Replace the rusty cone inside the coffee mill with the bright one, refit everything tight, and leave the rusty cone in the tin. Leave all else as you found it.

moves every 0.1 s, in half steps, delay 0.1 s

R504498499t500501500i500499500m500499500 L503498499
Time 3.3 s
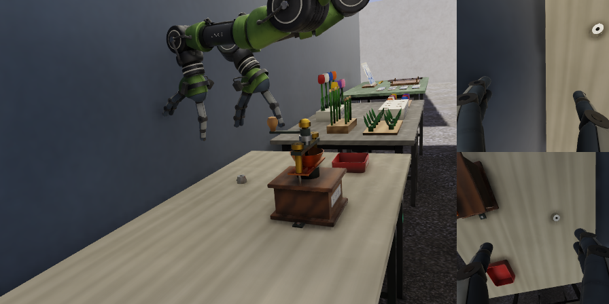C514 R521539512500600500421500562126t500425646i512574647m488574647e590460509 L467534511462588530569548446126t500575645i512426647m488426647e545471450

R496492499501498504500t500509500i500491500m500491500 L498498493502498501500
R484484499503496511500t500512500i500488500m500488500 L488498479501496503500
R473476498503492518500t500511499i500489499m500489499 L473498460503490505500
R467470498503490522500t500510499i500490499m500490499 L460498436504486508500
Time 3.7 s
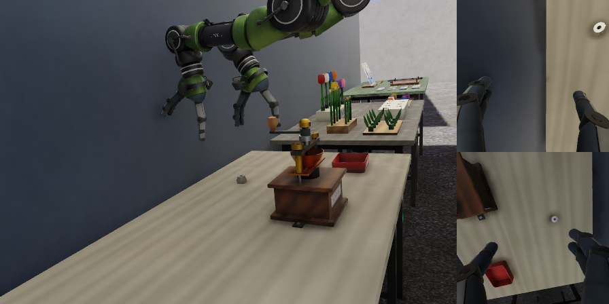C514 R520538512497600500421498561111t500435646i512563647m488563647e590460509 L466534509462587530569548447126t500575645i512426647m488426647e545471449

R460462495504488527500t500511500i500489500m500489500 L447498413507482511500
R452450492504484531500t500512500i500488500m500488500 L437496391509478511500
R442436489505480535500t500512500i500488500m500488500 L435496377508476513500
R435424485506476538500t500512500i500488500m500488500 L436494369508474513500
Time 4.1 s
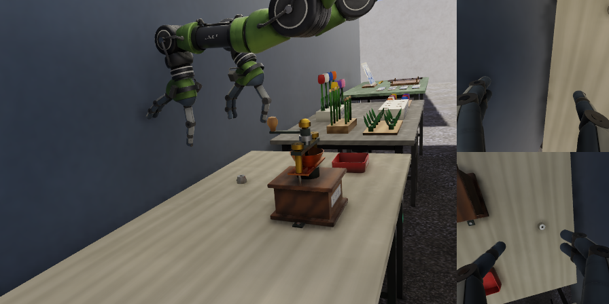C514 R512532511483599502418485555084t500449645i512550647m488550647e592463508 L458534496455584529572554455126t500575645i512426647m488426647e544474443

R435416481508472540500t500512500i500488500m500488500 L440492364508472515500
R436408477510468539500t500512500i500488500m500488500 L445492362506472515500
R442406472510466539500t500512500i500488500m500488500 L452490360505472516500
R445406469511466535500t500512500i500488500m500488500 L458488360505472516500
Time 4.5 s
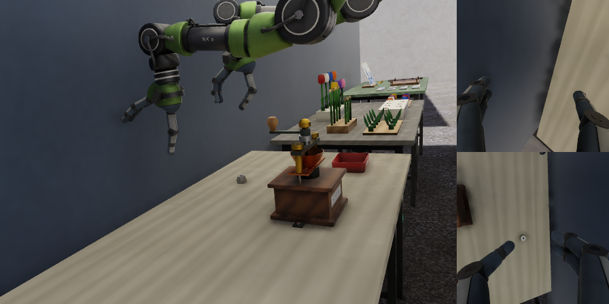C514 R501519508463593502416466541055t500464646i512535647m488535647e594465505 L447533475445580525573561468126t500575645i512426647m488426647e545478433

R453412465512466533500t500506499i500496499m500496499 L466488356505472516500
R459416465511464529500t500519494i500485496m500485496 L470486355505472516500
R466424463512464527500t500505499i500496499m500496499 L477486353503472516500
R471430461513464523500t500516495i500487497m500487497 L483484353503472516500
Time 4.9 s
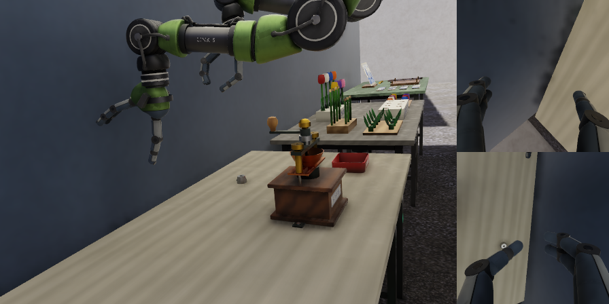C514 R493506503448585499417449523026t500480643i512522645m488522645e593465502 L441531453435574518571567481126t500575645i512426647m488426647e548482424

R477440461512466521500t500494503i500503502m500503502 L490482353503472518500
R483446461513466519500 L498480352503472518500
R488454460513466517500 L505478352501472517500
R492462460514466515500t500496501 L509478351501472517500
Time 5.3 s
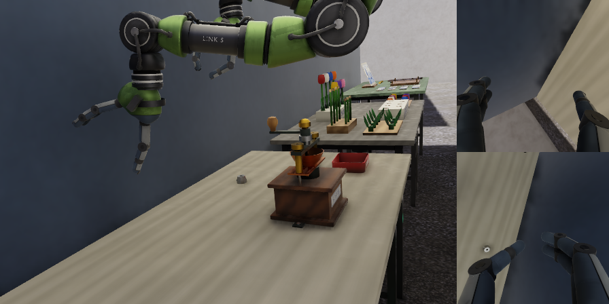C514 R489497496439579493421439504029t500477645i512523646m488523646e593464499 L439529430427568509567574492126t500575645i512426647m488426647e553486416

R498470461513466511500 L517476354499472516500
R501476460514466509500 L521474355499472516500
R504482461515468507500 L529474356499472516500
R509488461515468507500 L535472358499472516500
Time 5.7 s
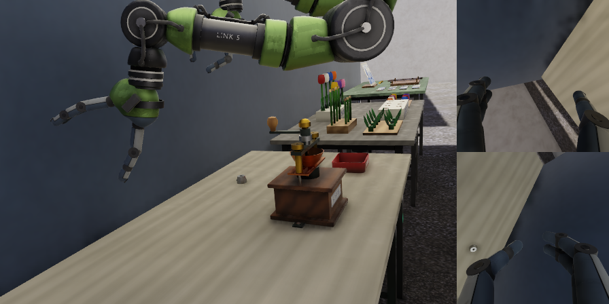C514 R488492491436576488425435488032t500475645i512524646m488524646e593464496 L440526409421562500562579501126t500575645i512426647m488426647e559489410

R513492460515468505500 L542470360498472518500
R517498461516466503500 L548468362496472518500
R520504460516466501500 L555468365496470518500
R523510461515464501500 L559466366496470518500
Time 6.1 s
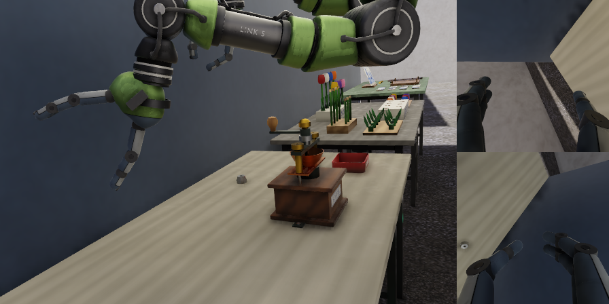C514 R489491484437576483431435467032t500475645i512524646m488524646e594465493 L446521384417554486553584509126t500575645i512426647m488426647e567491406

R527516463515464499500 L566466370495470515500
R532520462516464497500 L571462374494472517500
R536524461518464496500 L576462378492472516500
R540528463519462494500 L582460380492472516500
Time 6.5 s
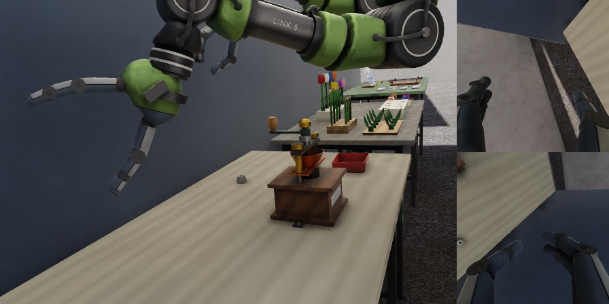C514 R492493478441577478438438452032t500475645i512524646m488524646e596467491 L455516366416547474545588515126t500575645i512426647m488426647e574493404

R544534462519460494500 L583460389493472515500
R547540465520460492500 L583462401494474513500
R551544466520458490500 L573466421494476511500
R555548468521458488500 L558472439495482509500
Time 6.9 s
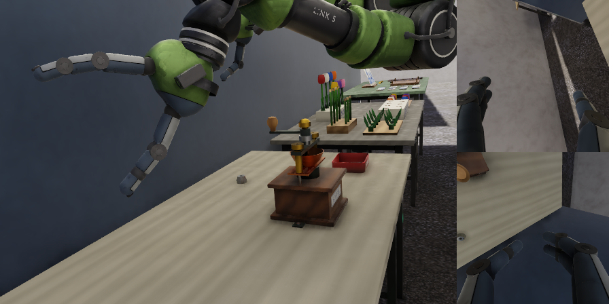C514 R499499472450582474449447432032t500475645i512524646m488524646e599470488 L468510347417539459534592517126t500575645i512426647m488426647e582495404

R559548469523456487500 L539480460496488507500
R563550470524456485500
R566548473525456483500 L511494491
R568548478523456482500
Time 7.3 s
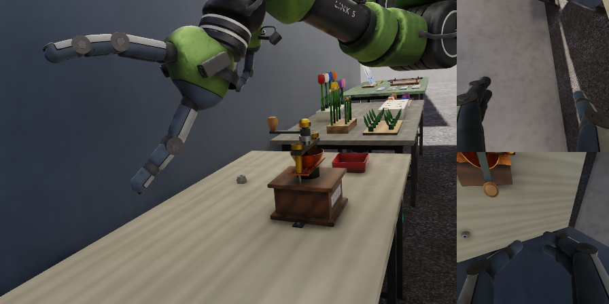C514 R508507467462589474464460416032t500475645i512524646m488524646e604474485 L474507340419535453530594518126t500575645i512426647m488426647e586495405

R570546481523456482500
R568542485523456482500
R570538487525456483500
R569532489525456483500
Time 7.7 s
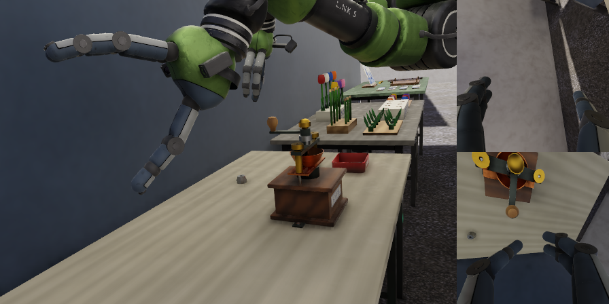C514 R518515464477595478482474405032t500475645i512524646m488524646e609477483 L474507340419535453530594518126t500575645i512426647m488426647e586495405

R568528491525456481500
R565520494525458483500
R563512495525458483500
R560504497524458485500
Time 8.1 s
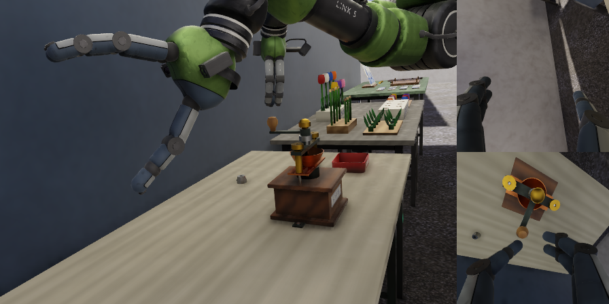C514 R529519463490599487503487401032t500475645i512524646m488524646e614480481 L474507340419535453530594518126t500575645i512426647m488426647e586495405

R549500499519466487500
R532496500513478492500
hold
R506498500503496499500
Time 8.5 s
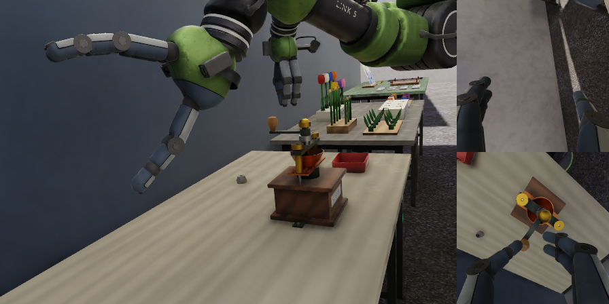C514 R536519463498600496520496402032t500475645i512524646m488524646e618483479 L474507340419535453530594518126t500575645i512426647m488426647e586495405

hold
hold
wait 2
R506498500 L506496500
L506494500
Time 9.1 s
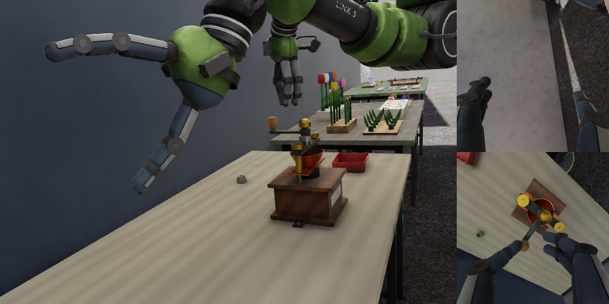C514 R536519463498600496521497402032t500475645i512524646m488524646e619483479 L474507340419535453530594517126t500575645i512426647m488426647e586495405

hold
hold
hold
R513494500505492497500
R519490500508486496500
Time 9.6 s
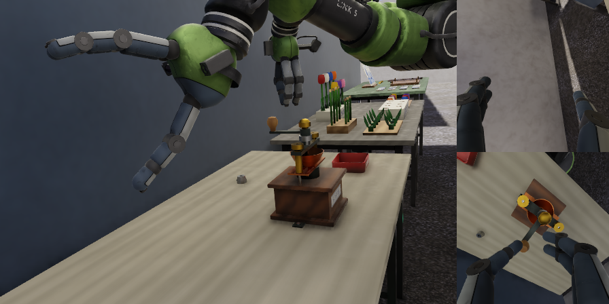C514 R536519463498600496521497402032t500475645i512524646m488524646e619483479 L475506340419535453530594517126t500575645i512426647m488426647e586495406

R519490500508486496500
hold
hold
hold
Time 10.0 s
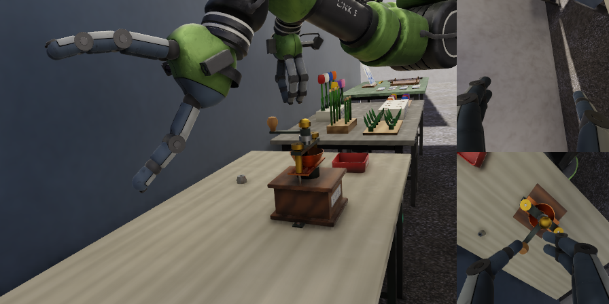C514 R538518463500600500527500404032t500475645i512524646m488524646e620483479 L475506340419535453530594518126t500575645i512426647m488426647e586495406

hold
B499500500
B491500500
B479500500
B472500500
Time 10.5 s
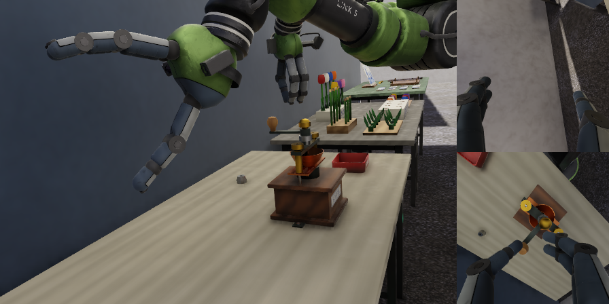C514 R539518462500600500527500404032t500475645i512524646m488524646e621483478 L475507340419535453530594517126t500575645i512426647m488426647e587495405

B476500500
hold
hold
hold
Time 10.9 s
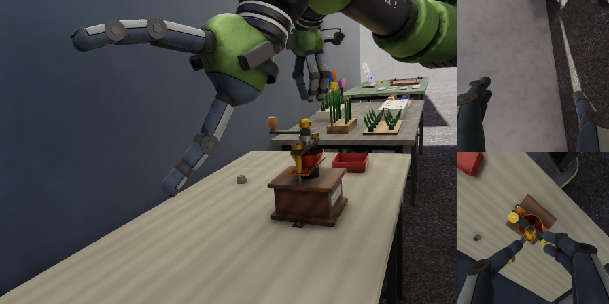C514 R548517455500600501527501404032t500475645i512524646m488524646e629483472 L484506332419534453529594518126t500575645i512426647m488426647e594495399

hold
hold
hold
hold
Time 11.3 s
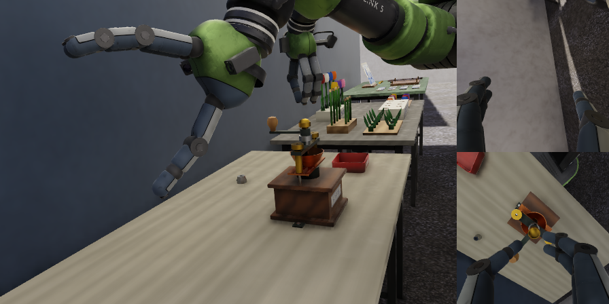C514 R545519458501600500527500404032t500475645i512524646m488524646e628483473 L481507335419535453530594517126t500575645i512426647m488426647e593495400

hold
hold
hold
L499500504
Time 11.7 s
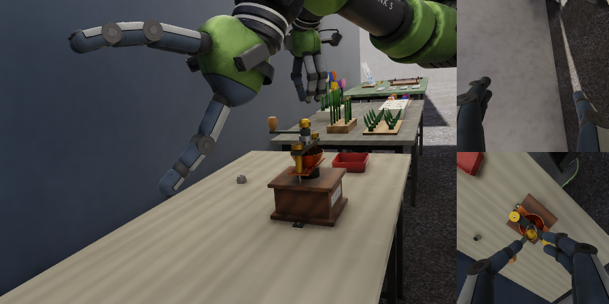C514 R547518456500600500527500404032t500475645i512524646m488524646e628483473 L483506333419534453530594518126t500575645i512426647m488426647e594495399

hold
hold
hold
R502504501500508500500
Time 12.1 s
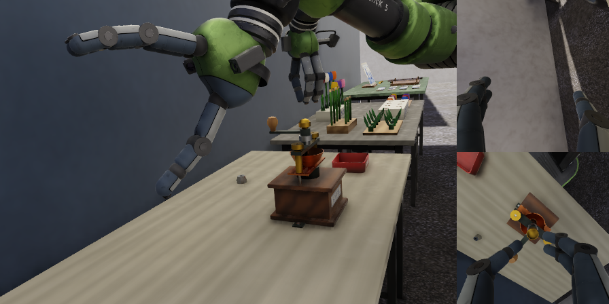C514 R546518457500600500527500404032t500475645i512524646m488524646e628483473 L482506334419535453530594517126t500575645i512426647m488426647e594495400

R497512503500516500500
R492524506500528500500
R492536506500536500500
R492546504499536502500 L502498501
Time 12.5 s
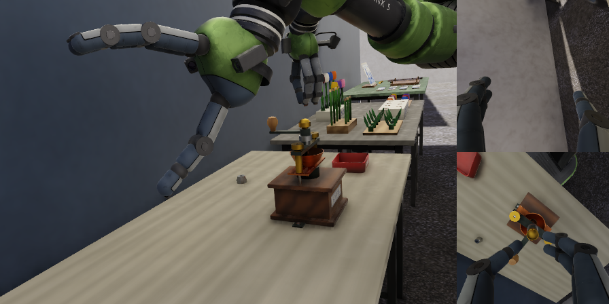C514 R546519457500600500523500403032t500475645i512524646m488524646e627483473 L483506334419535453530594518126t500575645i512426647m488426647e594495399

R495552503499532502500
R497554501
R499552502t500504500i500496500m500496500
R501544503t500505500
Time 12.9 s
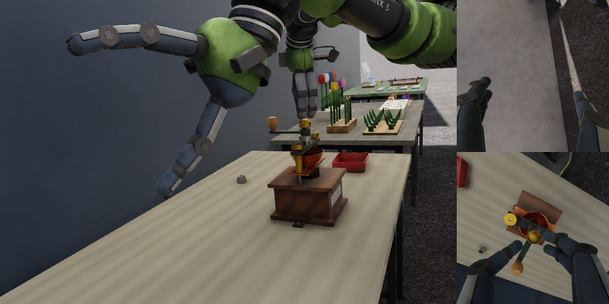C514 R544526457500600500505500400032t500475645i512524646m488524646e624481472 L482506334419535453530594518126t500575645i512426647m488426647e594495399

R502532501t500505500i500496500m500496500
R504518501t500505500i500499500m500496500
Rt500505500i500501500m500496500
Rt500505500m500496500
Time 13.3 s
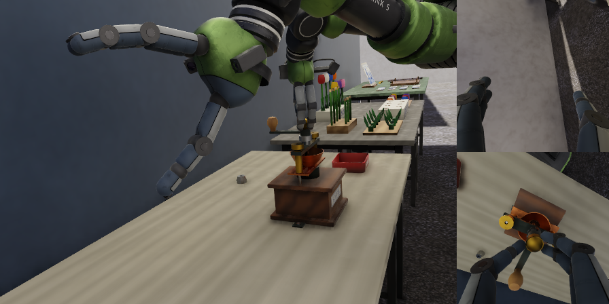C514 R544533457500600500502500400023t500481645i512521647m488519646e624481473 L482506334419535453530594518126t500575645i512426647m488426647e594495399

R502500501t500501500i500499500m500501500
Rt500503499i500496499m500498499
Rt500506497i500493498m500495498
Rt500507497m500494498
hold
Rt500505498i500495499m500496499
Rt500502500i500499500m500499500
Rt500499500i500501500m500501500
Rt500498500i500502500m500503500
Rt500497500i500503500m500504500
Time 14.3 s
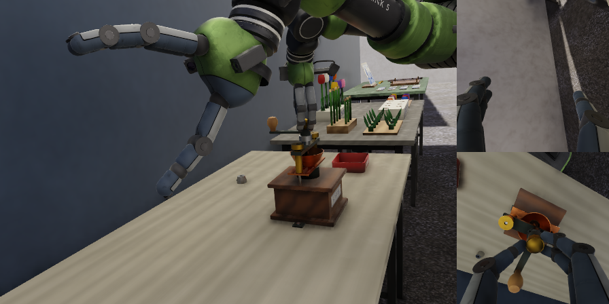C514 R544534458500600500502500400020t500483645i512521646m488517646e625481473 L482506334419535453530594517126t500575645i512426647m488426647e594495399

Ri500503500
Rt500497500i500502500
Rt500497500i500499500
R504498499i500498500m500501500
R507494498
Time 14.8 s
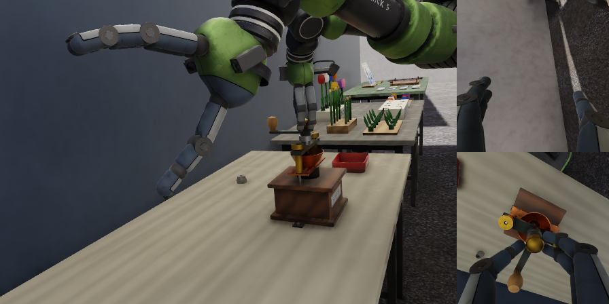C514 R544534458500600500502500400027t500479645i512524646m488521646e625481473 L482506334419535453530594518126t500575645i512426647m488426647e594495399

R509490497t500504500i500496500m500497500
Rt500505500i500495500m500496500
R507494498t500505500m500496500
Rt500502500i500495500m500496500
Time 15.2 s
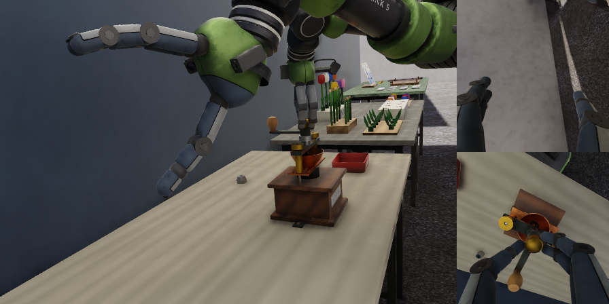C514 R544533457500600500502500400023t500480645i512520646m488520646e625482473 L482506334419535453530594517126t500575645i512426647m488426647e594495399

Rt500499500i500495500m500501500
Ri500495500
Rt500505498i500499499m500497499
Rt500509497i500498498m500494498
Rt500506498i500499499m500496499
hold
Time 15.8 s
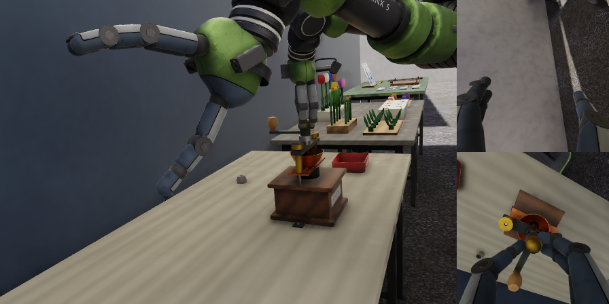C514 R545533457500600500502500400019t500481645i512517646m488519646e625482473 L482506334419535453530594517126t500575645i512426647m488426647e594495399

Rt500506498i500497499m500496499
R503498499500494500500t500508498i500495499m500494499
R503498499500456500500t500509497i500494498m500493498
R503496499500410500500
R503496499502374501500t500510497m500493498
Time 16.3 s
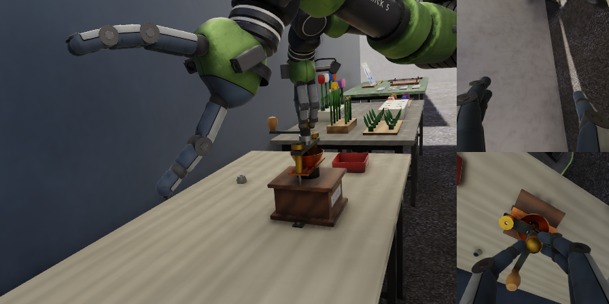C514 R545533457500600499512499401019t500481645i512516646m488518646e626482473 L482506334419535453530594517126t500575645i512426647m488426647e594495399

R503496499502354501500t500512496i500494498m500492498
R501496498501348503500t500513495i500493497m500491497
R501496498501344503500t500514495
R503496497501344504500
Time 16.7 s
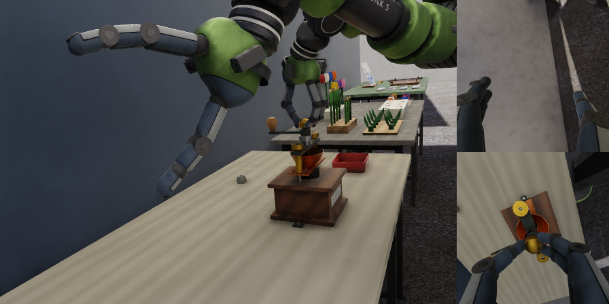C514 R544533457502600500576499435018t500481645i512515646m488517646e636488477 L482506334419535453530594517126t500575645i512426647m488426647e594495399

R503496497501352504500t500510497i500495499m500494498
R501496496501390504500t500503499i500498500m500498500
R503496497499442504500t500499500i500501500m500501500
R503498499499516504500t500498500i500502500m500502500
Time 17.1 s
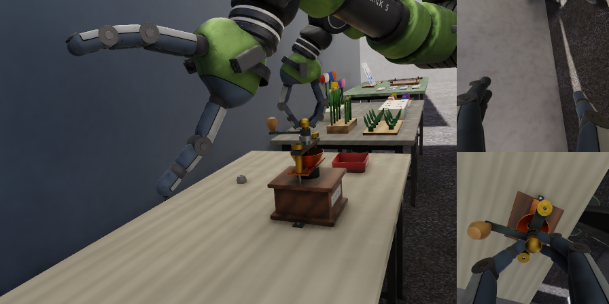C514 R544533457501600501600499501019t500480646i512516646m488518647e643491482 L482506334419535453530594517126t500575645i512426647m488426647e594495399

R504498499497580501500t500497500i500503500m500503500
R502498501500622500500t500496500i500504500m500505500
R501498503499644502500t500496500i500506500m500505500
R501498503501652503500t500496499i500505500
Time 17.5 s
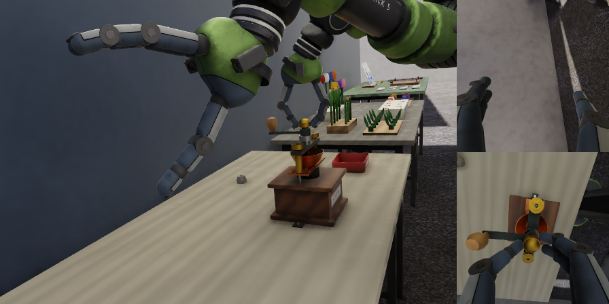C514 R545533457501600500594499465028t500476646i512520646m488522647e642490481 L483506334419535453530594518126t500575645i512426647m488426647e594495399

R501498503501654503500t500505499i500496500m500495500
R501496503501654503500t500505500i500496500m500495500
R501496503502648501500i500496500m500495500
R501496503504608501500t500499500i500501500m500499500
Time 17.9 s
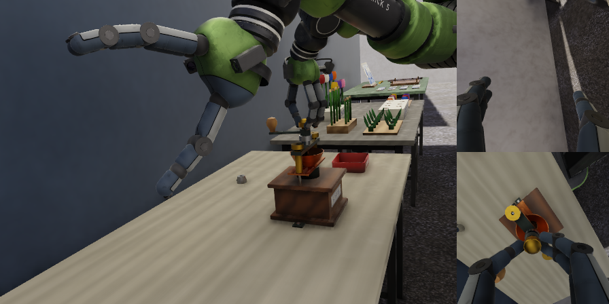C514 R545533457500600499539499408024t500478645i512519646m488519647e632486475 L482506334419535453530594517126t500575645i512426647m488426647e594495399

R504496501504556501500t500503498i500498499m500498499
R502496501502482501500t500509497i500493498m500494498
R504498499500420500500t500513496i500490497m500490497
R502498501500376500500t500510497i500493498m500492497
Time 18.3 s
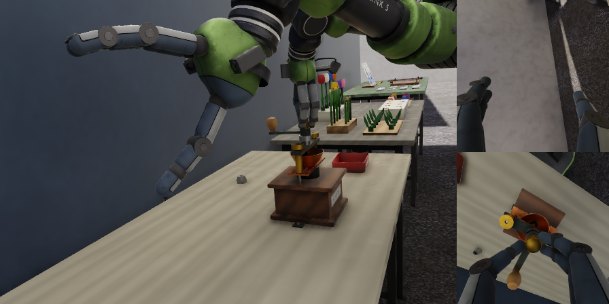C514 R544533457500600500513500401020t500480644i512516645m488517646e626482473 L482507334419535453530594518126t500575645i512426647m488426647e594495399

R503498499500356500500t500508498i500495499m500494498
R503498499502348501500t500509497m500493498
R503498499501346503500t500511496i500494498
R503498499501344503500i500494498m500492497
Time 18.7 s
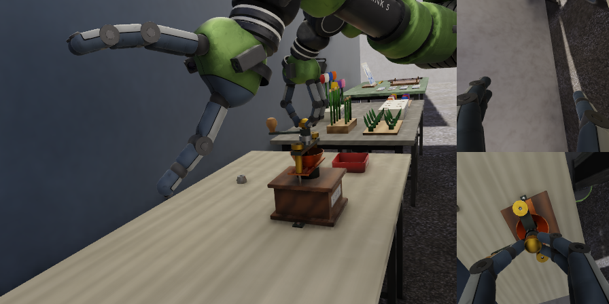C514 R545533457501600499569499428019t500480645i512515646m488517646e636488477 L483506334419535453530594517126t500575645i512426647m488426647e594495399

R501498498501352504500t500509497i500495498m500494498
R501496498501390504500t500503499i500499499m500498499
R501496498498444506500t500499500i500501500m500501500
R503498499499518504500t500498500i500502500m500502500
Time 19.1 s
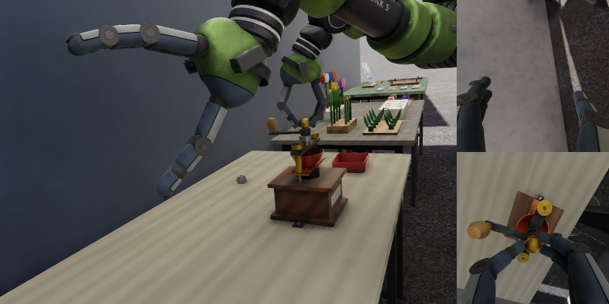C514 R544533457501600501600499501020t500480644i512516646m488517646e643491482 L482506334419535453530594517126t500575645i512426647m488426647e594495399

R503498499497580501500t500497500i500503500m500503500
R502498501500622500500t500497500i500503500m500503500
R501498503499644502500t500497500m500503500
R501498503501652503500t500499500i500503500m500503500
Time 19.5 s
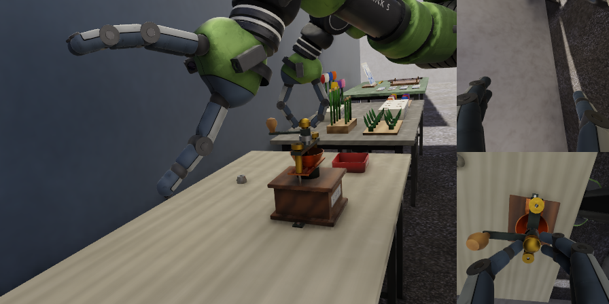C514 R545533457501600500594499465027t500476645i512519646m488520646e642490481 L483506334419535453530594518126t500575645i512426647m488426647e594495399

R501496503501654503500t500503501i500498501m500497501
R501496503501654503500t500508501i500497501
R501496503502646501500t500504501
R503496503504608501500t500501500i500499500m500499500
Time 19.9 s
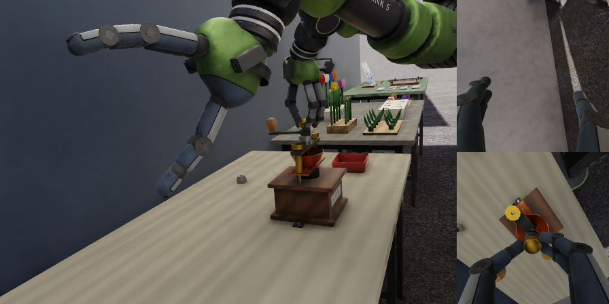C514 R545533457500600499538499408023t500479646i512518647m488519647e632486475 L482506334419535453530594517126t500575645i512426647m488426647e594495399

R504496501504556501500t500504498i500498499m500497499
R504496501502482501500t500509497i500494498m500494498
R503498499500420500500t500508497m500493497
R503498499500376500500t500509497i500493498m500492497
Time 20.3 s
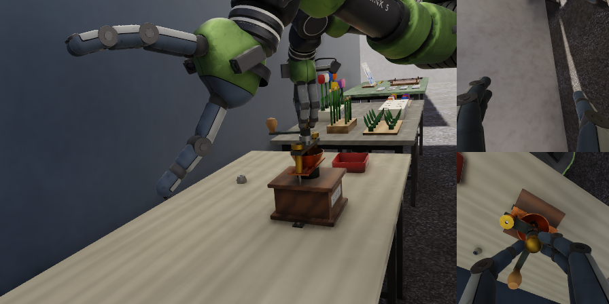C514 R545533457500600500513500401020t500480645i512517646m488518647e626482473 L482507334419535453530594518126t500575645i512426647m488426647e594495399

R501498498500356500500
R501496498502348501500t500510497m500492498
R501496498501346503500t500511496i500493498m500491497
R501496498501344503500t500513495i500492497m500490497
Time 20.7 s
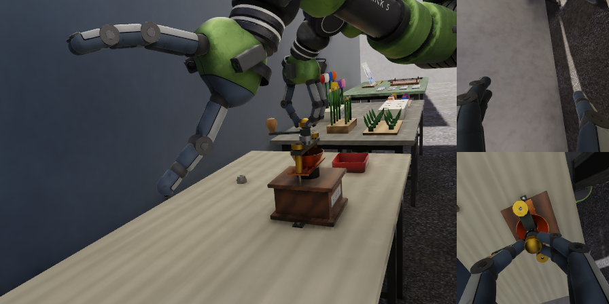C514 R545533457501600499569499428019t500480645i512515646m488517646e636488477 L483506334419535453530594517126t500575645i512426647m488426647e594495399

R501496496499352504500m500491497
R501496496498390506500
hold
hold
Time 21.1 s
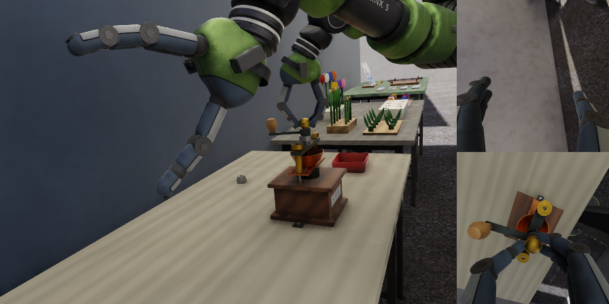C514 R544533457501600501600499501018t500480645i512515646m488516646e642491482 L482506334419535453530594517126t500575645i512426647m488426647e594495399

hold
R501496496499496502500
hold
hold
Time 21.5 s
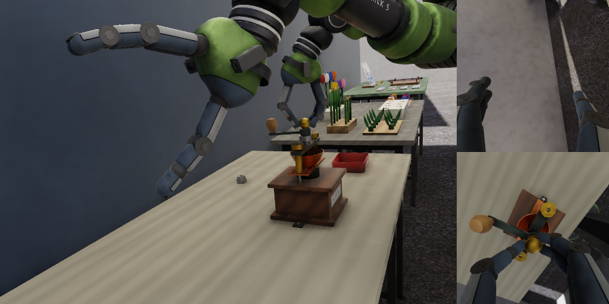C514 R544533457500600500600500509018t500481645i512515646m488517646e644491483 L482506334419535453530594517126t500575645i512426647m488426647e594495399

Rt500509497i500494498m500492497
R503496499498508499500t500503499i500498499m500497499
R503498499498546499500t500499500i500501500m500501500
R503498499498590499500t500498500i500502500m500502500
R503498499500626500500t500497500i500503500m500503500
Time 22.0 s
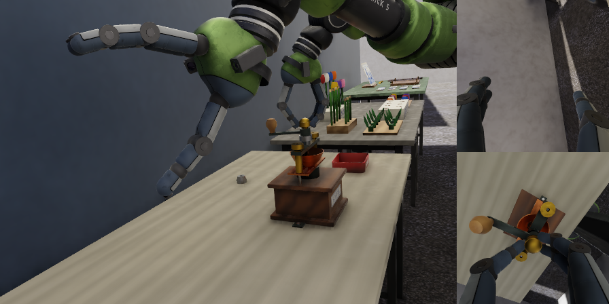C514 R544533457500600500600500507020t500480645i512516646m488517647e643491483 L482506334419535453530594517126t500575645i512426647m488426647e594495399

R502498501501644503500t500496500i500504500m500504500
R501496503501652503500t500495500i500506500m500505500
R501496503501654503500t500503500i500497500m500495500
R501496503501656503500t500504500i500496500m500495500
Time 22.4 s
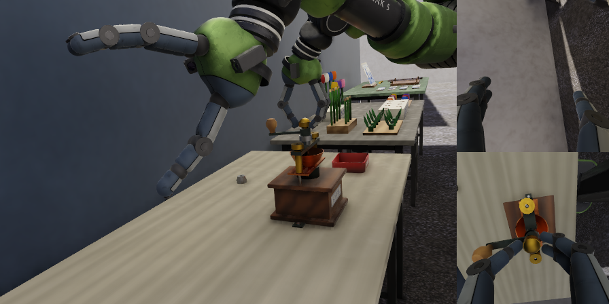C514 R545533457501600499585499447028t500475645i512520646m488521647e638489478 L483506334419535453530594518126t500575645i512426647m488426647e594495399

R501496503502648501500m500495500
R503496503504608501500t500504500i500497500m500497500
R503496503504556501500t500502500i500499500
R504498501502482501500t500505498i500497499m500495498
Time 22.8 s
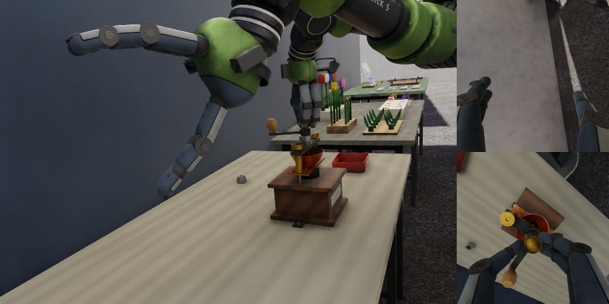C514 R545533457500600499520499402022t500478645i512517646m488517647e627483473 L482506334419535453530594517126t500575645i512426647m488426647e594495399

R502498501500420500500t500509496i500494497m500490496
R502498501500376500500i500493497
R502496501500356500500t500509497i500493498
R500496500502348501500m500491497
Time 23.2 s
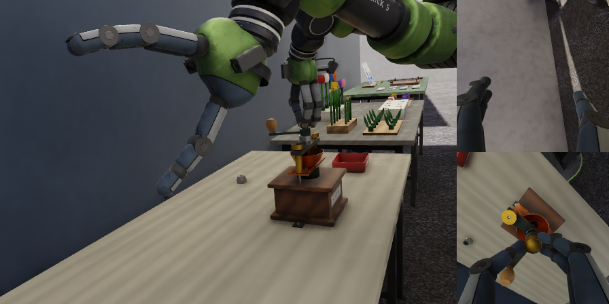C514 R545533457500600499536499407019t500480644i512516645m488516646e630485474 L482506334419535453530594517126t500575645i512426647m488426647e594495400

R501496498501346503500
R501496498501346503500
R501496498501354504500t500507498i500496499m500493498
R501496498498392506500t500502499i500499499m500498499
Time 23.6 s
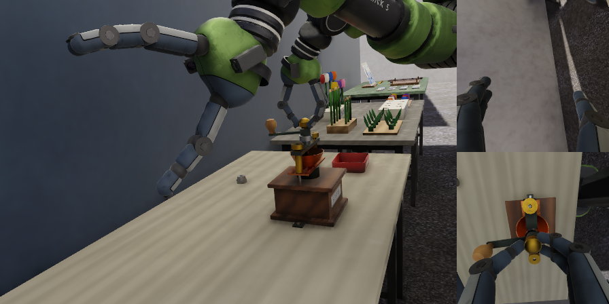C514 R545533457502600500588498453019t500480644i512515646m488516646e640490480 L482506334419535453530594517126t500575645i512426647m488426647e594495399

R501496498498444506500t500499500i500501500m500501500
R503496499499518504500t500498500i500502500m500502500
R502498501500580500500t500497500i500502500m500503500
R502498501500624500500t500497500i500503500m500504500
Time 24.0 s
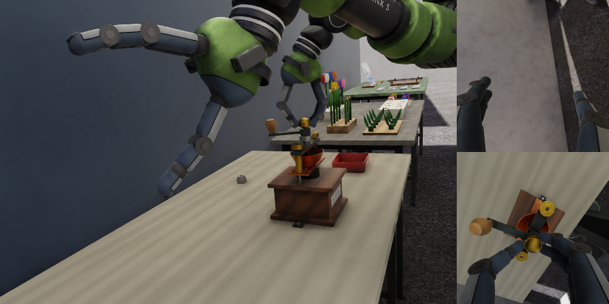C514 R544532457500600500600500502023t500478645i512517646m488518647e643491483 L483506334419535453530594517126t500575645i512426647m488426647e594495399

R501498503500644500500m500503500
R501498503501652503500i500505500m500505500
R501496503501654503500t500502501i500497501m500496500
R501496503501656503500t500508501
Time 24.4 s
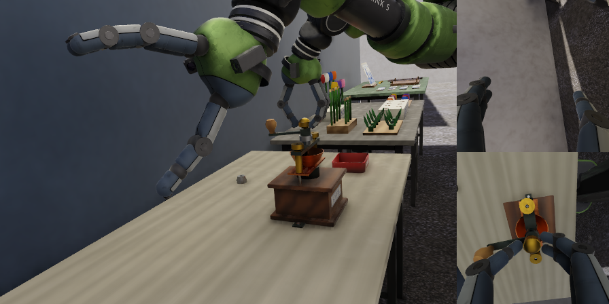C514 R545533457501600499579498439029t500475645i512521646m488522647e638489478 L482506334419535453530594518126t500575645i512426647m488426647e594495399

R501496503503648503500t500504500
R503496503504608501500t500505500i500497500m500497500
R504496501504556501500t500503499i500497499m500498499
R504496501502482501500t500507497i500494497m500495498
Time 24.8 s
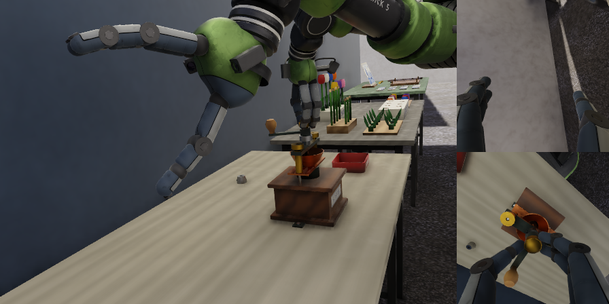C514 R545533457500600499514499401022t500479646i512518647m488517647e627483473 L482506334419535453530594517126t500575645i512426647m488426647e594495399

R502498501500420500500t500510496i500491497m500492497
R502498501500376500500
R503496499500356500500t500510497i500491497
R503496499502348501500
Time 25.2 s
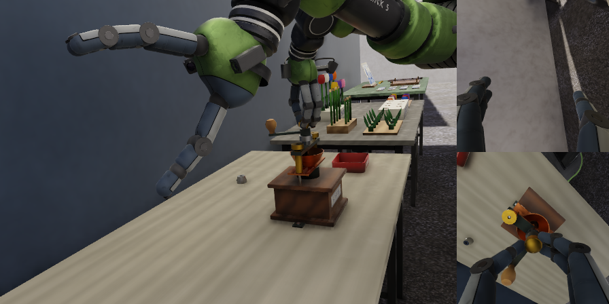C514 R544533457500600500528500404019t500480645i512517647m488516646e630485474 L482506334419535453530594518126t500575645i512426647m488426647e594495400

R503496499501346503500
R503496499501344503500
R503496499501352504500
R501496498501390504500
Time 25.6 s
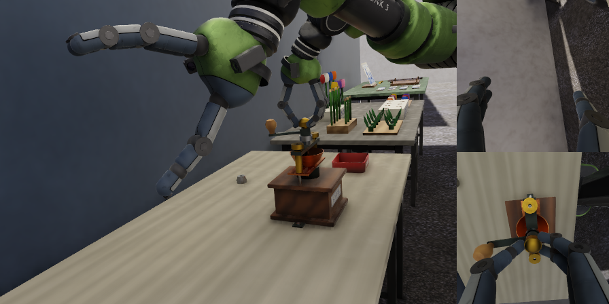C514 R544533457502600500592498462019t500480645i512516646m488515646e640490480 L482506334419535453530594517126t500575645i512426647m488426647e594495399

hold
R500496500499472504500
hold
hold
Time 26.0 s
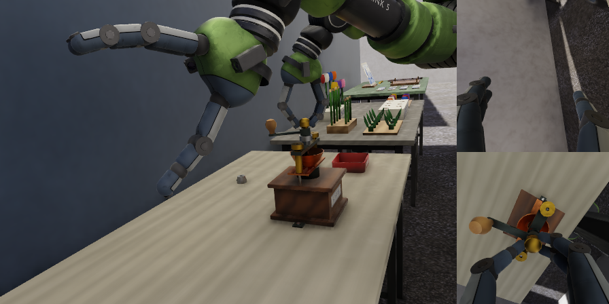C514 R544533457500600501600500508019t500480645i512517647m488515646e643491483 L483506334419535453530594517126t500575645i512426647m488426647e594495399

hold
hold
Rt500507498i500493498m500496499
R503496499500508500500t500502499i500497499m500498499
R504498501500546500500t500499500i500501500m500501500
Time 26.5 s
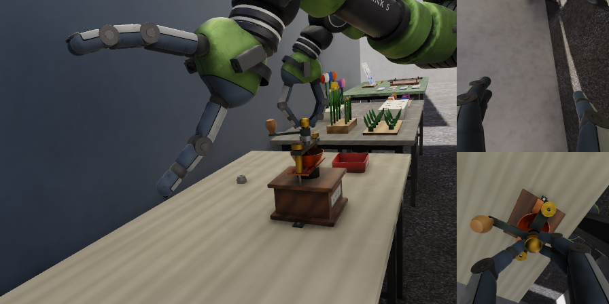C514 R544532457500600500600500509019t500481645i512517647m488516646e644491483 L482506334419535453530594517126t500575645i512426647m488426647e594495399

R504498501498590499500t500498500i500502500m500502500
R504498501500626500500t500497500i500503500m500503500
R503498503499644502500t500496500i500504500m500504500
R502498501501652503500t500495500i500505500m500505500
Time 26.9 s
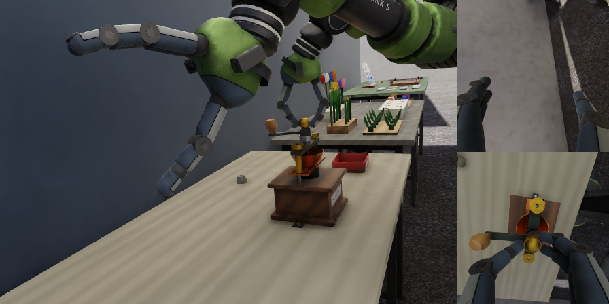C514 R545533457501600500594499465025t500477645i512520647m488519646e641490481 L482506334419535453530594518126t500575645i512426647m488426647e594495399

R501498503501654503500t500504500i500495499m500496500
R501496503501656503500t500505500m500496500
R501496503502648501500i500494500
R503496503504608501500t500501500i500501500m500501500
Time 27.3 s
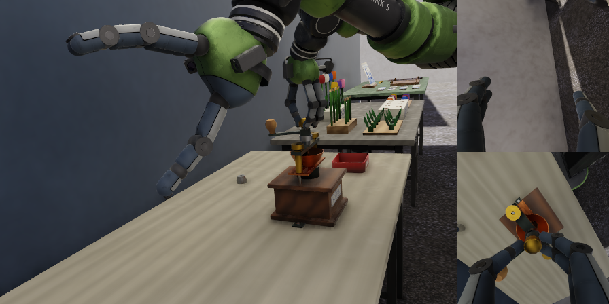C514 R545533457500600499538499408022t500479645i512517646m488518646e632486475 L482506334419535453530594518126t500575645i512426647m488426647e594495399

R503496503504556499500t500504498i500499499m500497499
R504498501502482501500t500508497i500495498m500494498
R503498499500420500500t500506498m500495498
R503498499500376500500i500493498m500495499
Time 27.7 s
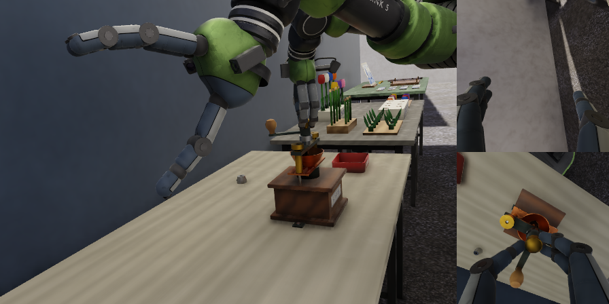C514 R544532457500600500513500401020t500481644i512518646m488517646e626482473 L482507334419535453530594518126t500575645i512426647m488426647e594495399

R503498499500356500500t500506499
R503496499502348501500t500507498i500494498m500495499
R503498499501346503500t500509497i500494498m500495498
R503498499501344503500i500494498m500495498
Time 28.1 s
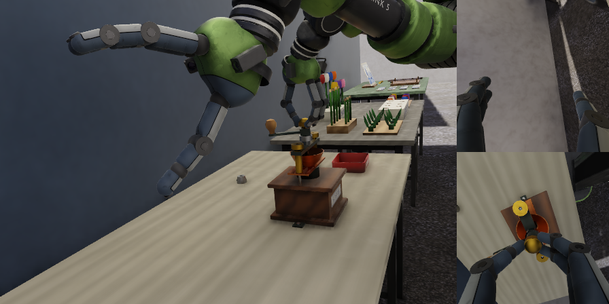C514 R545532457501600500576499435018t500480645i512516646m488515646e636488477 L483506334419535453530594517126t500575645i512426647m488426647e594495399

R501498498499352504500t500507498i500496499m500496499
R501496498499390504500t500502500i500499500m500499500
R501496498498444506500t500499500i500501500m500501500
R502498501499518504500t500498500i500502500m500502500
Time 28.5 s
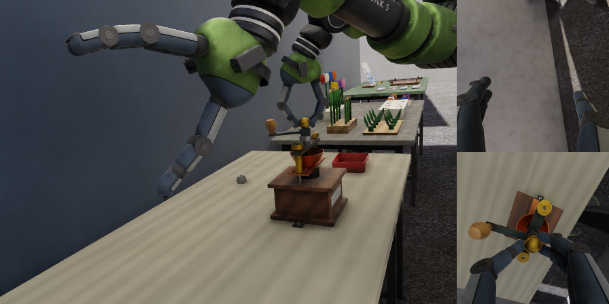C514 R544532457501600501600499501019t500480645i512516646m488515646e642491482 L482506334419535453530594517126t500575645i512426647m488426647e594495399

R502498501499580502500t500497500i500503500m500504500
R502498501500622500500t500496500i500504500m500505500
R501498503499644502500t500496500
R501496503501652503500m500502500
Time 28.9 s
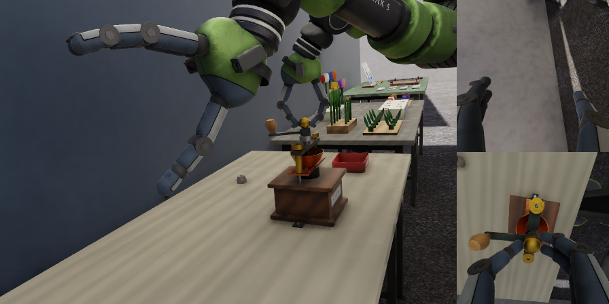C514 R545533457501600500594499465027t500476645i512520646m488520646e641490481 L483506334419535453530594518126t500575645i512426647m488426647e594495399

R501496503501654503500t500504500i500496500m500497500
R501496503501654503500
R501496503501646503500
R501496503504608501500t500501500i500501500m500501500
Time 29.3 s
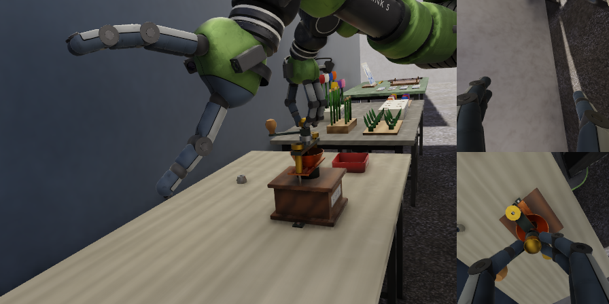C514 R545533457500600499538499408023t500478645i512518646m488518646e632486475 L482506334419535453530594518126t500575645i512426647m488426647e594495399

R501496503504556501500t500503499i500499500m500499500
R502498501503482499500t500507498i500495499m500495499
R504498499500420500500t500509497i500493498m500493498
R504498499500376500500t500504499i500496499m500496499
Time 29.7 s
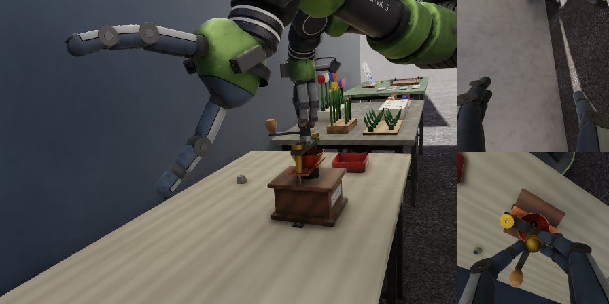C514 R544532457500600500513500401019t500481645i512517646m488517646e626482473 L482507334419535453530594518126t500575645i512426647m488426647e594495399

R503498499500356500500t500506498i500495498m500496499
R503498499502348501500t500507498i500494498m500495499
R503498499501346503500t500508497
R503498499501344503500t500510497i500494498m500494498
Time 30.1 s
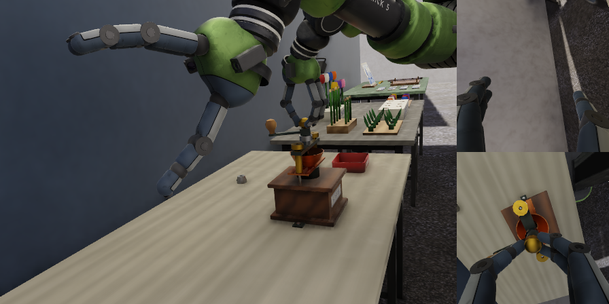C514 R544532457501600500576499435018t500480645i512515646m488516646e635488477 L482506334419535453530594517126t500575645i512426647m488426647e594495399

R503498499501352504500
R501496498501390504500
R500496500498436506500t500509497
hold
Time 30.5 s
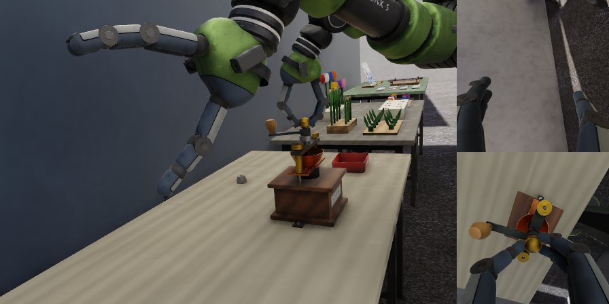C514 R544532457501600501600499501018t500481645i512515646m488516646e643491482 L482506334419535453530594517126t500575645i512426647m488426647e594495399

Rt500507498m500496499
Rt500506498i500496499m500497499
hold
R503498499t500504499i500497499m500497499
Rt500501500i500498500m500499500
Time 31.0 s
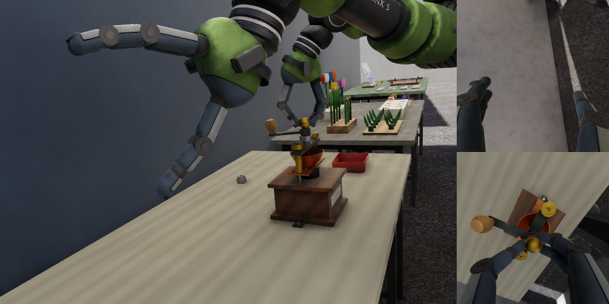C514 R544532457500600500600500509019t500481644i512516646m488517646e644491483 L482506334419535453530594517126t500575645i512426647m488426647e594495399

R503500499500508500500t500499500i500500499m500501500
R504500499500546500500t500498500i500502500m500502500
R504500501501590498500t500497500i500503500m500503500
R504500501500626500500t500496500i500504500m500504500
R501498503500644500500
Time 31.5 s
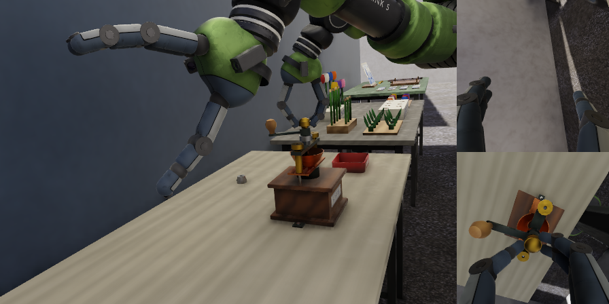C514 R544532457500600500600500498022t500479645i512518646m488518646e643491482 L483506334419535453530594517126t500575645i512426647m488426647e594495399

R501498503501652503500t500498500
R501496503501654503500t500503500i500496500m500496500
R501496503503654503500
R501496503503648503500t500504500m500496500
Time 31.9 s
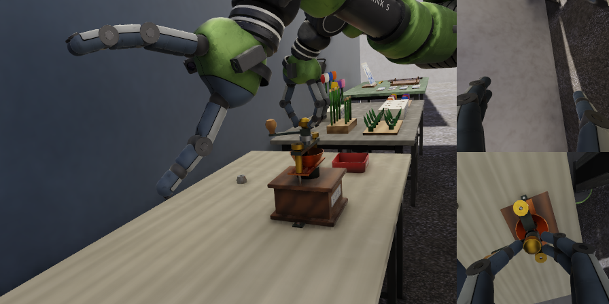C514 R545533457501600499565499424028t500476645i512521646m488521646e635487477 L482506334419535453530594518126t500575645i512426647m488426647e594495399

R502496501504608501500t500499500i500501500m500501500
R504496501502556501500t500502499i500499499m500498499
R504496501500482500500t500506498i500495498m500495498
R504498501500420500500t500510497i500492498m500492498
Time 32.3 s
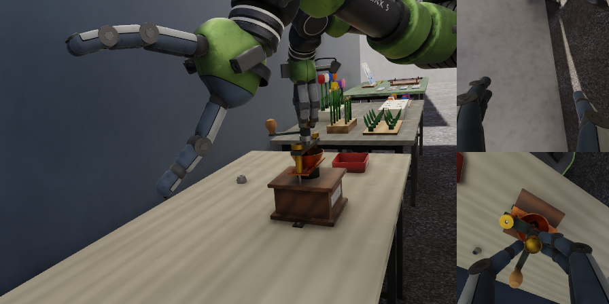C514 R544532457499600500507500400023t500478645i512518646m488518646e626482473 L482507334419535453530594518126t500575645i512426647m488426647e594495399

R502498501500376500500
R502498501502356501500m500493498
R502498501502348501500
R503498499501346503500
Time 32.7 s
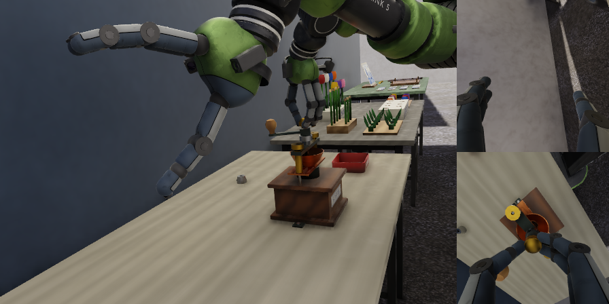C514 R544532457501600499554499416018t500480644i512515646m488516646e633486476 L483506334419535453530594517126t500575645i512426647m488426647e594495400

R503498499501344503500
R501498498501352504500t500507498i500496499m500496499
R501496498501392504500t500502500i500499500m500499500
R501496498499444504500t500499500i500501500m500501500
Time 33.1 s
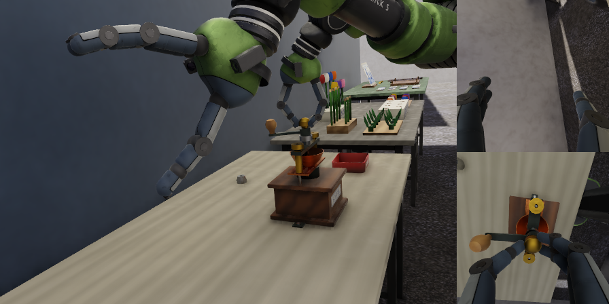C514 R545532457502600501598498481018t500480644i512515646m488516646e642490481 L482506334419535453530594517126t500575645i512426647m488426647e594495399

R502498501499518504500t500498500i500502500m500502500
R502500501497580501500t500497500i500503500m500503500
R502500501499622502500t500497500i500503500m500503500
R501498503499644502500m500503500
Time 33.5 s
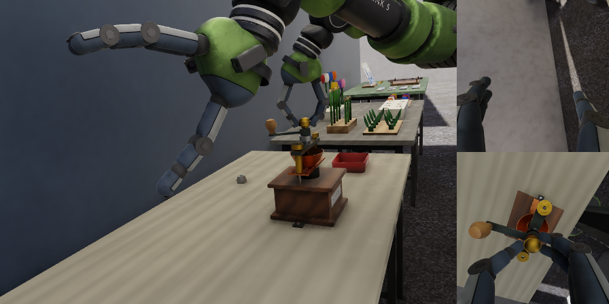C514 R545532457501600500600499491023t500477645i512517646m488518646e643491482 L483506334419535453530594518126t500575645i512426647m488426647e594495399

R501496503501652503500i500504500m500504500
R501496503501654503500t500503501i500497501m500497501
R501496503501654503500
R501496503502648501500t500504500
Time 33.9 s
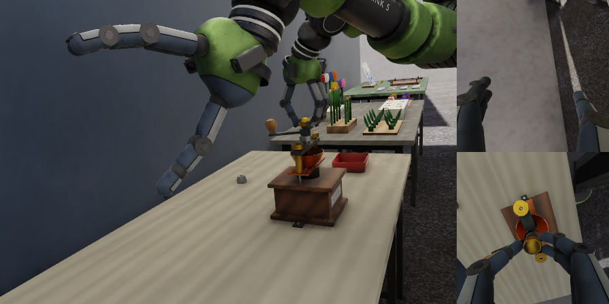C514 R545533457501600499565499424028t500476645i512520646m488521646e635487477 L482506334419535453530594518126t500575645i512426647m488426647e594495399

R501496503504608501500t500502500m500497500
R502496501504556501500t500503499i500497499m500497499
R502496501502482501500t500507498i500494498m500494498
R504498501500420500500t500510496i500492496m500491496
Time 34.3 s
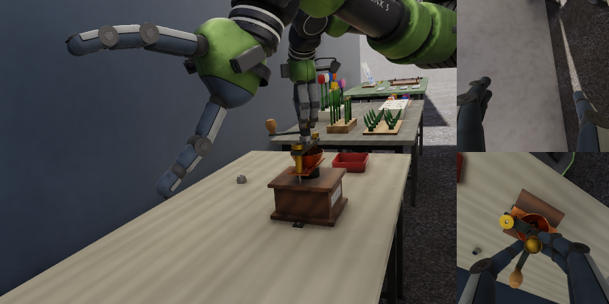C514 R545532457500600500509500400022t500479645i512517647m488518647e626482473 L482507334419535453530594518126t500575645i512426647m488426647e594495399

R504498501500376500500i500492497m500492497
R502496501500356500500t500510497i500491497m500491497
R502496501502348501500
R503496499501346503500i500492497
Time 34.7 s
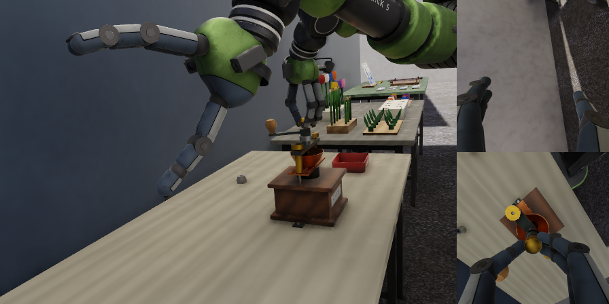C514 R545533457501600499554499416018t500480645i512515646m488516646e633486476 L482506334419535453530594517126t500575645i512426647m488426647e594495400

R503496499501346503500i500493498
R501496498501352504500
R501496498499390504500
R500496500498434506500
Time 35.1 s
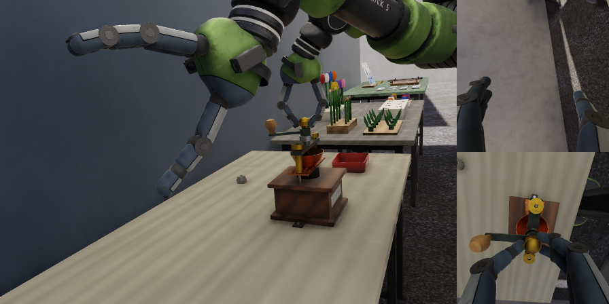C514 R545532457502600501598498481018t500480645i512514646m488516646e642490481 L482506334419535453530594517126t500575645i512426647m488426647e594495399

hold
R501496498
hold
hold
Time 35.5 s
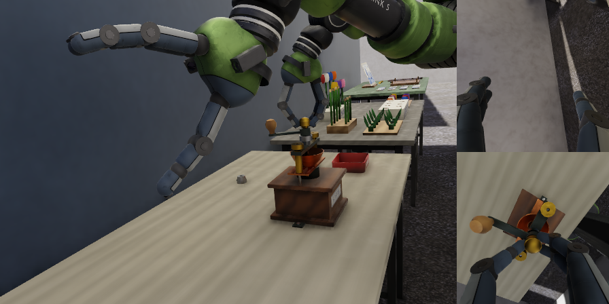C514 R544532457500600500600500509018t500480645i512515647m488516646e644491483 L483506334419535453530594518126t500575645i512426647m488426647e594495399

Rt500507497i500494497m500494498
R503496499500510500500t500502499i500498499m500498499
R503498499500548500500t500499500i500501500m500501500
R504498501500592500500t500498500i500502500m500502500
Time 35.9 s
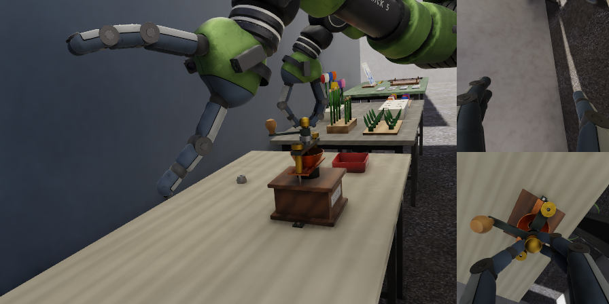C514 R544532457500600500600500507020t500480645i512516647m488517647e644491483 L482506334419535453530594517126t500575645i512426647m488426647e594495399

R504498501500626500500t500497500i500503500m500503500
R503498503500644500500t500496500i500504500m500504500
R501498503501652503500t500494500i500507500m500506500
R501498503501654503500t500498501i500497500m500496500
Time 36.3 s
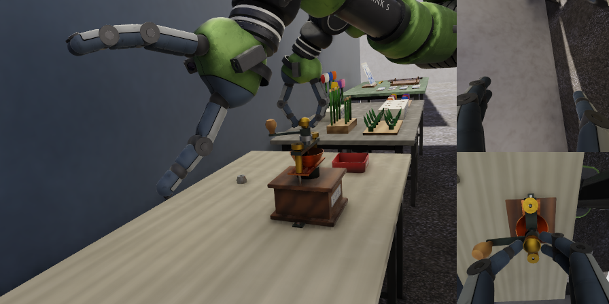C514 R545532457501600499585498447028t500476645i512520647m488520647e640490480 L482506334419535453530594518126t500575645i512426647m488426647e594495399

R501496503501656503500t500503500i500495499m500496499
R501496503502648501500t500503500i500496500m500497500
R501496503504608501500t500505500i500497500m500497500
R501496503504556501500t500505500
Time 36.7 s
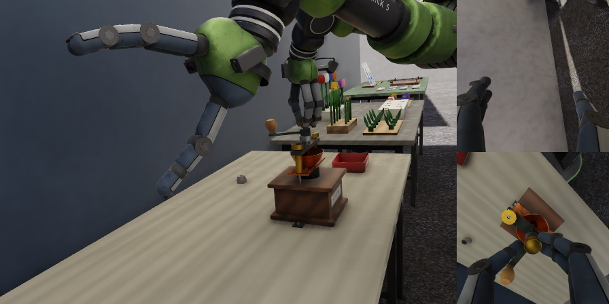C514 R545532457500600499529499404025t500476645i512517646m488518646e629484474 L482506334419535453530594518126t500575645i512426647m488426647e594495399

R504496501502482501500m500499500
R504498501500420500500t500505500i500499500
R504498501500376500500t500503499i500496499m500496499
R502498501502356501500t500507497i500493497m500492497
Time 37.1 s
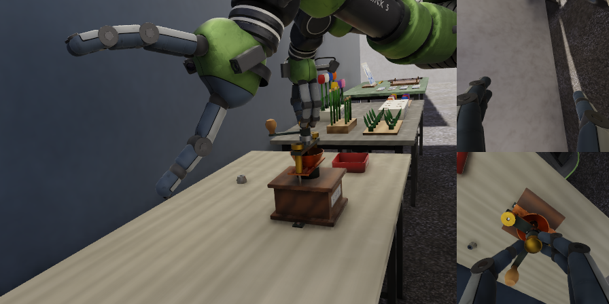C514 R545532457500600499528499404021t500480646i512517647m488518647e628483473 L482506334419535453530594518126t500575645i512426647m488426647e594495399

R501498498502348501500t500510496i500491497m500490497
R501498498501346503500
R501496498501346503500t500511496
R501496498499354504500t500508497i500495498m500494498
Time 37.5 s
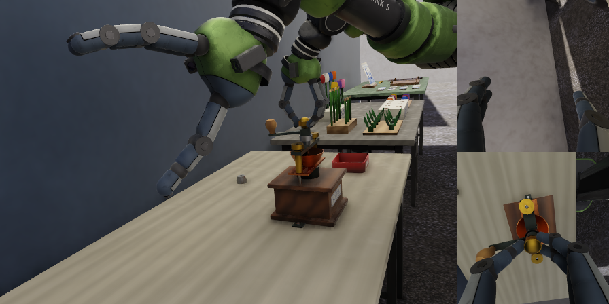C514 R545532457502600500583499444018t500480645i512514646m488516646e638489478 L483506334419535453530594517126t500575645i512426647m488426647e594495399

R501496498499392504500t500503499i500498499m500498499
R501496498499444504500t500499500i500501500m500501500
R501496498499518504500t500498500i500502500m500502500
R503498499499580502500t500497500i500503500m500503500
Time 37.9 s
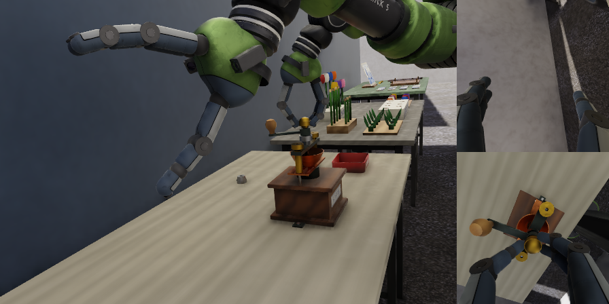C514 R544532457500600500600500505021t500479645i512516646m488518647e643491483 L482506334419535453530594517126t500575645i512426647m488426647e594495399

R503498499499624502500t500496500i500504500m500504500
R501498503499644502500t500496500i500507500m500506500
R501498503501652503500t500498500
R501496504501654503500t500504500i500495500m500495500
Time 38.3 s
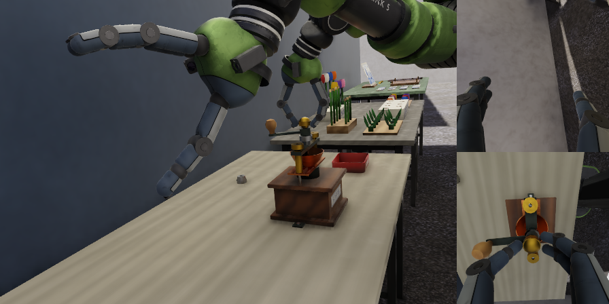C514 R545532457501600499585499447031t500474645i512521647m488523647e640490480 L482506334419535453530594518126t500575645i512426647m488426647e594495399

R501496503502656501500i500495500m500495500
R501496503502648501500t500504500i500495500m500495500
R502496501504608501500t500504500i500497500m500496500
R503496503504556501500t500501500i500499500m500499500
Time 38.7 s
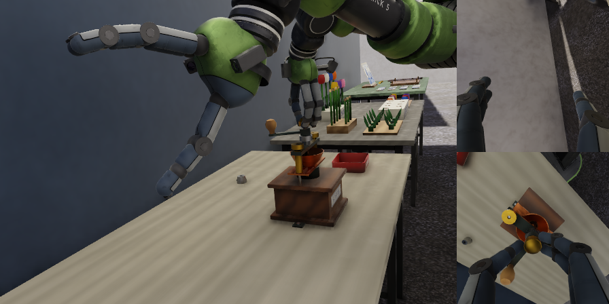C514 R545532457500600499520499402023t500478645i512517647m488518647e629484474 L482506334419535453530594517126t500575645i512426647m488426647e594495399

R504496501502482501500t500504499i500497499m500497499
R504498501500420500500t500508497i500494497m500493497
R502498501500376500500t500510496i500492497m500491497
R502498501500356500500m500493497
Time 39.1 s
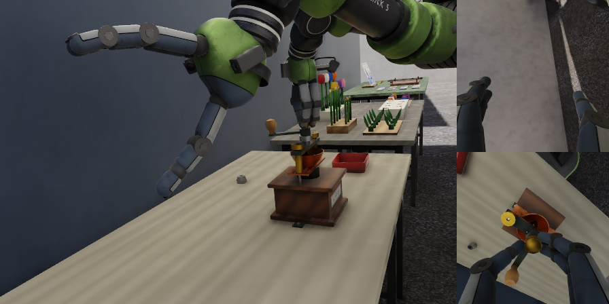C514 R545532457500600500528500404020t500480645i512516646m488517646e628483473 L482506334419535453530594518126t500575645i512426647m488426647e594495399

R503496499502348501500t500510497i500492498m500492498
R503496499501346503500
R501496498501344503500m500493498
R501496498499352504500
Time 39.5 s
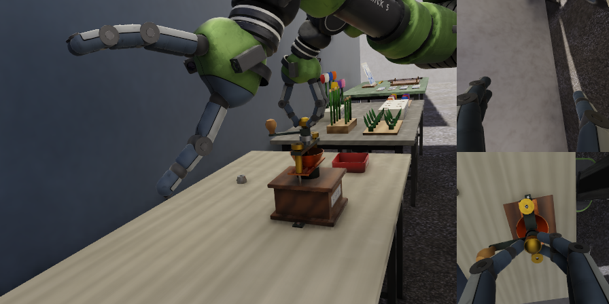C514 R545532457502600500588498452019t500479645i512515646m488516646e638489478 L482506334419535453530594517126t500575645i512426647m488426647e594495399

R501496498498390506500
R501496498498436506500
hold
R501496498499490502500
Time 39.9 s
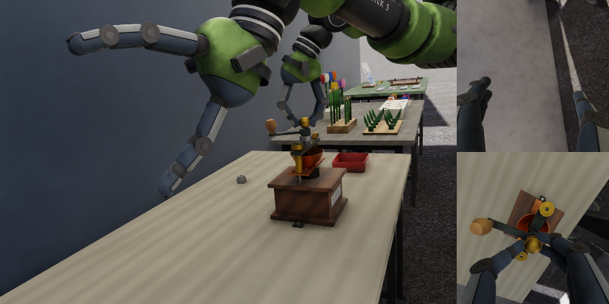C514 R544532457500600500600500506019t500480645i512516646m488516646e643491483 L483506334419535453530594517126t500575645i512426647m488426647e594495399

hold
hold
hold
R503498499t500507498i500494498m500494498
R503498499500508500500t500502499i500498499m500498499
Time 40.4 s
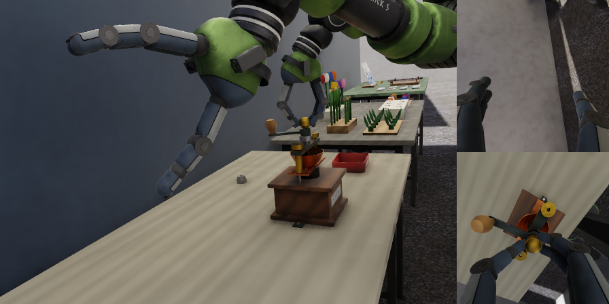C514 R544532457500600500600500509019t500480645i512516647m488516646e643491483 L482506334419535453530594517126t500575645i512426647m488426647e594495399

R503498499500546500500t500499500i500501500m500501500
R504498499500590500500t500498500i500502500m500502500
R504498501500626500500t500497500i500503500m500503500
R503498503499646502500t500496500i500504500m500504500
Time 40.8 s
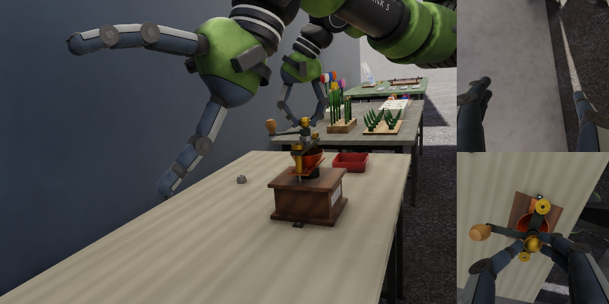C514 R545532457501600500599499483023t500478645i512518647m488518647e643491482 L483506334419535453530594517126t500575645i512426647m488426647e594495399

R501498503501652503500t500495500i500506500m500506500
R501496503501656503500t500504500i500496500m500496500
R499496502501656503500t500504500i500495500m500495500
R501496503503648503500t500504500
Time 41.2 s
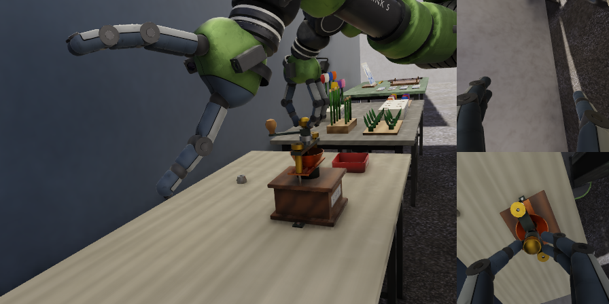C514 R545532457501600499556499417027t500476645i512519647m488520647e635487477 L482506334419535453530594518126t500575645i512426647m488426647e594495399

R501496503504608501500t500504500m500497500
R503496503504556501500t500499500m500499500
R502496501502482501500t500504499i500496499m500496499
R502498501500420500500t500507497i500493497m500493497
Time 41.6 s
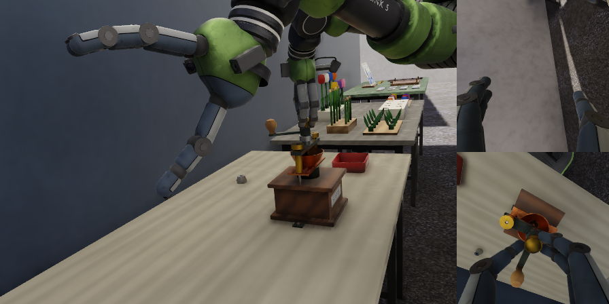C514 R545532457499600500506500400022t500478645i512517647m488518647e626482473 L482507334419535453530594518126t500575645i512426647m488426647e594495399

R502498501500376500500t500510497i500491497m500491497
R502498501500356500500
R502496501502348501500t500510497i500491497
R503496499501346503500
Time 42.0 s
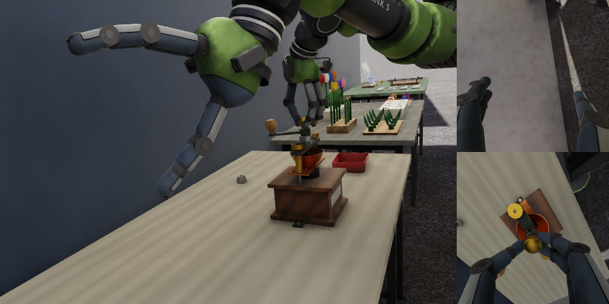C514 R544532457501600499562499421019t500480645i512516646m488515646e633486476 L483506334419535453530594517126t500575645i512426647m488426647e594495400

R503496499501344503500m500494498
R503496499501352504500t500507498i500494498m500496499
R500496500499392504500t500503499i500498499m500499499
R500496500499444504500t500499500i500501500m500501500
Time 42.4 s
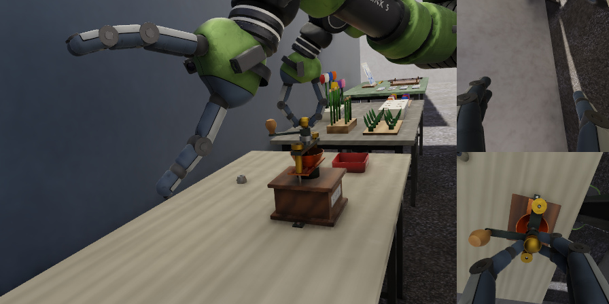C514 R545532457501600501599499490019t500479645i512516646m488515646e642491481 L482506334419535453530594517126t500575645i512426647m488426647e594495399

R502498501499518504500t500498500i500502500m500503500
R502498501499580502500t500496500i500503500m500504500
R502498501499624502500t500496500i500504500m500504500
R501498503499644502500t500496500
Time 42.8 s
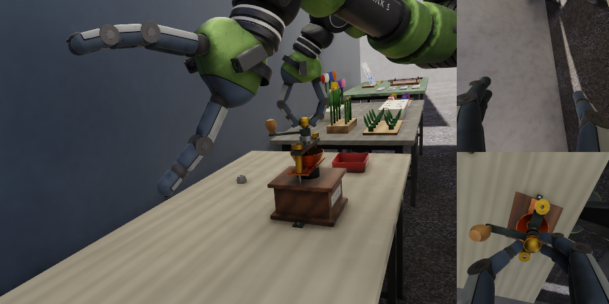C514 R545532457501600500598499483026t500476645i512519647m488518646e643491482 L483506334419535453530594518126t500575645i512426647m488426647e594495399

R501498503501652503500t500499500i500504500m500505500
R501496503501654503500t500504501i500495500m500496501
R501496503501654503500t500510500m500496500
R502496501502648501500t500505500m500495500
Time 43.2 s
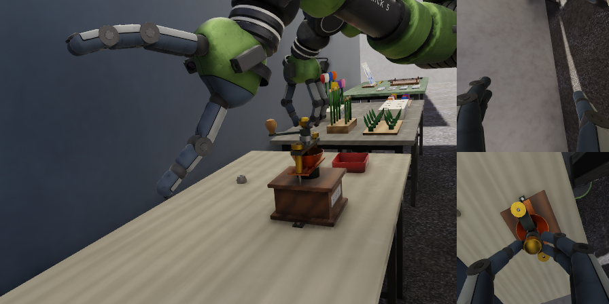C514 R545532457501600499556499417027t500476646i512520647m488520647e635487477 L482506334419535453530594518126t500575645i512426647m488426647e594495399

R502496501502608501500i500497500m500497500
R504496501502556501500t500503499i500497499m500496499
R504496501502482501500t500508497i500495498m500494498
R502498501500420500500
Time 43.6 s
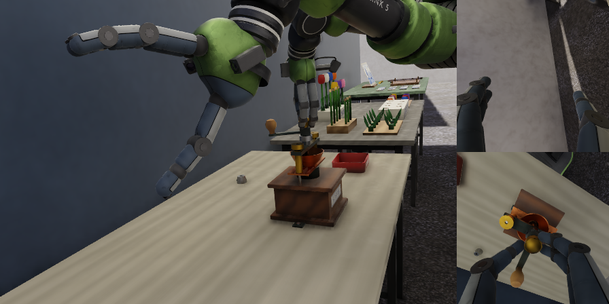C514 R545532457500600500506500400020t500480645i512517647m488517647e626482473 L482507334419535453530594518126t500575645i512426647m488426647e594495399

R502498501500376500500t500508498i500494498m500494498
R502496501502356501500
R503496499501348503500t500508498i500494498
R503496499501346503500t500509497i500493498m500493498
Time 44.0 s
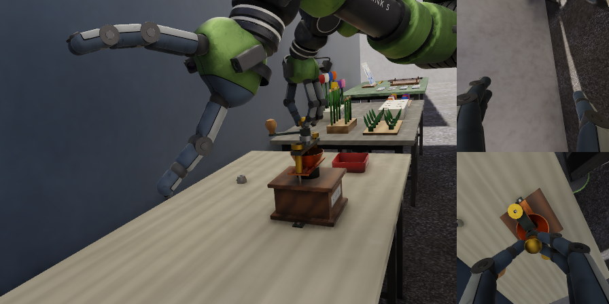C514 R545532457501600499562499421018t500481645i512516646m488516646e633486476 L483506334419535453530594517126t500575645i512426647m488426647e594495400

R503498499501344503500t500510496
R501496498501352504500t500511496
R501496498501390504500
hold
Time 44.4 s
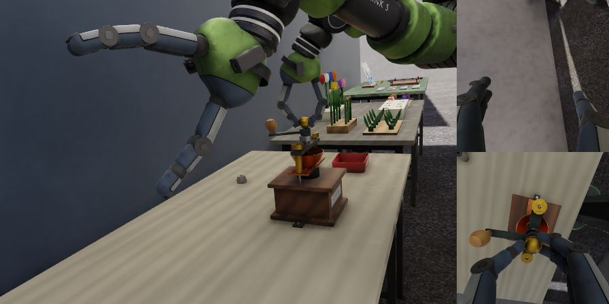C514 R544532457502600501599499490018t500480645i512515646m488515646e642490481 L482506334419535453530594517126t500575645i512426647m488426647e594495399

R501496498499472504500
hold
Ri500492497m500492497
hold
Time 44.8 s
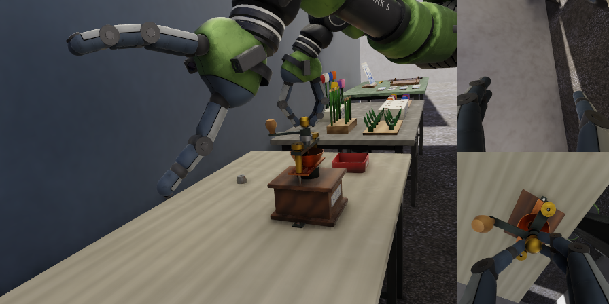C514 R544532457500600501600500509018t500481645i512516647m488516647e643491483 L483506334419535453530594518126t500575645i512426647m488426647e594495399

Rt500507498i500494498m500494498
Rt500502499i500498499m500498499
R503498499498504499500t500499500i500501500m500501500
R503498499498518499500t500498500i500502500m500502500
R504500501500534500500t500497500i500503500m500503500
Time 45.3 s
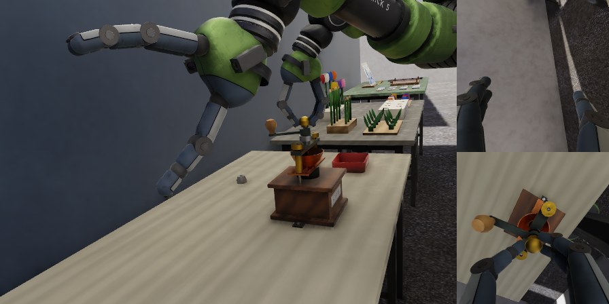C514 R544532457500600500600500508020t500480645i512518647m488517647e643491483 L482506334419535453530594517126t500575645i512426647m488426647e594495399

R504500501500546500500t500496500i500504500m500504500
R504500501500552500500t500495500i500507499m500507499
R504498501500556500500t500497501i500505500m500505500
R504498501500556500500t500504501i500495500m500495500
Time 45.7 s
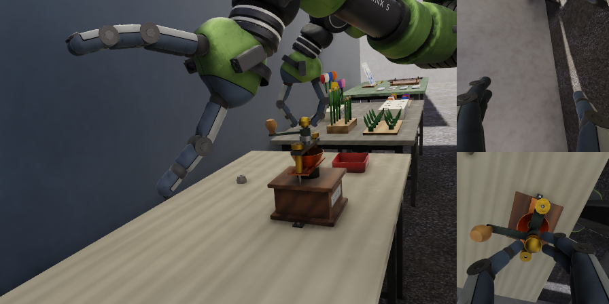C514 R544532457500600500599500485030t500475645i512523646m488523647e643491482 L482506334419535453530594518126t500575645i512426647m488426647e594495399

R502498501502556501500t500504500i500495500m500495500
R502498501502554501500t500506500i500495500m500494500
R502498501501540503500t500502500i500499500m500499500
R504498501500516500500t500505498i500497499m500497499
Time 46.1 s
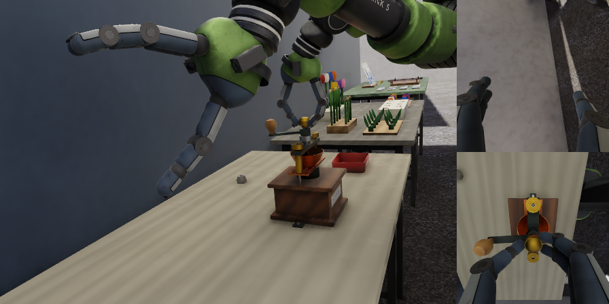C514 R544532457500600500590500457022t500479646i512519647m488518647e640490480 L482506334419535453530594517126t500575645i512426647m488426647e594495399

R504498501500476500500t500508497i500494498m500494498
R504498501500436500500t500506498i500496499m500496499
R504498499500408500500t500506498i500495499m500496499
R503498499499400502500i500494498
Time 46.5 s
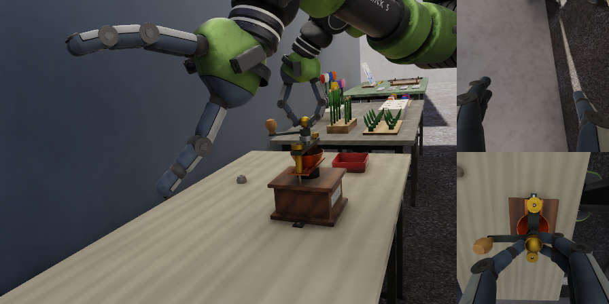C514 R544532457500600500595500469020t500481645i512518646m488517646e641490480 L482506334419535453530594518126t500575645i512426647m488426647e594495399

R502496501499422502500t500508497m500496498
R502492501t500509497i500494498m500495498
R502490501t500510497i500493498
R502490501m500494498
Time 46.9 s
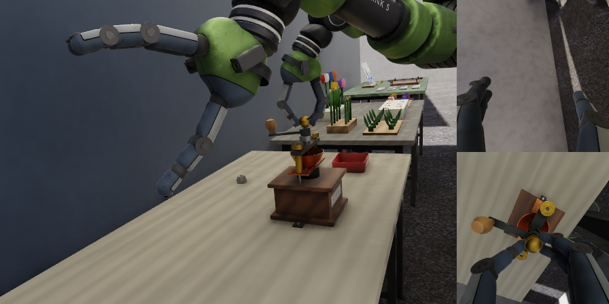C514 R544532457500600500600500507019t500481645i512518646m488516646e643491483 L483506334419535453530594517126t500575645i512426647m488426647e594495399

Ri500492497
Rm500493498
hold
hold
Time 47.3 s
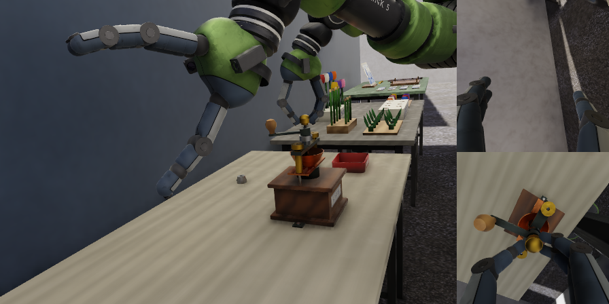C514 R544531457500600500600500509019t500482645i512518646m488516646e643491483 L482506334419535453530594518126t500575645i512426647m488426647e594495399

hold
R504486499
R506474500
R513462506500504500500
R523462514500508500500
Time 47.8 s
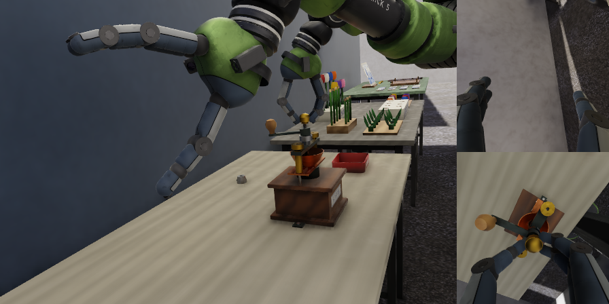C514 R544529457500600500600500509019t500482645i512518646m488516646e643491483 L482506334419535453530594517126t500575645i512426647m488426647e594495399

R547480530500520500500
R568504544500528500500
R587534556500538500500
R597556564500542500500
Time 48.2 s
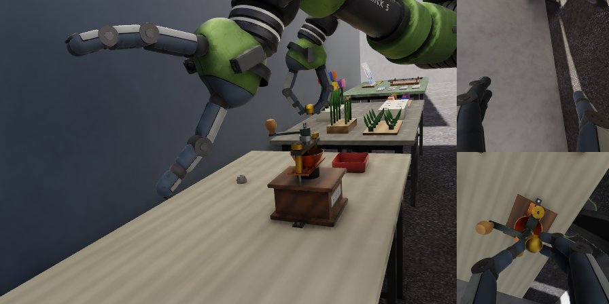C514 R549526460500600500600500501019t500482645i512518646m488516646e647493484 L482507334419535453530594518126t500575645i512426647m488426647e594495399

R602570567500544500500
R602578567500544500500
R600584567500544500500
R599588564502542501500
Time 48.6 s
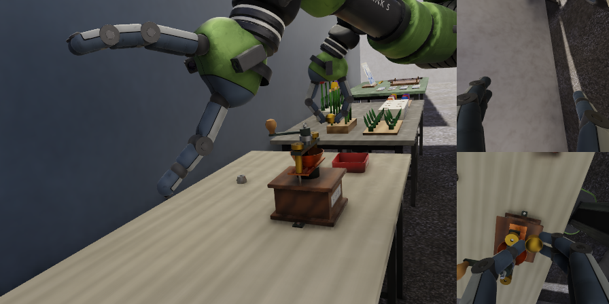C514 R562534469500600500598500481019t500482645i512518646m488516646e663495489 L483506334419535453530594517126t500575645i512426647m488426647e594495399

R597590564502542501500
R595594563502542501500
R595596563500540500500
R593596562500540500500
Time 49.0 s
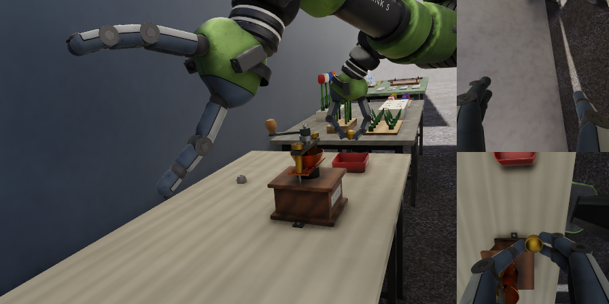C514 R579549480500600500590500457019t500482645i512518646m488516646e679495493 L482506334419535453530594518126t500575645i512426647m488426647e594495399

R592598560500538500500
R588602559500538500500
R583604555500536500500
R575602548502532501500
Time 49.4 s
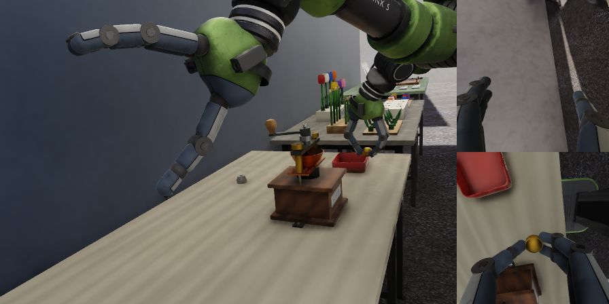C514 R592565489500600500579500439019t500482645i512518646m488516646e690494495 L483506334419535453530594518126t500575645i512426647m488426647e594495399

R558590536502524501500
R539576523502516501500
R521554513500508500500
R511536506t500506498i500493498m500495498
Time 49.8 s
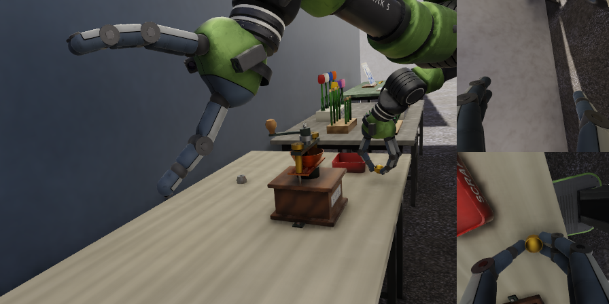C514 R602580496499600500569501428019t500482645i512518646m488516646e694493495 L483506334419535453530594517126t500575645i512426647m488426647e594495399

R504520501t500502499i500498499m500498499
R502510501t500499500i500501500m500501500
Rt500498500i500502500m500502500
R502500501t500497500i500503500m500503500
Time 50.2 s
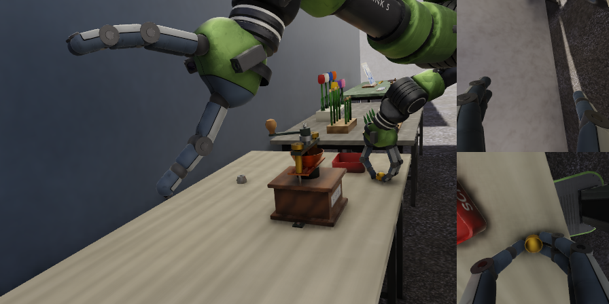C514 R603584496500600500568500427021t500480645i512519646m488517646e693493495 L483506334419535453530594518126t500575645i512426647m488426647e594495399

Rt500496500i500505500m500504500
Rm500504500
Rt500499500i500504500
Ri500503500
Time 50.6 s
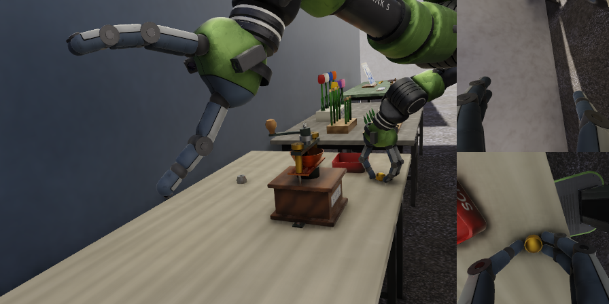C514 R603584496500600500568500427027t500477645i512522646m488520646e693493495 L483506334419535453530594518126t500575645i512426647m488426647e594495399

hold
Ri500500501
R502500501i500499500
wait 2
R500488500
R500474500i500499500m500499500
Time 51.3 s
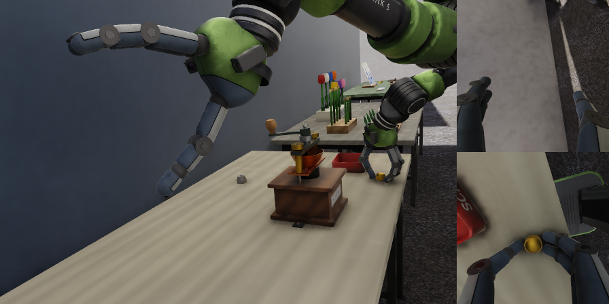C514 R603584496500600500568500427030t500476645i512524646m488522646e693493495 L483506334419535453530594518126t500575645i512426647m488426647e594495399

R500452500m500501500
R495432496500502500500t500499500
R480412485500506500500
R461398472500510500500m500501500
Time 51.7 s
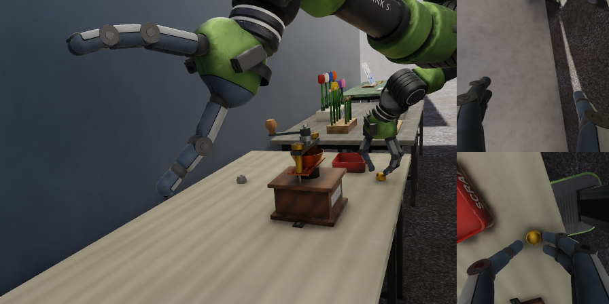C514 R602577496500600500568500427030t500476645i512523646m488523646e695492495 L483506334419535453530594517126t500575645i512426647m488426647e594495399

R440392459500516500500i500501500
R426394450500518500500
R418400443500522500500
R413404439500522500500
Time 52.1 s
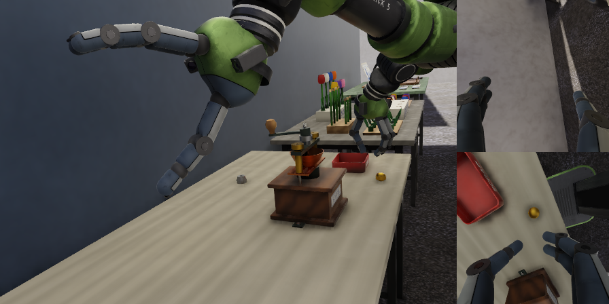C514 R593561490499600500562501421032t500475645i512524646m488523646e690494495 L483506334419535453530594517126t500575645i512426647m488426647e594495399

R409408436500524500500
R406412435498524499500
R404416434498524499500
R402418432498526499500
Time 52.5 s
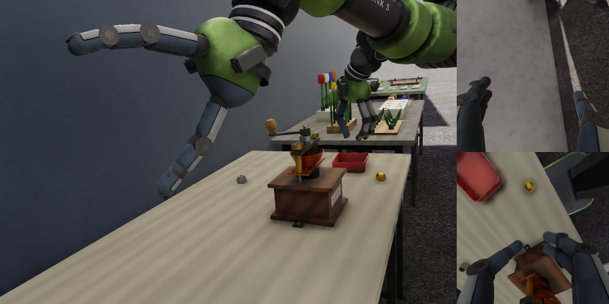C514 R579547481499600500551501414032t500475645i512524646m488524646e673496492 L482506334419535453530594518126t500575645i512426647m488426647e594495399

R401420431500526500500
R399424431500526500500
R397430430500526500500
R397436430500526500500
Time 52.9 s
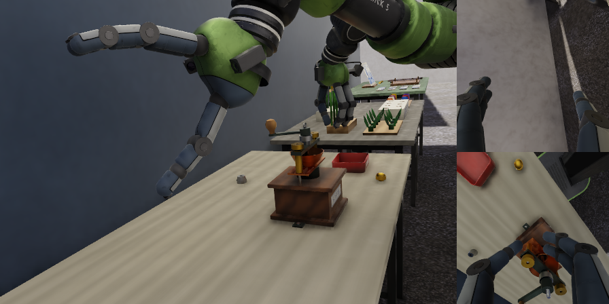C514 R563535470500600500539500408032t500475645i512524646m488524646e653494485 L482506334419535453530594518126t500575645i512426647m488426647e594495399

R404448434500524500500
R416464443500522500500
R440490459499516502500
R463516473499510502500
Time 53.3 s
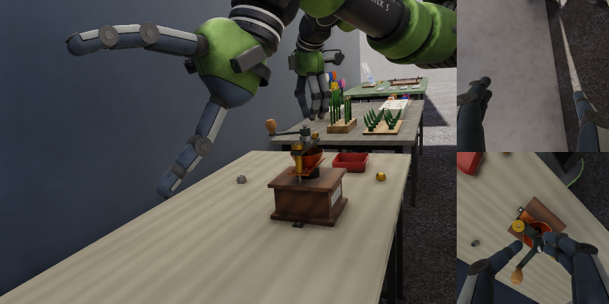C514 R548528460500600501527501404032t500475645i512524646m488524646e634487476 L482507334419535453530594518126t500575645i512426647m488426647e594495399

R484538486
R496548494t500503500i500497500m500497500
R501544498t500504500i500496500m500496500
R503532499t500504500i500496500m500496500
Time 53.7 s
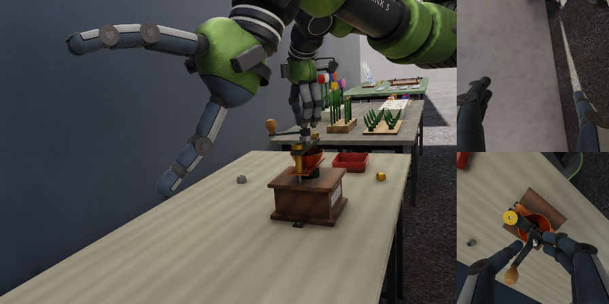C514 R544533458500600501524501403029t500477645i512523646m488522646e629484474 L483506334419535453530594517126t500575645i512426647m488426647e594495399

R502518501t500504500i500496500m500496500
R502508501t500504500i500496500m500496500
Rt500504500i500496500m500496500
Rt500504500i500496500m500496500
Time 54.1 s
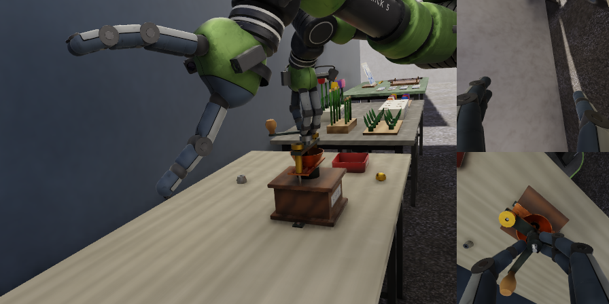C514 R544537457499600500524500403019t500482645i512518646m488518646e629484474 L482506334419535453530594518126t500575645i512426647m488426647e594495399

Rt500501500i500499500m500501500
Rt500507497i500495498m500494498
Rt500515493i500488495m500487495
Rt500521490i500483493m500482493
hold
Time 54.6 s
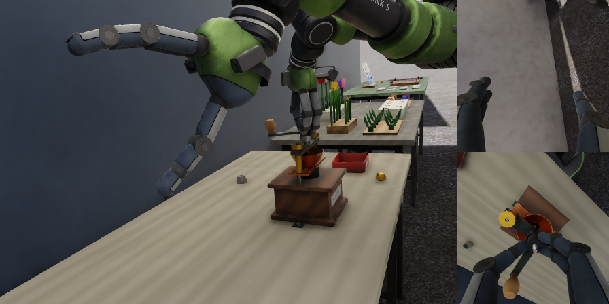C514 R544537458499600500524500403013t500485644i512516646m488515646e629484474 L482506334419535453530594517126t500575645i512426647m488426647e594495399

Rt500516493i500485495m500486495
Rt500512495i500489496m500489496
hold
hold
R504496499
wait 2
R506484500t500514494i500487495m500487495
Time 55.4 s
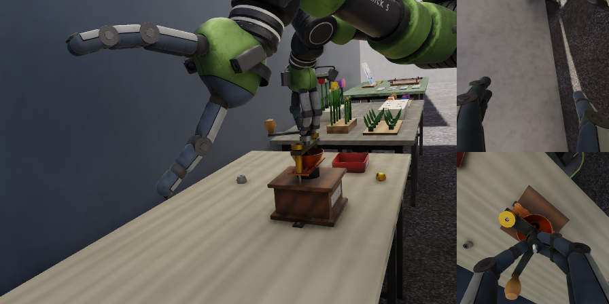C514 R544537458499600500524500403013t500486644i512516646m488515646e629484474 L482506334419535453530594517126t500575645i512426647m488426647e594495399

R506470500t500517493i500485494m500485494
R506450500t500519491i500484493m500484493
R506438502
R504442514500496500500
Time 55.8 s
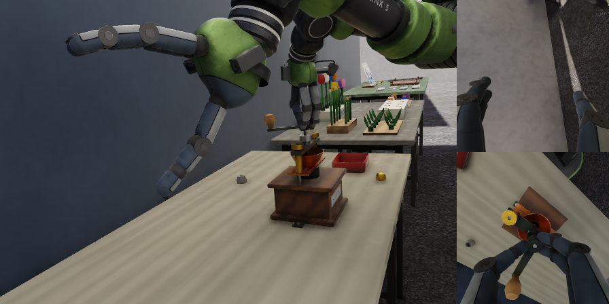C514 R544534458499600500524501403012t500486644i512515646m488515646e629484474 L482507334419535453530594517126t500575645i512426647m488426647e594495399

R503456530500492500500
R499484561499484502500t500516493i500486495m500486494
R494512589499476502500t500512495i500489496m500489496
R492538613499470504500t500514494i500488496m500488495
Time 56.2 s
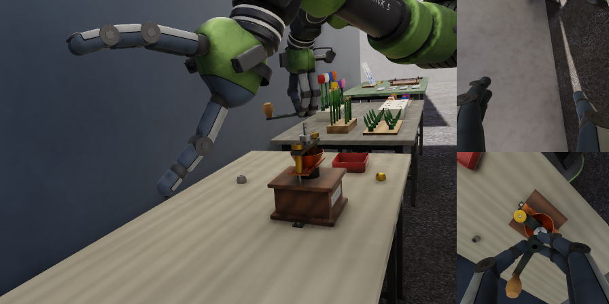C514 R544527463499600500529500404012t500486644i512515645m488515646e629484475 L483506334419535453530594518126t500575645i512426647m488426647e594495399

R491556623499466504500t500517493i500486495m500486494
R491568628498466506500t500519491i500484494m500484493
R492576626498466506500
R493584624499466504500
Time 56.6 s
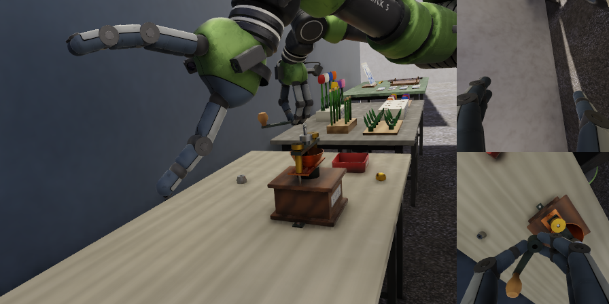C514 R542536481498600499545500411012t500486644i512515646m488515646e635488483 L482506334419535453530594517126t500575645i512426647m488426647e594495399

R494590620499466504500
R493596616499468504500
R493602611498470506500
R494610606498472506500
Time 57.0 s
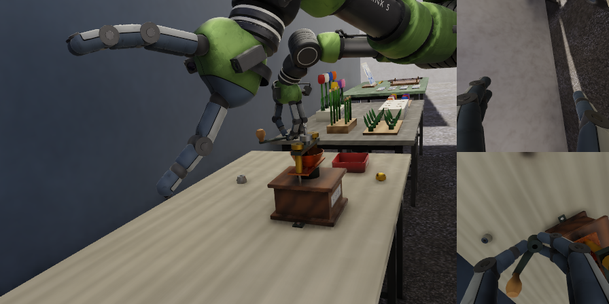C514 R541548497498600497559499419012t500486644i512515646m488515646e639490490 L483506334419535453530594518126t500575645i512426647m488426647e594495399

R495614597499474504500
R496620583499476504500
R496622568499480504500
R498610546
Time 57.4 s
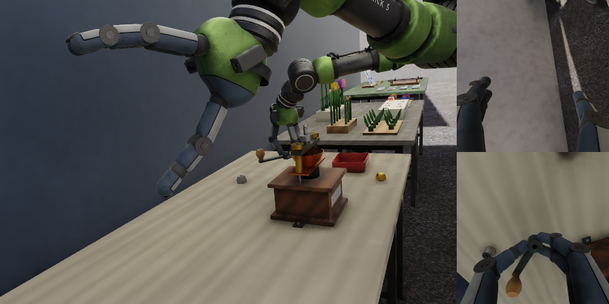C514 R539568514497600495571499430012t500486644i512515646m488515646e637489495 L482506334419535453530594517126t500575645i512426647m488426647e594495399

R499592527499492502500
R501564511
R503542503t500514494i500488495m500488495
R504522501t500505499i500496499m500496499
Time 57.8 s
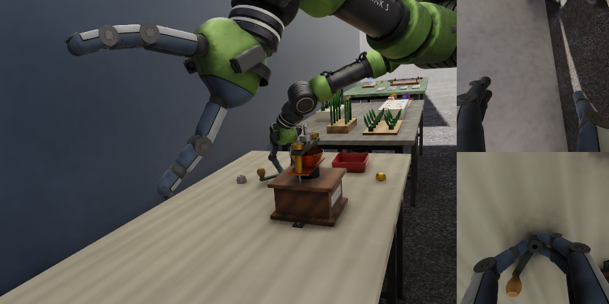C514 R539582519497600495574499433012t500486644i512515646m488515646e630486498 L482506334419535453530594518126t500575645i512426647m488426647e594495399

Rt500499500i500501500m500501500
Rt500498500i500502500m500502500
Rt500497499i500503500m500503499
Rt500497500i500504500m500504500
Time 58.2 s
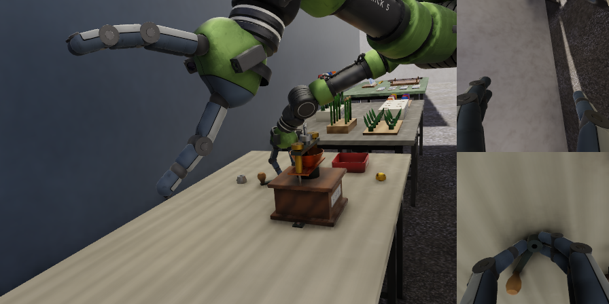C514 R539584519496600495574499433017t500483644i512518646m488517646e628485498 L483506334419535453530594518126t500575645i512426647m488426647e594495399

Rt500493500i500506500m500507500
Rt500494501
Ri500503501
R503496499t500498501
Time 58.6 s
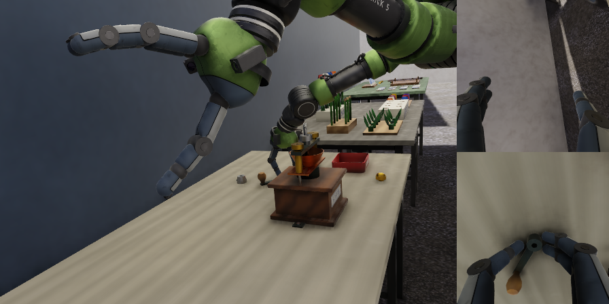C514 R539584519496600495574499433030t500477645i512523646m488523646e628485498 L482506334419535453530594518126t500575645i512426647m488426647e594495399

R502486501
R503472499t500497500i500502500m500502500
R503448497t500498500
R503424492
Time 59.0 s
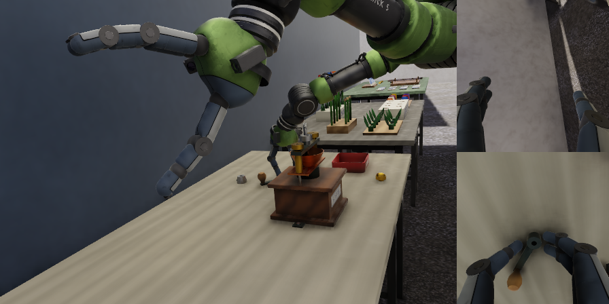C514 R539582519496600495574499433034t500474645i512525647m488525646e629486498 L482506334419535453530594517126t500575645i512426647m488426647e594495399

R506400477500498500500
R508386458500496500500
R510380438501494498500
R511382422501492498500
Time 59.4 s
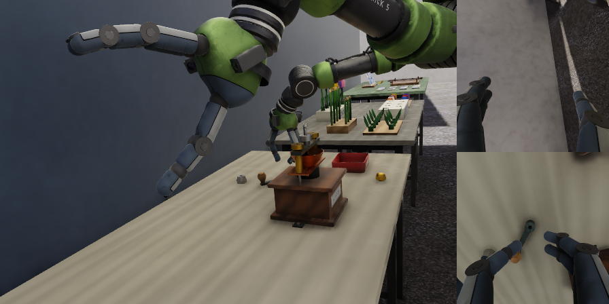C514 R539567515496600495575500434035t500474645i512526647m488526646e637489496 L482506334419535453530594517126t500575645i512426647m488426647e594495399

R511388409503490499500
R512396401503488499500
R512402392503488499500
R512406388501488496500
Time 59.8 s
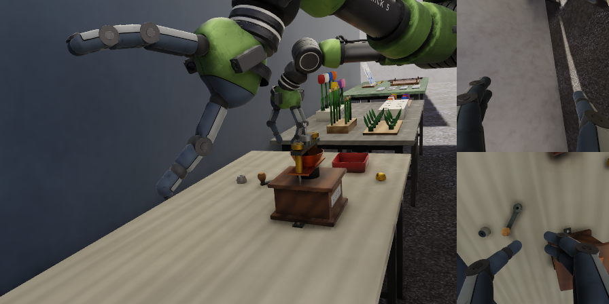C514 R540550501497600497578500438035t500474645i512526647m488526646e642491492 L482506334419535453530594518126t500575645i512426647m488426647e594495399

R513412384501488496500
R512418380501488496500
R514424376503486499500
R514430374503486499500
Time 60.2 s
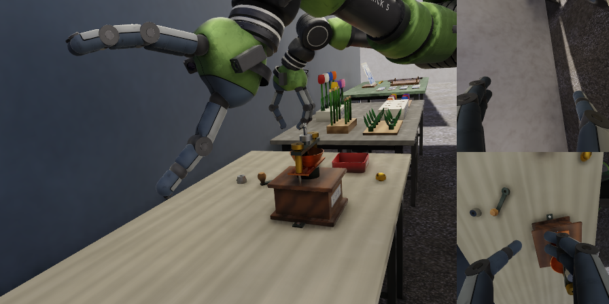C514 R542537483498600498582500443035t500474645i512526647m488526646e642491488 L482506334419535453530594517126t500575645i512426647m488426647e594495399

R514440374503486499500
R514454380503488499500
R512476401503490499500
R509500427501492498500
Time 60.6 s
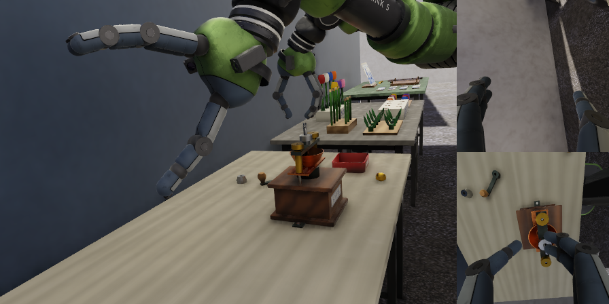C514 R543528464499600500586501449035t500474645i512526647m488526646e640490482 L482506334419535453530594518126t500575645i512426647m488426647e594495399

R508530456
R505552478
R504562493
R503562499t500504500i500496500m500497500
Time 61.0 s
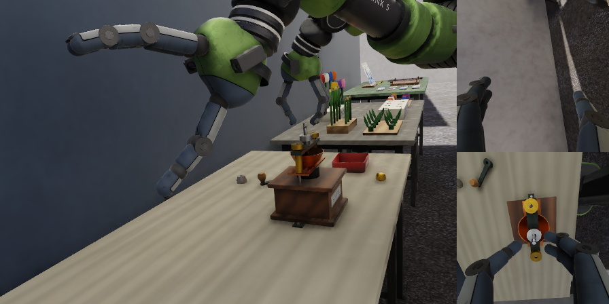C514 R544532457500600500587500451035t500474645i512526647m488526646e639490479 L482506334419535453530594518126t500575645i512426647m488426647e594495399

R503550499i500495500m500496500
R503536499t500505500i500495500
Rt500505500i500495500m500496500
R504510501t500504500i500495500m500496500
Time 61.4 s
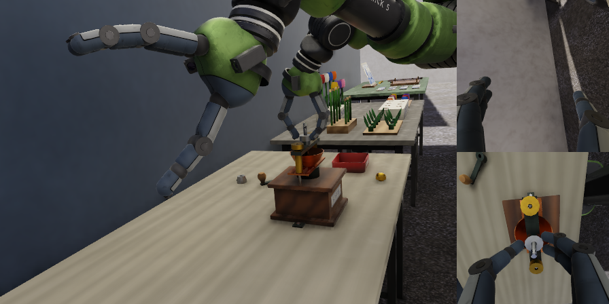C514 R544540457500600500587500451027t500478645i512521647m488522646e640490480 L482506334419535453530594518126t500575645i512426647m488426647e594495399

Rt500499500i500495500m500496500
Rt500499500i500500499m500496501
Rt500503499i500498499m500499500
Rt500508498i500497499m500499499
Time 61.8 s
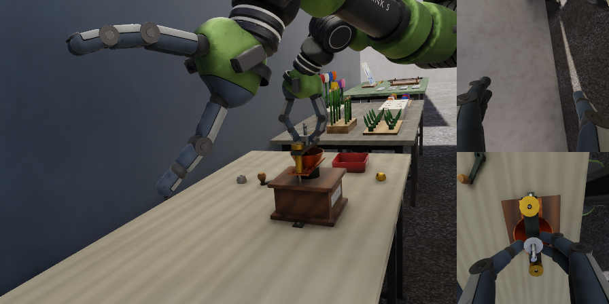C514 R544541457500600500587500451024t500478646i512519647m488519647e640490480 L483506334419535453530594518126t500575645i512426647m488426647e594495399

R502498501t500511497i500494499m500496498
Ri500493498m500495498
R503496499m500494498
R504486499
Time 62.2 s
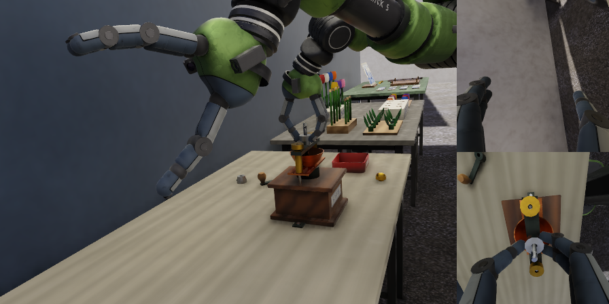C514 R544541457500600500587500451021t500481645i512519647m488520646e640490480 L482506334419535453530594518126t500575645i512426647m488426647e594495399

R504472499
R504454501
R504440501
R504430501
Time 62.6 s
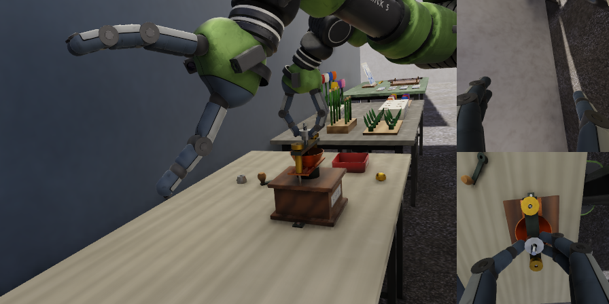C514 R544537457500600500587500451021t500481645i512518647m488519646e640490480 L482506334419535453530594517126t500575645i512426647m488426647e594495399

R504426499
R514436496500506500500
R527452494500512500500
R552482488500522500500
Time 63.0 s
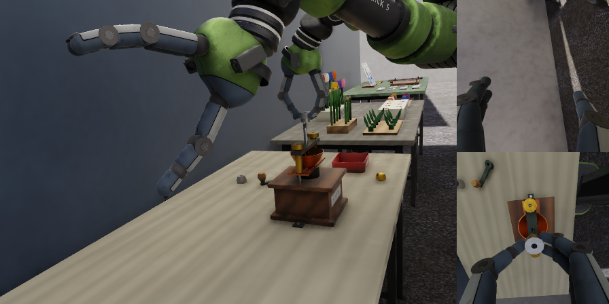C514 R545527457500600500587500450021t500481645i512519647m488519646e639489479 L482506334419535453530594517126t500575645i512426647m488426647e594495399

R575514483500532500500
R594548478500540500500
R602574477500544500500
R601594476500542500500
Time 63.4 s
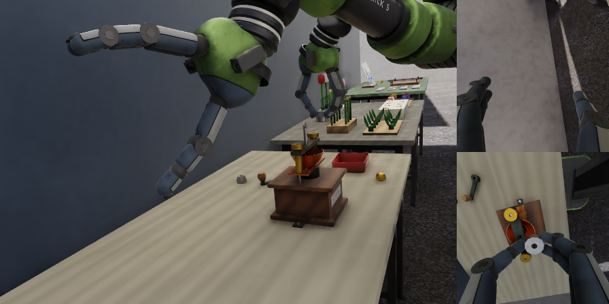C514 R556529454500600499577500437021t500481645i512519647m488519646e645491479 L482506334419535453530594518126t500575645i512426647m488426647e594495399

R595608479500540500500
R584618482500536500500
R577626485500534500500
R566630486500528500500
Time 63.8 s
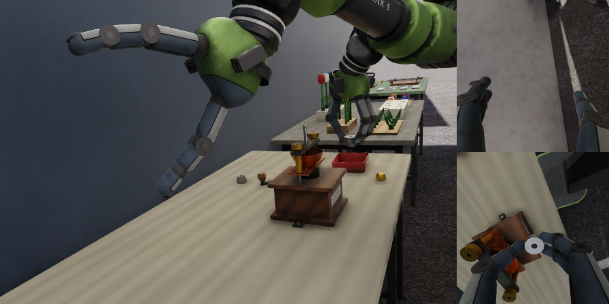C514 R570546451499600500562500422021t500481645i512519647m488519646e654494482 L483506334419535453530594518126t500575645i512426647m488426647e594495399

R556636489500524500500
R543636491500518500500
R532632494500512500500
R520614496500508500500
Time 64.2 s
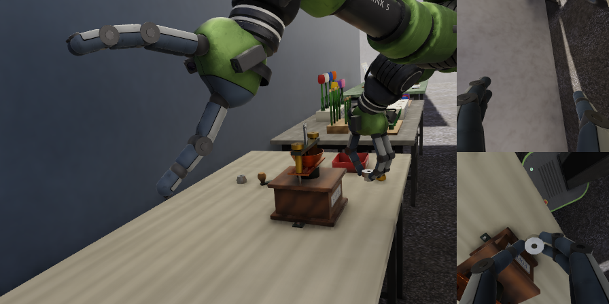C514 R577564449499600500553500415021t500481645i512519647m488519646e657494482 L482506334419535453530594518126t500575645i512426647m488426647e594495399

R513590498
R508562501
R504540501t500506498i500495498m500495498
R502522501t500502500i500498500m500498500
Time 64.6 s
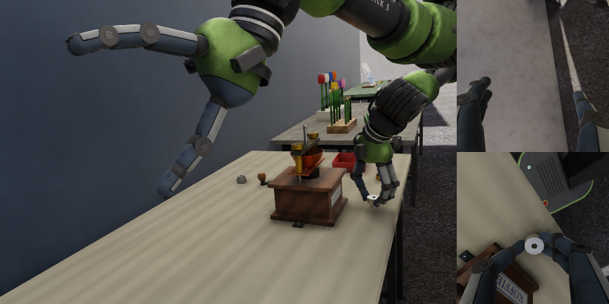C514 R580581448500600500550500413021t500481645i512519647m488519646e654494480 L482506334419535453530594518126t500575645i512426647m488426647e594495399

Rt500499500i500501500m500501500
Rt500498500i500502500m500502500
Rt500497500i500503500m500503500
Rt500496500i500504500m500504500
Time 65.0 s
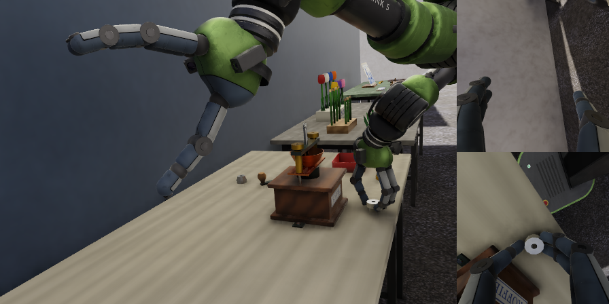C514 R579583448499600500550500413025t500479646i512520647m488521646e653493479 L482506334419535453530594517126t500575645i512426647m488426647e594495399

Rt500495500i500505500m500504500
hold
hold
hold
hold
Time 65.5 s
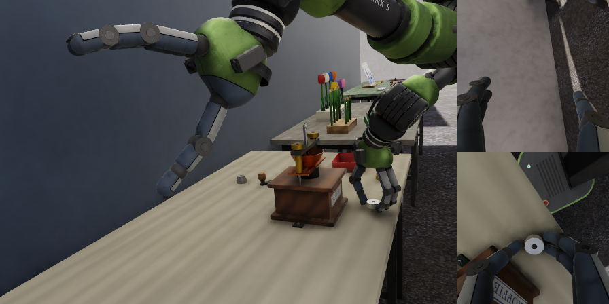C514 R580583449499600500550500413035t500473646i512526647m488526647e653493479 L482506334419535453530594518126t500575645i512426647m488426647e594495399

hold
R502500501
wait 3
R502486501
R502470501t500501500i500499500
R500442500500498500500m500499500
R498416499500496500500
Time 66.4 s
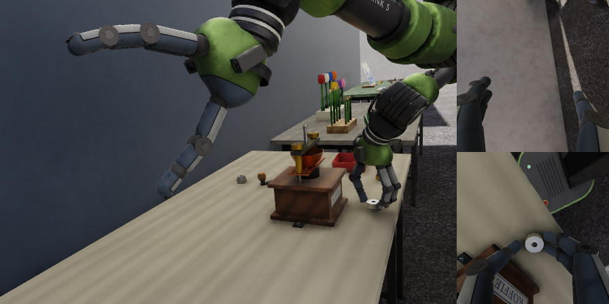C514 R579582449499600500550500413035t500473646i512526647m488526647e654493479 L482506334419535453530594518126t500575645i512426647m488426647e594495399

R490388499
R480370498
R467360498500502500500
R453358495500506500500
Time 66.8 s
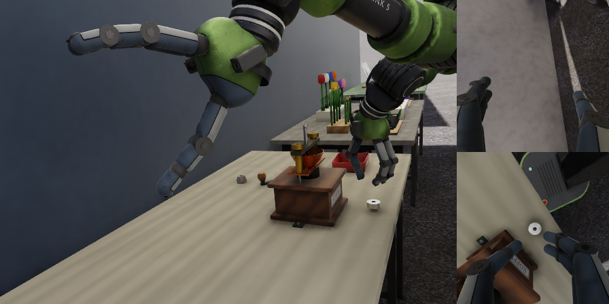C514 R577564448499600500551500414034t500474646i512525647m488525646e657494482 L483506334419535453530594517126t500575645i512426647m488426647e594495399

R441362495500514500500
R429370493500522500500
R416378493500530500500
R406388492500536500500
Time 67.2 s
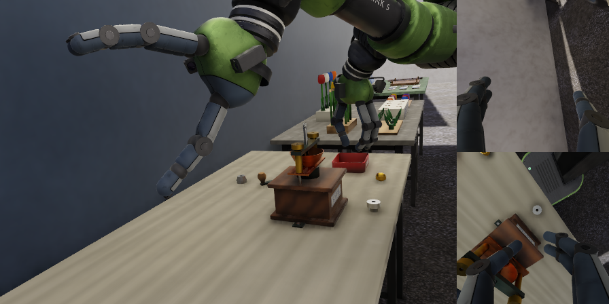C514 R568543447499600500544500410034t500474646i512525647m488525646e651493479 L482506334419535453530594518126t500575645i512426647m488426647e594495399

R399404492500542500500
R396422491500546500500
R400450490500548500500
R406480492500548500500
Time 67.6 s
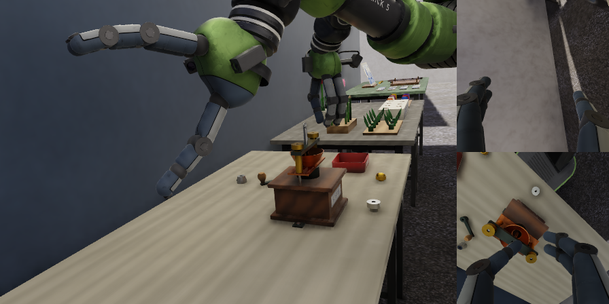C514 R552529446499600500524500403034t500474646i512525647m488525646e634486471 L482506334419535453530594518126t500575645i512426647m488426647e594495399

R420520493500548500500
R437552494500544500500
R461570498500534500500
R481570500t500504500i500495500m500496500
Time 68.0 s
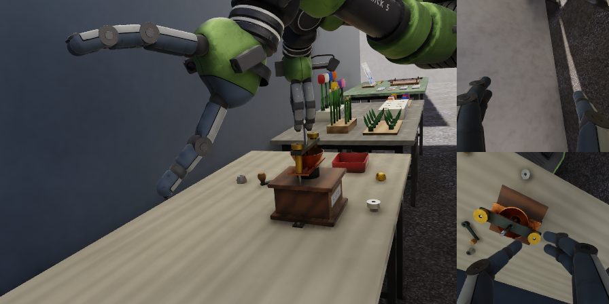C514 R539532445500600500499500400034t500474646i512525647m488525646e618475465 L482506334419535453530594518126t500575645i512426647m488426647e594495399

R496556501499510502500t500505500m500495500
R502538501t500505500i500495500m500495500
R504522501t500505500i500494500m500495500
Rt500505500i500495500m500495500
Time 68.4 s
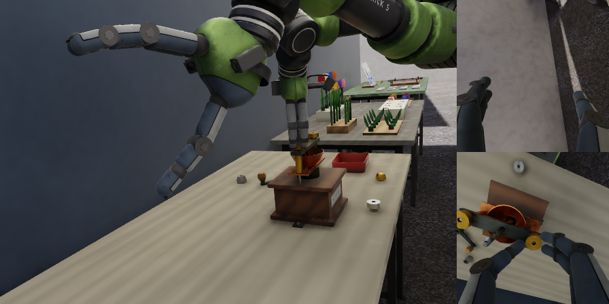C514 R537541445500600500492500400024t500479646i512520647m488520646e614471464 L482506334419535453530594517126t500575645i512426647m488426647e594495400

Rt500505500i500494500m500495500
Rt500502499i500498499m500499499
Rt500505498i500496498m500497499
Rt500508496i500494497m500494497
Rt500508497i500493498m500494498
Rt500508497i500493498m500494498
R503498499500494500500t500509497i500492497m500493498
R503500499500454500500t500512496i500490497m500491497
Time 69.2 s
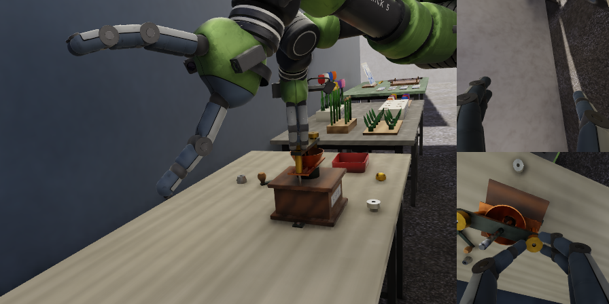C514 R537542445499600500492500400018t500482645i512517646m488517646e613471464 L482506334419535453530594517126t500575645i512426647m488426647e594495399

R501500498500410500500
R501500498500372500500
R503498499502354501500
R503498499501346503500
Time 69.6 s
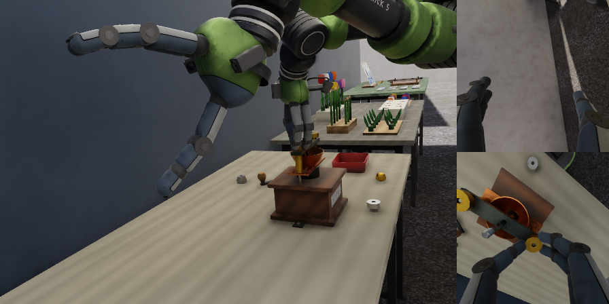C514 R537542444500600499527499404017t500482645i512516646m488516646e619476466 L482506334419535453530594517126t500575645i512426647m488426647e594495400

R503498499501344503500
R503498499501342503500
R503498499501350504500t500510497i500493498m500494499
R503498499500390506500t500503499i500498499m500498499
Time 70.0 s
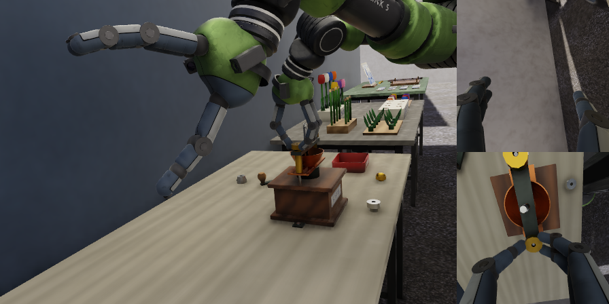C514 R537542444502600500589498454017t500482645i512516646m488516646e630485473 L482506334419535453530594517126t500575645i512426647m488426647e594495399

R502498501500442506500t500499500i500501500m500501500
R502500501499518504500t500498500i500502500m500502500
R502500501500580500500t500497500i500503500m500503500
R502500501498624499500t500496500i500504500m500504500
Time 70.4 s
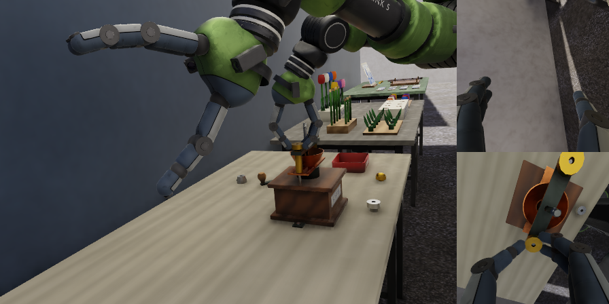C514 R537542444500600500600500496020t500480645i512517647m488518646e635487476 L483506334419535453530594517126t500575645i512426647m488426647e594495399

R502498501500644500500t500495500i500506500m500505500
R501496503501652503500t500495500m500504500
R501494503501654503500t500504500i500495500m500496500
R501494503503656503500t500505500i500495500m500496500
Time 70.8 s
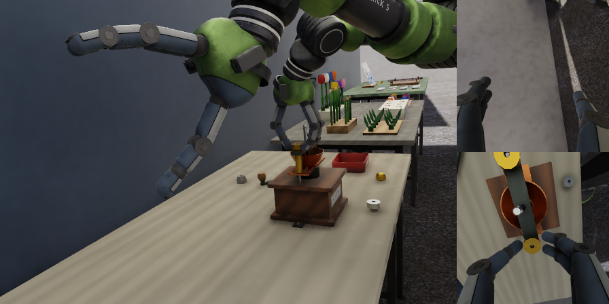C514 R538542444501600499573498432032t500474645i512523647m488523646e628483471 L482506334419535453530594518126t500575645i512426647m488426647e594495399

R501494503504648501500t500505500i500495500m500496500
R503496503504610499500i500496500m500496500
R503496503503556499500t500503499i500498499m500499500
R504496501502482501500t500506498i500496499m500497499
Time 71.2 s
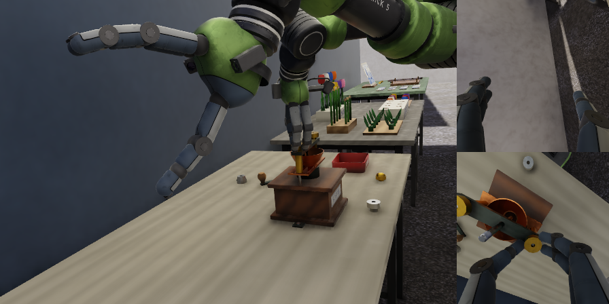C514 R537542444500600499505499400022t500479646i512518647m488518646e616473464 L482506334419535453530594517126t500575645i512426647m488426647e594495399

R502498501500418500500t500506497i500496498
R502498501500376500500t500508498i500494498m500494498
R502496501500356500500t500508498i500493498
R502496501501348503500t500509498i500493498
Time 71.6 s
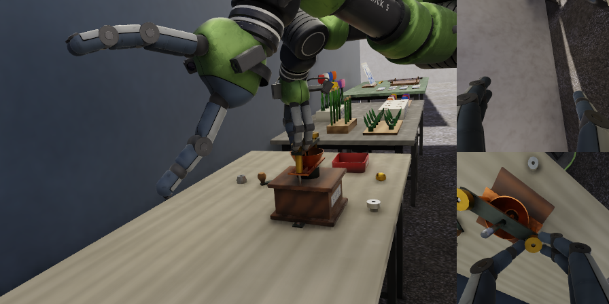C514 R537542444500600499528499404019t500481645i512517646m488517646e619476466 L482506334419535453530594517126t500575645i512426647m488426647e594495400

R502496501501346503500t500509497i500492498m500494498
R503496499501344504500t500510496i500492497m500493498
R503496499501352504500t500508497i500494498m500494498
R500496500500390506500t500503499i500498499m500498499
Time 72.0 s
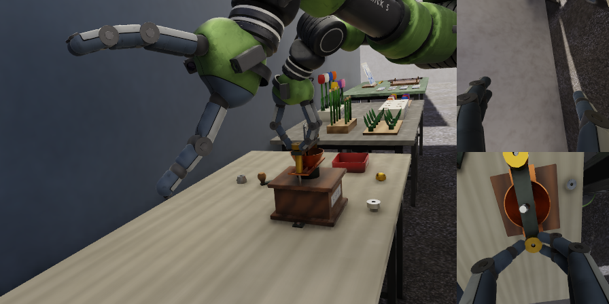C514 R537542444502600500589498454018t500481645i512516646m488516646e631485473 L482506334419535453530594517126t500575645i512426647m488426647e594495399

R500496500499444504500t500499500i500501500m500501500
R502496501499518504500t500498500i500502500m500503500
R502498501499580502500t500497500i500503500m500504500
R502498501500624500500t500496500i500504500m500504500
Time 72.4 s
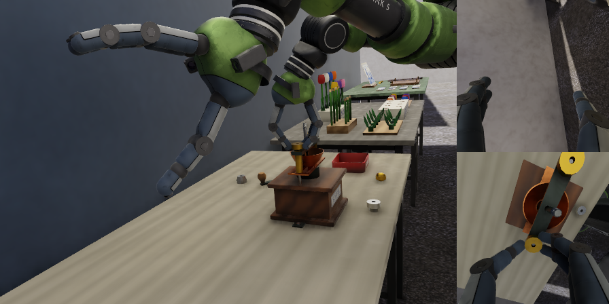C514 R537542444500600500600500494022t500479645i512518646m488518646e635487476 L483506334419535453530594517126t500575645i512426647m488426647e594495399

R501498503500644500500t500496500i500506500m500504500
R501496503501652503500m500503500
R501496503501656503500t500504500i500495500m500497500
R501496503501656503500t500504500i500495500
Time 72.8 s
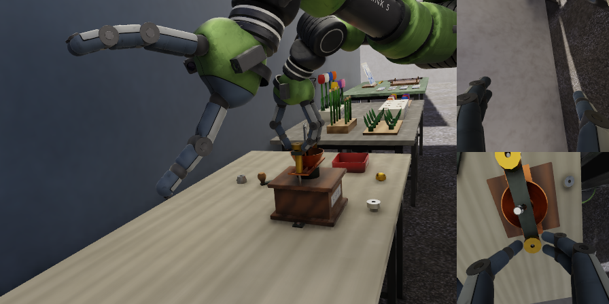C514 R537542444501600499573498432031t500475645i512523646m488523646e628483470 L482506334419535453530594518126t500575645i512426647m488426647e594495399

R501496503502648501500t500504500i500495500
R503496503503610499500t500501500i500496500m500496500
R503494503503556499500t500499500
R504496501502482501500t500502499i500498499m500499500
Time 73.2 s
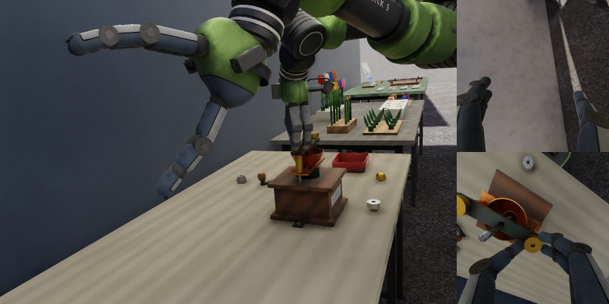C514 R537542444500600499505499400023t500478645i512517647m488519646e616473465 L482506334419535453530594517126t500575645i512426647m488426647e594495399

R504498501502418501500t500506498i500496498m500497499
R504498501500376500500t500510497i500493497m500495498
R502496501502356501500t500505499i500496499m500498499
R502496501501348503500t500506499i500496499m500497499
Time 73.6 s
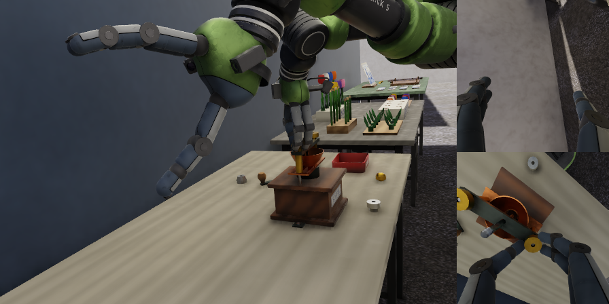C514 R537542444500600499528499404020t500480644i512516646m488517646e619476466 L482506334419535453530594518126t500575645i512426647m488426647e594495400

R502496501501344503500t500507498i500495498m500496498
R502496501501344504500t500508497i500494498m500495498
R502496501501352504500t500510496i500493497m500494498
R500496500500390506500t500511496i500492497m500493498
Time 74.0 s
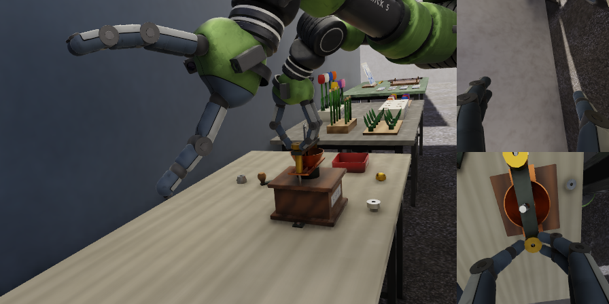C514 R537542444502600500589498454019t500480645i512516646m488517645e631485473 L482506334419535453530594517126t500575645i512426647m488426647e594495399

hold
hold
hold
hold
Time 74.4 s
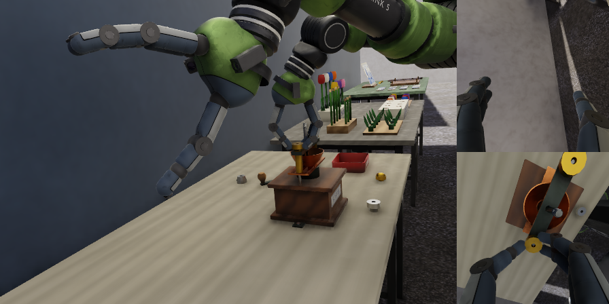C514 R537542444500600500600500499019t500481644i512516646m488517646e635487477 L483506334419535453530594517126t500575645i512426647m488426647e594495399

R502496501500498500500t500508498i500493498m500493498
Rt500506498i500494498m500495498
R502496501t500507498i500493498m500494498
Rt500506498i500494498m500495498
Rt500505499i500495499m500496499
Rt500502500i500498500m500499500
R502496501500508500500t500499500i500501500m500501500
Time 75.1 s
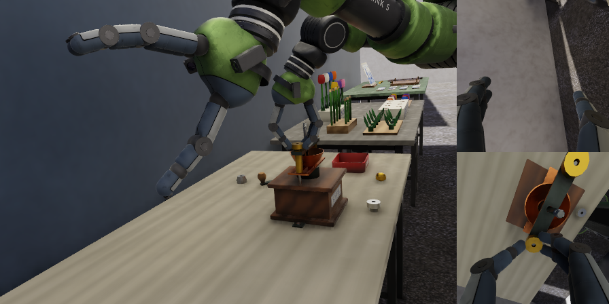C514 R537542444500600500600500501020t500481645i512517646m488518646e635487477 L482506334419535453530594518126t500575645i512426647m488426647e594495399

R504498501500546500500t500498500i500502500m500502500
R504498501498592499500t500497499i500503499m500503499
R504500501500628500500t500496500i500503500m500503500
R502498501499646502500i500503500
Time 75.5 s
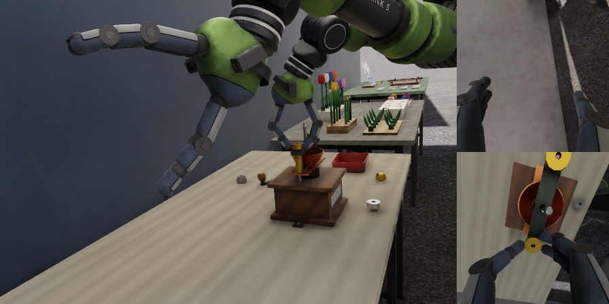C514 R537542444501600499597499474025t500478645i512519646m488521646e634487476 L482506334419535453530594517126t500575645i512426647m488426647e594495399

R502498501501652503500i500504500m500502500
R502496501501654503500t500503501i500496501m500497501
R501496503502656501500i500496500
R501494503502648501500t500504500i500495500m500496500
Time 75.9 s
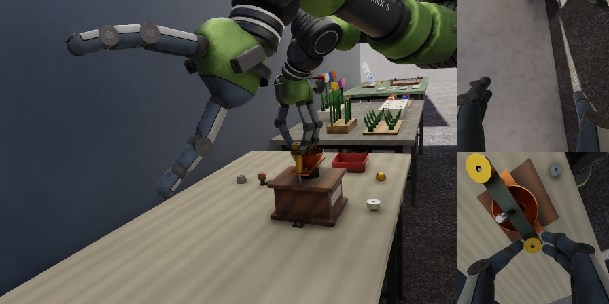C514 R537542444500600498549498413026t500477645i512520647m488521647e625481469 L482506334419535453530594518126t500575645i512426647m488426647e594495399

R503494503504610499500t500501500i500499500m500499500
R503496503504556499500t500504499i500497499m500498499
R504496501502482501500t500508497i500495498m500495498
R504498501500418500500t500505498i500496499m500496499
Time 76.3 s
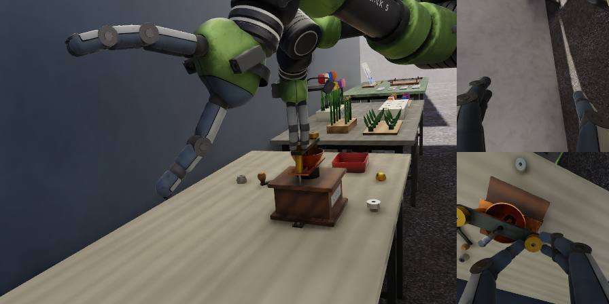C514 R537542444500600500497500400021t500480645i512518647m488519646e614472464 L482507334419535453530594517126t500575645i512426647m488426647e594495399

R502498501500376500500t500504499i500496499
R502496501502354501500t500505499i500495499
R502496501501348503500t500506498m500496499
R502496501501344503500t500508498i500494498
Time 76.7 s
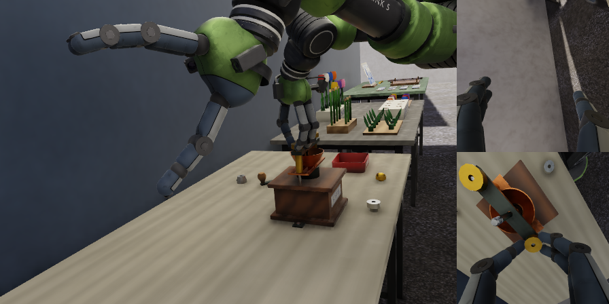C514 R537542444501600499555499416020t500480645i512517646m488517646e622479467 L483506334419535453530594517126t500575645i512426647m488426647e594495400

R502496501501344503500t500509497i500494498m500495498
R502496501501352504500t500507498i500495498m500496499
R502496501500390506500t500502500i500499500m500499500
R502496501500444506500t500499500i500501500m500501500
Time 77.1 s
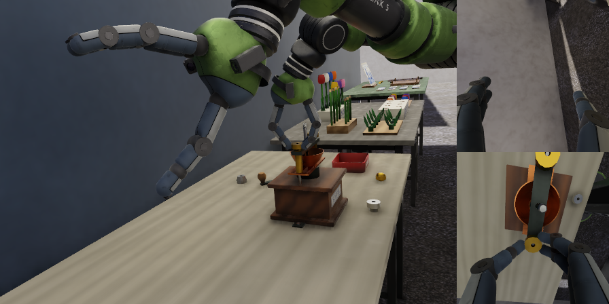C514 R537542444502600500598498481019t500480645i512516646m488517646e632486474 L482507334419535453530594517126t500575645i512426647m488426647e594495399

R502498501499518504500t500498500i500502500m500502500
R502498501499580502500t500497500i500504500m500504500
R502498501498624499500t500496500i500505500m500504500
R499498502500644500500
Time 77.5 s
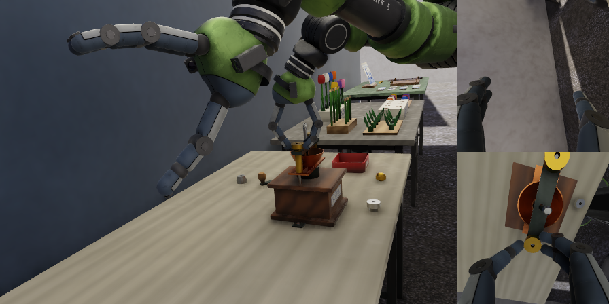C514 R538542444501600500597499474026t500477645i512519647m488520646e634487475 L483506334419535453530594517126t500575645i512426647m488426647e594495399

R499498502501652503500i500504500m500503500
R501496503501656503500t500505500i500495500m500496500
R501496503501656503500t500505500i500495500
R503494503502648501500t500505500i500495500
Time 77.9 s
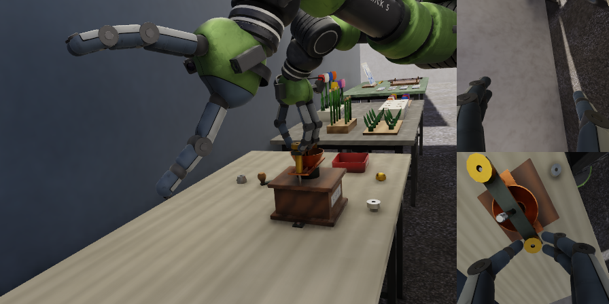C514 R537542444501600499558499418029t500476646i512522647m488522646e625481469 L482506334419535453530594518126t500575645i512426647m488426647e594495399

R503494503503608499500i500499500m500499500
R503494503503556499500t500504498i500498499m500499499
R504496501502482501500t500507497i500495498m500496498
R502498501502420501500t500509497i500493498m500493498
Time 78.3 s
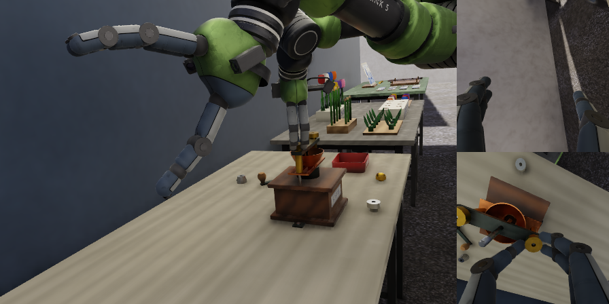C514 R537542444500600499497499400021t500480645i512518646m488519646e614472464 L482507334419535453530594517126t500575645i512426647m488426647e594495399

R503498499502376501500
R503496499502356501500i500493498
R502496501501348503500t500509497m500494498
R502496501501344503500t500510497
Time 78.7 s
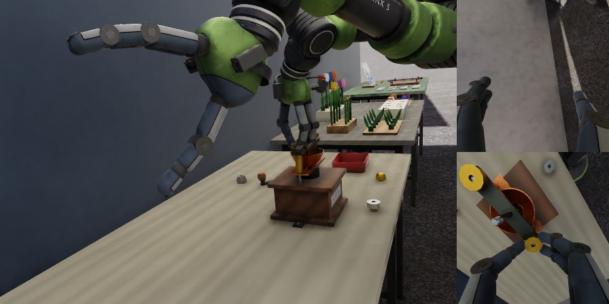C514 R537542444501600499554499416019t500480645i512516646m488517646e622479467 L483506334419535453530594517126t500575645i512426647m488426647e594495400

R502496501501344503500
R502496501501352504500
R502496501501390504500
hold
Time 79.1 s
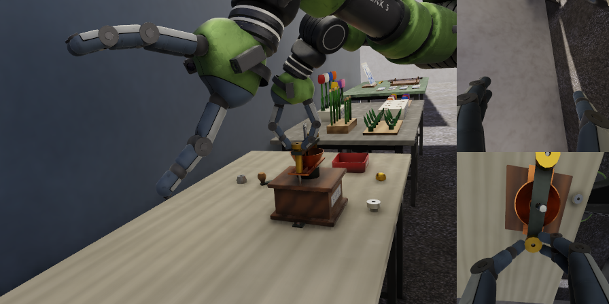C514 R537542444502600500596498473019t500481645i512516646m488517646e633486474 L482506334419535453530594517126t500575645i512426647m488426647e594495399

R502496501499472504500
hold
hold
hold
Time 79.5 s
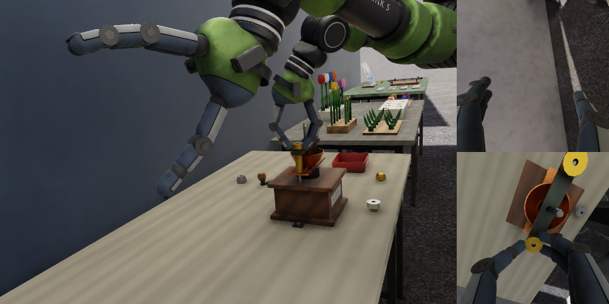C514 R537542444500600500600500500019t500481645i512517646m488517646e635487477 L483506334419535453530594518126t500575645i512426647m488426647e594495399

Rt500507498i500495498m500495499
R502498501500508500500t500502499i500498499m500498499
R504498501500546500500t500499500i500501500m500501500
R504498501500590500500t500498500i500502500m500502500
R504498501500626500500t500497500i500503500m500503500
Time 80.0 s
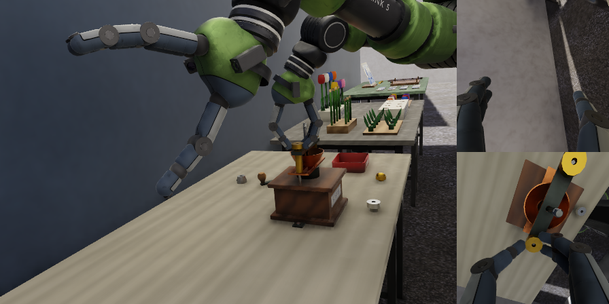C514 R537542444500600500600500495021t500480645i512517646m488518646e635487476 L482506334419535453530594517126t500575645i512426647m488426647e594495399

R502498501500646500500t500496500i500505500m500504500
R502498501501652503500m500503500
R499496502501656503500t500499500i500496500m500496500
R501496503501656503500i500495500m500496500
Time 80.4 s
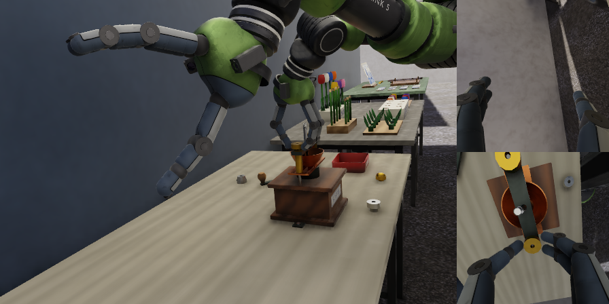C514 R538542444501600499580498440028t500476645i512521646m488522646e628483471 L482506334419535453530594518126t500575645i512426647m488426647e594495399

R501494503502648501500m500496500
R503494503503608499500i500501500m500501500
R503494503504556499500t500504499i500498499m500498499
R503496503502482501500t500508498i500495498m500496499
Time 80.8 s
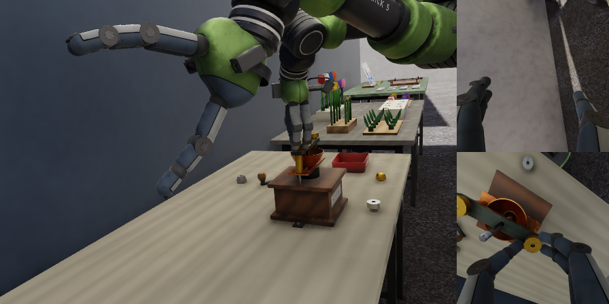C514 R537542444500600499505499400025t500476645i512518646m488518646e616473465 L482506334419535453530594518126t500575645i512426647m488426647e594495399

R504498501500420500500t500510497i500492498m500493498
R504498501500376500500t500506498i500494498m500495499
R502498501502356501500t500507498i500493498m500494499
R502498501501346503500
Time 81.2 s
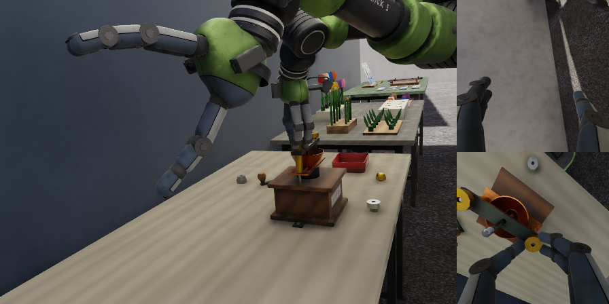C514 R537542444500600499527499404020t500480644i512516646m488517646e619476466 L482506334419535453530594518126t500575645i512426647m488426647e594495400

R502498501501344503500t500508498i500493498m500494498
R502498501501344504500i500493498m500494498
R502498501501352504500t500506498i500495498m500495498
R500498500500390506500t500502500i500498500m500499500
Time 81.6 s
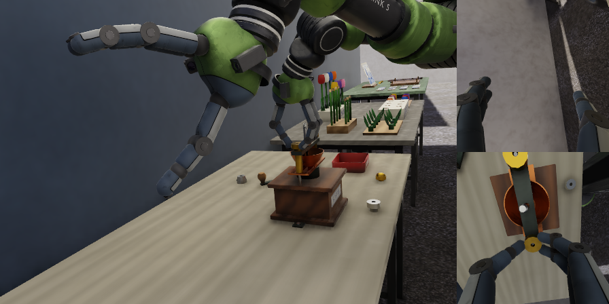C514 R537542444502600499589498454019t500480644i512516646m488516646e631485473 L482506334419535453530594517126t500575645i512426647m488426647e594495399

R500498500501442504500t500499500i500501500m500501500
R501498503499518504500t500498500i500502500m500502500
R501498503499580502500t500497500i500503500m500503500
R501498503499624502500t500497500i500503500m500503500
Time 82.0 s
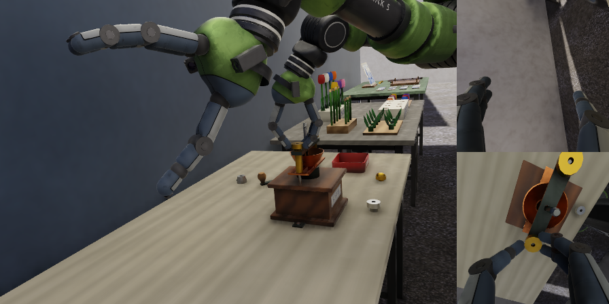C514 R537542444500600500600500494022t500478645i512517646m488518646e635487476 L483506334419535453530594517126t500575645i512426647m488426647e594495399

R500498500499644502500t500499500
R502496501501652503500i500505500m500504500
R502496501502656501500t500502501i500496500m500497500
R501496503502656501500t500503501i500496500
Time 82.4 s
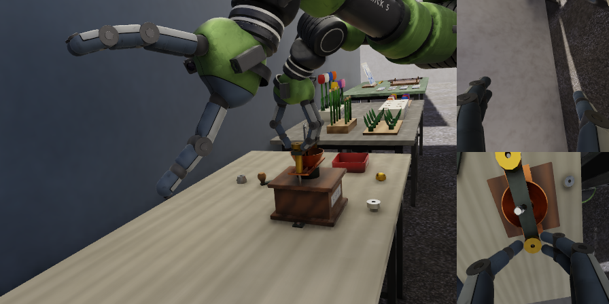C514 R538542444501600499580499440027t500476645i512520646m488520646e628483471 L482506334419535453530594518126t500575645i512426647m488426647e594495399

R501494503502648501500t500503500
R503494503504608501500t500505500i500497500m500496500
R503494503502556501500t500503499i500499500m500499500
R503496503502482501500t500506498i500496499m500497499
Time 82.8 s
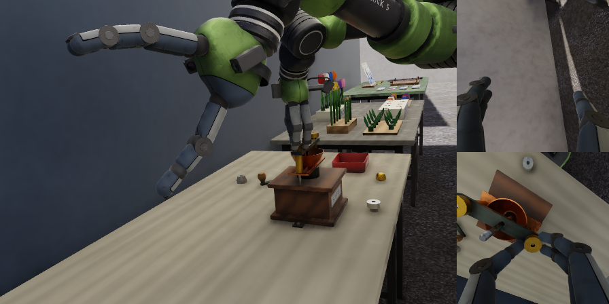C514 R537542444499600499505499400022t500478646i512517647m488517646e616473465 L482506334419535453530594518126t500575645i512426647m488426647e594495399

R502498501500420500500t500509496i500493497m500493497
R502498501500376500500t500509497i500492497
R502496501502356501500t500510497i500491497m500492498
R502496501501348503500
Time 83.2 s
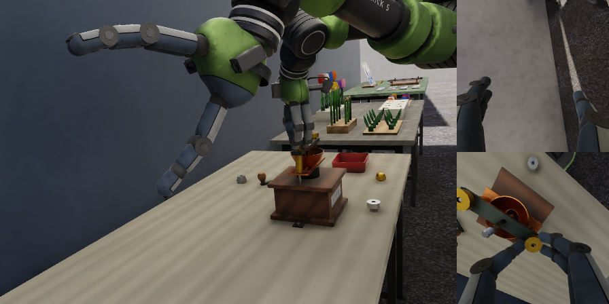C514 R537542444500600499528499404019t500480645i512517646m488517646e619476466 L482506334419535453530594518126t500575645i512426647m488426647e594495400

R502496501503344503500
R502496501501344503500
R502496501501352504500
R500496500500390506500
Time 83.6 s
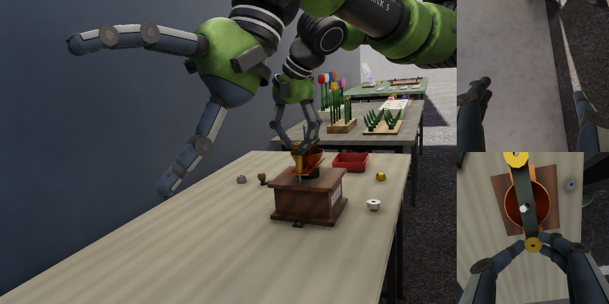C514 R537542444502600500589498454019t500480645i512516646m488516646e631485473 L482506334419535453530594517126t500575645i512426647m488426647e594495399

hold
R500496500499472504500
hold
hold
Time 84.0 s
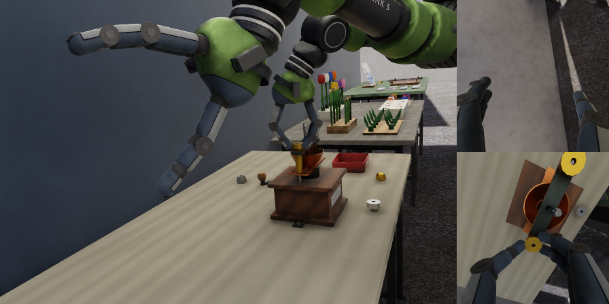C514 R537542444500600500600500498019t500480645i512516646m488517646e635487477 L483506334419535453530594517126t500575645i512426647m488426647e594495399

hold
hold
Rt500507498i500494498m500494498
R502496501500508500500t500502499i500498499m500498499
R504498501500546500500t500499500i500501500m500501500
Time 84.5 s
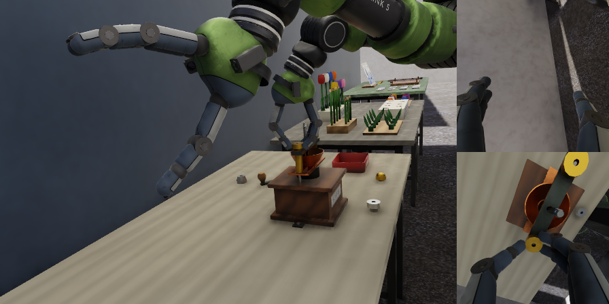C514 R537542444500600500600500501019t500481645i512517646m488517647e635487477 L482506334419535453530594517126t500575645i512426647m488426647e594495399

R504498501500592500500t500498500i500502500m500502500
R504498501500628500500t500497500i500503500m500503500
R502498501500646500500t500496500i500504500m500504500
R501498503501652503500t500495500i500505500m500505500
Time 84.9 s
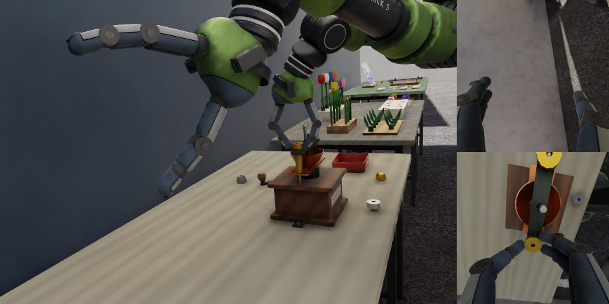C514 R537542444501600499594499466024t500478645i512519646m488520647e632486474 L482506334419535453530594517126t500575645i512426647m488426647e594495399

R501496503501656503500t500504500i500496500m500495500
R501496503502656501500t500504500i500495500m500495500
R501496503502648501500t500504500m500494500
R503496503504608499500i500497500
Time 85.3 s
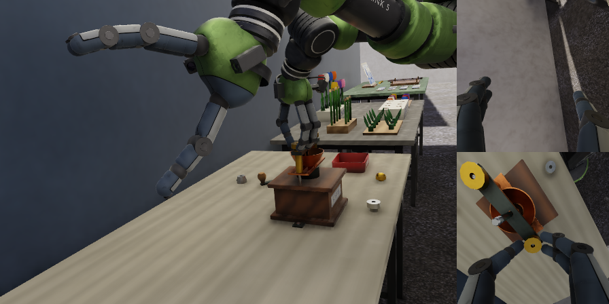C514 R537542444500600498539498408023t500478645i512519647m488519647e622478467 L482506334419535453530594518126t500575645i512426647m488426647e594495399

R503496503504556499500t500504499i500498499m500497499
R504496501502482501500t500508497i500495498m500495498
R504496501500420500500t500510496i500493497m500492496
R502496501500376500500m500492497
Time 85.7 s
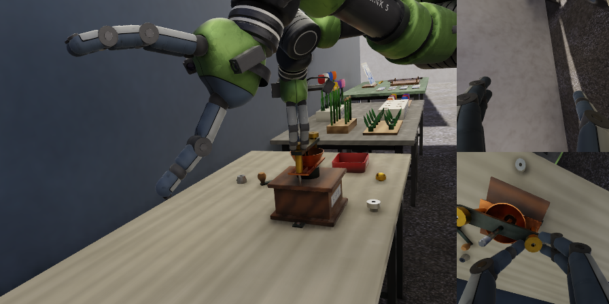C514 R537542444500600500499500400020t500480645i512517646m488517647e614472464 L482507334419535453530594518126t500575645i512426647m488426647e594495400

R502496501502356501500t500510497i500492497m500492497
R502496501501346503500
R503496499501344503500
R502496501501344504500i500493498
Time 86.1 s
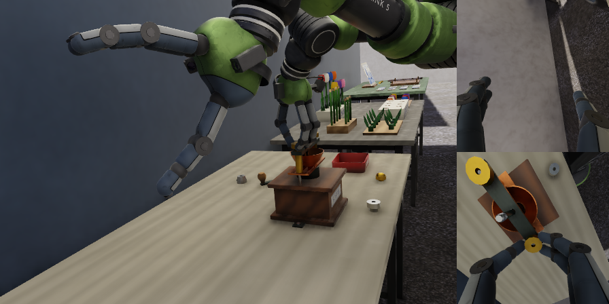C514 R537542444501600499563498422019t500480645i512516646m488516646e625481469 L483506334419535453530594517126t500575645i512426647m488426647e594495400

R502494501501352504500t500507498i500495499m500494498
R502494501500390506500t500503499i500498499m500498499
R502494501500442506500t500499500i500501500m500501500
R502496501499516504500t500498500i500502500m500502500
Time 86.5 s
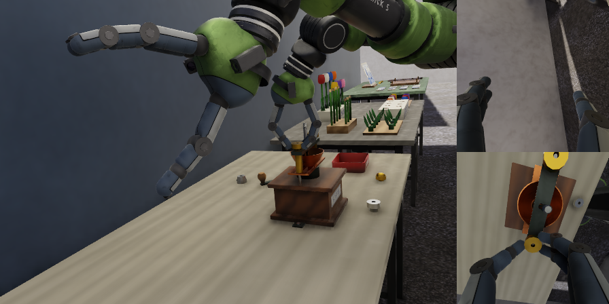C514 R537542444501600500599499488020t500480645i512516646m488517646e634487476 L482506334419535453530594517126t500575645i512426647m488426647e594495399

R502498501499580502500t500497500i500503500m500503500
R502498501498624499500t500497500i500504500m500504500
R499498502500644500500m500503500
R499496502501652503500t500499500i500504500m500504500
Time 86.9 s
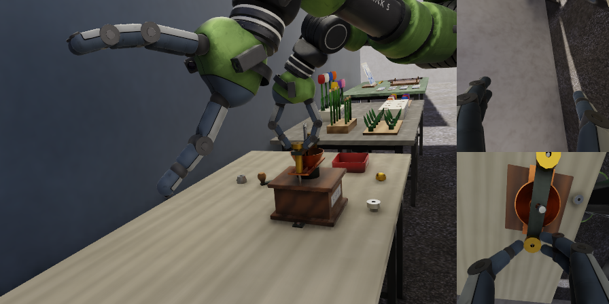C514 R538542444501600499594499466026t500476645i512520646m488520646e633486474 L483506334419535453530594517126t500575645i512426647m488426647e594495399

R501496503501656503500t500503500i500496500m500496500
R501496503501656503500t500504500
R503496503502648501500
R503494503503610499500t500504500i500497500m500496500
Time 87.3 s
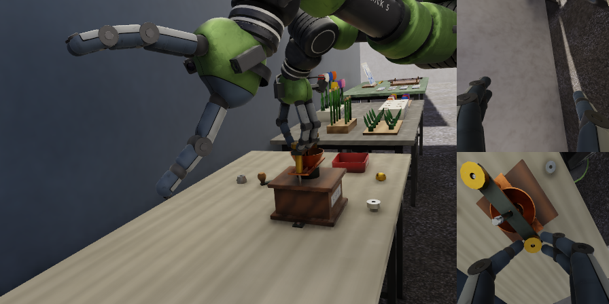C514 R537542444500600498549499413026t500477645i512520646m488520646e622478467 L482506334419535453530594518126t500575645i512426647m488426647e594495399

R503494503503556499500t500501500i500499500m500499500
R504496501502482501500t500505499i500496499m500497499
R502498501502418501500t500508496i500493497m500493497
R502498501502376501500t500510496i500492497m500492497
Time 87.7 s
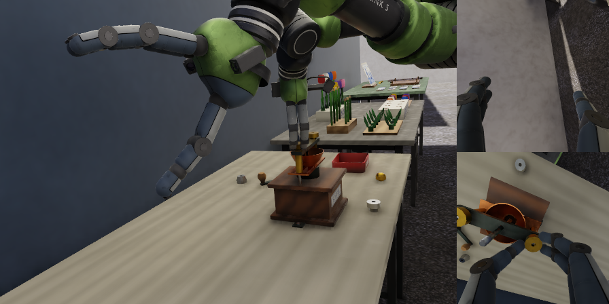C514 R537541444500600499499499400022t500479645i512518647m488518647e615472464 L482507334419535453530594518126t500575645i512426647m488426647e594495400

R502498501502356501500t500510497i500491497
R502496501501348503500
R502496501501344503500
R502496501501344503500
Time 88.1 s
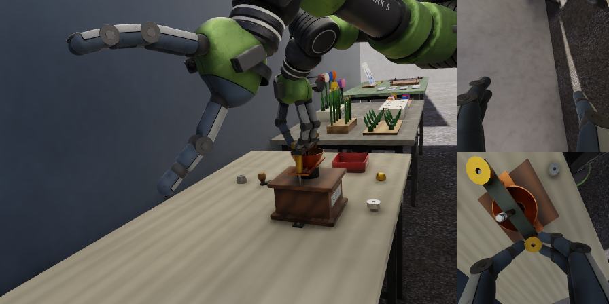C514 R537542444501600499563499422019t500480645i512517646m488516646e625481469 L483506334419535453530594517126t500575645i512426647m488426647e594495400

R502496501501352504500
R502496501500390506500
hold
R500496500499470504500
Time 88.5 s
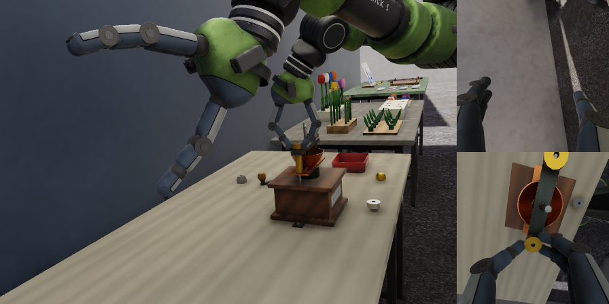C514 R537542444501600500599499488019t500480645i512517646m488516646e634487476 L482506334419535453530594518126t500575645i512426647m488426647e594495399

R500496500
Rt500508498i500493498m500495499
Rt500506498i500494498m500496499
hold
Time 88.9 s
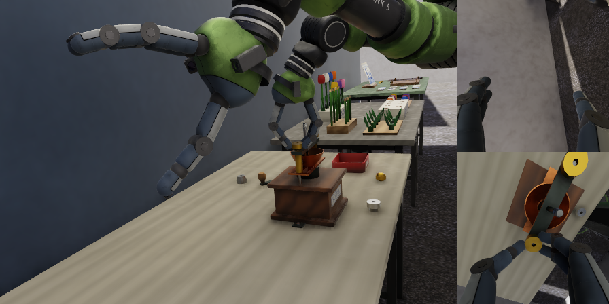C514 R537541444500600500600500501019t500481645i512517646m488516646e635487477 L483506334419535453530594518126t500575645i512426647m488426647e594495399

Rt500504499i500495499m500496499
Rt500501500i500498500m500499500
R502498501500510500500t500499500i500501500m500501500
R504498501500548500500t500498500i500502500m500502500
R503500503500592500500t500497500i500503500m500503500
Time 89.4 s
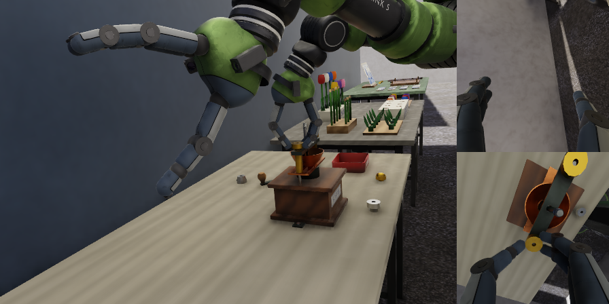C514 R537541444500600500600500499022t500479645i512519647m488518647e635487477 L483506334419535453530594517126t500575645i512426647m488426647e594495399

R504500501500626500500t500496500i500504500m500504500
R502498501500644500500t500496500i500504500m500505500
R502496501501652503500t500498500
R501496503501656503500t500504500i500494500m500495500
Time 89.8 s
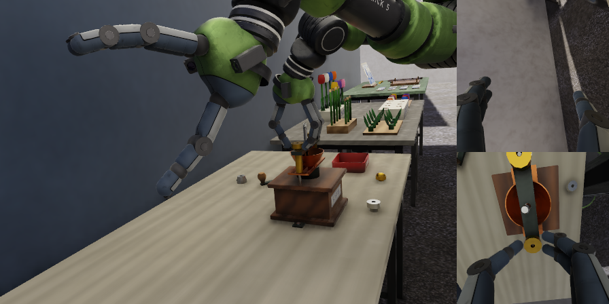C514 R537542444501600499580498440031t500475645i512523647m488523647e630484472 L482506334419535453530594518126t500575645i512426647m488426647e594495399

R501496503502656501500i500494500m500494500
R503496503502648501500t500505500i500494499
R503494503504610499500t500505500i500496499m500496499
R503494503504556499500t500502499m500498499
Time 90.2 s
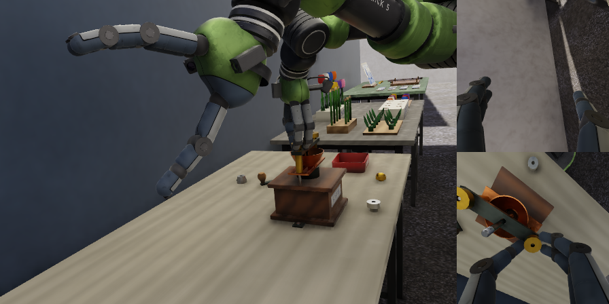C514 R537542444500600498512499401022t500479646i512518647m488518647e618475466 L482506334419535453530594518126t500575645i512426647m488426647e594495399

R504496501502482501500t500506497i500494498m500496498
R504498501500418500500t500509496i500491497m500493497
R504498501500376500500t500510497m500493498
R502496501502356501500i500491497
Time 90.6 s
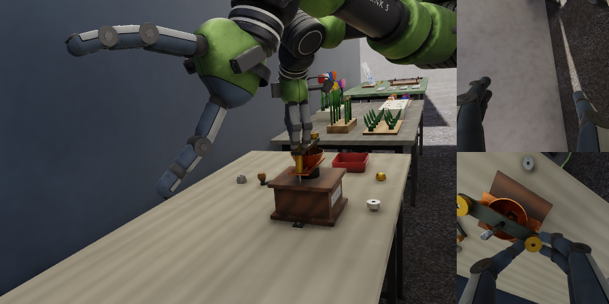C514 R537542444500600499519499402019t500480645i512517647m488516646e617474465 L482507334419535453530594518126t500575645i512426647m488426647e594495400

R502496501501348503500t500509497i500491497
R502496501501344503500
R502496501501342503500
R502496501501350504500t500507498i500493498m500496499
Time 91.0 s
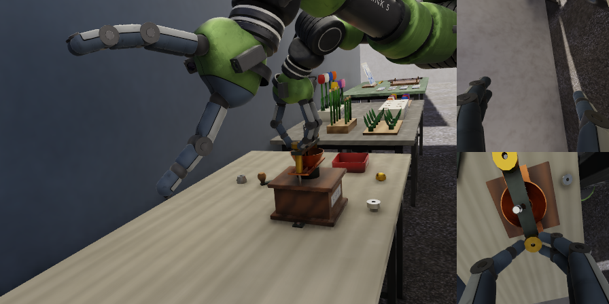C514 R537542444501600499577498436019t500481645i512517647m488515646e628483471 L482506334419535453530594517126t500575645i512426647m488426647e594495400

R502496501500390506500t500502499i500498499m500499499
R501496503500444506500t500499500i500501500m500501500
R501496503499518504500t500498500i500502500m500502500
R501498503499580502500t500497500i500503500m500503500
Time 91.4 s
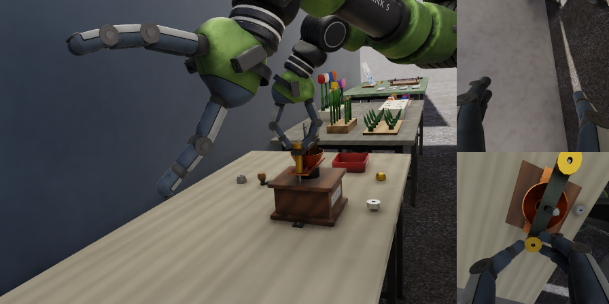C514 R537541444500600500600500496022t500479645i512518647m488517646e635487476 L483506334419535453530594517126t500575645i512426647m488426647e594495399

R502498501500622500500t500496500i500504500m500504500
R502498501500644500500i500504500
R500496500501652503500t500499500i500504500m500504500
R501496503501656503500t500503501i500495500m500497501
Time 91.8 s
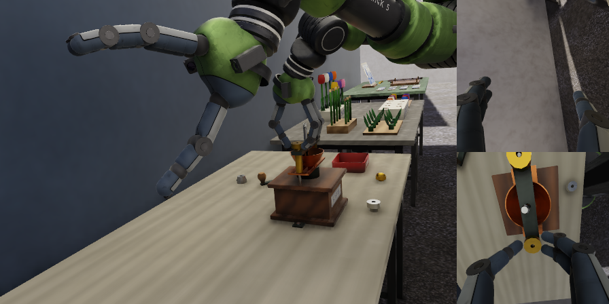C514 R538542444501600499580498440029t500475645i512522647m488520646e630484472 L482506334419535453530594518126t500575645i512426647m488426647e594495399

R501496503501656503500
R503496503502648501500t500504500
R503494503502610501500t500506500i500496500m500497500
R503494503504556499500t500504499i500498499m500497499
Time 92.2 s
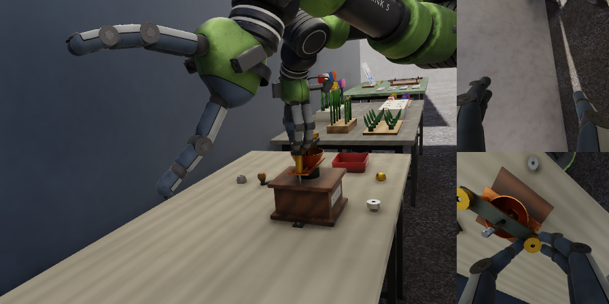C514 R537542444500600498520498402023t500478646i512518647m488518647e619476466 L482506334419535453530594518126t500575645i512426647m488426647e594495399

R501496503502482501500t500507498i500494498m500494498
R502496501500418500500t500510496i500491497m500491497
R502498501500376500500i500490496
R502496501502356501500i500491497m500493498
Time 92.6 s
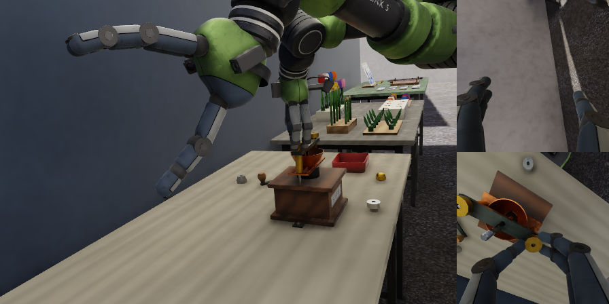C514 R537542444500600499519499402018t500481645i512517647m488515646e617474465 L482506334419535453530594518126t500575645i512426647m488426647e594495400

R502496501501348503500t500507498i500493498m500495499
R502496501501346503500t500508497i500492497m500494498
R502496501501344504500t500509497m500493498
R502496501501352504500t500511496i500491497m500492497
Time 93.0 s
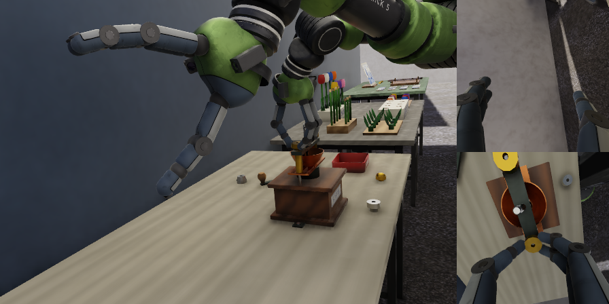C514 R537541444502600499577498437018t500481645i512516647m488515647e628483471 L482506334419535453530594517126t500575645i512426647m488426647e594495399

R500496500500390506500m500493497
hold
R500496500499472504500
Rt500509497i500492497m500494498
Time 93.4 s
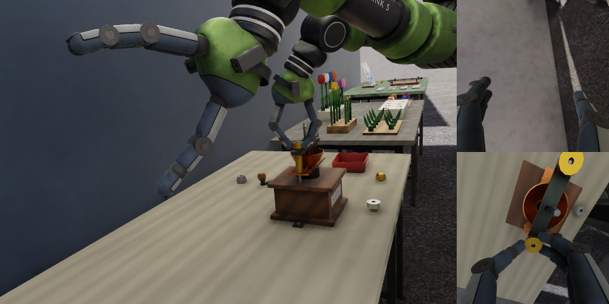C514 R537541444500600500600500498018t500481645i512516646m488515646e635487476 L483506334419535453530594517126t500575645i512426647m488426647e594495399

Rt500507498i500493498m500495498
Ri500492497m500494498
Rt500509497i500491497m500492498
Rt500507498i500493498m500494498
R502496501t500502499i500497499m500498499
R502496501500508500500t500499500i500501500m500501500
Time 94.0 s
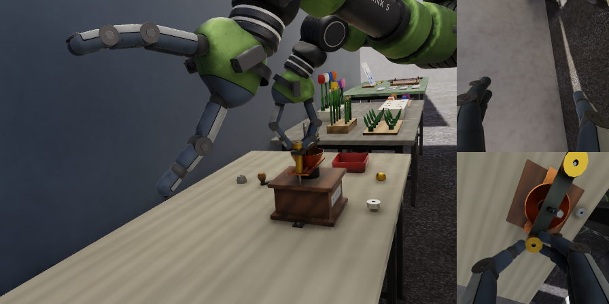C514 R537541444500600500600500501018t500481645i512517647m488516647e635487477 L482506334419535453530594517126t500575645i512426647m488426647e594495399

R504496501500546500500t500498500i500502500m500502500
R504498501500592500500t500497500i500503500m500503500
R504498501500628500500t500496500i500504500m500504500
R502498501500646500500t500494500i500506500m500506500
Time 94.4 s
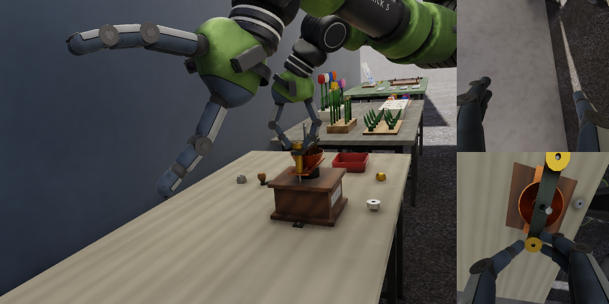C514 R537541444501600499597499474024t500478645i512520647m488519647e634487476 L482506334419535453530594517126t500575645i512426647m488426647e594495399

R501498503502652501500t500495500i500504500
R501496503501654503500t500504500i500494500m500494500
R501496503502656501500t500505500i500494500m500494500
R501496503504648501500t500505500i500494500m500494500
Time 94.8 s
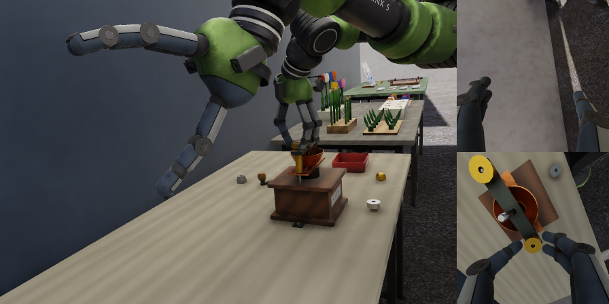C514 R537541444501600499558498418031t500474645i512523647m488522647e625481469 L482506334419535453530594518126t500575645i512426647m488426647e594495399

R503494503504610501500t500505500i500496499
R503494503504556501500t500502499m500498499
R504496501502482501500t500505498i500495498m500495498
R502496501500418500500t500508497i500492497m500492497
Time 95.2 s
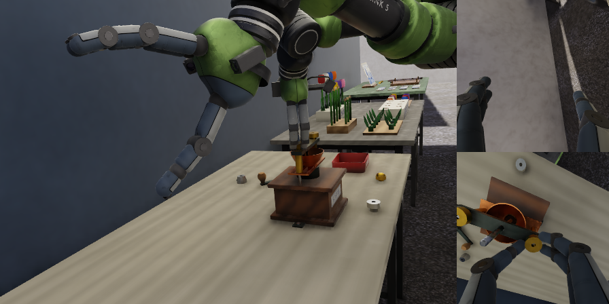C514 R537541444499600500497500400020t500480645i512518647m488517647e615472464 L482507334419535453530594518126t500575645i512426647m488426647e594495399

R502498501500376500500t500509497i500491497m500492497
R502496501500356500500t500505498i500494498m500496499
R502496501501348503500
R502496501501346503500
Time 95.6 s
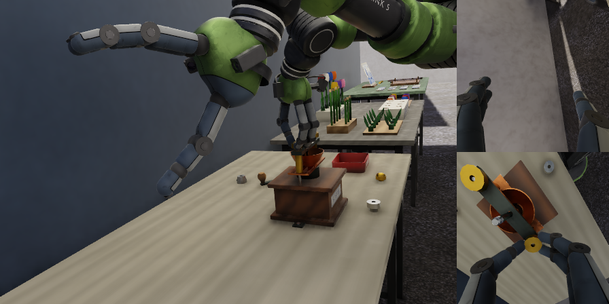C514 R537541444501600499555498416018t500480645i512516646m488515646e623479467 L483506334419535453530594517126t500575645i512426647m488426647e594495400

R502496501501344503500t500507498i500494498m500495498
R502496501501352504500t500504499i500496499m500497499
R500496500501392504500t500502500i500499500m500499500
R500496500500444506500t500499500i500501500m500501500
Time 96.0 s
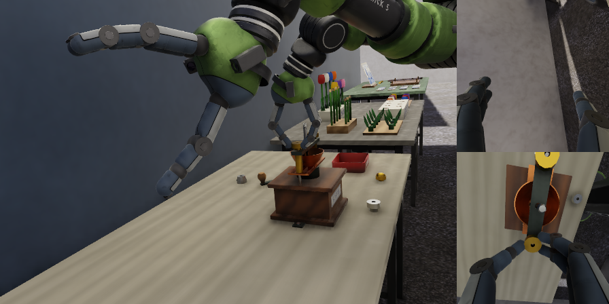C514 R537541444502600500598498482019t500480645i512516647m488515646e633486475 L482506334419535453530594517126t500575645i512426647m488426647e594495399

R501496503501514504500t500498500i500502500m500502500
R501498503499570502500t500496500i500503500m500503500
R501498503500608500500t500496500i500504500m500504500
R501498503500628500500t500498500m500504500
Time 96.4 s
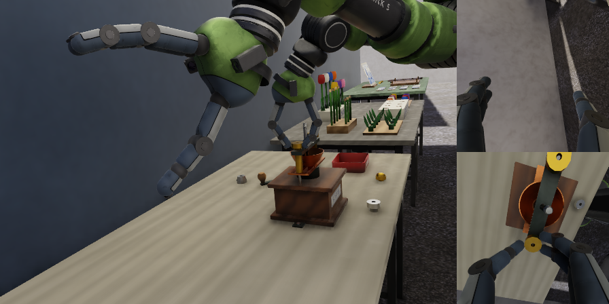C514 R537541444500600499597500477025t500477645i512519647m488518647e634487476 L483506334419535453530594518126t500575645i512426647m488426647e594495399

R501498503502634501500i500504500m500505500
R502496501502638501500t500503501i500495500m500496500
R501496503502638501500t500504501m500495500
R504496501502632501500t500504500
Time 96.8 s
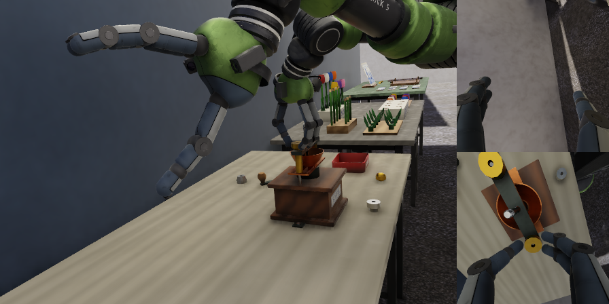C514 R537541444501600499559499419026t500477645i512520647m488520647e627482470 L482506334419535453530594518126t500575645i512426647m488426647e594495399

R503496503502596501500t500505500i500497500m500497500
R503496503502550501500t500504499i500497499m500498499
R502496501502484501500t500508497i500494498m500494498
R502498501500428500500t500510495i500491496m500490496
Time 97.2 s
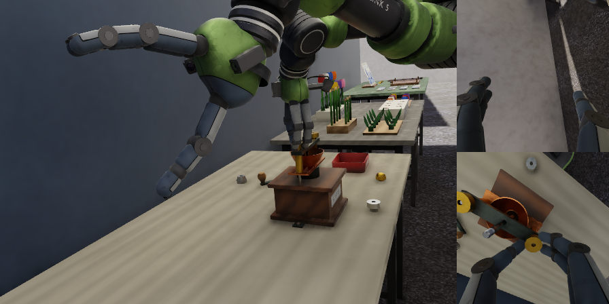C514 R537541444500600500515500401021t500480646i512517647m488518647e618475465 L482507334419535453530594518126t500575645i512426647m488426647e594495399

R502498501500390500500t500509496
R502496501501372503500t500510497i500491497m500490497
R502496501501364503500
R502496501501362503500i500492498
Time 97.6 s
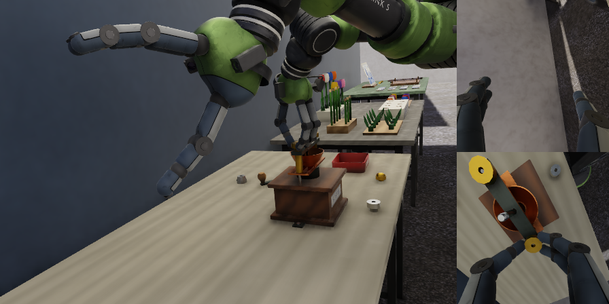C514 R537541444501600499557499418019t500481645i512516646m488517646e625480468 L483506334419535453530594517126t500575645i512426647m488426647e594495400

R502496501501362503500
R500496500501370504500
R500494500501404504500
R500492500
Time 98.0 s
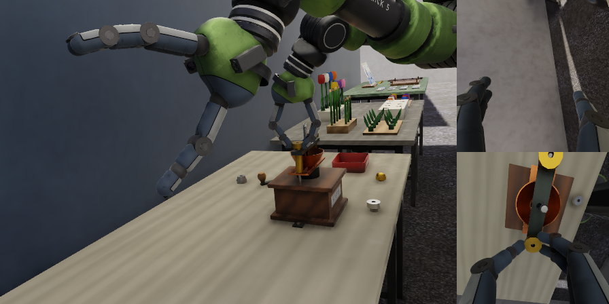C514 R537541444501600500599499484019t500480645i512515647m488516646e633486475 L482506334419535453530594517126t500575645i512426647m488426647e594495399

R502490501
R502490501
R502492501
hold
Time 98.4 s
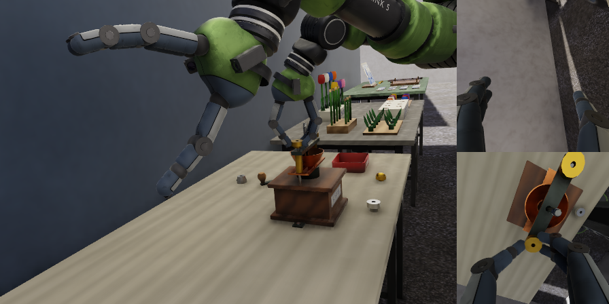C514 R537540444500600500600500501018t500481645i512516647m488516647e635487477 L482506334419535453530594518126t500575645i512426647m488426647e594495399

hold
hold
R502486501
R504470501
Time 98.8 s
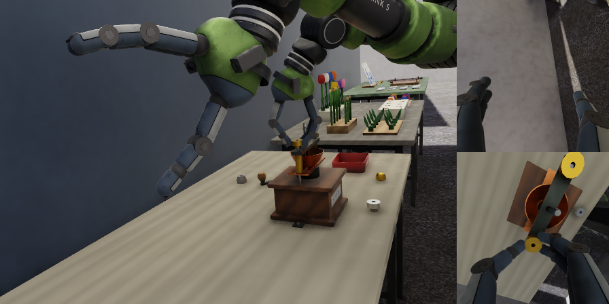C514 R537540444500600500600500501018t500481645i512516647m488517647e635487477 L482506334419535453530594517126t500575645i512426647m488426647e594495399

R504444508
R508424520500504500500
R514416547500512500500
R522424575500520500500
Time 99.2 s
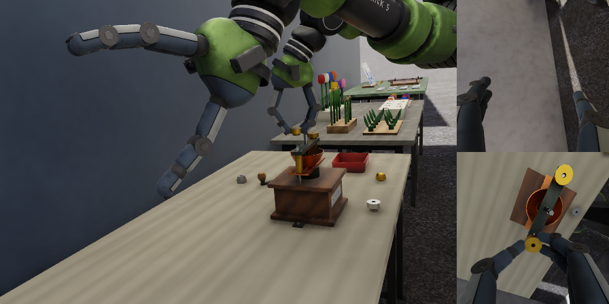C514 R537532445499600500600501500018t500481645i512516647m488516647e635487477 L482506334419535453530594518126t500575645i512426647m488426647e594495399

R529448604500528500500
R533478623500532500500
R534510631500536500500
R534538631501536498500
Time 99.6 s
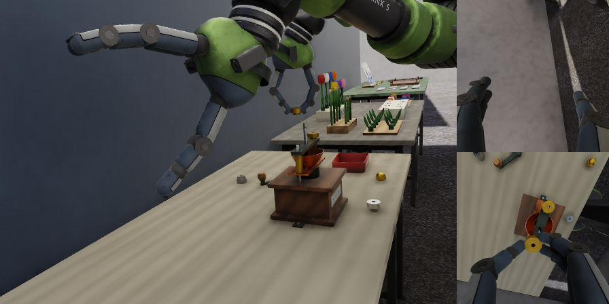C514 R541524461499600500599501485018t500481645i512516647m488516647e639489481 L482506334419535453530594517126t500575645i512426647m488426647e594495399

R532562625501534498500
R531580618502532501500
R528596606502528501500
R525606595502526501500
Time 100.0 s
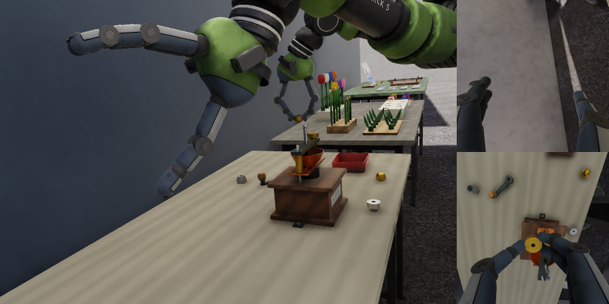C514 R545534480500600500595500468018t500481645i512516647m488516647e646492487 L482506334419535453530594517126t500575645i512426647m488426647e594495399

R523616583500522500500
R520624572500520500500
R517632558500516500500
R514636547502512501500
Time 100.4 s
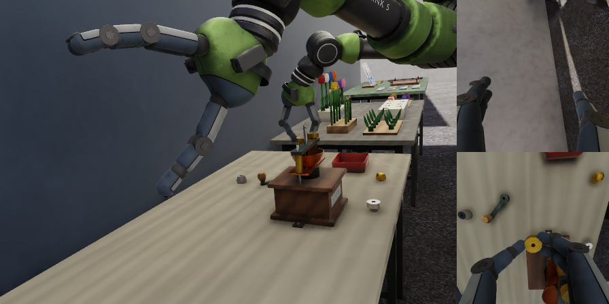C514 R548552493500600499590500456018t500481645i512516647m488516647e650493490 L483506334419535453530594518126t500575645i512426647m488426647e594495399

R512636533501510503500
R509632524
R508614513
R506592506
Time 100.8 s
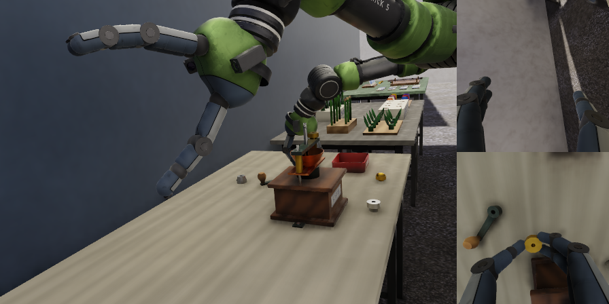C514 R550573498500600500588500452018t500481645i512516647m488516647e649493491 L482506334419535453530594518126t500575645i512426647m488426647e594495399

R503562503
R504540501t500507498i500494498m500492497
R502520501t500502499i500498499m500497499
R502508501500500500500t500499500i500501500m500501500
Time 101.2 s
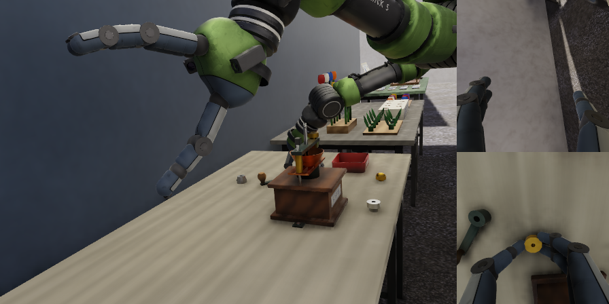C514 R550583499499600500587501451019t500480645i512516647m488517647e645492491 L482506334419535453530594518126t500575645i512426647m488426647e594495399

Rt500498500i500502500m500502500
Rt500497500i500504500m500503500
Rt500496500i500504500m500504500
Rt500496500i500507500m500506500
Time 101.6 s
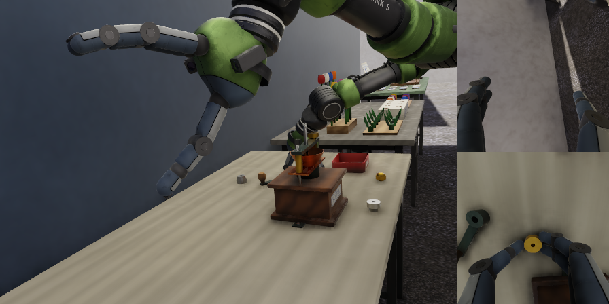C514 R550584499500600500587500451024t500478645i512518647m488519647e644492491 L482506334419535453530594518126t500575645i512426647m488426647e594495399

Rt500498500
hold
hold
R504488501
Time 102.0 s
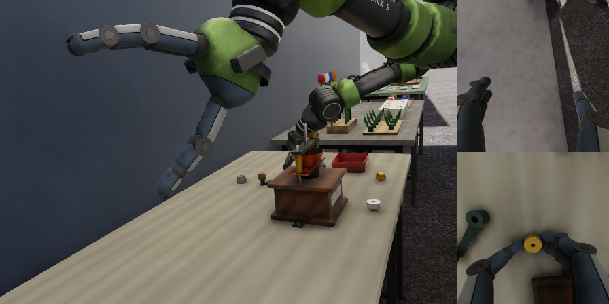C514 R550584499500600500587500451033t500474645i512524647m488524647e644492491 L482506334419535453530594518126t500575645i512426647m488426647e594495399

R504472499
R503446499500502500500
R502418494500506500500
R503394486500514500500
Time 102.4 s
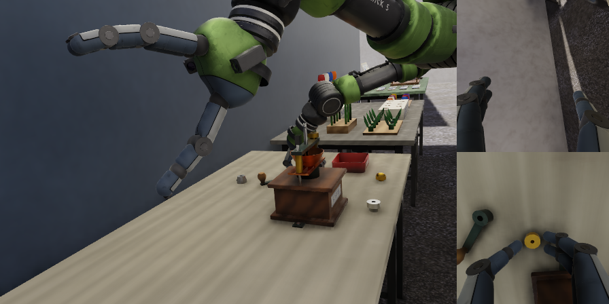C514 R550579499500600500587500451033t500474645i512525647m488524647e646492491 L482506334419535453530594517126t500575645i512426647m488426647e594495399

R505376478500524500500
R504372468500534500500
R504374461500540500500
R506386458500544500500
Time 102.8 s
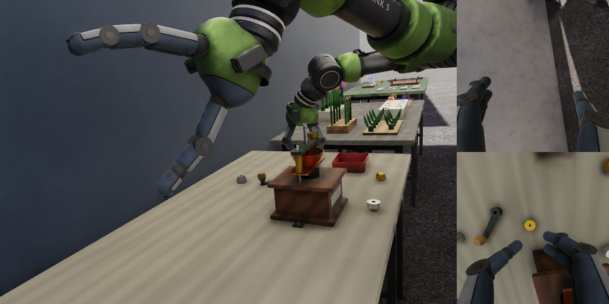C514 R550561496499600500580501440033t500474645i512525647m488525647e650493490 L483506334419535453530594517126t500575645i512426647m488426647e594495399

R506396458500546500500
R506408458498548499500
R504416455498548499500
R504424455498548499500
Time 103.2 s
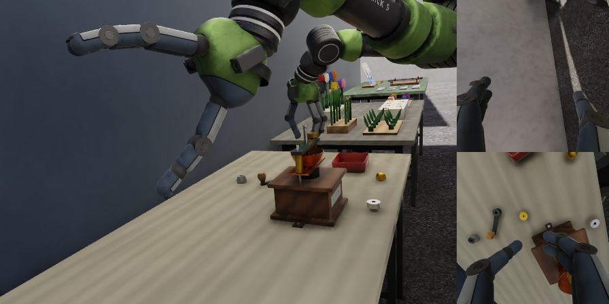C514 R551545489499600500563501423033t500474645i512525647m488525647e648493488 L482506334419535453530594518126t500575645i512426647m488426647e594495399

R504430455501548498500
R506438456501548498500
R504444457501548498500
R504452457500546500500
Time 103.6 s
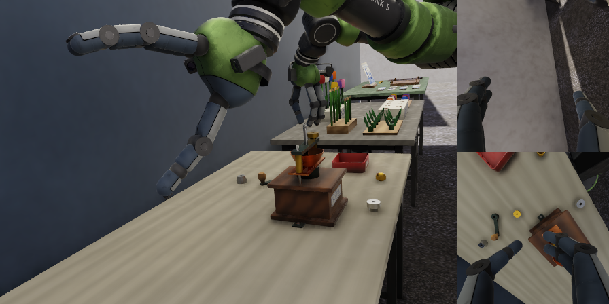C514 R551535482499600500541500409033t500474645i512525647m488525647e643491485 L482506334419535453530594517126t500575645i512426647m488426647e594495399

R506460458500546500500
R506474456500546500500
R506490458498546499500
R505520460498542499500
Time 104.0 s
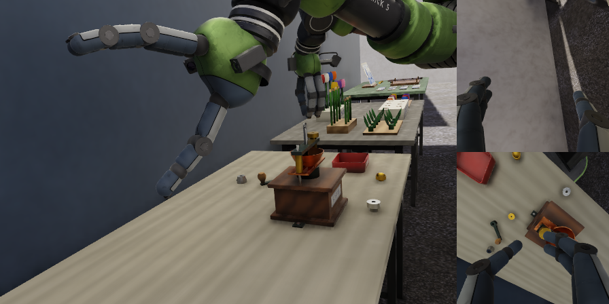C514 R551529475499600500518500402033t500474645i512525647m488525647e637489482 L482506334419535453530594517126t500575645i512426647m488426647e594495399

R504546468500536500500
R503562478500524500500
R504564487500514500500t500504500i500495500m500495500
R504552495t500505500i500494500
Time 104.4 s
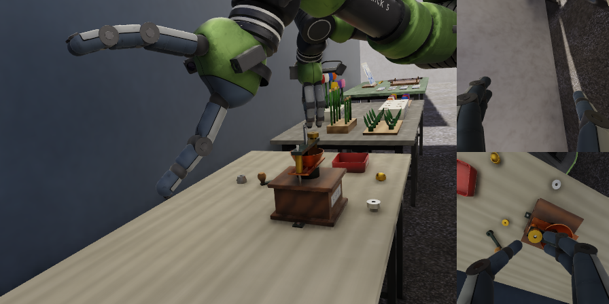C514 R551536470500600500500500400033t500474645i512525647m488524647e634487479 L482506334419535453530594518126t500575645i512426647m488426647e594495399

R503536499t500505500i500494500m500494500
Rt500505500i500494500m500494500
R502508501t500505500i500494500m500494500
Rt500502500i500499500m500500499
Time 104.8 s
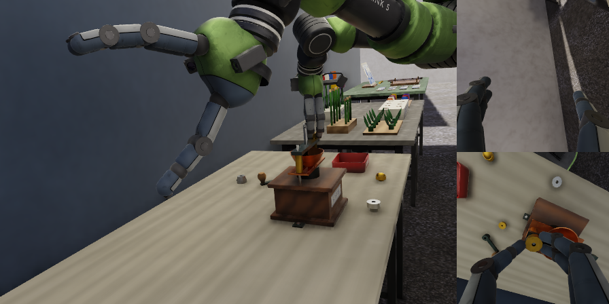C514 R551542470499600500498500400021t500480646i512518647m488518647e634487479 L482506334419535453530594517126t500575645i512426647m488426647e594495399

Rt500503499i500497499m500497499
Rt500506498i500495498m500495498
Rt500508497i500492497m500493498
hold
Rt500508497m500492498
R502500501500492500500t500510496i500491497m500491497
R502500501500454500500t500512496i500489497m500490497
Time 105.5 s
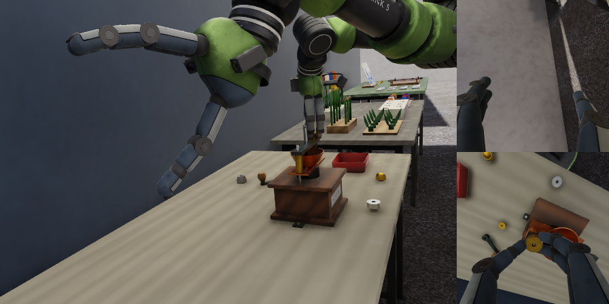C514 R551542470499600500498500400018t500482645i512517647m488517647e634487479 L482506334419535453530594518126t500575645i512426647m488426647e594495399

R502498501500412500500i500489496
R503498499500376500500
R503498499502358501500t500512495
R503498499501350503500
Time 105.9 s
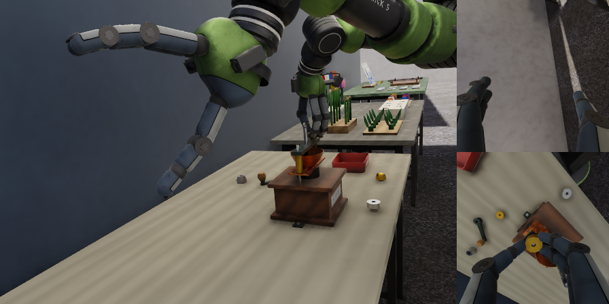C514 R551542470501600499541499409017t500482645i512516646m488516646e639490481 L482506334419535453530594517126t500575645i512426647m488426647e594495399

R503498499501348503500
R503498499501346503500
R503498499501354504500t500510497i500493498m500493498
R500498500500392506500t500504499i500498499m500498499
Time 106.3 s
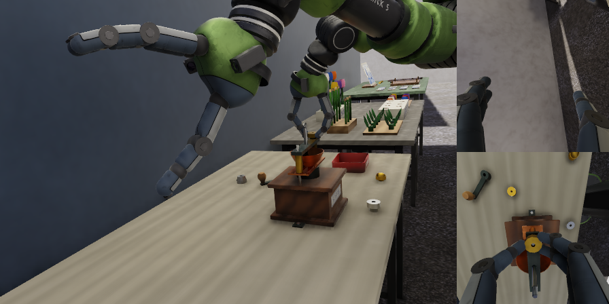C514 R551542469502600500594498466017t500481645i512516646m488516646e649493485 L482506334419535453530594517126t500575645i512426647m488426647e594495399

R502498501500444506500t500499500i500501500m500501500
R502498501499518504500t500498500i500502500m500502500
R501498503500578500500t500497500i500503500m500503500
R501500503498622499500t500496500i500504500m500504500
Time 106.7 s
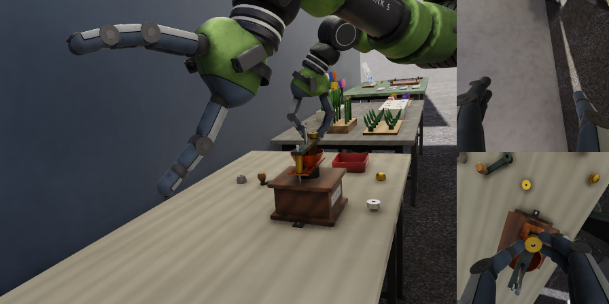C514 R551542469500600500600500491022t500479645i512518647m488518647e653494487 L483506334419535453530594518126t500575645i512426647m488426647e594495399

R501498503500642500500t500495500i500506500m500506500
R499496502501650503500t500496500m500505500
R500496500501652503500t500504500i500495500m500495500
R502496501501652503500t500504500i500495500m500495500
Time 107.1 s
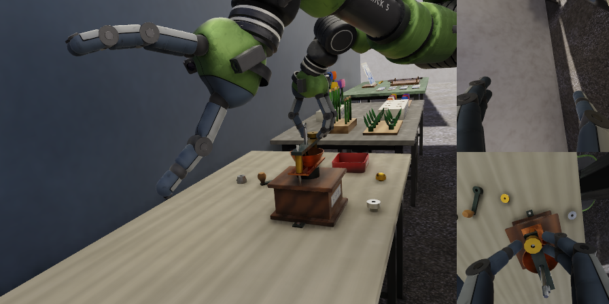C514 R552542470501600499569498427032t500474645i512523647m488523647e647492484 L482506334419535453530594518126t500575645i512426647m488426647e594495399

R502496501502644501500t500504500i500495500m500495500
R501496503504606501500t500504500i500496500m500496500
R501496503503556499500t500502499i500498499m500498499
R501498503502482501500t500506498i500495498m500495498
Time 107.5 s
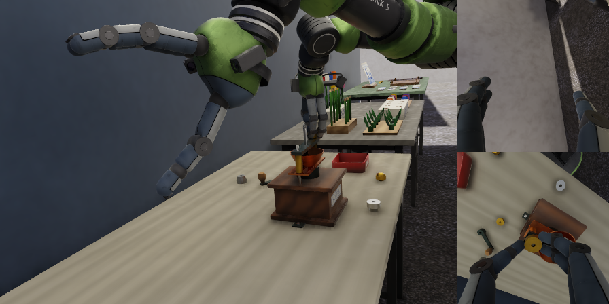C514 R551542470499600499506499400021t500479645i512517647m488518647e636488480 L482506334419535453530594518126t500575645i512426647m488426647e594495399

R504498501500422500500t500510496i500492497m500491497
R502498501500378500500t500510496i500491496m500491496
R502496501502358501500t500511497i500490497m500490497
R502496501502350501500t500510497
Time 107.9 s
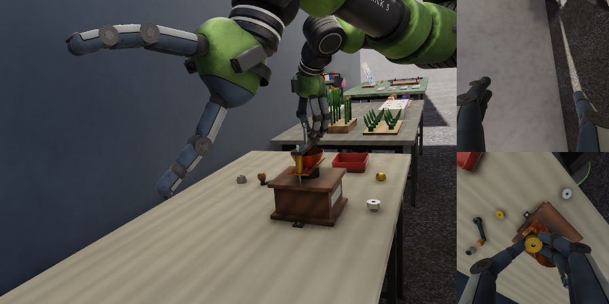C514 R551542470501600499541499409018t500481644i512516646m488516646e639490481 L482506334419535453530594517126t500575645i512426647m488426647e594495399

R502496501501348503500
R502496501501348504500
R502496501501356504500t500508498i500494498m500493498
R500496500500394506500t500503499i500498499m500498499
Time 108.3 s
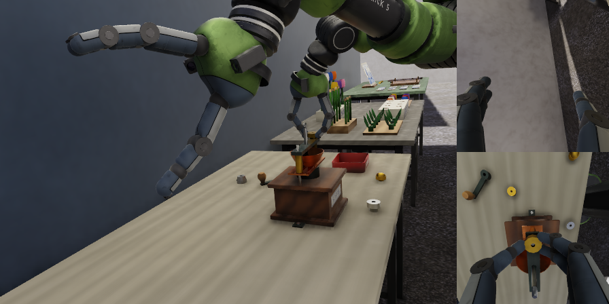C514 R551542469502600500594498466018t500481645i512515646m488516646e649493485 L482506334419535453530594518126t500575645i512426647m488426647e594495399

R500496500501444504500t500499500i500501500m500501500
R502498501499516504500t500498500i500502500m500502500
R501498503499578502500t500497500i500503500m500503500
R501498503498620499500t500496500i500504500m500504500
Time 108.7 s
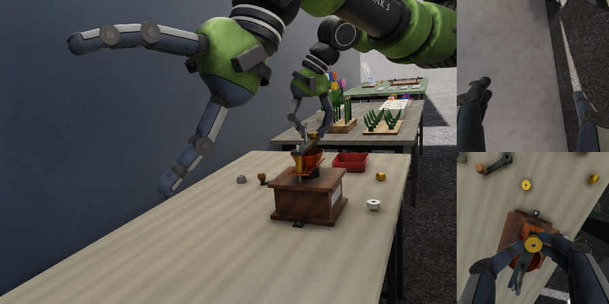C514 R551542470500600500600500492022t500479645i512518646m488518647e653494487 L483506334419535453530594517126t500575645i512426647m488426647e594495399

R502498501499642502500t500496500i500506500m500506500
R500496500501650503500t500498500
R502496501501652503500t500504500i500495500m500495500
R501496503501652503500t500504500i500495500m500495500
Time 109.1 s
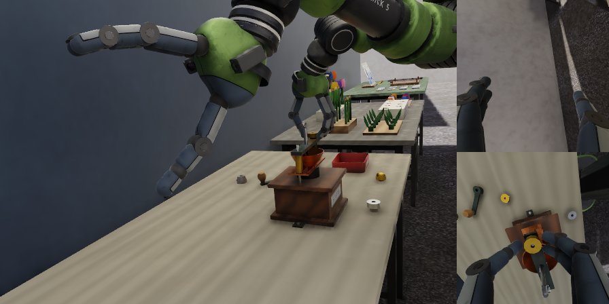C514 R552542470501600499576499435031t500475645i512523646m488523647e647492484 L482506334419535453530594518126t500575645i512426647m488426647e594495399

R501496503502646501500t500504500i500495500m500495500
R501496503502608501500t500504501i500496500m500496500
R501496503503556499500t500501500i500499500m500498500
R502498501503482499500t500505498i500495498m500495498
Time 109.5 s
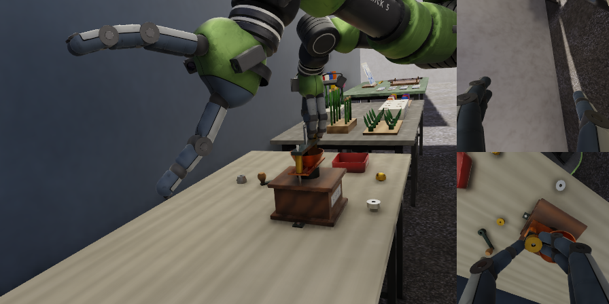C514 R551542470499600499505499400022t500479646i512517647m488518647e636488480 L482506334419535453530594518126t500575645i512426647m488426647e594495399

R502498501500420500500t500510496i500492497m500491497
R502498501500378500500t500511495i500491496m500490496
R502498501501358503500t500512496i500490497m500490497
R502498501501350503500t500511496
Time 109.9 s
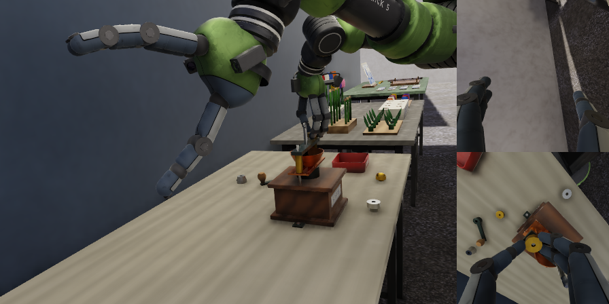C514 R551542470501600499541499409019t500481644i512516646m488517646e639490481 L482506334419535453530594517126t500575645i512426647m488426647e594495399

R503496499501348503500
R503496499501348503500
R502496501501356504500
R500496500500394506500
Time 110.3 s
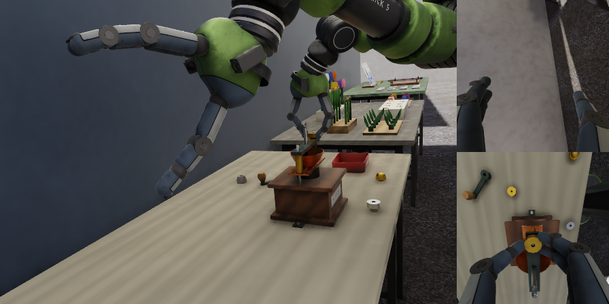C514 R551542469502600500594498467018t500480644i512515646m488516646e649493485 L482506334419535453530594518126t500575645i512426647m488426647e594495399

R500496500500436506500
hold
hold
hold
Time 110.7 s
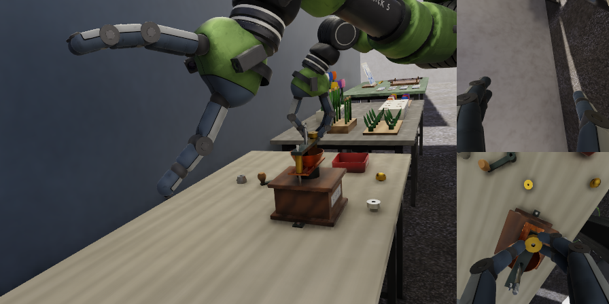C514 R551542469500600500600500503018t500481644i512516646m488516646e653494488 L483506334419535453530594518126t500575645i512426647m488426647e594495399

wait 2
Rt500508497i500493497m500492497
R502498501498508499500t500503499i500498499m500497499
R502498501498546499500t500499500i500501500m500501500
R504498501498590499500t500498500i500502500m500502500
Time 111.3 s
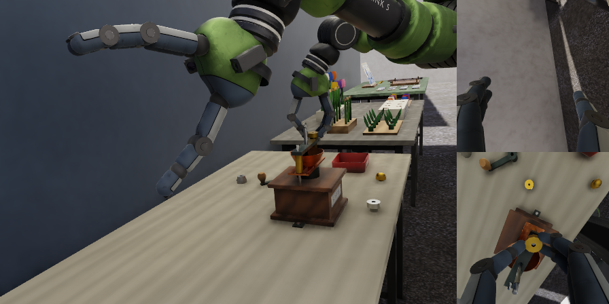C514 R551542469500600500600500503019t500481644i512516646m488517647e653494488 L482506334419535453530594518126t500575645i512426647m488426647e594495399

R504498501500626500500t500496500i500503500m500503500
R502498501502644501500t500496500i500504500m500504500
R499496502501650503500t500495500i500506500m500505500
R499496502501652503500t500502501i500496500m500495500
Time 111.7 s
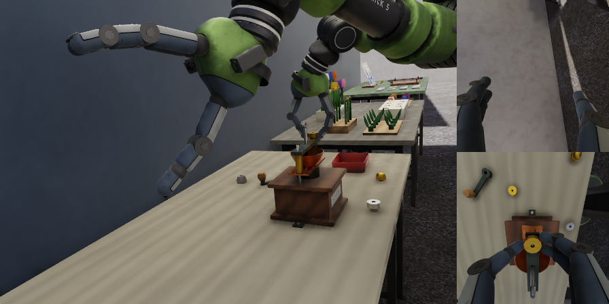C514 R552542470501600499587498451026t500477645i512520646m488521647e649493485 L482506334419535453530594517126t500575645i512426647m488426647e594495399

R501496503501652503500t500503501i500495500m500494500
R501496503502646501500
R503496503502608501500t500505500i500497500m500497500
R501496503503556499500t500505500i500500499m500499500
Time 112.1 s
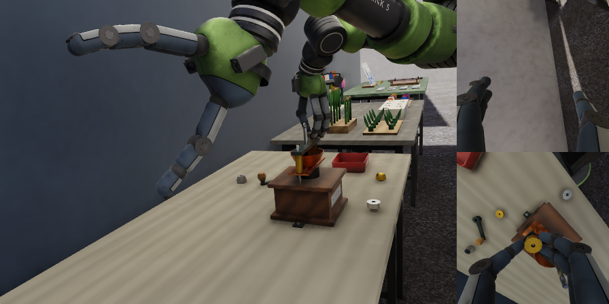C514 R552542470500600499525499403023t500478646i512518647m488518647e638489481 L482506334419535453530594518126t500575645i512426647m488426647e594495399

R502498501503482499500t500502499i500498499m500497499
R502500501500420500500t500504498i500494498m500492497
R503500499500378500500t500508496i500491497m500489496
R502498501500358500500t500510496i500491497
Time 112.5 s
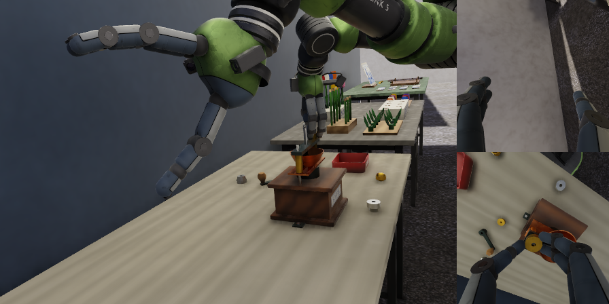C514 R551542470500600500516500401021t500480645i512517646m488517647e636488480 L482507334419535453530594518126t500575645i512426647m488426647e594495399

R502498501501350503500
R502496501501348503500m500492497
R502496501501348504500
R502496501501354504500t500507498i500494498m500494498
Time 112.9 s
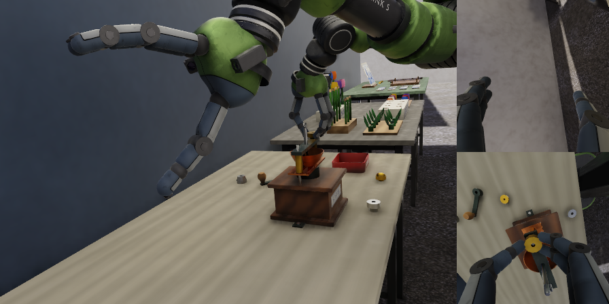C514 R551542469502600499580498440019t500480645i512516646m488516647e647492484 L483506334419535453530594518126t500575645i512426647m488426647e594495399

R500496500500392506500t500503499i500498499m500498499
R500496500500444506500t500499500i500501500m500501500
R501498503499518504500t500498500i500502500m500502500
R501498503499578502500t500497500i500503500m500503500
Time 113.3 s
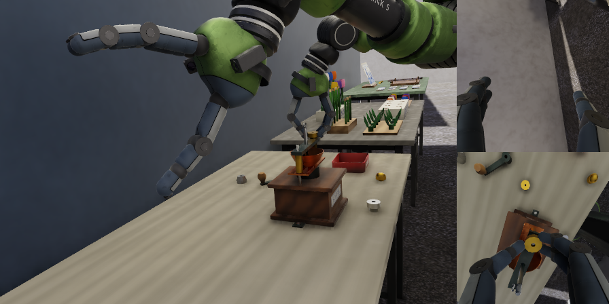C514 R551542469500600500600500498021t500479645i512517646m488517647e653494487 L483506334419535453530594517126t500575645i512426647m488426647e594495399

R502498501498620499500t500496500i500504500m500504500
R502498501500642500500t500498500
R500496500501650503500i500504500m500505500
R499496502501652503500t500503501i500496501m500495500
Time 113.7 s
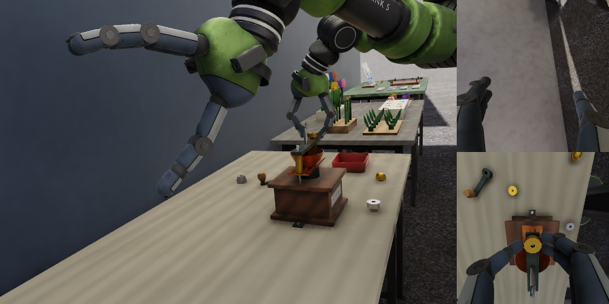C514 R552542470501600499592499460028t500476645i512520646m488521647e649493485 L483506334419535453530594517126t500575645i512426647m488426647e594495399

R501496503501652503500t500504501m500495500
R501496503502646501500t500504500i500495500m500494500
R503496503502608501500t500505500i500496500
R502496501503556499500t500503499i500497499m500497499
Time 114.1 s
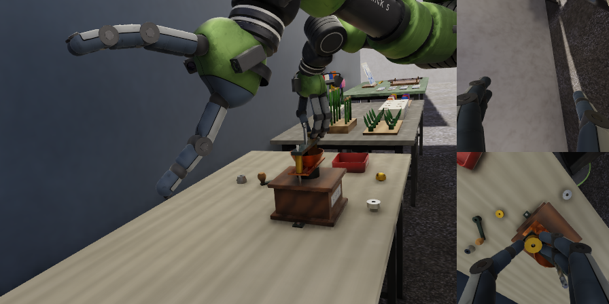C514 R552542470500600499526499403022t500479646i512518647m488518647e638489481 L482506334419535453530594518126t500575645i512426647m488426647e594495399

R502498501503482499500t500507498i500494498m500494498
R502498501500420500500t500510496i500491497m500491497
R502498501500378500500t500510496i500491497
R502498501501358503500t500511496i500489496m500492497
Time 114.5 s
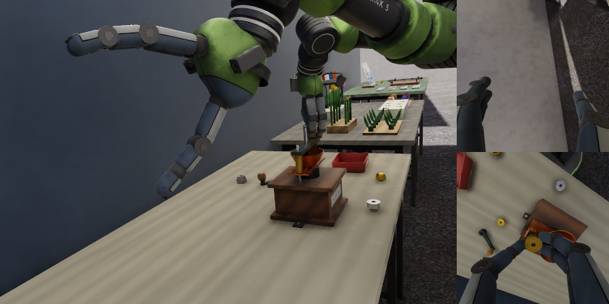C514 R551542470500600499516499401019t500480645i512517647m488516647e636488480 L482507334419535453530594518126t500575645i512426647m488426647e594495399

R502498501501350503500
R502498501501348503500
R503496499501348503500
R502496501501356504500
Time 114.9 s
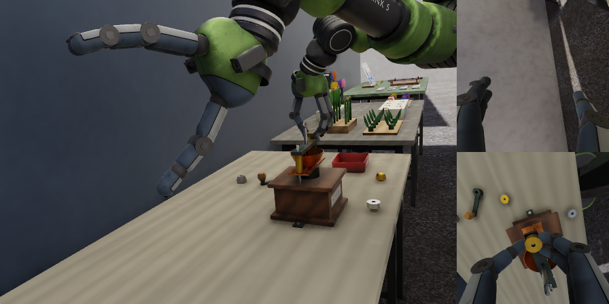C514 R551542470501600499580498440019t500481645i512517647m488516646e647492484 L483506334419535453530594518126t500575645i512426647m488426647e594495399

R502496501500392506500
hold
hold
hold
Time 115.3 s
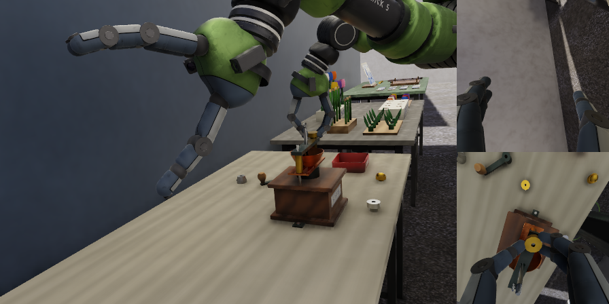C514 R551542469500600500600500499019t500481645i512517647m488515646e653494487 L482506334419535453530594518126t500575645i512426647m488426647e594495399

hold
R500496500500498500500
hold
hold
Rt500508497i500492497m500494498
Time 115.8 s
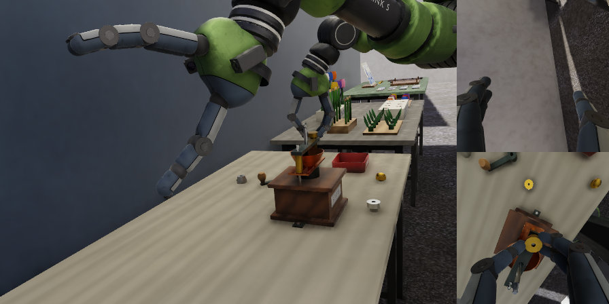C514 R551542469500600500600500503019t500481645i512517647m488516646e653494488 L482506334419535453530594518126t500575645i512426647m488426647e594495399

R502496501500508500500t500503499i500497499m500498499
R502498501500546500500t500499500i500501500m500501500
R504498501500590500500t500498500i500502500m500502500
R504498501500624500500t500497500i500503500m500503500
R503498503499642502500t500496500i500504500m500503500
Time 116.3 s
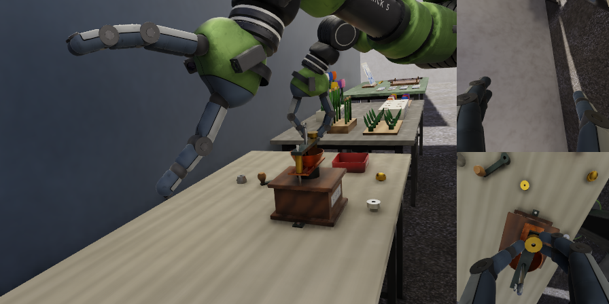C514 R551542469501600500599499485023t500479645i512518647m488518647e652494487 L482506334419535453530594517126t500575645i512426647m488426647e594495399

R499496502501650503500t500495500i500505500m500505500
R499496502501652503500t500504500i500495500m500496500
R499496502501654503500t500504500i500494500m500495500
R502496501502646501500t500505500
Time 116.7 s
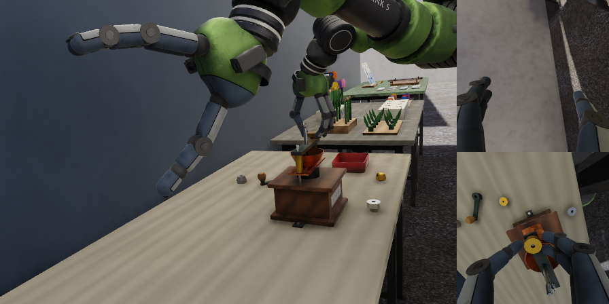C514 R552542470501600499561499421029t500475645i512522647m488521647e644491483 L482506334419535453530594518126t500575645i512426647m488426647e594495399

R501496503502608501500t500505500m500499500
R503496503502554501500t500501499i500498499m500498499
R502498501502482501500t500504498i500494498m500495498
R502498501500420500500t500508497i500490497m500492498
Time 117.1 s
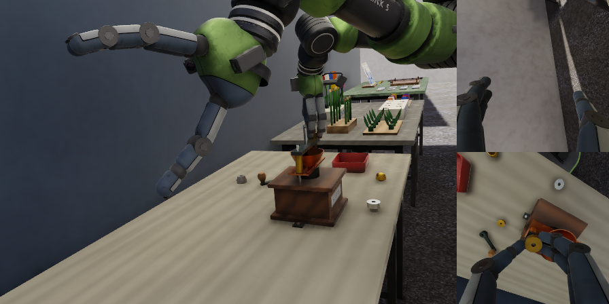C514 R551542470499600500503500400021t500480646i512518647m488518647e635488479 L482507334419535453530594518126t500575645i512426647m488426647e594495399

R502498501500378500500t500509497i500489496m500492497
R502498501500358500500t500505499i500493498m500496499
R502498501502352501500
R502496501501348503500t500507498i500493498m500496499
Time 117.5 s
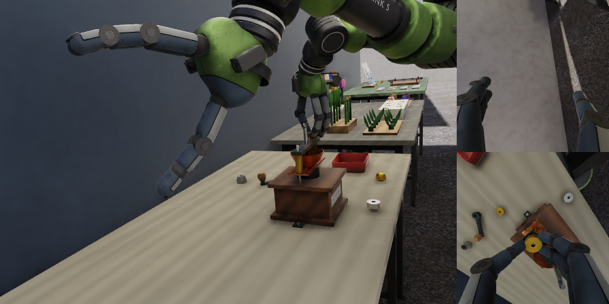C514 R551542470501600499550499414018t500481645i512516647m488515646e642491482 L483506334419535453530594517126t500575645i512426647m488426647e594495399

R500498500501348504500t500508497i500492497m500495498
R500498500501356504500t500507498i500494498m500496499
R500496500500394506500t500502499i500498499m500499499
R500496500499446504500t500499500i500501500m500501500
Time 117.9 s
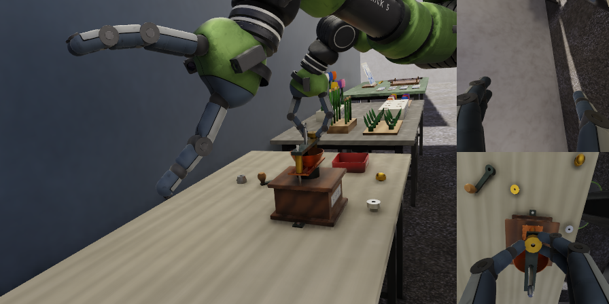C514 R551542469502600500597498476018t500481645i512516647m488515646e651493486 L482506334419535453530594517126t500575645i512426647m488426647e594495399

R502498501499518504500t500497500i500502500m500502500
R502498501499578502500t500496500i500503500m500503500
R502498501500620500500t500495500i500504500m500504500
R502498501500640500500i500507500m500506500
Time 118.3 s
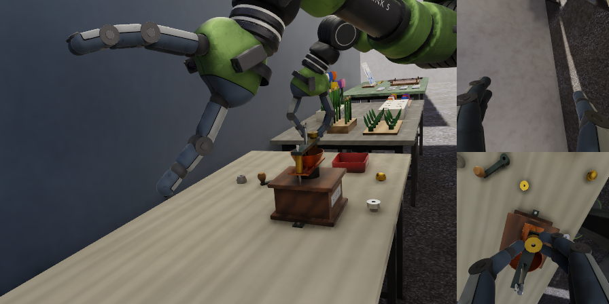C514 R551542470500600500599500485024t500478645i512519647m488518646e652494487 L483506334419535453530594517126t500575645i512426647m488426647e594495399

R499496502499650502500i500505499
R501496503501652503500t500503500i500494499m500496500
R501496503501654503500t500509501i500495500m500495500
R502496501502646501500t500506501
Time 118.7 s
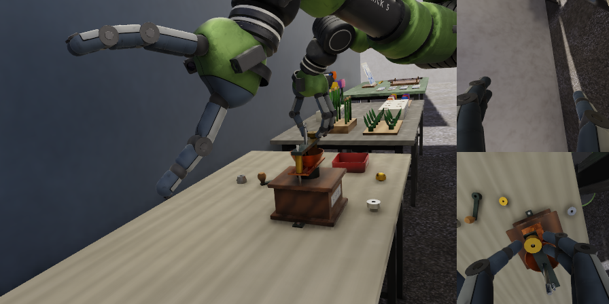C514 R552542470501600499561498421030t500475645i512523646m488522646e644491483 L482506334419535453530594518126t500575645i512426647m488426647e594495399

R501496503504608501500t500501500i500496500m500496500
R504498501503556499500t500501498i500498499m500498499
R504498501502482501500t500506497i500495498m500495498
R502498501500420500500t500509496i500493497m500493497
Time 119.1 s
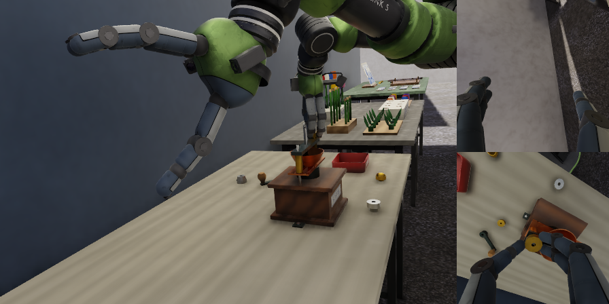C514 R551541470500600500503500400021t500480645i512518647m488518647e635488479 L482507334419535453530594518126t500575645i512426647m488426647e594495399

R502498501500378500500t500505499i500496499m500496499
R502496501502358501500t500505499i500496499m500496499
R502496501501350503500t500506499i500495499m500495499
R502498501501348503500t500507497i500494498
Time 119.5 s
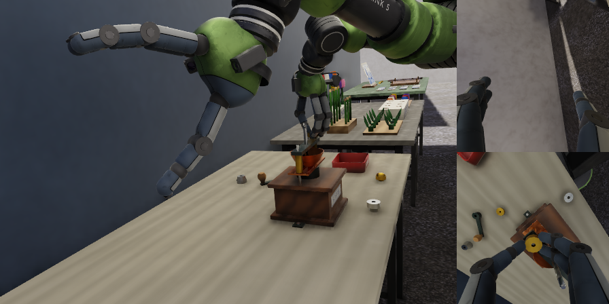C514 R551542470501600499550499413019t500481644i512517646m488516646e642491482 L483506334419535453530594517126t500575645i512426647m488426647e594495399

R503498499501348503500t500509497i500494498m500494498
R501498498501356504500
R500496500500392506500i500494498m500494498
hold
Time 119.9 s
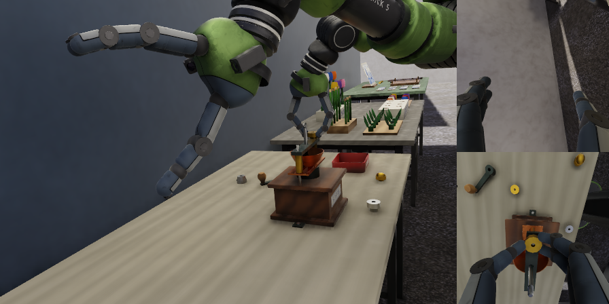C514 R551542469502600500597498475018t500481644i512516646m488516646e651493486 L482506334419535453530594518126t500575645i512426647m488426647e594495399

hold
R502496501499490502500t500505499i500496499m500496499
hold
R502498501
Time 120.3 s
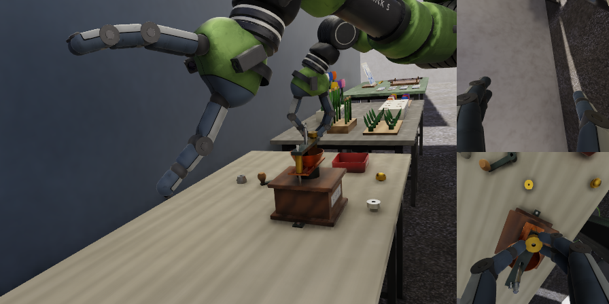C514 R551541469499600500600501503018t500481644i512517646m488516646e653494488 L483506334419535453530594518126t500575645i512426647m488426647e594495399

hold
R502498501t500504499i500496499m500496499
Rt500501500i500499500m500499500
R502498501500508500500t500499500i500501500m500501500
R504500501500546500500t500498500i500502500m500502500
R504500501498590499500t500497500i500503500m500503500
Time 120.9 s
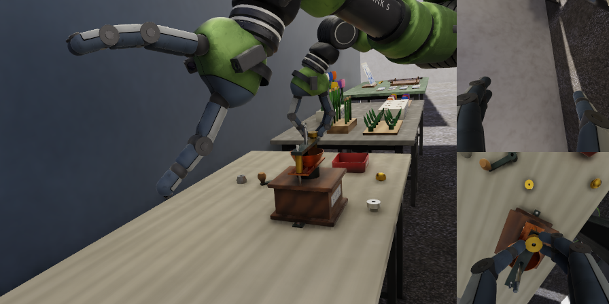C514 R551541469500600500600500502020t500481645i512518647m488518647e653494488 L483506334419535453530594518126t500575645i512426647m488426647e594495399

R504500501500624500500t500496500i500504500m500504500
R502498501500642500500t500495500i500505500m500505500
R499496502501650503500t500495500m500504500
R499496502501652503500t500503500i500495500m500495500
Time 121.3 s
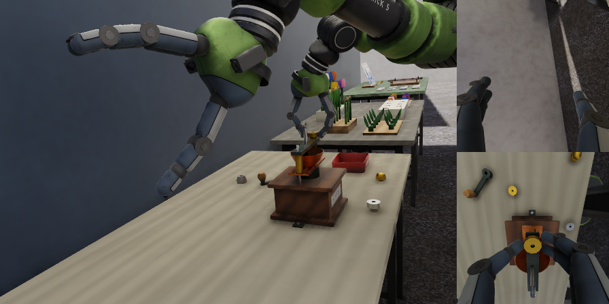C514 R552542470501600499587499451029t500476645i512522647m488522647e649493485 L482506334419535453530594517126t500575645i512426647m488426647e594495399

R501496503501652503500t500504500i500495500m500495500
R501496503502644501500t500504500i500495500m500495500
R501496503502608501500t500504500i500496500m500496500
R502496501503556499500t500504500
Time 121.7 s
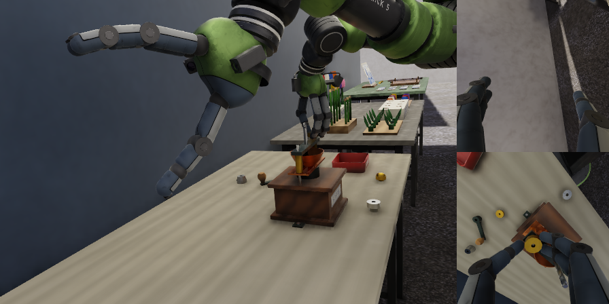C514 R552542470500600499526499403024t500478645i512519647m488519647e638489481 L482506334419535453530594518126t500575645i512426647m488426647e594495399

R502498501503482499500t500504501i500499500m500499500
R502498501500420500500t500501500i500497499m500497499
R502498501500378500500t500505498i500494498m500494498
R502498501502358501500t500507497i500493498m500494498
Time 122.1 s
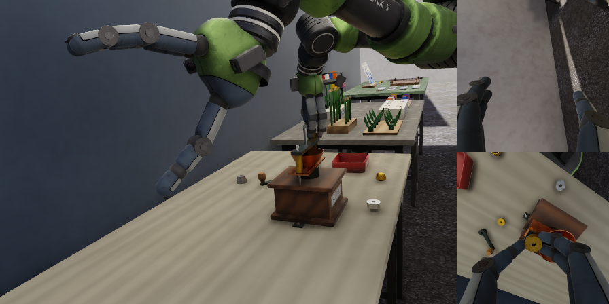C514 R551541470500600500509500400020t500480646i512518647m488518647e636488480 L482507334419535453530594518126t500575645i512426647m488426647e594495399

R502498501501352503500t500508497i500493498m500494498
R502498501501348503500t500508496i500492497m500493497
R502498501501348504500t500509496
R502496501501354504500t500507497i500494498m500495498
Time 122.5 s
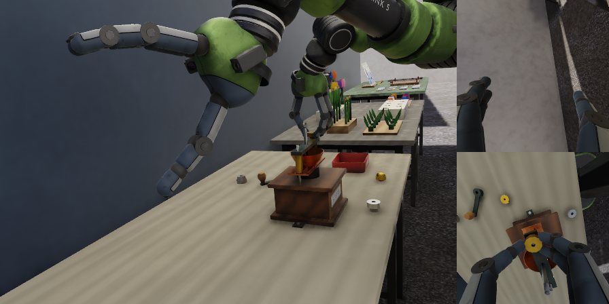C514 R551542470501600499573498432018t500481645i512516647m488516647e647492484 L483506334419535453530594518126t500575645i512426647m488426647e594495399

R500496500500394506500t500503500i500499500m500499500
R500496500499446504500t500500501i500501501m500501501
R501496503499518504500t500498500i500503500m500503500
R501498503499578502500t500497500i500503500m500503500
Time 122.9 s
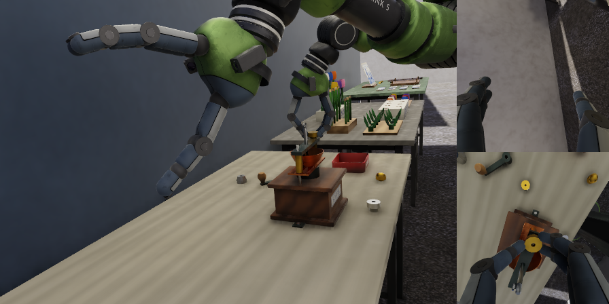C514 R551541469500600500600500498020t500480645i512517647m488517647e653494487 L483506334419535453530594517126t500575645i512426647m488426647e594495399

R501500503500620500500t500496500i500504500m500504500
R502498501499640502500t500495500i500506500m500507500
R500496500501650503500t500497500m500505500
R502496501501652503500t500505500i500494500m500494500
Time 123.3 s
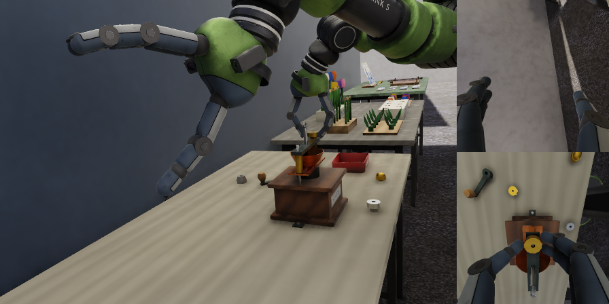C514 R552542470501600499592499460027t500476645i512521647m488520647e649493485 L482506334419535453530594517126t500575645i512426647m488426647e594495399

R501496503501654503500t500505500i500494500m500495500
R501496503502646501500t500505500i500494500m500494500
R501496503502608501500t500501500i500498499m500499499
R502496501503556499500t500503499i500497499m500497499
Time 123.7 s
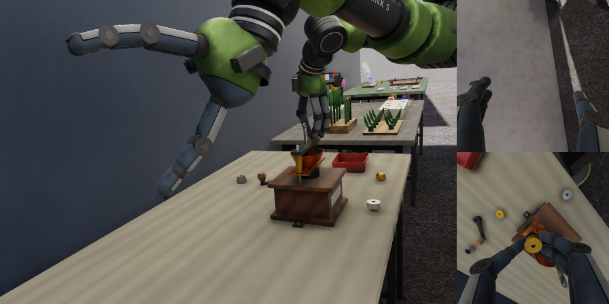C514 R552542470500600499525499403023t500479645i512518647m488518647e638489481 L482506334419535453530594518126t500575645i512426647m488426647e594495399

R502498501502482501500t500507498i500494498m500494498
R502498501500420500500t500510496i500491497m500491497
R502498501500378500500
R502498501502358501500t500509497i500491497
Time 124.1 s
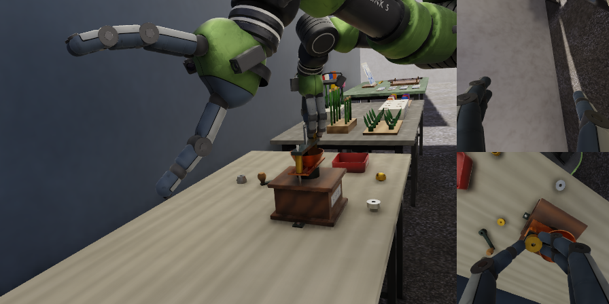C514 R551542470500600499516499401019t500481645i512516647m488517646e637489480 L482507334419535453530594518126t500575645i512426647m488426647e594495399

R502498501501350503500
R502496501501348503500
R502496501501348503500
R502496501501356504500
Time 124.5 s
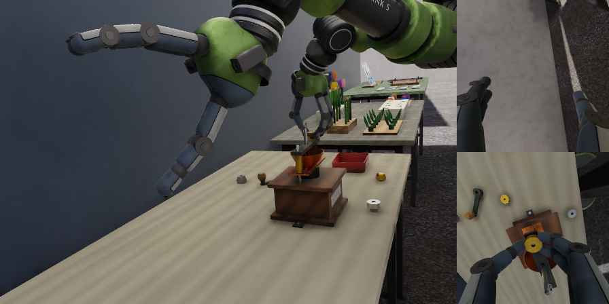C514 R551542470501600499573498432018t500481645i512516646m488517646e647492484 L483506334419535453530594517126t500575645i512426647m488426647e594495399

R500496500500392506500
hold
hold
hold
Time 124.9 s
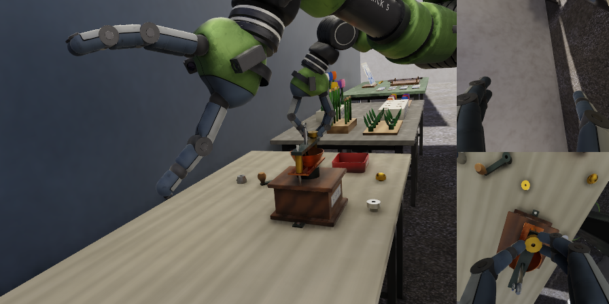C514 R551541469500600500600500499018t500481645i512516646m488516646e653494487 L482506334419535453530594518126t500575645i512426647m488426647e594495399

hold
hold
Rt500507498i500494498m500494499
R502498501500508500500t500502499i500498499m500498499
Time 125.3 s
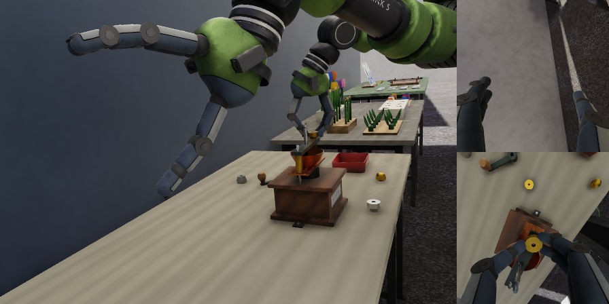C514 R551541469500600500600500503018t500481645i512516646m488517646e653494488 L482506334419535453530594518126t500575645i512426647m488426647e594495399

R502498501500546500500t500499500i500501500m500501500
R504498501498590499500t500497500i500502500m500502500
R504498501498624499500t500496500i500503500m500502500
R502498501500642500500t500496500i500504500m500504500
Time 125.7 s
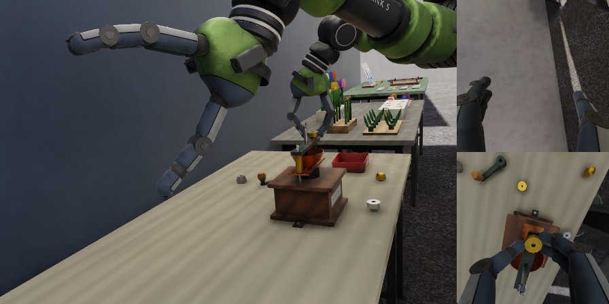C514 R551541470501600500597499477023t500479645i512518647m488519646e652494487 L482506334419535453530594517126t500575645i512426647m488426647e594495399

R499496502502650501500t500495500i500506500m500504500
R500496500501652503500t500503501i500496500m500496500
R501496503501654503500t500503501i500495500m500495500
R501496503502646501500t500504500m500495500
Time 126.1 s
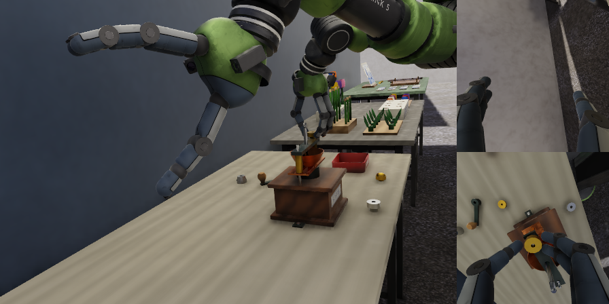C514 R552541470501600499561499421029t500475645i512522647m488521647e644491483 L482506334419535453530594518126t500575645i512426647m488426647e594495399

R503496503502608501500t500505500i500497500m500497500
R503496503503554499500t500503499i500498499
R502498501502482501500t500506498i500495498m500495498
R502500501502420501500t500509497i500492497m500491497
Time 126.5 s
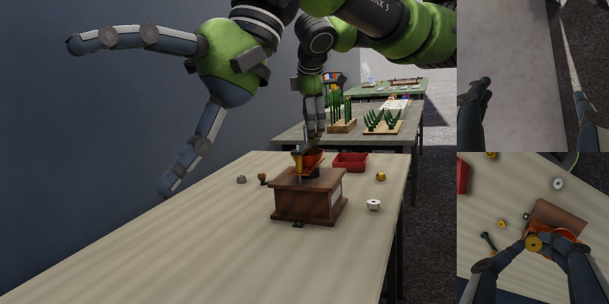C514 R551541470500600499502499400021t500480645i512517647m488518647e635488480 L482507334419535453530594518126t500575645i512426647m488426647e594495399

R502498501500378500500t500509497i500491497m500490496
R502498501502358501500t500509497i500491497
R502498501502350501500
R502498501501348503500
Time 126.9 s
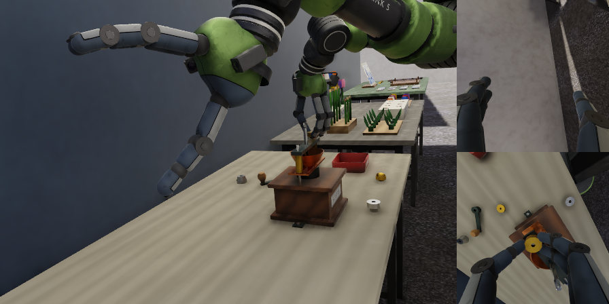C514 R551541470501600499558499419018t500481645i512516646m488517646e642491482 L483506334419535453530594517126t500575645i512426647m488426647e594495399

R502496501501348503500
R500496500501356504500t500507497i500494498m500494498
R500496500500394506500t500503499i500498499m500498499
R500496500498444506500t500499500i500501500m500501500
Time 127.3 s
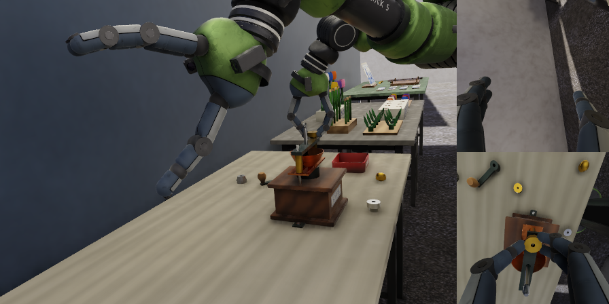C514 R551541469502600500599498484019t500480645i512515646m488516646e651493486 L482506334419535453530594518126t500575645i512426647m488426647e594495399

R502498501499518504500t500498500i500502500m500502500
R502498501497578501500t500497500i500503500m500503500
R502498501500622500500t500496500i500504500m500504500
R502498501500642500500i500506500m500505500
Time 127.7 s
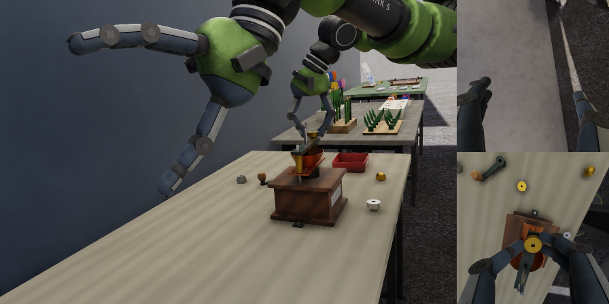C514 R552541470501600500597499477025t500478645i512518646m488520646e652494487 L483506334419535453530594517126t500575645i512426647m488426647e594495399

R499496502501650503500i500505500
R501496503501652503500t500504500i500495500m500496500
R501496503501652503500i500495500m500496500
R501496503502644501500m500496500
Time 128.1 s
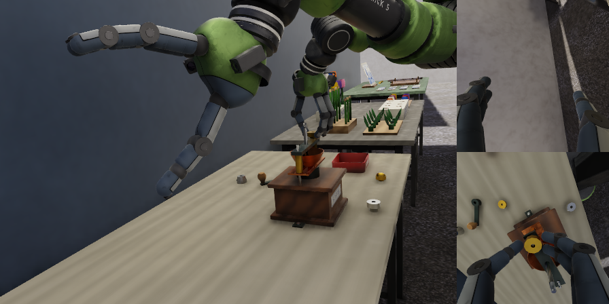C514 R552541470501600499561499421029t500476645i512522646m488523646e644491483 L482506334419535453530594518126t500575645i512426647m488426647e594495399

R501496503502606501500t500504500i500496500m500495500
R502498501503556499500t500502500i500498500m500499500
R502498501502482501500t500505498i500496498m500497498
R502498501500420500500t500509496i500493497m500493497
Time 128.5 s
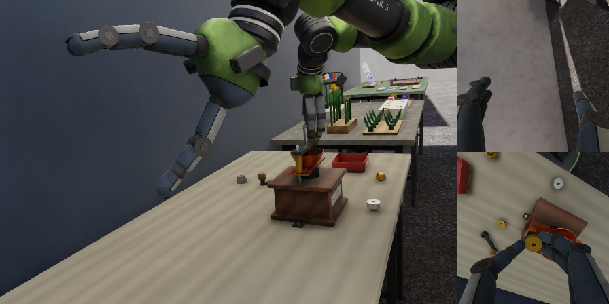C514 R551541470500600500502500400022t500480645i512518647m488519647e635488479 L482507334419535453530594518126t500575645i512426647m488426647e594495399

R502498501500378500500i500493497
R502496501502358501500t500509497i500492498m500493498
R503496499501352503500
R503496499501348503500
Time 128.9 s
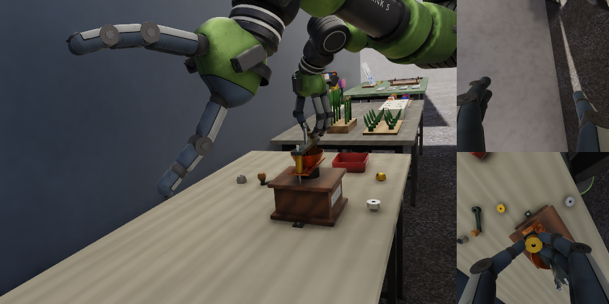C514 R551541470501600499558499419019t500481644i512517646m488517646e642491482 L483506334419535453530594517126t500575645i512426647m488426647e594495399

R503496499501348503500
R503496499501356504500
R500496500500392506500
hold
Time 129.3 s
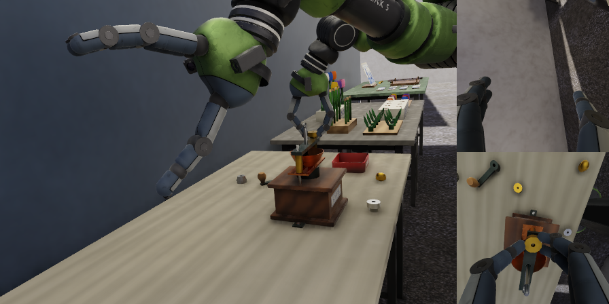C514 R551541469502600500597498476019t500480645i512516646m488517646e651493486 L482506334419535453530594517126t500575645i512426647m488426647e594495399

hold
hold
hold
hold
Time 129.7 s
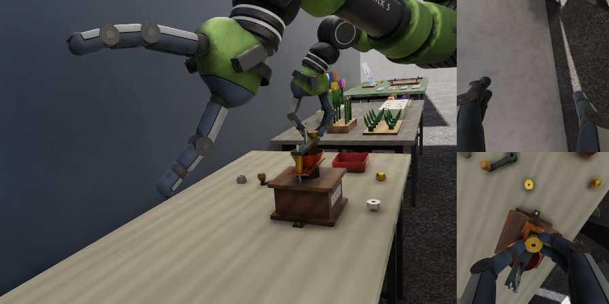C514 R551541469500600500600500503019t500481645i512516646m488517646e653494488 L483506334419535453530594518126t500575645i512426647m488426647e594495399

Rt500507498i500494498m500495499
R502498501500508500500t500502499i500498499m500498499
R504498501500546500500t500499500i500501500m500501500
R504498501498588499500t500497500i500502500m500502500
R504498501498624499500t500496500i500503500m500503500
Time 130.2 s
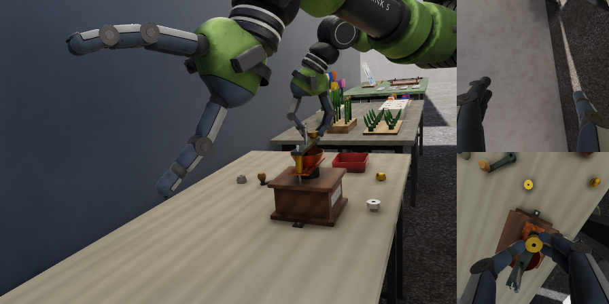C514 R551541470500600500600500498021t500480645i512517647m488519646e653494487 L482506334419535453530594517126t500575645i512426647m488426647e594495399

R502498501500642500500t500496500i500504500m500503500
R499496502502650501500
R500496500501652503500t500503501i500496500m500496500
R501496503503654503500t500503501
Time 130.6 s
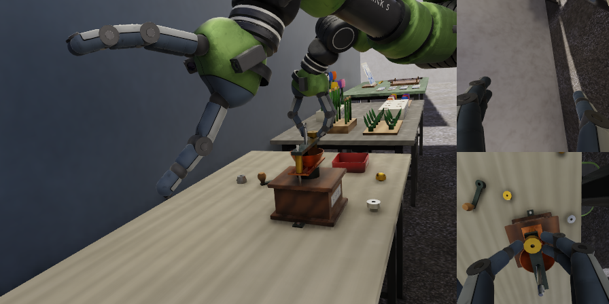C514 R552541470501600499576498435029t500476645i512521647m488522646e647492484 L482506334419535453530594518126t500575645i512426647m488426647e594495399

R501496503504646501500t500504500i500495500
R503496503502608501500t500505500m500497500
R501496503502554501500t500503499i500498499m500499500
R502498501500482500500t500506498i500494498m500496499
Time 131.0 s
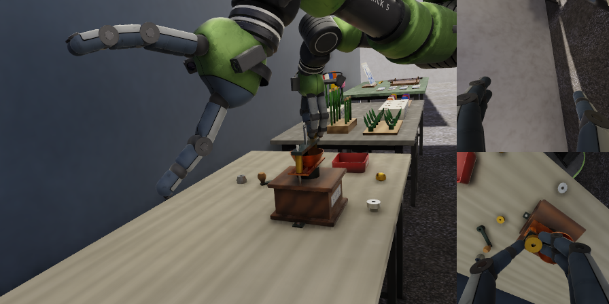C514 R551541470499600499510499400022t500479646i512517647m488518646e636488480 L482506334419535453530594518126t500575645i512426647m488426647e594495399

R502500501500420500500t500509496i500491497m500492497
R502498501500378500500m500491497
R502498501502358501500t500510497i500490497
R502498501502352501500i500491497
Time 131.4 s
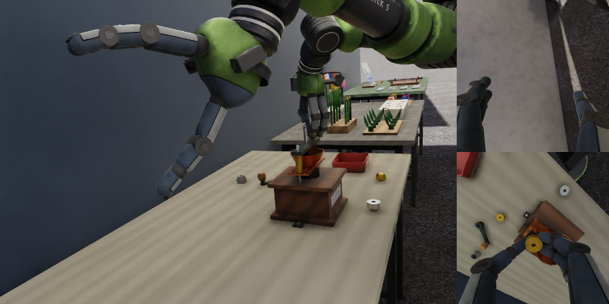C514 R551541470500600499533499406019t500481645i512517647m488517646e639490481 L482506334419535453530594517126t500575645i512426647m488426647e594495399

R503498499501348503500
R503498499501348503500
R501498498501356504500t500508498i500494498m500494498
R500496500500394506500t500503499i500498499m500498499
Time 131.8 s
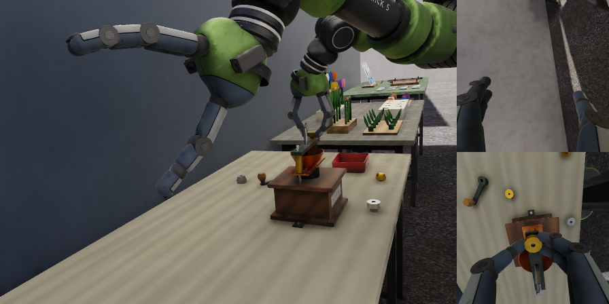C514 R551541470502600500590498457019t500480645i512516646m488517646e649493485 L482506334419535453530594518126t500575645i512426647m488426647e594495399

R500498500498446506500t500499500i500501500m500501500
R502498501499518504500t500498500i500502500m500502500
R502498501500578500500t500497500i500503500m500503500
R502498501500620500500t500496500i500504500m500504500
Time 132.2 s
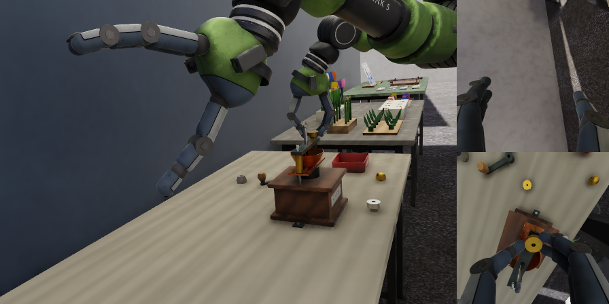C514 R551541470500600500600500496023t500479645i512518647m488518646e653494487 L483506334419535453530594517126t500575645i512426647m488426647e594495399

R501498503500642500500t500496500i500506500m500505500
R501496503501650503500t500498500
R501496503501652503500t500505500i500495500m500496500
R502496501501652503500t500505500i500495500m500496500
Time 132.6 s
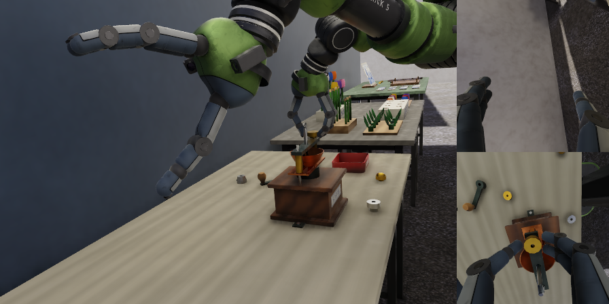C514 R552541470501600499576498435032t500475645i512523647m488523646e647492484 L482506334419535453530594518126t500575645i512426647m488426647e594495399

R502496501502646501500t500505500i500495500m500496500
R501496503502608501500t500505500i500496500m500496500
R501496503502556501500t500502499i500498499m500499500
R502498501502482501500t500506498i500495498m500497499
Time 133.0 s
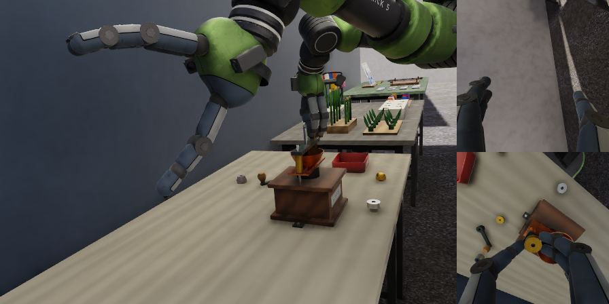C514 R552541470500600499517499401023t500479646i512518647m488519646e636488480 L482506334419535453530594518126t500575645i512426647m488426647e594495399

R502498501502420501500t500509496i500492497m500494498
R503498499500378500500t500510496
R502498501502358501500i500491497m500494498
R503498499502350501500t500510497i500490497
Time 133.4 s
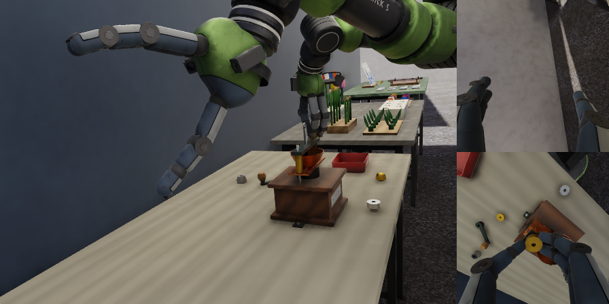C514 R551541470500600499532499405019t500481645i512518646m488517646e639490481 L482506334419535453530594517126t500575645i512426647m488426647e594495399

R503498499501348503500
R503496499501346503500i500491497
R502496501501354504500
R502496501500392506500
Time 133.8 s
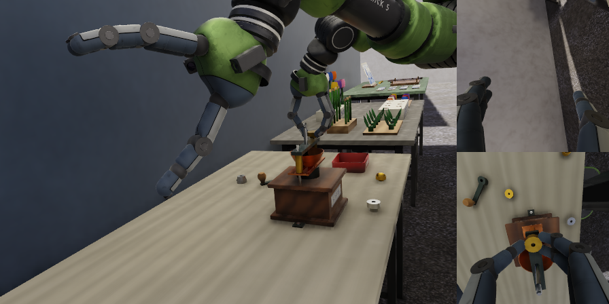C514 R551541469502600500590498457019t500480645i512517646m488516645e649493485 L482506334419535453530594518126t500575645i512426647m488426647e594495399

hold
R500496500499472504500
Rt500508497i500492497m500497499
Rt500507498i500494498m500498499
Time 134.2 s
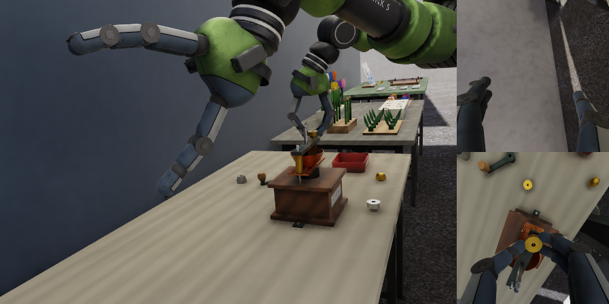C514 R551541469500600500600500500019t500481645i512517646m488516646e653494488 L483506334419535453530594517126t500575645i512426647m488426647e594495399

hold
Rt500506498i500493498m500496499
Rt500505499i500494499m500497500
Rt500501500i500498500m500499500
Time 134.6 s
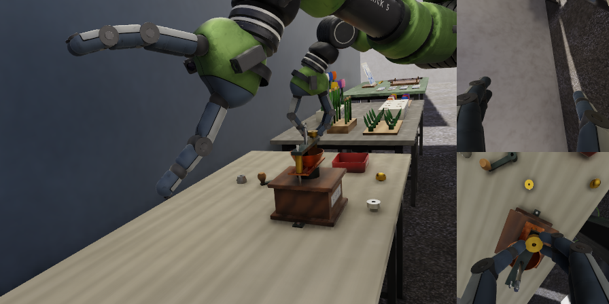C514 R551541469500600500600500503020t500481645i512518647m488517646e653494488 L482506334419535453530594518126t500575645i512426647m488426647e594495399

R504498501500502500500t500499500i500501500m500501500
R504500501500512500500t500498500i500502500m500502500
R504500501500522500500t500497499i500503499m500503499
R502498501500532500500t500496500i500504500m500504500
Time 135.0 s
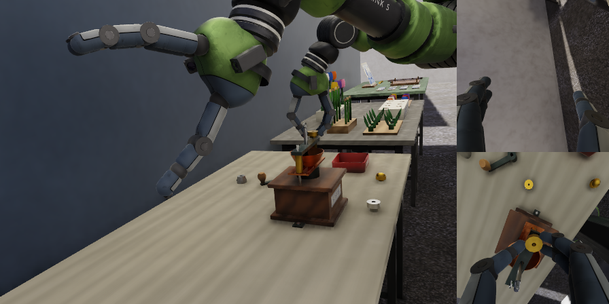C514 R551541469500600500600500502023t500479645i512520647m488519646e653494488 L482506334419535453530594517126t500575645i512426647m488426647e594495399

R502498501499536502500t500497500i500504500
R502498501499536502500i500503500m500503501
R504500501500536500500t500503501i500495500m500497501
R502498501500536500500
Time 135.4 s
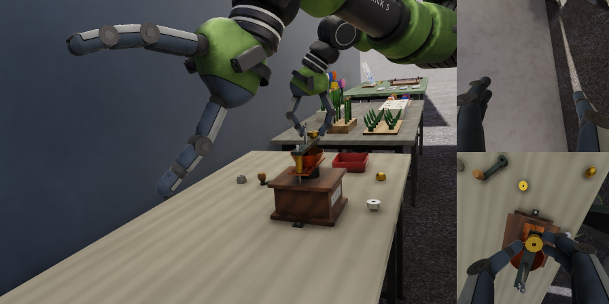C514 R551541470500600500599500484030t500476645i512524647m488522646e652494487 L482506334419535453530594518126t500575645i512426647m488426647e594495399

R502498501500536500500t500504500m500495500
R502498501500526500500t500506500i500494500m500494500
R502498501502508501500t500506500i500494500m500494500
R502498501502468501500t500501499i500498499m500498499
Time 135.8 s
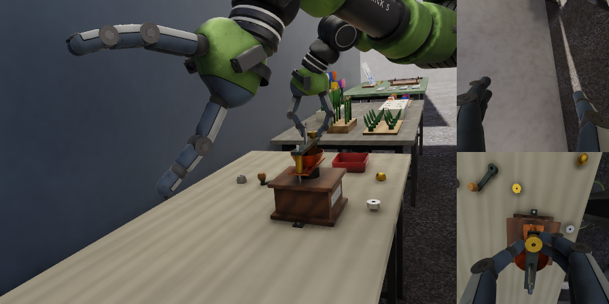C514 R551541470500600499594500466021t500480646i512518647m488518647e651493486 L482506334419535453530594518126t500575645i512426647m488426647e594495399

R503498499500432500500t500505498i500496498m500495498
R502496501500432500500t500509496i500493497m500493497
R502494501t500512496i500492497m500491497
R502492501t500511496i500492497
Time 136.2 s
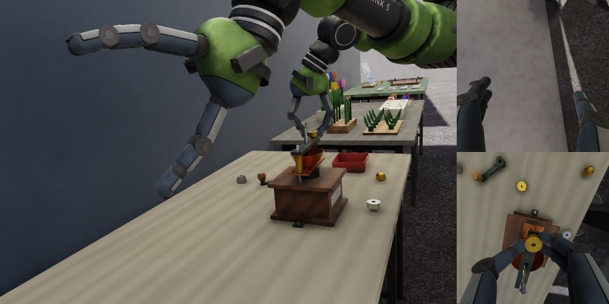C514 R551541469501600500599499489019t500481645i512517647m488517647e652494487 L482506334419535453530594518126t500575645i512426647m488426647e594495399

R504492501i500491497m500491497
hold
hold
R502496501
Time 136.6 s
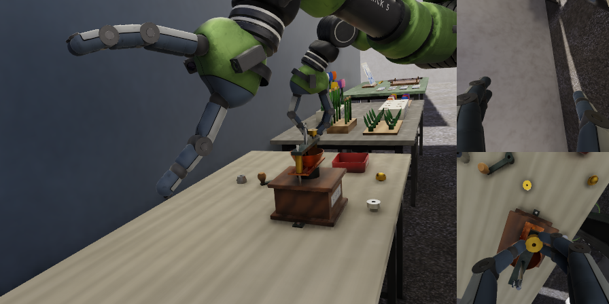C514 R551540470500600500600500498018t500482645i512517647m488517647e653494487 L482506334419535453530594518126t500575645i512426647m488426647e594495399

hold
hold
hold
R504486499
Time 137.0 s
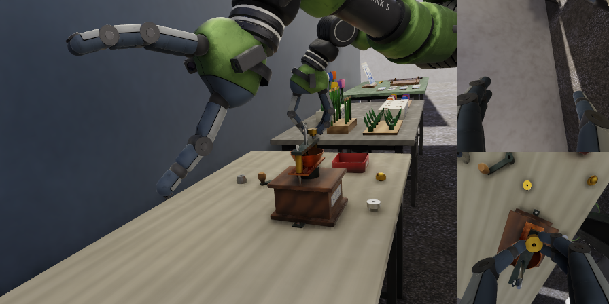C514 R551540470500600500600500498018t500482645i512517647m488517647e653494487 L482506334419535453530594517126t500575645i512426647m488426647e594495399

R504474501
R506468515499504502500
R510472533500508500500
R517490564500516500500
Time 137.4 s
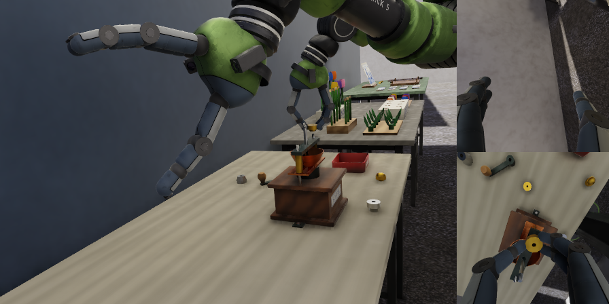C514 R551537470500600500600500497018t500482645i512517647m488517647e653494487 L482506334419535453530594518126t500575645i512426647m488426647e594495399

R523512590500524500500
R526536612500530500500
R527554621500534500500
R529570623500534500500
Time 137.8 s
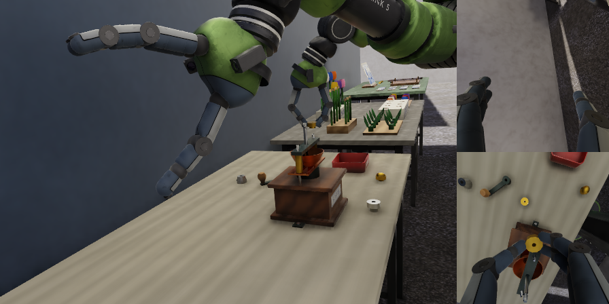C514 R554539484500600500599500485018t500482645i512517647m488517647e656495490 L482506334419535453530594517126t500575645i512426647m488426647e594495399

R527580621502534501500
R527588614502532501500
R525596609502530501500
R524604601502528501500
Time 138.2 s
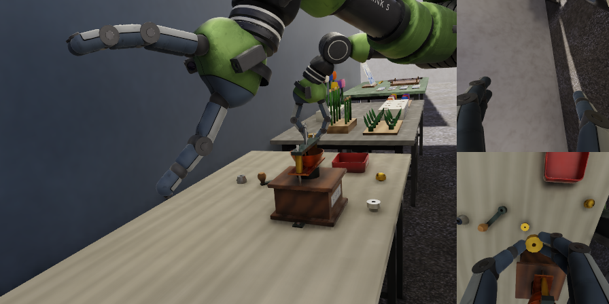C514 R558551502500600499594500467018t500482645i512517647m488517647e660495492 L482506334419535453530594518126t500575645i512426647m488426647e594495399

R522612592502526501500
R520618578502522501500
R517620563500518500500
R511606542
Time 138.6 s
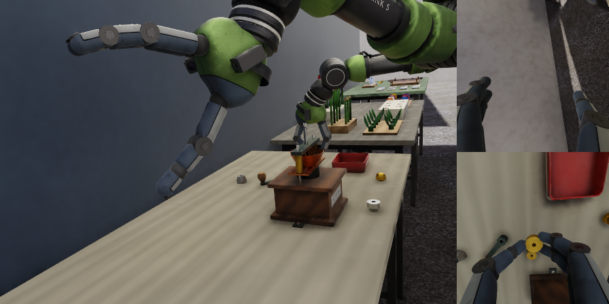C514 R561569516500600500589500455018t500482645i512517647m488517647e660495493 L482506334419535453530594518126t500575645i512426647m488426647e594495399

R509588524
R505562510501502503500
R503540503t500507498i500493498m500493498
Rt500502499i500498499m500498499
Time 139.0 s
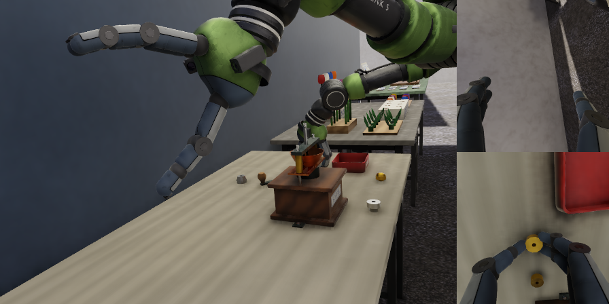C514 R561582520500600500588500452018t500482645i512517647m488517647e656494495 L482506334419535453530594518126t500575645i512426647m488426647e594495399

Rt500499500i500501500m500501500
R502502501t500498500i500502500m500502500
Rt500497500i500503500m500503500
Rt500496500i500504500m500504500
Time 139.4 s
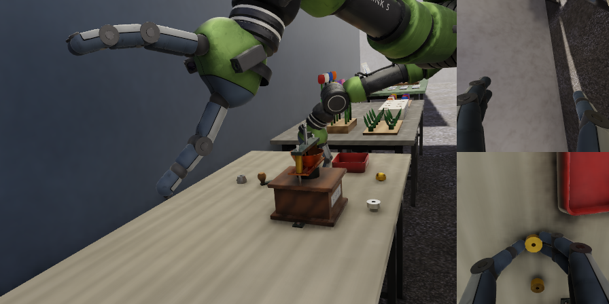C514 R561584520500600500588500452022t500480645i512519647m488519647e655494495 L483506334419535453530594518126t500575645i512426647m488426647e594495399

Rt500495500i500506500m500506500
Rt500497500m500504500
hold
R503496499i500501500
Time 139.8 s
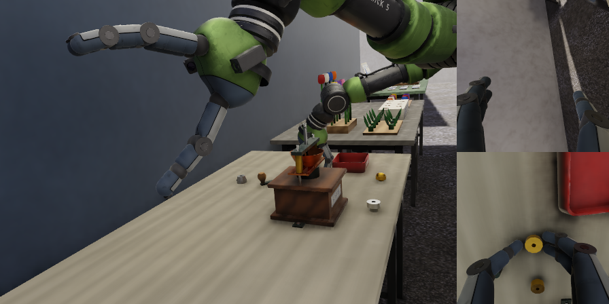C514 R561584520500600500587500452032t500475645i512524647m488524647e655494495 L482506334419535453530594517126t500575645i512426647m488426647e594495399

R503486499
R503470499
R501442490
R497418476
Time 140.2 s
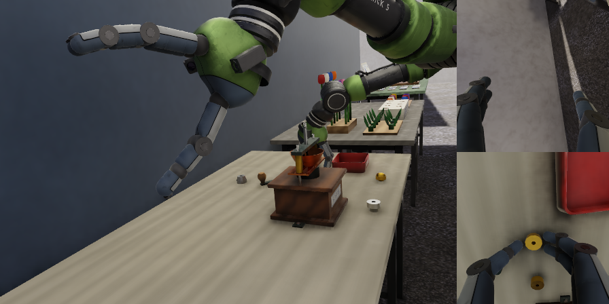C514 R561582520499600500587500451033t500475645i512525647m488524647e656494495 L482506334419535453530594517126t500575645i512426647m488426647e594495399

R490398453
R483386431
R480386413
R476388401
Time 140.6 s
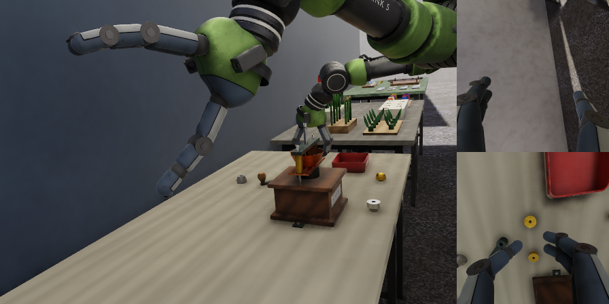C514 R560569515499600500588501452033t500475645i512525647m488524647e659495493 L483506334419535453530594517126t500575645i512426647m488426647e594495399

R475394393
R472398387
R473404386
R471406383
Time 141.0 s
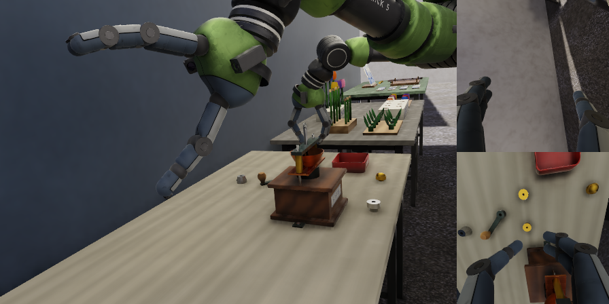C514 R555550497499600501588501452033t500475645i512525647m488524647e658495491 L482506334419535453530594517126t500575645i512426647m488426647e594495399

R470410381
R471412377
R470418374
R470426374
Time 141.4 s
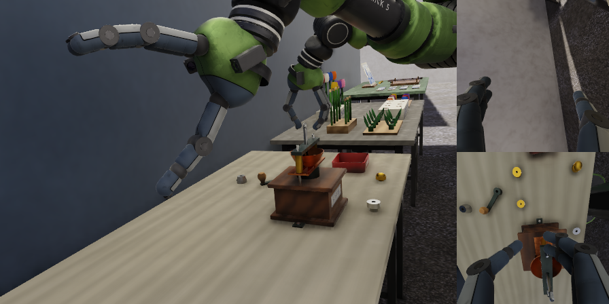C514 R550537478499600500587501452033t500475645i512525647m488524647e651494488 L482506334419535453530594517126t500575645i512426647m488426647e594495399

R471442383
R476462399
R485494430
R493524458
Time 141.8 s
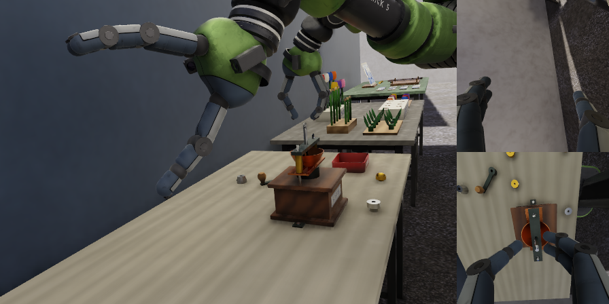C514 R546529462499600500587501452033t500475645i512525647m488524647e642491481 L482506334419535453530594518126t500575645i512426647m488426647e594495399

R498554480
R501572492
R503576499
R503572499t500504500i500495500m500495500
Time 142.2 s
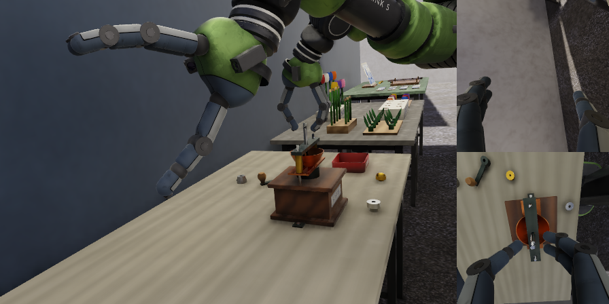C514 R544536457500600500587500451033t500475645i512525647m488524647e640490479 L483506334419535453530594517126t500575645i512426647m488426647e594495399

R504556501t500505500i500494500m500494500
R504540501t500505500i500494500m500494500
R504522501t500505500i500494500m500494500
Rt500505500i500494500m500494500
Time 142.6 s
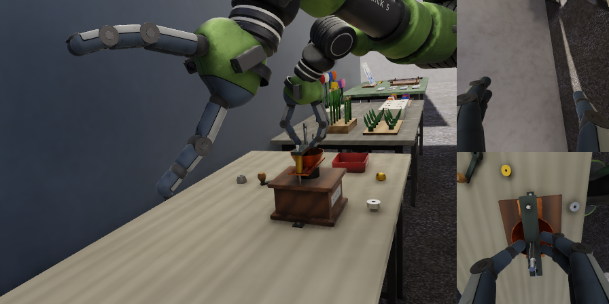C514 R545545457500600500588500452022t500480645i512519647m488519647e641490480 L482506334419535453530594518126t500575645i512426647m488426647e594495399

Rt500503499i500497499m500497499
Rt500508497i500493497m500493497
Rt500514494i500489495m500488495
Rt500516493i500488495m500487495
R502500501i500487495m500487495
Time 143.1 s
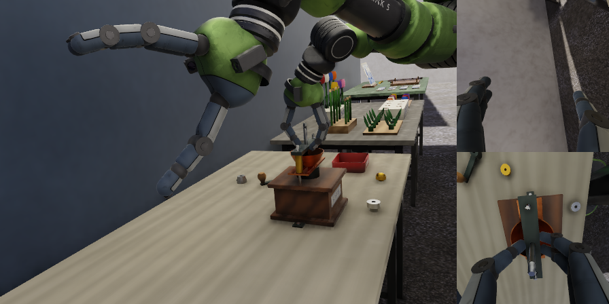C514 R545546457500600500587500452019t500481645i512517647m488517647e641490480 L483506334419535453530594518126t500575645i512426647m488426647e594495399

hold
R502498501
R502486501
R502472501
R502452501
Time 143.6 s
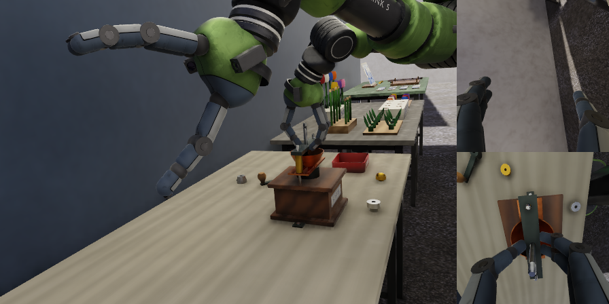C514 R545545457500600500587500452019t500482645i512517646m488517647e641490480 L482506334419535453530594517126t500575645i512426647m488426647e594495399

R503436499
R504426499
R504420501
R504420506
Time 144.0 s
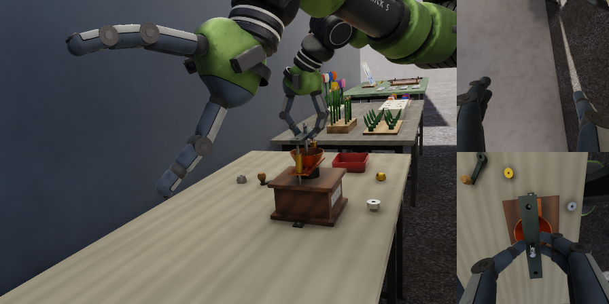C514 R544537457499600500587501452019t500482645i512517646m488517647e641490480 L482506334419535453530594517126t500575645i512426647m488426647e594495399

R507424517
R513442544
R520464574
R525498603500502500500
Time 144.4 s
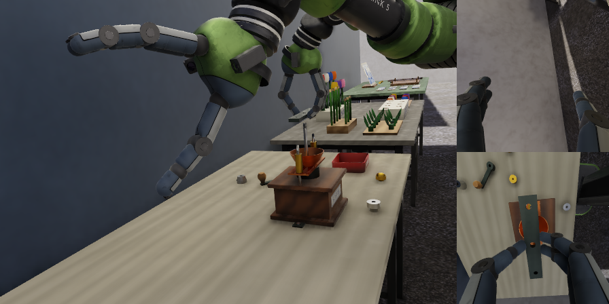C514 R545526459499600500587500452019t500482645i512517646m488517647e640490480 L482506334419535453530594518126t500575645i512426647m488426647e594495399

R529526621
R531552628
R530570626
R530586619
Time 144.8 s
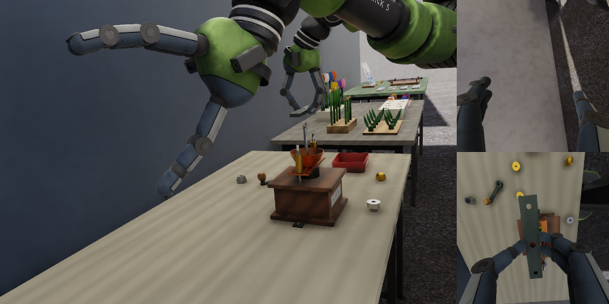C514 R548527473500600500587500451019t500482645i512517646m488517647e646492486 L482506334419535453530594517126t500575645i512426647m488426647e594495399

R528596613
R526606606
R525614597
R522622585
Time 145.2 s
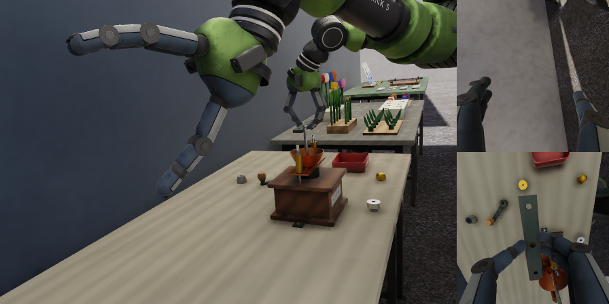C514 R552542494500600500587500451019t500482645i512517646m488517647e654494490 L482506334419535453530594518126t500575645i512426647m488426647e594495399

R520630574
R517634558
R513634542
R510618527
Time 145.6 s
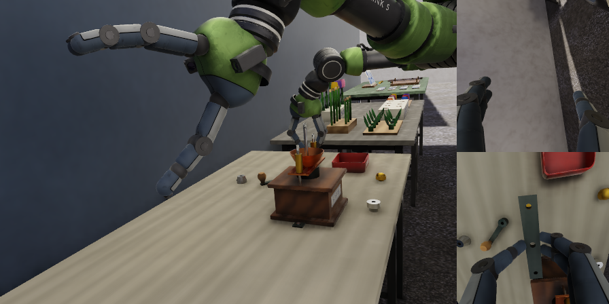C514 R555562506500600500587500451019t500482645i512517646m488517647e656495492 L482506334419535453530594517126t500575645i512426647m488426647e594495399

R506596515
R504566508
R503542503t500511496i500490497m500490496
R504522501t500504499i500497499m500496499
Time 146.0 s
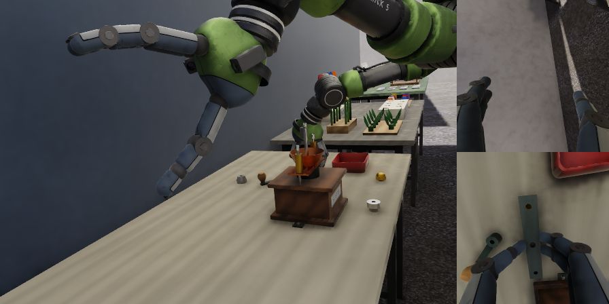C514 R556578509500600500587500451019t500482645i512517646m488517647e652494493 L482506334419535453530594518126t500575645i512426647m488426647e594495399

Rt500499500i500501500m500501500
Rt500498500i500502500m500502500
Rt500497500i500503500m500503500
Rt500496500i500504500m500504500
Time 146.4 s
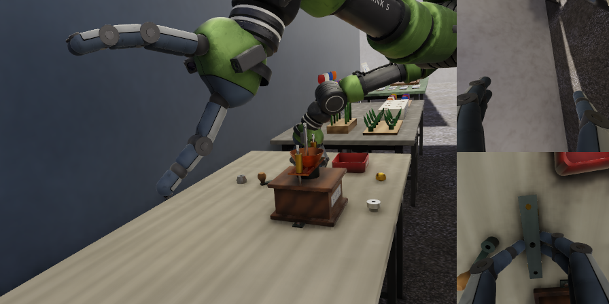C514 R556582510499600500587500451023t500479645i512519647m488519647e651494493 L483506334419535453530594518126t500575645i512426647m488426647e594495399

Rt500495500i500505500m500505500
Rt500497500
hold
hold
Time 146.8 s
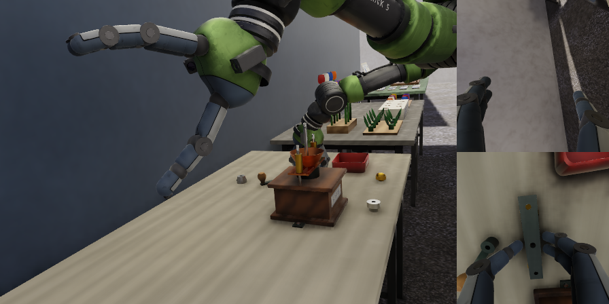C514 R556582510500600500587500451032t500475645i512524647m488524647e651494493 L482506334419535453530594517126t500575645i512426647m488426647e594495399

R503486499
R503470499t500503501i500495500m500495500
R500438494t500504501
R499412485500502500500t500504500
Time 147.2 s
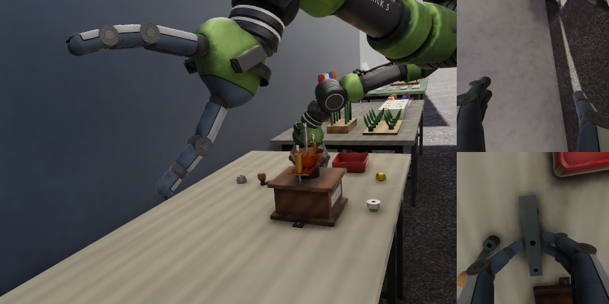C514 R556580509499600500587500451029t500476646i512522647m488522647e652494493 L482506334419535453530594517126t500575645i512426647m488426647e594495399

R494388468500506500500t500503499i500497499m500497499
R489374450500508500500t500502500i500499500m500499500
R482370433500510500500t500501500
R480372420500512500500
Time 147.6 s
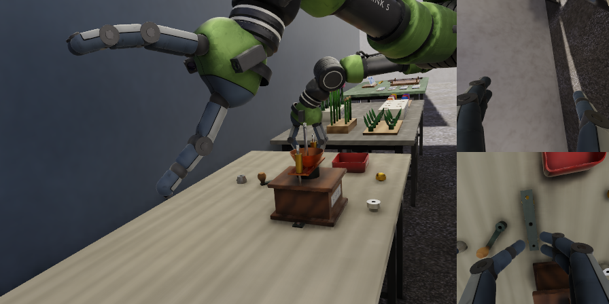C514 R554563505499600500586501448023t500480645i512519646m488519647e655494492 L483506334419535453530594517126t500575645i512426647m488426647e594495399

R476378408498514499500
R474384401498516499500
R472390394498516499500
R471398389500518500500
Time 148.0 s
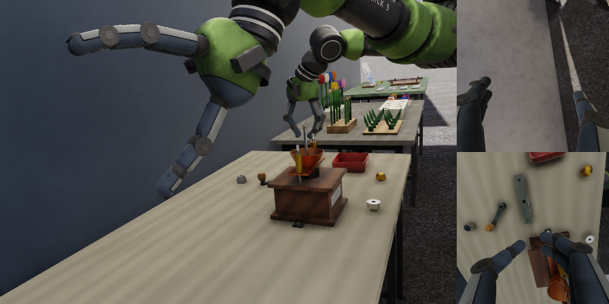C514 R550544491499600500582501442023t500480645i512519647m488519647e652494490 L482506334419535453530594517126t500575645i512426647m488426647e594495399

R469404382500518500500
R467414377500518500500
R465426370498520499500
R464440366498520499500
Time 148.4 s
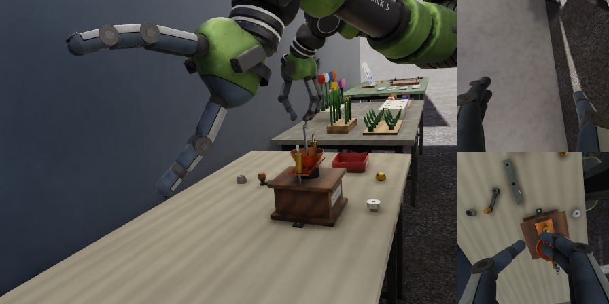C514 R545530473499600500576501435023t500480645i512519647m488519647e642491484 L482506334419535453530594517126t500575645i512426647m488426647e594495399

R464466368498520499500
R468498375500518500500
R473540398500516500500
R481576424500512500500
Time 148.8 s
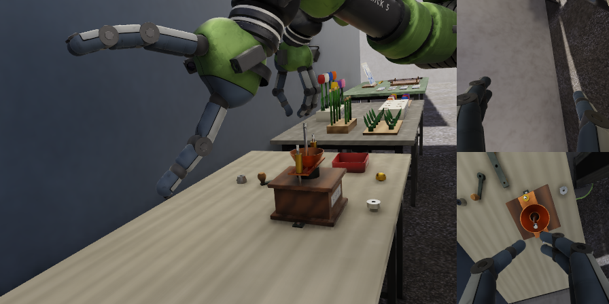C514 R540525455500600500569500428023t500480645i512519647m488519647e631485475 L482506334419535453530594518126t500575645i512426647m488426647e594495399

R490594454
R497596478
R501588492
R503578497t500504500i500495500m500495500
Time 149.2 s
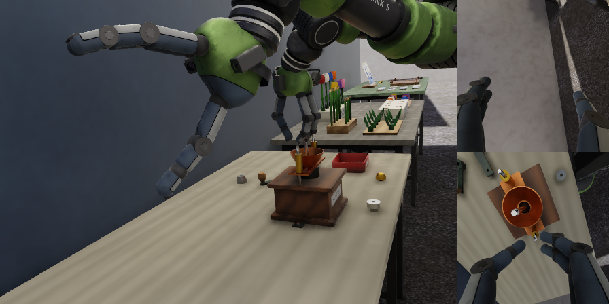C514 R537538445500600500565500424023t500480645i512519647m488519647e626482470 L482506334419535453530594518126t500575645i512426647m488426647e594495399

R503558499t500505500m500494500
R504540499t500505500i500494500m500494500
R502522501t500505500i500494500m500494500
Rt500505500i500494500m500494500
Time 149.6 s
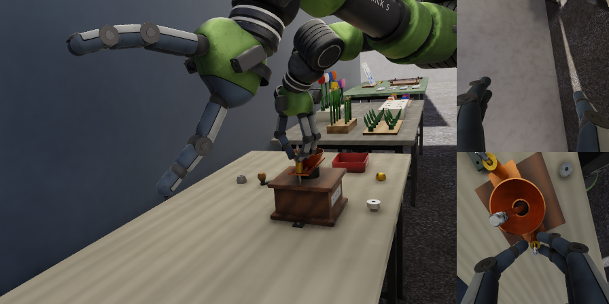C514 R537549445500600500565500424012t500485645i512514647m488514647e626481469 L482506334419535453530594518126t500575645i512426647m488426647e594495399

Rt500505500i500494500m500494500
Rt500501499i500499499m500498499
Rt500503498i500496498m500497498
Rt500507497i500494497m500494497
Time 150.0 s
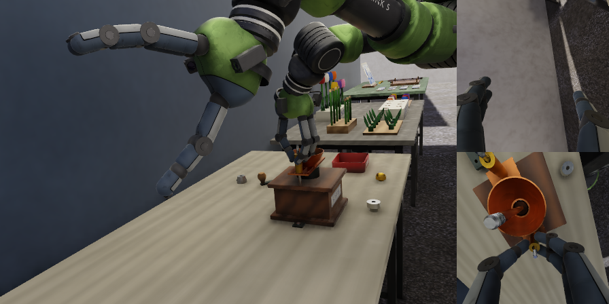C514 R537550445500600500565500424007t500487646i512511647m488510647e625481469 L483506334419535453530594518126t500575645i512426647m488426647e594495399

Rt500508497i500493497m500493497
hold
hold
R504484499
R504470499
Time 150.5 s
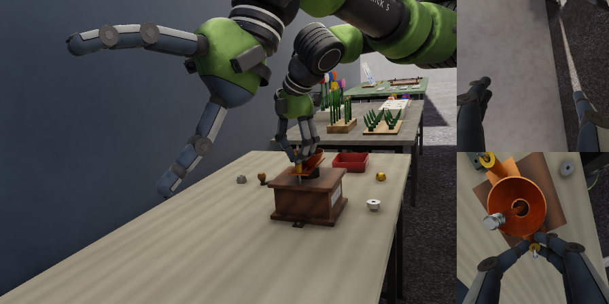C514 R537550445500600500565500424005t500488645i512510646m488510647e626481469 L482506334419535453530594518126t500575645i512426647m488426647e594495399

R504450499
R502438501
R502428501
R504422501
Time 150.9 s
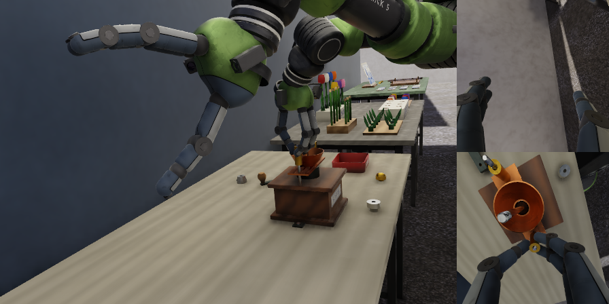C514 R537544445500600500565500424005t500488645i512510646m488510647e626482469 L482506334419535453530594517126t500575645i512426647m488426647e594495399

R508420503
R515422507
R538434519
R563450533500498500500
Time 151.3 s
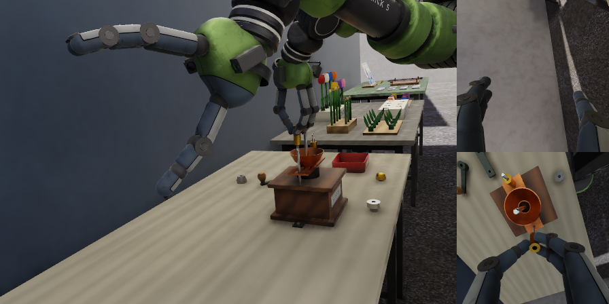C514 R537534445499600500565500424005t500488645i512510646m488510647e627482470 L482506334419535453530594517126t500575645i512426647m488426647e594495399

R594480548
R613506559500496500500
R624534564
R626554565501496498500
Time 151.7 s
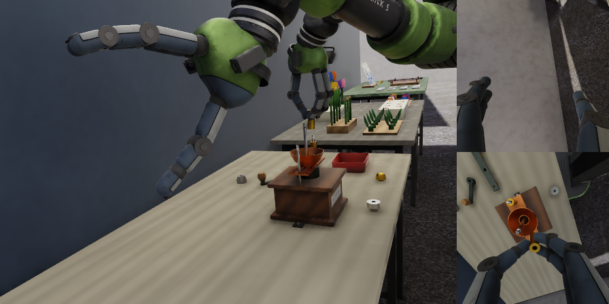C514 R549527451499600500566500425005t500488645i512510646m488510647e637488475 L482506334419535453530594518126t500575645i512426647m488426647e594495400

R620572563501496498500
R613584559501496498500
R604596554500496500500
R597606549
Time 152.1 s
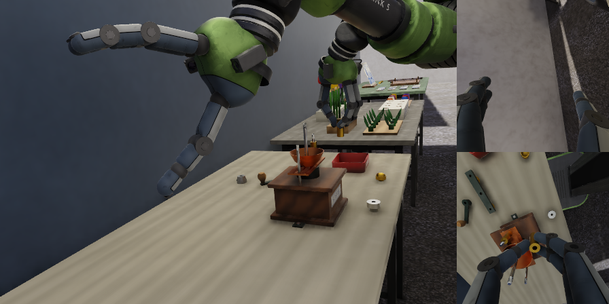C514 R565535460500600500568500426005t500488645i512510646m488510647e656494484 L483506334419535453530594517126t500575645i512426647m488426647e594495399

R588618546500498500500
R577626540500498500500
R561632531
R547632522500498500500
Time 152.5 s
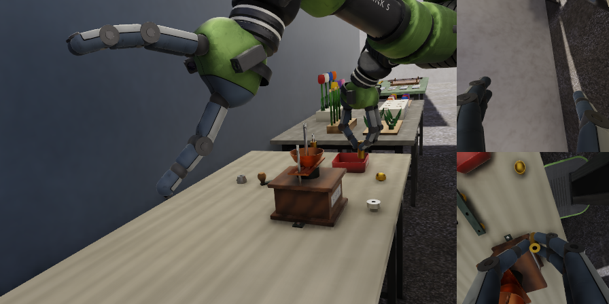C514 R581554468500600500569500428005t500488645i512510646m488510647e671496492 L483506334419535453530594517126t500575645i512426647m488426647e594495399

R531618514
R518598508
R509568503
R506544502499498502500t500505498i500495498m500495498
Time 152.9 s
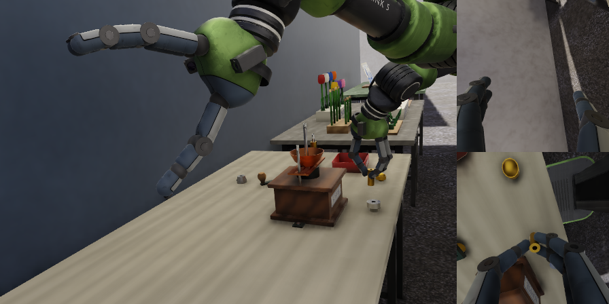C514 R586574471500600500570500428005t500488645i512510646m488510647e674496493 L482506334419535453530594518126t500575645i512426647m488426647e594495399

Rt500502499i500498499m500498499
R502510501499500502500t500499500i500501500m500501500
Rt500498500i500502500m500502500
Rt500497500i500503500m500504500
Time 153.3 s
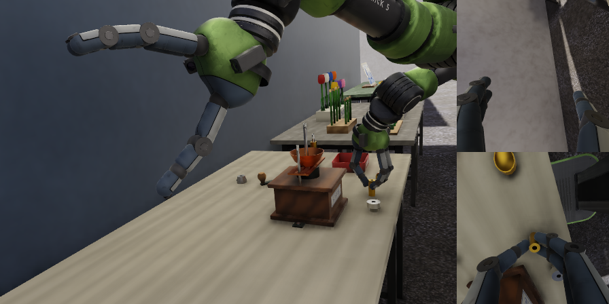C514 R587579471499600500570500429006t500487645i512511647m488510647e674496493 L482506334419535453530594518126t500575645i512426647m488426647e594495399

Rt500496500i500504500m500505500
Rt500492500i500508500m500509500
Rt500494500
hold
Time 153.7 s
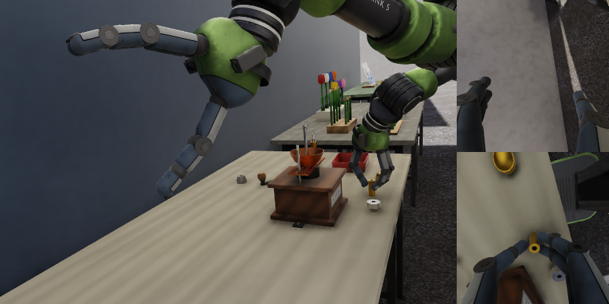C514 R587579471499600500570500428014t500484645i512515647m488515647e674496493 L482506334419535453530594518126t500575645i512426647m488426647e594495399

R504498501m500502500
R504488501
R504474501i500499500m500499500
R500452500500498500500t500503499i500497499m500497499
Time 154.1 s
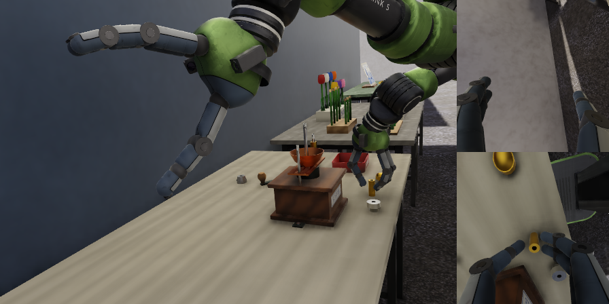C514 R587579471499600500570500428025t500479645i512520647m488521647e674496493 L482506334419535453530594518126t500575645i512426647m488426647e594495399

R494432500500496500500t500501500i500499500m500499500
R477410501500488500500t500502500i500498500m500498500
R458396499500478500500t500505499i500496499m500496499
R439388499500468500500t500499501i500501500m500500501
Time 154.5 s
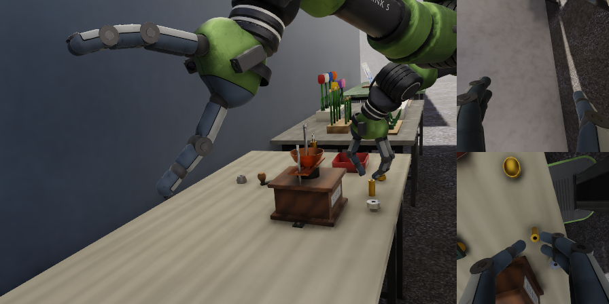C514 R586570471499600500571500430022t500480645i512519646m488519646e675496493 L482506334419535453530594518126t500575645i512426647m488426647e594495399

R427386497500462500500t500498501m500501500
R418388498502458501500i500502501
R417392498502454501500m500501500
R412398498502454501500
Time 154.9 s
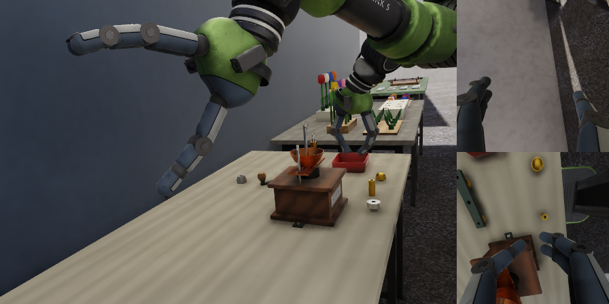C514 R575553470500600499583500444022t500480646i512519646m488519646e671496491 L482506334419535453530594518126t500575645i512426647m488426647e594495399

R412408498500454500500
R412422498500454500500
R417442498500456500500
R431474498500462500500
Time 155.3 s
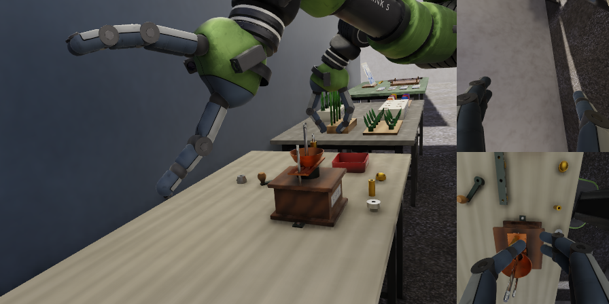C514 R563540470500600500593500462022t500480646i512519647m488519647e660495488 L482506334419535453530594517126t500575645i512426647m488426647e594495399

R448506499499472502500
R470538501499482502500
R485558501
R496566499
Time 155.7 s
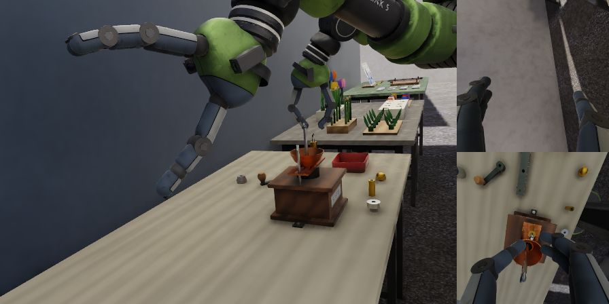C514 R552537470500600500598500482022t500480646i512519647m488519647e652494487 L482506334419535453530594518126t500575645i512426647m488426647e594495399

R500562500t500504500i500495500m500496500
R502550501500498500500t500505500i500494500m500495500
R504534501t500505500i500494500m500495500
R504520501t500505500i500494500m500495500
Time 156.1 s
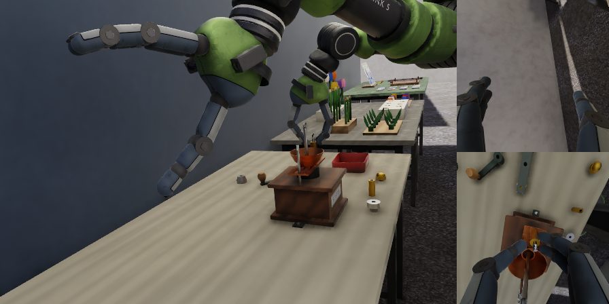C514 R551547470500600500599500484016t500483646i512516647m488516647e652494487 L483506334419535453530594518126t500575645i512426647m488426647e594495399

Rt500505500i500494500m500495500
Rt500505500i500494500m500495500
R503500499499502502500t500501499i500498499m500499499
Rt500504498i500497498m500497499
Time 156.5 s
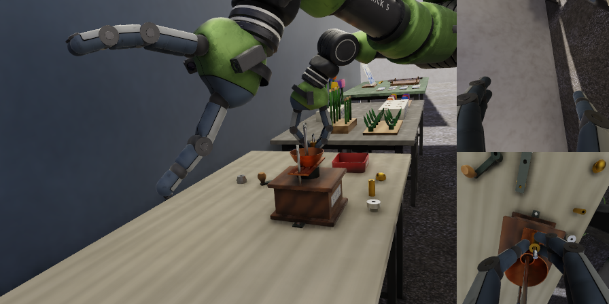C514 R551550470500600500599500485007t500487646i512510648m488512647e652494487 L482506334419535453530594518126t500575645i512426647m488426647e594495399

Rt500507496i500495497m500495497
Rt500509496i500493497m500494497
hold
Rm500494498
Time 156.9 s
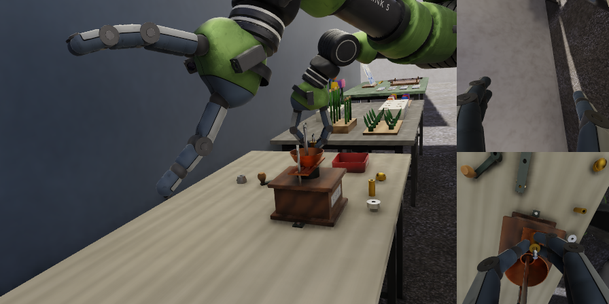C514 R551550470500600500599500484005t500489645i512510647m488511646e652494487 L482506334419535453530594517126t500575645i512426647m488426647e594495399

hold
R502496501
R502486501
R502474501
R502456501
R504442501
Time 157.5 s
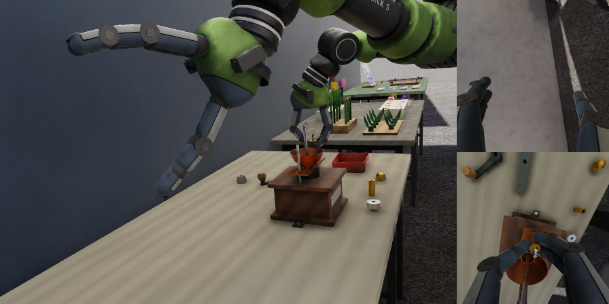C514 R551549470500600499599500484005t500489645i512510647m488511646e653494487 L482506334419535453530594517126t500575645i512426647m488426647e594495399

R502432501
R504428501
R502428501
R501432504
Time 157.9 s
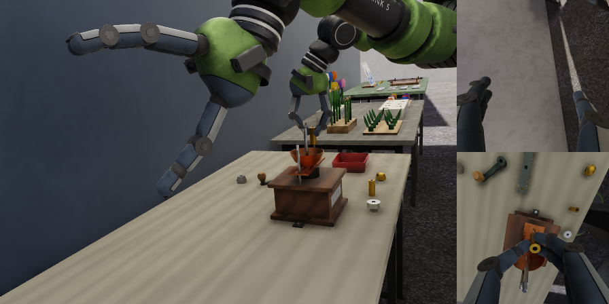C514 R551539470500600499599500484005t500489645i512510647m488511646e652494487 L482506334419535453530594517126t500575645i512426647m488426647e594495399

R492450518500502500500
R482474534500506500500
R468510557500510500500
R459542573500514500500
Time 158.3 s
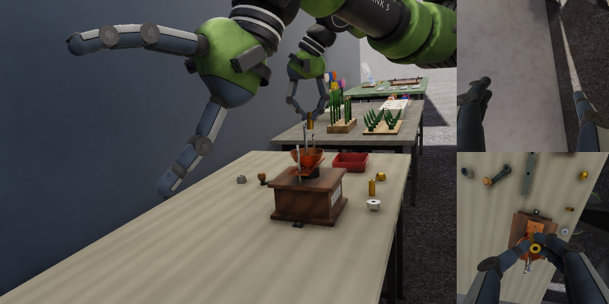C514 R549531472499600499599500483005t500489645i512510647m488511646e650493487 L482506334419535453530594518126t500575645i512426647m488426647e594495399

R451568583500516500500
R451586585500516500500
R454600582502514501500
R456608576501514503500
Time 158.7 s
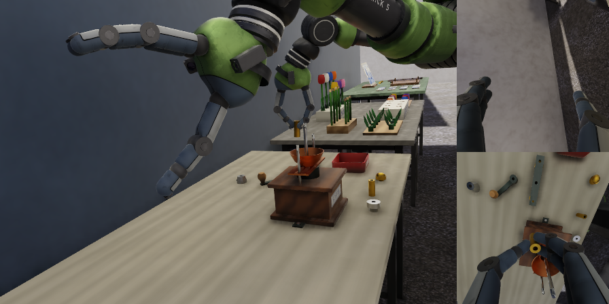C514 R542539483500600499597500475005t500489645i512510647m488511646e645492489 L482506334419535453530594517126t500575645i512426647m488426647e594495399

R463616568501512503500
R468622559499512502500
R476626547
R482624536499506502500
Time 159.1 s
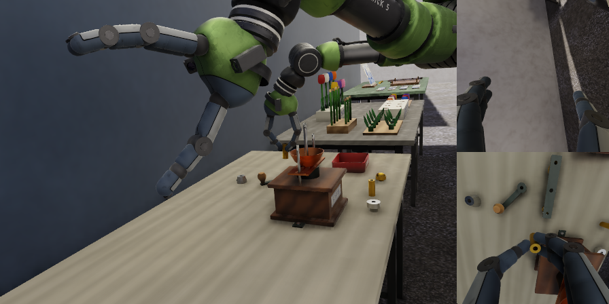C514 R535557494500600499595500469005t500489645i512510647m488511646e638490491 L482506334419535453530594518126t500575645i512426647m488426647e594495399

R491606522
R496584511t500507498
R501556504
R502536501t500505498i500495498m500495498
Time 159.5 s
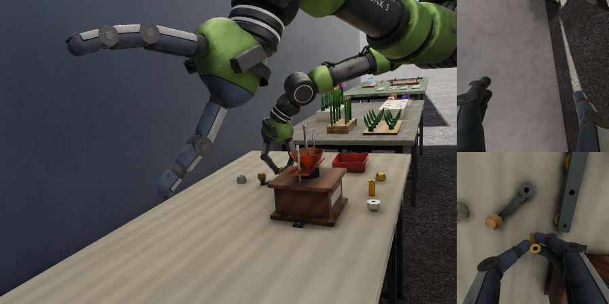C514 R533574499500600499594500466005t500489645i512510647m488511646e630486492 L482506334419535453530594517126t500575645i512426647m488426647e594495399

R502518501t500502499i500498499m500498499
Rt500499500i500501500m500501500
Rt500498500i500502500m500502500
Rt500497500i500503500m500503500
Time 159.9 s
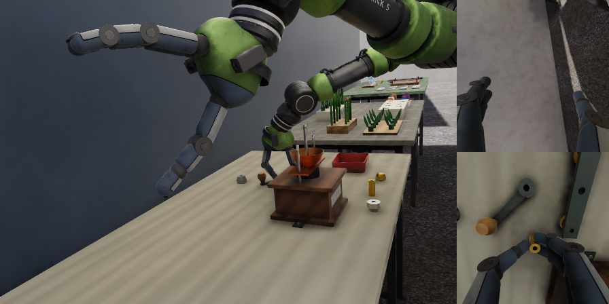C514 R533579499499600499594500466006t500488645i512510647m488512646e627485492 L482506334419535453530594518126t500575645i512426647m488426647e594495399

Rt500496500i500504500m500504500
Rt500493500i500509500m500508500
Rt500494500m500506500
hold
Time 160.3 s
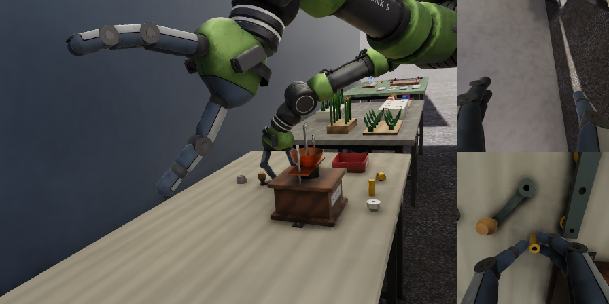C514 R533579499499600499594500466016t500483645i512515647m488517646e627485492 L482506334419535453530594518126t500575645i512426647m488426647e594495399

Rt500498500
R504486501
R504472501t500495500i500504500m500504500
R503446499500502500500t500487500i500512500m500513500
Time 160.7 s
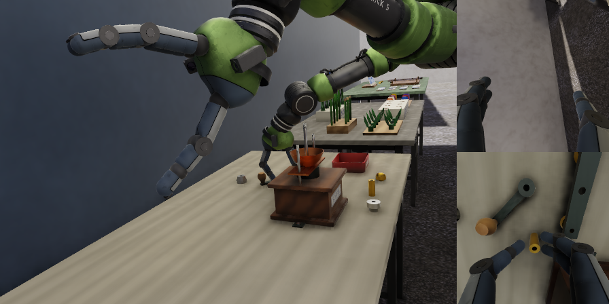C514 R533579499499600499594500466024t500479645i512520647m488520646e627485492 L482506334419535453530594518126t500575645i512426647m488426647e594495399

R503424497t500480500i500520500m500520500
R505396491t500476500i500525500m500525500
R508376482500502500500t500480500i500521500m500521500
R513364466500504500500
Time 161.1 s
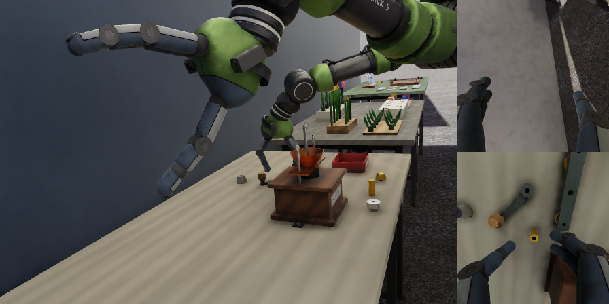C514 R533571499499600499594500466055t500463646i512535647m488535647e632488492 L482506334419535453530594517126t500575645i512426647m488426647e594495399

R516364451
R521368435501506498500
R524376422501508498500
R528386408501510498500
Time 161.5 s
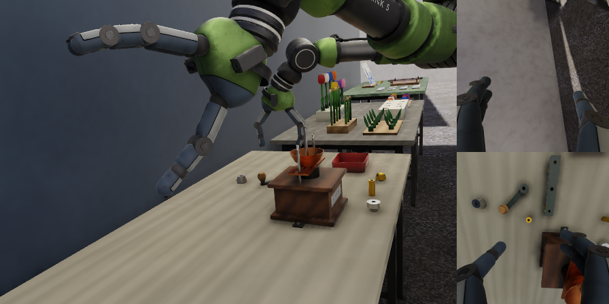C514 R534549492499600499593501464087t500447645i512552647m488552647e638490490 L483506334419535453530594517126t500575645i512426647m488426647e594495399

R534398397501512498500
R535412387500514500500
R538428380500514500500
R537450382500514500500
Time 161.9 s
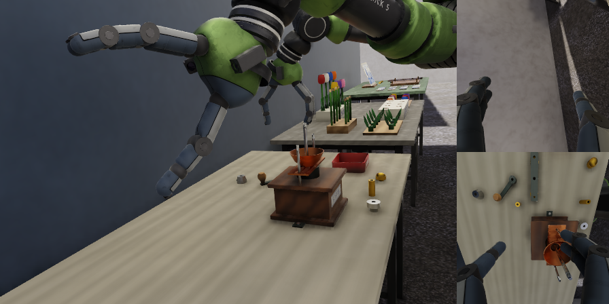C514 R538534480499600500591501459088t500447645i512552647m488552647e639490485 L482506334419535453530594517126t500575645i512426647m488426647e594495399

R534476391501512498500
R525508418
R518536447498506499500
R511558474
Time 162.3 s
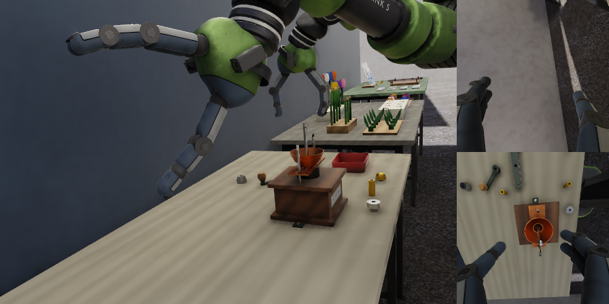C514 R543527460500600501588501452088t500447645i512552647m488552647e639489480 L482506334419535453530594518126t500575645i512426647m488426647e594495399

R506574489
R503582497
R503584499500500500500
R504580501
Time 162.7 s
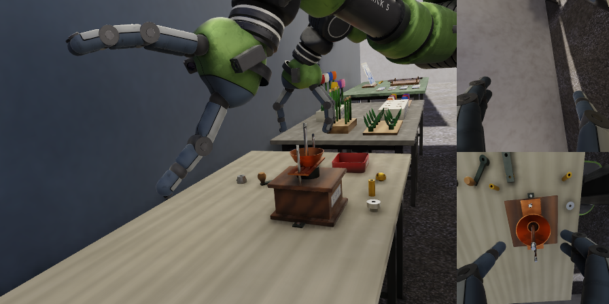C514 R544537457500600500587500451088t500447645i512552647m488552647e640490479 L482506334419535453530594517126t500575645i512426647m488426647e594495399

R504570501t500504500i500497500m500496500
R504554501500498500500t500505500i500496500m500495500
R504538501500496500500t500505500m500495500
Rt500505500i500496500m500495500
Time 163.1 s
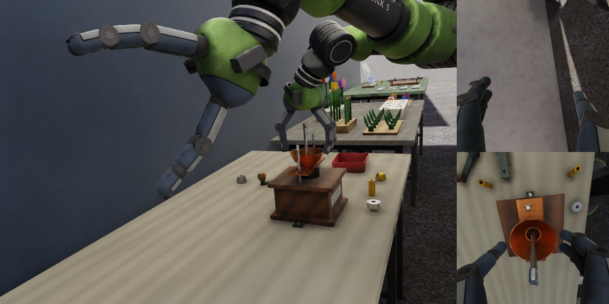C514 R544549457500600500587500451082t500450645i512550647m488549647e640490480 L482506334419535453530594518126t500575645i512426647m488426647e594495399

Rt500505500i500496500m500495500
R502502501499502502500t500505500i500496500m500495500
Rt500499500i500496500m500495500
R503500499t500499500i500495500m500495500
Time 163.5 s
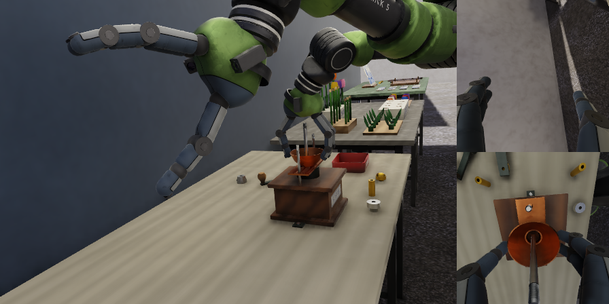C514 R544551457500600500588500452073t500455645i512545647m488544647e640490480 L482506334419535453530594517126t500575645i512426647m488426647e594495399

R504500499500502500500m500501500
Ri500495500m500501500
Ri500495500
R502498501t500502500i500499500m500498500
Rt500507500i500497500m500495500
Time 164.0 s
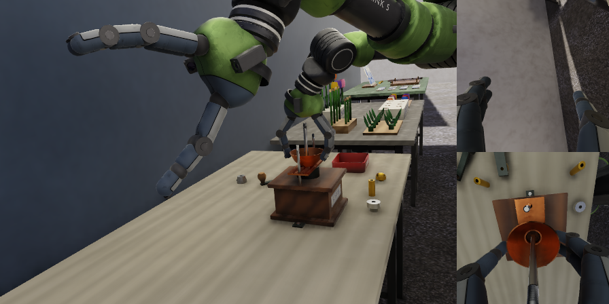C514 R544552457500600500587500451071t500454645i512541647m488543647e640490480 L482506334419535453530594518126t500575645i512426647m488426647e594495399

Rt500511499i500493499m500492499
Rt500512499i500491499m500492499
R502496501t500512499i500489498m500490499
R503484499
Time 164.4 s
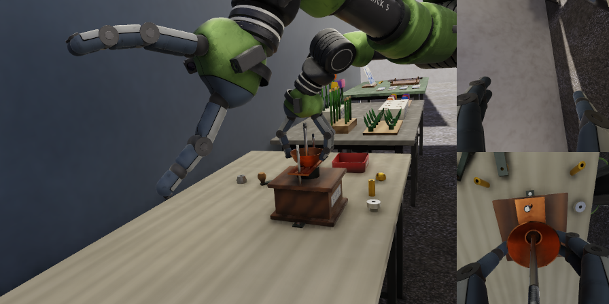C514 R544552457500600500587500451067t500457645i512540647m488541646e640490480 L482506334419535453530594517126t500575645i512426647m488426647e594495399

R503470499
R503450499
R504436501
R504424501
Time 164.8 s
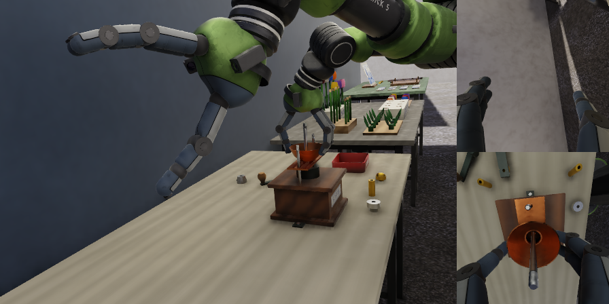C514 R544547457500600500587500451066t500457645i512540647m488540647e640490480 L482506334419535453530594517126t500575645i512426647m488426647e594495399

R504420501
R502418501
R502418501
R502418501
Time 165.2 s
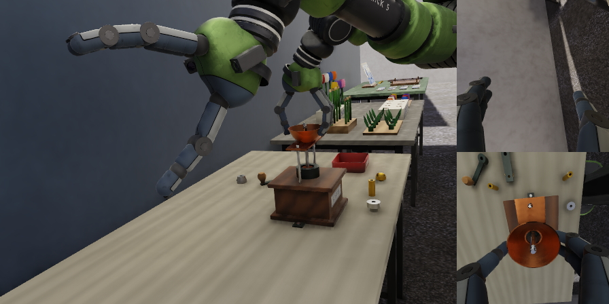C514 R544537457500600500587500451066t500457645i512540647m488540647e640490480 L482506334419535453530594517126t500575645i512426647m488426647e594495399

R504420501
R510426508
R521434520
R544454546
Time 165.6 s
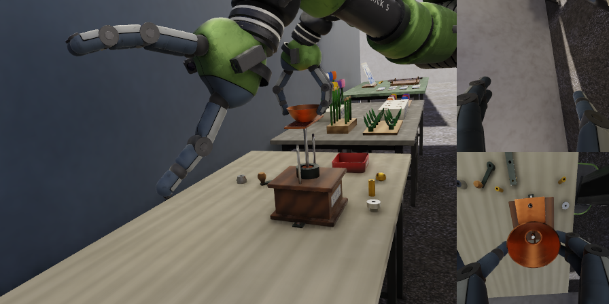C514 R545524457500600500587500451066t500457645i512540647m488540647e639489479 L482506334419535453530594518126t500575645i512426647m488426647e594495399

R567476573
R585504593
R593526602
R594550603
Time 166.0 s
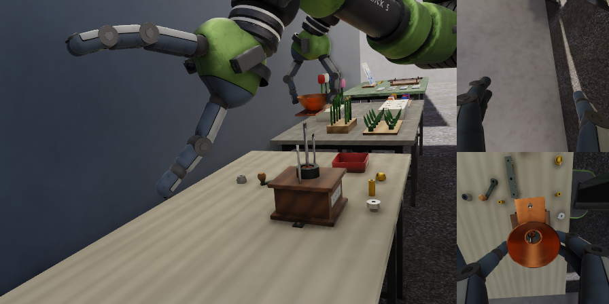C514 R552520466500600500587500451066t500457645i512540647m488540647e646492483 L482507334419535453530594518126t500575645i512426647m488426647e594495399

R590568597
R584588591
R576602582
R567614573
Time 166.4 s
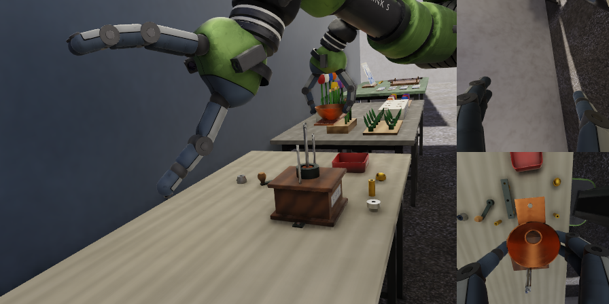C514 R567532483500600500587500451066t500457645i512540647m488540647e663495490 L483506334419535453530594517126t500575645i512426647m488426647e594495399

R560624562
R550632552
R541638541
R530642529
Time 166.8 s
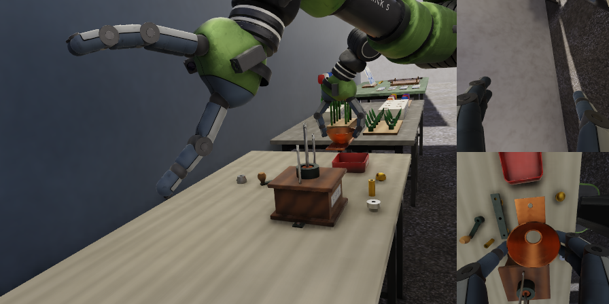C514 R576551493500600500587500451066t500457645i512540647m488540647e676496492 L482506334419535453530594517126t500575645i512426647m488426647e594495399

R523640520
R515622513
R510598508
R506566502
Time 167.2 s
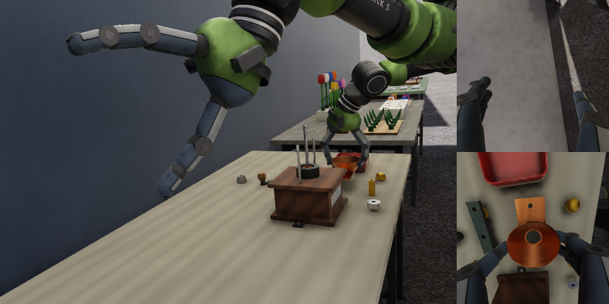C514 R579573496500600500587500451066t500457645i512540646m488540647e678495492 L482506334419535453530594518126t500575645i512426647m488426647e594495399

R504544499t500509499i500492499m500493499
Rt500503500i500497500m500498500
Rt500499500i500501500m500501500
R502502501t500498500i500502500m500502500
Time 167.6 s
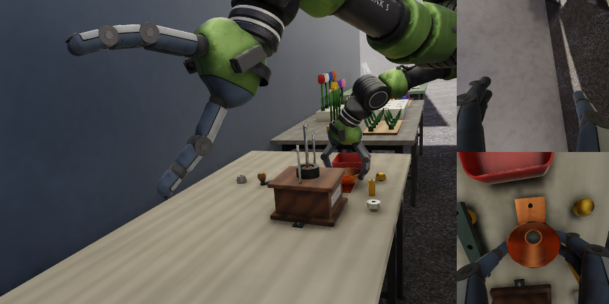C514 R579580496500600500587500451067t500456645i512540647m488541647e676496492 L482506334419535453530594517126t500575645i512426647m488426647e594495399

Rt500497500i500503500m500503500
Rt500496500i500504500m500504500
Rt500491500i500510500m500509500
Rt500494500
Ri500506500
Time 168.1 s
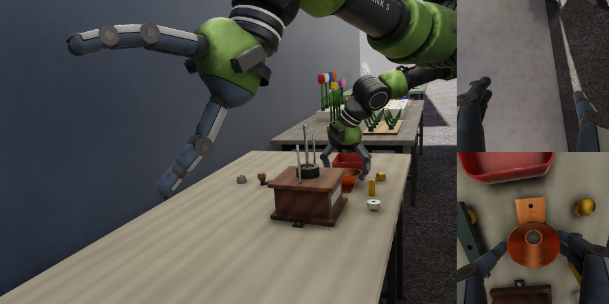C514 R579580496500600500587500451079t500450645i512546647m488546647e676496492 L482506334419535453530594518126t500575645i512426647m488426647e594495399

R503496499
R504486499
R503472499t500505500i500496500m500496500
R501448498t500513500i500489500m500488500
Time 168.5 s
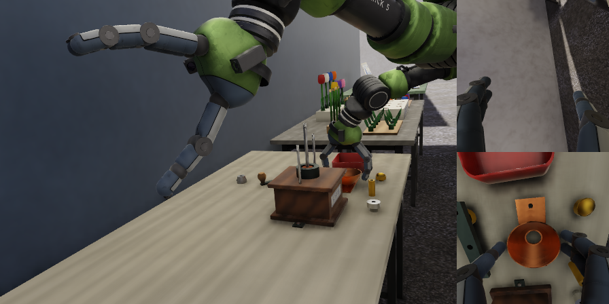C514 R579580496500600500587500451087t500447645i512552647m488551647e676496492 L482506334419535453530594518126t500575645i512426647m488426647e594495399

R494426492497500501500i500488500m500488500
R484404480495500503500t500502500i500499500m500499500
R470390463492500504500t500507500i500495500m500495500
R456384448490500505500t500502500i500499500m500498500
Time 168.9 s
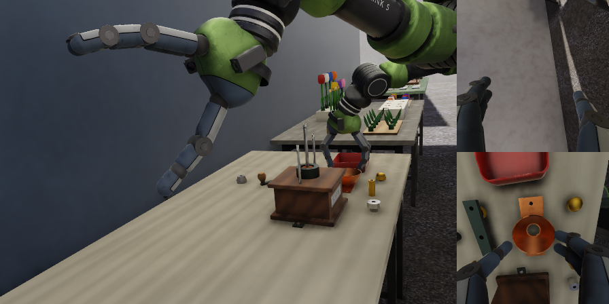C514 R578570495499600499587500451067t500458645i512542647m488541647e678495492 L482506334419535453530594517126t500575645i512426647m488426647e594495399

R447384438487500506500t500508499i500493499m500493499
R439390429487500508500t500499500i500497500m500499500
R436394426485500508500t500499500
R433400421484500510500
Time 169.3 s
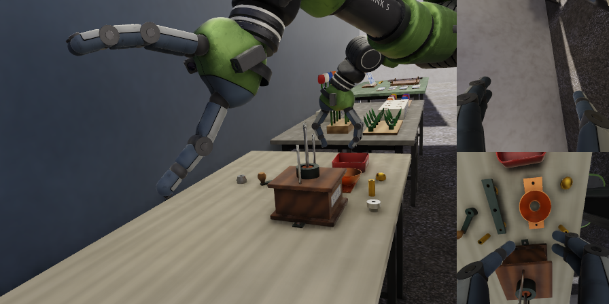C514 R571555488497600494587500451058t500463645i512539646m488538646e674496492 L483506334419535453530594517126t500575645i512426647m488426647e594495399

R430404420482500509500
R429408415482500509500
R427412415482500509500
R429424415482500509500
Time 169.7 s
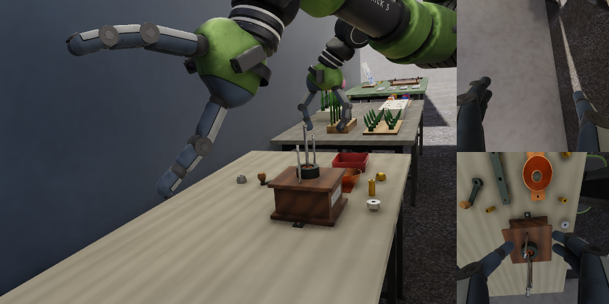C514 R560540476492599486587500451060t500461645i512538647m488539647e663495490 L482506334419535453530594518126t500575645i512426647m488426647e594495399

R432438419484500510500
R444464435487498508500
R459490451
R478526472494500504500
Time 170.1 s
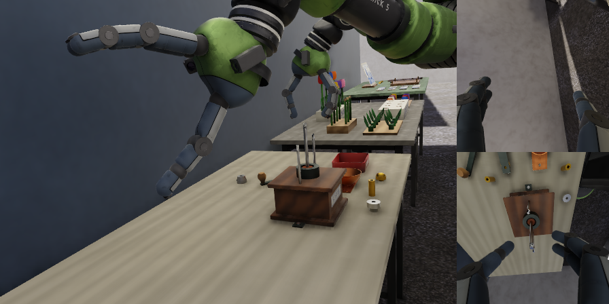C514 R548528461487596477587500451060t500461645i512538647m488539647e652494486 L482506334419535453530594518126t500575645i512426647m488426647e594495399

R490552486
R499572496497500501500
R503580499
R504582501
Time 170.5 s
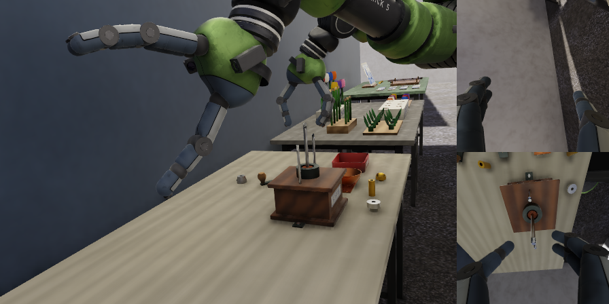C514 R544534457486596475587500451060t500461645i512538647m488539647e650493486 L482506334419535453530594517126t500575645i512426647m488426647e594495399

R504584501
R502584501
R502582501
R503576499
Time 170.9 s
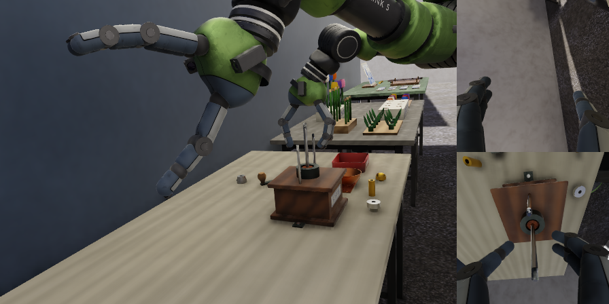C514 R544547457486596474587500451060t500461645i512538647m488539647e651494486 L482506334419535453530594518126t500575645i512426647m488426647e594495399

R504568499t500504500i500496500m500496500
R504552501t500505500i500495500m500495500
R504536501500498500500i500495500m500495500
R502520501t500505500i500495500m500495500
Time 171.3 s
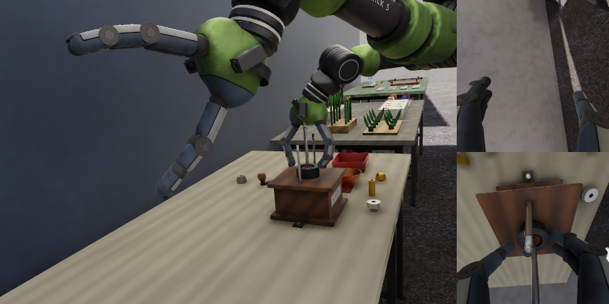C514 R544558457486596474587500451055t500464645i512536647m488536647e651493486 L482506334419535453530594518126t500575645i512426647m488426647e594495399

Rt500505500i500495500m500495500
R502502501500502500500t500499500i500495500m500495500
R504500499i500500499m500495500
Rt500504499i500497499m500498499
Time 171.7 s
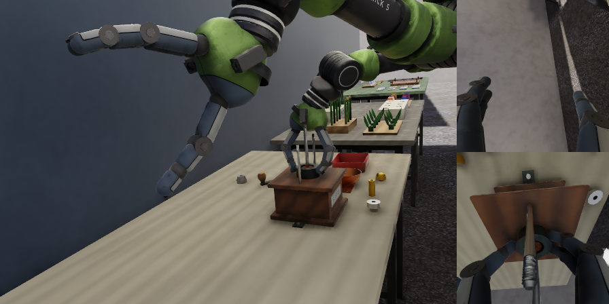C514 R544560457486596474588500452048t500466645i512532647m488531647e650493486 L482506334419535453530594517126t500575645i512426647m488426647e594495399

Rt500512498i500494499m500495499
Rt500517496i500489498m500491498
Rt500517497i500488498m500489498
Rt500516496i500487497
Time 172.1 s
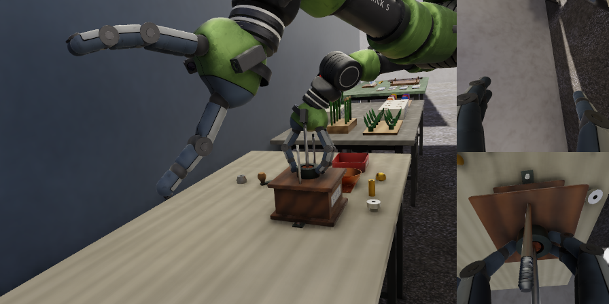C514 R545560457486596474587500451046t500468645i512532646m488530647e650493486 L482506334419535453530594518126t500575645i512426647m488426647e594495399

Rm500488497
R502496501
R502486501
R502472501
R502454501
R502440501
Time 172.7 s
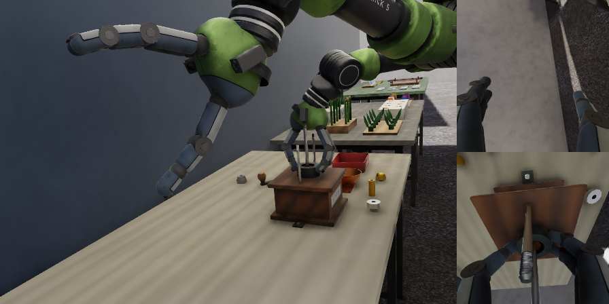C514 R545559457486596474587500451045t500469645i512532646m488530646e650493486 L482506334419535453530594518126t500575645i512426647m488426647e594495399

R502428501
R502424501
R502422501
R502424501
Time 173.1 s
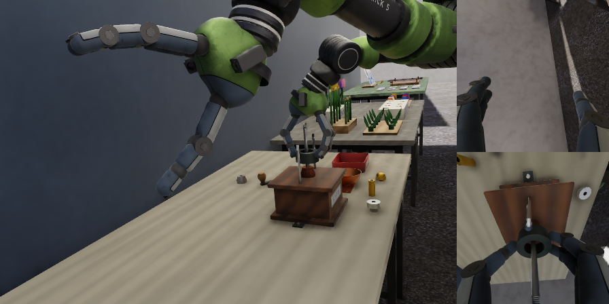C514 R545550457486596474587500451045t500469645i512532646m488530646e651494486 L482506334419535453530594517126t500575645i512426647m488426647e594495399

R503424499
R504424499
R504424499
R504424501
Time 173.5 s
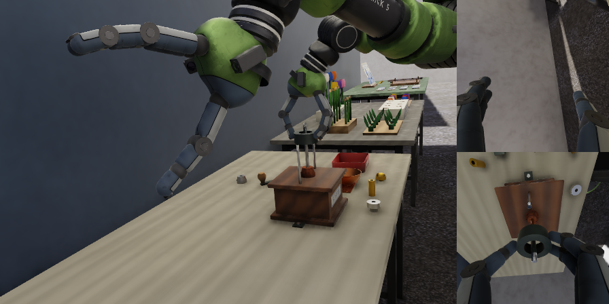C514 R544538457486596474587500451045t500469645i512532646m488530646e651493486 L482506334419535453530594517126t500575645i512426647m488426647e594495399

R503426503
R503432511
R502450532500504500500
R502472558500510500500
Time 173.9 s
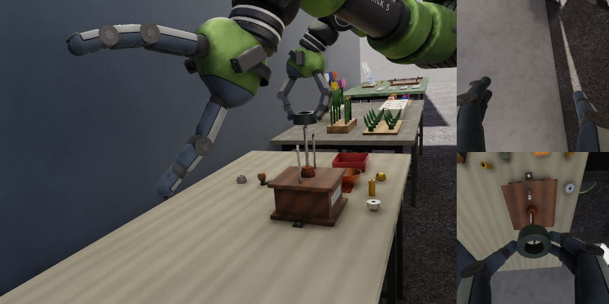C514 R545527458486596474587500451045t500469645i512532646m488530646e649493486 L482506334419535453530594517126t500575645i512426647m488426647e594495399

R505504588500514500500
R506530609500518500500
R506552622500518500500
R505564626500520500500
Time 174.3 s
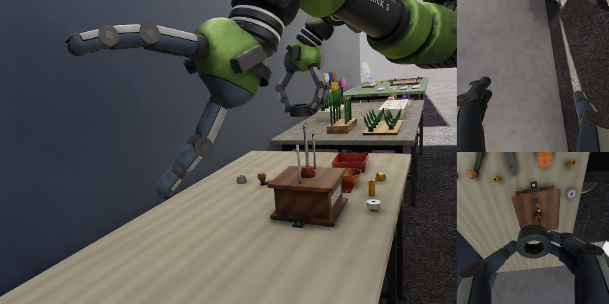C514 R544526469484596475584500446045t500469645i512532646m488530646e651493488 L482506334419535453530594518126t500575645i512426647m488426647e594495399

R505572626500520500500
R505576626502520501500
R505580624502520501500
R505582620502518501500
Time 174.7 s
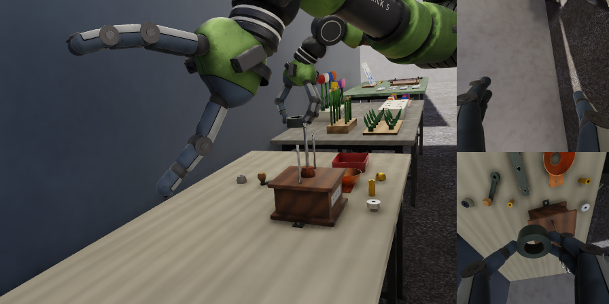C514 R545536488482596476578499437045t500469645i512532646m488530646e654494491 L482506334419535453530594517126t500575645i512426647m488426647e594495399

R505584618500518500500
R505586618499518502500
R505588618501518503500
R504590615502518501500
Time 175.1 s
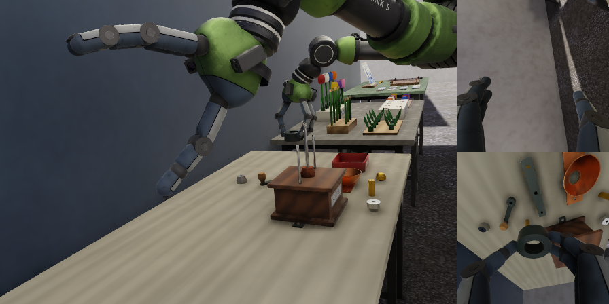C514 R545550507480595478572499430045t500469645i512532646m488530646e654494494 L482506334419535453530594518126t500575645i512426647m488426647e594495399

R505592611502518501500
R506594609502518501500
R506596603502518501500
R505594594500516500500
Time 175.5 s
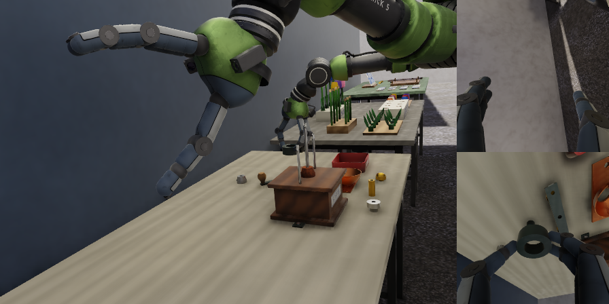C514 R545564524478595480565499424045t500469645i512532646m488530646e650493498 L482506334419535453530594518126t500575645i512426647m488426647e594495399

R504584571500512500500
R503570547
R504552525
R503536511t500511497i500490498m500491498
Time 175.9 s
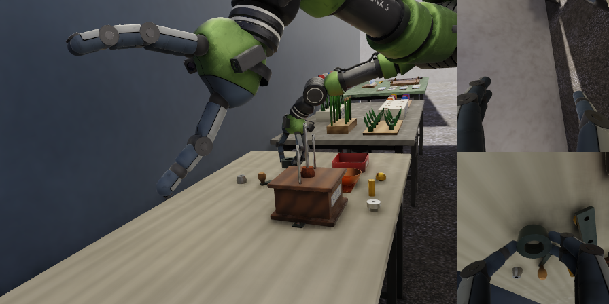C514 R545578537477595481559499419045t500469645i512532646m488530646e642491503 L482506334419535453530594517126t500575645i512426647m488426647e594495399

R503518503t500504500i500497500m500497500
Rt500499500i500501500m500501500
Rt500498500i500502500m500502500
Rt500497500i500503500m500503500
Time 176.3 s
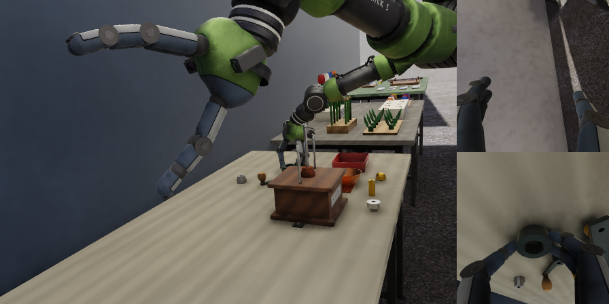C514 R545583538476595482559499419048t500467645i512533647m488531647e639489504 L482506334419535453530594518126t500575645i512426647m488426647e594495399

Rt500496500i500504500m500504500
R502500501t500495500i500504500m500506500
hold
Ri500502500
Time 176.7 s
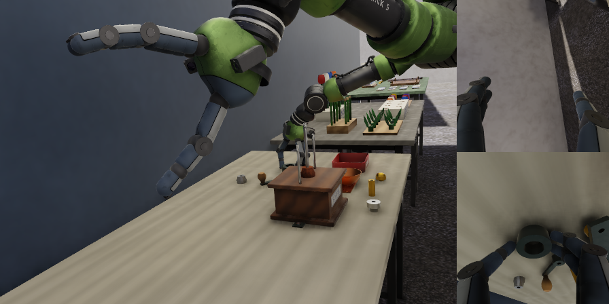C514 R545583538477596482559499419056t500463645i512536647m488535647e639489504 L482506334419535453530594517126t500575645i512426647m488426647e594495399

R502496501
R503486499
R503472499t500504501i500496500m500496500
R504448495t500507501i500494500m500493500
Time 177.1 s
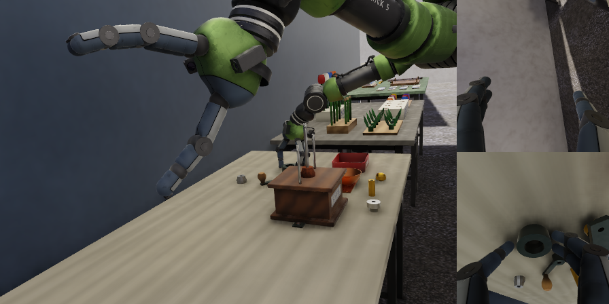C514 R545582538477596482559499419060t500461645i512538647m488538647e640489504 L482506334419535453530594518126t500575645i512426647m488426647e594495399

R502426488500498500500t500510499i500492499m500492499
R504408463500494500500t500503500i500497500m500497500
R501398439498490499500t500504500i500495500m500495500
R501396414497486497500t500510498i500493499m500492499
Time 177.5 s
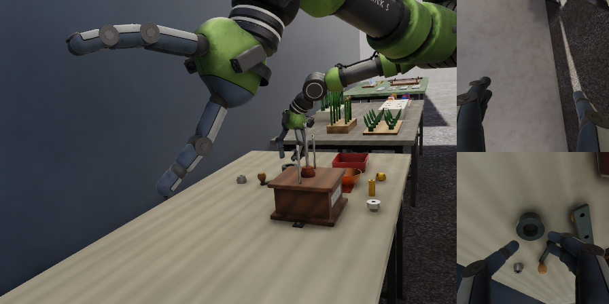C514 R545571535477596482560499420046t500469645i512531646m488531646e644491502 L482506334419535453530594517126t500575645i512426647m488426647e594495399

R500398399497484497500t500525491i500481495m500481495
R501404389497482497500t500504499i500496499m500496499
R501410382496482499500t500491503i500504502m500505502
R502414379495482496500
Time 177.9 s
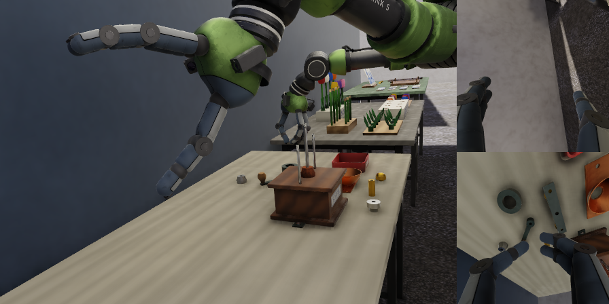C514 R545558522479596480565498424017t500485641i512519644m488518644e650493497 L483506334419535453530594518126t500575645i512426647m488426647e594495399

R501418376495480496500
R500422374495480496500m500502500
R500426372495480496500i500501500
R501428370495480496500
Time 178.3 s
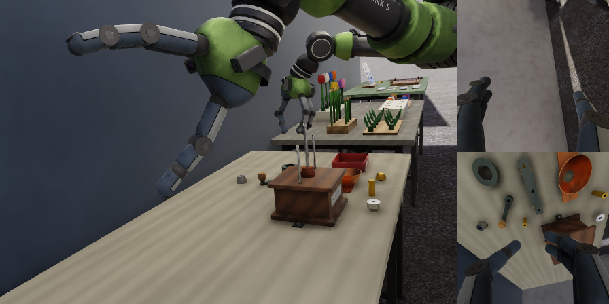C514 R545545503483596476573496431038t500472646i512527647m488527647e653494494 L482506334419535453530594517126t500575645i512426647m488426647e594495399

R501430370497478497500
R500432367497478497500
R500438367497478497500
R500446367495480496500
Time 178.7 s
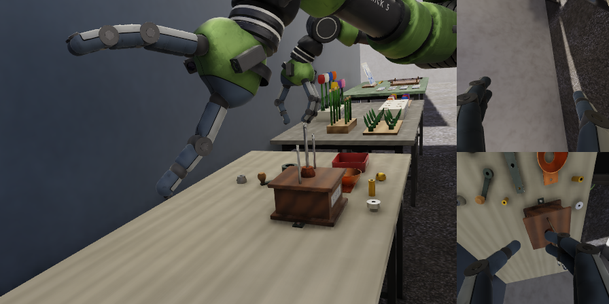C514 R544533480488596473580493441039t500472646i512527647m488527646e651494491 L482506334419535453530594517126t500575645i512426647m488426647e594495399

R501458376496480494500
R502478398497484497500
R504500425497488497500
R502530456
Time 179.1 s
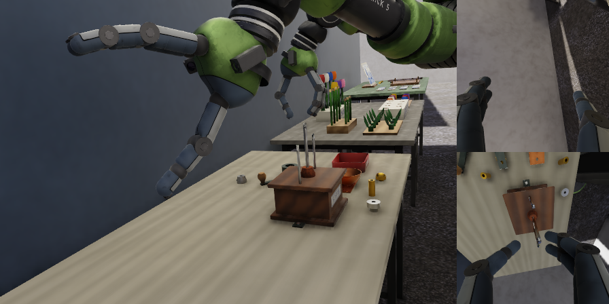C514 R544527462493595471586490449039t500472646i512527647m488527646e646492487 L482506334419535453530594518126t500575645i512426647m488426647e594495399

R502552480
R503572492
R503580499
R503584499
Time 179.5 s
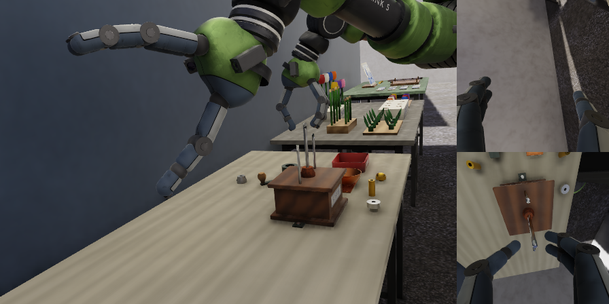C514 R544535458495595470587489451039t500472646i512527647m488527646e646492486 L482506334419535453530594517126t500575645i512426647m488426647e594495399

R504584501
R504584501
R504584501
R504580501
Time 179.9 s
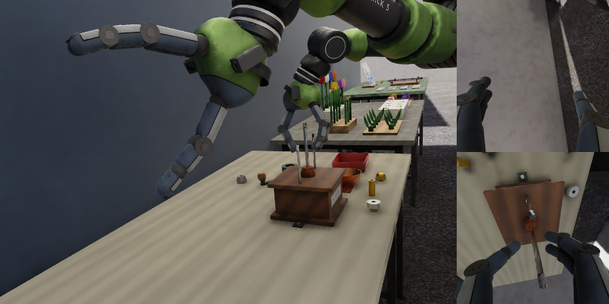C514 R544549458495595469587489451039t500472646i512527647m488527646e646492486 L482506334419535453530594518126t500575645i512426647m488426647e594495399

R504570501t500504500i500496500m500496500
R502554501500498500500t500505500i500495500m500495500
R502536501502496501500t500505500i500495500
R502520501t500505500i500495500m500495500
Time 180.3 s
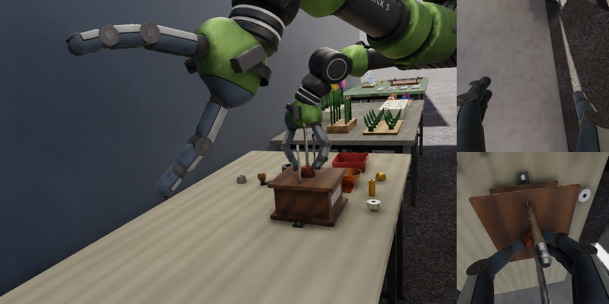C514 R544559458495595469587489452032t500475646i512524647m488524646e646492486 L482506334419535453530594518126t500575645i512426647m488426647e594495399

Rt500505500i500495500m500495500
R502502501499500502500t500505500i500495500m500495500
R502500501499502502500t500501500i500499500m500499500
Rt500505498i500495499m500496499
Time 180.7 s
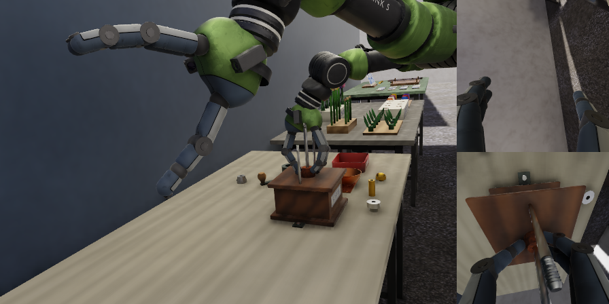C514 R544561458495595470587490453024t500479646i512521647m488520647e645492485 L483506334419535453530594518126t500575645i512426647m488426647e594495399

R502502501500502500500i500495498
hold
Rm500496498
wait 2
Ri500495499
Rt500502499i500496499m500497499
R502500501500498500500t500501500i500499500m500499500
Rt500504499i500496499m500496499
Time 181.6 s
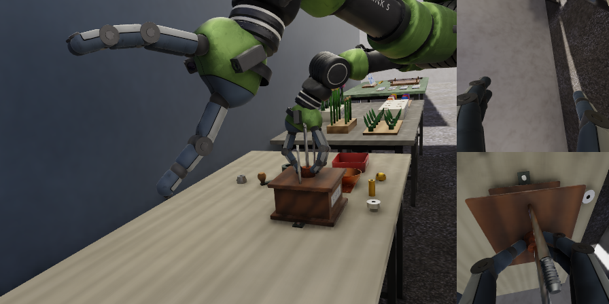C514 R544561458495595470587490452022t500481645i512521646m488520646e645492485 L483506334419535453530594518126t500575645i512426647m488426647e594495399

hold
hold
Rt500503499
R504500499500502500500
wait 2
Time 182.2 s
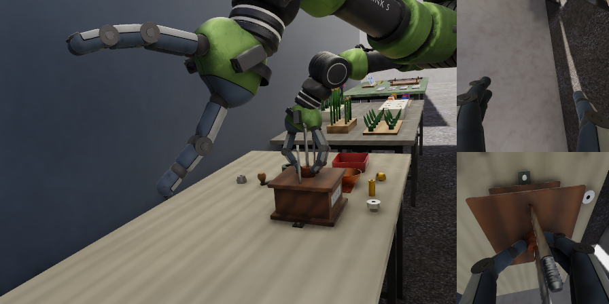C514 R544561458495595470587490452022t500482644i512521646m488520646e645492485 L482506334419535453530594518126t500575645i512426647m488426647e594495399

hold
Rt500505499i500495499m500495499
hold
Rt500506498i500494498m500494498
Rt500508498i500493498m500493498
hold
Rt500509497i500493498m500491497
hold
Rt500508497m500493497
Rt500502499i500498499m500498499
R502502501500498500500t500504499i500497500m500496499
Rt500518492i500486495m500484494
Rt500531483i500475490m500473488
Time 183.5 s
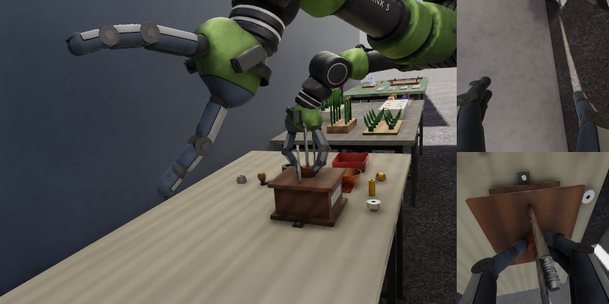C514 R544561458495595470587490452020t500483644i512519646m488520646e645492485 L482506334419535453530594518126t500575645i512426647m488426647e594495399

Rt500534479i500471487m500470486
Rt500532480i500471486
R504502499499502502500t500531481i500470486
Rt500531482
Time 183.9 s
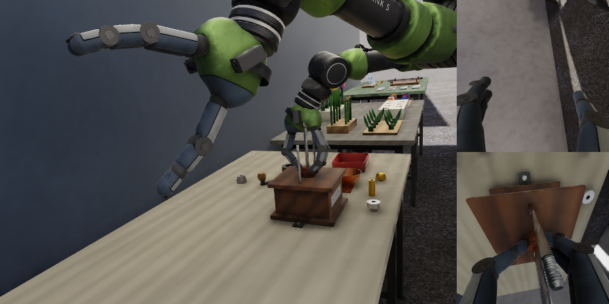C514 R544561458495595470587489452017t500485643i512519646m488518646e645492485 L482506334419535453530594518126t500575645i512426647m488426647e594495399

R504500499499502502500
hold
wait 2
R503498499501500498500
R503496499
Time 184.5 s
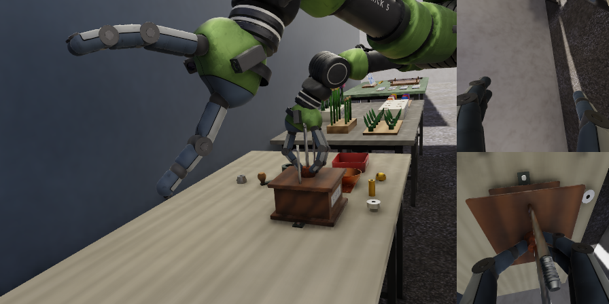C514 R544561458495595470587489451016t500485643i512519646m488518646e645492485 L482506334419535453530594517126t500575645i512426647m488426647e594495399

R503494499501500496500
R503492499504500495500
R503490499504498495500
R503490499504498495500
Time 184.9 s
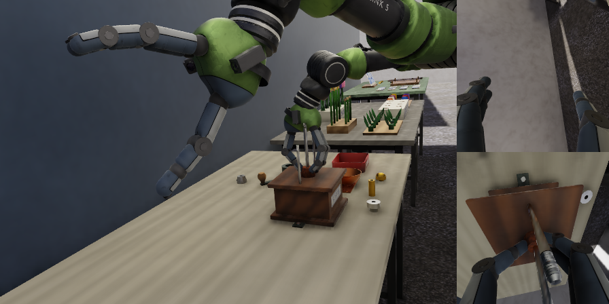C514 R544561458497596471586488451016t500485643i512519646m488518646e644492485 L482506334419535453530594517126t500575645i512426647m488426647e594495399

R502488501
hold
R503486499
hold
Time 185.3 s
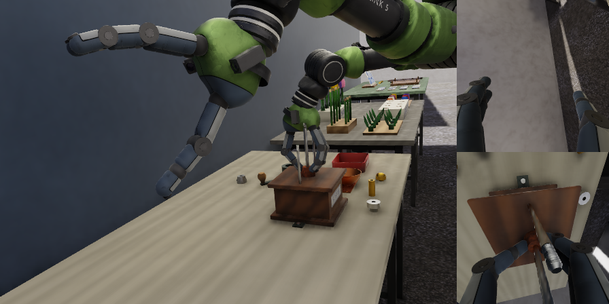C514 R544560458500596473587487452016t500485643i512519646m488518646e643491485 L482506334419535453530594517126t500575645i512426647m488426647e594495399

R503486499
R503484499
R503484499t500530483i500470484m500471485
R503482499
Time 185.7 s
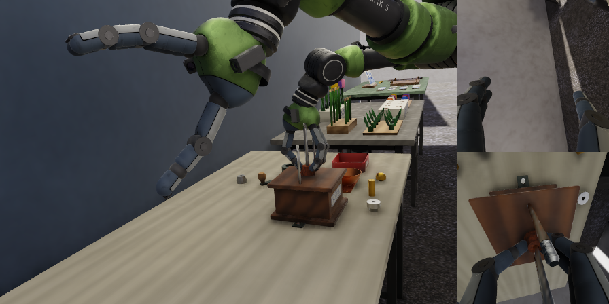C514 R544560458500596473587487452016t500485643i512518646m488518646e643491485 L482506334419535453530594517126t500575645i512426647m488426647e594495399

R503482499
R503482499
hold
R503484499
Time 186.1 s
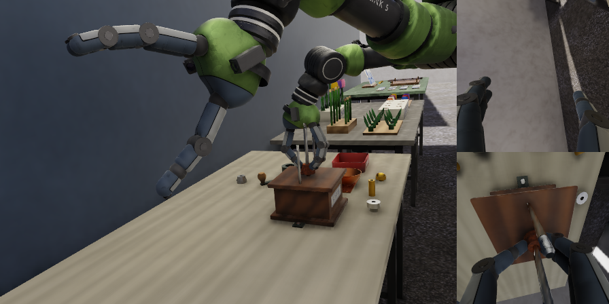C514 R544559458500596473586487452016t500485643i512518646m488518646e643491485 L482507334419535453530594517126t500575645i512426647m488426647e594495399

hold
hold
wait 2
R503484499
R503478499
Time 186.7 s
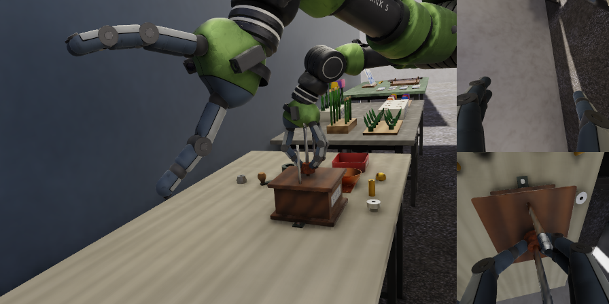C514 R544558458500596473587487452016t500485643i512518646m488518646e643491485 L482506334419535453530594517126t500575645i512426647m488426647e594495399

R503472499
R503466499
R503460499
R503456499
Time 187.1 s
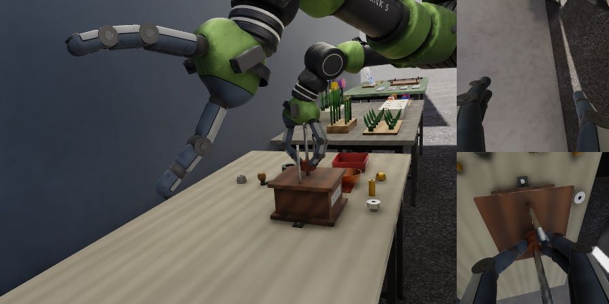C514 R544556458500596473586487452016t500485643i512518646m488518646e644491485 L482507334419535453530594517126t500575645i512426647m488426647e594495399

R503452499
R503448499
R502446501
R502446501
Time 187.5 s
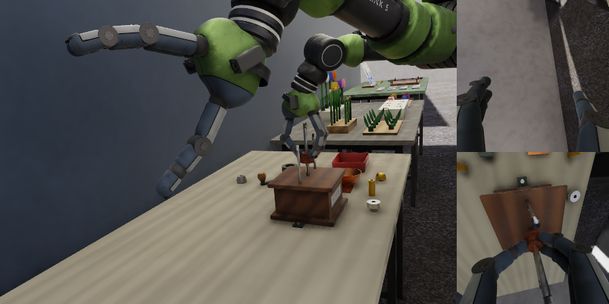C514 R544551458500596473586487452016t500485643i512518646m488518646e644492485 L482507334419535453530594517126t500575645i512426647m488426647e594495399

R503446499
R502438501
R502438501
R502438501
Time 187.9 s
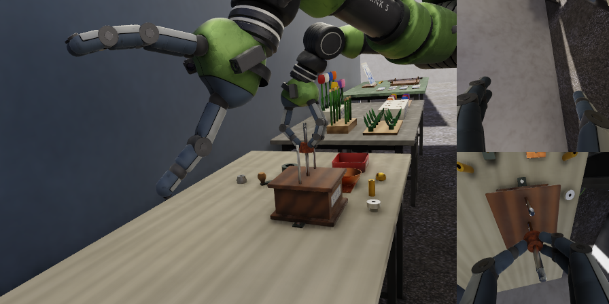C514 R544545458500596473586487452016t500485643i512518646m488518646e644492485 L482507334419535453530594517126t500575645i512426647m488426647e594495399

R502442501t500530484i500470483
R502444501
R502446501
R502448501
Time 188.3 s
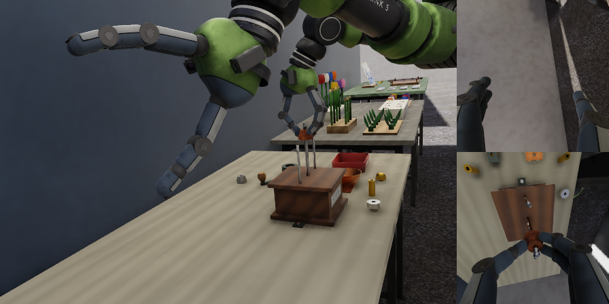C514 R544537458500596473587487452017t500484643i512518646m488518646e643491485 L482506334419535453530594517126t500575645i512426647m488426647e594495399

R502448501
R502450501
R503454499i500474486m500471485
R503460499
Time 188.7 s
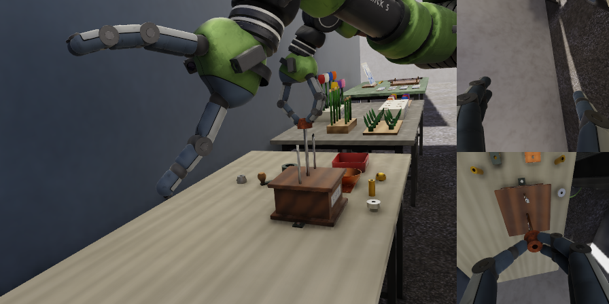C514 R544530458499596473587487452015t500484644i512515645m488518646e642491484 L482506334419535453530594517126t500575645i512426647m488426647e594495399

R503470499
hold
R504502501
hold
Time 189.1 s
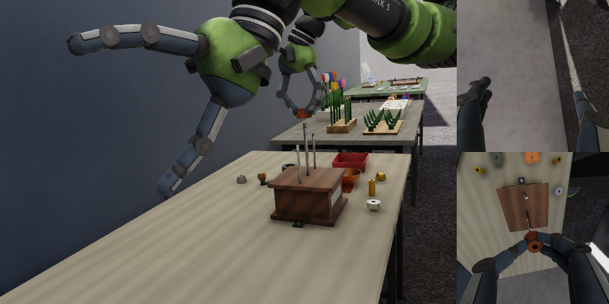C514 R544525458499596473587487452015t500484643i512515645m488518646e641491484 L483506334419535453530594518126t500575645i512426647m488426647e594495399

R504504501
hold
R506498502
R508492507500502500500
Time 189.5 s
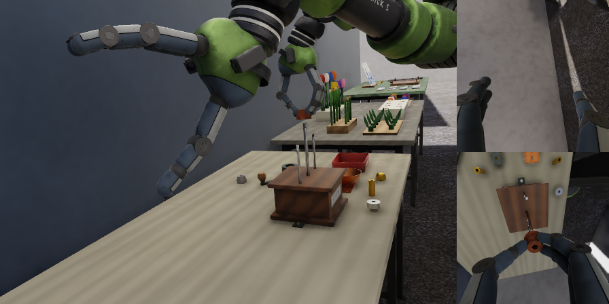C514 R544526458499596473587487452015t500484644i512515645m488518646e641491484 L482506334419535453530594517126t500575645i512426647m488426647e594495399

R515488518500506500500
R532494542500512500500
R549506569503520499500
R564522593504526499500
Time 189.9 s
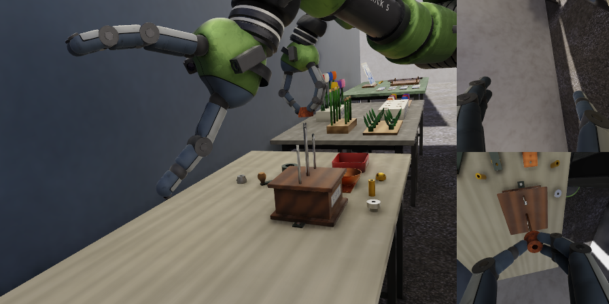C514 R546525461499596473585487449015t500484643i512515645m488518646e643491485 L482507334419535453530594518126t500575645i512426647m488426647e594495399

R575534605504530499500
R579544612504532499500
R581550613505534497500
R581556613505534497500
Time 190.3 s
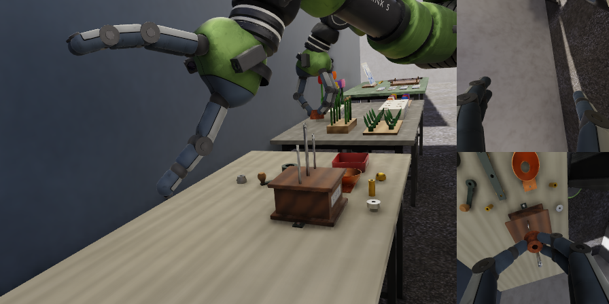C514 R557530477495597475576488436015t500484643i512515645m488518646e655494489 L483506334419535453530594517126t500575645i512426647m488426647e594495399

R581558613505534497500
R581560613505532497500
R579562612505532497500
R579564612505532497500
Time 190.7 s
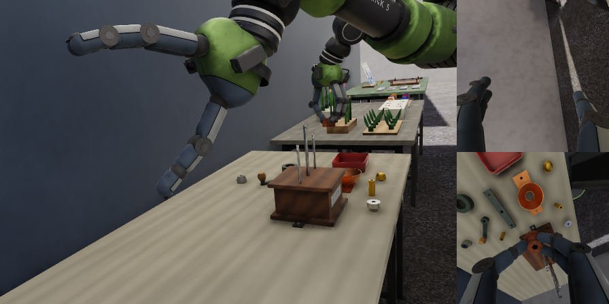C514 R569540495492597478563488423015t500484644i512515645m488518646e668496491 L482506334419535453530594518126t500575645i512426647m488426647e594495399

R577566610505532497500
R577568610505532497500
R576570607505532497500
R576572607505532497500
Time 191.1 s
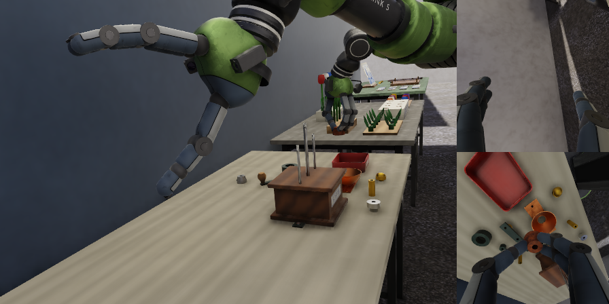C514 R578549510490598481550489414015t500484644i512515645m488518646e678495490 L482506334419535453530594517126t500575645i512426647m488426647e594495399

R575574605503532497500
R569576597503530497500
R562576586503526497500
R546564564503518499500
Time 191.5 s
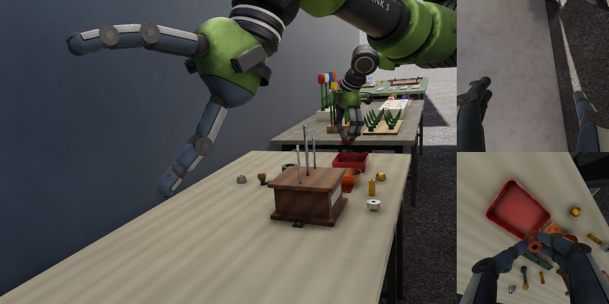C514 R591562528489598485533489406015t500484644i512515645m488518646e682495487 L483506334419535453530594517126t500575645i512426647m488426647e594495399

R530550542503512499500
R518530523
R510516509
hold
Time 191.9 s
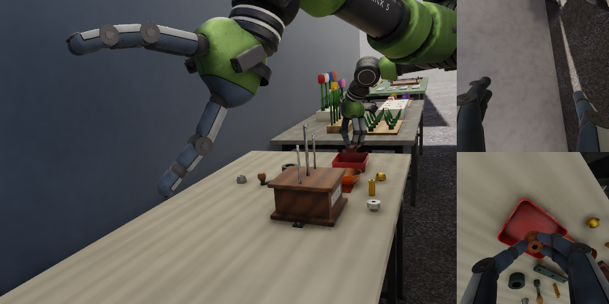C514 R595570535489598486527490404015t500484644i512515645m488518646e681495486 L482506334419535453530594517126t500575645i512426647m488426647e594495399

hold
hold
hold
R497506495
R493514489
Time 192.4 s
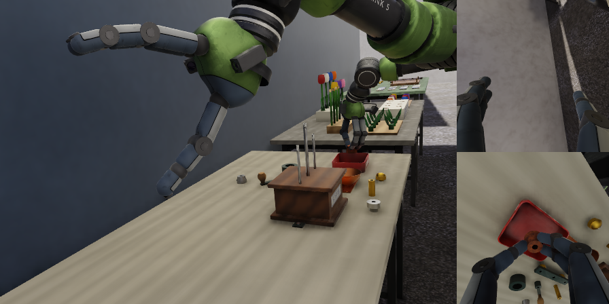C514 R596570535489598487526490404015t500484644i512515645m488518646e681495486 L482506334419535453530594517126t500575645i512426647m488426647e594495399

R491526489
R494538492i500475487m500470484
R497546497
R501550498
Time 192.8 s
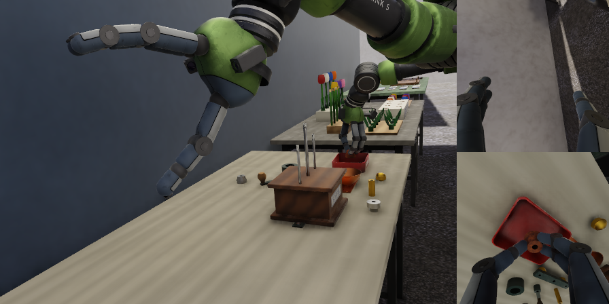C514 R594575534489599487526490404015t500484644i512515645m488517646e680495487 L482506334419535453530594517126t500575645i512426647m488426647e594495399

R500544500500498500500
R503534499t500524488i500481491m500477489
Rt500508497i500493498m500492497
Rt500499500i500501500m500501500
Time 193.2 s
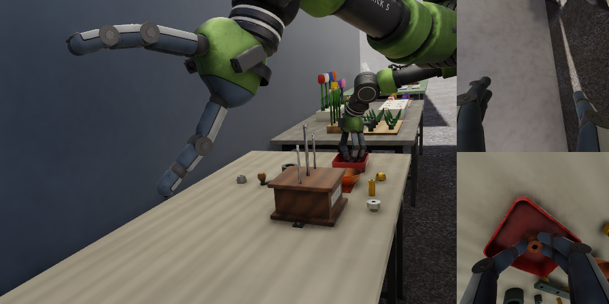C514 R594581534489599487527490404016t500484644i512515645m488518646e678495488 L482506334419535453530594517126t500575645i512426647m488426647e594495399

Rt500498500i500502500m500502500
Rt500497500i500503500m500502500
Rt500497500i500503500m500503500
R502500501t500497500i500503500
hold
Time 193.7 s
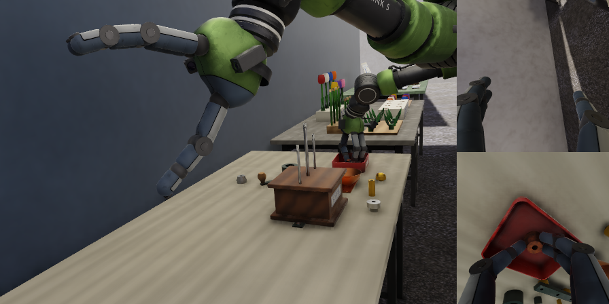C514 R594582533489599487527490404023t500480644i512519645m488521646e677495488 L483506334419535453530594517126t500575645i512426647m488426647e594495399

Rt500497501i500503501m500502500
R502498501t500497501i500503501m500502500
R502488501t500497501i500503501
R502472501t500496501i500504501m500503500
R502452501
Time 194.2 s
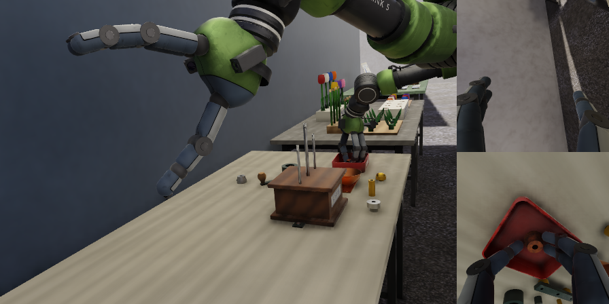C514 R594581534489599487527490404031t500476645i512523646m488524646e677495488 L482506334419535453530594517126t500575645i512426647m488426647e594495399

R496434499
R476418496502494501500
R451408494503488499500t500499500
R423406491503482499500
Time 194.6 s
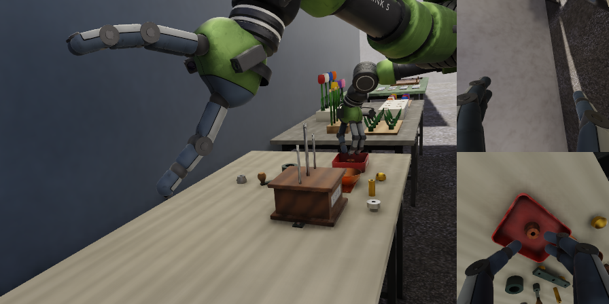C514 R592571533489599487528491405036t500473646i512526647m488527646e679495487 L483506334419535453530594517126t500575645i512426647m488426647e594495399

R403410489503478497500
R386416488506474496500
R378422487506472496500
R374428486505470497500
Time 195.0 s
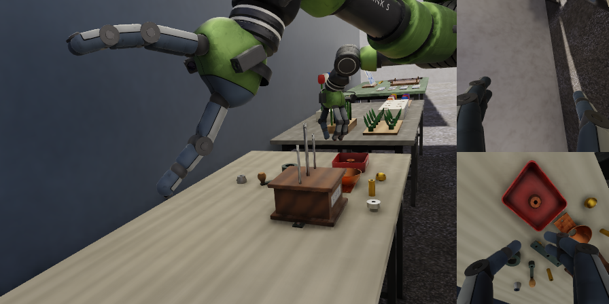C514 R577558532492599489539492408037t500472646i512526647m488527646e671496491 L483506334419535453530594517126t500575645i512426647m488426647e594495399

R372432485505470497500
R370436484507468498500
R368440486507468498500
R366444485507468498500
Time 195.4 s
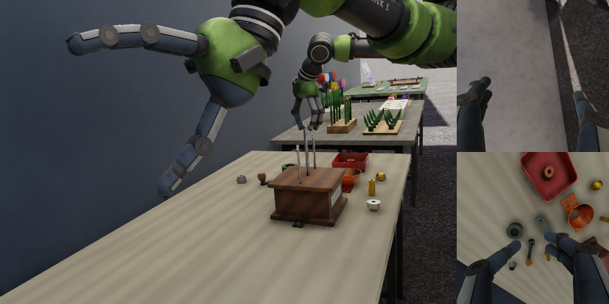C514 R560549530496599490552494415037t500472646i512526647m488527646e654494496 L482506334419535453530594517126t500575645i512426647m488426647e594495399

R365446487507468498500
R363448486507468498500
R364450484506468500500
R364454484506468500500
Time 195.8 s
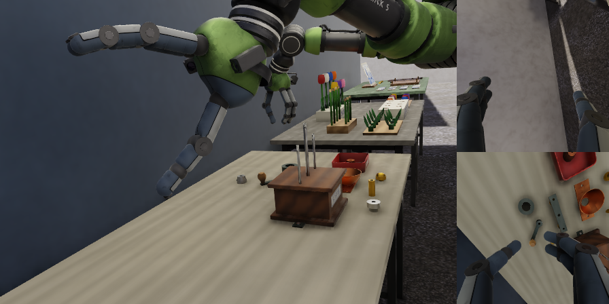C514 R536540528499600494567496426037t500472646i512526647m488527646e635488499 L482506334419535453530594517126t500575645i512426647m488426647e594495399

R364460484508468501500
R370470486508470501500
R382480488506474502500
R410494491506480502500
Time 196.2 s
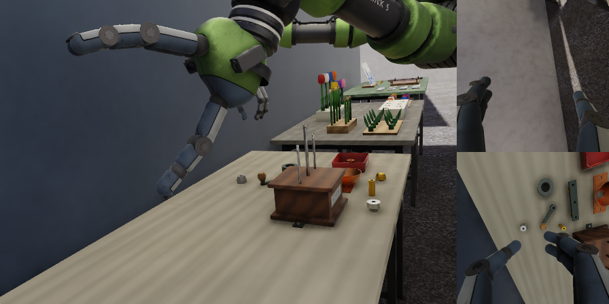C514 R517535526501600498578498437037t500472646i512526647m488527646e616477501 L482506334419535453530594518126t500575645i512426647m488426647e594495399

R441504493504486501500
R470506496
R488504498
R498500499499498502500
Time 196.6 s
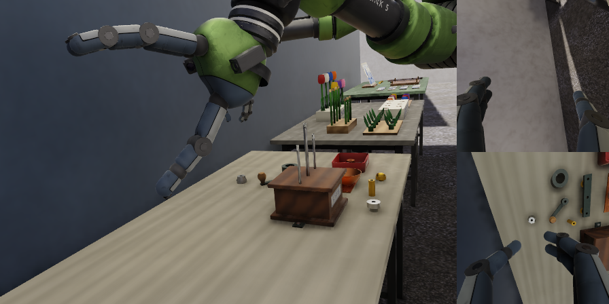C514 R505535525501600500583499444037t500472646i512526647m488527646e604468502 L482506334419535453530594517126t500575645i512426647m488426647e594495399

hold
hold
hold
R504500501
R504506501e498504499 L502504501e498506499
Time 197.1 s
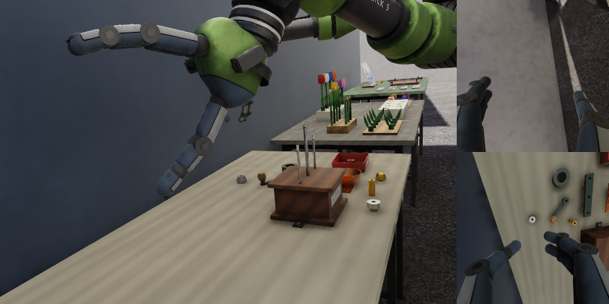C514 R504535525500600500583500445037t500472646i512526647m488527646e604467502 L482506334419535453530594518126t500575645i512426647m488426647e594495399

R504516501e498516499 L504516501e498518499
R504532499e498532499 L504532501e498534499
R503548499e496544501 L504548501e500548500
R503562499e496550501 L502562501e500556500
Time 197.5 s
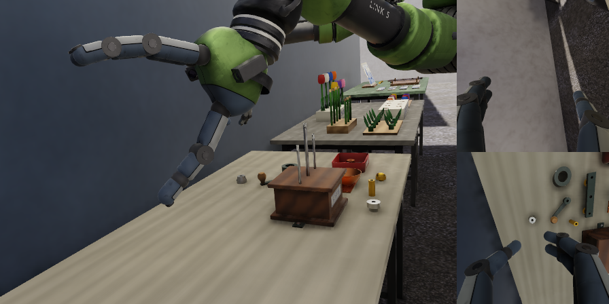C514 R504538525500600500583500445037t500472646i512526647m488527646e604469502 L483510334419535453530594518126t500575645i512426647m488426647e594497399

R502568501e494552500 L502568501e500558500
R502564501e496554501 L502564501e500558500
R504560501e497556501 L504560499e500558500
R504558501e497556501 L504556499e498558499
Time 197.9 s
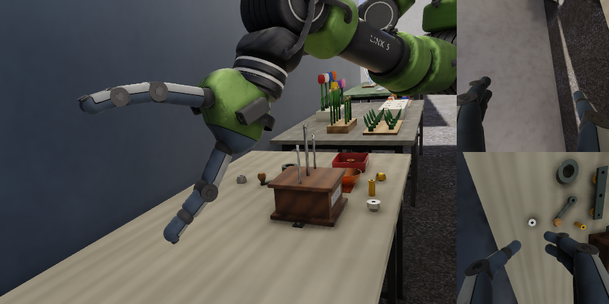C514 R504549524500600500583500445037t500472646i512526647m488527646e603477502 L482520334419535453530594517126t500575645i512426647m488426647e594506400

R504558501e497556501 L504556499e498558499
R504556501e497556501 L502556501e498558499
R502556501e498556499 L502556501e498558499
R503554499e498556499 L502556501e498558499
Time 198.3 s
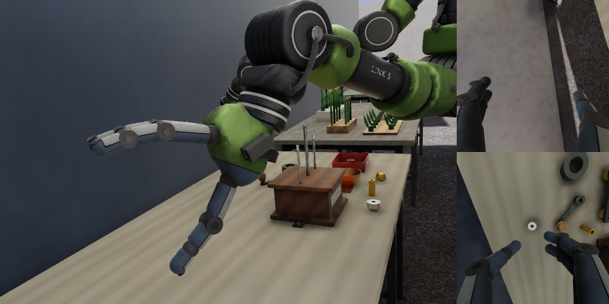C514 R504558525500600500583500445037t500472646i512526647m488527646e603486502 L482529334419535453530594517126t500575645i512426647m488426647e594515400

R503556499e498556499 L504556501e498558499
R503554499e498556499 L504554501e498558499
R504554501e498556499 L504554501e498558499
R504554501e498556499 L502552501e498558499
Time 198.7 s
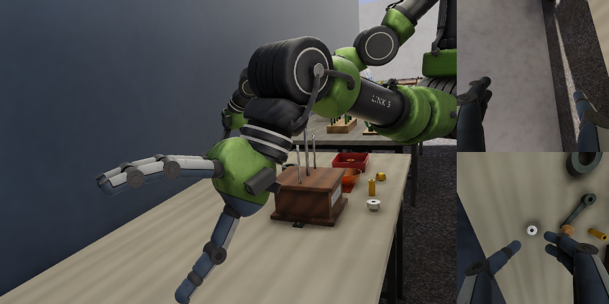C514 R504567524500600500583500445037t500472646i512526647m488527646e603495502 L483538334419535453530594518126t500575645i512426647m488426647e594524400

R504548501e500556500 L503548499e496558499
R502538501e500552500 L503538499e495552496
hold
hold
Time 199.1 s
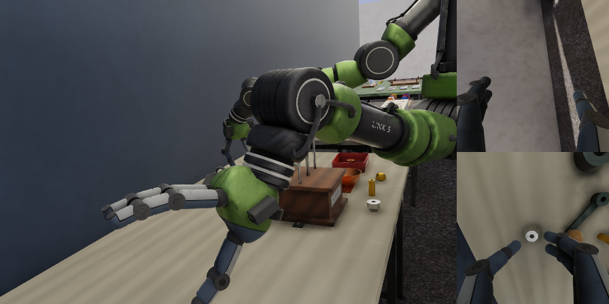C514 R504574525500600500583500445037t500472646i512526647m488527646e604504502 L482546334419535453530594518126t500575645i512426647m488426647e594533400

hold
hold
R504500499
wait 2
R502508501
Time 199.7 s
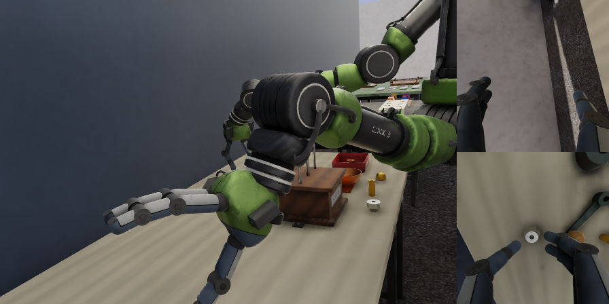C514 R504575525500600500583500445037t500472646i512526647m488527646e604507502 L483546334419535453530594517126t500575645i512426647m488426647e594535399

R501518503
R499528504
R499534504t500504500i500496500m500496500
R499532502t500505500i500495500m500495500
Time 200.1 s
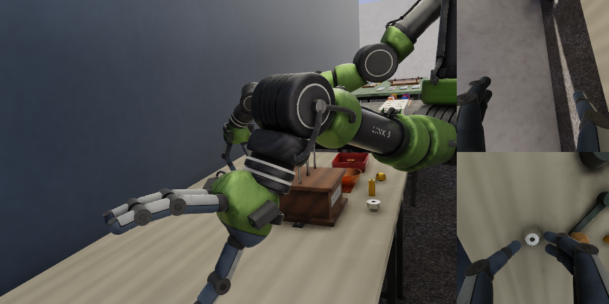C514 R504578525500600500583500445037t500472646i512526647m488527646e603506502 L483546334419535453530594518126t500575645i512426647m488426647e594535399

R502526501500498500500t500505500i500495500
Rt500505500i500495500m500495500
Rt500505500i500495500m500495500
Rt500505500i500495500m500495500
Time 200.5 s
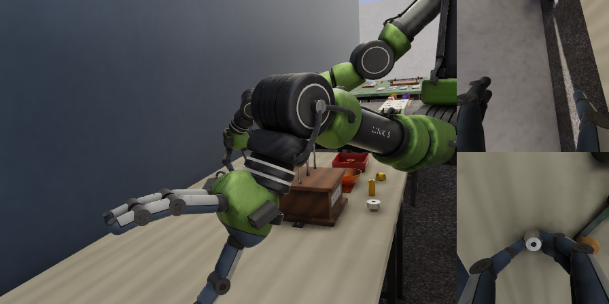C514 R504582525500600500584500446024t500479646i512520647m488521646e601504502 L482546334419535453530594518126t500575645i512426647m488426647e594535399

R504500501500502500500t500505500i500495500m500495500
Rt500499500i500500499m500495500
Rt500502499i500497499m500499500
Rt500506498i500495499m500498499
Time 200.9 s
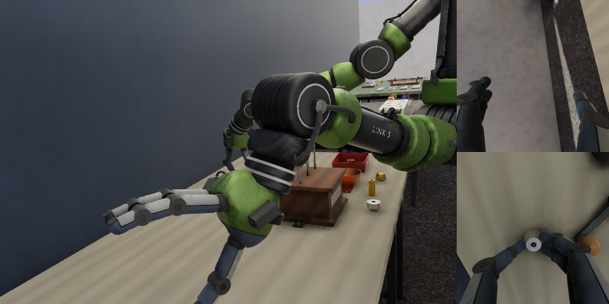C514 R504582525500600500584500445020t500481646i512518647m488517647e601504502 L483546334419535453530594518126t500575645i512426647m488426647e594535399

Rt500509497i500494498m500497498
hold
Rt500507498m500496499
hold
R503492499m500495499e500492500 L502492501
R503480499i500493498e500484500 L502480501e498482499
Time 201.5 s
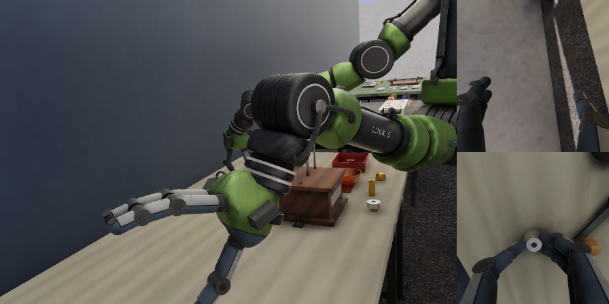C514 R504582525500600500583500445019t500482645i512518647m488517646e601504502 L483546334419535453530594518126t500575645i512426647m488426647e594535399

R503464499m500495498e500468500 L502464501e498466499
R502446501e502456501 L504448501e498454499
R504432501e504452499 L504434501e496446499
R504432501t500508497m500495498e502448501 L504432501e496444499
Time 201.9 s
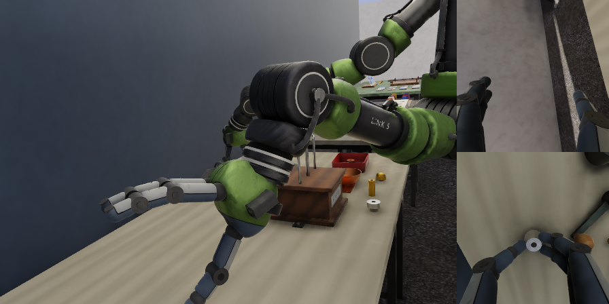C514 R504578525500600500583500445018t500482646i512517647m488517646e601500502 L482542334419535453530594517126t500575645i512426647m488426647e594531399

R504434501t500509497e502446501 L502436501e496444499
R502442501i500492498m500494498e498442499 L503442499e498444499
R502442501e498442499 L503444499e498444499
R502444501e498442499 L503444499e498444499
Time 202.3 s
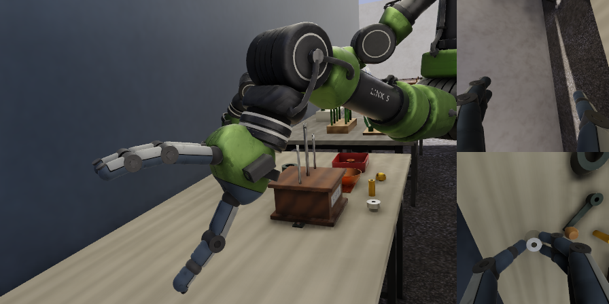C514 R504568525500600500583500445018t500482645i512518647m488517646e602493502 L482532334419535453530594518126t500575645i512426647m488426647e593523399

R503442499e498444499 L502442501e498444499
R504444499e498444499 L504444501e498444499
R504444499e498442499 L504444501e500444500
R504444501e497440501 L504444501e500444500
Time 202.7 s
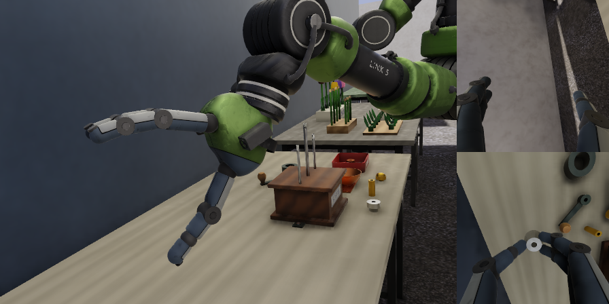C514 R504560525500600500583500445018t500482645i512518647m488517646e602484502 L482524334419535453530594518126t500575645i512426647m488426647e593515399

R502444501e497440501 L502444501e500444500
R502444501e497442501 L502444501e498444499
R502444501e498442499 L503446499e498444499
R504444501e498442499 L503444499e498444499
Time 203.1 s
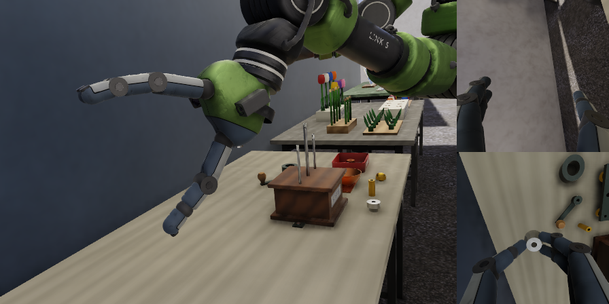C514 R504552525500600500583500445018t500482645i512518647m488517646e602476502 L482516334419535453530594518126t500575645i512426647m488426647e593506399

R504448499e497440501 L504448499e500444500
R504456499e494438500 L504456501e502446501
Re494454500 Le503460499
hold
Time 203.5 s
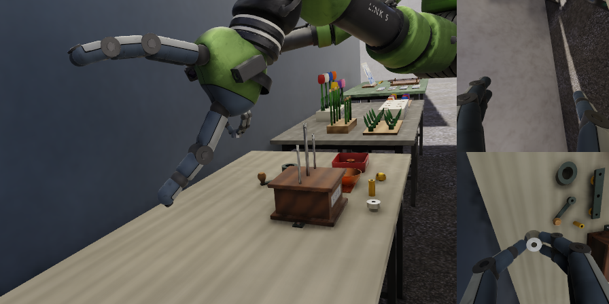C514 R504544525500600500583500445018t500482645i512518647m488517646e602467502 L482508334419535453530594517126t500575645i512426647m488426647e593498399

R502492501
hold
hold
hold
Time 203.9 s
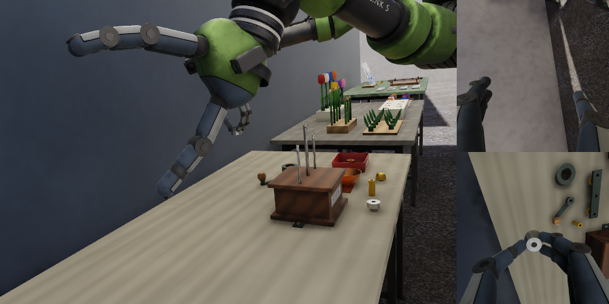C514 R504543525500600500583500445018t500482645i512518647m488517646e601464502 L482507334419535453530594518126t500575645i512426647m488426647e594495399

R508486494 L504496499
R513474485
R528460461499498502500
R542448436
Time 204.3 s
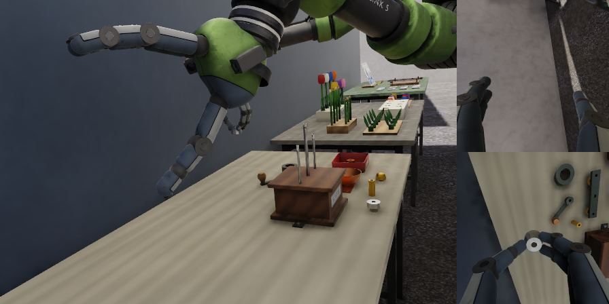C514 R504541524500600500583500445018t500482645i512518647m488517646e602465502 L482507334419535453530594517126t500575645i512426647m488426647e594495399

R560446408500496500500
R570444390
R575450382500496500500
R576454378500496500500
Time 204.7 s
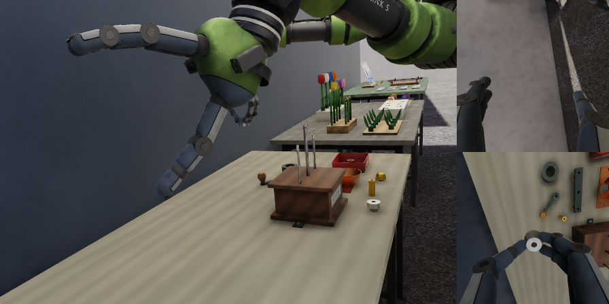C514 R511534513500600500584500446018t500482645i512518647m488517646e613476496 L483506334419535453530594517126t500575645i512426647m488426647e594495399

R579460377
R579464375501496498500
R580468373501496498500
R581470371
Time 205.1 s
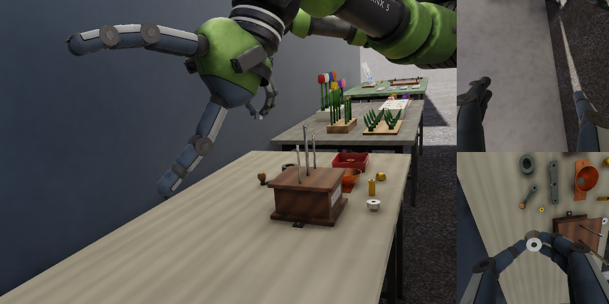C514 R522527494499600500585501448018t500482645i512518647m488517646e624483489 L483506334419535453530594518126t500575645i512426647m488426647e594495399

R581476371498496499500
R581480371498496499500
R576490378498496499500
R571500389
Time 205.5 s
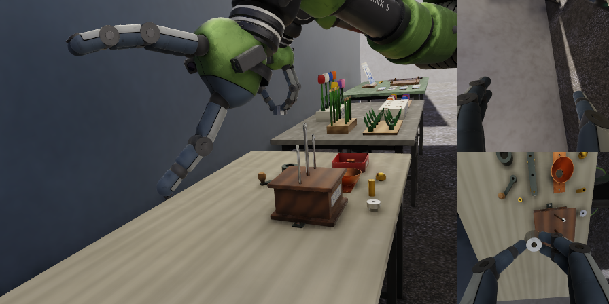C514 R534523474499600500586501450018t500482645i512518647m488517646e632487483 L483506334419535453530594518126t500575645i512426647m488426647e594495399

R556510415
R538518443500498500500
R521514469
R511510487
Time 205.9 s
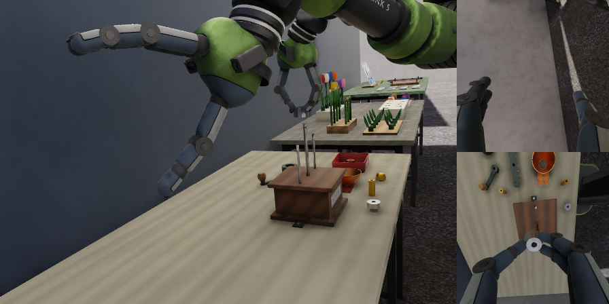C514 R543524459499600500587501451018t500482645i512518647m488517646e638489479 L483506334419535453530594518126t500575645i512426647m488426647e594495399

hold
hold
hold
hold
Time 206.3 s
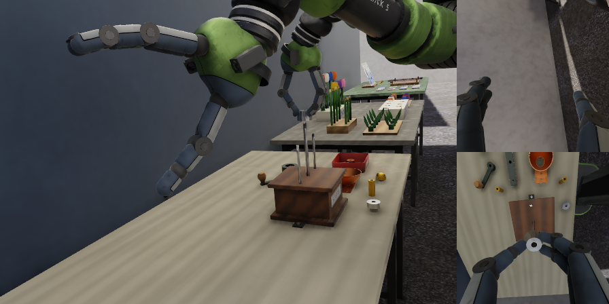C514 R544526457500600500587501451018t500482645i512518647m488517646e639489479 L482506334419535453530594517126t500575645i512426647m488426647e594495399

R501502498502500494500
R499508497503500491500
R499514497
R500516500
R502512501
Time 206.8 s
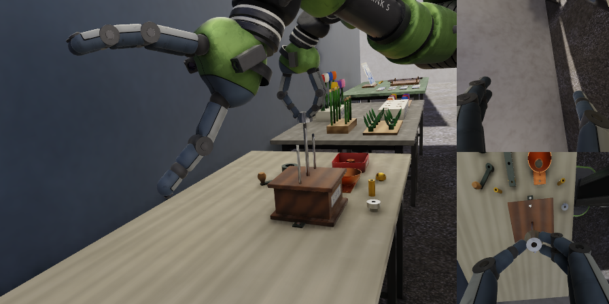C514 R544527457503600501587498451018t500482645i512518647m488517646e637488478 L483506334419535453530594518126t500575645i512426647m488426647e594495399

hold
hold
hold
hold
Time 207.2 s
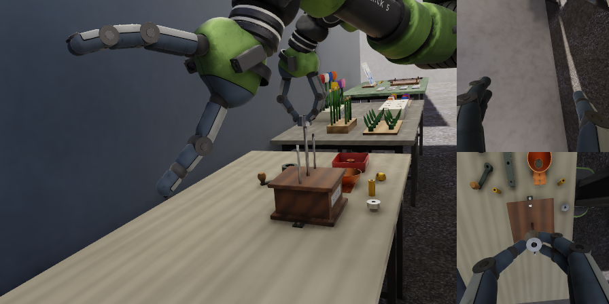C514 R544529457504600502587497451018t500482645i512518647m488517646e637488478 L483506334419535453530594517126t500575645i512426647m488426647e594495399

R502508501
R502520501
R504536501497500501500
R504546501494500504500
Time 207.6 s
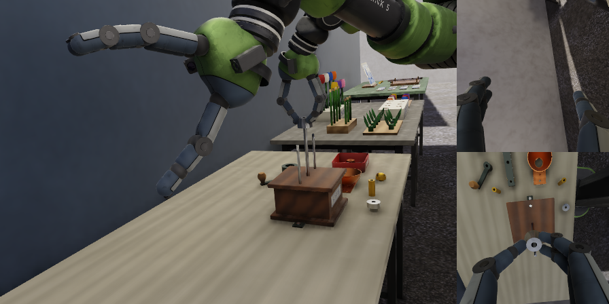C514 R544531457504600502587497451018t500482645i512518647m488517646e637488478 L482506334419535453530594518126t500575645i512426647m488426647e594495399

R504552501487500508500
R506556502479500514500
R507558504473500516500
R507556504470500520500
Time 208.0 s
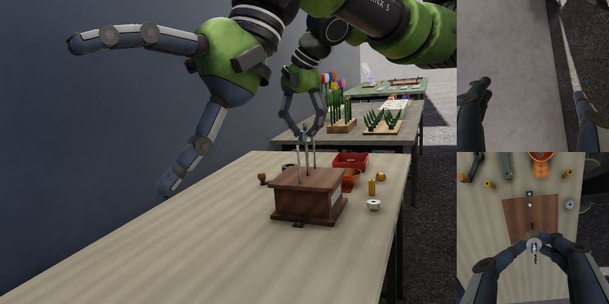C514 R544539457500600495587498451018t500482645i512518647m488517646e640490480 L482506334419535453530594518126t500575645i512426647m488426647e594495399

R507556504470502522500
R505558504470502520500
R506560502476500515500
R504560501484500511500
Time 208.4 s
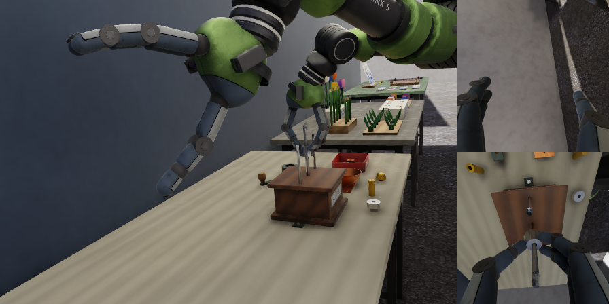C514 R544548457490597479587499451018t500482645i512517647m488517646e648493484 L483506334419535453530594517126t500575645i512426647m488426647e594495399

R504558501
R503552499
R503542499
R503530499t500506498i500494498m500495499
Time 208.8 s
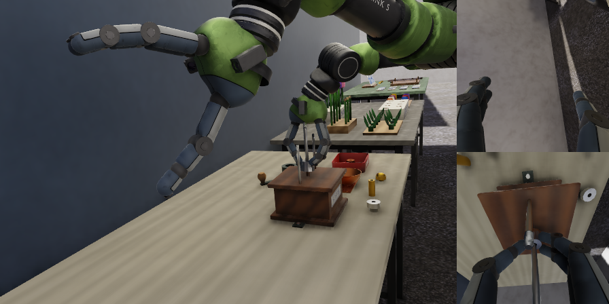C514 R544557457486596474587499451018t500482645i512517647m488517646e650493486 L483506334419535453530594517126t500575645i512426647m488426647e594495399

R503518499t500502499i500498499m500498499
Rt500499500i500501500m500501500
Rt500498500i500502500m500502500
Rt500497500i500504501m500504500
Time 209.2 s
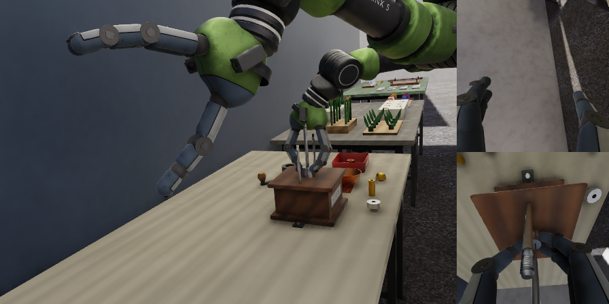C514 R544560457486596474587500451021t500480646i512518646m488518646e650493486 L483506334419535453530594517126t500575645i512426647m488426647e594495399

Rt500496500i500505500m500505500
Rt500493500i500508500m500507500
Ri500506500m500506500
Rt500497500
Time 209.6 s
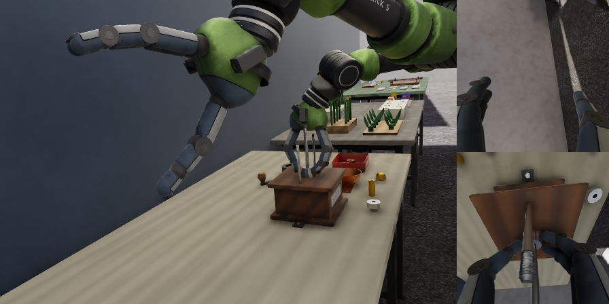C514 R544560457486596474587500451030t500476646i512523647m488522646e650493486 L482506334419535453530594518126t500575645i512426647m488426647e594495399

R504496501i500501500
R502486501
R502470501
R502448501
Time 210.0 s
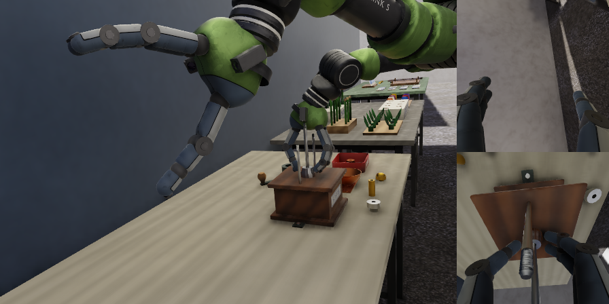C514 R544559457486596474587500451037t500473646i512527647m488526646e650493486 L483506334419535453530594517126t500575645i512426647m488426647e594495399

R502430501
R504418501
R504412501
R502410501
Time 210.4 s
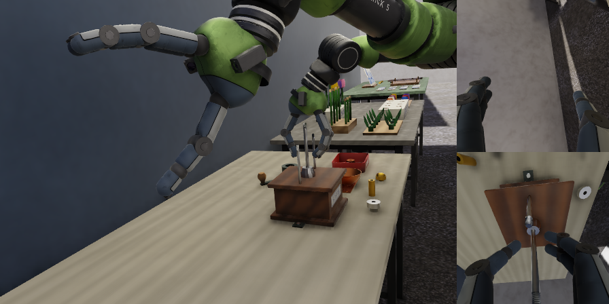C514 R544549457486596474587500451037t500473646i512527647m488526646e651494486 L483506334419535453530594517126t500575645i512426647m488426647e594495399

R502410501
R503410499
R502414501t500496500i500504500m500504500
R503426509t500488500i500512500m500512500
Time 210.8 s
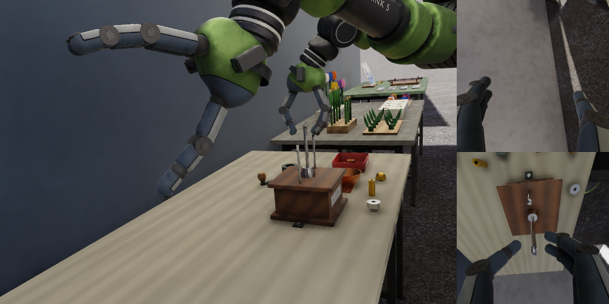C514 R544535457486596474587500451037t500472646i512527647m488527647e650493486 L483506334419535453530594517126t500575645i512426647m488426647e594495399

R503446522500502500500
R504476552500504500500
R503504581500506500500
R504530609500510500500
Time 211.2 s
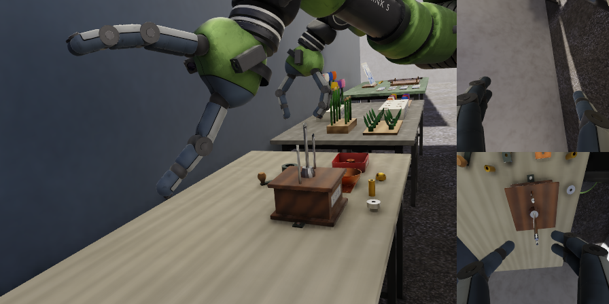C514 R544528461485596474587500450059t500461646i512538647m488537647e650493486 L482506334419535453530594518126t500575645i512426647m488426647e594495399

R505546626500512500500
R507558633500512500500
R506564635500512500500
R506570635500512500500
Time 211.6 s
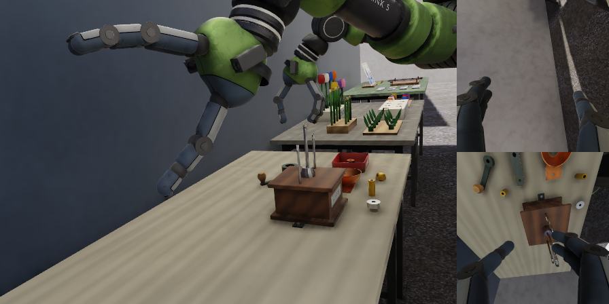C514 R544535480484595475584499445060t500461646i512538647m488538646e653494490 L483506334419535453530594517126t500575645i512426647m488426647e594495399

R505572632502512501500
R505574632502512501500
R505576632502512501500
R505578630502512501500
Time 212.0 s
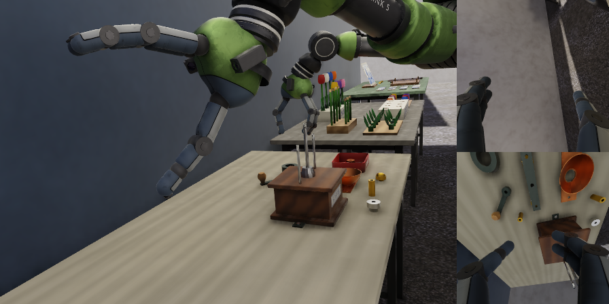C514 R545544498483596476581499441060t500461646i512538647m488538646e654494493 L483506334419535453530594518126t500575645i512426647m488426647e594495399

R506582628502510501500
R507584626502510501500
R505586624501510503500
R506586616501510503500
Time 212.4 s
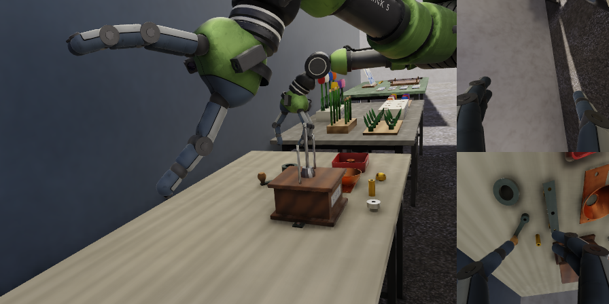C514 R545559520482596477577499436060t500461646i512538647m488538646e651494497 L483506334419535453530594518126t500575645i512426647m488426647e594495399

R507584601500510500500
R506572576500508500500
R505554550
R504534527
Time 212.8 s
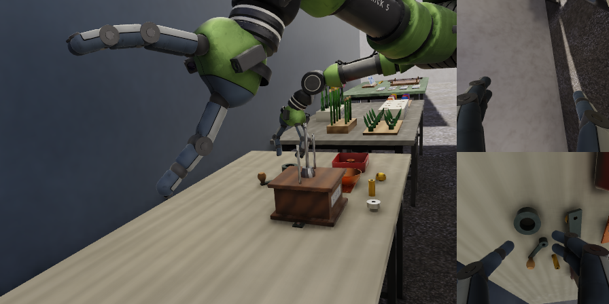C514 R545572535481595477574499433060t500461646i512538647m488538646e645492502 L482506334419535453530594517126t500575645i512426647m488426647e594495399

R503516511502502501500
R503506503
hold
hold
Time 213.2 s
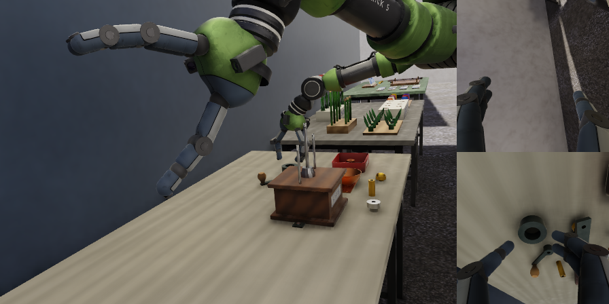C514 R545575538480596478573499432060t500461646i512538647m488538646e643491504 L483506334419535453530594518126t500575645i512426647m488426647e594495399

hold
R502508501
R502520501
R502532501
R502540501t500504500i500496500m500496500
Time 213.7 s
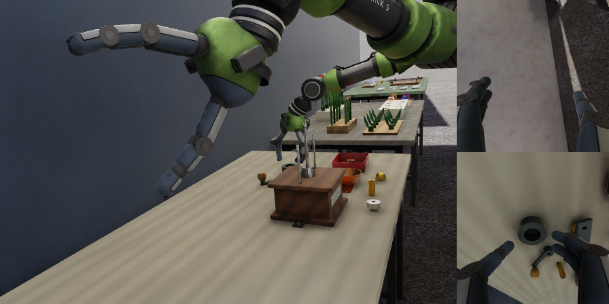C514 R545575538480596478573499432060t500461646i512538647m488538646e642490504 L483506334419535453530594517126t500575645i512426647m488426647e594495399

R502538501499498502500t500505500i500495500m500495500
R502530501t500505500i500495500m500495500
Rt500505500i500495500m500495500
Rt500505500i500495500m500495500
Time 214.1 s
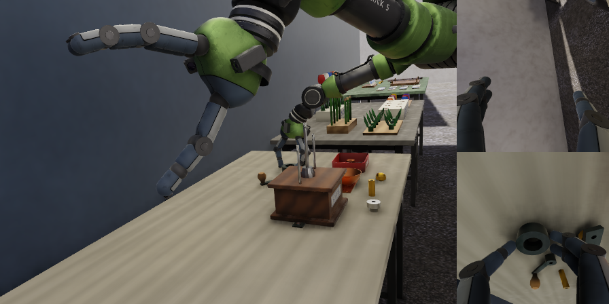C514 R545582538480595478574500432052t500465646i512534647m488534647e639489506 L482506334419535453530594518126t500575645i512426647m488426647e594495399

R502502501t500505500i500499500m500495500
Rt500501500i500499500m500499500
R502500501500502500500t500507498i500494499m500496499
Rt500512497i500489498m500491498
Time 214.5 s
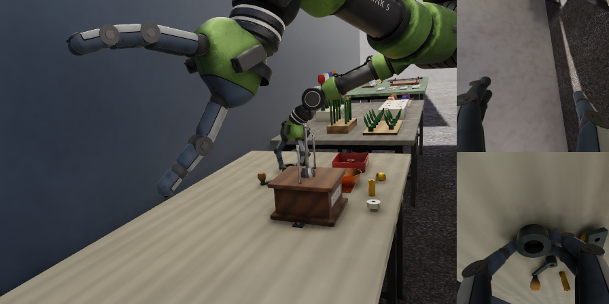C514 R545583538480595478574500432047t500468646i512533647m488531647e639489506 L483506334419535453530594518126t500575645i512426647m488426647e594495399

Rt500516495i500486497m500488497
Rt500515496
Rt500515496i500486497m500488498
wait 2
R503486499
R503470497
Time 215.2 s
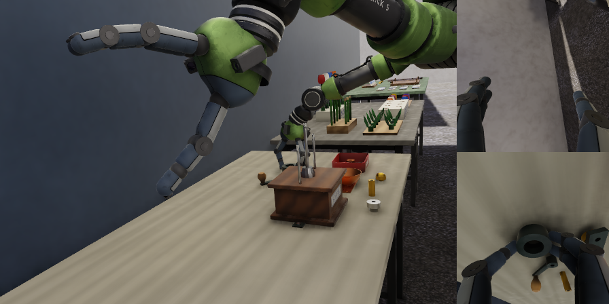C514 R545583538480595478573500432044t500470645i512532647m488530646e639489506 L483506334419535453530594518126t500575645i512426647m488426647e594495399

R501440484502498501500
R501414465500496500500
R501394439500494500500
R502386418500492500500
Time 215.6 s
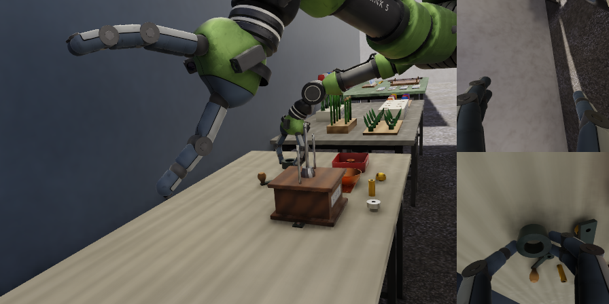C514 R545576536480596478574500432044t500470645i512532647m488530647e643491504 L482506334419535453530594517126t500575645i512426647m488426647e594495399

R502388404500492500500
R502390393500490500500
R502396387498490499500
R503400383498490499500
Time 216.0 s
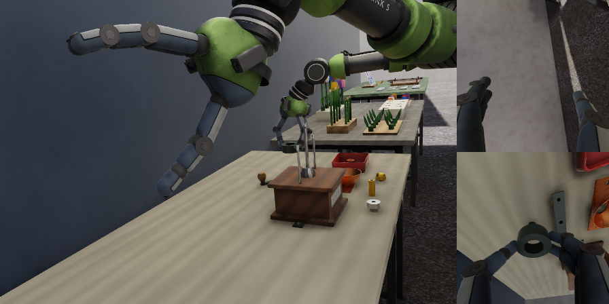C514 R545559522481596478576500435044t500470645i512532647m488530647e651493498 L483506334419535453530594518126t500575645i512426647m488426647e594495399

R502404380498490499500
R502408379497490501500
R502410374500490500500
R502414374500488500500
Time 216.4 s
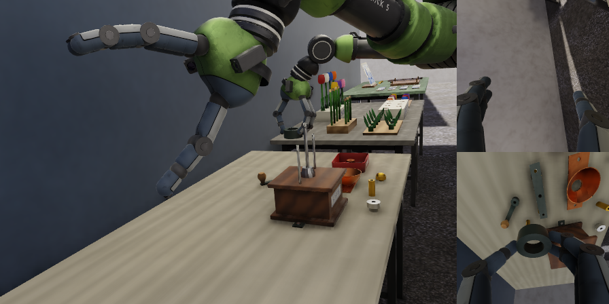C514 R545545504482596477580500440044t500470645i512532647m488530647e654494494 L482506334419535453530594517126t500575645i512426647m488426647e594495399

R501416370500488500500
R501422370498488499500
R500428365497488501500
R503436364498488499500
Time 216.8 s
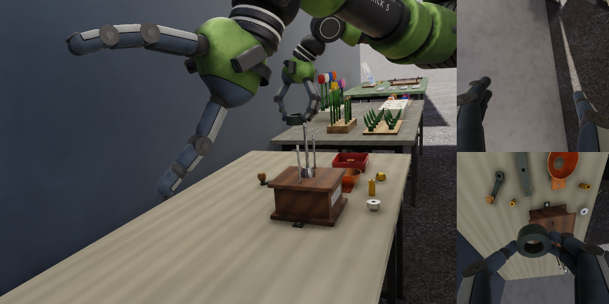C514 R545533487484596476583500444044t500470645i512532647m488530647e653494491 L483506334419535453530594517126t500575645i512426647m488426647e594495399

R502454372498488499500
R502472385498490499500
R502496417
R503512446
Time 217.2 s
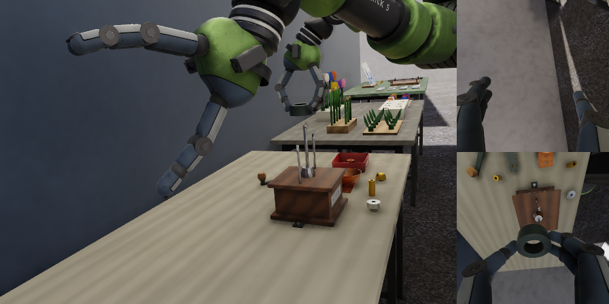C514 R544524464485596475586500450044t500470645i512532647m488530647e649493487 L482506334419535453530594518126t500575645i512426647m488426647e594495399

R504516474
R503510491499498502500
hold
hold
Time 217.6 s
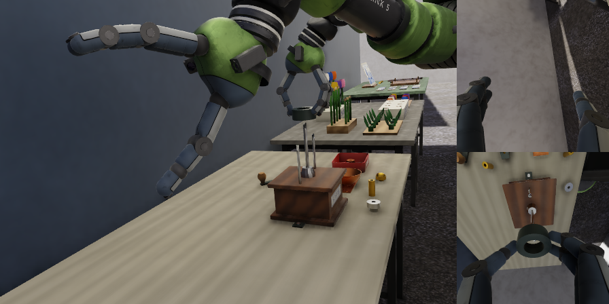C514 R544526458486596474587499451044t500470645i512532647m488530647e649493485 L482506334419535453530594518126t500575645i512426647m488426647e594495399

hold
hold
R503508499498500499500
R502520501499500497500
R502538501
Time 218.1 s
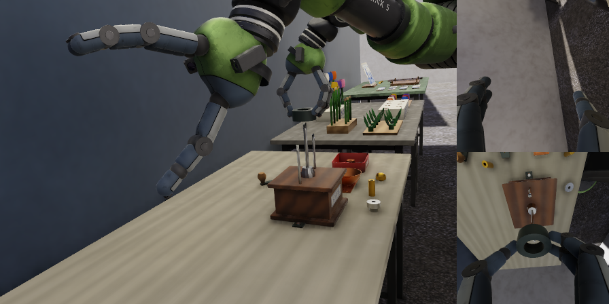C514 R544526457486595474587500451044t500470645i512532647m488530647e649493485 L482506334419535453530594518126t500575645i512426647m488426647e594495399

R502550501
R504560501
R504562501
R504564499
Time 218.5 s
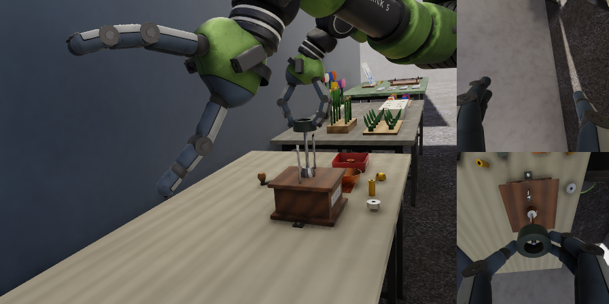C514 R544534457487596473587498451044t500470645i512532647m488530647e650493486 L482506334419535453530594517126t500575645i512426647m488426647e594495399

R504564499
R504566499
R504564501
R504564501
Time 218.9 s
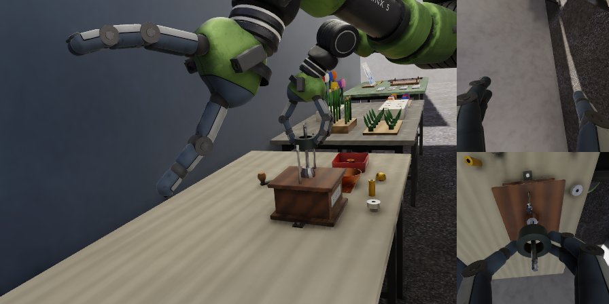C514 R544544457487596473587498451044t500470645i512532647m488530647e651493486 L483506334419535453530594518126t500575645i512426647m488426647e594495399

R504564501
R502560501
R502554501
R502540501t500514497m500487497
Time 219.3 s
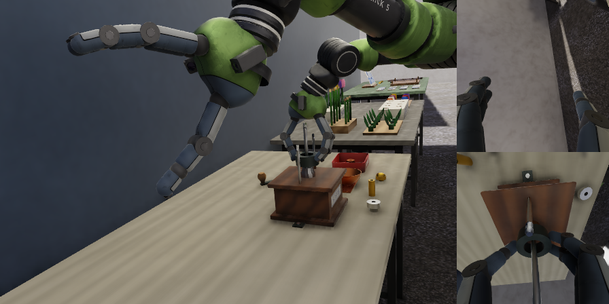C514 R544554457487596473587498451044t500470645i512532647m488530647e650493486 L482506334419535453530594518126t500575645i512426647m488426647e594495399

R504530501t500511498i500489498m500490498
Rt500504499i500496499m500497499
R503508499t500499500i500501500m500501500
Rt500498500i500502500m500502500
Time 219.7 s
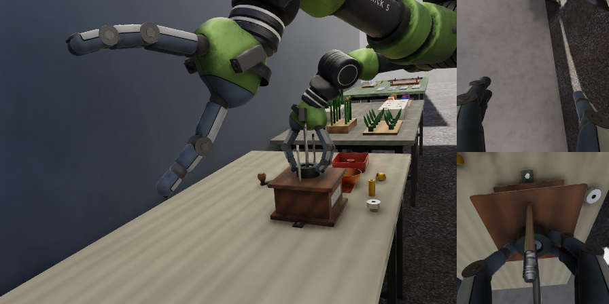C514 R544560457487596473587499451045t500469645i512532647m488530647e650493486 L482506334419535453530594518126t500575645i512426647m488426647e594495399

Rt500497500i500503500m500503500
Rt500496500i500504500m500504500
Rt500493500i500506500m500506500
Rt500495500i500503500
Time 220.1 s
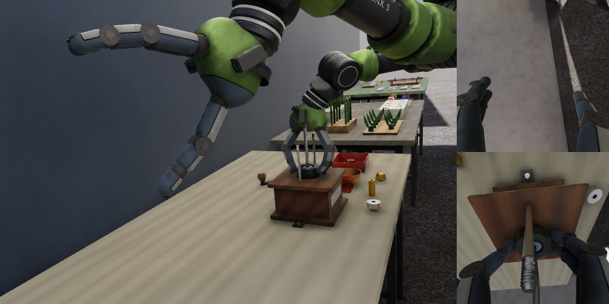C514 R544561457487596473587499451053t500465645i512537647m488534647e650493486 L483506334419535453530594518126t500575645i512426647m488426647e594495399

hold
R504496501
R504484501t500499500
R504470501
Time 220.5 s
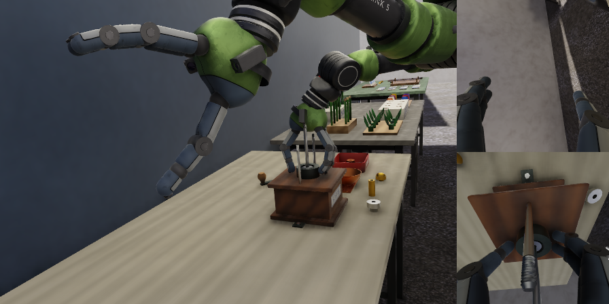C514 R544560457487596473587499451060t500461645i512539647m488538647e650493486 L483506334419535453530594518126t500575645i512426647m488426647e594495399

R502448501
R502432501
R502418501
R504412501
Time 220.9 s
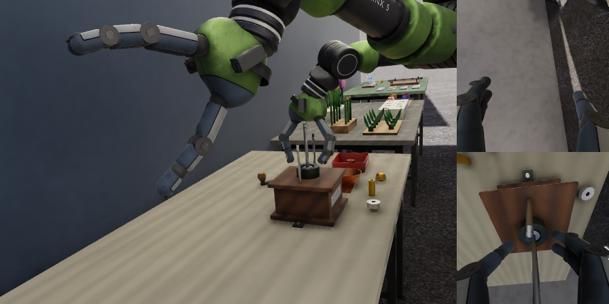C514 R544554457487595473587499451061t500461645i512539647m488538647e650493486 L482506334419535453530594517126t500575645i512426647m488426647e594495399

R504410501
R502410501
R502410501
R502412501t500496500i500504500m500505500
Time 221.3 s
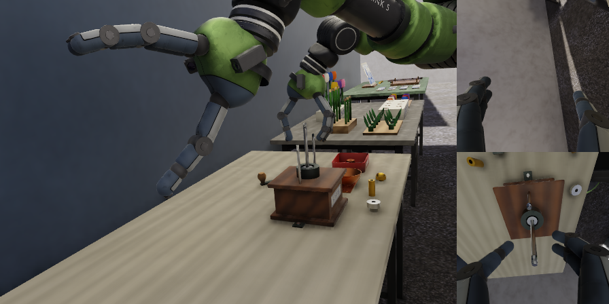C514 R544539457487595474587499451061t500461645i512539647m488538647e651494486 L483506334419535453530594517126t500575645i512426647m488426647e594495399

R507424504t500487500i500512500m500513500
R515442513503500499500t500487500i500513500m500513500
R532476532508500496500
R549508550510500495500
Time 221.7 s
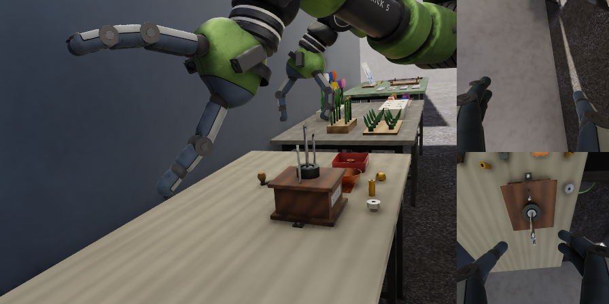C514 R545528458487596474587499451084t500449645i512550647m488550647e649493486 L482506334419535453530594518126t500575645i512426647m488426647e594495399

R565542570513500492500
R576564582515500492500
R581582586518500491500
R581590586518500491500
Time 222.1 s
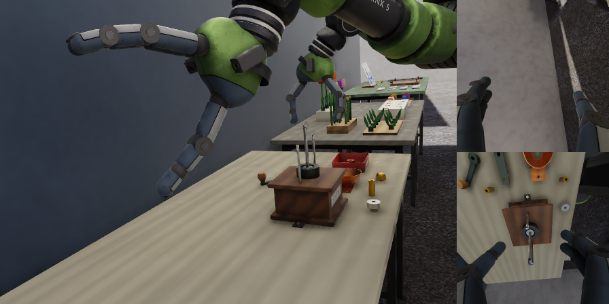C514 R554534469491598481587499451088t500447645i512552647m488552647e657495488 L483506334419535453530594517126t500575645i512426647m488426647e594495399

R581594586518500491500
R579598585518500491500
R576602582518500491500
R575606580518500491500
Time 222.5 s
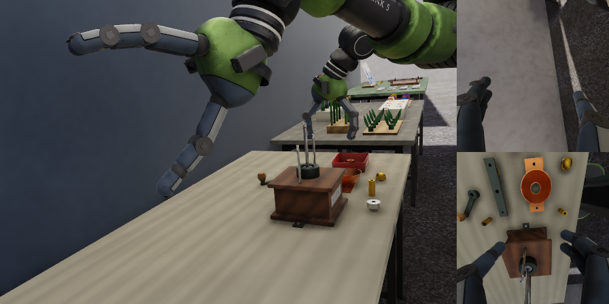C514 R566549482495599490587499451088t500447645i512552647m488552647e669496491 L483506334419535453530594518126t500575645i512426647m488426647e594495399

R569606571515500492500
R561600563513500494500
R546584547509500497500
R530564529507500498500
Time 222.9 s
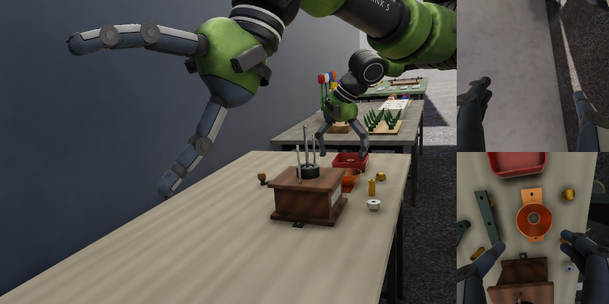C514 R576565493500600497587499451088t500447645i512552647m488552647e677496492 L483506334419535453530594518126t500575645i512426647m488426647e594495399

R516538516
hold
hold
hold
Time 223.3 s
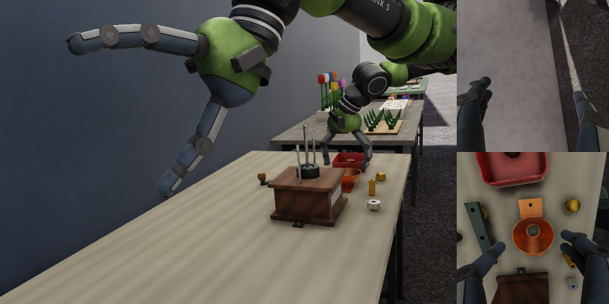C514 R579571496500600500587500451088t500447645i512552647m488552647e678496492 L482506334419535453530594518126t500575645i512426647m488426647e594495399

hold
R503510499
R503520499
R503534499500502500500
R502540501t500505500i500496500m500496500
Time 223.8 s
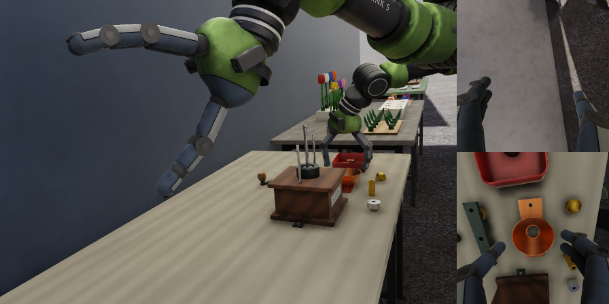C514 R579573496500600500587500451088t500447645i512552647m488552647e678496492 L483506334419535453530594518126t500575645i512426647m488426647e594495399

R502538501500500500500t500506500i500495500m500495500
R502530501t500506500i500495500m500495500
Rt500506500i500495500m500495500
Rt500506500i500495500m500495500
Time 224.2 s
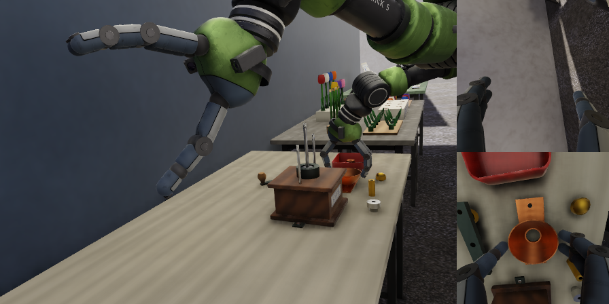C514 R579578496500600500587500451080t500451645i512549647m488548647e676496492 L482506334419535453530594518126t500575645i512426647m488426647e594495399

Rt500501500i500495500m500495500
R504502499t500499500i500495500m500495500
Ri500499500m500499500
Rt500506500i500498500m500497500
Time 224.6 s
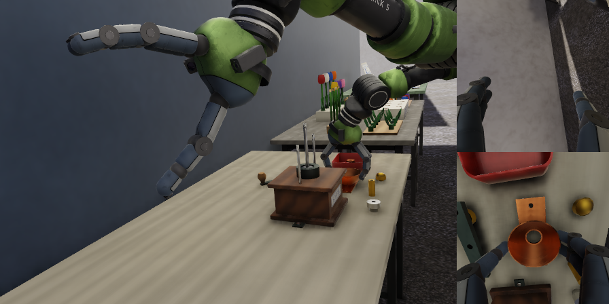C514 R579580496500600500587500451072t500455645i512543647m488543647e676496492 L482506334419535453530594518126t500575645i512426647m488426647e594495399

R502498501500502500500t500511500i500495500m500495500
Rt500513499i500492499m500492499
Ri500491499m500491499
Rt500511499i500489499m500489499
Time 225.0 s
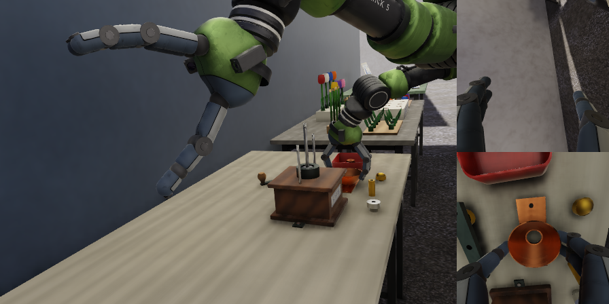C514 R579580496501600500587500450067t500458645i512543647m488542647e676496492 L482506334419535453530594517126t500575645i512426647m488426647e594495399

hold
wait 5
R502484501
R503470499
R501440498
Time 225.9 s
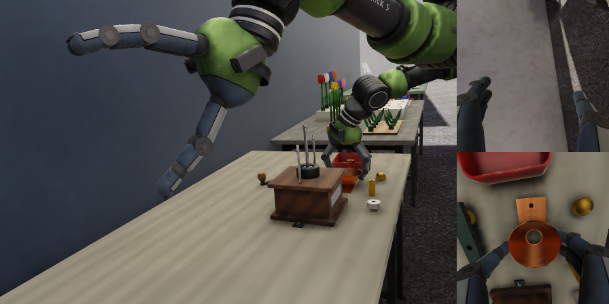C514 R579580496501600500587500450067t500458645i512542647m488542647e676496492 L482506334419535453530594517126t500575645i512426647m488426647e594495399

R499414496
R494386492
R490368486
R484360478
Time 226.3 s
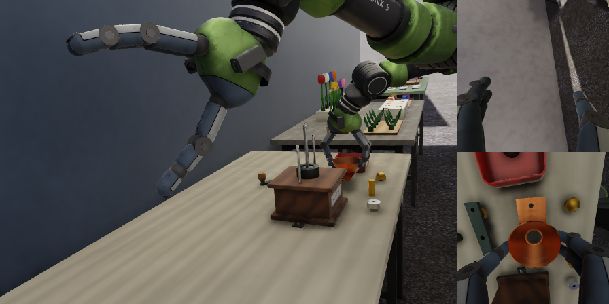C514 R579569496500600500587500450067t500458645i512542647m488542647e678496492 L482506334419535453530594517126t500575645i512426647m488426647e594495399

R478360472
R469366460
R459370451
R452378442
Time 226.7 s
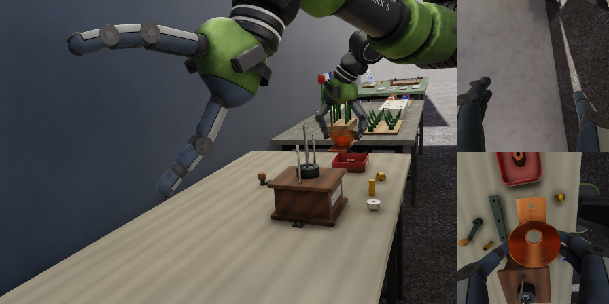C514 R576550492500600500587500450067t500458645i512542647m488542647e676496492 L483506334419535453530594517126t500575645i512426647m488426647e594495399

R442386432
R435400424500498500500
R429410415
R423426407
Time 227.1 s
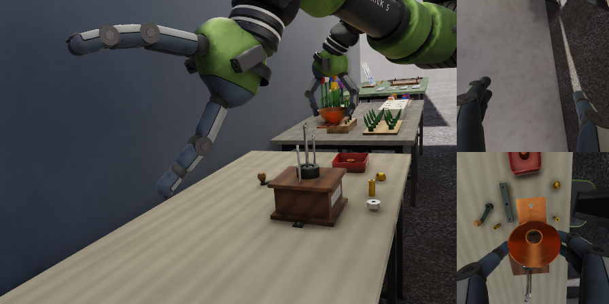C514 R566530482500600500587500450067t500458645i512542647m488542647e664496490 L482506334419535453530594517126t500575645i512426647m488426647e594495399

R418440403
R417462401
R420482406
R437506424
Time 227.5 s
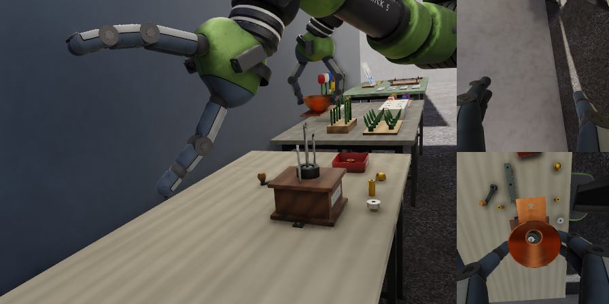C514 R554521468500600500587500451067t500458645i512542647m488542647e647492484 L482506334419535453530594518126t500575645i512426647m488426647e594495399

R457528446
R478546470
R492556487
R499554496
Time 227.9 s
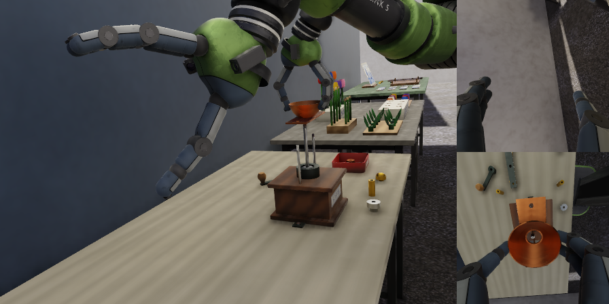C514 R545524457501600501587500451067t500458645i512542647m488542647e638489479 L482507334419535453530594518126t500575645i512426647m488426647e594495399

R503546499
R503530499
hold
hold
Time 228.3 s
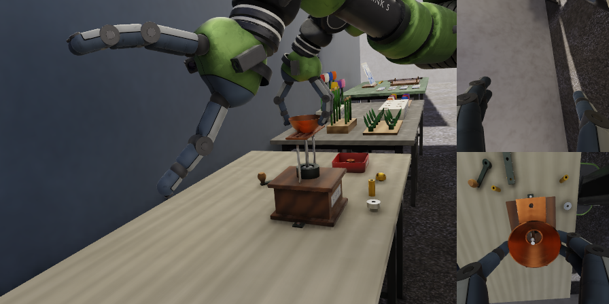C514 R544532457501600500587500451067t500458645i512542647m488542647e639490479 L483506334419535453530594517126t500575645i512426647m488426647e594495399

hold
hold
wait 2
R499502502498498499500
R499510504499496497500
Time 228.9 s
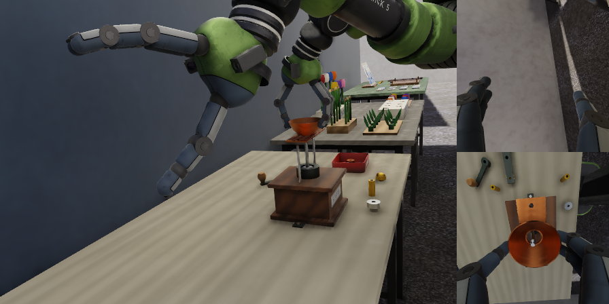C514 R544533457500600500587500451067t500458645i512542647m488542647e639490479 L483506334419535453530594517126t500575645i512426647m488426647e594495399

R499514504
R499516502
R502510501
hold
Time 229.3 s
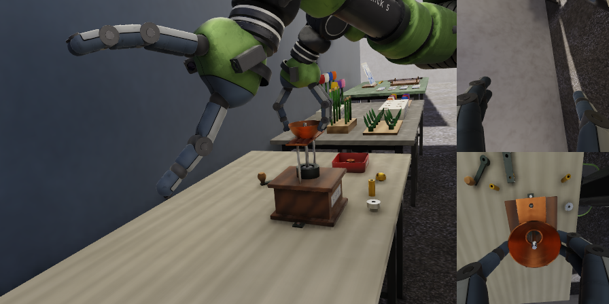C514 R544535457502600500588498452067t500458645i512542647m488542647e639489479 L482506334419535453530594518126t500575645i512426647m488426647e594495399

hold
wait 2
R502498501
hold
R502506501
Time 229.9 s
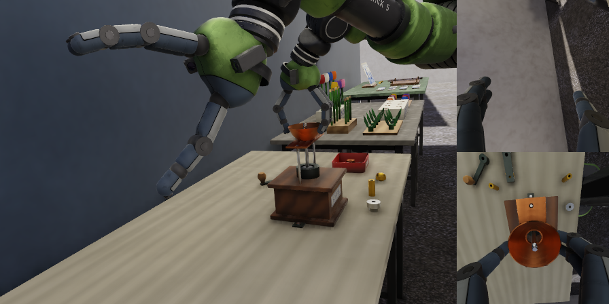C514 R544536457502600500588498452067t500458645i512542647m488542647e639490479 L482506334419535453530594517126t500575645i512426647m488426647e594495399

R502516501
R504530501
R504542499
R504550499
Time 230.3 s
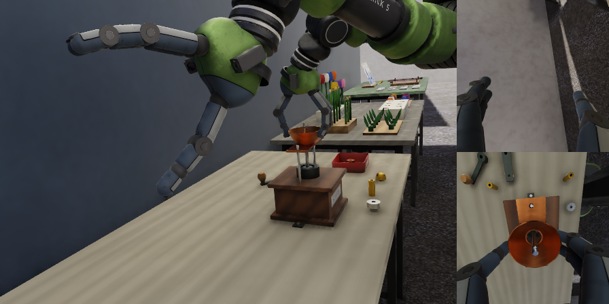C514 R544539457502600500588498452067t500458645i512542647m488542647e639490479 L482506334419535453530594518126t500575645i512426647m488426647e594495399

R503554499
R503548499
R502540501
R502530501
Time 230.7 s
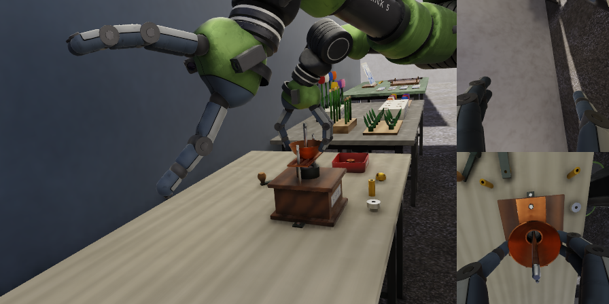C514 R544547457502600500588498452067t500458645i512542647m488542647e639490479 L482506334419535453530594518126t500575645i512426647m488426647e594495399

R502524501t500508499i500492499m500492499
Rt500503500i500497500m500497500
Rt500499500i500501500m500501500
Rt500498500i500502500m500502500
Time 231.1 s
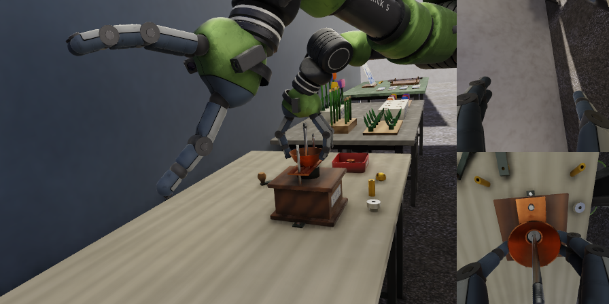C514 R544552457502600500588498452068t500457645i512543647m488542647e639490479 L482506334419535453530594517126t500575645i512426647m488426647e594495399

Rt500497500i500503500m500503500
Rt500496500i500504500m500504500
Rt500491500i500509500m500509500
Ri500507500m500507500
Ri500504500
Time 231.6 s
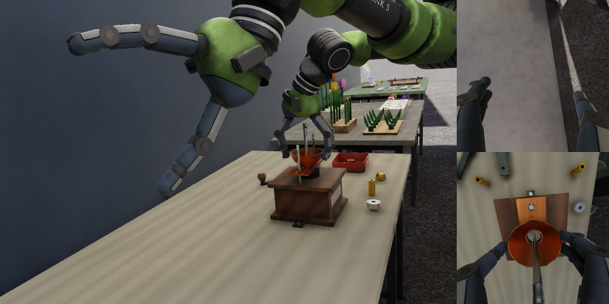C514 R544551457501600500588499452079t500452645i512548647m488548647e639490479 L483506334419535453530594518126t500575645i512426647m488426647e594495399

hold
hold
R504500499
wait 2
R504486501
R504470501
R504446501
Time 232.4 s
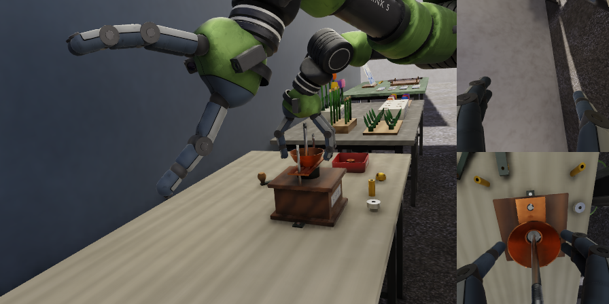C514 R544552457502600500588499452088t500447645i512552647m488552647e639490479 L483506334419535453530594518126t500575645i512426647m488426647e594495399

R502430501
R502418501
R502412501t500505500i500496500m500496500
R504412501t500513500i500489500m500488500
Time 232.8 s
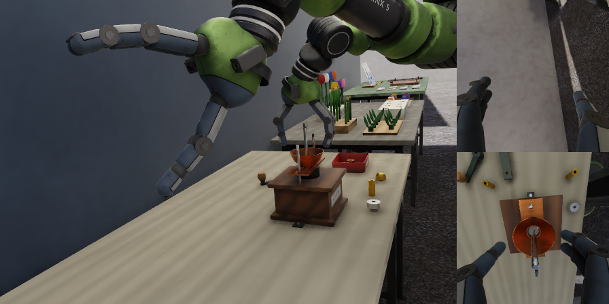C514 R544542457501600500588499452088t500447645i512552647m488552647e640490479 L483506334419535453530594517126t500575645i512426647m488426647e594495399

R506416502i500488500m500488500
R521438507500502500500t500512500i500488500m500488500
R540464511500506500500t500512500i500488500m500488500
R571504521500508500500t500512500i500488500m500488500
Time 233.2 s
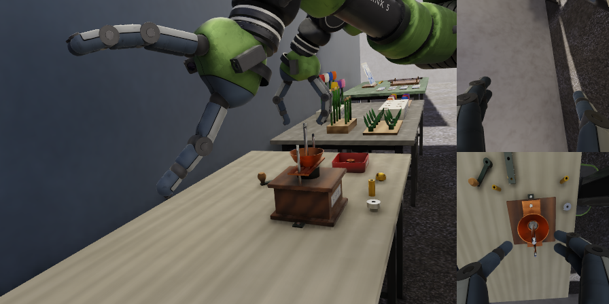C514 R544531457501600500588499452066t500459645i512542647m488541647e639489479 L482506334419535453530594517126t500575645i512426647m488426647e594495399

R594534529502512501500t500512500i500488500m500488500
R611562535502512501500t500512500i500488500m500488500
R616580536500514500500t500502500i500498500m500498500
R616592538500514500500t500506499i500495499m500495499
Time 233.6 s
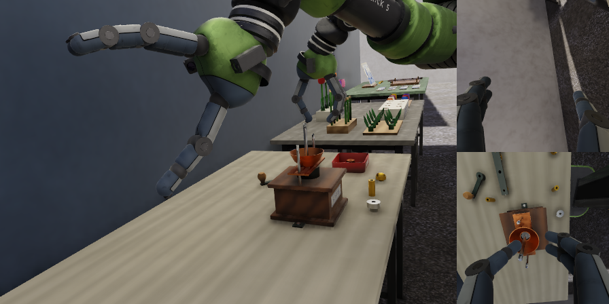C514 R556532461501600500585499448034t500475645i512526647m488526647e650493483 L482506334419535453530594517126t500575645i512426647m488426647e594495399

R612600537500514500500t500501500i500499500m500499500
R606608535499512502500t500505499i500495499m500495499
R599612531499512502500t500501500i500497500m500497500
R588616527500510500500t500502500
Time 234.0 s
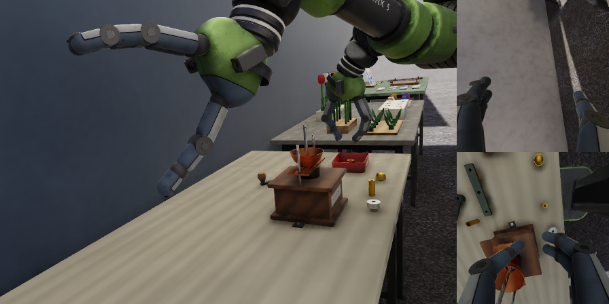C514 R573547467501600500581499442027t500479645i512522646m488522646e667496490 L483506334419535453530594517126t500575645i512426647m488426647e594495399

R573612522500508500500t500506498i500495499m500496499
R549594516t500501500i500499500m500499500
R530570510t500504499i500496499m500496499
R515542505t500497502i500501501m500501501
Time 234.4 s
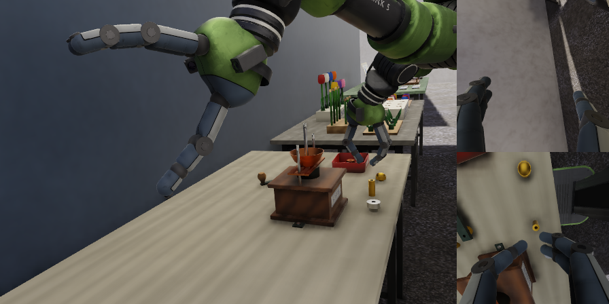C514 R585565470500600500578500438019t500483644i512518646m488519646e677496494 L483506334419535453530594518126t500575645i512426647m488426647e594495399

L502498501
Rt500497501
R504502501
hold
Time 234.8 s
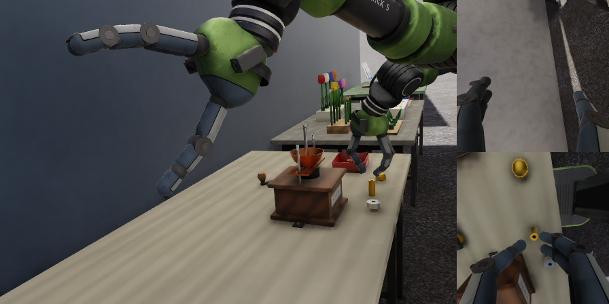C514 R587570471500600500578500438022t500480646i512519647m488519647e677496494 L482506334419535453530594518126t500575645i512426647m488426647e594495399

hold
R502510501
R502522501
R502536501
R502546501t500504500i500495500m500495500
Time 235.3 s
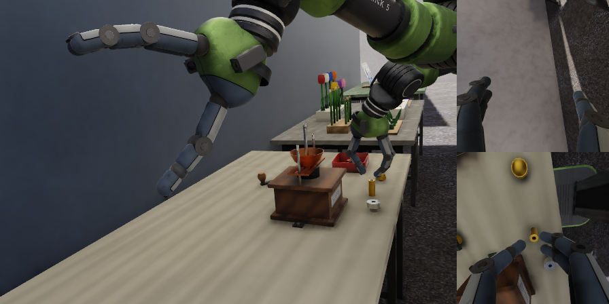C514 R587571471500600500578500438022t500480645i512519647m488519647e677496494 L482506334419535453530594518126t500575645i512426647m488426647e594495399

R502542501t500505500
R502532501t500505500i500494500m500494500
R502520501t500505500i500494500m500494500
Rt500505500i500494500m500494500
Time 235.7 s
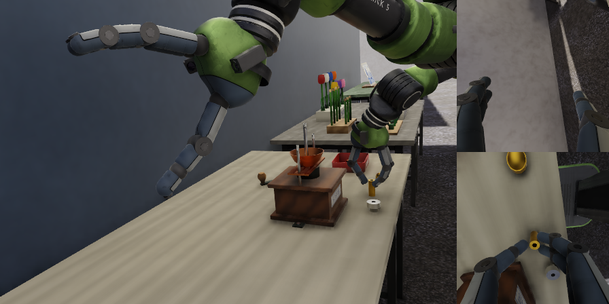C514 R587578471500600500578500438013t500484646i512514647m488515647e675496493 L482506334419535453530594518126t500575645i512426647m488426647e594495399

Rt500505500i500494500m500494500
Rt500501499i500498499m500499499
Rt500504498i500496498m500497498
Rt500507496i500494497m500495497
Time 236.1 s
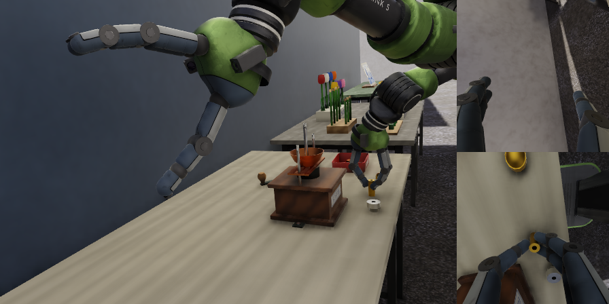C514 R587579471500600500578500438006t500487646i512511648m488511647e675496493 L482506334419535453530594518126t500575645i512426647m488426647e594495399

Rt500509496i500493497m500494497
hold
Rm500494498
hold
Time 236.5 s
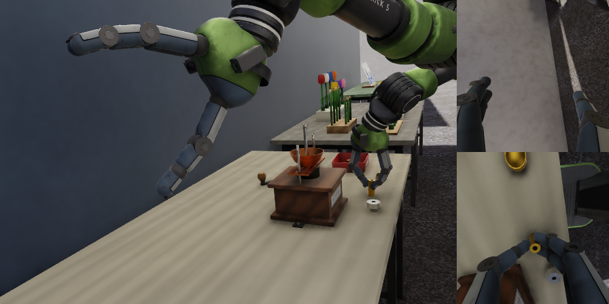C514 R586579471500600500578500438005t500489645i512510647m488510646e675496493 L482506334419535453530594518126t500575645i512426647m488426647e594495399

R504496501
R504486501
R502472501
R499442497500502500500
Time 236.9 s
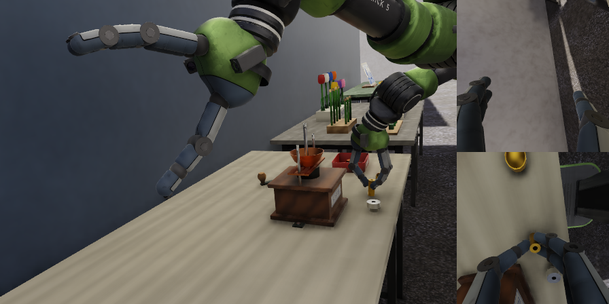C514 R587579471500600500578500438005t500489645i512510647m488510646e675496493 L482506334419535453530594518126t500575645i512426647m488426647e594495399

R495416496
R484390491
R472376484500504500500
R456372475
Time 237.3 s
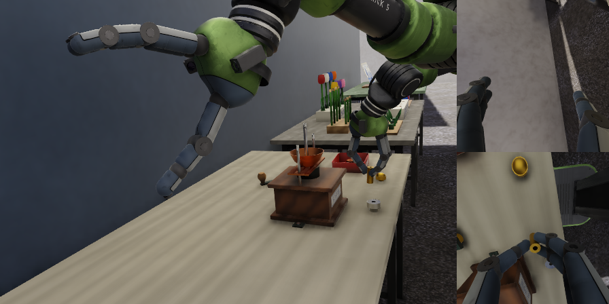C514 R586568470500600500578500437005t500489645i512510647m488510646e677496494 L482506334419535453530594517126t500575645i512426647m488426647e594495399

R445374469500506500500
R432380463500508500500
R421388457500508500500
R413396452500510500500
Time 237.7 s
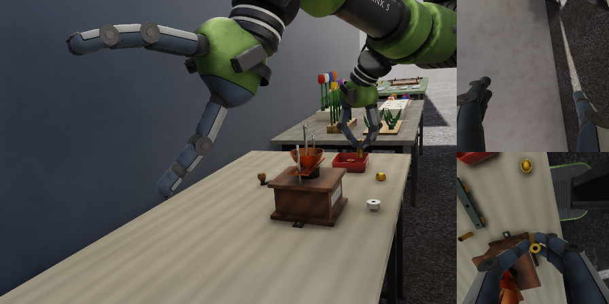C514 R578549466500600500576500435005t500489645i512510647m488510646e669496491 L482506334419535453530594517126t500575645i512426647m488426647e594495399

R405406450500510500500
R398416445500512500500
R392428443500512500500
R387442439500512500500
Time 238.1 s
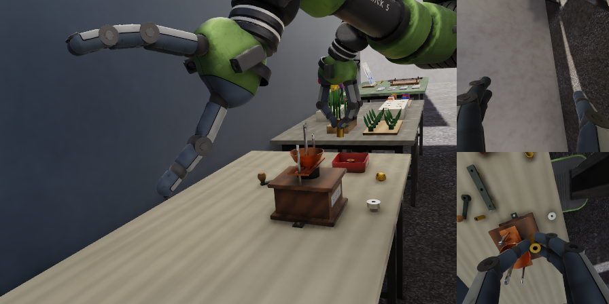C514 R563534459500600500572500431005t500489645i512510647m488510646e653494483 L482506334419535453530594518126t500575645i512426647m488426647e594495399

R385458439500512500500
R395484442500512500500
R411508451500510500500t500507498i500493497
R440526465
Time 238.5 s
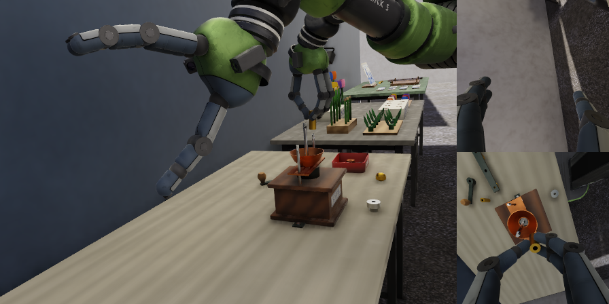C514 R545527449501600500568499426005t500489645i512510647m488510646e634486473 L482506334419535453530594518126t500575645i512426647m488426647e594495399

R466530480
R488524492
hold
hold
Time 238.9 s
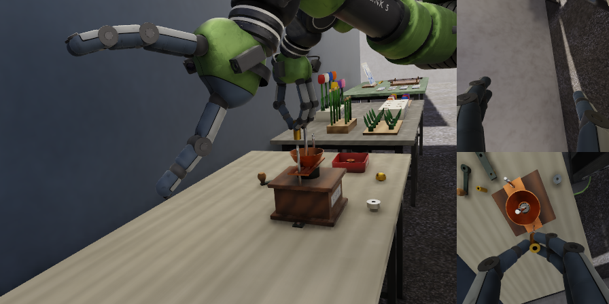C514 R537531445501600500565499424005t500489645i512510647m488510646e626482469 L482506334419535453530594518126t500575645i512426647m488426647e594495399

R502500501499500502500
hold
hold
R502504501498500499500
R502510501495500496500
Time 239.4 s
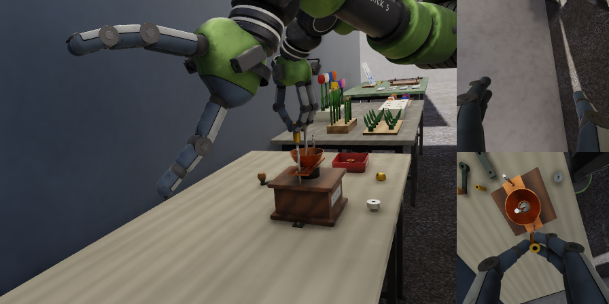C514 R537532445500600500565500424005t500489645i512510647m488510646e626482469 L482506334419535453530594518126t500575645i512426647m488426647e594495399

R502516501
R502516501
R502512501
hold
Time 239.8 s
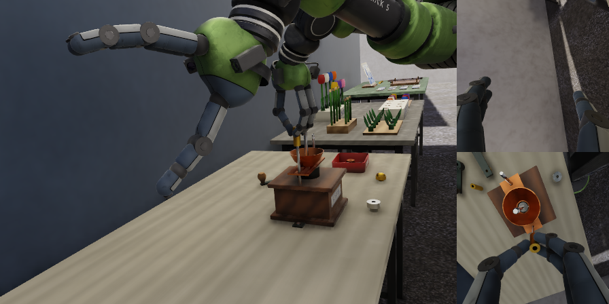C514 R537535445502600498565497424005t500489645i512510647m488510646e626481470 L482506334419535453530594517126t500575645i512426647m488426647e594495399

hold
hold
hold
R504512501
R504526501
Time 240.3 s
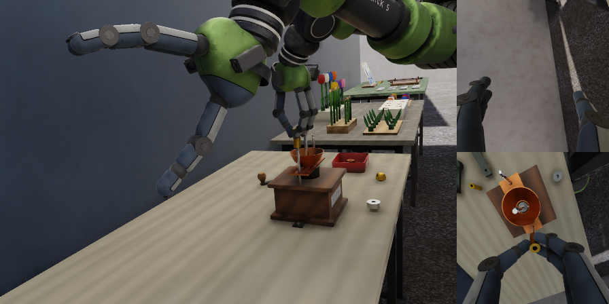C514 R537535445502600498565497424005t500489645i512510647m488510646e625481470 L482506334419535453530594518126t500575645i512426647m488426647e594495399

R504544501
R504554501
R504558501
R504554499500500500500
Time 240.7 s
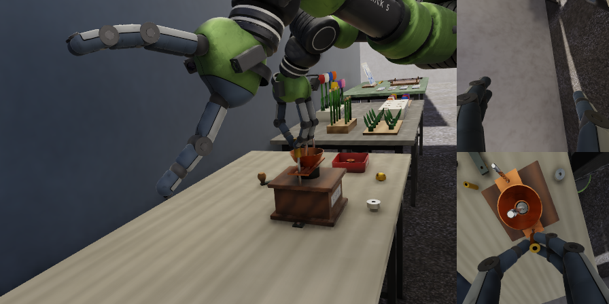C514 R537542445502600498565497424005t500489645i512510647m488510646e626481470 L482506334419535453530594518126t500575645i512426647m488426647e594495399

R503544499
R503532499t500505498i500495498m500495498
R502520501t500502499i500498499m500498499
R504510501t500499500i500501500m500501500
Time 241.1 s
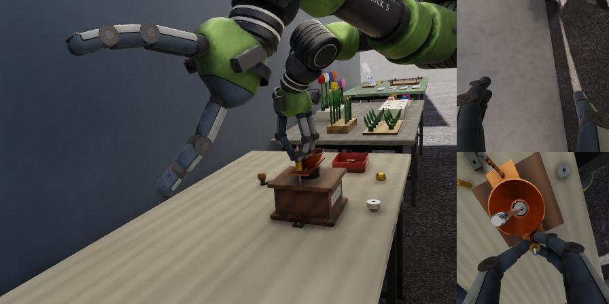C514 R537549445503600498565497424005t500488645i512510647m488510646e625481469 L482506334419535453530594518126t500575645i512426647m488426647e594495399

Rt500498500i500502500m500502500
Rt500497500i500503500m500503500
Rt500496500i500504500m500504500
Rt500492500i500509500m500509500
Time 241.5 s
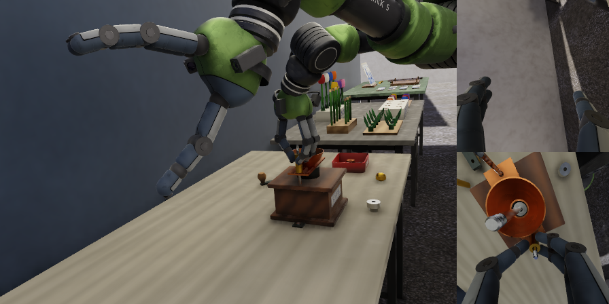C514 R537550445502600498565497424010t500485645i512513647m488513647e625481469 L482506334419535453530594517126t500575645i512426647m488426647e594495399

Rm500507500
Ri500505500
R502496501
R502486501
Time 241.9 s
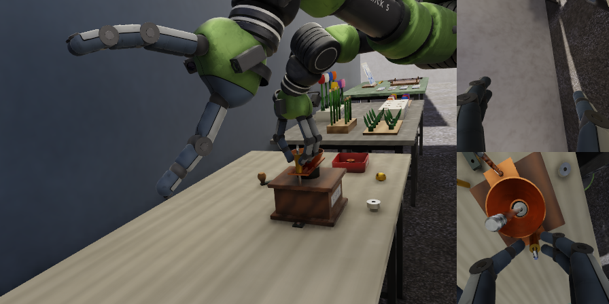C514 R537550445502600498565497424025t500478645i512520647m488520647e625481469 L482506334419535453530594518126t500575645i512426647m488426647e594495399

R502470501
R502450501
R504430501i500499500
R503412503t500503499i500497499m500497499
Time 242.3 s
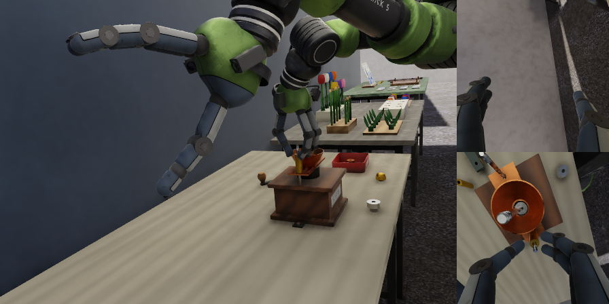C514 R537545445502600498565497424025t500478645i512521647m488520647e625481470 L482506334419535453530594517126t500575645i512426647m488426647e594495399

R504402508t500502500i500499500m500499500
R501402523500496500500t500502499i500498499m500498499
R500412544502492501500t500505499i500495499m500496499
R497446573502486501500t500500501i500501500m500500501
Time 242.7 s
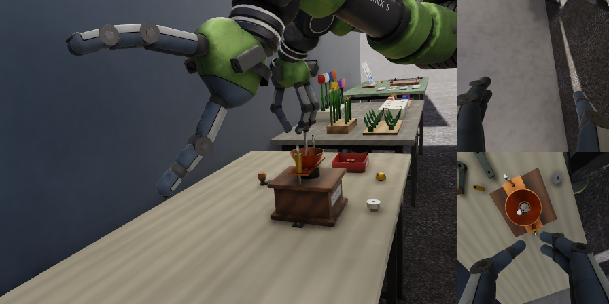C514 R537531447502600498566497425021t500481645i512519646m488519646e626482470 L482506334419535453530594518126t500575645i512426647m488426647e594495399

R495482597502482501500i500502501m500501501
R494524614502480501500
R493552622501478503500m500501500
R494576620501478503500t500499500
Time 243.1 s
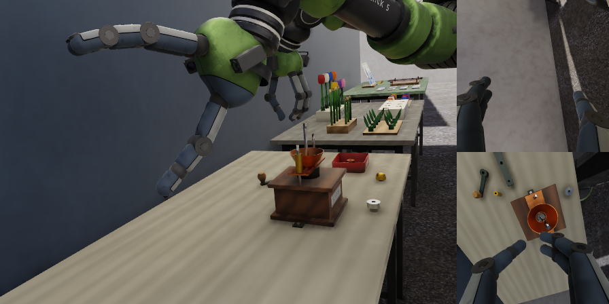C514 R535529461502600499573498431021t500480646i512519647m488519647e628484476 L482506334419535453530594517126t500575645i512426647m488426647e594495399

R495588616501478503500
R495598610501480503500
R495604604501480503500
R494610599501482503500
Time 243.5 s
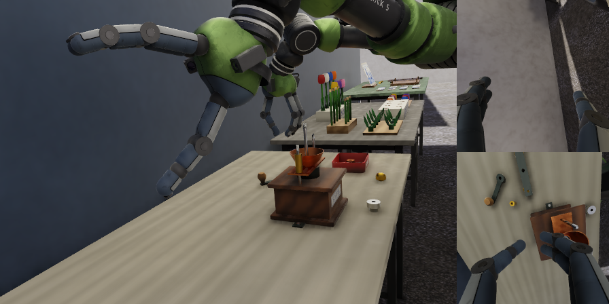C514 R534542479502600499580498440023t500480646i512519647m488519647e632487484 L482506334419535453530594517126t500575645i512426647m488426647e594495399

R496612596501482503500
R497610585501484503500
R499604573501486504500
R499586552
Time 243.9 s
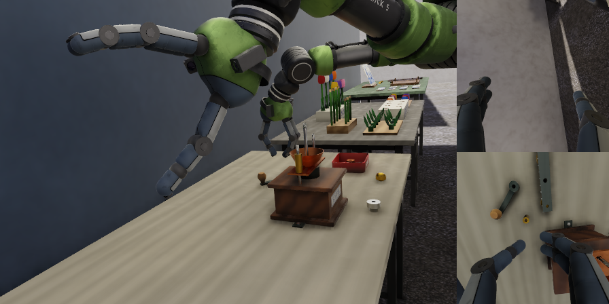C514 R533560493501600500585499448023t500480646i512519647m488519647e632488489 L482506334419535453530594518126t500575645i512426647m488426647e594495399

R501564534501494503500
R501536517
R502518507
R503506503
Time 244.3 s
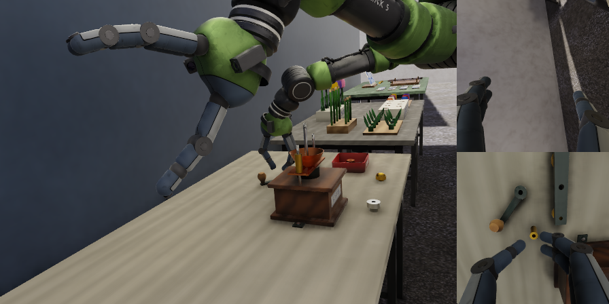C514 R532570499500600500587500451023t500480646i512519647m488519647e630487491 L482506334419535453530594518126t500575645i512426647m488426647e594495399

hold
hold
hold
R502508501
R502520501
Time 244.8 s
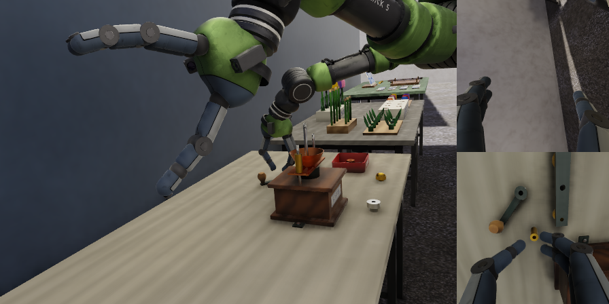C514 R532570499500600500587500451023t500480646i512519647m488519647e630486491 L482506334419535453530594517126t500575645i512426647m488426647e594495399

R502536501
R502544501t500505500i500495500m500496500
R502542501i500494500m500495500
R504532499499498502500t500506500i500494500m500495500
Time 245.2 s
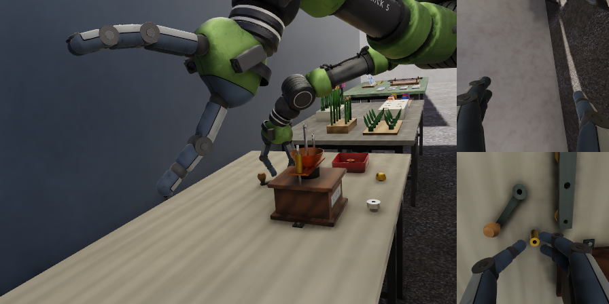C514 R532576499500600500587500451018t500482646i512517647m488517647e627485491 L482506334419535453530594518126t500575645i512426647m488426647e594495399

R504518499t500506500i500494500m500495500
R504508501t500506500i500494500m500495500
R502502501500500500500t500506500i500494500m500495500
Rt500502499i500498499m500499499
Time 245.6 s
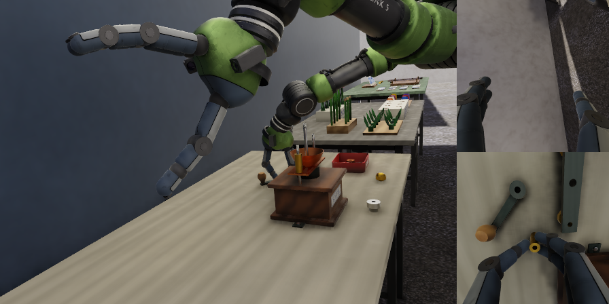C514 R532579499500600500588500452008t500488646i512512647m488513647e626484491 L482506334419535453530594517126t500575645i512426647m488426647e594495399

Rt500504498i500496498m500497499
Rt500507496i500494497m500494497
Rt500509496i500492497m500493497
hold
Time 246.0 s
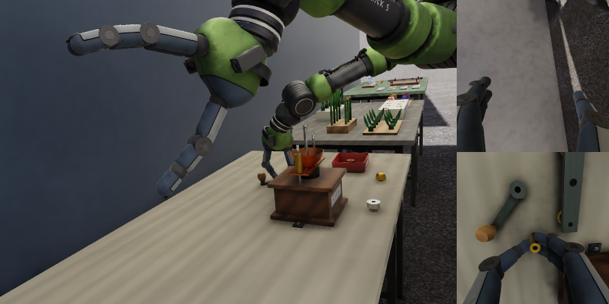C514 R532579499500600500587500452005t500489646i512511647m488512647e625484491 L482506334419535453530594518126t500575645i512426647m488426647e594495399

hold
R504486501i500493497
R504472501
R505442497
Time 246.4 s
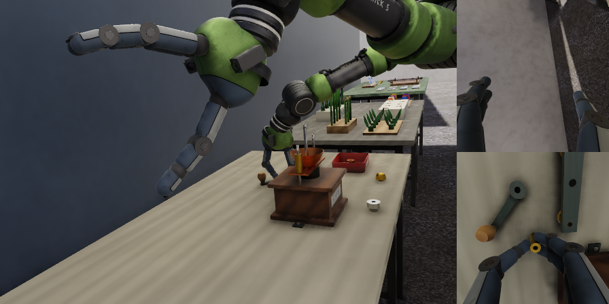C514 R533579499500600500587500452004t500489645i512510647m488511646e625484491 L482506334419535453530594517126t500575645i512426647m488426647e594495399

R508414490500498500500
R515390480500494500500
R523376468500490500500
R532370454500484500500
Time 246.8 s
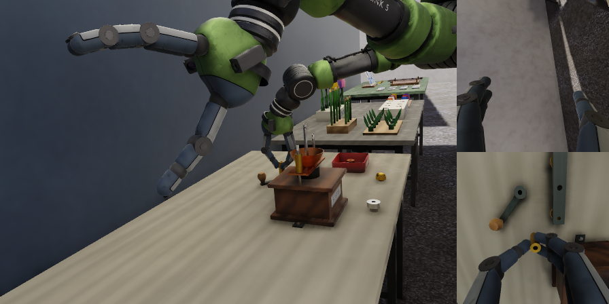C514 R533566497500600500588500453004t500489645i512510647m488511646e632487491 L482506334419535453530594517126t500575645i512426647m488426647e594495399

R538372443500480500500
R543378434498476499500
R548384425498474499500
R554392419500472500500
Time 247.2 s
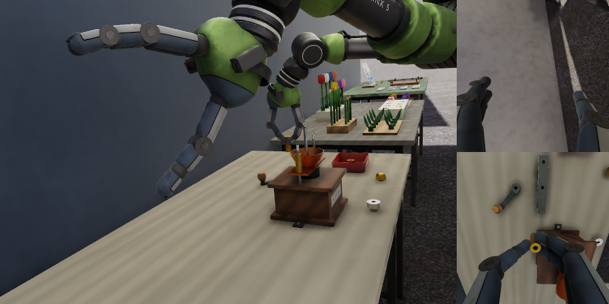C514 R539547489499600500593501462004t500489645i512510647m488511646e641491489 L482506334419535453530594518126t500575645i512426647m488426647e594495399

R558404414500470500500
R556426415501472498500
R550448424499474497500
R538478443499480497500
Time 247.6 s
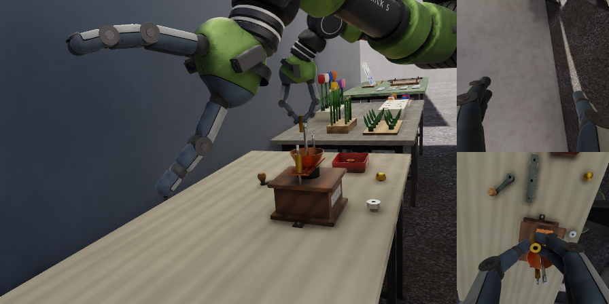C514 R547532476499600501597501477004t500489645i512510647m488511646e647493487 L482506334419535453530594517126t500575645i512426647m488426647e594495399

R525498462
R515508482500492500500
hold
hold
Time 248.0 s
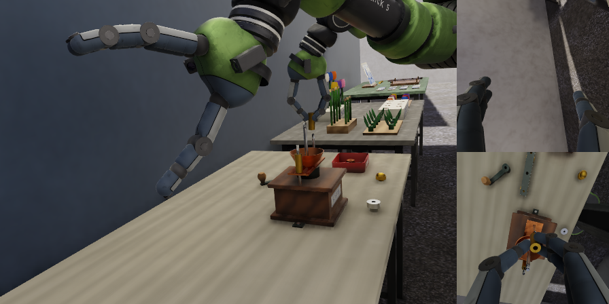C514 R550532470500600500599500484004t500489645i512510647m488511646e650493486 L482506334419535453530594518126t500575645i512426647m488426647e594495399

hold
hold
R503504499499500496500
R502512501499500491500
R502516501
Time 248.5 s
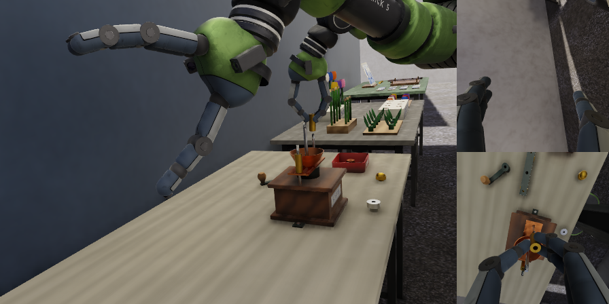C514 R551532470500600500599500484004t500489645i512510647m488511646e650493486 L482506334419535453530594517126t500575645i512426647m488426647e594495399

R502518501
R502512501
hold
hold
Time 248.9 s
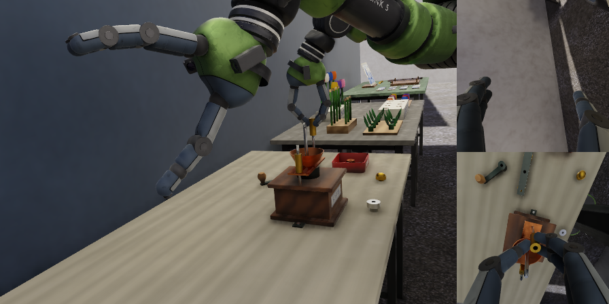C514 R551535470504600500599496484004t500489645i512510647m488511646e649493486 L482506334419535453530594517126t500575645i512426647m488426647e594495399

hold
hold
R502512501
R502526501
R502544501
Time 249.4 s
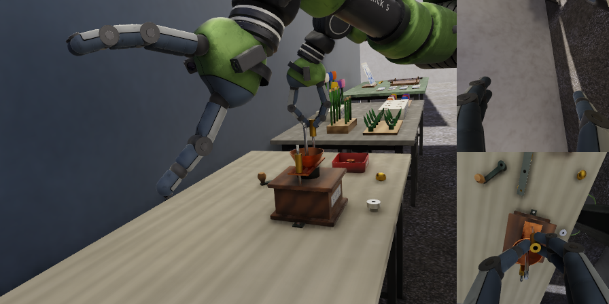C514 R551536470504600500599496484004t500489645i512510647m488511646e649493486 L482506334419535453530594518126t500575645i512426647m488426647e594495399

R502554501
R504558501
R504556501
R504546501
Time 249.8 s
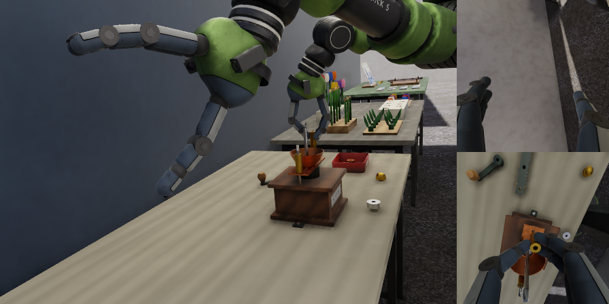C514 R550544470504600500599496484004t500489645i512510647m488511646e650493486 L482506334419535453530594518126t500575645i512426647m488426647e594495399

R504534499t500506498i500494498m500495499
Rt500502499i500498499m500498499
R503508499t500499500i500501500m500501500
Rt500498500i500502500m500502500
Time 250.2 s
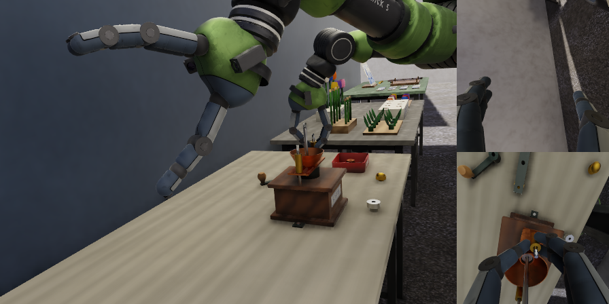C514 R551550470504600500599496484006t500489645i512511647m488512647e650493487 L482506334419535453530594518126t500575645i512426647m488426647e594495399

R502500501t500497500i500503500m500503500
Rt500496500i500504500m500504500
Rt500492500i500509500m500508500
Rt500493500m500506500
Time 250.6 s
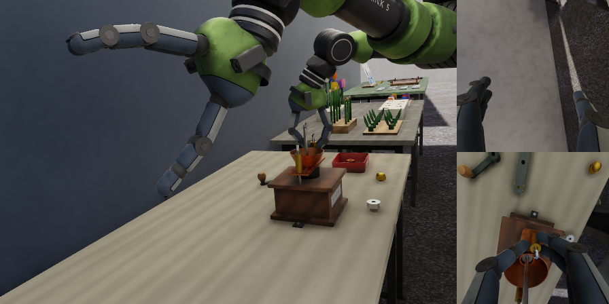C514 R551550470504600500599496484013t500485645i512515647m488516647e650493487 L482506334419535453530594518126t500575645i512426647m488426647e594495399

Ri500505500
hold
R504488501t500499500
R504474501
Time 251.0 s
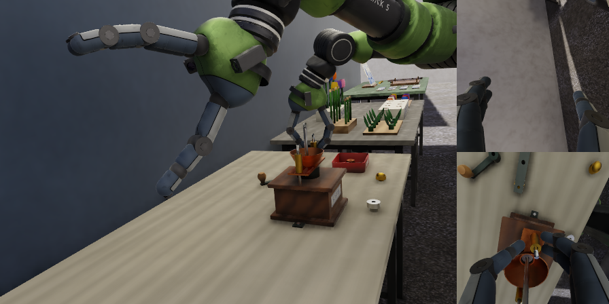C514 R551550470504600500599496484025t500479645i512521647m488521647e650493487 L482506334419535453530594518126t500575645i512426647m488426647e594495399

R502452501
R502434501t500497500i500503499m500503500
R503432505500502500500t500496500i500504499m500504500
R506442515500504500500i500503500
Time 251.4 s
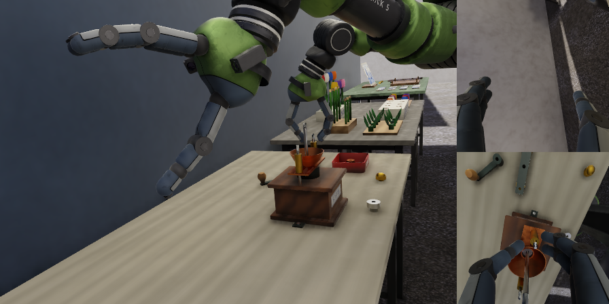C514 R551543470504600500599496484028t500477646i512522647m488522647e650493487 L482506334419535453530594517126t500575645i512426647m488426647e594495399

R509472537500510500500
R511504561499516502500
R516540585501522503500
R517566602501526504500
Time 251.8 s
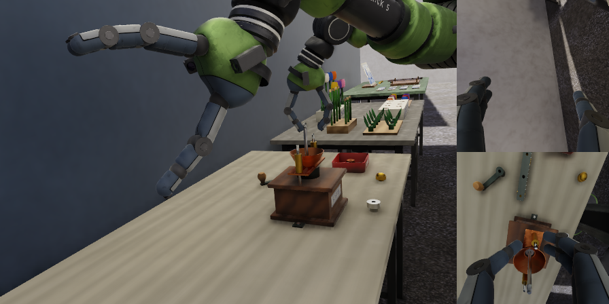C514 R551539475504600500598496479033t500474646i512524647m488524647e651494487 L482506334419535453530594518126t500575645i512426647m488426647e594495399

R519584609501528504500
R519594609501528503500
R517600607501526503500
R517606602501526503500
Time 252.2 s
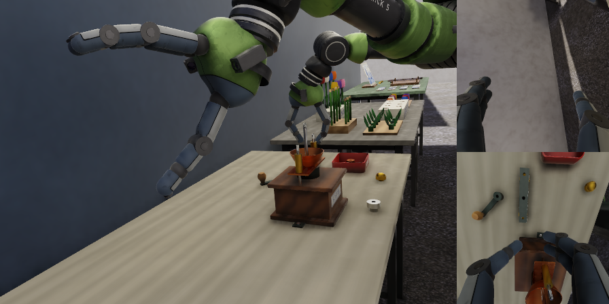C514 R554552492502600499594498465033t500474646i512524647m488525647e655495490 L483506334419535453530594517126t500575645i512426647m488426647e594495399

R516608592501522503500
R516604579501520503500
R513586557501514503500
R509564537501510503500
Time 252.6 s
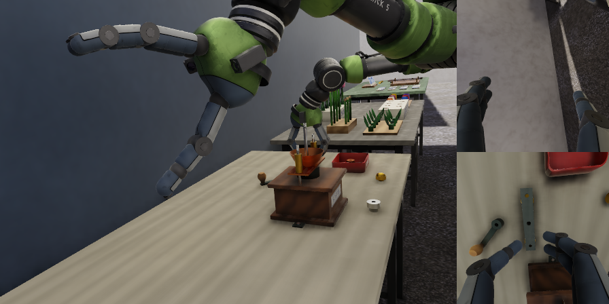C514 R555568506501600499589499454033t500474646i512524647m488525647e655495492 L482506334419535453530594518126t500575645i512426647m488426647e594495399

R506540519
R503520509501502503500
hold
hold
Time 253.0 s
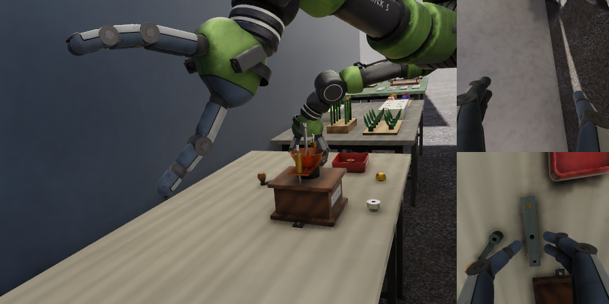C514 R556575509500600500587500451033t500474646i512524647m488525647e654494493 L482506334419535453530594518126t500575645i512426647m488426647e594495399

hold
hold
R503506499
R503516499
R503528499
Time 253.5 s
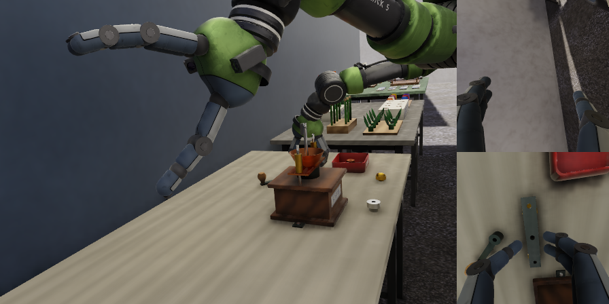C514 R556576509500600500587500451033t500474646i512524647m488525647e654494493 L482506334419535453530594517126t500575645i512426647m488426647e594495399

R502534501t500504500i500495500m500496500
R502532501t500505500i500494500m500495500
R502524501t500505500i500494500m500495500
R502514501t500505500i500494500m500495500
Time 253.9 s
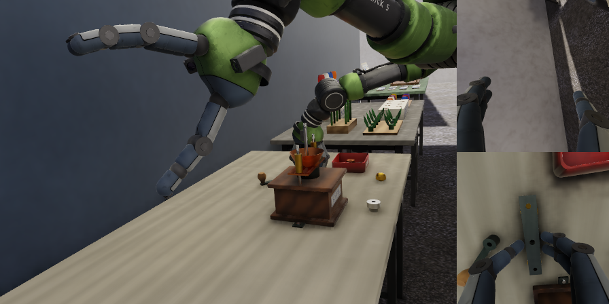C514 R556580509500600500587500451025t500478646i512520647m488521647e652494493 L482506334419535453530594518126t500575645i512426647m488426647e594495399

Rt500502500i500494500m500495500
R502502501t500499500i500499500m500495500
Rt500504499i500496499m500498499
Rt500511496i500492497m500494497
Rt500517493i500488495m500491496
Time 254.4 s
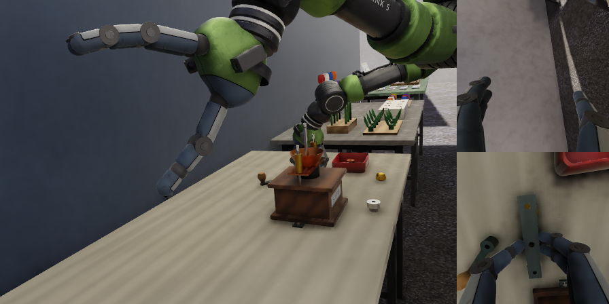C514 R556582509500600500587500451022t500479646i512517647m488517647e651494493 L483506334419535453530594518126t500575645i512426647m488426647e594495399

Rt500517493i500487495m500488496
hold
Rm500488496
R504492499
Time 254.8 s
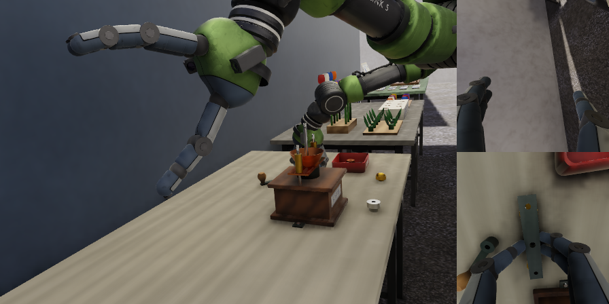C514 R556582509500600500587500451019t500481645i512517647m488517646e651494493 L482506334419535453530594517126t500575645i512426647m488426647e594495399

R504480499
R503454499
R501422498
R501392492
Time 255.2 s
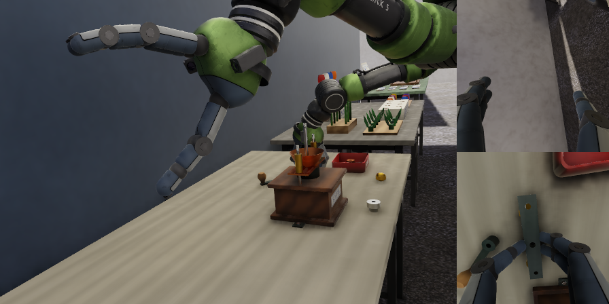C514 R556580509500600500587500451019t500481645i512517647m488517646e652494493 L482506334419535453530594517126t500575645i512426647m488426647e594495399

R499372485
R497362472
R494360460
R490364446
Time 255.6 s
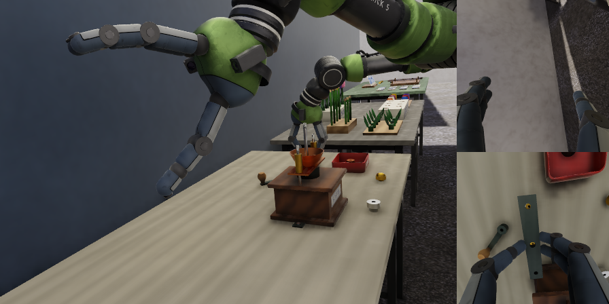C514 R556562508500600500587500451019t500481645i512517647m488517646e657495492 L482506334419535453530594517126t500575645i512426647m488426647e594495399

R488370435
R485378419
R482388408
R480402394
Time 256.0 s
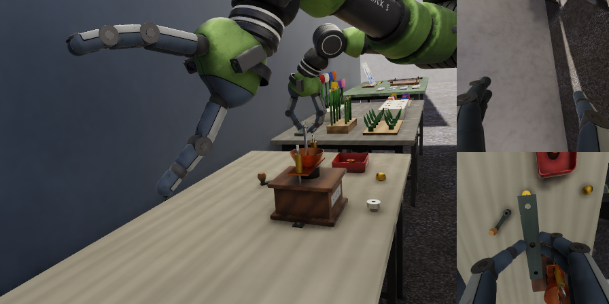C514 R553542498500600500587500451019t500481645i512517647m488517646e655495491 L482506334419535453530594517126t500575645i512426647m488426647e594495399

R478416383
R476434374
R474450367
R474470367
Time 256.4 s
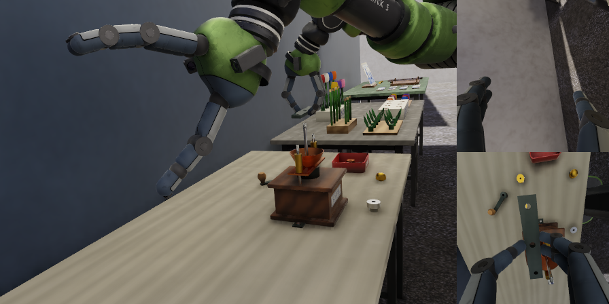C514 R550528481500600500587500451019t500481645i512517647m488517646e648493487 L482506334419535453530594517126t500575645i512426647m488426647e594495399

R477492372
R481510397
R490522429t500515495i500486495
R496522461
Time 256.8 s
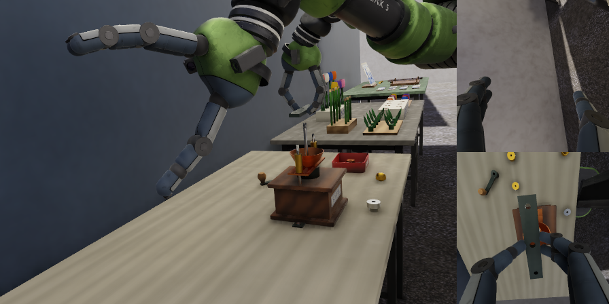C514 R546526464500600500587500451019t500481645i512517647m488517646e641490481 L482506334419535453530594518126t500575645i512426647m488426647e594495399

hold
hold
hold
hold
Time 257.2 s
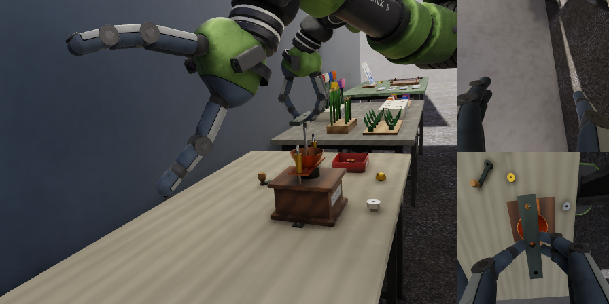C514 R545529457500600500587500451019t500481645i512517647m488517646e639490479 L482506334419535453530594517126t500575645i512426647m488426647e594495399

hold
R500504500498502499500
R500510500
R500516500499502497500
R502516501
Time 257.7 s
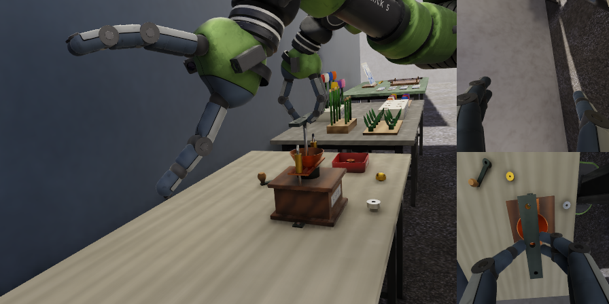C514 R544530457500600499587499451019t500481645i512517647m488517646e639490479 L482506334419535453530594518126t500575645i512426647m488426647e594495399

hold
hold
hold
hold
R502510501
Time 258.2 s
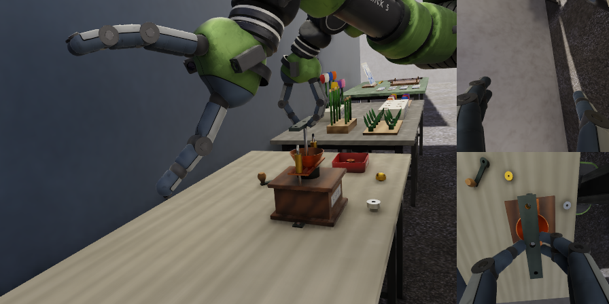C514 R544532457501600499587498450019t500481645i512517647m488517646e639489479 L482506334419535453530594517126t500575645i512426647m488426647e594495399

R502524501
R504540501
R504552499
R504554499
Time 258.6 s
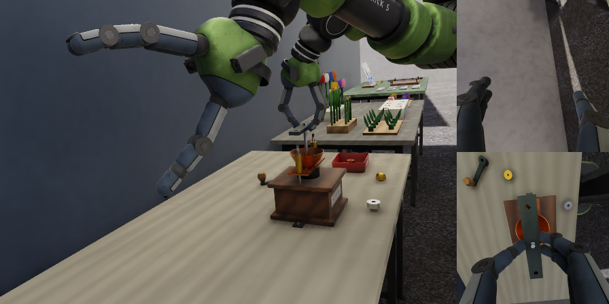C514 R544535457501600499587498450019t500481645i512517647m488517646e639490479 L482506334419535453530594518126t500575645i512426647m488426647e594495399

R504552499
R504540501
R504530501t500511496i500489496m500491497
R502518501t500504499i500496499m500497499
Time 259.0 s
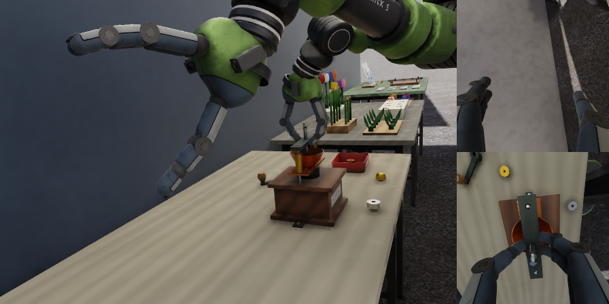C514 R544543457501600499587498450019t500481645i512517647m488517646e640490479 L482506334419535453530594518126t500575645i512426647m488426647e594495399

Rt500499500i500501500m500501500
Rt500498500i500502500m500502500
Rt500497500i500503500m500503500
Rt500496500i500504500m500504500
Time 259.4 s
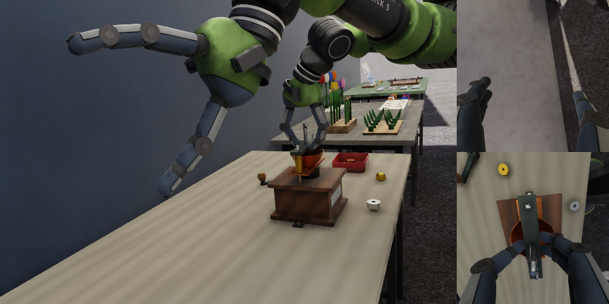C514 R544546457501600499587499450022t500479645i512519647m488519647e640490479 L482506334419535453530594517126t500575645i512426647m488426647e594495399

Rt500495500i500506500m500505500
Rt500497500
hold
R504496501i500501499
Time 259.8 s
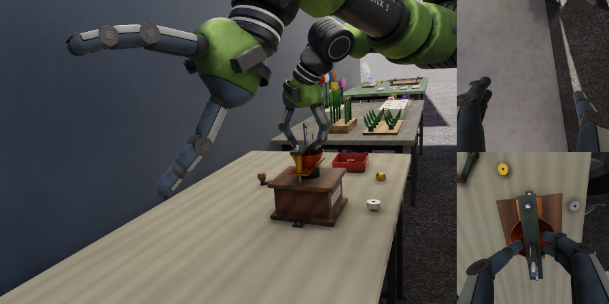C514 R544546457501600499587498450032t500475645i512524647m488524647e640490479 L482506334419535453530594518126t500575645i512426647m488426647e594495399

R504486501
R504472501
R503450499
R503432499
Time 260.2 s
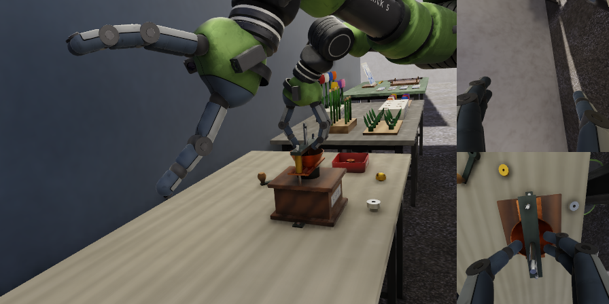C514 R544544457501600499587499450033t500474645i512525646m488524647e640490479 L482506334419535453530594517126t500575645i512426647m488426647e594495399

R503418499
R503416503
R504426514500498500500
R506444532500496500500
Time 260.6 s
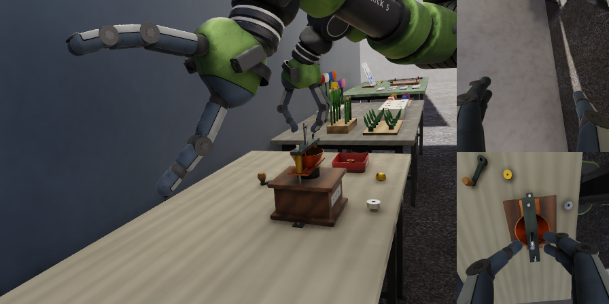C514 R544534457501600499587499450033t500474645i512525646m488524647e639490479 L482506334419535453530594517126t500575645i512426647m488426647e594495399

R511474563500490500500
R514504591502484501500
R516534611502480501500
R517560620501478503500
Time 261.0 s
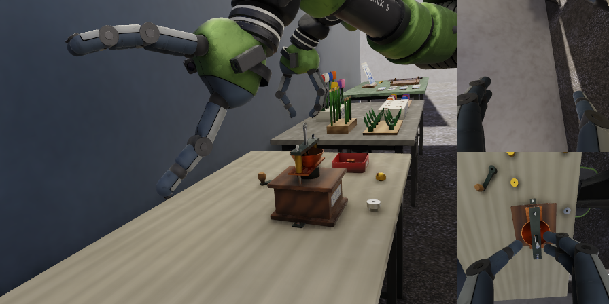C514 R545528464501600499589499454033t500474645i512525646m488524647e641490482 L482506334419535453530594518126t500575645i512426647m488426647e594495399

R518580618499480502500
R518594611499480502500
R515606600501482503500
R515616589501484503500
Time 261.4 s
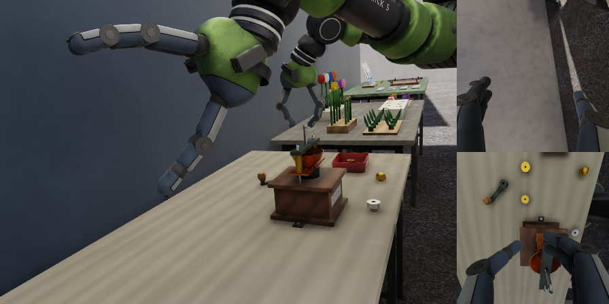C514 R547538482501600499593499464033t500474645i512525646m488524647e648493488 L483506334419535453530594517126t500575645i512426647m488426647e594495399

R513626576501486503500
R510632564
R510630547500492500500
R508624534
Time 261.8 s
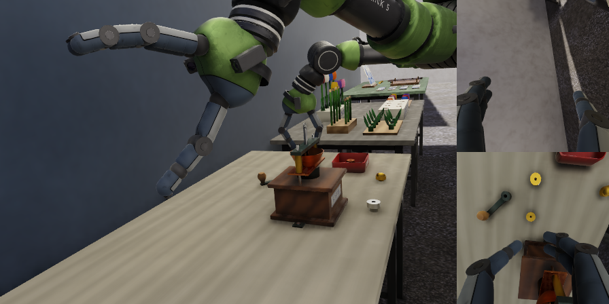C514 R549557495500600500596500472033t500474645i512525646m488524647e652494491 L482506334419535453530594518126t500575645i512426647m488426647e594495399

R506600519
R505572510501498503500
R505542504
hold
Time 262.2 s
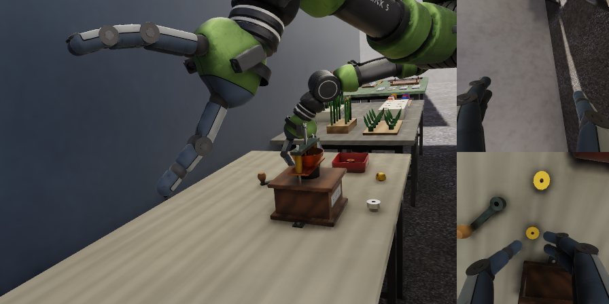C514 R549574499501600500597499474033t500474645i512525646m488524647e649493492 L482506334419535453530594518126t500575645i512426647m488426647e594495399

R502506501
hold
hold
hold
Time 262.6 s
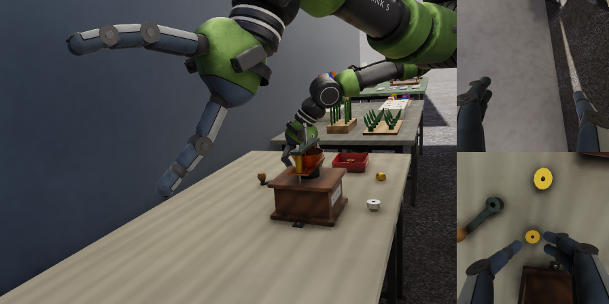C514 R549577499500600500597500475033t500474645i512525646m488524647e648493492 L482506334419535453530594517126t500575645i512426647m488426647e594495399

R502506501
R502516501
R501528503
R499534502t500504500i500497500m500496500
R501532503t500505500i500496500m500495500
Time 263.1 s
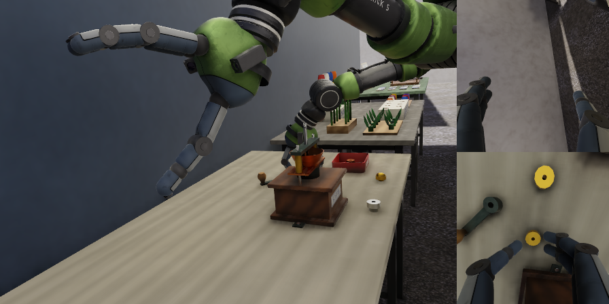C514 R549580499500600500597500475033t500474645i512525646m488524647e647493492 L482506334419535453530594518126t500575645i512426647m488426647e594495399

R501526503i500496500m500495500
Rt500505500i500496500m500495500
Rt500505500i500496500m500495500
R503502499t500505500i500496500m500495500
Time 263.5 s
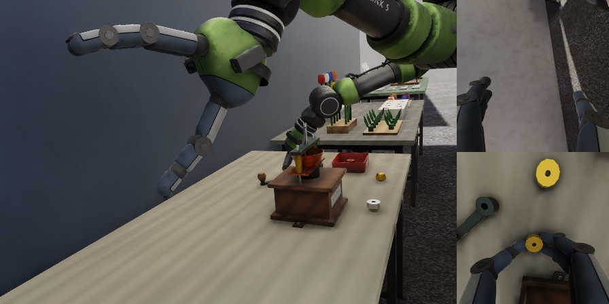C514 R549584500500600500597500475022t500480645i512520646m488519647e645492492 L482506334419535453530594518126t500575645i512426647m488426647e594495399

Rt500501499i500499500m500499499
Rt500504498i500498499m500497498
Rt500508497i500495498m500494498
Rt500509497i500494498
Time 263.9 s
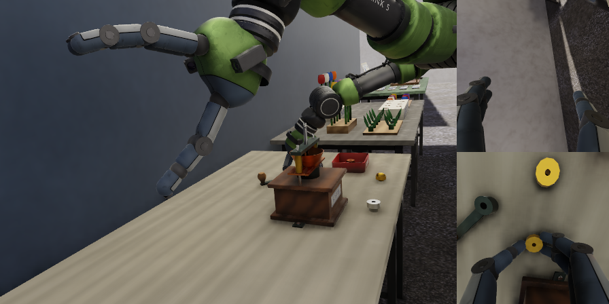C514 R549584499500600500597500475020t500481645i512519646m488518646e645492492 L482506334419535453530594518126t500575645i512426647m488426647e594495399

Rm500494498
R502496501
R502486501
R502470501
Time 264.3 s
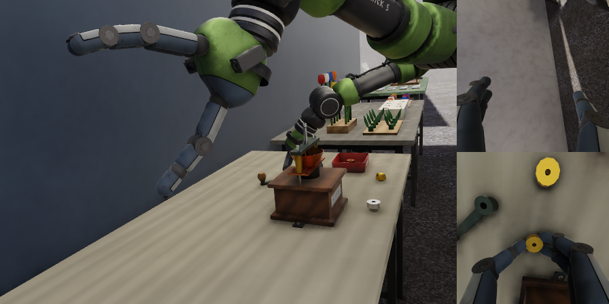C514 R549584499500600500597500475019t500482645i512519646m488517646e645492492 L482506334419535453530594518126t500575645i512426647m488426647e594495399

R503440499
R501412496
R500384487500498500500
R498368480500496500500
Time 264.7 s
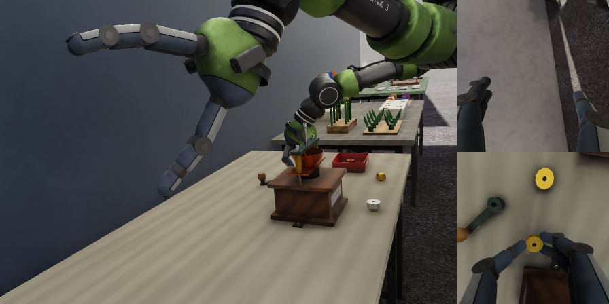C514 R549575499500600500597500474019t500482645i512519646m488517646e648493492 L482506334419535453530594517126t500575645i512426647m488426647e594495399

R496360469
R495360458498494499500
R491364444500492500500
R488370433500490500500
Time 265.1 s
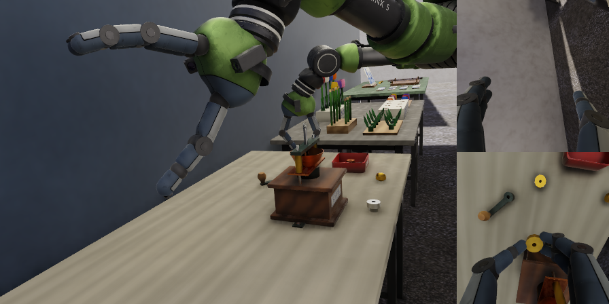C514 R548554494500600500597500477019t500482645i512519646m488517646e652494491 L483506334419535453530594517126t500575645i512426647m488426647e594495399

R485378419500488500500
R482386408500488500500
R481398397498486499500
R479410386498484499500
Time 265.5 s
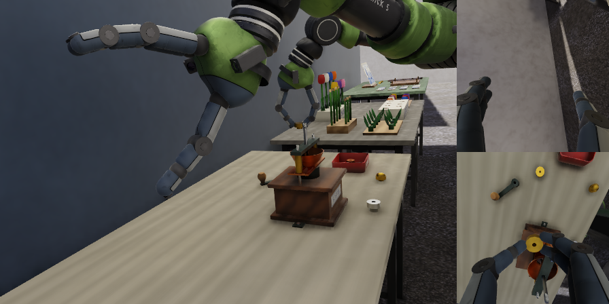C514 R545535482499600501599501483019t500482645i512519646m488517646e649493489 L482506334419535453530594517126t500575645i512426647m488426647e594495399

R476428376498484499500
R474448369500482500500
R474480367501482498500
R476508370500482500500
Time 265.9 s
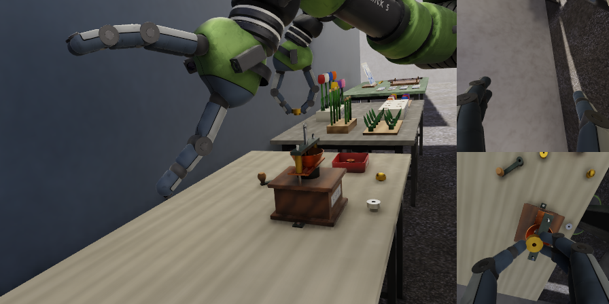C514 R541525466500600500600500490019t500482645i512519646m488517646e641491484 L482506334419535453530594517126t500575645i512426647m488426647e594495399

R481542391500484500500
R486564415
R492566447
R499556472497496501500
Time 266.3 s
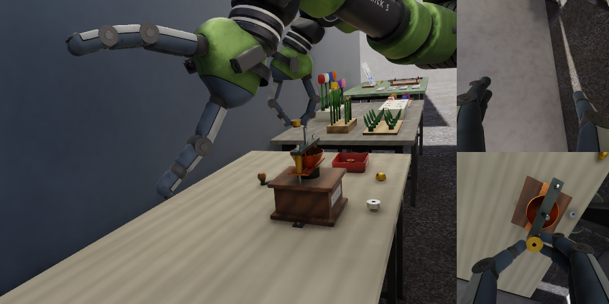C514 R537531446500600501600500499019t500482645i512519646m488517646e635488478 L482506334419535453530594518126t500575645i512426647m488426647e594495399

R501534490
hold
hold
R502502501
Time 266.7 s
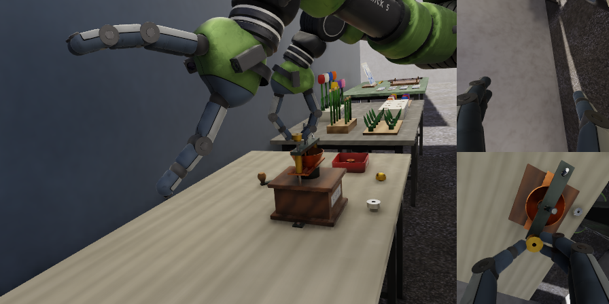C514 R537537444500600500600500501019t500482645i512519646m488517646e635487477 L482506334419535453530594517126t500575645i512426647m488426647e594495399

hold
hold
R502504501501500498500
R500510500
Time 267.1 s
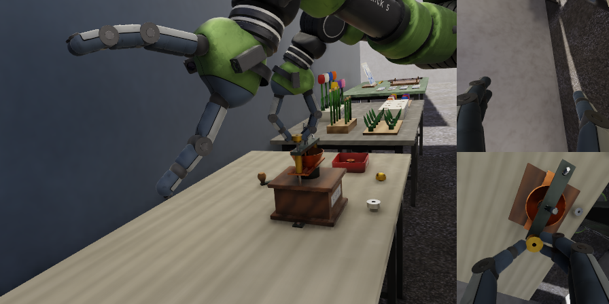C514 R537537444500600500600500501019t500482645i512519646m488517646e635487477 L482506334419535453530594518126t500575645i512426647m488426647e594495399

R500516500
R500516500
R502512501
hold
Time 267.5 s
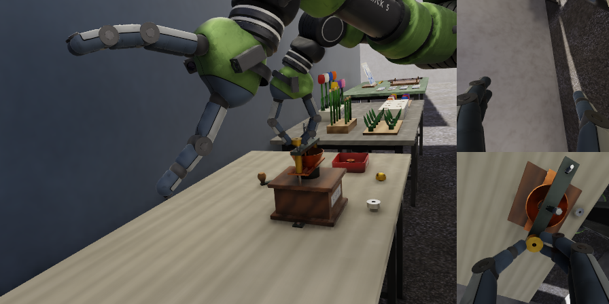C514 R537539444501600500600499501019t500482645i512519646m488517646e634487477 L482506334419535453530594517126t500575645i512426647m488426647e594495399

hold
hold
hold
R504500501t500509497i500492497m500493498
R504504501m500492498
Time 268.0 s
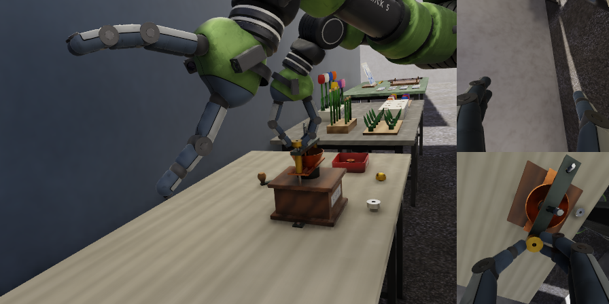C514 R537540444501600500600499501019t500482645i512519646m488517646e634487477 L482506334419535453530594518126t500575645i512426647m488426647e594495399

R504506501
R504506501499508502500
R504502501499546502500
R504500501500590500500
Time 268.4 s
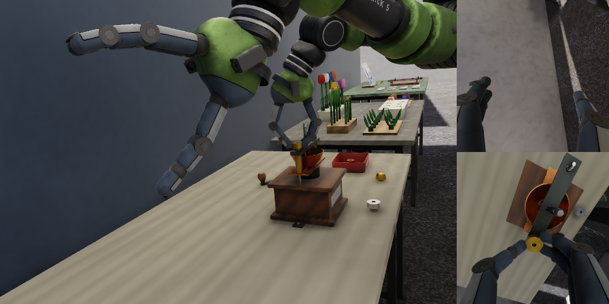C514 R537541444500600500600500499019t500482645i512519646m488517647e634487477 L482506334419535453530594518126t500575645i512426647m488426647e594495399

R504498501500626500500
R504498501502646501500
R504496501502654501500
R504496501504656501500
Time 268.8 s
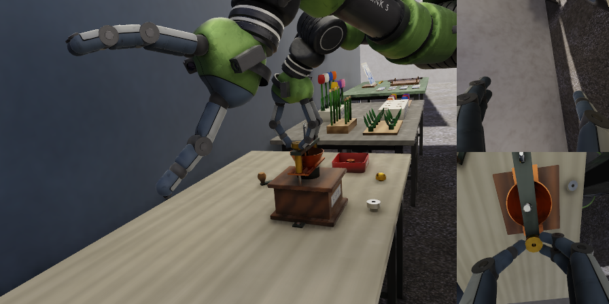C514 R537541444501600499580498440019t500482645i512518646m488516646e630484472 L482506334419535453530594517126t500575645i512426647m488426647e594495399

R504496501504658501500
R506496502504650501500t500507497i500495498m500495498
R506496502504610501500t500503499i500498499m500498499
R504496501503558499500t500499500i500501500m500501500
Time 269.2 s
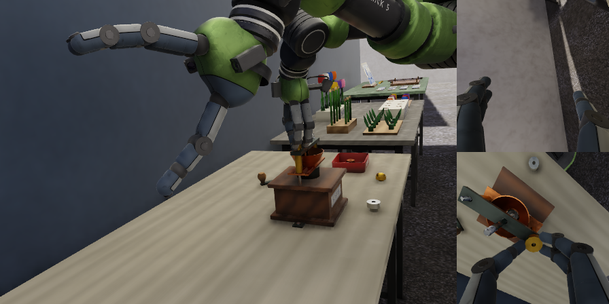C514 R537541444499600499511499401019t500481645i512518646m488516646e618475466 L482506334419535453530594517126t500575645i512426647m488426647e594495400

R504498501501482498500t500498500i500502500m500502500
R503498499501420498500t500497500i500503500m500503500
R504500499500376500500t500496500i500504500m500505500
R504498499500356500500t500496500i500504500m500506500
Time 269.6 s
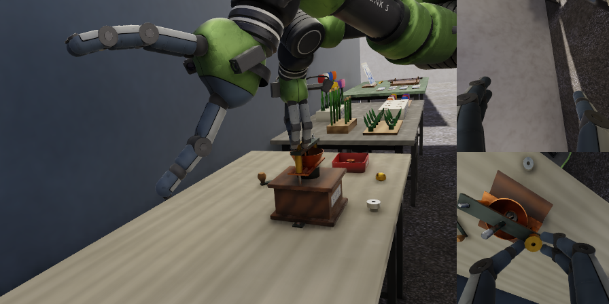C514 R537541444500600500511500401024t500479645i512520646m488518646e616474465 L482507334419535453530594518126t500575645i512426647m488426647e594495399

R504496501501348503500i500502501
R502496501501346503500t500504500i500497501m500495500
R501496503501344503500t500504500m500495500
R499498502501352504500t500504500i500495500m500495500
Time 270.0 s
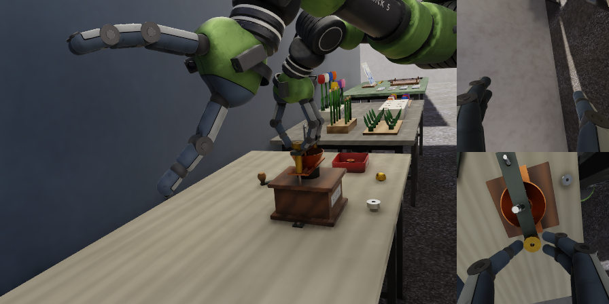C514 R537541444501600499577498437030t500476645i512523646m488523647e628483471 L483506334419535453530594517126t500575645i512426647m488426647e594495399

R499496502501392504500t500499500i500495500m500496500
R499496502501444504500t500501500i500499500m500499500
R501496503501518503500t500504499i500498499m500498499
R503498503499580502500t500509497i500495498m500495498
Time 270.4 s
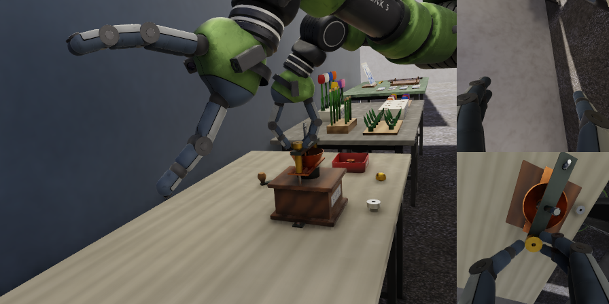C514 R537541444501600500600499496023t500479645i512519647m488518647e634487476 L482506334419535453530594517126t500575645i512426647m488426647e594495399

R502500501500624500500i500494498m500494498
R501500503499646502500
R503498503501654503500t500508497m500494498
R504498501503656503500t500509497
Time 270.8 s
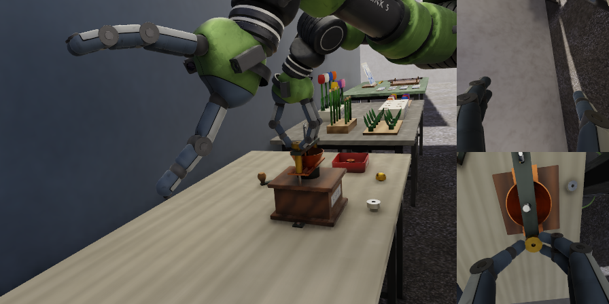C514 R537541444501600499586498448020t500480645i512517646m488517646e630484472 L482506334419535453530594518126t500575645i512426647m488426647e594495399

R504496501504658501500
R504496501504650499500t500506498i500496499m500495498
R504496501503610499500t500502500i500499500m500498500
R504496501503558499500t500499500i500501500m500501500
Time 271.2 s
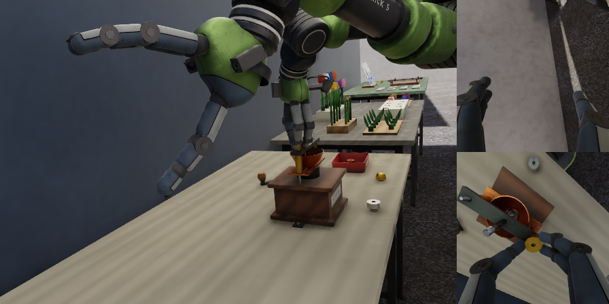C514 R537541444500600499512499401020t500480644i512517646m488517646e618476466 L482506334419535453530594517126t500575645i512426647m488426647e594495399

R504498501503484499500t500498500i500502500m500503500
R504498501500420500500t500497500i500504500m500504500
R504498501500376500500
R504496501502356501500i500504500m500503500
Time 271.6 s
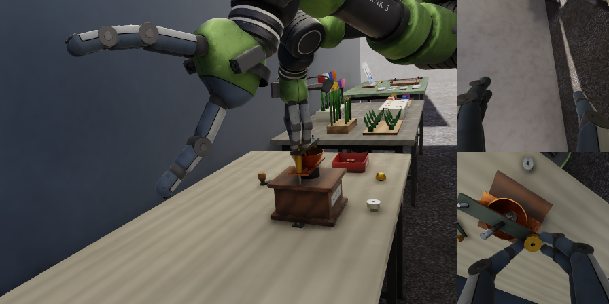C514 R537541444500600499519499402026t500477645i512520646m488520646e616474465 L482507334419535453530594518126t500575645i512426647m488426647e594495399

R503496503501348503500t500499500m500504500
R502498501501346503500t500503500i500497500m500496500
R501498503501346503500t500504501m500496501
R499498502501352504500m500496500
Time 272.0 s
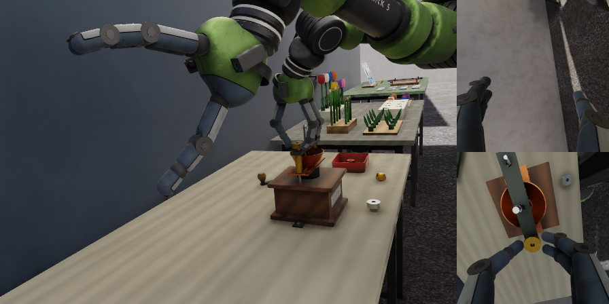C514 R537541444502600499584498445026t500477645i512521646m488521646e628483471 L483506334419535453530594517126t500575645i512426647m488426647e594495399

R499496502501392504500t500499500i500496500m500496500
R499496502500436506500t500502499i500501500m500499499
R500496500501472504500t500505498i500499500m500497499
Rt500509497i500496498m500494498
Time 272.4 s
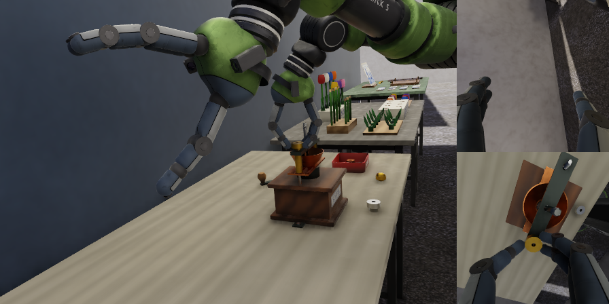C514 R537541444500600500600500498023t500479645i512519646m488518647e634487476 L482506334419535453530594517126t500575645i512426647m488426647e594495399

hold
Ri500495498m500493498
Ri500495499
R504498501500508500500
R504498501500546500500
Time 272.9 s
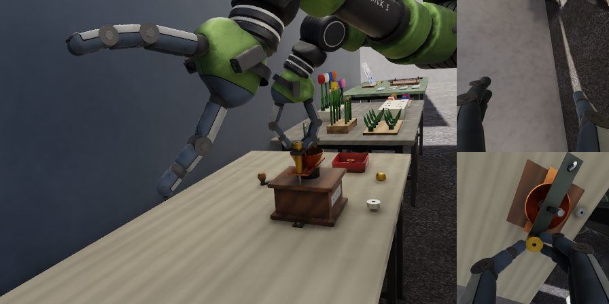C514 R537541444500600500600500501020t500481644i512519646m488518646e635487477 L482506334419535453530594517126t500575645i512426647m488426647e594495399

R504498501500590500500
R504498501500626500500
R503498503500646500500
R503498503502654501500t500508498m500493498
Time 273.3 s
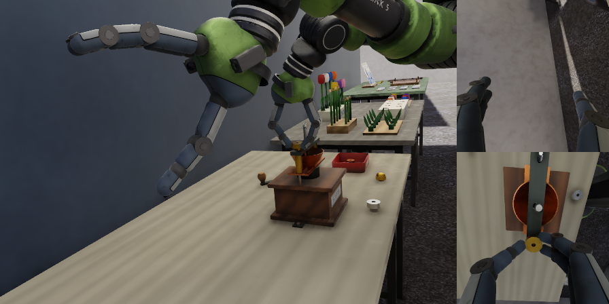C514 R537541444501600499590499457020t500481645i512517646m488517646e632486474 L482506334419535453530594517126t500575645i512426647m488426647e594495399

R504498501502656501500t500509497i500495498m500492497
R504498501504658501500t500510497
R506496502504650501500t500507498i500496499m500494498
R506496502504610499500t500502500i500499500m500498500
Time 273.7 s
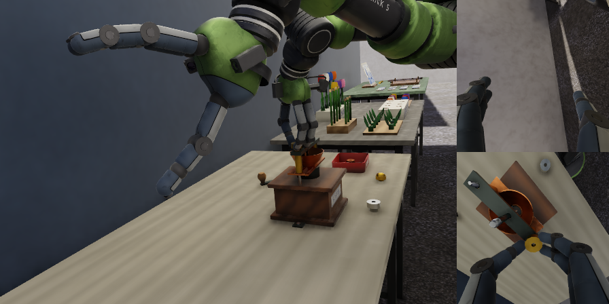C514 R537541444500600499530499405019t500481645i512517646m488517646e621478467 L482506334419535453530594517126t500575645i512426647m488426647e594495399

R504496501503558499500t500499500i500501500m500501500
R504498501501482498500t500498500i500502500m500502500
R504498501500420500500t500497500i500504500m500504500
R504498501500376500500t500497500i500504500m500504500
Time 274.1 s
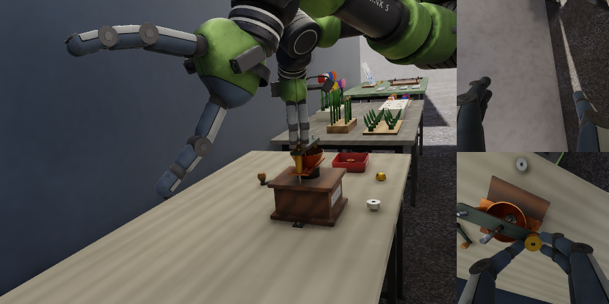C514 R537541444500600500504500400023t500478645i512519646m488518646e614472464 L482507334419535453530594518126t500575645i512426647m488426647e594495399

R504498501502356501500
R502498501501348503500i500503500m500503500
R502498501501346503500t500504500i500497500m500496500
R502498501501344503500
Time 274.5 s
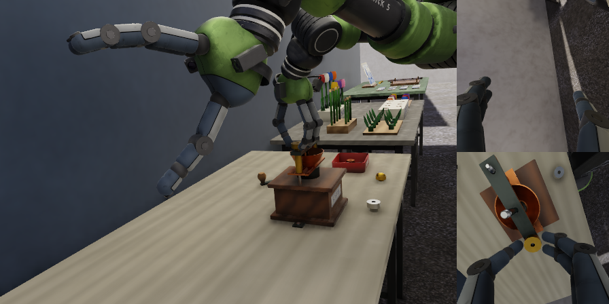C514 R537541444501600499571498429030t500476645i512523646m488522646e625481469 L483506334419535453530594517126t500575645i512426647m488426647e594495399

R501496503501352504500t500504500
R499496502501392504500t500499500i500496500m500496500
R499496502501444504500t500498500
R501498503501520503500t500502499i500501500m500499499
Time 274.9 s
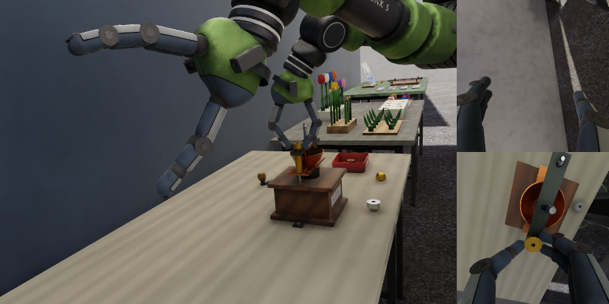C514 R537541444501600500600499493023t500478645i512518646m488518647e634487476 L482506334419535453530594517126t500575645i512426647m488426647e594495399

R501498503500582500500t500506498i500498499m500496498
R501498503500624500500t500510497i500495498m500494497
R501498503499644502500t500507498i500496499m500495499
R501498503501652503500t500505499i500498500m500497500
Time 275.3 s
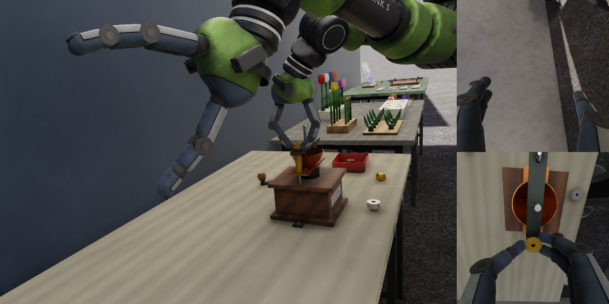C514 R537541444502600499590498457019t500481644i512517645m488516645e632486474 L482506334419535453530594518126t500575645i512426647m488426647e594495399

R504496501503656503500i500497499m500496499
R504496501504656501500t500507499i500496499m500495499
R504496501504648501500t500505499i500497499m500496499
R503496503504610501500t500502499i500499500m500499500
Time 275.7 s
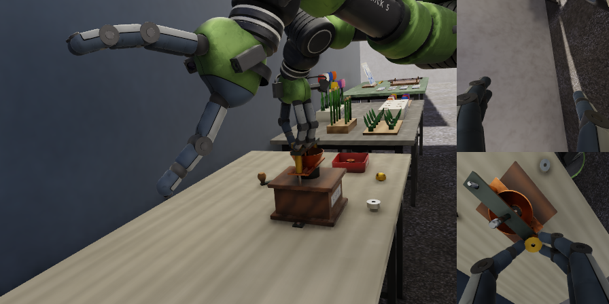C514 R537541444500600499530499405019t500481645i512517646m488516646e621478467 L482506334419535453530594517126t500575645i512426647m488426647e594495399

R503496503503556499500t500499499i500501500m500501500
R504498501500482500500t500498500i500503500m500503500
R502498501500418500500t500497500i500504500m500504500
R502498501500376500500t500496500i500504500m500504500
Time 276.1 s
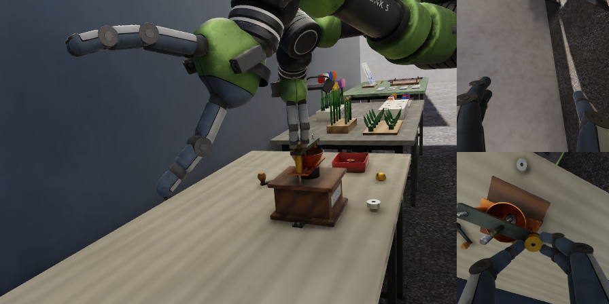C514 R537541444500600500499500400022t500479645i512519646m488517646e614472464 L482507334419535453530594518126t500575645i512426647m488426647e594495399

R502498501502356501500t500497500
R502498501502348501500m500503500
R502498501501346503500t500503501i500497501m500496500
R501496503501346503500
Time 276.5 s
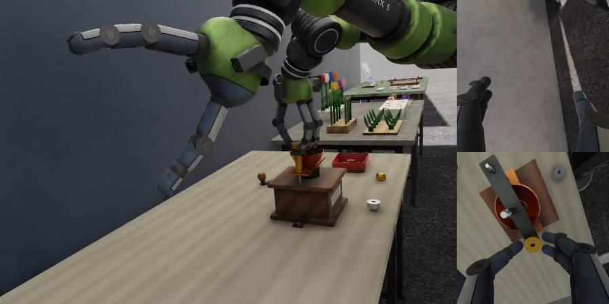C514 R537542444501600499571498429029t500476645i512522646m488522646e625481469 L483506334419535453530594517126t500575645i512426647m488426647e594495400

R501496503501352504500t500504500i500496500
R499496502501392504500t500501500i500498500m500499500
R499496502501444504500t500503499i500498499m500499500
R501498503499518502500t500507498i500495499m500496499
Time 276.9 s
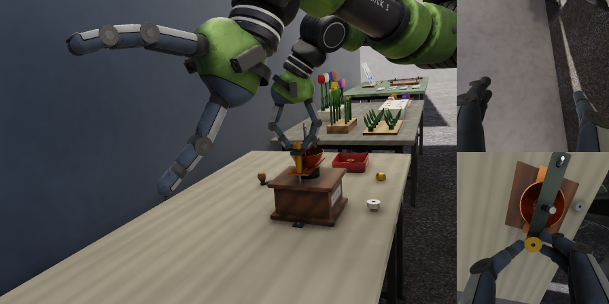C514 R537541444501600500600499493023t500479645i512519647m488517646e634487476 L482506334419535453530594517126t500575645i512426647m488426647e594495399

R504498501499580502500t500510496i500492497m500493497
R504498501500624500500t500507498i500495498m500494498
R502498501501646503500
R501496503501654503500t500507498i500496499m500495499
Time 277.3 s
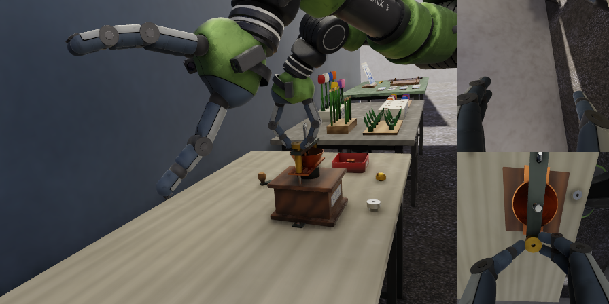C514 R537542444501600499590498457018t500481645i512517646m488516646e632486474 L482506334419535453530594518126t500575645i512426647m488426647e594495399

R503496503501656503500t500509497i500494498m500494498
R504496501502658501500t500510497m500493498
R504496501504650499500
R503496503504612499500
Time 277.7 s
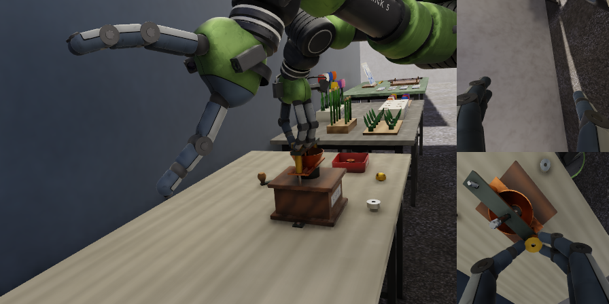C514 R537542444500600498530498405018t500481645i512517646m488516646e622478467 L483506334419535453530594517126t500575645i512426647m488426647e594495399

R503496503504566499500
hold
hold
hold
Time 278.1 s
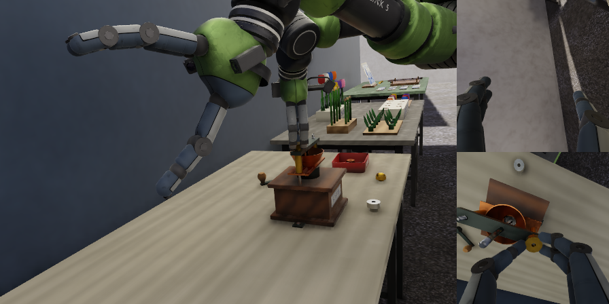C514 R537542444500600500493500400018t500482645i512517646m488516646e614471464 L482506334419535453530594518126t500575645i512426647m488426647e594495399

Rt500506498i500496499m500495498
Rt500504499m500496499
Rt500501500i500499500m500498500
R502498501500492500500t500499500i500500499m500501500
R502498501500454500500t500498500i500502500m500502500
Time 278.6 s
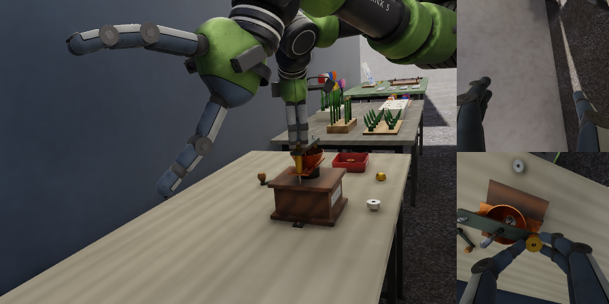C514 R537541445500600500492500400020t500481645i512518646m488517647e613471464 L482506334419535453530594518126t500575645i512426647m488426647e594495399

R503498499500410500500t500497500i500503500m500503500
R503498499500374500500t500496500i500504500m500504500
R504498499500354500500
R504498501501348503500
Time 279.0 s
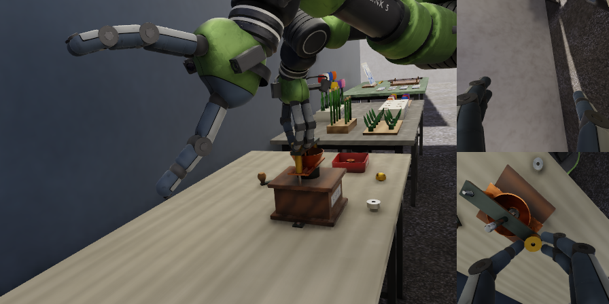C514 R537541444501600499537499407027t500477645i512522646m488520647e619476466 L482506334419535453530594518126t500575645i512426647m488426647e594495399

R504498501501346503500t500504500i500497500m500495500
R501498503501346503500m500495500
R499496502501352504500i500496501m500495500
R499496502501390504500t500499500i500496501
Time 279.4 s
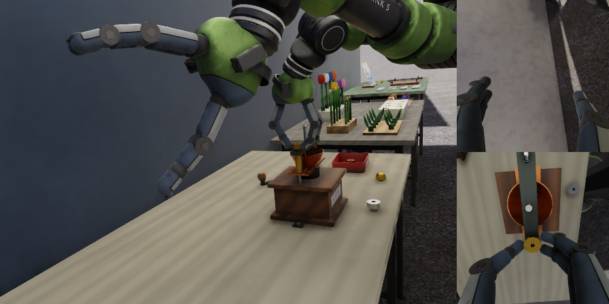C514 R537542444502600500593498463024t500478645i512520646m488517647e631485473 L483506334419535453530594517126t500575645i512426647m488426647e594495399

R500496500501444504500t500501500i500499500m500499500
R501498503499518502500t500504499i500498499m500497499
R501498503499582502500t500509498i500495498m500494498
R501498503499624502500t500509497i500494498m500493497
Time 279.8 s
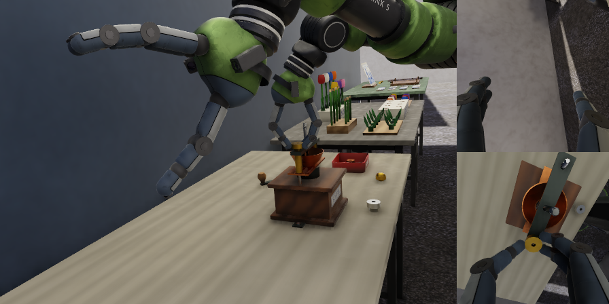C514 R537541444501600500599499489020t500480645i512518647m488517647e634487476 L483506334419535453530594518126t500575645i512426647m488426647e594495399

R501498503501646503500t500506498i500496499m500494498
R501498503501652503500t500507498i500495499m500493498
R504496501502656501500
R504496501502656501500t500508498i500495498
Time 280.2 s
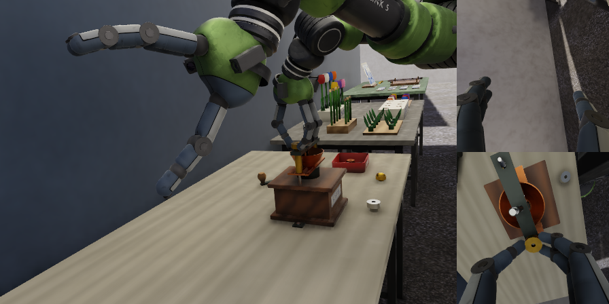C514 R537542444501600499573499432019t500481645i512517646m488516646e628483470 L482506334419535453530594518126t500575645i512426647m488426647e594495399

R504496501502648501500t500506498m500494498
R503496503504608501500t500502499i500499499m500498499
R503496503504556499500t500499500i500501500m500501500
R501496503502482501500t500498500i500503500m500503500
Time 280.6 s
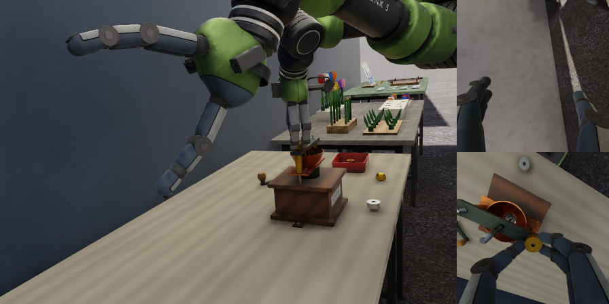C514 R537542444500600500500500400020t500480645i512518646m488516647e616473465 L482507334419535453530594517126t500575645i512426647m488426647e594495399

R502498501500420500500t500497500i500503500m500503500
R502498501500376500500t500496500i500504500m500504500
R502498501500356500500i500504500m500506500
R502498501502348501500
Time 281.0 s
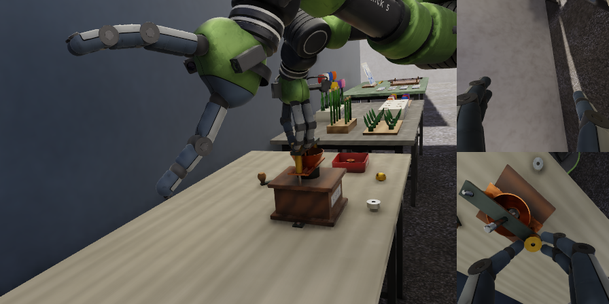C514 R537542444500600499528499404026t500477645i512521646m488519647e619476466 L482506334419535453530594518126t500575645i512426647m488426647e594495400

R502498501501346503500t500504500i500496500m500495500
R502496501501344503500i500496500m500495500
R501496503501352504500t500504500i500496500m500495500
R499496502501392504500t500499500i500496500m500496500
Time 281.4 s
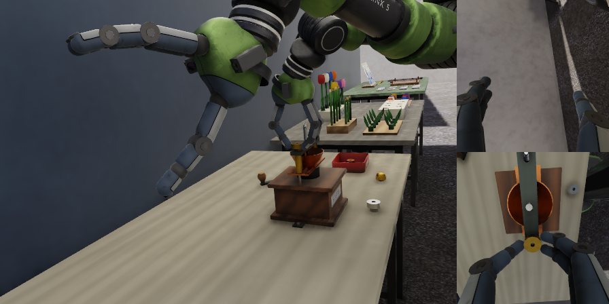C514 R537542444502600500593498464024t500478645i512520646m488518647e630485473 L482506334419535453530594517126t500575645i512426647m488426647e594495399

R499496502501444504500t500501500i500501500m500499500
R501498503499518502500t500504499i500498499m500497499
R502498501499580502500t500509497i500495498m500494497
R502498501499624502500t500510497i500492498m500492497
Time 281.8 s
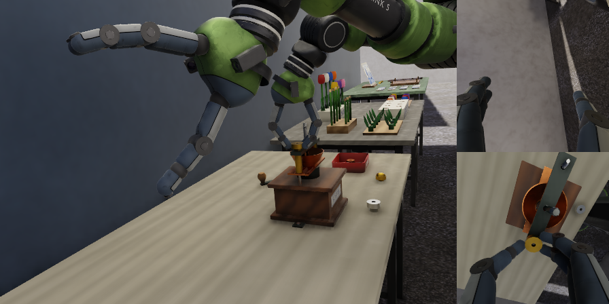C514 R537541444501600500599499489021t500480645i512519646m488517647e634487476 L483506334419535453530594517126t500575645i512426647m488426647e594495399

R501498503501646503500t500506498i500496499m500495498
R503496503501654503500t500507498
R503496503502656501500i500495498m500495498
R504496501502658501500t500509497m500494498
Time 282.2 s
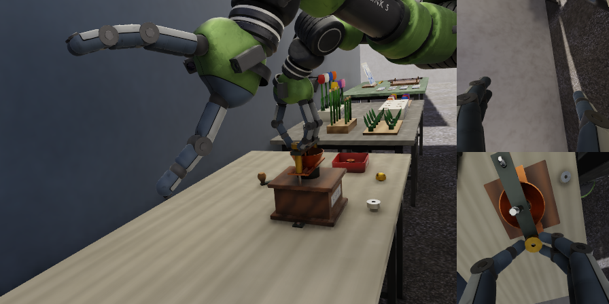C514 R537542444501600499566499425019t500481645i512518646m488516646e628483470 L482506334419535453530594517126t500575645i512426647m488426647e594495399

R504496501504650499500
R503496503504612499500i500494499m500493498
hold
hold
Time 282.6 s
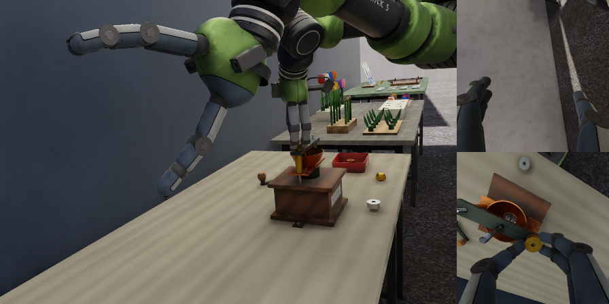C514 R537542444500600499500499400019t500481645i512518646m488516646e615473464 L482506334419535453530594517126t500575645i512426647m488426647e594495399

hold
hold
Rt500506499i500496499m500496499
Rt500504499i500497499m500497499
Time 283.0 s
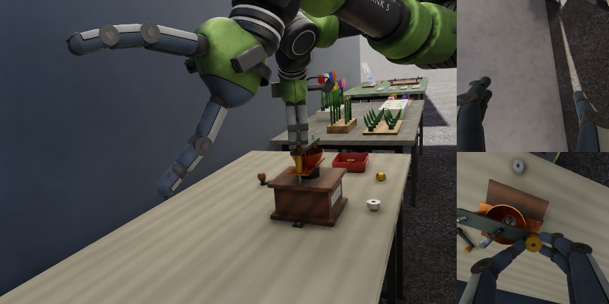C514 R537542444500600500492500400019t500481645i512518646m488516646e613471464 L483506334419535453530594518126t500575645i512426647m488426647e594495399

Rt500501500i500499500m500499500
R504498501500492500500t500499500i500501500m500501500
R503498499500454500500t500498500i500502500m500502500
R503500499500410500500t500497500i500503500m500503500
R503500499500372500500t500496500i500504500m500504500
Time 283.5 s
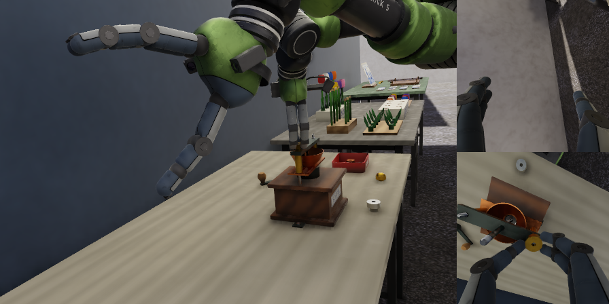C514 R537541444500600500503500400023t500479645i512520647m488518647e614471464 L482506334419535453530594518126t500575645i512426647m488426647e594495399

R504498501499354502500i500503500
R504496501501348503500i500502500m500504500
R504496501501346503500t500504500i500495500m500495500
R502496501501346503500m500495500
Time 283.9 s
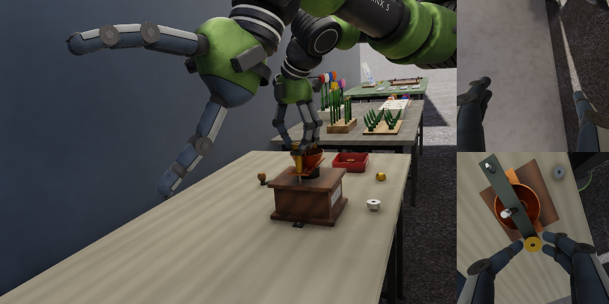C514 R537542444501600499563498422030t500476645i512523647m488522647e625481469 L482506334419535453530594518126t500575645i512426647m488426647e594495399

R499498502501352504500t500504500i500495500m500495500
R499498502501392504500t500501500i500499500m500499500
R499498502501444504500t500504499i500498499m500498499
R501498503501518503500t500508497i500495498m500495498
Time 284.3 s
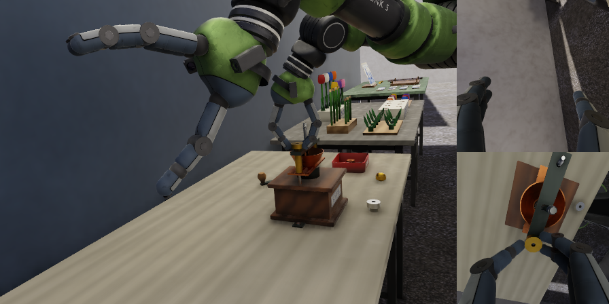C514 R537542444501600500600499493022t500479646i512519647m488517647e634487476 L482506334419535453530594517126t500575645i512426647m488426647e594495399

R502498501499580502500t500510496i500492497m500493497
R502498501499624502500
R503496503499646502500t500509497i500492498m500492498
R503496503501654503500i500493498m500493498
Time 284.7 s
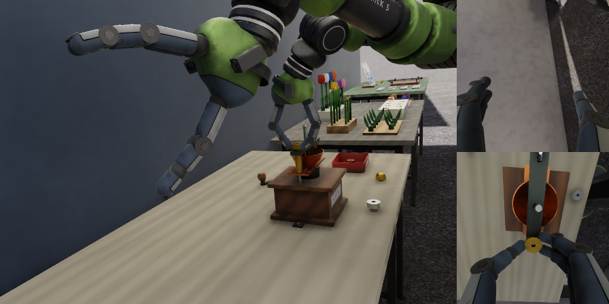C514 R537542444501600499590499457019t500481644i512518646m488516646e632486474 L482506334419535453530594518126t500575645i512426647m488426647e594495399

R504496501502656501500
R504496501504658501500
R504496501504650499500t500507498i500495499m500495499
R503496503504610499500t500502499i500498499m500498499
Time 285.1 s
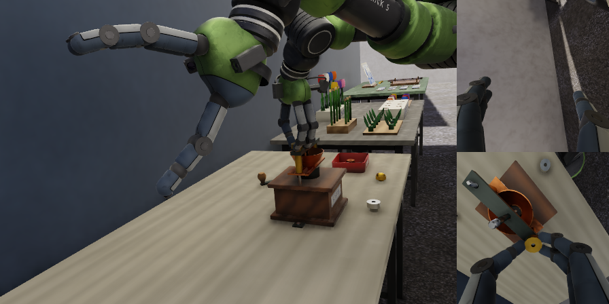C514 R537542444500600498530498405018t500481645i512517646m488515646e622478467 L482506334419535453530594517126t500575645i512426647m488426647e594495399

R503496503504558499500t500499500i500501500m500501500
R503496503502484501500t500498500i500502500m500502500
R502496501500420500500t500497500i500503500m500503500
R504498501500376500500t500496500i500504500m500504500
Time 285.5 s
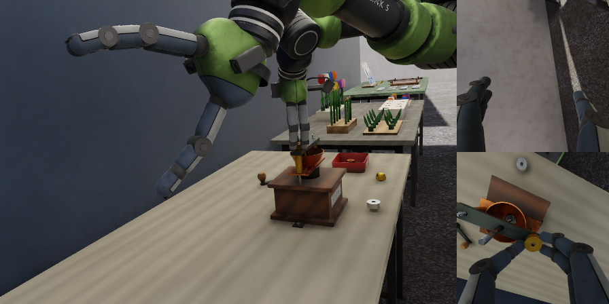C514 R537542444500600500504500400023t500479645i512520646m488517646e614472464 L482507334419535453530594518126t500575645i512426647m488426647e594495399

R504498501500356500500t500498500
R504498501502348501500t500499500i500503500m500505500
R502496501501346503500t500503500i500496500m500496500
R502496501501346503500m500496500
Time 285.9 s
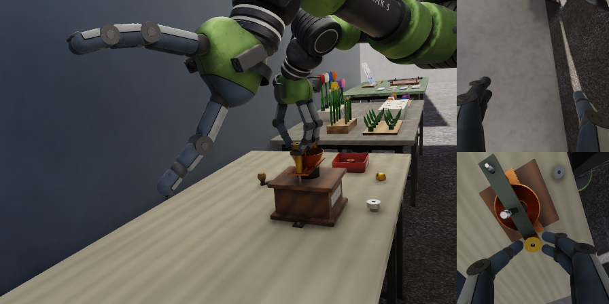C514 R537542444502600499571498429029t500476645i512523646m488522646e625481469 L483506334419535453530594517126t500575645i512426647m488426647e594495399

R499496502501352504500t500503500
R499496502501392504500t500499500i500496500m500497500
R499496502500444506500t500502500i500499500m500499500
R501498503501518504500t500505499i500497499m500497499
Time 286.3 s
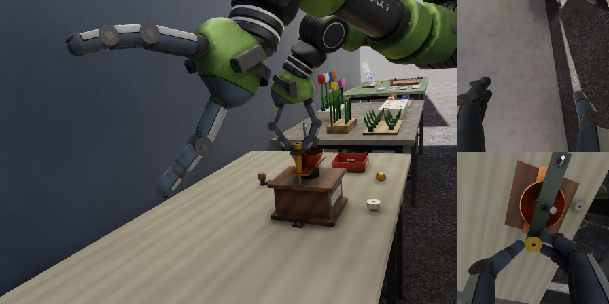C514 R537542444501600500600499493023t500478645i512519647m488517646e634487476 L482506334419535453530594517126t500575645i512426647m488426647e594495399

R503500503499580502500t500509497i500493497m500494497
R502500501500624500500t500508497m500493497
R501498503500646500500t500509497i500493498m500493498
R501496503502654501500
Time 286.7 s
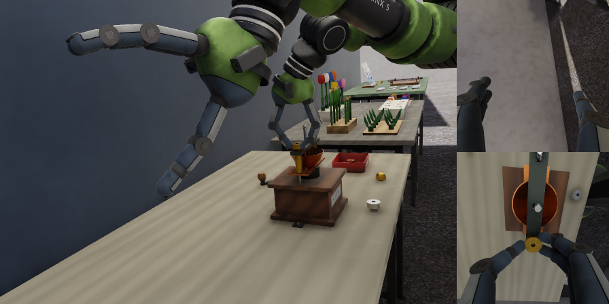C514 R537542444501600499590499457019t500480644i512517646m488516645e632486474 L482506334419535453530594518126t500575645i512426647m488426647e594495399

R503496503502656501500
R504496501504656501500
R504496501504648501500
R503496503504610501500
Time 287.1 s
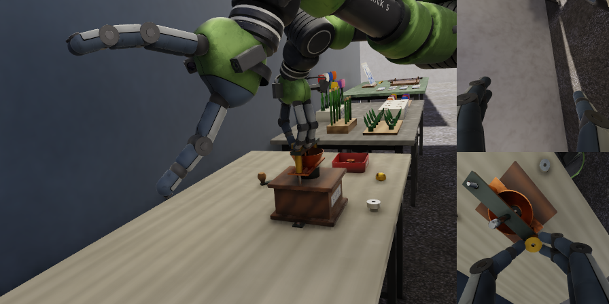C514 R537542444500600498530498405019t500481644i512517646m488516646e621478467 L482506334419535453530594517126t500575645i512426647m488426647e594495399

hold
R503496503503530499500
hold
hold
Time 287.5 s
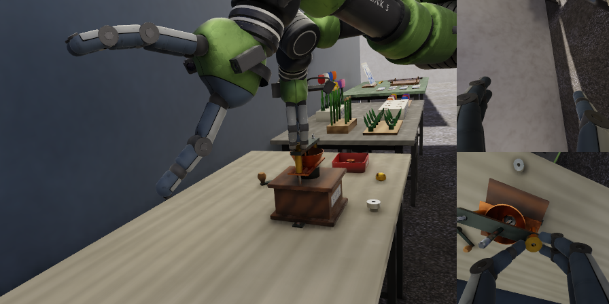C514 R537542444500600500493500400019t500481644i512518646m488516646e614471464 L482506334419535453530594518126t500575645i512426647m488426647e594495399

hold
hold
R504498501500498500500t500506498i500494498m500494498
R504498501500490500500t500502499i500498499m500498499
R502498501499452502500t500499500i500501500m500501500
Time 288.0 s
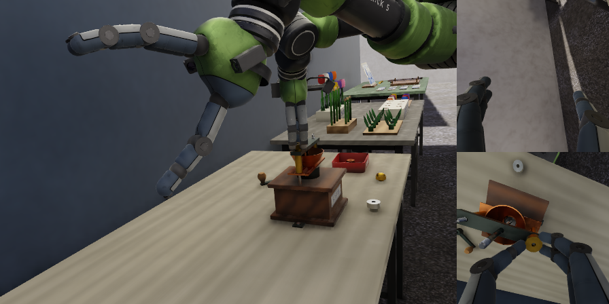C514 R537542444500600500491500400019t500481644i512518646m488516646e613471464 L482506334419535453530594518126t500575645i512426647m488426647e594495399

R502498501500408500500t500498500i500502500m500502500
R503500499500374500500t500497500i500503500m500503500
R504498499500356500500t500496500i500503500m500504500
R504498501501348503500t500497500
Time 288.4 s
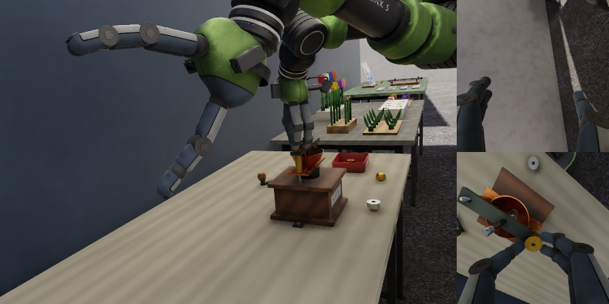C514 R537542444501600499528499404024t500479644i512520646m488518646e619476466 L482506334419535453530594518126t500575645i512426647m488426647e594495400

R502498501501346503500t500502501i500496500m500496500
R501498503501344503500t500502501m500496500
R499496502501352504500t500503501i500495500m500496500
R499496502501392504500t500499500i500499500m500501500
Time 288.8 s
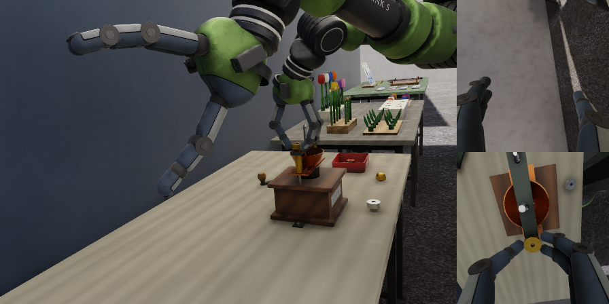C514 R537542444502600500589498454024t500478645i512519647m488518646e631485473 L483506334419535453530594517126t500575645i512426647m488426647e594495399

R499496502501444504500t500504499i500498499m500498499
R501498503499518502500t500508497i500495498m500495498
R502498501499580502500t500510496i500492497m500492497
R502498501500624500500t500508497
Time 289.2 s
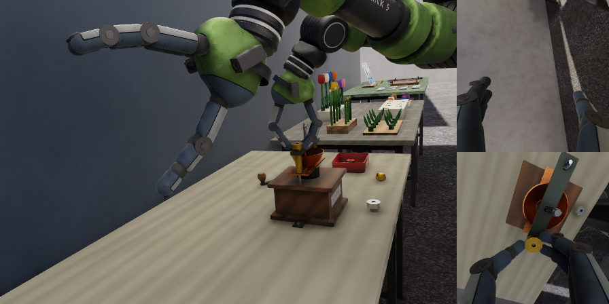C514 R537542444501600500600499494020t500480645i512518646m488517646e634487476 L483506334419535453530594517126t500575645i512426647m488426647e594495399

R502498501501646503500t500505499i500495499m500495499
R501496503501654503500t500506499i500495499m500495499
R503496503503656503500t500507498i500494499m500494499
R503496503502658501500t500509497i500493498m500493498
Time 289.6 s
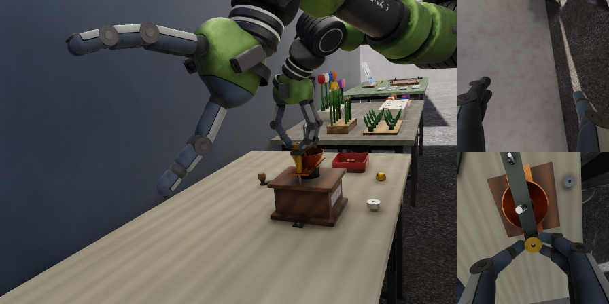C514 R537542444501600499580498440019t500480644i512517646m488516646e628483470 L482506334419535453530594517126t500575645i512426647m488426647e594495399

R504496501504650499500t500507498i500495498m500495498
R503496503504610499500t500502499i500498499m500499499
R503496503504558499500t500499500i500501500m500501500
R503496503502484501500t500498500i500502500m500503500
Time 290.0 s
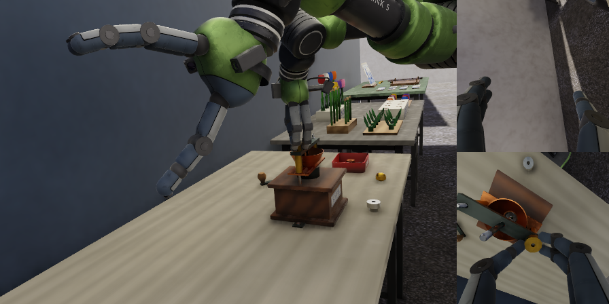C514 R537542444500600499505499400020t500480645i512517646m488516646e615473464 L482506334419535453530594517126t500575645i512426647m488426647e594495399

R504498501500420500500t500497500i500503500m500503500
R504498501500376500500t500496500i500504500m500504500
R504498501500356500500t500498500
R502498501502348501500i500503500m500504500
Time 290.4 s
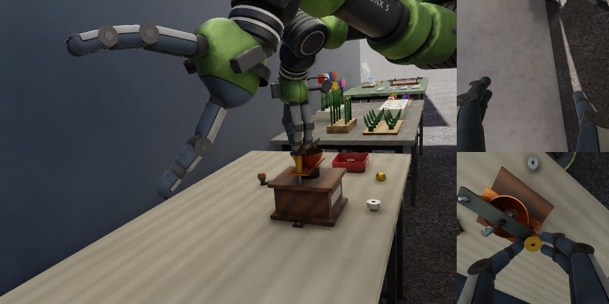C514 R537542444500600499528499404026t500477645i512521646m488519646e619476466 L482506334419535453530594518126t500575645i512426647m488426647e594495399

R502498501501346503500t500503501i500496500m500497501
R502498501501346503500
R501496503501354504500t500504500
R499496502501392504500t500505500i500496500m500496500
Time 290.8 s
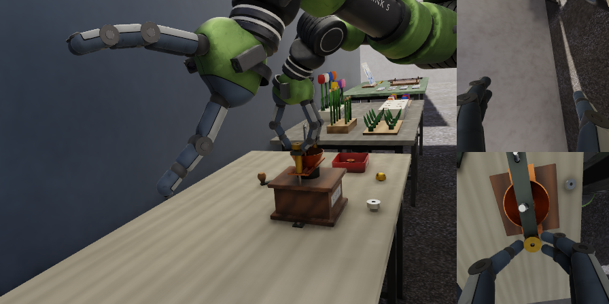C514 R537542444502600499589498454025t500478645i512520646m488519647e631485473 L482506334419535453530594518126t500575645i512426647m488426647e594495399

R499496502501444504500t500503499i500499500m500498499
R502498501501518503500t500506498i500496499m500496498
R504498501499580502500t500509496i500492497m500493497
R502498501499624502500m500492497
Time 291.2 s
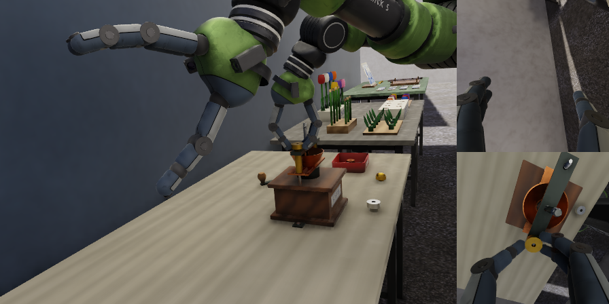C514 R537542444501600500600499494021t500480645i512518647m488517647e634487476 L482506334419535453530594517126t500575645i512426647m488426647e594495399

R501498503499644502500t500510497i500492498m500492498
R501496503502654501500i500493498
R503496503504656501500
R503496503504658501500
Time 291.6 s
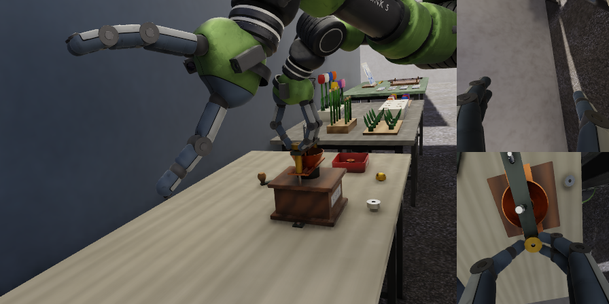C514 R537542444501600498574498432019t500480645i512517646m488516646e628483471 L482506334419535453530594517126t500575645i512426647m488426647e594495399

R503496503504650501500
R503496503504612499500
hold
R503496503503530499500
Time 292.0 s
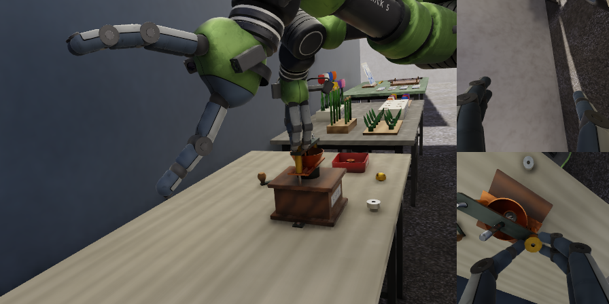C514 R537542444500600499505499400019t500480645i512517646m488516646e616473465 L482506334419535453530594518126t500575645i512426647m488426647e594495399

hold
hold
R504496501
Rt500507498i500494498m500495498
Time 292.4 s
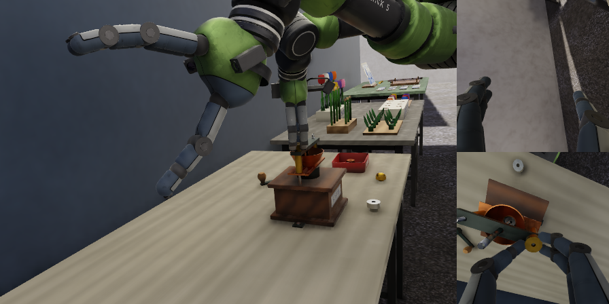C514 R537542444500600500492500400019t500481645i512517646m488516647e613471464 L482506334419535453530594518126t500575645i512426647m488426647e594495399

Rt500502499i500498499m500498499
R504496501500492500500t500499500i500501500m500501500
R502498501500454500500t500498500i500502500m500502500
R502498501500410500500t500497500i500503500m500503500
R503498499500372500500t500496500i500504500m500504500
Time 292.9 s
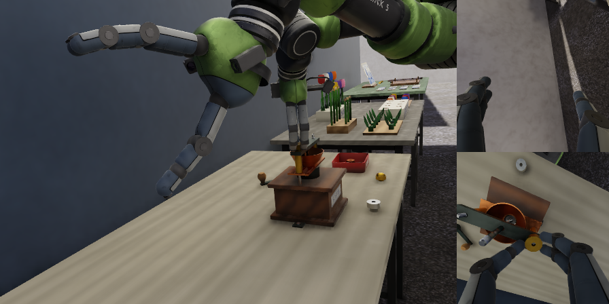C514 R537542444500600500503500400023t500479645i512520647m488518647e614472464 L482506334419535453530594518126t500575645i512426647m488426647e594495399

R504498501501354503500i500504500m500506500
R504498501501348503500
R504498501501346503500t500504500i500495500m500495500
R502496501501346503500i500495500m500495500
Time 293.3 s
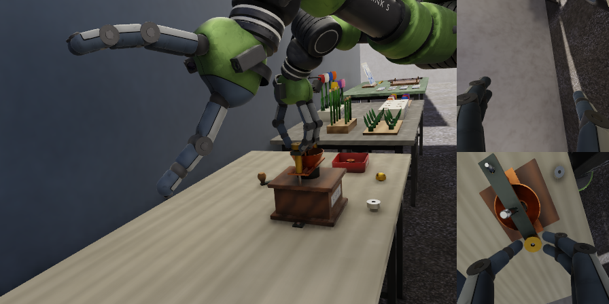C514 R537542444501600499571499429031t500475645i512523647m488523647e625481469 L483506334419535453530594517126t500575645i512426647m488426647e594495400

R499496502501352504500t500505500i500495500m500495500
R499496502501392504500t500501500i500499500m500499500
R499496502501444504500t500503499i500498499m500498499
R502498501501518503500t500507497i500495498m500495498
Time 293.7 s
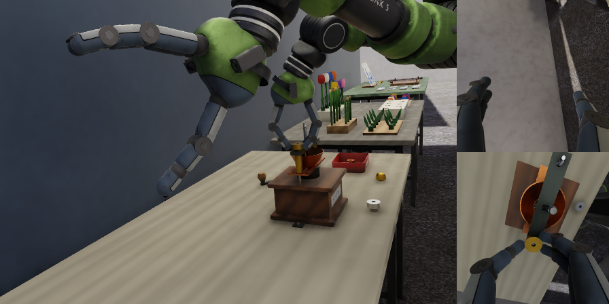C514 R537542444501600500600499493023t500479646i512519647m488518647e634487476 L482506334419535453530594517126t500575645i512426647m488426647e594495399

R502498501499580502500t500510496i500492497m500492497
R502498501500624500500
R503498503499646502500t500509497
R503496503501654503500
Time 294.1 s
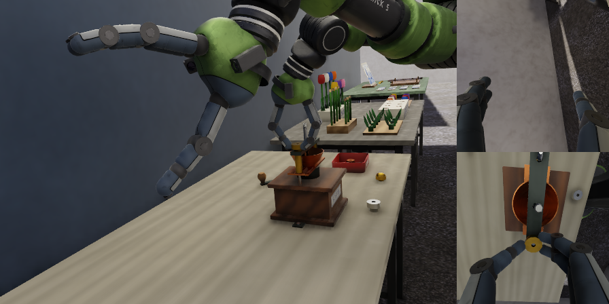C514 R537542444501600499590498457019t500481644i512517646m488516646e632486474 L482506334419535453530594518126t500575645i512426647m488426647e594495399

R503496503503658503500
R504496501504658501500
R504496501504650499500t500507498i500495499m500495499
R504496501504610499500t500502500i500498500m500498500
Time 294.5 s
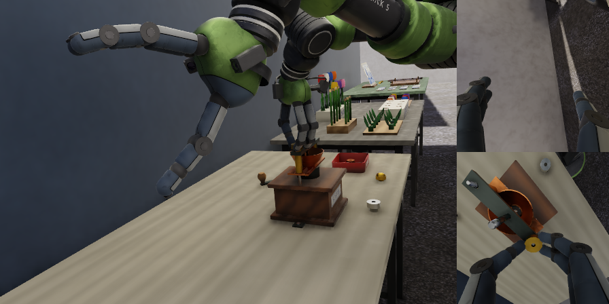C514 R537542444500600498530499405019t500480644i512517646m488516646e622478467 L482506334419535453530594517126t500575645i512426647m488426647e594495399

R503496503504558499500t500499500i500501500m500501500
R504496501502484501500t500498500i500502500m500502500
R504498501500422500500t500497500i500504500m500504500
R504498501500378500500
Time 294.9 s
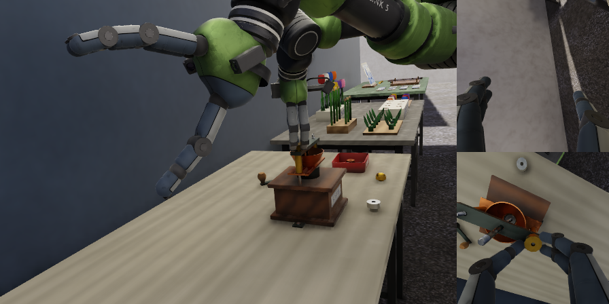C514 R537542444500600500504500400023t500478645i512519646m488518646e614472464 L482507334419535453530594518126t500575645i512426647m488426647e594495399

R504498501502356501500i500504500m500504500
R503496503502348501500t500499500i500503500m500504500
R502498501501346503500t500503500i500496500m500496500
R501496503501346503500t500504500i500496500m500496500
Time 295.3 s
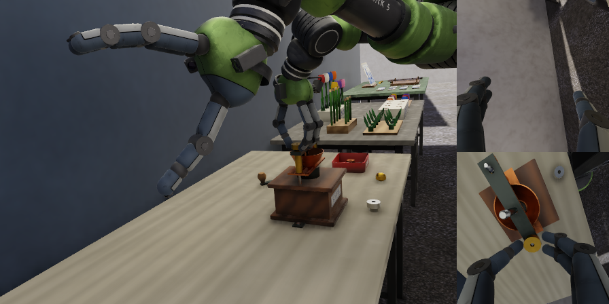C514 R537542444501600499571498429029t500476645i512523646m488522646e625481469 L483506334419535453530594517126t500575645i512426647m488426647e594495399

R499498502501352504500i500496500
R499496502501392504500t500499500i500496500m500496500
R499496502501444504500t500502500i500499500m500499500
R501498503501518503500t500506498i500497499m500496499
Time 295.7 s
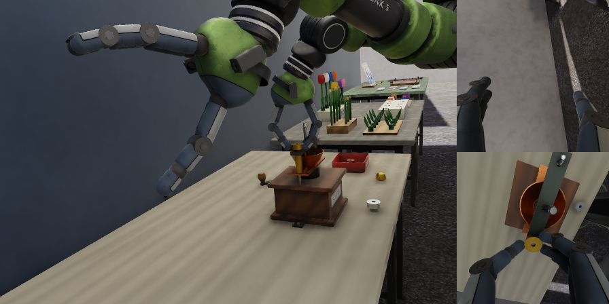C514 R537542444501600500600499493023t500478645i512518646m488518646e634487476 L482506334419535453530594517126t500575645i512426647m488426647e594495399

R501498503499580502500t500510496i500494497m500494497
R502498501500624500500
R502498501499646502500t500509497i500494498m500492497
R502496501501654503500m500492498
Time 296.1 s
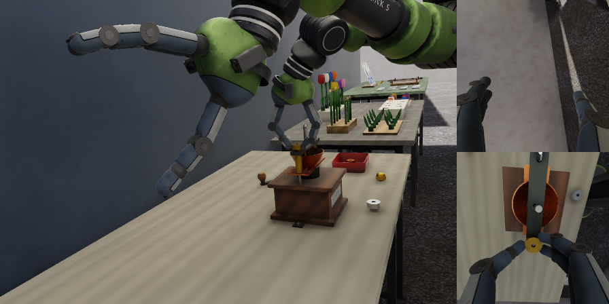C514 R537542444501600499594499466019t500480644i512516645m488517646e632486474 L482506334419535453530594518126t500575645i512426647m488426647e594495399

R504496501503656503500
R504496501504656501500i500495499
R504496501504648499500t500507498i500496499m500494498
R503496503504612499500t500502500i500499500m500498500
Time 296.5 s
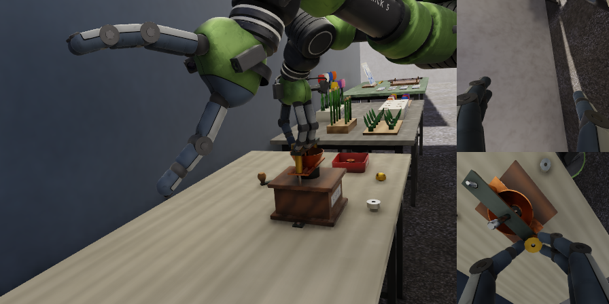C514 R537542444500600498540499408019t500480644i512516645m488517646e622478467 L483506334419535453530594517126t500575645i512426647m488426647e594495399

Rt500499500i500501500m500501500
Rt500498500i500503500m500503500
R504496501500512500500t500497500i500504500m500504500
hold
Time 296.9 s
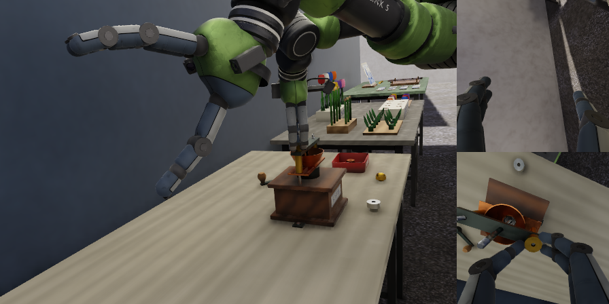C514 R537542444500600500493500400023t500478645i512518646m488519646e613471464 L482507334419535453530594518126t500575645i512426647m488426647e594495399

R504498501t500499500
Rt500499500i500503500m500503500
Rt500499500m500503500
R502496501t500498500i500503500m500503500
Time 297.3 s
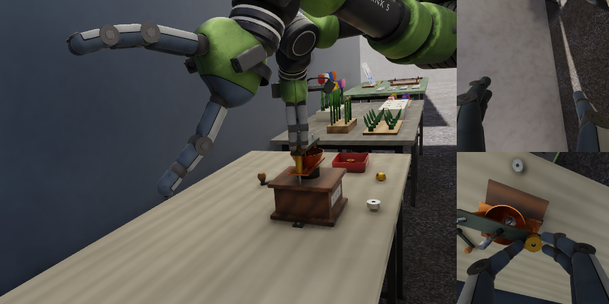C514 R537542444500600500492500400028t500476645i512522646m488522646e613471464 L483506334419535453530594517126t500575645i512426647m488426647e594495399

R504486501t500498501i500502501
R504470501
R508446509500498500500
R510428520500494500500
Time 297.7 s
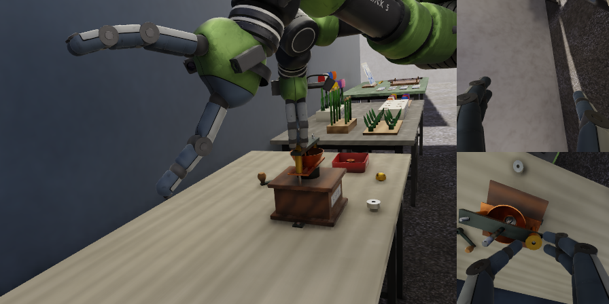C514 R537540445500600500492500400033t500474646i512524647m488524646e613471464 L482506334419535453530594518126t500575645i512426647m488426647e594495399

R519424551500484500500
R529434579500474500500
R538456609500466500500
R544478626500460500500
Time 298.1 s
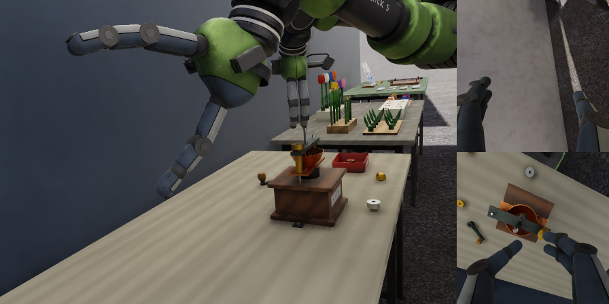C514 R540529452500600499500499400033t500474646i512524647m488524646e618476468 L482506334419535453530594518126t500575645i512426647m488426647e594495399

R548502636503458499500
R549518638503456499500
R548534636502456501500
R546544633502458501500
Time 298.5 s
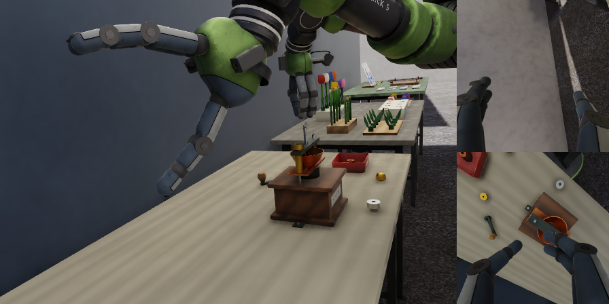C514 R546529473500600499523499403033t500474646i512524647m488524646e630486479 L482506334419535453530594517126t500575645i512426647m488426647e594495399

R546556629502460501500
R544564626502460501500
R542574621502462501500
R539580616501462503500
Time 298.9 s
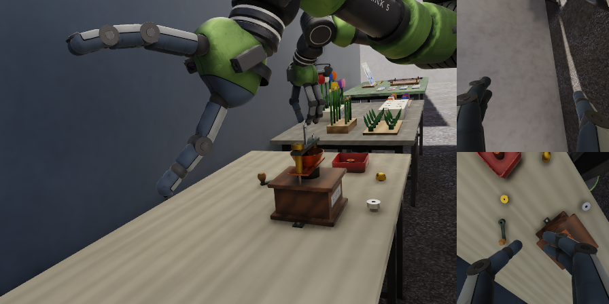C514 R552536490501600500541499409033t500474646i512524647m488524646e644492487 L482506334419535453530594517126t500575645i512426647m488426647e594495399

R538590609501466503500
R536598600499468502500
R533608591500472500500
R530616580500474500500
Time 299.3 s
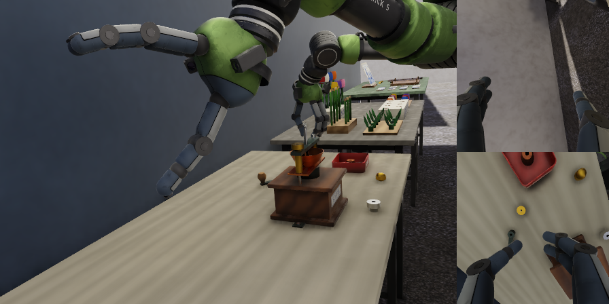C514 R558552509501600500559499420033t500474646i512524647m488524646e654494492 L482506334419535453530594517126t500575645i512426647m488426647e594495399

R525618563501480503500
R518614546501486503500
R514594528501492503500
R508570515
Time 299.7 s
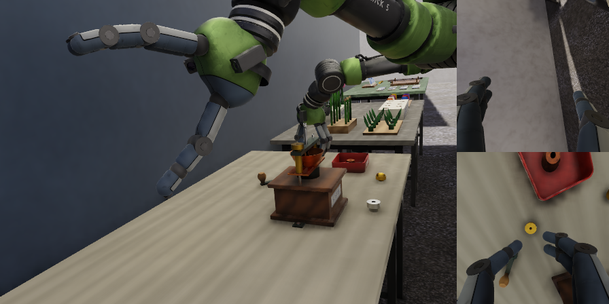C514 R561570519500600500568500426033t500474646i512524647m488524646e656495493 L482506334419535453530594517126t500575645i512426647m488426647e594495399

R506540506
R504520501
hold
hold
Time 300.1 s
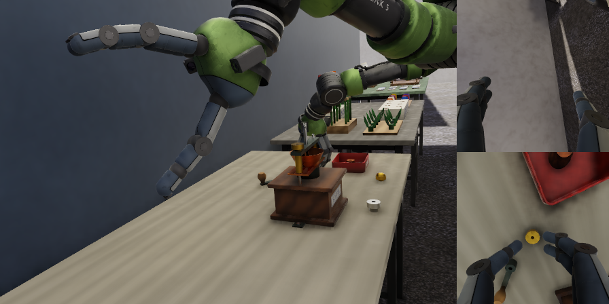C514 R562577520500600500569500427033t500474646i512524647m488524646e655494494 L482506334419535453530594518126t500575645i512426647m488426647e594495399

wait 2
R499506502
R499516502500498500500
R499528504
R499534502t500505500i500496500m500496500
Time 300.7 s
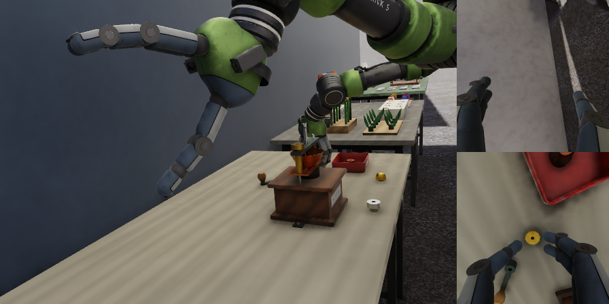C514 R561578520500600500569500427033t500474646i512524647m488524646e654494494 L482506334419535453530594518126t500575645i512426647m488426647e594495399

R499532502t500506500i500495500
R502526501t500506500i500495500m500496500
Rt500506500i500495500m500496500
Rt500506500i500495500m500496500
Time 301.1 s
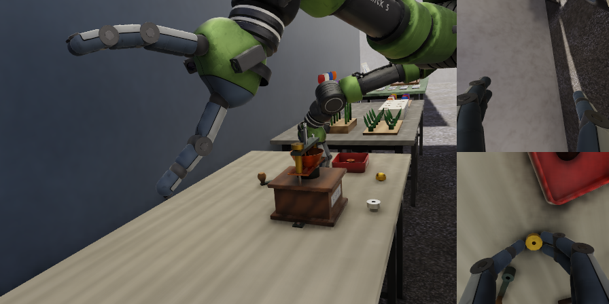C514 R561583521500600500569500428024t500480646i512520647m488521646e652494495 L482506334419535453530594518126t500575645i512426647m488426647e594495399

Rt500500499i500500499m500496501
Rt500500499i500500499m500496500
Rt500505498i500496499m500499499
Rt500510498i500493499m500498499
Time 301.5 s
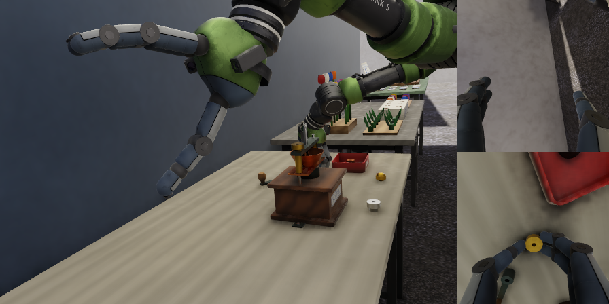C514 R561584521500600500569500428021t500480646i512520647m488517647e652494495 L482506334419535453530594518126t500575645i512426647m488426647e594495399

Rm500498499
Rt500507498i500493498m500496498
R503498499t500508497i500492497m500495498
R503488499m500494498
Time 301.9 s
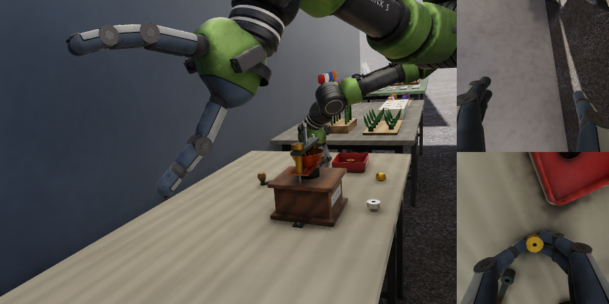C514 R561584521500600500569500428019t500483646i512519647m488518647e652494495 L482506334419535453530594517126t500575645i512426647m488426647e594495399

R501470496
R499444485500492500500t500508497
R496420467500484500500i500491498
R492400442500474500500
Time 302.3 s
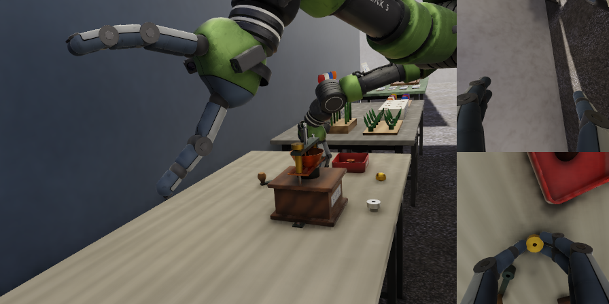C514 R561580520500600500570500428018t500483645i512519647m488518646e653494494 L482506334419535453530594517126t500575645i512426647m488426647e594495399

R487388424500464500500t500509497m500494498
R485384411500458500500i500490497
R483384404500454500500
R483388398498452499500
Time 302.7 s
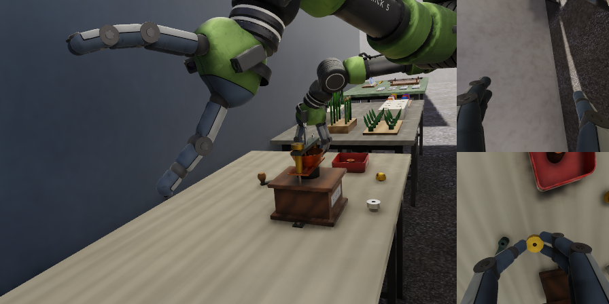C514 R559567512500600501578500438018t500483645i512519647m488518646e658495492 L482506334419535453530594517126t500575645i512426647m488426647e594495399

R482394395498450499500
R483398393498450499500
R481404393498450499500
R483412393500450500500
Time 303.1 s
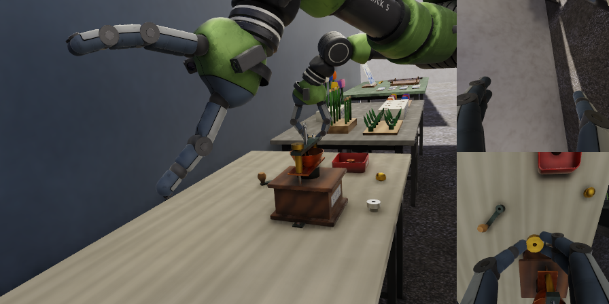C514 R556548494500600501593500463018t500483645i512519647m488518646e659495491 L482506334419535453530594517126t500575645i512426647m488426647e594495399

R482424395500450500500
R484444402500452500500
R487468413498458499500
R489494437498470499500
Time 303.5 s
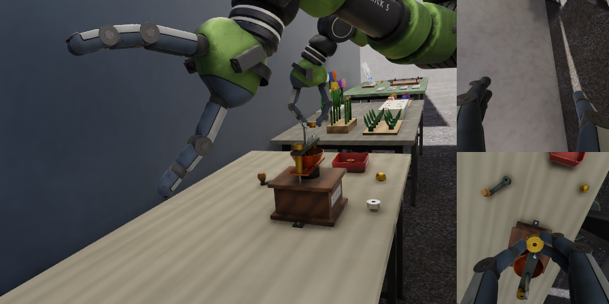C514 R553536478500600501599500489018t500483645i512519647m488518646e654494489 L482506334419535453530594518126t500575645i512426647m488426647e594495399

R494514460498482499500
hold
R503512492499496502500
R503504497
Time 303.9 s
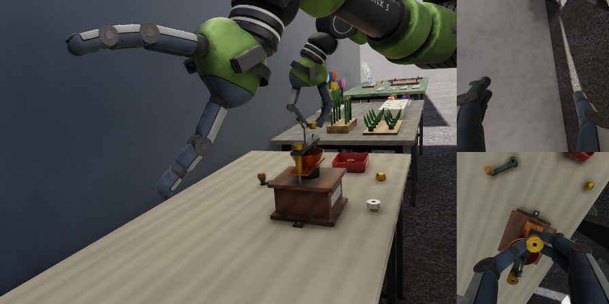C514 R551536470501600501600499502018t500483645i512519647m488518646e652494487 L482506334419535453530594518126t500575645i512426647m488426647e594495399

hold
hold
hold
R500502500503500499500
R500506500508500496500
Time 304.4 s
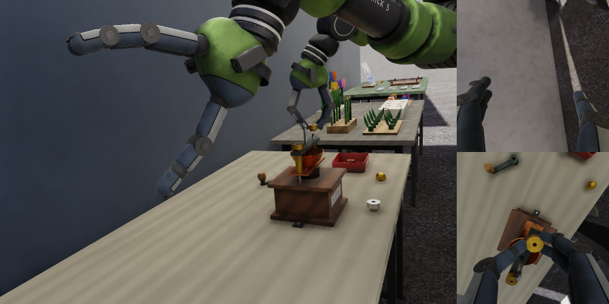C514 R551537469500600500600500503018t500483645i512519647m488518646e652494487 L482506334419535453530594518126t500575645i512426647m488426647e594495399

R501510498509500497500
R501512498
R501514498504500499500
R502512501
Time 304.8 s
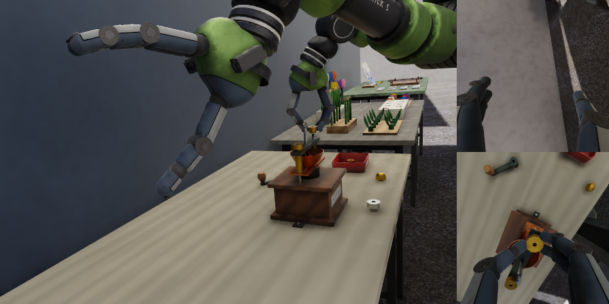C514 R551538469501600504600498503018t500483645i512519647m488518646e651494487 L482506334419535453530594518126t500575645i512426647m488426647e594495399

hold
hold
hold
hold
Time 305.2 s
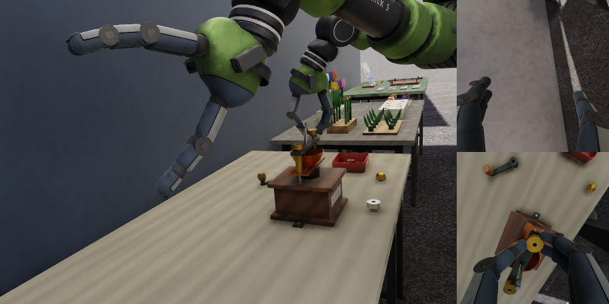C514 R551540469502600505600498503018t500483645i512519647m488518646e651494487 L482506334419535453530594517126t500575645i512426647m488426647e594495399

R504502501497500501500i500489496m500492497
R504504501495500503500t500510497i500488496
R506506502493500502500
R506506502491508503500i500489496
R506504502493544502500
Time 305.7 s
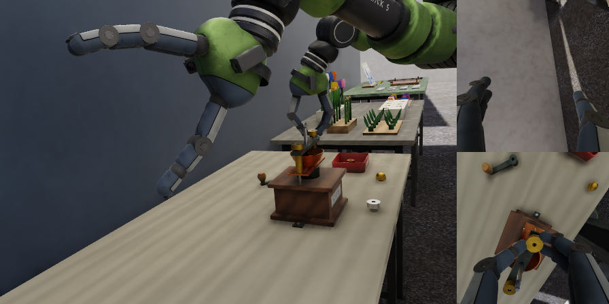C514 R551541469501600503600499503018t500483646i512518647m488517646e652494487 L482506334419535453530594518126t500575645i512426647m488426647e594495399

R504500501495588503500
R504498501497624501500
R504498501500642500500
R504498501502650501500
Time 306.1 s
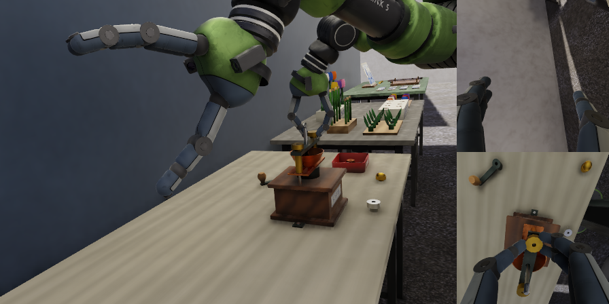C514 R551541470501600500595499469018t500482646i512518646m488517646e651494486 L482506334419535453530594517126t500575645i512426647m488426647e594495399

R504498501502654501500
R504498501504656501500
R504498501504648501500t500509497i500493498m500495499
R504498501504608501500t500503499i500498499m500498499
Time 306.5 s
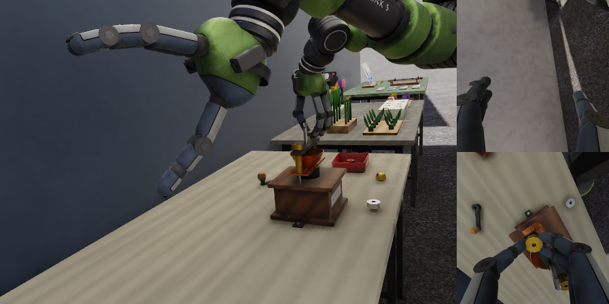C514 R551541470500600499544499410018t500482646i512518646m488517646e641490482 L482506334419535453530594517126t500575645i512426647m488426647e594495399

R504498499503556499500t500499500i500501500m500501500
R503498499501484498500t500498500i500502500m500502500
R503500499501422498500t500497500i500503500m500503500
R502500501500380500500t500496500i500504500m500504500
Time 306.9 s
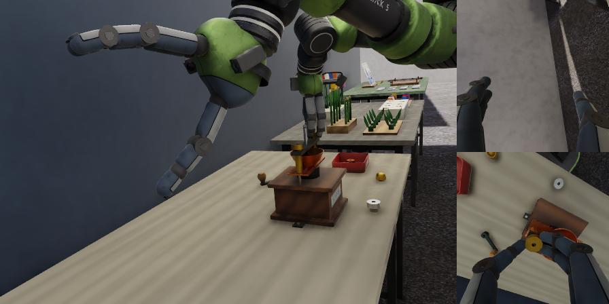C514 R551541470500600500505500400022t500480646i512520647m488518646e634488479 L482507334419535453530594518126t500575645i512426647m488426647e594495399

R502498501500358500500t500493499i500504500m500505500
R502496501499352502500t500495499
R502496501501350503500t500506500i500495500m500497501
R502498501501348504500t500505500i500495500
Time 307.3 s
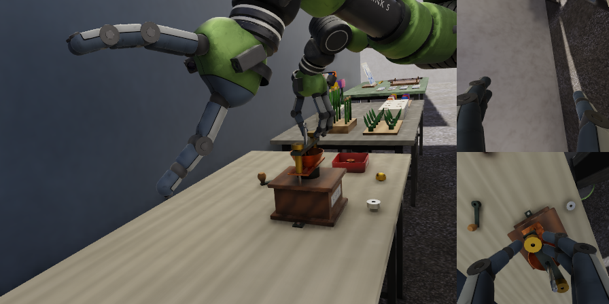C514 R551541469502600499566498425032t500474646i512524647m488523646e644492483 L483506334419535453530594517126t500575645i512426647m488426647e594495399

R500498500501356504500t500505500i500495500
R499496502501394504500i500499500m500499500
R499496502501446504500t500505498i500498499m500498499
R501496503499518504500t500509497i500495498m500495498
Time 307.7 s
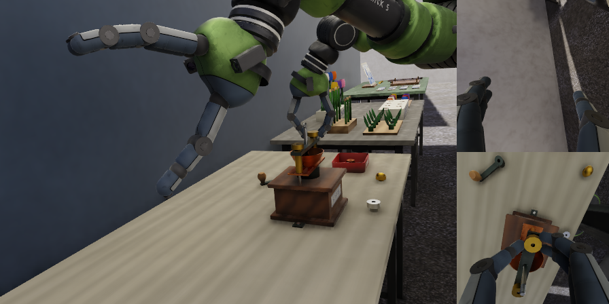C514 R551541469501600500600499491023t500479646i512519647m488519647e652494487 L482506334419535453530594517126t500575645i512426647m488426647e594495399

R504500501499580502500t500509497i500493498m500494498
R504500501500622500500
R504498501500642500500m500496499
R503498503502650501500t500509497
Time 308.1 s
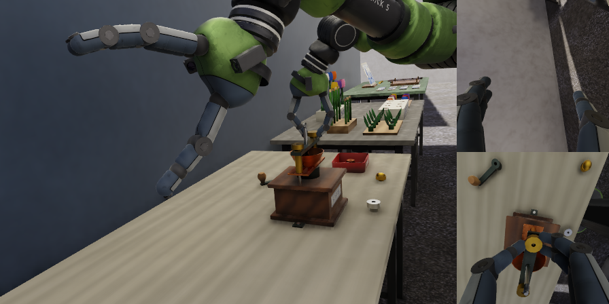C514 R551541469501600500595499469019t500481645i512518646m488517646e651494486 L482506334419535453530594518126t500575645i512426647m488426647e594495399

R503498503502654501500t500510497i500493498m500495499
R504498501504654501500m500495498
R504498501504646501500t500508497i500495498m500496498
R504496501504608501500t500502499i500498499m500499499
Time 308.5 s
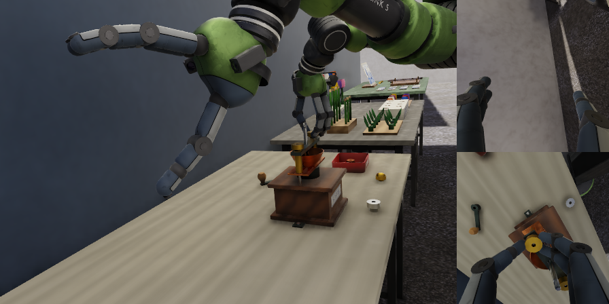C514 R551541470501600498544498410019t500481645i512518646m488516646e641490482 L482506334419535453530594517126t500575645i512426647m488426647e594495399

R504496501504558499500t500499500i500501500m500501500
R502498501503484499500t500498500i500502500m500502500
R502498501501422498500t500497500i500503500m500503500
R502498501500378500500t500496500i500504500m500504500
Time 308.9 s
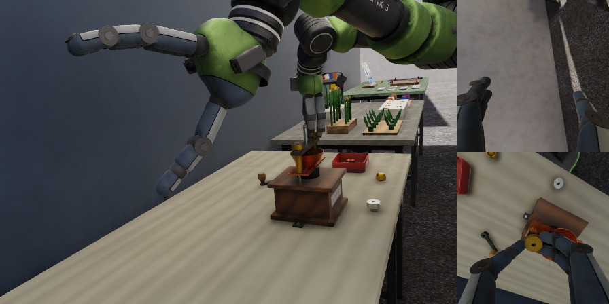C514 R551541470500600500505500400022t500479645i512519646m488518646e634488479 L482507334419535453530594518126t500575645i512426647m488426647e594495399

R504498501500360500500t500497500i500504500m500505500
R504498501501352503500t500498500
R502498501501350503500t500503501i500496501m500497501
R500498500501348504500m500497501
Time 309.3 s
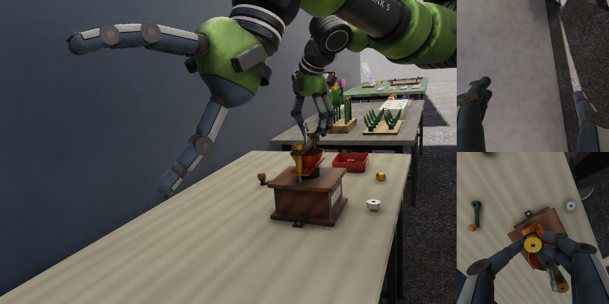C514 R551541469501600499559499419030t500476645i512523646m488522646e644492483 L483506334419535453530594517126t500575645i512426647m488426647e594495399

R500496500501356504500t500504500i500495500m500496500
R497496501501394504500t500503500i500495500m500495500
R499496502501438504500t500504499i500497499m500498500
Rt500507497i500496498m500497499
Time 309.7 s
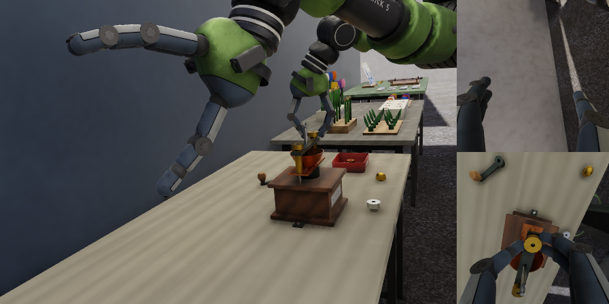C514 R551541469501600500600499491023t500479646i512518647m488518646e652494487 L482506334419535453530594517126t500575645i512426647m488426647e594495399

R502498501499490502500t500510496i500491496m500494497
Rm500493497
Rt500509497i500490497m500493498
Rt500505499i500492498m500496499
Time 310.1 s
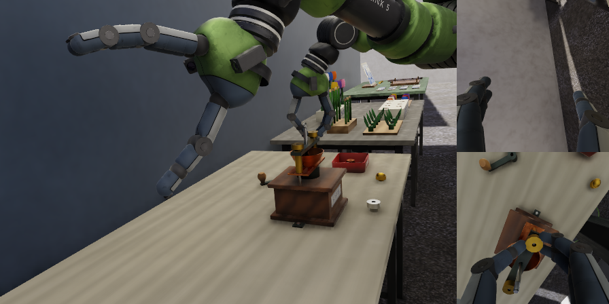C514 R551541469500600500600500503019t500482645i512518646m488517646e653494488 L482506334419535453530594518126t500575645i512426647m488426647e594495399

R502496501500508500500
R504498501500544500500
R504498501500588500500t500506498
R503498503500624500500
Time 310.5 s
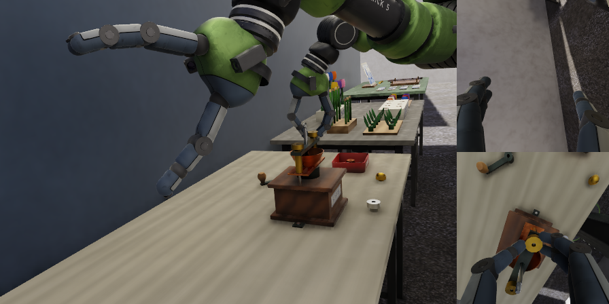C514 R551541469500600500600500493020t500481645i512518647m488517646e653494487 L482506334419535453530594517126t500575645i512426647m488426647e594495399

R503498503500644500500
R501498503501650503500t500509497
R501496503501652503500m500495498
R504496501504654501500t500510497i500493497
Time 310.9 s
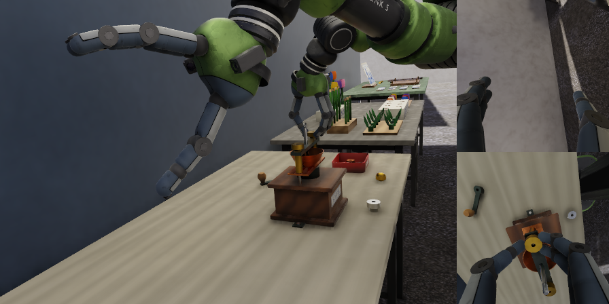C514 R551541470501600499569499428019t500480645i512517647m488517646e647492484 L482506334419535453530594518126t500575645i512426647m488426647e594495399

R504496501502646501500t500507498i500494498m500496499
R504496501502608501500t500502499i500498499m500499499
R504496501502556501500t500499500i500501500m500501500
R502496501502482501500t500498500i500502500m500502500
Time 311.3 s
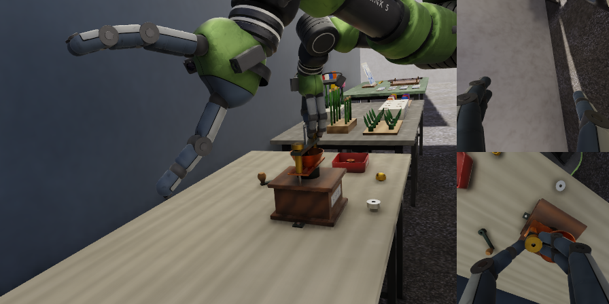C514 R551541470500600499510499401020t500480645i512517647m488517646e636488480 L482506334419535453530594517126t500575645i512426647m488426647e594495399

R502498501500420500500t500497500i500503500m500503500
R502498501500378500500t500496500i500504500m500504500
R502498501500358500500i500505500m500505500
R502498501502352501500
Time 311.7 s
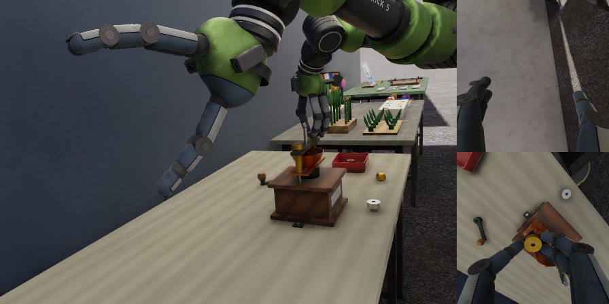C514 R551541470501600499542499409028t500476645i512521647m488521646e639490481 L483506334419535453530594518126t500575645i512426647m488426647e594495399

R500498500501350503500t500504500i500495500m500497501
R500498500501348504500i500495500
R500496500501356504500t500504500i500495500
R499496502501394504500t500504500i500496500m500495500
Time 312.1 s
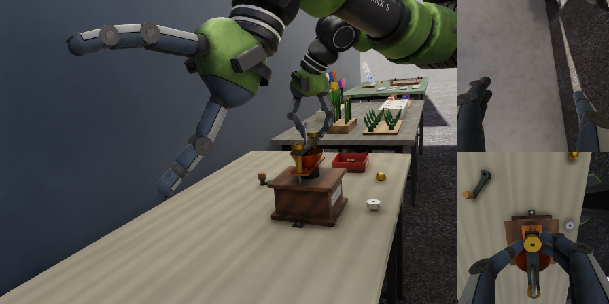C514 R551541469502600499591498458025t500478645i512520647m488521647e649493485 L482506334419535453530594517126t500575645i512426647m488426647e594495399

R499496502501446504500t500502499i500498499m500498499
R501498503499518504500t500505498i500496498m500496498
R503498503499580502500t500508497i500493497m500494497
R504498501500622500500
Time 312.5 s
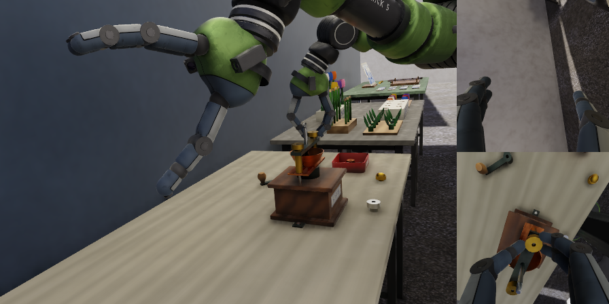C514 R551541469500600500600500492021t500480645i512518646m488518646e652494487 L482506334419535453530594517126t500575645i512426647m488426647e594495399

R501498503502642501500t500508497i500494498m500493498
R501496503501650503500t500509497
R502496501503652503500i500494498m500493498
R504496501504654501500t500509497
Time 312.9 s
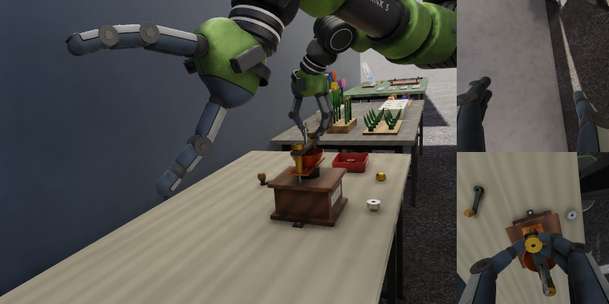C514 R551542470501600499569498428019t500481644i512516646m488517646e647492484 L482506334419535453530594517126t500575645i512426647m488426647e594495399

R504496501502646501500t500507498i500496499m500494498
R503496503503608499500t500502500i500499500m500498500
R501496503503556499500t500499500i500501500m500501500
R502496501503482499500t500498500i500502500m500502500
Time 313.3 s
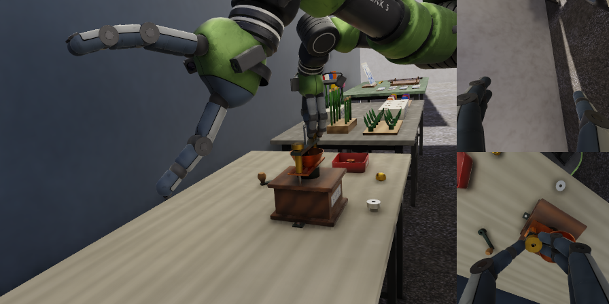C514 R551541470500600499506499400020t500480645i512517646m488518646e636488480 L482506334419535453530594518126t500575645i512426647m488426647e594495399

R502498501500422500500t500497500i500503500m500503500
R502498501500378500500t500497500i500503500m500504500
R502498501500358500500m500503500
R502498501501352503500i500504500m500503500
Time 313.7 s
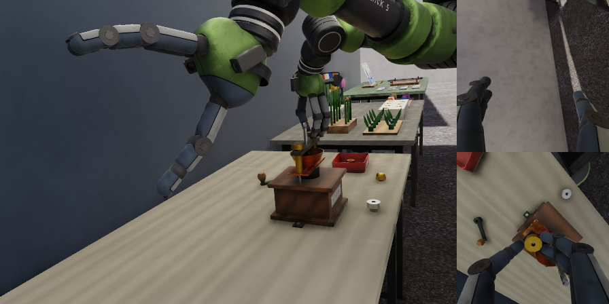C514 R551541470501600499542499409027t500477645i512520646m488521646e639490481 L482506334419535453530594517126t500575645i512426647m488426647e594495399

R502498501501350503500t500503500i500497500m500496500
R502498501501350503500
R500498500501356504500t500504500m500495500
R499496502501394504500t500499500i500501500m500499500
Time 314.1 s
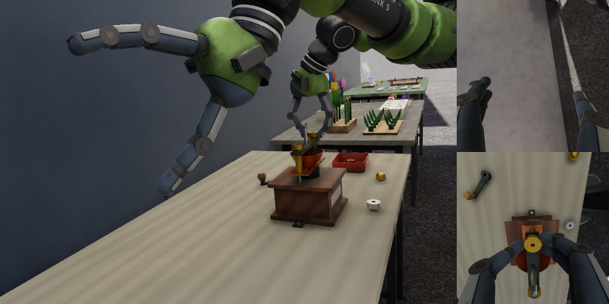C514 R551542469502600500594498466024t500478645i512519646m488519646e649493485 L482506334419535453530594517126t500575645i512426647m488426647e594495399

R499496502501446504500t500502499i500499499m500498499
R501496503499518504500t500506498i500495499m500496499
R504498501499580502500t500508497i500494498m500494498
R504500501500620500500t500506498m500495498
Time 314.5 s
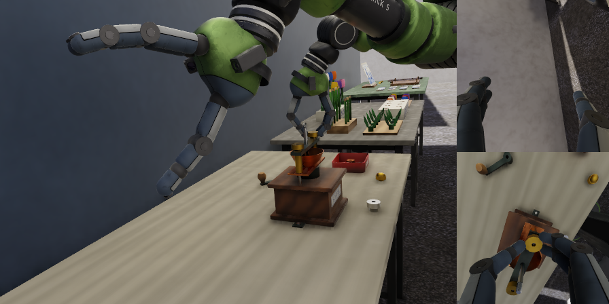C514 R551541469500600500600500496021t500480644i512518646m488518646e652494487 L482506334419535453530594517126t500575645i512426647m488426647e594495399

R502498501500642500500t500505499
R501498503502650501500t500507499m500495499
R501498503503652503500t500508498i500496499m500495499
R503498503504654501500t500509497i500495499m500494498
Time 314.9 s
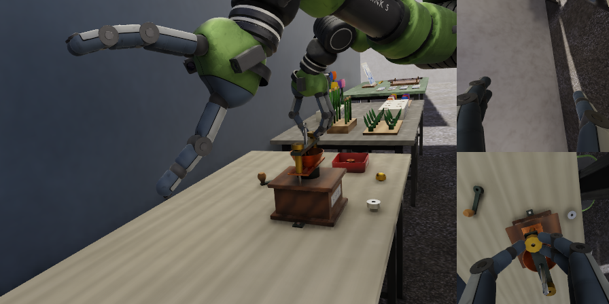C514 R551541470501600499569498428018t500481644i512516645m488517646e647492484 L482506334419535453530594517126t500575645i512426647m488426647e594495399

R504498501504646501500
R504498501503608499500i500494498m500493498
R504498501503564499500i500493498
hold
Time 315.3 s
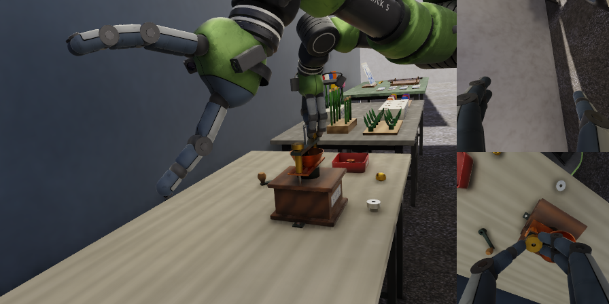C514 R551541470500600500506500400018t500482644i512517646m488516646e636488480 L482506334419535453530594518126t500575645i512426647m488426647e594495399

hold
R502498501500504500500t500505499i500496499m500496499
R502498501
hold
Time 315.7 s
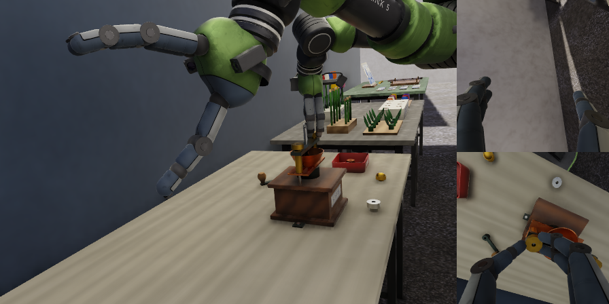C514 R551541470500600500498500400018t500482644i512517646m488517646e633487479 L482506334419535453530594518126t500575645i512426647m488426647e594495399

Rt500504499i500497499m500497499
Rt500501500i500499500m500499500
R502498501500492500500t500499500i500501500m500501500
R502500501500454500500t500498500i500502500m500502500
R502500501500410500500t500497500i500503500m500503500
R503500499500376500500t500496500i500504500m500504500
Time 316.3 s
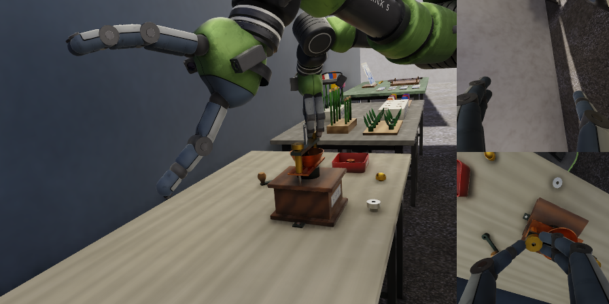C514 R551541470500600500503500400021t500480645i512518646m488518646e634488479 L482506334419535453530594518126t500575645i512426647m488426647e594495399

R502498501500358500500
R502498501501352503500i500503500m500504500
R502498501501350503500t500503500i500496500m500496500
R502498501501348504500
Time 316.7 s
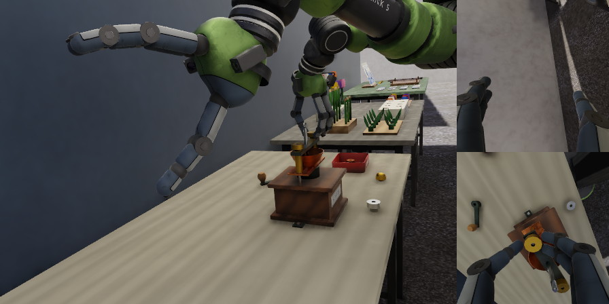C514 R551542469502600499566498425029t500476645i512522646m488522647e644492483 L483506334419535453530594517126t500575645i512426647m488426647e594495399

R500496500501356504500t500504500
R499496502501394504500t500499500i500501500m500499500
R499496502501446504500t500503499i500499499m500498499
R501496503499518502500t500508497i500494498m500494498
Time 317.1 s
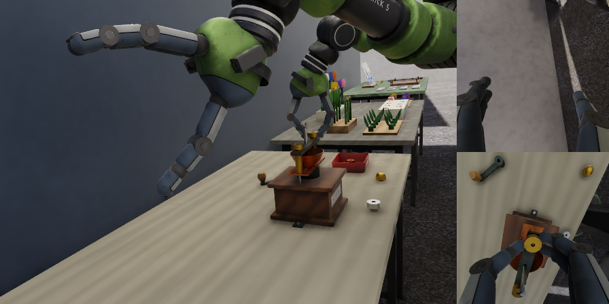C514 R551542469501600500600499491023t500479645i512519646m488518647e652494487 L482506334419535453530594517126t500575645i512426647m488426647e594495399

R504500501499580502500t500511497i500491498m500492498
R504500501500622500500t500507498i500494499m500493498
R501498503501642503500t500505499i500497500m500496499
R501498503501650503500t500506498i500497499
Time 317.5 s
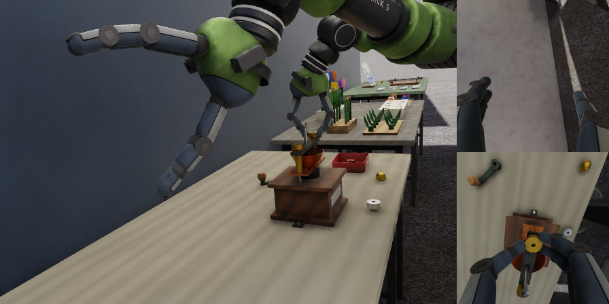C514 R551541469501600500597499477018t500481644i512516646m488516646e651494486 L482506334419535453530594518126t500575645i512426647m488426647e594495399

R503498503501652503500t500507498i500496499m500496499
R504498501502652501500t500508497i500495498m500494498
R504498501502646501500t500506498m500495498
R503498503504608499500t500502500i500499500m500499500
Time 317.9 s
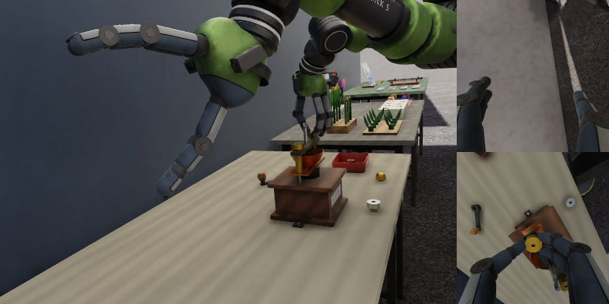C514 R551541470500600499544499410018t500481644i512516646m488516646e641491482 L482506334419535453530594518126t500575645i512426647m488426647e594495399

R502498501504556499500t500499500i500501500m500501500
R502498501502482501500t500498500i500502500m500502500
R502498501500420500500t500496500i500503500m500503500
R502498501500378500500t500496500i500504500m500504500
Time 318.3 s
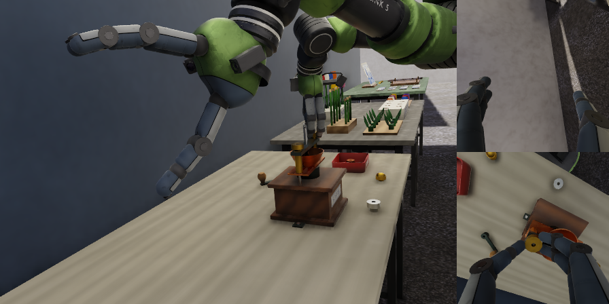C514 R551541470500600500504500400021t500480645i512518646m488517646e634488479 L482506334419535453530594518126t500575645i512426647m488426647e594495399

R502498501500358500500
R502498501501352503500t500499500i500504500m500504500
R500498500501350503500t500502501i500497501m500496500
R500496500501348504500t500503501
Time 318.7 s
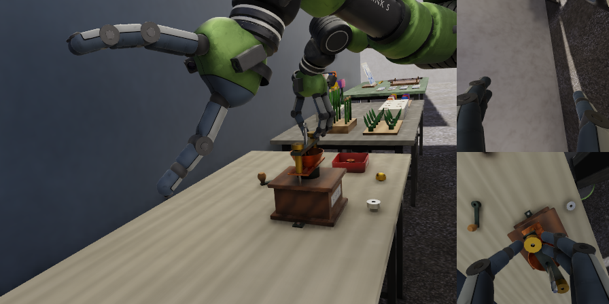C514 R551542469502600499566498425029t500476645i512522646m488521646e644492483 L483506334419535453530594517126t500575645i512426647m488426647e594495399

R500496500501356504500t500504500
R499496502501394504500t500501500i500499500m500501500
R499496502501446504500t500503499i500498499m500499500
R499498502499518502500t500506498i500495498m500496499
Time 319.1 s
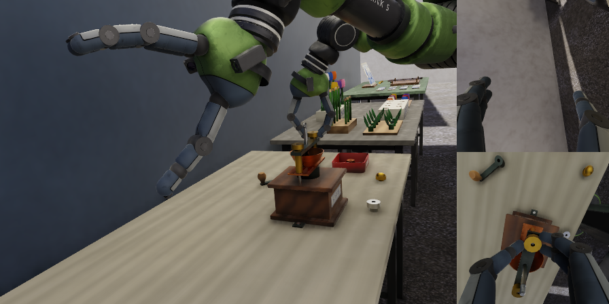C514 R551542469501600500600499491023t500479645i512519647m488517646e652494487 L482506334419535453530594517126t500575645i512426647m488426647e594495399

R503500503500580500500t500508497i500492497m500493498
R503500503500622500500t500506498i500494498m500495498
R501498503501642503500
R501498503501648503500t500506498i500495499m500496499
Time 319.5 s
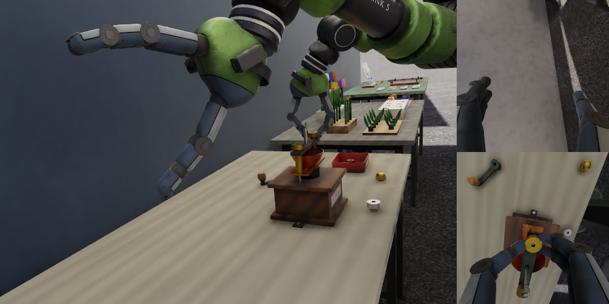C514 R551542469501600500595499468019t500481644i512517646m488516646e651493486 L482506334419535453530594518126t500575645i512426647m488426647e594495399

R501498503501652503500
R504498501501652503500
R504498501502646501500
R504496501504608501500t500507498m500495498
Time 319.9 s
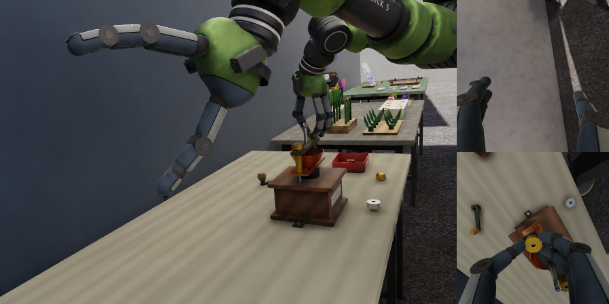C514 R551542470500600499544499410019t500481644i512517646m488516646e641490482 L482506334419535453530594518126t500575645i512426647m488426647e594495399

Rt500506499m500496499
R502496501503528499500
hold
hold
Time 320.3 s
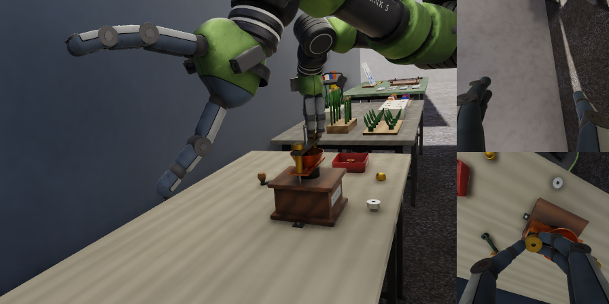C514 R551541470500600500499500400019t500481645i512517647m488516646e634487479 L482507334419535453530594518126t500575645i512426647m488426647e594495399

hold
R502498501t500504499i500496499m500496499
R502500501499492502500t500501500i500499500m500499500
R502500501499454502500t500499500i500501500m500501500
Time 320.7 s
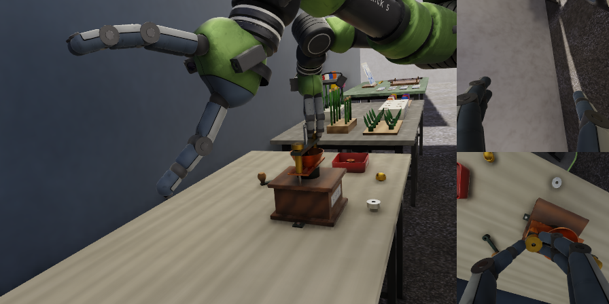C514 R551541470501600500498500400019t500481645i512518647m488517646e633487479 L482506334419535453530594518126t500575645i512426647m488426647e594495399

R502500501499410502500t500498500i500502500m500502500
R502500501500376500500t500497500i500503500m500504500
R502498501500358500500t500496500i500504500m500505500
R502498501502352501500t500495500i500505500m500506500
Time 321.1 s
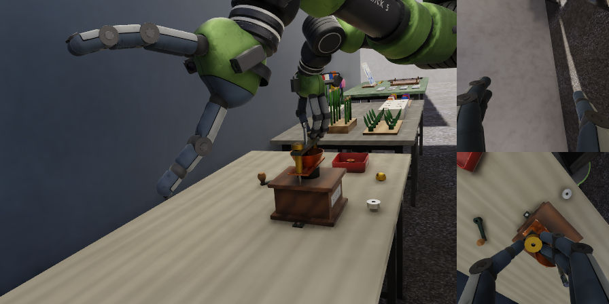C514 R551542470501600499541499409025t500478645i512520647m488519647e639490481 L482506334419535453530594518126t500575645i512426647m488426647e594495399

R502498501501348503500t500504500i500494499m500495500
R502498501501348504500t500504500i500494499m500495500
R500496500501356504500t500505500i500494500m500495500
R499496502501394504500t500501500i500499500m500499500
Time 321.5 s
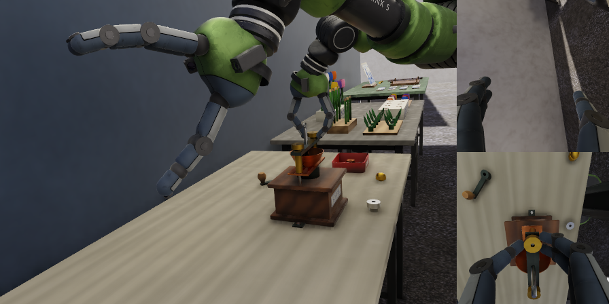C514 R551542469502600500594498467023t500478646i512518646m488518647e649493485 L482506334419535453530594517126t500575645i512426647m488426647e594495399

R499496502501446504500t500505498i500498499m500498499
R499496502499518504500t500508497i500494497m500495498
R502498501499580502500t500506498i500494498
R502498501500622500500t500506498i500494498m500494498
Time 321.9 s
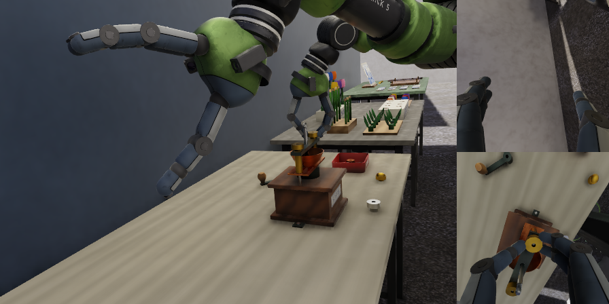C514 R551542469500600500600500492019t500481645i512518646m488517646e653494487 L482506334419535453530594517126t500575645i512426647m488426647e594495399

R502498501500642500500
R501498503501650503500t500507498
R503498503503652503500t500508497i500493498m500494498
R504498501504654501500t500509497
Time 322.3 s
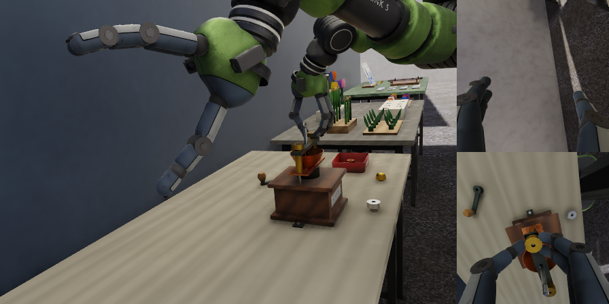C514 R551542470501600499569498428019t500481645i512517646m488516646e647492484 L482506334419535453530594517126t500575645i512426647m488426647e594495399

R504496501504646501500t500507498i500494498m500495498
R504496501503608499500t500502500i500498500m500498500
R504496501503556499500t500499500i500501500m500501500
R502498501501484498500t500498500i500502500m500502500
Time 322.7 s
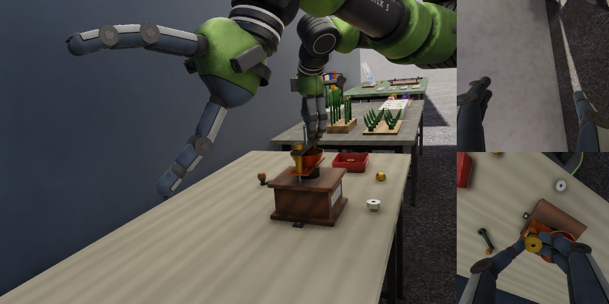C514 R551542470499600500506500400020t500480645i512518646m488516646e636488480 L482506334419535453530594518126t500575645i512426647m488426647e594495399

R502498501500422500500t500497500i500503500m500504500
R502498501500380500500t500496500i500504500m500504500
R504498501502358501500i500504500m500504500
R502498501502352501500m500504500
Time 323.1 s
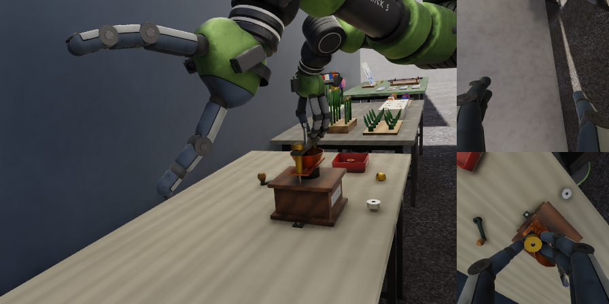C514 R551542469501600499541499409027t500477645i512521647m488520646e639490481 L482506334419535453530594518126t500575645i512426647m488426647e594495399

R502498501501350503500t500503500i500495500m500496500
R500498500501348503500i500495500m500496500
R500498500501356504500t500504500i500495500m500496500
R499496502501394504500t500499500i500499500m500501500
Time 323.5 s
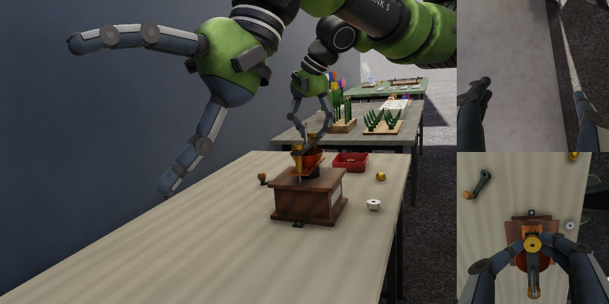C514 R551542469502600500594498467024t500478645i512519647m488518646e649493485 L482506334419535453530594517126t500575645i512426647m488426647e594495399

R499496502501446504500t500502499i500498499m500499499
R501496503499518504500t500506498i500495498m500496499
R503498503499580502500t500508497i500493497m500494498
R501500503500622500500t500506499i500494498m500495499
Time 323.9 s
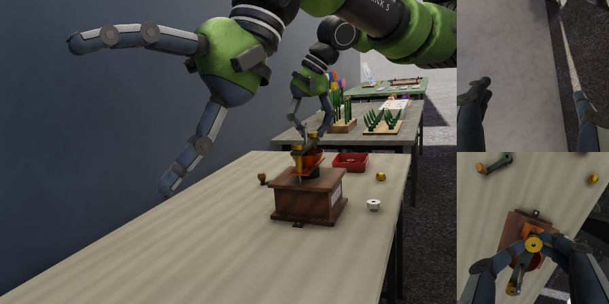C514 R551542469500600500600500492020t500480644i512518646m488517646e653494487 L483506334419535453530594517126t500575645i512426647m488426647e594495399

R501498503500642500500t500505499m500497499
R501498503501650503500
R501498503501652503500t500506498i500494499m500496499
R504498501504652501500
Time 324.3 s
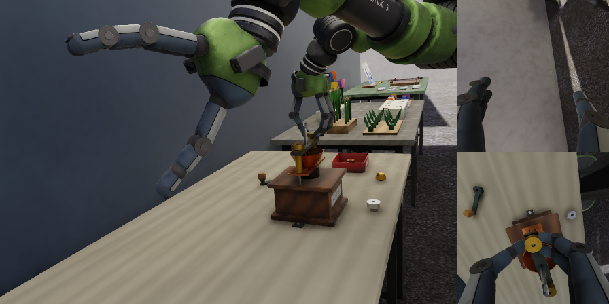C514 R551542470501600499569498427020t500480644i512517646m488516646e647492484 L482506334419535453530594518126t500575645i512426647m488426647e594495399

R504498501504646501500t500507498m500495499
R504498501504608501500t500508498i500493498
R503498503502564501500m500494498
Rt500509497i500492497
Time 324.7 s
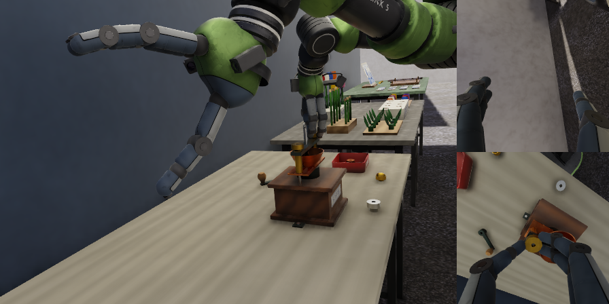C514 R551542470500600500505500400019t500481644i512517646m488516646e635488480 L482506334419535453530594518126t500575645i512426647m488426647e594495399

hold
R502498501
R502498501
Rt500506498i500494498m500495498
Rt500502499i500498499m500498499
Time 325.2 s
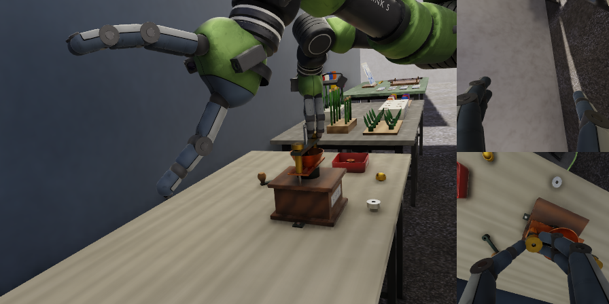C514 R551542470500600500498500400019t500481644i512518646m488516646e633487479 L482506334419535453530594518126t500575645i512426647m488426647e594495399

R502498501500492500500t500499500i500501500m500501500
R502498501500454500500t500498500i500502500m500502500
R502498501500410500500t500497500i500503500m500503500
R503498499500376500500t500497500i500503500m500504500
R502498501502358501500i500504500m500504500
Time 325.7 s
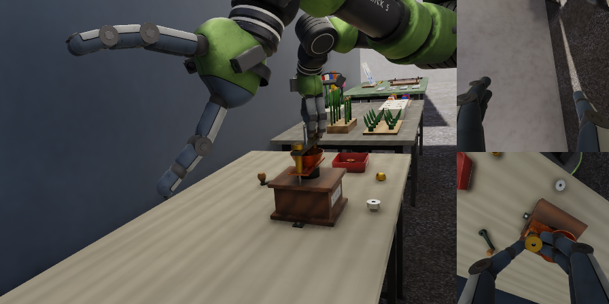C514 R551542470500600499516499401024t500479644i512520647m488519646e636488480 L482506334419535453530594518126t500575645i512426647m488426647e594495399

R502498501501352503500t500498501m500504501
R502498501501350503500t500502501i500495500m500497501
R502498501499348502500t500503501i500495500
R500498500501356504500t500504501i500495500m500495500
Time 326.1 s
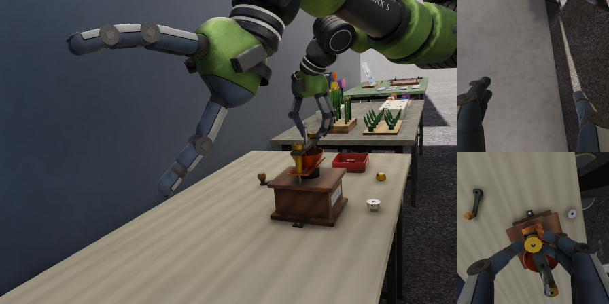C514 R551542470502600500580498440029t500477645i512523647m488522647e647493484 L483506334419535453530594517126t500575645i512426647m488426647e594495399

R499496502500394506500t500501500i500499500m500499500
R499496502500446506500t500503498i500498499m500498499
R502496501499518502500t500507497i500495498m500495498
R502498501500580500500t500508497i500493498m500494498
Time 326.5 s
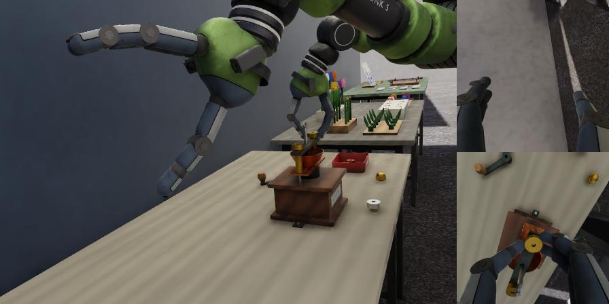C514 R551542469500600500600500498022t500479645i512519647m488518647e653494487 L482506334419535453530594517126t500575645i512426647m488426647e594495399

R502500501500622500500
R501498503502642501500t500508497i500494498m500495498
R503498503501650503500t500509497i500493498m500494498
R503498503503652503500
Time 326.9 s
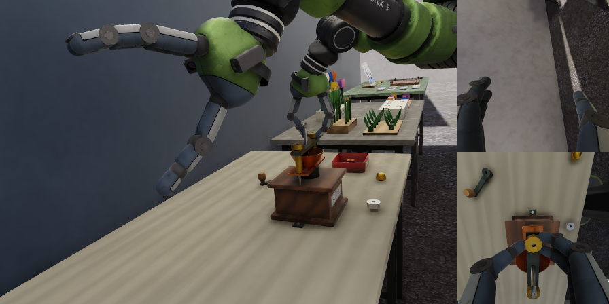C514 R551542470501600499587498451019t500481644i512517646m488516646e649493485 L482506334419535453530594518126t500575645i512426647m488426647e594495399

R504498501504654501500
R504498501504646501500t500507498i500495498m500496499
R504496501502608501500t500502500i500498500m500499500
R504496501502556501500t500499500i500501500m500501500
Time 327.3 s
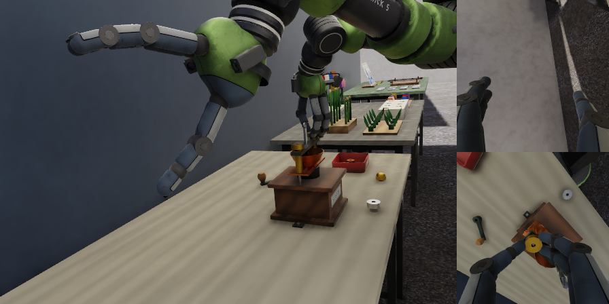C514 R551542470500600499525499403019t500481644i512517646m488516646e638489480 L482506334419535453530594518126t500575645i512426647m488426647e594495399

R502498501500482500500t500498500i500502500m500502500
R502498501500420500500t500497500i500503500m500503500
R502498501500378500500t500497500i500503500m500503500
R502498501502358501500i500504500m500504500
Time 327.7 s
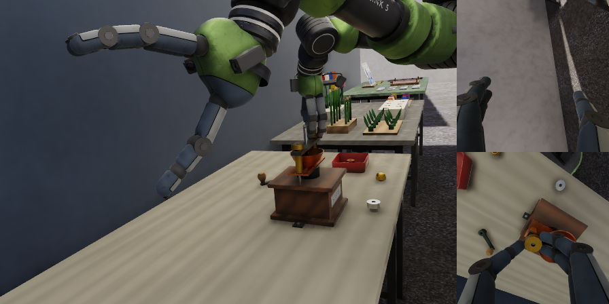C514 R551542470500600499509499400023t500479645i512519646m488518646e636489480 L482507334419535453530594518126t500575645i512426647m488426647e594495399

R502498501502352501500m500504500
R500498500501350503500t500503501i500496500m500497501
R500498500501348503500
R499496502501356504500t500504500
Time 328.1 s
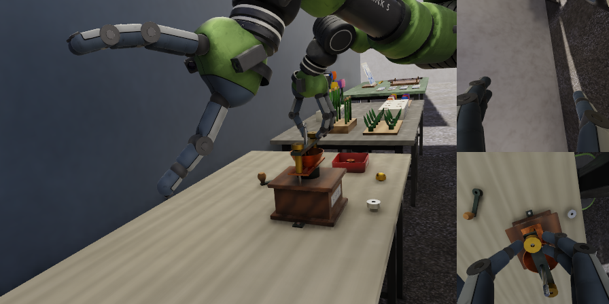C514 R552542469502600499580498440028t500477645i512522646m488522646e647493484 L483506334419535453530594517126t500575645i512426647m488426647e594495399

R499496502500394506500t500501500i500499500m500499500
R499496502500446506500t500504499i500499500m500498499
R502496501499518504500t500508497i500496498m500495497
R503498503500580500500t500510496i500492497m500492497
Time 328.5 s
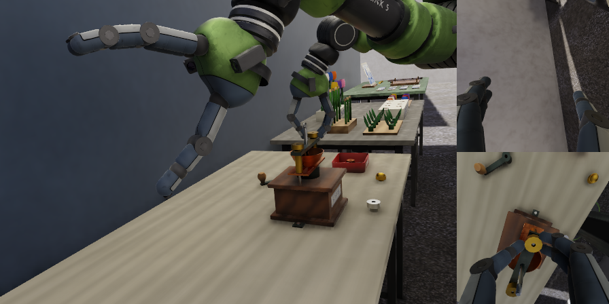C514 R551542469500600500600500498022t500479646i512519647m488518647e653494487 L482506334419535453530594517126t500575645i512426647m488426647e594495399

R503498503500622500500
R501498503500642500500t500510497i500493498
R503498503501650503500
R503498503501652503500
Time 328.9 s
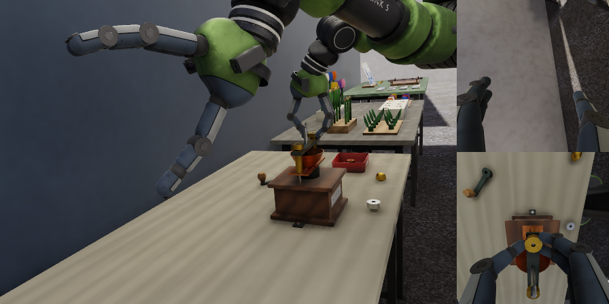C514 R551542469501600499587498451019t500481645i512517646m488516646e649493485 L482507334419535453530594518126t500575645i512426647m488426647e594495399

R504498501504652501500
R504498501504646501500
R504496501504608499500
R504496501503564499500
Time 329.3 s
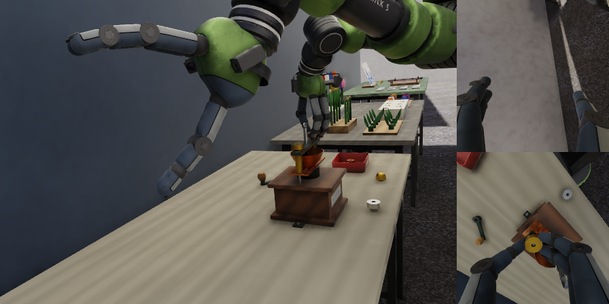C514 R551542470500600499525499403019t500481645i512517646m488516646e638489480 L482506334419535453530594517126t500575645i512426647m488426647e594495399

hold
R504496501500510500500
hold
hold
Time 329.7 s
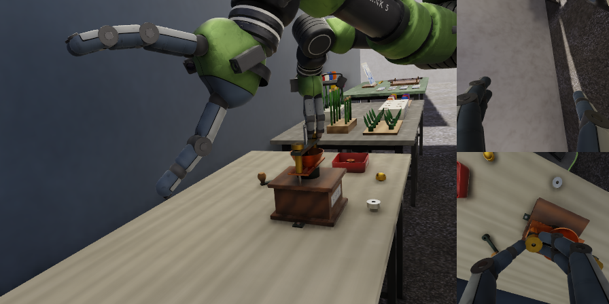C514 R551542470500600500498500400019t500481645i512518646m488517646e633487479 L482506334419535453530594518126t500575645i512426647m488426647e594495399

hold
hold
Rt500508497m500494498
R502498501500490500500t500503499i500497499m500497499
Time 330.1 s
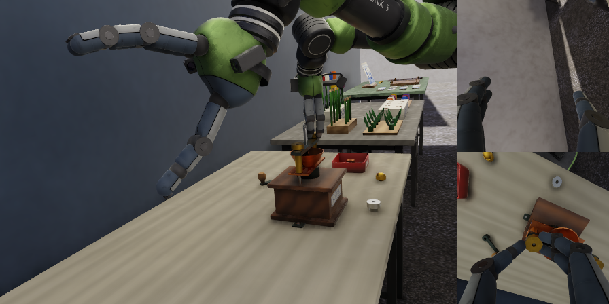C514 R551542470500600500497500400019t500481645i512518646m488517646e633487479 L482506334419535453530594518126t500575645i512426647m488426647e594495399

R502498501500454500500t500499500i500501500m500501500
R502498501500410500500t500498500i500502500m500502500
R503498499500376500500t500497500i500503500m500503500
R502498501499358502500t500496500i500504500m500505500
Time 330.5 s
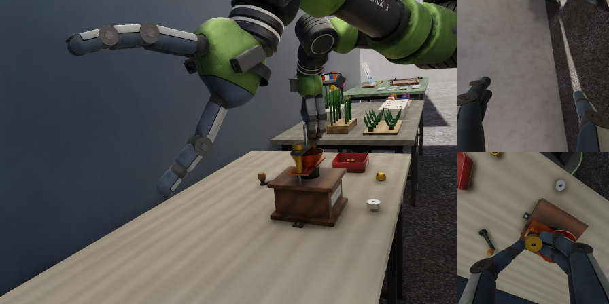C514 R551542470501600500516500401022t500480645i512520646m488518646e636488480 L482506334419535453530594518126t500575645i512426647m488426647e594495399

R502498501499352502500m500505500
R502498501501348503500t500504500i500496500m500496500
R502498501501348503500t500504500i500495500m500496500
R500496500501356504500i500495500m500496500
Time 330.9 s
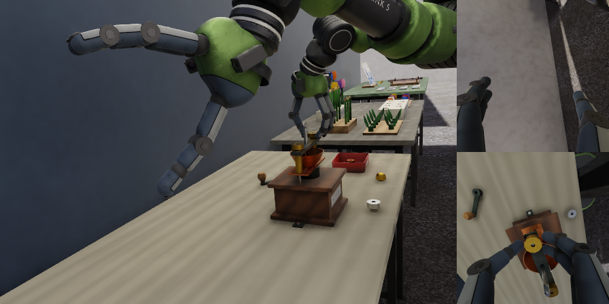C514 R551542469502600499580498440028t500477645i512522647m488521646e647493484 L483506334419535453530594517126t500575645i512426647m488426647e594495399

R499496502501394504500t500501500i500499500m500501500
R499496502501446504500t500504499i500498499m500498499
R500498500499518504500t500510497i500494498m500494498
R502498501499580502500t500513495i500490496m500490497
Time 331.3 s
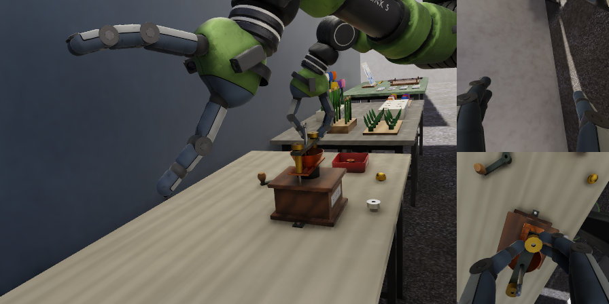C514 R551542469501600500600499498022t500479645i512519647m488518646e652494487 L482506334419535453530594517126t500575645i512426647m488426647e594495399

R504498501500622500500t500510496i500492497m500492497
R504498501500642500500t500509497m500493498
R503498503501650503500t500511497i500492498m500493498
R504498501503654503500t500512496i500491498m500492498
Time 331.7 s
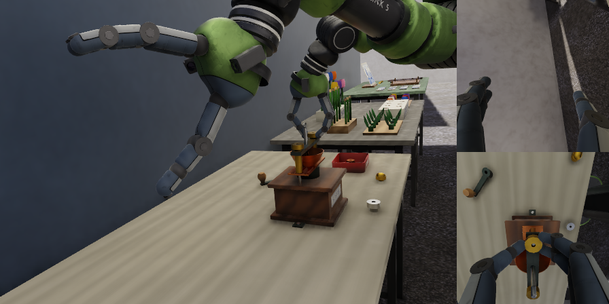C514 R551542470502600499587498452019t500480645i512517646m488516646e649493485 L482506334419535453530594518126t500575645i512426647m488426647e594495399

R504498501504654501500t500513495i500491497m500491497
R504498501504648501500t500510497i500493498m500493498
R503496503504610499500t500503499i500498499m500498499
R504496501503558499500t500499500i500501500m500501500
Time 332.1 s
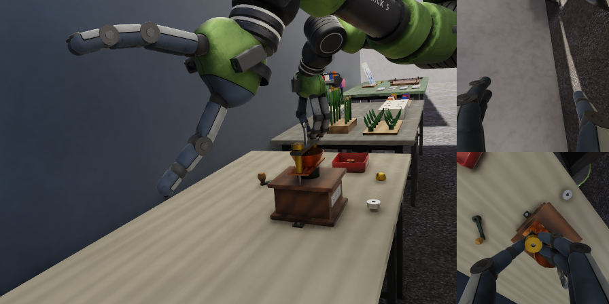C514 R551542470500600499526499403019t500481645i512517646m488516646e638489481 L482506334419535453530594517126t500575645i512426647m488426647e594495399

R502498501503484499500t500498500i500502500m500502500
R502498501500422500500t500497500i500503500m500503500
R502498501500378500500t500497500i500504500m500504500
R502498501500358500500
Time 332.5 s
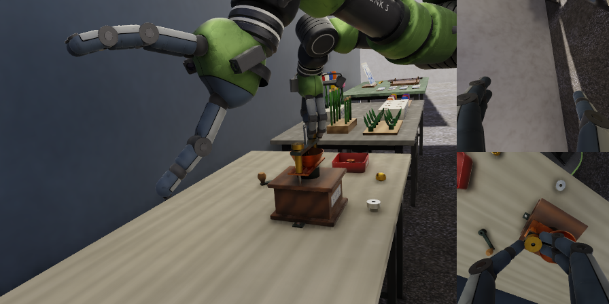C514 R551542470500600500516499401024t500478645i512519646m488518646e636489480 L482507334419535453530594518126t500575645i512426647m488426647e594495399

R502498501501352503500i500503500m500504500
R502498501501350503500t500503500i500496500m500497500
R502498501501348504500t500504500
R500496500501356504500
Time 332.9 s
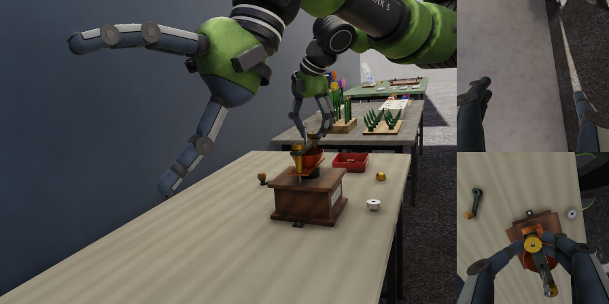C514 R551542469502600499574498432029t500476645i512522646m488522646e647493484 L483506334419535453530594517126t500575645i512426647m488426647e594495399

R499496502501394504500t500499500i500496500m500496500
R499496502501446504500t500501500i500499500m500500501
R501496503501518503500t500506498i500497499m500498499
R501498503499580502500t500510497i500494498m500495498
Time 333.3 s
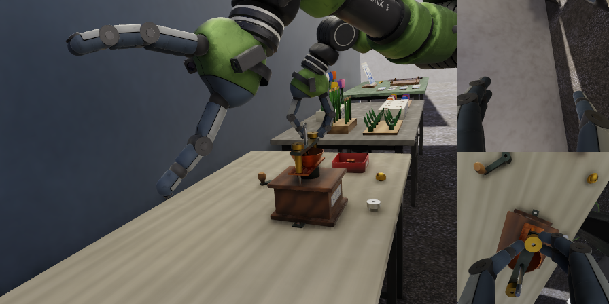C514 R551542469501600500600499498023t500478645i512518647m488518646e653494487 L482506334419535453530594517126t500575645i512426647m488426647e594495399

R501500503500622500500t500505499i500496499m500497499
R502498501499642502500t500505499i500497499m500496499
R501498503501650503500t500507498i500496499m500495499
R502498501503652503500t500508497i500495498m500494498
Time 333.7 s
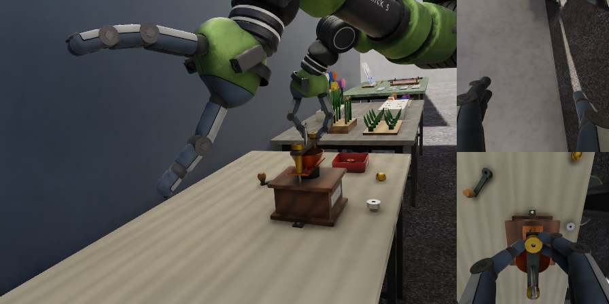C514 R551542470501600499587498451020t500480645i512516646m488518646e649493485 L482506334419535453530594518126t500575645i512426647m488426647e594495399

R504498501504654501500t500509497i500494498m500493498
R504498501504646501500t500510496i500493497m500492497
R503496503503610499500t500511496m500492497
Rt500512496i500492497m500491497
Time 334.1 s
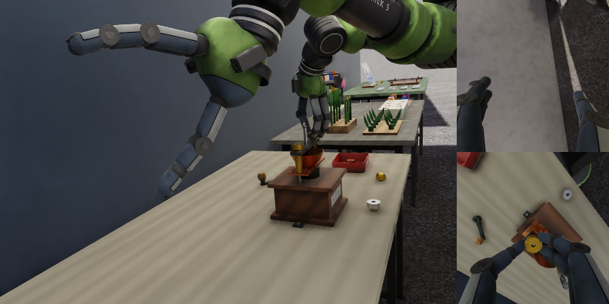C514 R551542470500600499535499406018t500481644i512516646m488517646e638489481 L482506334419535453530594517126t500575645i512426647m488426647e594495399

hold
hold
R502496501
hold
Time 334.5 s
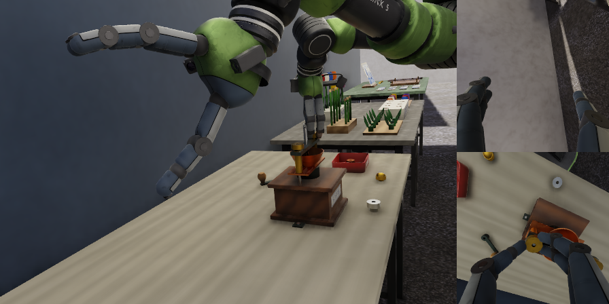C514 R551542470500600500499500400017t500482644i512516646m488517646e634487479 L482506334419535453530594518126t500575645i512426647m488426647e594495399

Rt500508497i500493498m500493498
Rt500503499i500498499m500498499
R502496501502496501500t500499500i500501500m500501500
R502496501502472501500t500498500i500502500m500502500
R502498501500446500500t500497500i500503500m500503500
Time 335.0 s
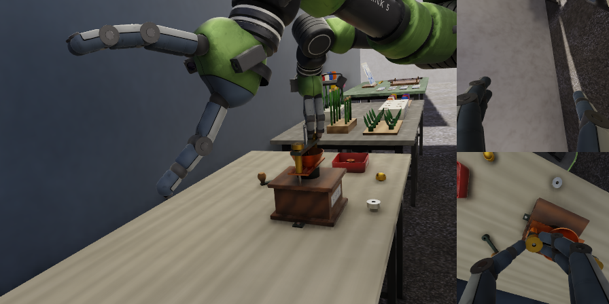C514 R551542470500600500499500400020t500481644i512518646m488518646e633487479 L482506334419535453530594518126t500575645i512426647m488426647e594495399

R503498499500424500500t500496500i500503500m500504500
R502500501499414502500m500503500
R502498501499410502500i500503500m500503500
R504500501499410502500t500502501i500497500m500496500
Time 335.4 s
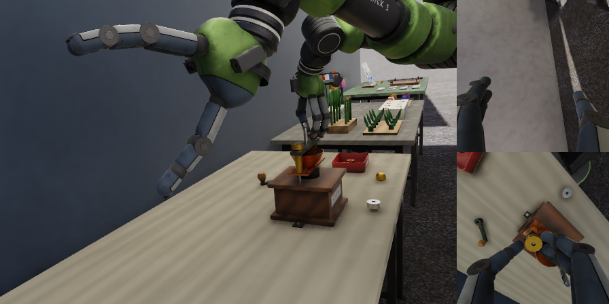C514 R551542470501600500536500407028t500477645i512521646m488522646e638489480 L482506334419535453530594517126t500575645i512426647m488426647e594495399

R503498499499410502500t500503501
R502498501501414503500i500496500
R502498501501436503500t500505500i500496500m500496500
R502498501502470501500t500502500i500499500m500499500
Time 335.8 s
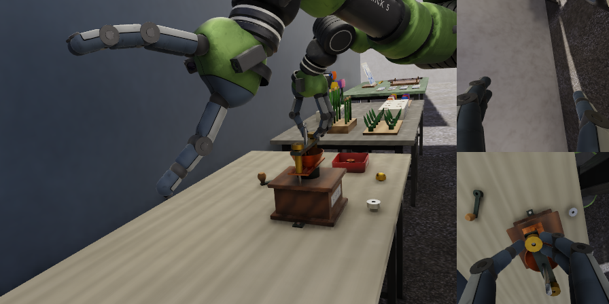C514 R551542470500600500575500434022t500479645i512519646m488518646e646492483 L482506334419535453530594518126t500575645i512426647m488426647e594495399

R504498501500520500500t500506498i500496499m500496499
R504500501500566500500t500510496i500492497m500492497
R504500501500598500500t500509496m500493497
R504498501500614500500t500507497i500495498
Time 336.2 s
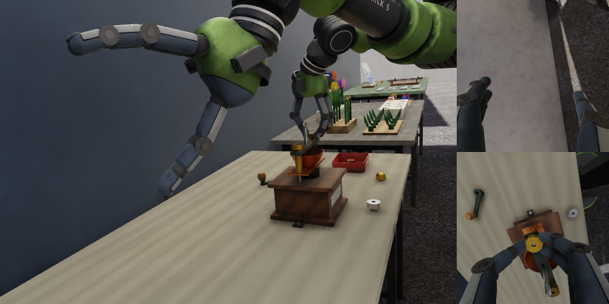C514 R551542470500600500568499427018t500482645i512517646m488517646e646492484 L482506334419535453530594517126t500575645i512426647m488426647e594495399

R504498501502620501500t500507497i500495498
R504496501502616501500t500506498i500496499m500495499
R502496501502586501500t500502500i500499500m500498500
R502496501502552501500t500499500i500501500m500501500
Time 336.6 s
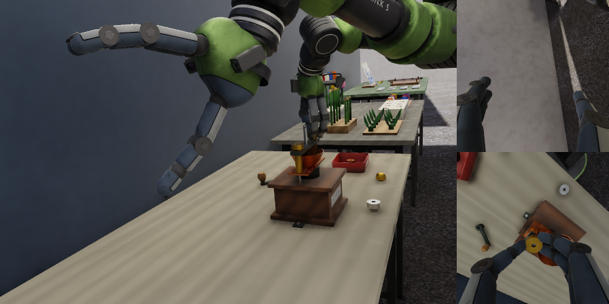C514 R551542470500600499521499402018t500482644i512516646m488517646e637489480 L482506334419535453530594517126t500575645i512426647m488426647e594495399

Rt500498500i500503500m500502500
R500498500500510500500t500497500i500504500m500503500
Rt500497500i500504500m500504500
hold
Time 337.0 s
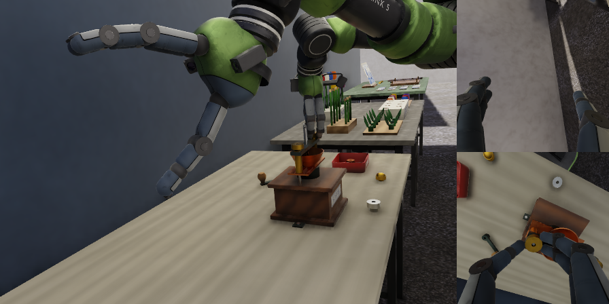C514 R551542470500600500498500400025t500478645i512520646m488520646e633487479 L482506334419535453530594518126t500575645i512426647m488426647e594495399

Rt500498500i500503500
Rt500498500m500502500
R504496501i500502500
R504486501
R502472501m500501500
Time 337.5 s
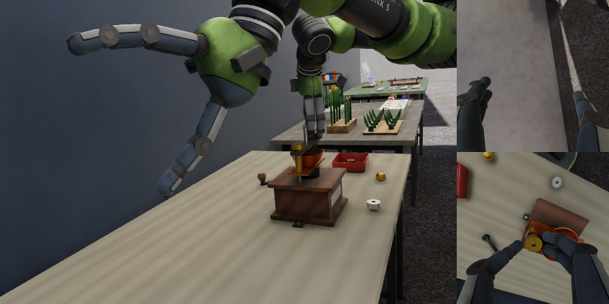C514 R551542470500600500498500400031t500475645i512524646m488523646e633487479 L482506334419535453530594518126t500575645i512426647m488426647e594495399

R499450496500494500500t500499500
R496432488500486500500
R492428480500474500500
R488436473500464500500
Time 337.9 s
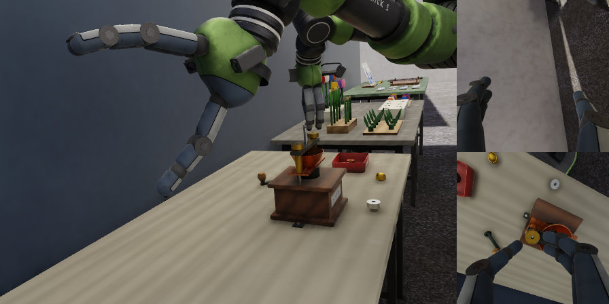C514 R551534469500600500502500400033t500475645i512524646m488524646e633487479 L482506334419535453530594517126t500575645i512426647m488426647e594495399

R485450468500458500500
R484462465500454500500
R484472465500454500500
R483480467499452502500
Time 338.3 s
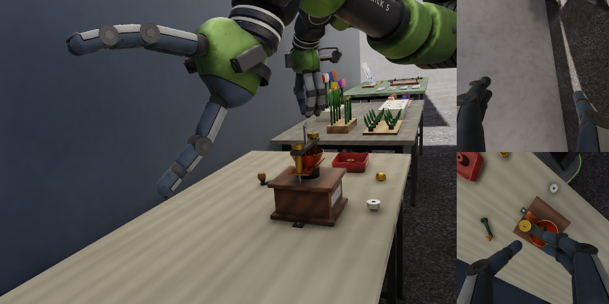C514 R548527464500600500523500403033t500474645i512524646m488524646e632486477 L482506334419535453530594518126t500575645i512426647m488426647e594495399

R482486465499452502500
R482490465499452502500
R482494465500452500500
R482496465500452500500
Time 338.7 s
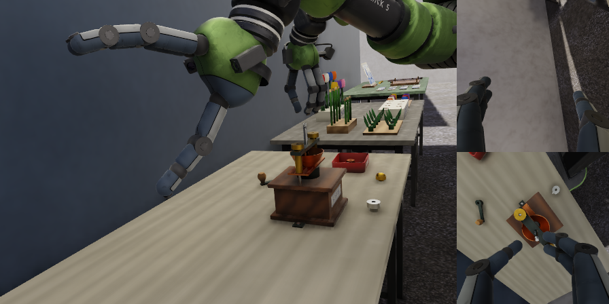C514 R545525459500600500547500412033t500474645i512524646m488524646e632486476 L482506334419535453530594517126t500575645i512426647m488426647e594495399

R482500465500452500500
R482504465499452502500
R484510465499454502500
R484514465499454502500
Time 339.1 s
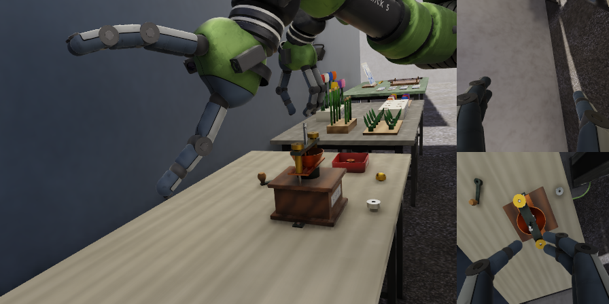C514 R542525453501600500568500427033t500474645i512524646m488524646e631486474 L482506334419535453530594518126t500575645i512426647m488426647e594495399

R484522465499454502500
R484528465499452502500
R483544467500454500500
R487558470500458500500
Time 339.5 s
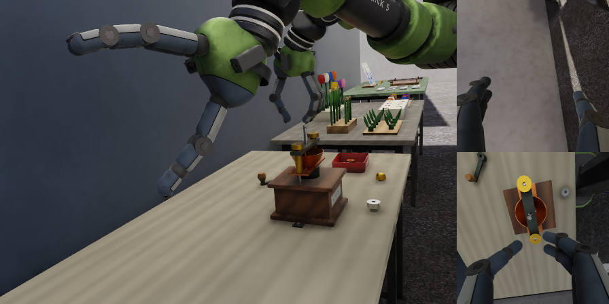C514 R539529448500600500584500446033t500474645i512524646m488524646e632485474 L482506334419535453530594518126t500575645i512426647m488426647e594495399

R490566478500470500500
R496564486t500503500i500497500m500496500
R500550494t500504500i500496500
R503536499m500496500
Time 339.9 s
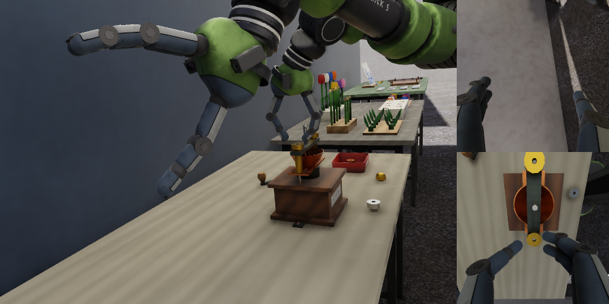C514 R537538444501600501592500460030t500476645i512523646m488522646e631485473 L482506334419535453530594518126t500575645i512426647m488426647e594495399

Rt500504500i500496500m500496500
Rt500504500i500496500m500496500
Rm500496500
Rt500499500i500501500m500500501
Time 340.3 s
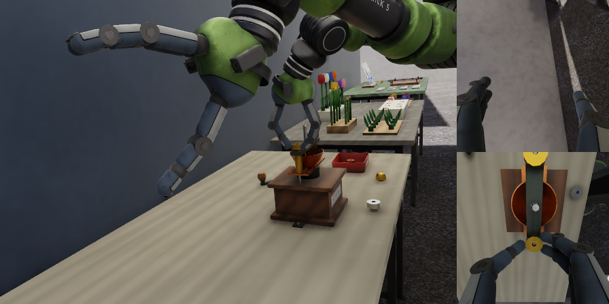C514 R537542444500600500592500460021t500480645i512519646m488519647e632485473 L483506334419535453530594518126t500575645i512426647m488426647e594495399

Rt500502499i500499499m500498499
Rt500506498i500496499m500495498
Rt500508497i500494498m500493497
Rt500507498
R502498501499508502500t500508497i500493498m500492497
R504498501500546500500t500512496i500491498m500489497
R504498501500590500500i500490497m500489496
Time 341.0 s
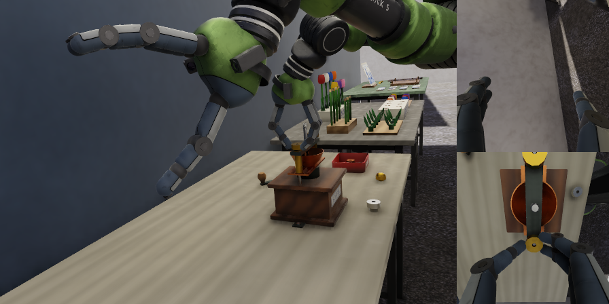C514 R537542444500600500591500458019t500482644i512517646m488518646e632485473 L482506334419535453530594518126t500575645i512426647m488426647e594495399

R504498501500626500500t500513495
R504498501500646500500
R504498501502652501500m500490497
R504496501504648501500t500510497i500494498m500493498
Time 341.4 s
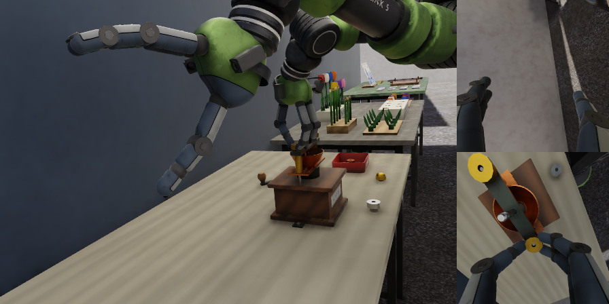C514 R537542444501600499549498413017t500482644i512516645m488517646e624480469 L482506334419535453530594517126t500575645i512426647m488426647e594495399

R504496501504610501500t500503499i500498499m500498499
R502496501504566501500t500499500i500501500m500501500
Rt500498500i500503500m500502500
Rt500497500i500504500m500503500
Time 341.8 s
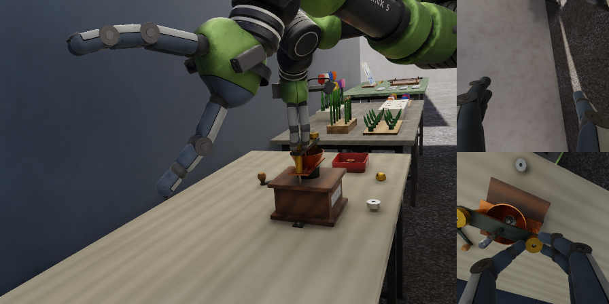C514 R538542444500600500495500400020t500480644i512517645m488518646e614472464 L482506334419535453530594518126t500575645i512426647m488426647e594495399

R502498501498504499500t500497500i500503500m500503500
Ri500502500m500503500
R504498501t500499500
Rt500499500i500502500m500502500
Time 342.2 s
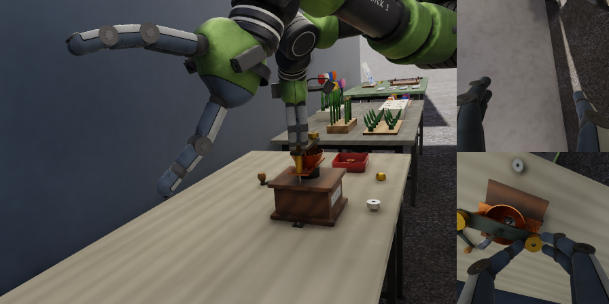C514 R537542444500600500492500400027t500477644i512521646m488521646e613471464 L482506334419535453530594517126t500575645i512426647m488426647e594495399

R502496501t500498501i500503501m500502501
R502486501
R504472501t500497501i500503501m500503501
R508448501500494500500m500502500
R515430501500486500500t500498500i500502500
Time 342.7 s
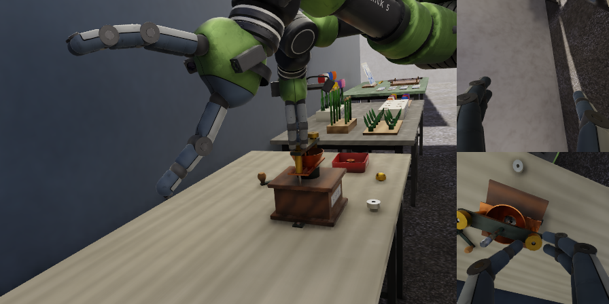C514 R537540445500600500492500400032t500475645i512524647m488524647e613471464 L482506334419535453530594518126t500575645i512426647m488426647e594495399

R531428502500474500500
R551442504500466500500
R571470507500460500500
R586498507502456501500
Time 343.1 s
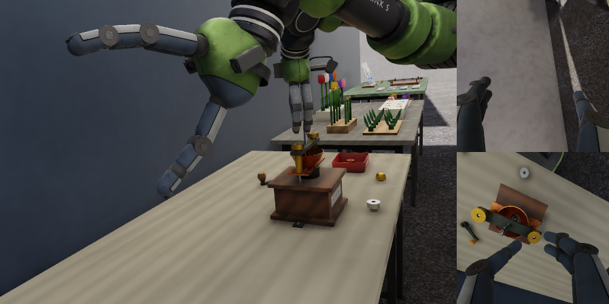C514 R540531445500600500502500400035t500473645i512525647m488525647e619476466 L482506334419535453530594518126t500575645i512426647m488426647e594495399

R598532509502456501500
R604556511502456501500
R604578511500458500500
R602592511500462500500
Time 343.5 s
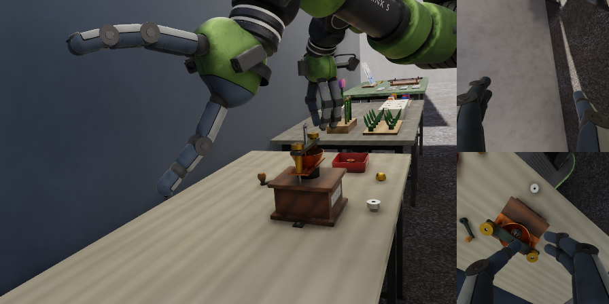C514 R554533446500600500525500403035t500473645i512526647m488525647e634486471 L483506334419535453530594517126t500575645i512426647m488426647e594495399

R596602509500466500500
R588610508500472500500
R578616507500478500500
R570622506500486500500
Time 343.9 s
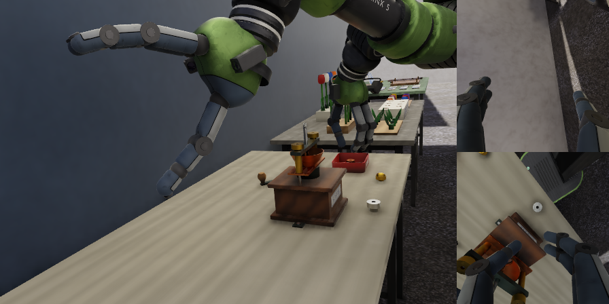C514 R569548447500600500543500410035t500473645i512526647m488525647e649492478 L483506334419535453530594517126t500575645i512426647m488426647e594495399

R555620506
R542612506498498499500
R527590502498502499500
R516566501498504499500
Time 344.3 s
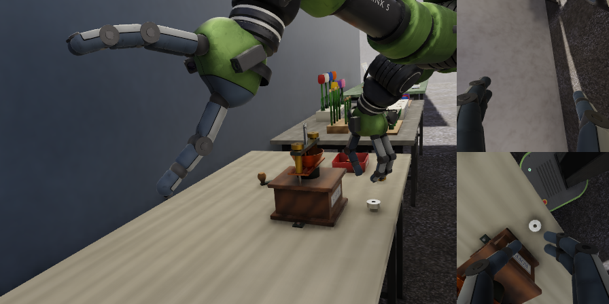C514 R577566448500600501549501413035t500473645i512526647m488525647e656494481 L483506334419535453530594518126t500575645i512426647m488426647e594495399

R508538501
hold
hold
hold
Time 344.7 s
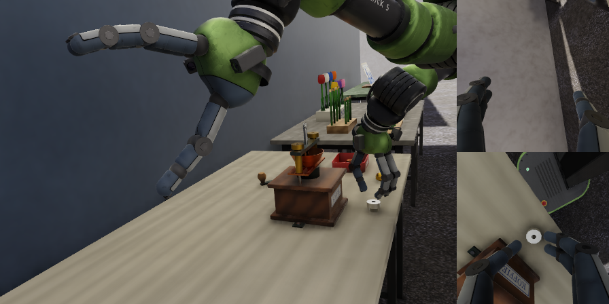C514 R579575448500600500547500412035t500473645i512526647m488525647e655494480 L482506334419535453530594518126t500575645i512426647m488426647e594495399

hold
R502508501
R502518501
R502532501
R502540501t500504500i500496500m500495500
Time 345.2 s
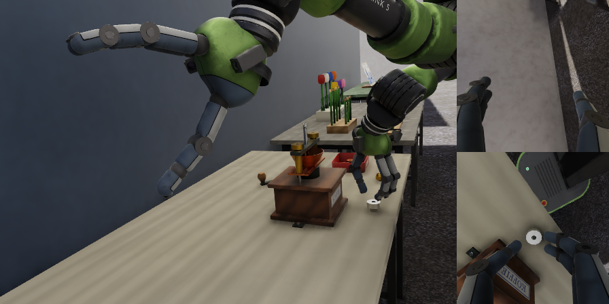C514 R579576448500600500547500412035t500473645i512526647m488525647e655494480 L482506334419535453530594517126t500575645i512426647m488426647e594495399

R502536501t500505500i500495500
R504528501t500505500i500495500m500495500
R504516501t500505500i500495500m500495500
Rt500505500i500495500m500494500
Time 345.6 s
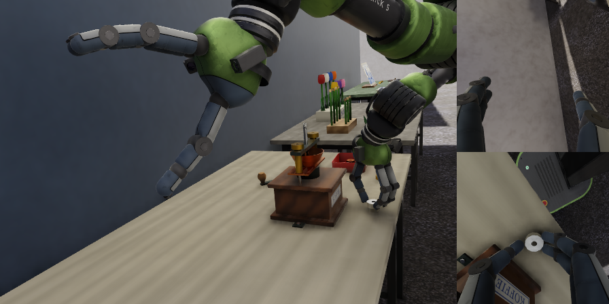C514 R579582448500600500547500412026t500478645i512521647m488521647e653493479 L482506334419535453530594518126t500575645i512426647m488426647e594495399

Rt500501500i500495500m500499500
Rt500503499i500498499m500497499
R502502501t500506498i500496499m500495498
Rt500508497i500496498m500494498
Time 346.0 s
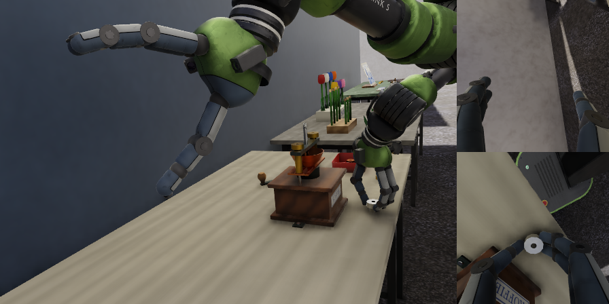C514 R579583448500600500547500412023t500479646i512518647m488519647e653493479 L483506334419535453530594518126t500575645i512426647m488426647e594495399

Rt500507498i500497499m500495498
Rt500507498i500496499m500494498
R503498499
R503488499t500506498i500497499m500495499
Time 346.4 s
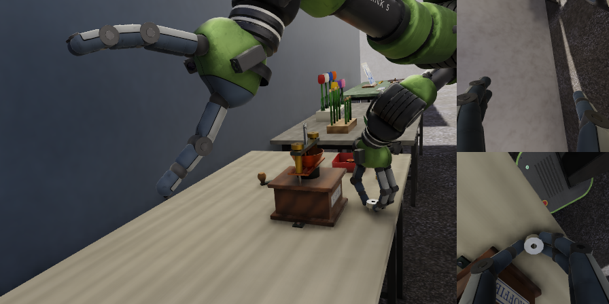C514 R579583449500600500547500412022t500480645i512518646m488519647e653493479 L482506334419535453530594518126t500575645i512426647m488426647e594495399

R503472499
R500442500
R497414503502498501500m500494498
R490388505500494500500
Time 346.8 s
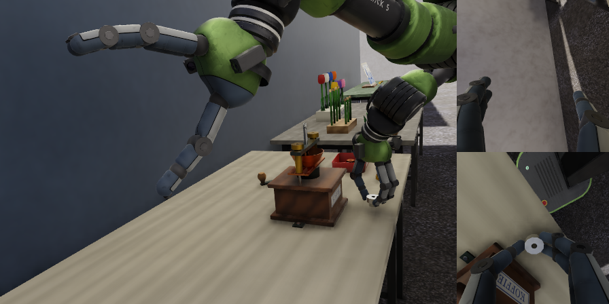C514 R579578448500600500547500412022t500480645i512519647m488519647e654494479 L482506334419535453530594518126t500575645i512426647m488426647e594495399

R479372506500490500500t500506498i500495498m500493497
R468366508500484500500t500507498i500494498
R458366511500480500500t500508497m500492497
R447368514500474500500m500493498
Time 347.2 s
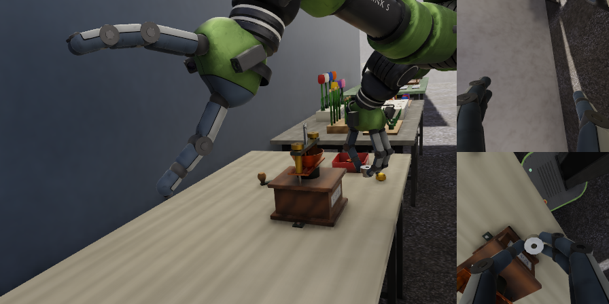C514 R576559449500600500552500415021t500480645i512518646m488519646e656494482 L483506334419535453530594517126t500575645i512426647m488426647e594495399

R437372517500470500500
R428378520502466501500
R419384522502462501500
R410396523502458501500
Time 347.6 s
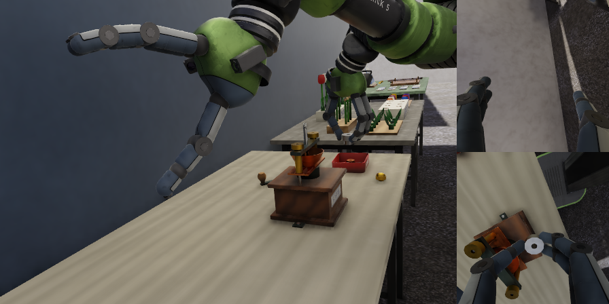C514 R565540452500600500565499424021t500481645i512518646m488519647e653493481 L482506334419535453530594517126t500575645i512426647m488426647e594495399

R405408525500454500500
R408430524500456500500
R417454523499460502500
R439480518499470502500
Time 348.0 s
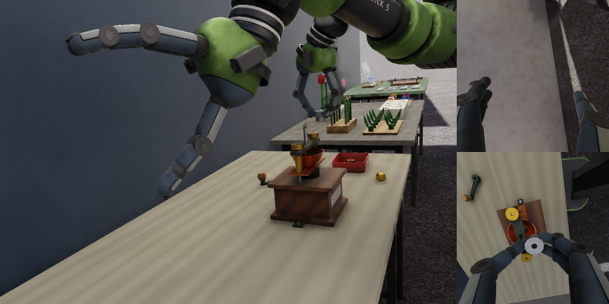C514 R551526455501600500581499441021t500481645i512518646m488519647e643491479 L482506334419535453530594518126t500575645i512426647m488426647e594495399

R460500512499480502500
R481508506
hold
hold
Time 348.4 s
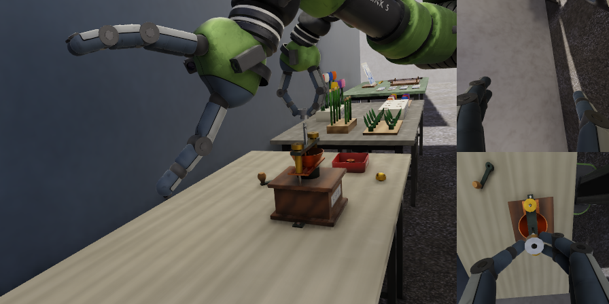C514 R544526457501600500587499451021t500481645i512518646m488519647e638489479 L482506334419535453530594517126t500575645i512426647m488426647e594495399

hold
hold
R504506501501500498500
R504512501499500496500
R504516501
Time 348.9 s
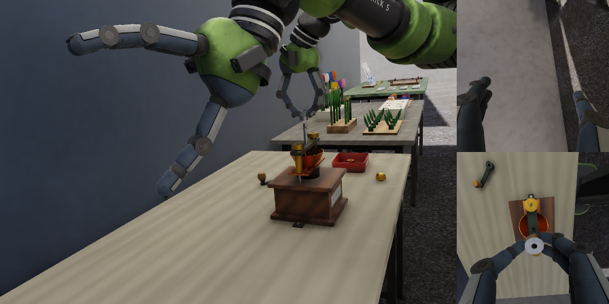C514 R544527457501600500587499451021t500481645i512518646m488519647e638489479 L482506334419535453530594518126t500575645i512426647m488426647e594495399

R502516501
R502512501
hold
hold
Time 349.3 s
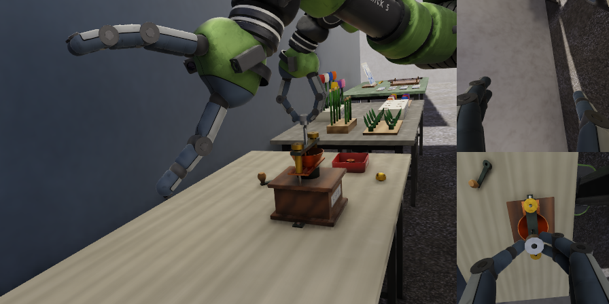C514 R544529457503600499587497451021t500481645i512518646m488519647e637489479 L482506334419535453530594518126t500575645i512426647m488426647e594495399

hold
hold
R504508499
R504518499
R504534499
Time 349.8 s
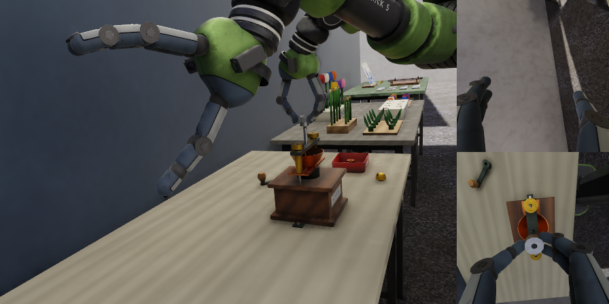C514 R544530457503600499587497451021t500481645i512518646m488519647e638489479 L482506334419535453530594517126t500575645i512426647m488426647e594495399

R502544501
R502548501
R502544501
R502534501500498500500
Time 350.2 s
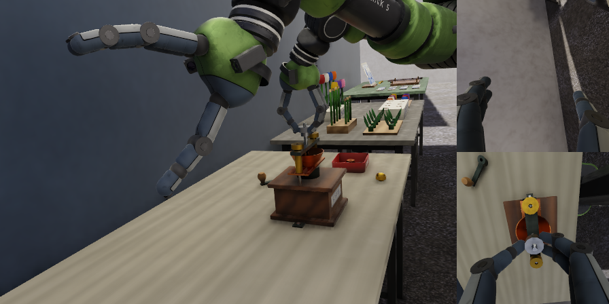C514 R544537457503600499587497451021t500481645i512518646m488519647e638489479 L482506334419535453530594518126t500575645i512426647m488426647e594495399

R504526501t500505499i500496499m500494499
Rt500502500i500498500m500498500
R504506501500500500500t500499500i500501500m500501500
Rt500498500i500502500m500502500
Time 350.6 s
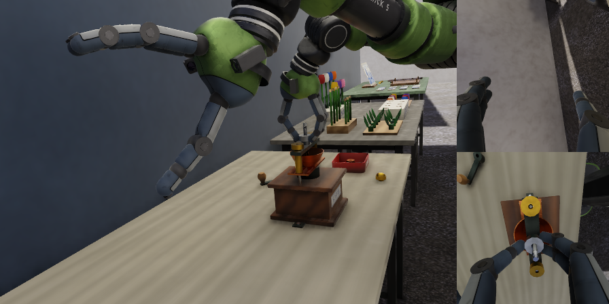C514 R544541457503600499587497452022t500480645i512519647m488520647e639489479 L482506334419535453530594518126t500575645i512426647m488426647e594495399

Rt500497500i500503500m500503500
R503500499t500496500i500504500m500504500
Rt500496500i500505500m500504500
Rt500497500
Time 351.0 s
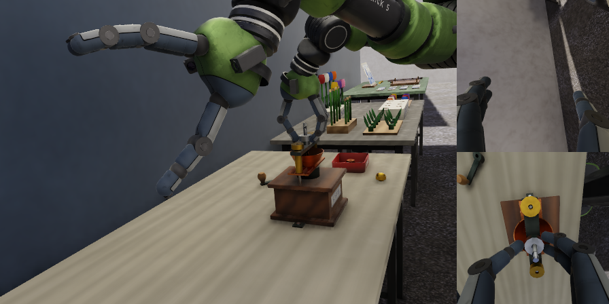C514 R544541457503600500587497451030t500476645i512522647m488523647e639489479 L482506334419535453530594518126t500575645i512426647m488426647e594495399

Rt500498500
R502496501
R502484501
R502470501
R502448501
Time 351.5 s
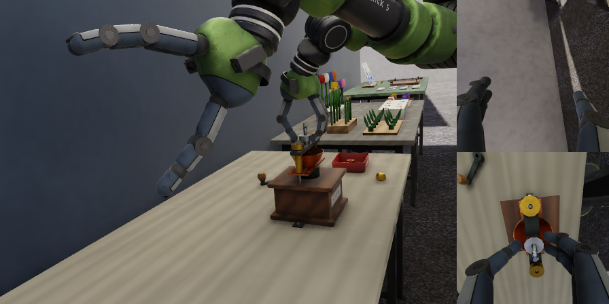C514 R544541457503600500587497451035t500474645i512525647m488525647e639489479 L482506334419535453530594517126t500575645i512426647m488426647e594495399

R504430501i500499500m500498499
R502424507t500504499i500497499m500496499
R503430518500502500500t500499500i500499500m500499500
R499456542t500503500i500498500m500498500
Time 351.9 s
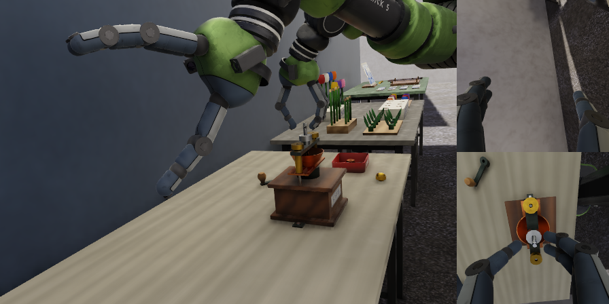C514 R544532457503600500587497451033t500474645i512525646m488524646e638489479 L482506334419535453530594517126t500575645i512426647m488426647e594495399

R498486571500504500500t500500501i500500501m500501500
R495522597499506502500
R495550616501506503500
R493572622501506503500
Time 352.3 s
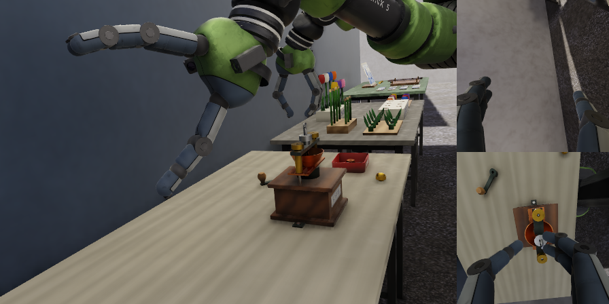C514 R543528466503600499586497450031t500475646i512524647m488523646e638489482 L482506334419535453530594518126t500575645i512426647m488426647e594495399

R495584625501506503500i500500499
R493590622501506503500
R494594620501506503500
R493598616501506503500
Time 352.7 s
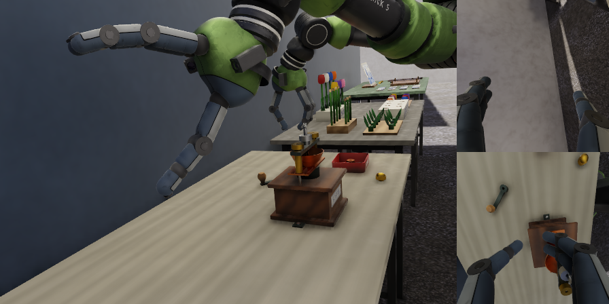C514 R541540485502600499585498447032t500475646i512524646m488524646e641491487 L482506334419535453530594517126t500575645i512426647m488426647e594495399

R496602614501506503500
R495606612501506503500
R496608608501506503500
R495606597501506503500
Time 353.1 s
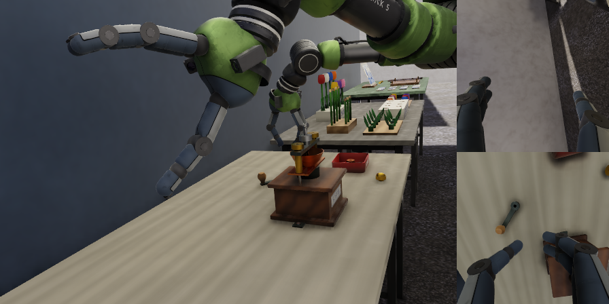C514 R540556503501600500583499444032t500475646i512524646m488524646e640491492 L482506334419535453530594518126t500575645i512426647m488426647e594495399

R497600585
R500584563501504503500
R501562540
R501538522
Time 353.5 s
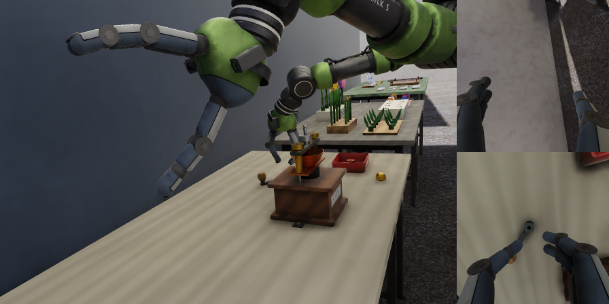C514 R539572516501600500582499442032t500475646i512524646m488524646e634488496 L482506334419535453530594517126t500575645i512426647m488426647e594495399

hold
hold
hold
hold
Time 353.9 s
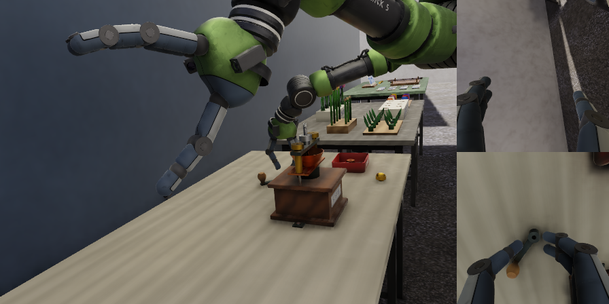C514 R539576519500600500581500442032t500475646i512524646m488524646e632487497 L482506334419535453530594518126t500575645i512426647m488426647e594495399

hold
R502508501
R502518501
R502530501
R502536501t500505499i500497500m500496500
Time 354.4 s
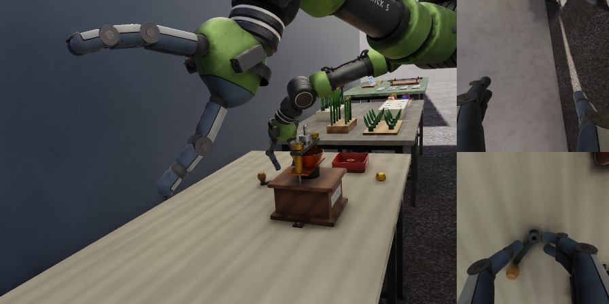C514 R539578519500600500581500442032t500475646i512524646m488524646e631487497 L482506334419535453530594517126t500575645i512426647m488426647e594495399

R504536499t500506499i500496500m500495500
R504528499500498500500t500505500
Rt500504500i500496500m500495500
R502508501t500504500i500496500m500495500
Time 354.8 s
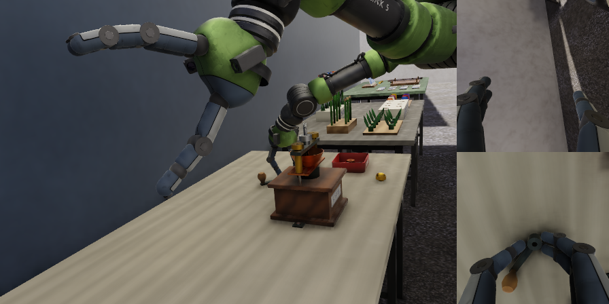C514 R539583519500600500581500442023t500480645i512521646m488520646e628485498 L482506334419535453530594518126t500575645i512426647m488426647e594495399

R502502501499500502500t500505500i500496500m500495500
Rt500499500i500496500m500501500
R504500501500502500500t500499500i500496500m500501500
Rt500505498i500498499m500496498
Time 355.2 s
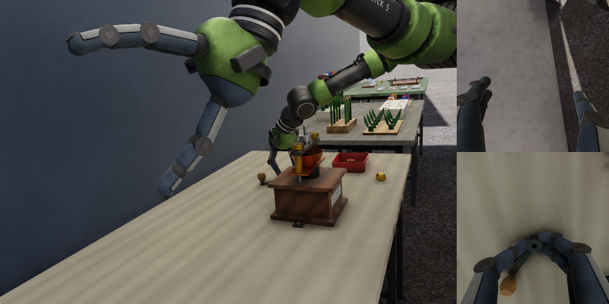C514 R539584519500600500582500442017t500483646i512517646m488517647e627485498 L482506334419535453530594518126t500575645i512426647m488426647e594495399

Rt500515494i500493497m500489496
Rt500515494m500489496
Rt500515494i500491497m500487496
Rt500515494i500490496m500485495
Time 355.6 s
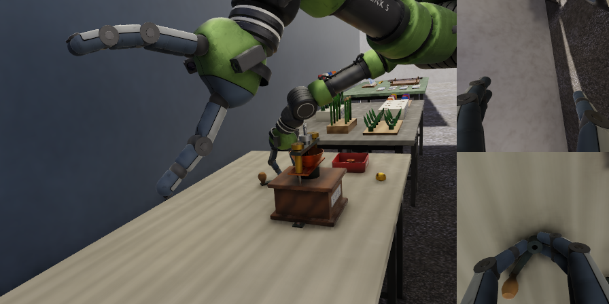C514 R539584519500600500581500441014t500485644i512515646m488517646e627485498 L482506334419535453530594517126t500575645i512426647m488426647e594495399

Ri500489496
hold
R503490499t500515493i500488495m500485494
R503478499t500516493
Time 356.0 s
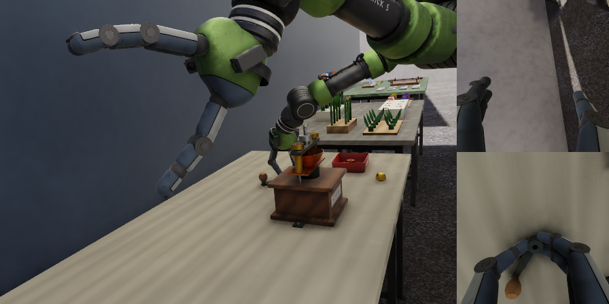C514 R539584519500600500581500441013t500486644i512515646m488516646e627485498 L482506334419535453530594518126t500575645i512426647m488426647e594495399

R501456496499502502500m500484494
R504428489499504502500
R504402474499510502500t500517493i500488496
R507384454499516502500t500518492i500487495m500483493
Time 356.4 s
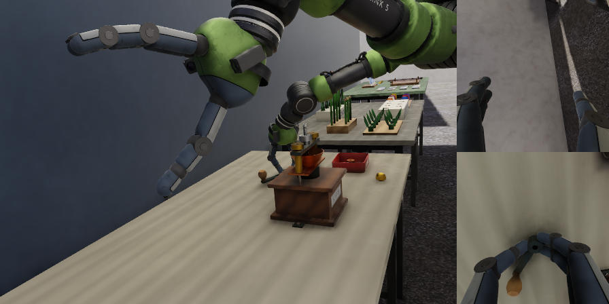C514 R539579519500600500581500441012t500486644i512515645m488516646e631487497 L482506334419535453530594517126t500575645i512426647m488426647e594495399

R509378435499524502500t500520490i500485494m500481492
R512380420499530502500
R513386410499534502500
R514392401499538502500
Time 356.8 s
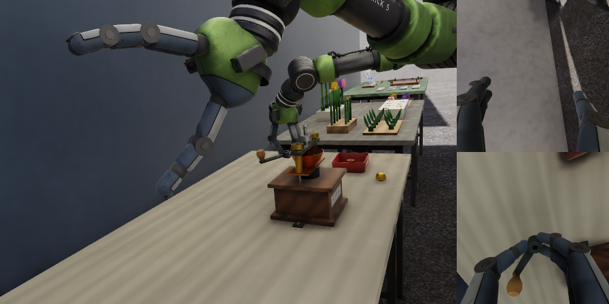C514 R539562510499600500574501433012t500486644i512515645m488516646e638490493 L483506334419535453530594518126t500575645i512426647m488426647e594495399

R514398393497540503500
R514402389499542504500
R513406384499544504500
R512412380499546504500
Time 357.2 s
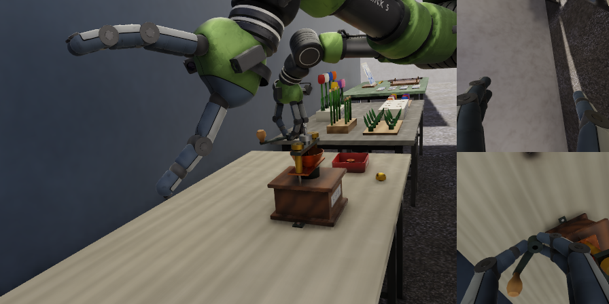C514 R541546495497600500559502419012t500486644i512515645m488516646e639490488 L482506334419535453530594517126t500575645i512426647m488426647e594495399

R514418376499548502500
R514426374499548502500
R514436376501546503500
R513450384501544503500
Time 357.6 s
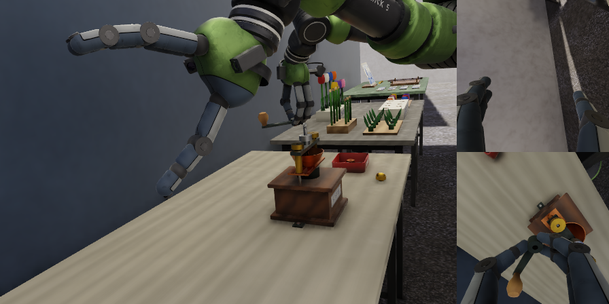C514 R543533476496600501537502407012t500486644i512515645m488516646e635488482 L482506334419535453530594517126t500575645i512426647m488426647e594495399

R511470403501536503500
R509490429499526502500
R508502458499516502500
R504504480t500519491
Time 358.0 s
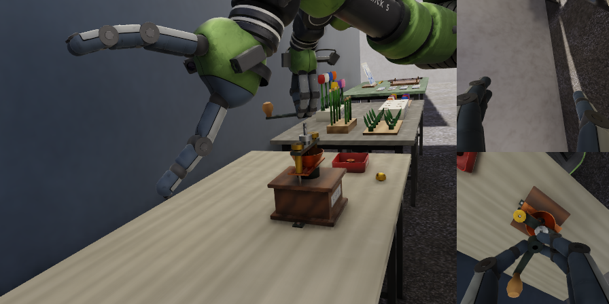C514 R544527460494600503517503402012t500486644i512515645m488516646e630485474 L482506334419535453530594518126t500575645i512426647m488426647e594495399

hold
hold
hold
hold
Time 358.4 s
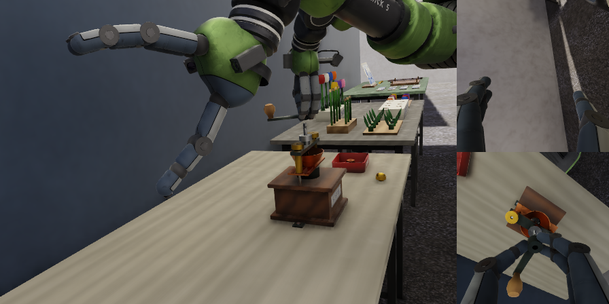C514 R545528458494600502514503401012t500486644i512515645m488516646e629484473 L482506334419535453530594517126t500575645i512426647m488426647e594495399

R504500499496506505500
R506504502492512512500
R508508503491516516500
R506512502491516516500
R506514502492512510500
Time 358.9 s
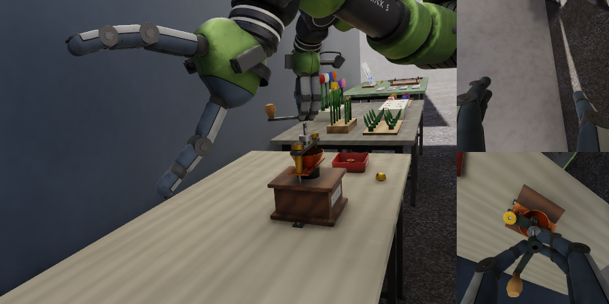C514 R545529457490600500509501400012t500486644i512515645m488516646e631485474 L482506334419535453530594518126t500575645i512426647m488426647e594495399

R504514501
hold
R503506499499502502500t500519492m500480491
hold
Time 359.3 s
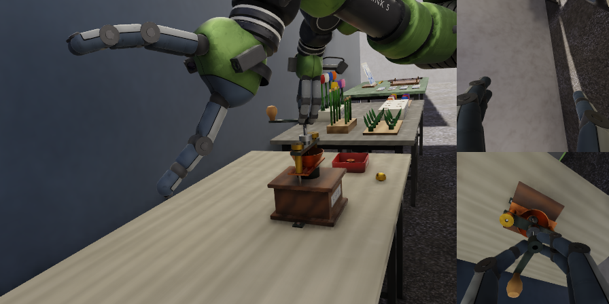C514 R545531458486599497504498400012t500486644i512515645m488516646e633486475 L482506334419535453530594517126t500575645i512426647m488426647e594495399

hold
R504498501
hold
hold
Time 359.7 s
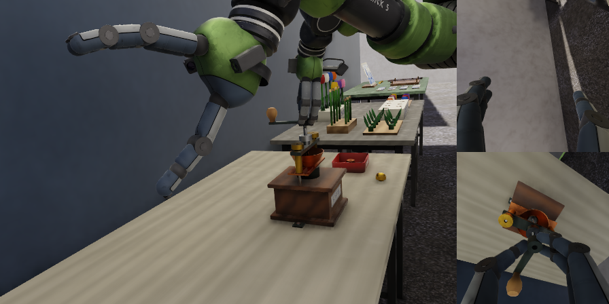C514 R545531457485599497503498400012t500486644i512514645m488515646e633486475 L482506334419535453530594517126t500575645i512426647m488426647e594495399

R504506501
R502516501
R502524501
R502528501
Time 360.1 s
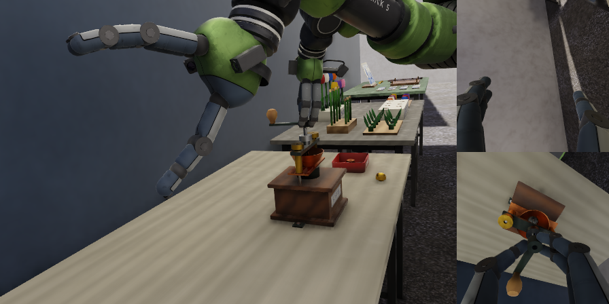C514 R545532458485599497503498400012t500486644i512514645m488515646e633486475 L482506334419535453530594518126t500575645i512426647m488426647e594495399

R504526501
R504520501500498500500t500515494i500489496m500485494
R504512499t500505498i500496499m500495498
R503506499500500500500t500499500i500501500m500501500
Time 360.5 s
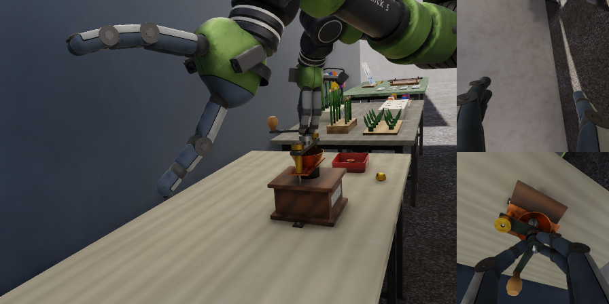C514 R545536458486599497504498400012t500486645i512514645m488515646e633487475 L482506334419535453530594518126t500575645i512426647m488426647e594495399

Rt500498500i500502500m500502500
Rt500497500i500504500m500503500
R504500501t500497500i500504500m500504500
Rt500493500i500509501m500506500
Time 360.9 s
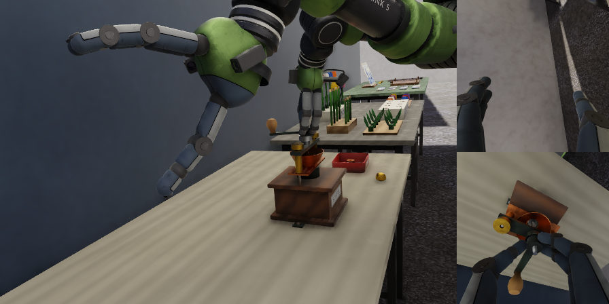C514 R545537457486599497504498400018t500482645i512516645m488518647e633486475 L482506334419535453530594517126t500575645i512426647m488426647e594495399

Ri500506501
hold
R502496501i500501501
R502486501
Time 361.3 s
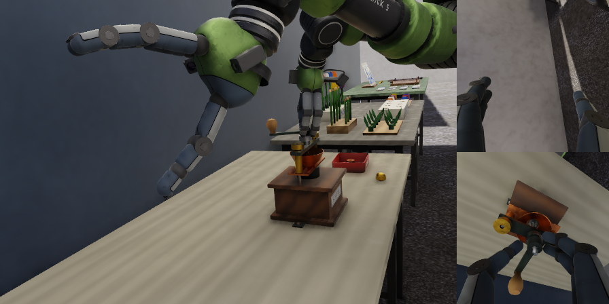C514 R545537458486599497504498400031t500476645i512523646m488524647e633487475 L482506334419535453530594518126t500575645i512426647m488426647e594495399

R502472501t500499500i500501500
R502452501
R506440502
R518448510500494500500
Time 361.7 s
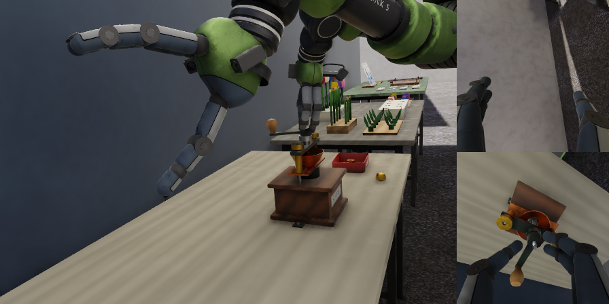C514 R545533458486599497504498400032t500475645i512524646m488524647e633486475 L482506334419535453530594517126t500575645i512426647m488426647e594495399

R535468522501488498500
R561500539501476496500
R581526554502468494500
R599548564503462492500
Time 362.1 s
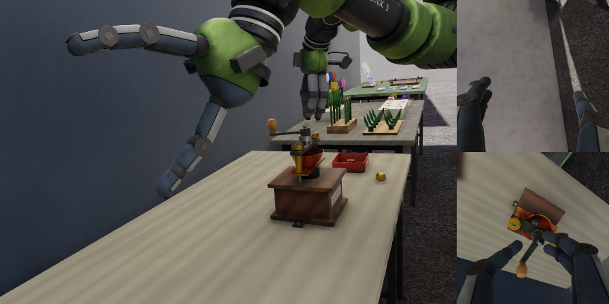C514 R549528460486599497509498400033t500475645i512524646m488524647e636488477 L482507334419535453530594518126t500575645i512426647m488426647e594495399

R605560571504458493500
R609570572504456493500
R609576572504456493500
R609580572504458493500
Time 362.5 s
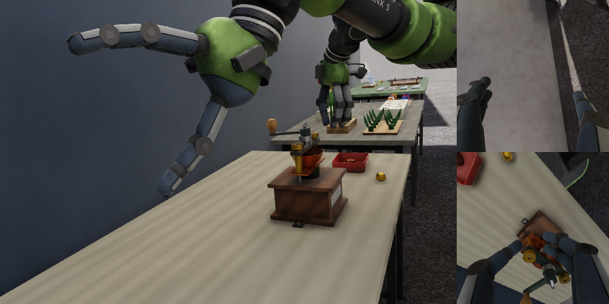C514 R566538472492600496533499405033t500475645i512524646m488524647e654494485 L483506334419535453530594517126t500575645i512426647m488426647e594495399

R608582569504458495500
R606584569504458495500
R604586568506460496500
R603590566506460496500
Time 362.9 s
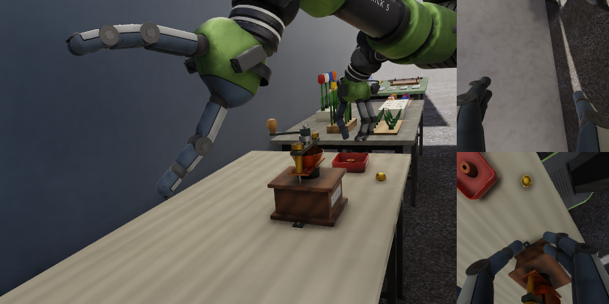C514 R582551483496600496553499415033t500475645i512524646m488524647e674496492 L482506334419535453530594517126t500575645i512426647m488426647e594495399

R599592564506462496500
R592594560505464497500
R582590552505468497500
R561576537503476499500
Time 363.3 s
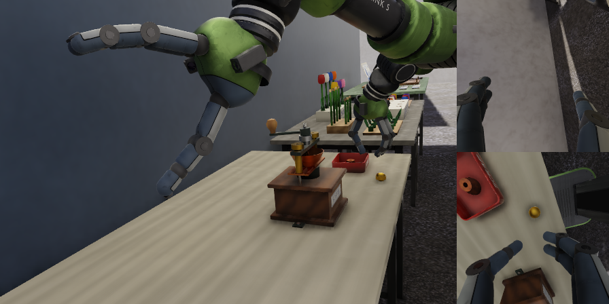C514 R596565493499600499569500428033t500475645i512524646m488524647e691494495 L483506334419535453530594518126t500575645i512426647m488426647e594495399

R541558524503486499500
R522536511
hold
hold
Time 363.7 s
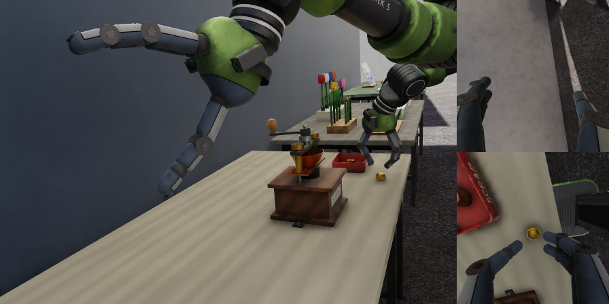C514 R603574496500600500575500434033t500475645i512524646m488524647e697492495 L483506334419535453530594517126t500575645i512426647m488426647e594495399

hold
R502500501
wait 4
R500500500
hold
hold
hold
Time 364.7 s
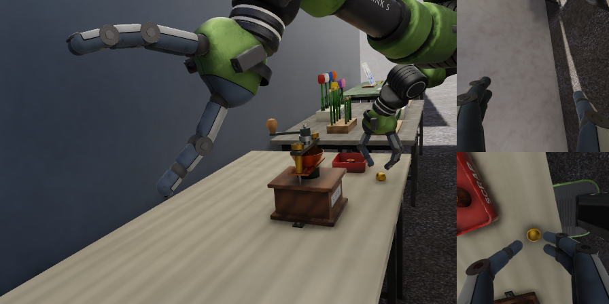C514 R603575497500600500575500434033t500475645i512524646m488524647e697492495 L483506334419535453530594518126t500575645i512426647m488426647e594495399

R502512501
R502524501
R502540501500498500500
R502548501t500503500i500497500m500496500
R502546501t500504500i500496500m500495500
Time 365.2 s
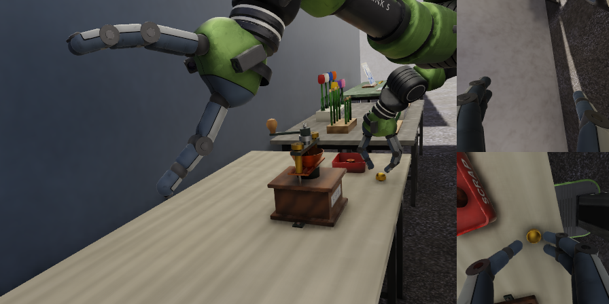C514 R603578497500600500575500434033t500475645i512524646m488524647e696492494 L483506334419535453530594518126t500575645i512426647m488426647e594495399

R502534501t500504500i500496500m500495500
R502520501t500504500i500496500m500495500
Rt500504500i500496500m500495500
R502504501t500504500i500496500m500495500
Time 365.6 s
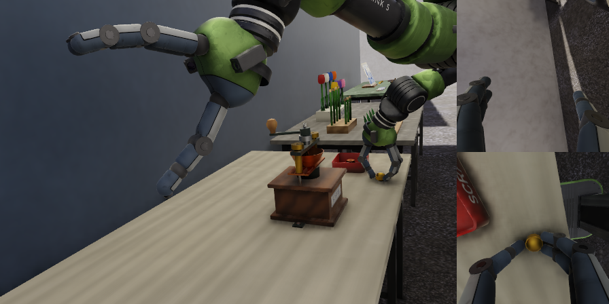C514 R603584497500600500575500434023t500479645i512520646m488519647e694493494 L483506334419535453530594518126t500575645i512426647m488426647e594495399

Rt500501500i500499500m500499500
Rt500503499i500498499m500497499
Rt500507497i500495498m500495497
Rt500508497m500494498
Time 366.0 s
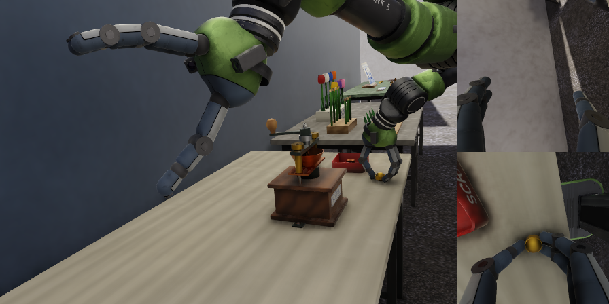C514 R603584497500600500575500434021t500480645i512519647m488517647e694493494 L483506334419535453530594518126t500575645i512426647m488426647e594495399

Ri500494498m500494498
R502498501
R502488501
R502474501
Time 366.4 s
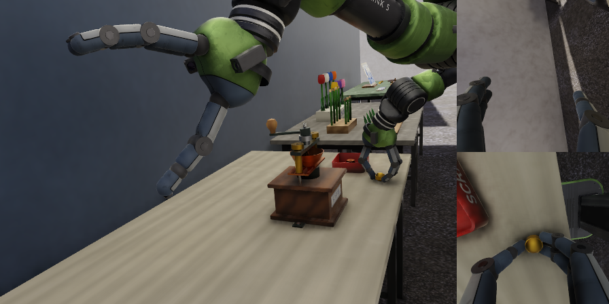C514 R603584497500600500575500434019t500482645i512518646m488516646e694493494 L483506334419535453530594518126t500575645i512426647m488426647e594495399

R495446496500498500500
R489420490500494500500
R472398478499488502500
R458388469500482500500
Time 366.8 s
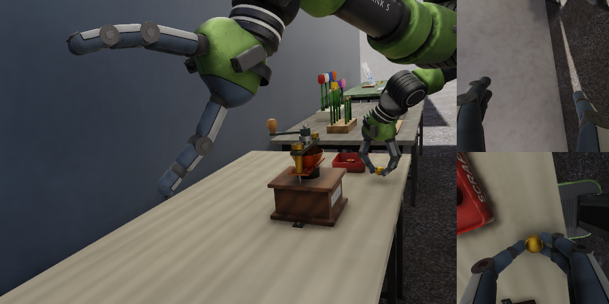C514 R602578496500600500576500435019t500482645i512518646m488516646e696492494 L483506334419535453530594517126t500575645i512426647m488426647e594495399

R442388460500476500500
R430390451500472500500
R421396446500468500500
R416402443500466500500
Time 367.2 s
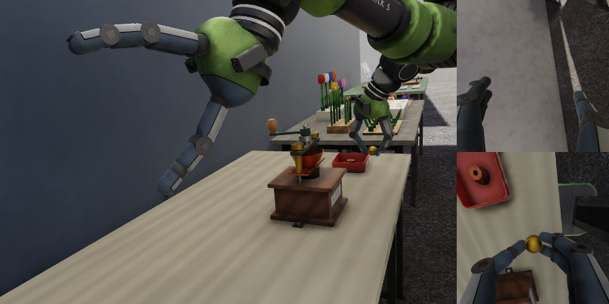C514 R594561491500600500583500444019t500482645i512518646m488516646e693493495 L483506334419534453530594517126t500575645i512426647m488426647e594495399

R413408439500464500500
R409412436498464499500
R406418433498462499500
R404420432498462499500
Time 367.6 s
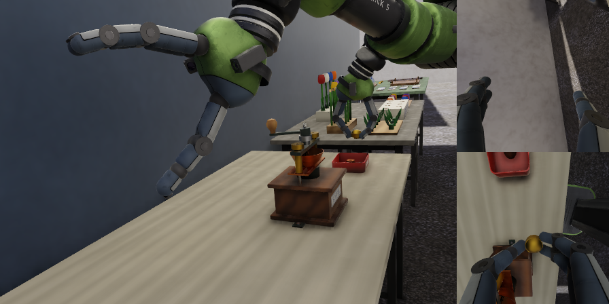C514 R582548483500600501591500458019t500482645i512518646m488516646e681495494 L482506334419535453530594517126t500575645i512426647m488426647e594495399

R402426432500460500500
R401428431500460500500
R399434431499458502500
R397440428499458502500
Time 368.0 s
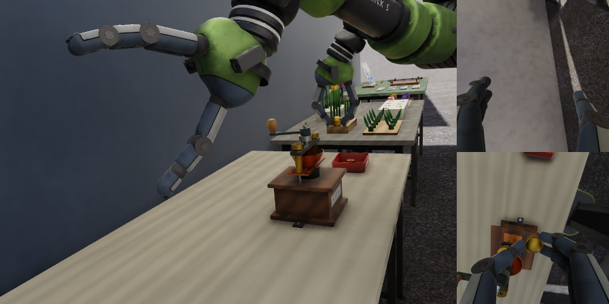C514 R567537473501600500597499477019t500482645i512518646m488516646e664496490 L482506334419535453530594518126t500575645i512426647m488426647e594495399

R402452432499460502500
R413464439499464502500
R435484455500474500500
R458498469500482500500
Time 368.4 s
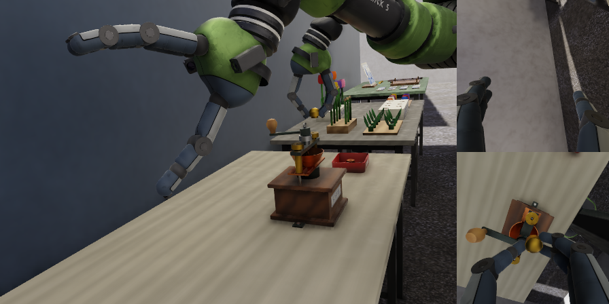C514 R551528462500600501600500499019t500482645i512518646m488516646e647493484 L482506334419535453530594518126t500575645i512426647m488426647e594495399

R480506483
hold
hold
hold
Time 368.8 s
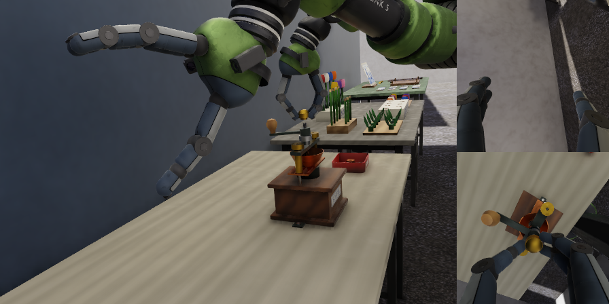C514 R544528457501600501600499509019t500482645i512518646m488516646e642491482 L482506334419535453530594518126t500575645i512426647m488426647e594495399

R502498501497500501500
hold
hold
hold
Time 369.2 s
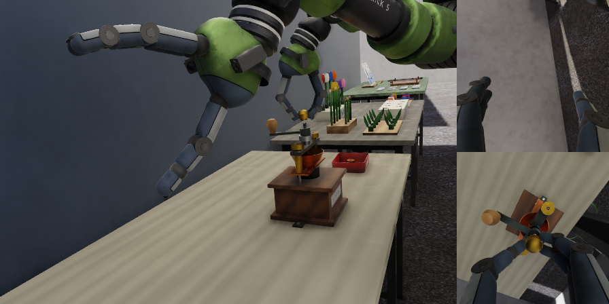C514 R544528457500600500600500509019t500482645i512518646m488516646e642491483 L482506334419535453530594518126t500575645i512426647m488426647e594495399

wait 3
R504498501
hold
hold
R504504499503500499500
R506512500
R506516500
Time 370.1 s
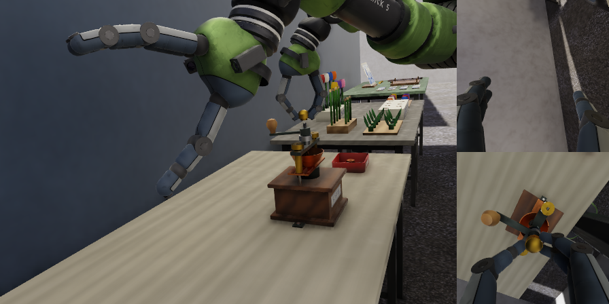C514 R544528457501600500600499509019t500482645i512518646m488516646e642491483 L482506334419535453530594517126t500575645i512426647m488426647e594495399

R504516499501500498500
R504512501
hold
hold
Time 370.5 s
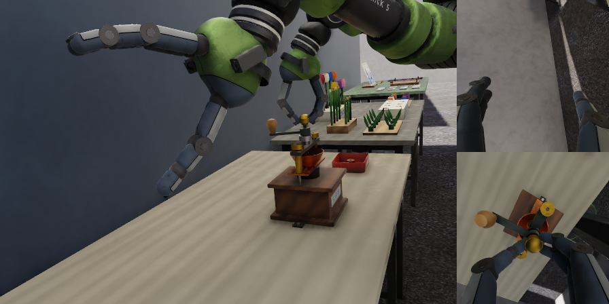C514 R544531457502600501600498509019t500482645i512518646m488516646e642491483 L482506334419535453530594518126t500575645i512426647m488426647e594495399

hold
hold
R502502501499500502500t500509497i500492498m500493498
R502506501499508504500
R502506501499546504500
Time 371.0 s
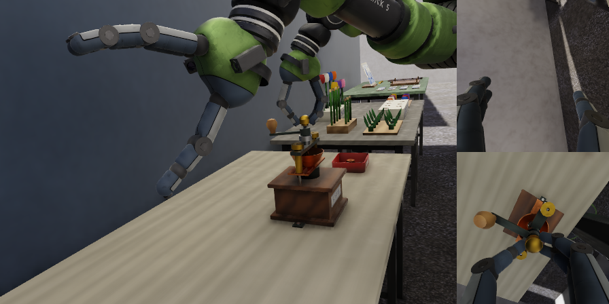C514 R544531457501600501600499509018t500482645i512518646m488516646e642491483 L482506334419535453530594518126t500575645i512426647m488426647e594495399

R504502501499590502500
R504498501499626502500m500492498
R503498503499644502500
R503498503501652503500
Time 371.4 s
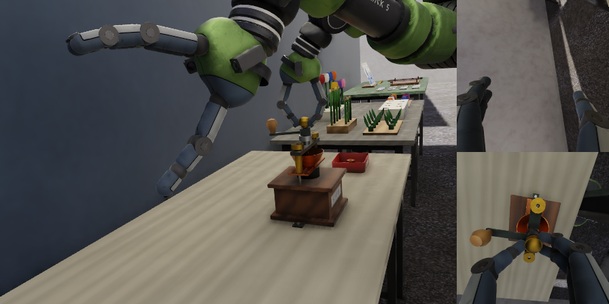C514 R544532457501600499594499465018t500481645i512517646m488515646e641490481 L482506334419535453530594518126t500575645i512426647m488426647e594495399

R503498503502654501500
R504498501504656501500
R504498501504648501500t500507497i500495498m500495498
R504498501504610501500t500502499i500498499m500498499
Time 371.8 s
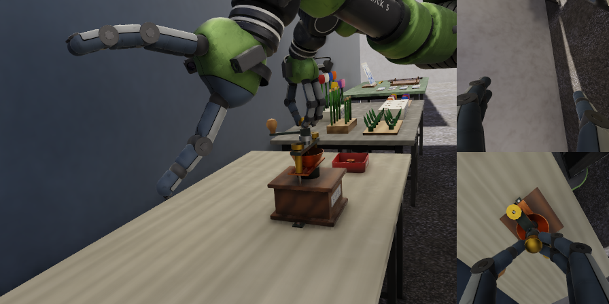C514 R544532457500600499539499408018t500481645i512517646m488516647e632486475 L482506334419535453530594518126t500575645i512426647m488426647e594495399

R503498503502556501500t500499500i500501500m500501500
R503498503502482501500t500498500i500502500m500502500
R502498501500420500500t500497500i500503500m500503500
R502498501500376500500t500496500i500504500m500504500
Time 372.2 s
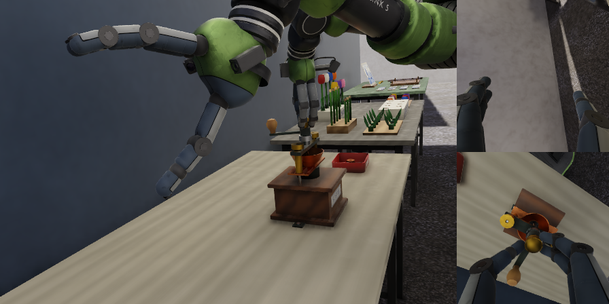C514 R544532457500600500513500401022t500479645i512519646m488518647e626482473 L482507334419535453530594518126t500575645i512426647m488426647e594495399

R502498501500356500500i500504500m500508500
R502496501501348503500t500497501m500506500
R500496500501348503500t500503501i500496501m500495500
R500496500501346504500i500496501m500495500
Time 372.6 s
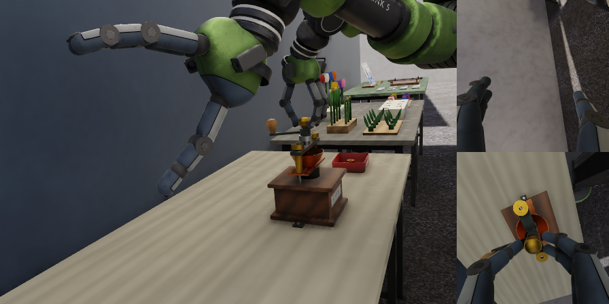C514 R544532457501600499577498436031t500475645i512523646m488524647e636488477 L483506334419535453530594517126t500575645i512426647m488426647e594495399

R500496500501354504500t500505500i500495500m500495500
R500496500501392504500i500495500m500496500
R499496502501444504500t500504499i500497499m500498499
R501498503499518502500t500507497i500495498m500496498
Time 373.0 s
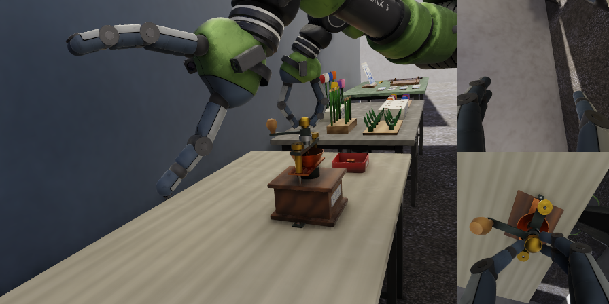C514 R544532457501600500600499502022t500479646i512518647m488517647e642491482 L482506334419535453530594517126t500575645i512426647m488426647e594495399

R504500501499580502500t500510496i500492496m500493497
R504498501500624500500i500492497
R503498503499644502500
R503496503501654503500t500510497
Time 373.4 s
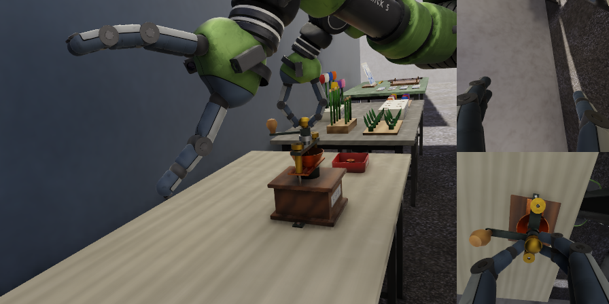C514 R544532457501600499594499466019t500481645i512517646m488516646e641491481 L482506334419535453530594518126t500575645i512426647m488426647e594495399

R503498503501656503500
R504498501504656501500t500508498i500494498m500495499
R504496501504648501500t500506498i500495499m500496499
R504496501504610499500t500502500i500498500m500499500
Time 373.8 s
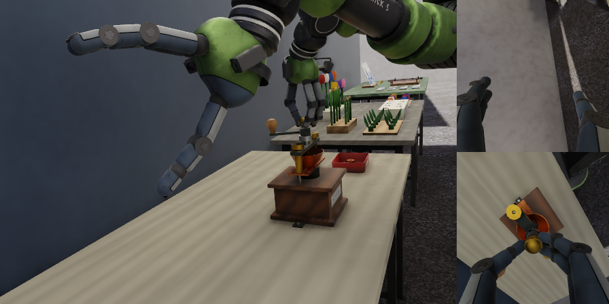C514 R544532457500600499539499408019t500481645i512517646m488516646e632486475 L482506334419535453530594518126t500575645i512426647m488426647e594495399

R503496503503556499500t500499500i500501500m500501500
R501498503502482501500t500498500i500502500m500502500
R502498501500420500500t500497500i500503500m500503500
R502498501500376500500t500496500i500503500m500504500
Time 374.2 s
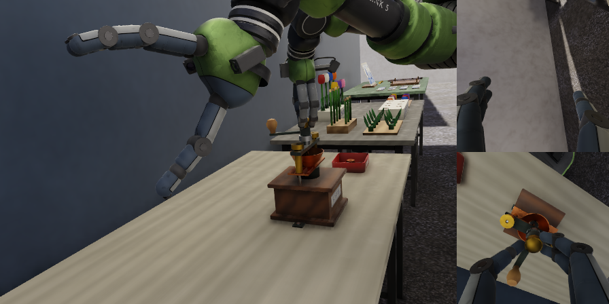C514 R544532457500600500513500401023t500479645i512520647m488518646e626482473 L482507334419535453530594518126t500575645i512426647m488426647e594495399

R502498501500356500500t500498500i500503500
R502498501501348503500t500498500i500503500m500504500
R500498500501348503500t500504500i500495500m500496500
R500496500501346504500i500495500m500496500
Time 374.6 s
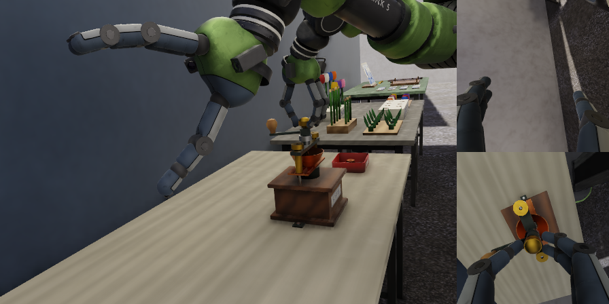C514 R544532457502600499577498436029t500476645i512523647m488522646e635488477 L483506334419535453530594517126t500575645i512426647m488426647e594495399

R500496500501354504500t500504500i500495500
R500496500501392504500t500501500i500499500m500501500
R500496500501436504500t500504499i500498499m500499500
Rt500507498i500495498m500496499
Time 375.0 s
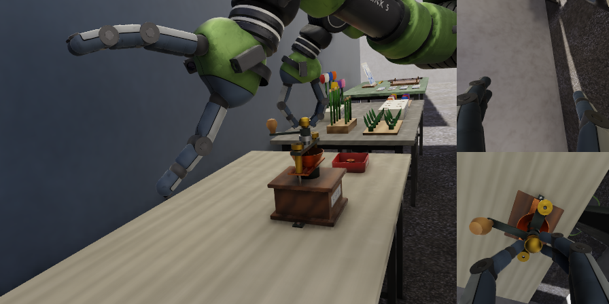C514 R544532457501600500600499497023t500479646i512518647m488518646e642491482 L482506334419535453530594517126t500575645i512426647m488426647e594495399

Rt500508497i500493497m500494498
R502498501
Rt500506498i500493498m500496499
hold
R502496501500508500500
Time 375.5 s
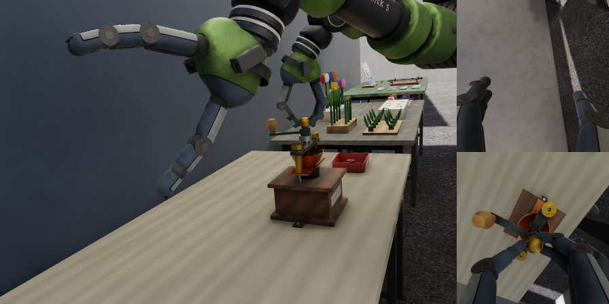C514 R544532457500600501600500510019t500482645i512518646m488517646e643491483 L482506334419535453530594518126t500575645i512426647m488426647e594495399

R504498501498546499500
R504498501498590499500
R504498501500626500500
R503498503502646501500
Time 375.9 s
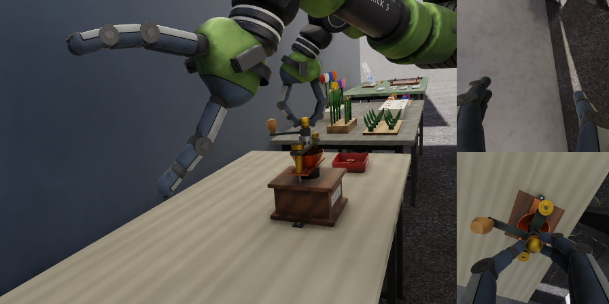C514 R544532457501600500600499492019t500481645i512518646m488517646e642491482 L482506334419535453530594517126t500575645i512426647m488426647e594495399

R503498503501652503500t500508498i500493498m500495499
R503498503501656503500t500509497i500492498m500495498
R504498501503656503500t500508498i500493498
R504496501504648501500t500507498i500495498m500497499
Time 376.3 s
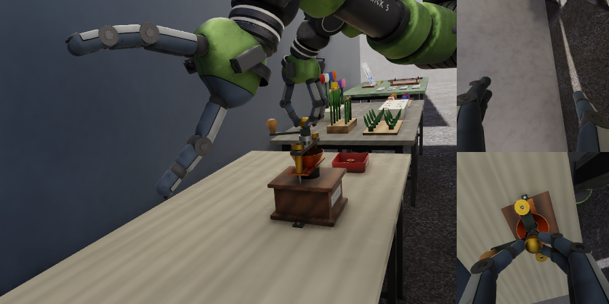C514 R544532457501600499565498424019t500481645i512517646m488516646e635488477 L482506334419535453530594518126t500575645i512426647m488426647e594495399

R503496503504610501500t500502500i500498500m500499500
R503496503502556501500t500499500i500501500m500501500
R502498501500482500500t500498500i500502500m500502500
R502498501500420500500t500496500i500503500m500503500
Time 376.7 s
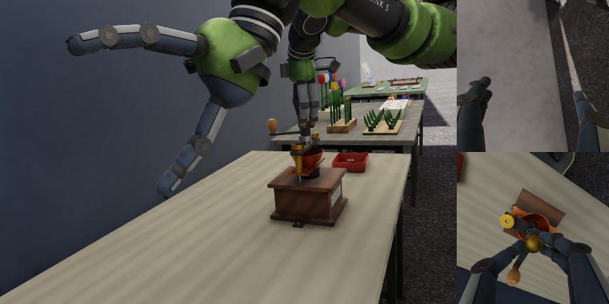C514 R544532457499600500506500400021t500480645i512518647m488517646e626482473 L482507334419535453530594518126t500575645i512426647m488426647e594495399

R502498501500376500500t500496500i500504500m500504500
R502498501502356501500i500504500m500505500
R502498501502348501500
R502498501501346503500t500504500i500495499m500496500
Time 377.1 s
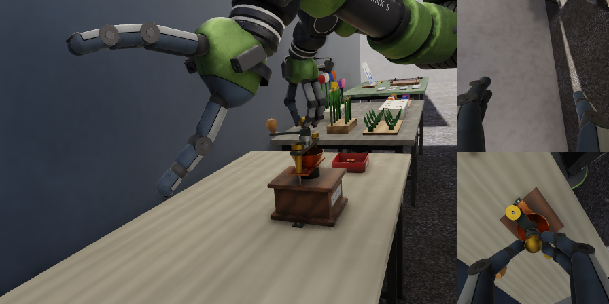C514 R544532457501600499554499416029t500476645i512522647m488521646e633486476 L483506334419535453530594517126t500575645i512426647m488426647e594495399

R500496500501346503500i500494499m500496500
R500496500501354504500t500505500i500495500
R500496500500394506500t500499500i500496500m500496500
R500496500499446504500t500503499i500499500m500499500
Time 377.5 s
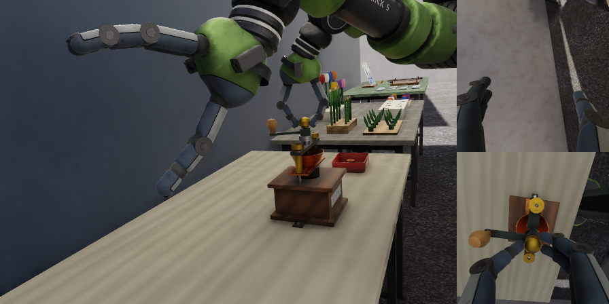C514 R544532457502600500598498482023t500479646i512518646m488519646e641491481 L482506334419535453530594517126t500575645i512426647m488426647e594495399

R501498503499518502500t500506498i500497499m500497499
R501498503500580500500t500509497i500494498m500496498
R503498503500622500500m500495498
R503498503501644503500t500509498i500493498m500494499
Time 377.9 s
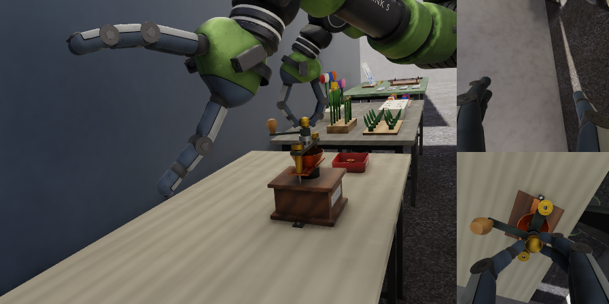C514 R544532457501600500600499491020t500480645i512518646m488517646e642491482 L483506334419535453530594517126t500575645i512426647m488426647e594495399

R503498503501652503500
R503498503501656503500t500510497i500493498
R504498501502656501500m500494498
R504498501504648501500t500507497i500495498m500496498
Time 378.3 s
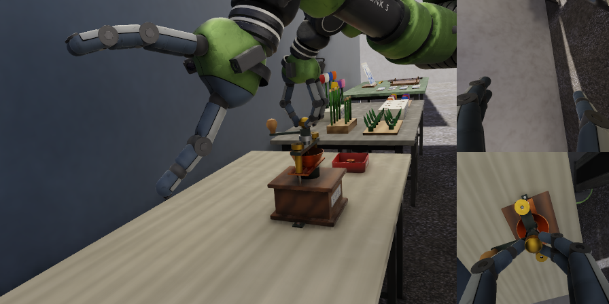C514 R544532457501600499565499424019t500481645i512517646m488516646e635487477 L482506334419535453530594518126t500575645i512426647m488426647e594495399

R504498501504608501500t500502499i500498499m500498499
R504496501504556501500t500499500i500501500m500501500
R504496501502482501500t500498500i500502500m500502500
R502498501500420500500t500497500i500503500m500503500
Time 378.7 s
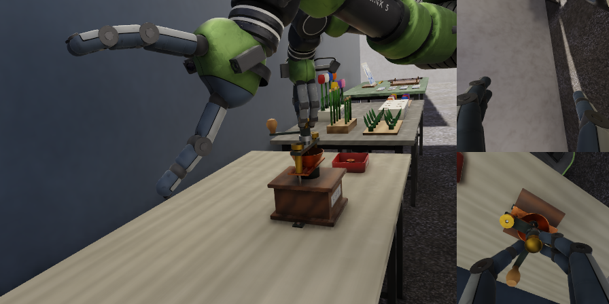C514 R544532457500600500507500400021t500480645i512518646m488517646e626482473 L482507334419535453530594518126t500575645i512426647m488426647e594495399

R502498501500376500500t500496500i500504500m500504500
R502498501500356500500i500504500m500505500
R502498501502348501500m500504500
R502498501501346503500t500503500i500496500m500497500
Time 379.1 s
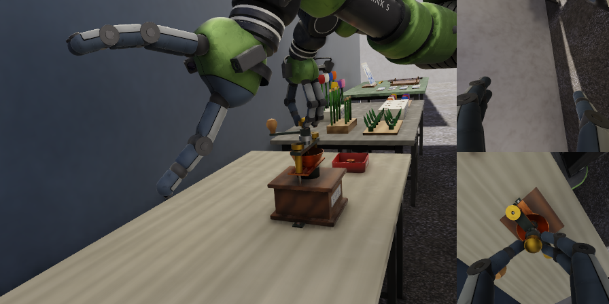C514 R544532457501600499545499411028t500476645i512522646m488520646e633486476 L483506334419535453530594518126t500575645i512426647m488426647e594495399

R500496500501346503500
R499496502501354504500t500504500
R497496501501394504500t500504500i500495500m500496500
R499496502499446504500t500501500i500499500m500501500
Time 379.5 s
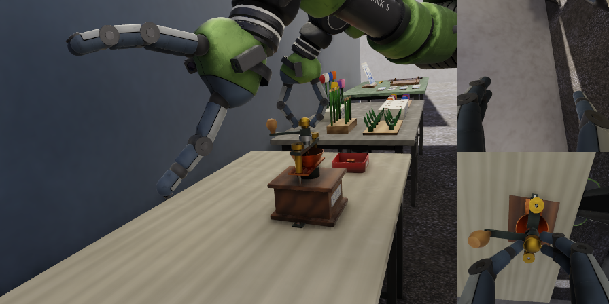C514 R544532457502600500598498482024t500478645i512519646m488519646e641491481 L482506334419535453530594517126t500575645i512426647m488426647e594495399

R502498501499518502500t500503499i500498499m500499500
R504498501499580502500t500506497i500494497m500495498
R504498501499622502500t500509497i500492497m500493498
R503498503499644502500i500494498
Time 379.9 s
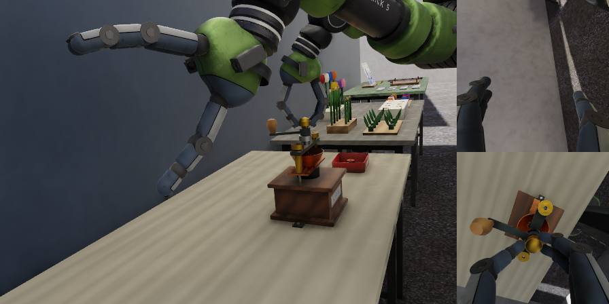C514 R544532457501600500600499491021t500480645i512517646m488518646e642491482 L482506334419535453530594517126t500575645i512426647m488426647e594495399

R502498501501652503500t500509497m500494498
R501498503502656501500m500494498
R504498501504656501500i500495499m500493498
R503496503504650501500
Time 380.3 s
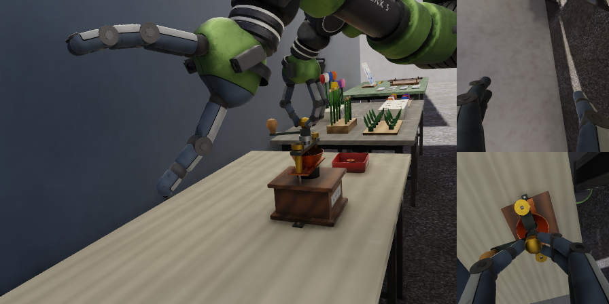C514 R544533457501600499565498424018t500481644i512515645m488517646e635488477 L482506334419535453530594517126t500575645i512426647m488426647e594495399

R503496503504610501500
R503496503504566499500
hold
hold
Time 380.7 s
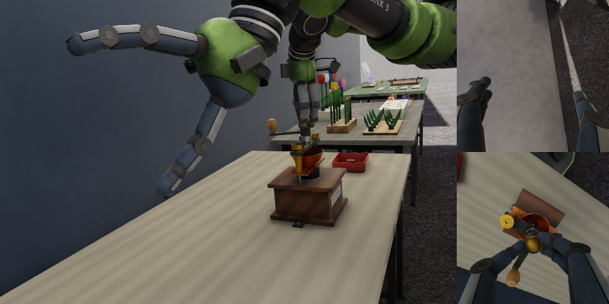C514 R544532457499600500506500400018t500481644i512516646m488517646e626482473 L482507334419535453530594518126t500575645i512426647m488426647e594495399

R502496501500504500500
hold
R502498501
Rt500505498i500495498m500494498
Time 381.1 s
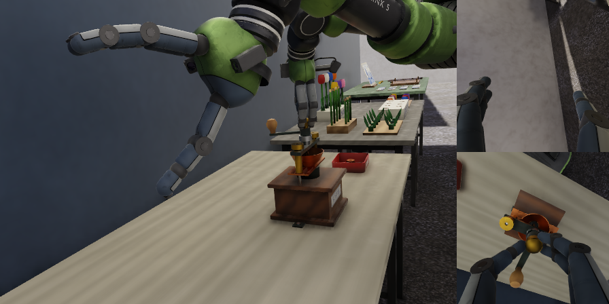C514 R545532457500600500501500400018t500482644i512516646m488518646e625482472 L482506334419535453530594517126t500575645i512426647m488426647e594495399

Rt500502500i500498500m500498500
R502498501500492500500t500499500i500501500m500501500
R502498501500454500500t500498500i500502500m500502500
R502498501500408500500t500497500i500503500m500503500
R502500501500372500500t500497500i500503500m500504500
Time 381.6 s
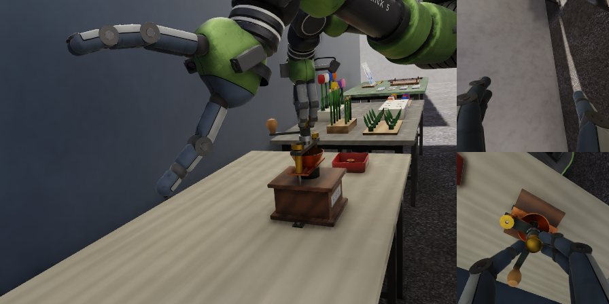C514 R544532457500600500512500401023t500479644i512518646m488519646e625482473 L482506334419535453530594518126t500575645i512426647m488426647e594495399

R502498501500356500500m500503500
R502498501501350503500i500502500
R502498501501348503500t500502501i500496500m500496500
R502498501501346504500t500503501
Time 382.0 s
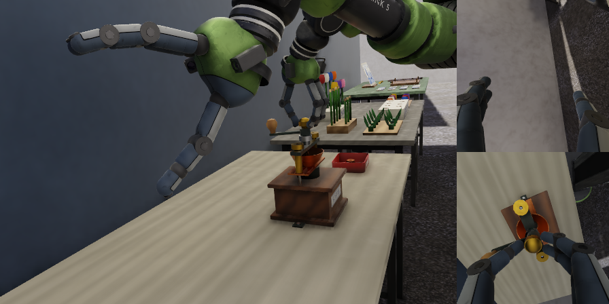C514 R544532457502600499577498436028t500477645i512521646m488522646e635488477 L483506334419535453530594517126t500575645i512426647m488426647e594495399

R500496500501354504500t500503501m500496500
R500496500501392504500t500501500i500501500m500499500
R499496502501444504500t500504498i500498499m500498499
R501498503499518502500t500507497i500494498m500495498
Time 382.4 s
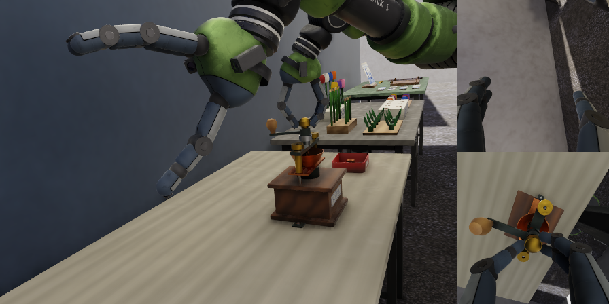C514 R544532457501600500600499502022t500479646i512518647m488518646e642491482 L482506334419535453530594517126t500575645i512426647m488426647e594495399

R504498501500580500500m500496499
R504498501500624500500m500495499
R504498501499644502500t500506499
R501498503501652503500t500507498m500495499
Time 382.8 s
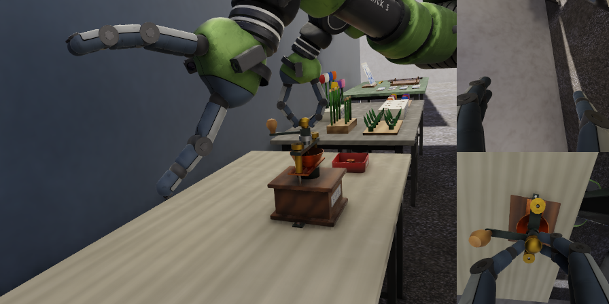C514 R544532457502600500594498465019t500481644i512516646m488517646e641490481 L482506334419535453530594518126t500575645i512426647m488426647e594495399

R503498503501656503500t500509497i500495498m500495498
R503498503504658501500i500494498m500494498
R504498501504650501500t500507498i500496499m500496499
R504496501504610499500t500502500i500499500m500499500
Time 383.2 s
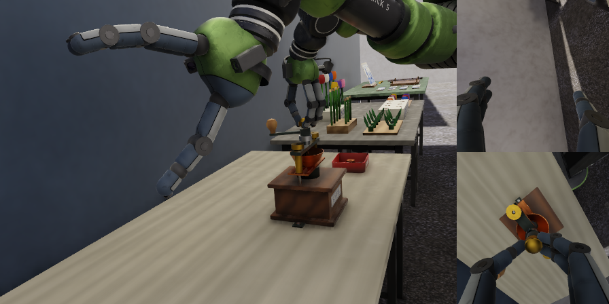C514 R544533457500600498539498408018t500481644i512516646m488517646e632486475 L482506334419535453530594517126t500575645i512426647m488426647e594495399

R504496501504556499500t500499500i500501500m500501500
R502498501502482501500t500498500i500502500m500502500
R502498501500420500500t500496500i500503500m500503500
R502498501500376500500t500496500i500504500m500504500
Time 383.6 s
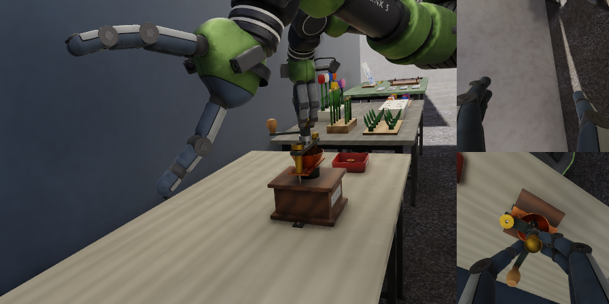C514 R544532457500600500513500401022t500479645i512518646m488518646e626482473 L482507334419535453530594518126t500575645i512426647m488426647e594495399

R502498501500356500500
R502498501501350503500i500504500m500504500
R502498501501348503500t500503500i500496500m500496500
R502496501501346503500i500496500m500496500
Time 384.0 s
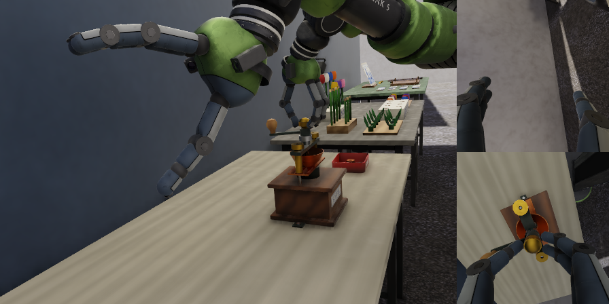C514 R544533457501600499577498436029t500476645i512522646m488522646e635488477 L483506334419535453530594517126t500575645i512426647m488426647e594495399

R499496502501354504500t500503500
R499496502501392504500t500499500i500499500
R499496502501446504500t500502500i500499500m500499500
R501498503499518502500t500506499i500496499m500496499
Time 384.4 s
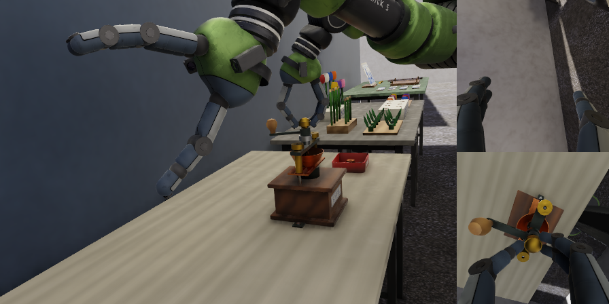C514 R544532457501600500600499502024t500478645i512518646m488518646e642491482 L482506334419535453530594517126t500575645i512426647m488426647e594495399

R502498501499580502500t500510497i500493498m500493498
R502500501499622502500
R502498501499644502500i500494498
R502498501501652503500t500508497i500493498m500494498
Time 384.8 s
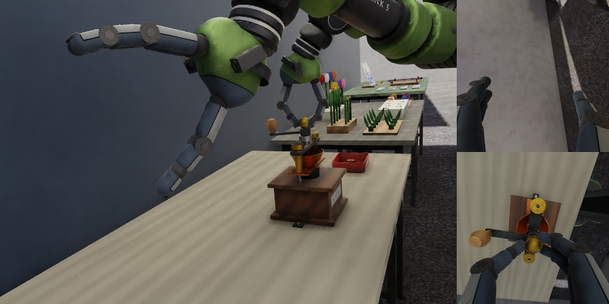C514 R544533457501600500594499465018t500481644i512516646m488516646e641490481 L482506334419535453530594518126t500575645i512426647m488426647e594495399

R503498503502656501500
R504498501502656501500m500494498
R503498503504650501500
R503496503504610501500
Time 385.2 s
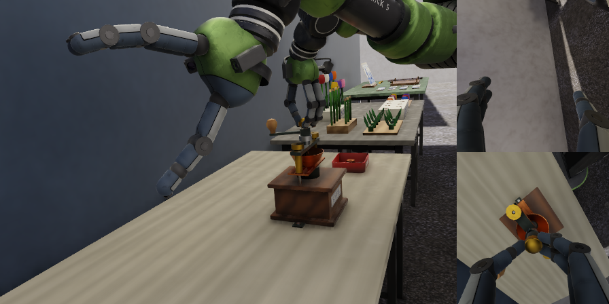C514 R544533457500600498539498408018t500481644i512516646m488516646e632486475 L482506334419535453530594518126t500575645i512426647m488426647e594495399

R503496503504566499500
hold
hold
hold
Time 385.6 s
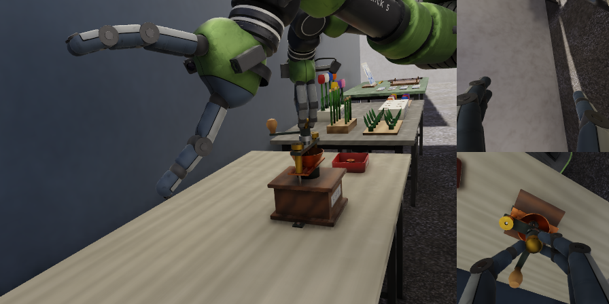C514 R544533457500600500502500400018t500481644i512516646m488516646e625482472 L482506334419535453530594518126t500575645i512426647m488426647e594495399

hold
Rt500506498i500494498m500495498
R502498501500492500500t500502500i500498500m500498500
R502498501500454500500t500499500i500501500m500501500
R502498501500408500500t500498500i500502500m500502500
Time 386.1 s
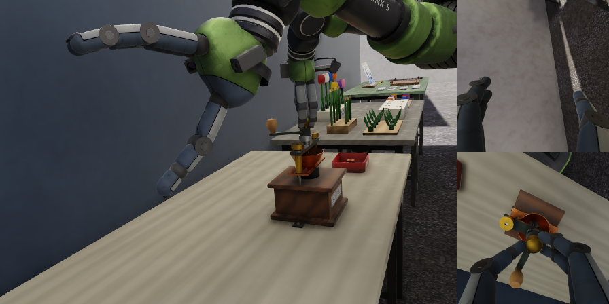C514 R544532457500600500502500400019t500481644i512517646m488517646e625482472 L482506334419535453530594518126t500575645i512426647m488426647e594495399

R502498501500372500500t500497500i500503500m500503500
R502498501500354500500t500496500i500503500m500504500
R502498501499348502500
R502498501501348503500t500502501i500496500m500497500
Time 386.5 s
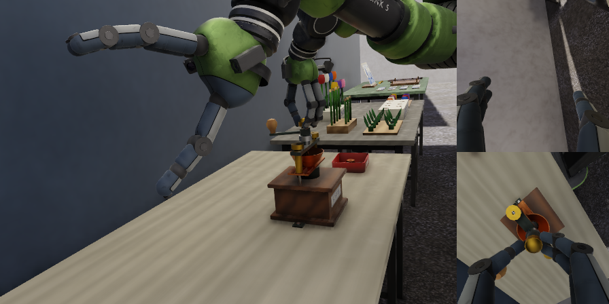C514 R544533457501600499554499416025t500478645i512520647m488520646e633486476 L482506334419535453530594517126t500575645i512426647m488426647e594495399

R502498501501348504500
R500496500501354504500
R500496500501392504500t500501500i500499500m500501500
R500496500501444504500t500504499i500497499m500499500
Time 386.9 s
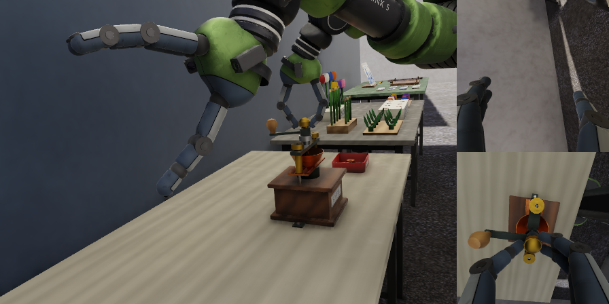C514 R544533457502600500598498481022t500478646i512517647m488518646e642491481 L482506334419535453530594517126t500575645i512426647m488426647e594495399

R501498503499518502500t500508497i500494497m500496498
R502498501499580502500t500506498i500494498m500496499
R502498501500624500500t500506498i500494498m500495499
R502498501499644502500t500506498m500495499
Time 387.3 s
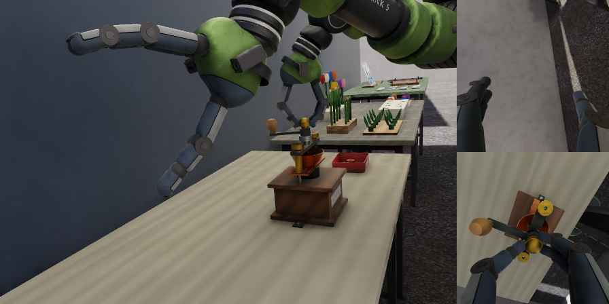C514 R544533457501600500600499491019t500481645i512516646m488517646e642491482 L482506334419535453530594517126t500575645i512426647m488426647e594495399

R502498501501652503500t500508497i500494498
R503498503501656503500t500509497i500493498m500494498
R503496503504656501500i500492498
R503496503504650501500t500507498i500494499m500496499
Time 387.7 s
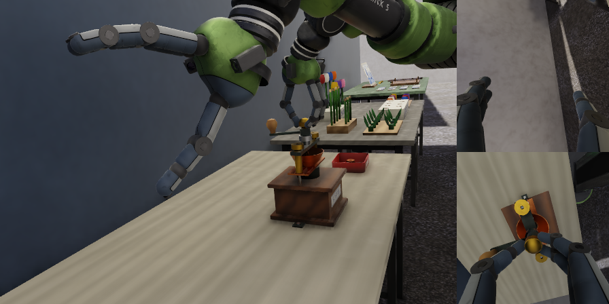C514 R544533457501600499565499424018t500481645i512516646m488516646e635488477 L482506334419535453530594517126t500575645i512426647m488426647e594495399

R503496503504610499500t500502499i500498499m500498499
R503496503503558499500t500499500i500501500m500501500
R502498501502482501500t500498500i500502500m500502500
R502498501500420500500t500497500i500503500m500503500
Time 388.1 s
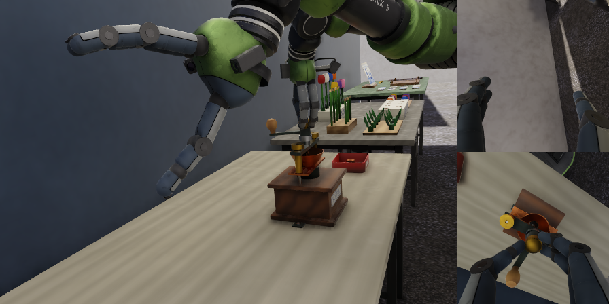C514 R544533457500600500510500400019t500481645i512517646m488517646e626482473 L482506334419535453530594518126t500575645i512426647m488426647e594495399

R502498501500376500500t500496500i500504500m500504500
R502498501502356501500
R502498501501350503500i500504500m500504500
R502498501501348503500t500503501i500495500m500497501
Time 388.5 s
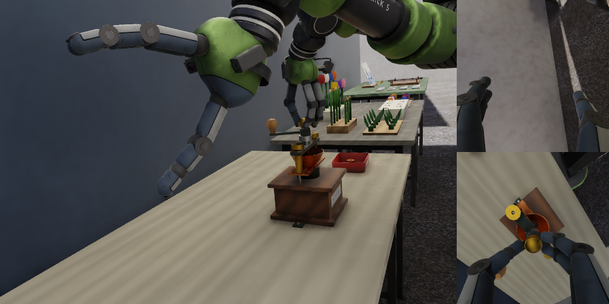C514 R544533457501600499554499416028t500476645i512521647m488521646e633486476 L483506334419535453530594517126t500575645i512426647m488426647e594495399

R502496501501348503500i500495500
R500496500501354504500t500504500i500495500
R500496500501392504500t500501500i500499500m500499500
R499496502501444504500t500504499i500498499m500497499
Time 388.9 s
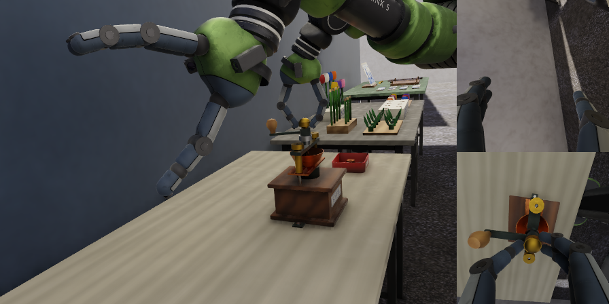C514 R544533457502600500598498481023t500478646i512518647m488519647e641491481 L482506334419535453530594517126t500575645i512426647m488426647e594495399

R501498503499518502500t500508498i500494498m500495498
R502498501499580502500
R502498501500624500500t500507498i500493498m500494498
R502498501499644502500
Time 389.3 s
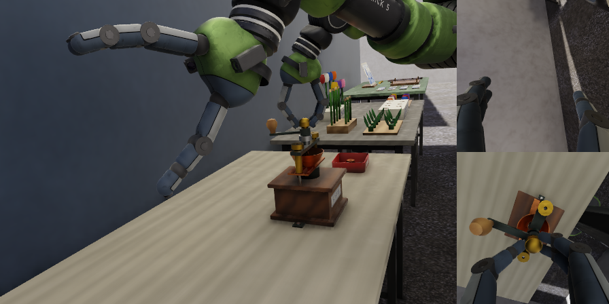C514 R544533457501600500600499491019t500481645i512517646m488517646e642491482 L482506334419535453530594517126t500575645i512426647m488426647e594495399

R502498501501652503500t500509497i500493498m500494498
R503498503501656503500t500510496m500494498
R503498503504658501500i500492497m500493498
R503498503504650501500
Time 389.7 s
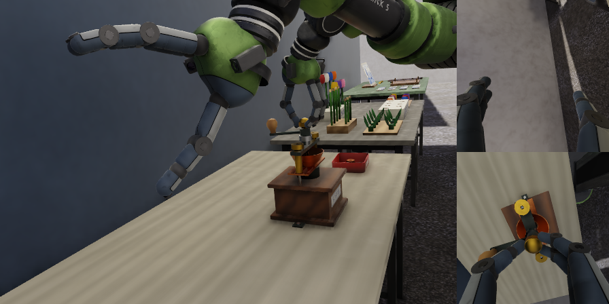C514 R544533457501600499566499425018t500481645i512516646m488516646e635488477 L482506334419535453530594517126t500575645i512426647m488426647e594495399

R504496501504612499500
hold
hold
hold
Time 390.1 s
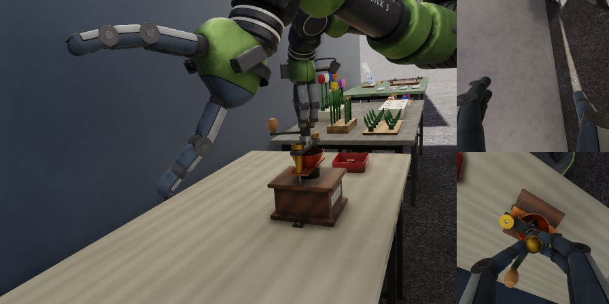C514 R544533457500600500506500400018t500481645i512516646m488516646e626482473 L482506334419535453530594518126t500575645i512426647m488426647e594495399

hold
hold
Rt500507497i500494498m500495498
R502496501500492500500t500502499i500498499m500498499
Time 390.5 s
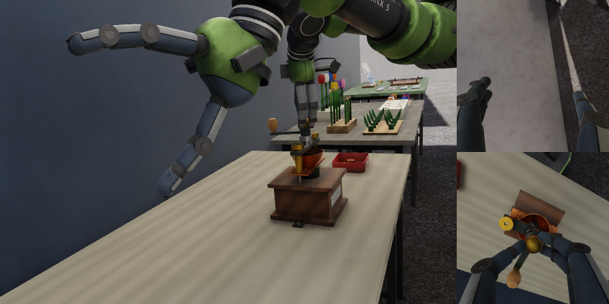C514 R544533457500600500502500400018t500481645i512516646m488516646e625482472 L482506334419535453530594518126t500575645i512426647m488426647e594495399

R502498501499454502500t500499500i500501500m500501500
R502498501499410502500t500498500i500502500m500502500
R502498501499374502500t500497500i500503500m500503500
R502498501502356501500t500496500i500504500m500505500
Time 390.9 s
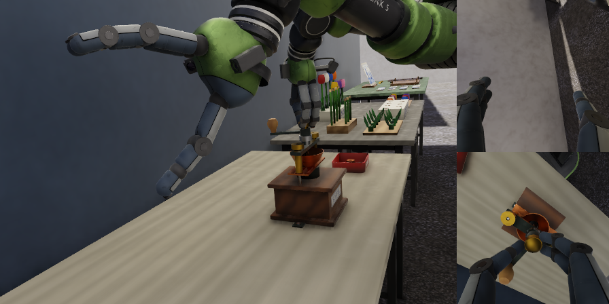C514 R544533457500600499528499404022t500479645i512519646m488518646e628483473 L482506334419535453530594518126t500575645i512426647m488426647e594495399

R502498501502350501500t500495500i500505500m500506500
R502498501501346503500t500502501i500496500m500496500
R502498501501346503500i500495500m500496500
R500496500501354504500
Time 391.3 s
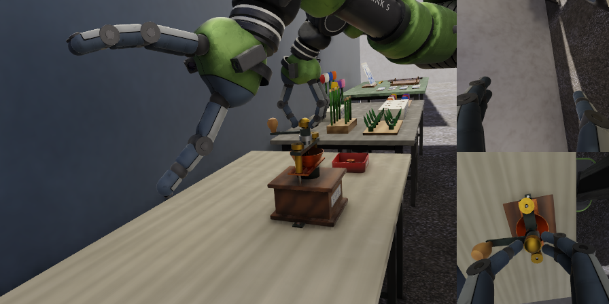C514 R544533457502600500588498453026t500477645i512520647m488520646e638489478 L483506334419535453530594518126t500575645i512426647m488426647e594495399

R499496502501392504500t500501500i500499500m500501500
R499496502499444504500t500504498i500498499m500498499
R501498503499518502500t500508497i500494498m500495499
R502498501499582502500t500506498i500495498
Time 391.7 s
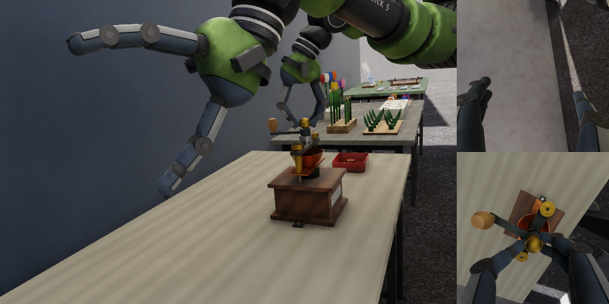C514 R544533457501600500600499504022t500479645i512518647m488518646e643491483 L482506334419535453530594517126t500575645i512426647m488426647e594495399

R502498501500624500500t500506499i500495499m500495499
R502498501501644503500t500506498
R502498501501652503500t500508497i500494498m500495498
R504498501501656503500t500509497i500493498m500494498
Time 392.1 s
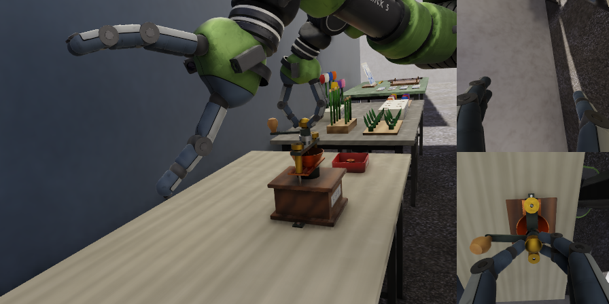C514 R544533457501600499585498447019t500481645i512517646m488516646e639490480 L482506334419535453530594518126t500575645i512426647m488426647e594495399

R504498501502656501500
R503498503504650501500t500507498i500495499m500496499
R503496503504610499500t500502499i500498499m500499499
R503496503504558499500t500499500i500501500m500501500
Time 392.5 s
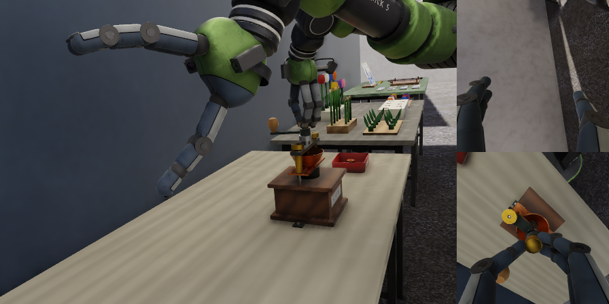C514 R544533457500600499521499402018t500481644i512516646m488516646e629484474 L482506334419535453530594517126t500575645i512426647m488426647e594495399

R502498501502484501500t500498500i500502500m500502500
R502498501500420500500t500497500i500503500m500503500
R502498501500378500500t500496500i500503500m500504500
R502498501502356501500i500503500
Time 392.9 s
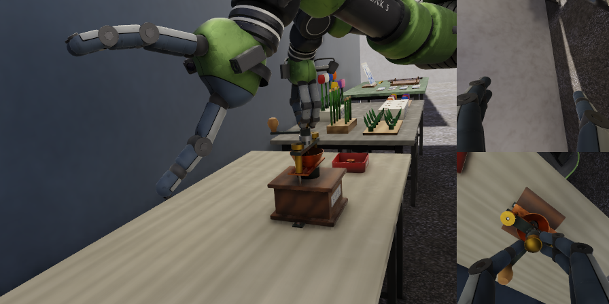C514 R544533457500600499528499404024t500478645i512520646m488519646e628483473 L482506334419535453530594518126t500575645i512426647m488426647e594495399

R502498501502350501500i500504500m500504500
R502498501501346503500t500503501i500496500m500497501
R502498501501346503500t500503501
R500496500501354504500t500504500
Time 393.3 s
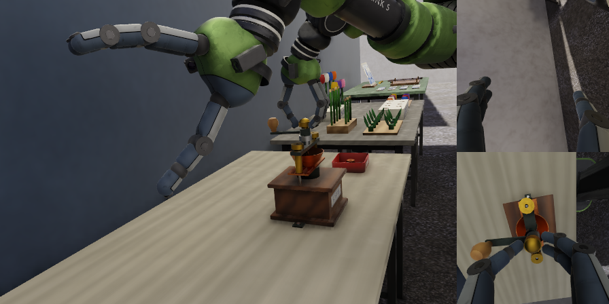C514 R544533457502600500588498453026t500477645i512520647m488521647e638489478 L483506334419535453530594518126t500575645i512426647m488426647e594495399

R500496500500392506500t500501500i500499500m500499500
R499496502499446504500t500504499i500499499m500498499
R501498503499518502500t500507498i500495498m500495498
R501498503500580500500
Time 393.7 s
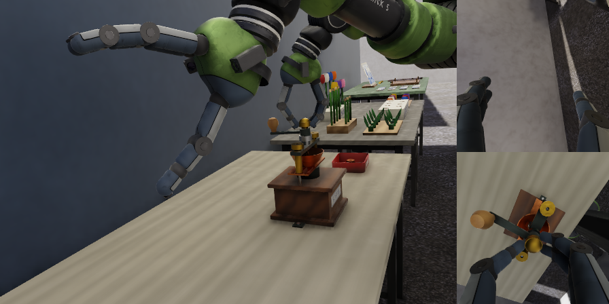C514 R544533457500600500600500505021t500480645i512519646m488518646e643491483 L482506334419535453530594517126t500575645i512426647m488426647e594495399

R502498501500624500500t500504499i500496499m500497499
R503498503501644503500t500505498i500496499m500497499
R504498501501652503500
R503498503501654503500t500506498i500495499m500496499
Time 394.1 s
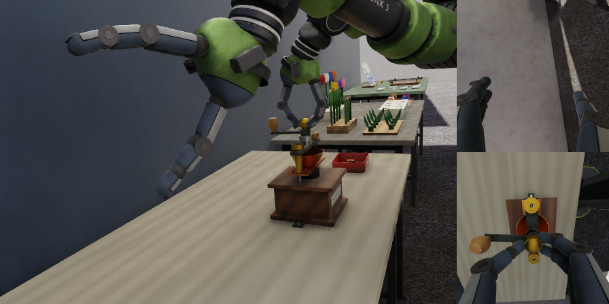C514 R544533457501600499585498447020t500481645i512517646m488517646e639490480 L482506334419535453530594518126t500575645i512426647m488426647e594495399

R504498501502656501500t500507497i500494498
R503496503504648501500t500508497m500495498
R503496503504610501500t500509497i500493498m500494498
hold
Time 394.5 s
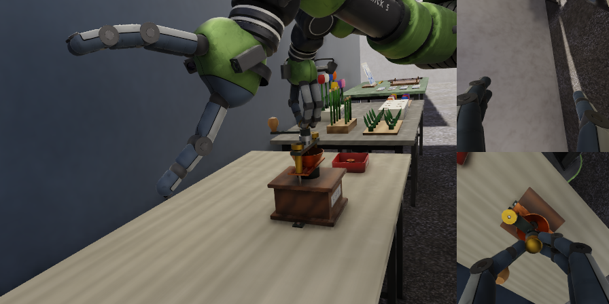C514 R544533457500600499521499402019t500481644i512517646m488516646e629484474 L482506334419535453530594518126t500575645i512426647m488426647e594495399

R503496503502528501500
hold
hold
hold
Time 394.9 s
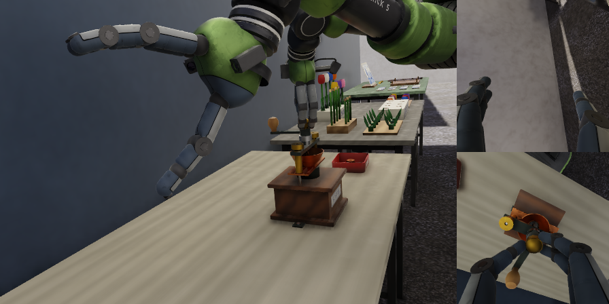C514 R544533457500600500502500400018t500482644i512517646m488517646e625482473 L482506334419535453530594518126t500575645i512426647m488426647e594495399

Rt500506498i500494498m500495498
R502498501500492500500t500502499i500498499m500498499
R502498501500454500500t500499500i500501500m500501500
R503498499500410500500t500498500i500502500m500502500
R503498499500372500500t500497500i500503500m500503500
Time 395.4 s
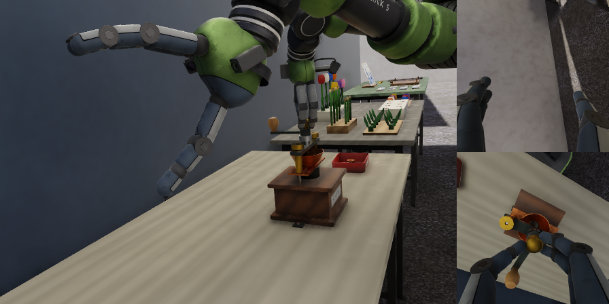C514 R544533457500600500503500400020t500481644i512519646m488517646e626482473 L482506334419535453530594518126t500575645i512426647m488426647e594495399

R503498499502354501500t500496500i500503500m500504500
R502498501501348503500
R500498500501348503500t500502501i500496500m500497501
R500496500501346503500
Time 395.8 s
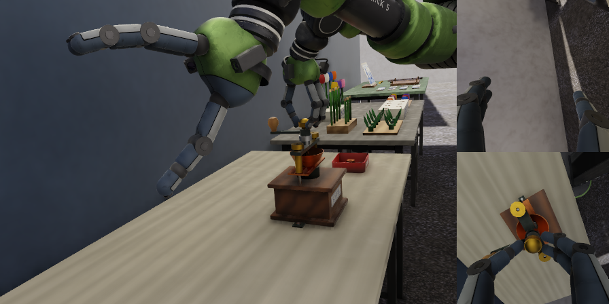C514 R544533457501600499570499429028t500477644i512522647m488521646e636488477 L483506334419535453530594517126t500575645i512426647m488426647e594495399

R500496500501354504500i500495500m500496500
R500496500499392504500t500501500i500499500m500499500
R499496502499446504500t500504499i500498499m500497499
R501498503499518502500t500509497i500494498m500494498
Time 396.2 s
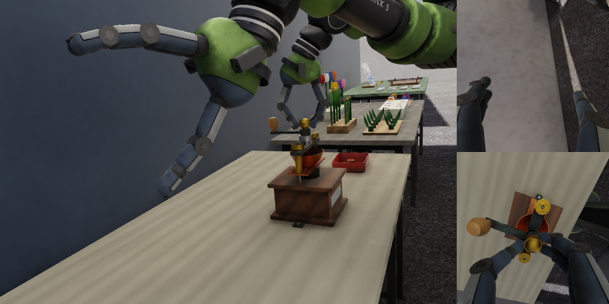C514 R544533457501600500600499497023t500479646i512518647m488518647e642491482 L482506334419535453530594517126t500575645i512426647m488426647e594495399

R503498503499580502500
R504498501500624500500i500493498m500494498
R503498503501644503500t500508497i500492498m500493498
R501498503501652503500t500509497
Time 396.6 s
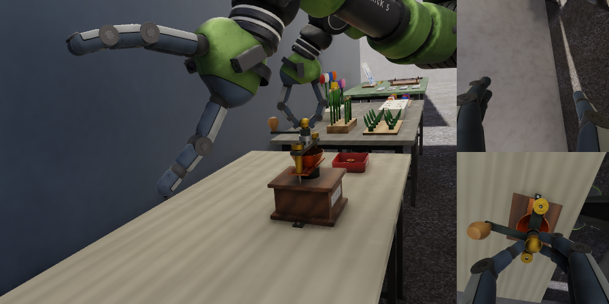C514 R544533457501600499597499474019t500481645i512517646m488516646e641491481 L482506334419535453530594518126t500575645i512426647m488426647e594495399

R503498503503654503500t500511496i500492497m500493497
R503498503502656501500t500509497i500493498m500494498
R503498503502648501500t500506498i500495498m500496499
R503496503504610501500t500502500i500498500m500498500
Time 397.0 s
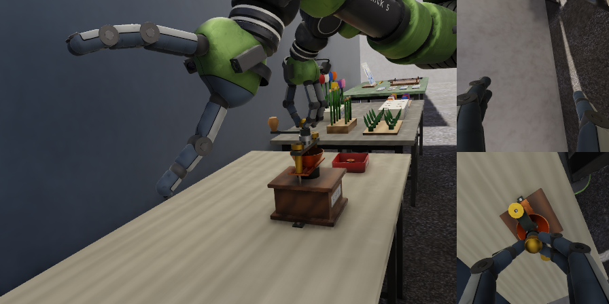C514 R544533457500600499548499412018t500481645i512517646m488516646e632486475 L482506334419535453530594518126t500575645i512426647m488426647e594495399

R503496503504556501500t500499500i500501500m500501500
R502498501502482501500t500498500i500502500m500502500
R502498501500420500500t500496500i500503500m500503500
R502498501500376500500t500495500i500504500m500504500
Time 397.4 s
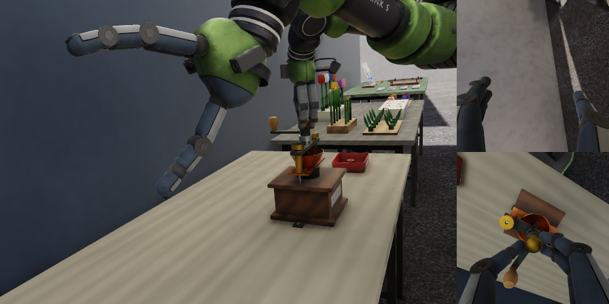C514 R544533457500600500508500400022t500480645i512519647m488518647e626482473 L482507334419535453530594518126t500575645i512426647m488426647e594495399

R502498501500356500500t500497500i500505500m500506500
R502498501501348503500
R500498500501346503500t500503501i500495500m500495500
R500496500501346504500t500504501i500494500m500495500
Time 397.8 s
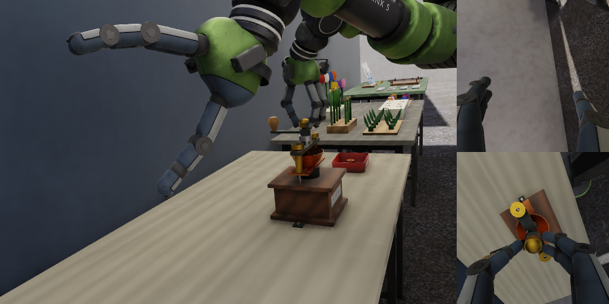C514 R544533457501600499570498429031t500476645i512524647m488523647e636488477 L483506334419535453530594517126t500575645i512426647m488426647e594495399

R500496500501354504500t500504500m500495500
R500496500501392504500t500505500i500496500m500496500
R500496500t500504499i500498499m500498499
Rt500508497i500494497m500495498
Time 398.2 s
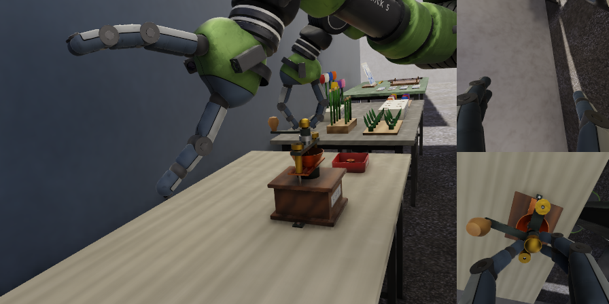C514 R544533457501600500600499497022t500479646i512518647m488517647e643491482 L482506334419535453530594517126t500575645i512426647m488426647e594495399

R502498501499490502500t500512495i500489496m500491497
Rt500512495i500488496m500491497
Rt500512496i500487496m500490497
R502496501
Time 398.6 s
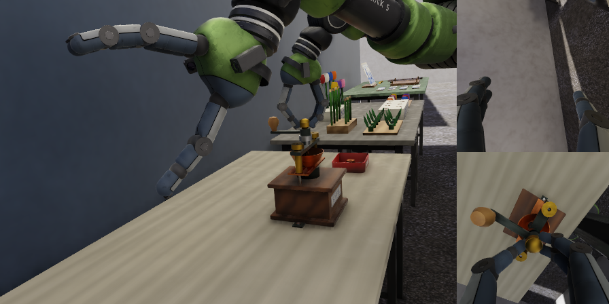C514 R544533457500600500600500509018t500482645i512518646m488516646e643491483 L482506334419535453530594518126t500575645i512426647m488426647e594495399

R502496501500508500500i500488496
R502496501500546500500
R501498503500590500500
R503498503500624500500
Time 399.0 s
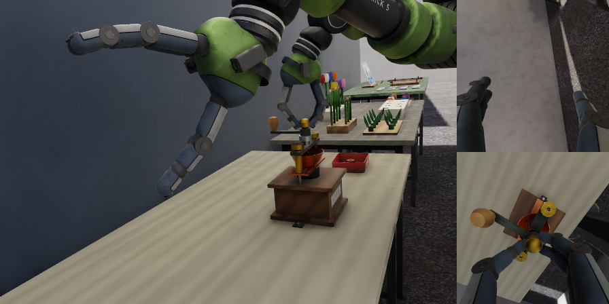C514 R544533457500600500600500504018t500482645i512517646m488516646e643491483 L482506334419535453530594517126t500575645i512426647m488426647e594495399

R503498503499642502500
R503496503501650503500
R503496503501652503500
R504496501502654501500
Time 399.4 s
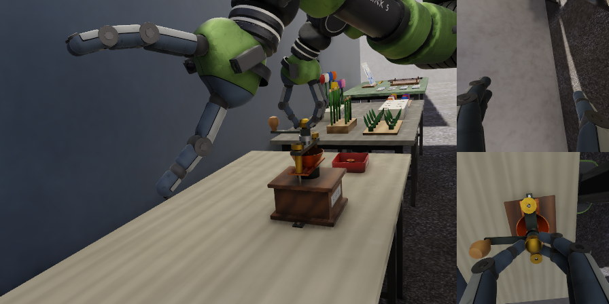C514 R544533457501600499580499440018t500481645i512517646m488515646e638489478 L482507334419535453530594518126t500575645i512426647m488426647e594495399

R504496501502646501500t500509496i500492497m500493497
R504496501504608501500t500503499i500497499m500498499
R503496503504560501500t500499500i500501500m500501500
R503496503502506501500t500498500i500502500m500502500
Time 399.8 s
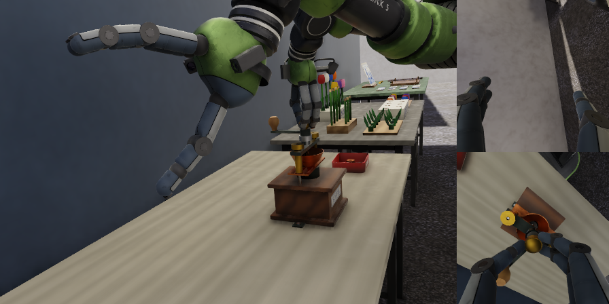C514 R544533457500600499516499401019t500481645i512517646m488516646e627483473 L482506334419535453530594517126t500575645i512426647m488426647e594495399

R502498501500468500500t500497500i500503500m500503500
R502498501500444500500t500496500i500503500m500504500
R502498501500434500500t500496500i500505500m500506500
R502498501500430500500i500504500
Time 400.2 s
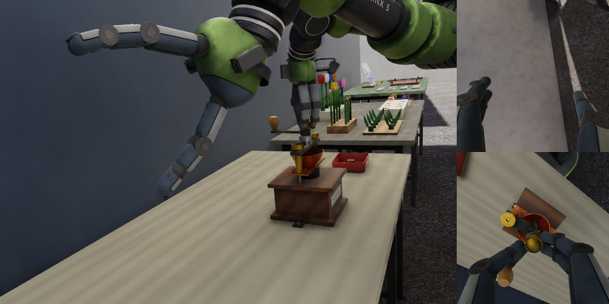C514 R544533457500600500520500402026t500478645i512521647m488519646e628483473 L482506334419535453530594518126t500575645i512426647m488426647e594495399

R502500501500430500500t500504500i500495500m500496500
R502498501502430501500t500504500i500495500m500496500
R503498499502434501500t500504500i500495500m500495500
R503498499501450503500t500504500i500495500m500495500
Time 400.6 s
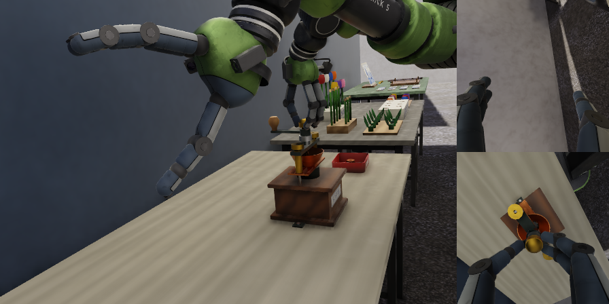C514 R544533457501600500555500416025t500478645i512520647m488520646e633486476 L482506334419535453530594518126t500575645i512426647m488426647e594495399

Rt500502500i500499500m500499500
Rt500504499i500496499m500497499
Rt500509496i500492496m500494497
Rt500513495i500488496m500491497
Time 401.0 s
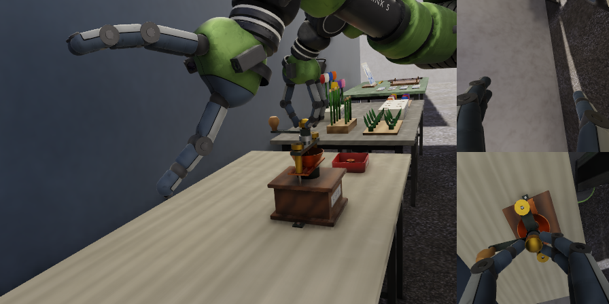C514 R544533457500600500571501430021t500480645i512519647m488518647e636488477 L483506334419535453530594517126t500575645i512426647m488426647e594495399

Ri500489496
R504498501500506500500t500509497i500491497m500493498
R504498501498544499500t500508497m500494498
R504498501498586499500
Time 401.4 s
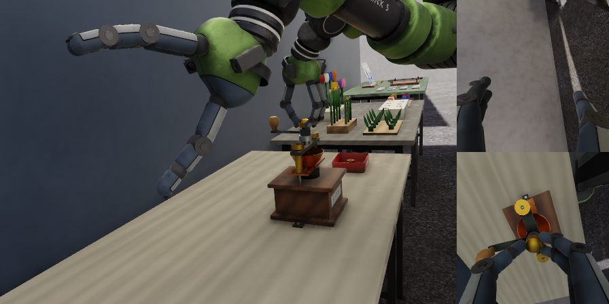C514 R544533457500600500570500429019t500481645i512518646m488517646e636488477 L482506334419535453530594517126t500575645i512426647m488426647e594495399

R504498501500620500500
R504498501500630500500t500506498i500494498m500496499
R504498501502600501500t500502500i500498500m500498500
R504496501502562501500t500499500i500501500m500501500
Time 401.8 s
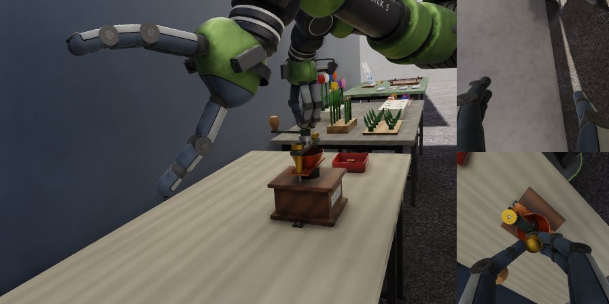C514 R544533457500600499528499404019t500481645i512517646m488517646e629484474 L482506334419535453530594517126t500575645i512426647m488426647e594495399

Rt500498500i500503500m500502500
Rt500497500i500504500m500503500
Rt500496500i500505500m500504500
Rt500498500
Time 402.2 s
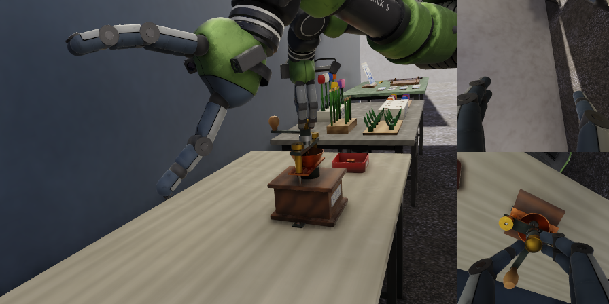C514 R544533457499600500501500400025t500478645i512520646m488520647e625482472 L482506334419535453530594518126t500575645i512426647m488426647e594495399

Rt500498500i500503500m500503500
Ri500502500m500502500
R502500501500494500500
R502500501500464500500t500499500m500501500
R502500501500432500500
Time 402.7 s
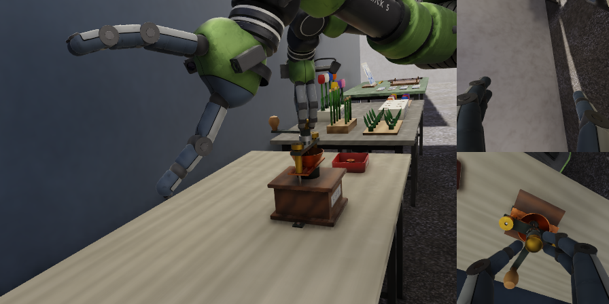C514 R544533457500600500502500400031t500475645i512524646m488524647e625482472 L482506334419535453530594518126t500575645i512426647m488426647e594495399

R502498501500404500500
R504498501500392500500
R504498501502386501500
R502498501501384503500t500503500i500496500m500496500
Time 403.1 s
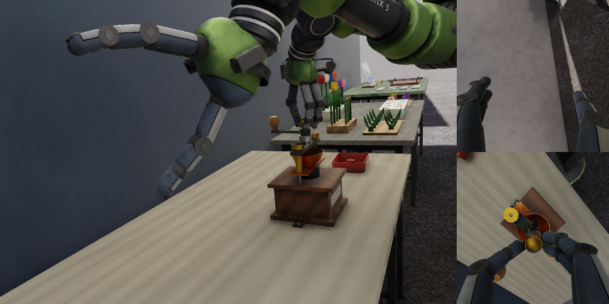C514 R544533457501600499542499409032t500475645i512524646m488524647e631485475 L482506334419535453530594517126t500575645i512426647m488426647e594495399

R502498501501384503500t500504500i500495500m500495500
R500498500499390502500m500495500
R502498501501420503500t500504501i500495500m500495500
R502498501499462502500t500504501i500495500m500496500
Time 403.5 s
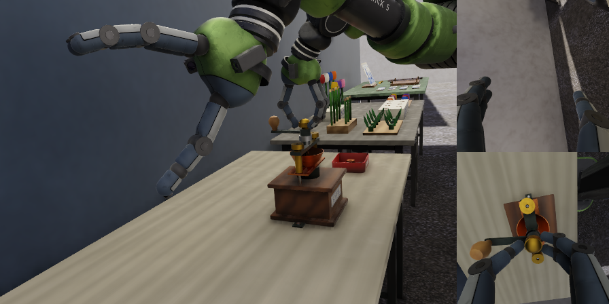C514 R544533457501600500587499450025t500478645i512520646m488520647e639489479 L482506334419535453530594518126t500575645i512426647m488426647e594495399

R502498501499526502500t500504500
R504498501500584500500t500504498i500496499m500496499
R504498501500624500500t500510496i500492497m500492497
R504498501502644501500t500515493i500490495m500488495
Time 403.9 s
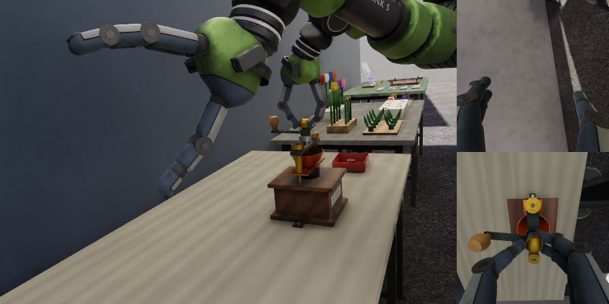C514 R544533457501600500588499452021t500480646i512518647m488518647e639490479 L483506334419535453530594517126t500575645i512426647m488426647e594495399

R504498501502652501500t500514494i500492496
R504496501502646501500t500511496i500494498m500491497
R504494501504610501500t500503499i500498500m500497499
R502494501504566501500t500498501i500501501m500501501
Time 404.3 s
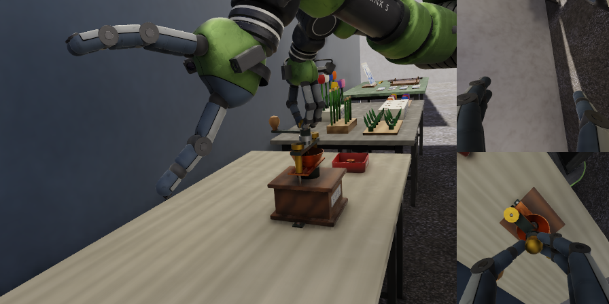C514 R544533457501600499539499408017t500482644i512515645m488516646e629484474 L482506334419535453530594517126t500575645i512426647m488426647e594495399

Rt500497500i500503500m500502500
Rt500497500i500504500m500503500
Rt500496500i500504500m500504500
Rt500495500i500506500m500505500
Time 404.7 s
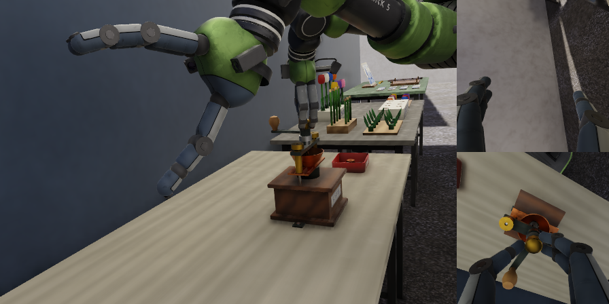C514 R545533457500600500503500400023t500479645i512518646m488519647e625482472 L483506334419535453530594518126t500575645i512426647m488426647e594495399

Rt500497500
hold
R504496501
R504486501
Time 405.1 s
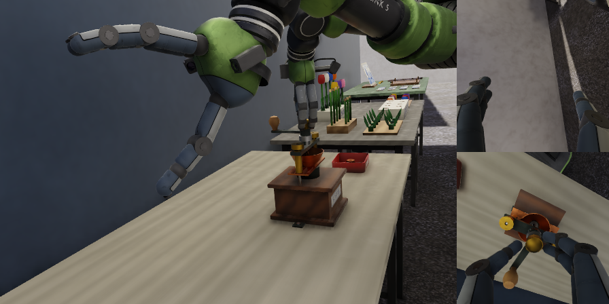C514 R544533457500600500502500400033t500474645i512524646m488524647e625482472 L482506334419535453530594517126t500575645i512426647m488426647e594495399

R504472501t500495501i500505501m500505500
R505452504500494500500t500492501i500509501m500509500
R507432511500488500500
R517416533500476500500
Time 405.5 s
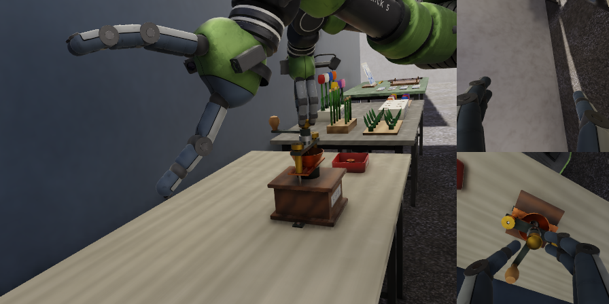C514 R544530457500600500502500400041t500470646i512528647m488528647e625482472 L482506334419535453530594518126t500575645i512426647m488426647e594495399

R528408556500466500500
R538408582500460500500
R547412600500458500500
R553420612500460500500
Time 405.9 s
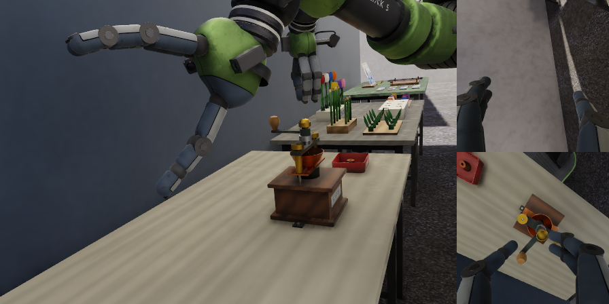C514 R547518462500600500514500401049t500467646i512533647m488533647e629484476 L482506334419535453530594518126t500575645i512426647m488426647e594495399

R556432618500466500500
R553450612502474501500
R547470600503484499500
R537492573503494499500
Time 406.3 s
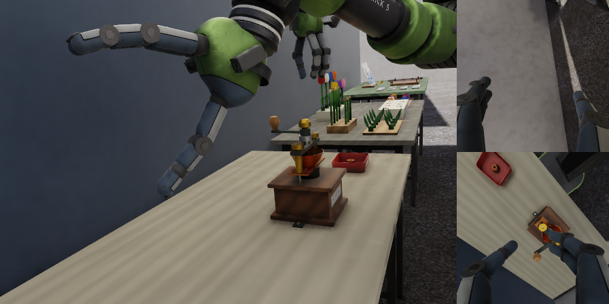C514 R554506479500600499534499406049t500467646i512533647m488533647e636489483 L483506334419535453530594517126t500575645i512426647m488426647e594495399

R525508546503502499500
R515512524
R507508511500504500500
hold
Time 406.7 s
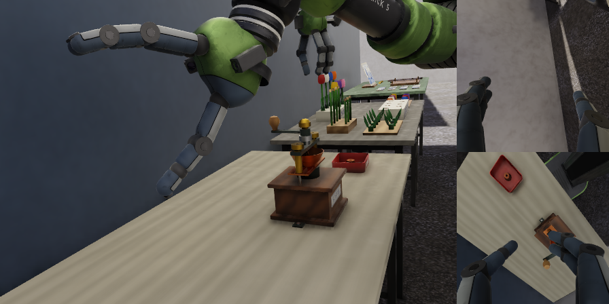C514 R559505491500600500538500407049t500467646i512533647m488533647e641491486 L482506334419535453530594517126t500575645i512426647m488426647e594495399

hold
hold
hold
hold
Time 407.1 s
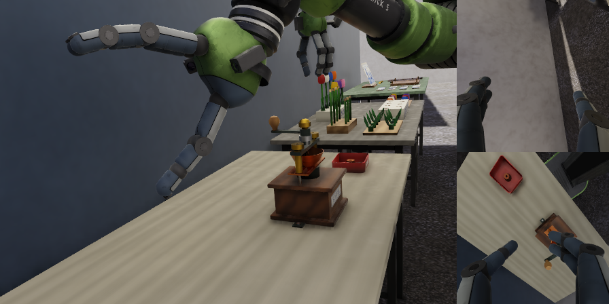C514 R559506491500600500537500407049t500467646i512533647m488533647e641491487 L482506334419535453530594518126t500575645i512426647m488426647e594495399

hold
hold
hold
hold
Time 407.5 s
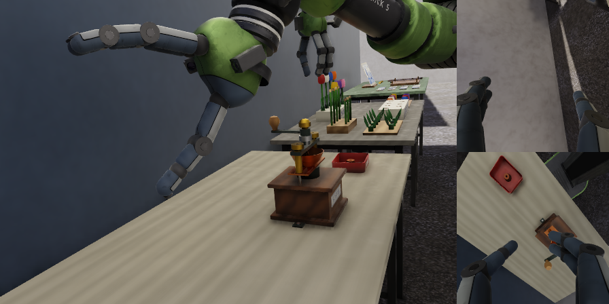C514 R559506491500600500537500407049t500467646i512533647m488533647e641491487 L482506334419535453530594517126t500575645i512426647m488426647e594495399

hold
hold
hold
hold
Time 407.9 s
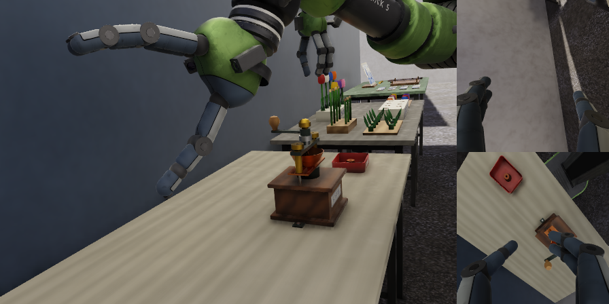C514 R559506491500600500537500407049t500467646i512533647m488533647e641491487 L482506334419535453530594518126t500575645i512426647m488426647e594495399

done
